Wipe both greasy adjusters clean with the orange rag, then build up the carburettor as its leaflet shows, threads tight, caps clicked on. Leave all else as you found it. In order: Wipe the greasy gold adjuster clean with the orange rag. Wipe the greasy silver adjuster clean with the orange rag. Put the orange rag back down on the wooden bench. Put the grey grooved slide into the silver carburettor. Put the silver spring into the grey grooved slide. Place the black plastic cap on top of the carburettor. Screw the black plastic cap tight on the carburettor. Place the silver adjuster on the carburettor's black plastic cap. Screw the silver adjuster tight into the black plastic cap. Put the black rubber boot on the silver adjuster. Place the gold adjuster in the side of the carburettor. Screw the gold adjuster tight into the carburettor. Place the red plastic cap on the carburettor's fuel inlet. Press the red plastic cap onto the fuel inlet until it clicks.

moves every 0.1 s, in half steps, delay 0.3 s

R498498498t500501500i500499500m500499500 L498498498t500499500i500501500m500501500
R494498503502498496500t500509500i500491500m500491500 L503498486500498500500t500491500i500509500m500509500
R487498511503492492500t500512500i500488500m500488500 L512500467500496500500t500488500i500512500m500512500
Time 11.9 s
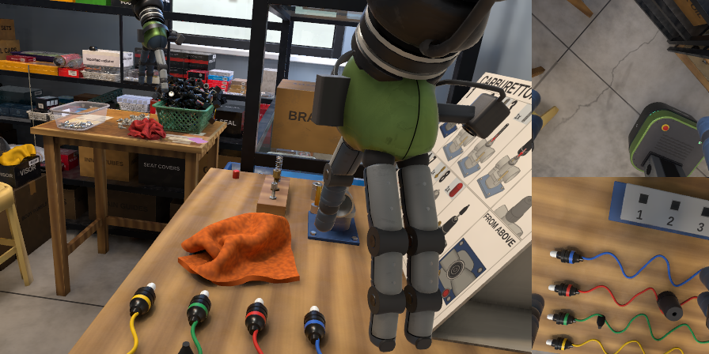C519 R519537317501600500519500402126t500425646i512574647m488574647e437467306 L426538529501600500556500417126t500575645i512426647m488426647e381464466

R474500521508486485500t500511500i500489500m500489500 L527502437500492500500t500489500i500511500m500511500
R462500532511478475500t500510499i500490499m500490499 L540502408502488500500t500489500i500511500m500511500
R453498541513474469500t500503500i500501500m500501500 L549504383502484500500t500489500i500511500m500511500
R447498547516470465500t500507501i500495501m500495501 L554504369500482500500t500489500i500511500m500511500
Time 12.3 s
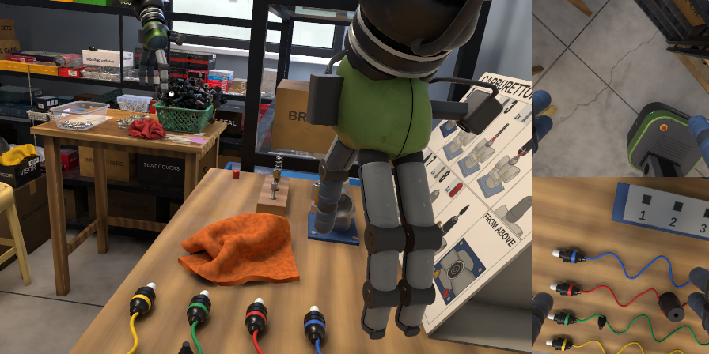C519 R518537319505600502522500402108t500436646i512562647m488562647e434469307 L428538526501600500558500419109t500564646i512438647m488438647e381467462

R445498548516470463500t500503500i500496500m500496500 L557506363500480500500t500489500i500511500m500511500
R446498551518468464500t500504499i500497499m500497499 L559506361500480500500t500489500i500511500m500511500
R446498551520468464500t500502499i500498499m500498499 L561506362500480500500t500489500i500511500m500511500
R446500551522468466500t500505500i500497500m500497500 L561506362500480500500t500489500i500511500m500511500
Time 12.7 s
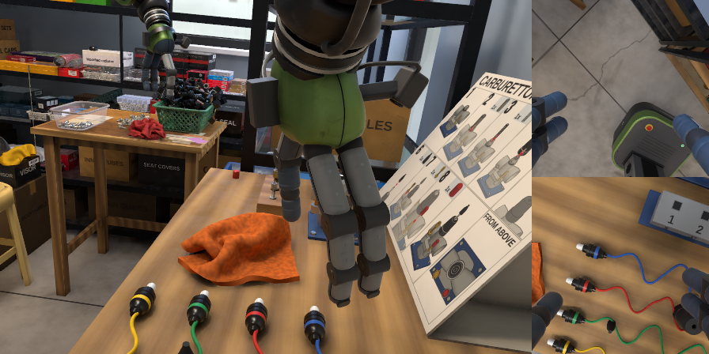C519 R512537326519598510535502406098t500443646i512558647m488558647e423474308 L435539509500600501564501423086t500552646i512449647m488449647e379473450

R446500551524468466500t500515501i500488501m500488501 L559506361500480500500t500489500i500512500m500512500
R446500551524468466500t500499500i500498500m500498500 L559506361500480500500t500488500i500512500m500512500
R446500551525468469500t500496500 L559506361500480500500t500488500i500512500m500512500
R446500551527468469500 L559506361500480500500t500487500i500513500m500513500
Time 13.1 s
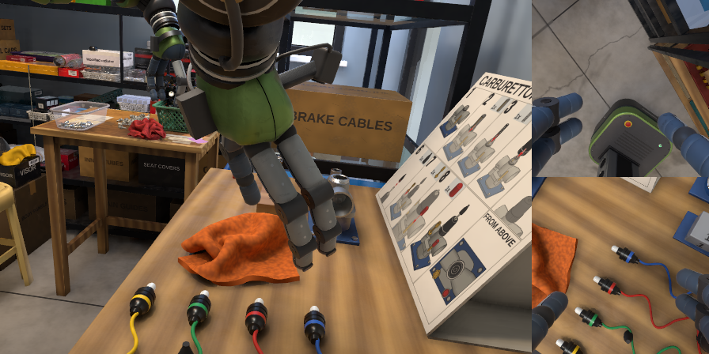C519 R504537334535590525552503414088t500448646i512554647m488554647e409478309 L445540487499600502573502431060t500539646i512462647m488462647e376478435

R448500551527468471500i500503500m500503500 L559506361500480500500t500495499i500504499m500504499
R448500551529468471500 L559506361500480500500t500487496i500510497m500510497
R448500551529468473500i500501500m500501500 L559506363500480500500t500495499i500503499m500503499
R448500551531468473500 L558506367500482498500t500489497i500508498m500508498
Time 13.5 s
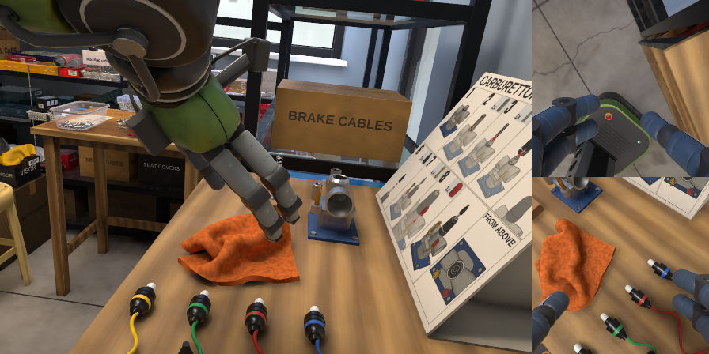C519 R495537344545577546568504427088t500447646i512552647m488552647e397480310 L456541462497600502581503441030t500524646i512477647m488477647e371480424

R448500551533468473500 L551504385500484498500t500503502i500499502m500499502
R448500551533468475500 L538504408498488498500
R450500551535468478500 L525502438498492500500t500506502i500497501m500497501
R450500551534468480500 Li500499500m500499500
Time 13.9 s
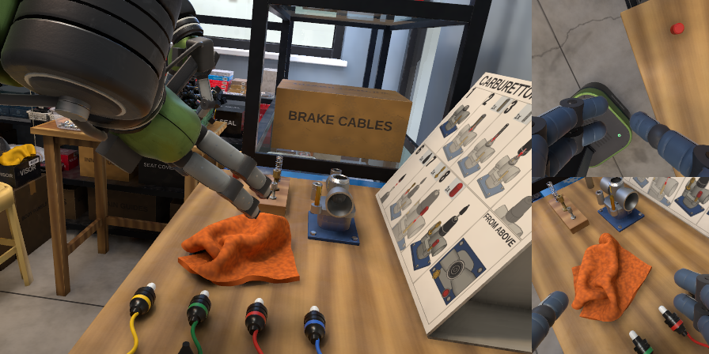C519 R487537353545561565581503441089t500447646i512553647m488553647e392481310 L465542441497600503586504450015t500515644i512483645m488483645e370480420

R452502551534468480500
R452502549534468482500
R457500544530472483500
R466500535524478486500
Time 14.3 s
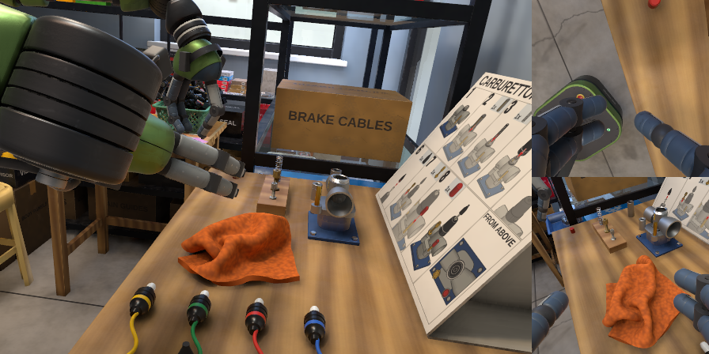C519 R480537360539544581589503455089t500447646i512553647m488553647e393481310 L469543433496600502588504453024t500521645i512480646m488480646e371480420

R478498522515486492500
hold
R494498503504496498500
hold
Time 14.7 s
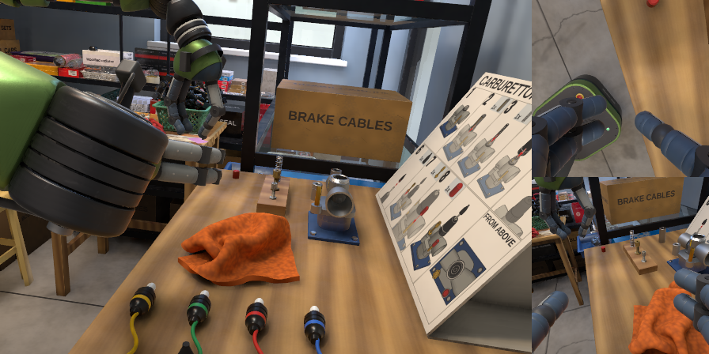C519 R473537368529526592595500469089t500447646i512553647m488553647e398480310 L469543433497600502588504453024t500521646i512480646m488480646e371480420

hold
hold
hold
hold
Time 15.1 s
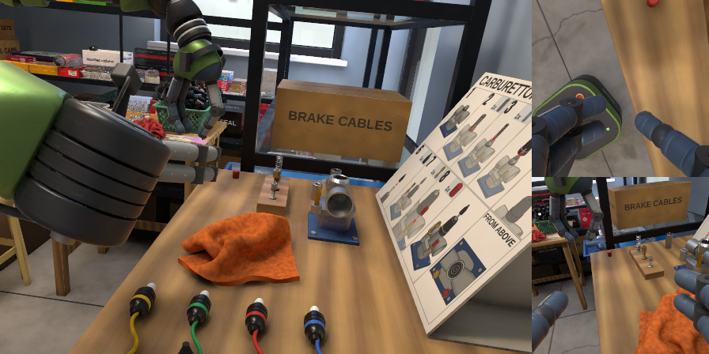C519 R473536368528524593596500471089t500447646i512553647m488553647e399480310 L469543433497600502588504453024t500521646i512480646m488480646e371480420

hold
R496498502 L496498500
hold
hold
L498498500
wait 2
R498500500 L498500500
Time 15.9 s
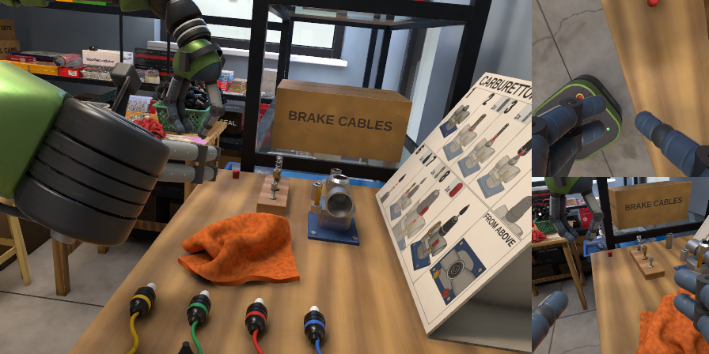C519 R472536369528524593596500471089t500447646i512553647m488553647e398480310 L468543433497600502588504453024t500521646i512480646m488480646e371480420

R498510500e502512500 L498510500e500512500
R498526498e502528500 L498526500e500528500
R498542498e502544500 L498540500e500544500
R498544500e502546500 L498544500e500546500
R500534500e500536500 L498534500e500536500
hold
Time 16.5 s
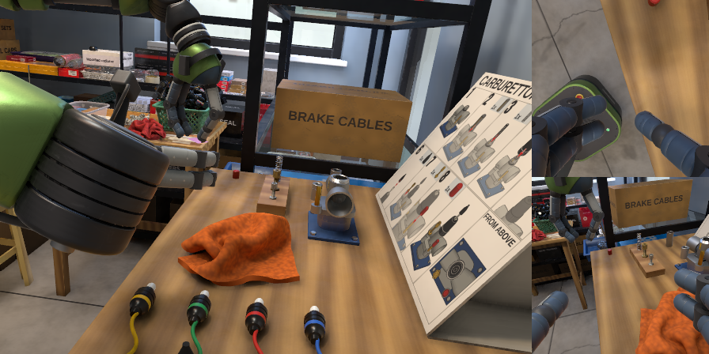C519 R472540369528524593596500471089t500447646i512553647m488553647e399483310 L468546433497600502588504453024t500521646i512480646m488480646e371483420

R498506500
hold
hold
hold
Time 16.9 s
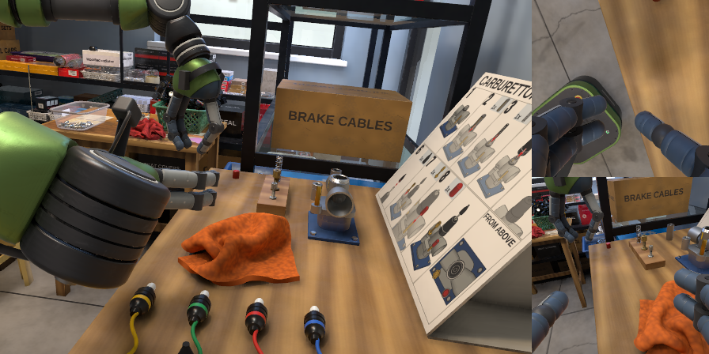C519 R473544369528524593596500471089t500447646i512553647m488553647e398488310 L469550433497600502588504453024t500521646i512480646m488480646e371488420

hold
B501501499
B505507491
B512517477
B521528461
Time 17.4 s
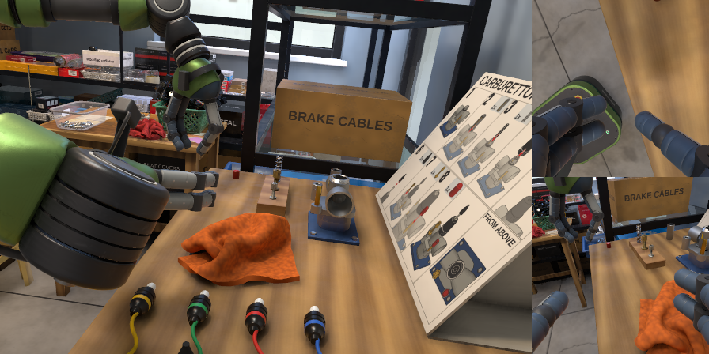C519 R472544369528524593596500471089t500447646i512553647m488553647e398488310 L468551433497600502588504453024t500521646i512480646m488480646e371488420

B529538449
L504504508 B535544440
B537547437
B536545438
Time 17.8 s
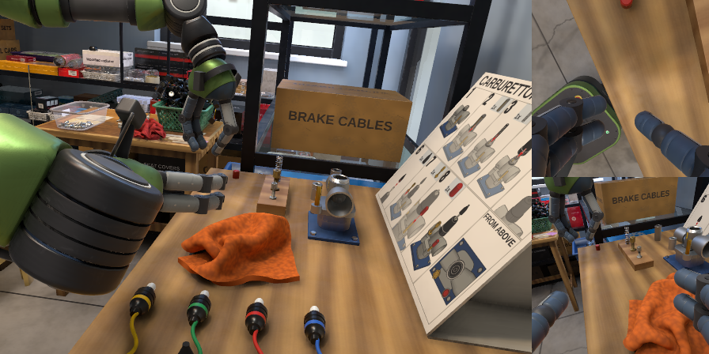C519 R478544368538524590592500461089t500447646i512553647m488553647e399488318 L481550433497600502583504444024t500521646i512480646m488480646e383488430

B531540444
B524531455
B516521470
B507510486
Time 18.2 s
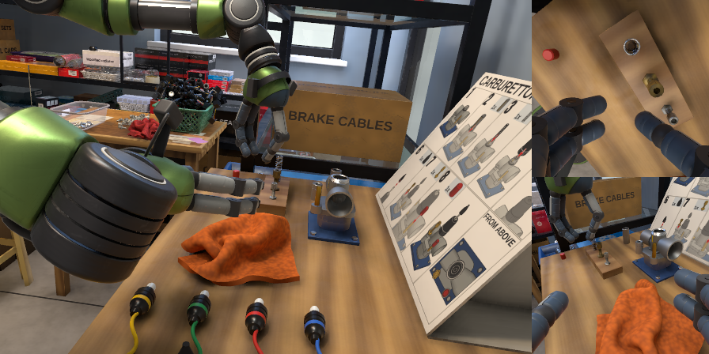C519 R488544369552525582585500447089t500447646i512553647m488553647e401488330 L502551433497600502572504431024t500521646i512480646m488480646e401488443

hold
hold
hold
hold
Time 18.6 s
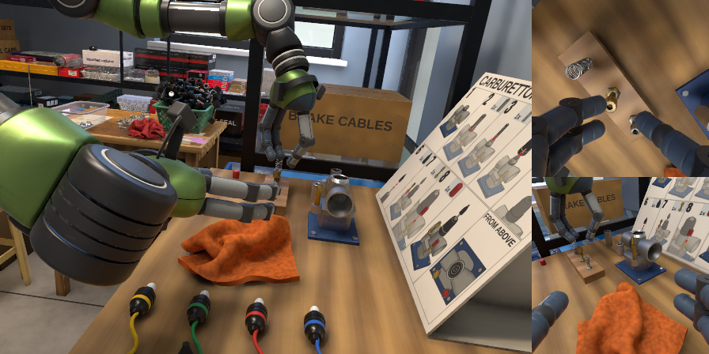C519 R492544367558524578580500441089t500447646i512553647m488553647e402488337 L510551429497600503567504426024t500521646i512480646m488480646e414488449

hold
hold
hold
hold
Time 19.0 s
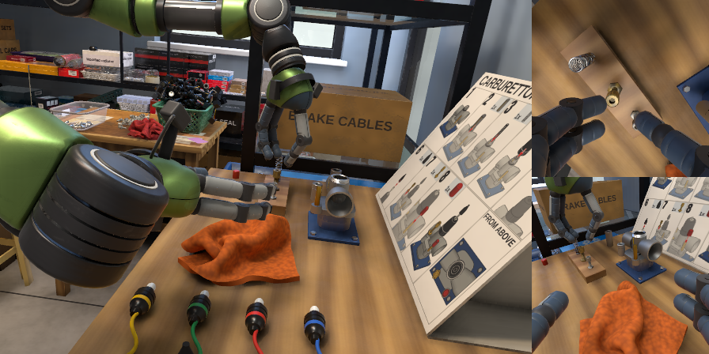C519 R491544367558524578580500441089t500447646i512553647m488553647e402488337 L509550429497600503567504426024t500521646i512480646m488480646e413488449

hold
hold
hold
hold
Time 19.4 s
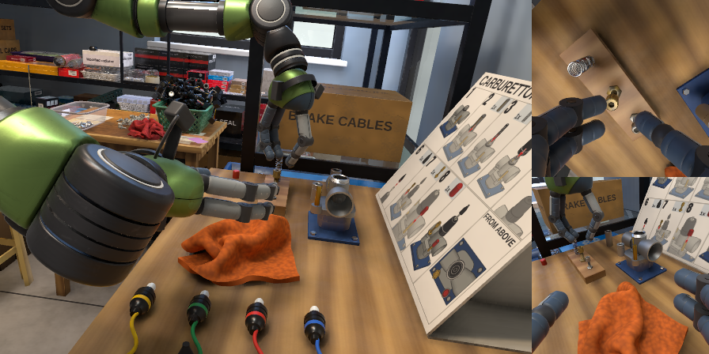C519 R492544367558524578580500441089t500447646i512553647m488553647e402488337 L510551429497600503567504426024t500521646i512480646m488480646e414488449

R499504502495502503500t500504500i500496500m500496500 L495510505
R497510503490506509500 L492520510
R495520503483510516500i500495500m500495500 L490530511500498500500
R495530505477514522500t500504500i500495500m500495500 L494534508
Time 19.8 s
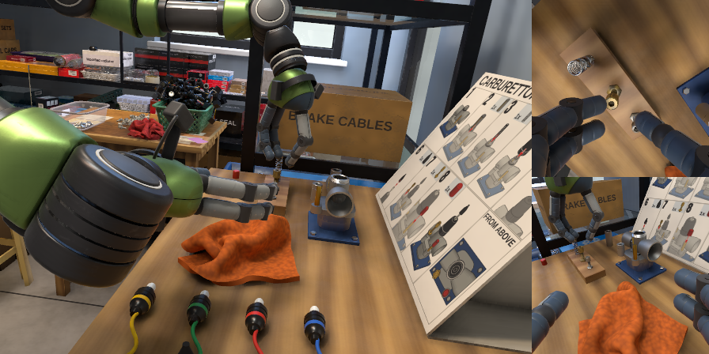C519 R492544367558524578580500441089t500447646i512553647m488553647e403488337 L510551429497600503567504426024t500521646i512480646m488480646e414488449

R496536507471516525500t500499500i500500499m500500499 L495534505
R498540507468518528500t500506500i500495500m500495500 L497532503
R498540507468518528500t500502500i500498500m500498500 L499522502
R499542506468518528500t500507499i500494500m500494500
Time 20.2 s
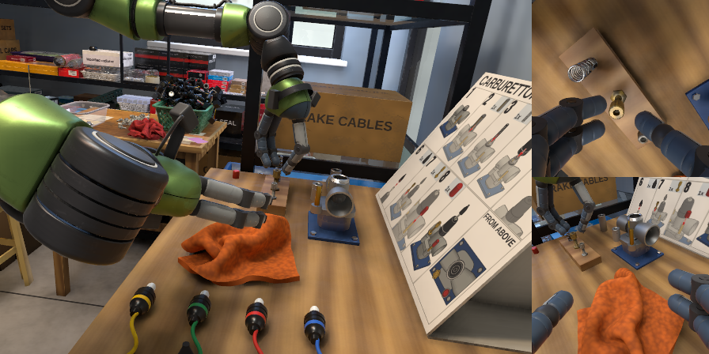C519 R492548368559537572577501436079t500451646i512547647m488547647e399488338 L509555431497600502568504426024t500521646i512480646m488480646e413488450

R502550510475514523500t500500499i500499500m500499500
R507558513481510515500t500499500
R509560512490506509500i500502500m500502500
R509552510
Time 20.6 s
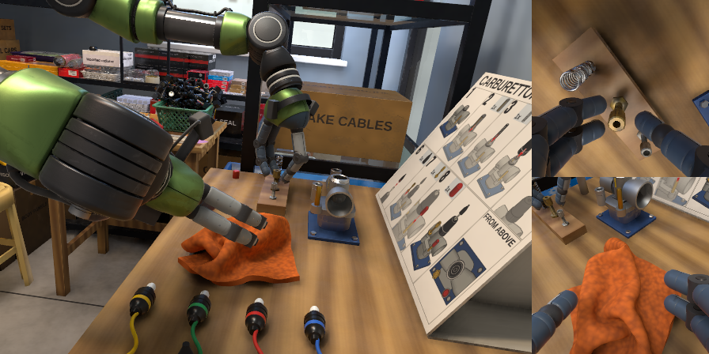C519 R492557369557560556570501428070t500456645i512543646m488543646e394489340 L509559431497600503568504427024t500521646i512480646m488480646e414488450

R506534507i500501500m500501500
hold
R499506502
hold
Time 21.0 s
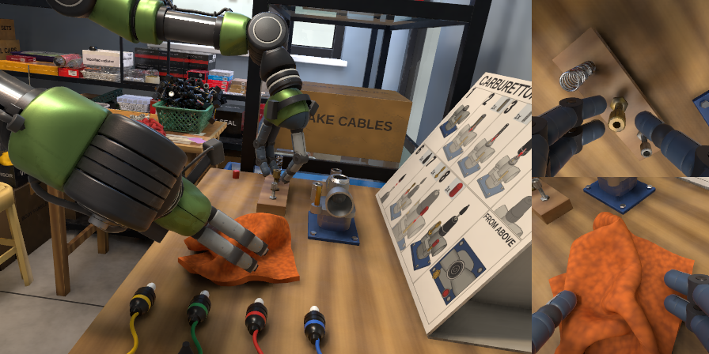C519 R493566370556564552568500427074t500454646i512545646m488545646e399488340 L509559431497600503568504427024t500521646i512480646m488480646e414488450

hold
hold
Lt500495500i500505500m500505500
hold
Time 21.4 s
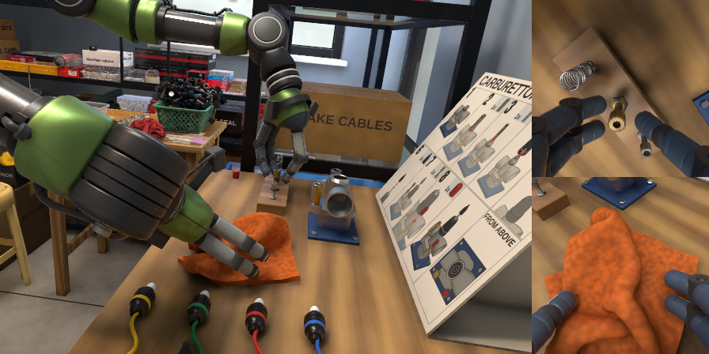C519 R493567371556564552568500426074t500454646i512545646m488545646e399488339 L509559431497600503568504427024t500521646i512480646m488480646e413488450

Lt500495500i500505500m500505500
Lt500495500i500505500m500505500
Lt500495500i500505500m500505500
Lt500495500i500505500m500505500
Lt500495500i500505500m500505500
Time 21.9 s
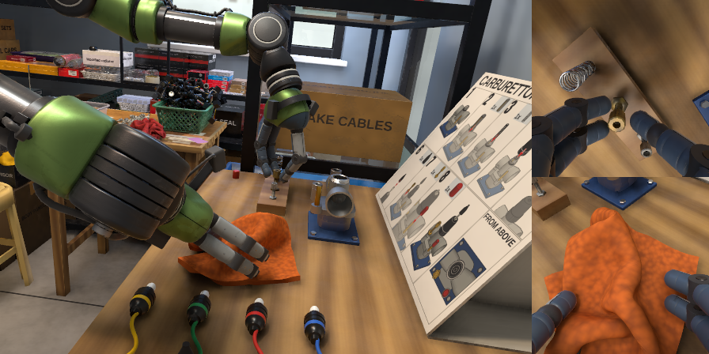C519 R493567371556564552568500426074t500454646i512545646m488545646e399488339 L509559431497600503568504427014t500516646i512485647m488485647e414488450

Lt500499500i500505500m500505500
Li500506500m500500499
Lt500498499i500501499m500502499
Lt500493497i500502498m500504498
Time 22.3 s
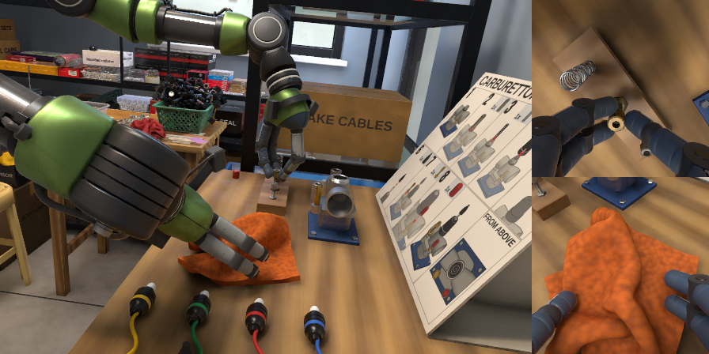C519 R493567371556564552568500426074t500454646i512545646m488545646e399488339 L509559431497600503568504427005t500511646i512490647m488489647e414488450

Lt500491497i500503498m500506499
Lt500494498m500505499
hold
Rt500504500i500496500m500496500 L498496500i500505498m500505498
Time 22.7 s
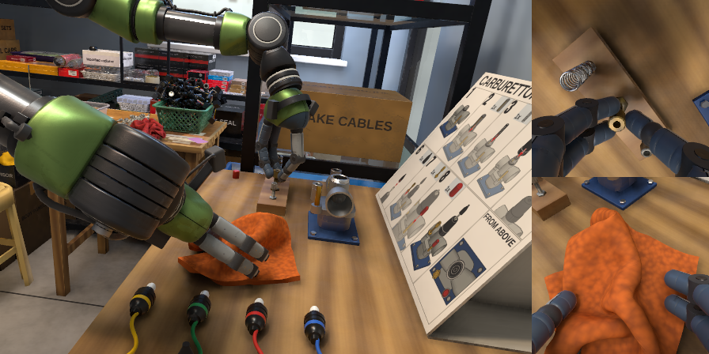C519 R493567371556564552568500426074t500454646i512545646m488545646e399488339 L509559431497600503568504427004t500511646i512491647m488490647e413488450

Rt500505500i500495500m500495500 L498482500
Ri500495500m500495500 L498464499t500495498
Rt500505500i500495500m500495500 L498438484
Rt500505500i500495500m500495500 L496420466
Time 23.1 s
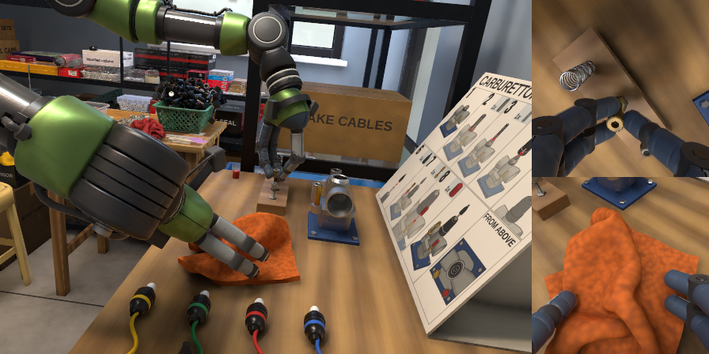C519 R493567371556564552568500426071t500455646i512543646m488543646e399488339 L509559431497600503568504426003t500510646i512491647m488490647e413488450

Rt500505500i500495500m500495500 L494410442t500494498m500506498
Rt500505500i500495500m500495500 L491408422
Rt500505500i500495500m500495500 L493410409
Rt500505500i500495500m500495500 L494410405
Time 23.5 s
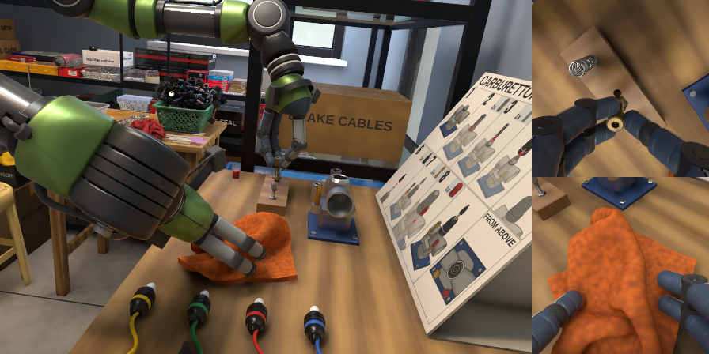C519 R493567371556564552568500426059t500461646i512537646m488538647e399488339 L509549428497600503568504426003t500510646i512491647m488490647e412488449

Rt500505500i500495500m500495500 L492414407i500505498m500506497
Rt500505500i500495500m500495500 L491420414
Rt500506500i500495500m500495500 L493436430
Rt500506500i500495500m500495500 L496450448
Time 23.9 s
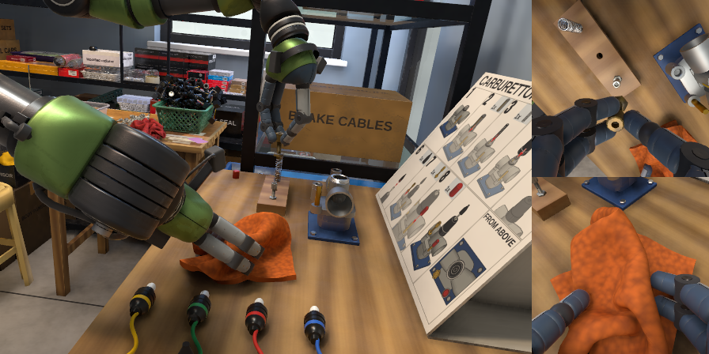C519 R493567371556564552568500426050t500466646i512533647m488533647e399488339 L508537416497600503568504426003t500510646i512491647m488490647e414488448

Rt500506500i500495500m500495500 L496470468t500493497
Rt500506500i500495500m500495500
Rt500506500i500495500m500495500
Rt500506500i500495500m500495500
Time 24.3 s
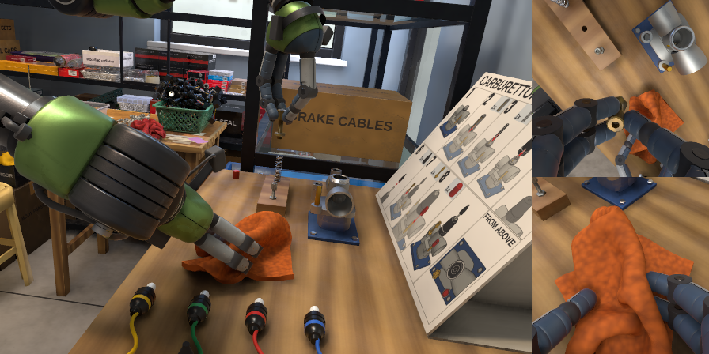C519 R493567371556564552568500426036t500473646i512526647m488527647e399488339 L507525403497600503568504427003t500510646i512491647m488490647e418487444

Rt500506500i500495500m500495500
R498496500t500506500i500495500m500495500
R500482500t500506500i500495500m500495500
R500462500t500506500i500495500m500495500
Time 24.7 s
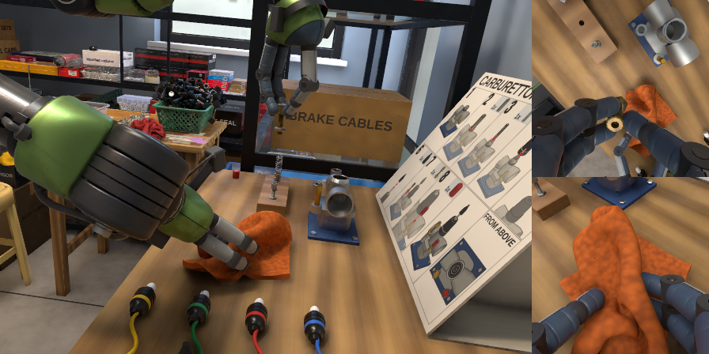C519 R493567371556564552568500426025t500479646i512521647m488522647e399488339 L507524401497600503568504427002t500510645i512491647m488490647e418487444

R498436500t500506500i500495500m500495500
R498416500t500506500i500495500m500495500
R498402500t500507500i500495500m500494500
R499394502t500507499i500495500m500494500
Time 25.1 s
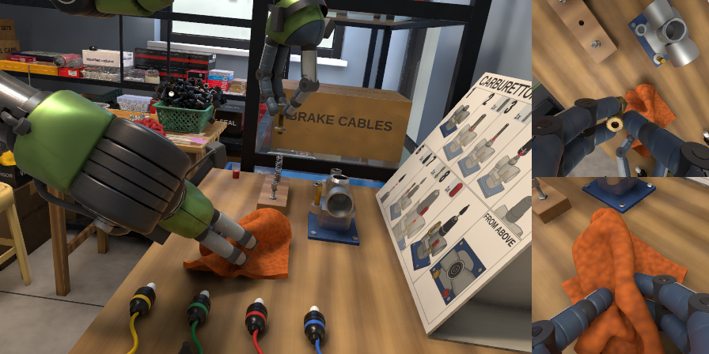C519 R494563371556564552568500426011t500487646i512515647m488516647e397489340 L507524401497600503568504427002t500510645i512491647m488490647e418487444

R499392506t500507499i500495500m500493499
R498396517503500497500t500503499i500494500m500492499
R501412539506500492500i500493499m500496498
R501430564511500487500i500492499m500497498
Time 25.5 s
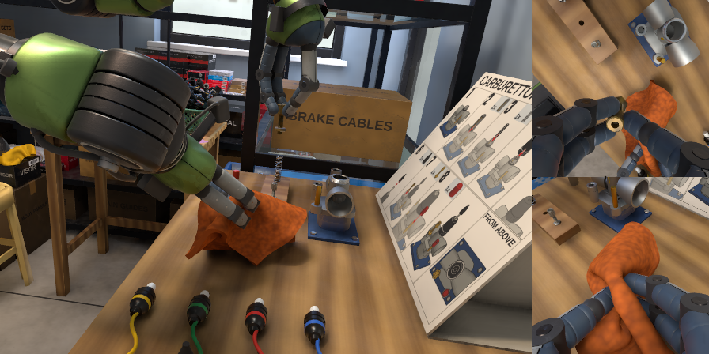C519 R494548371556564552568500426003t500492647i512511647m488513648e391489341 L507524401497600503568504427002t500510645i512491647m488490647e418487444

R502454584515500484500i500492499
R504474592517500484500t500509496i500494497m500493498
R503488582515500484500t500518491i500488493m500486495
R501494565511500487500t500526485i500482489m500480491
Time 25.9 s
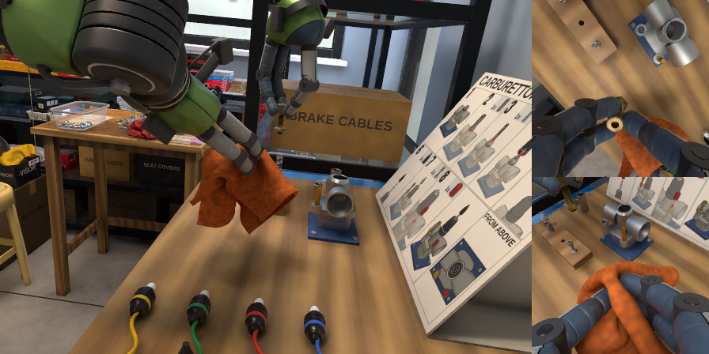C519 R494535375558562553568500426002t500490647i512508648m488512648e388489341 L507524401497600503568504427002t500510645i512491647m488490647e418487444

R500498541t500527484i500479489m500479490 L498498500
Rt500526485i500480490
hold
hold
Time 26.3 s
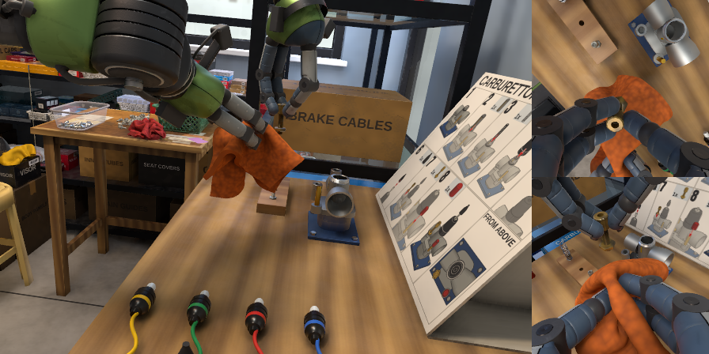C519 R495532389563552557567500426000t500492646i512507647m488510647e386489340 L507524401497600503568504427002t500510645i512491647m488490647e418487444

hold
hold
hold
hold
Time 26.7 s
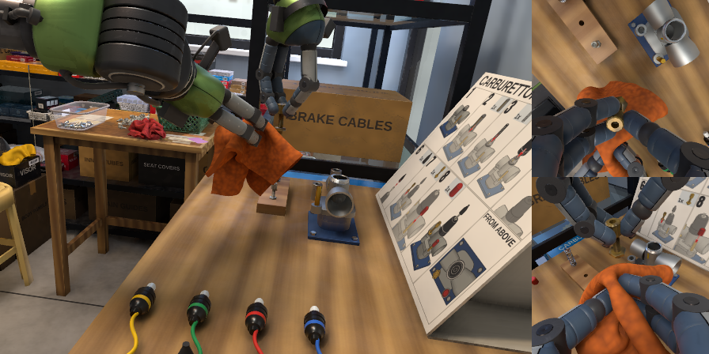C519 R495532392564550558567500426000t500492646i512507647m488510647e386489340 L507524401497600503568504427002t500510645i512491647m488490647e418487444

hold
hold
hold
hold
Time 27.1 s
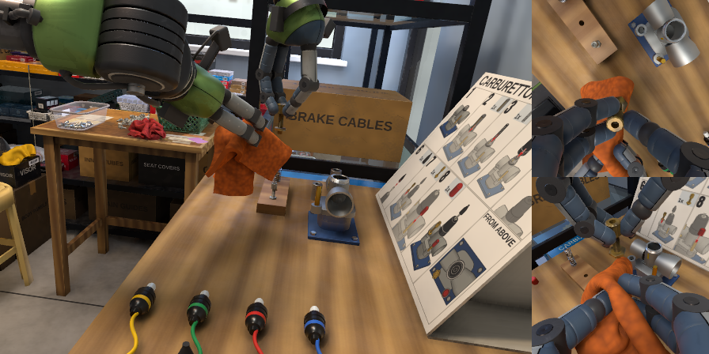C519 R495532392564550558567500426000t500492646i512507647m488510647e386489340 L507524401497600503568504427002t500510645i512491647m488490647e418487444

hold
hold
hold
hold
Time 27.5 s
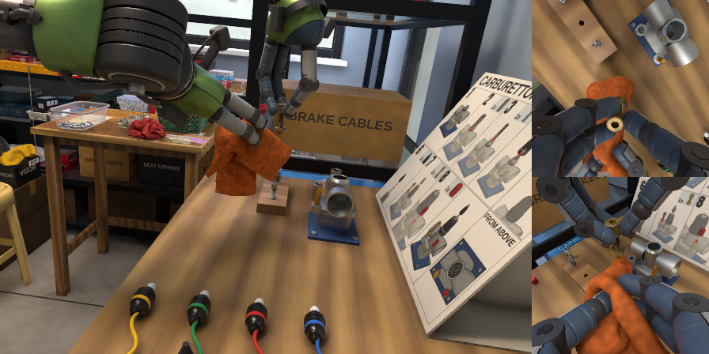C519 R495532391564550558567500426000t500492646i512507647m488510647e386489340 L507524401497600503568504427002t500510645i512491647m488490647e418487444

hold
hold
hold
hold
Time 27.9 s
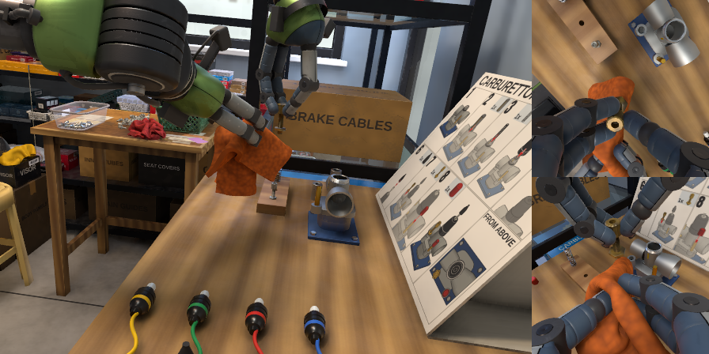C519 R495532391564550558567500426000t500492646i512507647m488510647e386489340 L507524401497600503568504427002t500510645i512491647m488490647e418487444

hold
hold
hold
hold
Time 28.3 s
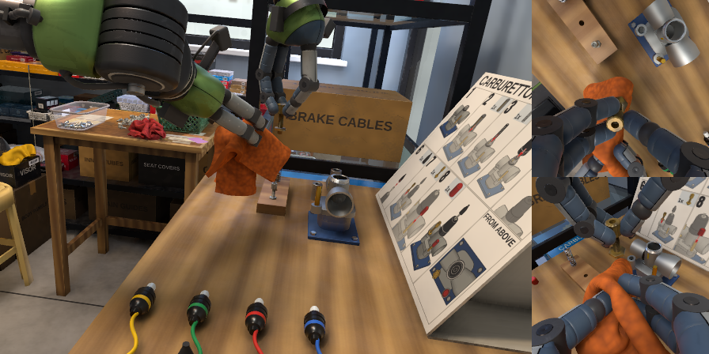C519 R495532391564550558567500426000t500492646i512507647m488510647e386489340 L507524401497600503568504427002t500510645i512491647m488490647e418487444

hold
hold
hold
hold
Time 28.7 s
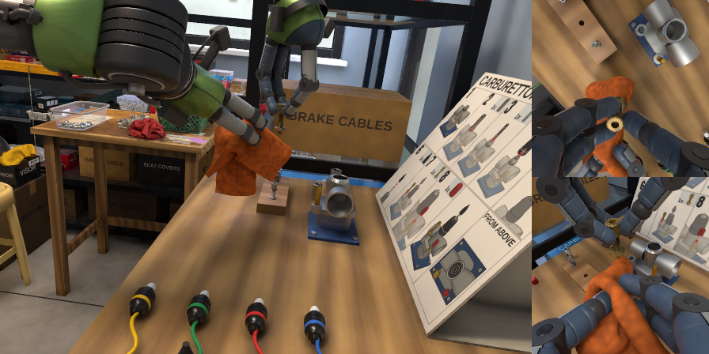C519 R495532391564550558567500426000t500492646i512507647m488510647e386489340 L507524401497600503568504427002t500510645i512491647m488490647e418487444

hold
hold
hold
hold
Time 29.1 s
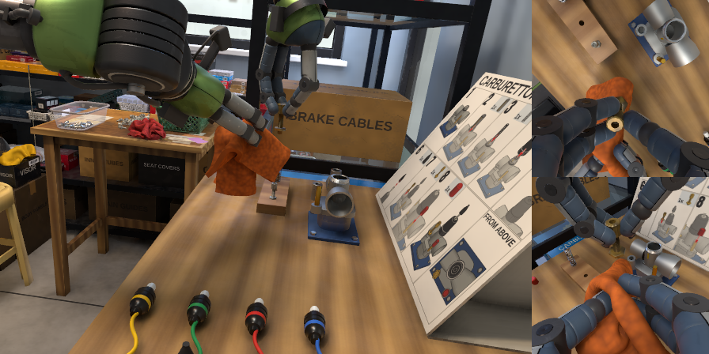C519 R495532391564550558567500426000t500492646i512507647m488510647e386489340 L507524401497600503568504427002t500510645i512491647m488490647e418487444

hold
hold
hold
Lt500494498i500506498m500507498
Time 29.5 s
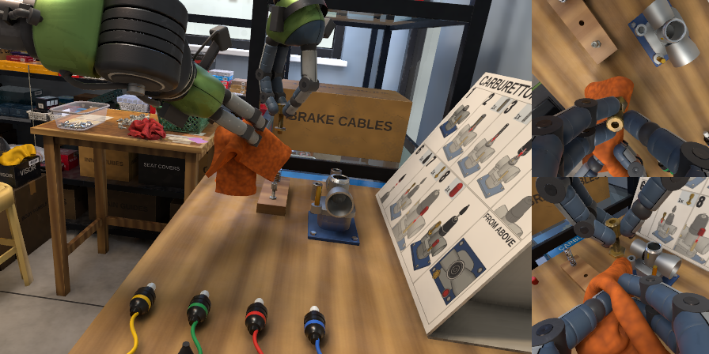C519 R495532391564550558567500426000t500492646i512507647m488510647e386489340 L507524401497600503568504427002t500510645i512491647m488490647e418487444

hold
hold
hold
hold
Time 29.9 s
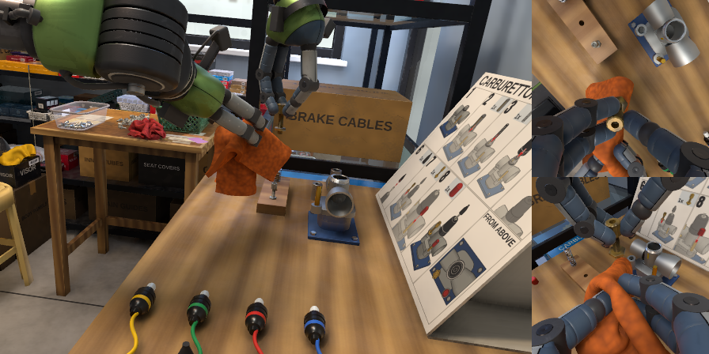C519 R495532391564550558567500426000t500492646i512507647m488510647e386489340 L507524401497600503568504427002t500510646i512491647m488490647e418487444

R512498507
R524498515502498500500
R534498521
R538498520
R535498508
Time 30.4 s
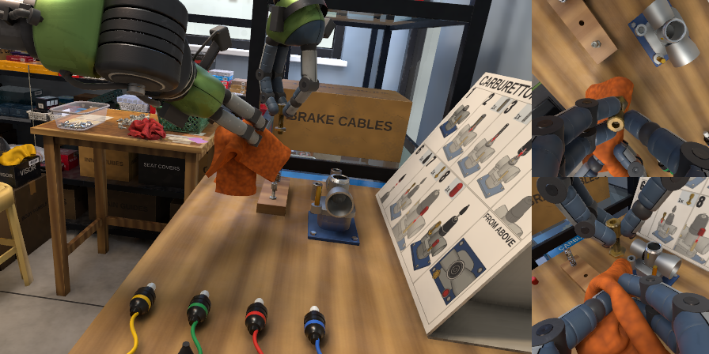C519 R496532392564550558567500426000t500492646i512507647m488510647e388489340 L507524401497600503568504427002t500510646i512491647m488491647e418487444

R531498492
R520498487
R509498494
R494498508
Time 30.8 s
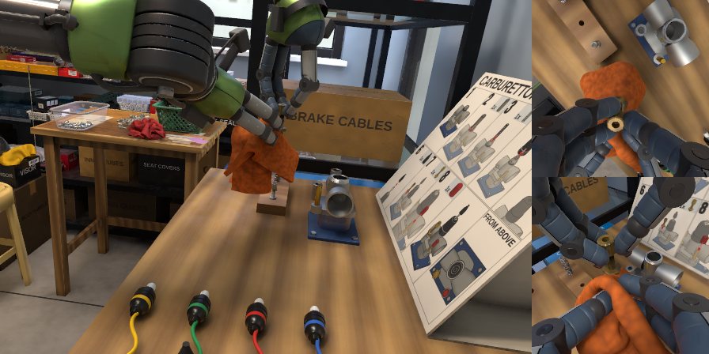C519 R501532394564550559568500427000t500492646i512507647m488510647e393489341 L507524401497600503568504427002t500510646i512491647m488491647e418487444

R482498521
R474498529
R473498531
R479498524
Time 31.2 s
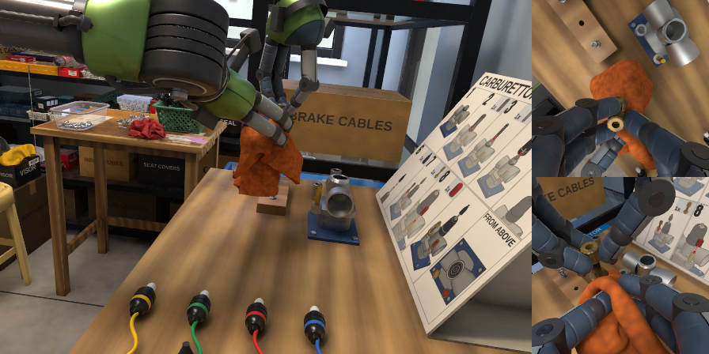C519 R504532394563550559568500427000t500492646i512507647m488510647e395489341 L507524401497600503568504427002t500510646i512491647m488491647e418487444

R491500513
R505500495
R516500482
R524498474
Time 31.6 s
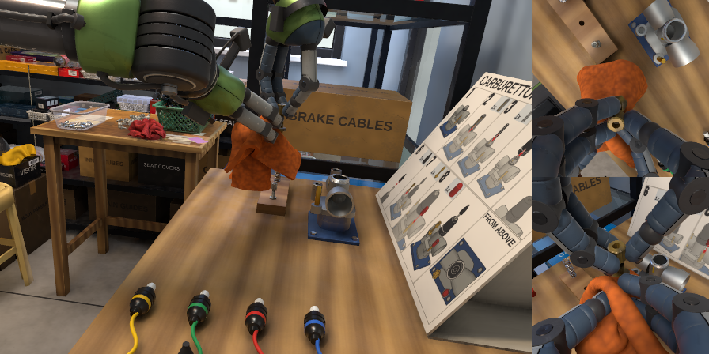C519 R500531398564550559568500427000t500492646i512507647m488510647e392489341 L507524402497600503568504427002t500510646i512491647m488491647e418487444

R526498471
R520498479
R508498490
R491498506
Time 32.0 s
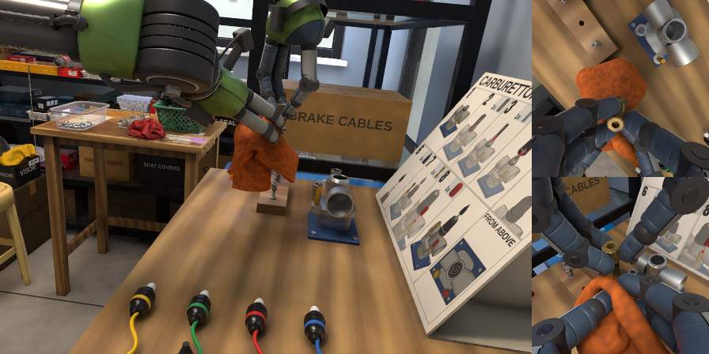C519 R502532396563550559568500427000t500492646i512507647m488510647e394489341 L507524401497600503568504427002t500510646i512491647m488491647e418487444

R480498519
R472498527
R470498530
R478498522
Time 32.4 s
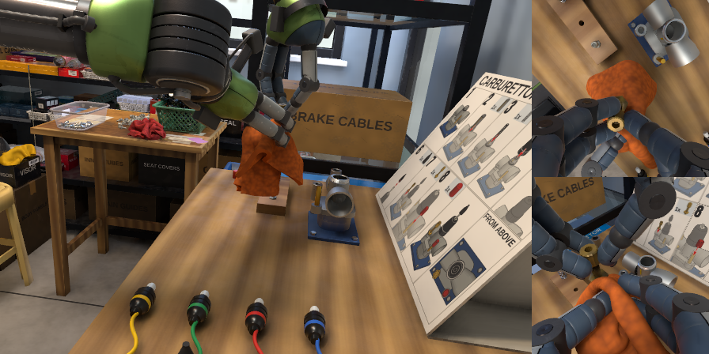C519 R504532394563550559568500427000t500492646i512507647m488510647e396489341 L507524401497600503568504427002t500510646i512491647m488491647e418487444

R488500511
R503500495
R516500482
R524498474
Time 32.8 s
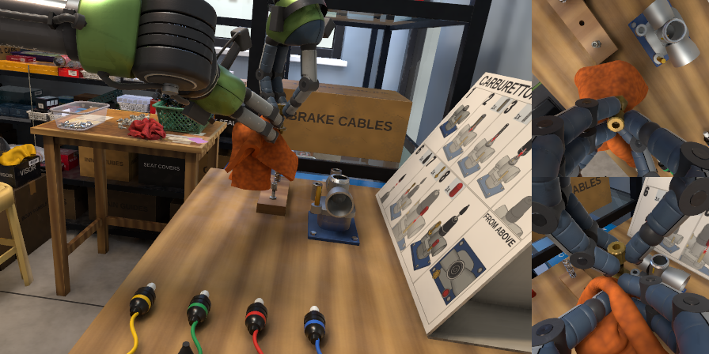C519 R500531398564550559568500427000t500492646i512507647m488510647e393489341 L507524402497600503568504427002t500510646i512491647m488491647e418487444

R526498471
R520498479
R508498490
R491500506
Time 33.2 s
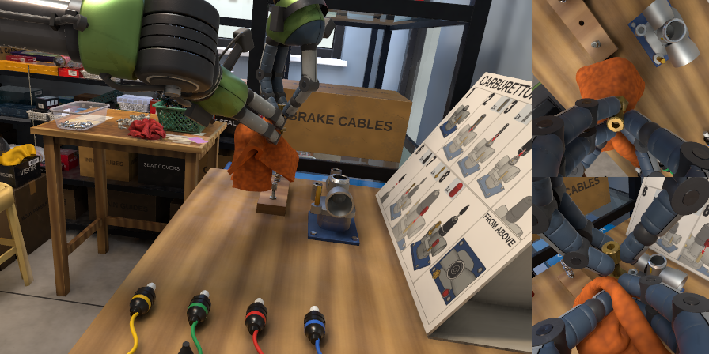C519 R502532396563550559568500427000t500492646i512507647m488510647e394489341 L507524401497600503568504427002t500510646i512491647m488491647e418487444

R480498519
R472498527
R470498530
R478498522
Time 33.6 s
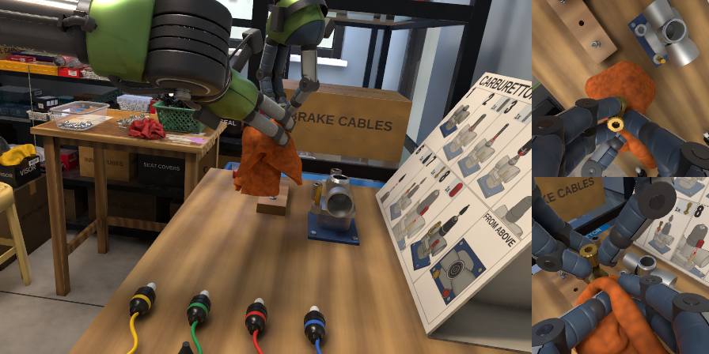C519 R505532394563550559568500427000t500492646i512507647m488510647e396489341 L507524401497600503568504427002t500510646i512491647m488491647e418487444

R488500511
R503500495
R515498484
R514498482
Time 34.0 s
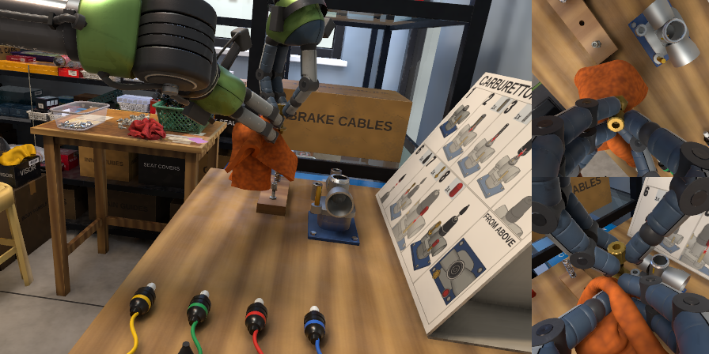C519 R500531398564550559568500427000t500492646i512507647m488510647e393489341 L507524402497600503568504427002t500510646i512491647m488491647e418487444

hold
hold
hold
hold
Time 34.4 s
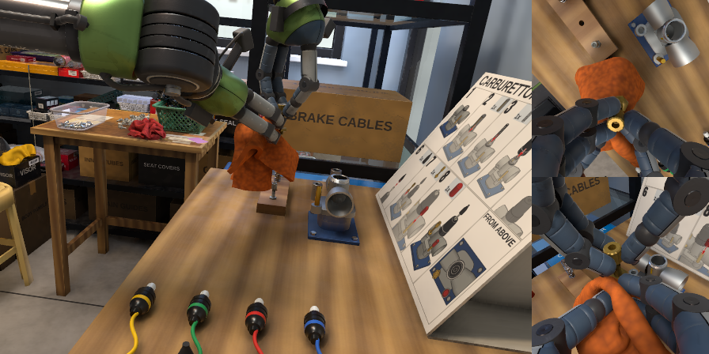C519 R502532396563550559568500427000t500492646i512507647m488510647e394489341 L507524401497600503568504427002t500510646i512491647m488491647e418487444

hold
hold
hold
hold
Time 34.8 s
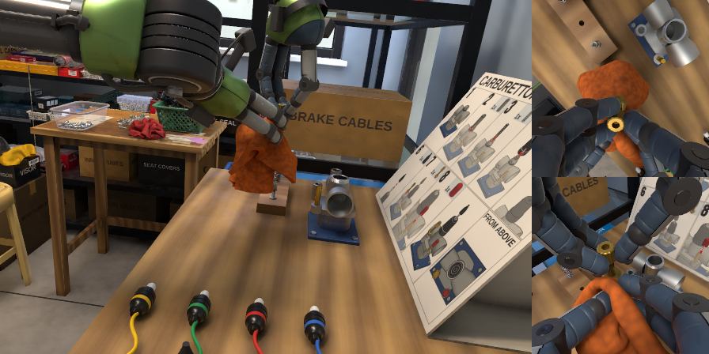C519 R502532396563550559568500427000t500492646i512507647m488510647e394489341 L507524401497600503568504427002t500510646i512491647m488491647e418487444

hold
hold
hold
hold
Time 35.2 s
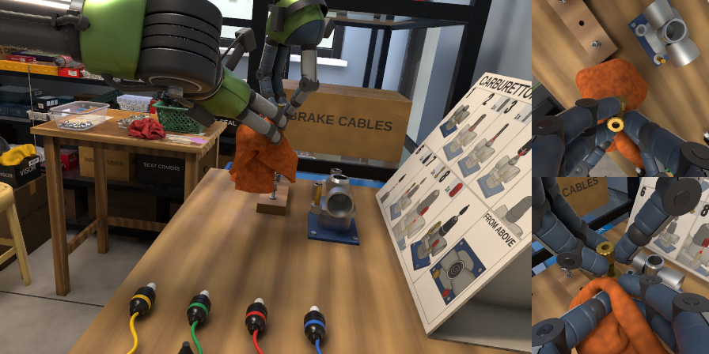C519 R502532396563550559568500427000t500492646i512507647m488510647e394489341 L507524401497600503568504427002t500510646i512491647m488491647e418487444

hold
Li500504498m500507496
hold
hold
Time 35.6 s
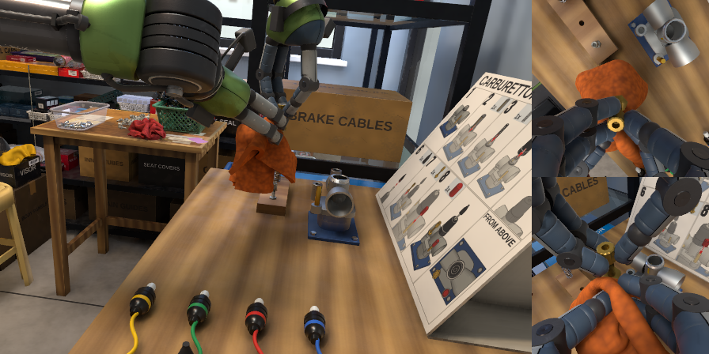C519 R502532396563550559568500427000t500492646i512507647m488510647e394489341 L507524401497600503568504427002t500510646i512491647m488491647e418487444

hold
R508498492
R517498484
R517498484
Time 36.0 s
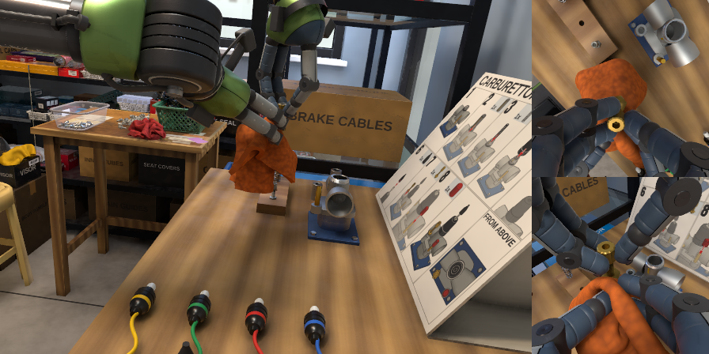C519 R502532396563550559568500427000t500492646i512507647m488510647e394489341 L507524401497600503568504427002t500510646i512491646m488491646e418487444

R508500492
R493500506
R482498519
R472498527
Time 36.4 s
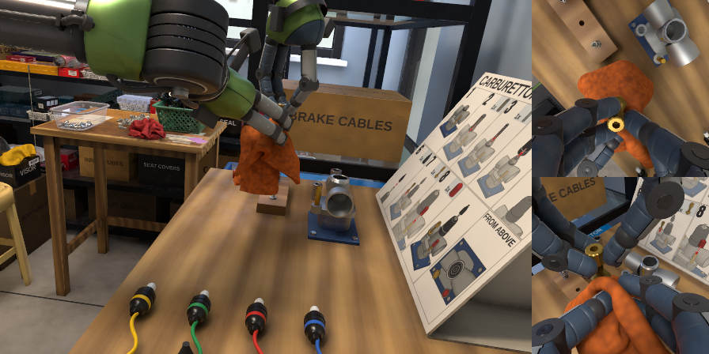C519 R504531394564550559568500427000t500492646i512507647m488510647e396489341 L507524401497600503568504427002t500510646i512491646m488491646e418487444

R470498530
R478498522
hold
R503500495
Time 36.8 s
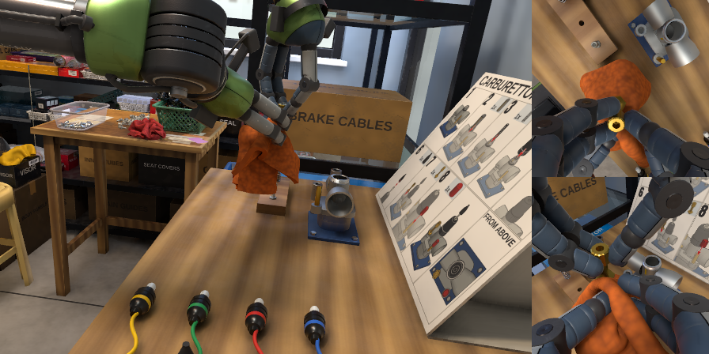C519 R502532396563550559568500427000t500492646i512507647m488510647e393489341 L507524401497600503568504427002t500510646i512491646m488491646e418487444

R516500482
R524498474
R526498471
R520496479
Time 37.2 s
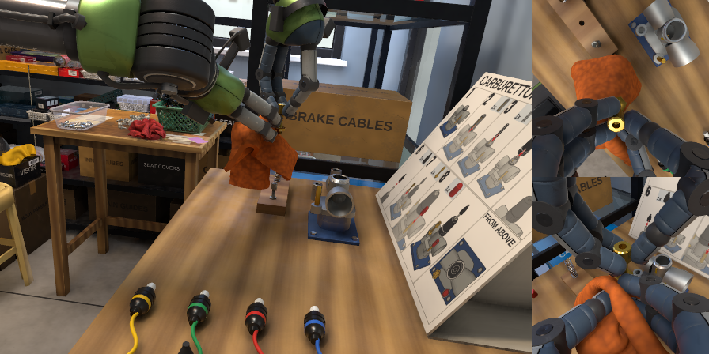C519 R501532398564550559568500427000t500492646i512507647m488510647e393489341 L507524401497600503568504426002t500510646i512491646m488491646e418487444

R508498490
R493498506 Lm500506498
R480500519
R472500527
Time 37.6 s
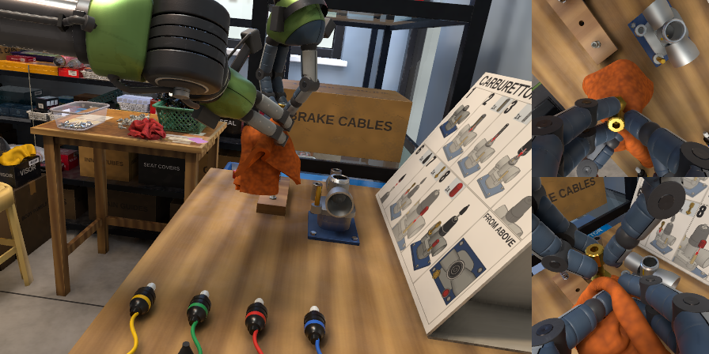C519 R505531394563550559568500427000t500492646i512507647m488510647e396489341 L507524401497600503568504427002t500510646i512491646m488491646e418487444

R470498530
R478498522
R488498511
R503500495
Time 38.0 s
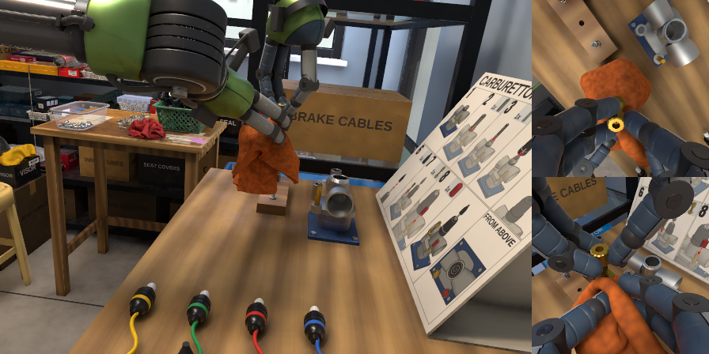C519 R502532396563550559568500427000t500492646i512507647m488510647e394489341 L507524402497600503568504427002t500510646i512491646m488491646e418487444

R513498485
R515498484
hold
R503498495
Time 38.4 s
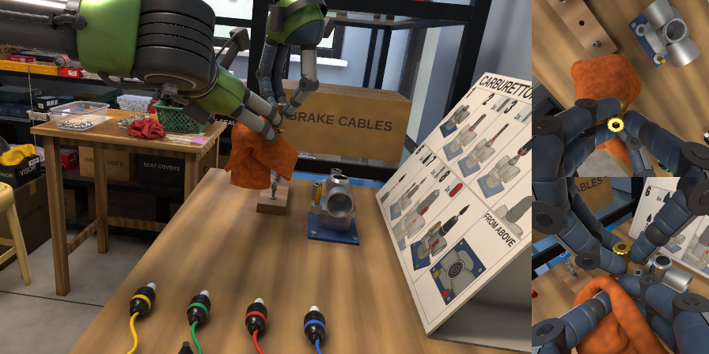C519 R501532398564550559568500427000t500492646i512507647m488510647e393489341 L507524401497600503568504426002t500510646i512491646m488491646e418487444

hold
hold
hold
hold
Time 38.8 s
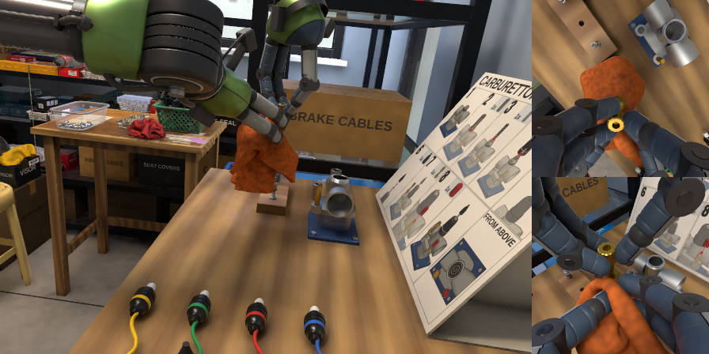C519 R503532396563550559568500427000t500492646i512507647m488510647e394489341 L507524401497600503568504427002t500510646i512491646m488491646e418487444

hold
hold
hold
hold
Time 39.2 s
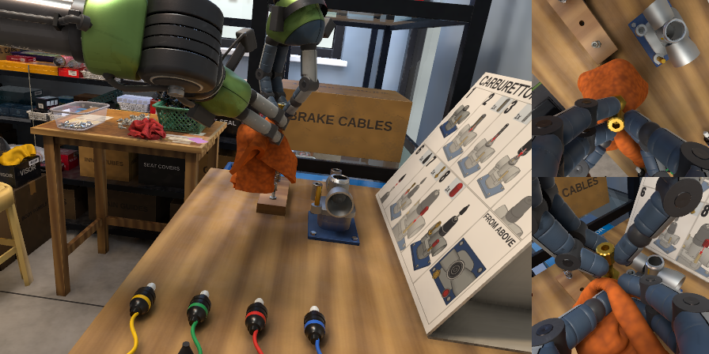C519 R503532396563550559568500427000t500492646i512507647m488510647e394489341 L507524402497600503568504426002t500510646i512491646m488491646e418487444

hold
hold
hold
hold
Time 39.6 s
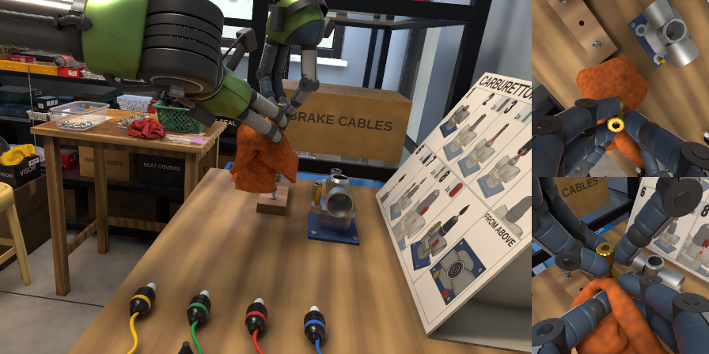C519 R503532396563550559568500427000t500492646i512507647m488510647e394489341 L507524401497600503568504427002t500510646i512491646m488491646e418487444

hold
hold
hold
hold
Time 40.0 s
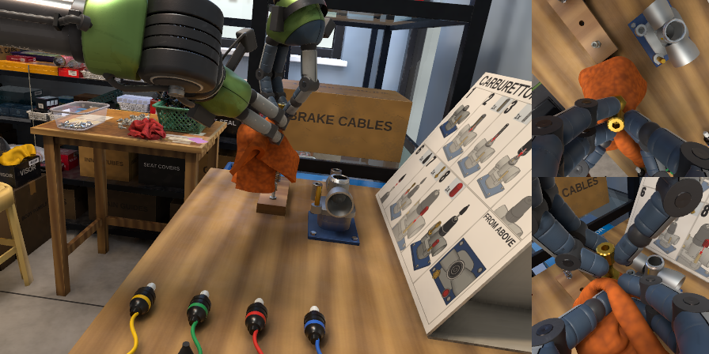C519 R503532396563550559568500427000t500492646i512507647m488510647e394489341 L507524401497600503568504427002t500510646i512491646m488491646e418487444

hold
hold
hold
hold
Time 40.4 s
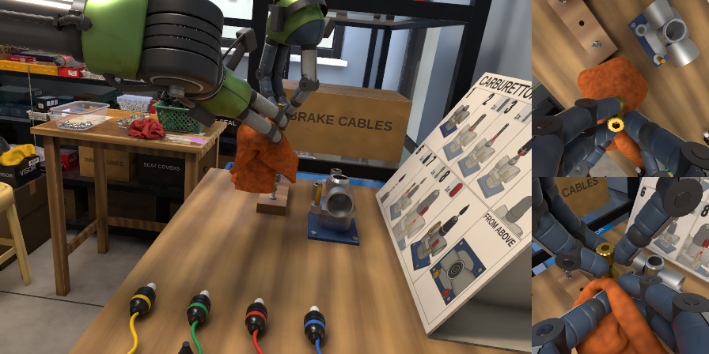C519 R503532396563550559568500427000t500492646i512507647m488510647e394489341 L507524401497600503568504426002t500510646i512491646m488491646e418487444

R508498492
R517498484
R516498482
R506500490
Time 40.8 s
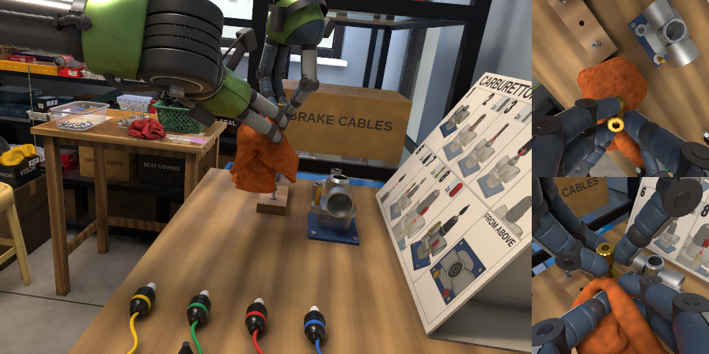C519 R503532396563550559568500427000t500492646i512507647m488510647e394489341 L507524401497600503568504426002t500510646i512491646m488491646e418487444

R493500506
R480498519
R472498527
R470498530
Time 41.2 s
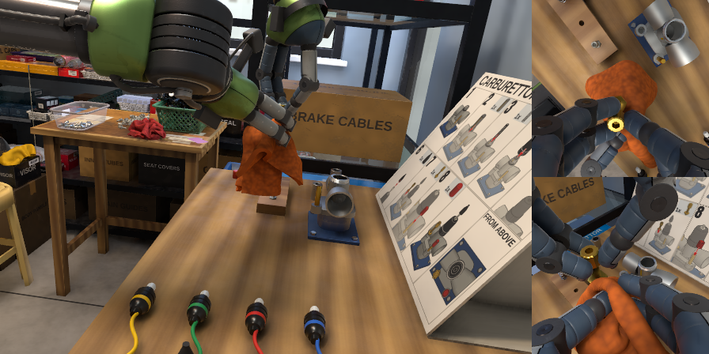C519 R505531394563550559568500427000t500492646i512507647m488510647e397489341 L507524401497600503568504427002t500510646i512491646m488491646e418487444

R478498522
Lt500493497i500504499m500506498
R503500495
R513500485
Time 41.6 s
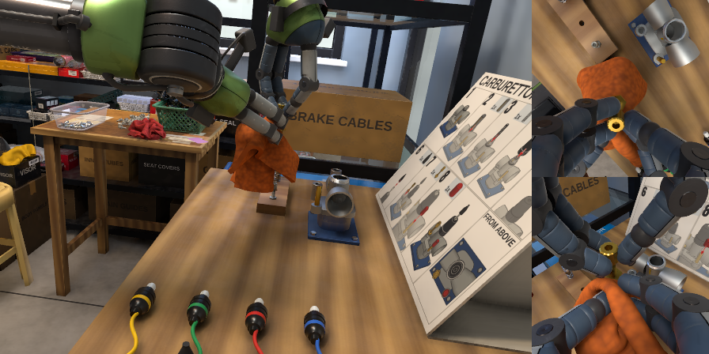C519 R501531398564550559568500427000t500492646i512507647m488510647e393489341 L507524402497600503568504427002t500510646i512491646m488491646e418487444

R514498482
hold
hold
hold
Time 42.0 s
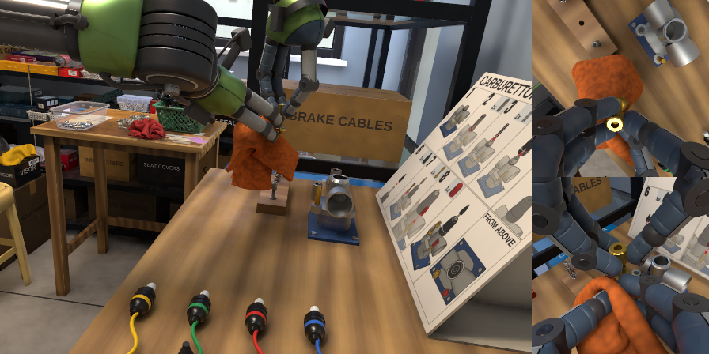C519 R502532397563550559568500427000t500492646i512507647m488510647e394489341 L507524401497600503568504427002t500510645i512491647m488490647e418487444

hold
hold
hold
hold
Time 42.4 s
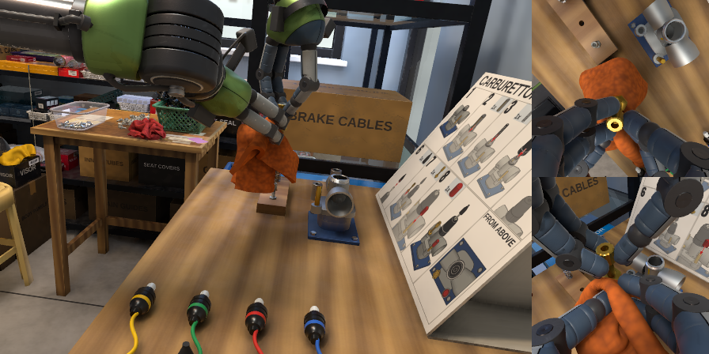C519 R503531396563550559568500427000t500492646i512507647m488510647e394489341 L507524402497600503568504427002t500510645i512491647m488490647e418487444

hold
hold
hold
hold
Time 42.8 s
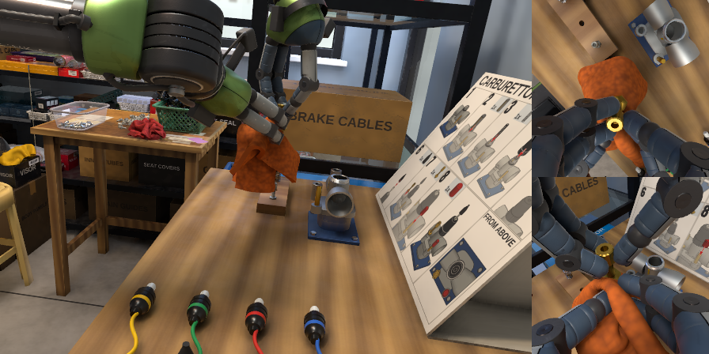C519 R503531396563550559568500427000t500492646i512507647m488510647e394489341 L507524402497600503568504426002t500510645i512491647m488490647e418487444

hold
hold
hold
hold
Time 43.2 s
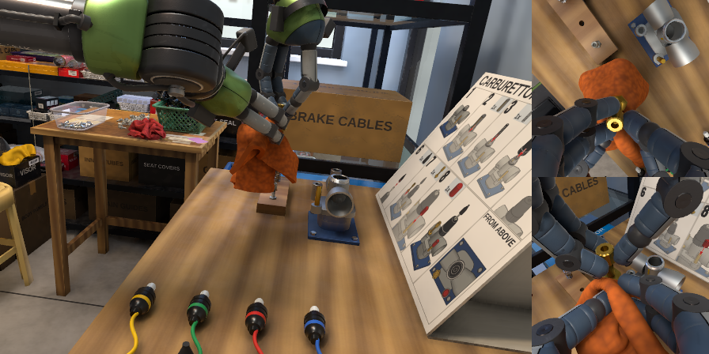C519 R503531396563550559568500427000t500492646i512507647m488510647e394489341 L507524401497600503568504426002t500510645i512491647m488490647e418487444

hold
hold
hold
hold
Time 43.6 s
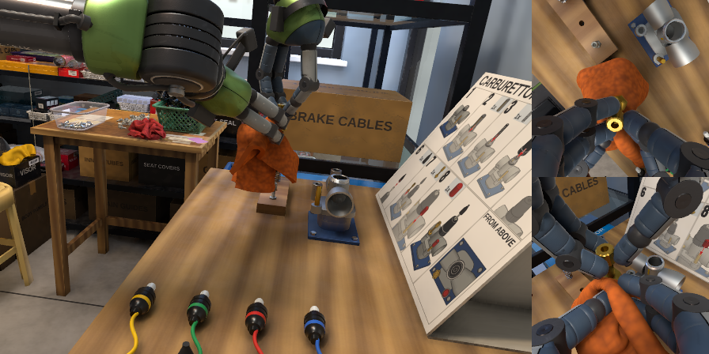C519 R503531396563550559568500427000t500492646i512507647m488510647e394489341 L507524401497600503568504426002t500510645i512491647m488490647e418487444

hold
hold
hold
hold
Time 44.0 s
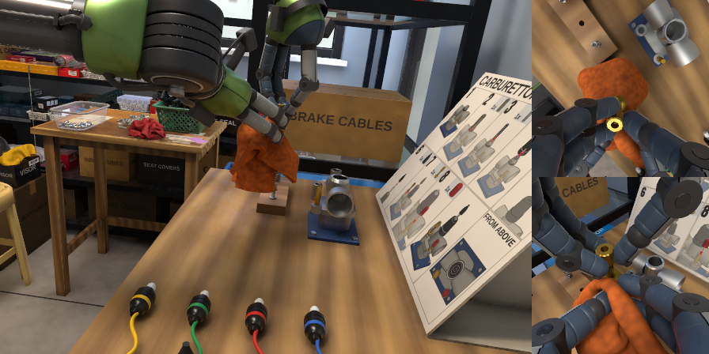C519 R503531396563550559568500427000t500492646i512507647m488510647e394489341 L507524401497600503568504426002t500510645i512491647m488490647e418487444

hold
hold
R488498486495500503500
R477498473492500508500 L499502502
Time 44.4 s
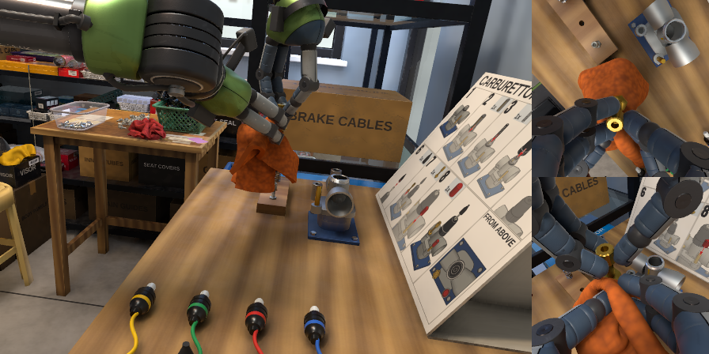C519 R503531396563550559568500427000t500492646i512507647m488510647e394489341 L507524401497600503568504426002t500510645i512491647m488490647e418487444

R468498460489500513500 L499512515
R467498459489500513500 L500528533
R475500471 L501552557
L503572580500500498500
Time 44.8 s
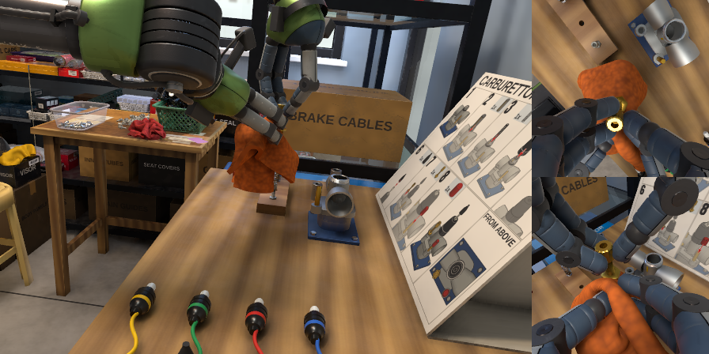C519 R501531394563552558568500427000t500492646i512507647m488510647e393489341 L507524402497600503568504426002t500510645i512491647m488490647e418487444

R495498495 L505588598
L507592605
L504596604
L505592596
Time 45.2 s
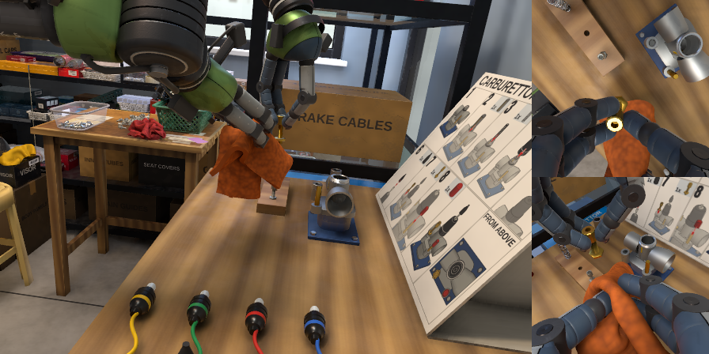C519 R497531389560558556568500427000t500492646i512507647m488510647e390489340 L508531409497600503568504426002t500510645i512491647m488490647e416488446

L502582569
L500566541
L498542519
L498522507
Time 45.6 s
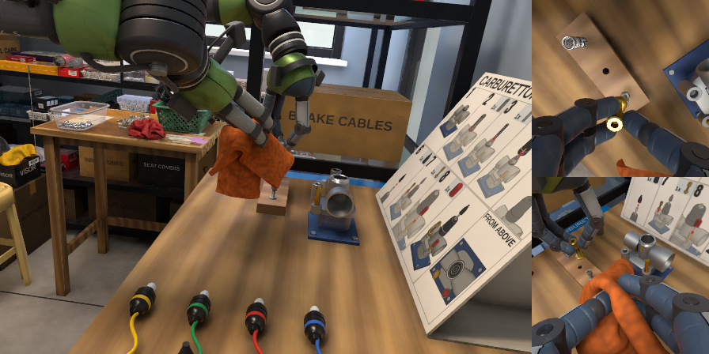C519 R497531389559558555568500427000t500492646i512507647m488510647e390489340 L509546425497600502568503426002t500510645i512491647m488490647e413488449

hold
hold
hold
hold
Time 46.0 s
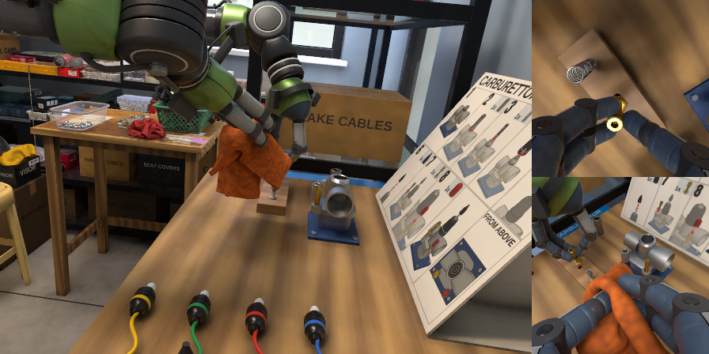C519 R497531389559558555568500427000t500492646i512507647m488510647e390489340 L509555431498600502568503426002t500510645i512491647m488490647e413488450

hold
hold
hold
hold
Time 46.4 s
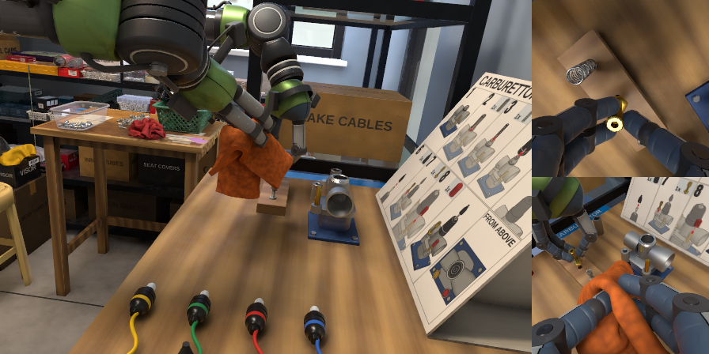C519 R497531389559558555568500427000t500492646i512507647m488510647e390489340 L509555431498600502568503426002t500510645i512491647m488490647e413488450

L498504500501500504500
L498510500504500507500
L498512500t500494498i500506498m500507497
L500512498
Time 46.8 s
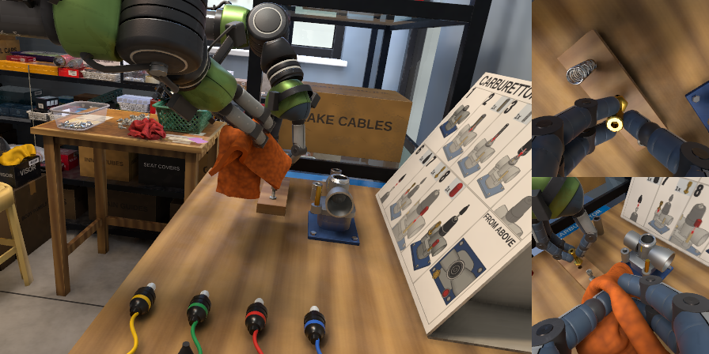C519 R497531389559558555568500427000t500492646i512507647m488510647e390489340 L509555431498600502568503426002t500510645i512491647m488490647e413488450

L500510498500500502500
L498508500
L498508500
L496508501
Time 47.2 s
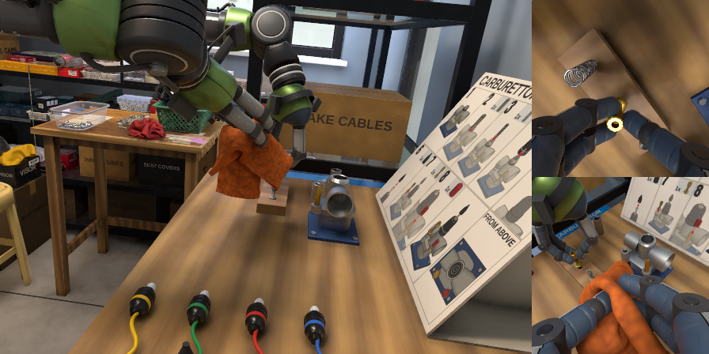C519 R497531389559558555568500427000t500492646i512507647m488510647e390489340 L509557431495600504568507427002t500510646i512491647m488491647e415488449

hold
hold
hold
hold
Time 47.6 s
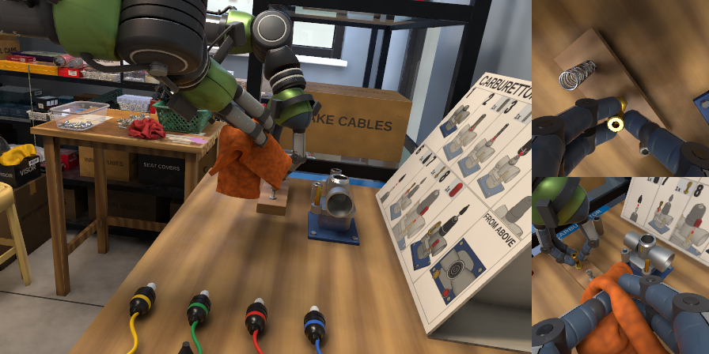C519 R497531389559558555568500427000t500492646i512507647m488510647e390489340 L509559431494600504567507427002t500510646i512491647m488491646e415488449

hold
Li500505498m500506498
L500504498500498498500t500497499i500502499m500503499
L500508498500496498500t500501500i500499500m500499500
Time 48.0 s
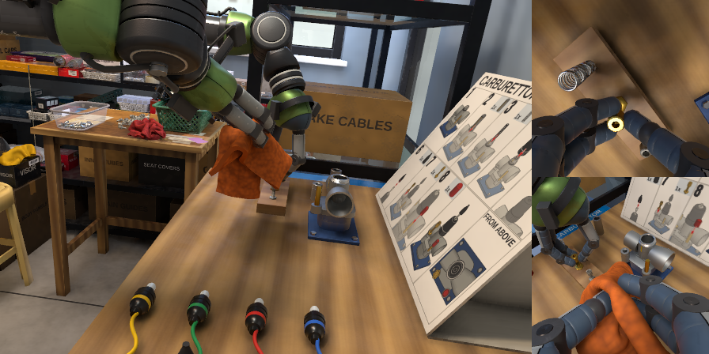C519 R497531389559558555568500427000t500492646i512507647m488510647e390489340 L509559431494600504567507427002t500510646i512491647m488491646e415488449

L500512500499494496500t500502500i500498500m500498500
L498516500499492496500t500503500i500497500m500497500
L496514501499492496500t500504500i500496500m500496500
L497512503499492496500
L495506503499494496500m500499500
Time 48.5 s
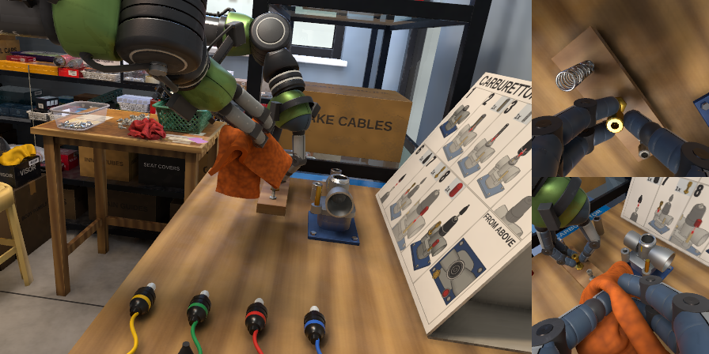C519 R497531389559558555568500427000t500492646i512507647m488510647e390489340 L509560431495600504569506428006t500512646i512490647m488489647e415488449

hold
hold
hold
L498500500
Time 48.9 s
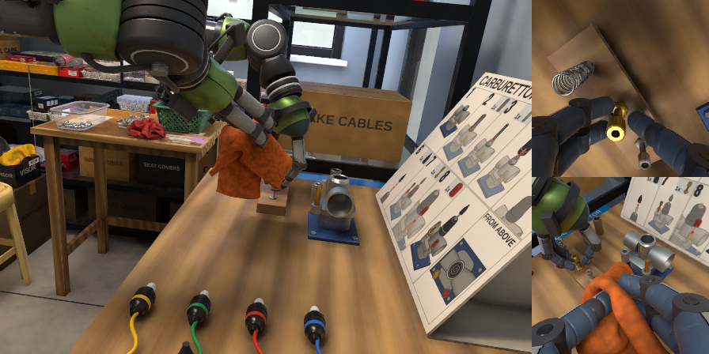C519 R497531389559558555568500427000t500492646i512507647m488510647e390489340 L509562431497600503572504431012t500515646i512486647m488486647e414488449

hold
hold
hold
hold
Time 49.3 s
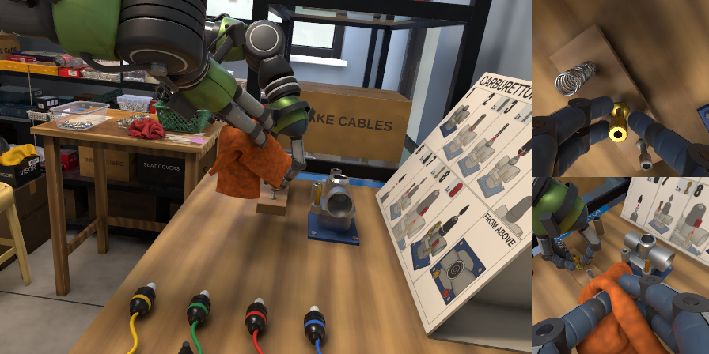C519 R497531389559558555568500427000t500492646i512507647m488510647e390489340 L509562431498600503572504431012t500515646i512486647m488486647e413488449

hold
L498482500t500505500i500495500m500495500
L498462499
L498438490500502500500
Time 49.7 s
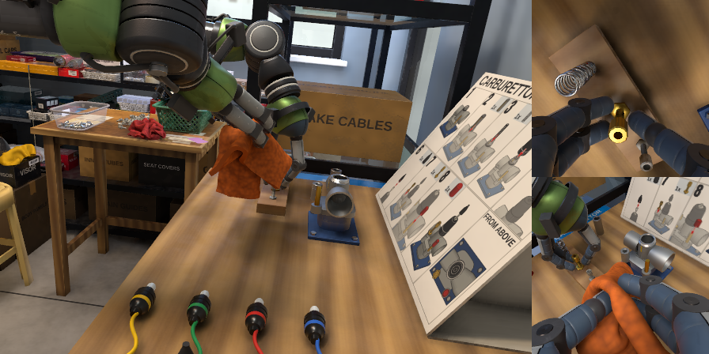C519 R497531389559558555568500427000t500492646i512507647m488510647e390489340 L509562431498600503572504431012t500515646i512486647m488486647e413488449

L494424477500504500500
L492436450500508500500
L489460429500512500500
L493494436500512500500
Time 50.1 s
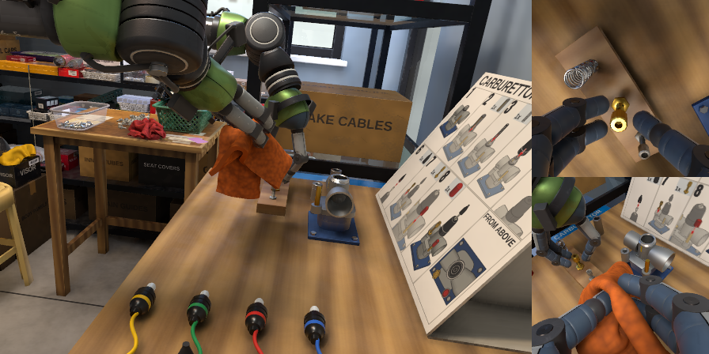C519 R497531389559558555568500427000t500492646i512507647m488510647e390489340 L509558431498600503572503431021t500520646i512482647m488482647e412488450

L496516458
L497522480
hold
hold
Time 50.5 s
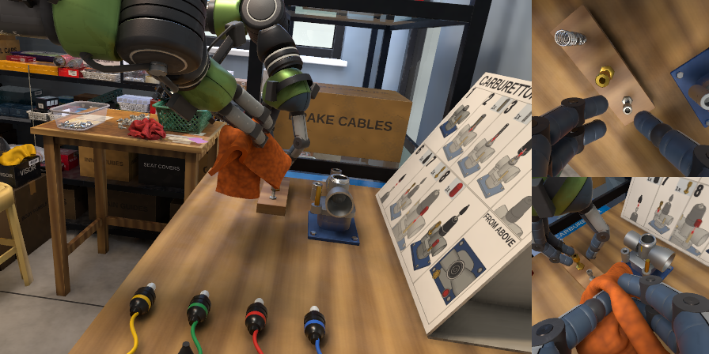C519 R497531389559558555568500427000t500492646i512507647m488510647e390489340 L508551421498600503568504427022t500520646i512481647m488481647e412488448

hold
hold
hold
hold
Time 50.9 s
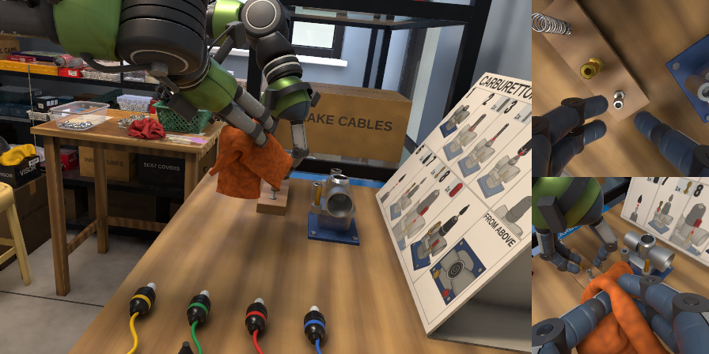C519 R497531389559558555568500427000t500492646i512507647m488510647e390489340 L508553419498600503567504426022t500520646i512481647m488481647e413488448

hold
hold
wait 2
L498508500t500498500i500501500m500501500
L498520500t500495498i500503499m500503499
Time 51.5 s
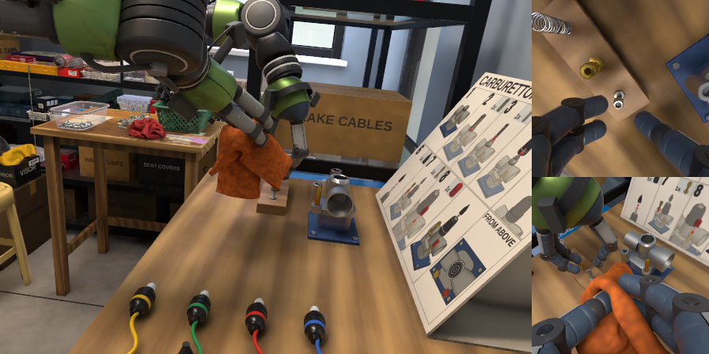C519 R497531389559558555568500427000t500492646i512507647m488510647e390489340 L508553419498600503567503426022t500520646i512481647m488481647e413488448

L498528500498498500500t500499500i500501500m500501500
L498532500t500499500i500501500m500501500
L498530500t500501500
L498528500500500500500
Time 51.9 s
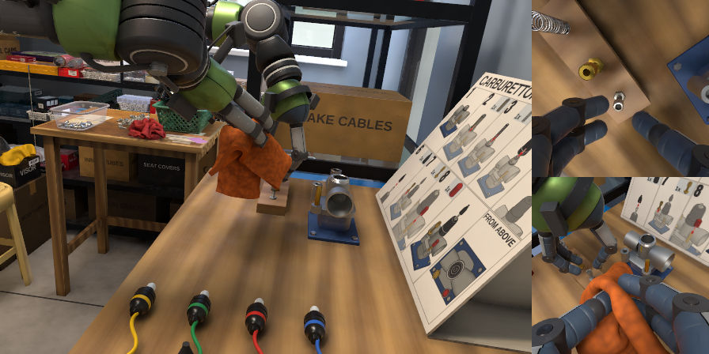C519 R497531389559558555568500427000t500492646i512507647m488510647e390489340 L508555419498600503567504426018t500517645i512483647m488483646e413488448

L500518500
hold
hold
L498500500
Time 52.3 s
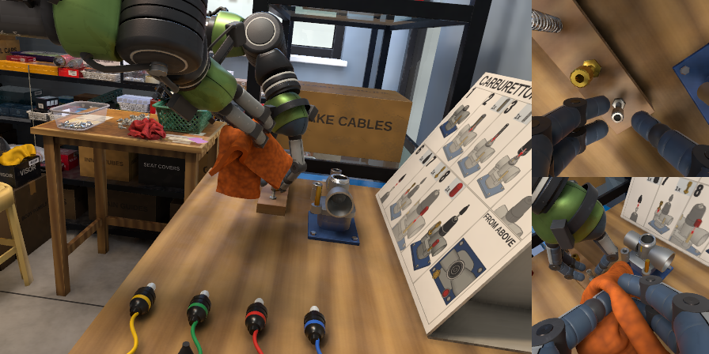C519 R497531389559558555568500427000t500492646i512507647m488510647e390489340 L508560420497600502568503427018t500518645i512483647m488483647e414488448

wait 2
Lt500496500i500505500m500505500
hold
Li500505500m500505500
Lt500496501i500505500m500505500
Lt500496501i500505500m500505500
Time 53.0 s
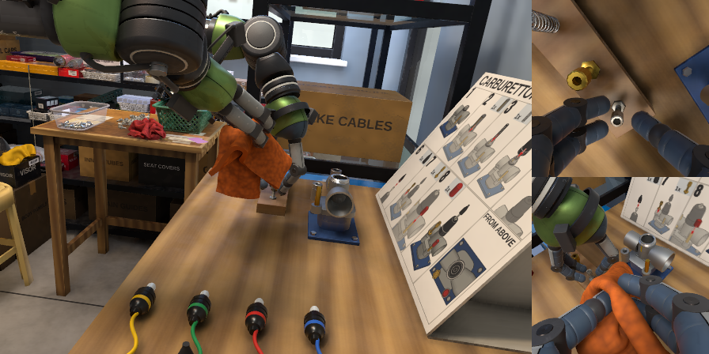C519 R497531389559558555568500427000t500492646i512507647m488510647e390489340 L508561420498600502568503426015t500516645i512485647m488485647e414488448

Lt500496500i500505500m500505500
Lt500494500i500506500m500505500
Lt500494500m500505500
Lt500498499i500502499m500501499
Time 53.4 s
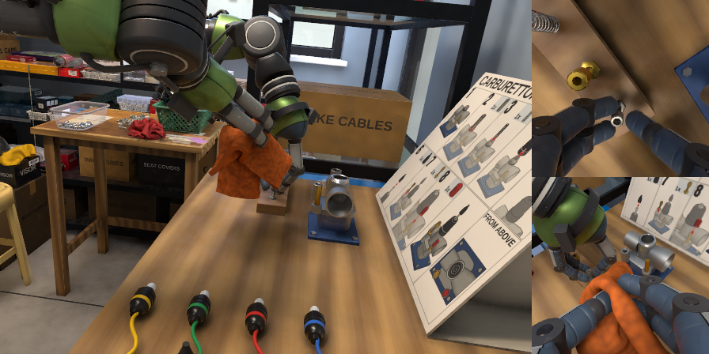C519 R497531389559558555568500427000t500492646i512507647m488510647e390489340 L508561420498600502568503426004t500512646i512491647m488491647e414488448

Lt500498498i500502498m500501498
hold
Lt500496499i500504499m500503500
L498488500m500503500
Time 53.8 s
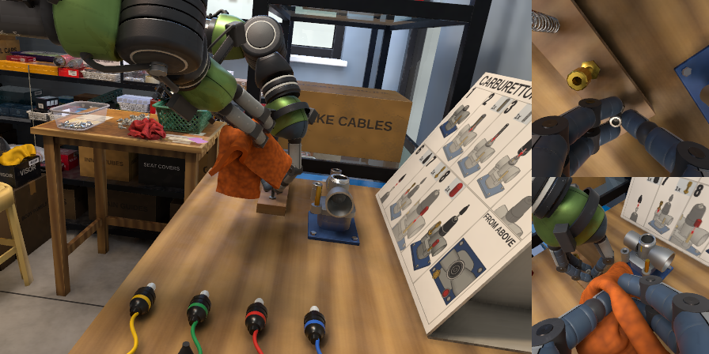C519 R497531389559558555568500427000t500492646i512507647m488510647e390489340 L508561420498600502568503426000t500509646i512493647m488493647e414488448

L498470500
L498442492
L497414478
L496394458
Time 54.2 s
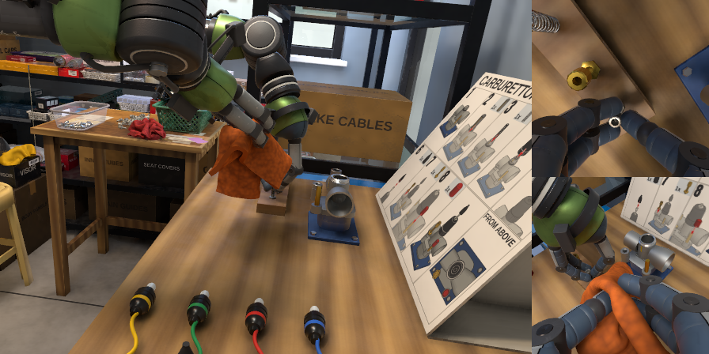C519 R497531389559558555568500427000t500492646i512507647m488510647e390489340 L508560420498600502568503426000t500508646i512493647m488494647e413488448

L494384442
L494382432
L493384430
L495396435
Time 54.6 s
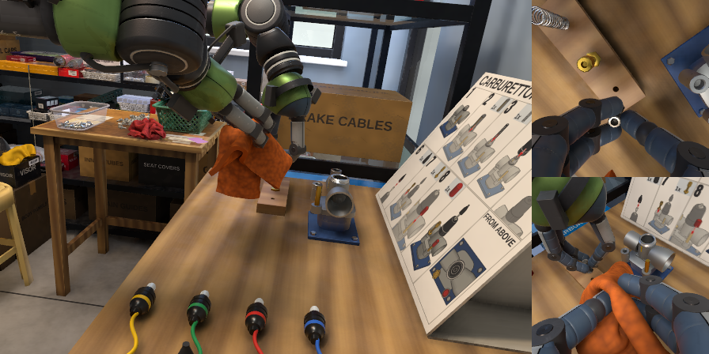C519 R497531389559558555568500427000t500492646i512507647m488510647e390489340 L508549417498600502568503426000t500508646i512493647m488495647e413488448

L496418448
L495444464
hold
hold
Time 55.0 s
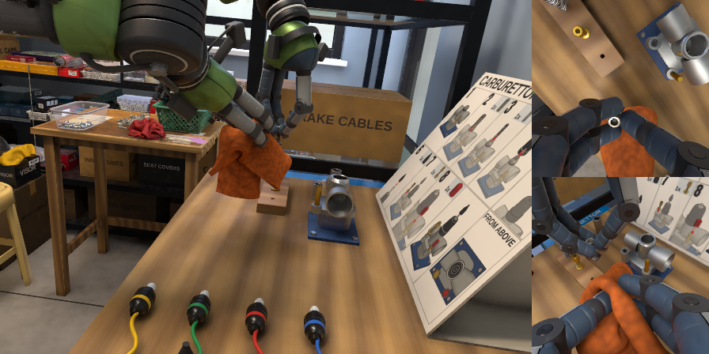C519 R497531389559558555568500427000t500492646i512507647m488510647e390489340 L507531406498600503568503426000t500508646i512494647m488495647e415488446

L498494499
hold
hold
R507500513503500497500
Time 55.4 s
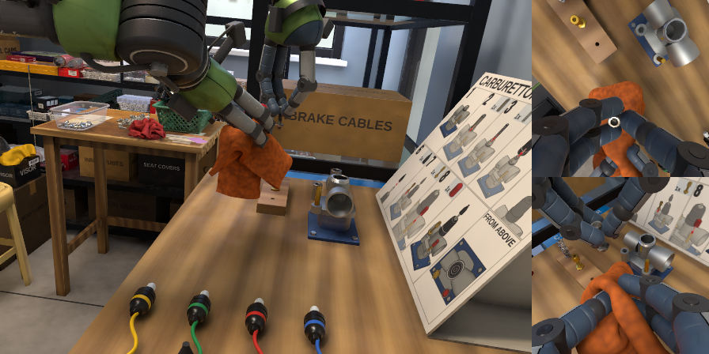C519 R497531389559558555568500427000t500492646i512507647m488510647e390489340 L507524401498600502568503427000t500508646i512494647m488495647e418487444

R517500527506502492500
R526500539510502489500
R530498538509502487500
R528498522508500490500
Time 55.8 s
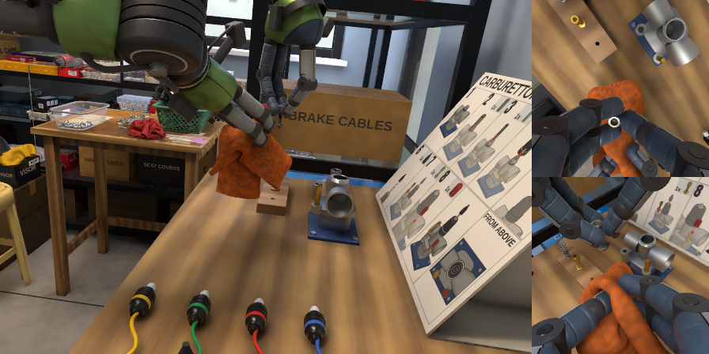C519 R497531389560558556568500427000t500492646i512507647m488510647e390489340 L507524401498600502568503427000t500508646i512494647m488495647e418487444

R523498503
R517498492
R509498494
R495498505
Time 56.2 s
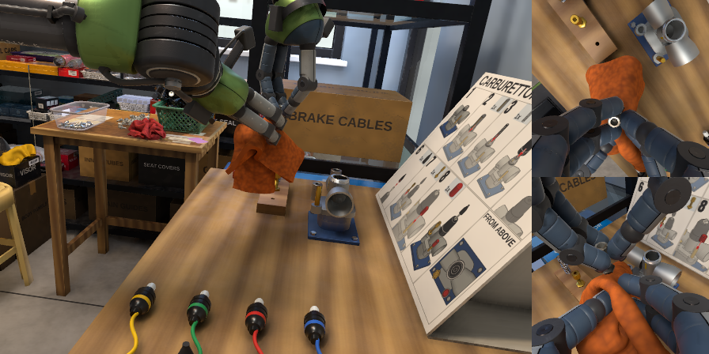C519 R502531395563552558567500426000t500492646i512507647m488510647e394489341 L507524401498600502568503426000t500508646i512494647m488495647e418487444

R486498518
R479498526
R477500526
R484498520
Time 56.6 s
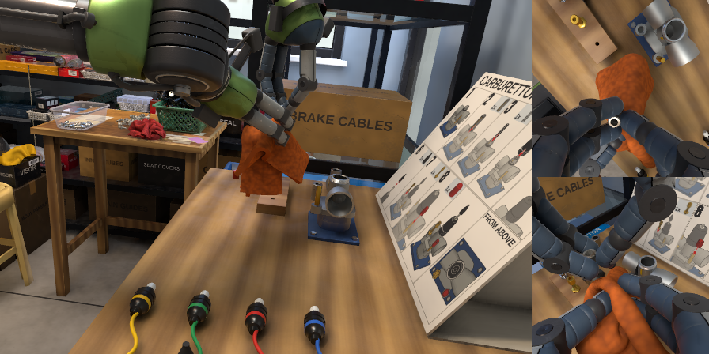C519 R504531394564550558568500426000t500492646i512507647m488510647e395489341 L507524401498600502568503426000t500508646i512494647m488495647e418487444

R492498510
R503498497
R513498487
R520498479
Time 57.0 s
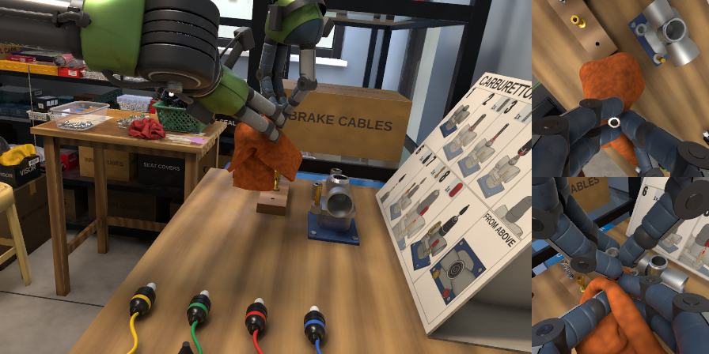C519 R501531398564550558568500426000t500492646i512507647m488510647e393489341 L507524401498600502568503426000t500508646i512494647m488495647e418487444

R521498476
R515498484
hold
R493500506
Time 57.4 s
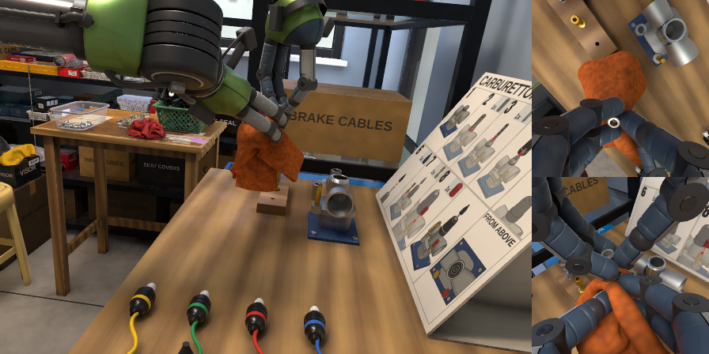C519 R503531397564550558568500426000t500492646i512507647m488510647e395489341 L507524401498600502568503426000t500508646i512494647m488495647e418487444

R485500514
R477498522
R477498524
R482498519
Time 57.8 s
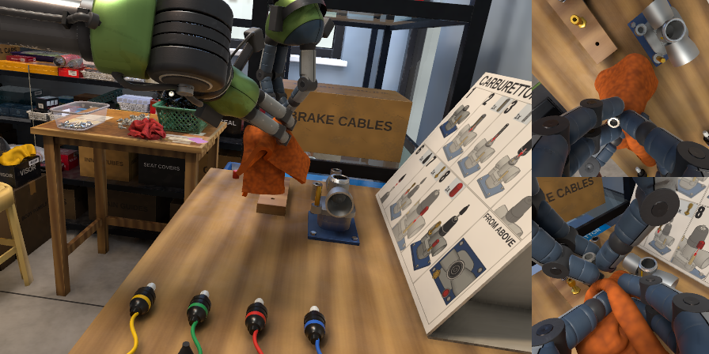C519 R505531395564550558568500426000t500492646i512507647m488510647e396489341 L507524401498600502568503426000t500508646i512494647m488494647e418487444

hold
R503498495 L498500500
R513498485
R520498479
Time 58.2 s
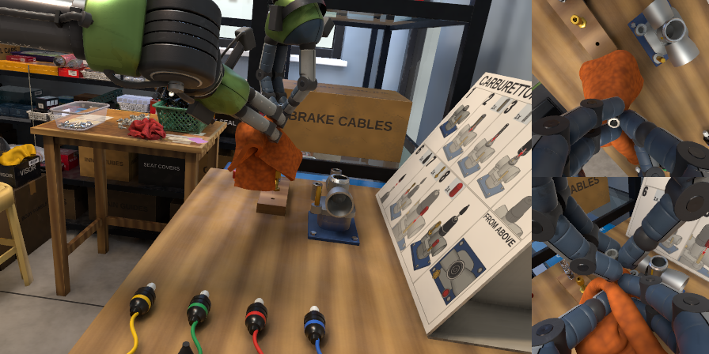C519 R502531398564550558568500426000t500492646i512507647m488510647e394489341 L507524401498600502568503426000t500508646i512495647m488494647e418487444

R519498477
R514498482
R506498492
R493500506
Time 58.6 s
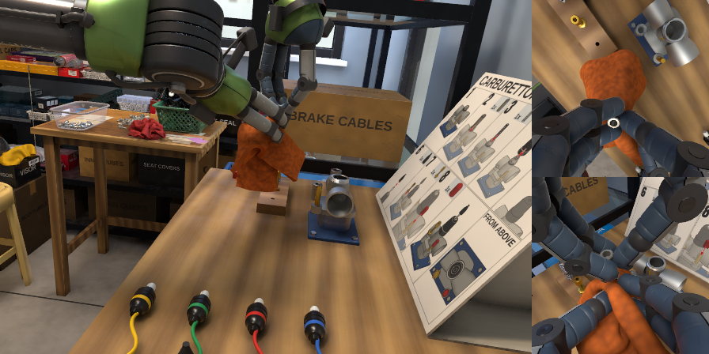C519 R504531396564550558568500426000t500492646i512507647m488510647e396489341 L507524401498600502568503426000t500508646i512495647m488495647e418487444

R483500516
R477500522
R477498522
R481498517
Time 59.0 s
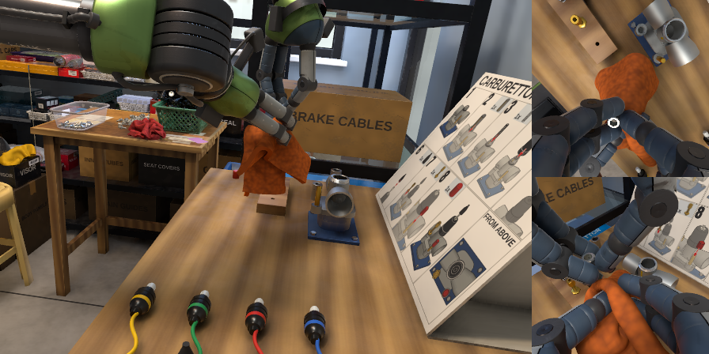C519 R505531395564550558568500426000t500492646i512507647m488510647e396489341 L507524401498600502568503426000t500508646i512495647m488495647e418487444

R490498509
R503498497
R513498487
R520498479
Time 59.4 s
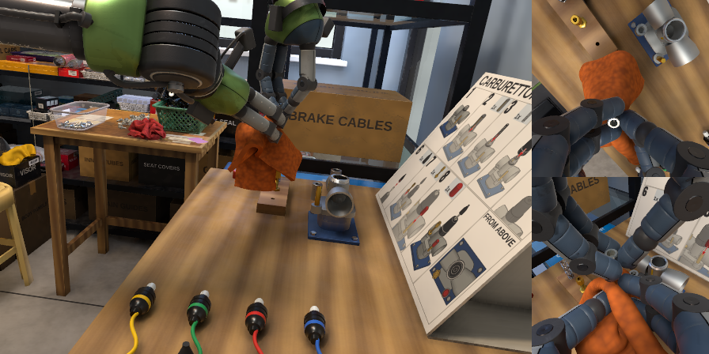C519 R502531398564550558568500426000t500492646i512507647m488510647e393489341 L507524401498600502568503426000t500508646i512495647m488495647e418487444

R519498477
R514498482
R506498490
R493498504
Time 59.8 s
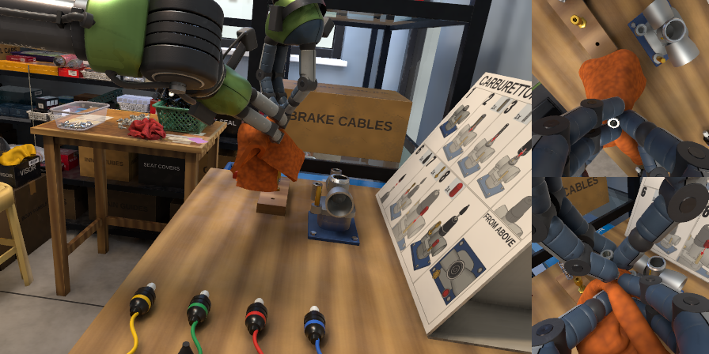C519 R503531397564550558568500426000t500492646i512507647m488510647e395489341 L507524401498600502568503426000t500508646i512495647m488495647e418487444

R483498516
R477500524
R477500524
R482498519
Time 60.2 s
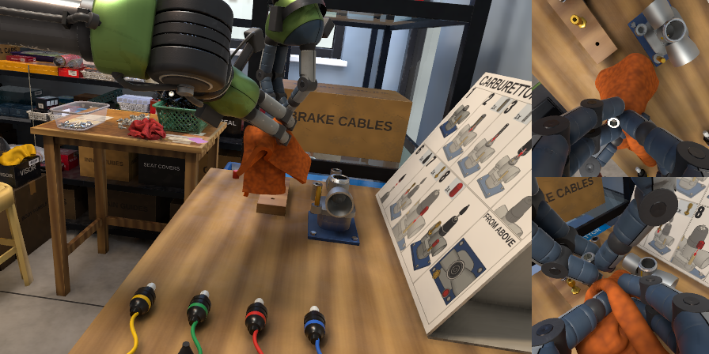C519 R505531395564550558568500426000t500492646i512507647m488510647e396489341 L507524401498600502568503426000t500508646i512495647m488495647e418487444

R490498509
R503498495
R511498487
R511498487
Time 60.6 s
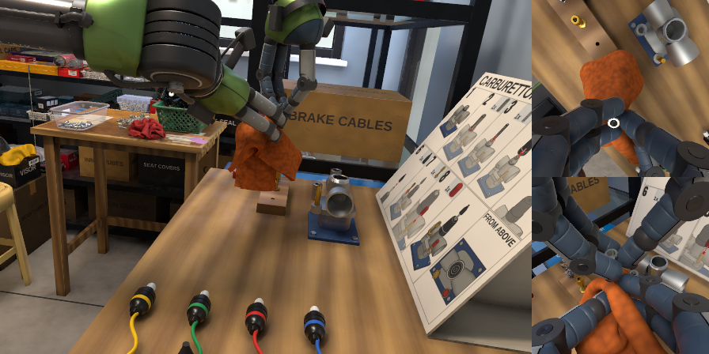C519 R502531398564550558568500426000t500492646i512507647m488510647e393489341 L507524401498600502568503426000t500508646i512495647m488495647e418487444

hold
hold
hold
hold
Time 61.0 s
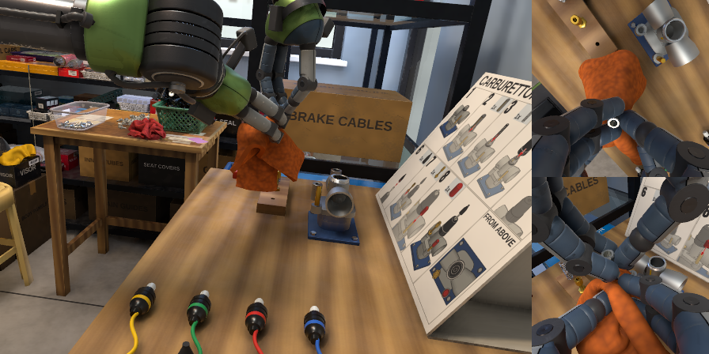C519 R503531397564550558568500426000t500492646i512507647m488510647e395489341 L507524401498600502568503426000t500508646i512495647m488495647e418487444

hold
hold
hold
hold
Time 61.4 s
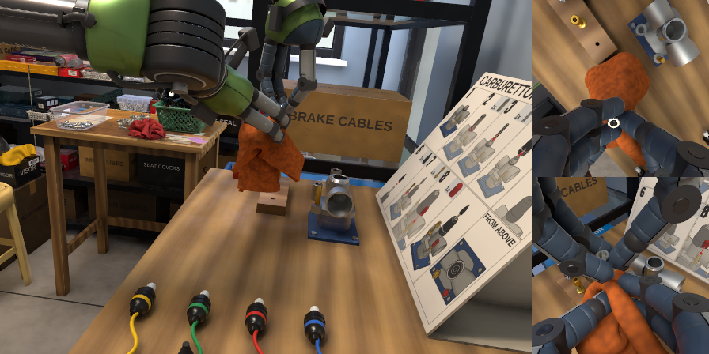C519 R503531397564550558568500426000t500492646i512507647m488510647e395489341 L507524401498600502568503426000t500508646i512495647m488495647e418487444

hold
hold
hold
hold
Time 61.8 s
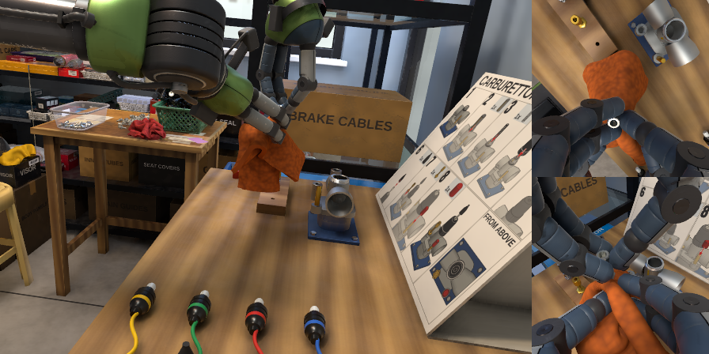C519 R503531397564550558568500426000t500492646i512507647m488510647e395489341 L507524401498600502568503426000t500508646i512495647m488495647e418487444

hold
hold
hold
hold
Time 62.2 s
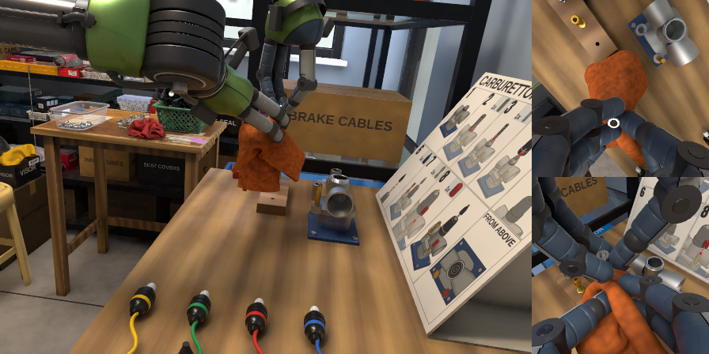C519 R503531397564550558568500426000t500492646i512507647m488510647e395489341 L507524401498600502568503426000t500508646i512495647m488495647e418487444

R506498492
R513498485
R513498485
R506498492
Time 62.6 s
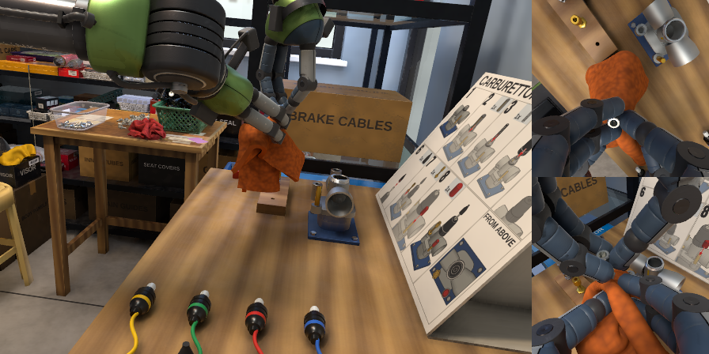C519 R503531397564550558568500426000t500492646i512507647m488510647e395489341 L507524401498600502568503426000t500508646i512495647m488495647e418487444

R495500503
R483500516
R477500522
R475498525
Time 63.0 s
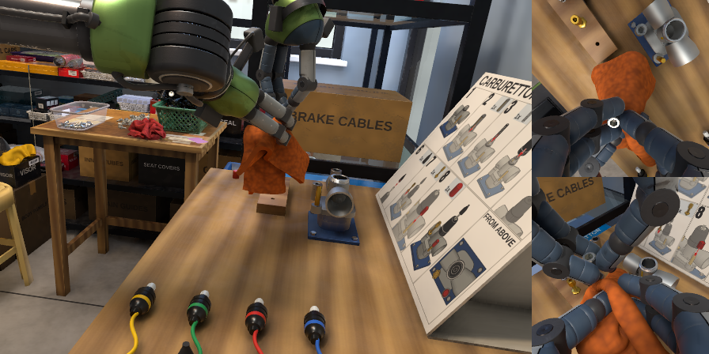C519 R505531395564550558568500426000t500492646i512507647m488510647e396489341 L507524401498600502568503426000t500508646i512495647m488495647e418487444

R482498519
R490498509
R503498495
R511498487
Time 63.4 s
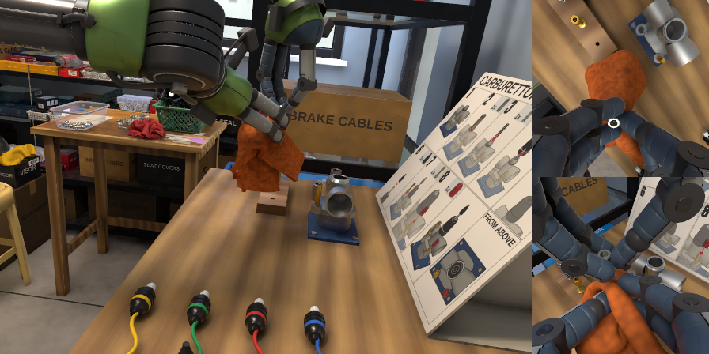C519 R502531398564550558568500426000t500492646i512507647m488510647e394489341 L507524401498600502568503426000t500508646i512495647m488495647e418487444

R511498487
hold
hold
hold
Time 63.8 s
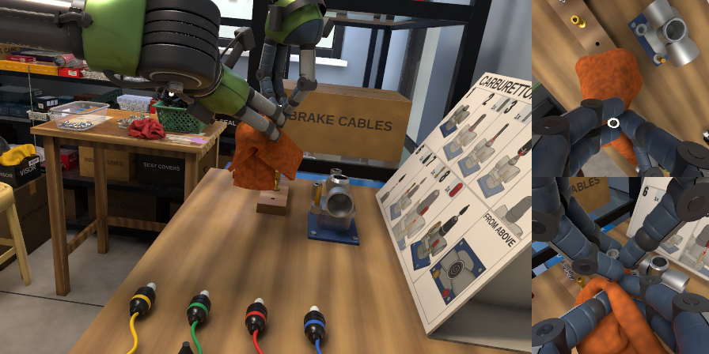C519 R503531397564550558568500426000t500492646i512507647m488510647e395489341 L507524401498600502568503426000t500507646i512495647m488495647e418487444

hold
hold
hold
hold
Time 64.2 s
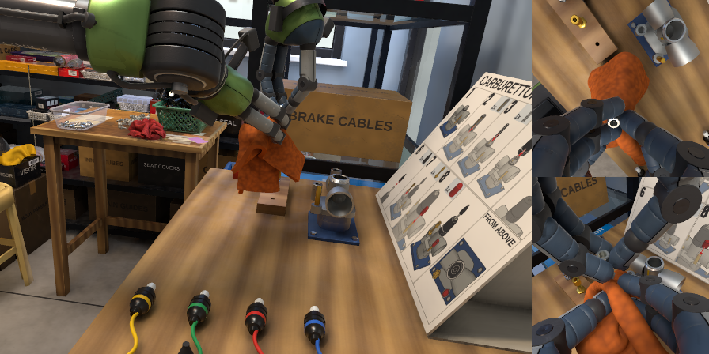C519 R503531397564550558568500426000t500492646i512507647m488510647e395489341 L507524401498600502568503426000t500507646i512495647m488495647e418487444

hold
hold
hold
hold
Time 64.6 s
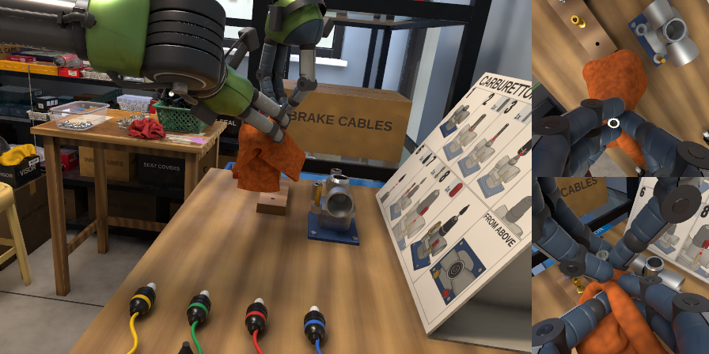C519 R503531397564550558568500426000t500492646i512507647m488510647e395489341 L507524401498600502568503426000t500507646i512495647m488495647e418487444

hold
hold
hold
hold
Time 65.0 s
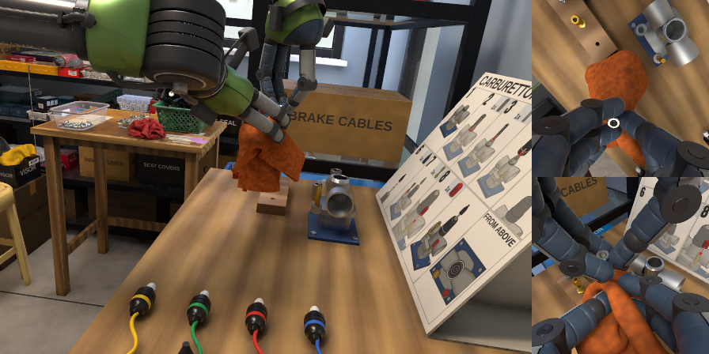C519 R503531397564550558568500426000t500492646i512507647m488510647e395489341 L507524401498600502568503426000t500507646i512495647m488495647e418487444

hold
hold
hold
hold
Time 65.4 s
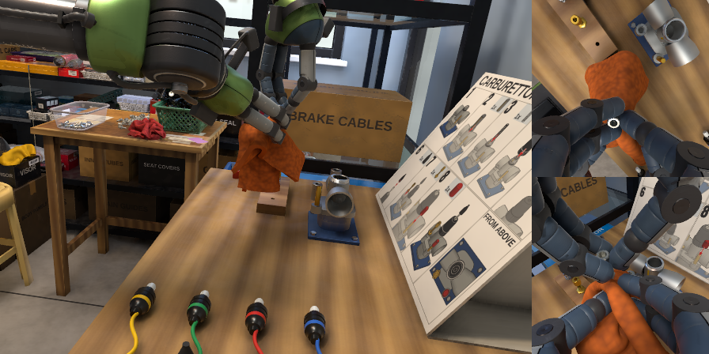C519 R503531397564550558568500426000t500492646i512507647m488510647e395489341 L507524401498600502568503426000t500507646i512495647m488495647e418487444

hold
R498498499
R491500488499500502500
R484504475497500505500 L498502500
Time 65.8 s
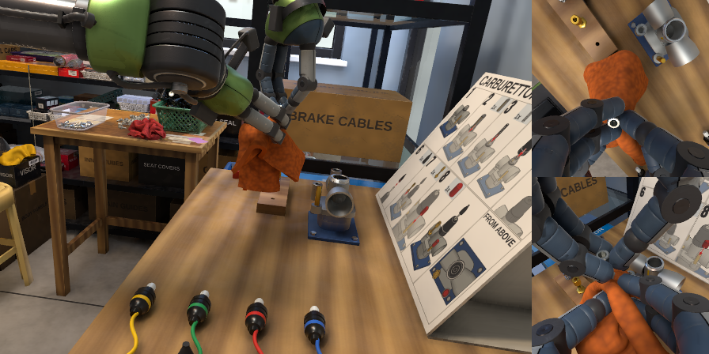C519 R503531397564550558568500426000t500492646i512507647m488510647e395489341 L507524401498600502568503426000t500507646i512495647m488495647e418487444

R474506461495500505500 L498514509
R467508450494500508500 L499530521
R464508445494500508500 L501556537
R462510443492500508500 L502578549
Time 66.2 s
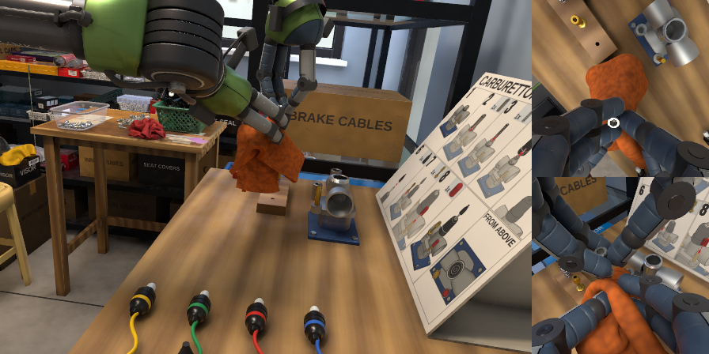C519 R502532395563551558568500426000t500492646i512507647m488510647e394489341 L507524401498600502568503426000t500507646i512495647m488495647e418487444

R467508450494500508500 L502596561
R472508460493500506500 L503604565
L503606565
R491502488 L502602559
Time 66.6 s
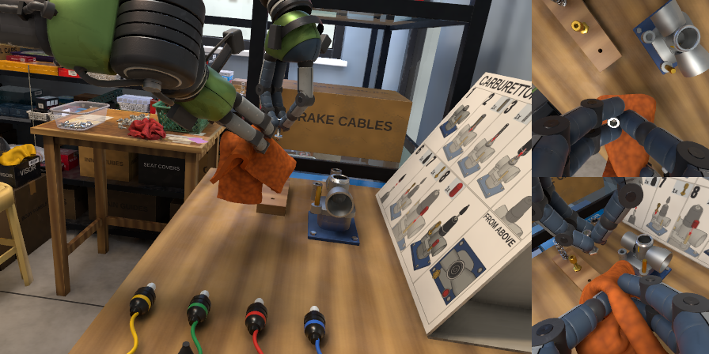C519 R497533387561556556568500426000t500492646i512507647m488510647e390489340 L507531406497600502568504426000t500507646i512495647m488495647e416488446

L502586543
L500566525
L498540509
L499520502
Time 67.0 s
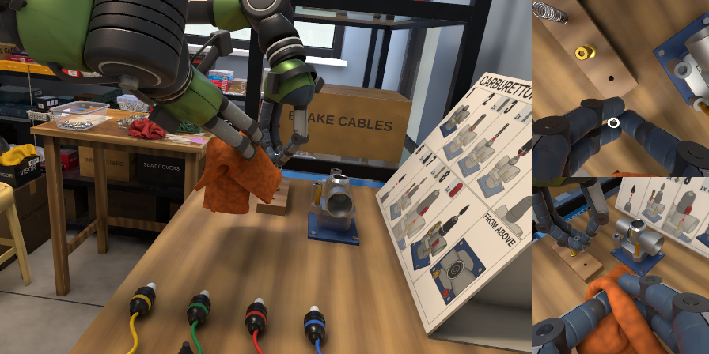C519 R494534381560559555568500426000t500492646i512507647m488510647e387489341 L508550417497600502568504426000t500507646i512495647m488495647e414488448

L498506500
hold
hold
hold
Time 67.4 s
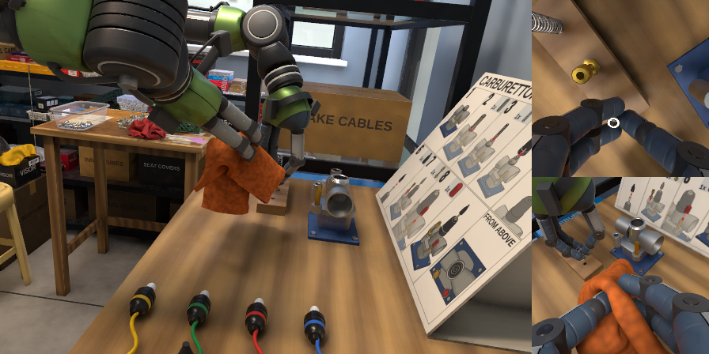C519 R494534381560559554568500426000t500492646i512507647m488510647e387489341 L508557419497600502568503426000t500507646i512495647m488495647e414488448

hold
hold
hold
R500502482499500502500 L498504500495500505500
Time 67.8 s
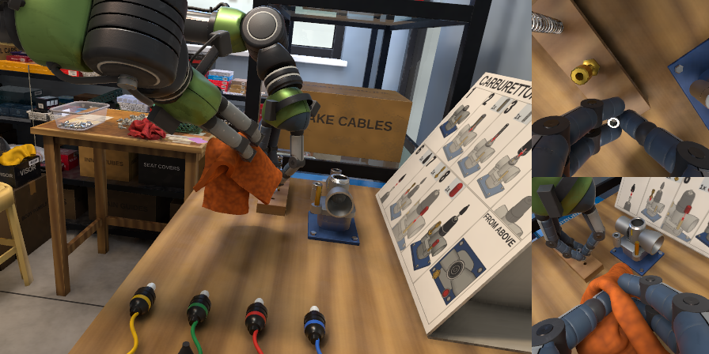C519 R494534381560559554568500426000t500492646i512507647m488510647e387489341 L508557419498600502568503426000t500507646i512495647m488495647e414488448

R501510463497500505500 L500510502490500511500
R505530443494500508500 L500514502490500509500
R507554437492500510500 L498512500493500506500
R506582449 L498510500
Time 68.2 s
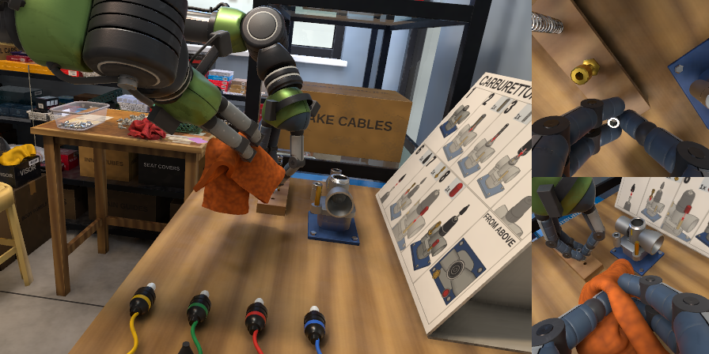C519 R494535380559560554568500426000t500492646i512507647m488510647e388489341 L508558419496600501568503426000t500507646i512495647m488495647e415488448

R501602471 L498508500
R499614488 L498506500
R497612497 L498506500
R496596499
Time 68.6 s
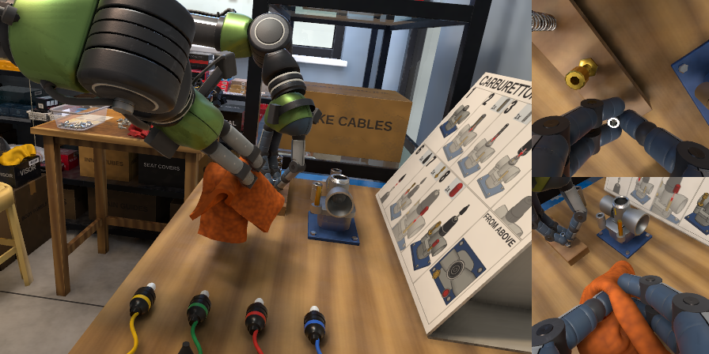C519 R495544371556564553568501427000t500492646i512507647m488510647e393489340 L508560419493600497568503426000t500507646i512495647m488495647e416488448

R496574501
R498544500
hold
R498506500
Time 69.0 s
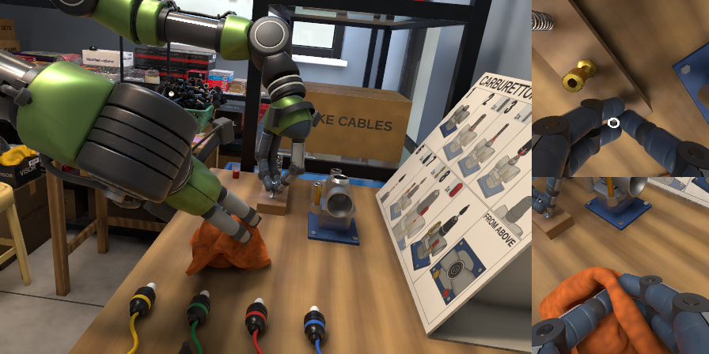C519 R495560370556564553568501427000t500492646i512507647m488510647e398489340 L508561419493600497568503426000t500507646i512495647m488495647e417488448

hold
hold
Rt500525486i500481490m500481491 L500504500502500500500m500502499
Rt500510493i500495496m500494496 L500508498503498497500t500499499i500500499m500500499
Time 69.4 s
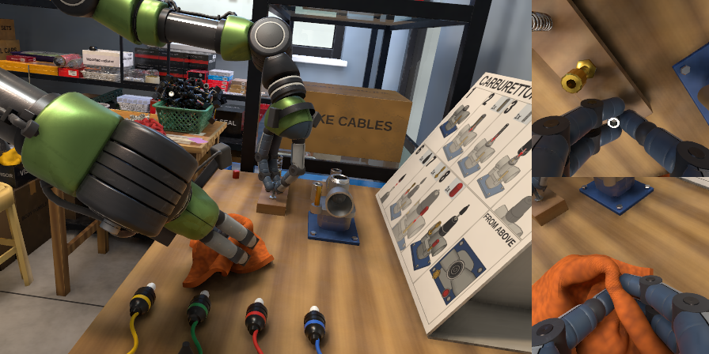C519 R495565370556564552568500426000t500492646i512507647m488510647e400488339 L508561419493600497568503426000t500507646i512495647m488495647e417488448

Rt500481501i500520501m500519501 L500512498505498495500t500503500i500497500m500497500
Rt500463501i500536501m500530501 L498514499507496494500t500505500i500494500m500494500
Rt500463501i500535501m500537500 L496512501507496494500i500493501m500494501
Rt500465497i500525499m500525499 L494508501507496494500t500503500i500494501m500494501
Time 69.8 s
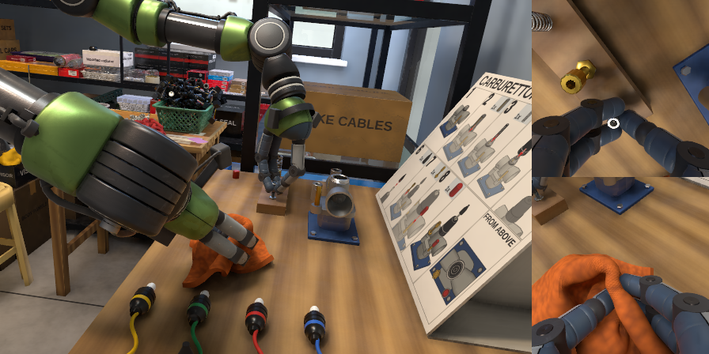C519 R495565370556564552568500426000t500492646i512507647m488510647e400488339 L508561419493600498568503427000t500507645i512495646m488495646e417488448

Rt500476495i500513498 L495506503i500495500
R498496500t500492499 L495502503i500499500m500499500
R496490499t500503501m500501500
R493484496t500507502 Li500501500m500501500
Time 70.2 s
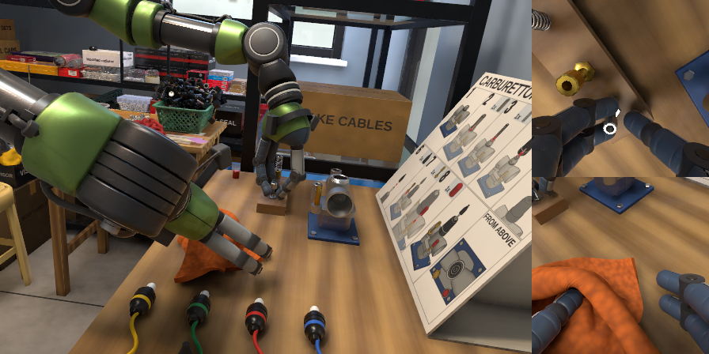C519 R495566370556564552568500426077t500450645i512543648m488546647e400488339 L508564419497600502569504428007t500512645i512488647m488488647e415488448

R492478494t500505501 Li500501500
R492476494t500503500
R490474494
R490470492
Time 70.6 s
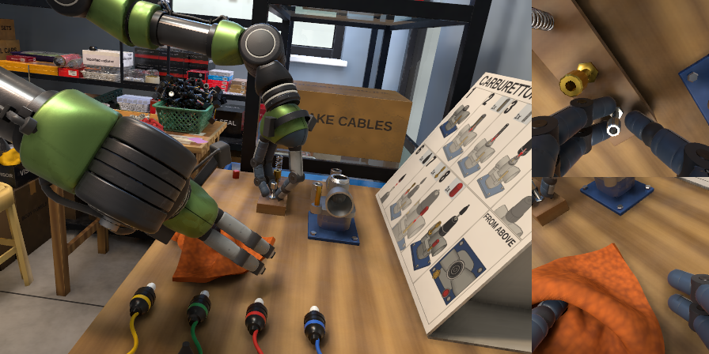C519 R494564370556564552568500426082t500449645i512548646m488548647e399488339 L508564420497600503570504428008t500513645i512488647m488488647e415488448

R489458490
R487442491
R485426489
R485416489
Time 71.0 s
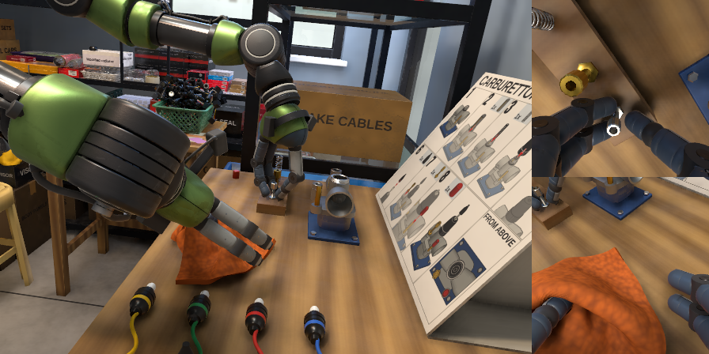C519 R493560369556564552568500426079t500451645i512548646m488548647e395489340 L508564419497600503570504428007t500513645i512488647m488488647e415488448

R487420489
R490436492
R493460496
hold
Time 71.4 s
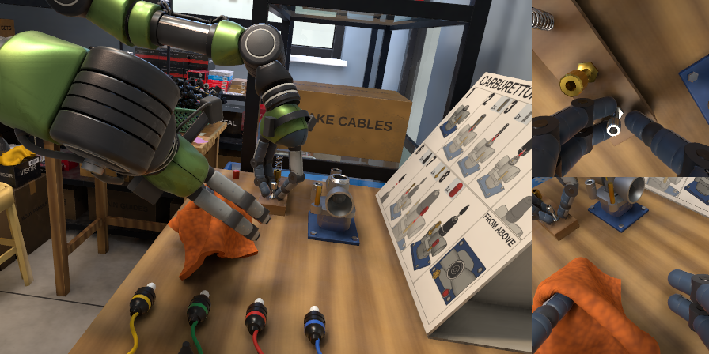C519 R491548367556565552568500426079t500451645i512548646m488548647e390489341 L508564419497600503570504428007t500513645i512488647m488488647e415488448

hold
hold
hold
hold
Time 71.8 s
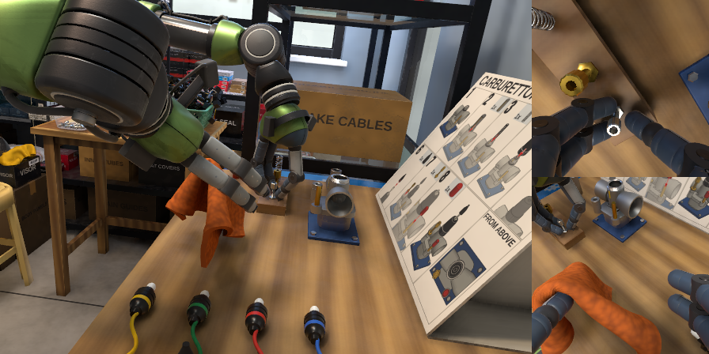C519 R490542366556564552568500426079t500451645i512548646m488548647e388489341 L508564420497600503570504428007t500513645i512488647m488488647e415488448

hold
R498498500
hold
hold
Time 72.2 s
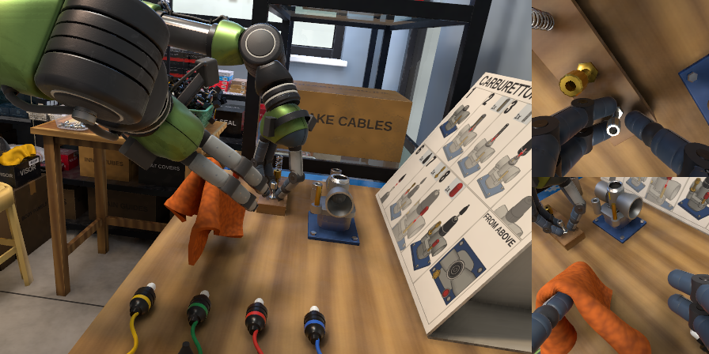C519 R490542366556564552568500426079t500451645i512548646m488548647e388489341 L508564419497600503570504428007t500513645i512488647m488488647e415488448

hold
hold
hold
hold
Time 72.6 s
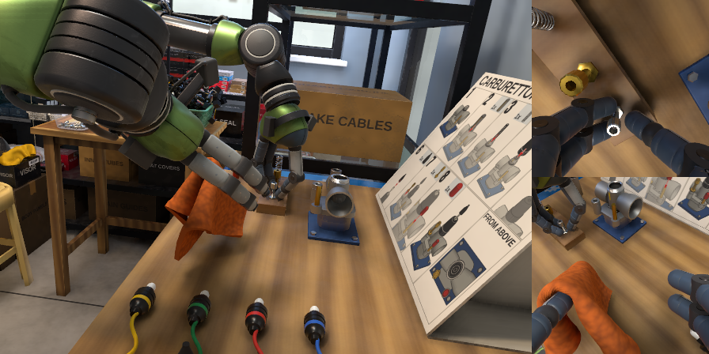C519 R490542366556564552568500426079t500451645i512548646m488548647e388489341 L508564419497600503570504428007t500513645i512488647m488488647e415488448

hold
hold
hold
hold
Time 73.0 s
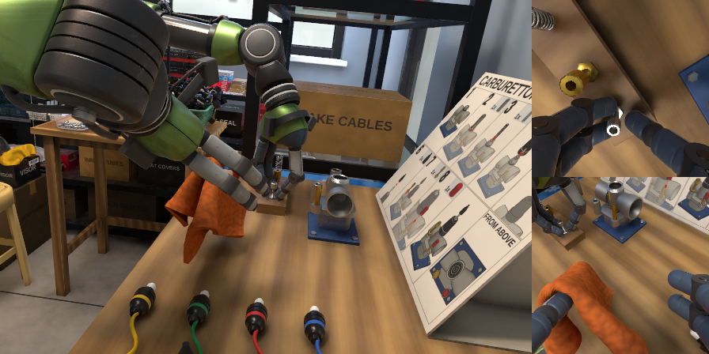C519 R490542366556564552568500426079t500451645i512548646m488548647e388489341 L508564419497600503570504428007t500513645i512488647m488488647e415488448

hold
hold
hold
hold
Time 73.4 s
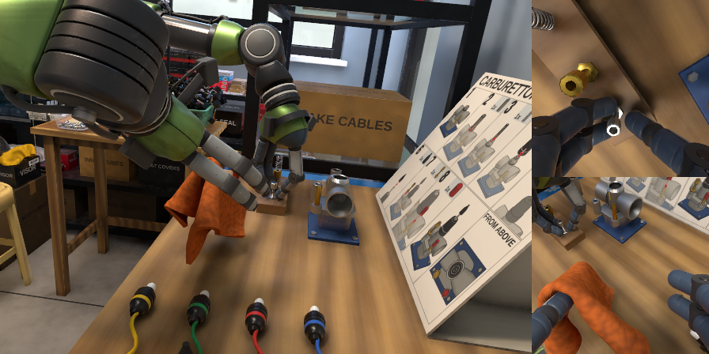C519 R490542366556564552568500426079t500451645i512548646m488548647e388489341 L508564419497600503570504428007t500513645i512488647m488488647e415488448

hold
hold
hold
hold
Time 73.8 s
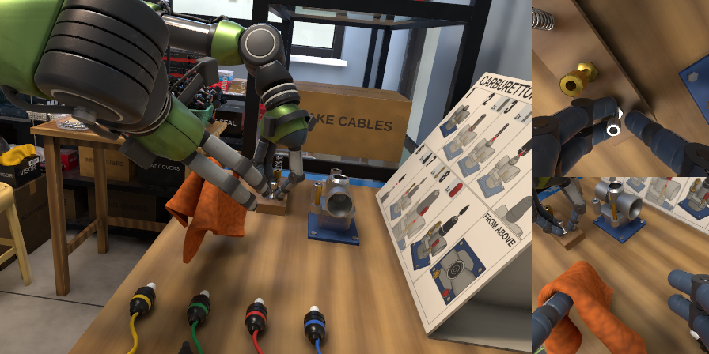C519 R490542366556564552568500426079t500451645i512548646m488548647e388489341 L508564419497600503570504428007t500513645i512488647m488488647e415488448

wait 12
R502504500495500505500t500496500i500504500m500504500
R508510500492500508500t500488500i500513500m500512500
R515516501487500513500t500486500i500515500m500514500
R516520500483500516500t500489500i500511500
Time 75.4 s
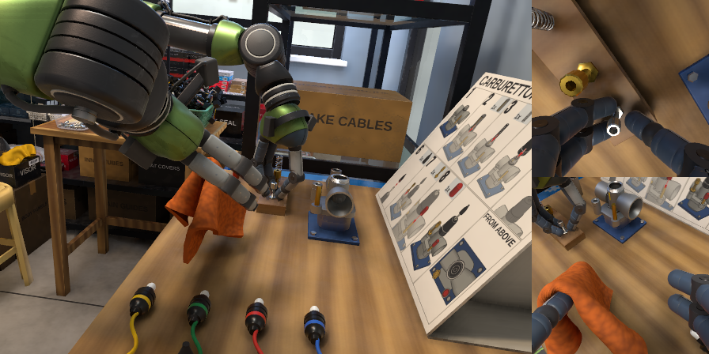C519 R491542366556565552568500426081t500450645i512548646m488549647e388489341 L508564419497600503570504428007t500513645i512488647m488488647e415488448

R518520500482500519500
R518520500482500519500
R516522500482500519500
R518522500482500519500
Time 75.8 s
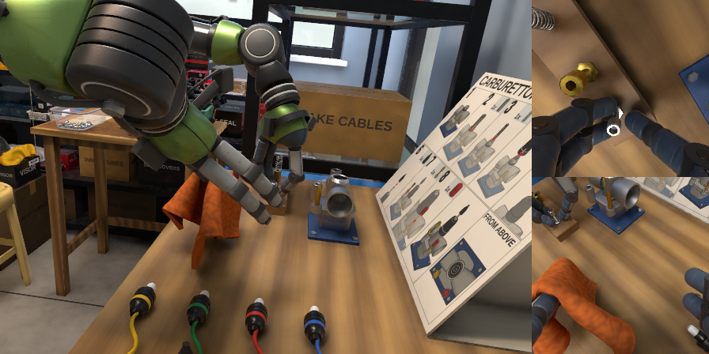C519 R493545366550573546568500426108t500436646i512563647m488562647e393489340 L508564419497600503570504428007t500513645i512488647m488488647e415488448

R518522500482500519500
R520522499482500519500
R518522500482500521500
R519522502482500521500
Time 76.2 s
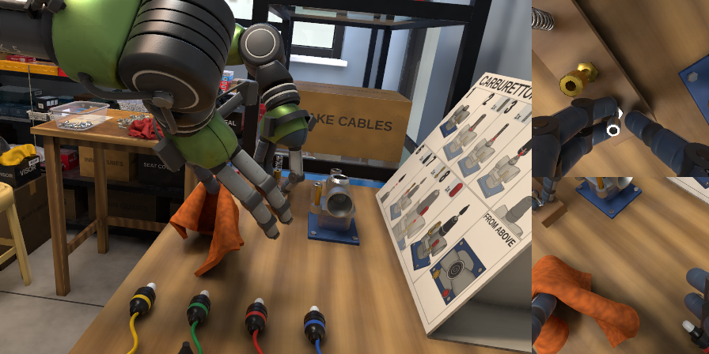C519 R496549366543581539568500426109t500436645i512563647m488562647e398489340 L508564419497600503570504428007t500513645i512488647m488488647e415488448

R519522502482500519500
R519522502482500519500
R518522500482500519500
R518522500482500519500
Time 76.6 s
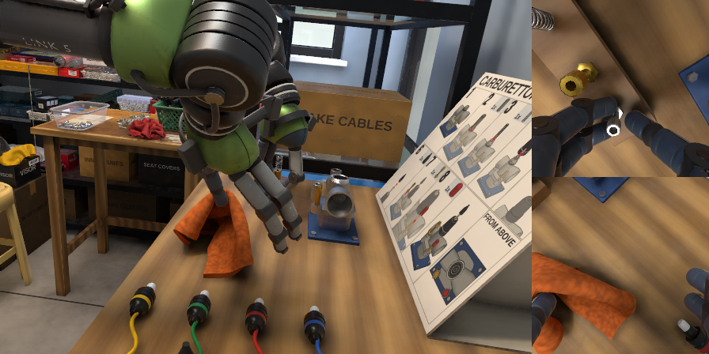C519 R499553366532590530568500426109t500436645i512563647m488562647e408487340 L508564419497600503570504428007t500513645i512488647m488488647e415488448

R520522499482500519500
R518522500482500519500
R516520500484500518500
R515516501485500516500
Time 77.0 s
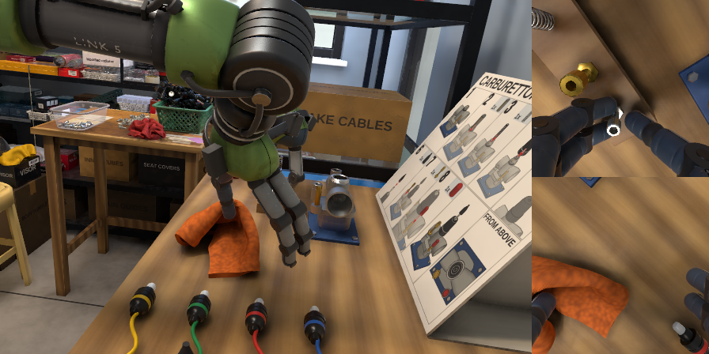C519 R502557365524595522568500426109t500436645i512563647m488562647e415486340 L508564420497600503570504428007t500513645i512488647m488488647e414488448

R509510502
R504504501
hold
hold
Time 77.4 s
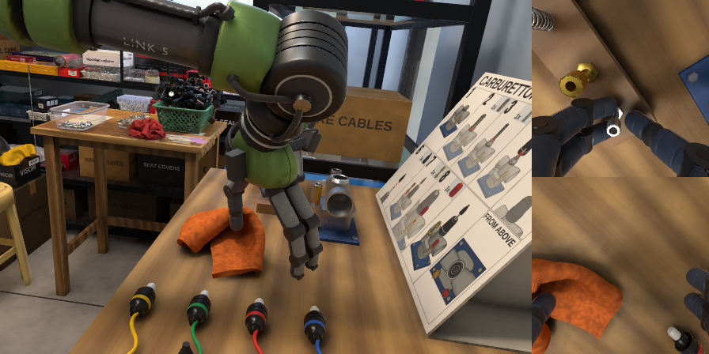C519 R505560365514598513568500426109t500436645i512563647m488562647e425483342 L508564420497600503570504428007t500513645i512488647m488488647e414488448

hold
R498480499 L498478500t500504500i500496500m500496500
R498458500 L500458500500504500500t500512500i500488500m500488500
R498430500 L503434503500518500500
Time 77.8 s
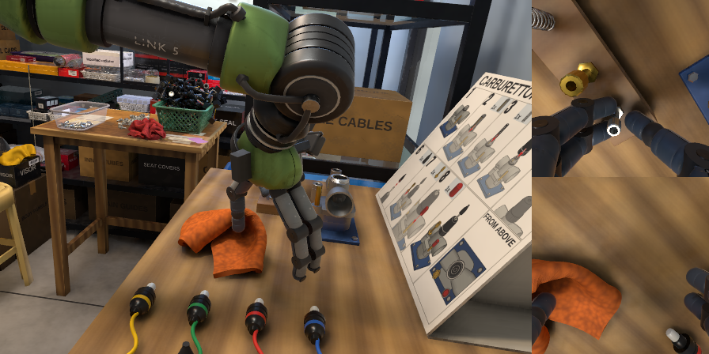C519 R505561365513598512568500426109t500436645i512563647m488562647e427482342 L508564420497600503570504428007t500513645i512488647m488488647e414488448

R499410502 L506426507500536500500
R498404509506500492500 L511440512500560500500
R498410517514502482500 L516464517500580500500
R498430527523502474500 L521484518500594500500
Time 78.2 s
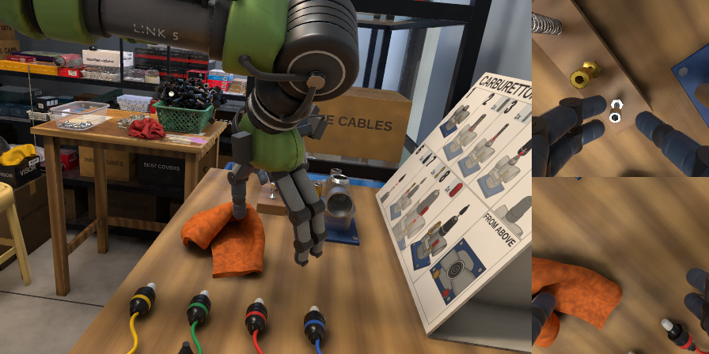C519 R505554365513598512568500426109t500436645i512563647m488562647e425483342 L508557420497600503566504425027t500523645i512479647m488478647e414488448

R500448533527502469500 L521492518498600500500
R500460535531502466500 L521494518498602500500
R501466537532504463500 L521496518498602500500
R499468537534504463500 L521496520500602498500
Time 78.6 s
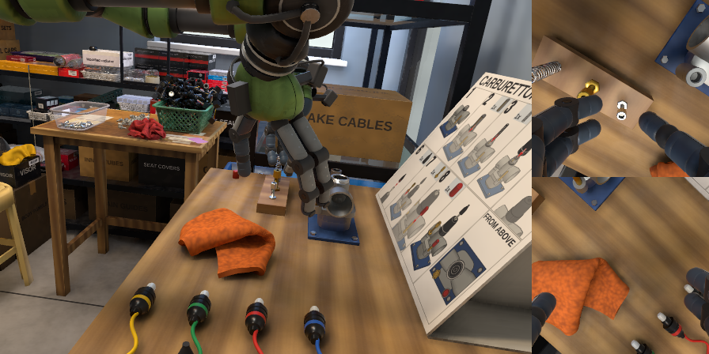C519 R506540368522596519567499426109t500436645i512563647m488562647e420485341 L511552422499600504529504404031t500524645i512476647m488476647e420487448

R499470537534504463500 L519496520501602494500
R499470537532504461500 L519494518501602487500
R501470537532504461500 L517494519504600481500
R501470537530502464500 L516496517506596472500
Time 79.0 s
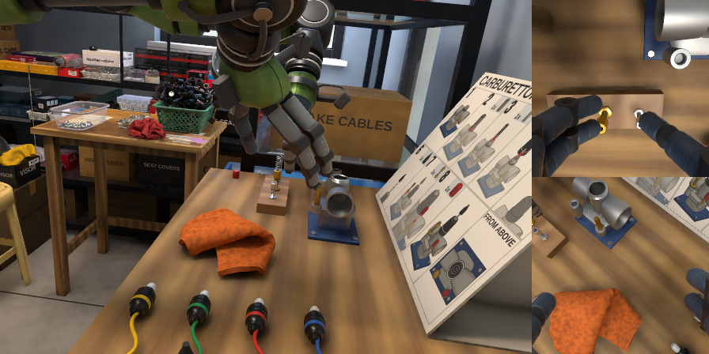C519 R507535375541584535566500424109t500436645i512563647m488562647e410487341 L515551425502600504472504404031t500524645i512476647m488476647e431484448

R500474533529502466500 L514496517508594463500
R500494525523502474500 L514498517511592460500
R499514515515502484500 L514496517515592459500
R498520507 L514498517521594466500
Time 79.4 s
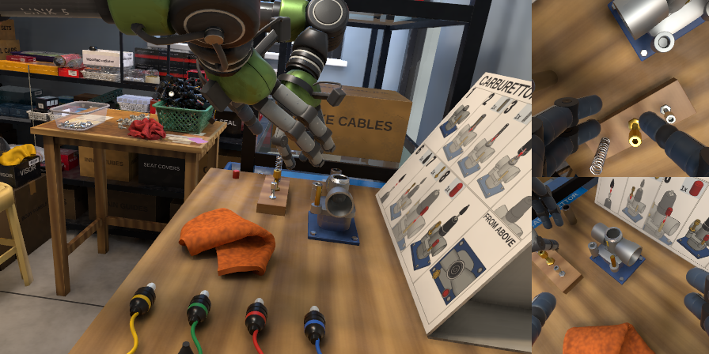C519 R507530381557567547564500423109t500436645i512563647m488562647e401488341 L518551428515599501427512433031t500524645i512476647m488476647e437482447

R499514502 L519496518527594475500
L519496518533596484500
L521496518535596492500
L519496518536596504500
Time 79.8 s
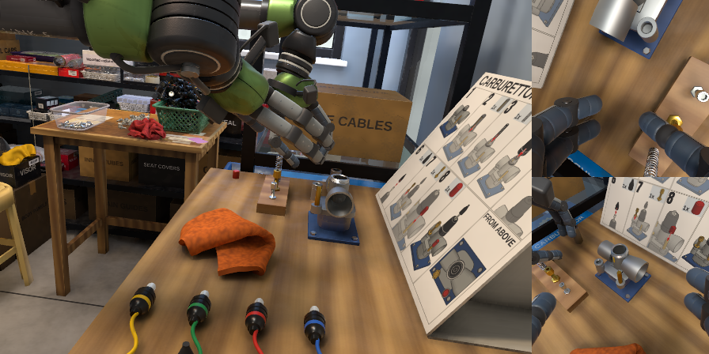C519 R508531384563558552564500423109t500436645i512563647m488562647e398489341 L522550432536593495408535485031t500524645i512476647m488476647e432484447

L521496520534594514500
L523494517531592525500
L523494517527590535500
L523494517523590538500
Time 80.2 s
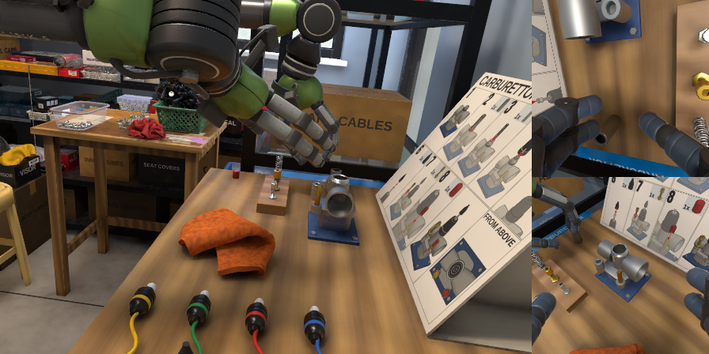C519 R508531384563558552564500423109t500436645i512563647m488562647e398489341 L525550435534594493415534541031t500524645i512476647m488476647e436482445

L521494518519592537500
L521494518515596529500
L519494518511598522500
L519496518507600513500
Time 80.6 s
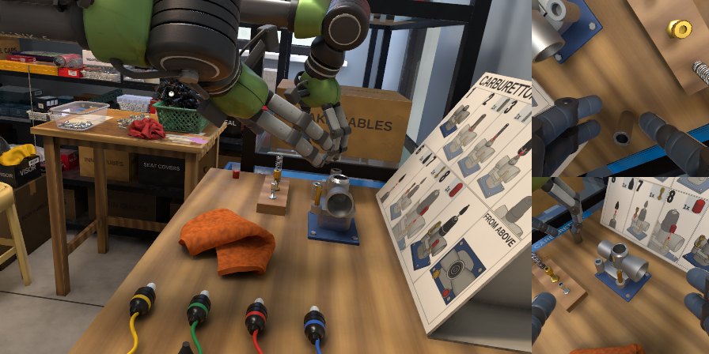C519 R508531384563558552563500423109t500436645i512563647m488562647e398489341 L529550437516599494438514577031t500524645i512476647m488476647e445478443

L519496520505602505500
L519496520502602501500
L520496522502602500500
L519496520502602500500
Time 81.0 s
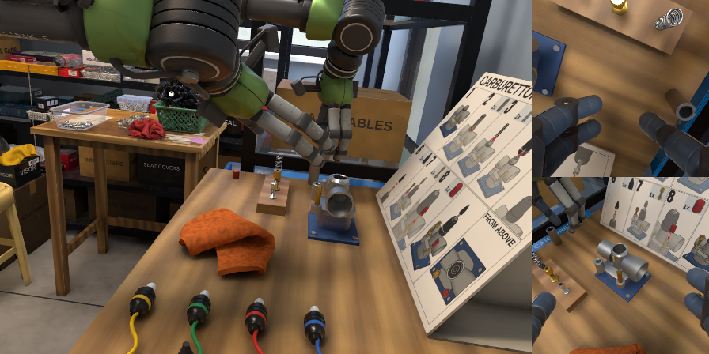C519 R508531384563558552564500423109t500436645i512563647m488562647e398489341 L532549440500600496493504600031t500524645i512476647m488476647e450475441

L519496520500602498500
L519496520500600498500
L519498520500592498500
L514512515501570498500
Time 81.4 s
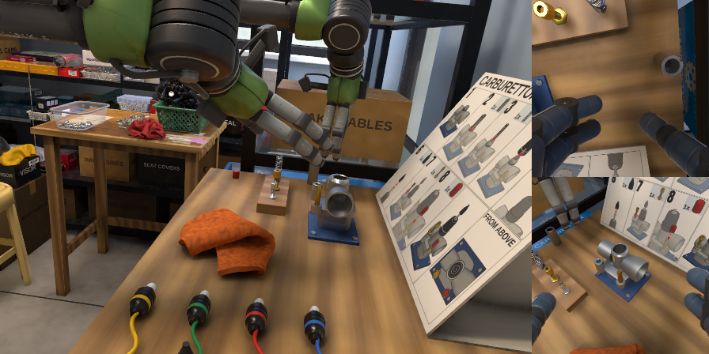C519 R508531384563558552564500423109t500436645i512563647m488562647e398489341 L536549443497600497548504587031t500524645i512476647m488476647e444479444

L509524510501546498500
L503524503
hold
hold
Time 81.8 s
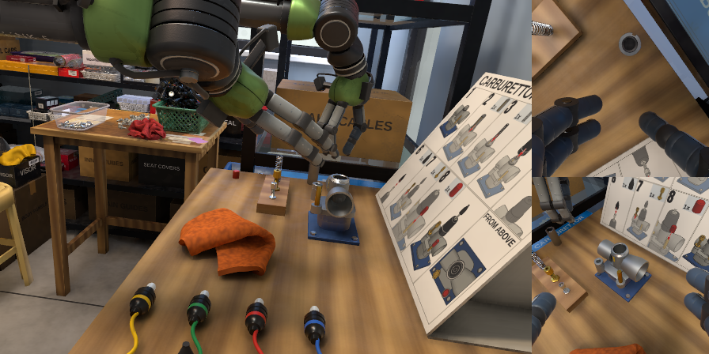C519 R508531384563558552564500423109t500436645i512563647m488562647e398489341 L539550446496600498579504561031t500524645i512476647m488476647e442480446

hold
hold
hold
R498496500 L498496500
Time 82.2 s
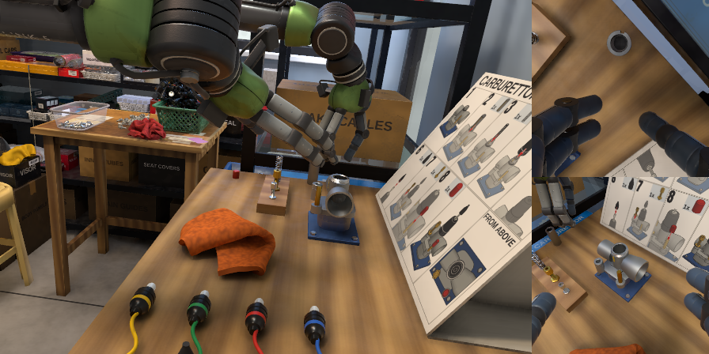C519 R508531384563558552564500423109t500436645i512563647m488562647e398489341 L539552446497600498583504556031t500524645i512476647m488476647e441480446

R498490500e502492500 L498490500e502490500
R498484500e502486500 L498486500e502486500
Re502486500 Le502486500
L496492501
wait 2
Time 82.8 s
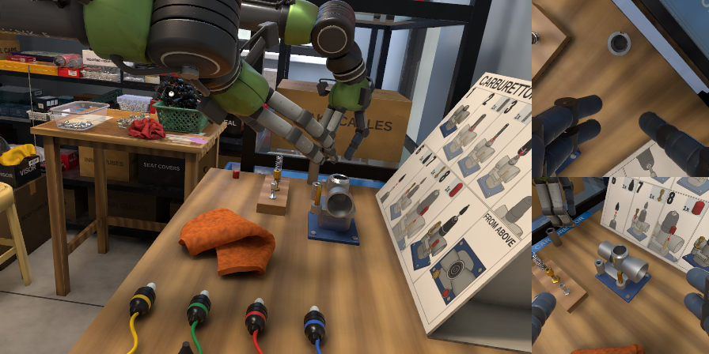C519 R508530384563558552564500423109t500436645i512563647m488562647e398488341 L539551446497600498583504556031t500524645i512476647m488476647e441480446

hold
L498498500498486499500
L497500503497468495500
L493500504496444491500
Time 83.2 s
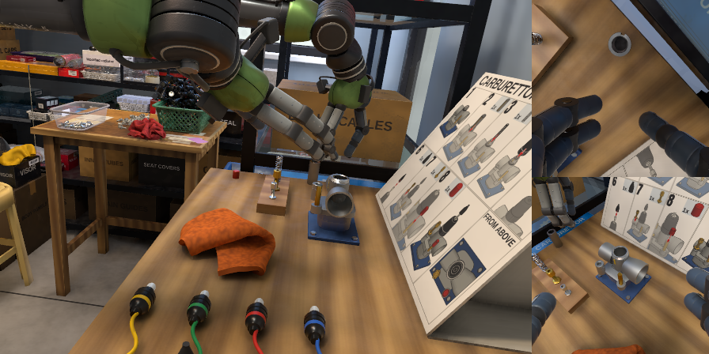C519 R508530384563558552564500423109t500436645i512563647m488562647e398487341 L539551446497600498583504556031t500524645i512476647m488476647e441479446

L491500506495424489500
L489500507493410489500
L488498509493402489500
L486498512493398489500
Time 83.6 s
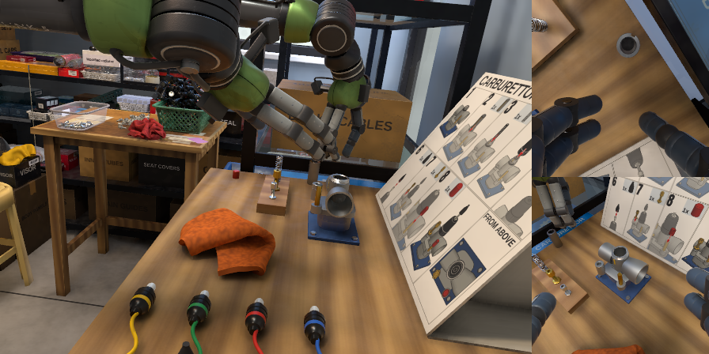C519 R508530384563558552564500423109t500436645i512563647m488562647e398487341 L538551447500600496571503571031t500524645i512476647m488476647e441479446

L485500514494396491500
L481502517494396493500
L480502519495396495500
L480500519494396499500
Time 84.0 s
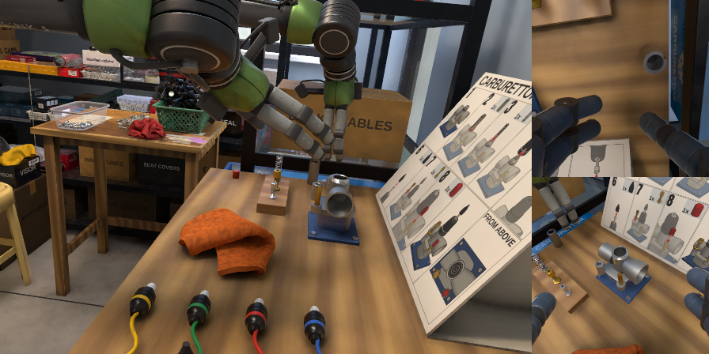C519 R508530384563558552564500423109t500436645i512563647m488562647e398487341 L537551448509599494524504597031t500524645i512476647m488476647e443478445

L478500522494396501500
L478500522497396503500
L477502522497396505500
L477502522499398506500
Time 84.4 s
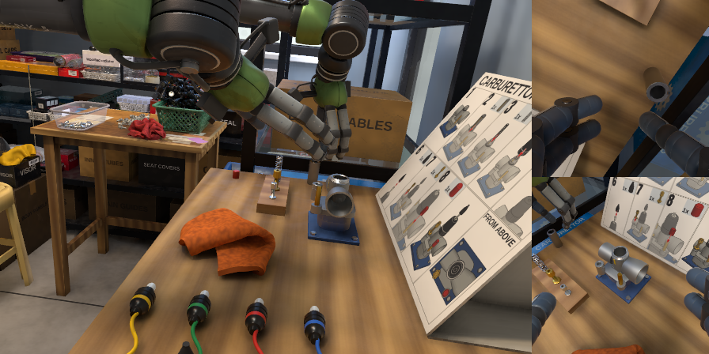C519 R508529384563558552564500423109t500436645i512563647m488562647e398487341 L534552451514599498460508591031t500524645i512476647m488476647e449475445

L477502522500404508500
L480500519500420508500
L483500516500438508500
L488498511499462506500
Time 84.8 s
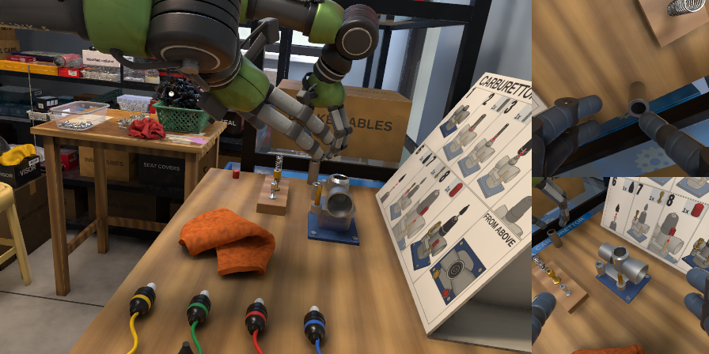C519 R508530384563558552564500423109t500436645i512563647m488562647e398487341 L530552455511599504417507556031t500524645i512476647m488476647e456471447

hold
L496498501
hold
hold
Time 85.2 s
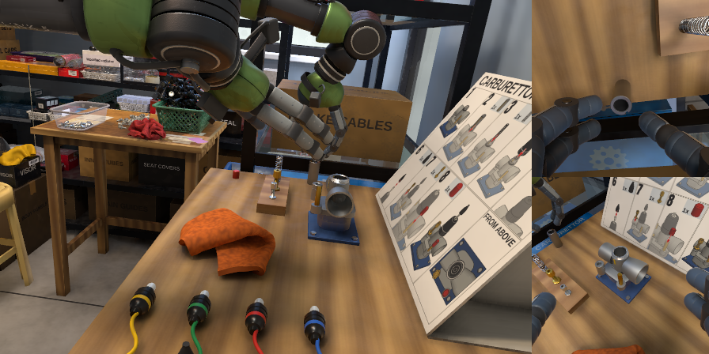C519 R508530384563558552564500423109t500436645i512563647m488562647e398487341 L528553457506600507405504531031t500524645i512476647m488476647e460468449

hold
L498508500502500500500
L500518500
L500528500
L500530500
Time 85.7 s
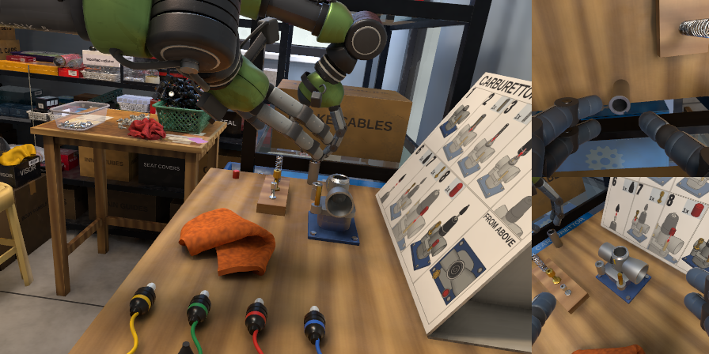C519 R508530384563558552564500423109t500436645i512563647m488562647e398487341 L528553457506600507405503530031t500524645i512476647m488476647e460467449

L498530500
L498526500500500498500
L496518501
hold
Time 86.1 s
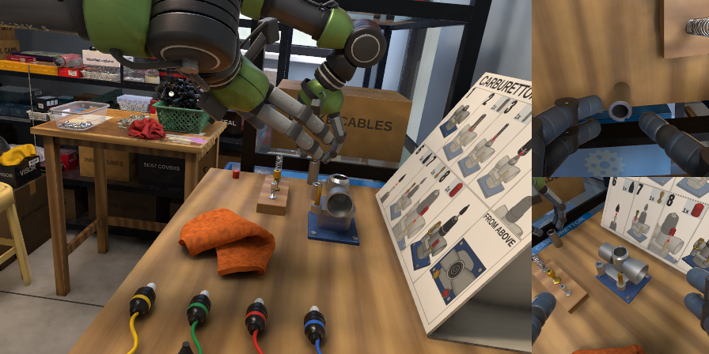C519 R508530384563558552564500423109t500436645i512563647m488562647e398487341 L529557457506600507405503530031t500524645i512476647m488476647e463465449

hold
hold
hold
hold
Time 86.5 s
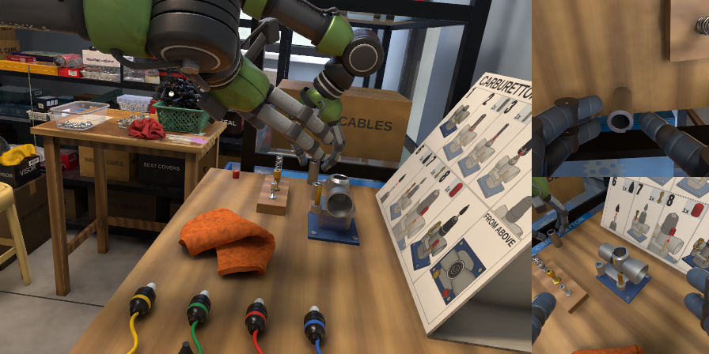C519 R508529384563558552564500423109t500436645i512563647m488562647e398487341 L529560458506600507405504530031t500524645i512476647m488476647e466463449

hold
L496498499
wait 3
L496496499t500496500i500504500m500505500
Lt500495500i500505500
Lt500495500i500505500m500506500
Lt500495500i500505500m500506500
Lt500495500i500505500m500506500
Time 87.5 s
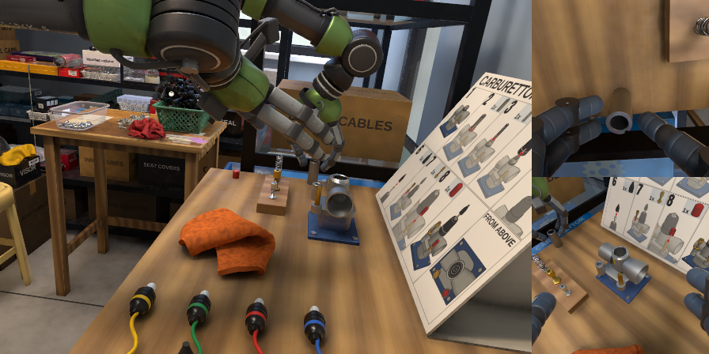C519 R508530384563558552564500423109t500436645i512563647m488562647e398487341 L528560457506600507405504530025t500522645i512479647m488479647e465463449

Lt500495500i500505500m500506500
Lt500499500i500505500m500506500
Lt500501500i500506500m500501500
Lt500496498i500502499m500503498
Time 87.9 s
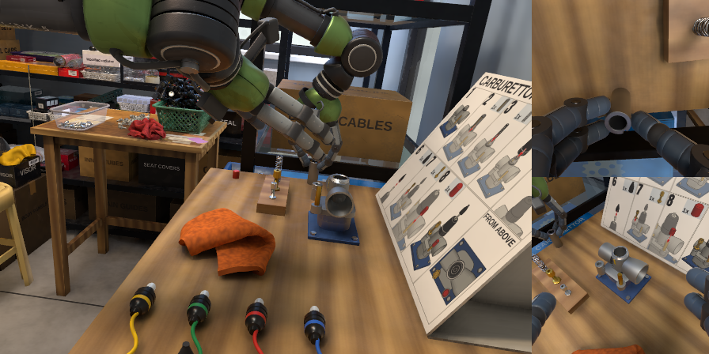C519 R508530384563558552564500423109t500436645i512563647m488562647e398487341 L528560457506600507405504530016t500517646i512484647m488485647e465463449

Lt500490497i500503498m500506497
Lt500488496i500505497m500508497
Lt500491497i500505498m500506498
Lm500507497
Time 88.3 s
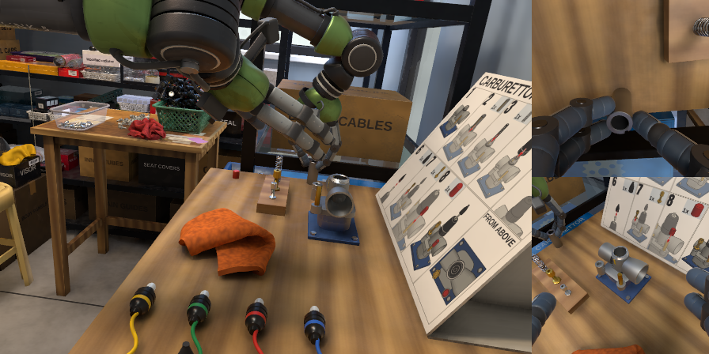C519 R508530384563558552564500423109t500436645i512563647m488562647e398487341 L528560457506600507405504530013t500517645i512486647m488486647e465463449

Lm500508497
Li500506498
hold
L498494500
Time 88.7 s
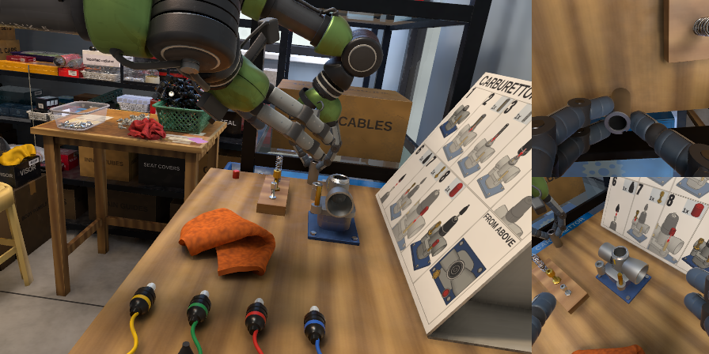C519 R508529384563558552564500423109t500436645i512563647m488562647e398487341 L528560457506600507405504530012t500515645i512486647m488486647e465463449

L498478500t500491497
L498460499500498498500
L501444487500492492500m500509497
L504438474498486484500i500507498
L509448461496478474500t500490496i500508497m500510497
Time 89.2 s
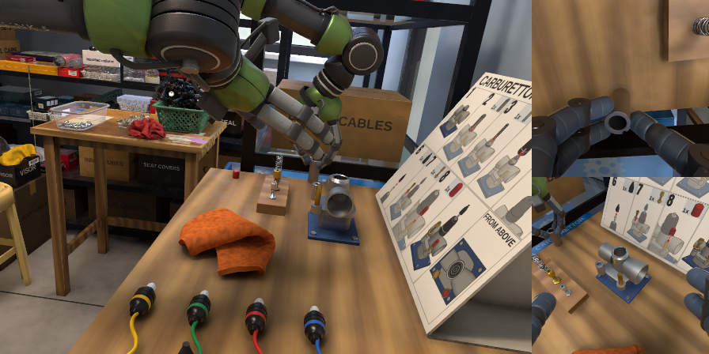C519 R508530384563558552564500423109t500436645i512563647m488562647e398487341 L529558457506600507405504530012t500515645i512486647m488486647e463465449

L511462452494474468500
L514472445492470467500
L516476440492466467500m500510496
L521474435489462472500
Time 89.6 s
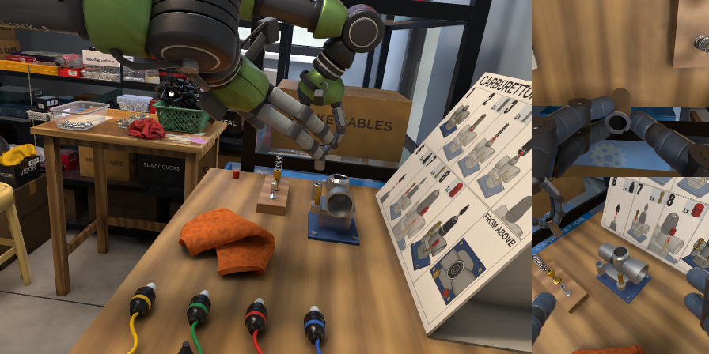C519 R508529384563558552564500423109t500436645i512563647m488562647e398487341 L530550453515599507403513522012t500515645i512486647m488486647e456470449

L524474428487460479500
L527472424483458488500
L528470419483456496500
L522468419482456502500
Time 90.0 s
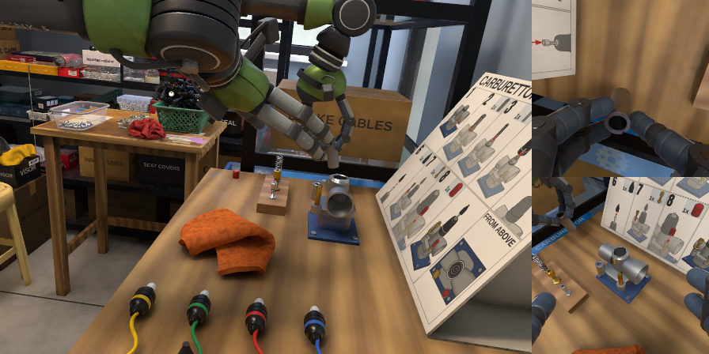C519 R508529384563558552564500423109t500436645i512563647m488562647e398487341 L534546444531595507405531503012t500515645i512486646m488486647e448475447

L511468419481456507500
L497466418481456509500
L485466419484456512500
L479466423488458517500
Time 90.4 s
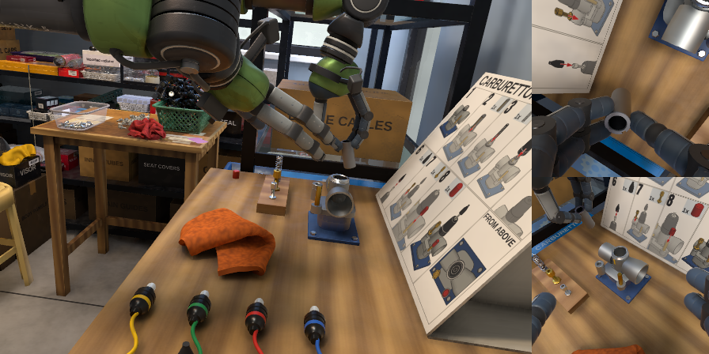C519 R508530384563558552564500423109t500436645i512563647m488562647e398487341 L538541429531595506409531474012t500515645i512486646m488486647e452473443

L478468427491458523500
L479472431496460526500
L480472435499462529500
L481474439501466531500
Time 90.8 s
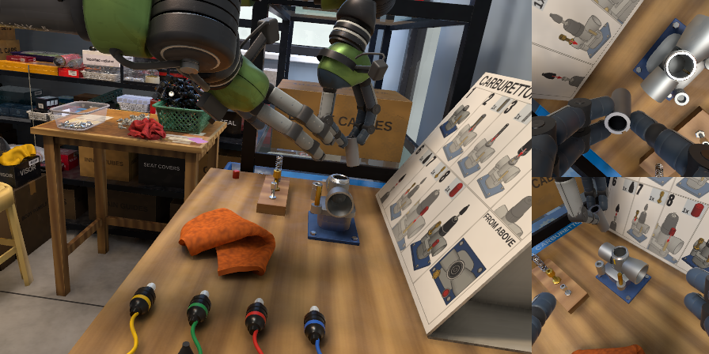C519 R508529384563558552564500423109t500436645i512563647m488562647e398487341 L536536417521598506416521450012t500515645i512486646m488486647e454471440

L483478445501470531500
L486500458501478522500
L490520476501486514500
L493524489
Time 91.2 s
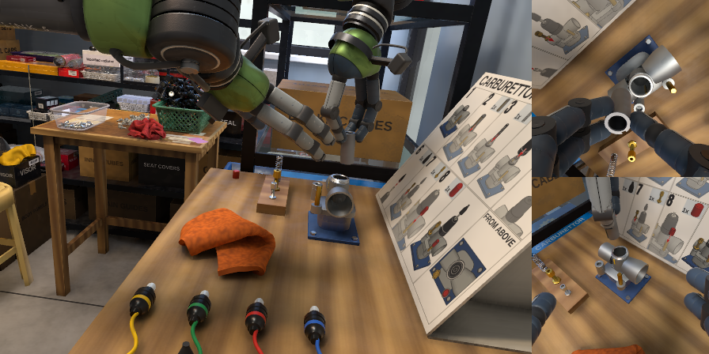C519 R508530384563558552564500423109t500436645i512563647m488562647e398487341 L533532406504600509425508434012t500515645i512486646m488486647e460466435

hold
hold
hold
hold
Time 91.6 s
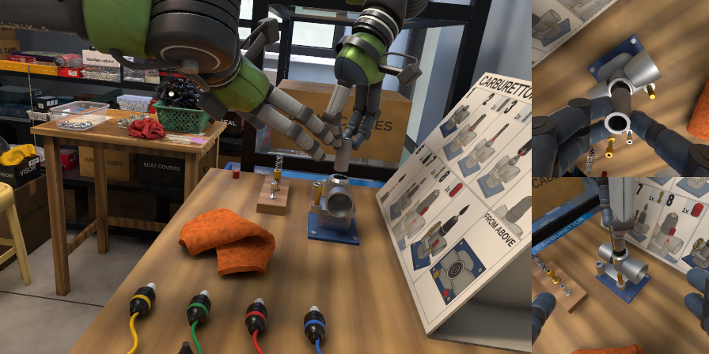C519 R508530384563558552564500423109t500436645i512563647m488562647e398487341 L532535403497599509429504430012t500515645i512486646m488486647e464462433

L499502502499496496500
L501508504501492494500
L499510504
L499510502
L498508500
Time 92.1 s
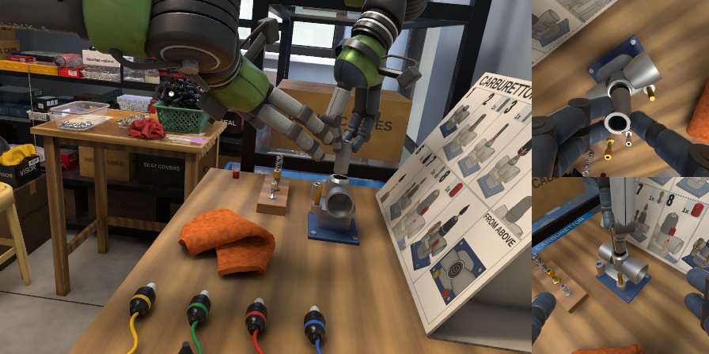C519 R508530384563558552564500423109t500436645i512563647m488562647e398487341 L532536403497600509430505429012t500515645i512486646m488486647e464463433

L498508500
L498508500
L498510500
L498510500
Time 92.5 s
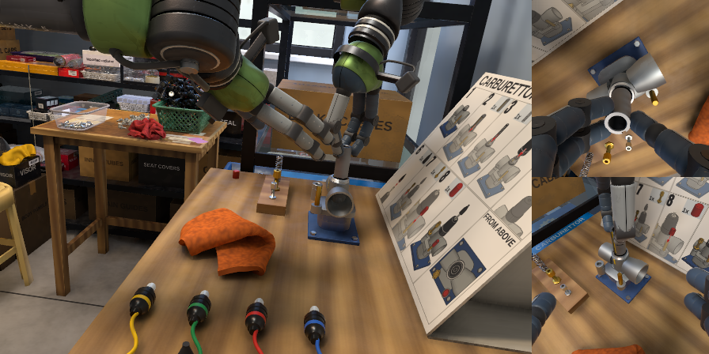C519 R508529384563558552564500423109t500436645i512563647m488562647e398487341 L532538404499600509432506427012t500515645i512486646m488486647e462464434

L498510500
hold
hold
hold
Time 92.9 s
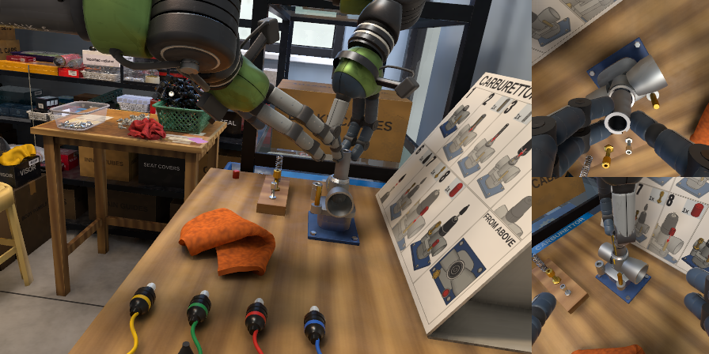C519 R508529384563558552564500423109t500436645i512563647m488562647e398487341 L532540404499600509432506427012t500515645i512486646m488486647e463463434

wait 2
L496510501
L496522501
L496528501
L498528500
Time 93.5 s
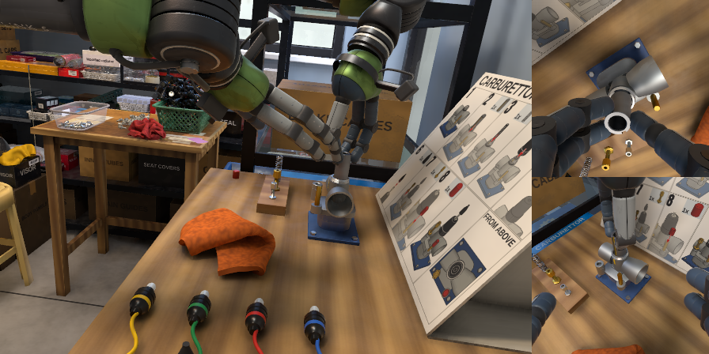C519 R508530384563558552564500423109t500436645i512563647m488562647e398487341 L532540404499600509432506427012t500515645i512486646m488486647e463463434

L498522500
L498516500
hold
hold
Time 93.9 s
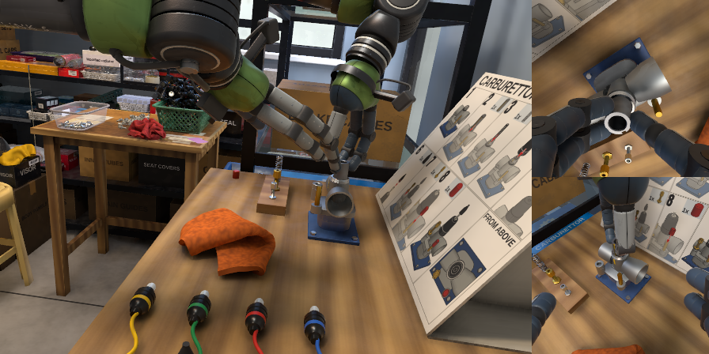C519 R508530384563558552564500423109t500436645i512563647m488562647e398487341 L532544404499600509432506427012t500515645i512486646m488486647e465462433

hold
hold
hold
L498500500500498500500t500493497i500506498m500508497
L498496500500496500500t500498499i500502499m500503499
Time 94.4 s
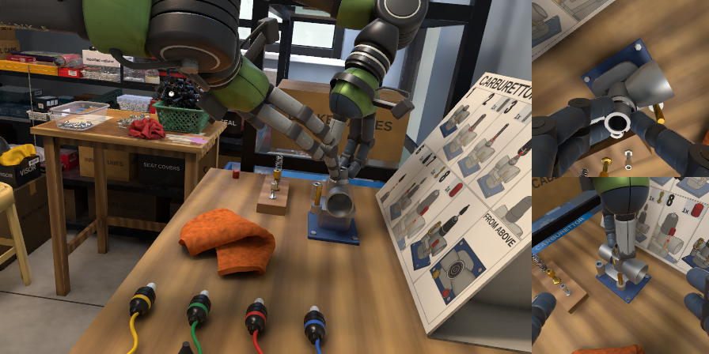C519 R508530384563558552564500423109t500436645i512563647m488562647e398487341 L532546404499600509432506427012t500515645i512486646m488486647e466460433

L496480501t500501500i500499500m500499500
L495462505500492498500t500502500i500497500m500498500
L486450520500476498500t500503500i500496500m500496500
L475450541500454498500t500504500i500496500m500496500
L462468563498430499500t500506500i500493500m500492500
L455488577498414499500
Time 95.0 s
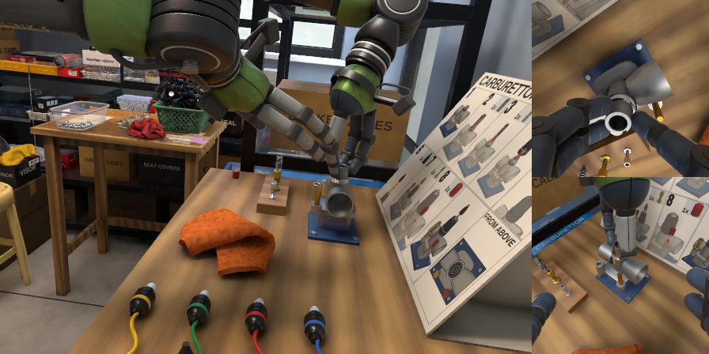C519 R508530384563558552564500423109t500436645i512563647m488562647e398487341 L532544404499600509433506426016t500517645i512485647m488485647e464462433

L450504584495404497500
L448510584497402497500i500498500
L448512584497400495500t500501500
L448512584499400494500m500500499
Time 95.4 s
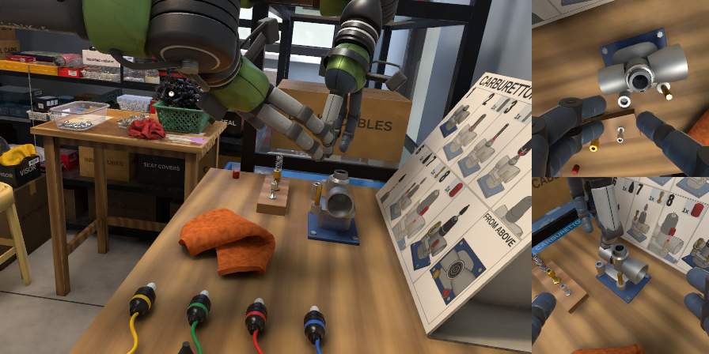C519 R508529384563558552564500423109t500436645i512563647m488562647e398487341 L528539412498600508460507409028t500523645i512479646m488478647e452473440

L448512584499400494500
L450512584499402494500
L452512582501404496500
L454512575501410496500
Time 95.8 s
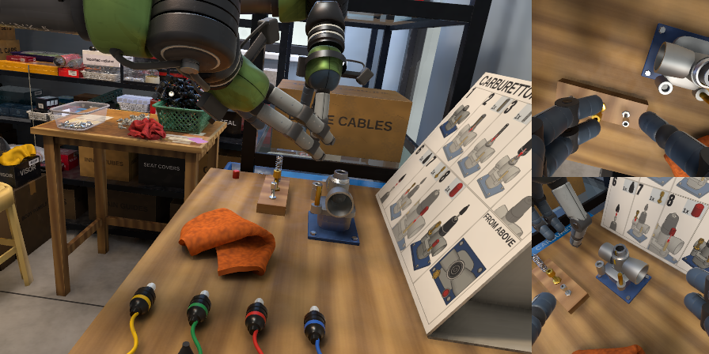C519 R508529384563558552564500423109t500436645i512563647m488562647e398487341 L519541427496600504521505402031t500525645i512477647m488476647e429483449

L466522556501432496500
L477532534501458498500
L488528517501480498500
L493518506
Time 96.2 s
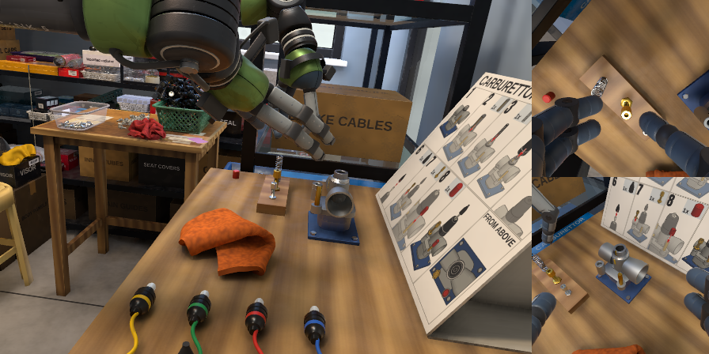C519 R508529384563558552564500423109t500436645i512563647m488562647e398487341 L512543440496600502568504426031t500525645i512477647m488476646e414486451

hold
hold
hold
L498498500
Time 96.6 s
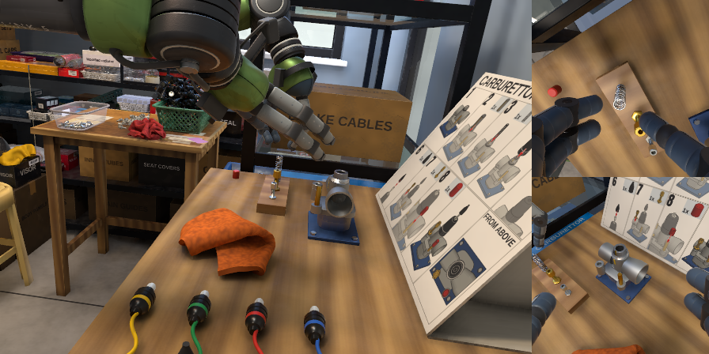C519 R508530384563558552564500423109t500436645i512563647m488562647e398487341 L510547443497600502577503436031t500525645i512477647m488476646e411487451

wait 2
L500500500
hold
L500498500
L500498500
hold
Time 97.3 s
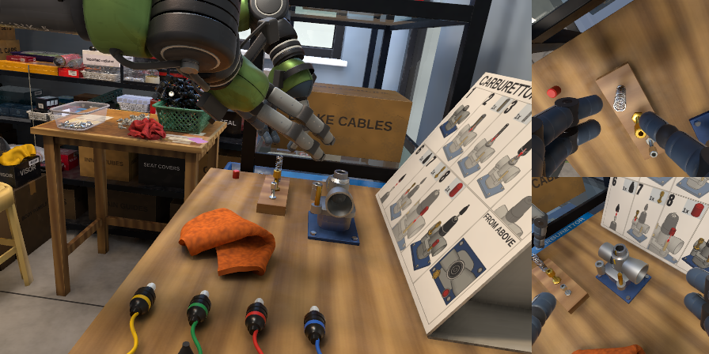C519 R508530384563558552564500423109t500436645i512563647m488562647e398487341 L510547443498600502577503436031t500525645i512477647m488476646e411487451

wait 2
L498510500t500495500i500504500m500504500
L500520500
L500530500t500499500i500501500m500501500
L500532500t500495498i500504499m500504499
L498532499t500499500i500501500m500502500
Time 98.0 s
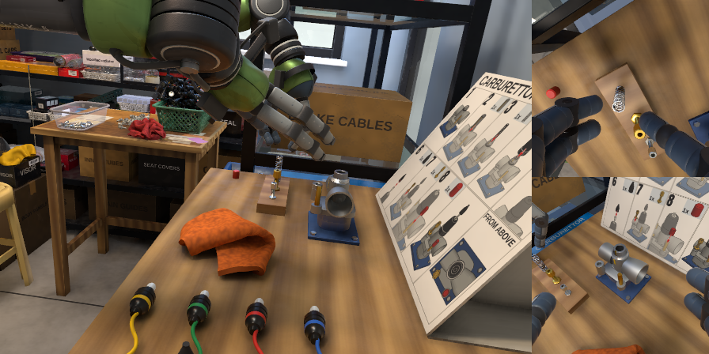C519 R508529384563558552564500423109t500436645i512563647m488562647e398487341 L510548443498600502577503436030t500524645i512477647m488477646e412487451

L498530499500500500500t500495499i500504499m500503499
L496520499t500492497i500506498m500505498
Lt500502501i500499501m500500501
L498502500
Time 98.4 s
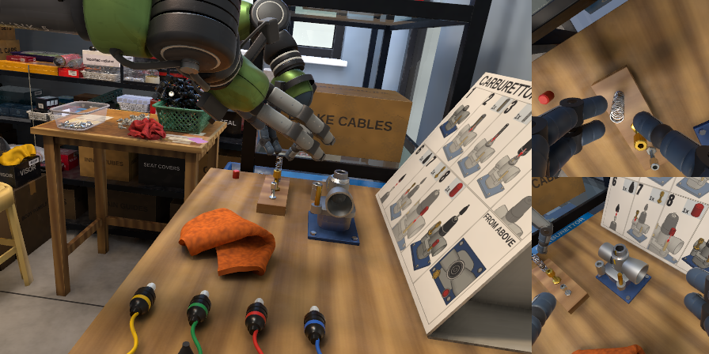C519 R508530384563558552564500423109t500436645i512563647m488562647e398487341 L510553443497600502577503436021t500519645i512481646m488481646e412486451

Li500497501
L498500500
hold
Lt500495500i500505500m500505500
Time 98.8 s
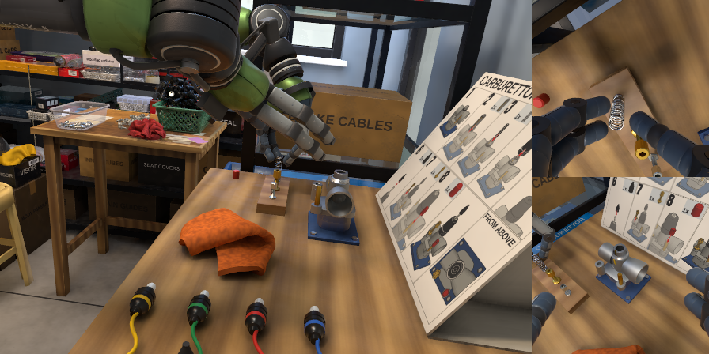C519 R508529384563558552564500423109t500436645i512563647m488562647e398487341 L510555443497600502577503436020t500519645i512482647m488482647e413486451

hold
Lt500494500m500506500
Lt500495500i500505500m500506500
Lt500495500i500505500m500506500
Lt500495500i500505500m500506500
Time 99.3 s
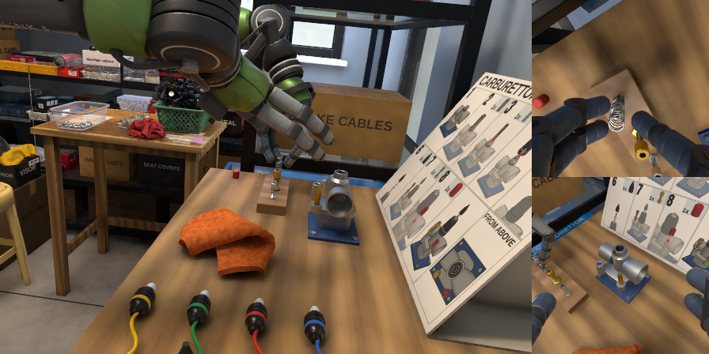C519 R508530384563558552564500423109t500436645i512563647m488562647e398487341 L510555443497600502577503436014t500516646i512485647m488485647e413486451

Lt500494500i500505500m500506500
Lt500498499i500501499m500502499
Lt500496498i500503499m500504498
Lt500496497i500503498
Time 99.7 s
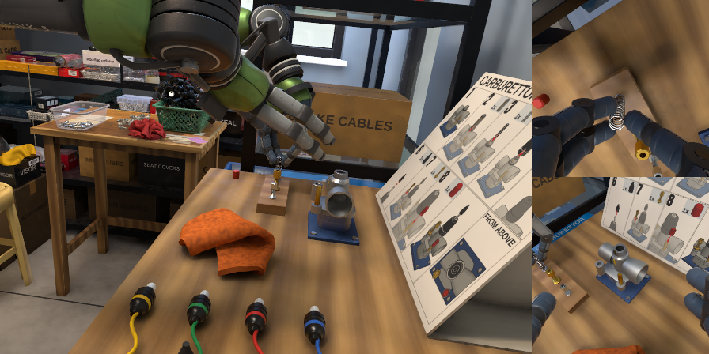C519 R508529384563558552564500423109t500436645i512563647m488562647e398487341 L510555443497600502577503436004t500511646i512490647m488491647e413486451

R498498499500500498500 Lt500494498i500504499m500505498
R498496499 Lt500495498
hold
R498496500
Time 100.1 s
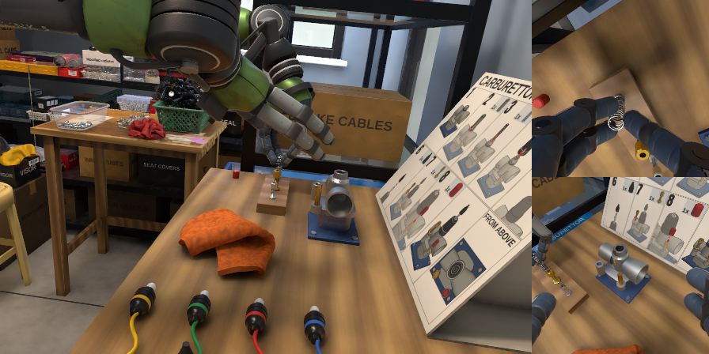C519 R508530384563558552564500423109t500436645i512563647m488562647e398487341 L510555443497600502577503436002t500510645i512490646m488491647e413486451

L498488500
L498470500
L501446496500504500500
L507426486500512500500
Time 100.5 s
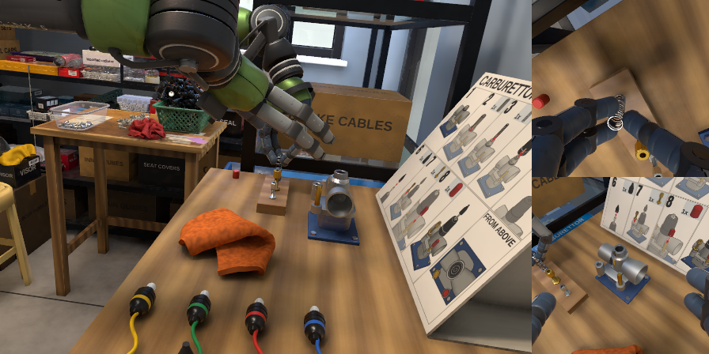C519 R508529384563557552564500423109t500436645i512563647m488562647e397487341 L510555443497600502577503436002t500510645i512491647m488491647e413486451

L514424472500524500500
L521440458500534500500
L527458448500542500500
L530470443500548500500
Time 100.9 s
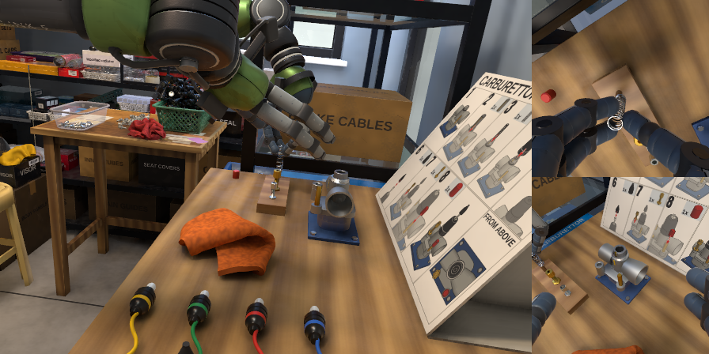C519 R508529384563557552564500423109t500436645i512563647m488562647e397487341 L511549442497600502575503434002t500510645i512491647m488491647e412486451

L529474442500550500500
L529474442500550500500
L529474442498548500500
L530476443498548500500
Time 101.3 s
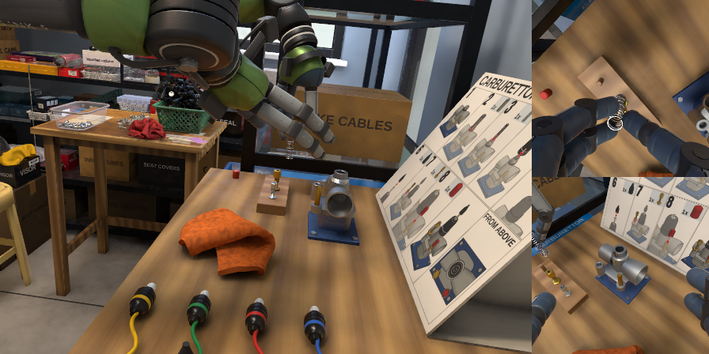C519 R508529384563557552564500423109t500436645i512563647m488562647e398487341 L515541435498600503560504420002t500510645i512491647m488491647e419486450

L530476443498550500500
L529476442500550500500
L531474441500550500500
L531474441500548500500
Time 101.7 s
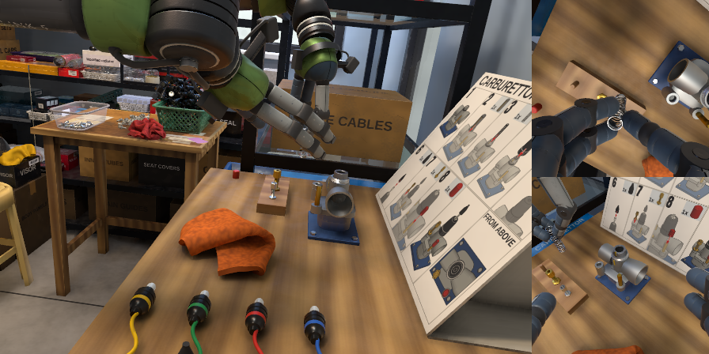C519 R508529384563557552564500423109t500436645i512563647m488562647e397487341 L520537426499600503536504407002t500510645i512491647m488491647e428484448

L529474442500548500500
L529476442498550500500
L528476444498548500500
L528478446498548500500
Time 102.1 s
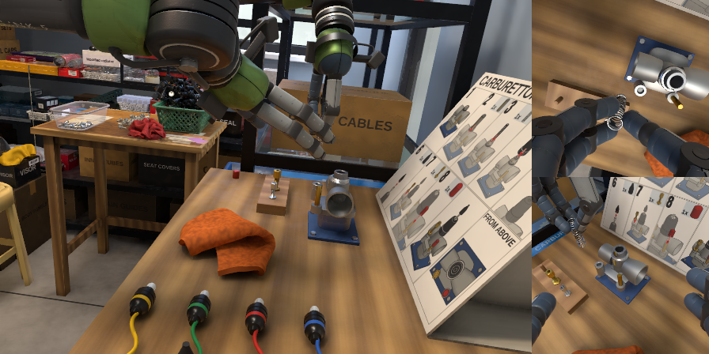C519 R508529384563557552564500423109t500436645i512563647m488562647e397487341 L526533415500600504506504400002t500510645i512491647m488491647e440479444

L522490456500538500500
L515512470500526500500
L506522484500514500500
R498498500 L501520494
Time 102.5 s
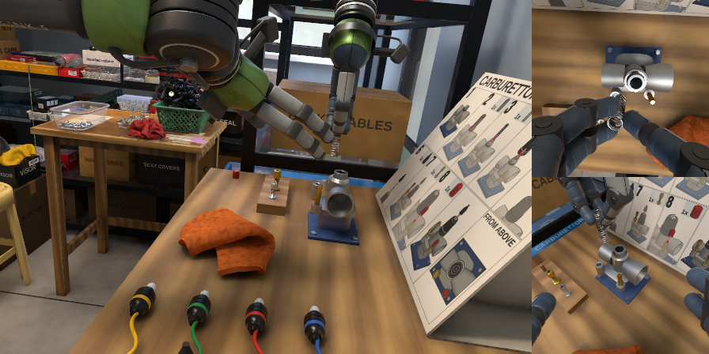C519 R508529384563557552564500423109t500436645i512563647m488562647e397487341 L530530406501600503479503402002t500510645i512491647m488491647e450473440

hold
L498502500
hold
hold
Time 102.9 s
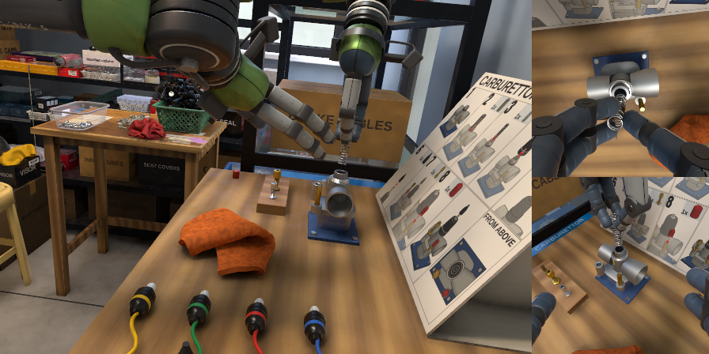C519 R508529384563557552564500423109t500436645i512563647m488562647e397487341 L532532403501600503470503405002t500510645i512491647m488491647e453472438

L498504499508500498500
L497510497514500497500
L497512495514500497500
L497510497
L498508499
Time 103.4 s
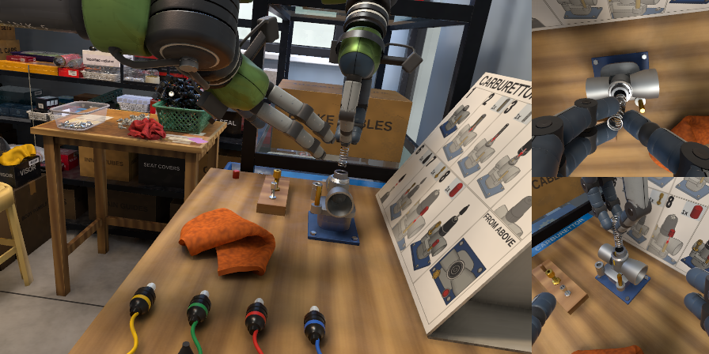C519 R508529384563557552564500423109t500436645i512563647m488562647e397487341 L532533403501600505470505405002t500510645i512491647m488491647e453472438

L498506500t500496499i500504498m500505498
L498504500
L498504500
L498504500
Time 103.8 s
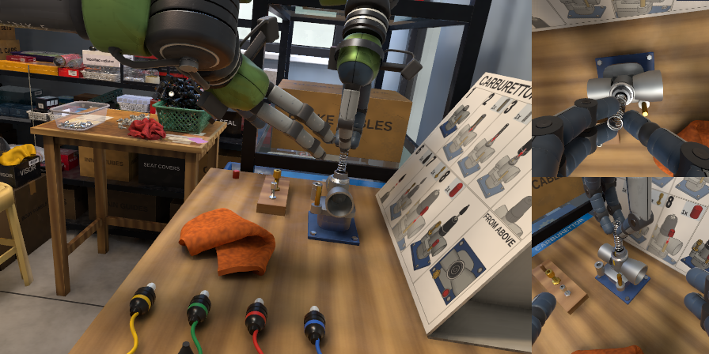C519 R508529384563557552564500423109t500436645i512563647m488562647e397487341 L532535403502599510470510405002t500510645i512491647m488491647e452472437

L498506500
hold
hold
hold
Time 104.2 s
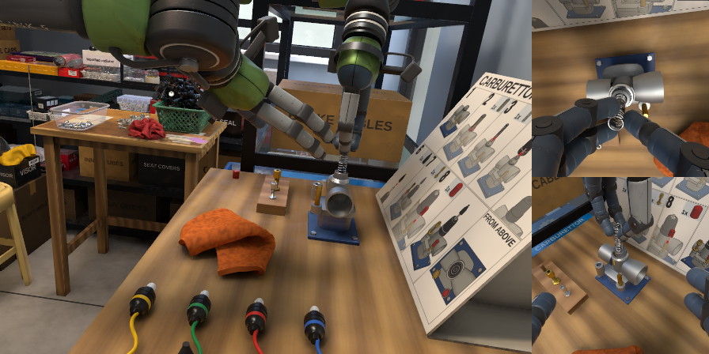C519 R508529384563557552564500423109t500436645i512563647m488562647e397487341 L532536403502599510470510405002t500510646i512491646m488492647e453472437

hold
L498506500
L498516500
L498524500
L498526500
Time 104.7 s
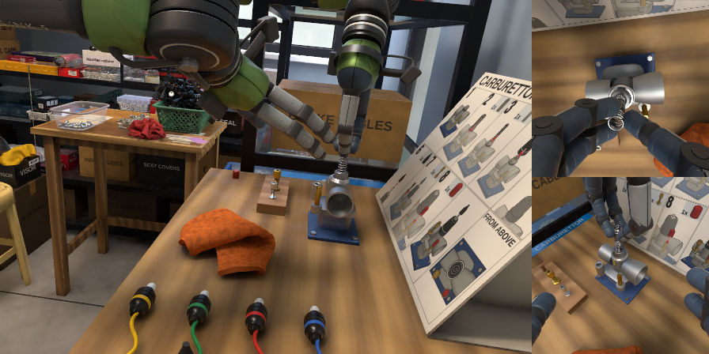C519 R508529384563557552564500423109t500436645i512563647m488562647e397487341 L532537403502599510470510405002t500510646i512491646m488492647e453471437

L498524500
L498520500
hold
hold
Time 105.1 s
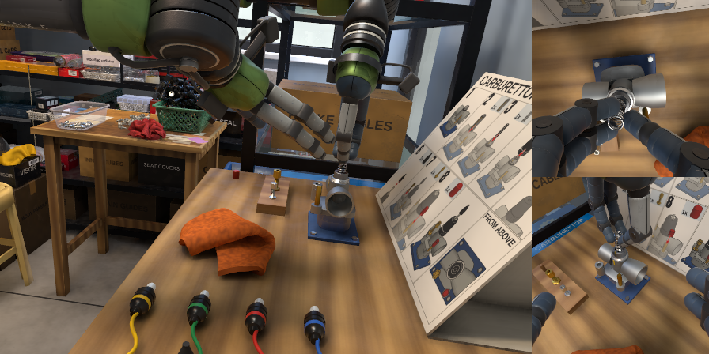C519 R508529384563557552564500423109t500436645i512563647m488562647e397487341 L532540403502599510470510405002t500510646i512491646m488491647e453471437

hold
hold
R498502482499502504500t500504500i500496500m500497500 L498500500t500497498i500502499m500504498
R495506462497506511500t500512500i500488500m500489500 L498502500t500499500i500501500m500501500
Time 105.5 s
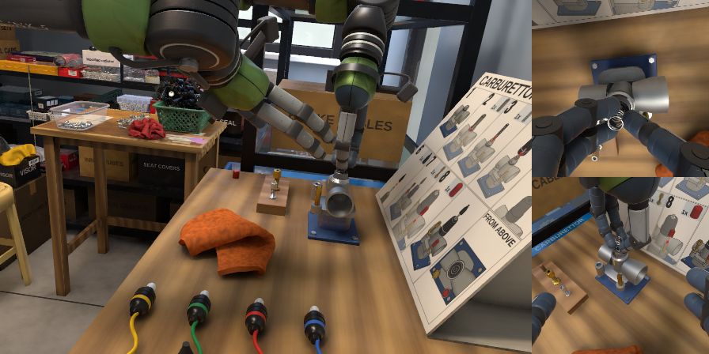C519 R508529384563557552564500423109t500436645i512563647m488562647e397487341 L532543403502599510470510405002t500510646i512491646m488491647e453471437

R494512432492512518500t500512500m500489500 L498504500t500501500i500499500m500499500
R492518407488516526500t500512500i500488500m500489500 L498500500t500502500i500498500m500498500
R491524385485520532500t500512500i500488500m500489500 L498484500t500503500i500497500m500496500
R490526375482522537500t500512500i500488500m500489500 L496464501500500498500t500504500i500495500m500495500
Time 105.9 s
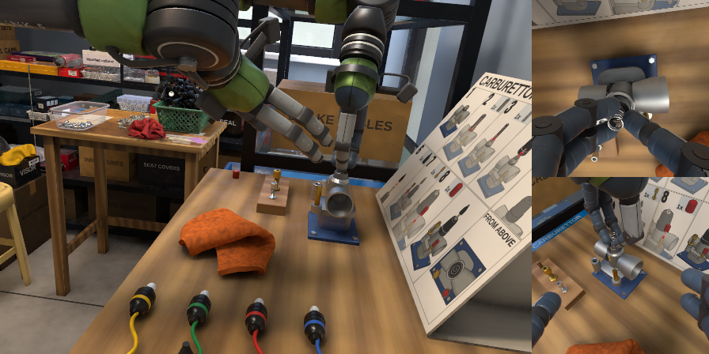C519 R507530380562560550562501422095t500443646i512556647m488556647e397487340 L532543403502599510470510405003t500511646i512491646m488491647e454471437

R489528369481524540500t500512500i500488500m500489500 L489442505496502491500t500508500i500490500m500490500
R489528369481524540500t500512500i500488500m500488500 L480434509492504483500i500493500m500493500
R489528369481526540500t500502500i500499500m500498500 L467446516488506474500
R489528369481524540500t500506499i500495499m500495499 L460466522483506465500
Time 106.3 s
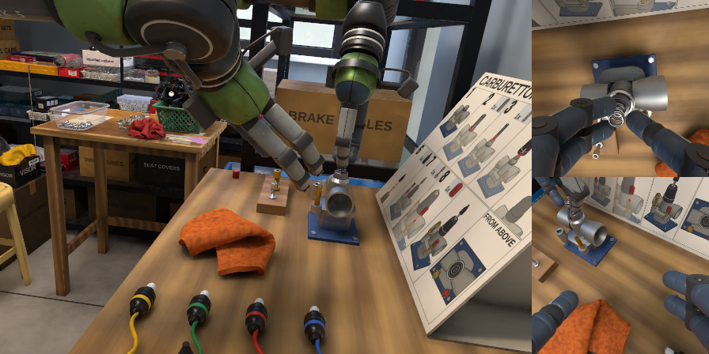C519 R506535359554576537552505414064t500459646i512540647m488541647e400487339 L532539403504599509470510405013t500516646i512485646m488485647e452472437

R491528368480524538500t500504500i500496500m500496500 L455482525480506460500
R490528367481524540500i500495500m500495500 L452490524479508458500
R492528366481524540500t500503500i500498500 L452492524479508458500
R492528366481526540500t500511497i500492498m500491498 L452492524479508458500
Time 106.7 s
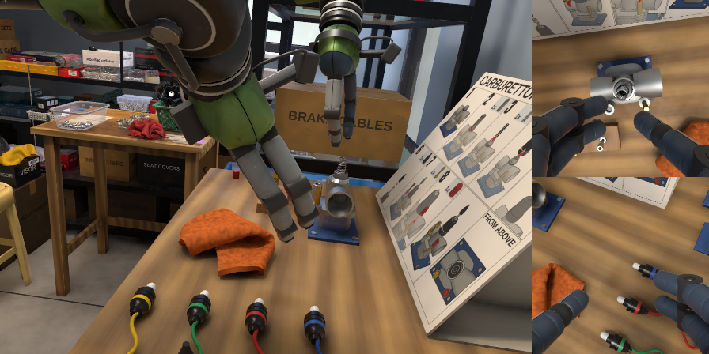C519 R504539340542587524540506409052t500465645i512535646m488536646e404486337 L528532405518598502469508405022t500520646i512481647m488481647e442478440

R492528366480524538500t500500499i500499500m500498500 L452492524479508458500
R491528368480524538500t500497500 L452492524479506456500
R492528372482524537500 L452494524479506456500
R493528384484522535500t500498501 L455494525479506456500
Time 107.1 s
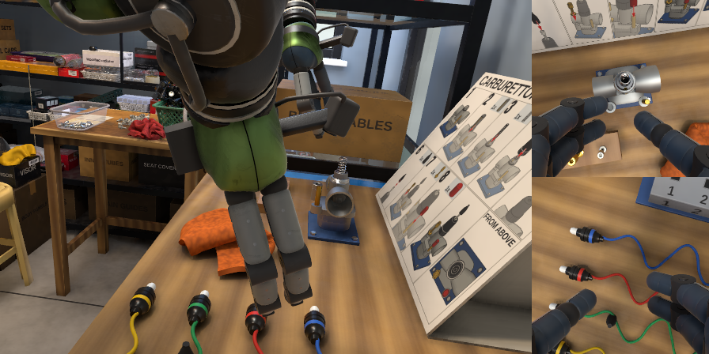C519 R503544319524596511526504404037t500473644i512528646m488528646e414484331 L521531408540591490466504406022t500520646i512481647m488481647e423485446

R494534415488516526500m500501500 L455494525479508458500
R494536450 L455494525479508458500
R495528479496504507500 L455494525479508456500
L455494525479506456500
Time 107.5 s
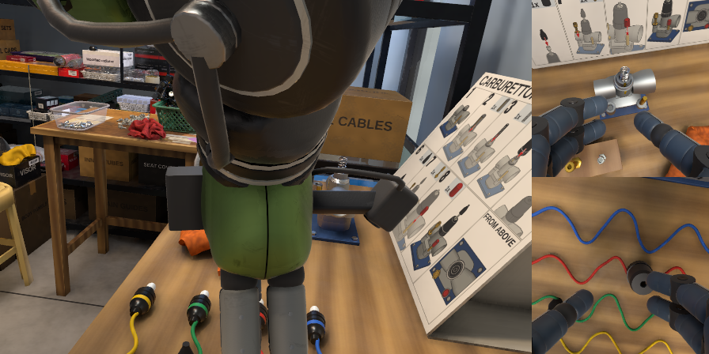C519 R502550296504600499512499401044t500469645i512530646m488530647e427478321 L514529412562575476463502407022t500520646i512481647m488481647e400487451

R498504499 L457494525479506458500
L460498522482506461500
L471512515487504470500
L481526509491502481500
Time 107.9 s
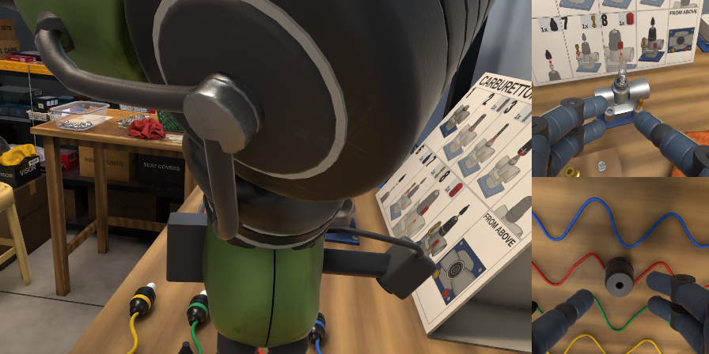C519 R501554294500600498511498401044t500469645i512530646m488530647e430476319 L507528416576555466459500409022t500520646i512481647m488481647e386485450

L491526504
L495516503
hold
hold
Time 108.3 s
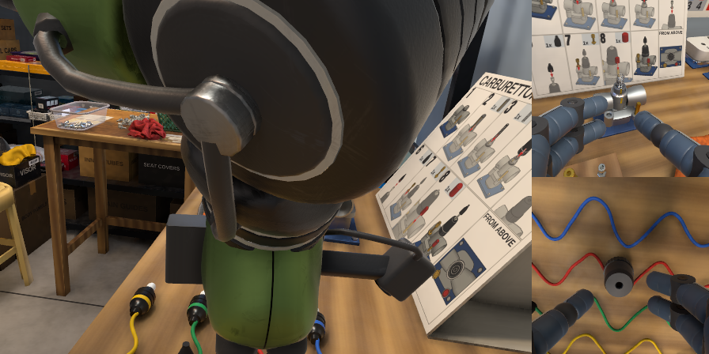C519 R501554293500600497511497401044t500469645i512530646m488530647e430476319 L504531417582543461457500410022t500520646i512481647m488481647e382485449

hold
hold
R495512503498500499500
R493524506
R493534506
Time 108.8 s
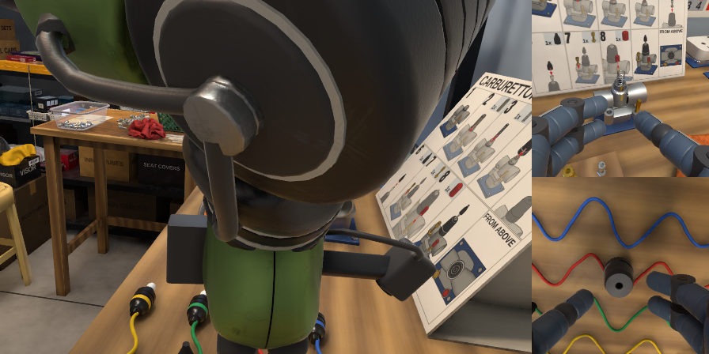C519 R501554293500600497511497401044t500469645i512530646m488530647e430476319 L503531418582543461457500410022t500520646i512481647m488481647e382485449

R495536503
R496536501
R496534501
R498522500
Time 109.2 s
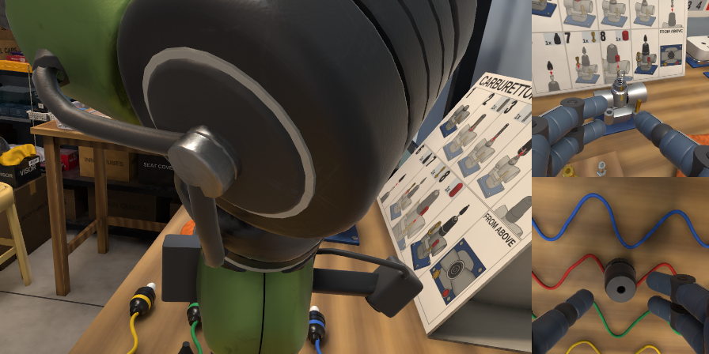C519 R500558294501600496511496401044t500469645i512530646m488530647e430476319 L503531418582543461457500410022t500520646i512481647m488481647e382485449

hold
hold
hold
hold
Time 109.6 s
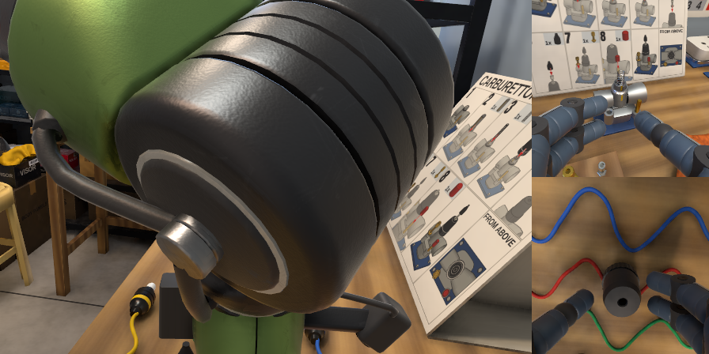C519 R500563294501600496511496401044t500469645i512530646m488530647e431475318 L504531418582543461457500410022t500520646i512481647m488481647e382485449

Rt500505500i500495500m500495500
hold
Rt500505500i500495500m500495500
Rt500505500i500495500m500495500
Rt500505500i500495500m500495500
Rt500504500i500495500m500495500
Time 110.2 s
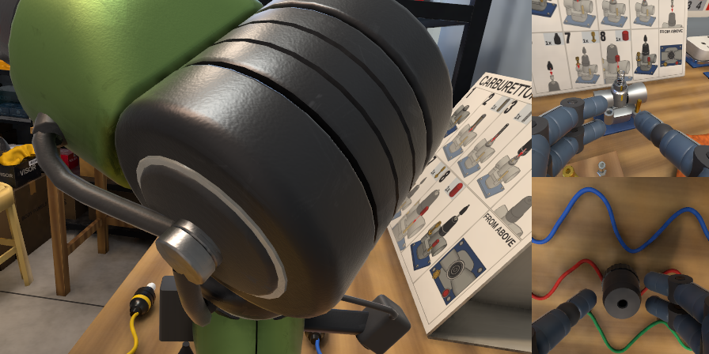C519 R500563294501600496511496401038t500472645i512527646m488527647e432475318 L503531418582543461457500410022t500520646i512481647m488481647e382485449

Rt500504500i500495500m500495500
Rt500499500i500501500m500495500
Rt500501500i500499500m500499500
Rt500508497i500493498m500495498
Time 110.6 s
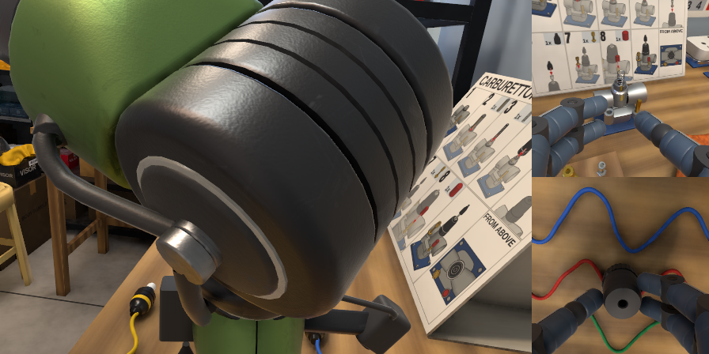C519 R500563294501600496511496401027t500477645i512522647m488522647e432475318 L504531418582543461457500410022t500520646i512481647m488481647e382485449

Rt500516494i500488496m500490496
Rt500514495i500490497m500491497
R499488502t500514495i500488496m500490496
R499468502
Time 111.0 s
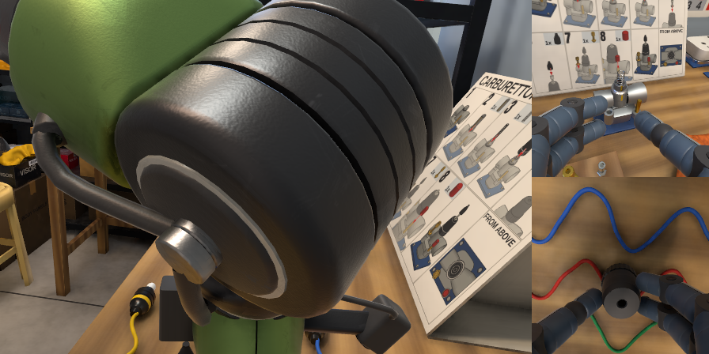C519 R500563294501600496511496401025t500478645i512521647m488520647e431475318 L503531418582543461457500410022t500520646i512481647m488481647e382485449

R503448520
R512434549m500490497
R520434584
R529444612t500515494i500486495m500488496
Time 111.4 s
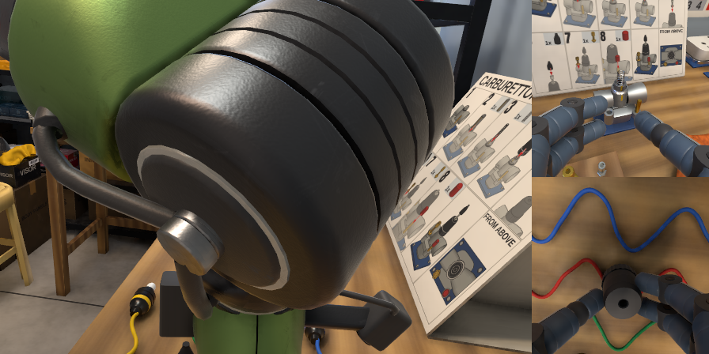C519 R500562294501600496511496401023t500480644i512520646m488519646e431476319 L504531418582543461457500410022t500520646i512481647m488481647e382485449

R534454632500498500500t500517494i500485495m500487496
R538460639t500518493i500484494m500486495
R538464641t500519493i500483494m500485495
R538464641
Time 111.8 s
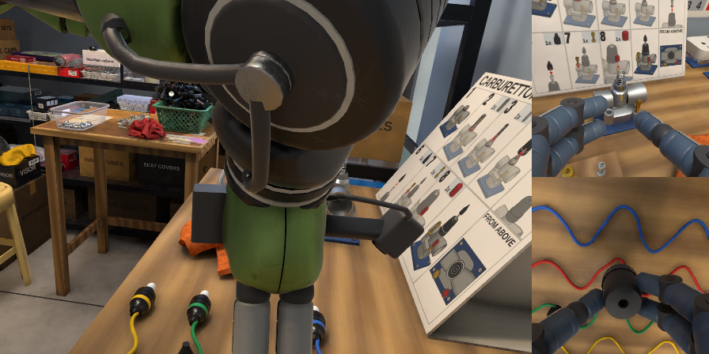C519 R504551307501600496511496401022t500480644i512520646m488519646e427479326 L503531418582543461457500410022t500520646i512481647m488481647e382485449

R538464641
R536464641502498500500
R537464643t500516494i500485495m500487496
R536464641t500512496i500488496m500490497
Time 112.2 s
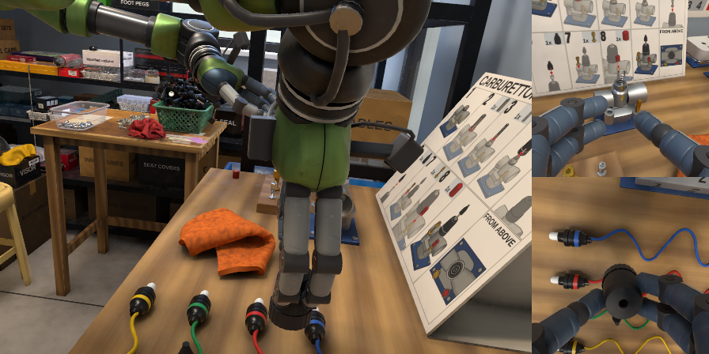C519 R510546327501600496512496401022t500480644i512520646m488519646e428479332 L504531418582543461457500410022t500520646i512481647m488481647e382485449

R538464641
R538464641t500514495i500487495m500489496
R536464641500498500500t500515495i500486495m500488496
R538462641t500516494i500485495m500487495
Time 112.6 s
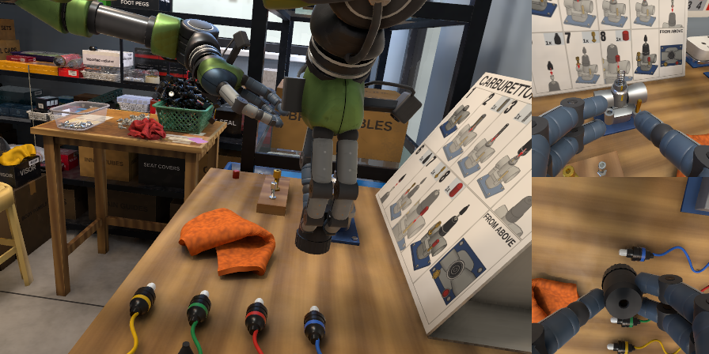C519 R517540352501600496512496401022t500480644i512520646m488519646e433477340 L504531418582543461457500410022t500520646i512481647m488481647e382485449

R536462641t500517494
R536464641t500519493i500483494m500485495
R536464640
R537466635502498500500
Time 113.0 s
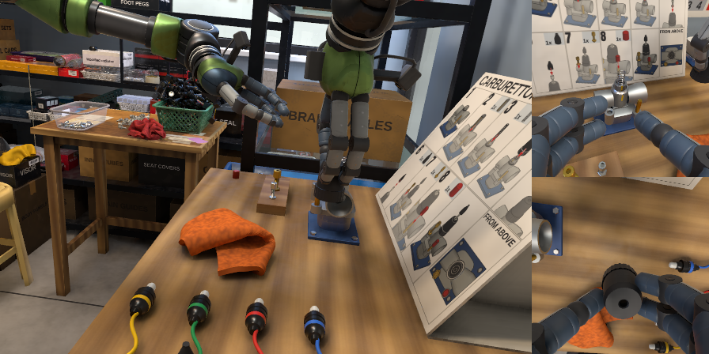C519 R524534375500600495513495401022t500480644i512520646m488519646e441473349 L504531418582543461457500410022t500520646i512481647m488481647e382485449

R529478612
R519504578
R508520541
hold
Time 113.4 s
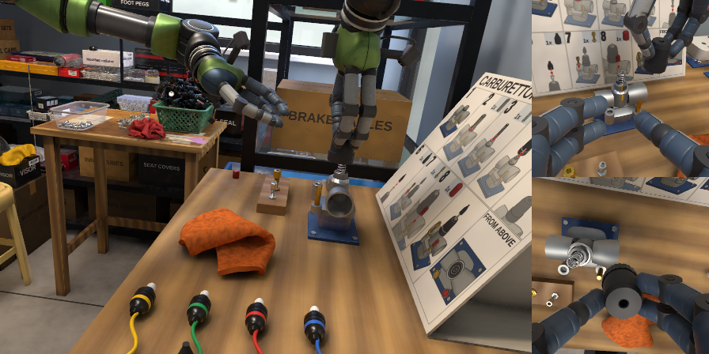C519 R529530395500600495513495401022t500480644i512520646m488519646e448467356 L504531418582543461457500409022t500520646i512481647m488481647e382485449

hold
Rt500513496i500487496m500490497
Rt500512496
Rm500490496
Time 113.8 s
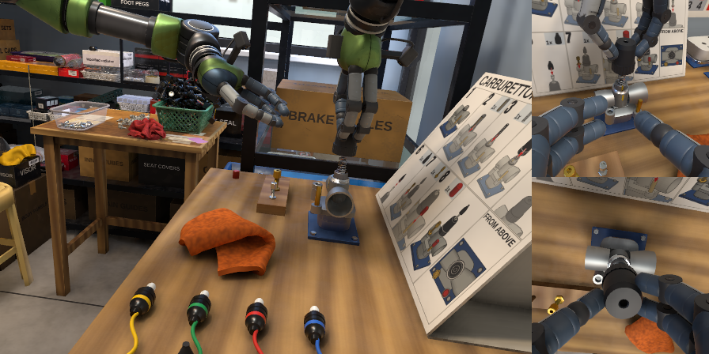C519 R532531405500600496514496401022t500480644i512520646m488519646e453461362 L504531418582543461457500410022t500520646i512481647m488481647e382485449

R498500499i500488496
R497504497
R497510497
R497520497
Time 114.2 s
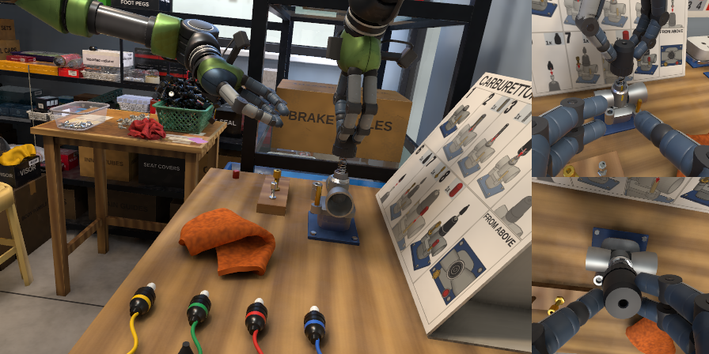C519 R532531405500600496514496401022t500480645i512520646m488519646e453461362 L503531418582543461457500410022t500520646i512481647m488481647e382485449

R497528497
R498532499
R498530499
R498524499
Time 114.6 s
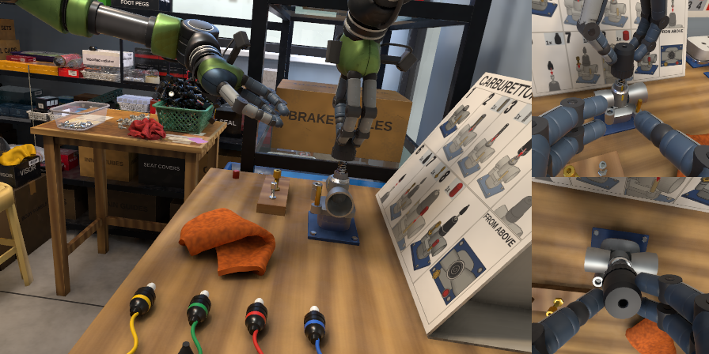C519 R532534405500600496514496401022t500480645i512520646m488519646e454461362 L504531418582543461457500410022t500520646i512481647m488481647e382485449

R498520499
R498514499
R498512499
R498508499
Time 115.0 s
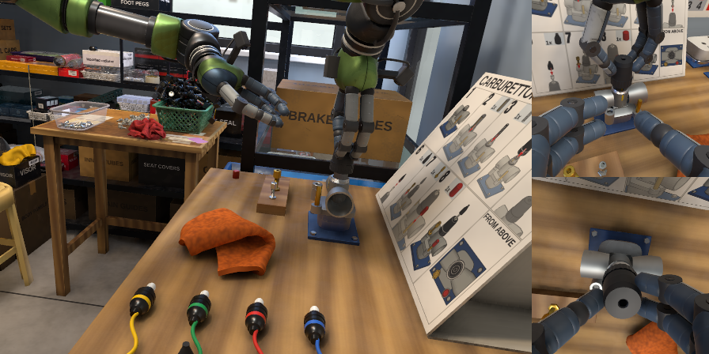C519 R532539405500600496514496401022t500480645i512520646m488519646e455459362 L504531418582543461457500410022t500520646i512481647m488481647e382485449

R498506499
R498504499
hold
Rt500515495i500486495m500488496
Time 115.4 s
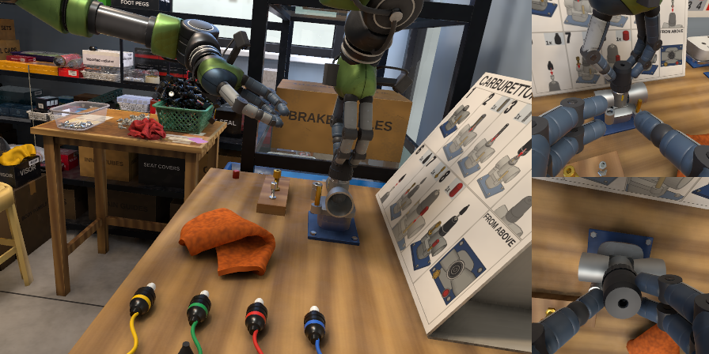C519 R532541405500600496514496401022t500480645i512520646m488519646e456458362 L504531418582543461457500410022t500520646i512481647m488481647e382485449

Rt500517494i500484495m500487496
Rt500519493i500483494m500485495
hold
R498500499502518500500
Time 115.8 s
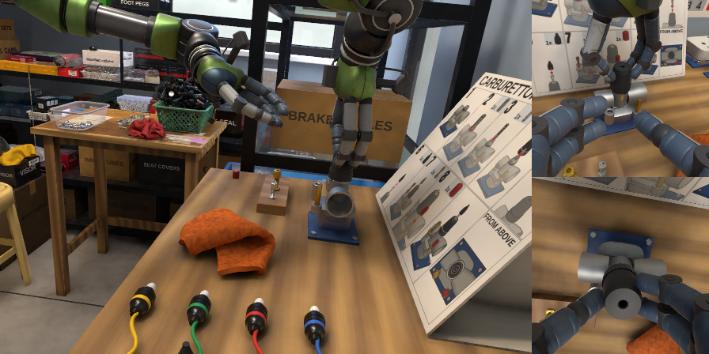C519 R532541405500600496514496401022t500480645i512520646m488518646e456458363 L503531418582543461457500410022t500520646i512481647m488481647e382485449

R500500498502552500500
R500500500500582500500
R500500500500600500500
R500500500502608500500
R500500498502612500500
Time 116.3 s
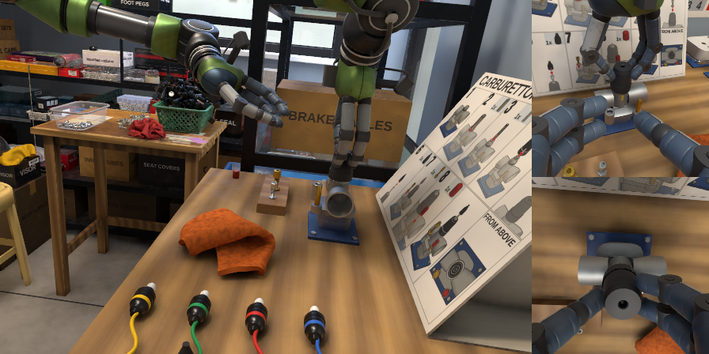C519 R532541405500600496500496400022t500480645i512520646m488518646e454460362 L504531418582543461457500410022t500520646i512481647m488481647e382485449

R500500498503594497500
R500500500501560498500
R500500500501530498500
hold
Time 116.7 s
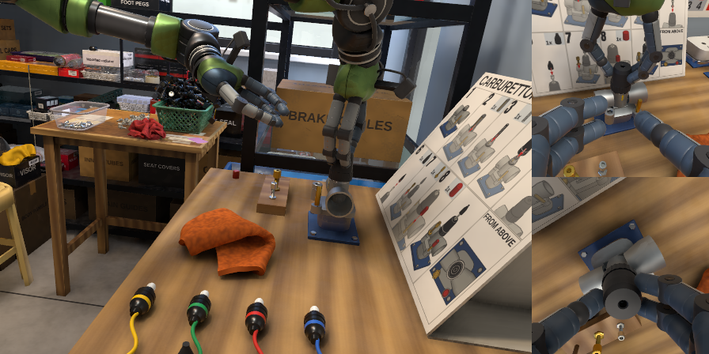C519 R532541405497600497444496417022t500480645i512520646m488518646e446467361 L503531418582543461457500410022t500520646i512481647m488481647e382485449

hold
hold
hold
R498500499500498500500t500514495i500487496m500489496 Lt500503500i500496500m500497500
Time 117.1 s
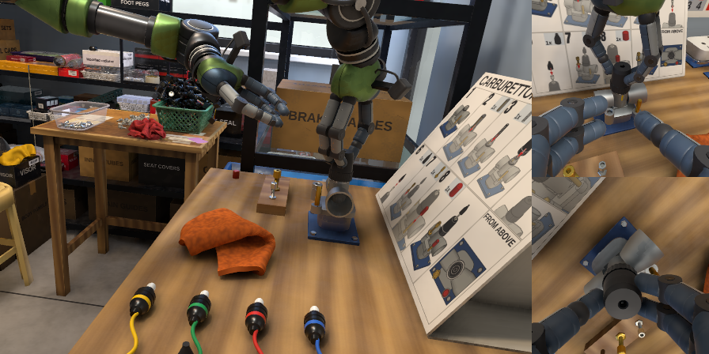C519 R532541405497600498429497429022t500480645i512520646m488518646e443470361 L503531418582543461457500410022t500520646i512481647m488481647e382485449

R498496499500496500500t500505499i500495499m500496499 Lt500511500i500489500m500489500
R498480499t500499500i500501500m500501500
R495458497500494498500t500498500i500502500m500502500
R484438494491482488500t500497500i500503500m500503500
R466430486484468475500t500496500i500504500m500504500
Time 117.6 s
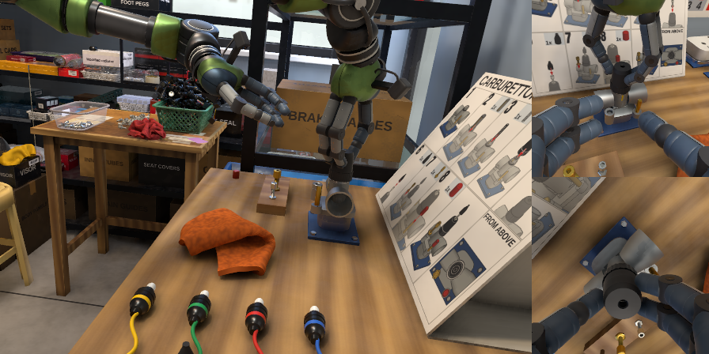C519 R532541405497600498430497428024t500478645i512521647m488519646e442470361 L504531418582543461457500410038t500528646i512473647m488473647e382485449

R443450479474450461500t500495500i500505500m500507500
R432472473469438450500t500495500i500504500
R423490469469430440500
R422498465474428434500
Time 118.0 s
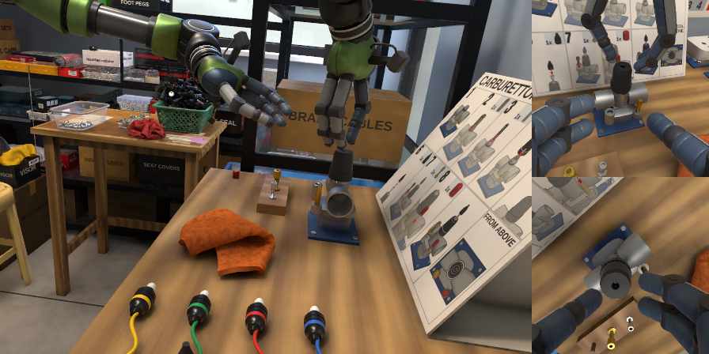C519 R529531403509599491441498419033t500474645i512525647m488524646e434475359 L504531418582543461457500410044t500531646i512470647m488470647e382485449

R419502464481426430500i500501500
R421504462489426429500
R423504463496428431500 L503500495501496504500
R429504462502430432500 L507498494504492507500
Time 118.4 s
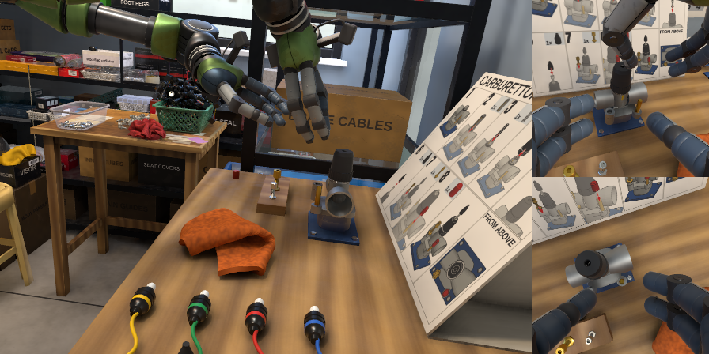C519 R519530399542590487472499404039t500471645i512527647m488527646e417483353 L503531418582542461457500410044t500531646i512470647m488470647e382485449

R433504463509434436500 L512498491506484515500
R438504464514436437500 L518498488507478521500
R447510469516448447500 L523498484509470527500
R462520478515464459500 L529496483509466531500
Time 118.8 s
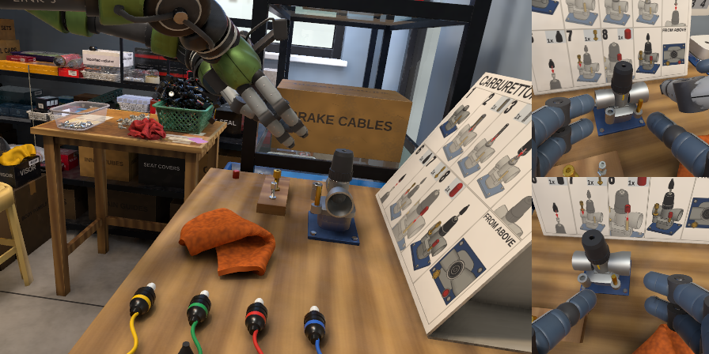C519 R508530393573568509512500401039t500471645i512528647m488528646e392487341 L504531417582545464460500409044t500531646i512470647m488470647e382485449

R478524487510480475500 L530494480510464533500
L533492482508462535500
R496510499501496496500 L533492482506462535500
L532494480505462536500
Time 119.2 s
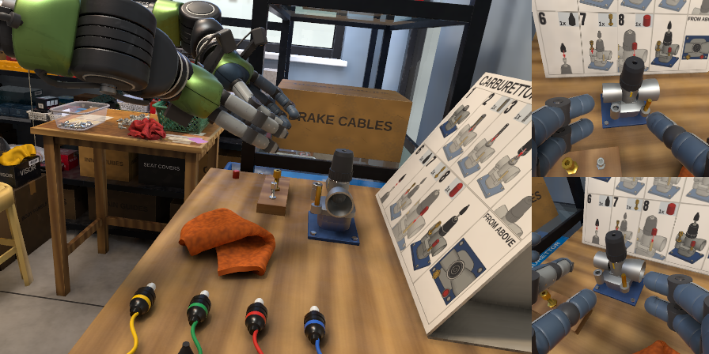C519 R500533389583544536540500408039t500471645i512528647m488528646e379486338 L509532415577561482477500403044t500531646i512470647m488470647e385485452

L532494480503462536500
L532496480501462537500
L533496482499462537500
L533496482496462536500
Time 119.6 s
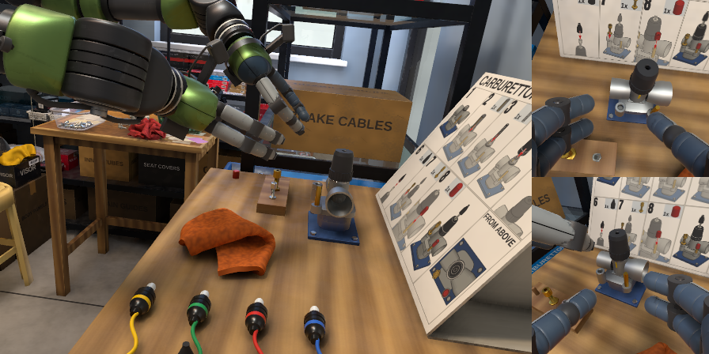C519 R500534389583542538541500409039t500471645i512528647m488528646e379486338 L514531413568574497495501400044t500531646i512470647m488470647e392486453

L533496484494462536500
L533496484492462537500
L533496484490462535500
L533496484490462535500
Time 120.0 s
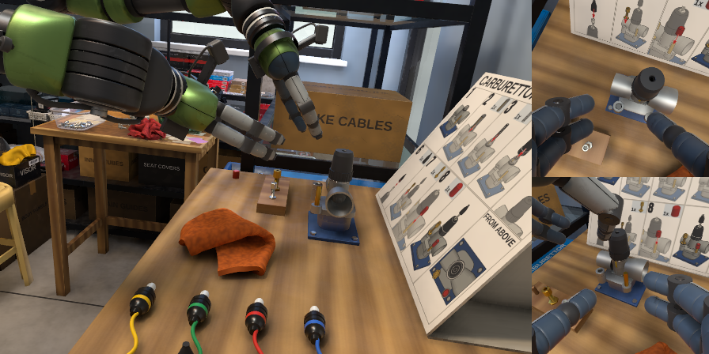C519 R500534389583542537541500409039t500471645i512528647m488528646e379486338 L519532410548587510518501402044t500531646i512470647m488470647e407487449

L533496484488462534500
L534496486486462534500
L534496486483462533500
L534498486481462533500
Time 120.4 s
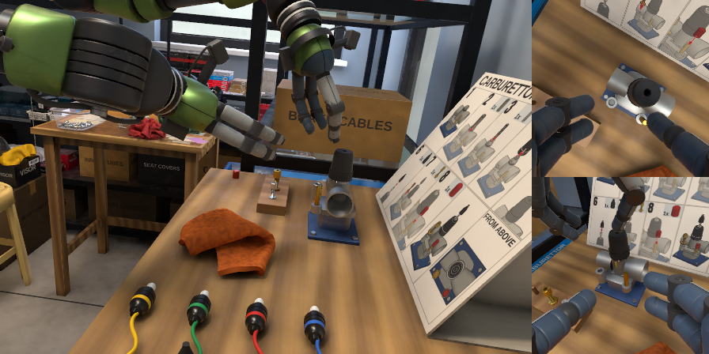C519 R500534389583542537541500409039t500471645i512528647m488528646e379486338 L525532407527595513539502408044t500531646i512470647m488470647e421485444

L532506486482466529500
L526522490485470524500
L519538493488478517500
L510550498
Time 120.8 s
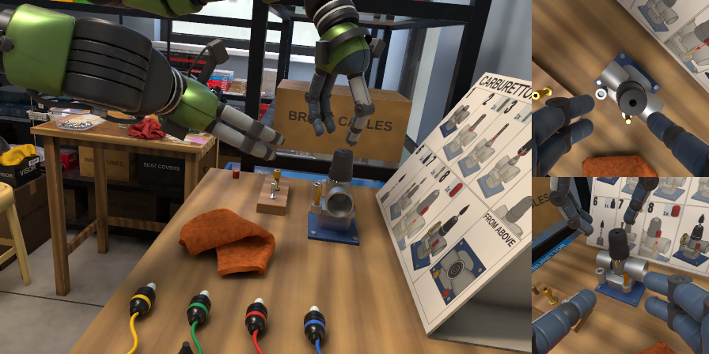C519 R500534389583542537541500409039t500471645i512528647m488528646e379486338 L529532405509599508555502416044t500531646i512470647m488470647e431482441

L504546499497494505500
L500530500
L498514500500500500500
hold
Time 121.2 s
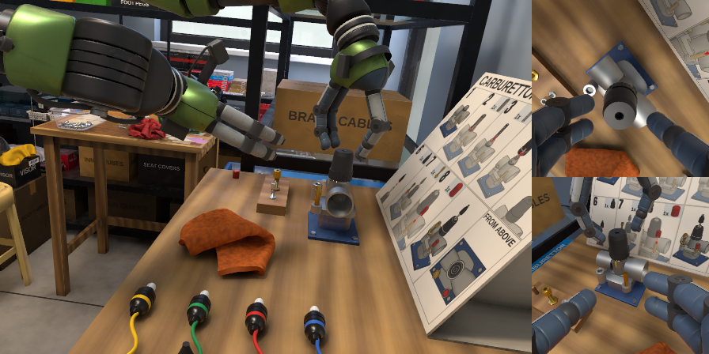C519 R500534389583542537541500409039t500471645i512528647m488528646e379486338 L532538404499600503564503423044t500531646i512470647m488470647e438479440

hold
hold
Lt500495500i500504500m500505500
Lt500494499i500505500m500506499
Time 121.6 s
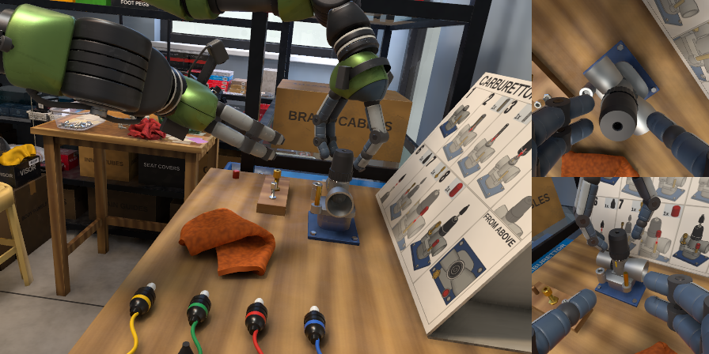C519 R500534389583542537541500409039t500471645i512528647m488528646e379486338 L532541404498600503564503423044t500531646i512470647m488470647e439479440

Li500505500m500506499
Lt500494500i500505500m500506500
Li500505500m500505500
Lt500496500i500505500m500505500
Lt500495500i500505500m500505500
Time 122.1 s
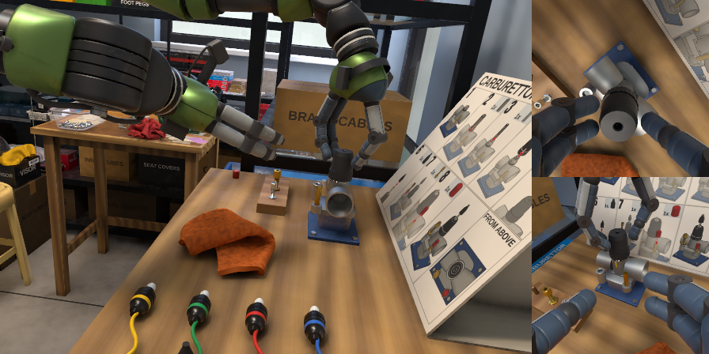C519 R500534389583542537541500409039t500471645i512528647m488528646e379486338 L532541404498600503564503423034t500526645i512475647m488475646e439479440

Lt500499500i500505500m500502500
Lt500496499i500503499m500503499
Lt500488495i500509496m500509496
Lt500480491i500514494m500515494
Lt500479491i500515494m500516494
L498498500500506500500i500515495
L498498500500542500500m500516494
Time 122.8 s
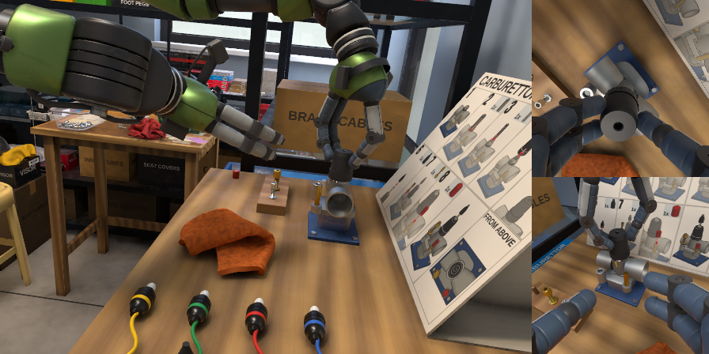C519 R500534389583542537541500409039t500471645i512528647m488528646e379486338 L532541404498600503564503423024t500521645i512480646m488481646e439479440

L498498500500584500500
L498498500500616500500
L498498500500630500500
L498498500498636500500
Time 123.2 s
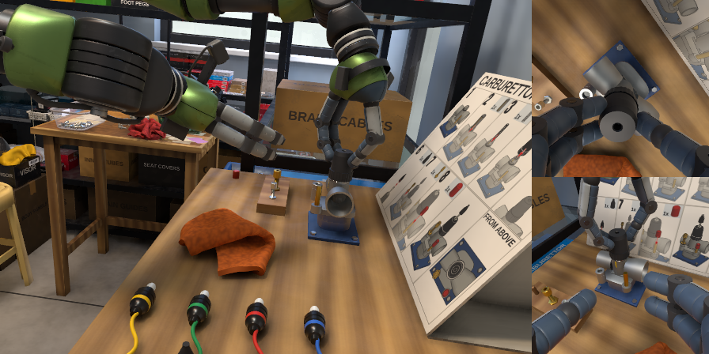C519 R500534389583542537541500409039t500471645i512528647m488528646e379486338 L532541404498600503555504417022t500520645i512481646m488481646e441478440

L498498500498638500500
L499498502498640500500
L499498502498640500500
L499498502499640502500
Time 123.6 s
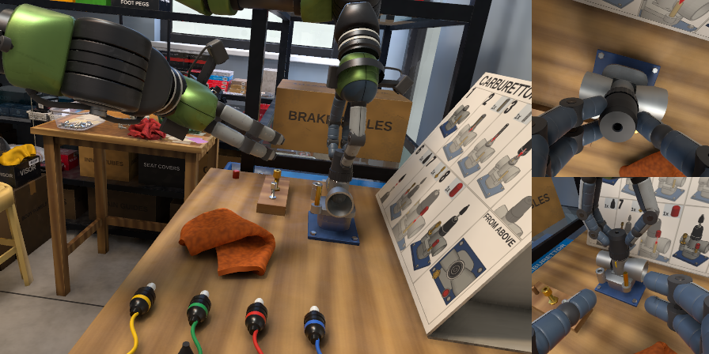C519 R500534389583542537541500409039t500471645i512528647m488528646e379486338 L532541404501600505498505400022t500520644i512481646m488481646e449474439

L499498502500638502500
L499498502500638502500
L500498502500638502500
L500498502502640501500
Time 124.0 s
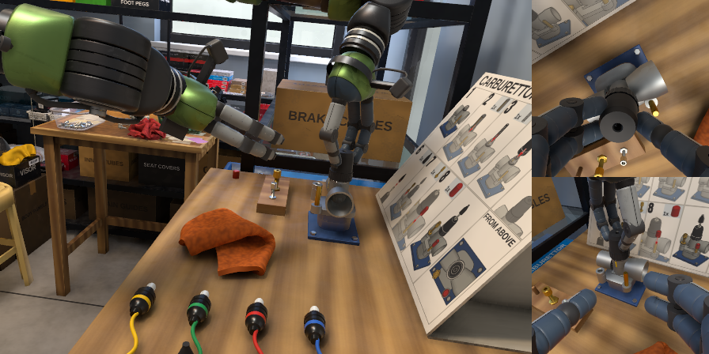C519 R500534389583542537541500409039t500471645i512528647m488528646e379486338 L532541404504600503429505430022t500520644i512481646m488481646e461466436

L500498502502640501500
L500498500502640500500
L500498500502640500500
L500498500502640500500
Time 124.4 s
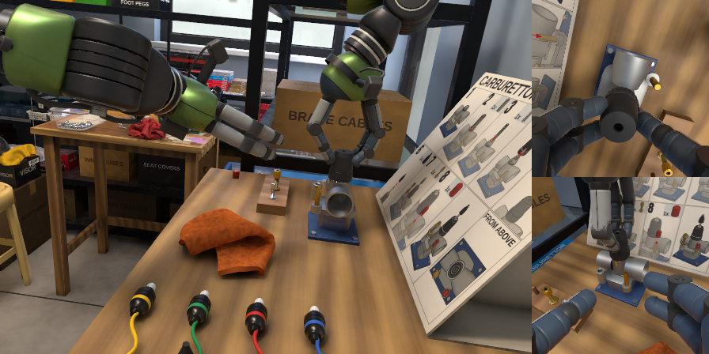C519 R500534389583542537541500409039t500471645i512528647m488528646e379486338 L532541404504600499400504498022t500520645i512481646m488482646e469456429

L500498500502640500500
L500498500504640499500
L500498500503640497500
L500498500503640497500
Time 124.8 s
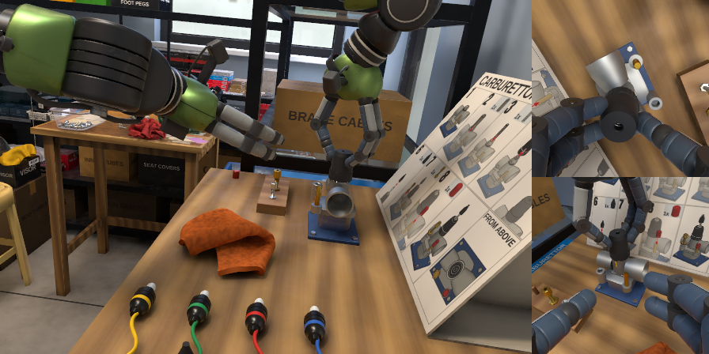C519 R500534389583542537541500409039t500471645i512528647m488528646e379486338 L532541404503600496427505568022t500520645i512481646m488482646e467456425

L500498500501640498500
L500498498501640498500
L500498498501632498500
L498498500503596495500
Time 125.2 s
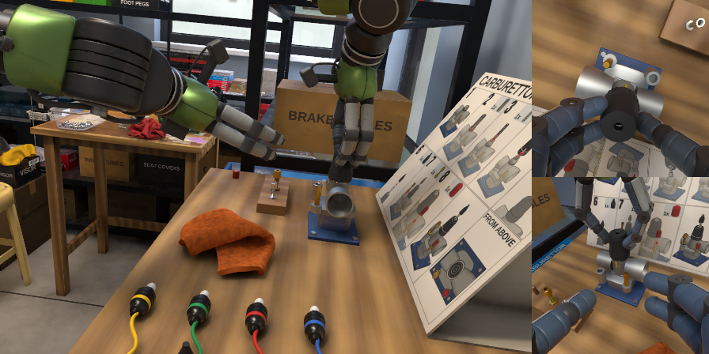C519 R500534389583542537541500409039t500471645i512528647m488528646e379486338 L532541404500600495495505600022t500520645i512481646m488482646e457466425

L498498500501556496500
hold
hold
hold
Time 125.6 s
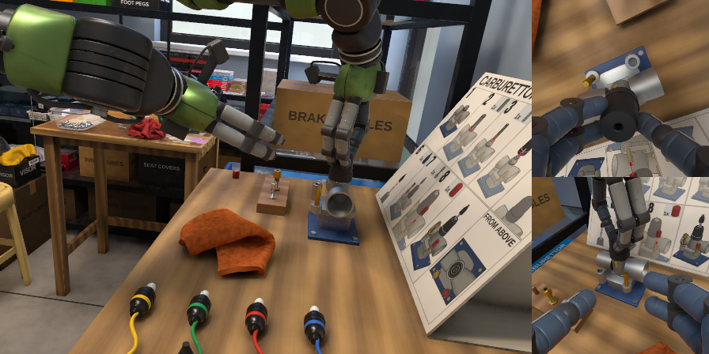C519 R500534389583542537541500409039t500471645i512528647m488528646e379486338 L532541404497600497564504576022t500520645i512481646m488482646e445475430

hold
L498498500500498500500t500490497i500508498m500508498
L498498500500496500500t500501500i500501500m500501500
L498498500500494500500t500502500i500499500m500499500
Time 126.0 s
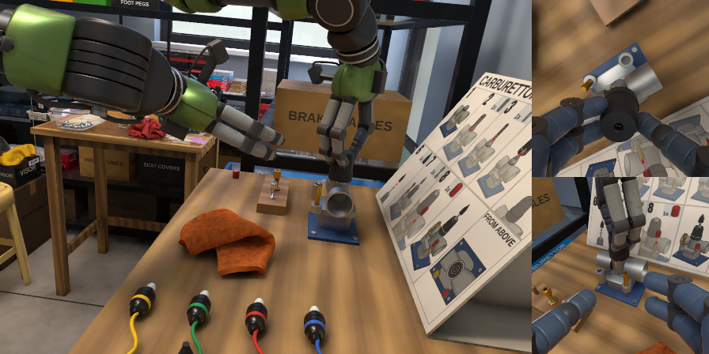C519 R500534389583542537541500409039t500471645i512528647m488528646e379486338 L532541404498600497569504572022t500520645i512481646m488482646e444475430

L498498500500486500500t500502500i500497500m500497500
L498500500500452500500t500503500i500496500m500496500
L496500501500414500500
L498498500500384500500t500502500
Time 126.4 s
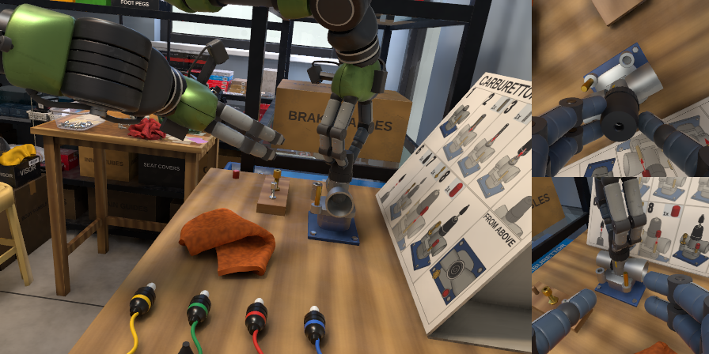C519 R500534389583542537541500409039t500471645i512528647m488528646e379486338 L532541404498600497567504574026t500523645i512479646m488480646e444475430

L498498500500370500500i500498500m500498500
L497496503500366500500t500501500m500498500
L497496503502364501500i500498500m500498500
L497496503500364502500t500501500i500499500
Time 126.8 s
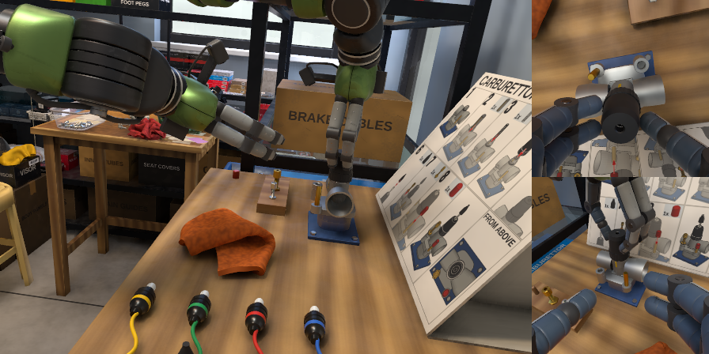C519 R500534389583542537541500409039t500471645i512528647m488528646e379486338 L532542404500600495519505598032t500525645i512476647m488476646e452469426

L497496503500364502500
L495496503500364502500
L495496503500362502500
L494496501500362502500
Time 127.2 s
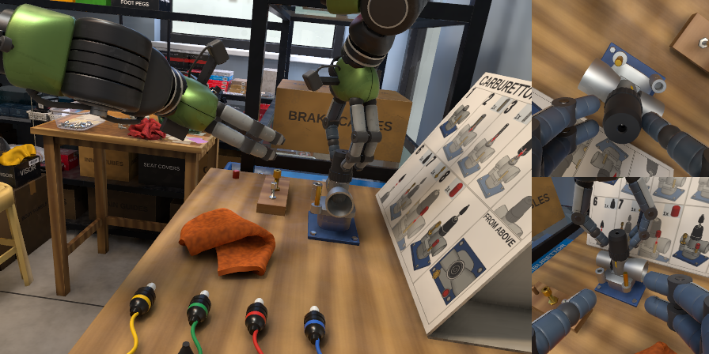C519 R500534389583542537541500409039t500471645i512528647m488528646e379486338 L532542404503600496446505584035t500527645i512475647m488475646e464459424

L496496501499362502500
L496496501499364502500
L496496501499364502500
L496498501498364500500
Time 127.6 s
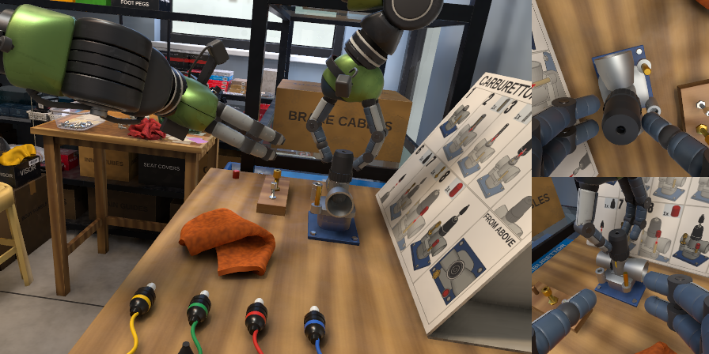C519 R500534389583542537541500409039t500471645i512528647m488528646e379486338 L532542404505600499406505533035t500527645i512475647m488475646e469455426

L496498501498364500500
L496498501498362500500
L498498499496362501500
L498498500496362501500
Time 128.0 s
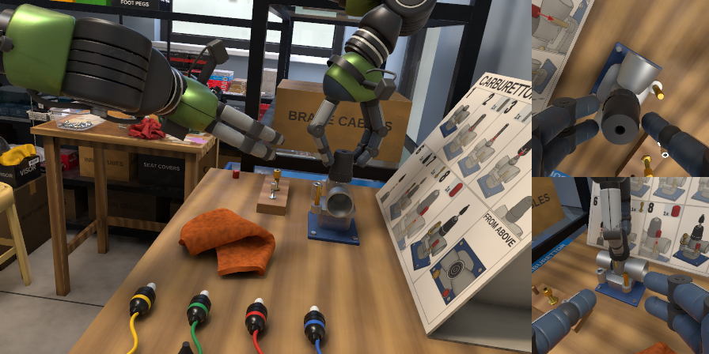C519 R500534389583542537541500409039t500471645i512528647m488528646e379486338 L532541404504600503413505451035t500527645i512475647m488475646e465461433

L498498499498364499500
L498498500498364499500
L498498500498364499500
L498498500498364499500
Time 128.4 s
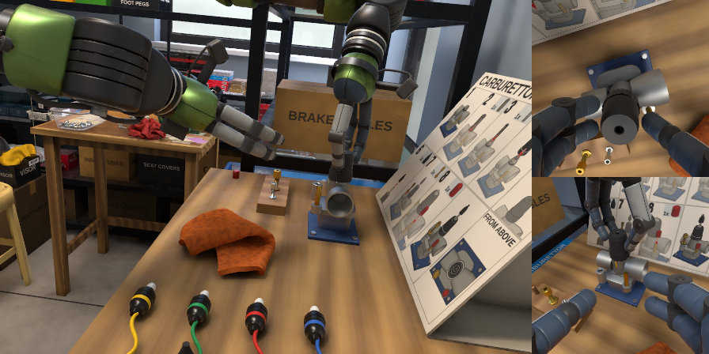C519 R500534389583542537541500409039t500471645i512528647m488528646e379486338 L532541404501600504471504404035t500527645i512475647m488475646e454471438

L498498499498370499500
L499496496498406499500
L499496496499446496500
hold
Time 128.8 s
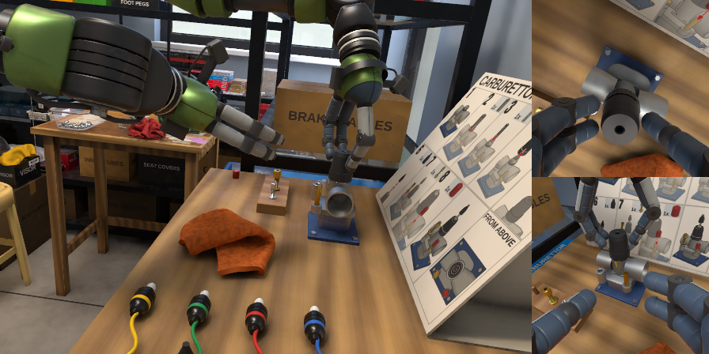C519 R500534389583542537541500409039t500471645i512528647m488528646e379486338 L532541404498600504536504407035t500527645i512475647m488475646e445476440

L498500500
hold
L498500500500500500500
Lt500496500i500505500m500505500
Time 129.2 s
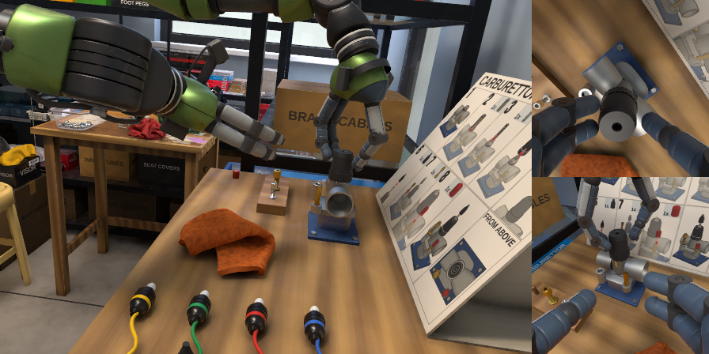C519 R500534389583542537541500409039t500471645i512528647m488528646e379486338 L533541404498600502564503423035t500527645i512475647m488475646e439479440

L498498500
Lt500496500i500505500
Lt500496500i500505500m500505500
Lt500496500i500501500m500502500
Lt500496501m500499500
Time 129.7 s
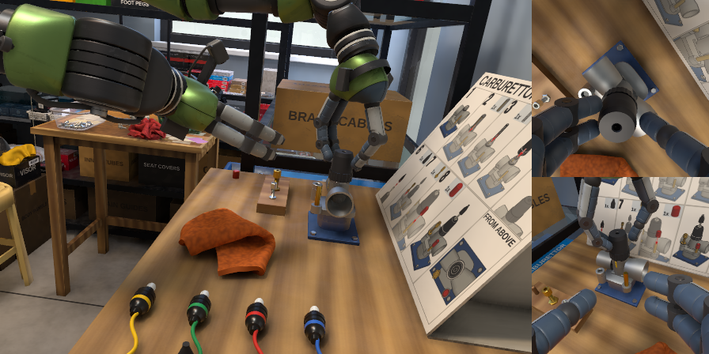C519 R500534389583542537541500409039t500471645i512528647m488528646e379486338 L533541404498600502564503424028t500523645i512478647m488478647e439479440

L498500500500524500500t500497499i500504499m500504499
L497500503500564502500t500489495i500511496m500511496
L495500503500602502500t500482492i500518494m500517494
L495500503500624502500t500480491i500517494m500516494
L496498501498634500500
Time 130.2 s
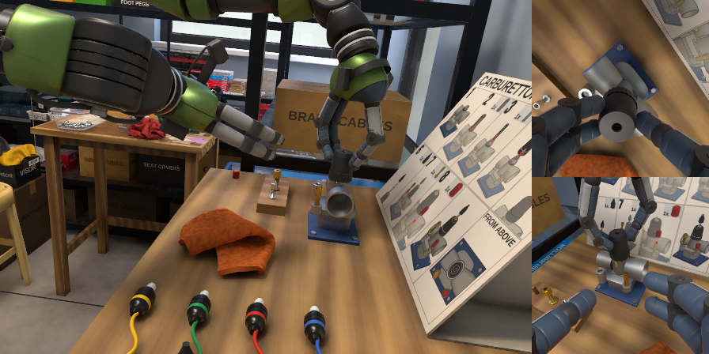C519 R500534389583542537541500409039t500471645i512528647m488528646e379486338 L533541404498600503560503420024t500520645i512479647m488479647e441478440

L496498501498638500500
L497498503498640500500
L497498503499640502500
L497498503499638502500
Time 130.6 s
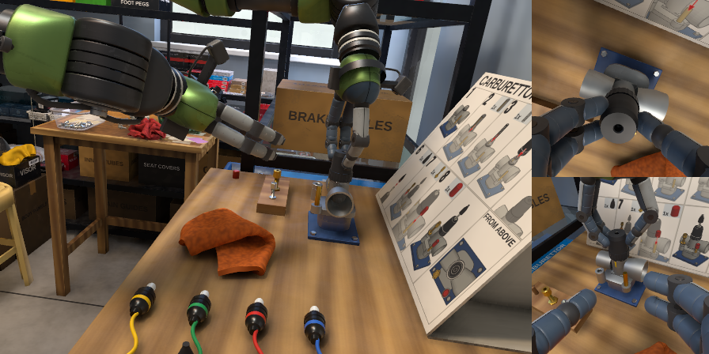C519 R500534389583542537541500409039t500471645i512528647m488528646e379486338 L532542404500600505498505400021t500520644i512482646m488482646e450473439

L497498503499638502500
L497498503500638502500
L497498505500640502500
L497498505500640502500
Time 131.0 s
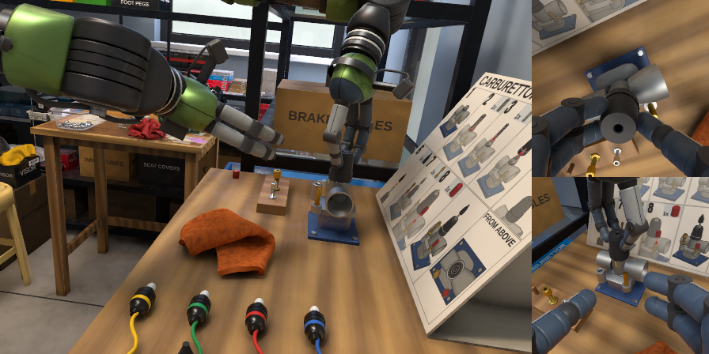C519 R500534389583542537541500409039t500471645i512528647m488528646e379486338 L532542404503600503429504430021t500520644i512482646m488482646e462464435

L497498505502640501500
L499498504502638501500
L499498504502638501500
L499498504502638501500
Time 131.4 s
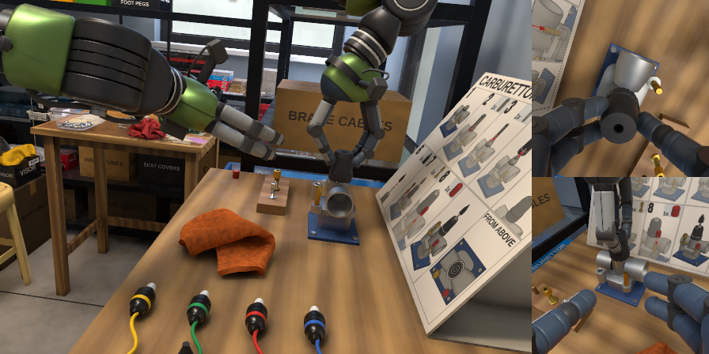C519 R500534389583542537541500409039t500471645i512528647m488528646e379486338 L532542404504600500401504490021t500520644i512482646m488482646e469457430

L499498502502640500500
L499498502504640499500
L499498502503640497500
L500498502503640497500
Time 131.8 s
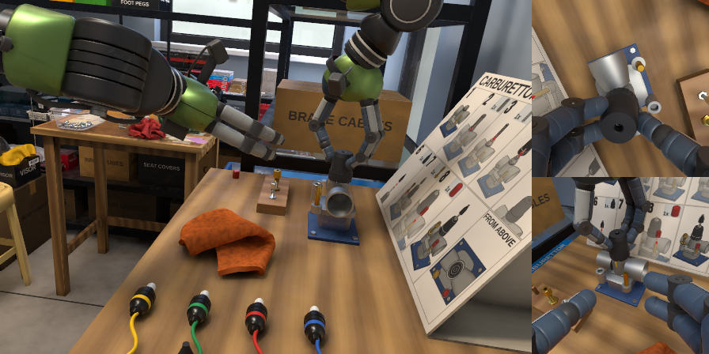C519 R500534389583542537541500409039t500471645i512528647m488528646e379486338 L532542404502600496427504568021t500520644i512482646m488482646e467457424

L500498502501640498500
L500498502501640498500
L500498500501640498500
L498498500503616497500
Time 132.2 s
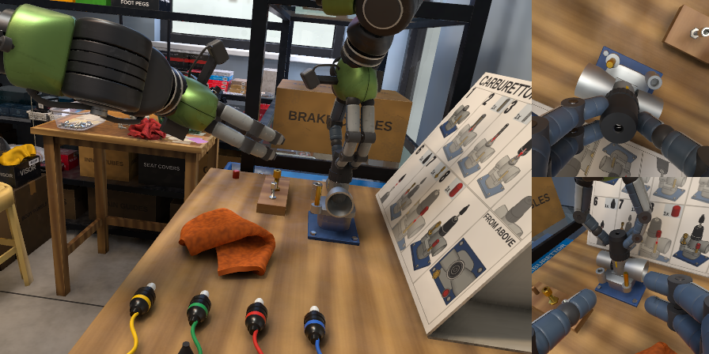C519 R500534389583542537541500409039t500471645i512528647m488528646e379486338 L532542404499600495495505600021t500520644i512482646m488482646e455467426

L499498502503576497500
hold
hold
hold
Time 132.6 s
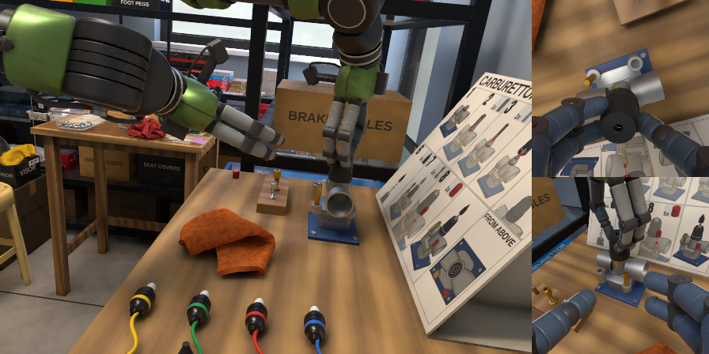C519 R500534389583542537541500409039t500471645i512528647m488528646e379486338 L532542404497600497557505582021t500520644i512482646m488482646e447473429

hold
L498498500500498498500t500485494i500512496m500511496
L498498500500494498500t500495498i500504499m500504499
Lt500501500i500499500m500499500
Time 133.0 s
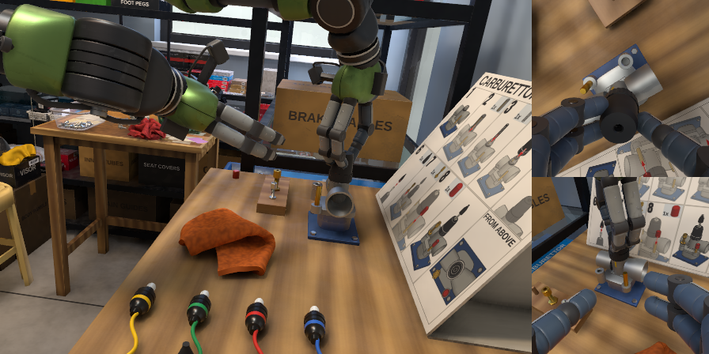C519 R500534389583542537541500409039t500471645i512528647m488528646e379486338 L532542404497600498569503572021t500520644i512482646m488482646e444475430

L498498500500486500500t500502500i500498500m500498500
L498498500498452500500t500503500i500497500m500497500
L496498501498414500500t500503500i500497500m500497500
L498498500500384500500i500497500
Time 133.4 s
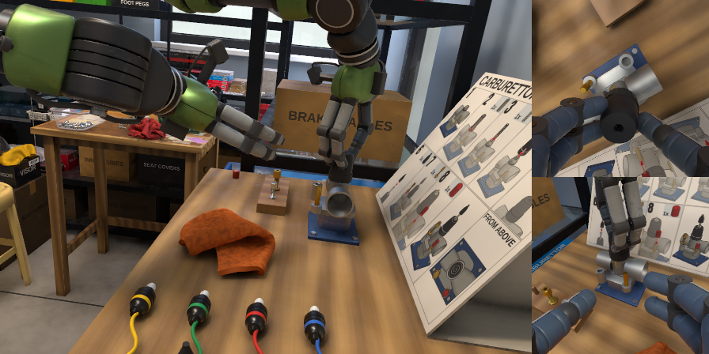C519 R500534389583542537541500409039t500471645i512528647m488528646e379486338 L532542404498600498568503574025t500522644i512480646m488480646e445475430

L497498503502370500500
L497496503502366501500i500497500m500498500
L497496503502364501500t500501501m500498500
L497496503502364501500t500502501m500498500
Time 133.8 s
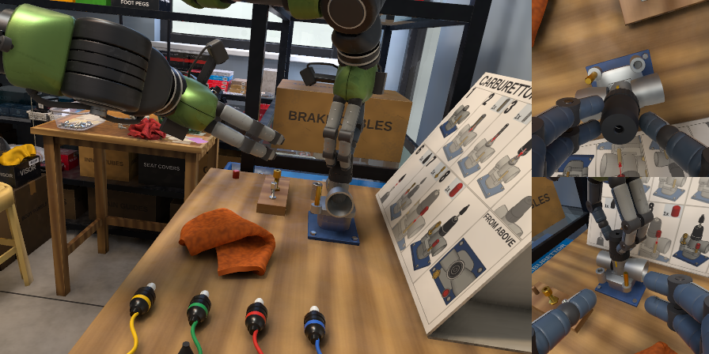C519 R500534389583542537541500409039t500471645i512528647m488528646e379486338 L532542404499600496536505593030t500525645i512477646m488477646e450471427

L497496503502364501500i500499500
L497496503500364502500
L495496503500362502500
L494496501500362502500
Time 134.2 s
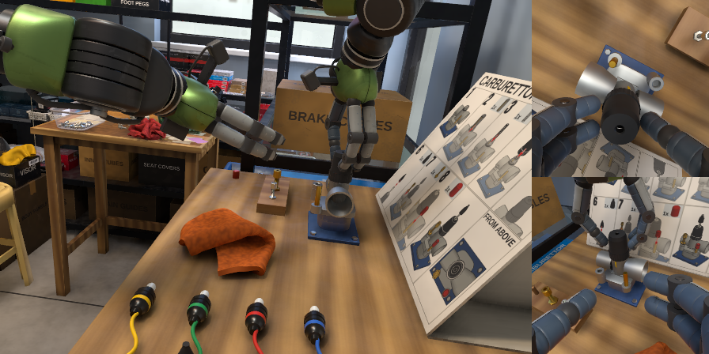C519 R500534389583542537541500409039t500471645i512528647m488528646e379486338 L532542404502600496454504589034t500526645i512475647m488475646e465459424

L496496501500362502500
L496496501500364500500
L496496501500364500500
L496496501498364500500
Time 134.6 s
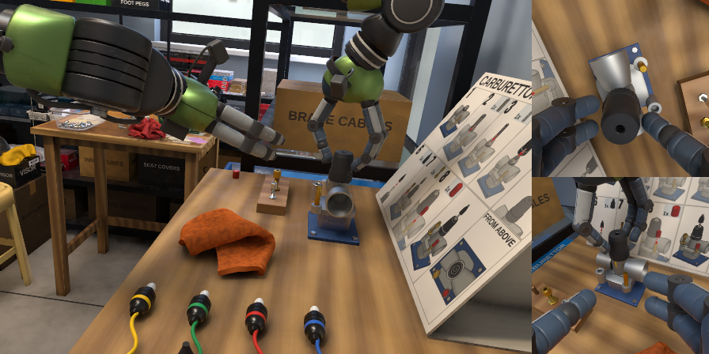C519 R500534389583542537541500409039t500471645i512528647m488528646e379486338 L532542404504600499409504542035t500527645i512474647m488475646e470453425

L496496501498364500500
L496498501498362500500
L496498501498362500500
L498498500498362500500
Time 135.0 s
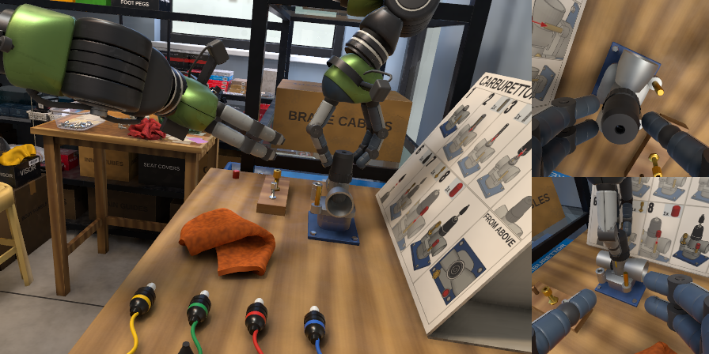C519 R500534389583542537541500409039t500471645i512528647m488528646e379486338 L532542404504600502409504459035t500527645i512474647m488475646e465461433

L498498499498364499500
L498498499498364499500
L498498499500364498500
L498498500500364498500
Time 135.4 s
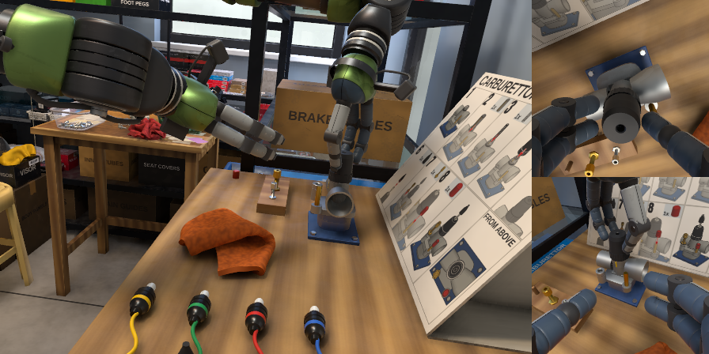C519 R500534389583542537541500409039t500471645i512528647m488528646e379486338 L532542404501600504463504407035t500527645i512474647m488475646e454471438

L500498498500370498500
L500498498497406497500
L500496498497446497500
hold
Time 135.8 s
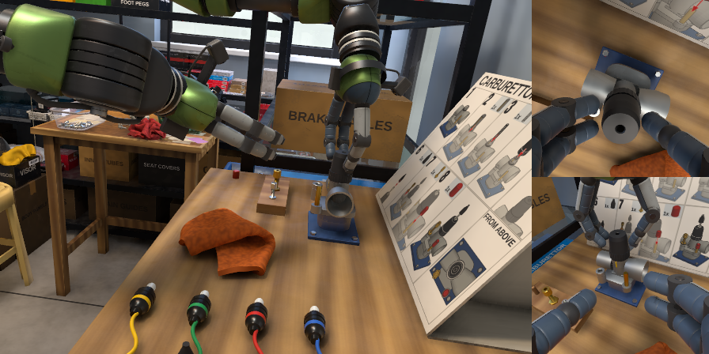C519 R500534389583542537541500409039t500471645i512528647m488528646e379486338 L532542404498600504528505404035t500527645i512474647m488475646e445476440

hold
hold
hold
hold
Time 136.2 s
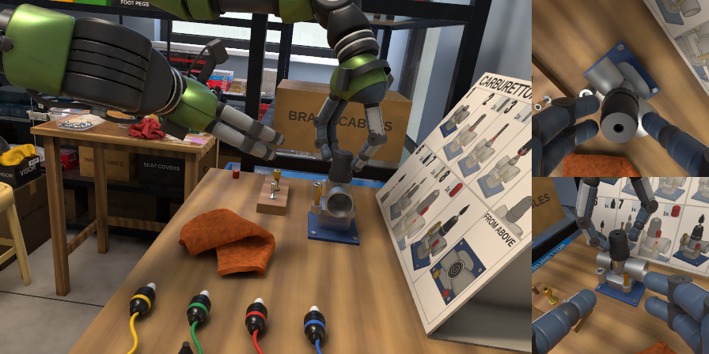C519 R500534389583542537541500409039t500471645i512528647m488528646e379486338 L532541404497600502564503423035t500527645i512474647m488475646e440479440

hold
Lt500496500i500504500m500504500
L498500500t500495500i500505500
Lt500495500i500505500m500504500
Lt500495500i500505500m500504500
Lt500501500i500505500m500504500
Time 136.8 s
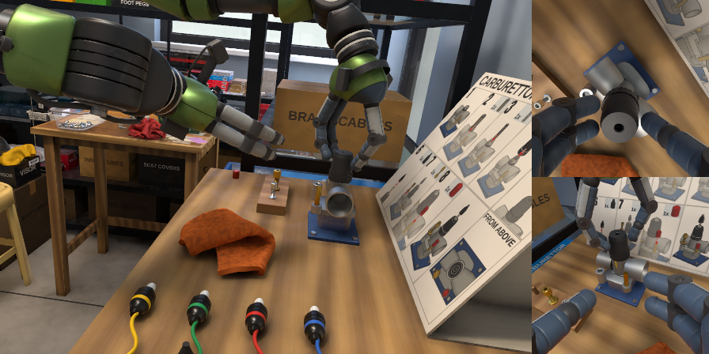C519 R500534389583542537541500409039t500471645i512528647m488528646e379486338 L532541404498600502564503424032t500525646i512476647m488476646e439479440

Lt500501500i500501500m500504500
Lt500491497i500505498m500504498
Lt500482494i500511496m500509497
L498498500502508500500t500482493i500511496m500510496
L496498501502542500500i500511496
L496498499502584500500i500512496m500511497
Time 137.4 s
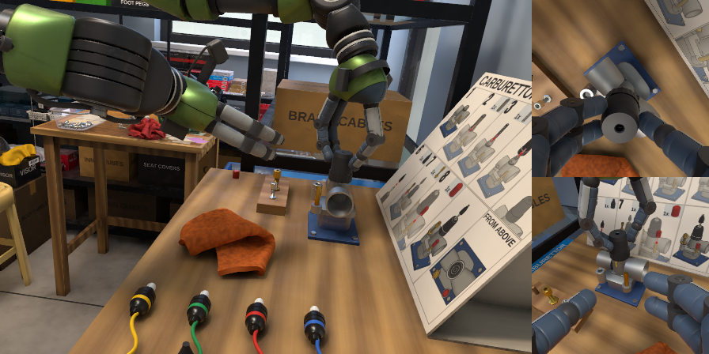C519 R500534389583542537541500409039t500471645i512528647m488528646e379486338 L532542404498600502564503424024t500522645i512481646m488481646e439479440

L496498499500616500500t500482493i500514495m500512496
L496498501500632500500t500480492i500515494m500514495
L496498501499638502500i500516494
L494498501499640502500
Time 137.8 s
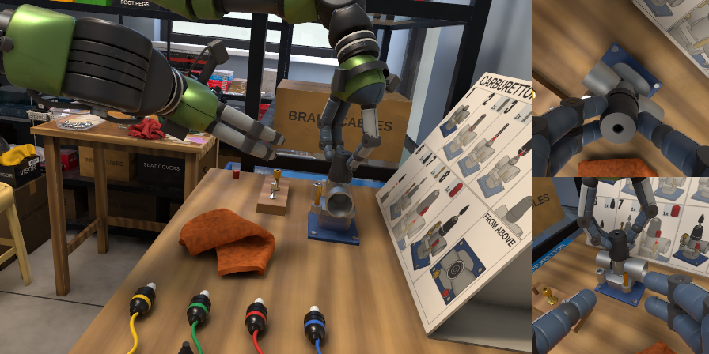C519 R500534389583542537541500409039t500471645i512528647m488528646e379486338 L532542404499600505534505406022t500520645i512481646m488481646e443477440

L496498501499640502500
L497498503499640502500
L497498503499638502500
L497498503501638504500
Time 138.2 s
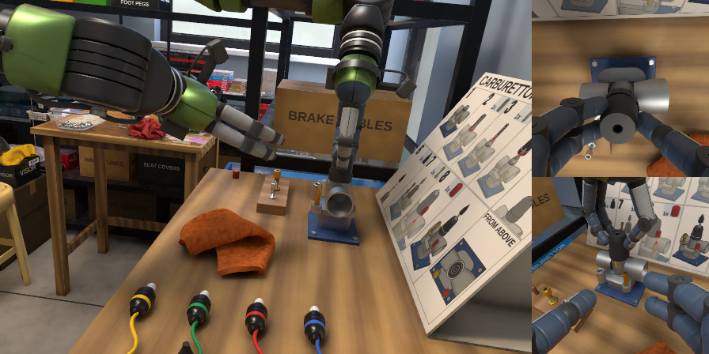C519 R500534389583542537541500409039t500471645i512528647m488528646e379486338 L532542404502600505460505409022t500520645i512481646m488481646e455470438

L497498503501638504500
L497498503501640504500
L497498505500640502500
L497498505500640502500
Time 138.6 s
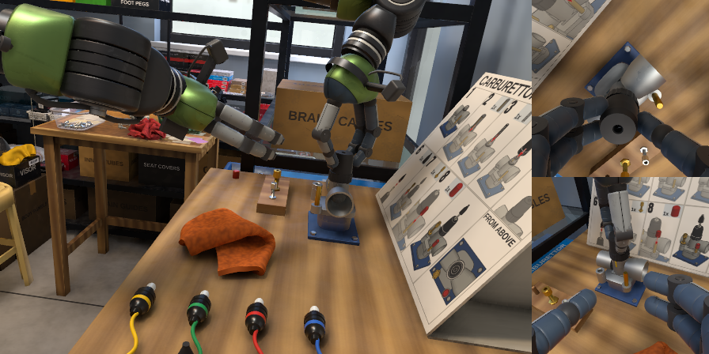C519 R500534389583542537541500409039t500471645i512528647m488528646e379486338 L532542404504600502412505453022t500520645i512481646m488481646e464463434

L499498504502640501500
L499498502502640501500
L499498502502640501500
L500498502502638501500
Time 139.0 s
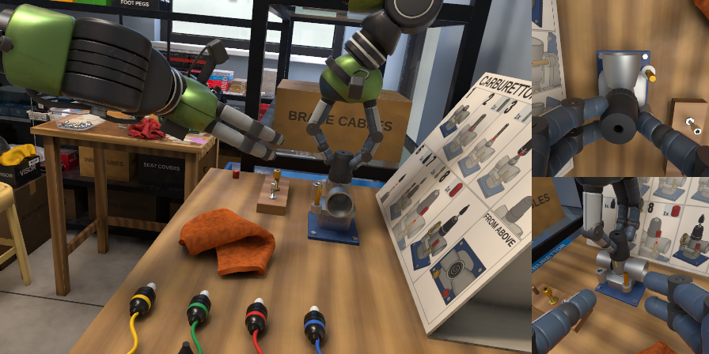C519 R500534389583542537541500409039t500471645i512528647m488528646e379486338 L532542404504600498407504537022t500520645i512481646m488481646e470454426

L500498502502638500500
L500498502504640499500
L500498502503640497500
L500498500503640497500
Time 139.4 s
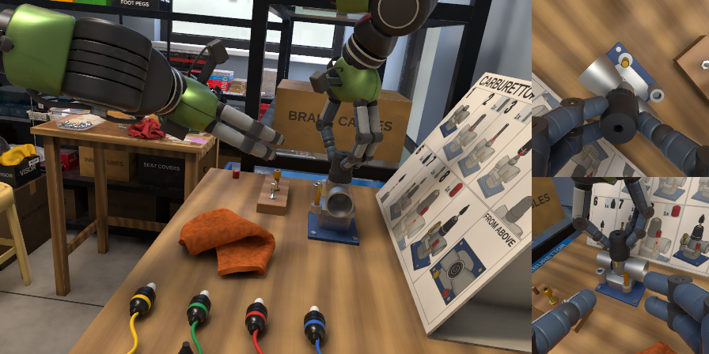C519 R500534389583542537541500409039t500471645i512528647m488528646e379486338 L532542404501600496458504591022t500520645i512481646m488481646e463460424

L500498500501640498500
L500498500502634500500
L500498500501598498500
L500498500501556498500
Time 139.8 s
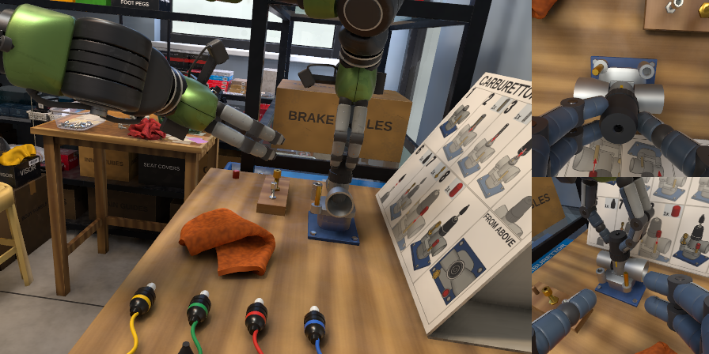C519 R500534389583542537541500409039t500471645i512528647m488528646e379486338 L532542404499600496524504597022t500520645i512481646m488481646e454468426

hold
hold
hold
hold
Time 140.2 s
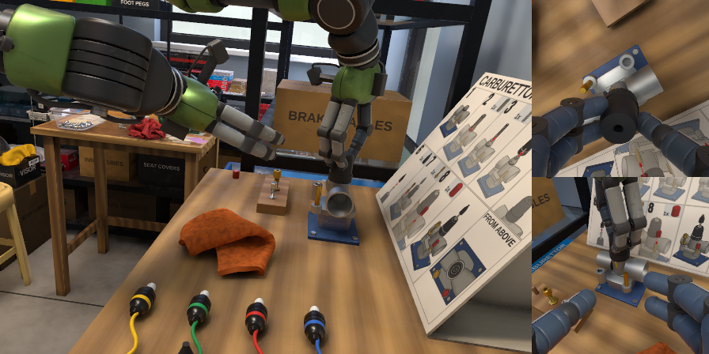C519 R500534389583542537541500409039t500471645i512528647m488528646e379486338 L532542404497600498569503573022t500520645i512481646m488481646e445475430

L498498500500498500500t500490497i500508498m500507498
L498498500500496500500t500501500i500501500m500501500
L498498500500494500500t500502500i500499500m500499500
L498498500500486500500t500502500i500497500m500497500
L498498500500452498500t500503500i500496500m500496500
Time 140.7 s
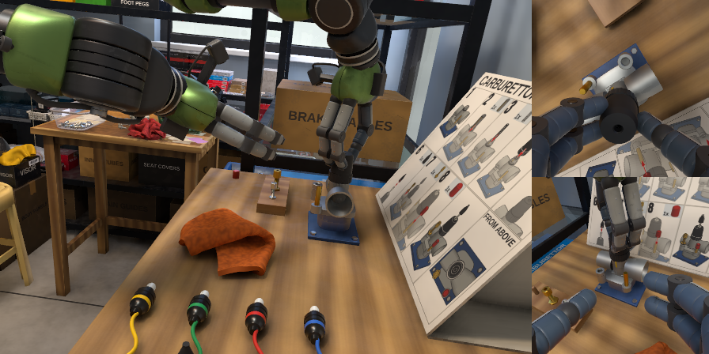C519 R500534389583542537541500409039t500471645i512528647m488528646e379486338 L532542404497600498569503572022t500520645i512481646m488481646e444475430

L496498501500414498500
L496498501500384500500i500497500
L496498501502370500500t500502500i500497500m500498500
L499498502502366500500
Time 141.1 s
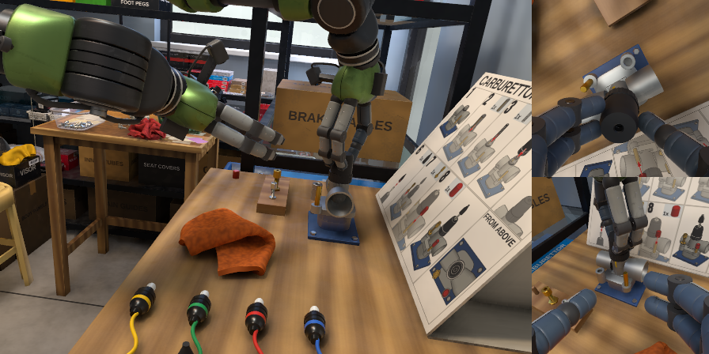C519 R500534389583542537541500409039t500471645i512528647m488528646e379486338 L532542404498600498562503578028t500524645i512478646m488478646e446474429

L497496503502364500500
L497496503500364500500m500499500
L495496503500364502500
L495496503500364502500
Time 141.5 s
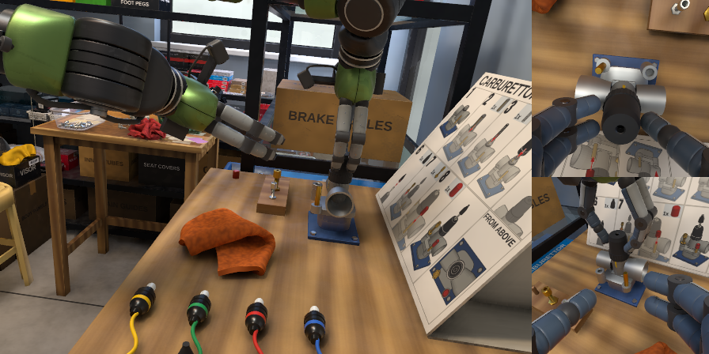C519 R500534389583542537541500409039t500471645i512528647m488528646e379486338 L532542404501600496500504600034t500526645i512475647m488475646e456466425

L497496503500362502500
L496496501500362502500
L496496501500362500500
L496496501500364500500
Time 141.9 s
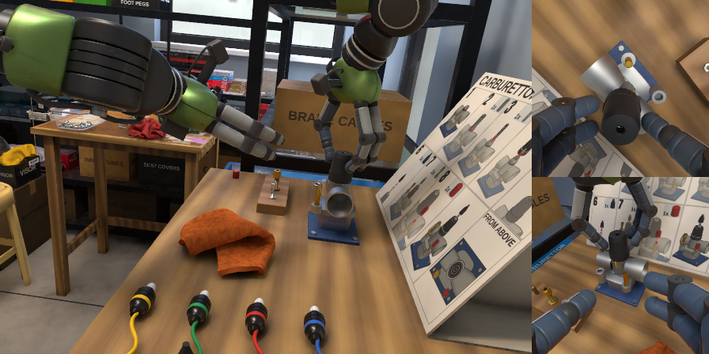C519 R500534389583542537541500409039t500471645i512528647m488528646e379486338 L532542404504600498425504566035t500527645i512474647m488474646e469454424

L496496501498364500500
L496496501498364500500
L496498501498364500500
L496498501498362500500
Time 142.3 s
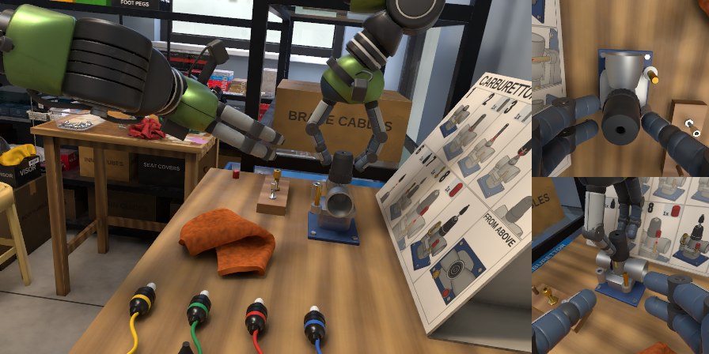C519 R500534389583542537541500409039t500471645i512528647m488528646e379486338 L532542404504600502400505496035t500527645i512474647m488474646e469456430

L496498501498362499500
L496498501498362499500
L496498499498364499500
L498498499498364499500
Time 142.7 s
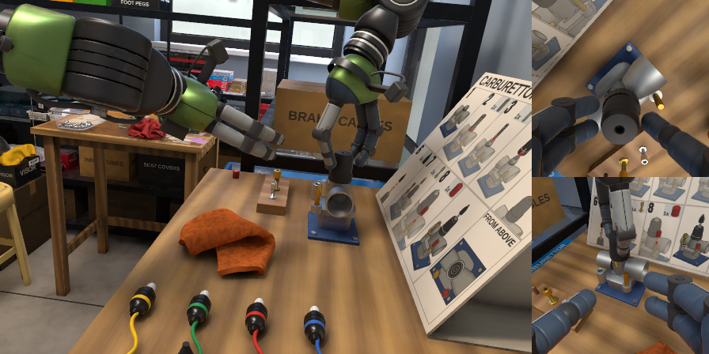C519 R500534389583542537541500409039t500471645i512528647m488528646e379486338 L532542404503600504424505435035t500527645i512474647m488474646e463463434

L498498500498364499500
L500498500500364498500
L500498498499370496500
L500498498499406496500
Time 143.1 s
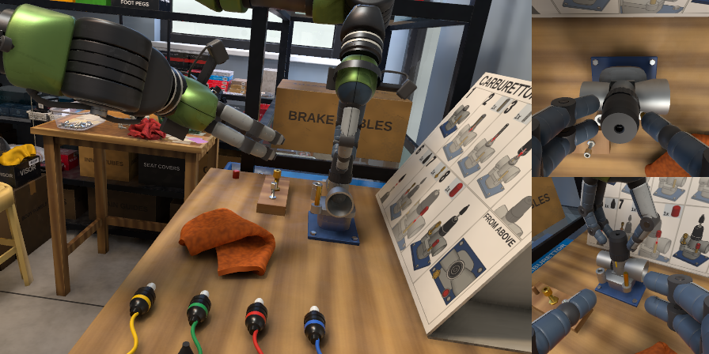C519 R500534389583542537541500409039t500471645i512528647m488528646e379486338 L532542404499600505499505400035t500527645i512474647m488474646e448475439

hold
L500498498499478496500
L498498499
hold
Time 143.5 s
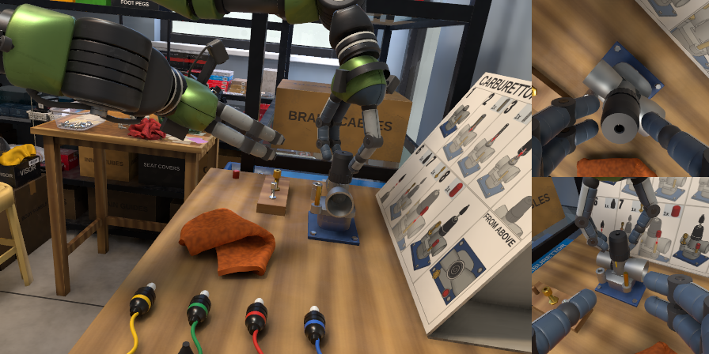C519 R500534389583542537541500409039t500471645i512528647m488528646e379486338 L532542404497600504560505420035t500527645i512474647m488474646e440479440

L498498500500500500500
hold
Lt500496500i500505500m500504500
hold
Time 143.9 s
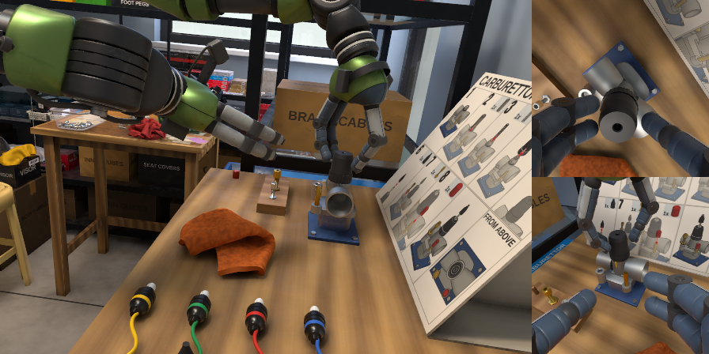C519 R500534389583542537541500409039t500471645i512528647m488528646e379486338 L532542404498600503564504424035t500527645i512474647m488474646e439479440

Lt500496500i500505500m500504500
Lt500496500i500505500m500504500
Lt500496500i500501500m500504500
Lt500501500m500499500
Lt500493498i500507498m500505499
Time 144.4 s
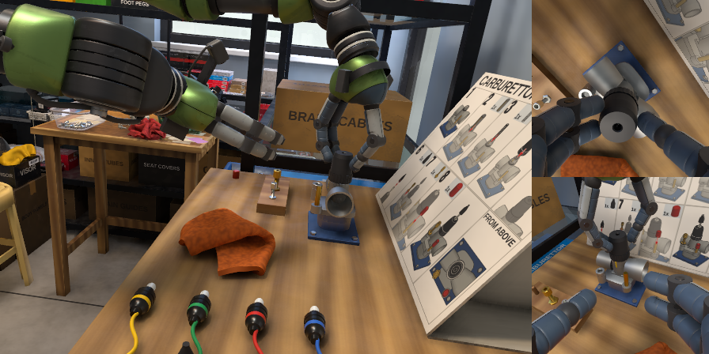C519 R500534389583542537541500409039t500471645i512528647m488528646e379486338 L532542404498600503564504423026t500522645i512479647m488479646e439479440

Lt500485494i500513495m500511496
Lt500482493i500515495m500514495
Li500515495
L497498503500524500500t500482493i500516495m500514496
L495498503500564500500
L495498503500602502500
L497498503499626502500t500480492i500516494m500514495
L497498503499634502500
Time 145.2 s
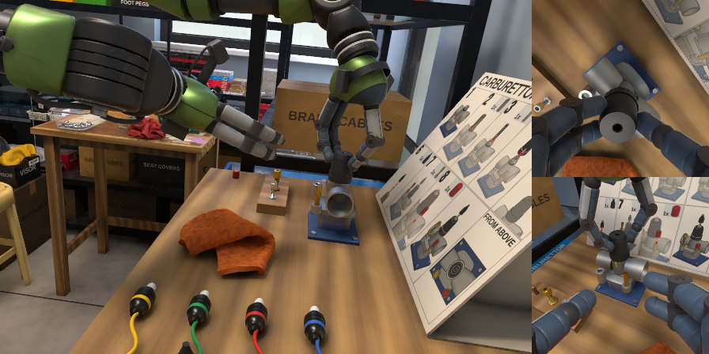C519 R500534389583542537541500409039t500471645i512528647m488528646e379486338 L532542404498600503560504420023t500520645i512481646m488481646e440479440

L497498503496638501500
L497498503498640500500
L497498503499640502500
L497498503499640502500
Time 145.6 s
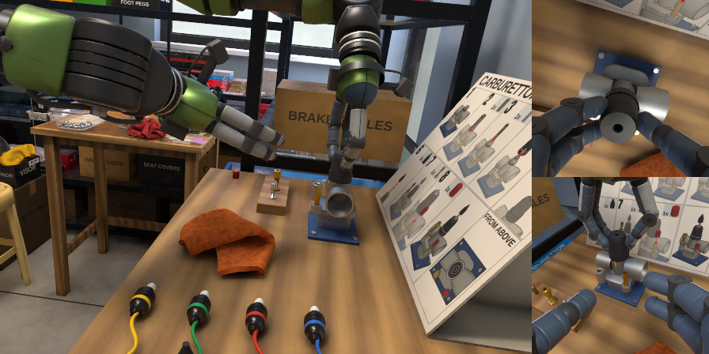C519 R500534389583542537541500409039t500471645i512528647m488528646e379486338 L532542404500600505488505401022t500520645i512481646m488481646e451473439

L497498503499638502500
L497498505499638502500
L497498505500640502500
L497498505501640504500
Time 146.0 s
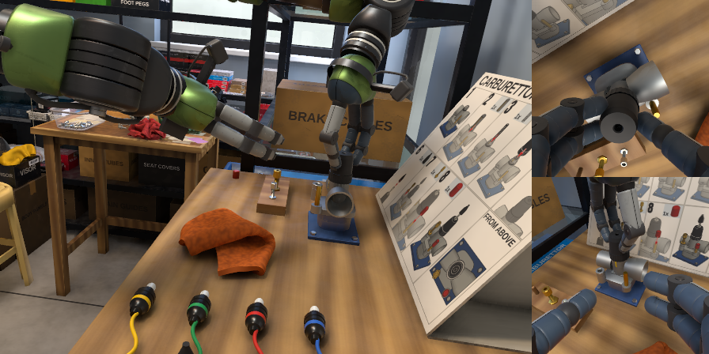C519 R500534389583542537541500409039t500471645i512528647m488528646e379486338 L532542404504600503422505437022t500521645i512481646m488481646e463464435

L497498505501640504500
L499498504500640502500
L499498504502640501500
L499498504502640500500
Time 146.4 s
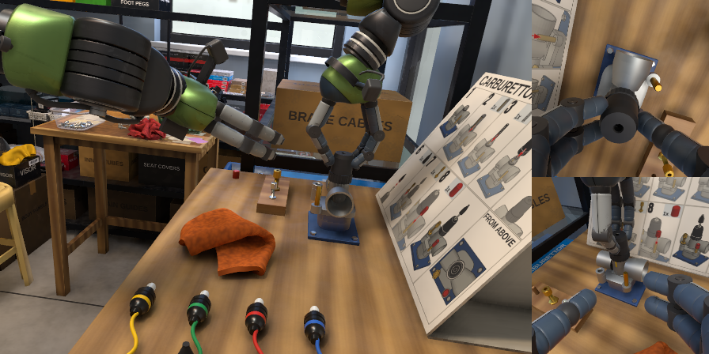C519 R500534389583542537541500409039t500471645i512528647m488528646e379486338 L532542404504600500400504499022t500521645i512481646m488481646e469456430

L499498502502640500500
L499498502502638500500
L499498502502638500500
L499498502502640500500
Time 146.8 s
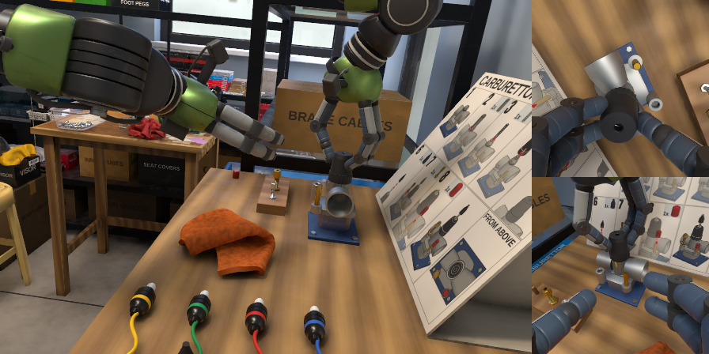C519 R500534389583542537541500409039t500471645i512528647m488528646e379486338 L532542404502600496434504575022t500521645i512481646m488481646e467457424

L500498502502640500500
L498498500501640498500
L498498500501640498500
L498498500501618498500
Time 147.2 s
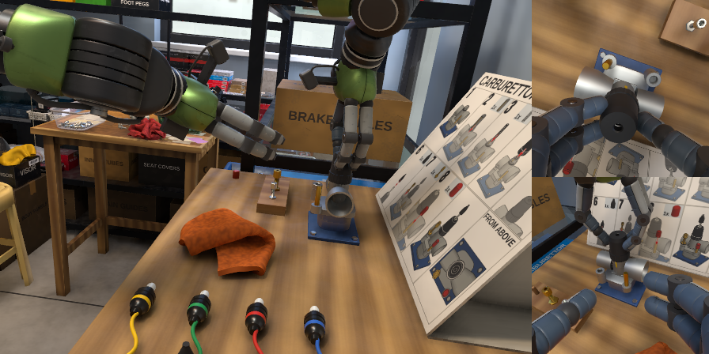C519 R500534389583542537541500409039t500471645i512528647m488528646e379486338 L532542404499600495505505600022t500520645i512481646m488481646e456467425

L499498502503576497500
L499498502501538498500
L497498503
hold
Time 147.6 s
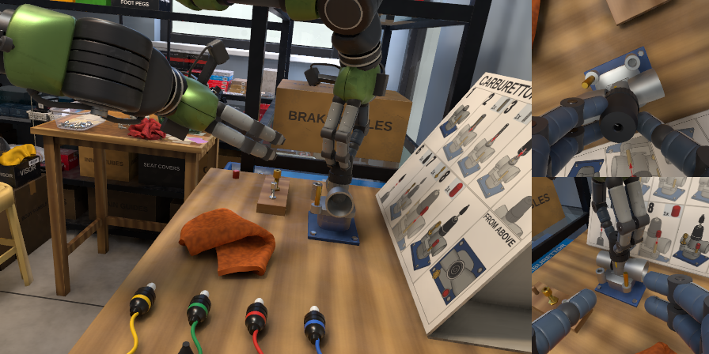C519 R500534389583542537541500409039t500471645i512528647m488528646e379486338 L533542404497600497561505579021t500520644i512481646m488482646e447473429

hold
L495498503500502500500t500485495i500513496m500509497
L495496503500500500500t500495499i500505499m500503499
L495482503500498500500t500501500i500499500m500499500
L493466504t500502500i500498500m500498500
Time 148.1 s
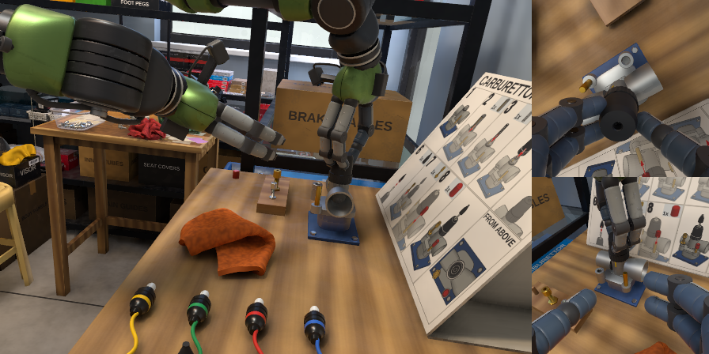C519 R500534389583542537541500409039t500471645i512528647m488528646e379486338 L533542404497600498568504573022t500520644i512480646m488482646e445475430

L482452511500502500500t500503500i500496500m500498500
L466452523t500503500i500496500m500497500
L445484536500504500500t500503500i500496500m500496500
L427520548500506500500t500503500m500496500
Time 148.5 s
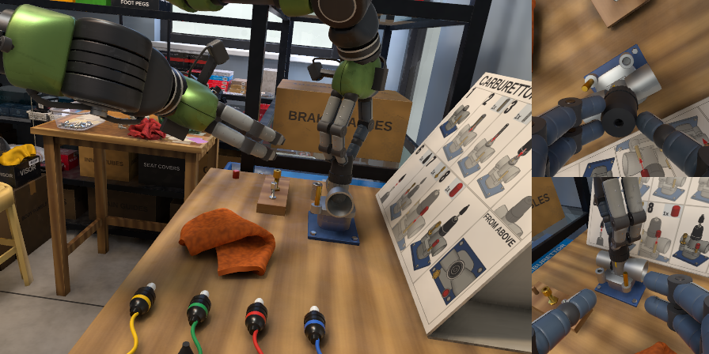C519 R500534389583542537541500409039t500471645i512528647m488528646e379486338 L532539405497600498567504574026t500522645i512479647m488480646e444475430

L415550557500506500500m500497500
L412562560500506500500
L413564558500506500500
L422562552500506500500m500499500
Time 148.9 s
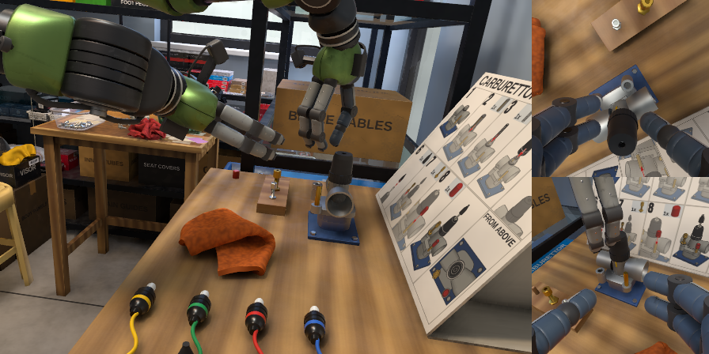C519 R500534389583542538541500409039t500471645i512528647m488528646e379486338 L524537410497600498569504572033t500526645i512475647m488476646e436479435

L443556536
L466548521
L483532508
L495518503
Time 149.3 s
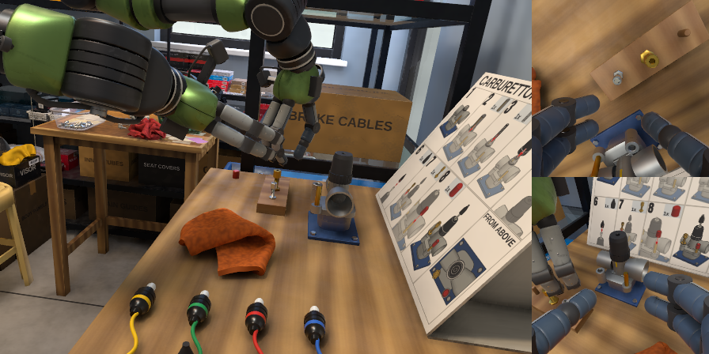C519 R500534389583542537541500409039t500471645i512528647m488528646e379486338 L510549420497600498572504569035t500527645i512474647m488474646e419485443

hold
hold
hold
L498508499t500497500i500504500m500504500
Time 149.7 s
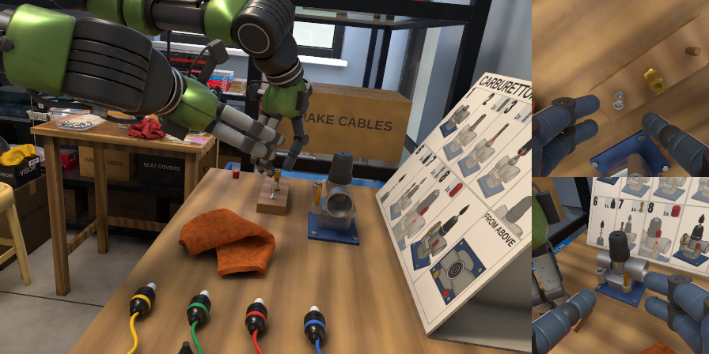C519 R500534389583542537541500409039t500471645i512528647m488528646e379486338 L508553421497600498572504569035t500527645i512474647m488474646e418485444

L498518499t500496500i500505500
L498528499i500505500m500504500
L498532500500500498500t500496500i500505500m500504500
L500532500t500496500i500505500m500504500
L498528500t500496500m500504500
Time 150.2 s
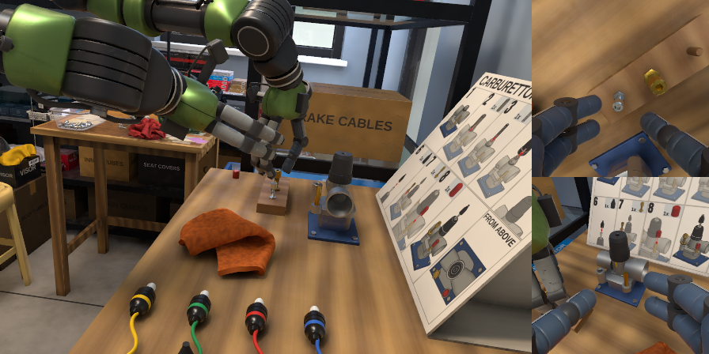C519 R500534389583542537541500409039t500471645i512528647m488528646e379486338 L508554421497600498572504569031t500524645i512477647m488477646e418485444

L498518500t500498500m500502500
Lt500492497i500507497m500506498
Lt500498499i500502499m500502499
Lt500494498i500506498m500505498
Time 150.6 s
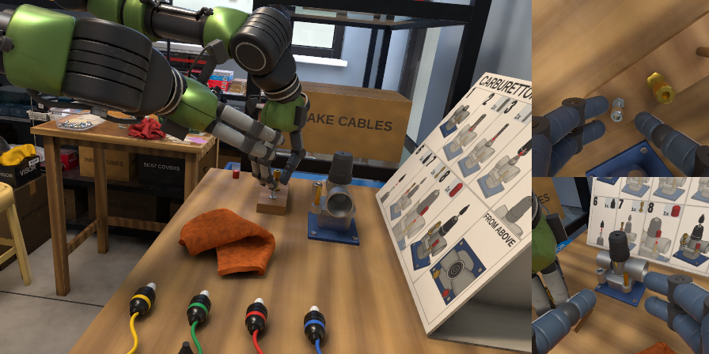C519 R500534389583542537541500409039t500471645i512528647m488528646e379486338 L508560421498600498572503569020t500519645i512483647m488481646e419485443

Lt500502501i500498501m500499501
Lt500498500i500502500m500502500
Lt500500502i500501502m500501502
Li500502501m500502501
Lt500499502i500503501m500503501
Lt500497501i500505500m500505500
Lt500495500i500505500m500505500
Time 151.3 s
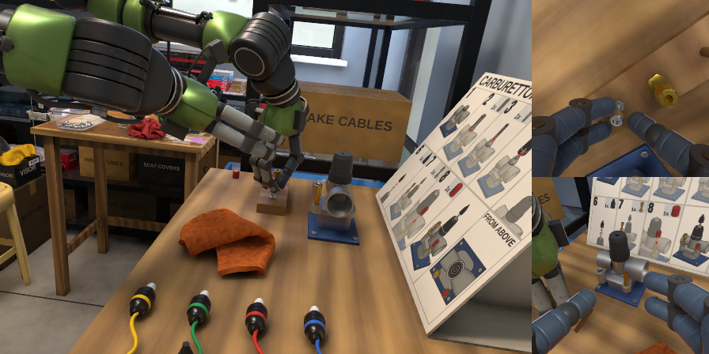C519 R500534389583542537541500409039t500471645i512528647m488528646e379486338 L508561421498600498572503569010t500514644i512488646m488486646e419485443

Lt500494500i500505500m500505500
Lt500494500i500504500m500505500
Lt500499500i500501500m500501500
Lt500498499i500502499m500502499
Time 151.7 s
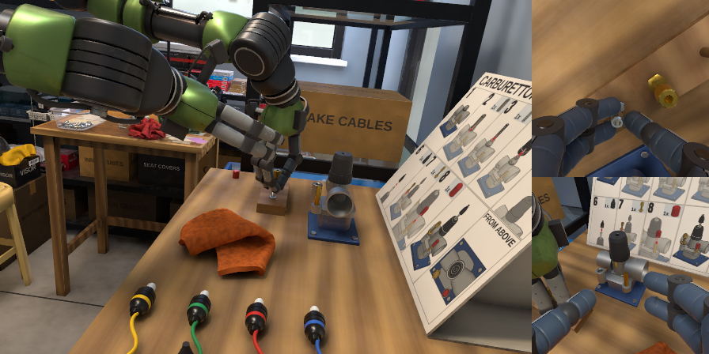C519 R500534389583542537541500409039t500471645i512528647m488528646e379486338 L508561421498600498572503569003t500511646i512492647m488490647e419485443

Lt500498498
Lt500496498i500504499m500504499
hold
hold
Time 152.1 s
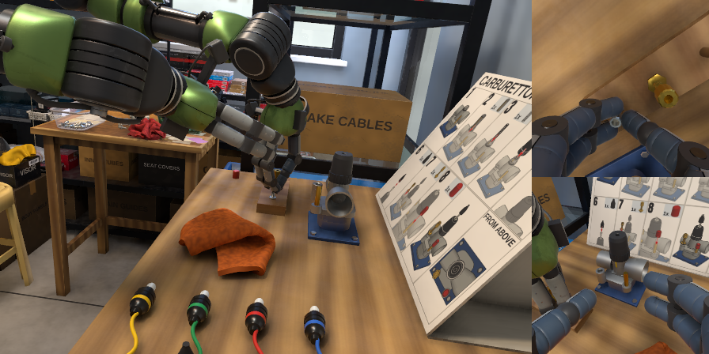C519 R500534389583542537541500409039t500471645i512528647m488528646e379486338 L508561421498600498572503569000t500509646i512494647m488491647e419485443

hold
R498498500
R498488500e502488500 L498488500e504488499
R498472500e502472500 L498472500e504472499
R498454500e502456500 L498454500e504456499
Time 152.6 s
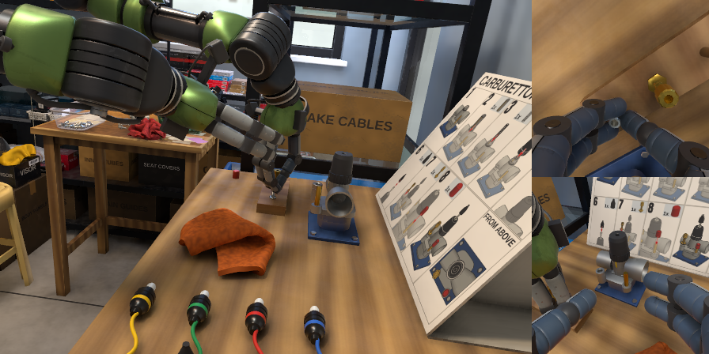C519 R500534389583542537541500409039t500471645i512528647m488528646e379486338 L508561421498600498572503569000t500508645i512496646m488492647e419485443

R498448500e502448501 L498448500e504446499
R498454500e502452501 L498454500e504452499
R498470500 L498470500
hold
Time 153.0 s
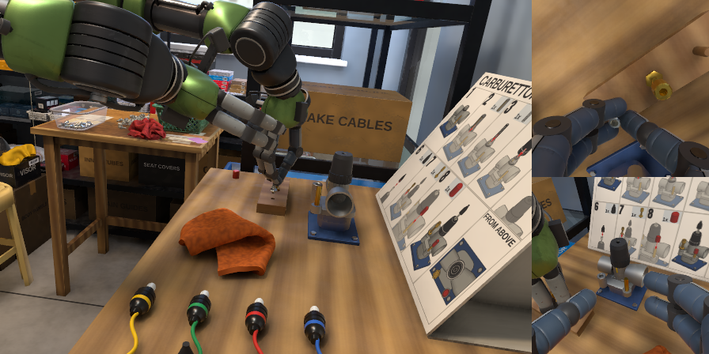C519 R500530389583542537541500409039t500471645i512528647m488528646e379483338 L508556421498600498572503569000t500508645i512497646m488492647e419482443

hold
hold
hold
hold
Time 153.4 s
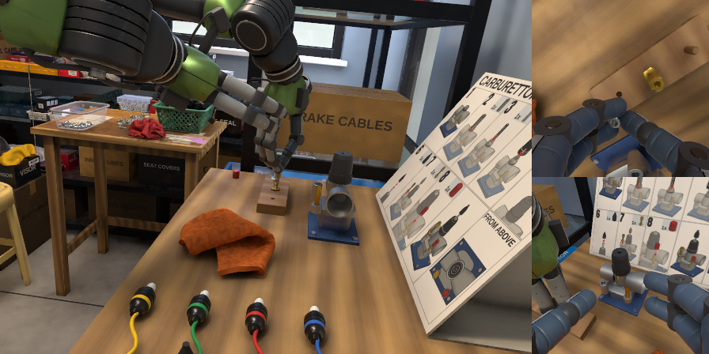C519 R500525389583542537541500409039t500471645i512528647m488528646e379477338 L508552421498600498572503569000t500508645i512497646m488492647e419476443

L500494498500484500500
L503490497500468500500
L509482494500444500500
L510478491500424500500
L514472488500408500500
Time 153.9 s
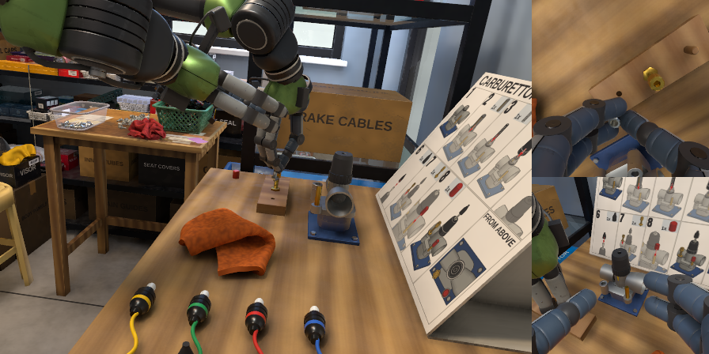C519 R500525389583542537541500409039t500471645i512528647m488528646e379477338 L508551421498600497571503570000t500508645i512497646m488492647e419476443

L514470490500400500500
L514470490498398499500
L514470490494398493500
L512470491490398486500
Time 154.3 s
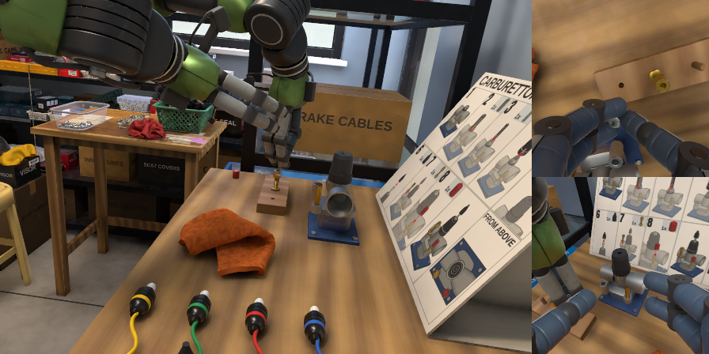C519 R500525389583542537541500409039t500471645i512528647m488528646e379477338 L510549420499600496541504591000t500508645i512497646m488492647e426474440

L512470491484400477500
L510472491479404472500
L508472492474406469500
L508472492468406471500
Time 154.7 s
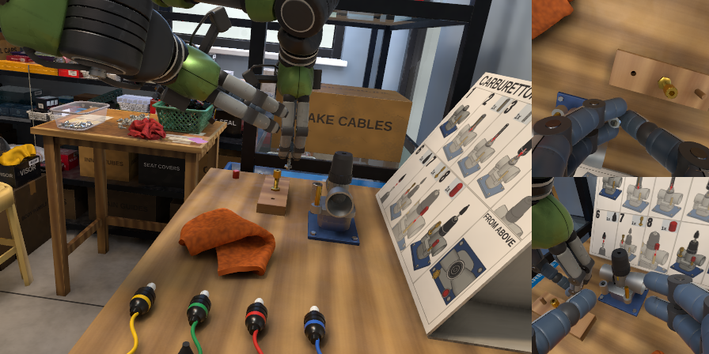C519 R500525389583542537541500409039t500471645i512528647m488528646e379477338 L512544418505600494485506599000t500508645i512497646m488492647e434471437

L511472493465406474500
L510472491460406481500
L512472491460406487500
L514472490458404498500
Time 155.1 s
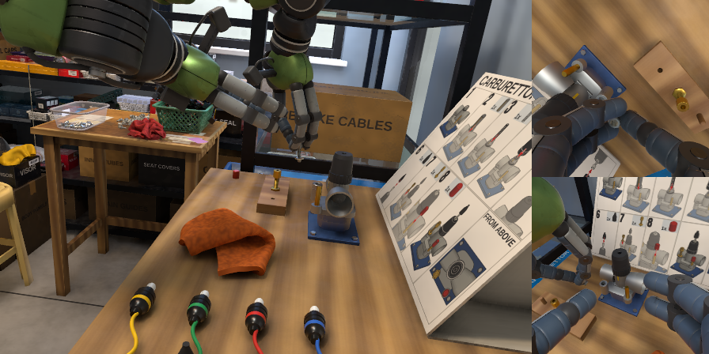C519 R500525389583542537541500409039t500471645i512528647m488528646e379477338 L515540416526596490440525576000t500508645i512497646m488492647e431473440

L514470490460404505500
L516470490462404513500
L516470488464404521500
L516470488470406530500
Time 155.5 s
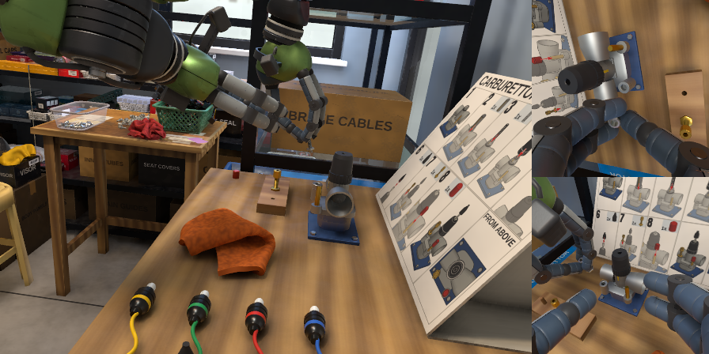C519 R500525389583542537541500409039t500471645i512528647m488528646e379477338 L518535414541590487412543522000t500508645i512497646m488492647e428474443

L516470488479408540500
L518470488487408546500
L518472489493408549500
L518472489497408546500
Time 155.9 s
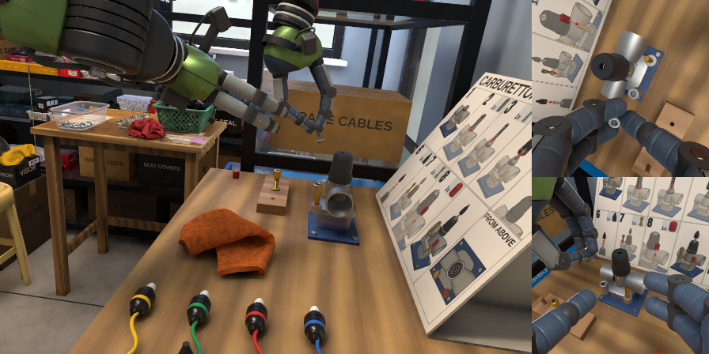C519 R500525389583542537541500409039t500471645i512528647m488528646e379477338 L520530412536593492411531466000t500508645i512497646m488492647e433472443

L516470488499406539500
L516470488499402529500
L514470488498398519500
L514472488498396509500
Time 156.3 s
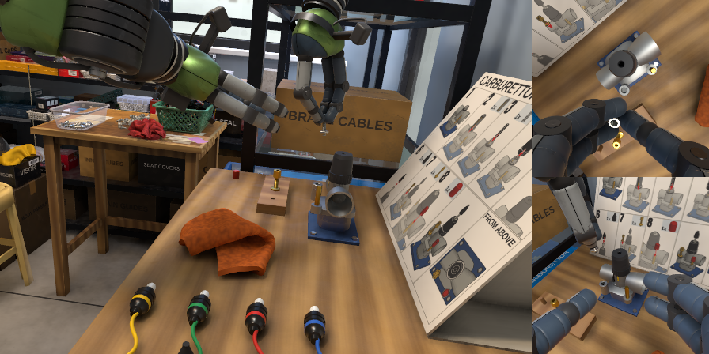C519 R500525389583542537541500409039t500471645i512528647m488528646e379477338 L523526410513599501435509424000t500508645i512497646m488492647e444468442

L514476488499396504500
L517488486498396500500
L519502483500396500500
L521512483500394498500
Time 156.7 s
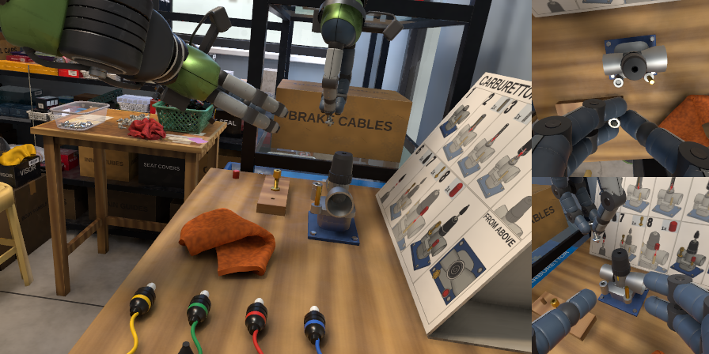C519 R500525389583542537541500409039t500471645i512528647m488528646e379477338 L526522409501600504478504403000t500508645i512497646m488492647e444468442

L522516482500396498500
L523516484500398498500
L521518485500406498500
L514528488499428496500
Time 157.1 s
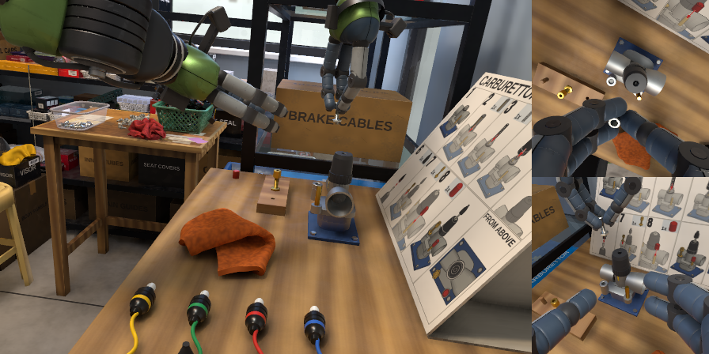C519 R500525389583542537541500409039t500471645i512528647m488528646e379477338 L529522406497600504542505409000t500508645i512497646m488492647e439470441

L508538492499456496500
L501532496500478498500
L500518498
hold
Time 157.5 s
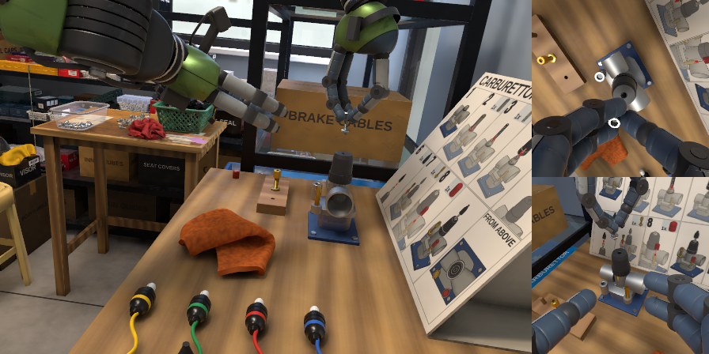C519 R500525389583542537541500409039t500471645i512528647m488528646e379477338 L533526404496600502580504440000t500508645i512497646m488492647e438470439

hold
hold
L500504500500500508500
L502510501501500514500
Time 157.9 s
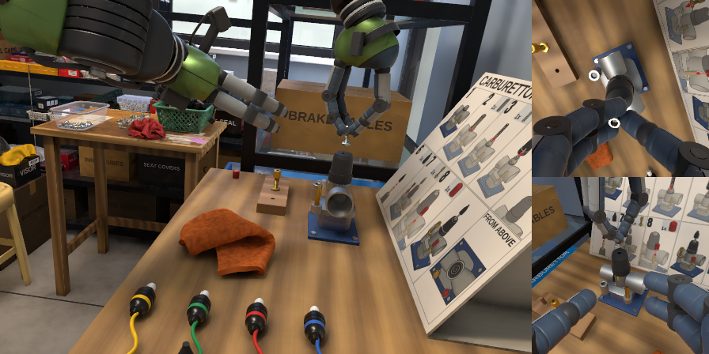C519 R500525389583542537541500409039t500471645i512528647m488528646e379477338 L533529404497600501583504445000t500508645i512497646m488492647e438470439

L502512501501500514500
L500512502
L500508500
hold
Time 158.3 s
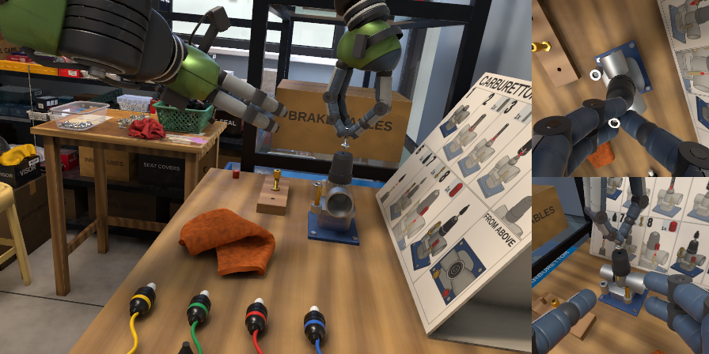C519 R500525389583542537541500409039t500471645i512528647m488528646e379477338 L533530404492600502583507445000t500508645i512497646m488492647e440469439

L496504501
hold
hold
L498502500
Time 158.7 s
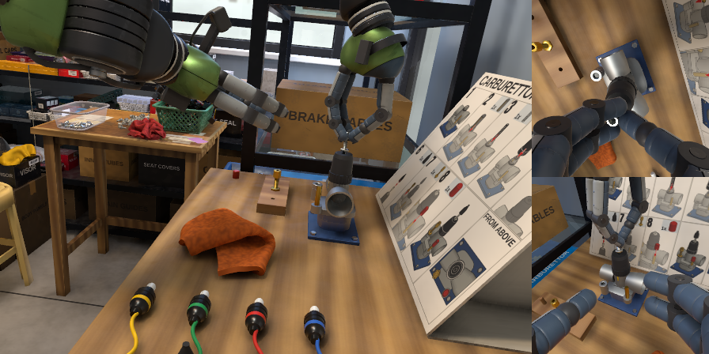C519 R500525389583542537541500409039t500471645i512528647m488528646e379477338 L533532404490599502583510445000t500507645i512497646m488494647e442468438

hold
R498498500
hold
hold
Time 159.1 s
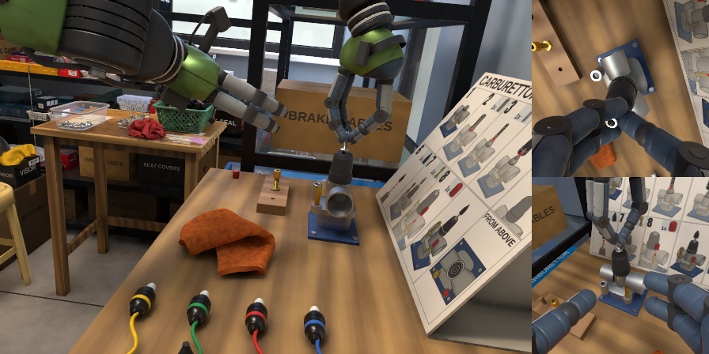C519 R500525389583542537541500409039t500471645i512528647m488528646e379477338 L533532404490599502583510445000t500507645i512497646m488495646e442468438

hold
hold
L496500501
hold
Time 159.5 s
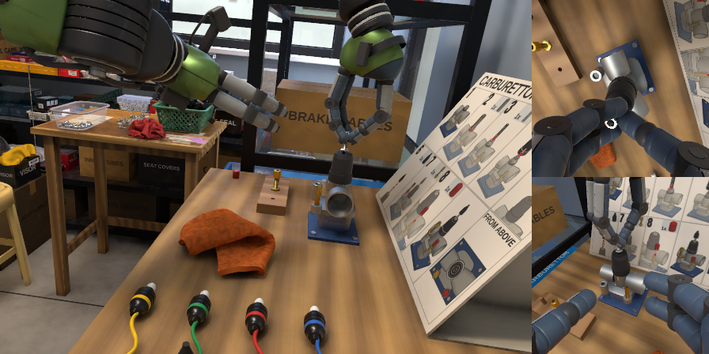C519 R500525389583542537541500409039t500471645i512528647m488528646e379477338 L533532404490599502583510445000t500507645i512497646m488495646e442468438

hold
L496498501498516500500
L496498501498532500500
L496496499500544500500
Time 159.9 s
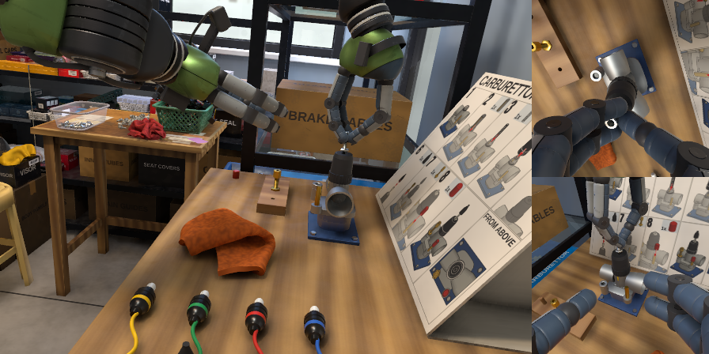C519 R500525389583542537541500409039t500471645i512528647m488528646e379477338 L533532404490599502583510445000t500507645i512497646m488495646e442468438

L496498499500548500500
L496498499499548496500
L494496501498546492500
L494496501495544489500
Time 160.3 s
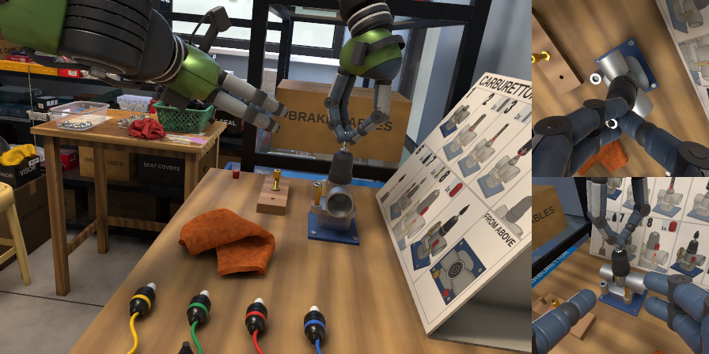C519 R500525389583542537541500409039t500471645i512528647m488528646e379477338 L533532403490599504570510429000t500507645i512497646m488495646e443468438

L492496502495548489500
L492498502496572491500
L492498502497602497500
L494500501498624499500
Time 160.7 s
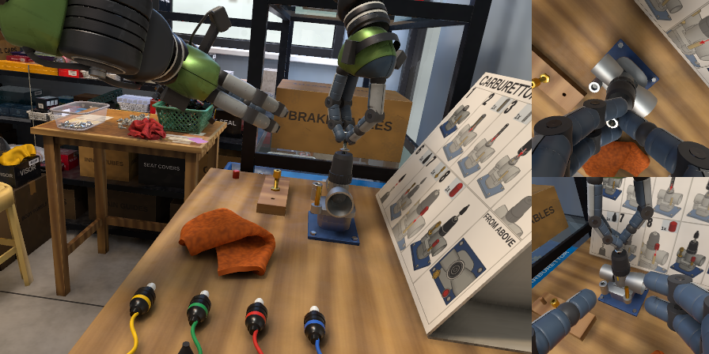C519 R500525389583542537541500409039t500471645i512528647m488528646e379477338 L533532403495600504553506415000t500507645i512497646m488495646e443468439

L496498501498634500500
L494498501499636502500
L494498501500638502500
L495498503500638502500
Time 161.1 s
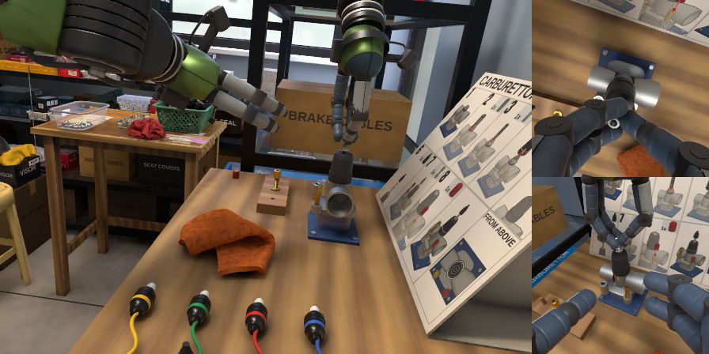C519 R500525389583542537541500409039t500471645i512528647m488528646e379477338 L532532403501600505501505400000t500508645i512498646m488495646e447466439

L495498503500638502500
L495498503501638504500
L495498505501640504500
L495496505501640504500
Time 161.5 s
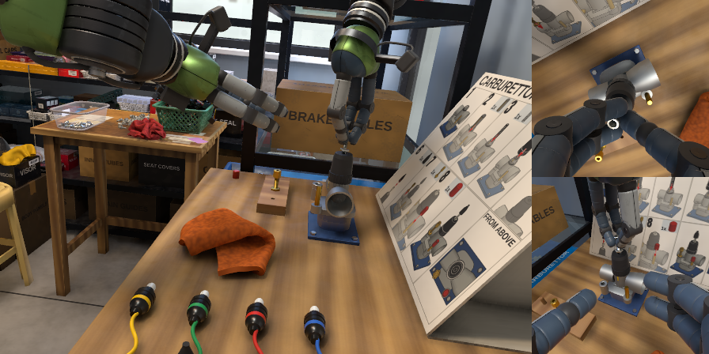C519 R500525389583542537541500409039t500471645i512528647m488528646e379477338 L532532404504600503425505434000t500508645i512497646m488495646e461456435

L495496505503640503500
L497496505502638501500
L499496504502638501500
L499496506502638501500
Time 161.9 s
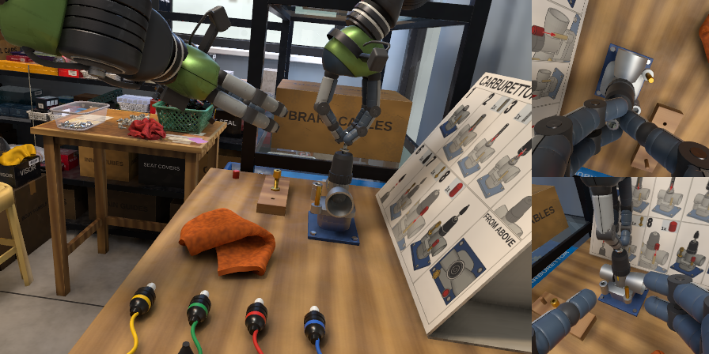C519 R500525389583542537541500409039t500471645i512528647m488528646e379477338 L531533404504600499400505504000t500508645i512497646m488495646e469447429

L501496504504640499500
L501496504504640499500
L500498502504640499500
L500498502504640499500
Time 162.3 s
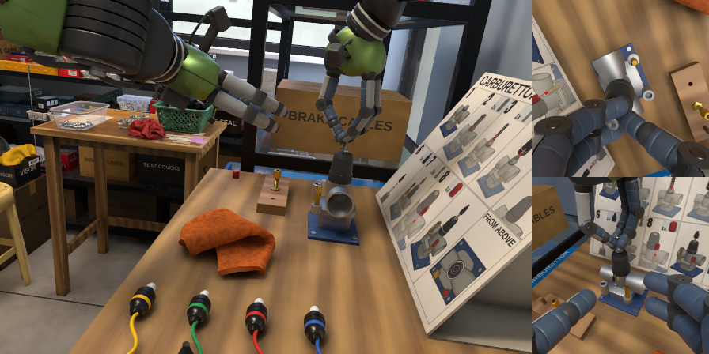C519 R500525389583542537541500409039t500471645i512528647m488528646e379477338 L531532405502600496431504572000t500507645i512497646m488495646e466448425

L502498501503640497500
L502498501501640498500
L502498500501640498500
L502498500501640498500
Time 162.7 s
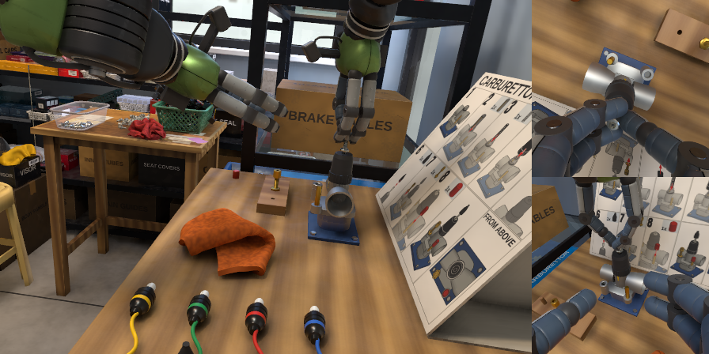C519 R500525389583542537541500409039t500471645i512528647m488528646e379477338 L532533405499600496501504600000t500508645i512497646m488495646e456457426

L501498498501640496500
L501498498501638496500
L499498496501632496500
L500498498501596496500
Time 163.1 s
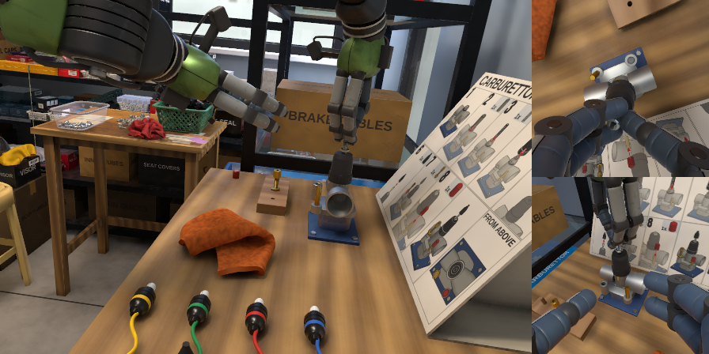C519 R500525389583542537541500409039t500471645i512528647m488528646e379477338 L532533405496600497563505578000t500508645i512497646m488495646e447464429

hold
L500498500499522496500
hold
hold
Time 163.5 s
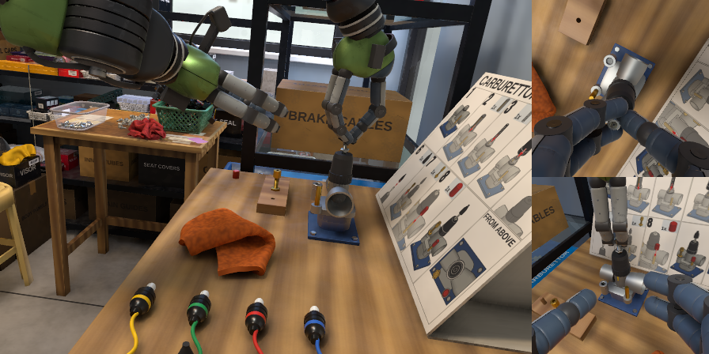C519 R500525389583542537541500409039t500471645i512528647m488528646e379477338 L533532404496600500597504523000t500508645i512497646m488495646e439469434

hold
hold
L496498501500498500500i500499500m500499500
L496498501500496500500t500502500i500494500m500495500
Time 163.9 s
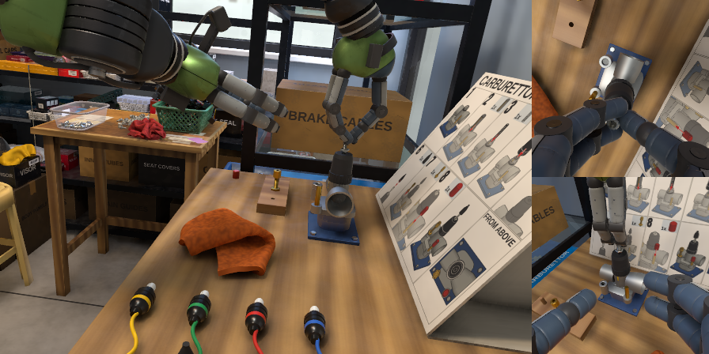C519 R500525389583542537541500409039t500471645i512528647m488528646e379477338 L533532404497600500598503518000t500508645i512497646m488495646e438469435

L496498499500494500500t500507500i500490500m500491500
L498498500500486500500t500508501i500489501m500491501
L496498501500452500500i500490501m500492501
L497498503498412500500t500503500i500495500
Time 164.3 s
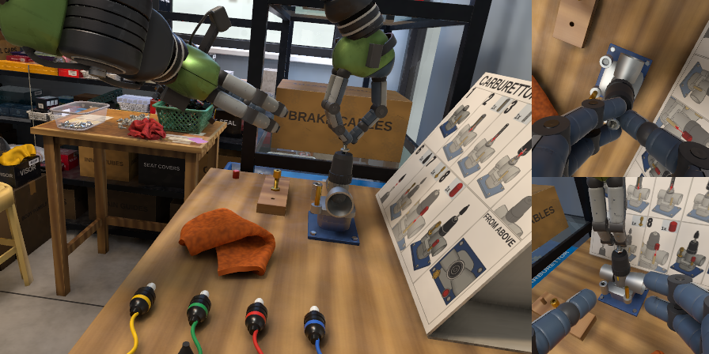C519 R500525389583542537541500409039t500471645i512528647m488528646e379477338 L533532404497600500598503519000t500510645i512493646m488492646e438469435

L497498503500380500500i500498500m500498500
L499496504500366498500
L499496502501362498500m500501500
L497496505502360500500
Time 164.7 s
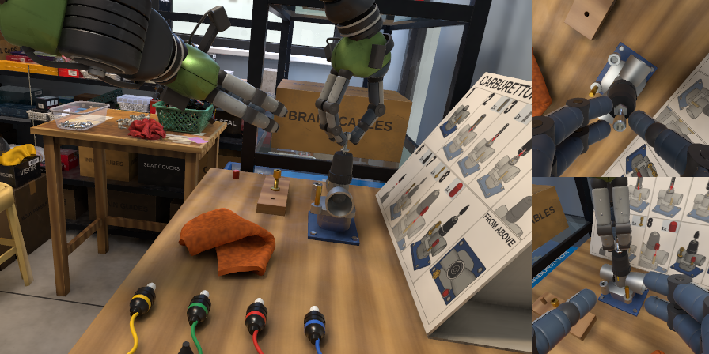C519 R500525389583542537541500409039t500471645i512528647m488528646e379477338 L532533404496600498588504547014t500516646i512485646m488484647e439469434

L497496503502360500500
L495496503502358501500
L495496503502358501500
L495496503502360501500
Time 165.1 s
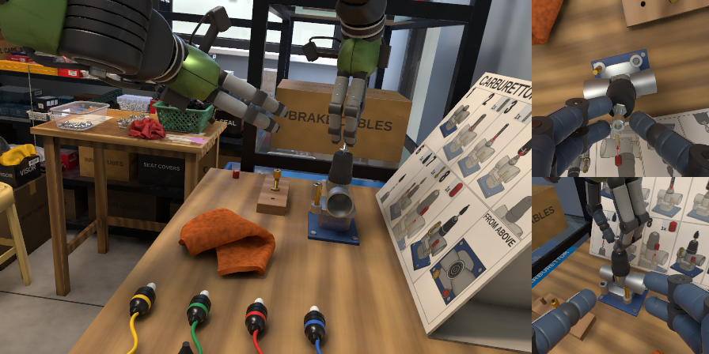C519 R500525389583542537541500409039t500471645i512528647m488528646e379477338 L532533405499600496531504595014t500516645i512484647m488485647e448463428

L494496501500360502500
L494496501500360502500
L494496499500360502500
L494496499500360502500
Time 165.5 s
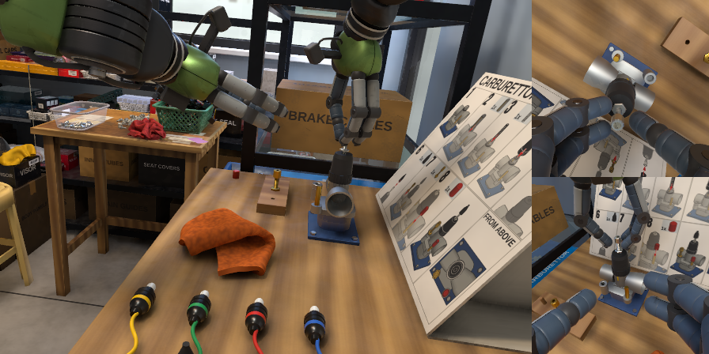C519 R500525389583542537541500409039t500471645i512528647m488528646e379477338 L532533405503600497455504589014t500516645i512484647m488485647e461453424

L494496499498358500500
L496496499498358500500
L496498499498358500500
L498498499498360500500
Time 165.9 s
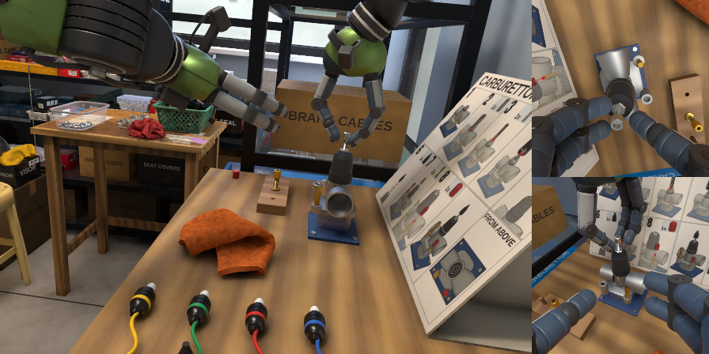C519 R500525389583542537541500409039t500471645i512528647m488528646e379477338 L531532404504600500403504523014t500516645i512484647m488485647e469446427

L497498497498360500500
L497498497498358499500
L499498496498358499500
L500498498498358499500
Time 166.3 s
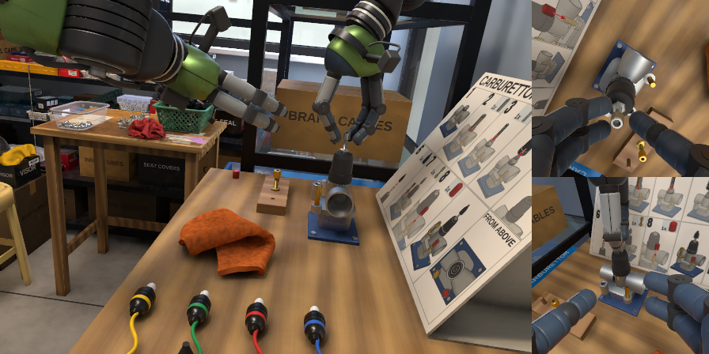C519 R500525389583542537541500409039t500471645i512528647m488528646e379477338 L531532404504600503410505456014t500516645i512484647m488485647e466451432

L500496500498360499500
L500498500498360499500
L500498500497360497500
L500498500497358497500
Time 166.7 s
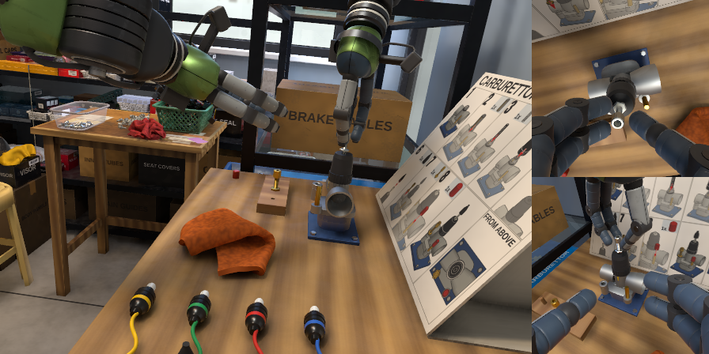C519 R500525389583542537541500409039t500471645i512528647m488528646e379477338 L532532404500600505477505403014t500516645i512484647m488485647e452462438

L502498500499358496500
L502498500499366496500
L502496500499404496500
L501496498499446494500
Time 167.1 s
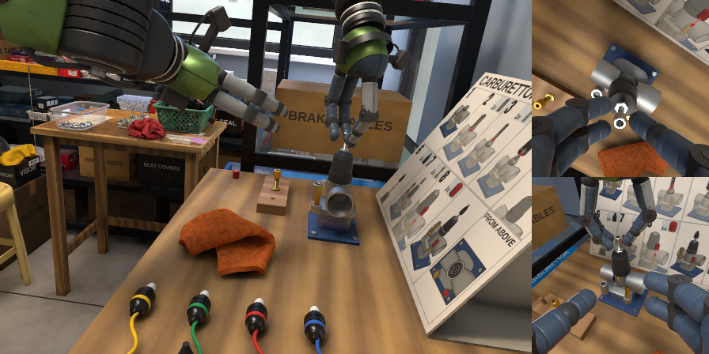C519 R500525389583542537541500409039t500471645i512528647m488528646e379477338 L532532404497600504544505410014t500516645i512484647m488485647e444468440

L500498498499478496500
hold
hold
hold
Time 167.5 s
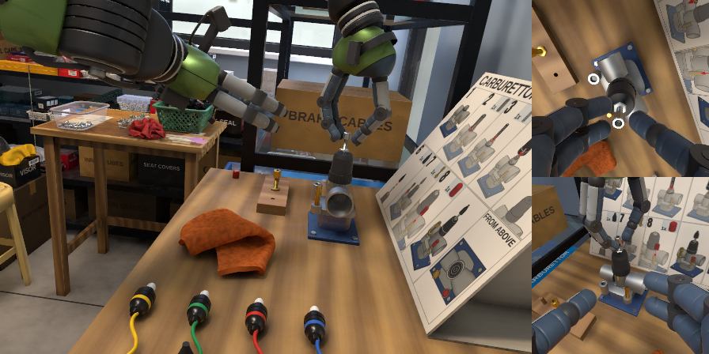C519 R500525389583542537541500409039t500471645i512528647m488528646e379477338 L533532404497600502583503444014t500516645i512484647m488485647e437470439

hold
Lt500496500i500505500m500505500
hold
Lt500495500i500505500m500506500
Lt500495500i500505500m500506500
Lt500495500i500505500m500506500
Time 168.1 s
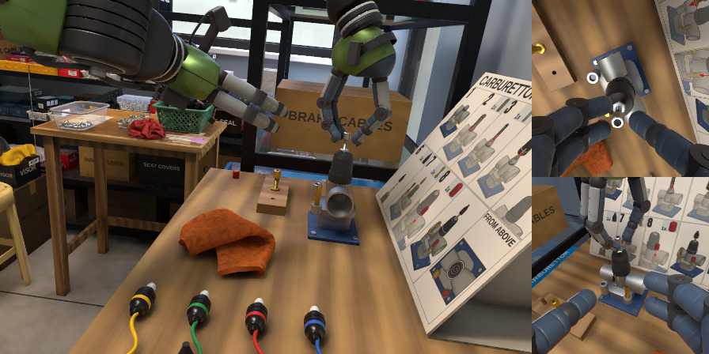C519 R500525389583542537541500409039t500471645i512528647m488528646e379477338 L533532404498600502583503444010t500514645i512486647m488487647e437470439

Lt500501500i500505500
L498498500500524500500t500498499i500501499m500502499
L498498500500566502500t500497499i500502499
L498496500500604502500t500495499m500502499
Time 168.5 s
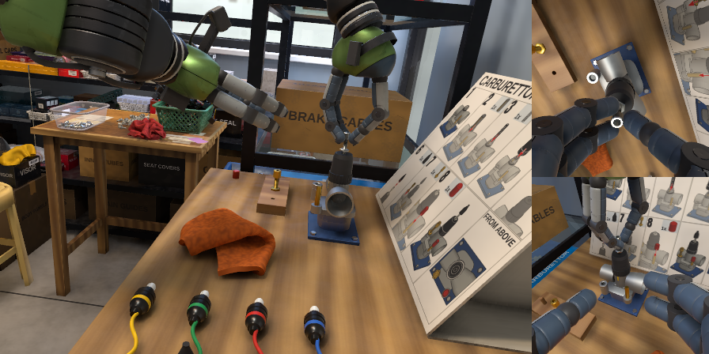C519 R500525389583542537541500409039t500471645i512528647m488528646e379477338 L533532403498600502583503444000t500510646i512491647m488494647e437470439

L498496499500628502500t500496499i500502499
L496498499498638500500
L496498499496642501500
L494496501496642501500
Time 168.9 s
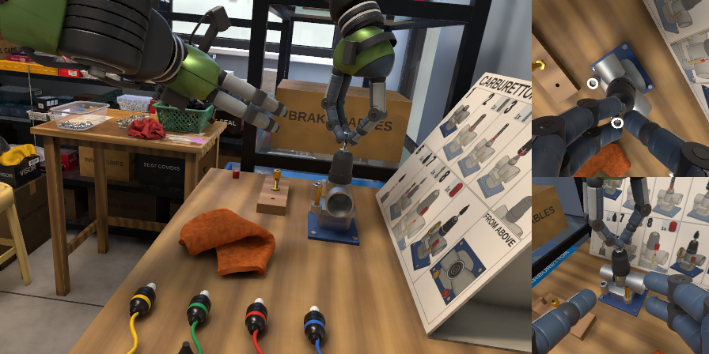C519 R500525389583542537541500409039t500471645i512528647m488528646e379477338 L532532404497600504565505424000t500510646i512492647m488495646e440469439

L494496501496644501500
L495496503499644502500
L495498503499642502500
L495498503499642502500
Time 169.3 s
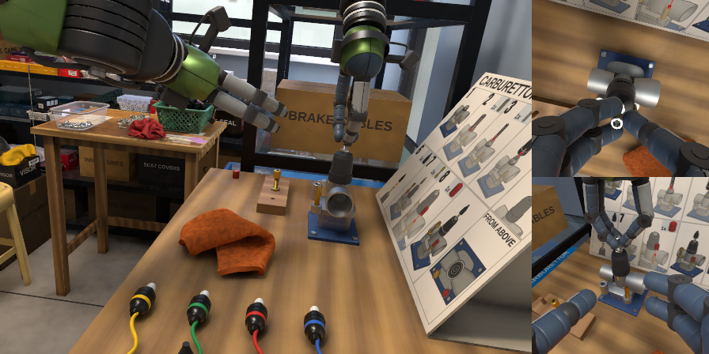C519 R500525389583542537541500409039t500471645i512528647m488528646e379477338 L532532403500600505494505400000t500510646i512493646m488496646e450464439

L495496503500642502500
L495496505500642502500
L495496505503642503500
L498496507503642503500
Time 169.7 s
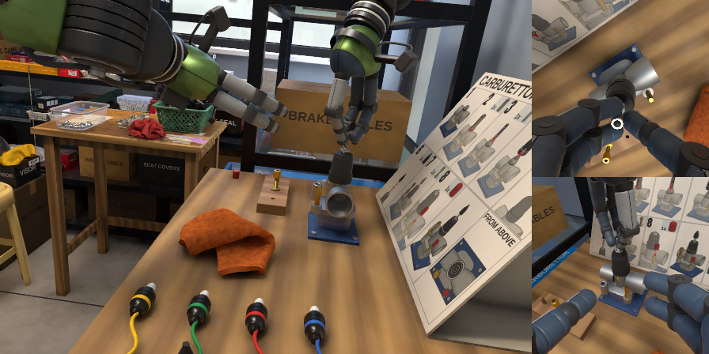C519 R500525389583542537541500409039t500471645i512528647m488528646e379477338 L532532404504600502419505442000t500510646i512493646m488496646e464453434

L498496507502642501500
L498496507502644501500
L499498506502644501500
L501498506504644499500
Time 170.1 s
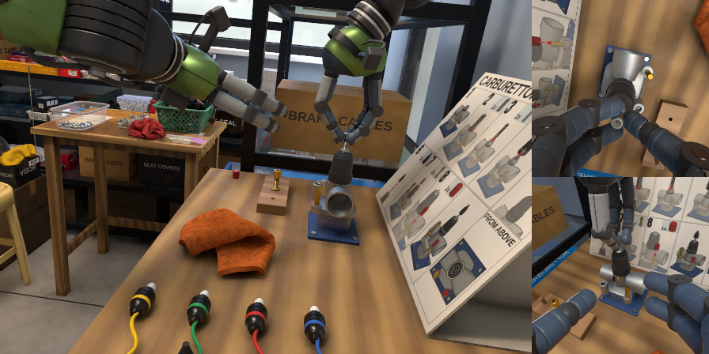C519 R500525389583542537541500409039t500471645i512528647m488528646e379477338 L532532404504600499400504506000t500510646i512493646m488496646e469447429

L501498504504642499500
L501498504504642499500
L503498503504642499500
L503498503501644498500
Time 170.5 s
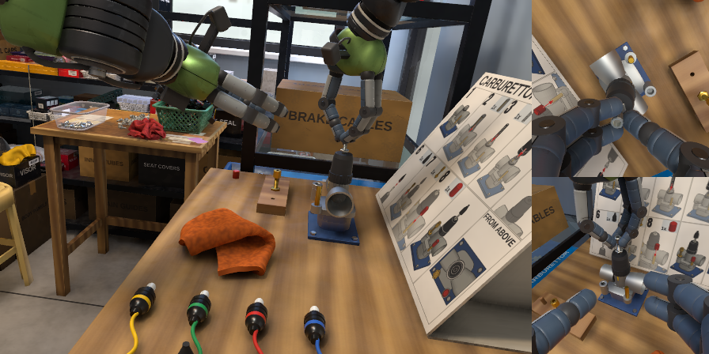C519 R500525389583542537541500409039t500471645i512528647m488528646e379477338 L532532405502600496434504575000t500510646i512493646m488496646e466448425

L502496501501644498500
L502496500501644498500
L500498500501642496500
L500498500501642496500
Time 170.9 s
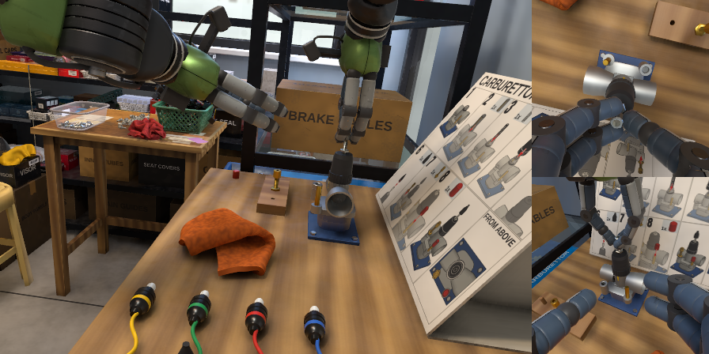C519 R500525389583542537541500409039t500471645i512528647m488528646e379477338 L532532405498600495507505600000t500510646i512493646m488496646e455458426

L500498498499642496500
L500498498501618496500
L500498500501576496500
hold
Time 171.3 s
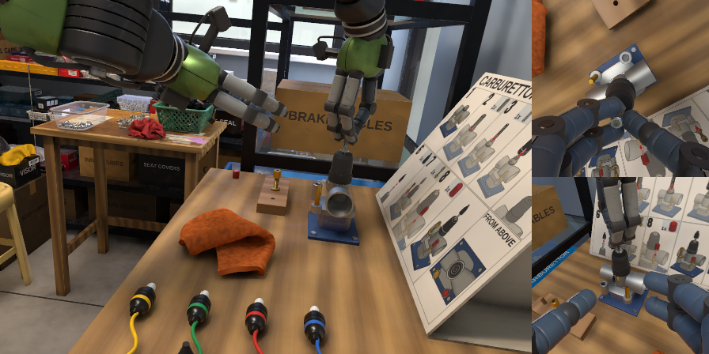C519 R500525389583542537541500409039t500471645i512528647m488528646e379477338 L533532404495600498582505557000t500510646i512493646m488497646e442467433

hold
hold
Lt500497499
hold
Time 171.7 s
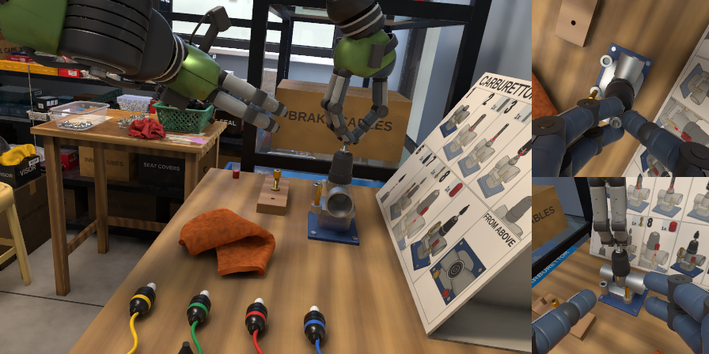C519 R500525389583542537541500409039t500471645i512528647m488528646e379477338 L533532404496600500598504519000t500509646i512493646m488497646e439469435

L498498500498498500500t500500499i500499500m500497500
L496498501498496500500t500504500i500495501m500492501
L496498501500494500500t500507500i500493500m500489500
L496498501500486500500i500493500m500489501
L497498503500452500500m500491500
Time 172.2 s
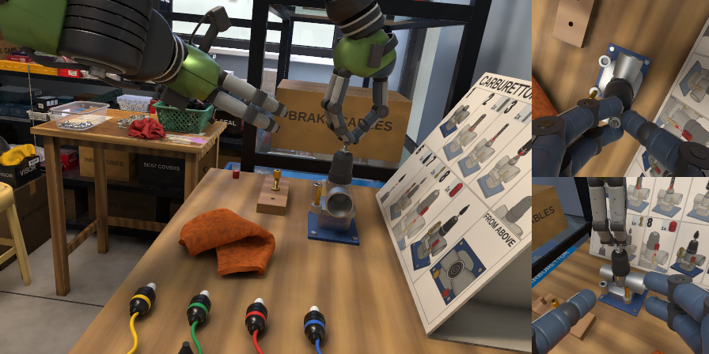C519 R500525389583542537541500409039t500471645i512528647m488528646e379477338 L533532404496600500598504518000t500509645i512492646m488496646e438469435

L497498503500412500500m500497500
L497498503500382500500
L499498504502366500500
L499498502502360500500
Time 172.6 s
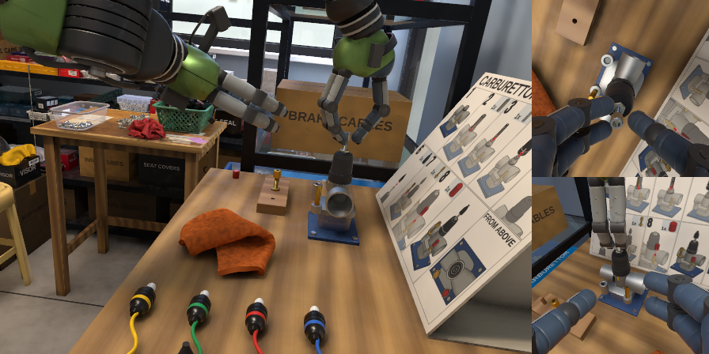C519 R500525389583542537541500409039t500471645i512528647m488528646e379477338 L533532404496600499596504527013t500515645i512486646m488485646e439469435

L497496503502360500500
L495496503504360499500
L495496503502360500500
L495496503502358501500
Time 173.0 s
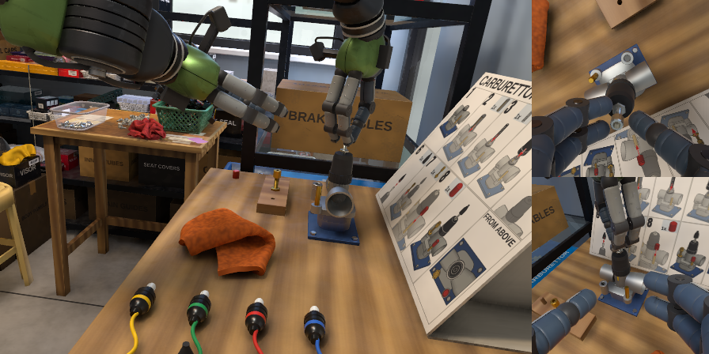C519 R500525389583542537541500409039t500471645i512528647m488528646e379477338 L532533405497600496557505582014t500516645i512485646m488484646e446464429

L495496503502358501500
L494496501502360501500
L494496501500360502500
L494496501500360502500
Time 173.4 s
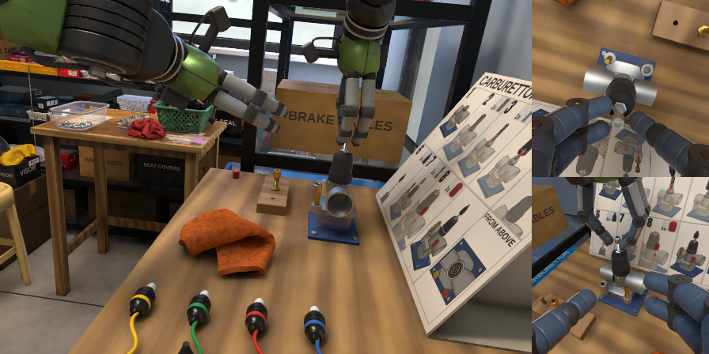C519 R500525389583542537541500409039t500471645i512528647m488528646e379477338 L532533405501600496483505598014t500516645i512485646m488484646e458455425

L494494501499358502500
L494496499499358502500
L494496499499358502500
L495498497498360500500
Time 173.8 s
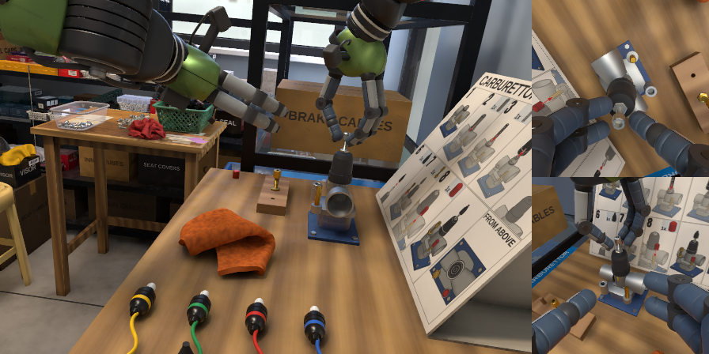C519 R500525389583542537541500409039t500471645i512528647m488528646e379477338 L532533404504600499414504550014t500516645i512485646m488484646e469445426

L498498499498360500500
L497498497498360500500
L500498498498358500500
L498498499498358500500
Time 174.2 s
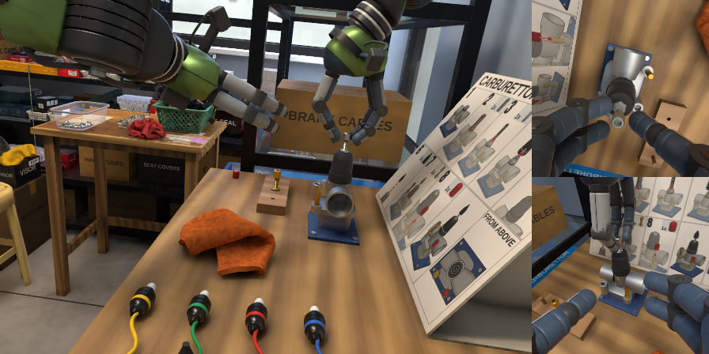C519 R500525389583542537541500409039t500471645i512528647m488528646e379477338 L532532404504600502403504474014t500516645i512485646m488484646e466450432

L500498498498358500500
L500498498498360499500
L500498498498360499500
L500498500500360498500
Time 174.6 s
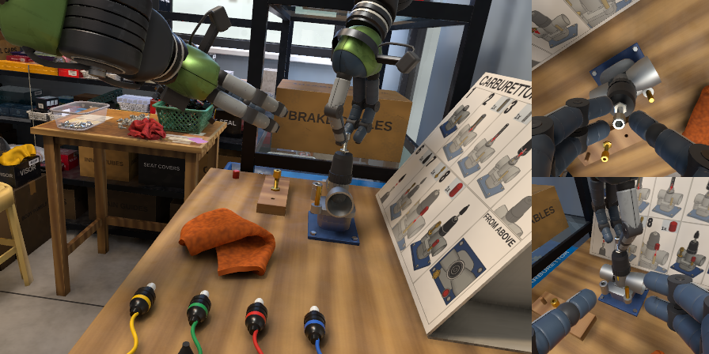C519 R500525389583542537541500409039t500471645i512528647m488528646e379477338 L532532404501600504450504414014t500516645i512485646m488484646e456460437

L500498500500358498500
L502498500499360496500
L502496500499366496500
L502496500499404496500
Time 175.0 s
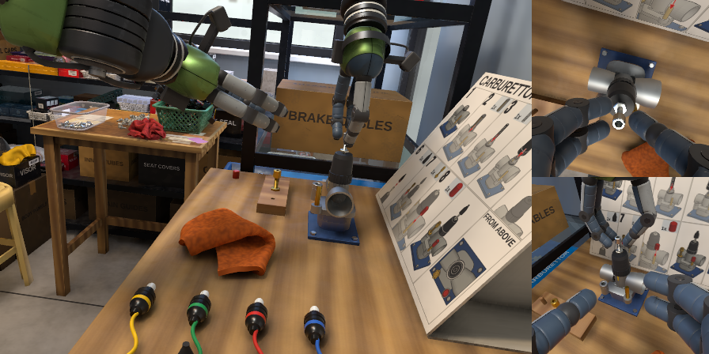C519 R500525389583542537541500409039t500471645i512528647m488528646e379477338 L532532404498600505515505401014t500516645i512485646m488484646e447466439

L501496498499446496500
hold
hold
hold
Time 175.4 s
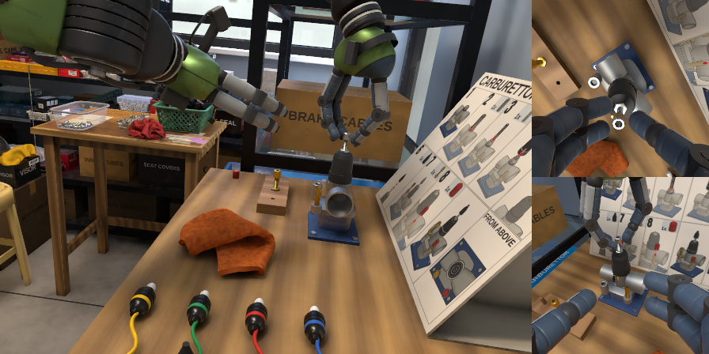C519 R500525389583542537541500409039t500471645i512528647m488528646e379477338 L533532404496600502577505436014t500516645i512485646m488484646e439470439

hold
hold
Lt500495500i500504500m500504500
hold
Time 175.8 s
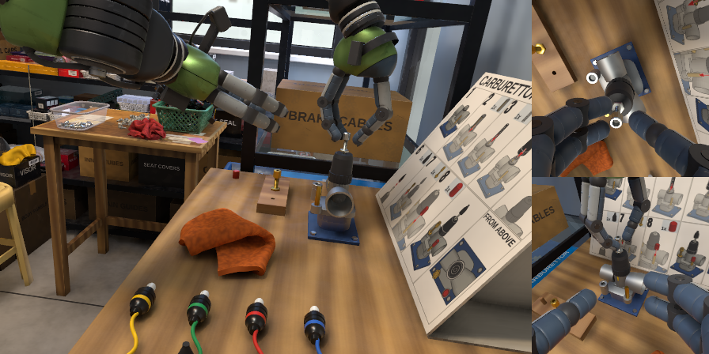C519 R500525389583542537541500409039t500471645i512528647m488528646e379477338 L533532404497600502583504444014t500516645i512485646m488484646e438470439

Lt500495500i500504500m500504500
Lt500495500i500505500m500504500
Lt500495500m500504500
Lt500500499i500505500m500504500
Lt500501499i500505500m500504500
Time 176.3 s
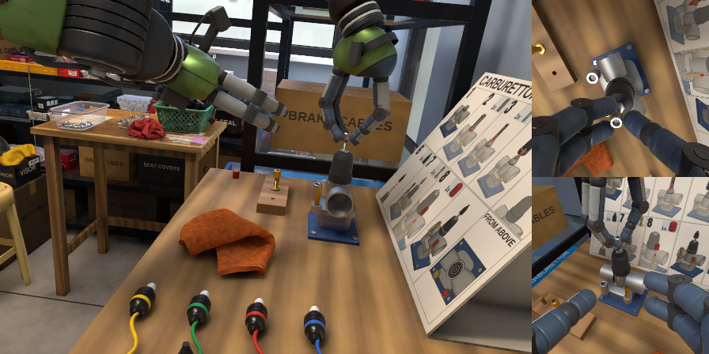C519 R500525389583542537541500409039t500471645i512528647m488528646e379477338 L533532404497600502583504444005t500511645i512489646m488488646e438470439

Lt500501500m500505500
L496498501500522500500t500498500i500501500m500501500
L496498501500564500500t500496499i500501499m500501499
L496500499500602500500t500495499i500502499m500501499
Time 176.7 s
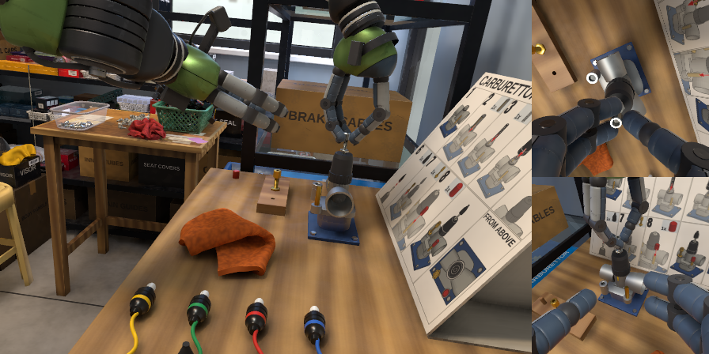C519 R500525389583542537541500409039t500471645i512528647m488528646e379477338 L533532404497600502583504444001t500511645i512494647m488492647e438470439

L496500499500628500500
L494500499500638500500
L494498499498642500500
L494498499496642501500
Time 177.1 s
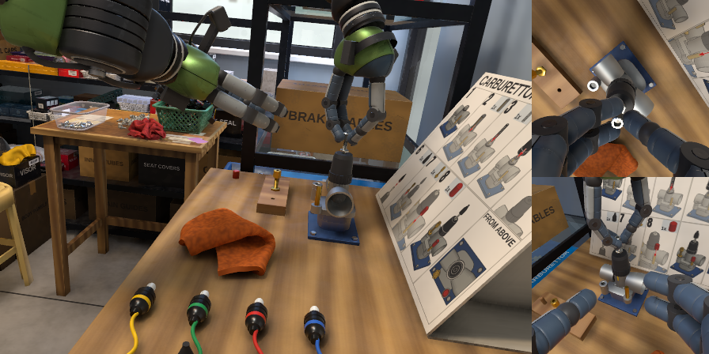C519 R500525389583542537541500409039t500471645i512528647m488528646e379477338 L533532404497600504558505419000t500510646i512494646m488493646e440469439

L492498502497642503500
L493498504499642502500
L493498504499642502500
L495498505500642502500
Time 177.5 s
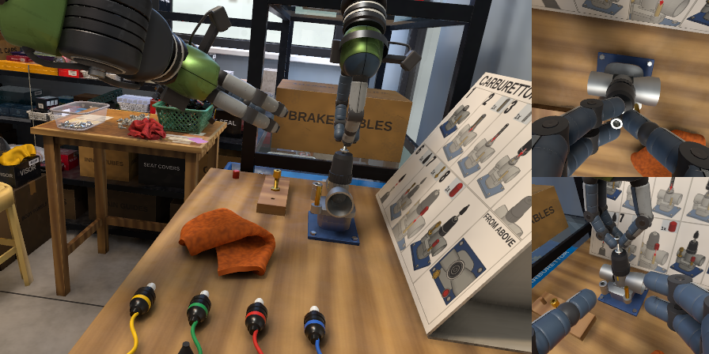C519 R500525389583542537541500409039t500471645i512528647m488528646e379477338 L532532403502600505475505403000t500509646i512495646m488493646e452463438

L495498505501642504500
L496498507501642504500
L496498507503642503500
L496498507502644501500
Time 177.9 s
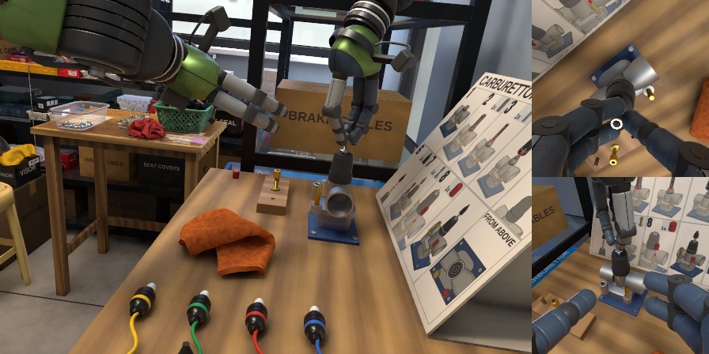C519 R500525389583542537541500409039t500471645i512528647m488528646e379477338 L532532404505600502414505450000t500510646i512495646m488493646e464453434

L498498507502644501500
L498498507502644501500
L499498506504642501500
L501498506504642499500
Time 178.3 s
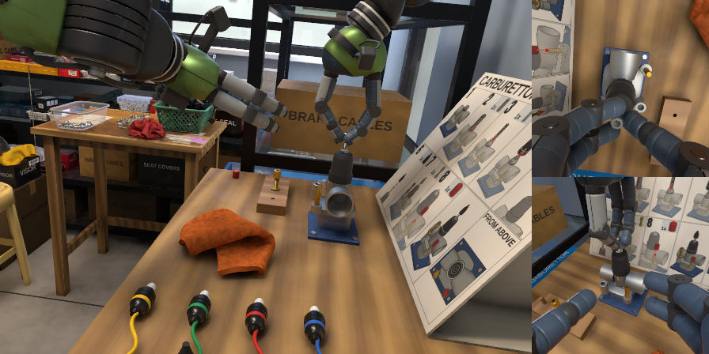C519 R500525389583542537541500409039t500471645i512528647m488528646e379477338 L531532404505600499401505516000t500510646i512495646m488493646e469447429

L501498506504642499500
L503498503504642499500
L503498503504644499500
L502498501503644497500
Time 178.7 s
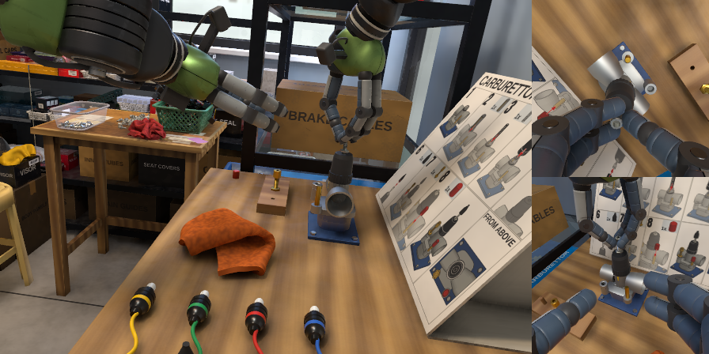C519 R500525389583542537541500409039t500471645i512528647m488528646e379477338 L532532405502600496450505586000t500509646i512495646m488493646e463451425

L502498501503644497500
L502498500501644498500
L502498500501642498500
L501498498501642496500
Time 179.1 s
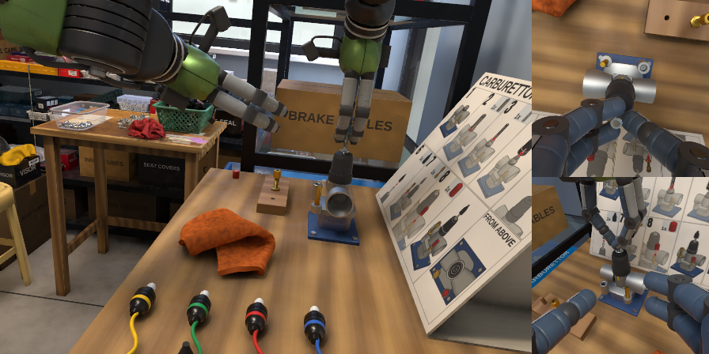C519 R500525389583542537541500409039t500471645i512528647m488528646e379477338 L532533405498600495516505599000t500509646i512495646m488493646e455458426

L501498498501642496500
L501498498501620496500
L500498500501578496500
L500498500
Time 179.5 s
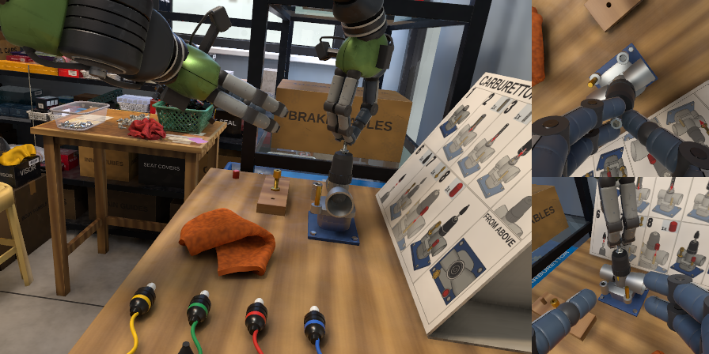C519 R500525389583542537541500409039t500471645i512528647m488528646e379477338 L533532405495600498587505550000t500509646i512495646m488493646e442467432

hold
hold
hold
L498498500498498499500
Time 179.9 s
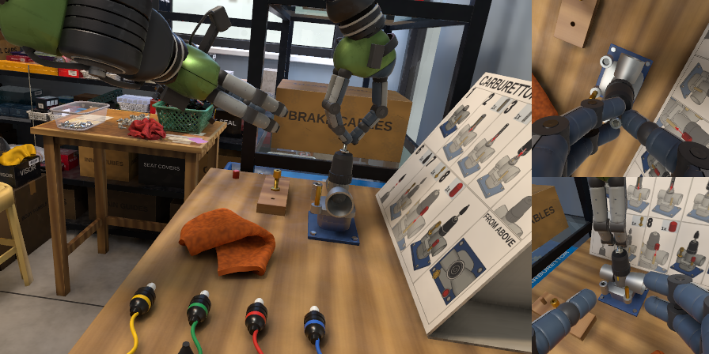C519 R500525389583542537541500409039t500471645i512528647m488528646e379477338 L533532404496600501598504518000t500509646i512495646m488493646e438469435

L498498500498496499500t500499499i500498500m500499500
L496498501498494500500t500504499i500493500m500495500
L496500501500486500500t500507499i500491500m500493500
L496500501500452500500t500507500i500491500m500493500
L497500503500412500500
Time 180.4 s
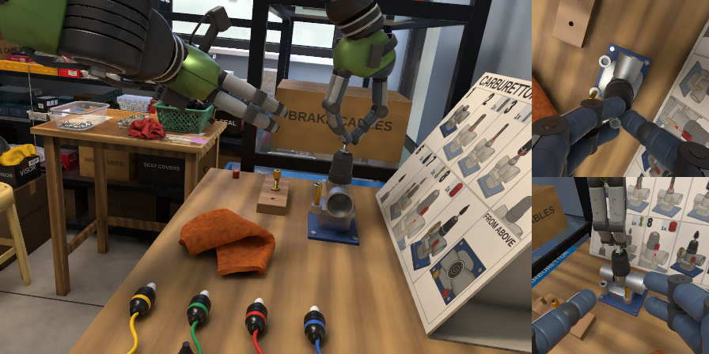C519 R500525389583542537541500409039t500471645i512528647m488528646e379477338 L533532404497600500598503519000t500509646i512495646m488492646e438469435

L497498503500380500500
L499496504502366500500
L499496502502360500500
L497496503502360500500
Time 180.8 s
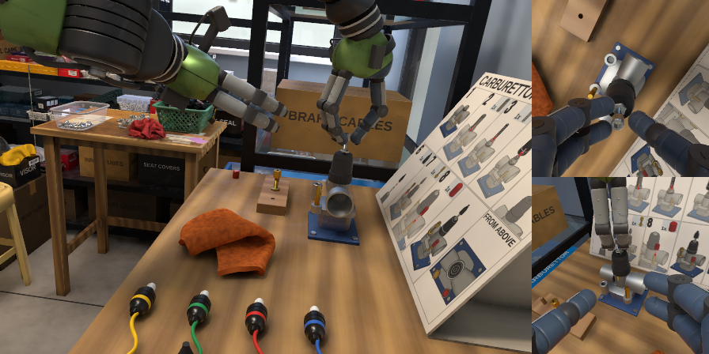C519 R500525389583542537541500409039t500471645i512528647m488528646e379477338 L533533404496600498592504539013t500516645i512486646m488486646e440468434

L495496503502360500500
L495496503502360500500
L495496503502358501500
L495496503502358501500
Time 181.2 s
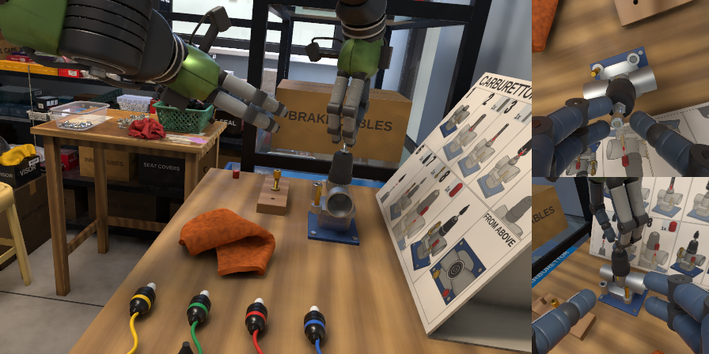C519 R500525389583542537541500409039t500471645i512528647m488528646e379477338 L532533405499600496531505595015t500516645i512485646m488485646e452460427

L494496501502360501500
L494496501500360502500
L494496501500360502500
L494496499499360502500
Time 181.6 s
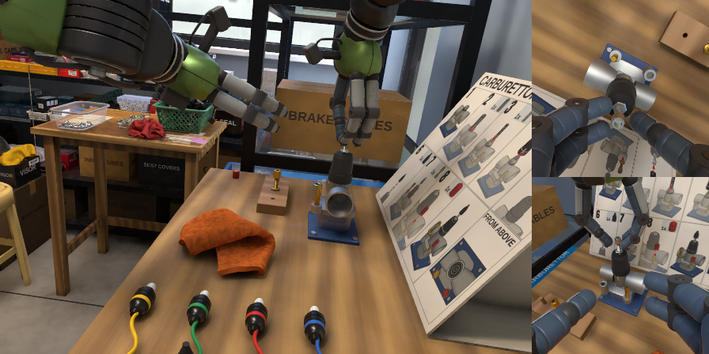C519 R500525389583542537541500409039t500471645i512528647m488528646e379477338 L532533404502600496464504593015t500516645i512485646m488485646e461453424

L494496499498358500500
L494496499498358500500
L494498499498358500500
L498498499498360500500
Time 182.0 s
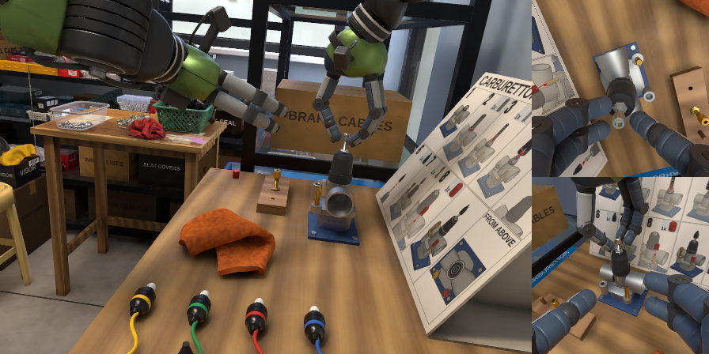C519 R500525389583542537541500409039t500471645i512528647m488528646e379477338 L532533404504600499405504532015t500516645i512485646m488485646e470445427

L497498497498360500500
L499498496498360500500
L500498498498358499500
L500498498498358499500
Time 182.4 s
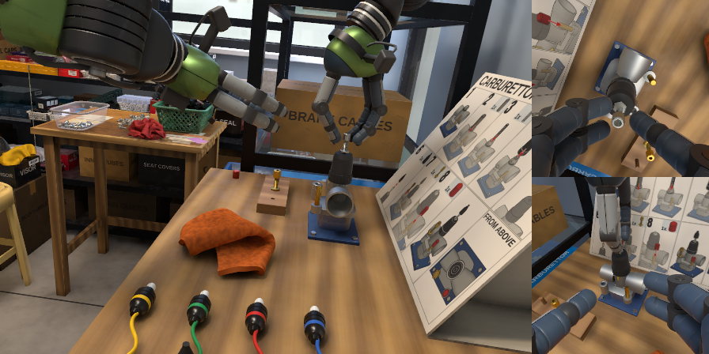C519 R500525389583542537541500409039t500471645i512528647m488528646e379477338 L532533404504600503410505456015t500516645i512485646m488485646e464453433

L500498498498358499500
L500498498498360499500
L500498500497360497500
L500498500497360497500
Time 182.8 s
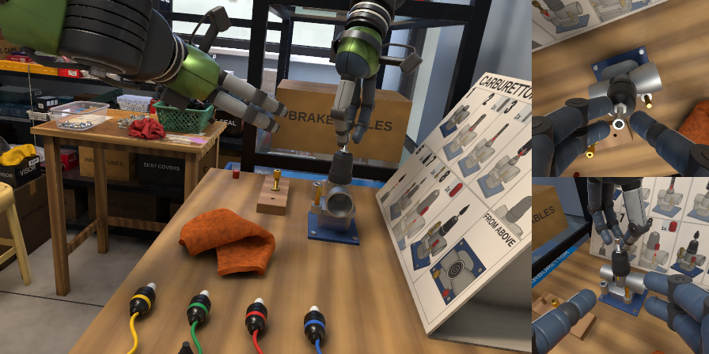C519 R500525389583542537541500409039t500471645i512528647m488528646e379477338 L532533404501600505468505406015t500516645i512485646m488485646e453462438

L502498501499358496500
L502496500499366496500
L502496500499404496500
L501496498499446494500
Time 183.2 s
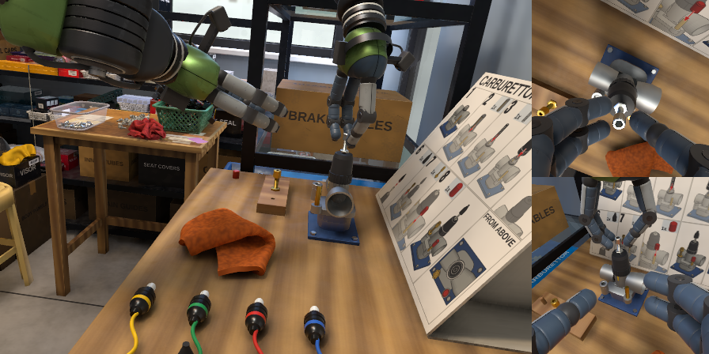C519 R500525389583542537541500409039t500471645i512528647m488528646e379477338 L532533404498600505535505406015t500516645i512485646m488485646e444467440

hold
hold
hold
hold
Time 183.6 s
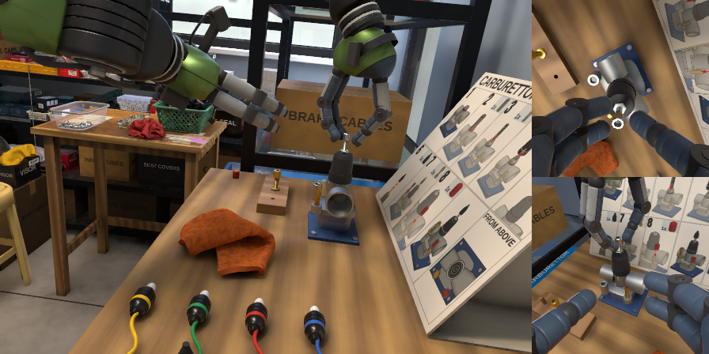C519 R500525389583542537541500409039t500471645i512528647m488528646e379477338 L533532404497600502582504443015t500516645i512485646m488485646e438470439

L498498500500500500500
Lt500495500i500504500m500504500
hold
Lt500495500m500505500
Lt500495500i500504500m500505500
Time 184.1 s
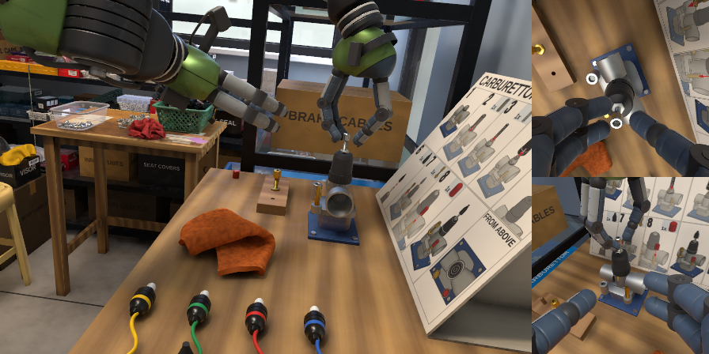C519 R500525389583542537541500409039t500471645i512528647m488528646e379477338 L533532404498600502583503444013t500516645i512485646m488485646e437470439

Lt500495500i500504500m500505500
Lt500495500i500504500m500505500
Lt500501500i500504501m500501500
Li500504500
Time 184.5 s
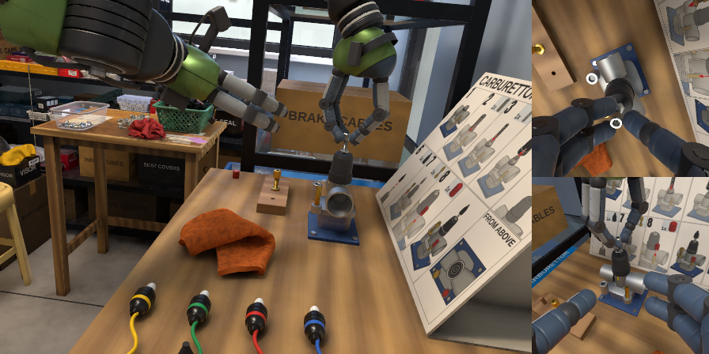C519 R500525389583542537541500409039t500471645i512528647m488528646e379477338 L533532404497600502583503444002t500510646i512490646m488491647e437470439

L496500501500524500500t500497499i500500499m500502499
L496500499500566502500t500494498i500500499m500503499
L496500499500604502500i500500499m500503499
L496500499500628502500
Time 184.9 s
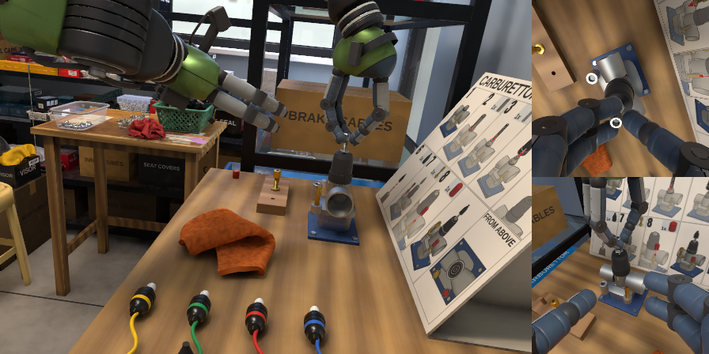C519 R500525389583542537541500409039t500471645i512528647m488528646e379477338 L533532404497600502583503444001t500511646i512493647m488492647e437470439

L494498499498638500500
L494498499496642501500
L492498502496644501500
L492498502497644503500
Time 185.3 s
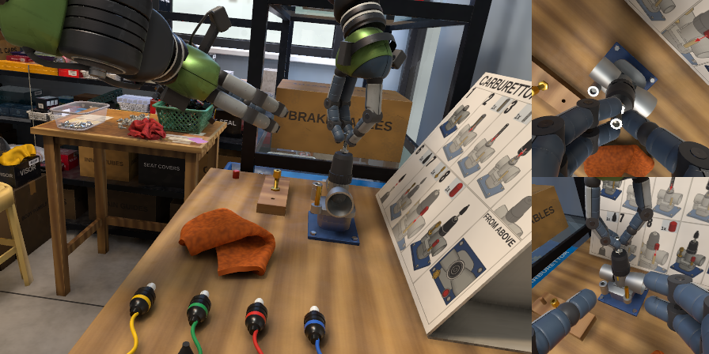C519 R500525389583542537541500409039t500471645i512528647m488528646e379477338 L533533403498600505542505409000t500509646i512493646m488493646e442468439

L493498504499644502500
L495498503499642502500
L495498505499642502500
L495498505499642504500
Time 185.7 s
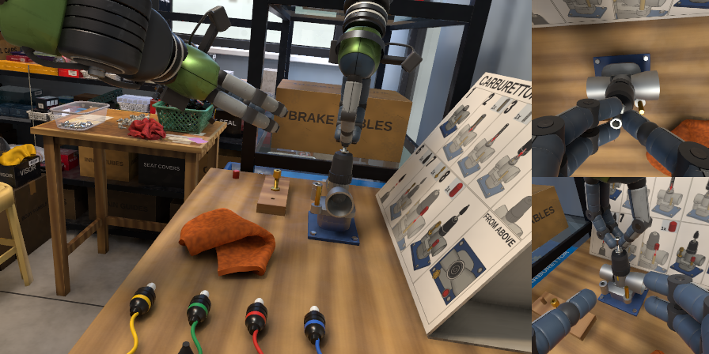C519 R500525389583542537541500409039t500471645i512528647m488528646e379477338 L532533403502600504456505410000t500509646i512493646m488493646e456460437

L496498507501642504500
L496498507501642504500
L498498507500644502500
L498498507500644502500
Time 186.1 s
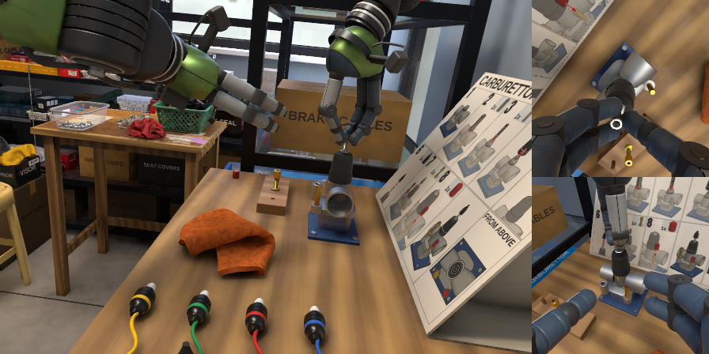C519 R500525389583542537541500409039t500471645i512528647m488528646e379477338 L532533404504600501409504458000t500509646i512493646m488494646e464453434

L499498506502644501500
L499498506502642501500
L501498506502642500500
L501498504502644500500
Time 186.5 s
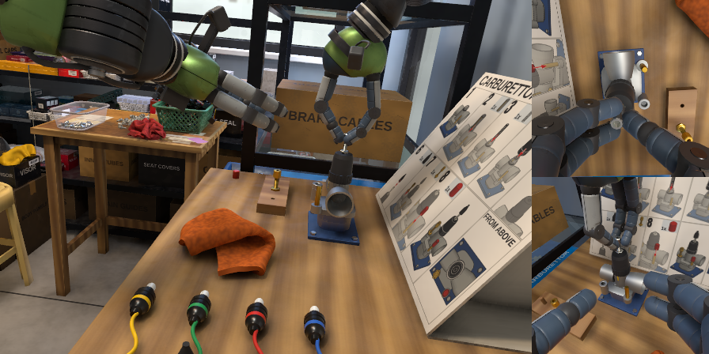C519 R500525389583542537541500409039t500471645i512528647m488528646e379477338 L531533404503600497410504544000t500509646i512493646m488494646e470445426

L503498503501644498500
L502498501503644497500
L502498501503644497500
L502498500503644497500
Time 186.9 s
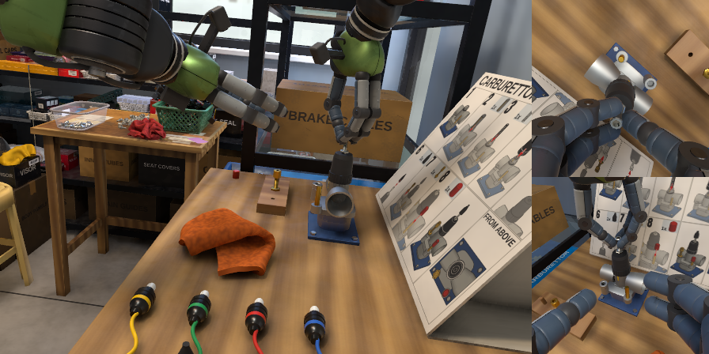C519 R500525389583542537541500409039t500471645i512528647m488528646e379477338 L532533405500600495468505595000t500509646i512493646m488494646e461453425

L502498500501644498500
L502498500501642498500
L501498498501642498500
L501498498499642496500
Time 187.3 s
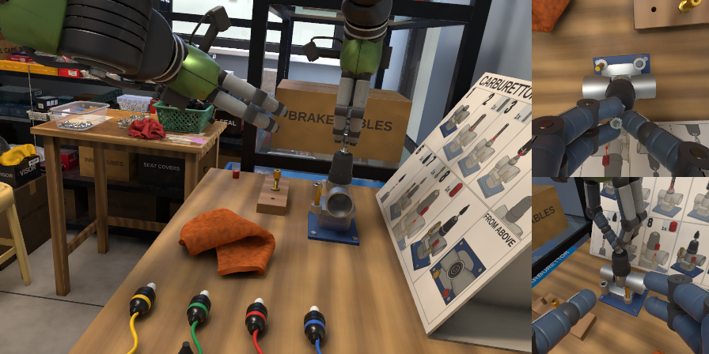C519 R500525389583542537541500409039t500471645i512528647m488528646e379477338 L532533405497600496536505593000t500509646i512493646m488493646e452460427

L500498498499620496500
L500498498499578494500
hold
hold
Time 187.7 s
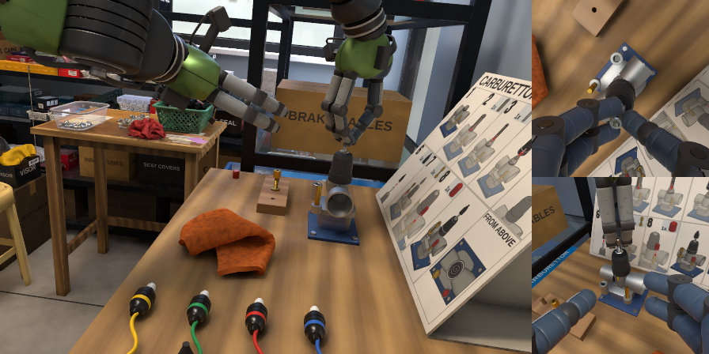C519 R500525389583542537541500409039t500471645i512528647m488528646e379477338 L533533404494600499591506541000t500509646i512493646m488493646e442467432

hold
hold
L496498501500498500500
L496498501500496500500t500499499i500498500m500499499
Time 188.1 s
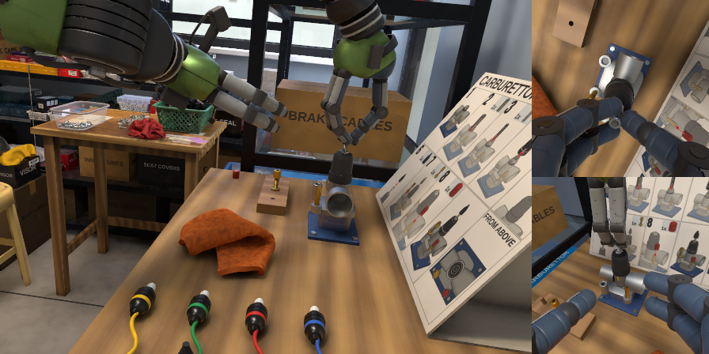C519 R500525389583542537541500409039t500471645i512528647m488528646e379477338 L533533404497600500598503518000t500508646i512493646m488493646e438469435

L496498501500494500500t500505500i500494501m500495500
L496498501500486500500t500508500i500492501m500492500
L496498501500452500500t500508500i500493501m500492501
L497498503500412500500
L497498503500380500500t500502500i500498500
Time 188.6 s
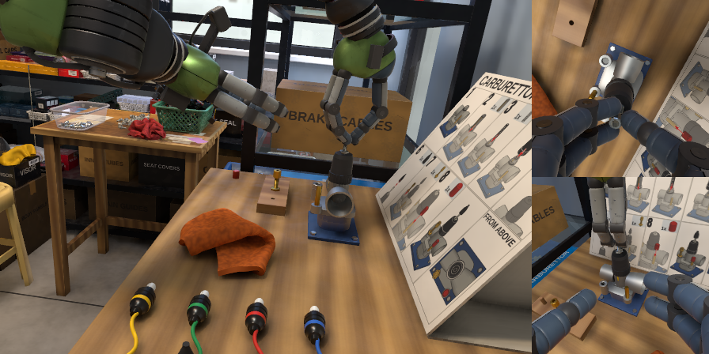C519 R500525389583542537541500409039t500471645i512528647m488528646e379477338 L533533404497600499598504519001t500510646i512491646m488492646e438469435

L497498505502366500500m500499500
L497498503502362500500
L497496503504360499500
L494496501502360500500
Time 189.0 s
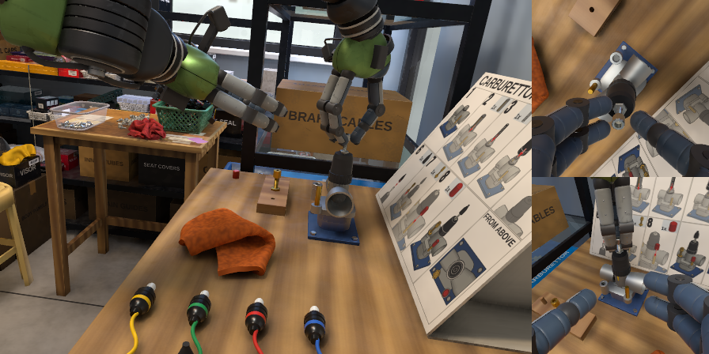C519 R500525389583542537541500409039t500471645i512528647m488528646e379477338 L532533405496600497578505562016t500517646i512484647m488484647e444466431

L494496501502360501500
L494496501502360501500
L494496499502358501500
L496496499502358501500
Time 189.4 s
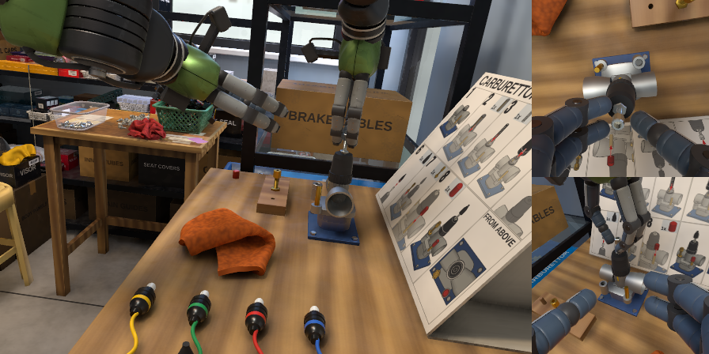C519 R500525389583542537541500409039t500471645i512528647m488528646e379477338 L532533404499600496522504597016t500517646i512484647m488484647e452460427

L496496499500360502500
L496494499500360502500
L496494499500360502500
L500496498500358502500
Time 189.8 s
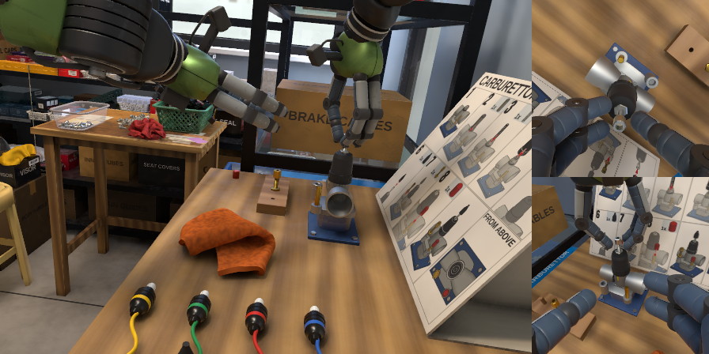C519 R500525389583542537541500409039t500471645i512528647m488528646e379477338 L532533404503600497439504579016t500517646i512484647m488484647e467447424

L500496500499358502500
L502496500498358500500
L500498500498360500500
L500498500498360500500
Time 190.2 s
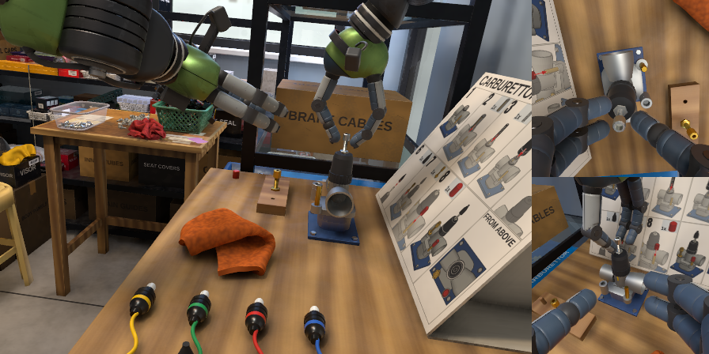C519 R500525389583542537541500409039t500471645i512528647m488528646e379477338 L532533403504600501401504513016t500517646i512484647m488484647e471444428

L500498502498360499500
L502498501498360499500
L501498504498358499500
L501498504498358499500
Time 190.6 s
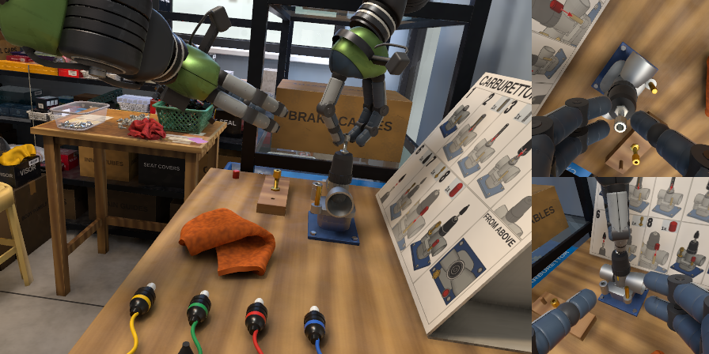C519 R500525389583542537541500409039t500471645i512528647m488528646e379477338 L533533403502600503420504440016t500517646i512484647m488484647e463454434

L499498504498358499500
L499498506500360498500
L498498507500360498500
L497498505500360498500
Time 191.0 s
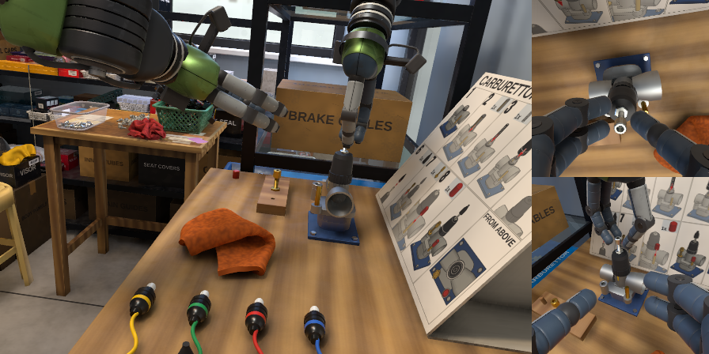C519 R500525389583542537541500409039t500471645i512528647m488528646e379477338 L533533404500600505486505401016t500517646i512484647m488484647e451463439

L497498503499366496500
L498496500499404496500
L498496500499446496500
L498498500
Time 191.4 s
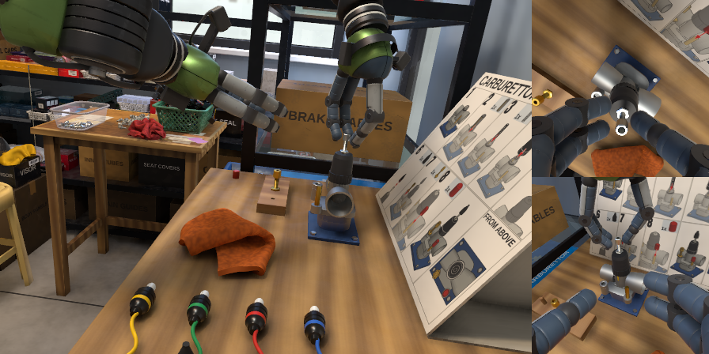C519 R500525389583542537541500409039t500471645i512528647m488528646e379477338 L533533405496600504560505420016t500517646i512484647m488484647e441469440

hold
hold
hold
hold
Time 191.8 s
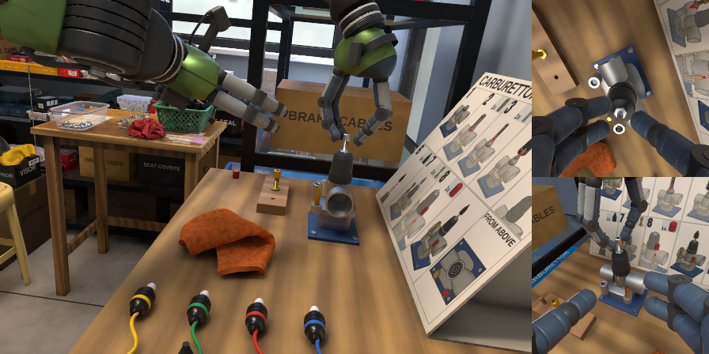C519 R500525389583542537541500409039t500471645i512528647m488528646e379477338 L533533405496600502582504443016t500517646i512484647m488484647e438470440

Lt500495500i500505500m500505500
hold
Lt500495500i500505500m500505500
Lt500495500i500506500m500506500
Lt500495500i500506500m500505500
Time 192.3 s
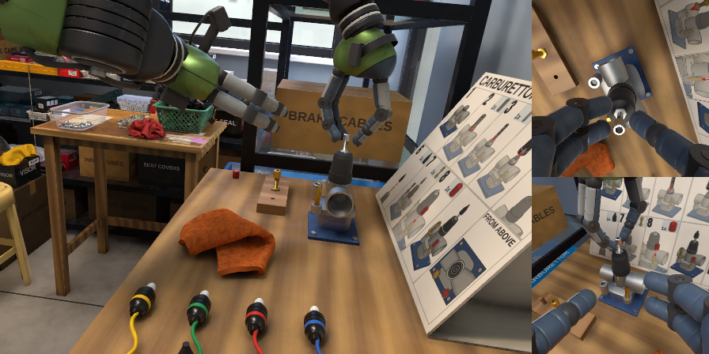C519 R500525389583542537541500409039t500471645i512528647m488528646e379477338 L533533405497600502582504444012t500515646i512486647m488486647e438470440

Lt500499500i500506500m500501500
L498498499500522500500t500495498i500503499m500505498
L499500496500564500500t500487493i500508495m500512494
L499498496500602498500t500479488i500513492m500518491
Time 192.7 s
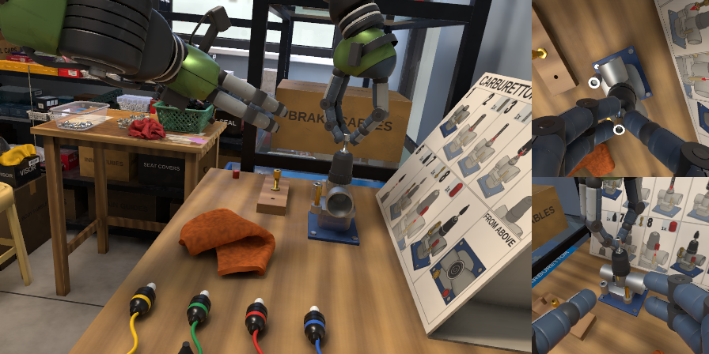C519 R500525389583542537541500409039t500471645i512528647m488528646e379477338 L533533405497600502582504443003t500511646i512493647m488489648e438470440

L499498494500628498500t500478487i500513492m500519490
L498498492498638499500i500509495m500519491
L496496493498642500500t500480489
L494496493498642500500
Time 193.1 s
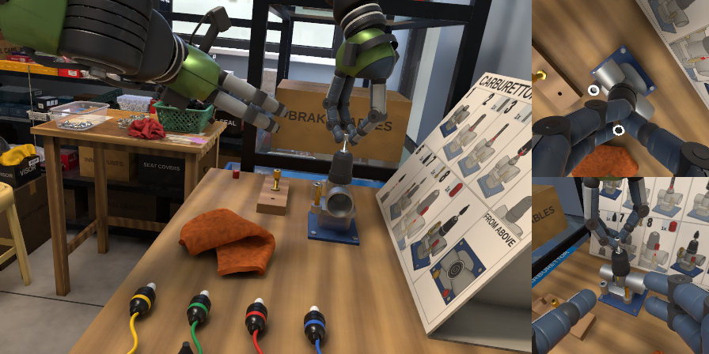C519 R500525389583542537541500409039t500471645i512528647m488528646e379477338 L534533405498600504550505414000t500508644i512501642m488491647e442468440

L495496495498644500500
L493496496499644502500
L493496496499644502500
L491496498499642502500
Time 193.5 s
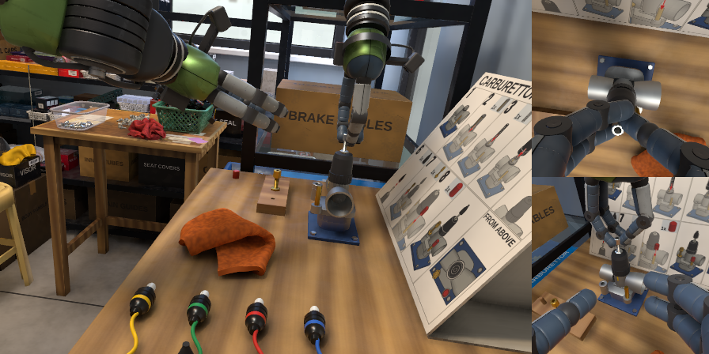C519 R500525389583542537541500409039t500471645i512528647m488528646e379477338 L533533403502600505475505403000t500508644i512502642m488490647e454462438

L491496498499642504500
L490496500501642504500
L490496502503642503500
L490496502502644501500
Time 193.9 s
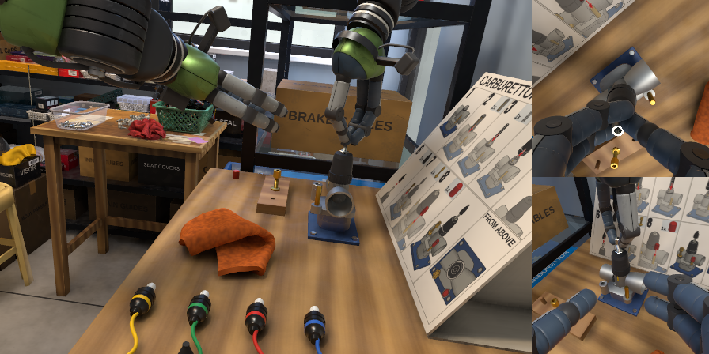C519 R500525389583542537541500409039t500471645i512528647m488528646e379477338 L533533403505600502419505442000t500508644i512502642m488490647e463454434

L491496504502644501500
L491496506502644501500
L493496506502642501500
L496496507502642501500
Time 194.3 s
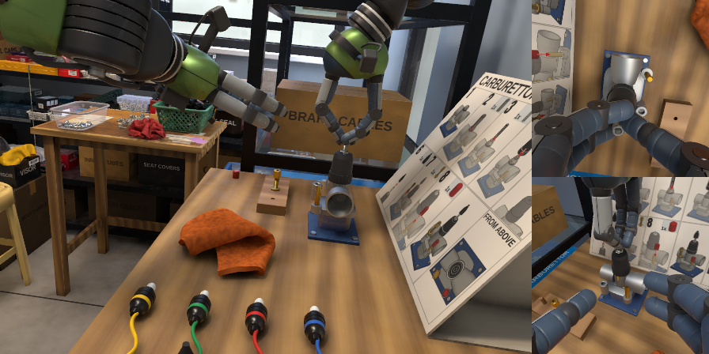C519 R500525389583542537541500409039t500471645i512528647m488528646e379477338 L531533403505600499403505526000t500508644i512502642m488491647e470444426

L496496507502642500500
L498496507504644499500
L498496507503644497500
L499496506503644497500t500481490i500506497m500520490
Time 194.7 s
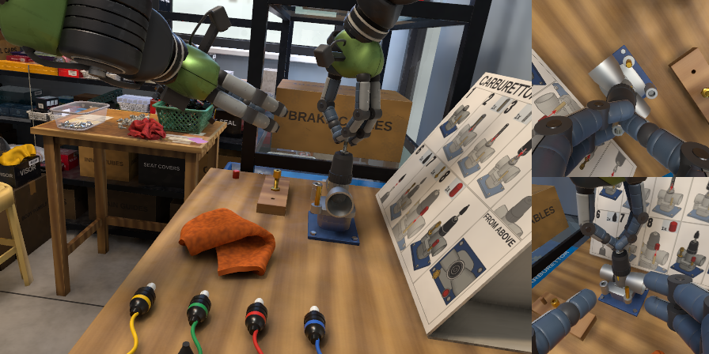C519 R500525389583542537541500409039t500471645i512528647m488528646e379477338 L531533403502600496441505581000t500508644i512502642m488491647e465448424

L501496506503644497500
L501496506503644497500
L503496503503644497500
L503496503501644498500
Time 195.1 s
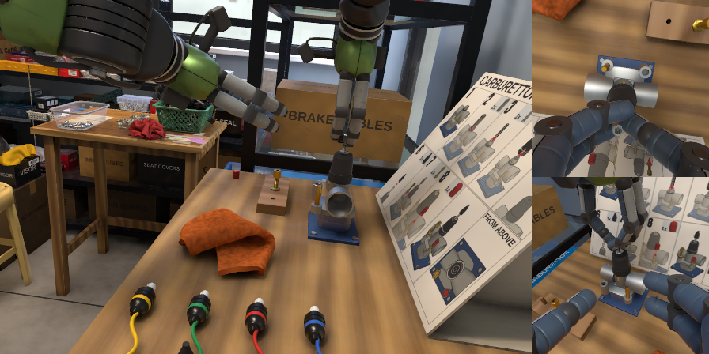C519 R500525389583542537541500409039t500471645i512528647m488528646e379477338 L531533405498600495526505597000t500508644i512502642m488491647e450461427

L504496501501644498500
L504496501501620496500
L502496500501578494500
hold
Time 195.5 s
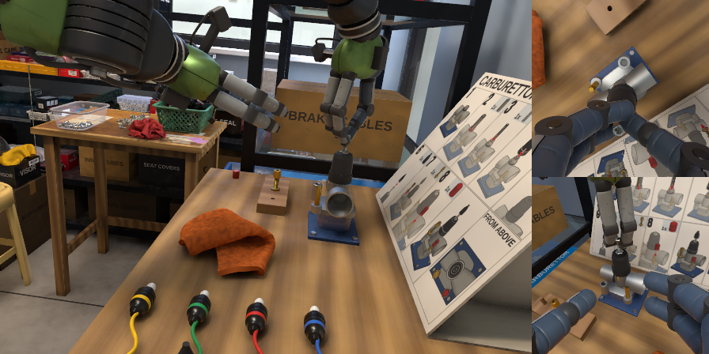C519 R500525389583542537541500409039t500471645i512528647m488528646e379477338 L531533405495600498581505558000t500508644i512502642m488491646e442467432

hold
hold
hold
L498496499500498500500t500485493i500505498m500516493
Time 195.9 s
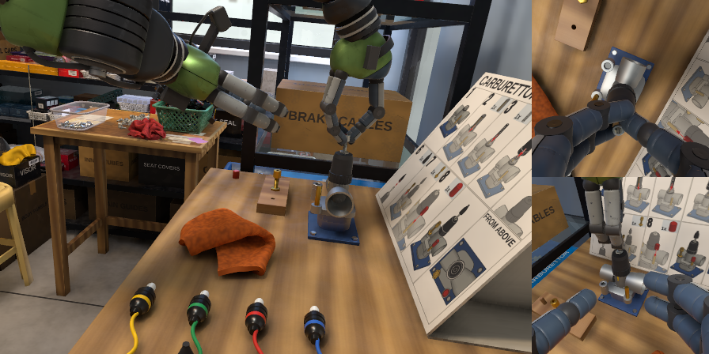C519 R500525389583542537541500409039t500471645i512528647m488528646e379477338 L532533406496600500598504519000t500508644i512502642m488491647e437470436

L498496499500496500500t500495498i500502499m500506498
L498496499500494500500t500501500i500499500m500499500
L496496499500486498500t500502500i500498500m500498500
L494498499500450498500t500503500i500496500m500497500
L493498498500410500500t500503499i500495500m500496499
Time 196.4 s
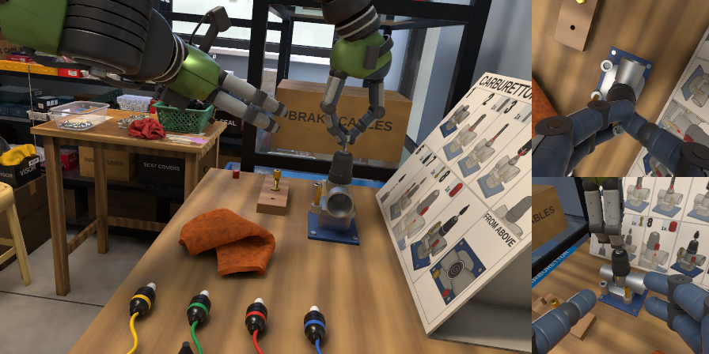C519 R500525389583542537541500409039t500471645i512528647m488528646e379477338 L532533406496600500598503519000t500509645i512502642m488490647e437470436

L493498498500380500500t500505500i500489503m500496500
L495498497500372500500t500506500i500488503
L498496499501404498500i500490503m500498500
L498496500t500501500i500493502
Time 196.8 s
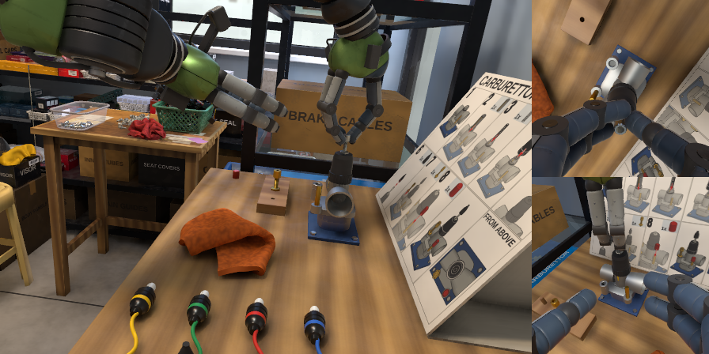C519 R500525389583542537541500409039t500471645i512528647m488528646e379477338 L531533405496600498588504547005t500514645i512498642m488487646e440468433

L499498502502478500500
L497498503
hold
hold
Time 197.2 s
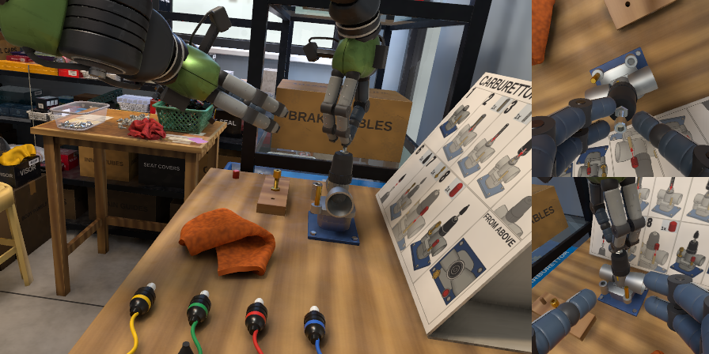C519 R500525389583542537541500409039t500471645i512528647m488528646e379477338 L531533405499600497556503583016t500519645i512487645m488484647e445465430

Lt500496500i500504500m500505500
hold
Lm500505500
Lt500496500i500504500m500505500
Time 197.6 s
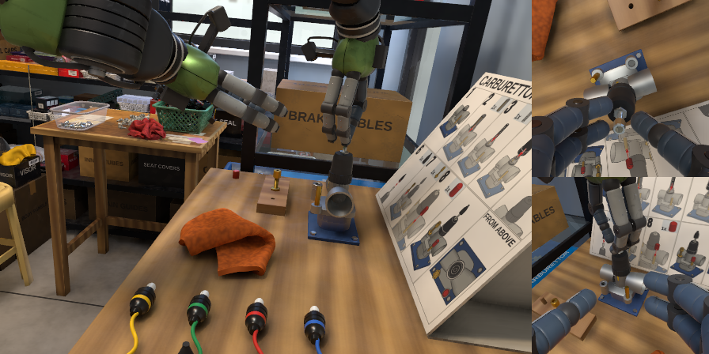C519 R500525389583542537541500409039t500471645i512528647m488528646e379477338 L531533405498600497553503584016t500517645i512485646m488484646e445465429

Li500504501m500505500
Lt500496501m500501500
Lt500501500i500505500m500500499
Lt500497498i500503498m500505498
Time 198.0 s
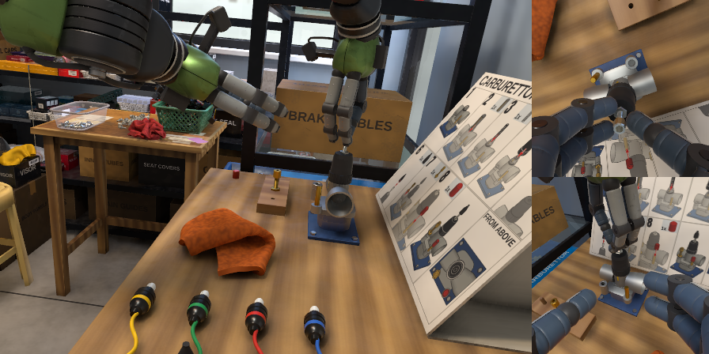C519 R500525389583542537541500409039t500471645i512528647m488528646e379477338 L531533405498600497553503584007t500513645i512489646m488489647e445465429

Lt500488494i500509495m500513495
Lt500480490i500513493m500518492
L498498500500516500500t500480489i500513493m500520491
L500498502500546500500
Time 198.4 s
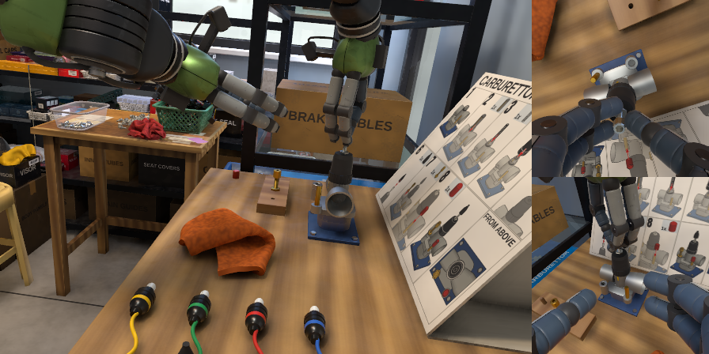C519 R500525389583542537541500409039t500471645i512528647m488528646e379477338 L531533405498600497554503584002t500511645i512495646m488490647e445465429

L500496502500572500500t500487494i500503499m500516493
L500496502500590500500t500487494i500503499m500517493
L502496501500596498500t500485492i500505497m500519491
L502498501500598498500t500482490i500507496m500520490
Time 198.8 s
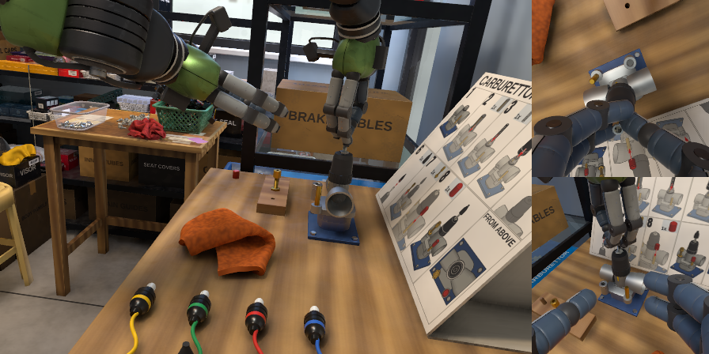C519 R500525389583542537541500409039t500471645i512528647m488528646e379477338 L531533405497600497564504577000t500508643i512502642m488490647e443466431

L502496501500582498500
L500496502500554498500
hold
L498496500t500487494i500503499m500516493
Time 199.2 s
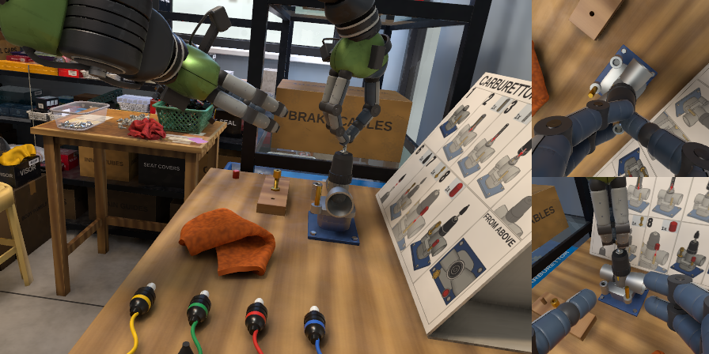C519 R500525389583542537541500409039t500471645i512528647m488528646e379477338 L532533405496600499594504534000t500509644i512502642m488491647e438469435

Lt500493497i500498501m500511495
Lt500494498m500511496
Lt500495498m500508497
L498498500500498500500t500498499i500501500m500503499
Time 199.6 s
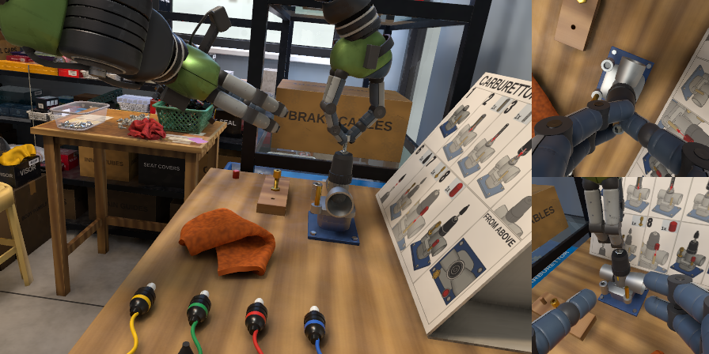C519 R500525389583542537541500409039t500471645i512528647m488528646e379477338 L532533405496600499598504518000t500509644i512502642m488491647e437470436

L498498500500496500500t500500499m500499500
L498498500500494500500t500502500i500499500m500498500
L498498500500488500500t500503500i500497500m500497500
L496498499500460500500t500504500i500495500m500496499
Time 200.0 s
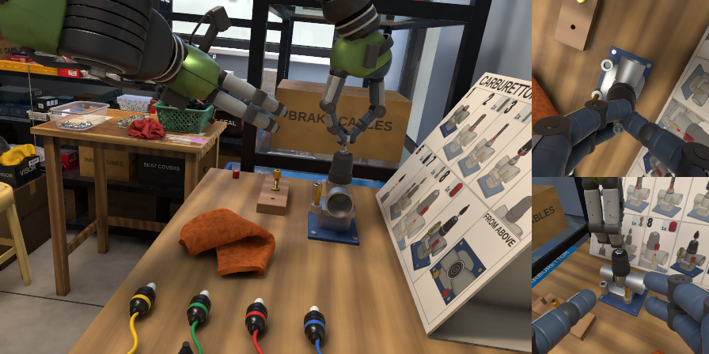C519 R500525389583542537541500409039t500471645i512528647m488528646e379477338 L532533406496600499598504518000t500510644i512500643m488490647e437470436

L494498499500430500500t500506500i500489502m500495499
L493498498500406500500t500503501i500488503m500497500
L494498499502394500500t500502501i500490503
L495498497502390500500i500493502
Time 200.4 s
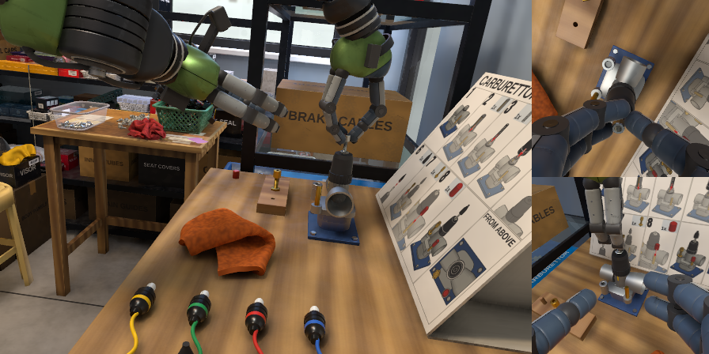C519 R500525389583542537541500409039t500471645i512528647m488528646e379477338 L532533405496600499595504530005t500514644i512497643m488486647e438469435

L495498497502388500500
L495498497502388500500
L498498499502394500500
L498496499502424500500
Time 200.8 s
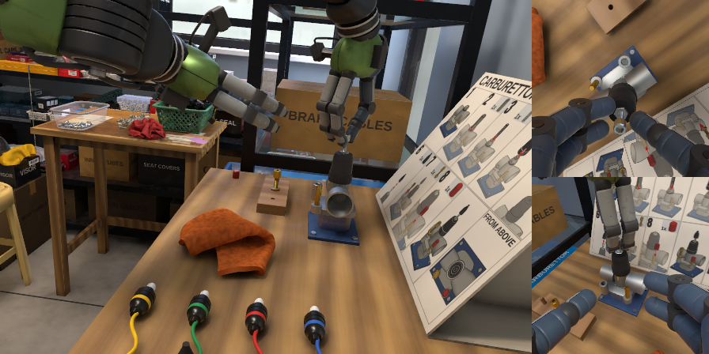C519 R500525389583542537541500409039t500471645i512528647m488528646e379477338 L531533405497600497563504577015t500517645i512486646m488484647e445465430

L498496500502456500500
hold
hold
hold
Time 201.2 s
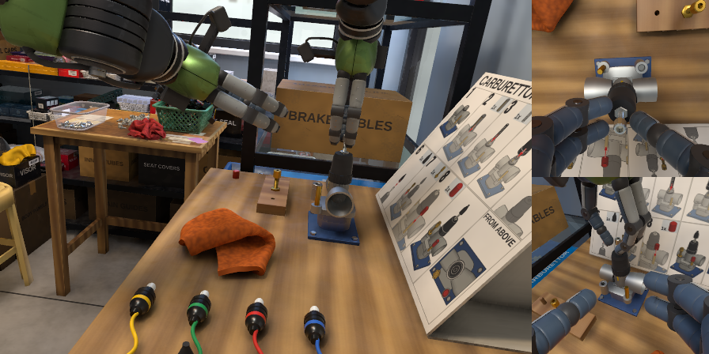C519 R500525389583542537541500409039t500471645i512528647m488528646e379477338 L531533404500600496519504598015t500517645i512485646m488484647e451460427

hold
Lt500496500i500504500m500506499
hold
Lt500496500i500505500m500506500
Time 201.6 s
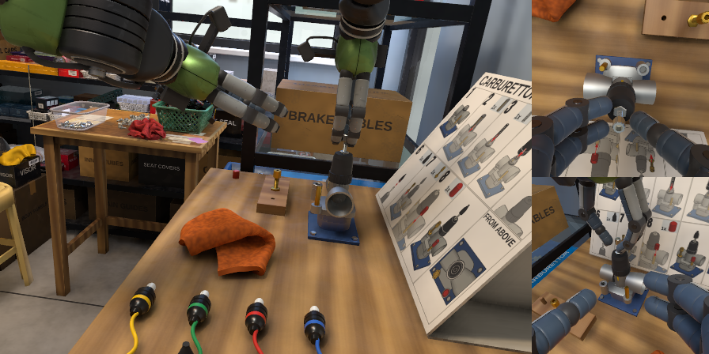C519 R500525389583542537541500409039t500471645i512528647m488528646e379477338 L531533404500600497511503599015t500517645i512485646m488484647e453459426

Lt500496500i500505500m500504500
Lt500496500i500505500m500505500
Lt500501500i500505500m500500499
L497500503498520500500t500501500i500505500m500499500
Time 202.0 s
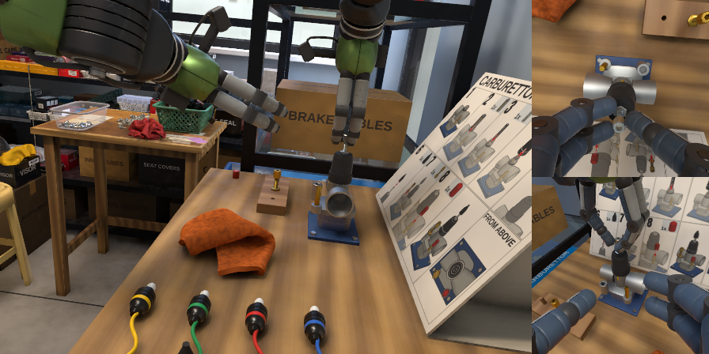C519 R500525389583542537541500409039t500471645i512528647m488528646e379477338 L531533404500600497511503599007t500513645i512489646m488489647e453459426

L497500503498554500500t500491496i500505498m500507497
L499500504498586500500t500482492i500510494m500515494
L499500506500604500500t500477488i500514492m500520491
L501498504500612500500i500511494
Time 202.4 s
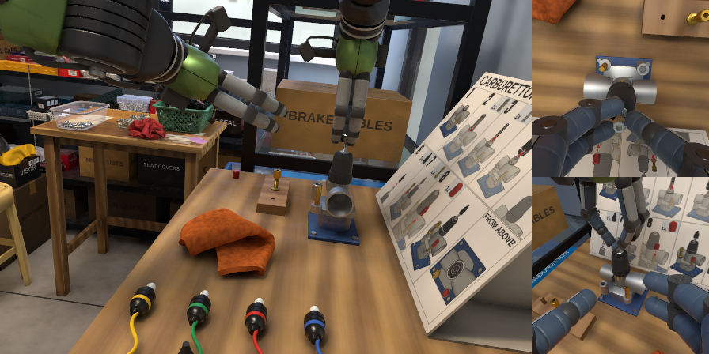C519 R500525389583542537541500409039t500471645i512528647m488528646e379477338 L531533404499600497516504599004t500512646i512494647m488489647e452460426

L501498504500616498500i500508496
L500498502500616498500t500481490
L502498501499616496500
L502496501499596496500
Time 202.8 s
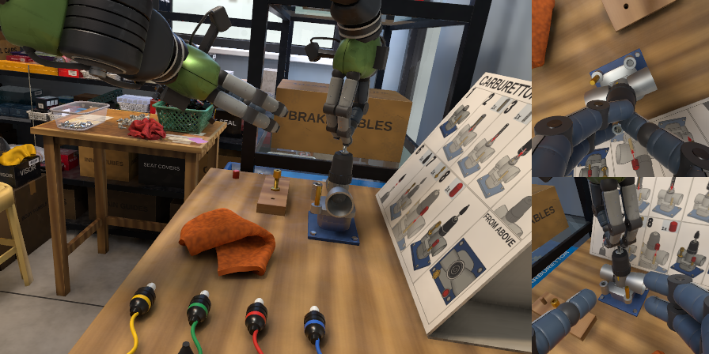C519 R500525389583542537541500409039t500471645i512528647m488528646e379477338 L531533405496600497571505570000t500508644i512502642m488490646e443466431

L500498500499562496500
hold
L498498500500512498500
hold
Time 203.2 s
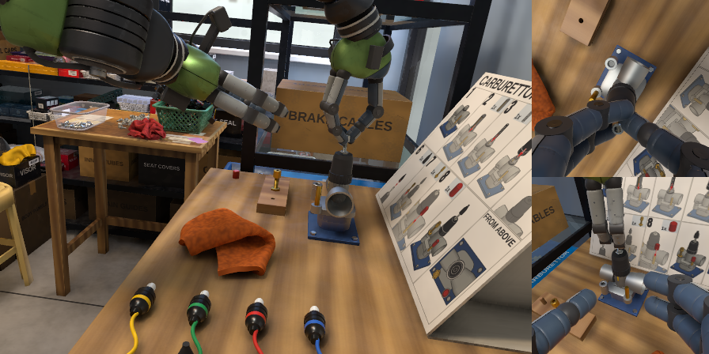C519 R500525389583542537541500409039t500471645i512528647m488528646e379477338 L532533406496600499597504523000t500508644i512502642m488490647e438470436

hold
Lt500484492i500505498m500518492
Lt500490495i500502499m500512495
L496496501500498500500t500496499i500501500m500504499
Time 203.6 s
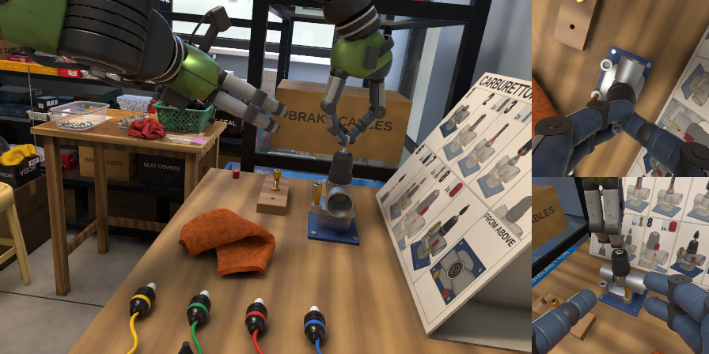C519 R500525389583542537541500409039t500471645i512528647m488528646e379477338 L532533405496600499598504517000t500508644i512502642m488490647e437470436

L496498501500496500500t500501500i500500499m500499500
L496498501500494500500t500502500i500498500m500498500
L496498499500488500500t500502499i500497499m500497499
L496498499500458500500t500503499i500495500m500496499
L494498499500426500500t500506500i500489502m500495500
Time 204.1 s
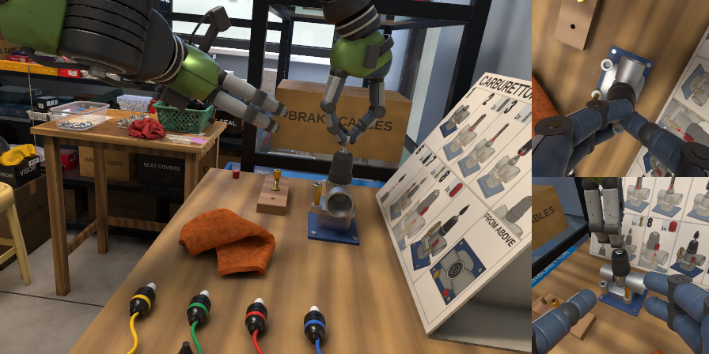C519 R500525389583542537541500409039t500471645i512528647m488528646e379477338 L532533406496600499598504519000t500510645i512501643m488489647e437470436

L493498498500400500500t500507501i500488503m500497500
L493498498502388500500t500503501i500490503
L497498497502384500500i500493502
L497498497502384501500
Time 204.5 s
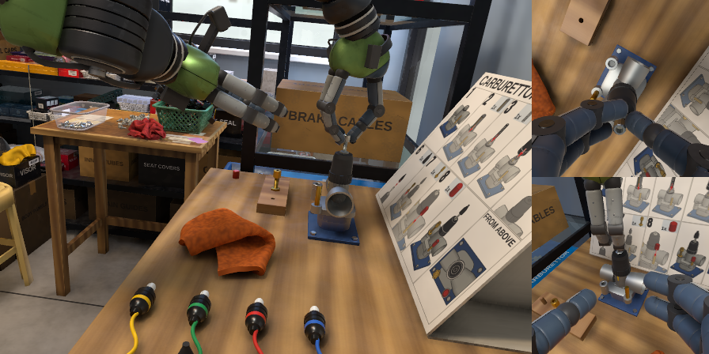C519 R500525389583542537541500409039t500471645i512528647m488528646e379477338 L532533405496600498593504536006t500514644i512496643m488485646e438469435

L497498497502384501500i500498501
L498496499502390501500
L496496499502420500500
L496496501502454500500
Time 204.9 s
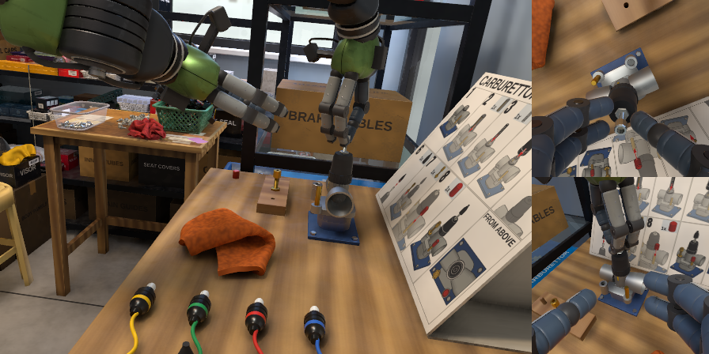C519 R500525389583542537541500409039t500471645i512528647m488528646e379477338 L531533405498600496547505588015t500517645i512485646m488484646e448463428

hold
hold
hold
hold
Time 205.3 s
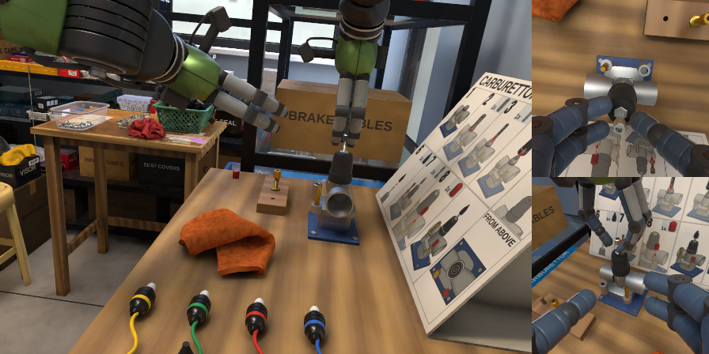C519 R500525389583542537541500409039t500471645i512528647m488528646e379477338 L531533404500600496507504600016t500517645i512484646m488484646e453459426

Lt500496500i500505500m500504500
hold
Lt500496500i500505500m500504500
Lt500496500i500505500m500504500
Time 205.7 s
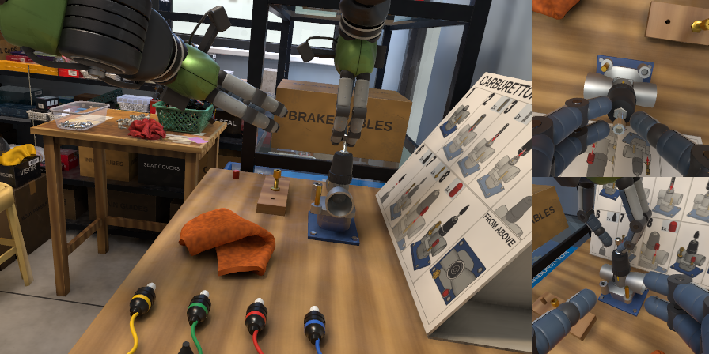C519 R500525389583542537541500409039t500471645i512528647m488528646e379477338 L531533404500600496505504600015t500517645i512484646m488484646e453459426

Lt500496500i500505500m500504500
Lt500496500i500505500m500504500
L499498502500520500500t500499500i500501500m500501500
L501498504500556500500t500492496i500505497m500507497
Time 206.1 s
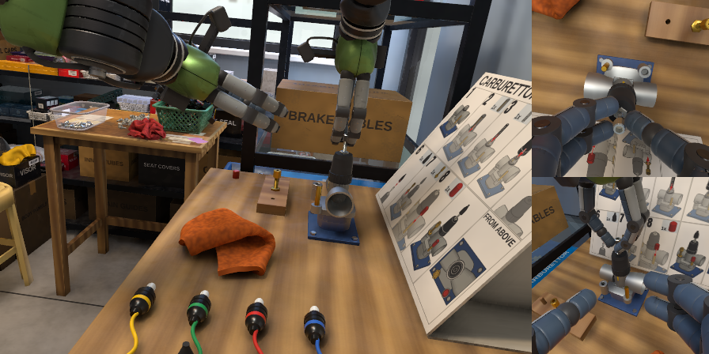C519 R500525389583542537541500409039t500471645i512528647m488528646e379477338 L531533404500600496505504600004t500512645i512491647m488489647e454459426

L501500504500588500500t500484491i500511494m500513493
L501498506500608500500t500479488i500515492m500518491
L503496503500618498500i500511494
L503496503500620498500t500482490i500508496
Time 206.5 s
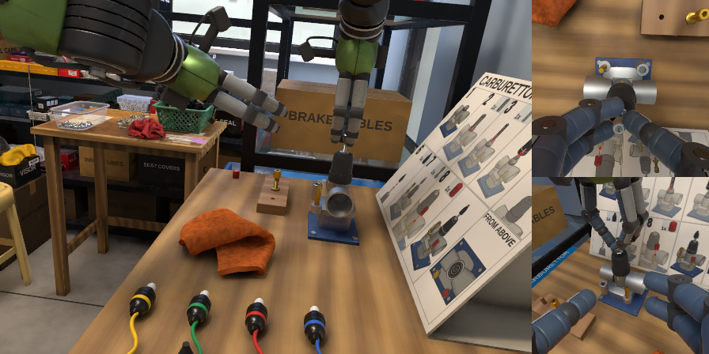C519 R500525389583542537541500409039t500471645i512528647m488528646e379477338 L531533405499600496521504598000t500510645i512495645m488490647e452460426

L503496503500622498500
L502496501500622498500
L502496501499602496500m500518492
L502496500499564496500
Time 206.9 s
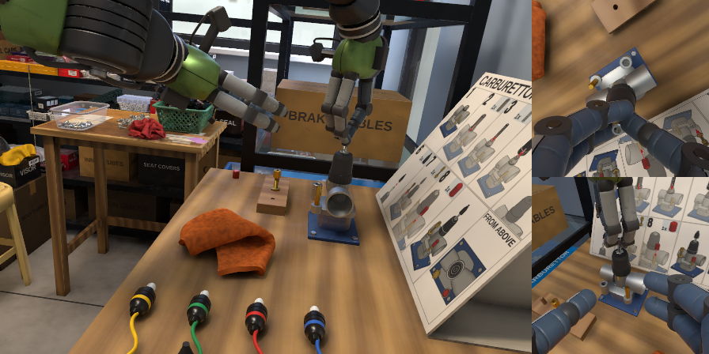C519 R500525389583542537541500409039t500471645i512528647m488528646e379477338 L532533405495600498581505559000t500508643i512502642m488490646e442467432

L500494500499532496500
hold
hold
hold
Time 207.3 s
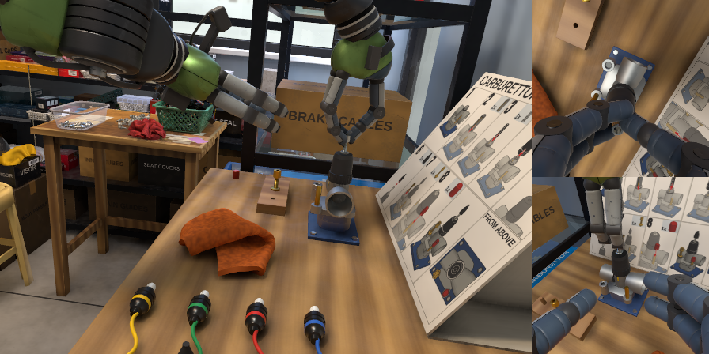C519 R500525389583542537541500409039t500471645i512528647m488528646e379477338 L532533406496600500598504520000t500508643i512502642m488490646e438470436

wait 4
L498492499
hold
hold
L498492499500498500500t500487493i500505497m500514493
L496492499500494500500t500495498i500502499m500505498
Lt500501500i500499500m500499500
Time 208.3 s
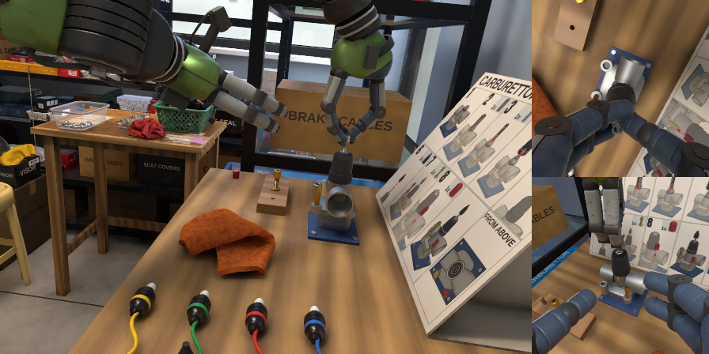C519 R500525389583542537541500409039t500471645i512528647m488528646e379477338 L532533406496600499598504517000t500508643i512502642m488490646e437470436

L496494499500488500500t500502500i500498500m500498500
L496496499500460500500t500503500i500497500m500497500
L494500499500426500500t500503499i500496500m500496499
L494500499500402500500t500503499i500496500m500497499
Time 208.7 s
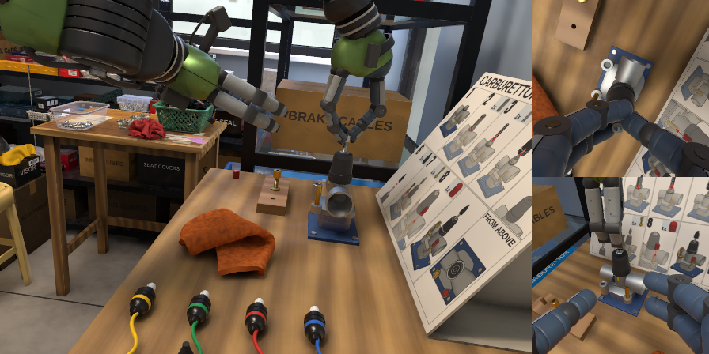C519 R500525389583542537541500409039t500471645i512528647m488528646e379477338 L532532405496600499598504520000t500510644i512501643m488488647e437470436

L494500499500390500500m500498500
L496498499502386500500t500501500
L495498497502386500500t500501501i500493502
L495498497502386500500i500491503
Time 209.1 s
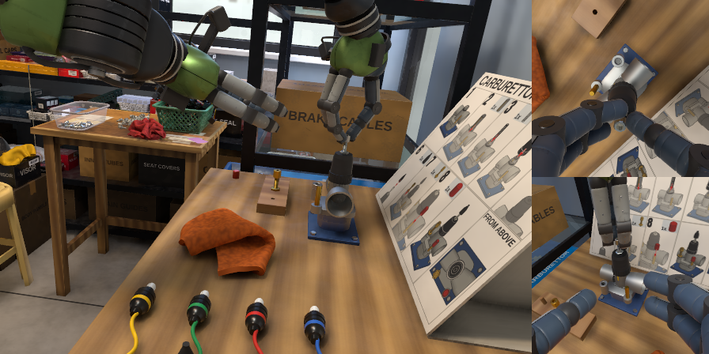C519 R500525389583542537541500409039t500471645i512528647m488528646e379477338 L532532405496600497583505555006t500514643i512497642m488485646e440468433

L495498497502390501500t500502501i500491503
L496496499502420501500t500502501i500494502
L498496500i500496501
Lt500501501i500497501
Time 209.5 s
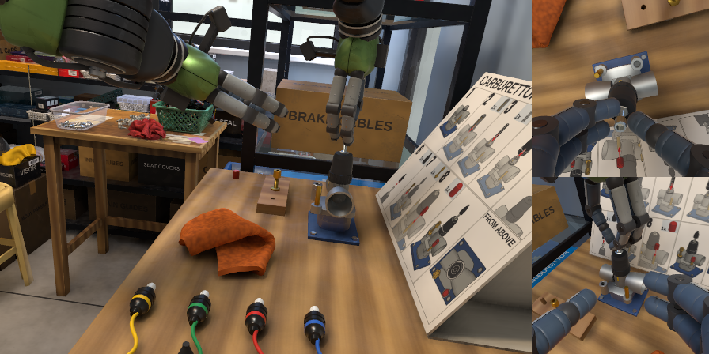C519 R500525389583542537541500409039t500471645i512528647m488528646e379477338 L531533404499600496527504596012t500515644i512489645m488484646e450462427

L498498500500494500500
hold
hold
hold
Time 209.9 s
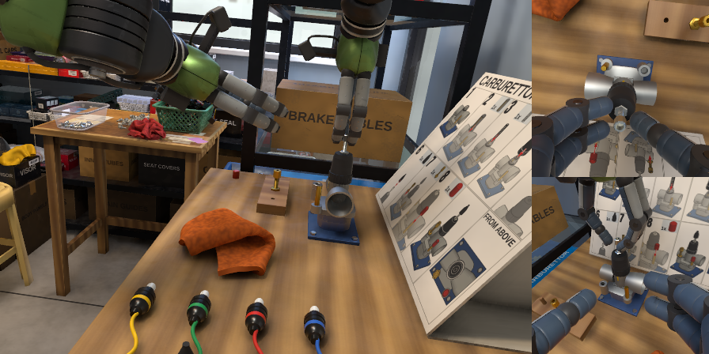C519 R500525389583542537541500409039t500471645i512528647m488528646e379477338 L531532404499600497507504600016t500517645i512485646m488484646e453459426

Lt500495500i500504500m500504500
hold
Lt500495500i500505500m500505500
Lt500495500i500505500m500505500
Lt500499500i500505500m500505500
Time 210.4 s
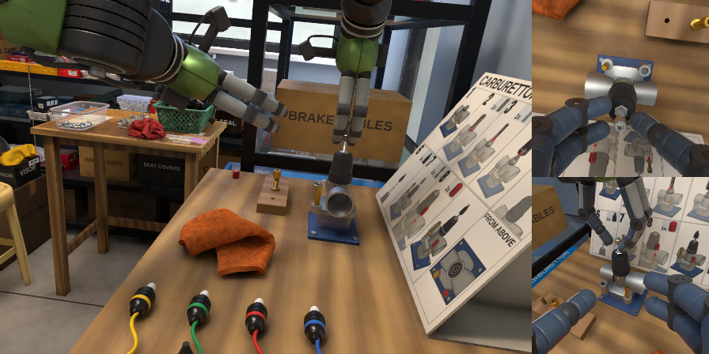C519 R500525389583542537541500409039t500471645i512528647m488528646e379477338 L531532404499600496507504600014t500516645i512485646m488485646e454459426

Lt500501500i500505500m500505500
L497500503500520500500i500505500m500500499
L497502505500556500500t500494498i500502499m500504499
L498502507500588498500t500484493i500507496m500510496
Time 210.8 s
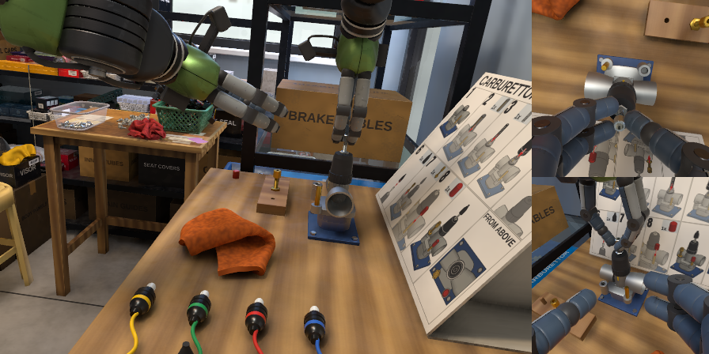C519 R500525389583542537541500409039t500471645i512528647m488528646e379477338 L531532404499600496507504600005t500512646i512491647m488490647e454459426

L499502506500608498500t500478489i500513493m500516493
L499500506500616498500t500478488i500513493m500518491
L501500504500618498500m500519491
L501498504500620498500
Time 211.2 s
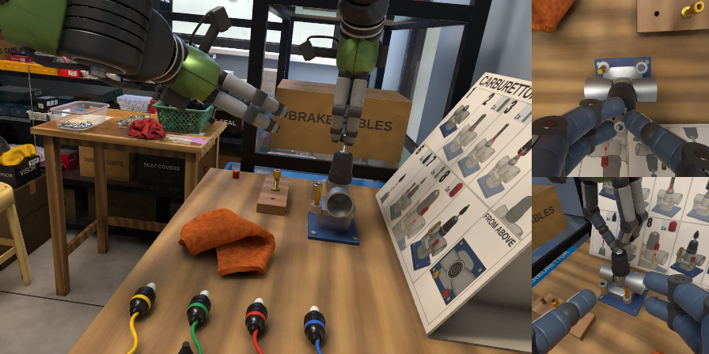C519 R500525389583542538541500409039t500471645i512528647m488528646e379477338 L531533405498600496537504593000t500509645i512497644m488491647e447463429

L500498502500620498500
L500498502501600498500
L500498502501564496500
hold
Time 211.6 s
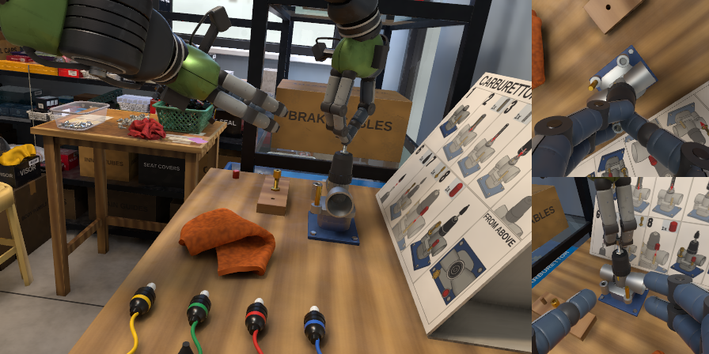C519 R500525389583542537541500409039t500471645i512528647m488528646e379477338 L532533405496600497586505551000t500508644i512502642m488491647e440469434

hold
hold
hold
L496498501498498500500t500485493i500505498m500515493
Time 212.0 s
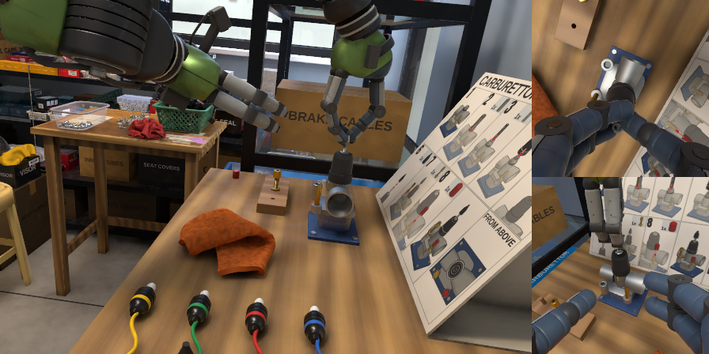C519 R500525389583542537541500409039t500471645i512528647m488528646e379477338 L532533405497600500598503519000t500508644i512502642m488491647e437470436

L496498501500496500500t500495498i500502499m500505498
L496498501500494500500t500501500i500499500m500499500
L496498501500488500500t500502500i500498500m500498500
L494500499500458500500t500503500i500497500m500497500
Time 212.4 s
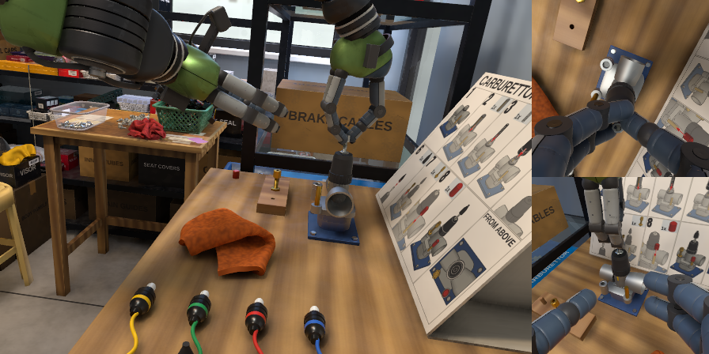C519 R500525389583542537541500409039t500471645i512528647m488528646e379477338 L532533405497600499598503518000t500509644i512502642m488491647e437470436

L494500499500424500500t500503500i500496500m500496500
L493498498500398500500t500506500i500489502m500495500
L495498497500386500500t500507500i500488503m500497500
L497496497500382500500t500503500i500489503
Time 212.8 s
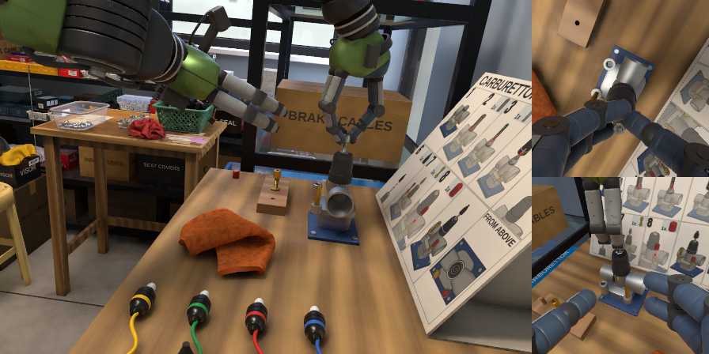C519 R500525389583542537541500409039t500471645i512528647m488528646e379477338 L531533405497600498593504536003t500513645i512499642m488487647e438469435

L497498497502380500500i500493502
L495496497502380501500
L496496499502386501500i500498501
L496496499502418501500t500500501
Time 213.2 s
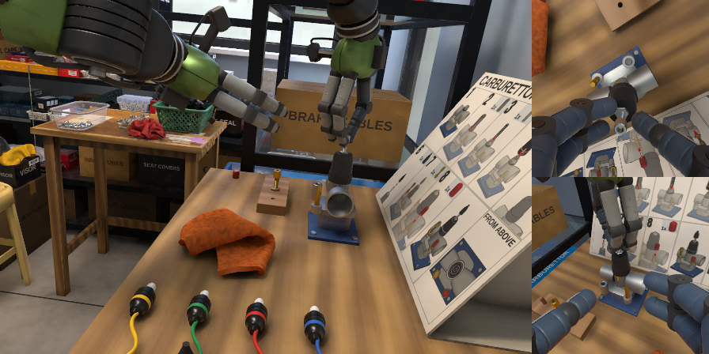C519 R500525389583542537541500409039t500471645i512528647m488528646e379477338 L531533405498600496560505580015t500518645i512487645m488484647e443466431

L498496500502454500500
hold
L499498502500494500500
hold
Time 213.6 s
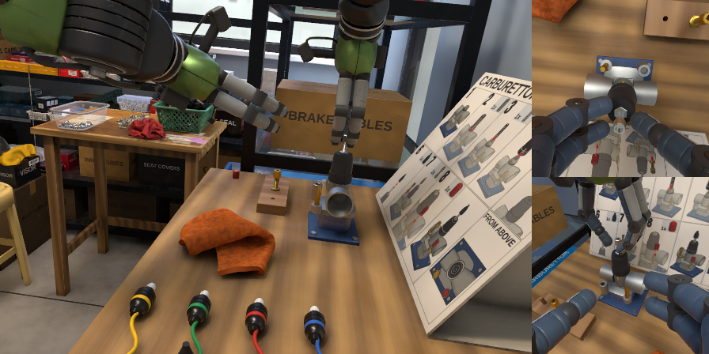C519 R500525389583542537541500409039t500471645i512528647m488528646e379477338 L531533404500600496505504600016t500518646i512485646m488484647e453459426

hold
hold
hold
hold
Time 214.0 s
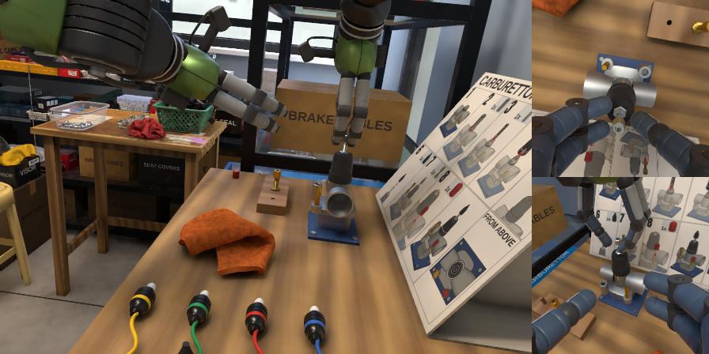C519 R500525389583542537541500409039t500471645i512528647m488528646e379477338 L531533404500600496502504600016t500517646i512484646m488484647e454459426

L498500500
L498502500
hold
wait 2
Lt500495500i500504500m500505500
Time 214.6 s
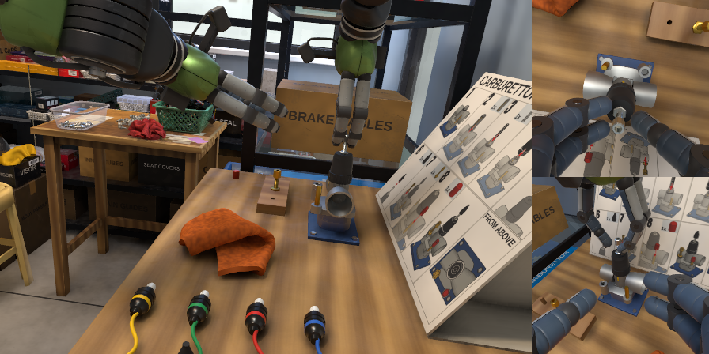C519 R500525389583542537541500409039t500471645i512528647m488528646e379477338 L531533404500600496502504600016t500517646i512484646m488484647e454458426

Lt500494500i500505500m500506500
Lt500494500i500505500m500506500
Lt500494500i500505500m500506500
Lt500494499i500505500m500502499
Lt500499499i500505500m500501499
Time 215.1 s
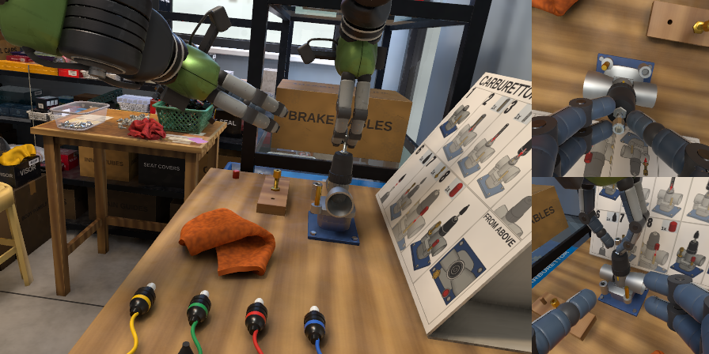C519 R500525389583542537541500409039t500471645i512528647m488528646e379477338 L531533404500600496502504600007t500512646i512489647m488489647e454458425

L498498500500506500500t500497499i500501500m500504499
L499496502500538500500t500489495i500505497m500511496
L499494502500574500500t500481491i500511494m500517493
L499494504500604500500t500476487i500515492m500521490
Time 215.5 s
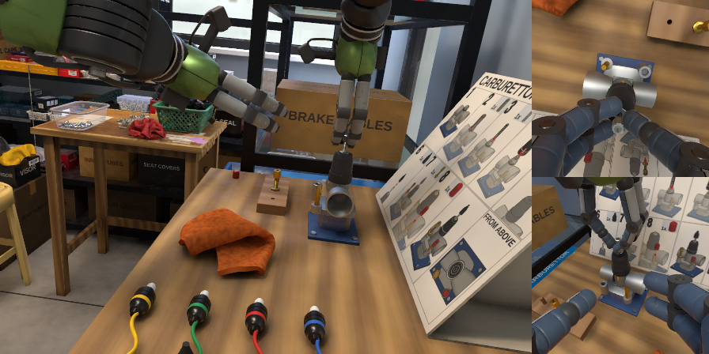C519 R500525389583542537541500409039t500471645i512528647m488528646e379477338 L531533404500600496503504600003t500511646i512493647m488489647e454458426

L501494504500616498500i500511494
L501494504500622498500i500508496
L500494502500624498500t500479488
L502494501500624498500
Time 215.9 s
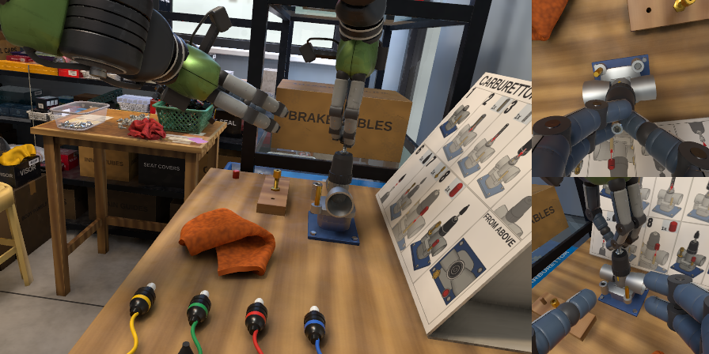C519 R500525389583542538541500409039t500471645i512528647m488528646e379477338 L531533405498600496540504591000t500508645i512501642m488490647e449462428

L502494501501618496500
L500494500501586496500
L498494500499550496500
L498494500
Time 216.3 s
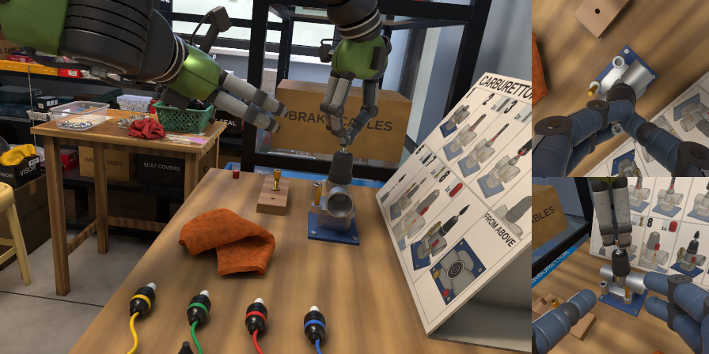C519 R500525389583542537541500409039t500471645i512528647m488528646e379477338 L532533405495600498592505538000t500508645i512502642m488490647e439469434

hold
hold
hold
hold
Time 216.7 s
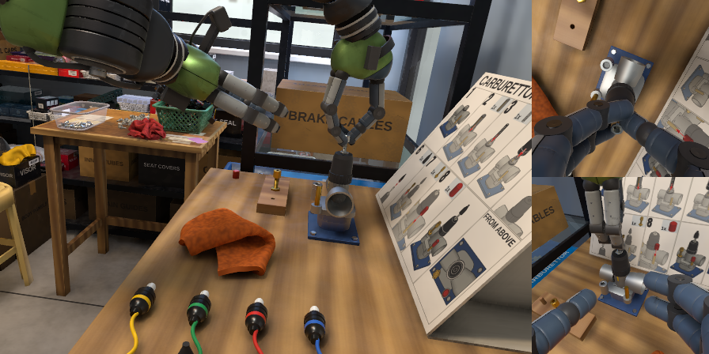C519 R500525389583542537541500409039t500471645i512528647m488528646e379477338 L532533405496600499598504518000t500508645i512502642m488490647e437470436

L496494501500498500500t500489495i500503498m500511495
L494494501500496500500t500501500i500501500m500501500
L494494501500494500500t500501500i500498500m500499500
L496496501500486500500t500502500i500497500m500497500
L496498499500458500500t500502499i500496500m500496499
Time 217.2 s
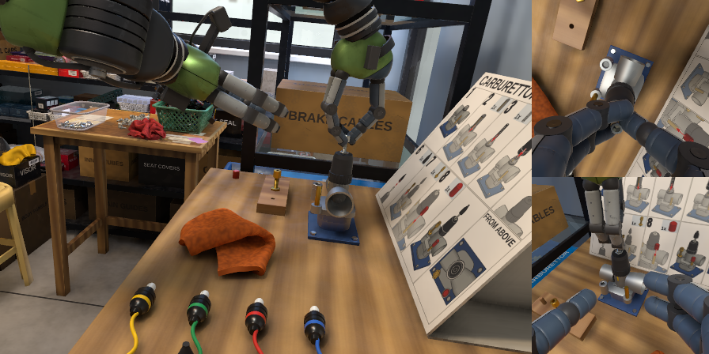C519 R500525389583542537541500409039t500471645i512528647m488528646e379477338 L532533405496600499598504518000t500508645i512501642m488490647e437470436

L494498499500426500500t500506499i500490501m500494499
L493498498500400500500t500507500i500489503m500496499
L495498497502394500500t500505500i500489503
L498498499502420500500
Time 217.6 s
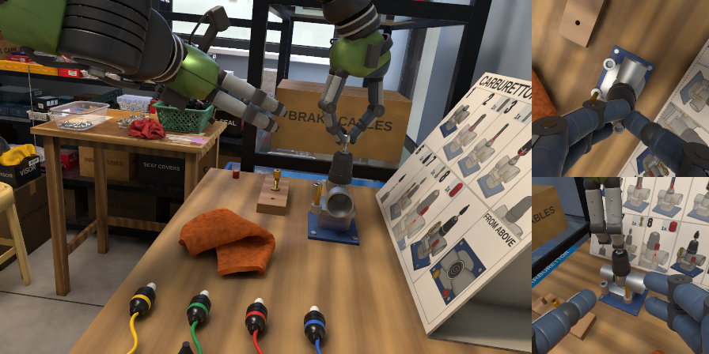C519 R500525389583542537541500409039t500471645i512528647m488528646e379477338 L532533406496600498595504531003t500512645i512498642m488486647e438470436

L498498500502454500500t500500501i500495502m500501500
Lt500499500
hold
hold
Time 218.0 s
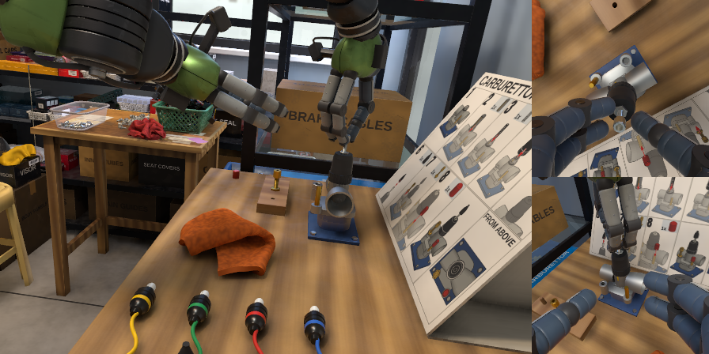C519 R500525389583542537541500409039t500471645i512528647m488528646e379477338 L531533405498600497568504574016t500518645i512487645m488483647e443467431

L498498500
Lt500496500i500505500m500505500
hold
Lt500496500i500505500m500505500
Lt500496500i500505500m500505500
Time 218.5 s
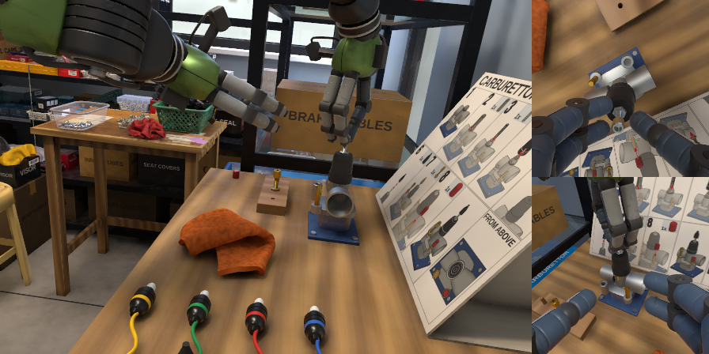C519 R500525389583542537541500409039t500471645i512528647m488528646e379477338 L531533405498600497564504577015t500517645i512485647m488484647e444466430

Lt500496500i500505500m500505500
Lt500496500i500505500m500501500
L498500500500520500500t500496499i500503499m500505498
L499500502500558500500t500488494i500508496m500511495
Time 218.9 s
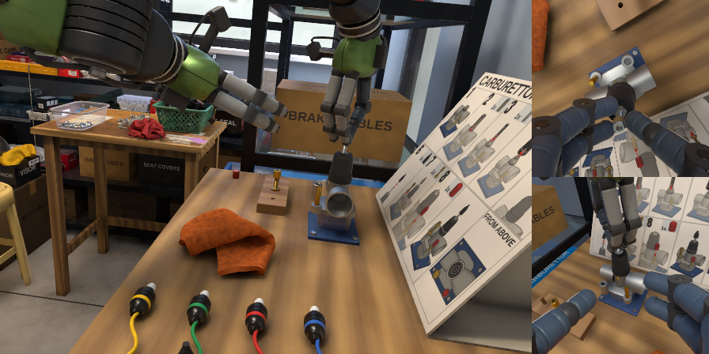C519 R500525389583542537541500409039t500471645i512528647m488528646e379477338 L531533405498600497564504577006t500512645i512490647m488489647e444466430

L500500502500592500500t500482490i500513493m500517492
L500498502500614500500t500485492i500509495m500514494
L500498502500602498500t500484491i500507496m500516492
L498496500499568496500t500482490i500507496m500518491
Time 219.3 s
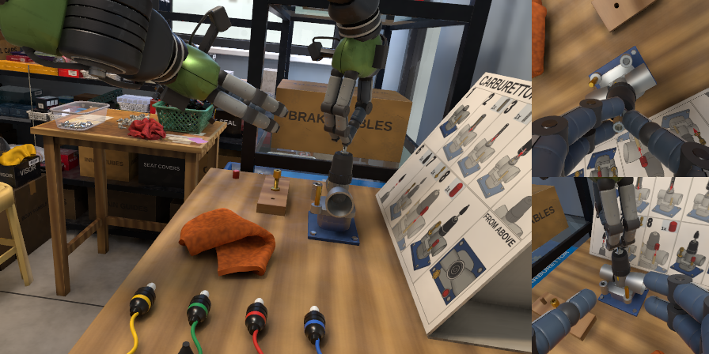C519 R500525389583542537541500409039t500471645i512528647m488528646e379477338 L532533405497600498576504565000t500509645i512498645m488490647e441467432

L498496500
hold
hold
hold
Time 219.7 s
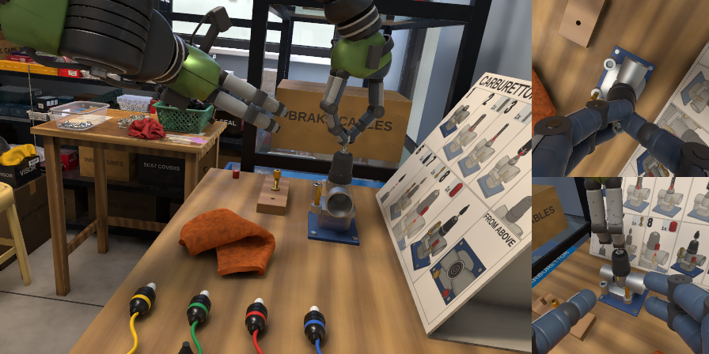C519 R500525389583542537541500409039t500471645i512528647m488528646e379477338 L532533406496600499598504521000t500508644i512501643m488491646e437470436

L498496499500498500500t500486493i500505497m500514494
L496496499500496500500t500495498i500502499m500505498
L496496499500494500500t500501500i500499500m500499500
L496498499500488500500t500502500i500498500m500498500
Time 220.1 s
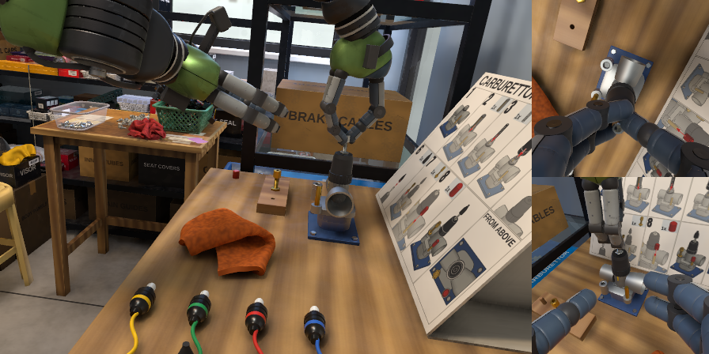C519 R500525389583542537541500409039t500471645i512528647m488528646e379477338 L532533406497600499598503518000t500508644i512501642m488491647e437470436

L496498499500460500500t500503500i500496500m500497500
L495498497500426500500t500503499i500495500m500496499
L495498497500400500500t500506500i500489502m500496499
L495498497502394500500t500507501i500489503m500497500
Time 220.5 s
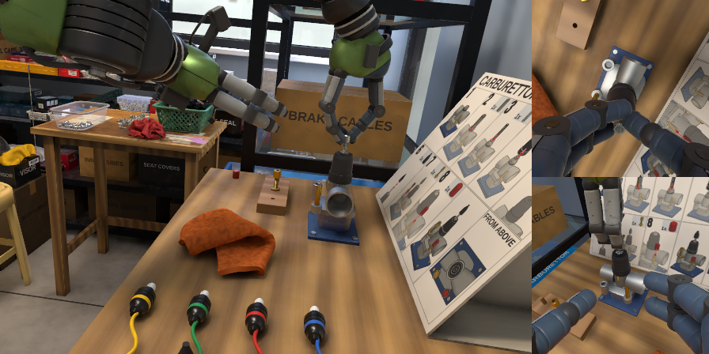C519 R500525389583542537541500409039t500471645i512528647m488528646e379477338 L532533406497600499596504526001t500512645i512499643m488488647e437470436

L498496499502420500500i500490503
L498498500502454500500t500501501
Li500496501
Lt500498500i500498501
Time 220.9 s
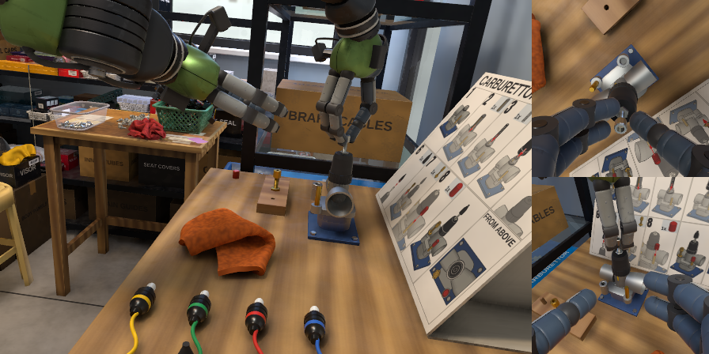C519 R500525389583542537541500409039t500471645i512528647m488528646e379477338 L531533405497600497574504567014t500518645i512489645m488485646e441467432

hold
L498498500
Lt500495500i500505500m500505500
hold
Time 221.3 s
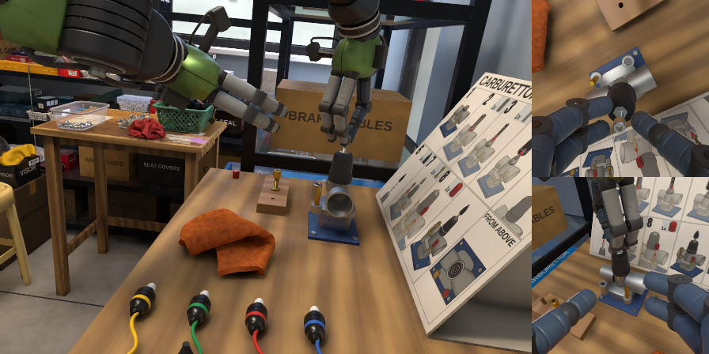C519 R500525389583542537541500409039t500471645i512528647m488528646e379477338 L531533405498600497564504577016t500517645i512484646m488484647e444466430

Lt500495500i500505500m500505500
Lt500495500i500505500m500505500
Lt500495500i500505500m500505500
Lt500501500i500505500m500501500
L498498500500520500500t500498499i500501500m500502499
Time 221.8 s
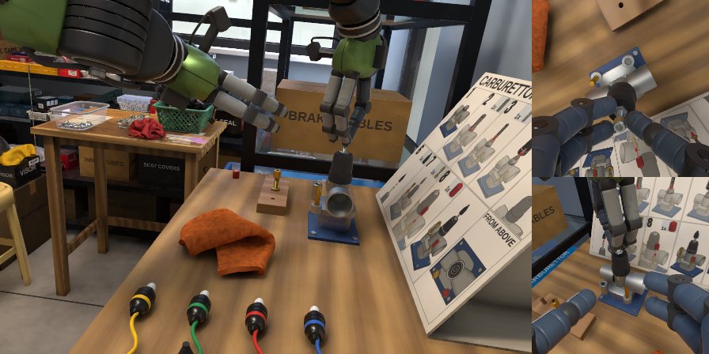C519 R500525389583542537541500409039t500471645i512528647m488528646e379477338 L531533405498600497564504577006t500512645i512489647m488489647e444466430

L499500502500558500500t500490495i500505497m500508496
L501498504500592500500t500481491i500511494m500515494
L501498504500614498500t500476487i500515492m500518491
L500496502500602498500t500478488i500511494m500518491
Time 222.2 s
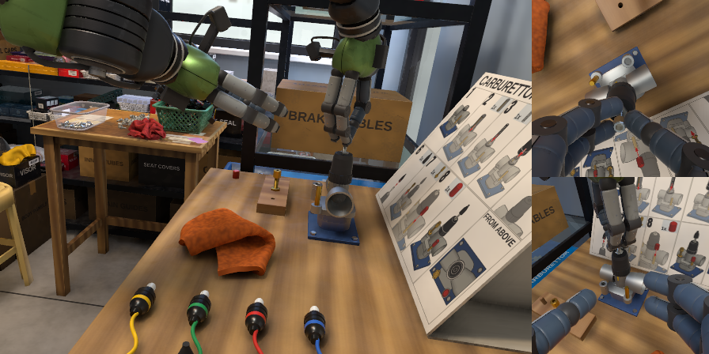C519 R500525389583542537541500409039t500471645i512528647m488528646e379477338 L531533405498600497566504575003t500512646i512494647m488490647e444466431

L499496502500568498500
Lt500480489m500519491
L498496500500512498500i500506497
hold
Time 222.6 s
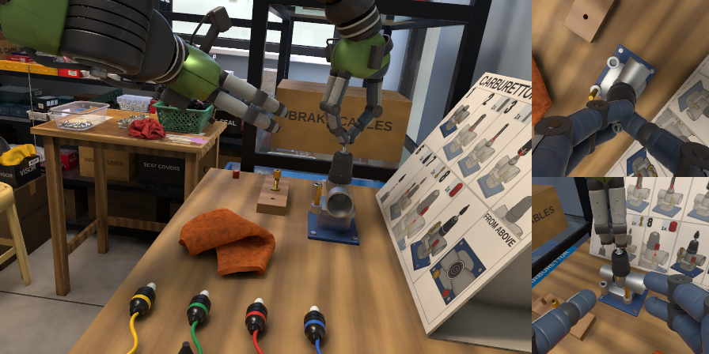C519 R500525389583542537541500409039t500471645i512528647m488528646e379477338 L532533405496600499596504526000t500508644i512502642m488491647e437470436

hold
R495504487497500505500t500504500i500496500m500496500 L498496500500498500500t500485492i500505497m500515493
R491510473495500512500i500495500 L496496499500496500500t500495498i500502499m500505498
R488520449489500523500t500504500i500495500m500496500 L496496499500494500500t500501500i500499500m500499500
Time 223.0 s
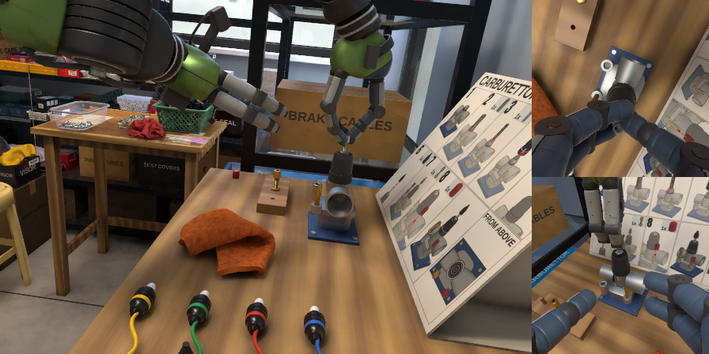C519 R500525389583542537541500409039t500471645i512528647m488528646e379477338 L532533406496600499598504518000t500508644i512502642m488491647e437470436

R486528431485500530500t500504500i500495500m500496500 L498494499500494500500t500502500i500498500m500498500
R484534417480500538500t500502500i500499500m500499500 L498476499t500503500i500497500m500497500
R482536408477500542500t500505499i500496499m500496499 L498456500500494500500t500503499i500496500m500496499
R483538403478500544500t500502500i500498500m500498500 L493444504500474500500t500508500i500487503m500493500
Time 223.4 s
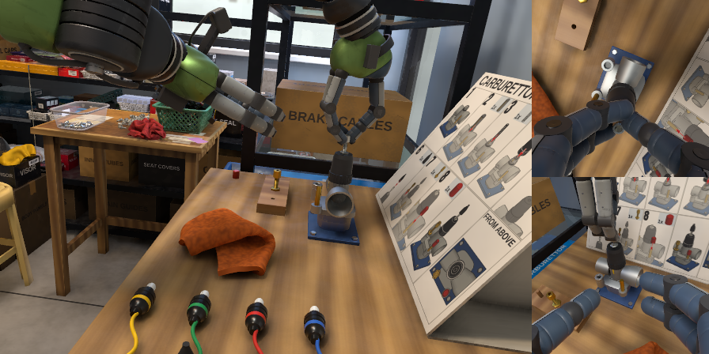C519 R499526386580547537541500409032t500475645i512524647m488524646e379477339 L532533406496600499598504520000t500510645i512501642m488490647e437470436

R483540403476500545500t500505499i500495499m500496499 L487444507500448500500t500506501i500486504m500495500
R481542404476500545500t500500501i500500501m500499501 L483456508500424500500i500488503
R481540404476500545500t500504499i500497499m500497499 L481470509500408500500i500492502
R481540404476500545500t500498501i500502501m500501501 L480480511500400500500t500501500
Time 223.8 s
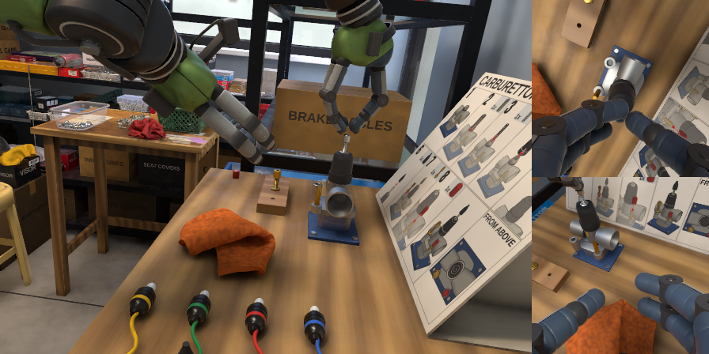C519 R496533370566569530542499409024t500479645i512520646m488521646e383477341 L532526406496600499596504528011t500516645i512493644m488484647e437470435

R483540403476500545500i500501500 L480486511500396498500
R483540405476500545500m500501501 L480488511497394495500
R483540405476500545500 L478490511494396491500i500499500
R483542405476500545500 L477490514488398484500
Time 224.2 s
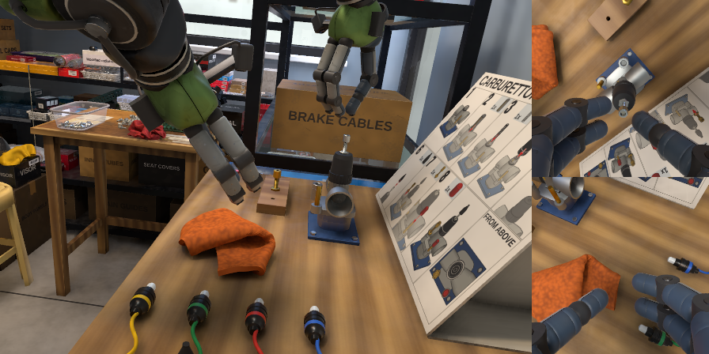C519 R493540356549584522543498410020t500481645i512518646m488519646e389478341 L529522407497600497576504565019t500519646i512484646m488482647e439469434

R483542405476500545500 L477488514482402476500
R482540410477500543500 L475490514474406469500
R484538417479500540500 L475492514468410462500
R487540439485500530500 L475492514462412462500
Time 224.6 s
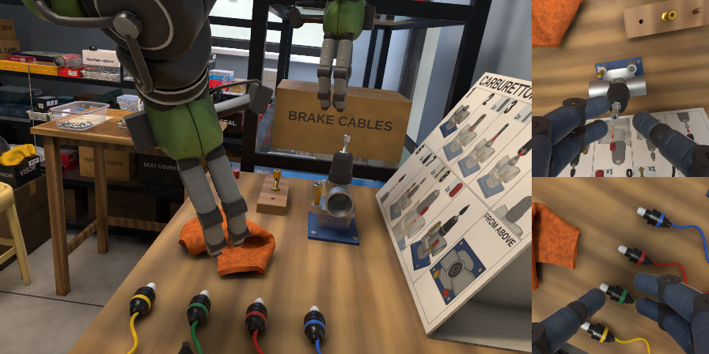C519 R490547340527596510544497410024t500479646i512520646m488520647e400477339 L526520408505600493528505596020t500519645i512482646m488482647e440468432

R491542463 L477492514456414463500
R494532485 L476492512451414469500
R497518495497500503500 L477490514447414476500
L477490514445412485500
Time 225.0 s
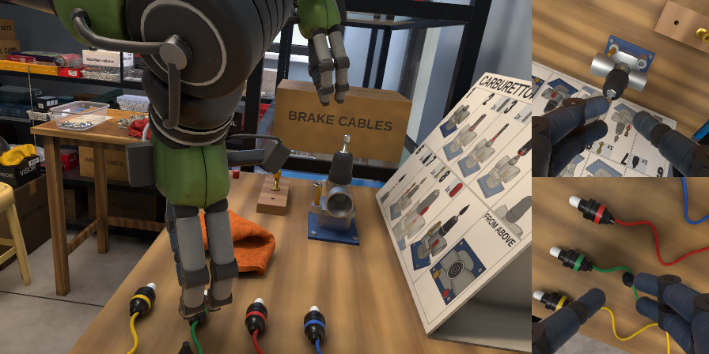C519 R488554326505600499544497410024t500479646i512520646m488520647e412475335 L523519410529595486480521596020t500519645i512482646m488482647e432472437

L477490514442412491500
L476490512441414502500
L478490511439416511500
L479488513435422520500
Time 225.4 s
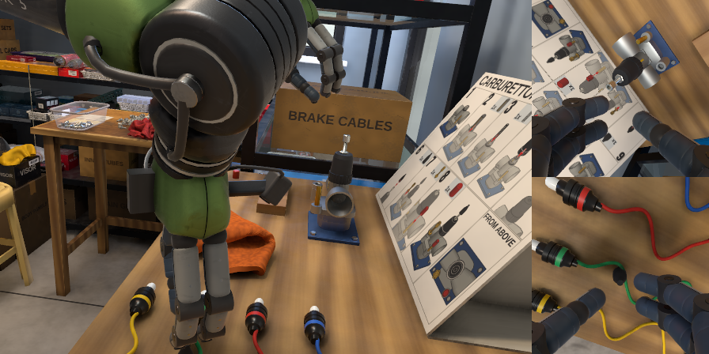C519 R487558324502600497544497410024t500479646i512520646m488520647e415474333 L520517411552583480445550567020t500519645i512482646m488482647e422475443

L479490513432426525500
L479490513429430531500
L480490513429434538500
L480488513432434543500
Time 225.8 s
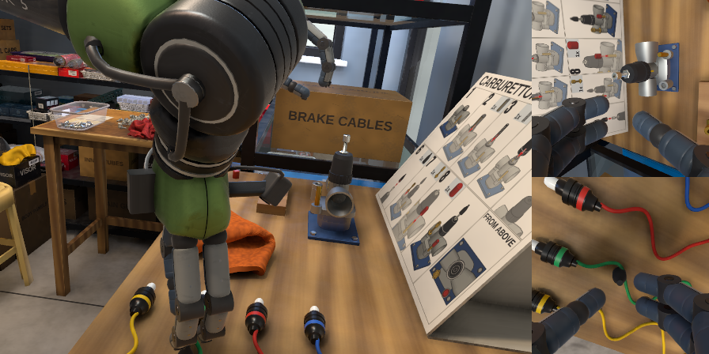C519 R487558324502600497544497410024t500479646i512520646m488520647e415474333 L517516413559579480423562515020t500519645i512482646m488482647e416476446

L482488512437432544500
L480488511444424540500
L478490511448422531500
R498498500 L470488513447430509500
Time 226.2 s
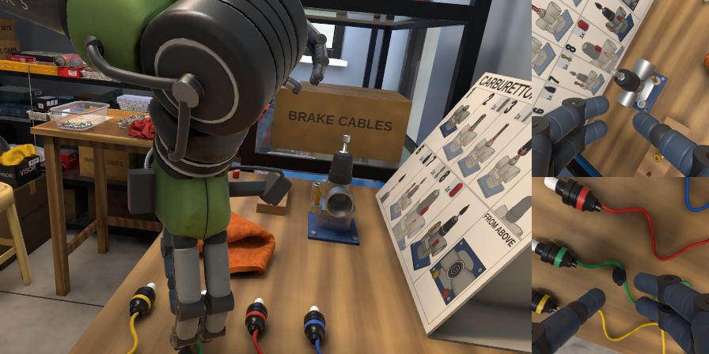C519 R487558324502600497544497410024t500479646i512520646m488520647e415474333 L514515415553580471417541463020t500519645i512482646m488482647e415477449

L463488517444446483500
L457488519444466456500
L460490522446484439500
L469506518460492444500
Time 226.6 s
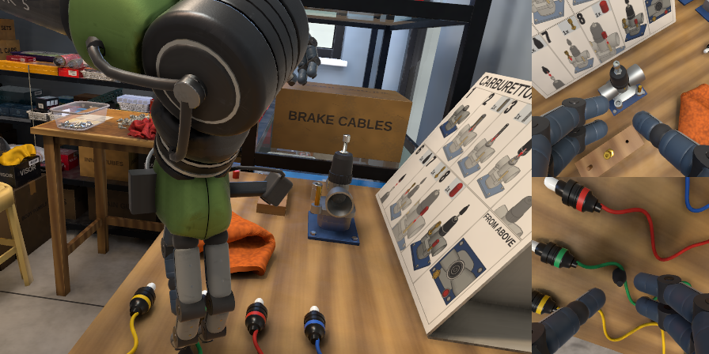C519 R487558324501600497544497410024t500479646i512520646m488520647e415474333 L511513417551580467436510424020t500519645i512482646m488482647e408477450

L481522515476496459500
L490524509488498476500
hold
L496506501
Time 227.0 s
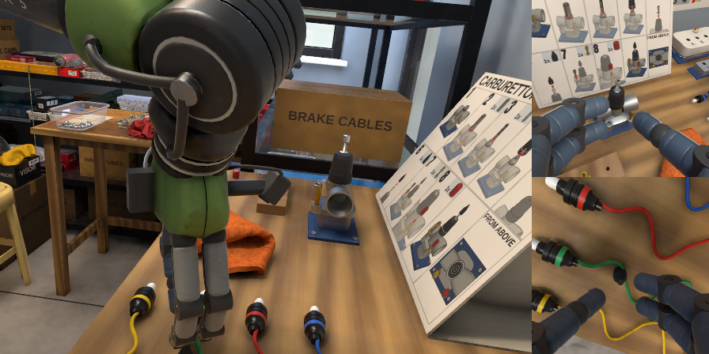C519 R487558324502600497544496410024t500479646i512520646m488520647e415474333 L505511420575549455449499414020t500519645i512482646m488482647e387476448

hold
hold
hold
hold
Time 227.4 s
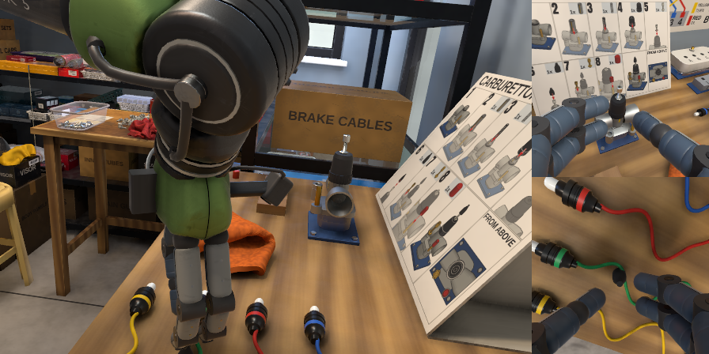C519 R487558324501600497544497410024t500479646i512520646m488520647e415474333 L505514420578542454449500414020t500519645i512482646m488482647e386476448

R499512502
R497526503500502500500
R497538503
R497540503
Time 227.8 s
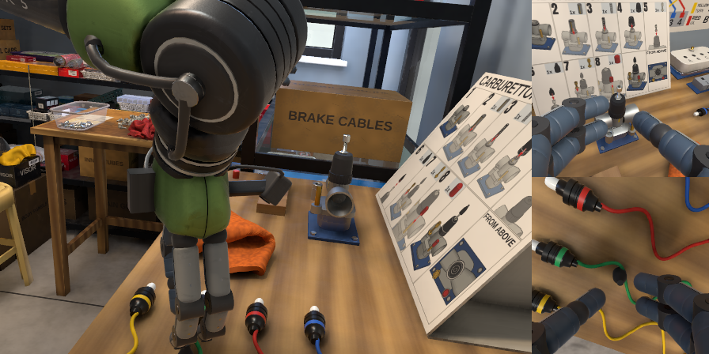C519 R487558324502600497544496410024t500479646i512520646m488520647e415474333 L505514420578542454449500414020t500519645i512482646m488482647e386476448

R498540500
R498536500
R498524500
R498512500
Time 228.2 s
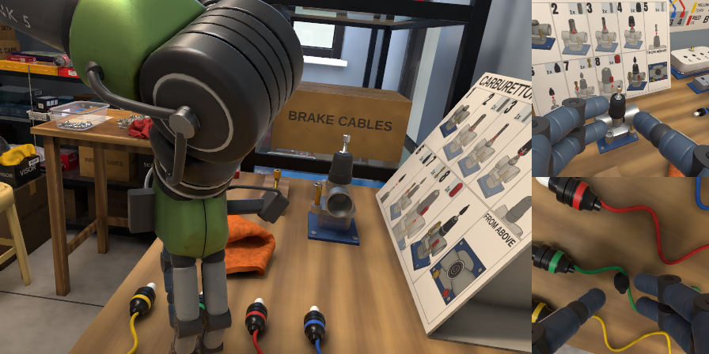C519 R487563324501600497544497410024t500479646i512520646m488520647e417474333 L505514420578542454449500414020t500519645i512482646m488482647e386476448

hold
hold
hold
Rt500504500i500496500m500495500
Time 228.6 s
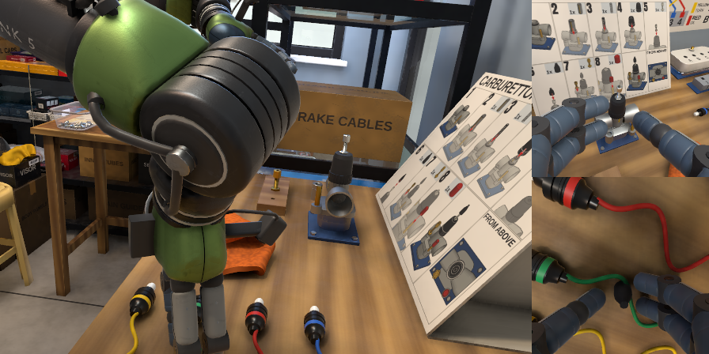C519 R487568324501600497544497410024t500479646i512520646m488520647e419473332 L505514420578542454449500414020t500519645i512482646m488482647e386476448

Rt500505500i500495500
Rt500505500m500495500
Rt500505500i500495500m500494500
Rt500505500i500495500m500495500
Rt500505500i500495500m500494500
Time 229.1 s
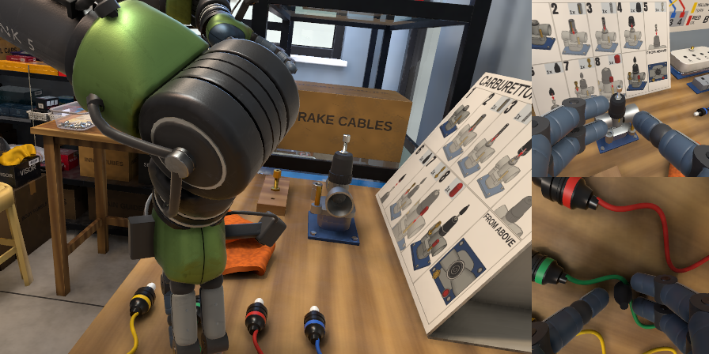C519 R487568324501600497544497410015t500483646i512516646m488516647e420473332 L505514420578542454449500414020t500519645i512482646m488482647e386476448

Rt500505500i500495500m500494500
Rt500501500i500499500m500499500
Rt500504498i500497499m500497498
Rt500508496i500495497m500495497
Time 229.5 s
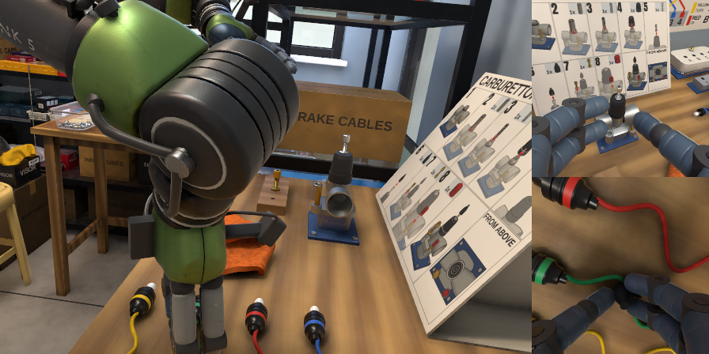C519 R487568324501600497544497410006t500487646i512511647m488510648e419473332 L505514420578542454449500414020t500519645i512482646m488482647e386476448

Rt500509496i500493497m500493497
hold
Rt500508497m500493497
hold
R498496500
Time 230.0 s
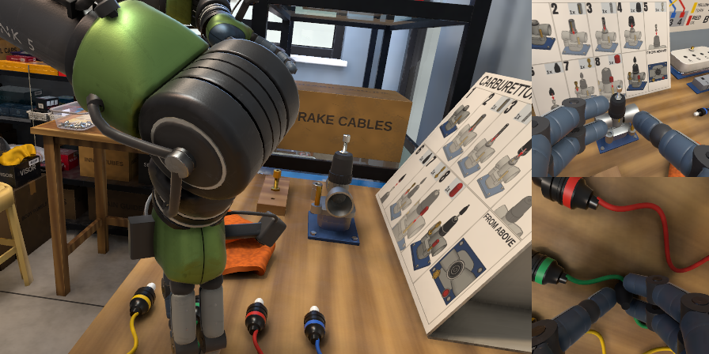C519 R487568324501600497544497410004t500489645i512511646m488510647e419473332 L505514420578542454449500414020t500519645i512482646m488482647e386476448

R498480500
R501460504
R512438524500508500500
R524426548500518500500
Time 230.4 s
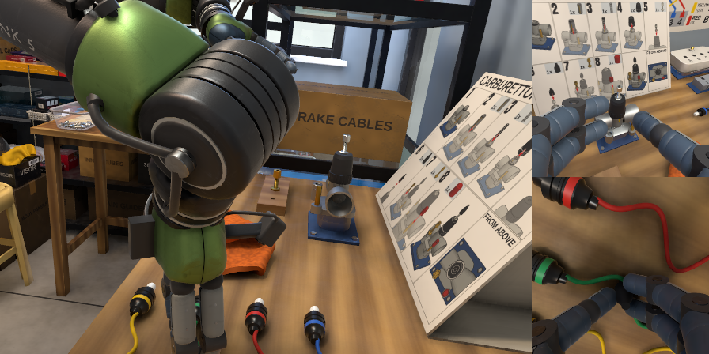C519 R487568324501600497544497410004t500489645i512511646m488510646e419473332 L505514420578542454449500414020t500519645i512482646m488482647e386476448

R539426577500530500500
R552434596500538500500
R559440609502542500500
R563444615502544500500
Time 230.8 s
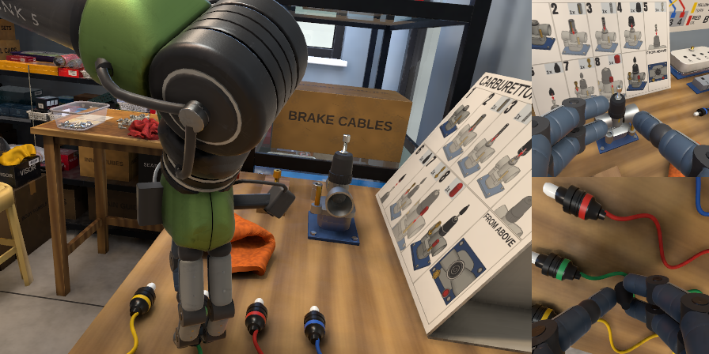C519 R489559328501600497538496408004t500489645i512511646m488510646e416474335 L505514420578542454449500414020t500519645i512482646m488482647e386476448

R565444616502544500500
R565444616502544500500
R565444616501544498500
R563444616501546498500
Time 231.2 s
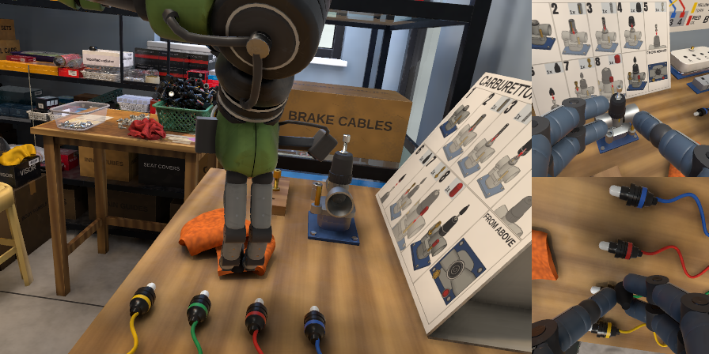C519 R498550343500600496520496402004t500489645i512511646m488510646e417474338 L505514420578542454449500414020t500519645i512482646m488482647e386476448

R564444618501546498500
R561444617502546500500
R563444616502544500500
R563444616502544500500
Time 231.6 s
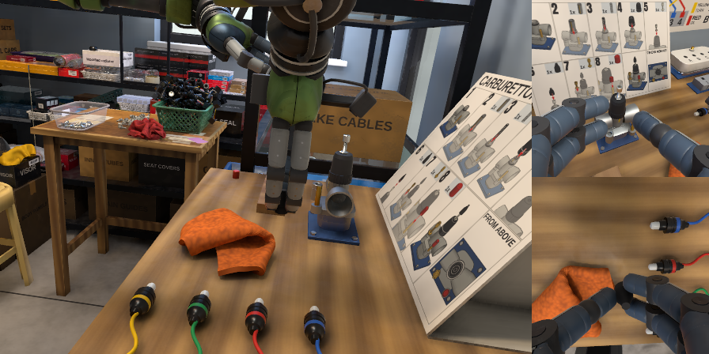C519 R510540364500600496491496400004t500489645i512511646m488510646e424472343 L505514420578542454449500414020t500519645i512482646m488482647e386476448

R563444616501544498500
R563444615501544498500
R562446613501544498500
R556452604502540500500
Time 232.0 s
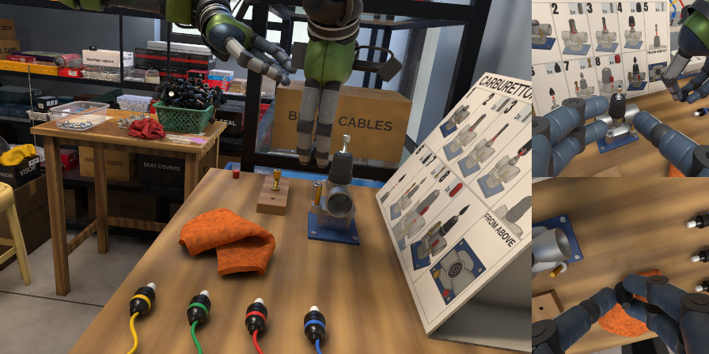C519 R520532383498600496467496406004t500489645i512511646m488510646e432468350 L505514420578542454449500414020t500519645i512482646m488482647e386476448

R541480576502530500500
R524506548500518498500
R509518520
hold
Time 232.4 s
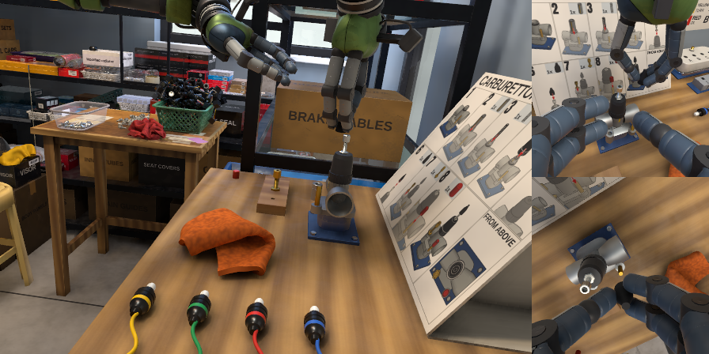C519 R529525399498600497448496415004t500489645i512511646m488510646e440463357 L505514420578542454449500414020t500519645i512482646m488482647e386476448

hold
hold
R498498499502500500500
hold
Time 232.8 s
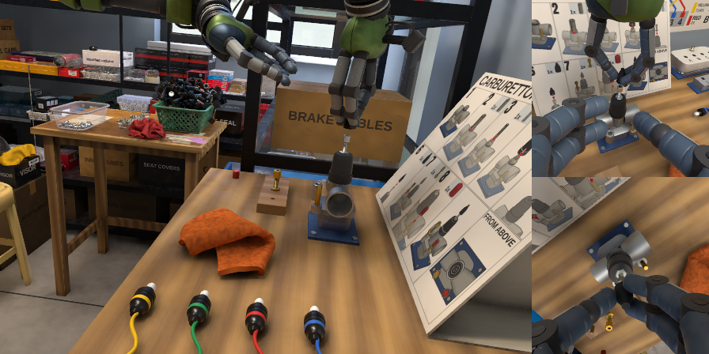C519 R533526405498600497441496419004t500489645i512511646m488510646e443460361 L505514420578542454449500414020t500519645i512482646m488482647e386476448

hold
hold
R498504499499500502500
R496510501495500503500
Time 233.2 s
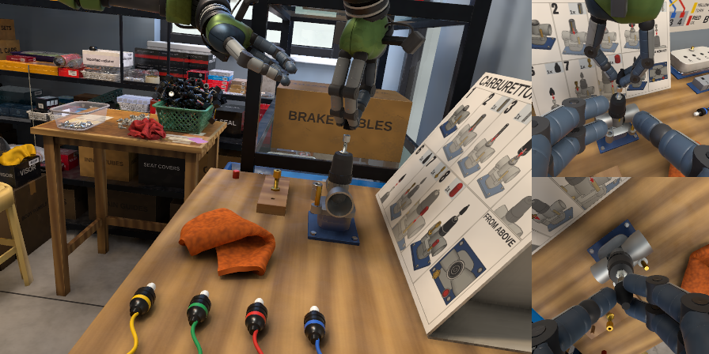C519 R533526405498600497441497419004t500489645i512511646m488510646e443460361 L505514420578542454449500414020t500519645i512482646m488482647e386476448

R496512501
R496510501
R498508499
R498506499i500493497
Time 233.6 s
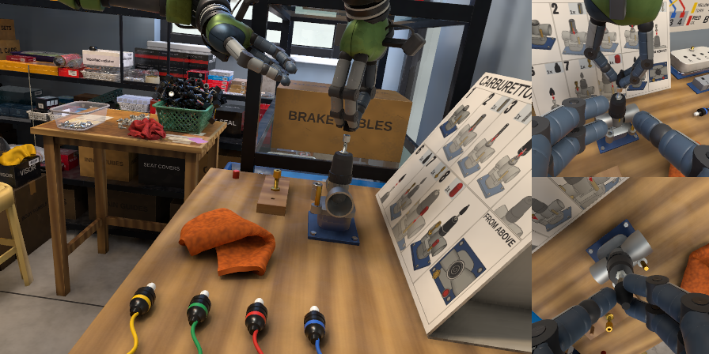C519 R533527405497600496441495419004t500489645i512511646m488510646e444459361 L505514420578542454449500414020t500519645i512482646m488482647e386476448

R498506499
R498506499
R498506499
hold
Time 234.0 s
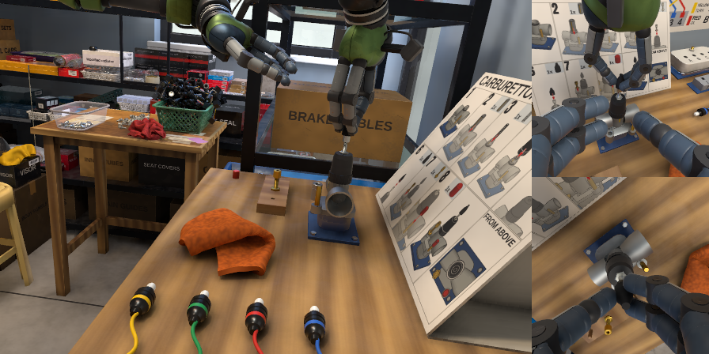C519 R533529405496600495441494419004t500489645i512511646m488510646e445459362 L505514420578542454449500414020t500519645i512482646m488482647e386476448

R500502498
hold
hold
hold
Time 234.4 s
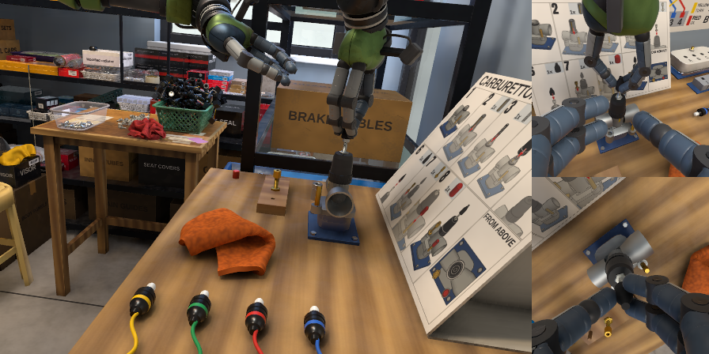C519 R533530405496600495441494419004t500489645i512511646m488510646e445458362 L505514420578542454449500414020t500519645i512482646m488482647e386476448

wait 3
R495498497
hold
hold
R498498499
hold
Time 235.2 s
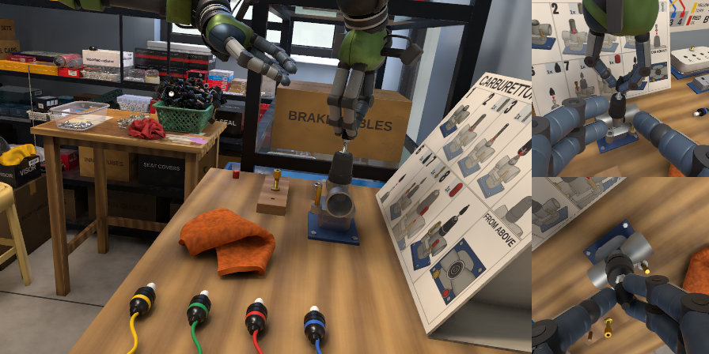C519 R533530405497600495441494419004t500489645i512511646m488510646e445458362 L505514420578542454449500414020t500519645i512482646m488482647e386476448

hold
Rt500509496i500491497m500492497
Rt500514494i500488495m500489496
R498502499t500515493m500488495
R498504499
R498506499i500488495
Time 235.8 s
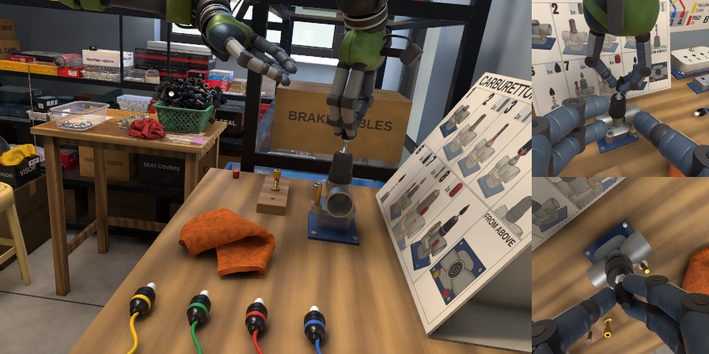C519 R533530405497600495441494419004t500489645i512511646m488510646e445459362 L505514420578542454449500414020t500519645i512482646m488482647e386476448

R498506499
R498508499
hold
R497508497
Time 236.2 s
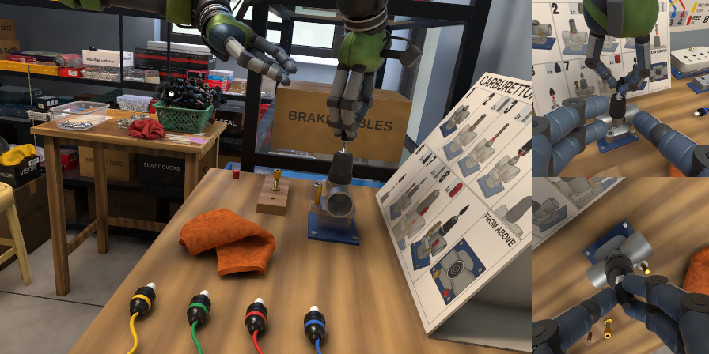C519 R533531405496600495441494419003t500489645i512510646m488509646e445458362 L505514420578542454449500414020t500519645i512482646m488482647e386476448

R497506497
R497502497
R497498497
R497496497
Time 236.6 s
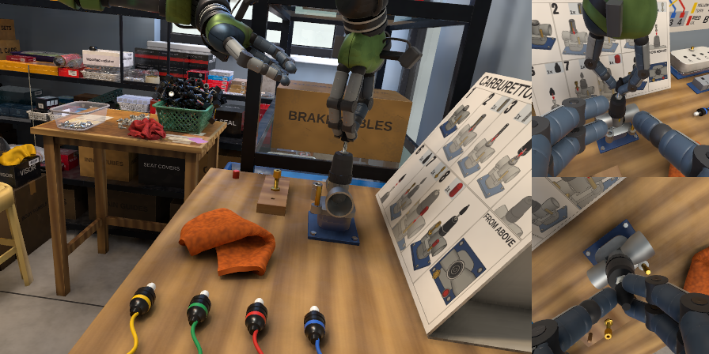C519 R533531405497600495441494419003t500490645i512510646m488509646e445458362 L505514420578542454449500414020t500519645i512482646m488482647e386476448

R497494497
hold
hold
hold
R498498499t500510496i500491496m500491497
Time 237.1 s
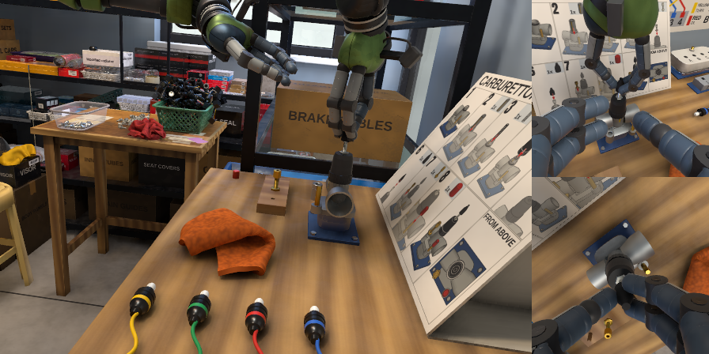C519 R533531405496600495441494419003t500489645i512510646m488509646e445459362 L505514420578542454449500414020t500519645i512482646m488482647e386476448

R498500499t500504499i500497499m500497499
R498502499t500499500i500501500m500501500
R497504497t500498500i500502500m500502500
R497506497t500497500i500503500m500503500
R498502499t500496500i500504500m500505500
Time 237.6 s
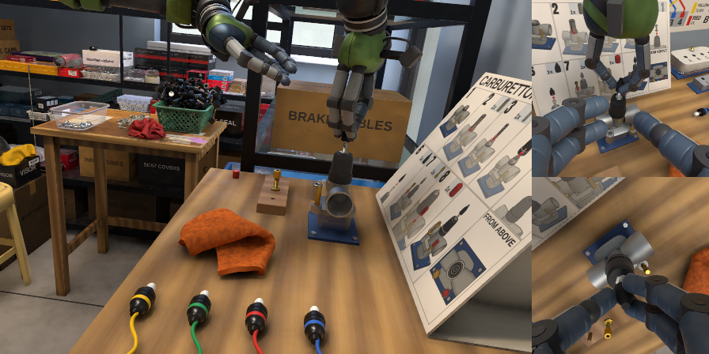C519 R533531405497600495441494419004t500489645i512511646m488510647e445458362 L505514420578542454449500414020t500519645i512482646m488482647e386476448

R498484499t500490500i500511500m500512500 L500504500503500505500
R498460499t500490500i500509500m500511500 L500512502507500513500
R491436498499496496500t500494500m500507500 L501522506513500521500
R483426496496488493500 L502530508518498531500
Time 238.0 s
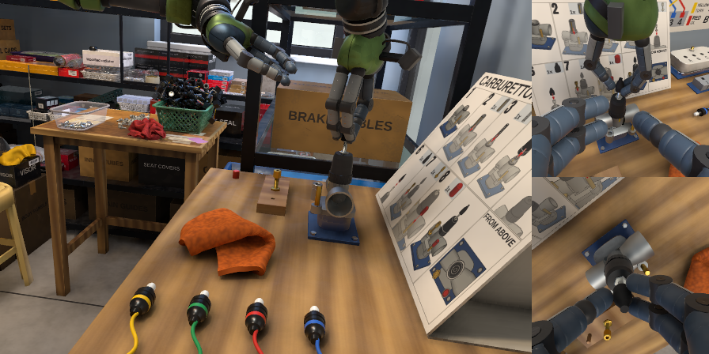C519 R533531405496600495441494419012t500484645i512514646m488514647e445458362 L505514420578542454449500414020t500519645i512482646m488482647e386476448

R470444497492480485500 L503536512523498536500
R462474495487472479500 L505540513524498539500
R455500492486466475500 L503542514526498541500
R453512493487464470500 L505542513526498541500
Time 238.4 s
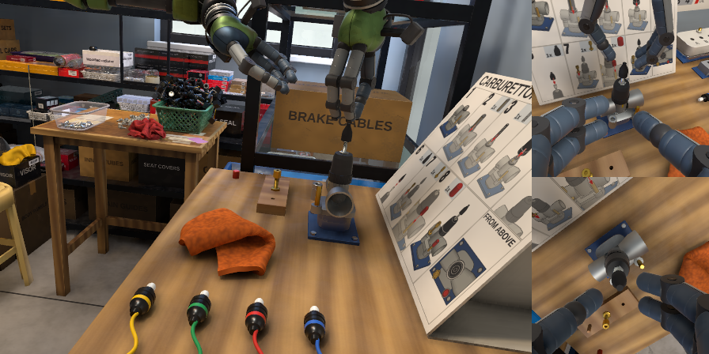C519 R532522404499600494444495417028t500477645i512522646m488522647e442460361 L505518421572555458450500414020t500519645i512482646m488482647e388476448

R451516491489462470500 L505544513526498541500
R451518491489462470500 L505544513525498543500
R451518491491462469500 L507544513525498543500
R451518491492464467500 L507544513527498543500
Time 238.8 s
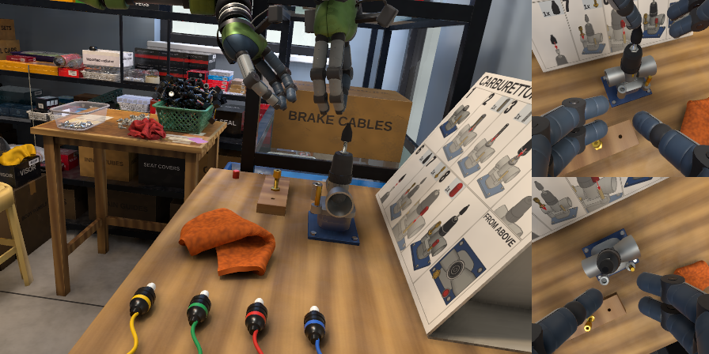C519 R525521404515598488459495409028t500477645i512522646m488522647e432467359 L506526424558575467450501413020t500519645i512482646m488482647e395477450

R450518489496464466500 L507544513526498541500
R450518489496464468500 L505544513526498541500
R452518489498464467500 L505544511526498541500
R452518489500462467500 L507544511526498541500
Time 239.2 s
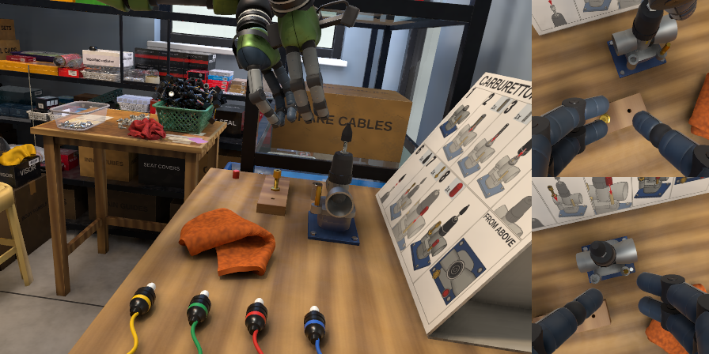C519 R518524402535593488478496402028t500477645i512522646m488522647e419473354 L507534427539590480451501413020t500519645i512482646m488482647e406478451

R452518489502462467500 L507544511524498541500
R452518489504462466500 L507542511523498538500
R452518489507464468500 L504544507517498527500
R452518487507464468500 L501544506510500516500
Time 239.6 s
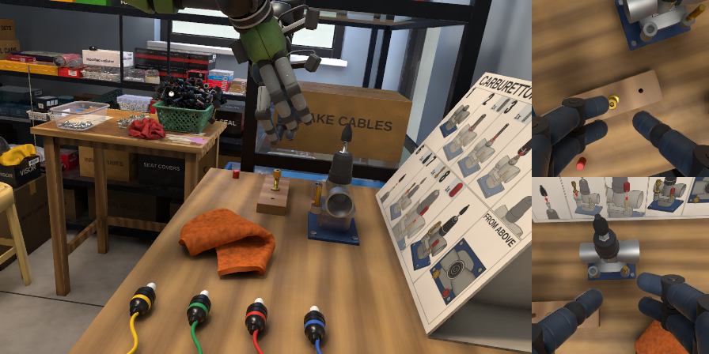C519 R510528401555584498501497400028t500477645i512522646m488522647e402477346 L508543429514599495452503413020t500519645i512482646m488482647e422476450

R452518487509464467500 L499532502
R452518487511464469500
R456518488511464469500
R458520489512466472500
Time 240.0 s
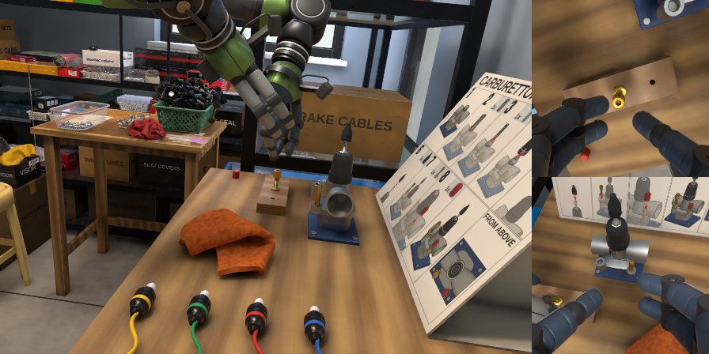C519 R504530400566574511518499402028t500477645i512522646m488522647e393478341 L508549431502600503452503412020t500519645i512482646m488482647e430473449

R469528493509474477500
R483534496
R491528498 L498500500
R496516499
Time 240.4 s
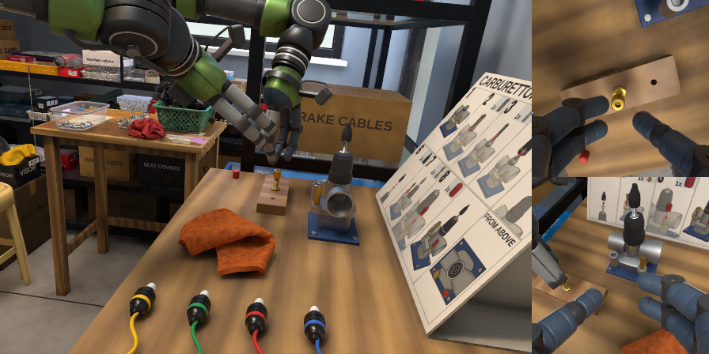C519 R497534398574560531539500408028t500477645i512522646m488522647e384477338 L508550430502600503451503413020t500519645i512482646m488482647e432473449

hold
hold
hold
hold
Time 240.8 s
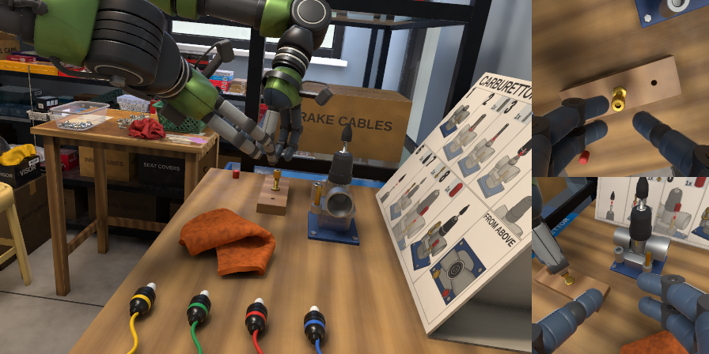C519 R496537398574558534541500409028t500477645i512522646m488522647e384477338 L508551431502600503451503413020t500519645i512482646m488482647e432473449

L500510500
L500520500502498501500
L500530500
L498534500
L498534500500500500500
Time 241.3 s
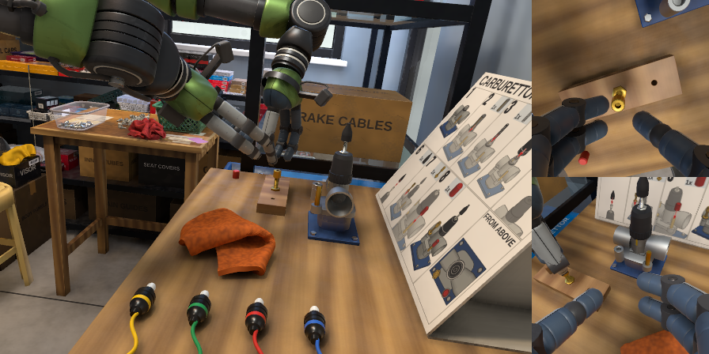C519 R496537398574558534541500409028t500477645i512522646m488522647e384477338 L508552431502600503452503412020t500519645i512482646m488482647e432473449

L498530500
L498520500
hold
hold
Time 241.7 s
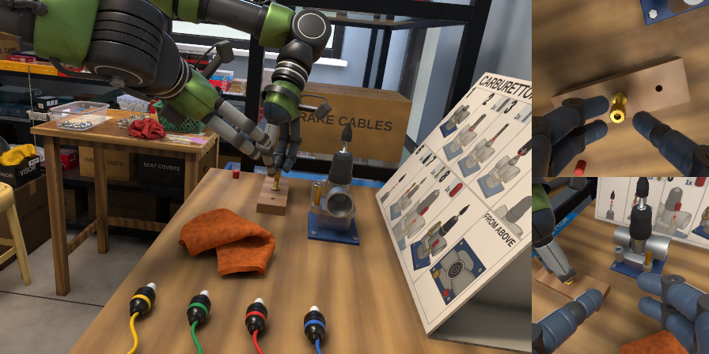C519 R496537398574558533541500409028t500477645i512522646m488522647e384477338 L508557431501600504452504412020t500519645i512482646m488482647e434472449

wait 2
Lt500495500i500505500m500505500
hold
Lt500495500m500505500
Lt500495500i500505500m500505500
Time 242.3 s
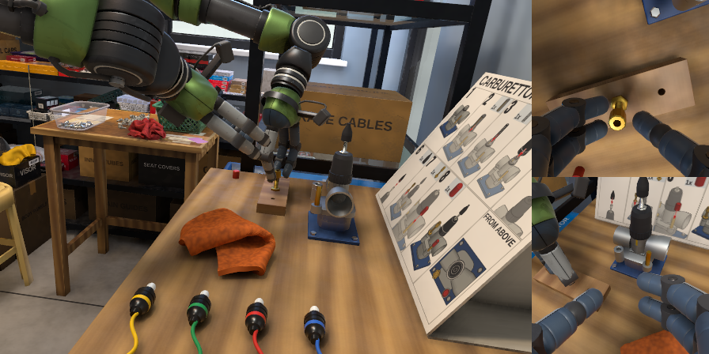C519 R496537398574558534541500409028t500477645i512522646m488522647e384477338 L508559431501600503452504412020t500519645i512482646m488482647e435472449

Lt500495500i500505500m500505500
Lt500495500i500505500m500505500
Lt500501500i500500499m500506500
Lt500497499i500502499m500502499
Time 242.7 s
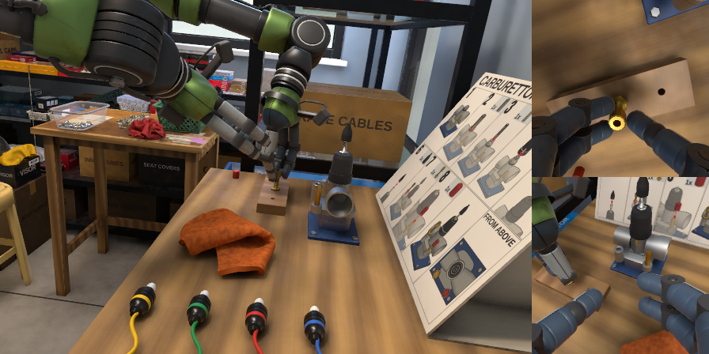C519 R496537398574558534541500409028t500477645i512522646m488522647e384477338 L508559431501600503452504412009t500513645i512487646m488488647e435472449

Lt500493497i500505498m500504498
Lt500494497i500504499m500501498
Lt500495498i500505499m500502499
Lm500503499
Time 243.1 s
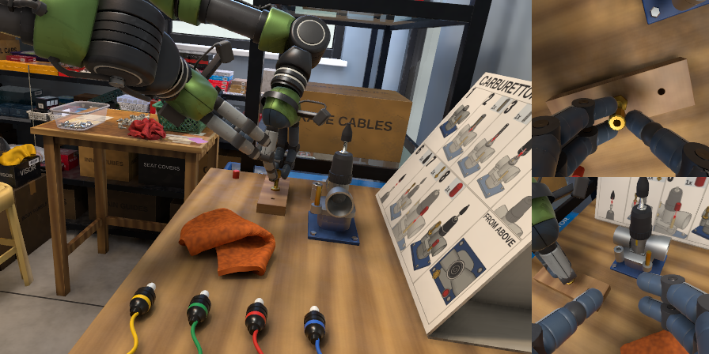C519 R496537398574558534541500409028t500477645i512522646m488522647e384477338 L508559431501600504452504412005t500512646i512489646m488491647e435472449

Li500505498
hold
L500488500
L500470500t500495498
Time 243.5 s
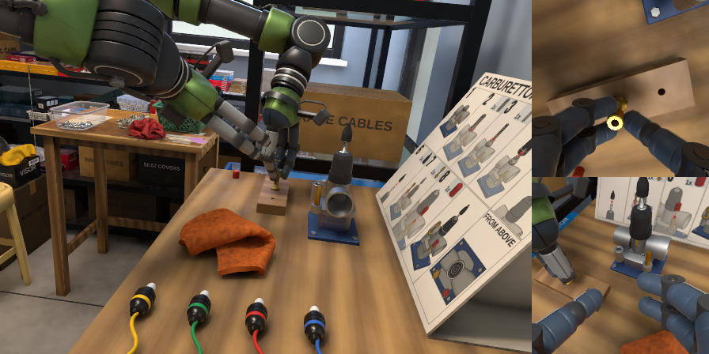C519 R496537398574558533541500409028t500477645i512522646m488522647e384477338 L508559431501600504452504412003t500510645i512489647m488491647e435472449

L504450493500494500500
L512436483500486500500i500505498
L524436470500474500500
L531448458500464500500m500504498
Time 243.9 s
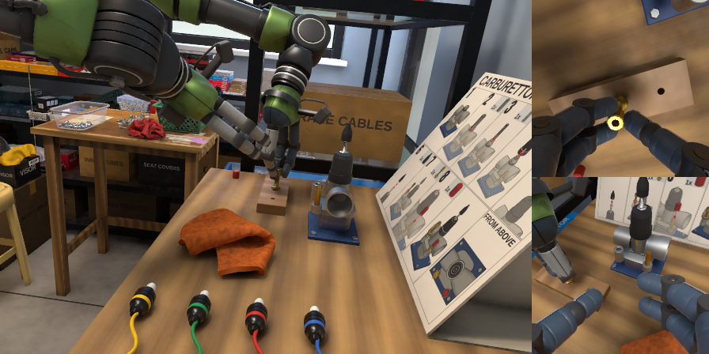C519 R496537398574558534541500409028t500477645i512522646m488522647e384477338 L508557431501600503452504412003t500511645i512489647m488491647e434472449

L538460452500456500500
L543466447500452500500t500494498
L545468446500452498500i500506498m500503499
L543468447500452498500
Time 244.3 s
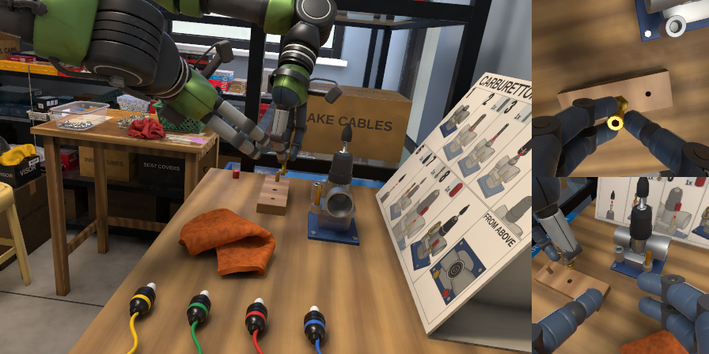C519 R496537398574558533541500409028t500477645i512522646m488522647e384477338 L511548427501600504463504407003t500511645i512489647m488491647e434472448

L541470449500452498500
L541472449500454498500
L533486459500462498500
L520510473500474500500
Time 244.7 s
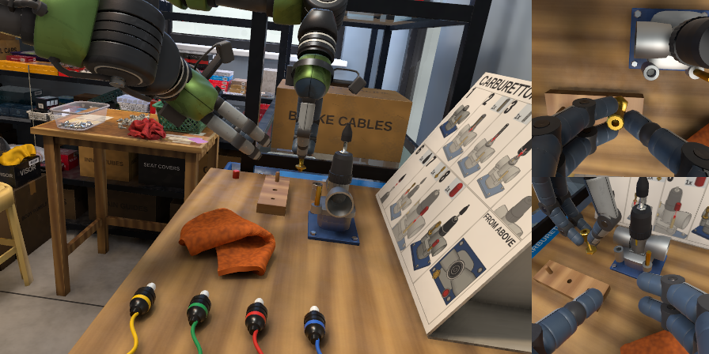C519 R496537398574558533541500409028t500477645i512522646m488522647e384477338 L519543417500600504492504400003t500510645i512489647m488492646e437471445

L511522485
hold
hold
L498502500
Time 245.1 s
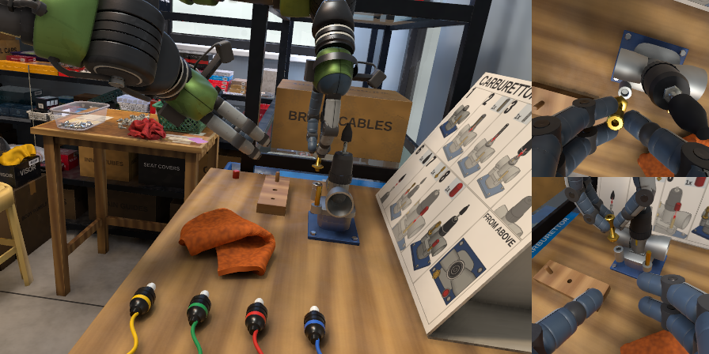C519 R496537398574558534541500409028t500477645i512522646m488522647e384477338 L525541411499600504512505401003t500510645i512489647m488492647e440470443

L496500501500500498500
hold
hold
L498504499504500499500
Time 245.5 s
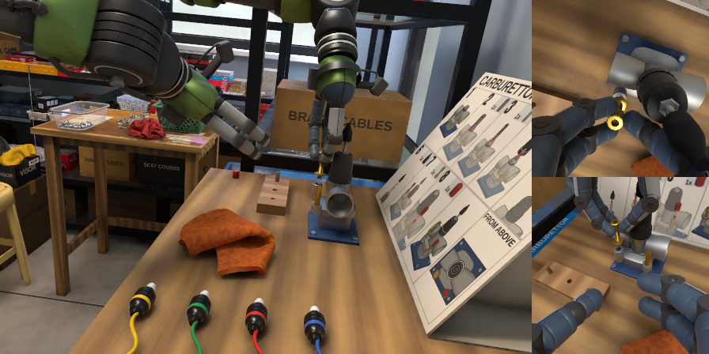C519 R496537398574558534541500409028t500477645i512522646m488522647e384477338 L525543411499600504513504401003t500510645i512489647m488492647e440469443

L495508497508500498500
L495510497
L495510497
L498508499502500500500
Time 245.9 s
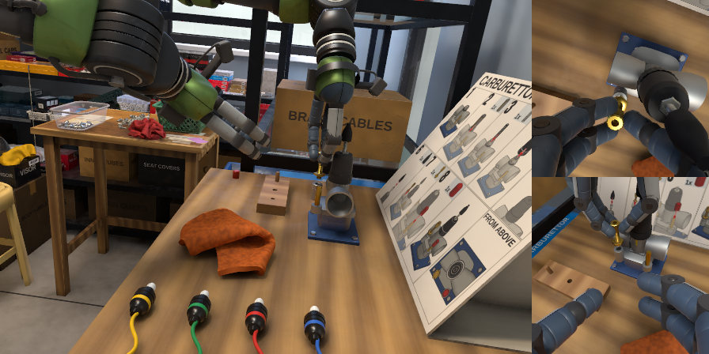C519 R496537398574558534541500409028t500477645i512522646m488522647e384477338 L525544411499600505513505401003t500510645i512489647m488492647e440470443

L498506499
L498504500
hold
hold
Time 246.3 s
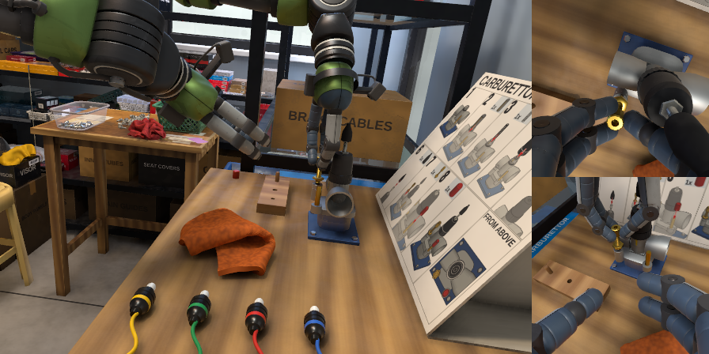C519 R496537398574558534541500409028t500477645i512522646m488522647e384477338 L525545410500600508513508401003t500510645i512489647m488492647e440470442

L498500500500516500500
L496500501500532500500
L496498501500544500500
L496498501500548500500
L496498501498546500500
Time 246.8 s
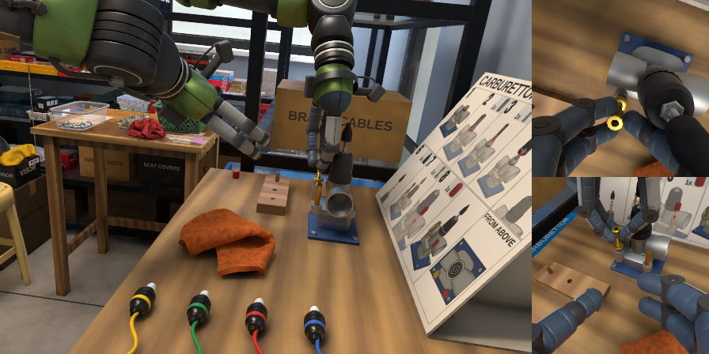C519 R496537398574558534541500409028t500477645i512522646m488522647e384477338 L525546410500600508509508401003t500510645i512489647m488492647e441469442

L497498503494546501500
L499498502493544504500
L499498504493548504500
L499498504495564503500
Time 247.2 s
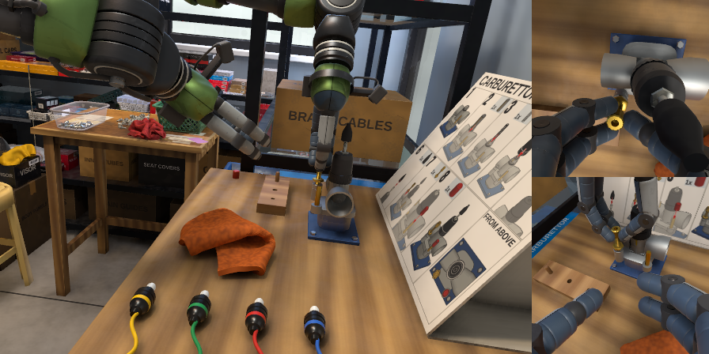C519 R496537398574558534541500409028t500477645i512522646m488522647e384477338 L524546410502600508487508401003t500510645i512489647m488492646e443468442

L499498504498586500500
L499498502500602500500
L499498502500610500500
L499498502500612502500
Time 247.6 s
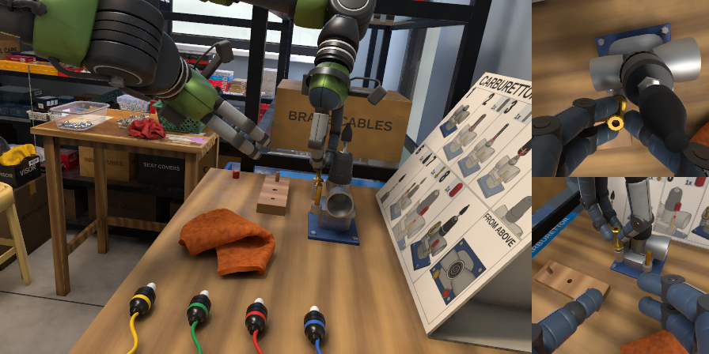C519 R496537398574558534541500409028t500477645i512522646m488522647e384477338 L524546411502600503460504408003t500511645i512490647m488492646e449465441

L499498502500606502500
L498498500500578502500
L498498500
hold
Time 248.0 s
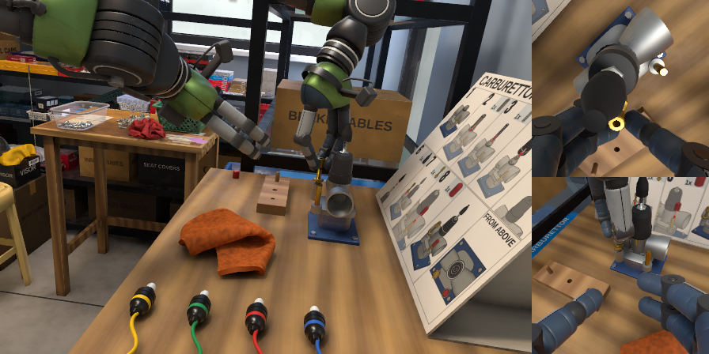C519 R496537398574558533541500409028t500477645i512522646m488522647e384477338 L524546411504600501413504452003t500511645i512490646m488493646e460457437

hold
hold
hold
Lt500497499i500503499m500501500
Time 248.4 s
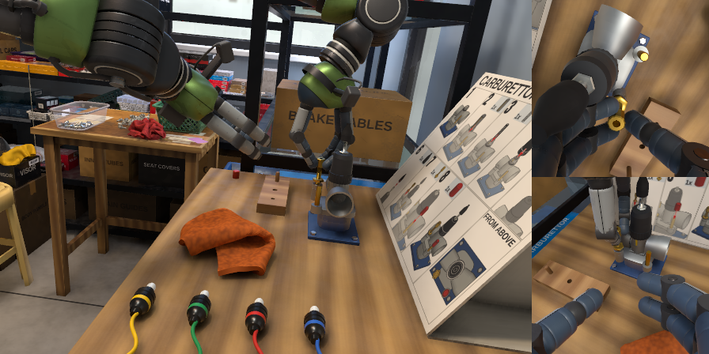C519 R496537398574558534541500409028t500477645i512522646m488522647e384477338 L524546411503600500403503476003t500511645i512490646m488492646e463455435

L500498500500490498500t500501500i500501500m500501500
L500498498500456498500t500502500i500498500m500498500
L500498498500418500500t500503500i500497500m500497500
L500498498500390500500t500503500i500495500m500495500
L500498498500376500500t500503500m500496500
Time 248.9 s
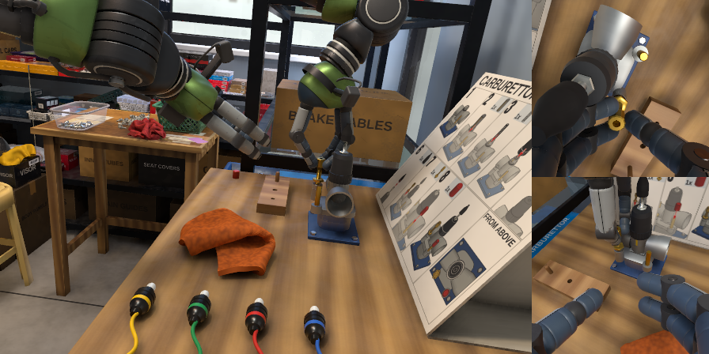C519 R496537398574558534541500409028t500477645i512522646m488522647e384477338 L524546411503600500403503475004t500512646i512490647m488492647e463455435

L498498499498372500500m500496500
L498498499498370500500m500497500
L498498499498370500500
L498498500498378500500
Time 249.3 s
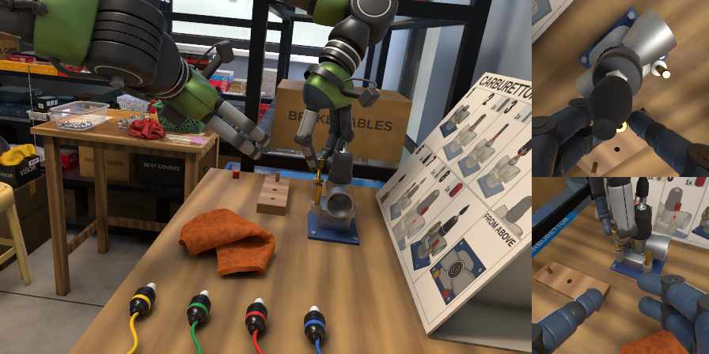C519 R496537398574558534541500409028t500477645i512522646m488522647e384477338 L525546411503600503428504431011t500516646i512486647m488488646e456460439

L498498499498410499500m500499500
hold
L498498499
hold
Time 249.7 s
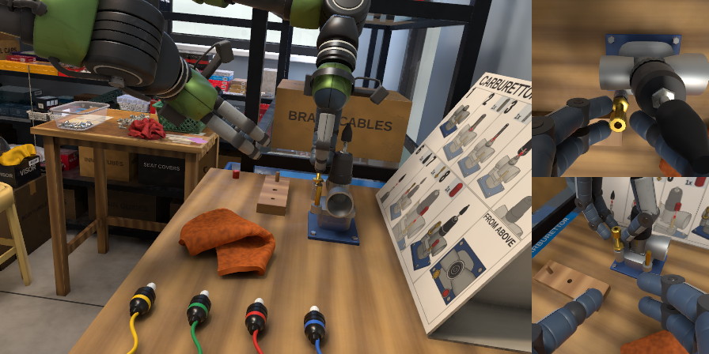C519 R496537398574558534541500409028t500477645i512522646m488522647e384477338 L525546411500600504498504400014t500517646i512485647m488486646e442469443

hold
L498498500500500500500
hold
Lt500494500i500505500m500505500
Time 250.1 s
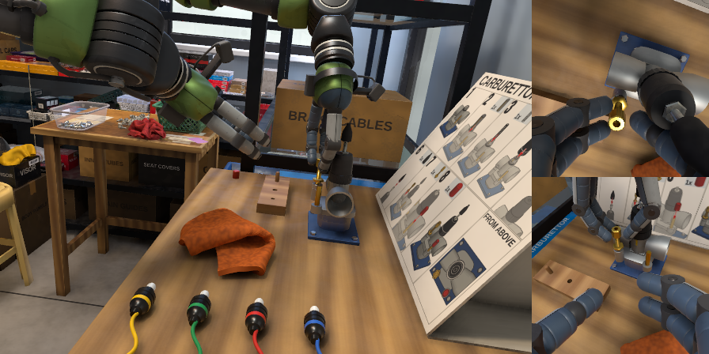C519 R496537398574558534541500409028t500477645i512522646m488522647e384477338 L525546411500600503513503401015t500517646i512485647m488485646e440470443

hold
Lt500494500i500505500m500505500
L498500500t500499500i500505500m500505500
Lt500499499i500506500m500501500
Lt500493497i500504498m500504498
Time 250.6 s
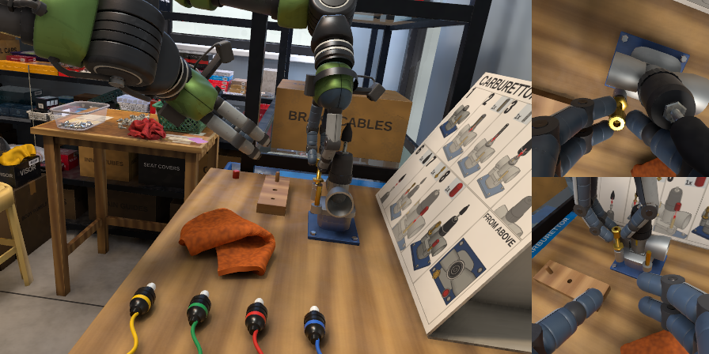C519 R496537398574558534541500409028t500477645i512522646m488522647e384477338 L525546411500600503513503401006t500512646i512489647m488489647e440470443

Lt500487494i500507496m500508496
Lt500485493i500508495m500509495
L496498501500522500500t500488495i500506497m500507497
L496498501500560500500t500488495i500507497m500508497
L495498503500598500500t500486494i500508496m500509496
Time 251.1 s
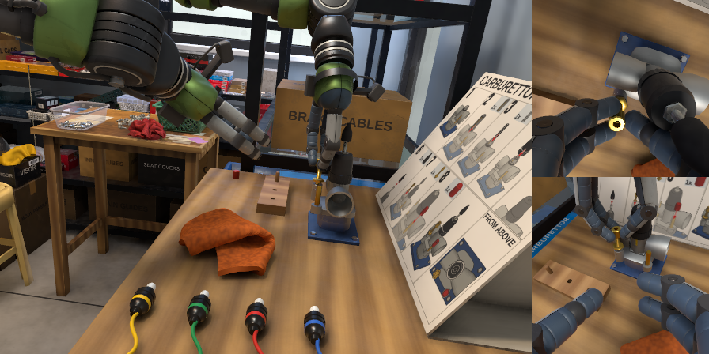C519 R496537398574558534541500409028t500477645i512522646m488522647e384477338 L525546411500600503513503401002t500510645i512492646m488491646e440470443

L495498503500620500500t500485493i500509496m500510496
L495498503500630502500
L495498503500632502500
L495498505500632502500
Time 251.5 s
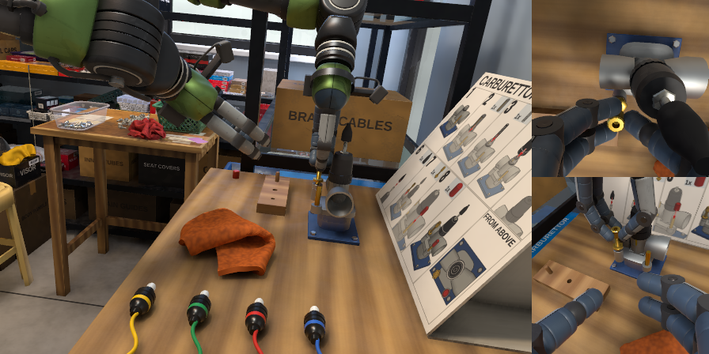C519 R496537398574558533541500409028t500477645i512522646m488522647e384477338 L525546411502600503471504404001t500510645i512493645m488491646e447466442

L497498505499632502500
L497496505499612502500
L497496505499572502500
L499496502500536502500
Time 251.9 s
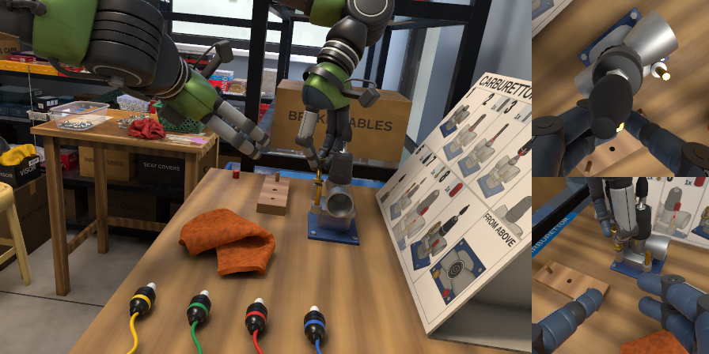C519 R496537398574558534541500409028t500477645i512522646m488522647e384477338 L524546411504600502415504448001t500510645i512493645m488491646e459458437

hold
hold
hold
L499496502500498498500
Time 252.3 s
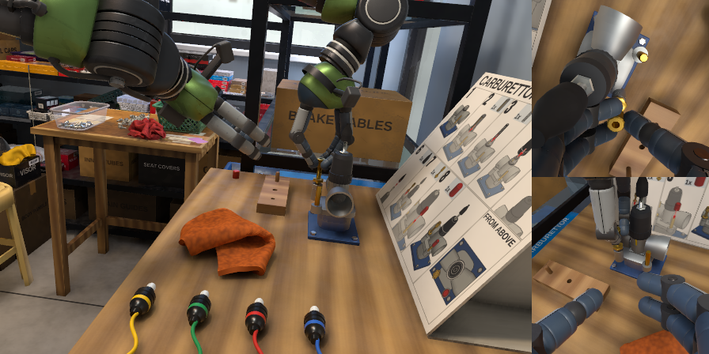C519 R496537398574558534541500409028t500477645i512522646m488522647e384477338 L524546411503600500403503476001t500510645i512493645m488491646e463455435

L499498502500490498500t500490496i500505498m500506498
L500498502500456500500t500499499i500497500m500499500
L500498500500418500500t500506501i500493501m500495501
L500498500500390500500t500507500i500492501m500494500
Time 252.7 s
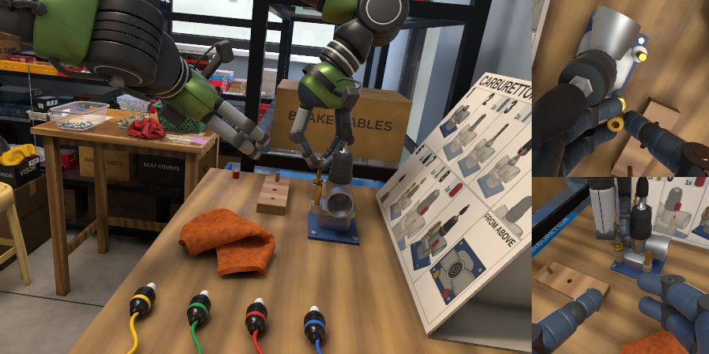C519 R496537398574558534541500409028t500477645i512522646m488522647e384477338 L524546411503600500403503476001t500510645i512493646m488491646e462455435

L500498500500376500500t500506500i500492501m500494500
L500498500500372500500t500503500i500496500m500497500
L498498499500370500500t500500501i500499500m500499500
L498498499498370500500t500499500
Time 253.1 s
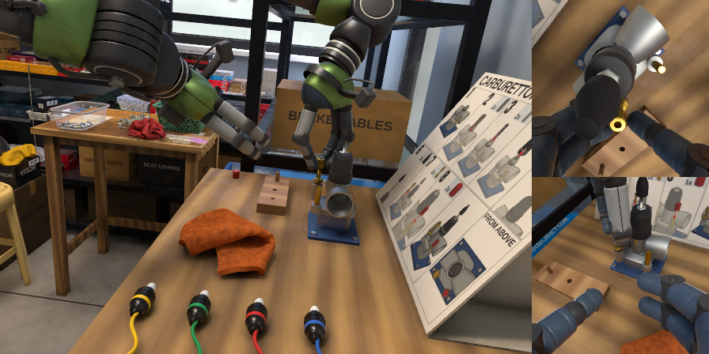C519 R496537398574558534541500409028t500477645i512522646m488522647e384477338 L524546411503600502422504438012t500516645i512486646m488486646e459458438

L498498499498376499500
L500496498498410499500m500501500
L498498499498448499500
L498498499
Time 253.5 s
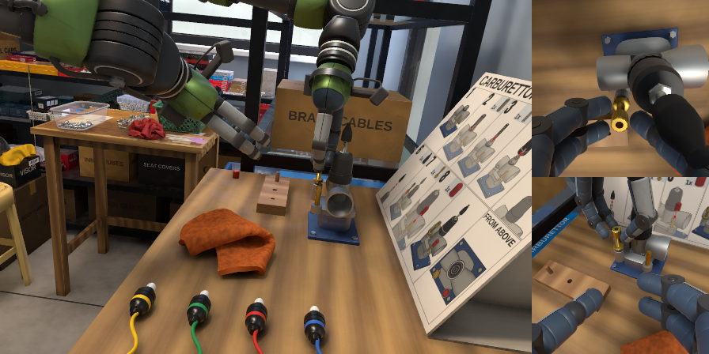C519 R496537398574558534541500409028t500477645i512522646m488522647e384477338 L525546411500600504482504402016t500517646i512484646m488484646e447466442

hold
hold
hold
Lt500495500i500505500m500504500
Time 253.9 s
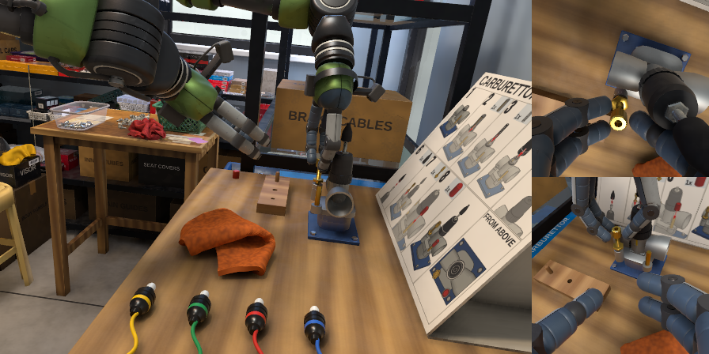C519 R496537398574558534541500409028t500477645i512522646m488522647e384477338 L525546411499600503513503401015t500516645i512484646m488485646e440469443

hold
Lm500504500
Lt500501500i500505500m500505500
Lt500501500i500505500
Li500501500m500505500
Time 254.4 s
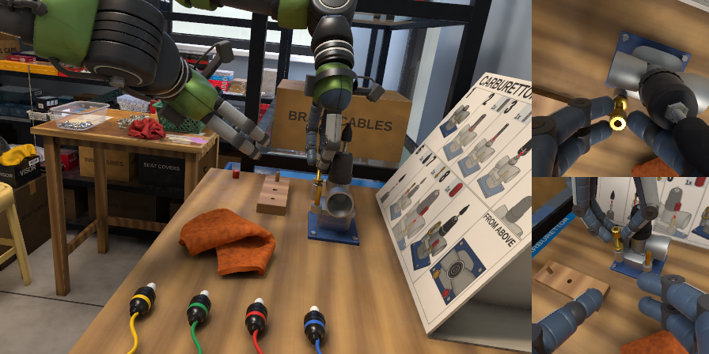C519 R496537398574558534541500409028t500477645i512522646m488522647e384477338 L525546411499600503513503401008t500513646i512488646m488488646e440470443

L498498500500522500500t500499500i500501500m500501500
L498498499502562500500t500494498i500504498m500503498
L498498499502598500500t500489496i500508497m500506497
L498498499502620500500t500489495i500509496m500506497
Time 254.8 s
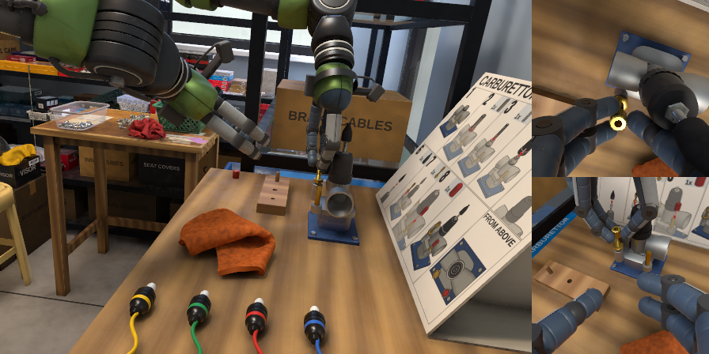C519 R496537398574558534541500409028t500477645i512522646m488522647e384477338 L525546411499600503513503401006t500514646i512490647m488492647e440469443

L496498499500628500500m500506497
L496498501498632500500t500489495i500509496m500508497
L497496503499632502500t500488494i500510495m500509496
L497496503500632502500t500487494
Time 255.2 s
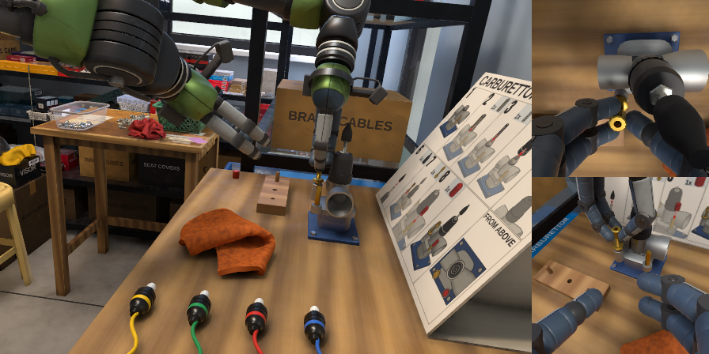C519 R496537398574558533541500409028t500477645i512522646m488522647e384477338 L525546411502600504462505408002t500511645i512492646m488493646e450464441

L496496501500610502500i500510496
L496496501500572502500
hold
hold
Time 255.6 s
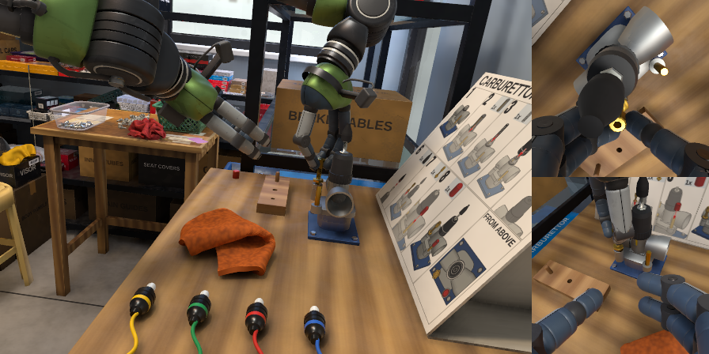C519 R496537398574558533541500409028t500477645i512522646m488522647e384477338 L524546411504600502410505456001t500511644i512493646m488493645e460456436

Lt500490496i500508497m500507497
Lt500492497i500506498m500505498
Li500506497
L498496500500498500500t500495498i500503498m500502499
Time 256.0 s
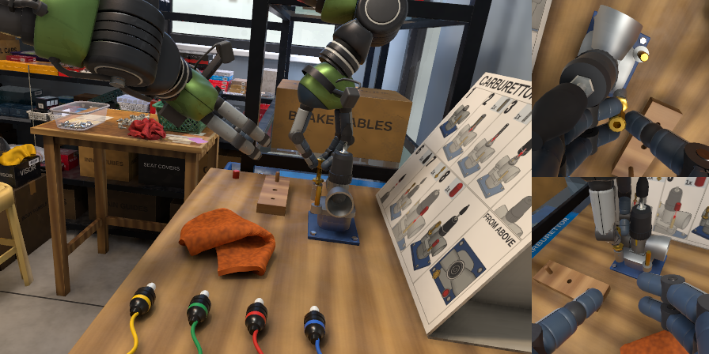C519 R496537398574558534541500409028t500477645i512522646m488522647e384477338 L524546411504600501403504477001t500511644i512492646m488493646e462455435

L498496500500490500500t500501500i500497500m500496500
L500496498500456500500t500505501i500494501m500493501
L500498498500418500500t500505501i500493501m500492501
L500498498500390500500t500504501m500493501
L498500499500376500500i500498500m500497500
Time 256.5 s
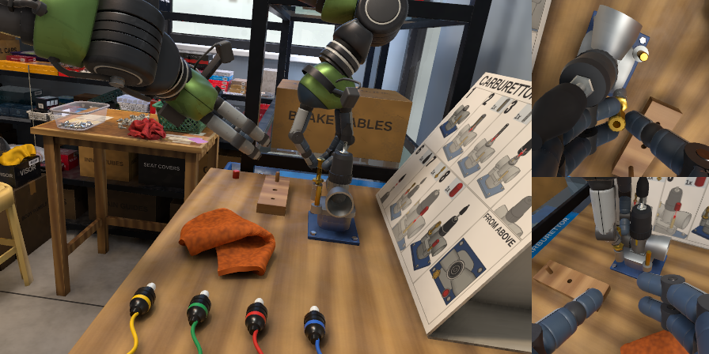C519 R496537398574558534541500409028t500477645i512522646m488522647e384477338 L524546411503600501403504476003t500512645i512491646m488492646e462455435

L498498500498372500500
L498498499498370499500m500501500
L498498499498370499500t500499500
L498498499498376499500
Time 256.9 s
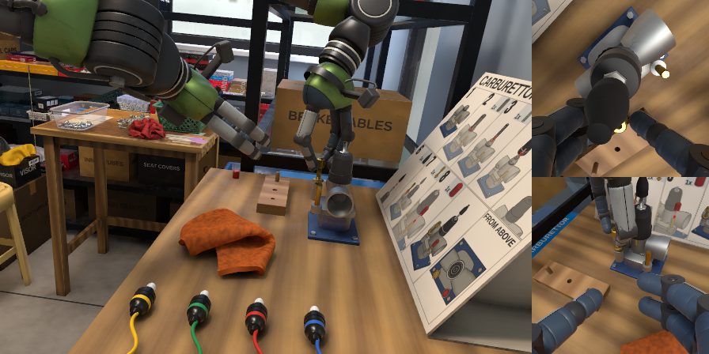C519 R496537398574558534541500409028t500477645i512522646m488522647e384477338 L525546411503600504434505425015t500517646i512485647m488484647e454462440

L498498499498410499500
hold
hold
hold
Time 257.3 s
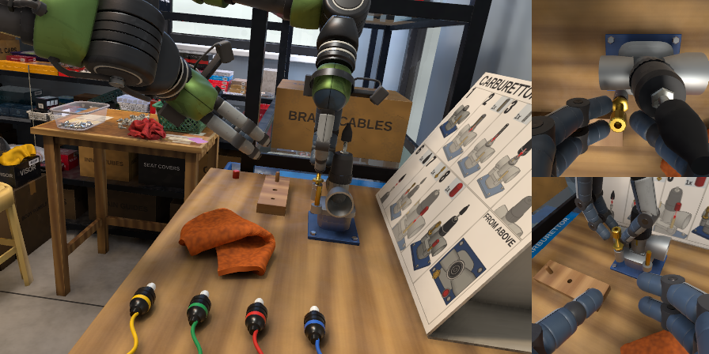C519 R496537398574558534541500409028t500477645i512522646m488522647e384477338 L525546411500600504490504401015t500516646i512485647m488485647e444468442

L498498500500498500500
L498498500
hold
hold
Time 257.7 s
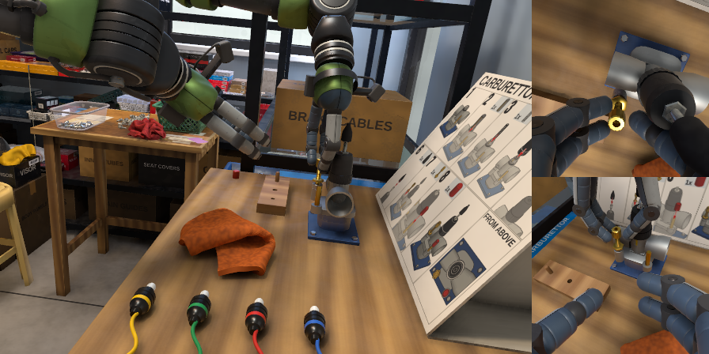C519 R496537398574558534541500409028t500477645i512522646m488522647e384477338 L525546411500600503512503401014t500516646i512485647m488485647e440469443

Lt500494500i500506500m500505500
hold
Lt500494500i500506500m500506500
Lt500499500i500506500m500506500
Lt500496498i500503499m500502499
Lt500490496i500507497m500506497
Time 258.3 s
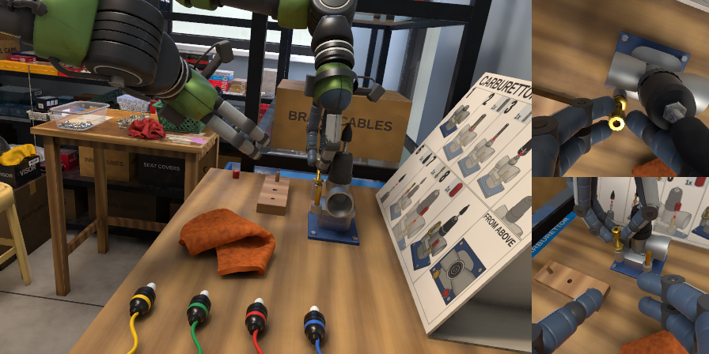C519 R496537398574558534541500409028t500477645i512522646m488522647e384477338 L525546411500600503512504401007t500512646i512488647m488488647e440469443

Lt500485493i500510495m500510495
Lt500483492i500511494m500511495
L496498501500522500500i500512494m500511495
L497498503500560500500i500511495
L495498503500596500500
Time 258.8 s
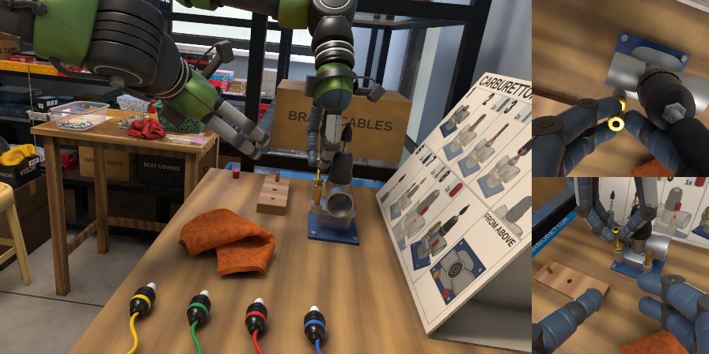C519 R496537398574558534541500409028t500477645i512522646m488522647e384477338 L525546411500600504512504401001t500510645i512492646m488491646e440469443

L495498503500618500500
L495498505500628500500
L495498505500632500500
L497498505500634502500
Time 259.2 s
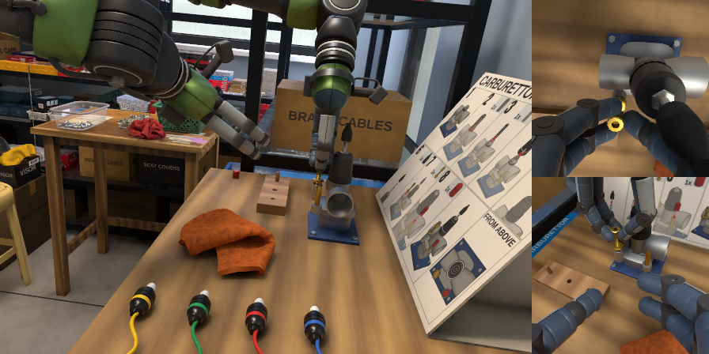C519 R496537398574558533541500409028t500477645i512522646m488522647e384477338 L525546411501600504471504404001t500510645i512493646m488491646e447466442

L497496505500634502500
L497496505501612504500
L497496505500572502500
hold
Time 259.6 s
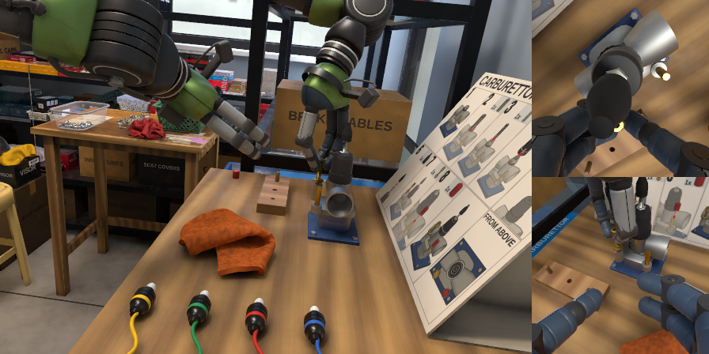C519 R496537398574558534541500409028t500477645i512522646m488522647e384477338 L524546411504600502415505448000t500510645i512493646m488491646e458458437

hold
hold
hold
L500496502500498500500t500485493
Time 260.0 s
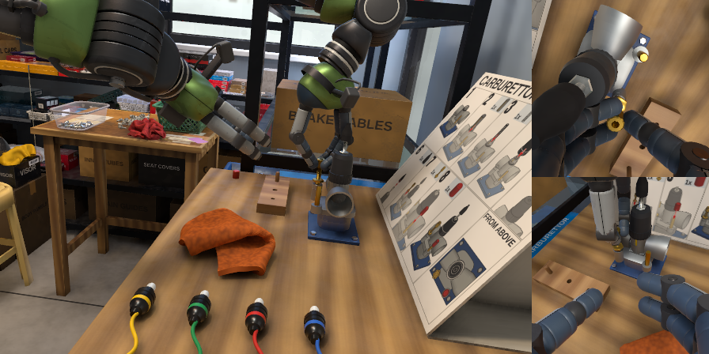C519 R496537398574558534541500409028t500477645i512522646m488522647e384477338 L524546411504600501403504476000t500510645i512493646m488491646e462455435

L500498502500490500500t500490495i500506497m500506497
L500498502500456500500t500500498i500498499m500499499
L502498500500418500500t500506500i500493500m500494500
L502496500500390498500t500507501i500492501m500494501
L500496500500376498500t500506501i500492502m500493502
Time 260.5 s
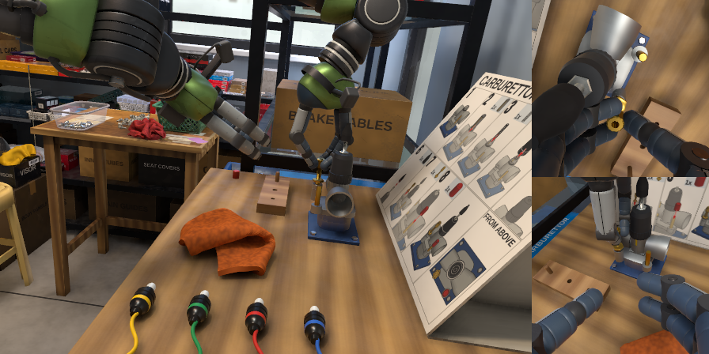C519 R496537398574558534541500409028t500477645i512522646m488522647e384477338 L524546411503600501404503474001t500510645i512493646m488491646e462455435

L498498500498372500500t500503501i500496501m500497501
L498498499498370500500t500501500i500499500m500499500
L500498498498370499500t500499500
L500498498498376499500
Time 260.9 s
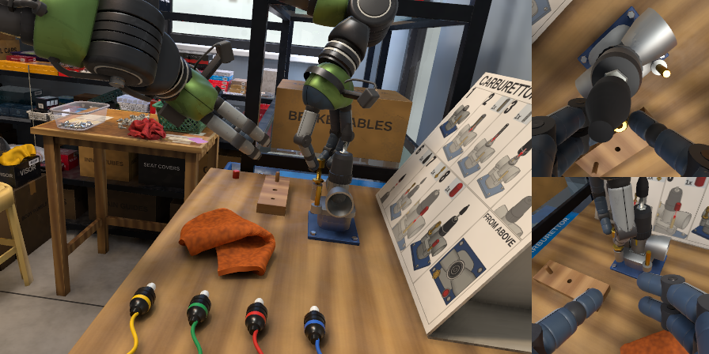C519 R496537398574558534541500409028t500477645i512522646m488522647e384477338 L525546411503600503427505431014t500516646i512486646m488485646e456460439

L500498498498410499500
L498496499498448499500
L498498499
hold
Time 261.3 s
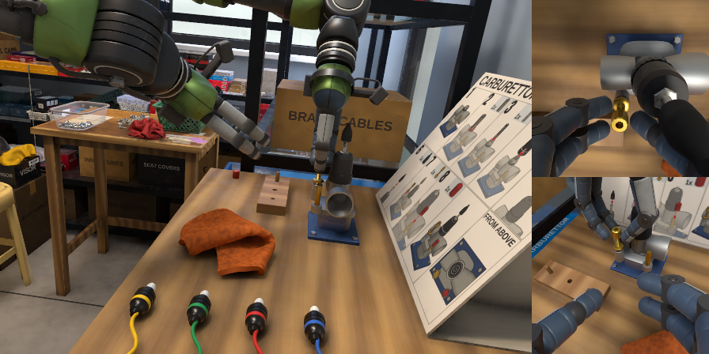C519 R496537398574558534541500409028t500477645i512522646m488522647e384477338 L525546411500600504498504400015t500517646i512485646m488484647e442469443

hold
hold
Lt500495500i500505500m500505500
hold
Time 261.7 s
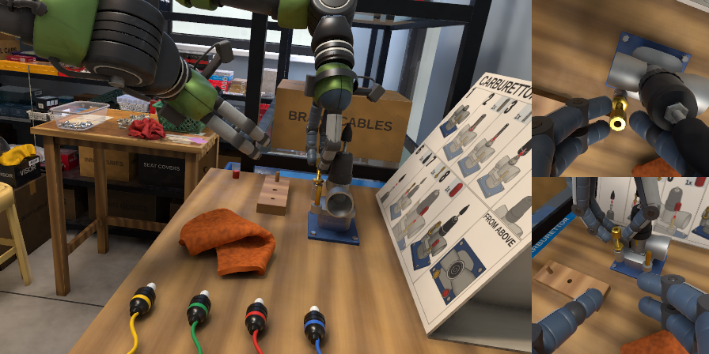C519 R496537398574558534541500409028t500477645i512522646m488522647e384477338 L525546411500600504513504401015t500516646i512485646m488484647e440470443

Lt500495500m500505500
Lt500499500i500505500m500505500
Li500505500m500505500
Lt500498499i500501500m500501500
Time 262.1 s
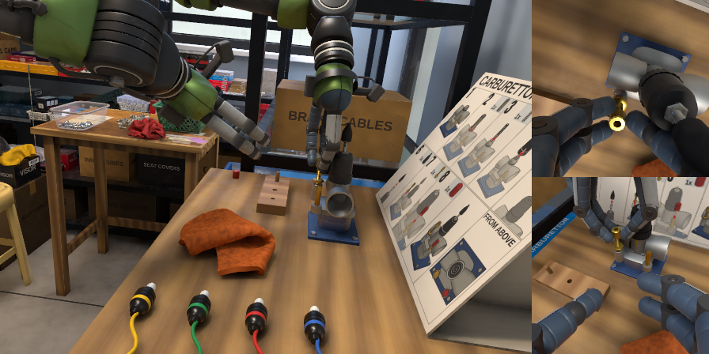C519 R496537398574558534541500409028t500477645i512522646m488522647e384477338 L525546411500600504513504401007t500513646i512488647m488488647e440470443

Lt500492497i500503498m500504498
Lt500486494i500507496m500507496
Lt500483492i500510495m500511495
Lt500485493
L497498503500522500500
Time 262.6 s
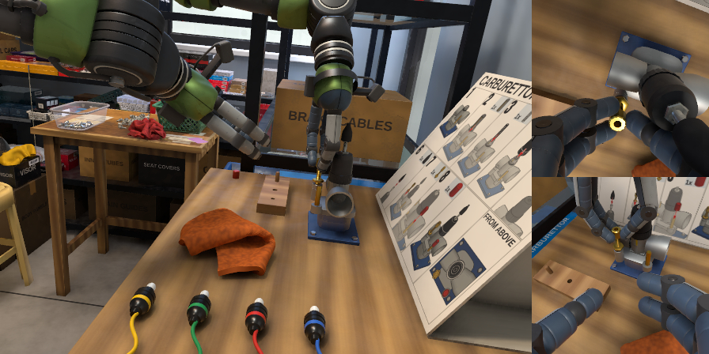C519 R496537398574558534541500409028t500477645i512522646m488522647e384477338 L525546411500600504513504401004t500512646i512491646m488491647e440470443

L497498503500562500500
L496498501500598500500
L494498501500620500500
L495498503500628500500
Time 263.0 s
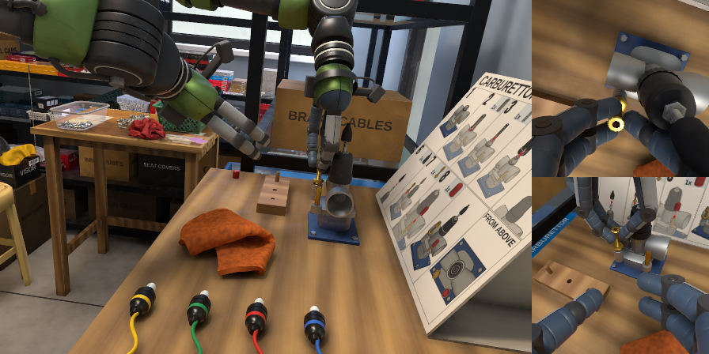C519 R496537398574558534541500409028t500477645i512522646m488522647e384477338 L525546411500600504507504400001t500510645i512492646m488492646e440469443

L495496503500632502500
L497496503500634502500
L497496505500634502500
L497496503499612502500
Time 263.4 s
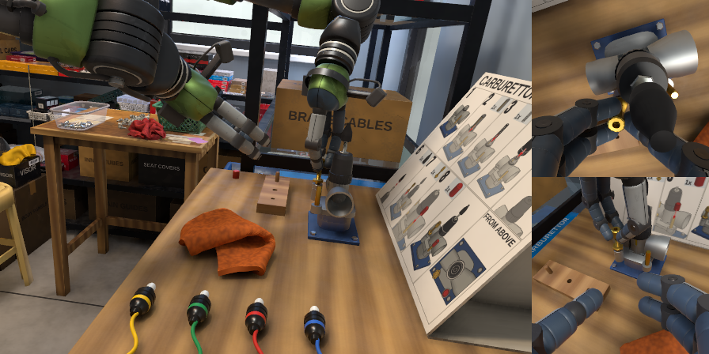C519 R496537398574558534541500409028t500477645i512522646m488522647e384477338 L524546411503600503439505421001t500510645i512492645m488492646e453463440

L497496503501572504500
hold
L499496502500514502500
hold
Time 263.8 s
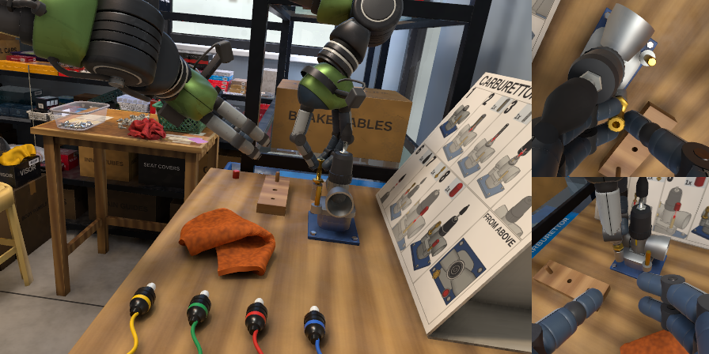C519 R496537398574558534541500409028t500477645i512522646m488522647e384477338 L524546411504600501404504471001t500510645i512492645m488492646e462455435

hold
hold
L498496500500498500500t500489496i500506498m500508497
L498498500500488500500t500496499i500502499m500503499
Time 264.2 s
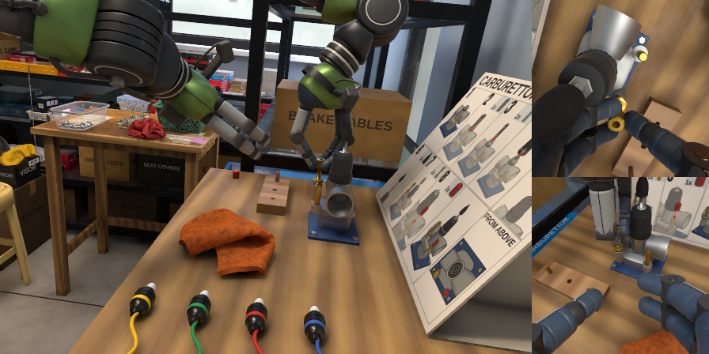C519 R496537398574558534541500409028t500477645i512522646m488522647e384477338 L524546411503600501403503477001t500510645i512492645m488492646e463454435

L500498500500456498500t500501500i500499500m500499500
L500498500500418498500t500502500i500498500m500498500
L500498498500390498500t500503499i500496500m500497500
L500498498500376500500t500503499i500496500m500496500
L498498499498372500500i500497500
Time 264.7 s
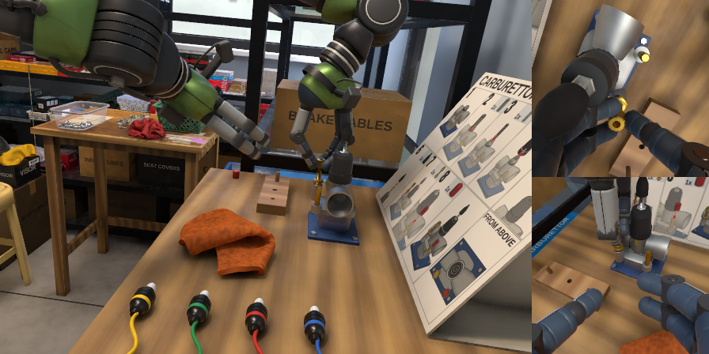C519 R496537398574558534541500409028t500477645i512522646m488522647e384477338 L524546411503600501405503470003t500511646i512492646m488491646e462455435

L498498499498370500500
L498498499498370499500
L498498499498376499500i500499500m500498500
L498498499498410499500i500498501
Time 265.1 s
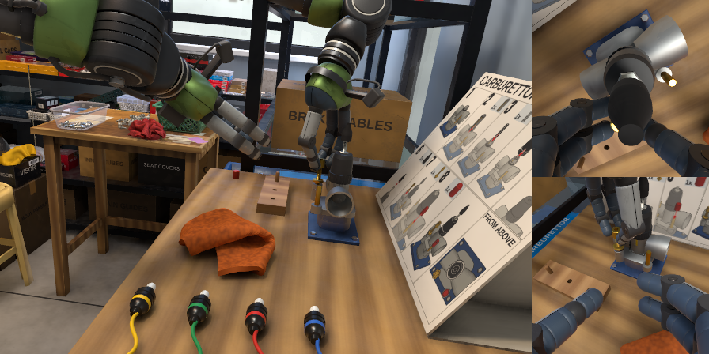C519 R496537398574558534541500409028t500477645i512522646m488522647e384477338 L525546411502600504448505415011t500515645i512488646m488487646e450464441

Lt500501501
hold
Li500499500
L498500500500498500500
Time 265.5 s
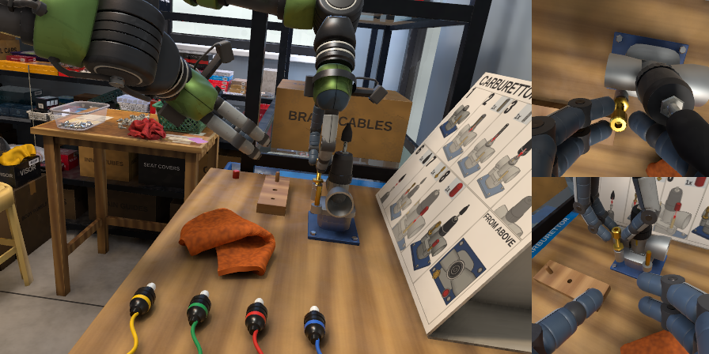C519 R496537398574558534541500409028t500477645i512522646m488522647e384477338 L525546411500600504504504400012t500516645i512487646m488486646e442469443

hold
hold
hold
Lt500494500i500505500m500505500
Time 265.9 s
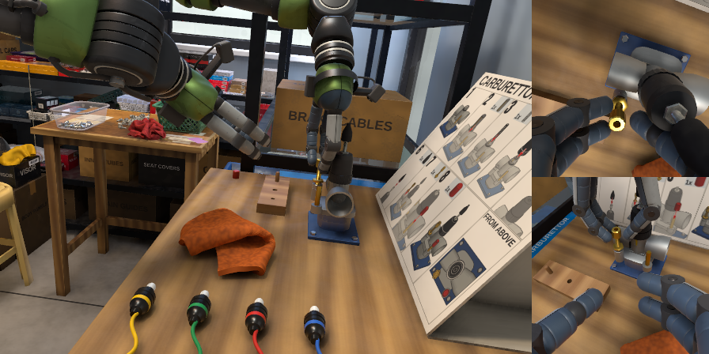C519 R496537398574558534541500409028t500477645i512522646m488522647e384477338 L525546411500600504512504401014t500517646i512485646m488485646e440469443

hold
Lt500494500m500505500
Lt500499500i500505500m500505500
Li500505500m500501500
Lt500495498i500502499m500502499
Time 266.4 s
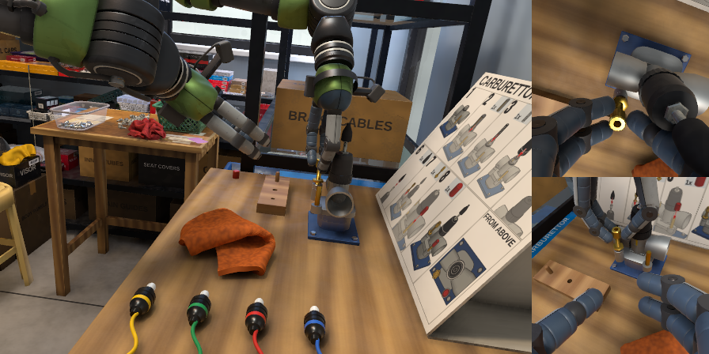C519 R496537398574558534541500409028t500477645i512522646m488522647e384477338 L525546411500600504513504401008t500513646i512488647m488488647e440469443

Lt500489495i500505497m500506497
Lt500486494i500506496m500508496
L496498501500522500500t500488495
L496498501500560500500t500487495i500508497m500508497
L495498503500598500500t500486494i500509496m500509497
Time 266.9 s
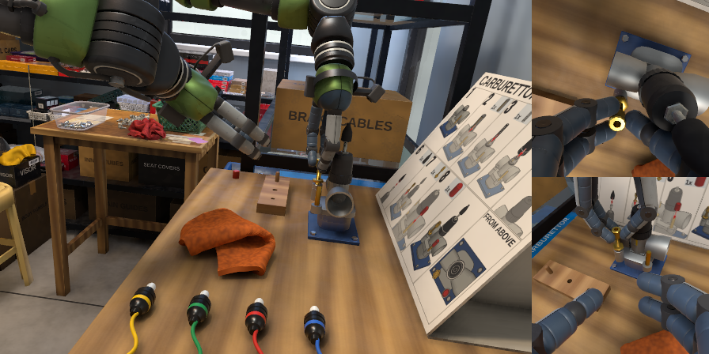C519 R496537398574558534541500409028t500477645i512522646m488522647e384477338 L525546411499600504513504401003t500511645i512491646m488491646e440469443

L495496503500620500500t500485493i500510496
L495496503500630500500
L495496503500632500500i500510496
L497496505499632502500m500509496
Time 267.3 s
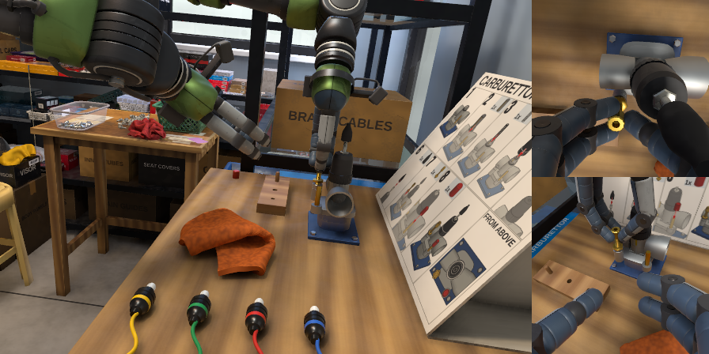C519 R496537398574558533541500409028t500477645i512522646m488522647e384477338 L524546411502600504471504404001t500510645i512491646m488493646e447466442

L497496505500632502500
L497496503500612502500
L497496503500572502500
L499496502500536502500
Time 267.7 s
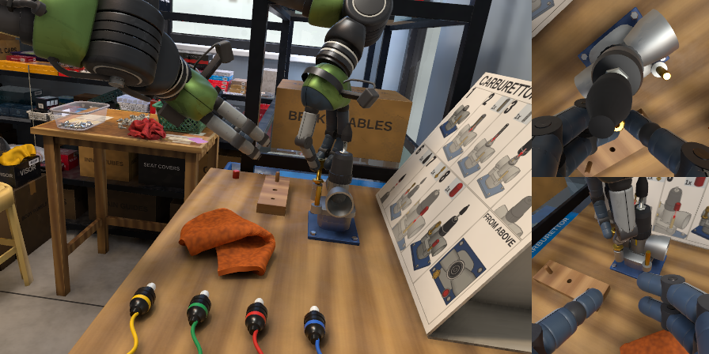C519 R496537398574558534541500409028t500477645i512522646m488522647e384477338 L524546411504600502420505440001t500510645i512491646m488493646e455461439

hold
hold
hold
L498496500500498500500
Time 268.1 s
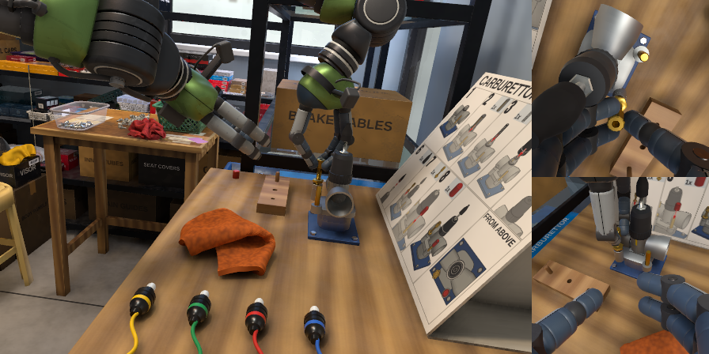C519 R496537398574558534541500409028t500477645i512522646m488522647e384477338 L524546411504600501403504476001t500510645i512491646m488493646e462455435

L498496500500490500500t500490495i500506497m500505497
L500496500500456500500t500499499i500499500m500497500
L500496500500418500500t500506500i500494500m500493500
L500496500500390500500t500506501i500494501m500492501
L500498498498376499500t500505500i500494501m500493501
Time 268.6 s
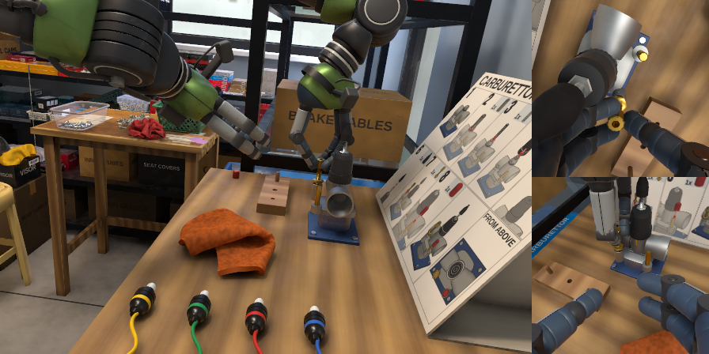C519 R496537398574558534541500409028t500477645i512522646m488522647e384477338 L524546411503600501404504474002t500510645i512491646m488492646e462455435

L498500499498372500500i500497501m500497501
L498500499498370499500t500501500i500499500
L498498499498370499500
L498498499498376499500t500499500
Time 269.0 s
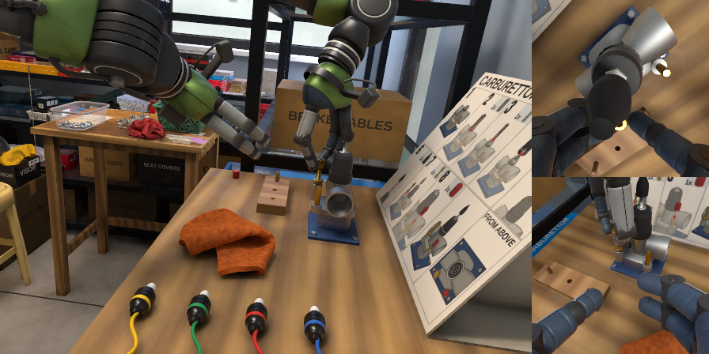C519 R496537398574558534541500409028t500477645i512522646m488522647e384477338 L525546411503600503428504431014t500516646i512485647m488485646e456460439

L498496499498410499500
hold
L498498499
hold
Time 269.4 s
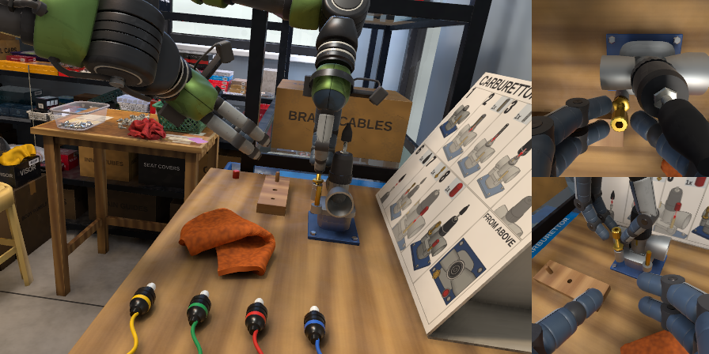C519 R496537398574558534541500409028t500477645i512522646m488522647e384477338 L525546411500600504498504400015t500517646i512485647m488484647e442469443

L498500500500498500500
hold
hold
hold
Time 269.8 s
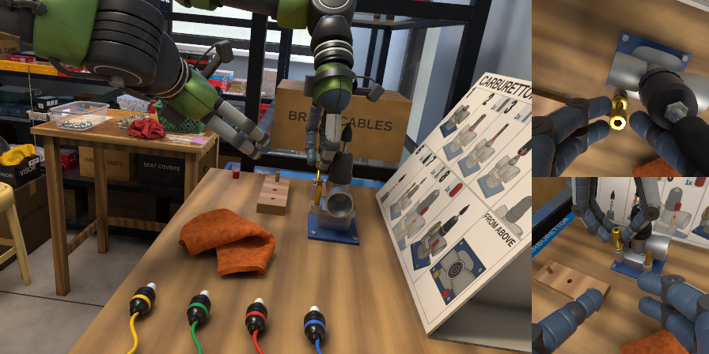C519 R496537398574558534541500409028t500477645i512522646m488522647e384477338 L525546411500600504512504401015t500516645i512485647m488484647e440470443

Lt500495500i500505500m500506500
hold
Lt500495500i500505500m500506500
Lt500501500i500505500m500506500
Lt500501500i500505500m500506500
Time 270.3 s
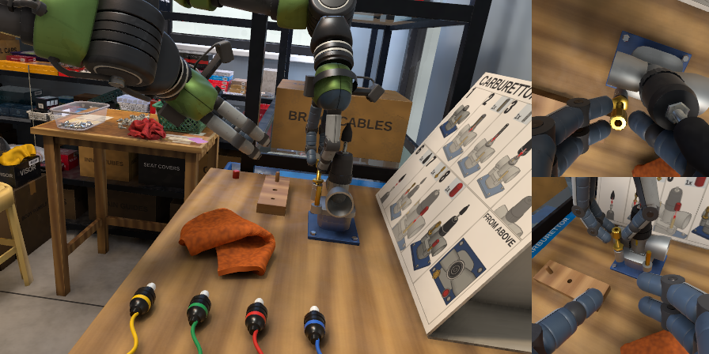C519 R496537398574558534541500409028t500477645i512522646m488522647e384477338 L525546411500600504513504401011t500514646i512486647m488487647e440470443

Lt500496499i500502499m500502499
Lt500489496i500505497m500505497
Lt500484493i500508495m500508495
L498498499500522500500t500484492i500511495m500510495
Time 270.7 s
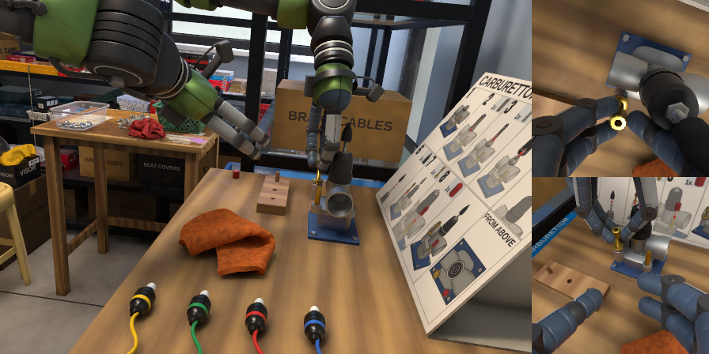C519 R496537398574558534541500409028t500477645i512522646m488522647e384477338 L525546411500600504513504401005t500514646i512491647m488492647e440470443

L498498500500560500500t500485493
L496498501500598500500m500507497
L497498503500620500500m500508497
L497496503498628500500
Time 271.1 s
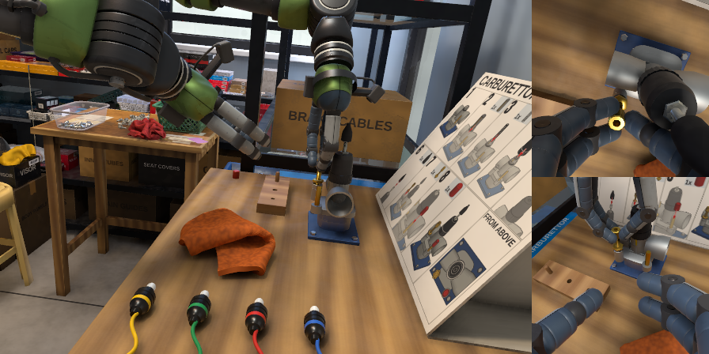C519 R496537398574558534541500409028t500477645i512522646m488522647e384477338 L525546411500600504502504400001t500510645i512491646m488495645e442469443

L497496503498632500500
L497496503499632502500
L497496503500632502500
L497496503500610502500
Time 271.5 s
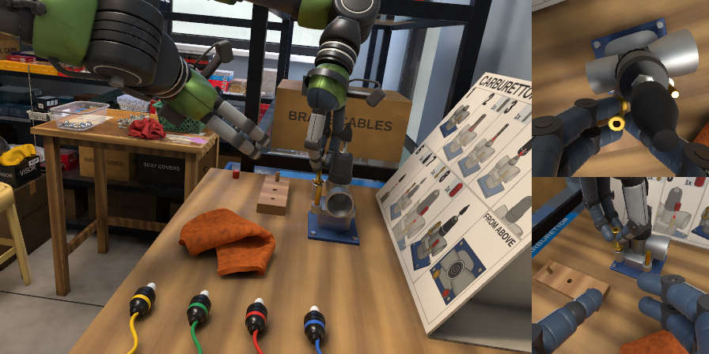C519 R496537398574558533541500409028t500477645i512522646m488522647e384477338 L524546411503600503439504421000t500510645i512491646m488496645e453463440

L498496500500572502500
L498496500500536502500
hold
hold
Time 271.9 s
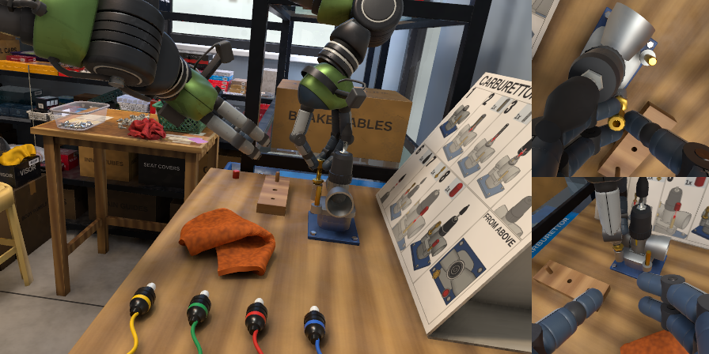C519 R496537398574558534541500409028t500477645i512522646m488522647e384477338 L524546411504600501406504467000t500510645i512491646m488495645e460457436

Lt500491496i500507497m500504498
hold
L498496500500498500500t500494498i500504498m500501499
L498498500500490500500t500501500i500498500m500495501
L500498498500456500500t500505500i500494500m500491501
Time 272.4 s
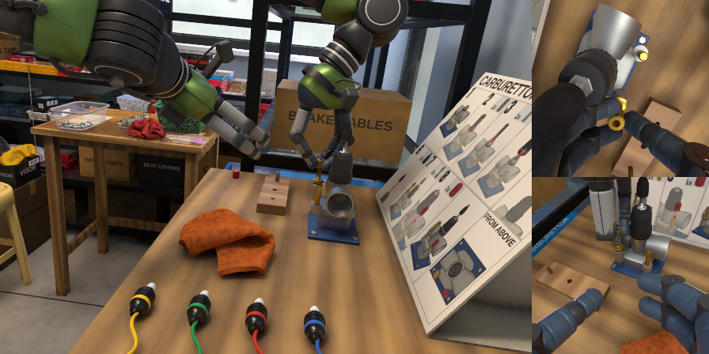C519 R496537398574558534541500409028t500477645i512522646m488522647e384477338 L524546411503600501403503477000t500510645i512491646m488495645e463454435

L500498498500418498500t500506500m500490501
L500498498500390498500t500505500i500495500m500490501
L498500499500376500500t500503501i500498501
L498498499498372500500t500500501m500499500
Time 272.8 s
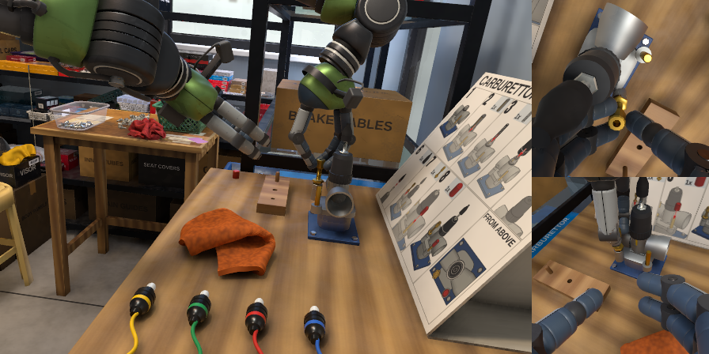C519 R496537398574558534541500409028t500477645i512522646m488522647e384477338 L525546411503600502409504459010t500515645i512487646m488488646e461456436

L498498499498370500500
L498498499498370500500t500499500
L498498500498376500500
L498498499498410499500
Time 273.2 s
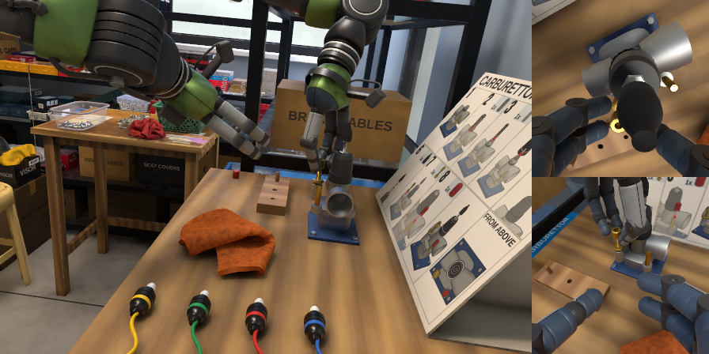C519 R496537398574558534541500409028t500477645i512522646m488522647e384477338 L525546411502600504456504410016t500517646i512484647m488484646e450464441

hold
L498498499
hold
hold
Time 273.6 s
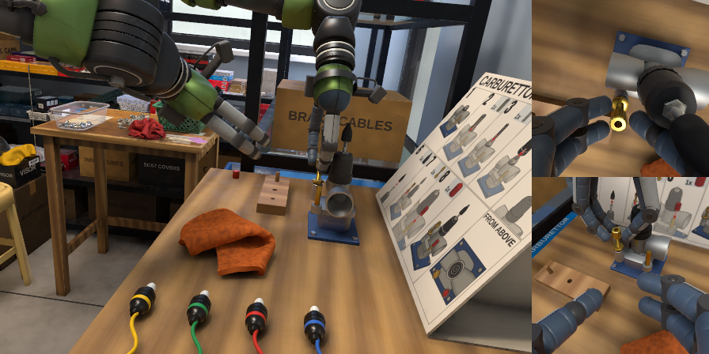C519 R496537398574558534541500409028t500477645i512522646m488522647e384477338 L525546411499600504510504401015t500516646i512484647m488484646e441469443

hold
Lt500495500i500506500m500504501
hold
Lt500494500i500506500m500505500
Lt500497500i500506500m500506500
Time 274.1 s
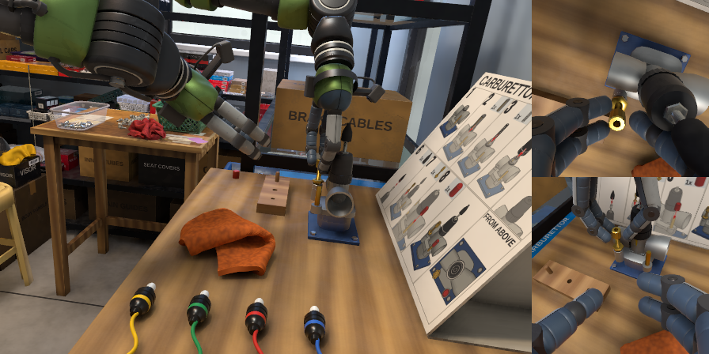C519 R496537398574558534541500409028t500477645i512522646m488522647e384477338 L525546411500600503513503401015t500516646i512485647m488484646e440470443

Lt500500499i500502499m500506499
Lt500500499m500506499
L498500500500520500500t500493497i500506497m500504498
L496500501500560500500t500487495i500510496m500506497
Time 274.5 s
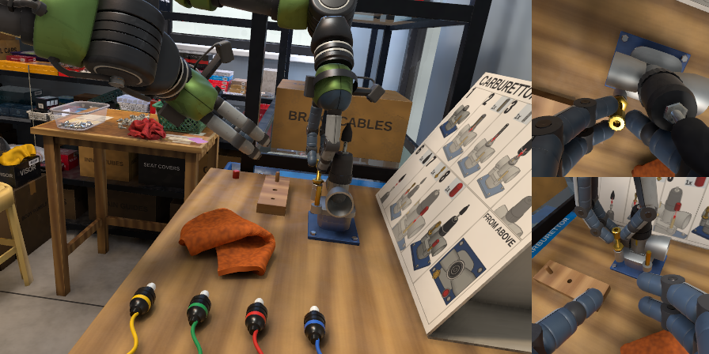C519 R496537398574558534541500409028t500477645i512522646m488522647e384477338 L525546411500600503512503401005t500512646i512490648m488489647e440470443

L496498501500596500500t500487495m500506497
L496498501500620500500t500487495i500509497m500506497
L497498503500628500500t500486494i500510496m500507496
L497498503500632502500t500485493i500511495m500509496
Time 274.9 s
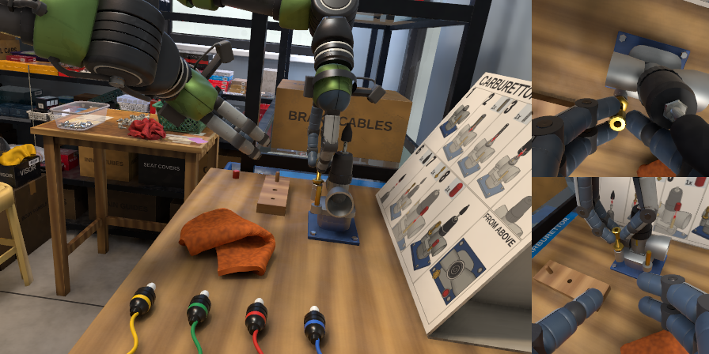C519 R496537398574558533541500409028t500477645i512522646m488522647e384477338 L525546411501600504495504400002t500511645i512492647m488492646e444468442

L497498503500632502500t500484493i500512495
L497496505500632502500t500485493i500511495
L497496503500610502500
L497496503500572502500
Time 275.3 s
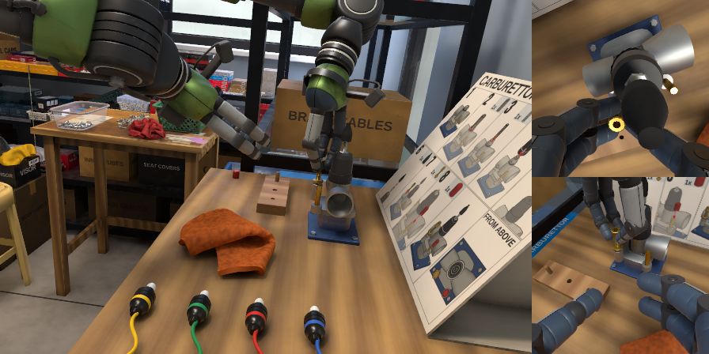C519 R496537398574558533541500409028t500477645i512522646m488522647e384477338 L524546411503600503439505421001t500510645i512492646m488492646e453462440

L497496503500536502500
hold
hold
hold
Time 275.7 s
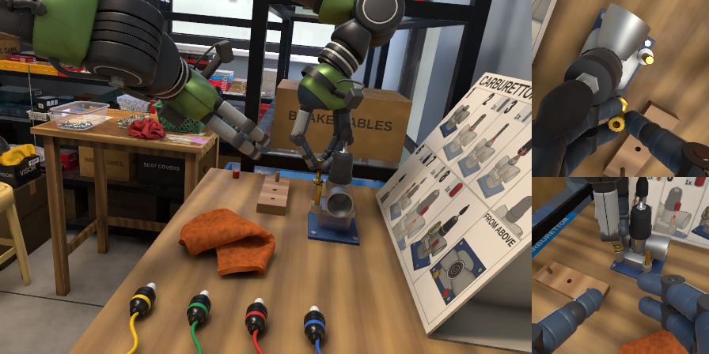C519 R496537398574558534541500409028t500477645i512522646m488522647e384477338 L524546411504600501404504473001t500510645i512493646m488492646e462455435

L498496500500498500500i500512495
L498498500500490500500t500490496i500507497m500506497
L500498500500456500500t500499499i500499499m500498499
L500498500500418500500t500505500i500493500m500493500
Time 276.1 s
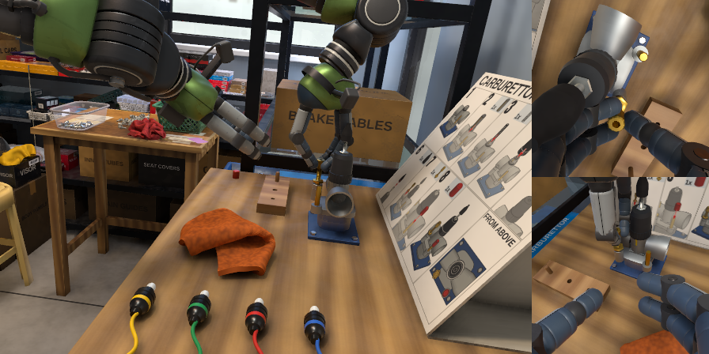C519 R496537398574558534541500409028t500477645i512522646m488522647e384477338 L524546411503600501403503477001t500510645i512492646m488492646e463454435

L500498500500390500500t500506500i500492500m500493500
L500498500500376500500t500506500i500492500m500493501
L498498499498372500500i500496501m500497501
L498498499498370499500t500501500i500499500
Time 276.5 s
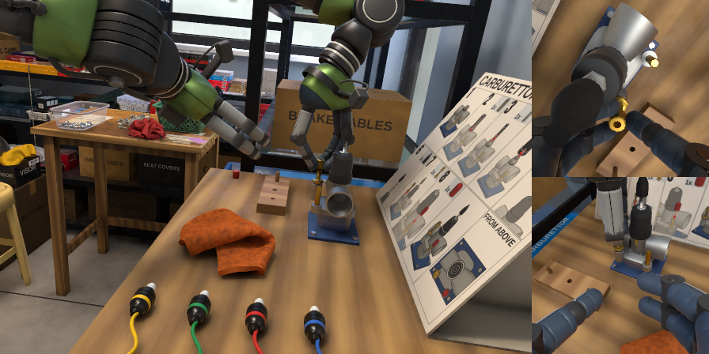C519 R496537398574558534541500409028t500477645i512522646m488522647e384477338 L525546411503600503417504445010t500514645i512487646m488487646e459458438

L498498499498370499500t500499500i500501500m500501500
L498498499498376499500m500501500
L498496499498410499500
L498498499498448499500
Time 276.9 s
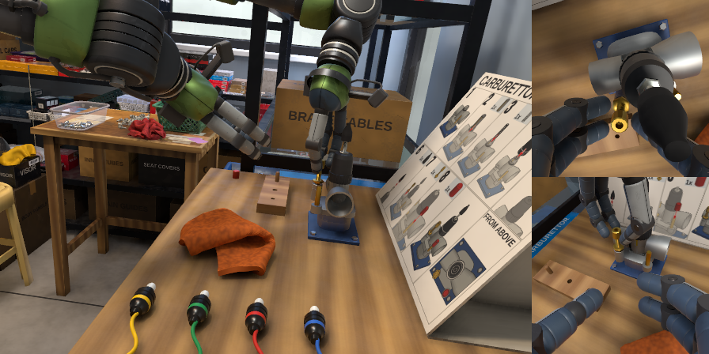C519 R496537398574558534541500409028t500477645i512522646m488522647e384477338 L525546411501600504473504404016t500517645i512484647m488484647e447466442

L498498499
hold
hold
hold
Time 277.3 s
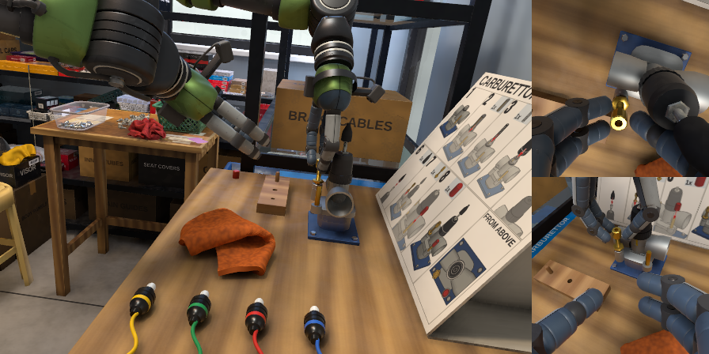C519 R496537398574558534541500409028t500477645i512522646m488522647e384477338 L525546411500600503513503401015t500517645i512484646m488485647e440469443

Lt500496500i500505500m500505500
L498498500
Lt500496500i500505500m500505500
Lt500496500i500505500m500506500
Lt500501500i500505500m500505500
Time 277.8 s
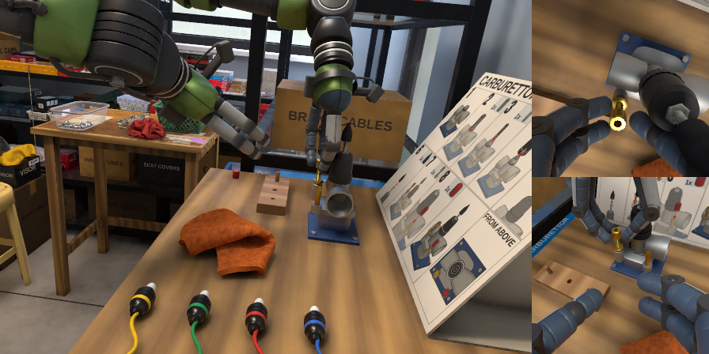C519 R496537398574558534541500409028t500477645i512522646m488522647e384477338 L525546411500600503513503401013t500516645i512485646m488485647e440470443

Lt500499500i500501500m500501500
Lt500494498i500504498m500504498
Lt500488495i500507496m500508496
Lt500484493i500511495m500511495
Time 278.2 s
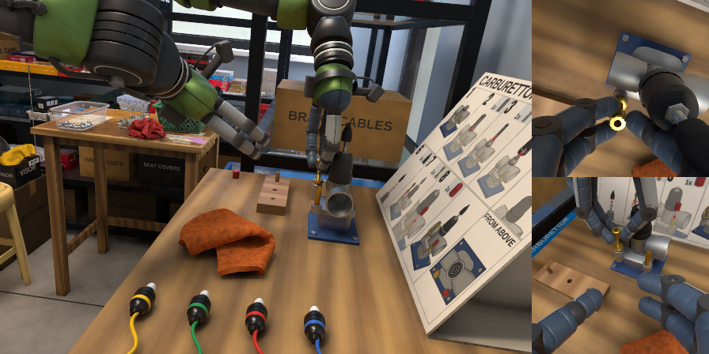C519 R496537398574558534541500409028t500477645i512522646m488522647e384477338 L525546411500600503513503401006t500514646i512491647m488491647e440470443

hold
L498498500500522500500i500511495
L498498500502562500500
L496498501502598500500m500509496
L496498501500620500500
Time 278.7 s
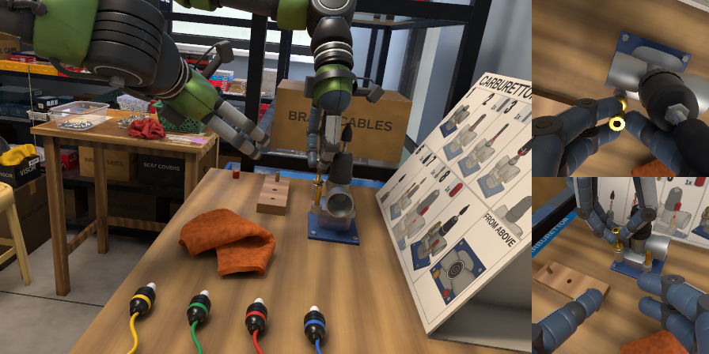C519 R496537398574558534541500409028t500477645i512522646m488522647e384477338 L525546411500600503513503401001t500511645i512491646m488494646e440470443

L496498501500628502500
L497498503499632502500
L497498503499632502500
L497498503499634502500
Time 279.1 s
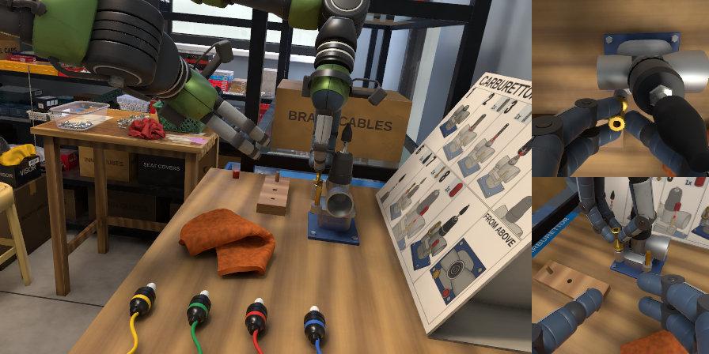C519 R496537398574558533541500409028t500477645i512522646m488522647e384477338 L524546411502600504463505407001t500511645i512492646m488494646e450464441

L497496503500612502500
L499496502500572502500
L498496500
hold
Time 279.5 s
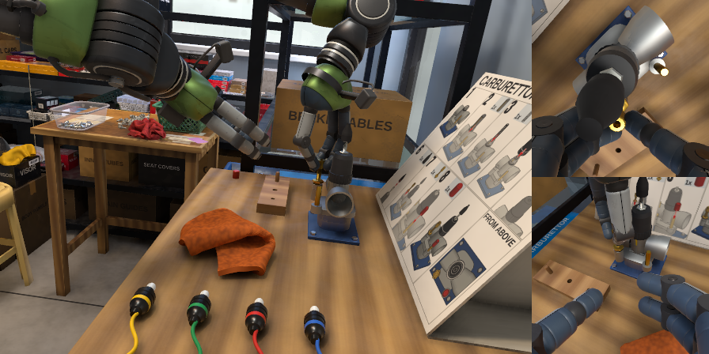C519 R496537398574558533541500409028t500477645i512522646m488522647e384477338 L524547411504600502415504448000t500511645i512492646m488495645e459458438

hold
L498496500500502500500t500489495i500508497m500507497
Lt500491496i500507497m500505497
hold
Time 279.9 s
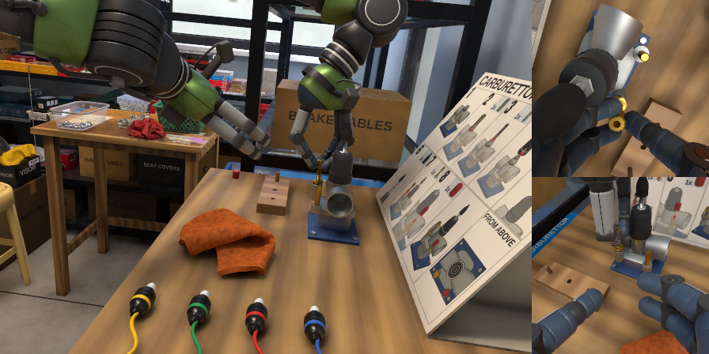C519 R496537398574558534541500409028t500477645i512522646m488522647e384477338 L524547411503600501403503476000t500511645i512492646m488495646e463454435

Li500507497
L498498500500498500500t500495498i500504499m500502499
L500498500500490500500t500501500i500498500m500496501
L500498500500456500500t500505500i500494500m500491501
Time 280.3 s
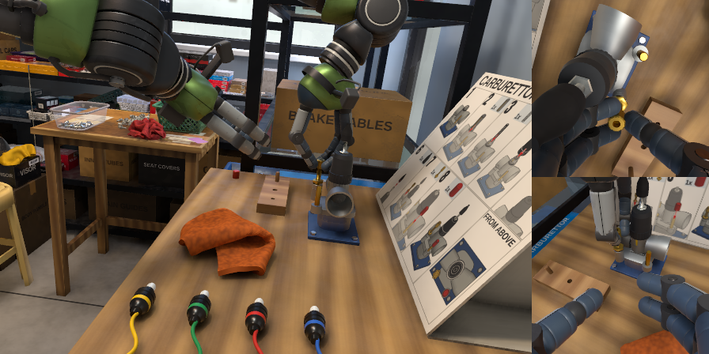C519 R496537398574558534541500409028t500477645i512522646m488522647e384477338 L524546411503600501403503477001t500511645i512492646m488494645e463454435

L500498498502418500500t500505501i500493500m500491501
L500498498500390500500t500505501i500494501m500491501
L498498499500376500500t500502500i500497500m500496500
L498498499498372499500m500499500
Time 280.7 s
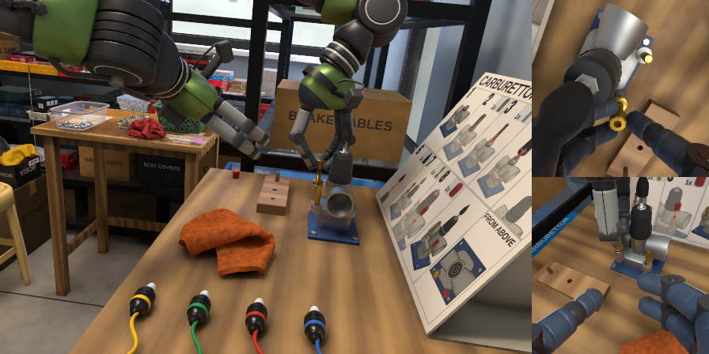C519 R496537398574558534541500409028t500477645i512522646m488522647e384477338 L525546411503600502409504459011t500515645i512487646m488487646e461456436

L498498499498370499500t500499500m500501500
L498498499498370499500
L498498499498376500500
L498498499498410500500
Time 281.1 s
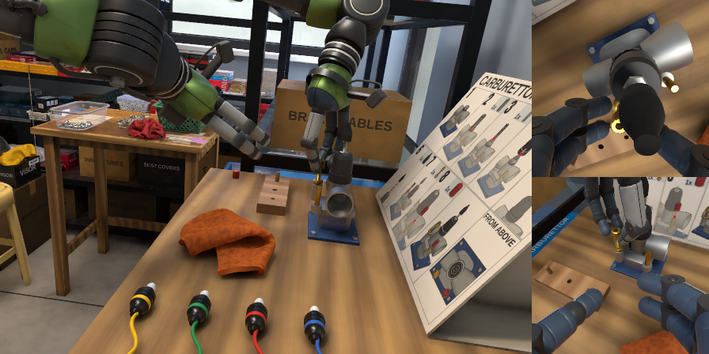C519 R496537398574558534541500409028t500477645i512522646m488522647e384477338 L525546411502600504456504410016t500517645i512484646m488484647e450464441

hold
L498498499500480498500i500501500
hold
hold
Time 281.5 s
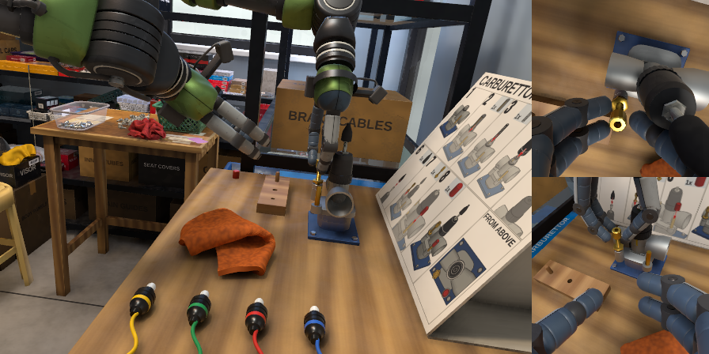C519 R496537398574558534541500409028t500477645i512522646m488522647e384477338 L525546411499600504508504400015t500516646i512484646m488485647e442468443

hold
Lt500495500i500504501m500505500
hold
Lt500495500i500505500m500505500
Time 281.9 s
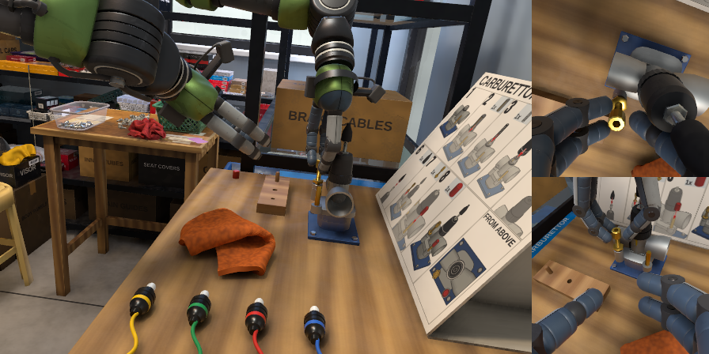C519 R496537398574558534541500409028t500477645i512522646m488522647e384477338 L525546411500600504513504401014t500516646i512485646m488485647e440469443

Lt500494500i500506500m500505500
Lt500499500i500506500m500505500
Lt500496498i500503499m500503499
Lt500490495i500506496m500507496
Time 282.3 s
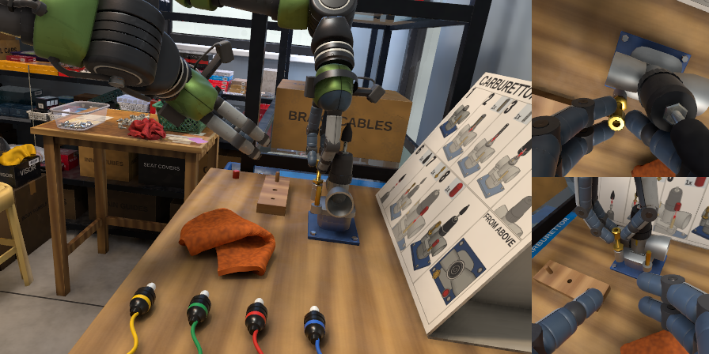C519 R496537398574558534541500409028t500477645i512522646m488522647e384477338 L525546411500600504513504401006t500512646i512489647m488489647e440469443

L498500500t500485492i500509494m500510494
L498500500500522500500t500484492i500510495m500510495
L497498503500560500500m500510496
L495498503500598500500
L495498503500620500500
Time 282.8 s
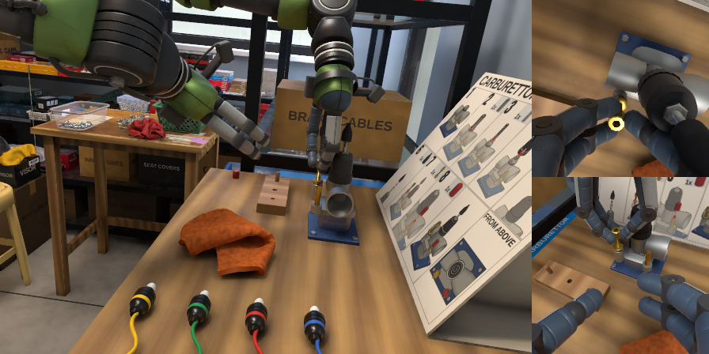C519 R496537398574558534541500409028t500477645i512522646m488522647e384477338 L525546411500600504512504401001t500510645i512492646m488491646e441469443

L495498505498628500500t500486494
L495498505498632500500
L497498505499632502500
L497498505500632502500
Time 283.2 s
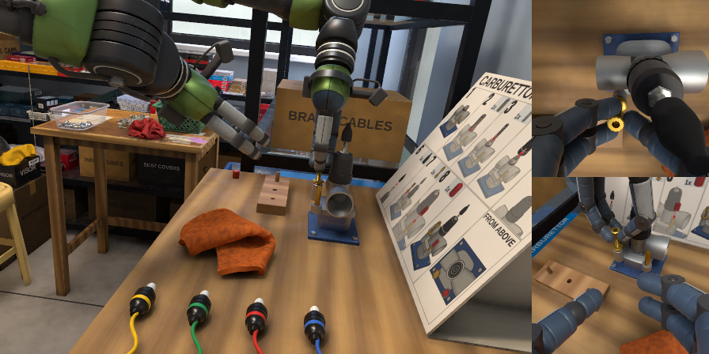C519 R496537398574558533541500409028t500477645i512522646m488522647e384477338 L525547411502600504471505404001t500510645i512492646m488492646e447466442

L497498505500610502500
L497498505500572502500
hold
hold
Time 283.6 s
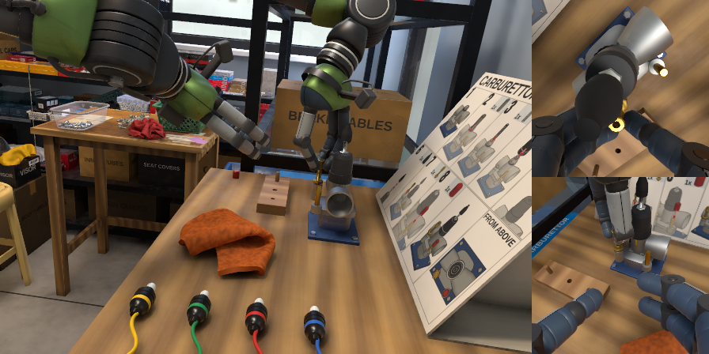C519 R496537398574558534541500409028t500477645i512522646m488522647e384477338 L524547411504600502415504448001t500510645i512492646m488492646e459458438

hold
L499498502
Lt500489495i500506497m500507497
Lt500496498i500502499m500503499
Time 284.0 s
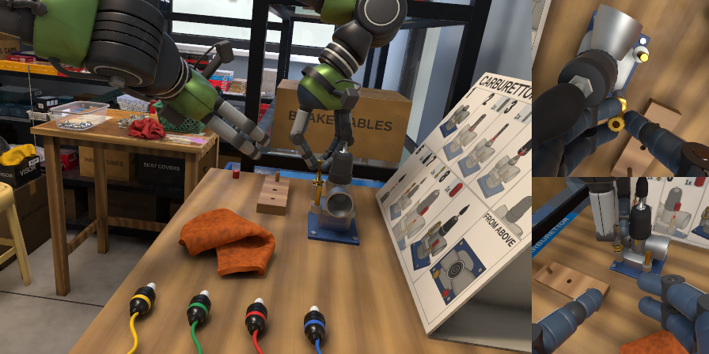C519 R496537398574558534541500409028t500477645i512522646m488522647e384477338 L524547411503600500403503476001t500510645i512492646m488492646e463454435

L499498502500490500500t500501500i500499500m500499500
L500498500500456500500t500502500i500498500m500498500
L500498500500418500500t500503500i500497500m500497500
L500498500500390500500t500503500i500496500m500496500
L498498500500376500500i500496500
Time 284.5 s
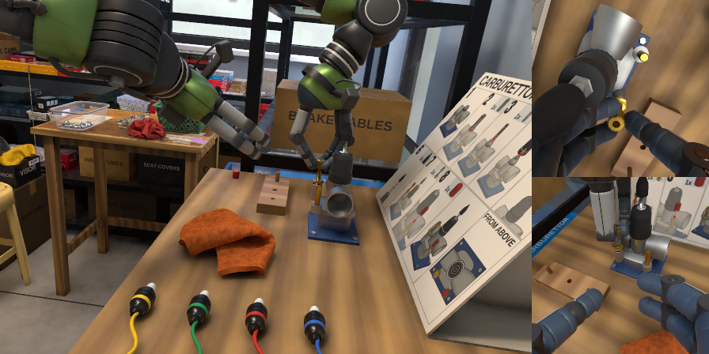C519 R496537398574558534541500409028t500477645i512522646m488522647e384477338 L524546411503600501405503470004t500512645i512491646m488490646e462455435

L498498499500372498500t500502500i500498500
L498498499498370499500t500501499
L500498498498370499500
L500498498498376499500m500499500
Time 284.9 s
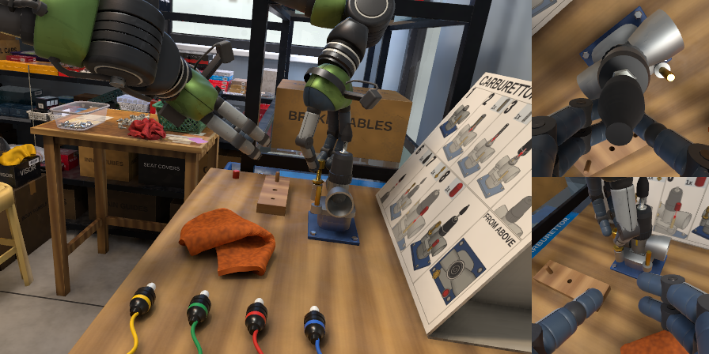C519 R496537398574558534541500409028t500477645i512522646m488522647e384477338 L525547411502600504441504419012t500515645i512487646m488487646e453462440

L500498498498410499500t500500501i500499500
Lt500500501
Li500498501
Lm500499500
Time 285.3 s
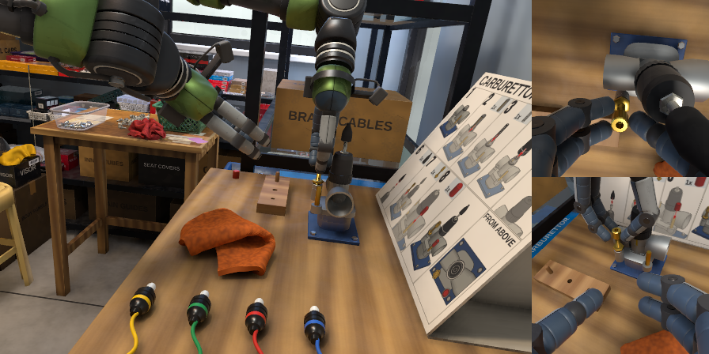C519 R496537398574558534541500409028t500477645i512522646m488522647e384477338 L525547411500600504504504400013t500516645i512487646m488486646e442469443

L498500500500498500500
hold
hold
Lt500501500
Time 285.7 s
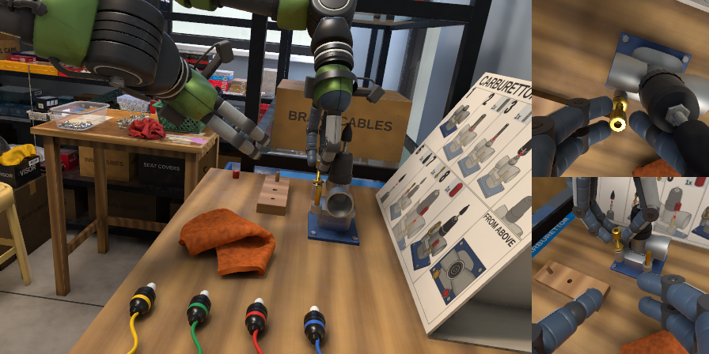C519 R496537398574558534541500409028t500477645i512522646m488522647e384477338 L525547411500600503513503401014t500516646i512485647m488485646e440470443

Lt500495500i500505500m500504500
hold
Lt500495500i500506500m500504500
Lt500500499i500506500m500504501
L496498501i500506500m500504501
Lt500498500i500501500m500501500
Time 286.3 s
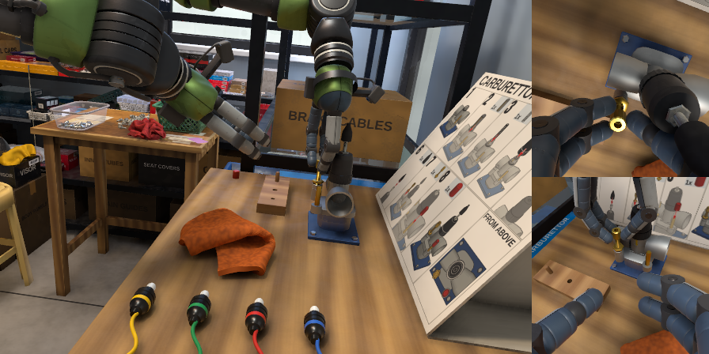C519 R496537398574558534541500409028t500477645i512522646m488522647e384477338 L525547411500600503513503401008t500513646i512489647m488488646e440469443

Lt500492498i500504498m500503498
Lt500487495i500507496m500506496
L498498499500522500500
L496498499500562500500t500488494i500508496m500506497
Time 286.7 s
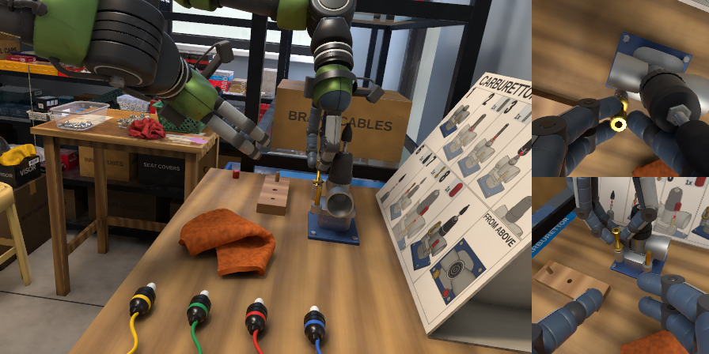C519 R496537398574558534541500409028t500477645i512522646m488522647e384477338 L525546411500600503513503401005t500513646i512492647m488490647e440470443

L496496501500598500500t500487494i500510495m500507497
L494496501500620500500t500490496i500508496m500504498
L494496501500628502500t500489495i500509496m500505498
L495496503500630502500t500487495i500510496m500506498
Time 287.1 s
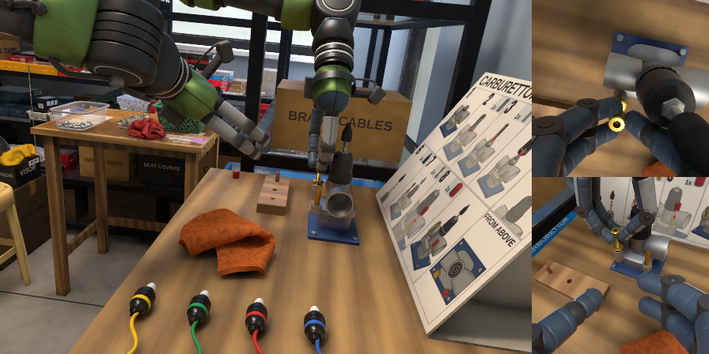C519 R496537398574558534541500409028t500477645i512522646m488522647e384477338 L525547411501600504487504401002t500511645i512492646m488492645e444468442

L497496503500632502500t500486494i500511495m500508497
L497496503499632502500
L497496503499610502500m500507497
L497494503500572502500
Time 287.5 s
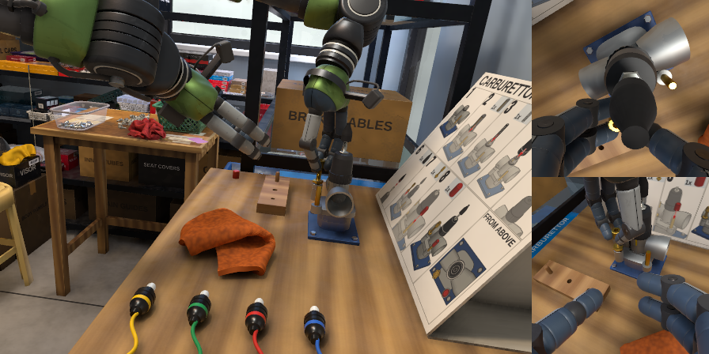C519 R496537398574558533541500409028t500477645i512522646m488522647e384477338 L524547411504600503426505433001t500511645i512492646m488492645e456460439

hold
Lt500491496i500507497m500505498
hold
hold
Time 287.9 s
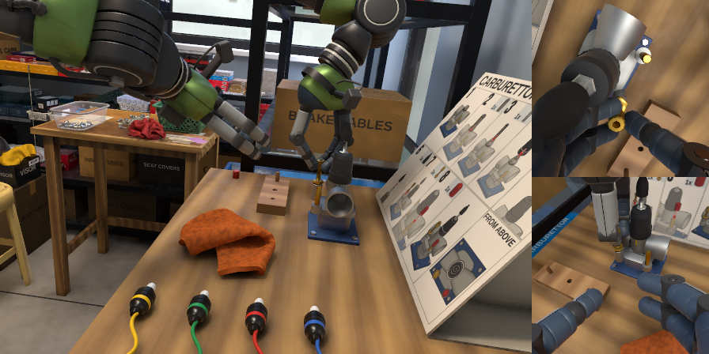C519 R496537398574558534541500409028t500477645i512522646m488522647e384477338 L524547411504600500403504474001t500510645i512492646m488492645e462455435

L498496500500498500500t500493497i500506497m500504498
L498496500500488500500t500498499i500502499m500501499
L498496500500456500500t500501500i500499500m500499500
L500496498500418500500t500502500i500498500m500498500
L500498498500390500500t500503500i500496500m500497500
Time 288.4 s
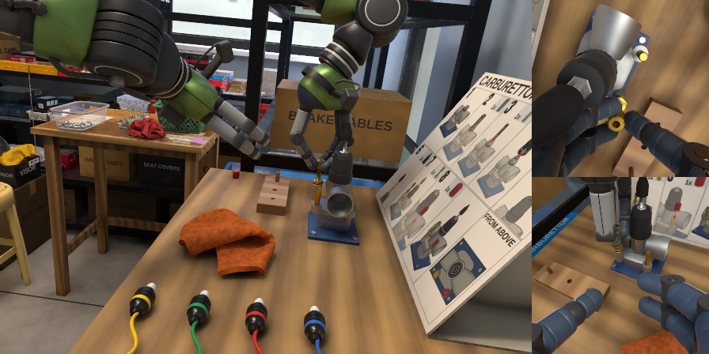C519 R496537398574558534541500409028t500477645i512522646m488522647e384477338 L524547411503600501403504477002t500510645i512492647m488492646e463454435

L498498499500376500500t500503500i500496500m500497500
L498498500498372500500m500497500
L498498499498370500500m500499500
L498498499498370499500i500498500m500499500
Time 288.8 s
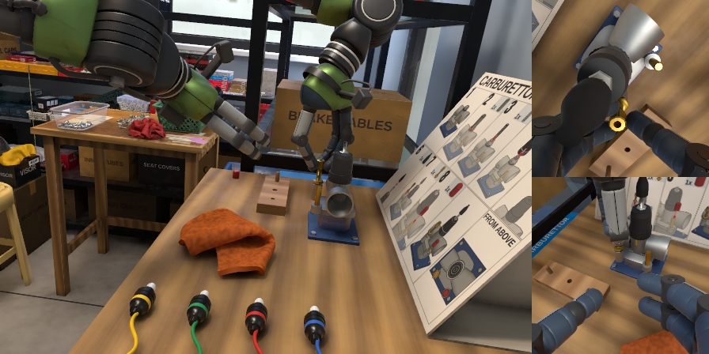C519 R496537398574558534541500409028t500477645i512522646m488522647e384477338 L525546411503600503422504438008t500514645i512489646m488489646e456460439

L498498499498376499500i500498500m500498500
L498498499498410499500m500498501
hold
Lt500501500
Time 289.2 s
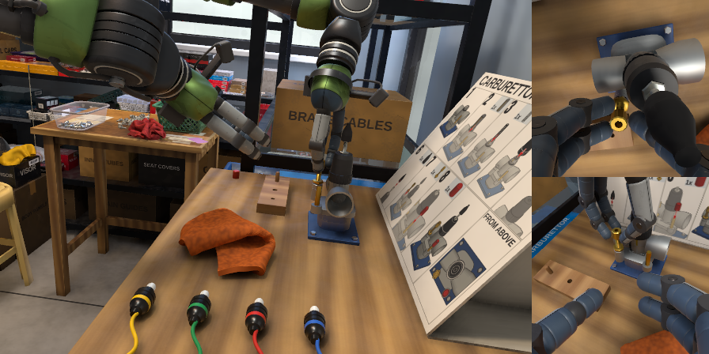C519 R496537398574558534541500409028t500477645i512522646m488522647e384477338 L525546411500600504482504402012t500516645i512486647m488487646e444468442

hold
hold
hold
Lt500495500i500505500m500506500
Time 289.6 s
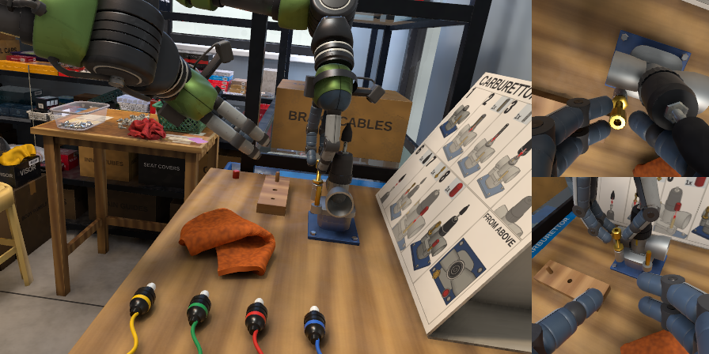C519 R496537398574558534541500409028t500477645i512522646m488522647e384477338 L525546411499600503512503401014t500516645i512485647m488485647e440469443

hold
Lt500495500i500505500m500506500
Li500505500m500506500
Lt500501500i500501500m500506500
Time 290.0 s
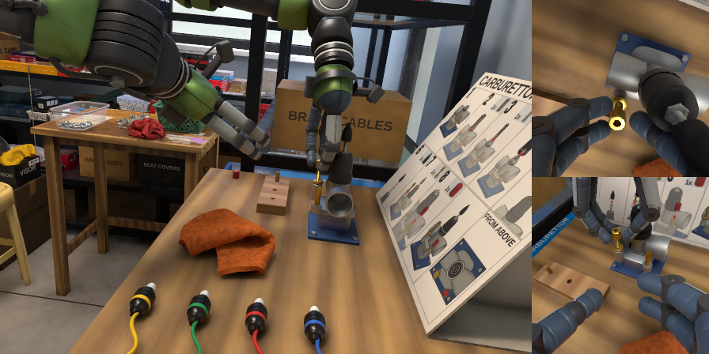C519 R496537398574558534541500409028t500477645i512522646m488522647e384477338 L525546411500600503512503401010t500514645i512487647m488487647e440470443

Lt500494498i500504498m500504498
Lt500488495i500508496m500507496
hold
L498498500500522500500m500505497
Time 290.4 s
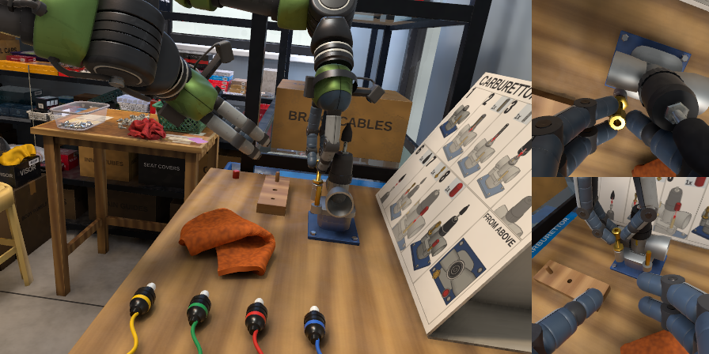C519 R496537398574558534541500409028t500477645i512522646m488522647e384477338 L525546411500600503512503401004t500512646i512490647m488493647e440469443

L498498500502560500500t500489495i500509496m500506497
L497500503502596500500
L497498503500618500500t500488495i500510496
L497498503500628500500t500487494i500511496m500507497
L497498503500632502500t500485493i500512495m500508497
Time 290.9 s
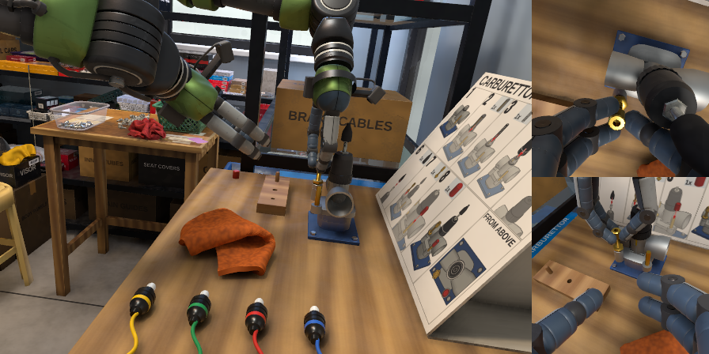C519 R496537398574558534541500409028t500477645i512522646m488522647e384477338 L525547411500600504495504400002t500511645i512490646m488494646e444468442

L497498503500632502500
L497498503500632502500t500486494
L497498503499610502500
L499498502501572504500
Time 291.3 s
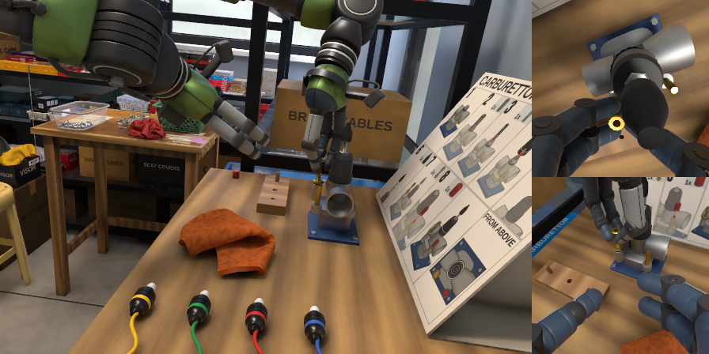C519 R496537398574558533541500409028t500477645i512522646m488522647e384477338 L524547411504600503432505427001t500510645i512491646m488494646e456460439

hold
L498498500
L498498500500504500500
hold
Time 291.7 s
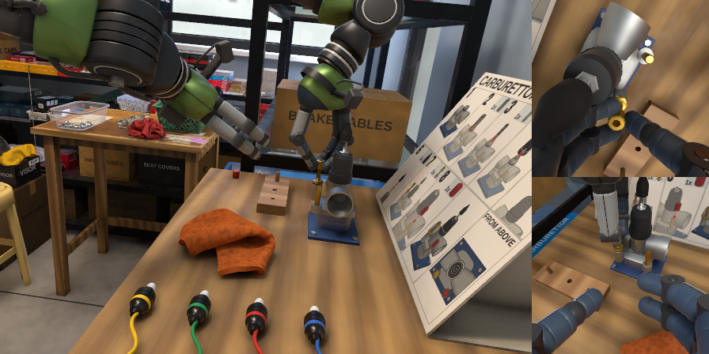C519 R496537398574558534541500409028t500477645i512522646m488522647e384477338 L524547411504600501404504473001t500510645i512491646m488494646e463454435

hold
L498498500500498500500t500489495i500509496m500506497
L498498500500490500500t500496499i500503499m500502499
L500498498500456500500t500501500i500499500m500499500
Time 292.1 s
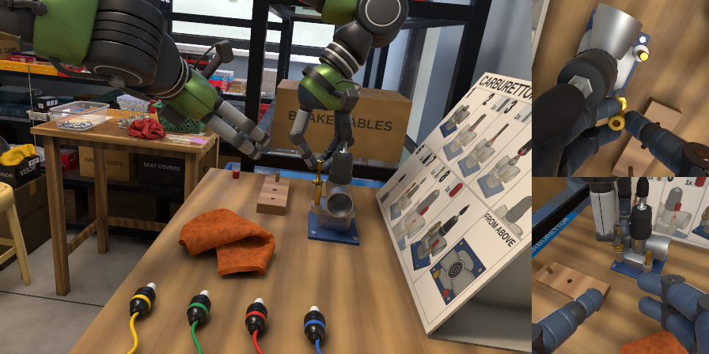C519 R496537398574558534541500409028t500477645i512522646m488522647e384477338 L524547411503600501403503477001t500510645i512491646m488494646e463454435

L500498498500418498500t500502500i500498500m500498500
L500498498500390498500t500503500i500497500m500497500
L500498498500376498500t500503500i500496500m500496500
L500498498498372500500t500503499i500496500
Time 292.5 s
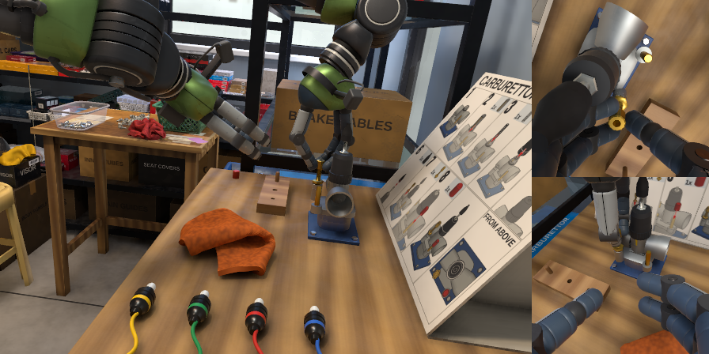C519 R496537398574558534541500409028t500477645i512522646m488522647e384477338 L524547411503600502406503465004t500512645i512490646m488493646e463455435

L500498498498370500500m500497500
L498498499498370500500t500500499i500499500m500499500
L498498499498378499500t500499500m500499500
L498498499498410499500m500497500
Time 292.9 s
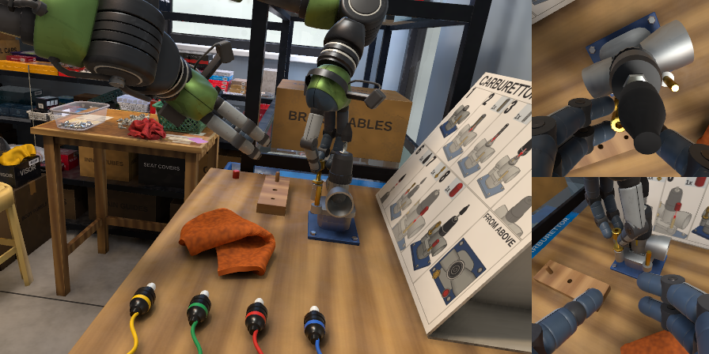C519 R496537398574558534541500409028t500477645i512522646m488522647e384477338 L525547411502600504449505414011t500516645i512486646m488489646e453462440

Lt500500501
Li500499500
hold
hold
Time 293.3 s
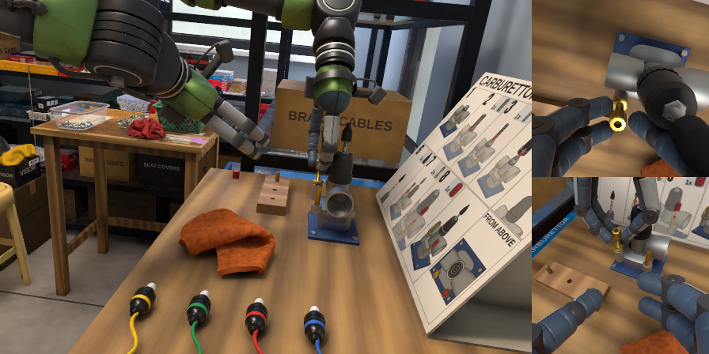C519 R496537398574558534541500409028t500477645i512522646m488522647e384477338 L525547411499600504510504401012t500515645i512485646m488486646e441469443

hold
Lt500495500i500505500m500504500
hold
Lt500495500
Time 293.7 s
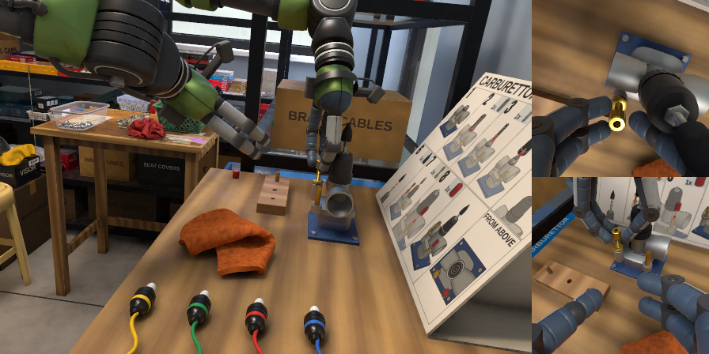C519 R496537398574558534541500409028t500477645i512522646m488522647e384477338 L525547411499600503513503401014t500516645i512485646m488486646e440469443

Lt500499500i500505500m500504500
Lt500501500i500505500m500504500
Lt500498499i500501500m500499500
Lt500492497i500503498m500503498
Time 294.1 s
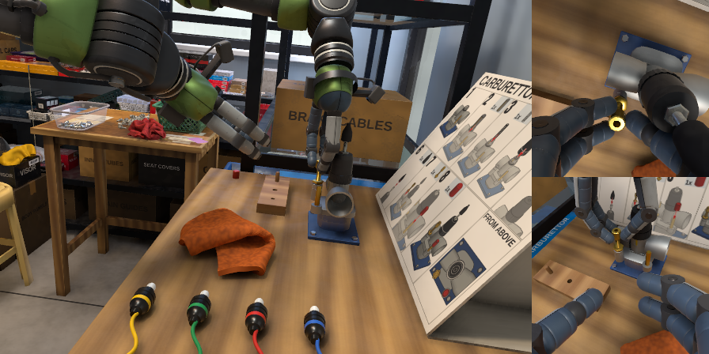C519 R496537398574558534541500409028t500477645i512522646m488522647e384477338 L525546411500600503513503401006t500512646i512489647m488489646e440469443

Lt500486494i500507496m500507496
Lt500484493i500510495m500510496
hold
L497498503500522500500
L495498503502560500500i500509496
L495498503502598500500
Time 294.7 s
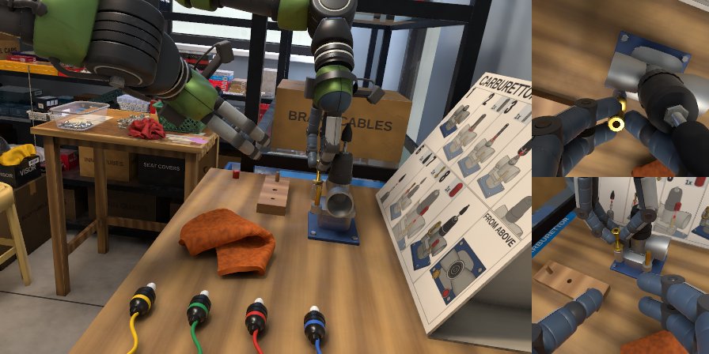C519 R496537398574558534541500409028t500477645i512522646m488522647e384477338 L525547411500600503513503401002t500510645i512491646m488491646e440469443

L495498503500620500500
L495498503500628502500
L495498505499632502500
L497498505500632502500
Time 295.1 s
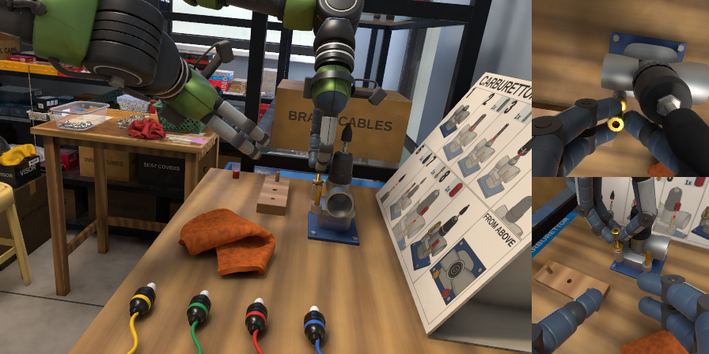C519 R496537398574558533541500409028t500477645i512522646m488522647e384477338 L525547411501600504488505401001t500510645i512492646m488492645e444468442

L497498505500634502500
L497496505500612502500
L497496505501572504500
hold
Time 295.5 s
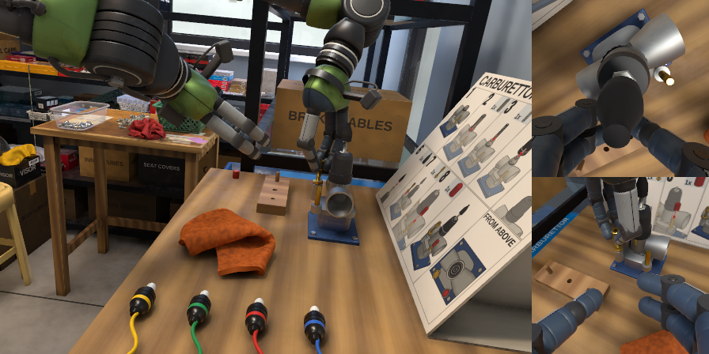C519 R496537398574558534541500409028t500477645i512522646m488522647e384477338 L524547411504600503420505440001t500510645i512492645m488492645e458458437

L499498502500514502500
hold
hold
hold
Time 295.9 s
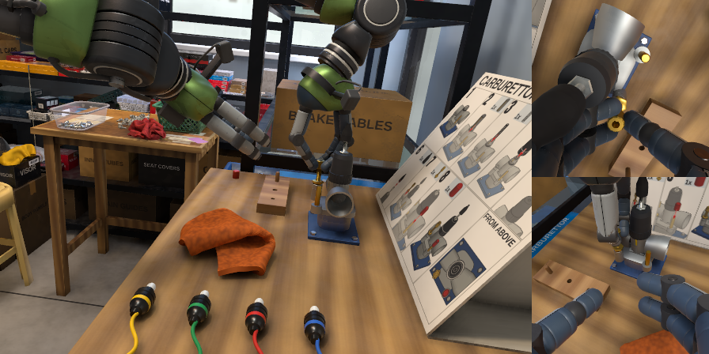C519 R496537398574558534541500409028t500477645i512522646m488522647e384477338 L524547411504600501403504475001t500510645i512492645m488492646e463454435

L499498502500498500500
L499498502500488500500t500491496i500505498m500505498
L500498500500456498500t500500499i500498500m500498500
L500498500500418498500t500506501i500493501m500494501
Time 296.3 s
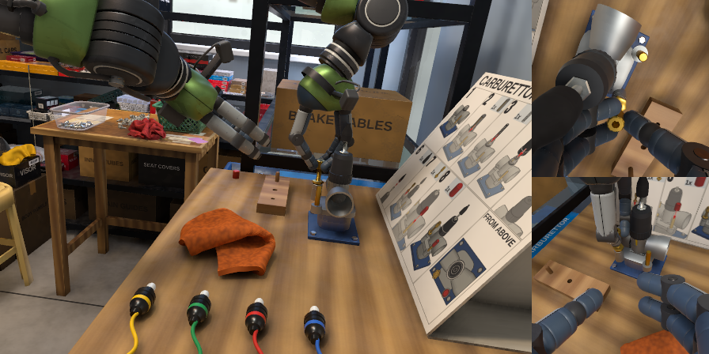C519 R496537398574558534541500409028t500477645i512522646m488522647e384477338 L524547411503600501403503477001t500510645i512492645m488491646e463454435

L500498500500390498500t500506501i500493501m500494501
L500498500500376500500t500506501i500493502m500494501
L498498499498372500500t500503500i500497500m500497500
L500496498498370499500t500501500i500499500m500499500
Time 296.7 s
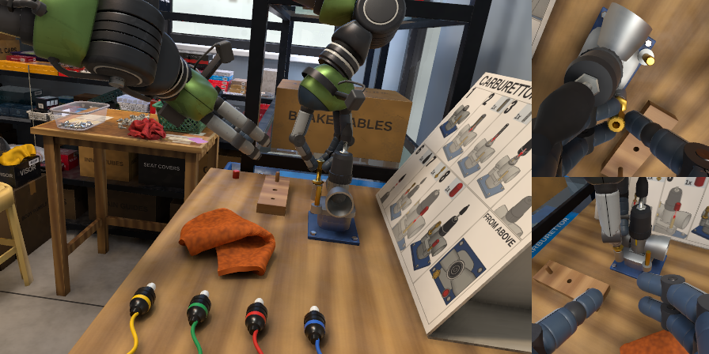C519 R496537398574558534541500409028t500477645i512522646m488522647e384477338 L524547411504600502412504452008t500514645i512489646m488488646e459458438

L498496499498370499500t500499500
L500496498498376499500
L498498499498410499500
hold
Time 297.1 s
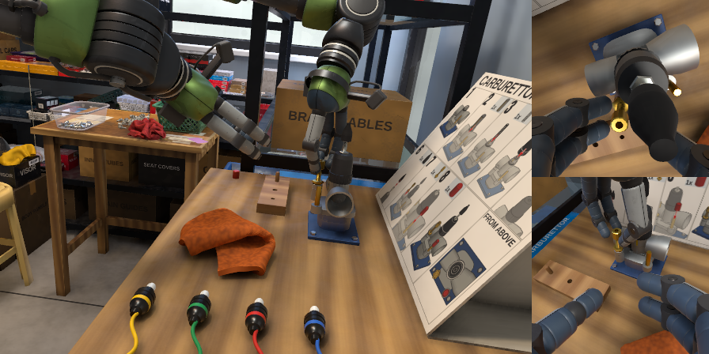C519 R496537398574558534541500409028t500477645i512522646m488522647e384477338 L525547411502600504456505410016t500517646i512484646m488484646e450464441

hold
L500498500500494498500
hold
hold
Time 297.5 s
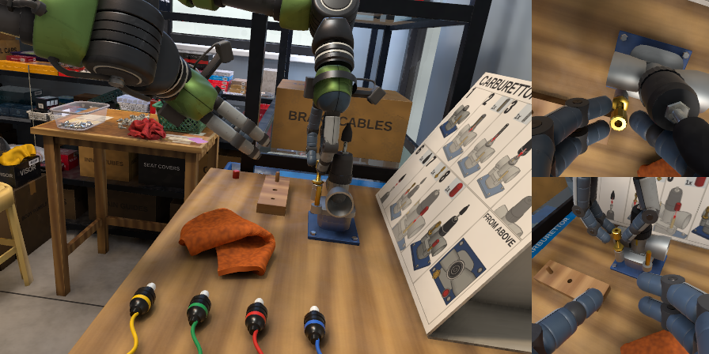C519 R496537398574558534541500409028t500477645i512522646m488522647e384477338 L525547411499600504511504401015t500516646i512484646m488484647e441469443

Lt500494500i500505500m500505500
hold
Lt500494500i500505500m500505500
Lt500499499i500505500m500505500
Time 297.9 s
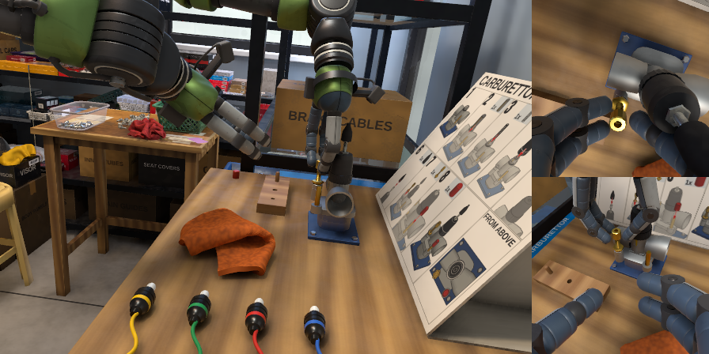C519 R496537398574558534541500409028t500477645i512522646m488522647e384477338 L525547411500600504513504401013t500515646i512485647m488485647e440470443

Lt500500499i500505500m500505500
Lt500498499i500501500m500501500
Lt500491497i500503498m500503498
Lt500485494i500507496m500507496
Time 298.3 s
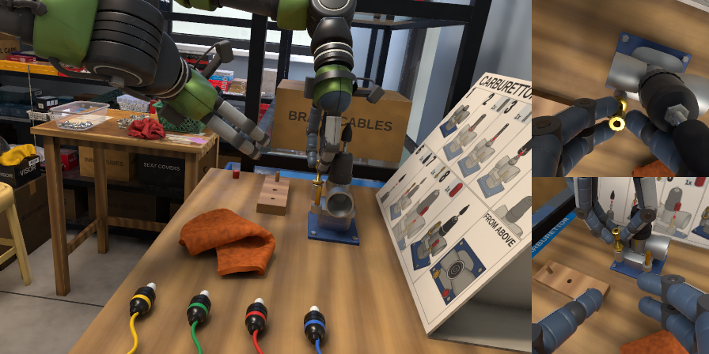C519 R496537398574558534541500409028t500477645i512522646m488522647e384477338 L525547411500600504513504401005t500513646i512491647m488491647e440470443

Lt500482492i500510495m500510495
Lt500484493
L496498501500520500500
L496498501500560500500
L496498501500596500500
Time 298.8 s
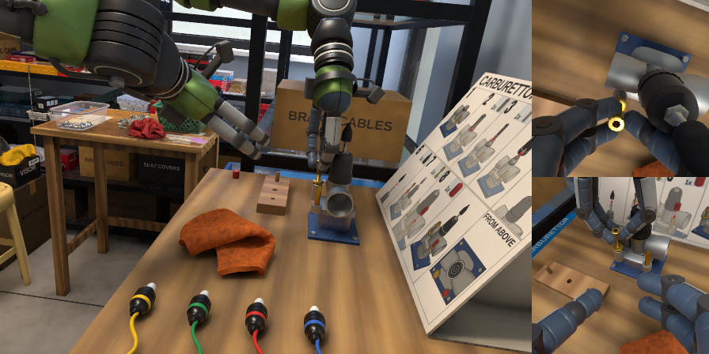C519 R496537398574558534541500409028t500477645i512522646m488522647e384477338 L525547411500600504512504401001t500510645i512491646m488492646e440470443

L497498503500620502500
L497498503499628502500
L497498503499632502500
L497498505499632502500
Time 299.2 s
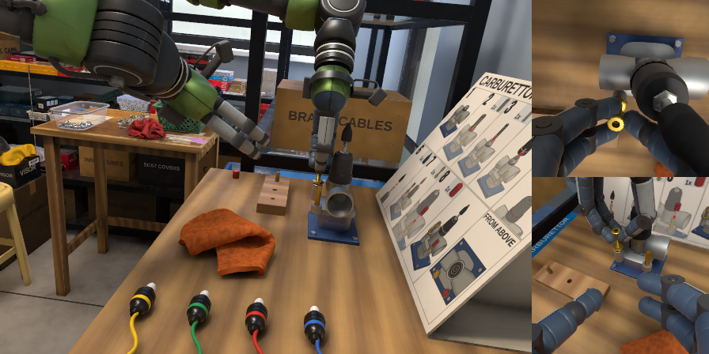C519 R496537398574558533541500409028t500477645i512522646m488522647e384477338 L525547411501600504480504402001t500510645i512492646m488492645e444468442

L497498505500634502500
L497496503500612502500
L497496503500572502500
hold
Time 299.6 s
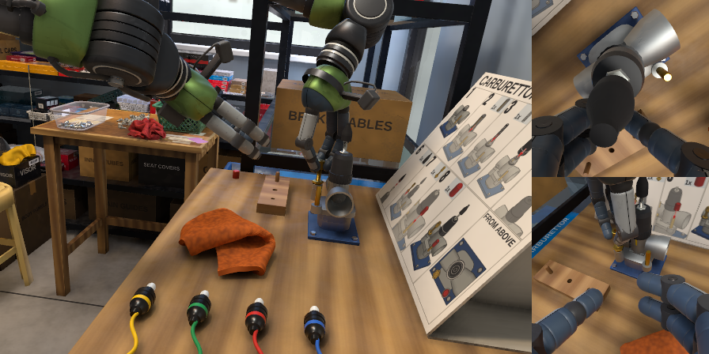C519 R496537398574558534541500409028t500477645i512522646m488522647e384477338 L524547411504600502415504447001t500510645i512492646m488492645e459458437

hold
hold
L498496500500502500500
hold
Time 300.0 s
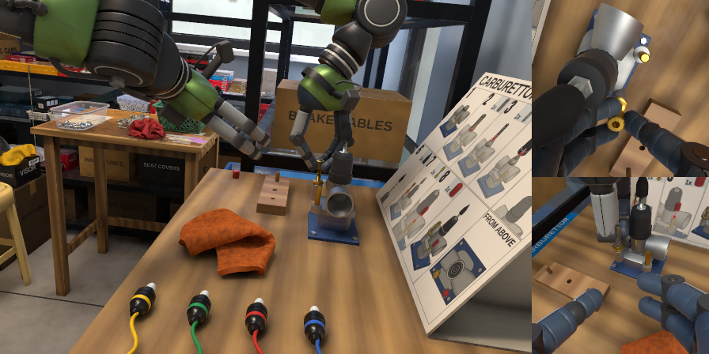C519 R496537398574558534541500409028t500477645i512522646m488522647e384477338 L524547411503600501403503476001t500510645i512492646m488492645e463454435

hold
L500498500500498500500
L500498500500490500500t500491495i500506497m500505497
L500498500500456498500t500500499i500499500m500498500
L500498500500418498500t500506500i500494501m500493501
L500498500500390498500t500506500i500493501m500493501
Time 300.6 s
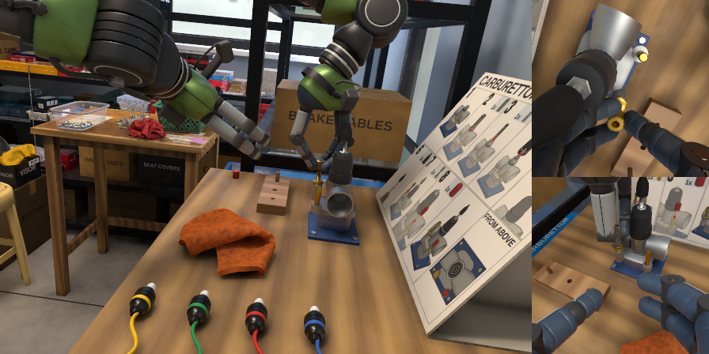C519 R496537398574558534541500409028t500477645i512522646m488522647e384477338 L524547411503600501403503476001t500510645i512491646m488492646e463454435

L500498498498376500500t500505500i500493501m500493501
L498498499498372500500i500497500m500497500
L498498499498370500500t500501500
L498498499498370500500m500501500
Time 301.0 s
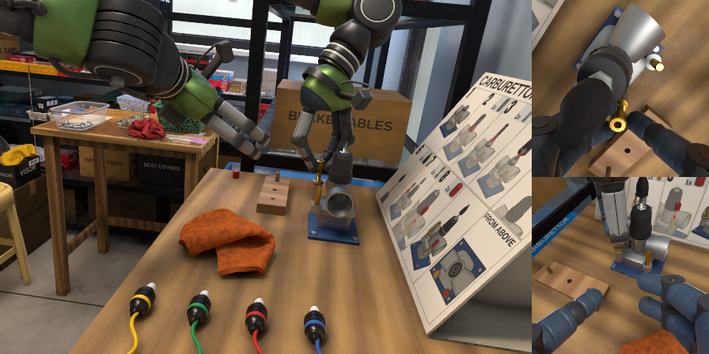C519 R496537398574558534541500409028t500477645i512522646m488522647e384477338 L525547411504600503417504444011t500515645i512487646m488487646e459458438

L498498499498376499500t500499500
L498498499498410499500
hold
hold
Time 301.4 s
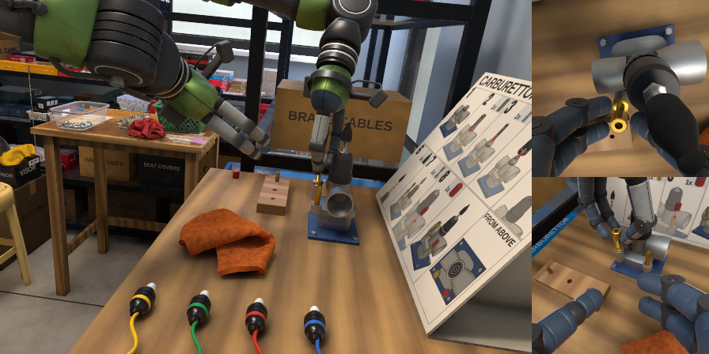C519 R496537398574558534541500409028t500477645i512522646m488522647e384477338 L525547411501600504474504404016t500517645i512484647m488484646e447466442

hold
hold
hold
Lt500496500i500505500m500505500
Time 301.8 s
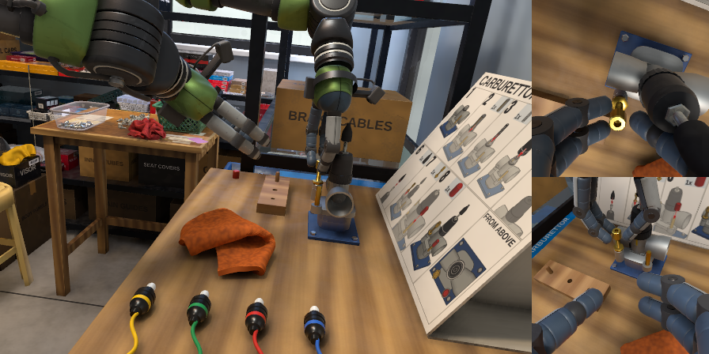C519 R496537398574558534541500409028t500477645i512522646m488522647e384477338 L525547411500600503513503401015t500516645i512484646m488485646e440469443

hold
L498498500t500496500i500505500m500505500
Lt500496500i500505500m500505500
Lt500501500i500505500m500505500
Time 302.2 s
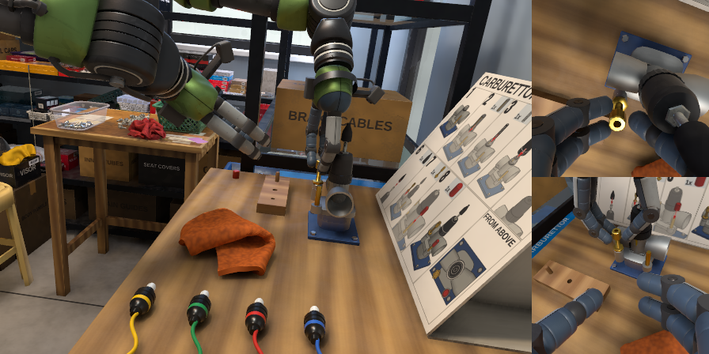C519 R496537398574558534541500409028t500477645i512522646m488522647e384477338 L525547411500600503513503401009t500514645i512487647m488488647e440470443

Lt500499500i500501500m500501500
Lt500494498i500504498m500504498
Lt500487495i500508496m500508496
Lt500485493i500511495m500511495
Li500510495m500510495
L498498500500522500500t500486493i500511495m500510495
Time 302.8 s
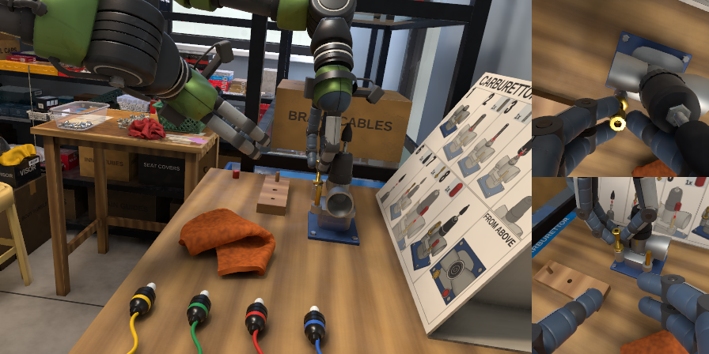C519 R496537398574558534541500409028t500477645i512522646m488522647e384477338 L525547411500600503513503401003t500512645i512491647m488491646e440469443

L496498501500560500500m500510496
L496496501500596500500
L496496501500618500500
L497496503500628500500
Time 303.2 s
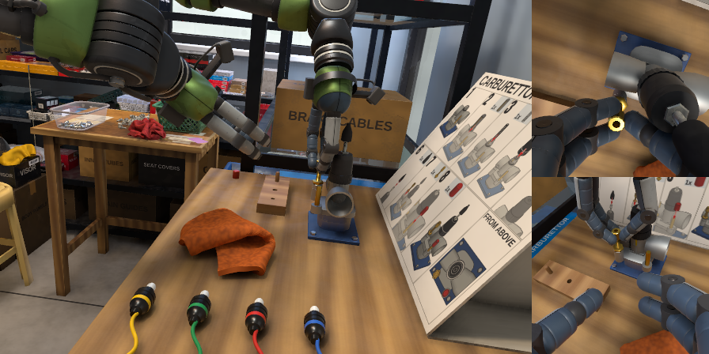C519 R496537398574558534541500409028t500477645i512522646m488522647e384477338 L525547411500600504502504400001t500510644i512492646m488493645e442469443

L497496503500632502500
L497496503500634502500
L497496503500634502500
L497496503499612502500
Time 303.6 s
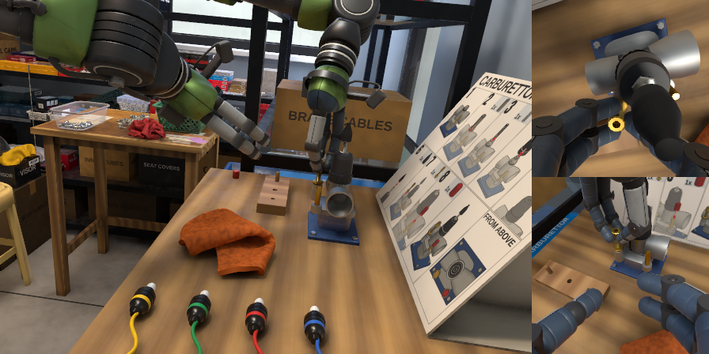C519 R496537398574558533541500409028t500477645i512522646m488522647e384477338 L524547411503600503440505420000t500510644i512492646m488494645e453462440

L497496503499572502500
L498496500500536502500
L498496500
hold
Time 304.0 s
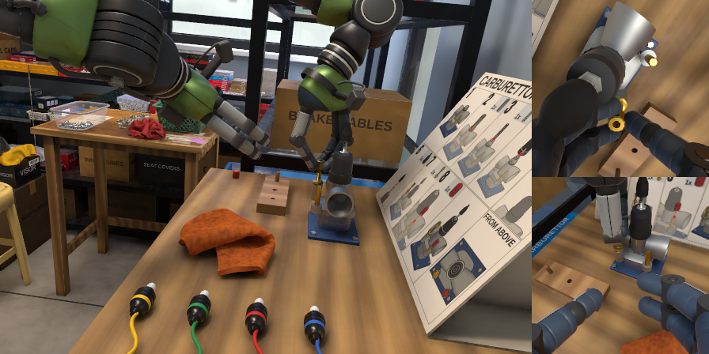C519 R496537398574558534541500409028t500477645i512522646m488522647e384477338 L524547411504600501404504471000t500510644i512492646m488494646e462455435

hold
L498496500500498500500t500487494m500508496
L498496500500488500500t500491496i500506497m500504497
L500496500500456500500t500499500i500499500m500497500
L500496498500418500500t500505501i500493501m500492501
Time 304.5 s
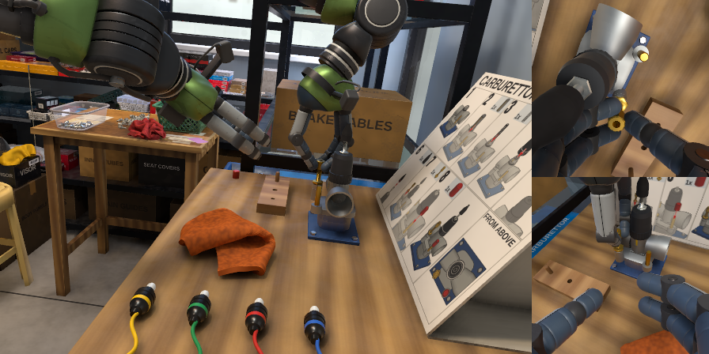C519 R496537398574558534541500409028t500477645i512522646m488522647e384477338 L524547411503600501403504477000t500510644i512492646m488494646e463454435

L500496498500390498500t500506501i500493501m500492501
L500498498500376498500t500505500i500493500m500492501
L498500500498372500500i500497500
L498498499498370500500t500501500i500499500m500499500
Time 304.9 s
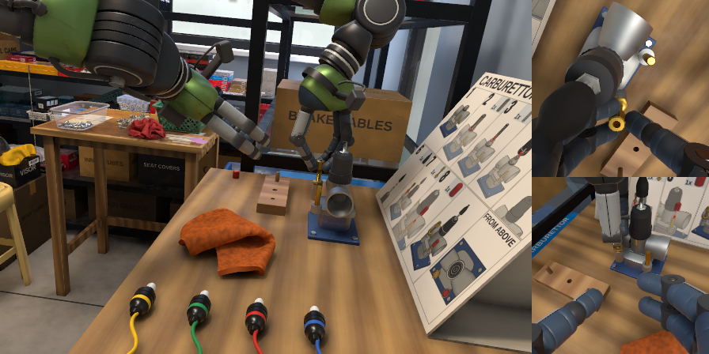C519 R496537398574558534541500409028t500477645i512522646m488522647e384477338 L524547411503600502409504459005t500513645i512490646m488491646e461456436

L498498499498370500500t500499500
L498498499498376499500
L498498499498410499500
hold
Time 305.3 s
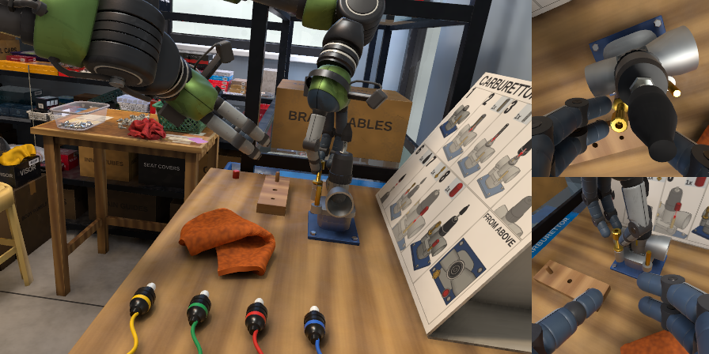C519 R496537398574558534541500409028t500477645i512522646m488522647e384477338 L525547411501600505465505406016t500517645i512484647m488484647e448466442

hold
hold
hold
hold
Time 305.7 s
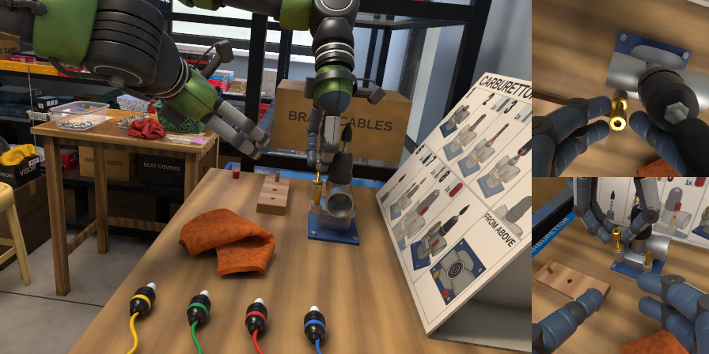C519 R496537398574558534541500409028t500477645i512522646m488522647e384477338 L525547411499600504510504401015t500516645i512484647m488484647e441469443

Lt500496500i500505500m500505500
hold
Lt500496500i500505500m500505500
Lt500496500i500505500m500505500
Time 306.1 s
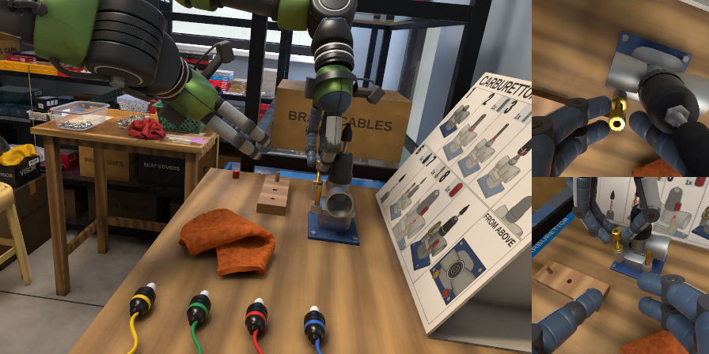C519 R496537398574558534541500409028t500477645i512522646m488522647e384477338 L525547411500600504513504401015t500516645i512484647m488484647e440469443

Lt500501500i500505500m500505500
Lt500501500i500501500m500505500
L498500500500520500500t500494498i500504498m500503498
L496500501500560500500t500488495i500508496m500506496
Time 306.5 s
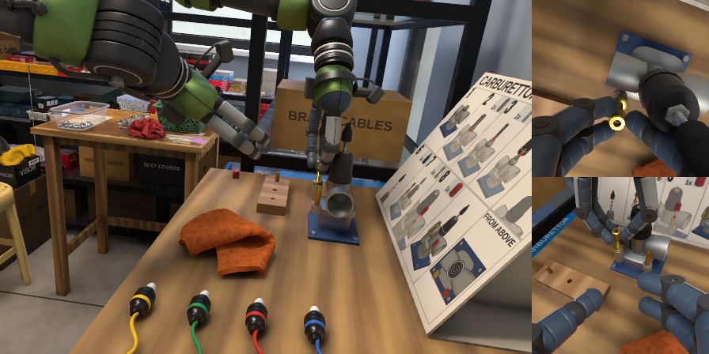C519 R496537398574558534541500409028t500477645i512522646m488522647e384477338 L525547411500600504513504401006t500512646i512489647m488489647e440469443

L496500501500596500500t500483493i500511495m500509495
L496498501500620500500t500485493
L496498501500628500500
L497498503500632500500
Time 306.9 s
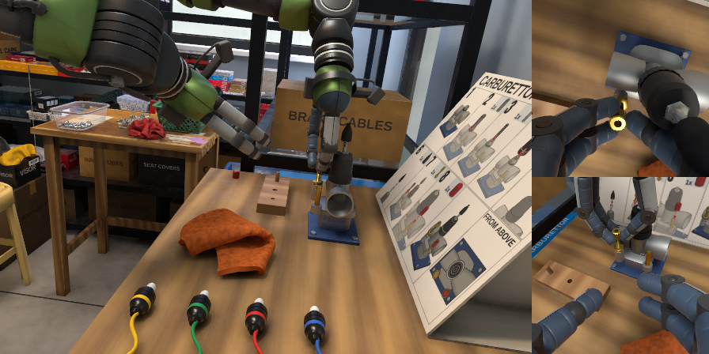C519 R496537398574558533541500409028t500477645i512522646m488522647e384477338 L525547411500600504495504400002t500511645i512492646m488492646e445467442

L497496503499632502500
L497496505500632502500
L497496503500610502500
L497496503500572502500
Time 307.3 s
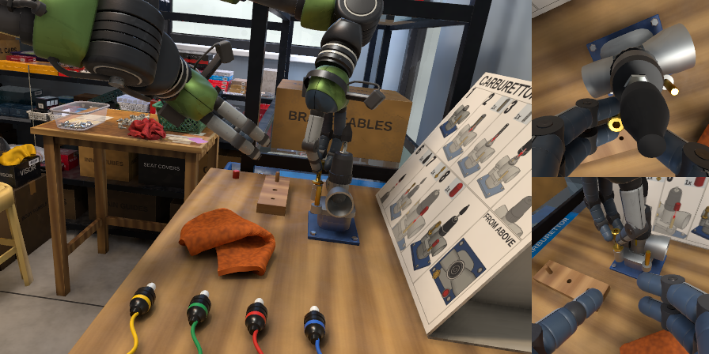C519 R496537398574558533541500409028t500477645i512522646m488522647e384477338 L524547411504600503432505427001t500510645i512492646m488492646e456460439

hold
hold
hold
hold
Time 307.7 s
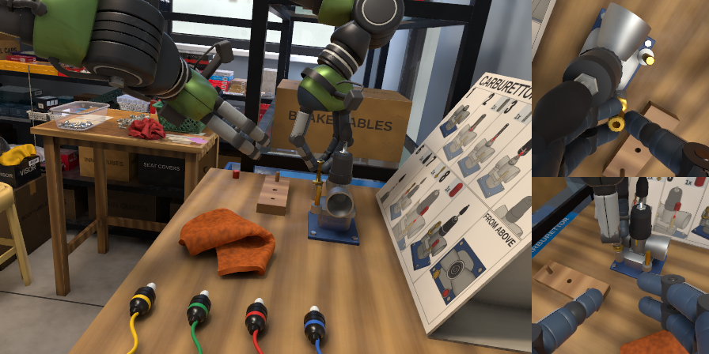C519 R496537398574558534541500409028t500477645i512522646m488522647e384477338 L524547411504600501404504473001t500510645i512492646m488492646e462455435

L498496500500498500500t500490496i500507497m500507497
L498496500500490500500t500497499i500502499m500502499
L500498500500456500500t500501500i500499500m500499500
L500498500500418500500t500502500i500498500m500498500
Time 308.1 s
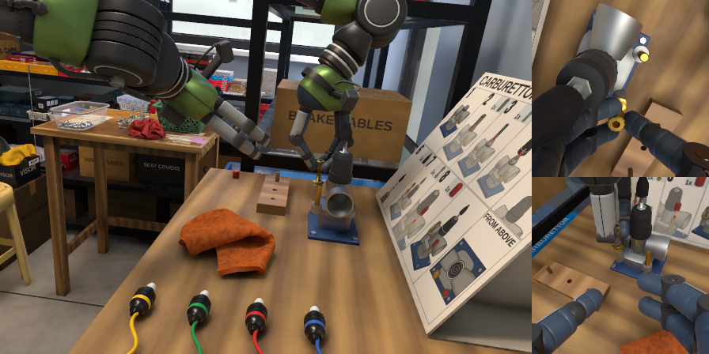C519 R496537398574558534541500409028t500477645i512522646m488522647e384477338 L524547411504600501403504476001t500510645i512492646m488492646e463454435

L500498500500390500500t500503500i500497500m500497500
L500498498500376500500t500502499i500496500m500497500
L498498499498372500500m500497500
L498498499498370499500t500501499
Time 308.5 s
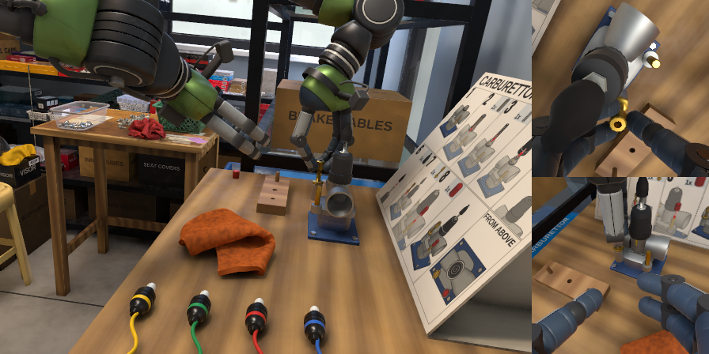C519 R496537398574558534541500409028t500477645i512522646m488522647e384477338 L525547411503600503417504444007t500514645i512490646m488490646e459458438

L498498499498370499500m500499500
L498498499498378499500
L498498499498410499500t500500501i500498500m500499500
L498498499m500498500
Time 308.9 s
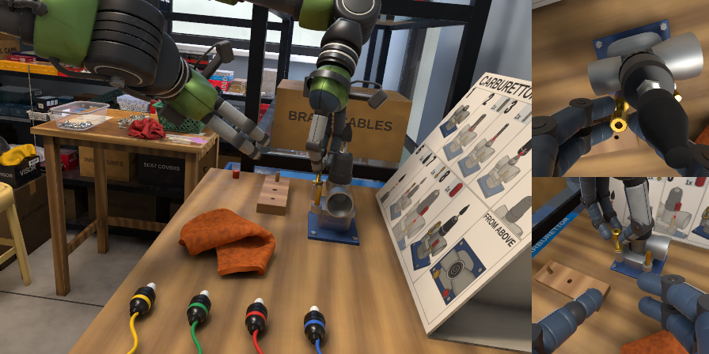C519 R496537398574558534541500409028t500477645i512522646m488522647e384477338 L525547411501600504474504404011t500515644i512487646m488487646e447466442

Lt500500501
hold
Lt500501500
hold
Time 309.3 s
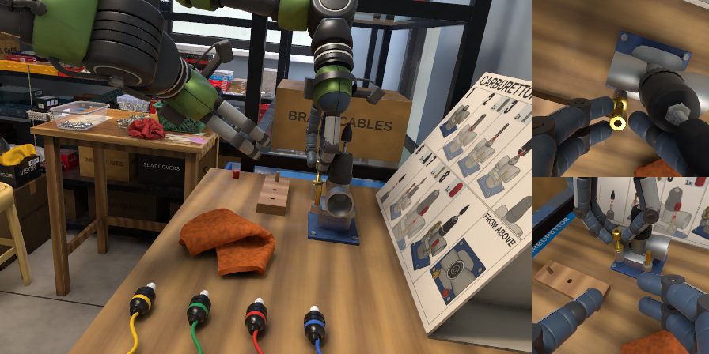C519 R496537398574558534541500409028t500477645i512522646m488522647e384477338 L525547411500600503513503401013t500516645i512486646m488486646e440469443

Lt500496500i500504500m500504500
hold
Lt500496500i500504500
Li500504500m500504500
Lt500501500i500504500
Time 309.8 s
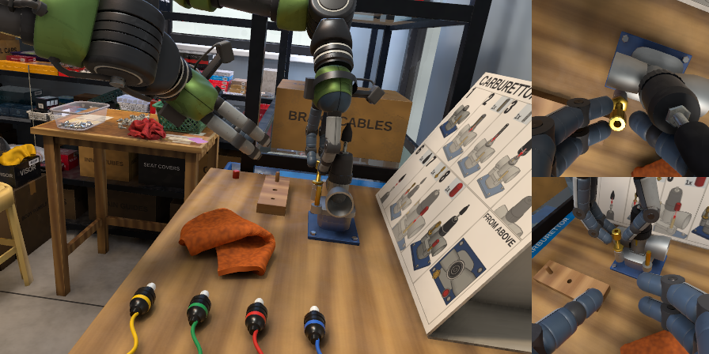C519 R496537398574558534541500409028t500477645i512522646m488522647e384477338 L525547411500600503513503401010t500514645i512487646m488487646e440470443

Li500499500m500501500
L498500500500522500500t500494498i500503499m500502499
L496500501500560502500t500488495i500507497m500506497
L496500501500598502500t500486494i500509496m500508496
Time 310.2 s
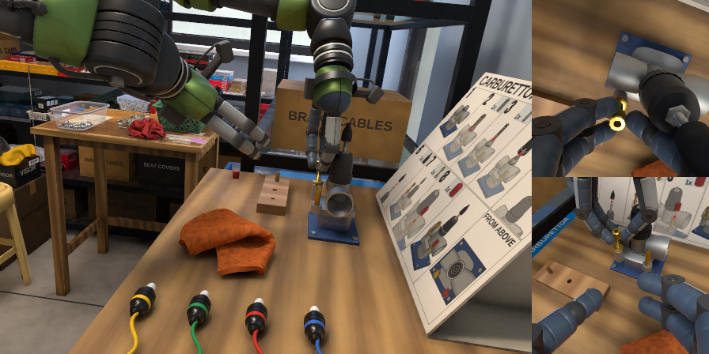C519 R496537398574558534541500409028t500477645i512522646m488522647e384477338 L525547411500600504513503401006t500513646i512490647m488490646e440470443

L496498501500620502500i500509496
L494498501500628500500t500487494i500508496m500508497
L495496503498632500500
L495496503499632502500i500507497
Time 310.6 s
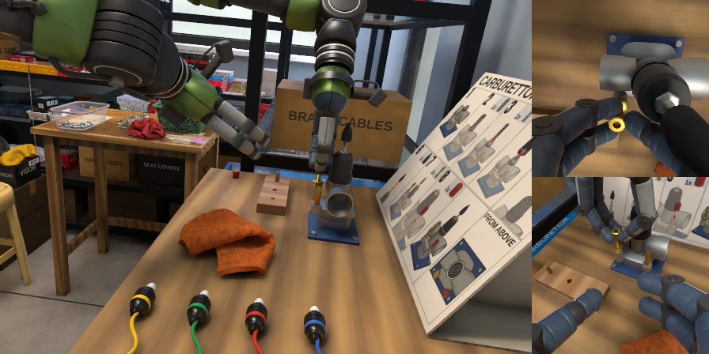C519 R496537398574558533541500409028t500477645i512522646m488522647e384477338 L525547411501600504480504402002t500511644i512492645m488492645e445467442

L497496505500634502500
L497496503500612502500
L497496503500572502500
hold
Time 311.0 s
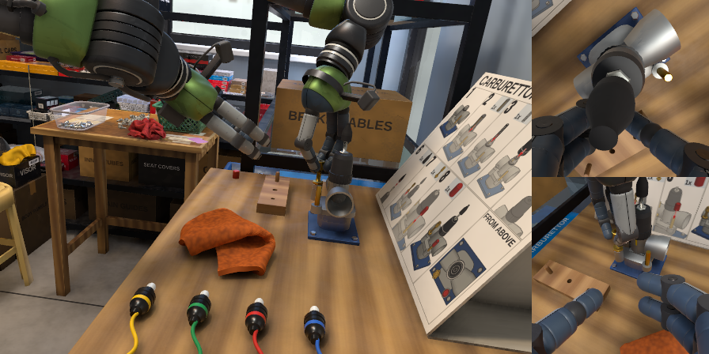C519 R496537398574558533541500409028t500477645i512522646m488522647e384477338 L524547411504600502415504448001t500511644i512493645m488492645e459458437

hold
Lt500490496i500505498m500506498
Lt500489495i500506497m500507497
Lt500491496i500505498m500506497
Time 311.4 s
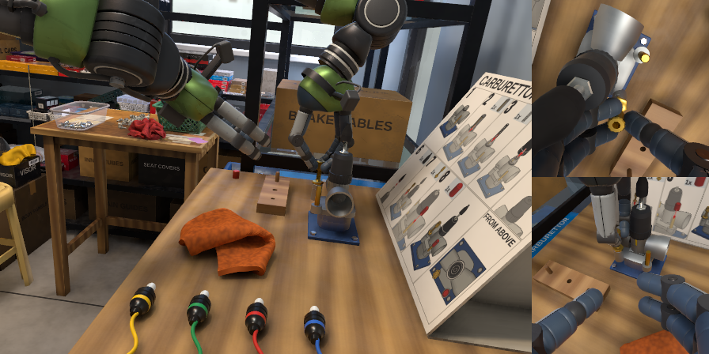C519 R496537398574558534541500409028t500477645i512522646m488522647e384477338 L524547411504600501403504476001t500510644i512493645m488492645e463454435

L499496502500498500500t500497499i500502499m500502499
L499496502500490500500t500501500i500499500m500499500
L498498500500456500500t500502500i500498500m500498500
L500498500500418500500t500503500i500497500m500497500
L500498500500390500500
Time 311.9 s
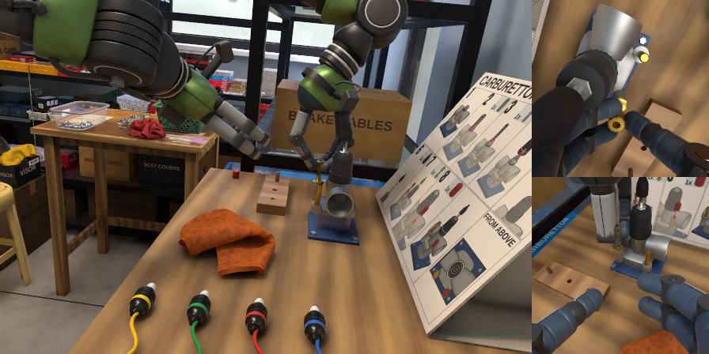C519 R496537398574558534541500409028t500477645i512522646m488522647e384477338 L524547411503600501403503476003t500511645i512492645m488491645e463454435

L498498499500376500500i500498500
L498498499498372500500t500500499
L498498499498370499500
L498498499498370499500
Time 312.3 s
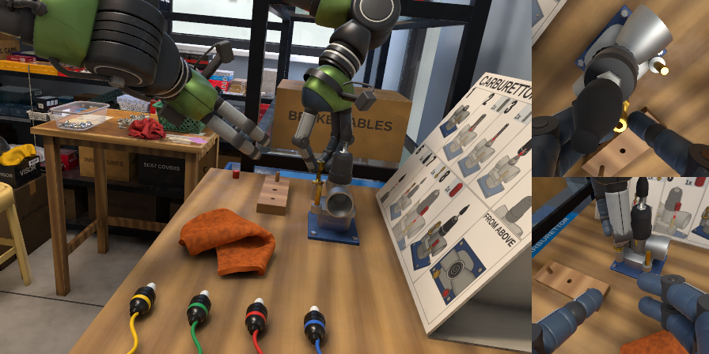C519 R496537398574558534541500409028t500477645i512522646m488522647e384477338 L525547411503600503428504431009t500515645i512489645m488488646e457460439

L498498499498378499500
L498498499498410499500
hold
Li500498500m500499500
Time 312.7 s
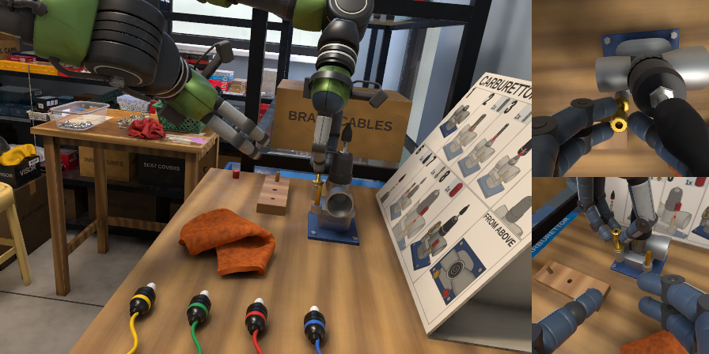C519 R496537398574558534541500409028t500477645i512522646m488522647e384477338 L525547411500600504491504401009t500515644i512489645m488488646e444467442

Lt500500501
hold
L498498500500500500500m500499500
hold
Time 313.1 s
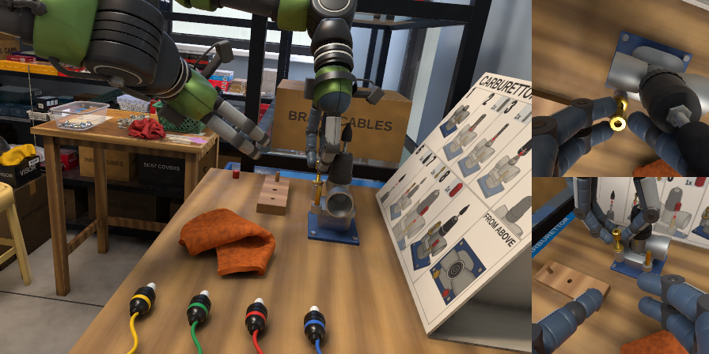C519 R496537398574558534541500409028t500477645i512522646m488522647e384477338 L525547411500600503513503401010t500515644i512488645m488488646e440469443

Lt500497501i500502501m500503501
Lm500503501
Lt500496500i500503501m500503501
Lt500500499i500504500m500505500
Lt500501500i500505500m500505500
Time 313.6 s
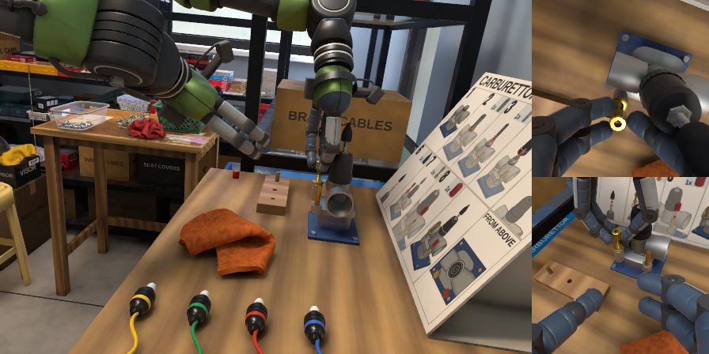C519 R496537398574558534541500409028t500477645i512522646m488522647e384477338 L525547411500600503513503401008t500513646i512488646m488488646e440469443

Li500501500m500506500
L498498500500522500500t500496499i500502499m500502499
L498498499500560500500t500489496i500505497m500505497
L498498499500598500500t500484493i500510495m500508495
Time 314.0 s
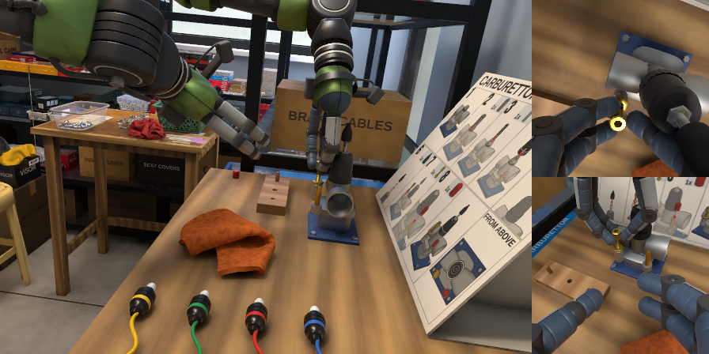C519 R496537398574558534541500409028t500477645i512522646m488522647e384477338 L525547411500600503513503401006t500514646i512491647m488491647e440469443

L496498499500620500500i500510495m500509495
L496496501500628500500t500486493i500510496m500510496
L496496501500630502500m500509496
L497496503500632502500
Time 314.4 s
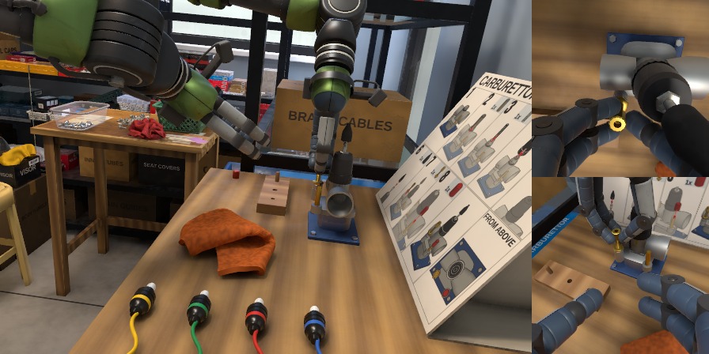C519 R496537398574558533541500409028t500477645i512522646m488522647e384477338 L525547411501600504471504404001t500511645i512492646m488493646e448466442

L497496503500632502500
L497496503499612502500
L496494501499572502500
hold
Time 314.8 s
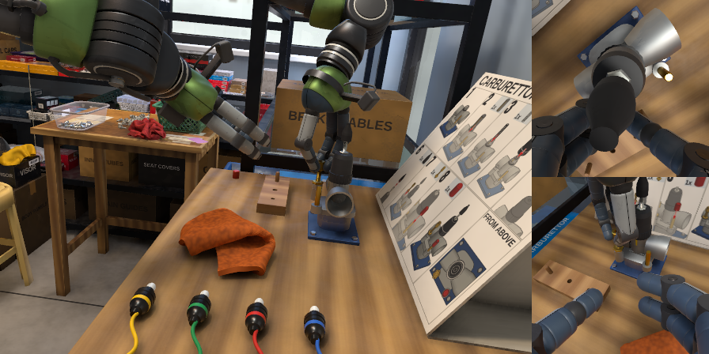C519 R496537398574558533541500409028t500477645i512522646m488522647e384477338 L524547411504600502415505448001t500511644i512492646m488493646e459458437

L498496500t500489496i500508497m500508497
Lt500491497i500507498m500506498
hold
Lt500490496i500507497
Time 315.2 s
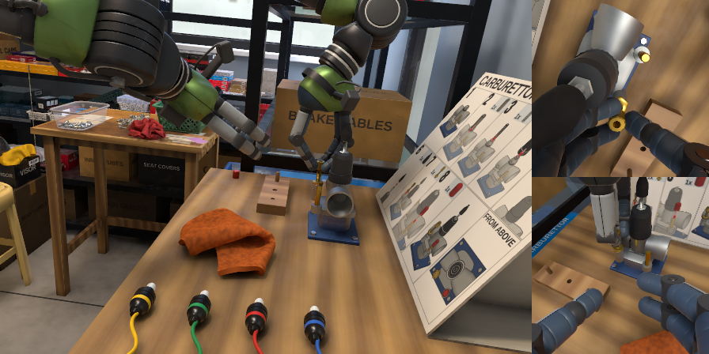C519 R496537398574558534541500409028t500477645i512522646m488522647e384477338 L524547411503600500403503476001t500511644i512492646m488493646e463454435

Lt500493497i500505498m500505498
L498496500502498500500t500498499i500502499m500502499
L498496500502496500500t500501500i500499500m500499500
L498498500500494500500t500502500i500498500m500498500
L498498499500486500500t500503500i500496500m500496500
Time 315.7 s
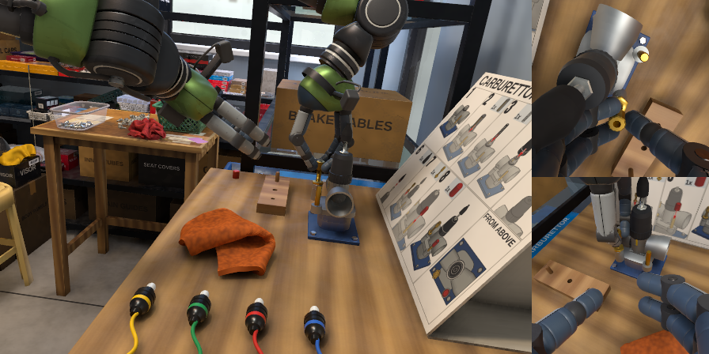C519 R496537398574558534541500409028t500477645i512522646m488522647e384477338 L524547411503600500403503477002t500511645i512492646m488493646e464454435

L498498499500456500500t500504500i500495500m500496500
L498498499500420500500m500496500
L498498499500392500500t500500499i500498500m500497500
L498498499500378500500t500499500
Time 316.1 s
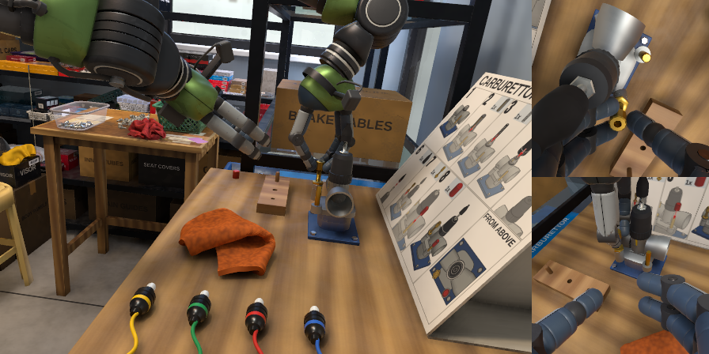C519 R496537398574558534541500409028t500477645i512522646m488522647e384477338 L524547411503600501404503472008t500514645i512489646m488490646e463454435

L498498500500374500500i500499500m500497500
L498498499498372499500t500500501m500498500
L500498498498372499500t500501500i500499500
L500498498498378499500i500499500
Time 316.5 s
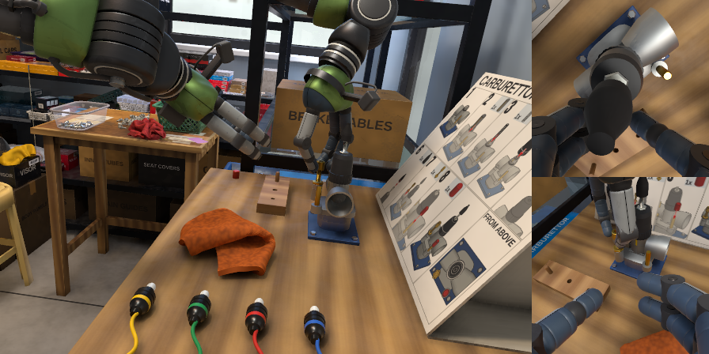C519 R496537398574558534541500409028t500477645i512522646m488522647e384477338 L525547411502600504435504424012t500516645i512486647m488487647e454462440

L500498498498412499500
L498498499498450499500
hold
hold
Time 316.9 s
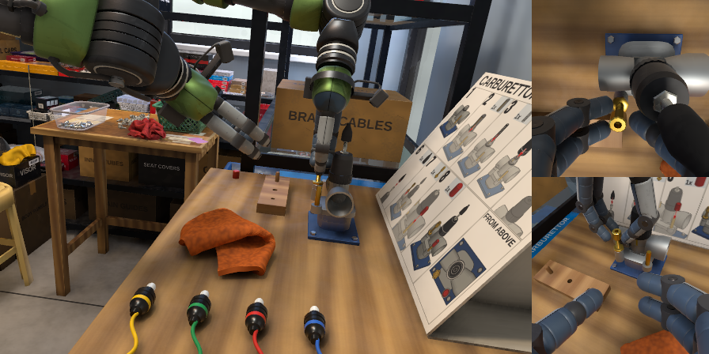C519 R496537398574558534541500409028t500477645i512522646m488522647e384477338 L525547411500600504491504401014t500516645i512485647m488485647e445467442

hold
hold
Lt500496500i500505500m500505500
hold
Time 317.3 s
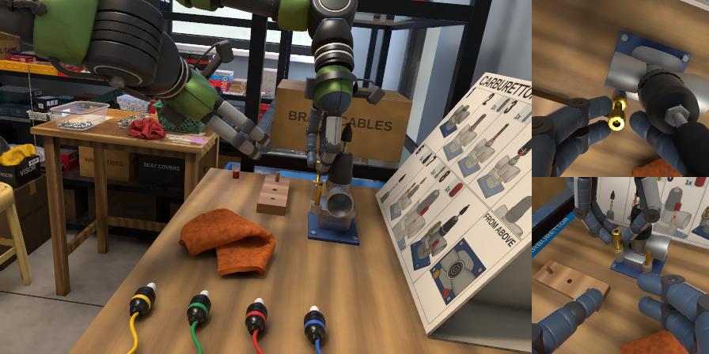C519 R496537398574558534541500409028t500477645i512522646m488522647e384477338 L525547411499600503513503401014t500516645i512485647m488485647e441469443

Lt500495500i500505500m500505500
Lt500495500i500505500m500505500
Lt500498500i500505500m500501500
Lt500496498i500504498m500504498
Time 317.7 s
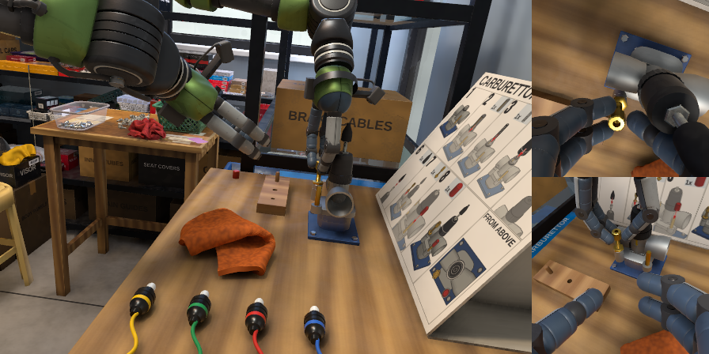C519 R496537398574558534541500409028t500477645i512522646m488522647e384477338 L525547411500600503513503401007t500513645i512489647m488489647e441469443

Lt500487494i500510495m500510495
Lt500481489i500514492m500516492
L498498500500522500500t500485493i500511495m500511495
L497498503502560500500i500511495m500511496
L495496503502596500500
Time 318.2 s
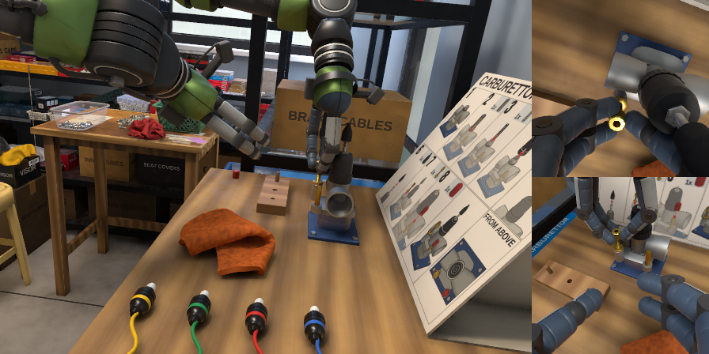C519 R496537398574558534541500409028t500477645i512522646m488522647e384477338 L525547411499600503513503401001t500510645i512492646m488492645e441469443

L495496503500620500500t500484492i500513494m500512495
L497496503500628500500t500481490i500514493m500513493
L497496505500632502500t500479489i500516493m500514493
L497496505500632502500
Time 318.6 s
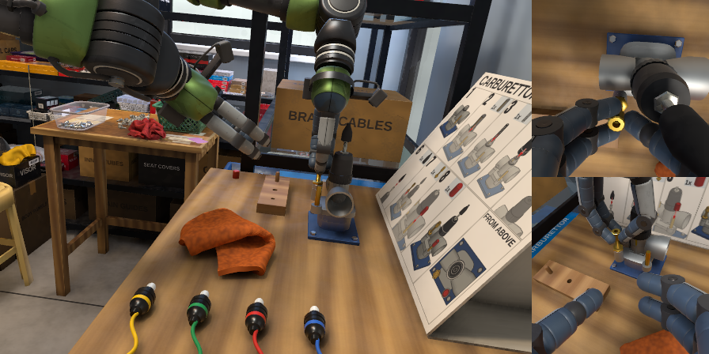C519 R496537398574558533541500409028t500477645i512522646m488522647e384477338 L525547411502600504471505404000t500510644i512492646m488494645e447466442

L497496505500634502500
L497496505499612502500
L499494504501572504500
L499494502500536502500
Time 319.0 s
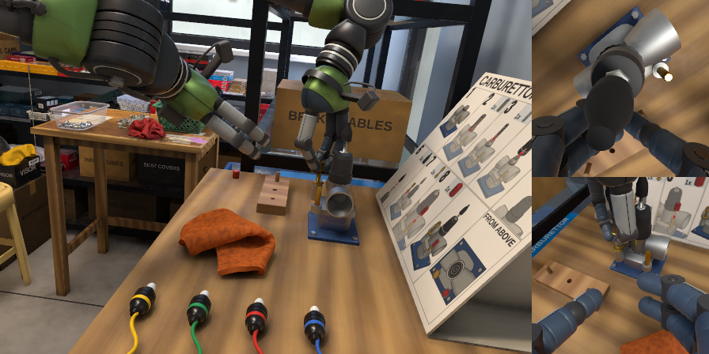C519 R496537398574558534541500409028t500477645i512522646m488522647e384477338 L524547411504600502415505447000t500510644i512492646m488497644e459458437

hold
hold
hold
L500496502502498500500t500481490i500516492m500509495
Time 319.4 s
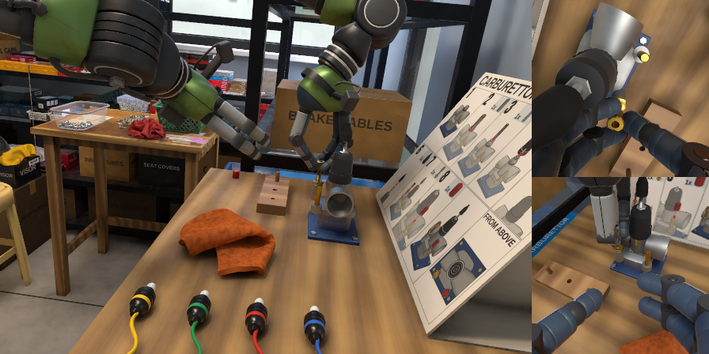C519 R496537398574558534541500409028t500477645i512522646m488522647e384477338 L524547411503600501403503476000t500509644i512492646m488498644e463454435

L500496502502496500500t500488493i500510494m500503497
L500496502502494500500t500501499i500498498m500491501
L500494502500486500500t500511501i500490500m500484502
L502494500500454500500t500512502i500489501m500482503
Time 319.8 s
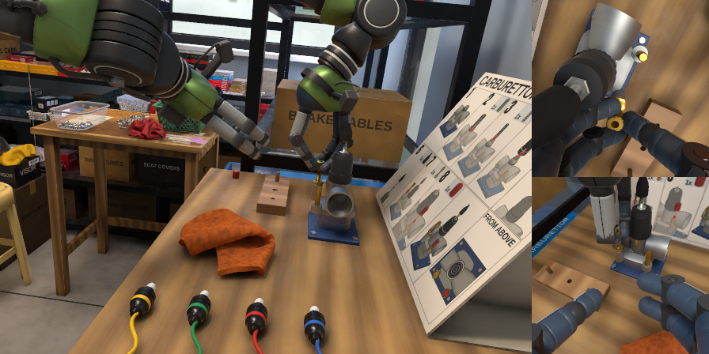C519 R496537398574558534541500409028t500477645i512522646m488522647e384477338 L524547411503600501403503476000t500509644i512491646m488498644e463454435

L504496499500414498500t500511502i500490501m500482503
L500500498500384500500t500504501i500495501m500492502
L498496499500376500500i500499500m500498500
L496478499498408500500i500501500m500502500
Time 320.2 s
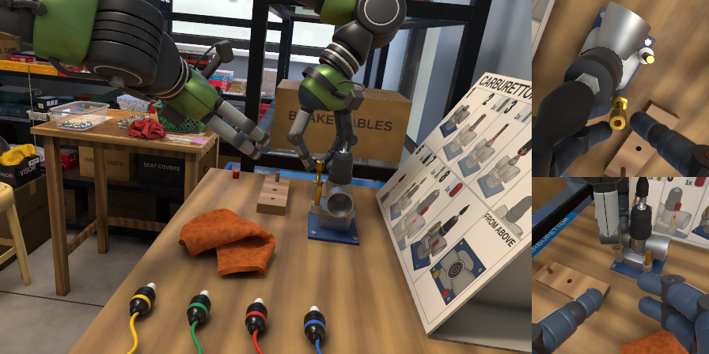C519 R496537398574558534541500409028t500477645i512522646m488522647e384477338 L524547411503600502407504462019t500519645i512482646m488484646e462455436

L494460501498446499500
L485452514497468497500
L472456529497474495500
L456478548497468495500
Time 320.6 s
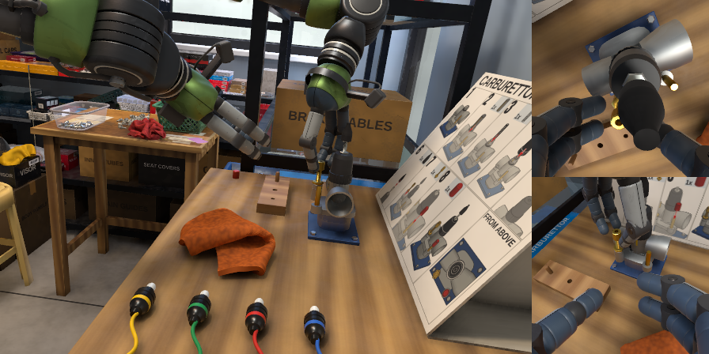C519 R496537398574558534541500409028t500477645i512522646m488522647e384477338 L525545411502600504444504417024t500521646i512480647m488479646e453462440

L445500561496460493500
L438520568498456490500
L437528571498454490500
L437530571499454488500
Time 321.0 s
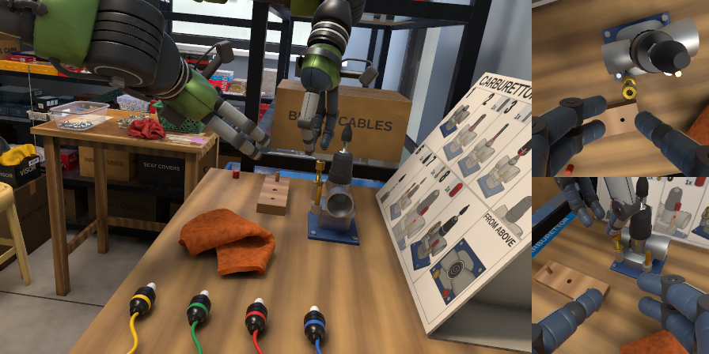C519 R496537398574558534541500409028t500477645i512522646m488522647e384477338 L519540417504600502462504408023t500521646i512480647m488480646e439470445

L439530570499452488500
L438532568499452488500
L438532568500454490500
L437532571502454489500
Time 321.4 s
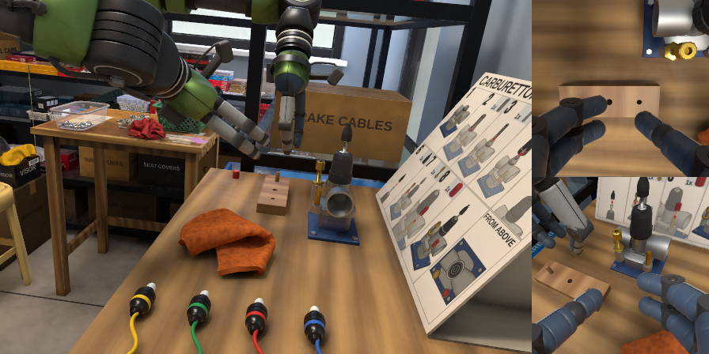C519 R496537398574558534541500409028t500477645i512522646m488522647e384477338 L511544427509600503484504401023t500521646i512480646m488480646e426475449

L437532571502454489500
L437532571503452489500
L438532568503452489500
L440530566503454489500
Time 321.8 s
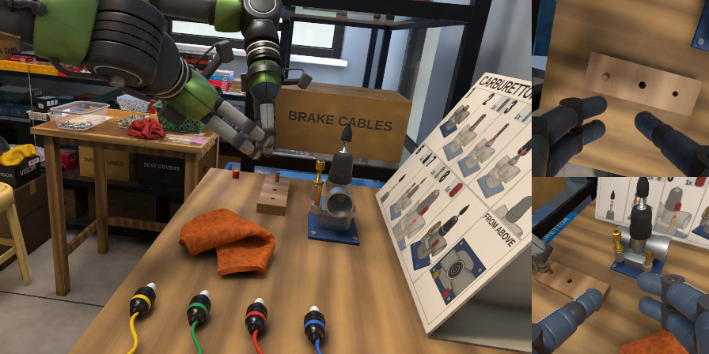C519 R496537398574558534541500409028t500477645i512522646m488522647e384477338 L500550440514599506514504401023t500521646i512480646m488480646e405478451

L445530561504458491500
L459534545504470493500
L474540527503482495500
L487532513
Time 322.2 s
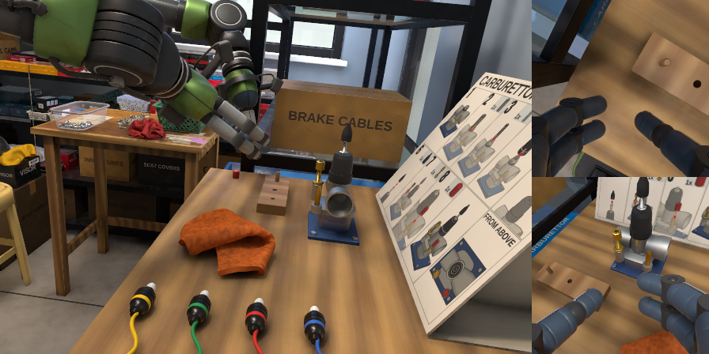C519 R496537398574558534541500409028t500477645i512522646m488522647e384477338 L491555451518598511539503408023t500521646i512480646m488480646e392477449

hold
hold
hold
hold
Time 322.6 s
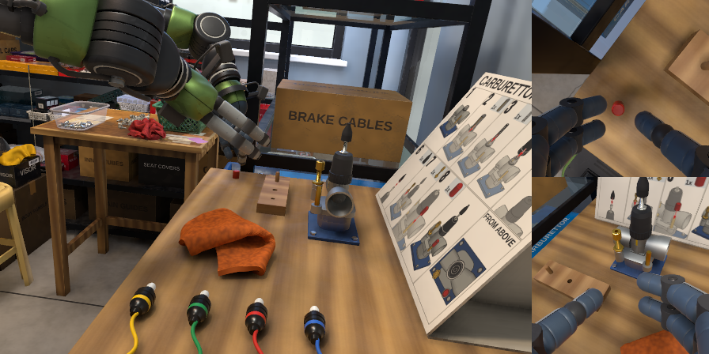C519 R496537398574558533541500409028t500477645i512522646m488522647e384477338 L488560455518597513546503411023t500521646i512480646m488480646e390477448

L498508499
L499520496500498500500
L499528496
L500532498
L500530500
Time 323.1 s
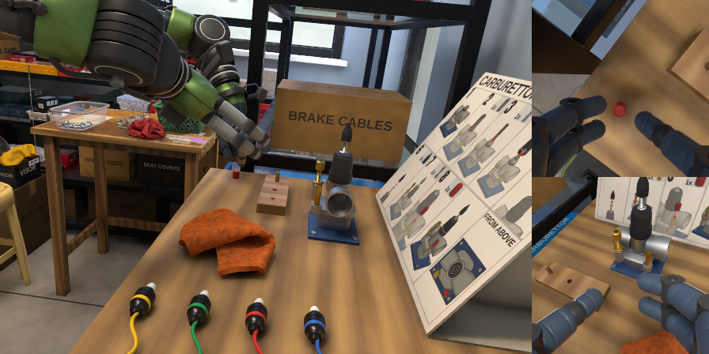C519 R496537398574558534541500409028t500477645i512522646m488522647e384477338 L488561455519597513546504411023t500521646i512480646m488480646e390477448

L498528500
L498520500
hold
hold
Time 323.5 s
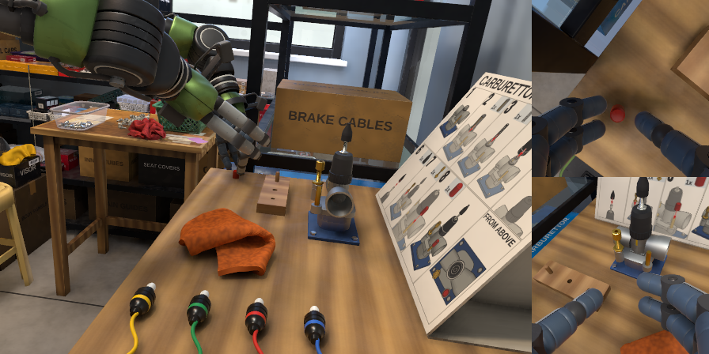C519 R496537398574558533541500409028t500477645i512522646m488522647e384477338 L488566455518597514547504412023t500521646i512480646m488480646e392477448

hold
hold
Lt500495500i500505500m500504500
hold
Lt500495500i500505500m500504500
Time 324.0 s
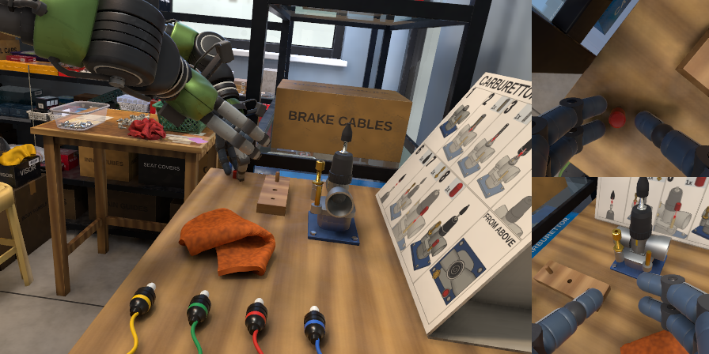C519 R496537398574558533541500409028t500477645i512522646m488522647e384477338 L488568455518597514547504412023t500521646i512480646m488481646e393477449

Lt500495500i500505500m500505500
Lt500495500i500505500
Lt500495500i500505500m500505500
Lt500495500i500505500m500505500
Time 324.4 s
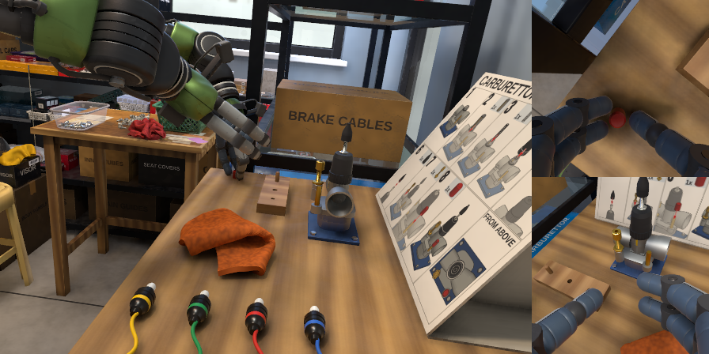C519 R496537398574558533541500409028t500477645i512522646m488522647e384477338 L488568455518597514547504412013t500515646i512486647m488484646e393477449

Lt500497500i500505500m500505500
R500498492501496498500 L498500499t500498499i500501499m500501499
R501496479503492495500 Lt500495497i500503498m500503498
R505494460506484490500 Lt500494497i500503498m500504498
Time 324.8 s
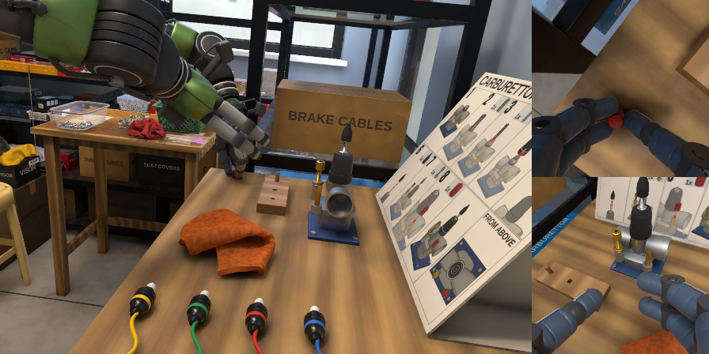C519 R496537398574558534541500409028t500477645i512522646m488522647e384477338 L488568455518597514547504412005t500511646i512490647m488487647e393477449

R508490438509478487500 Li500504499
R510488423510472483500 L500488498
R512486415512470483500 L500468500
R512486421510472483500 L509446486i500504498
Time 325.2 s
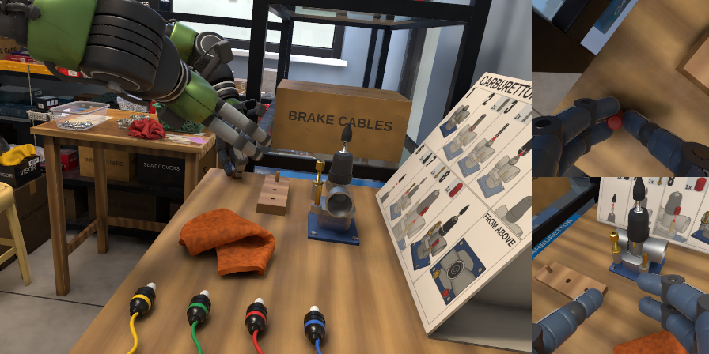C519 R497537393574554540548500412028t500477645i512522646m488522647e384477339 L488568455518597514547504412004t500509645i512490646m488487646e393477449

R509486434509476486500 L523434459500496500500
R506490455506484490500 L542432428500492500500
R502494475 L559442402500490500500
L569450387500488500500
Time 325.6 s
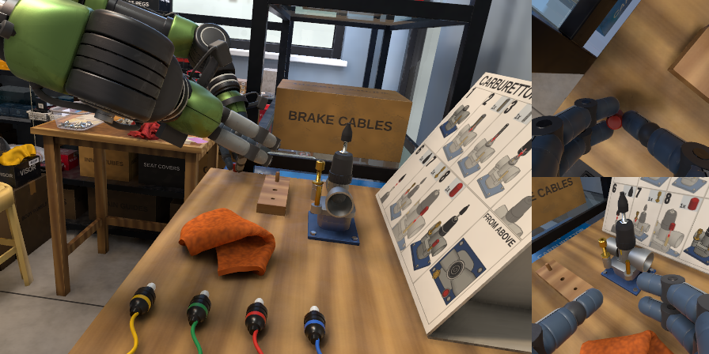C519 R499534381571544555561500421028t500477645i512522646m488522647e390478341 L489562453518597514547504412003t500509645i512491646m488488646e391477449

L573458377500488500500
L575458375498488499500
L575460375498488499500
L575458375498488499500
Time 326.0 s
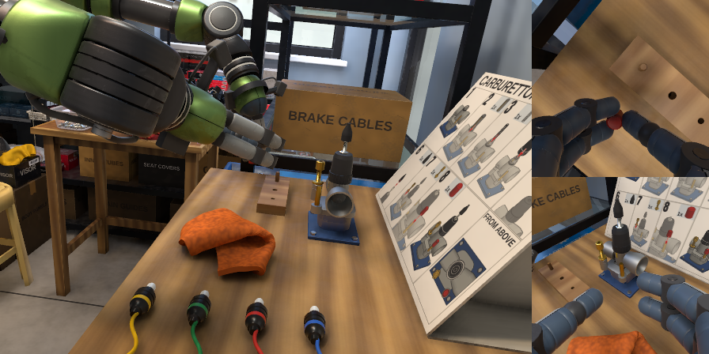C519 R499534378570542558564500423028t500477645i512522646m488522647e392478341 L498554439517597515552504415003t500509645i512491646m488488646e395477451

L575458375498486499500
L575458375498486499500
L572460380500488500500
L560476399500490500500
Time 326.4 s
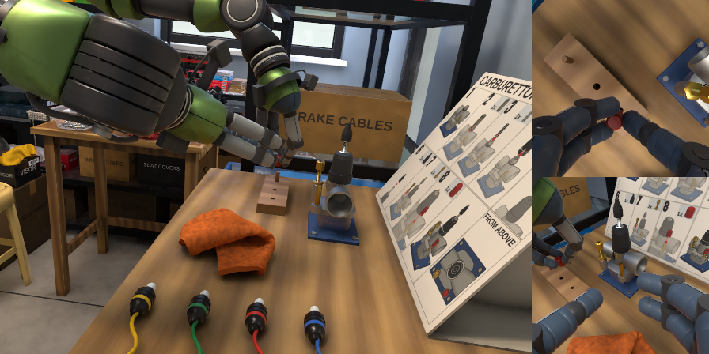C519 R499534378570542558564500423028t500477645i512522646m488522647e392478341 L512547416516597516558504419003t500509645i512491646m488488646e412477447

L541502430
L520518462
L507518486
hold
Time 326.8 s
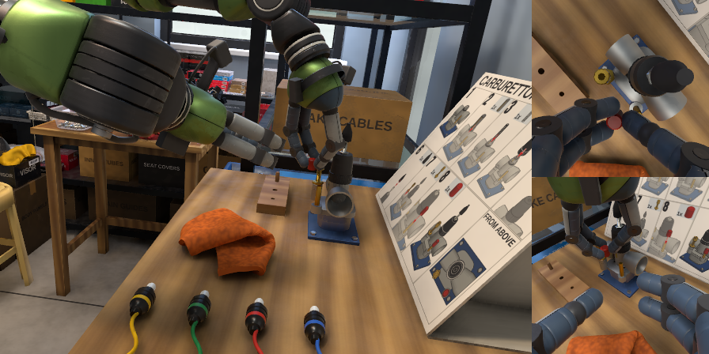C519 R499534378570542558564500423028t500477645i512522646m488522647e392478341 L523543399515597518563504423003t500509645i512491646m488488646e426474439

hold
L498500500
hold
hold
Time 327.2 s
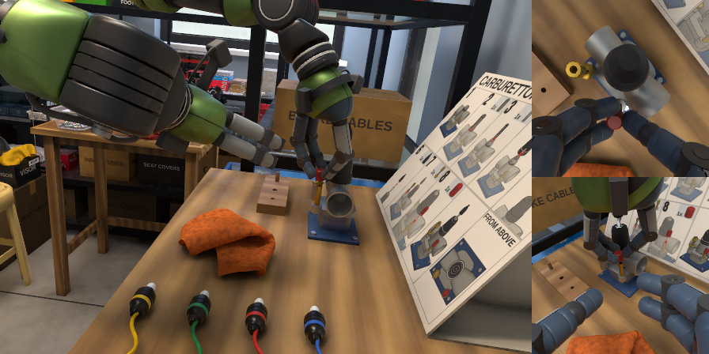C519 R499534378570542558564500423028t500477645i512522646m488522647e392478341 L524546397515597518564504423003t500509645i512491646m488488646e428473438

hold
hold
R497500503
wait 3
L500504500501500504500
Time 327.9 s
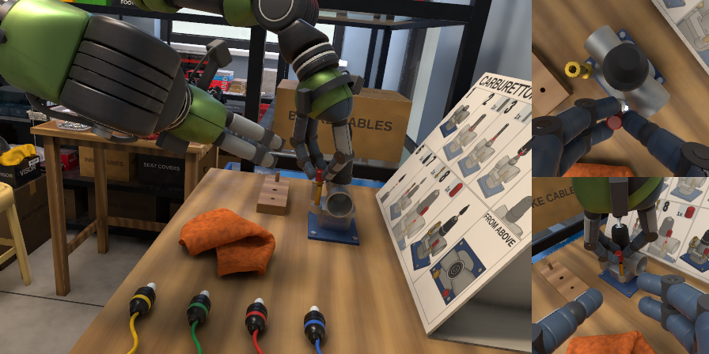C519 R499534378570542558564500423028t500477645i512522646m488522647e392478341 L524546397515597517563504423003t500509645i512491646m488488646e428473438

L502510500502500508500
L502512500
L502510500
L498508500
L498506500
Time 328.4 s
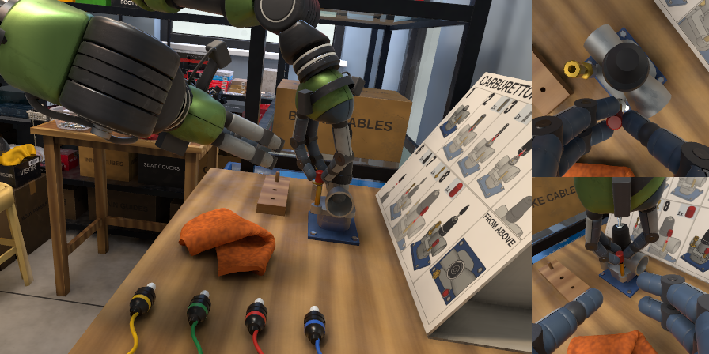C519 R499534378570542558564500423028t500477645i512522646m488522647e392478341 L524547397513598518563505423003t500509645i512491646m488488646e429473438

L498506500
L498506500
L498506500
L498506500500502500500
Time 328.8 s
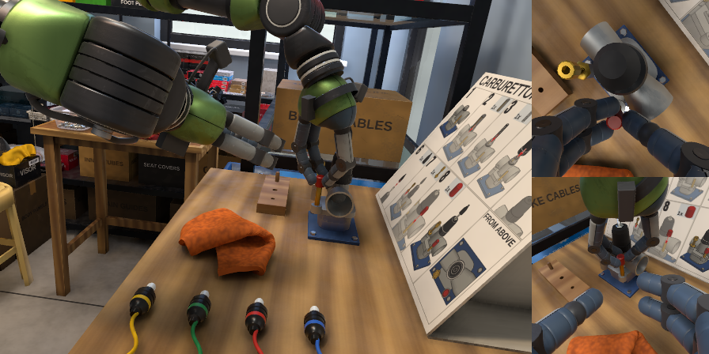C519 R499534378570542558564500423028t500477645i512522646m488522647e392478341 L524549397512598518563507423003t500509645i512491646m488488646e431472437

hold
hold
L498500500
hold
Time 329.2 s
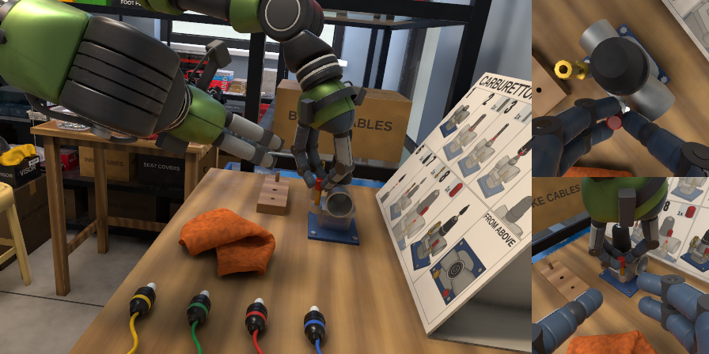C519 R499534378570542558564500423028t500477645i512522646m488522647e392478341 L524550397512598518563507423003t500509645i512491646m488488646e431472437

hold
Lt500498499i500501499m500502499
L498500500t500501500i500501500m500501500
Lt500502500i500499500m500498500
Lt500503500i500497500m500497500
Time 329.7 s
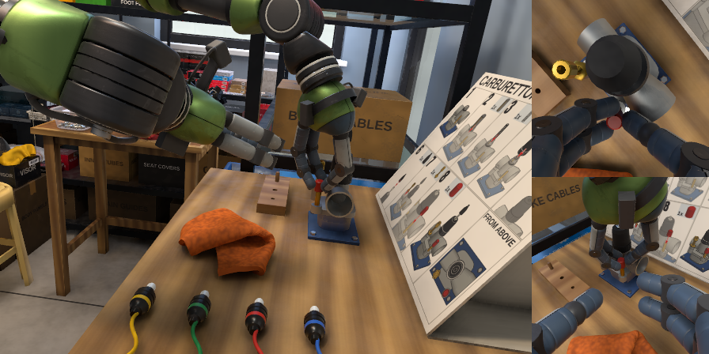C519 R499534378570542558564500423028t500477645i512522646m488522647e392478341 L524550397512598518563507422003t500510645i512491646m488488646e431472437

Lt500504500i500496500m500496500
Lt500509501i500492500m500493500
R500498500 Lt500510501i500493500
Lt500512501m500498500
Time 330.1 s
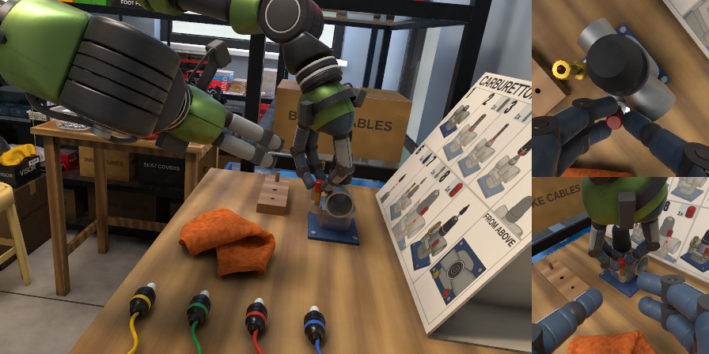C519 R499534378570542558564500423028t500477645i512522646m488522647e392478341 L524550397512598518563507422008t500511644i512488646m488485646e431472437

Lt500512502i500498500m500501500
L502500500t500512503
Lt500512503
Lt500513504
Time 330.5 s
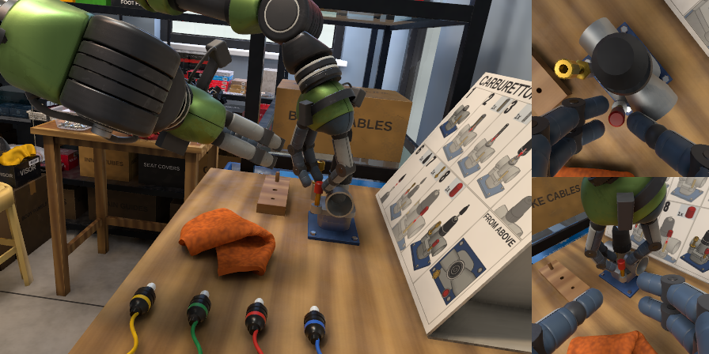C519 R499534378570542558564500423028t500477645i512522646m488522647e392478341 L524550397511598518563507422017t500515643i512481646m488481646e431472437

L504494499t500514504
L504480499
L500470502500498498500t500515504
L489470513499494496500t500511503
L478476522499492494500t500502501
L474484529498490492500t500493499
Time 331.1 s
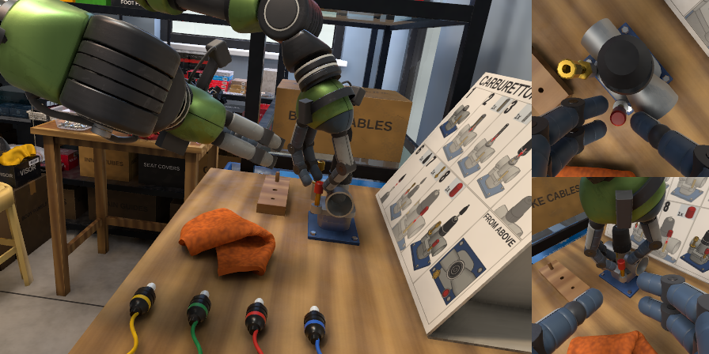C519 R499534378570542558564500423028t500477645i512522646m488522647e392478340 L524548397512598518563507422024t500523646i512481646m488482646e431472437

L476494526497492495500t500490498
L484504518
L492510508
L499514502
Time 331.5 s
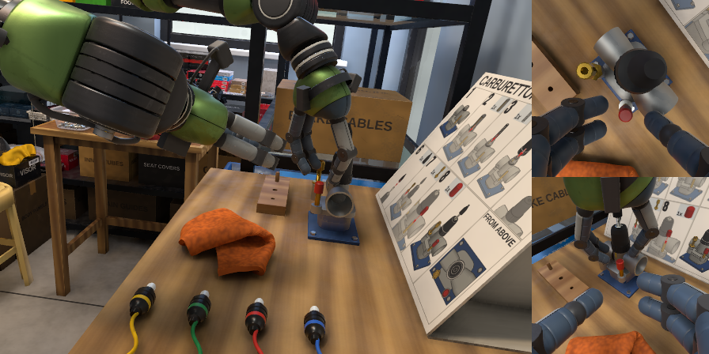C519 R499534378570542558564500423028t500477645i512522646m488522647e392478340 L522545399513597518566505425029t500528647i512481646m488482646e426474439

L500516500
L500516500
L496516501
L494518501
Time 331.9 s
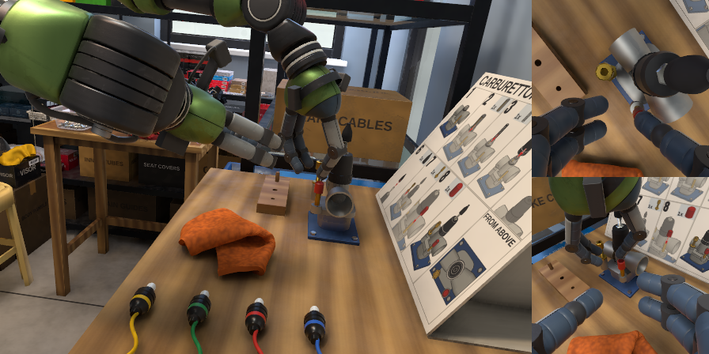C519 R499534378570542558564500423028t500477645i512522646m488522647e392478341 L520547402514598517567503426022t500520646i512481646m488482646e424475441

L495518503
hold
hold
Lt500504502
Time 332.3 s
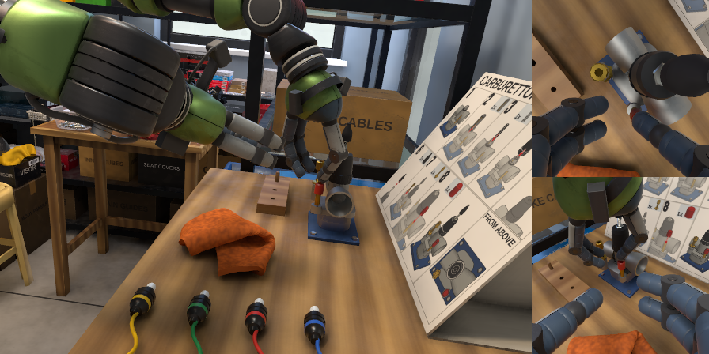C519 R499534378570542558564500423028t500477645i512522646m488522647e392478341 L521547401515597517567502426020t500518645i512481646m488482646e424475441

hold
Lt500505503
L493512506t500506503
L493496506
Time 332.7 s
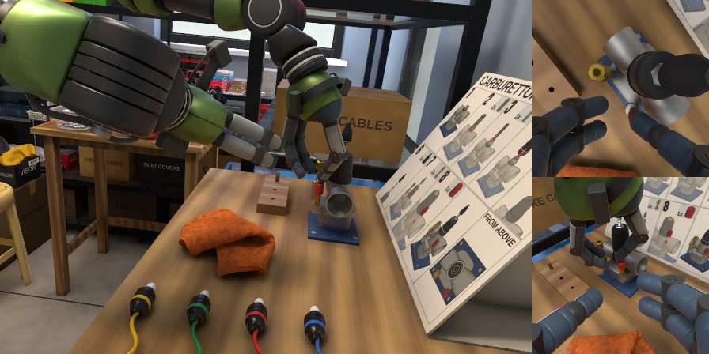C519 R499534378570542558564500423028t500477645i512522646m488522647e392478340 L521548401516597516567501426018t500517644i512481646m488482646e424475441

L491478506504502501500t500507503
L485456516509516494500t500506503
L478438528513534485500t500503501
L464440546519554475500t500498499
L456452558519570467500t500496498
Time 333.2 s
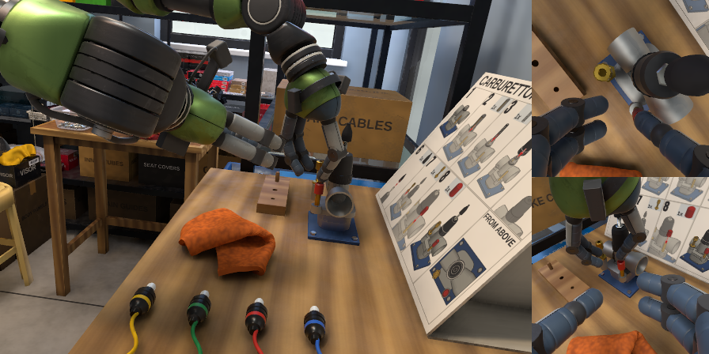C519 R499534378570542558564500423028t500477645i512522646m488522647e392478340 L520546402515597517567503426023t500522647i512481646m488482646e423475441

L452464567517578461500
L453468571514582455500
L454470573509582453500
L455470570503582452500
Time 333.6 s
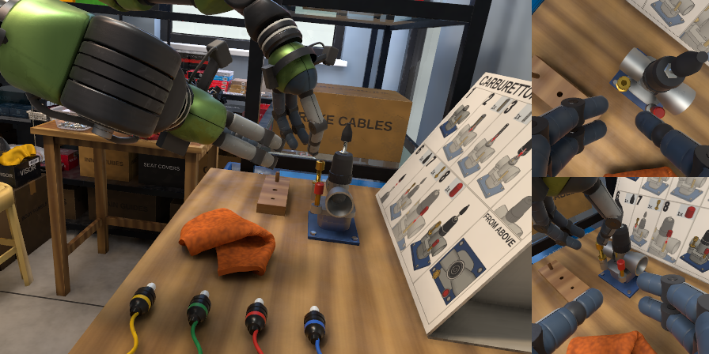C519 R499534378570542558564500423028t500477645i512522646m488522647e392478341 L515537410537591517537502407022t500520646i512481646m488482646e407477449

L455470570497582451500
L457470570491582453500
L459470568485580454500
L463472560481574457500
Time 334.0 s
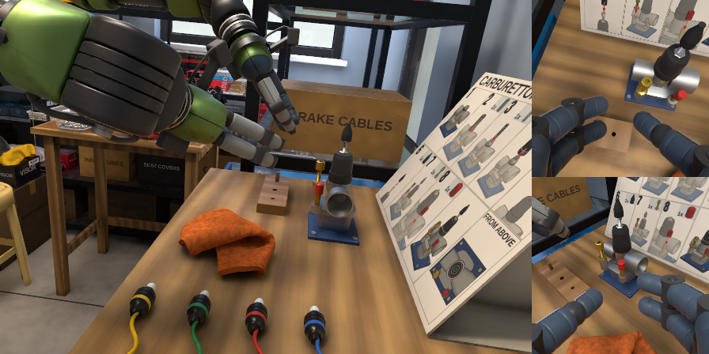C519 R499534378570542558564500423028t500477645i512522646m488522647e392478341 L508532422562578497493502400021t500520645i512481646m488482646e390477452

L472492546484556469500
L484512528489536480500
L491520514
hold
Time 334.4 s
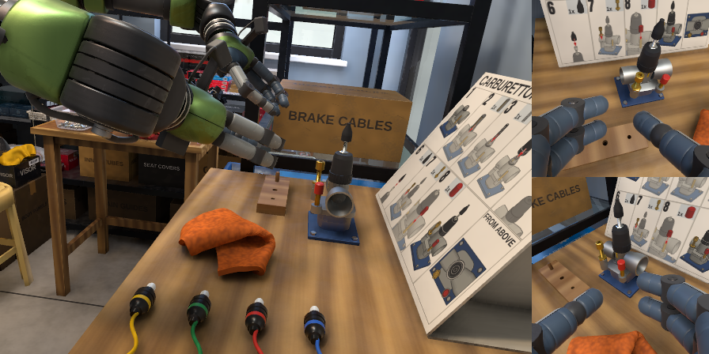C519 R499534378570542558564500423028t500477645i512522646m488522647e392478340 L503528430570563466457500410021t500520645i512481646m488482646e388476448

hold
hold
hold
hold
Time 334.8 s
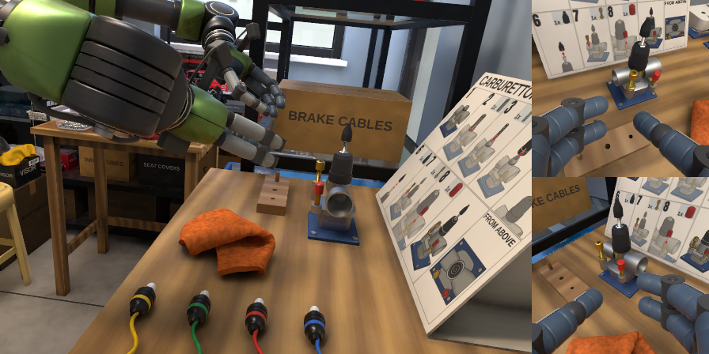C519 R499534378570542558564500423028t500477645i512522646m488522647e392478341 L502530432569557456447499415021t500520645i512481646m488482646e392477447

hold
hold
hold
hold
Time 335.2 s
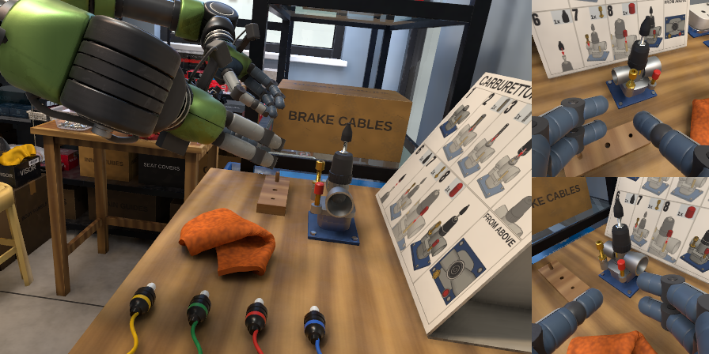C519 R499534378570542558564500423028t500477645i512522646m488522647e392478341 L502530432569557456447499415021t500520645i512481646m488482646e392477447

hold
hold
hold
hold
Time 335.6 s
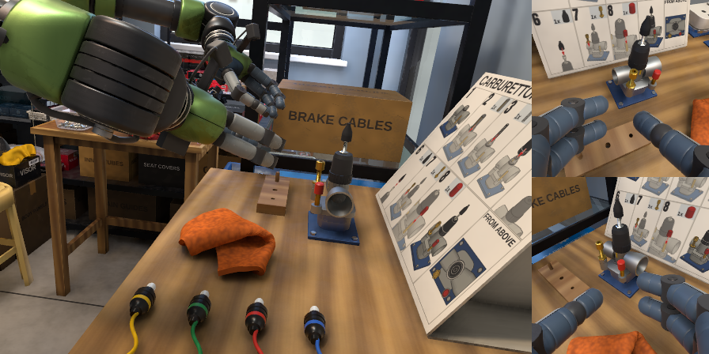C519 R499534378570542558564500423028t500477645i512522646m488522647e392478341 L502530432569557456447499415021t500520645i512481646m488482646e393477447

hold
hold
hold
hold
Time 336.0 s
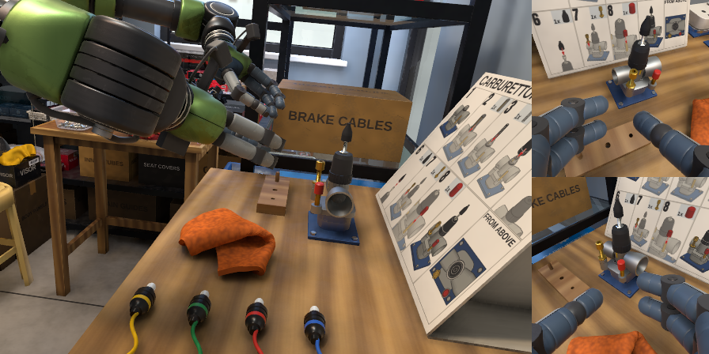C519 R499534378570542558564500423028t500477645i512522646m488522647e392478341 L502530432569557456447499415021t500520645i512481646m488482646e392477447

done
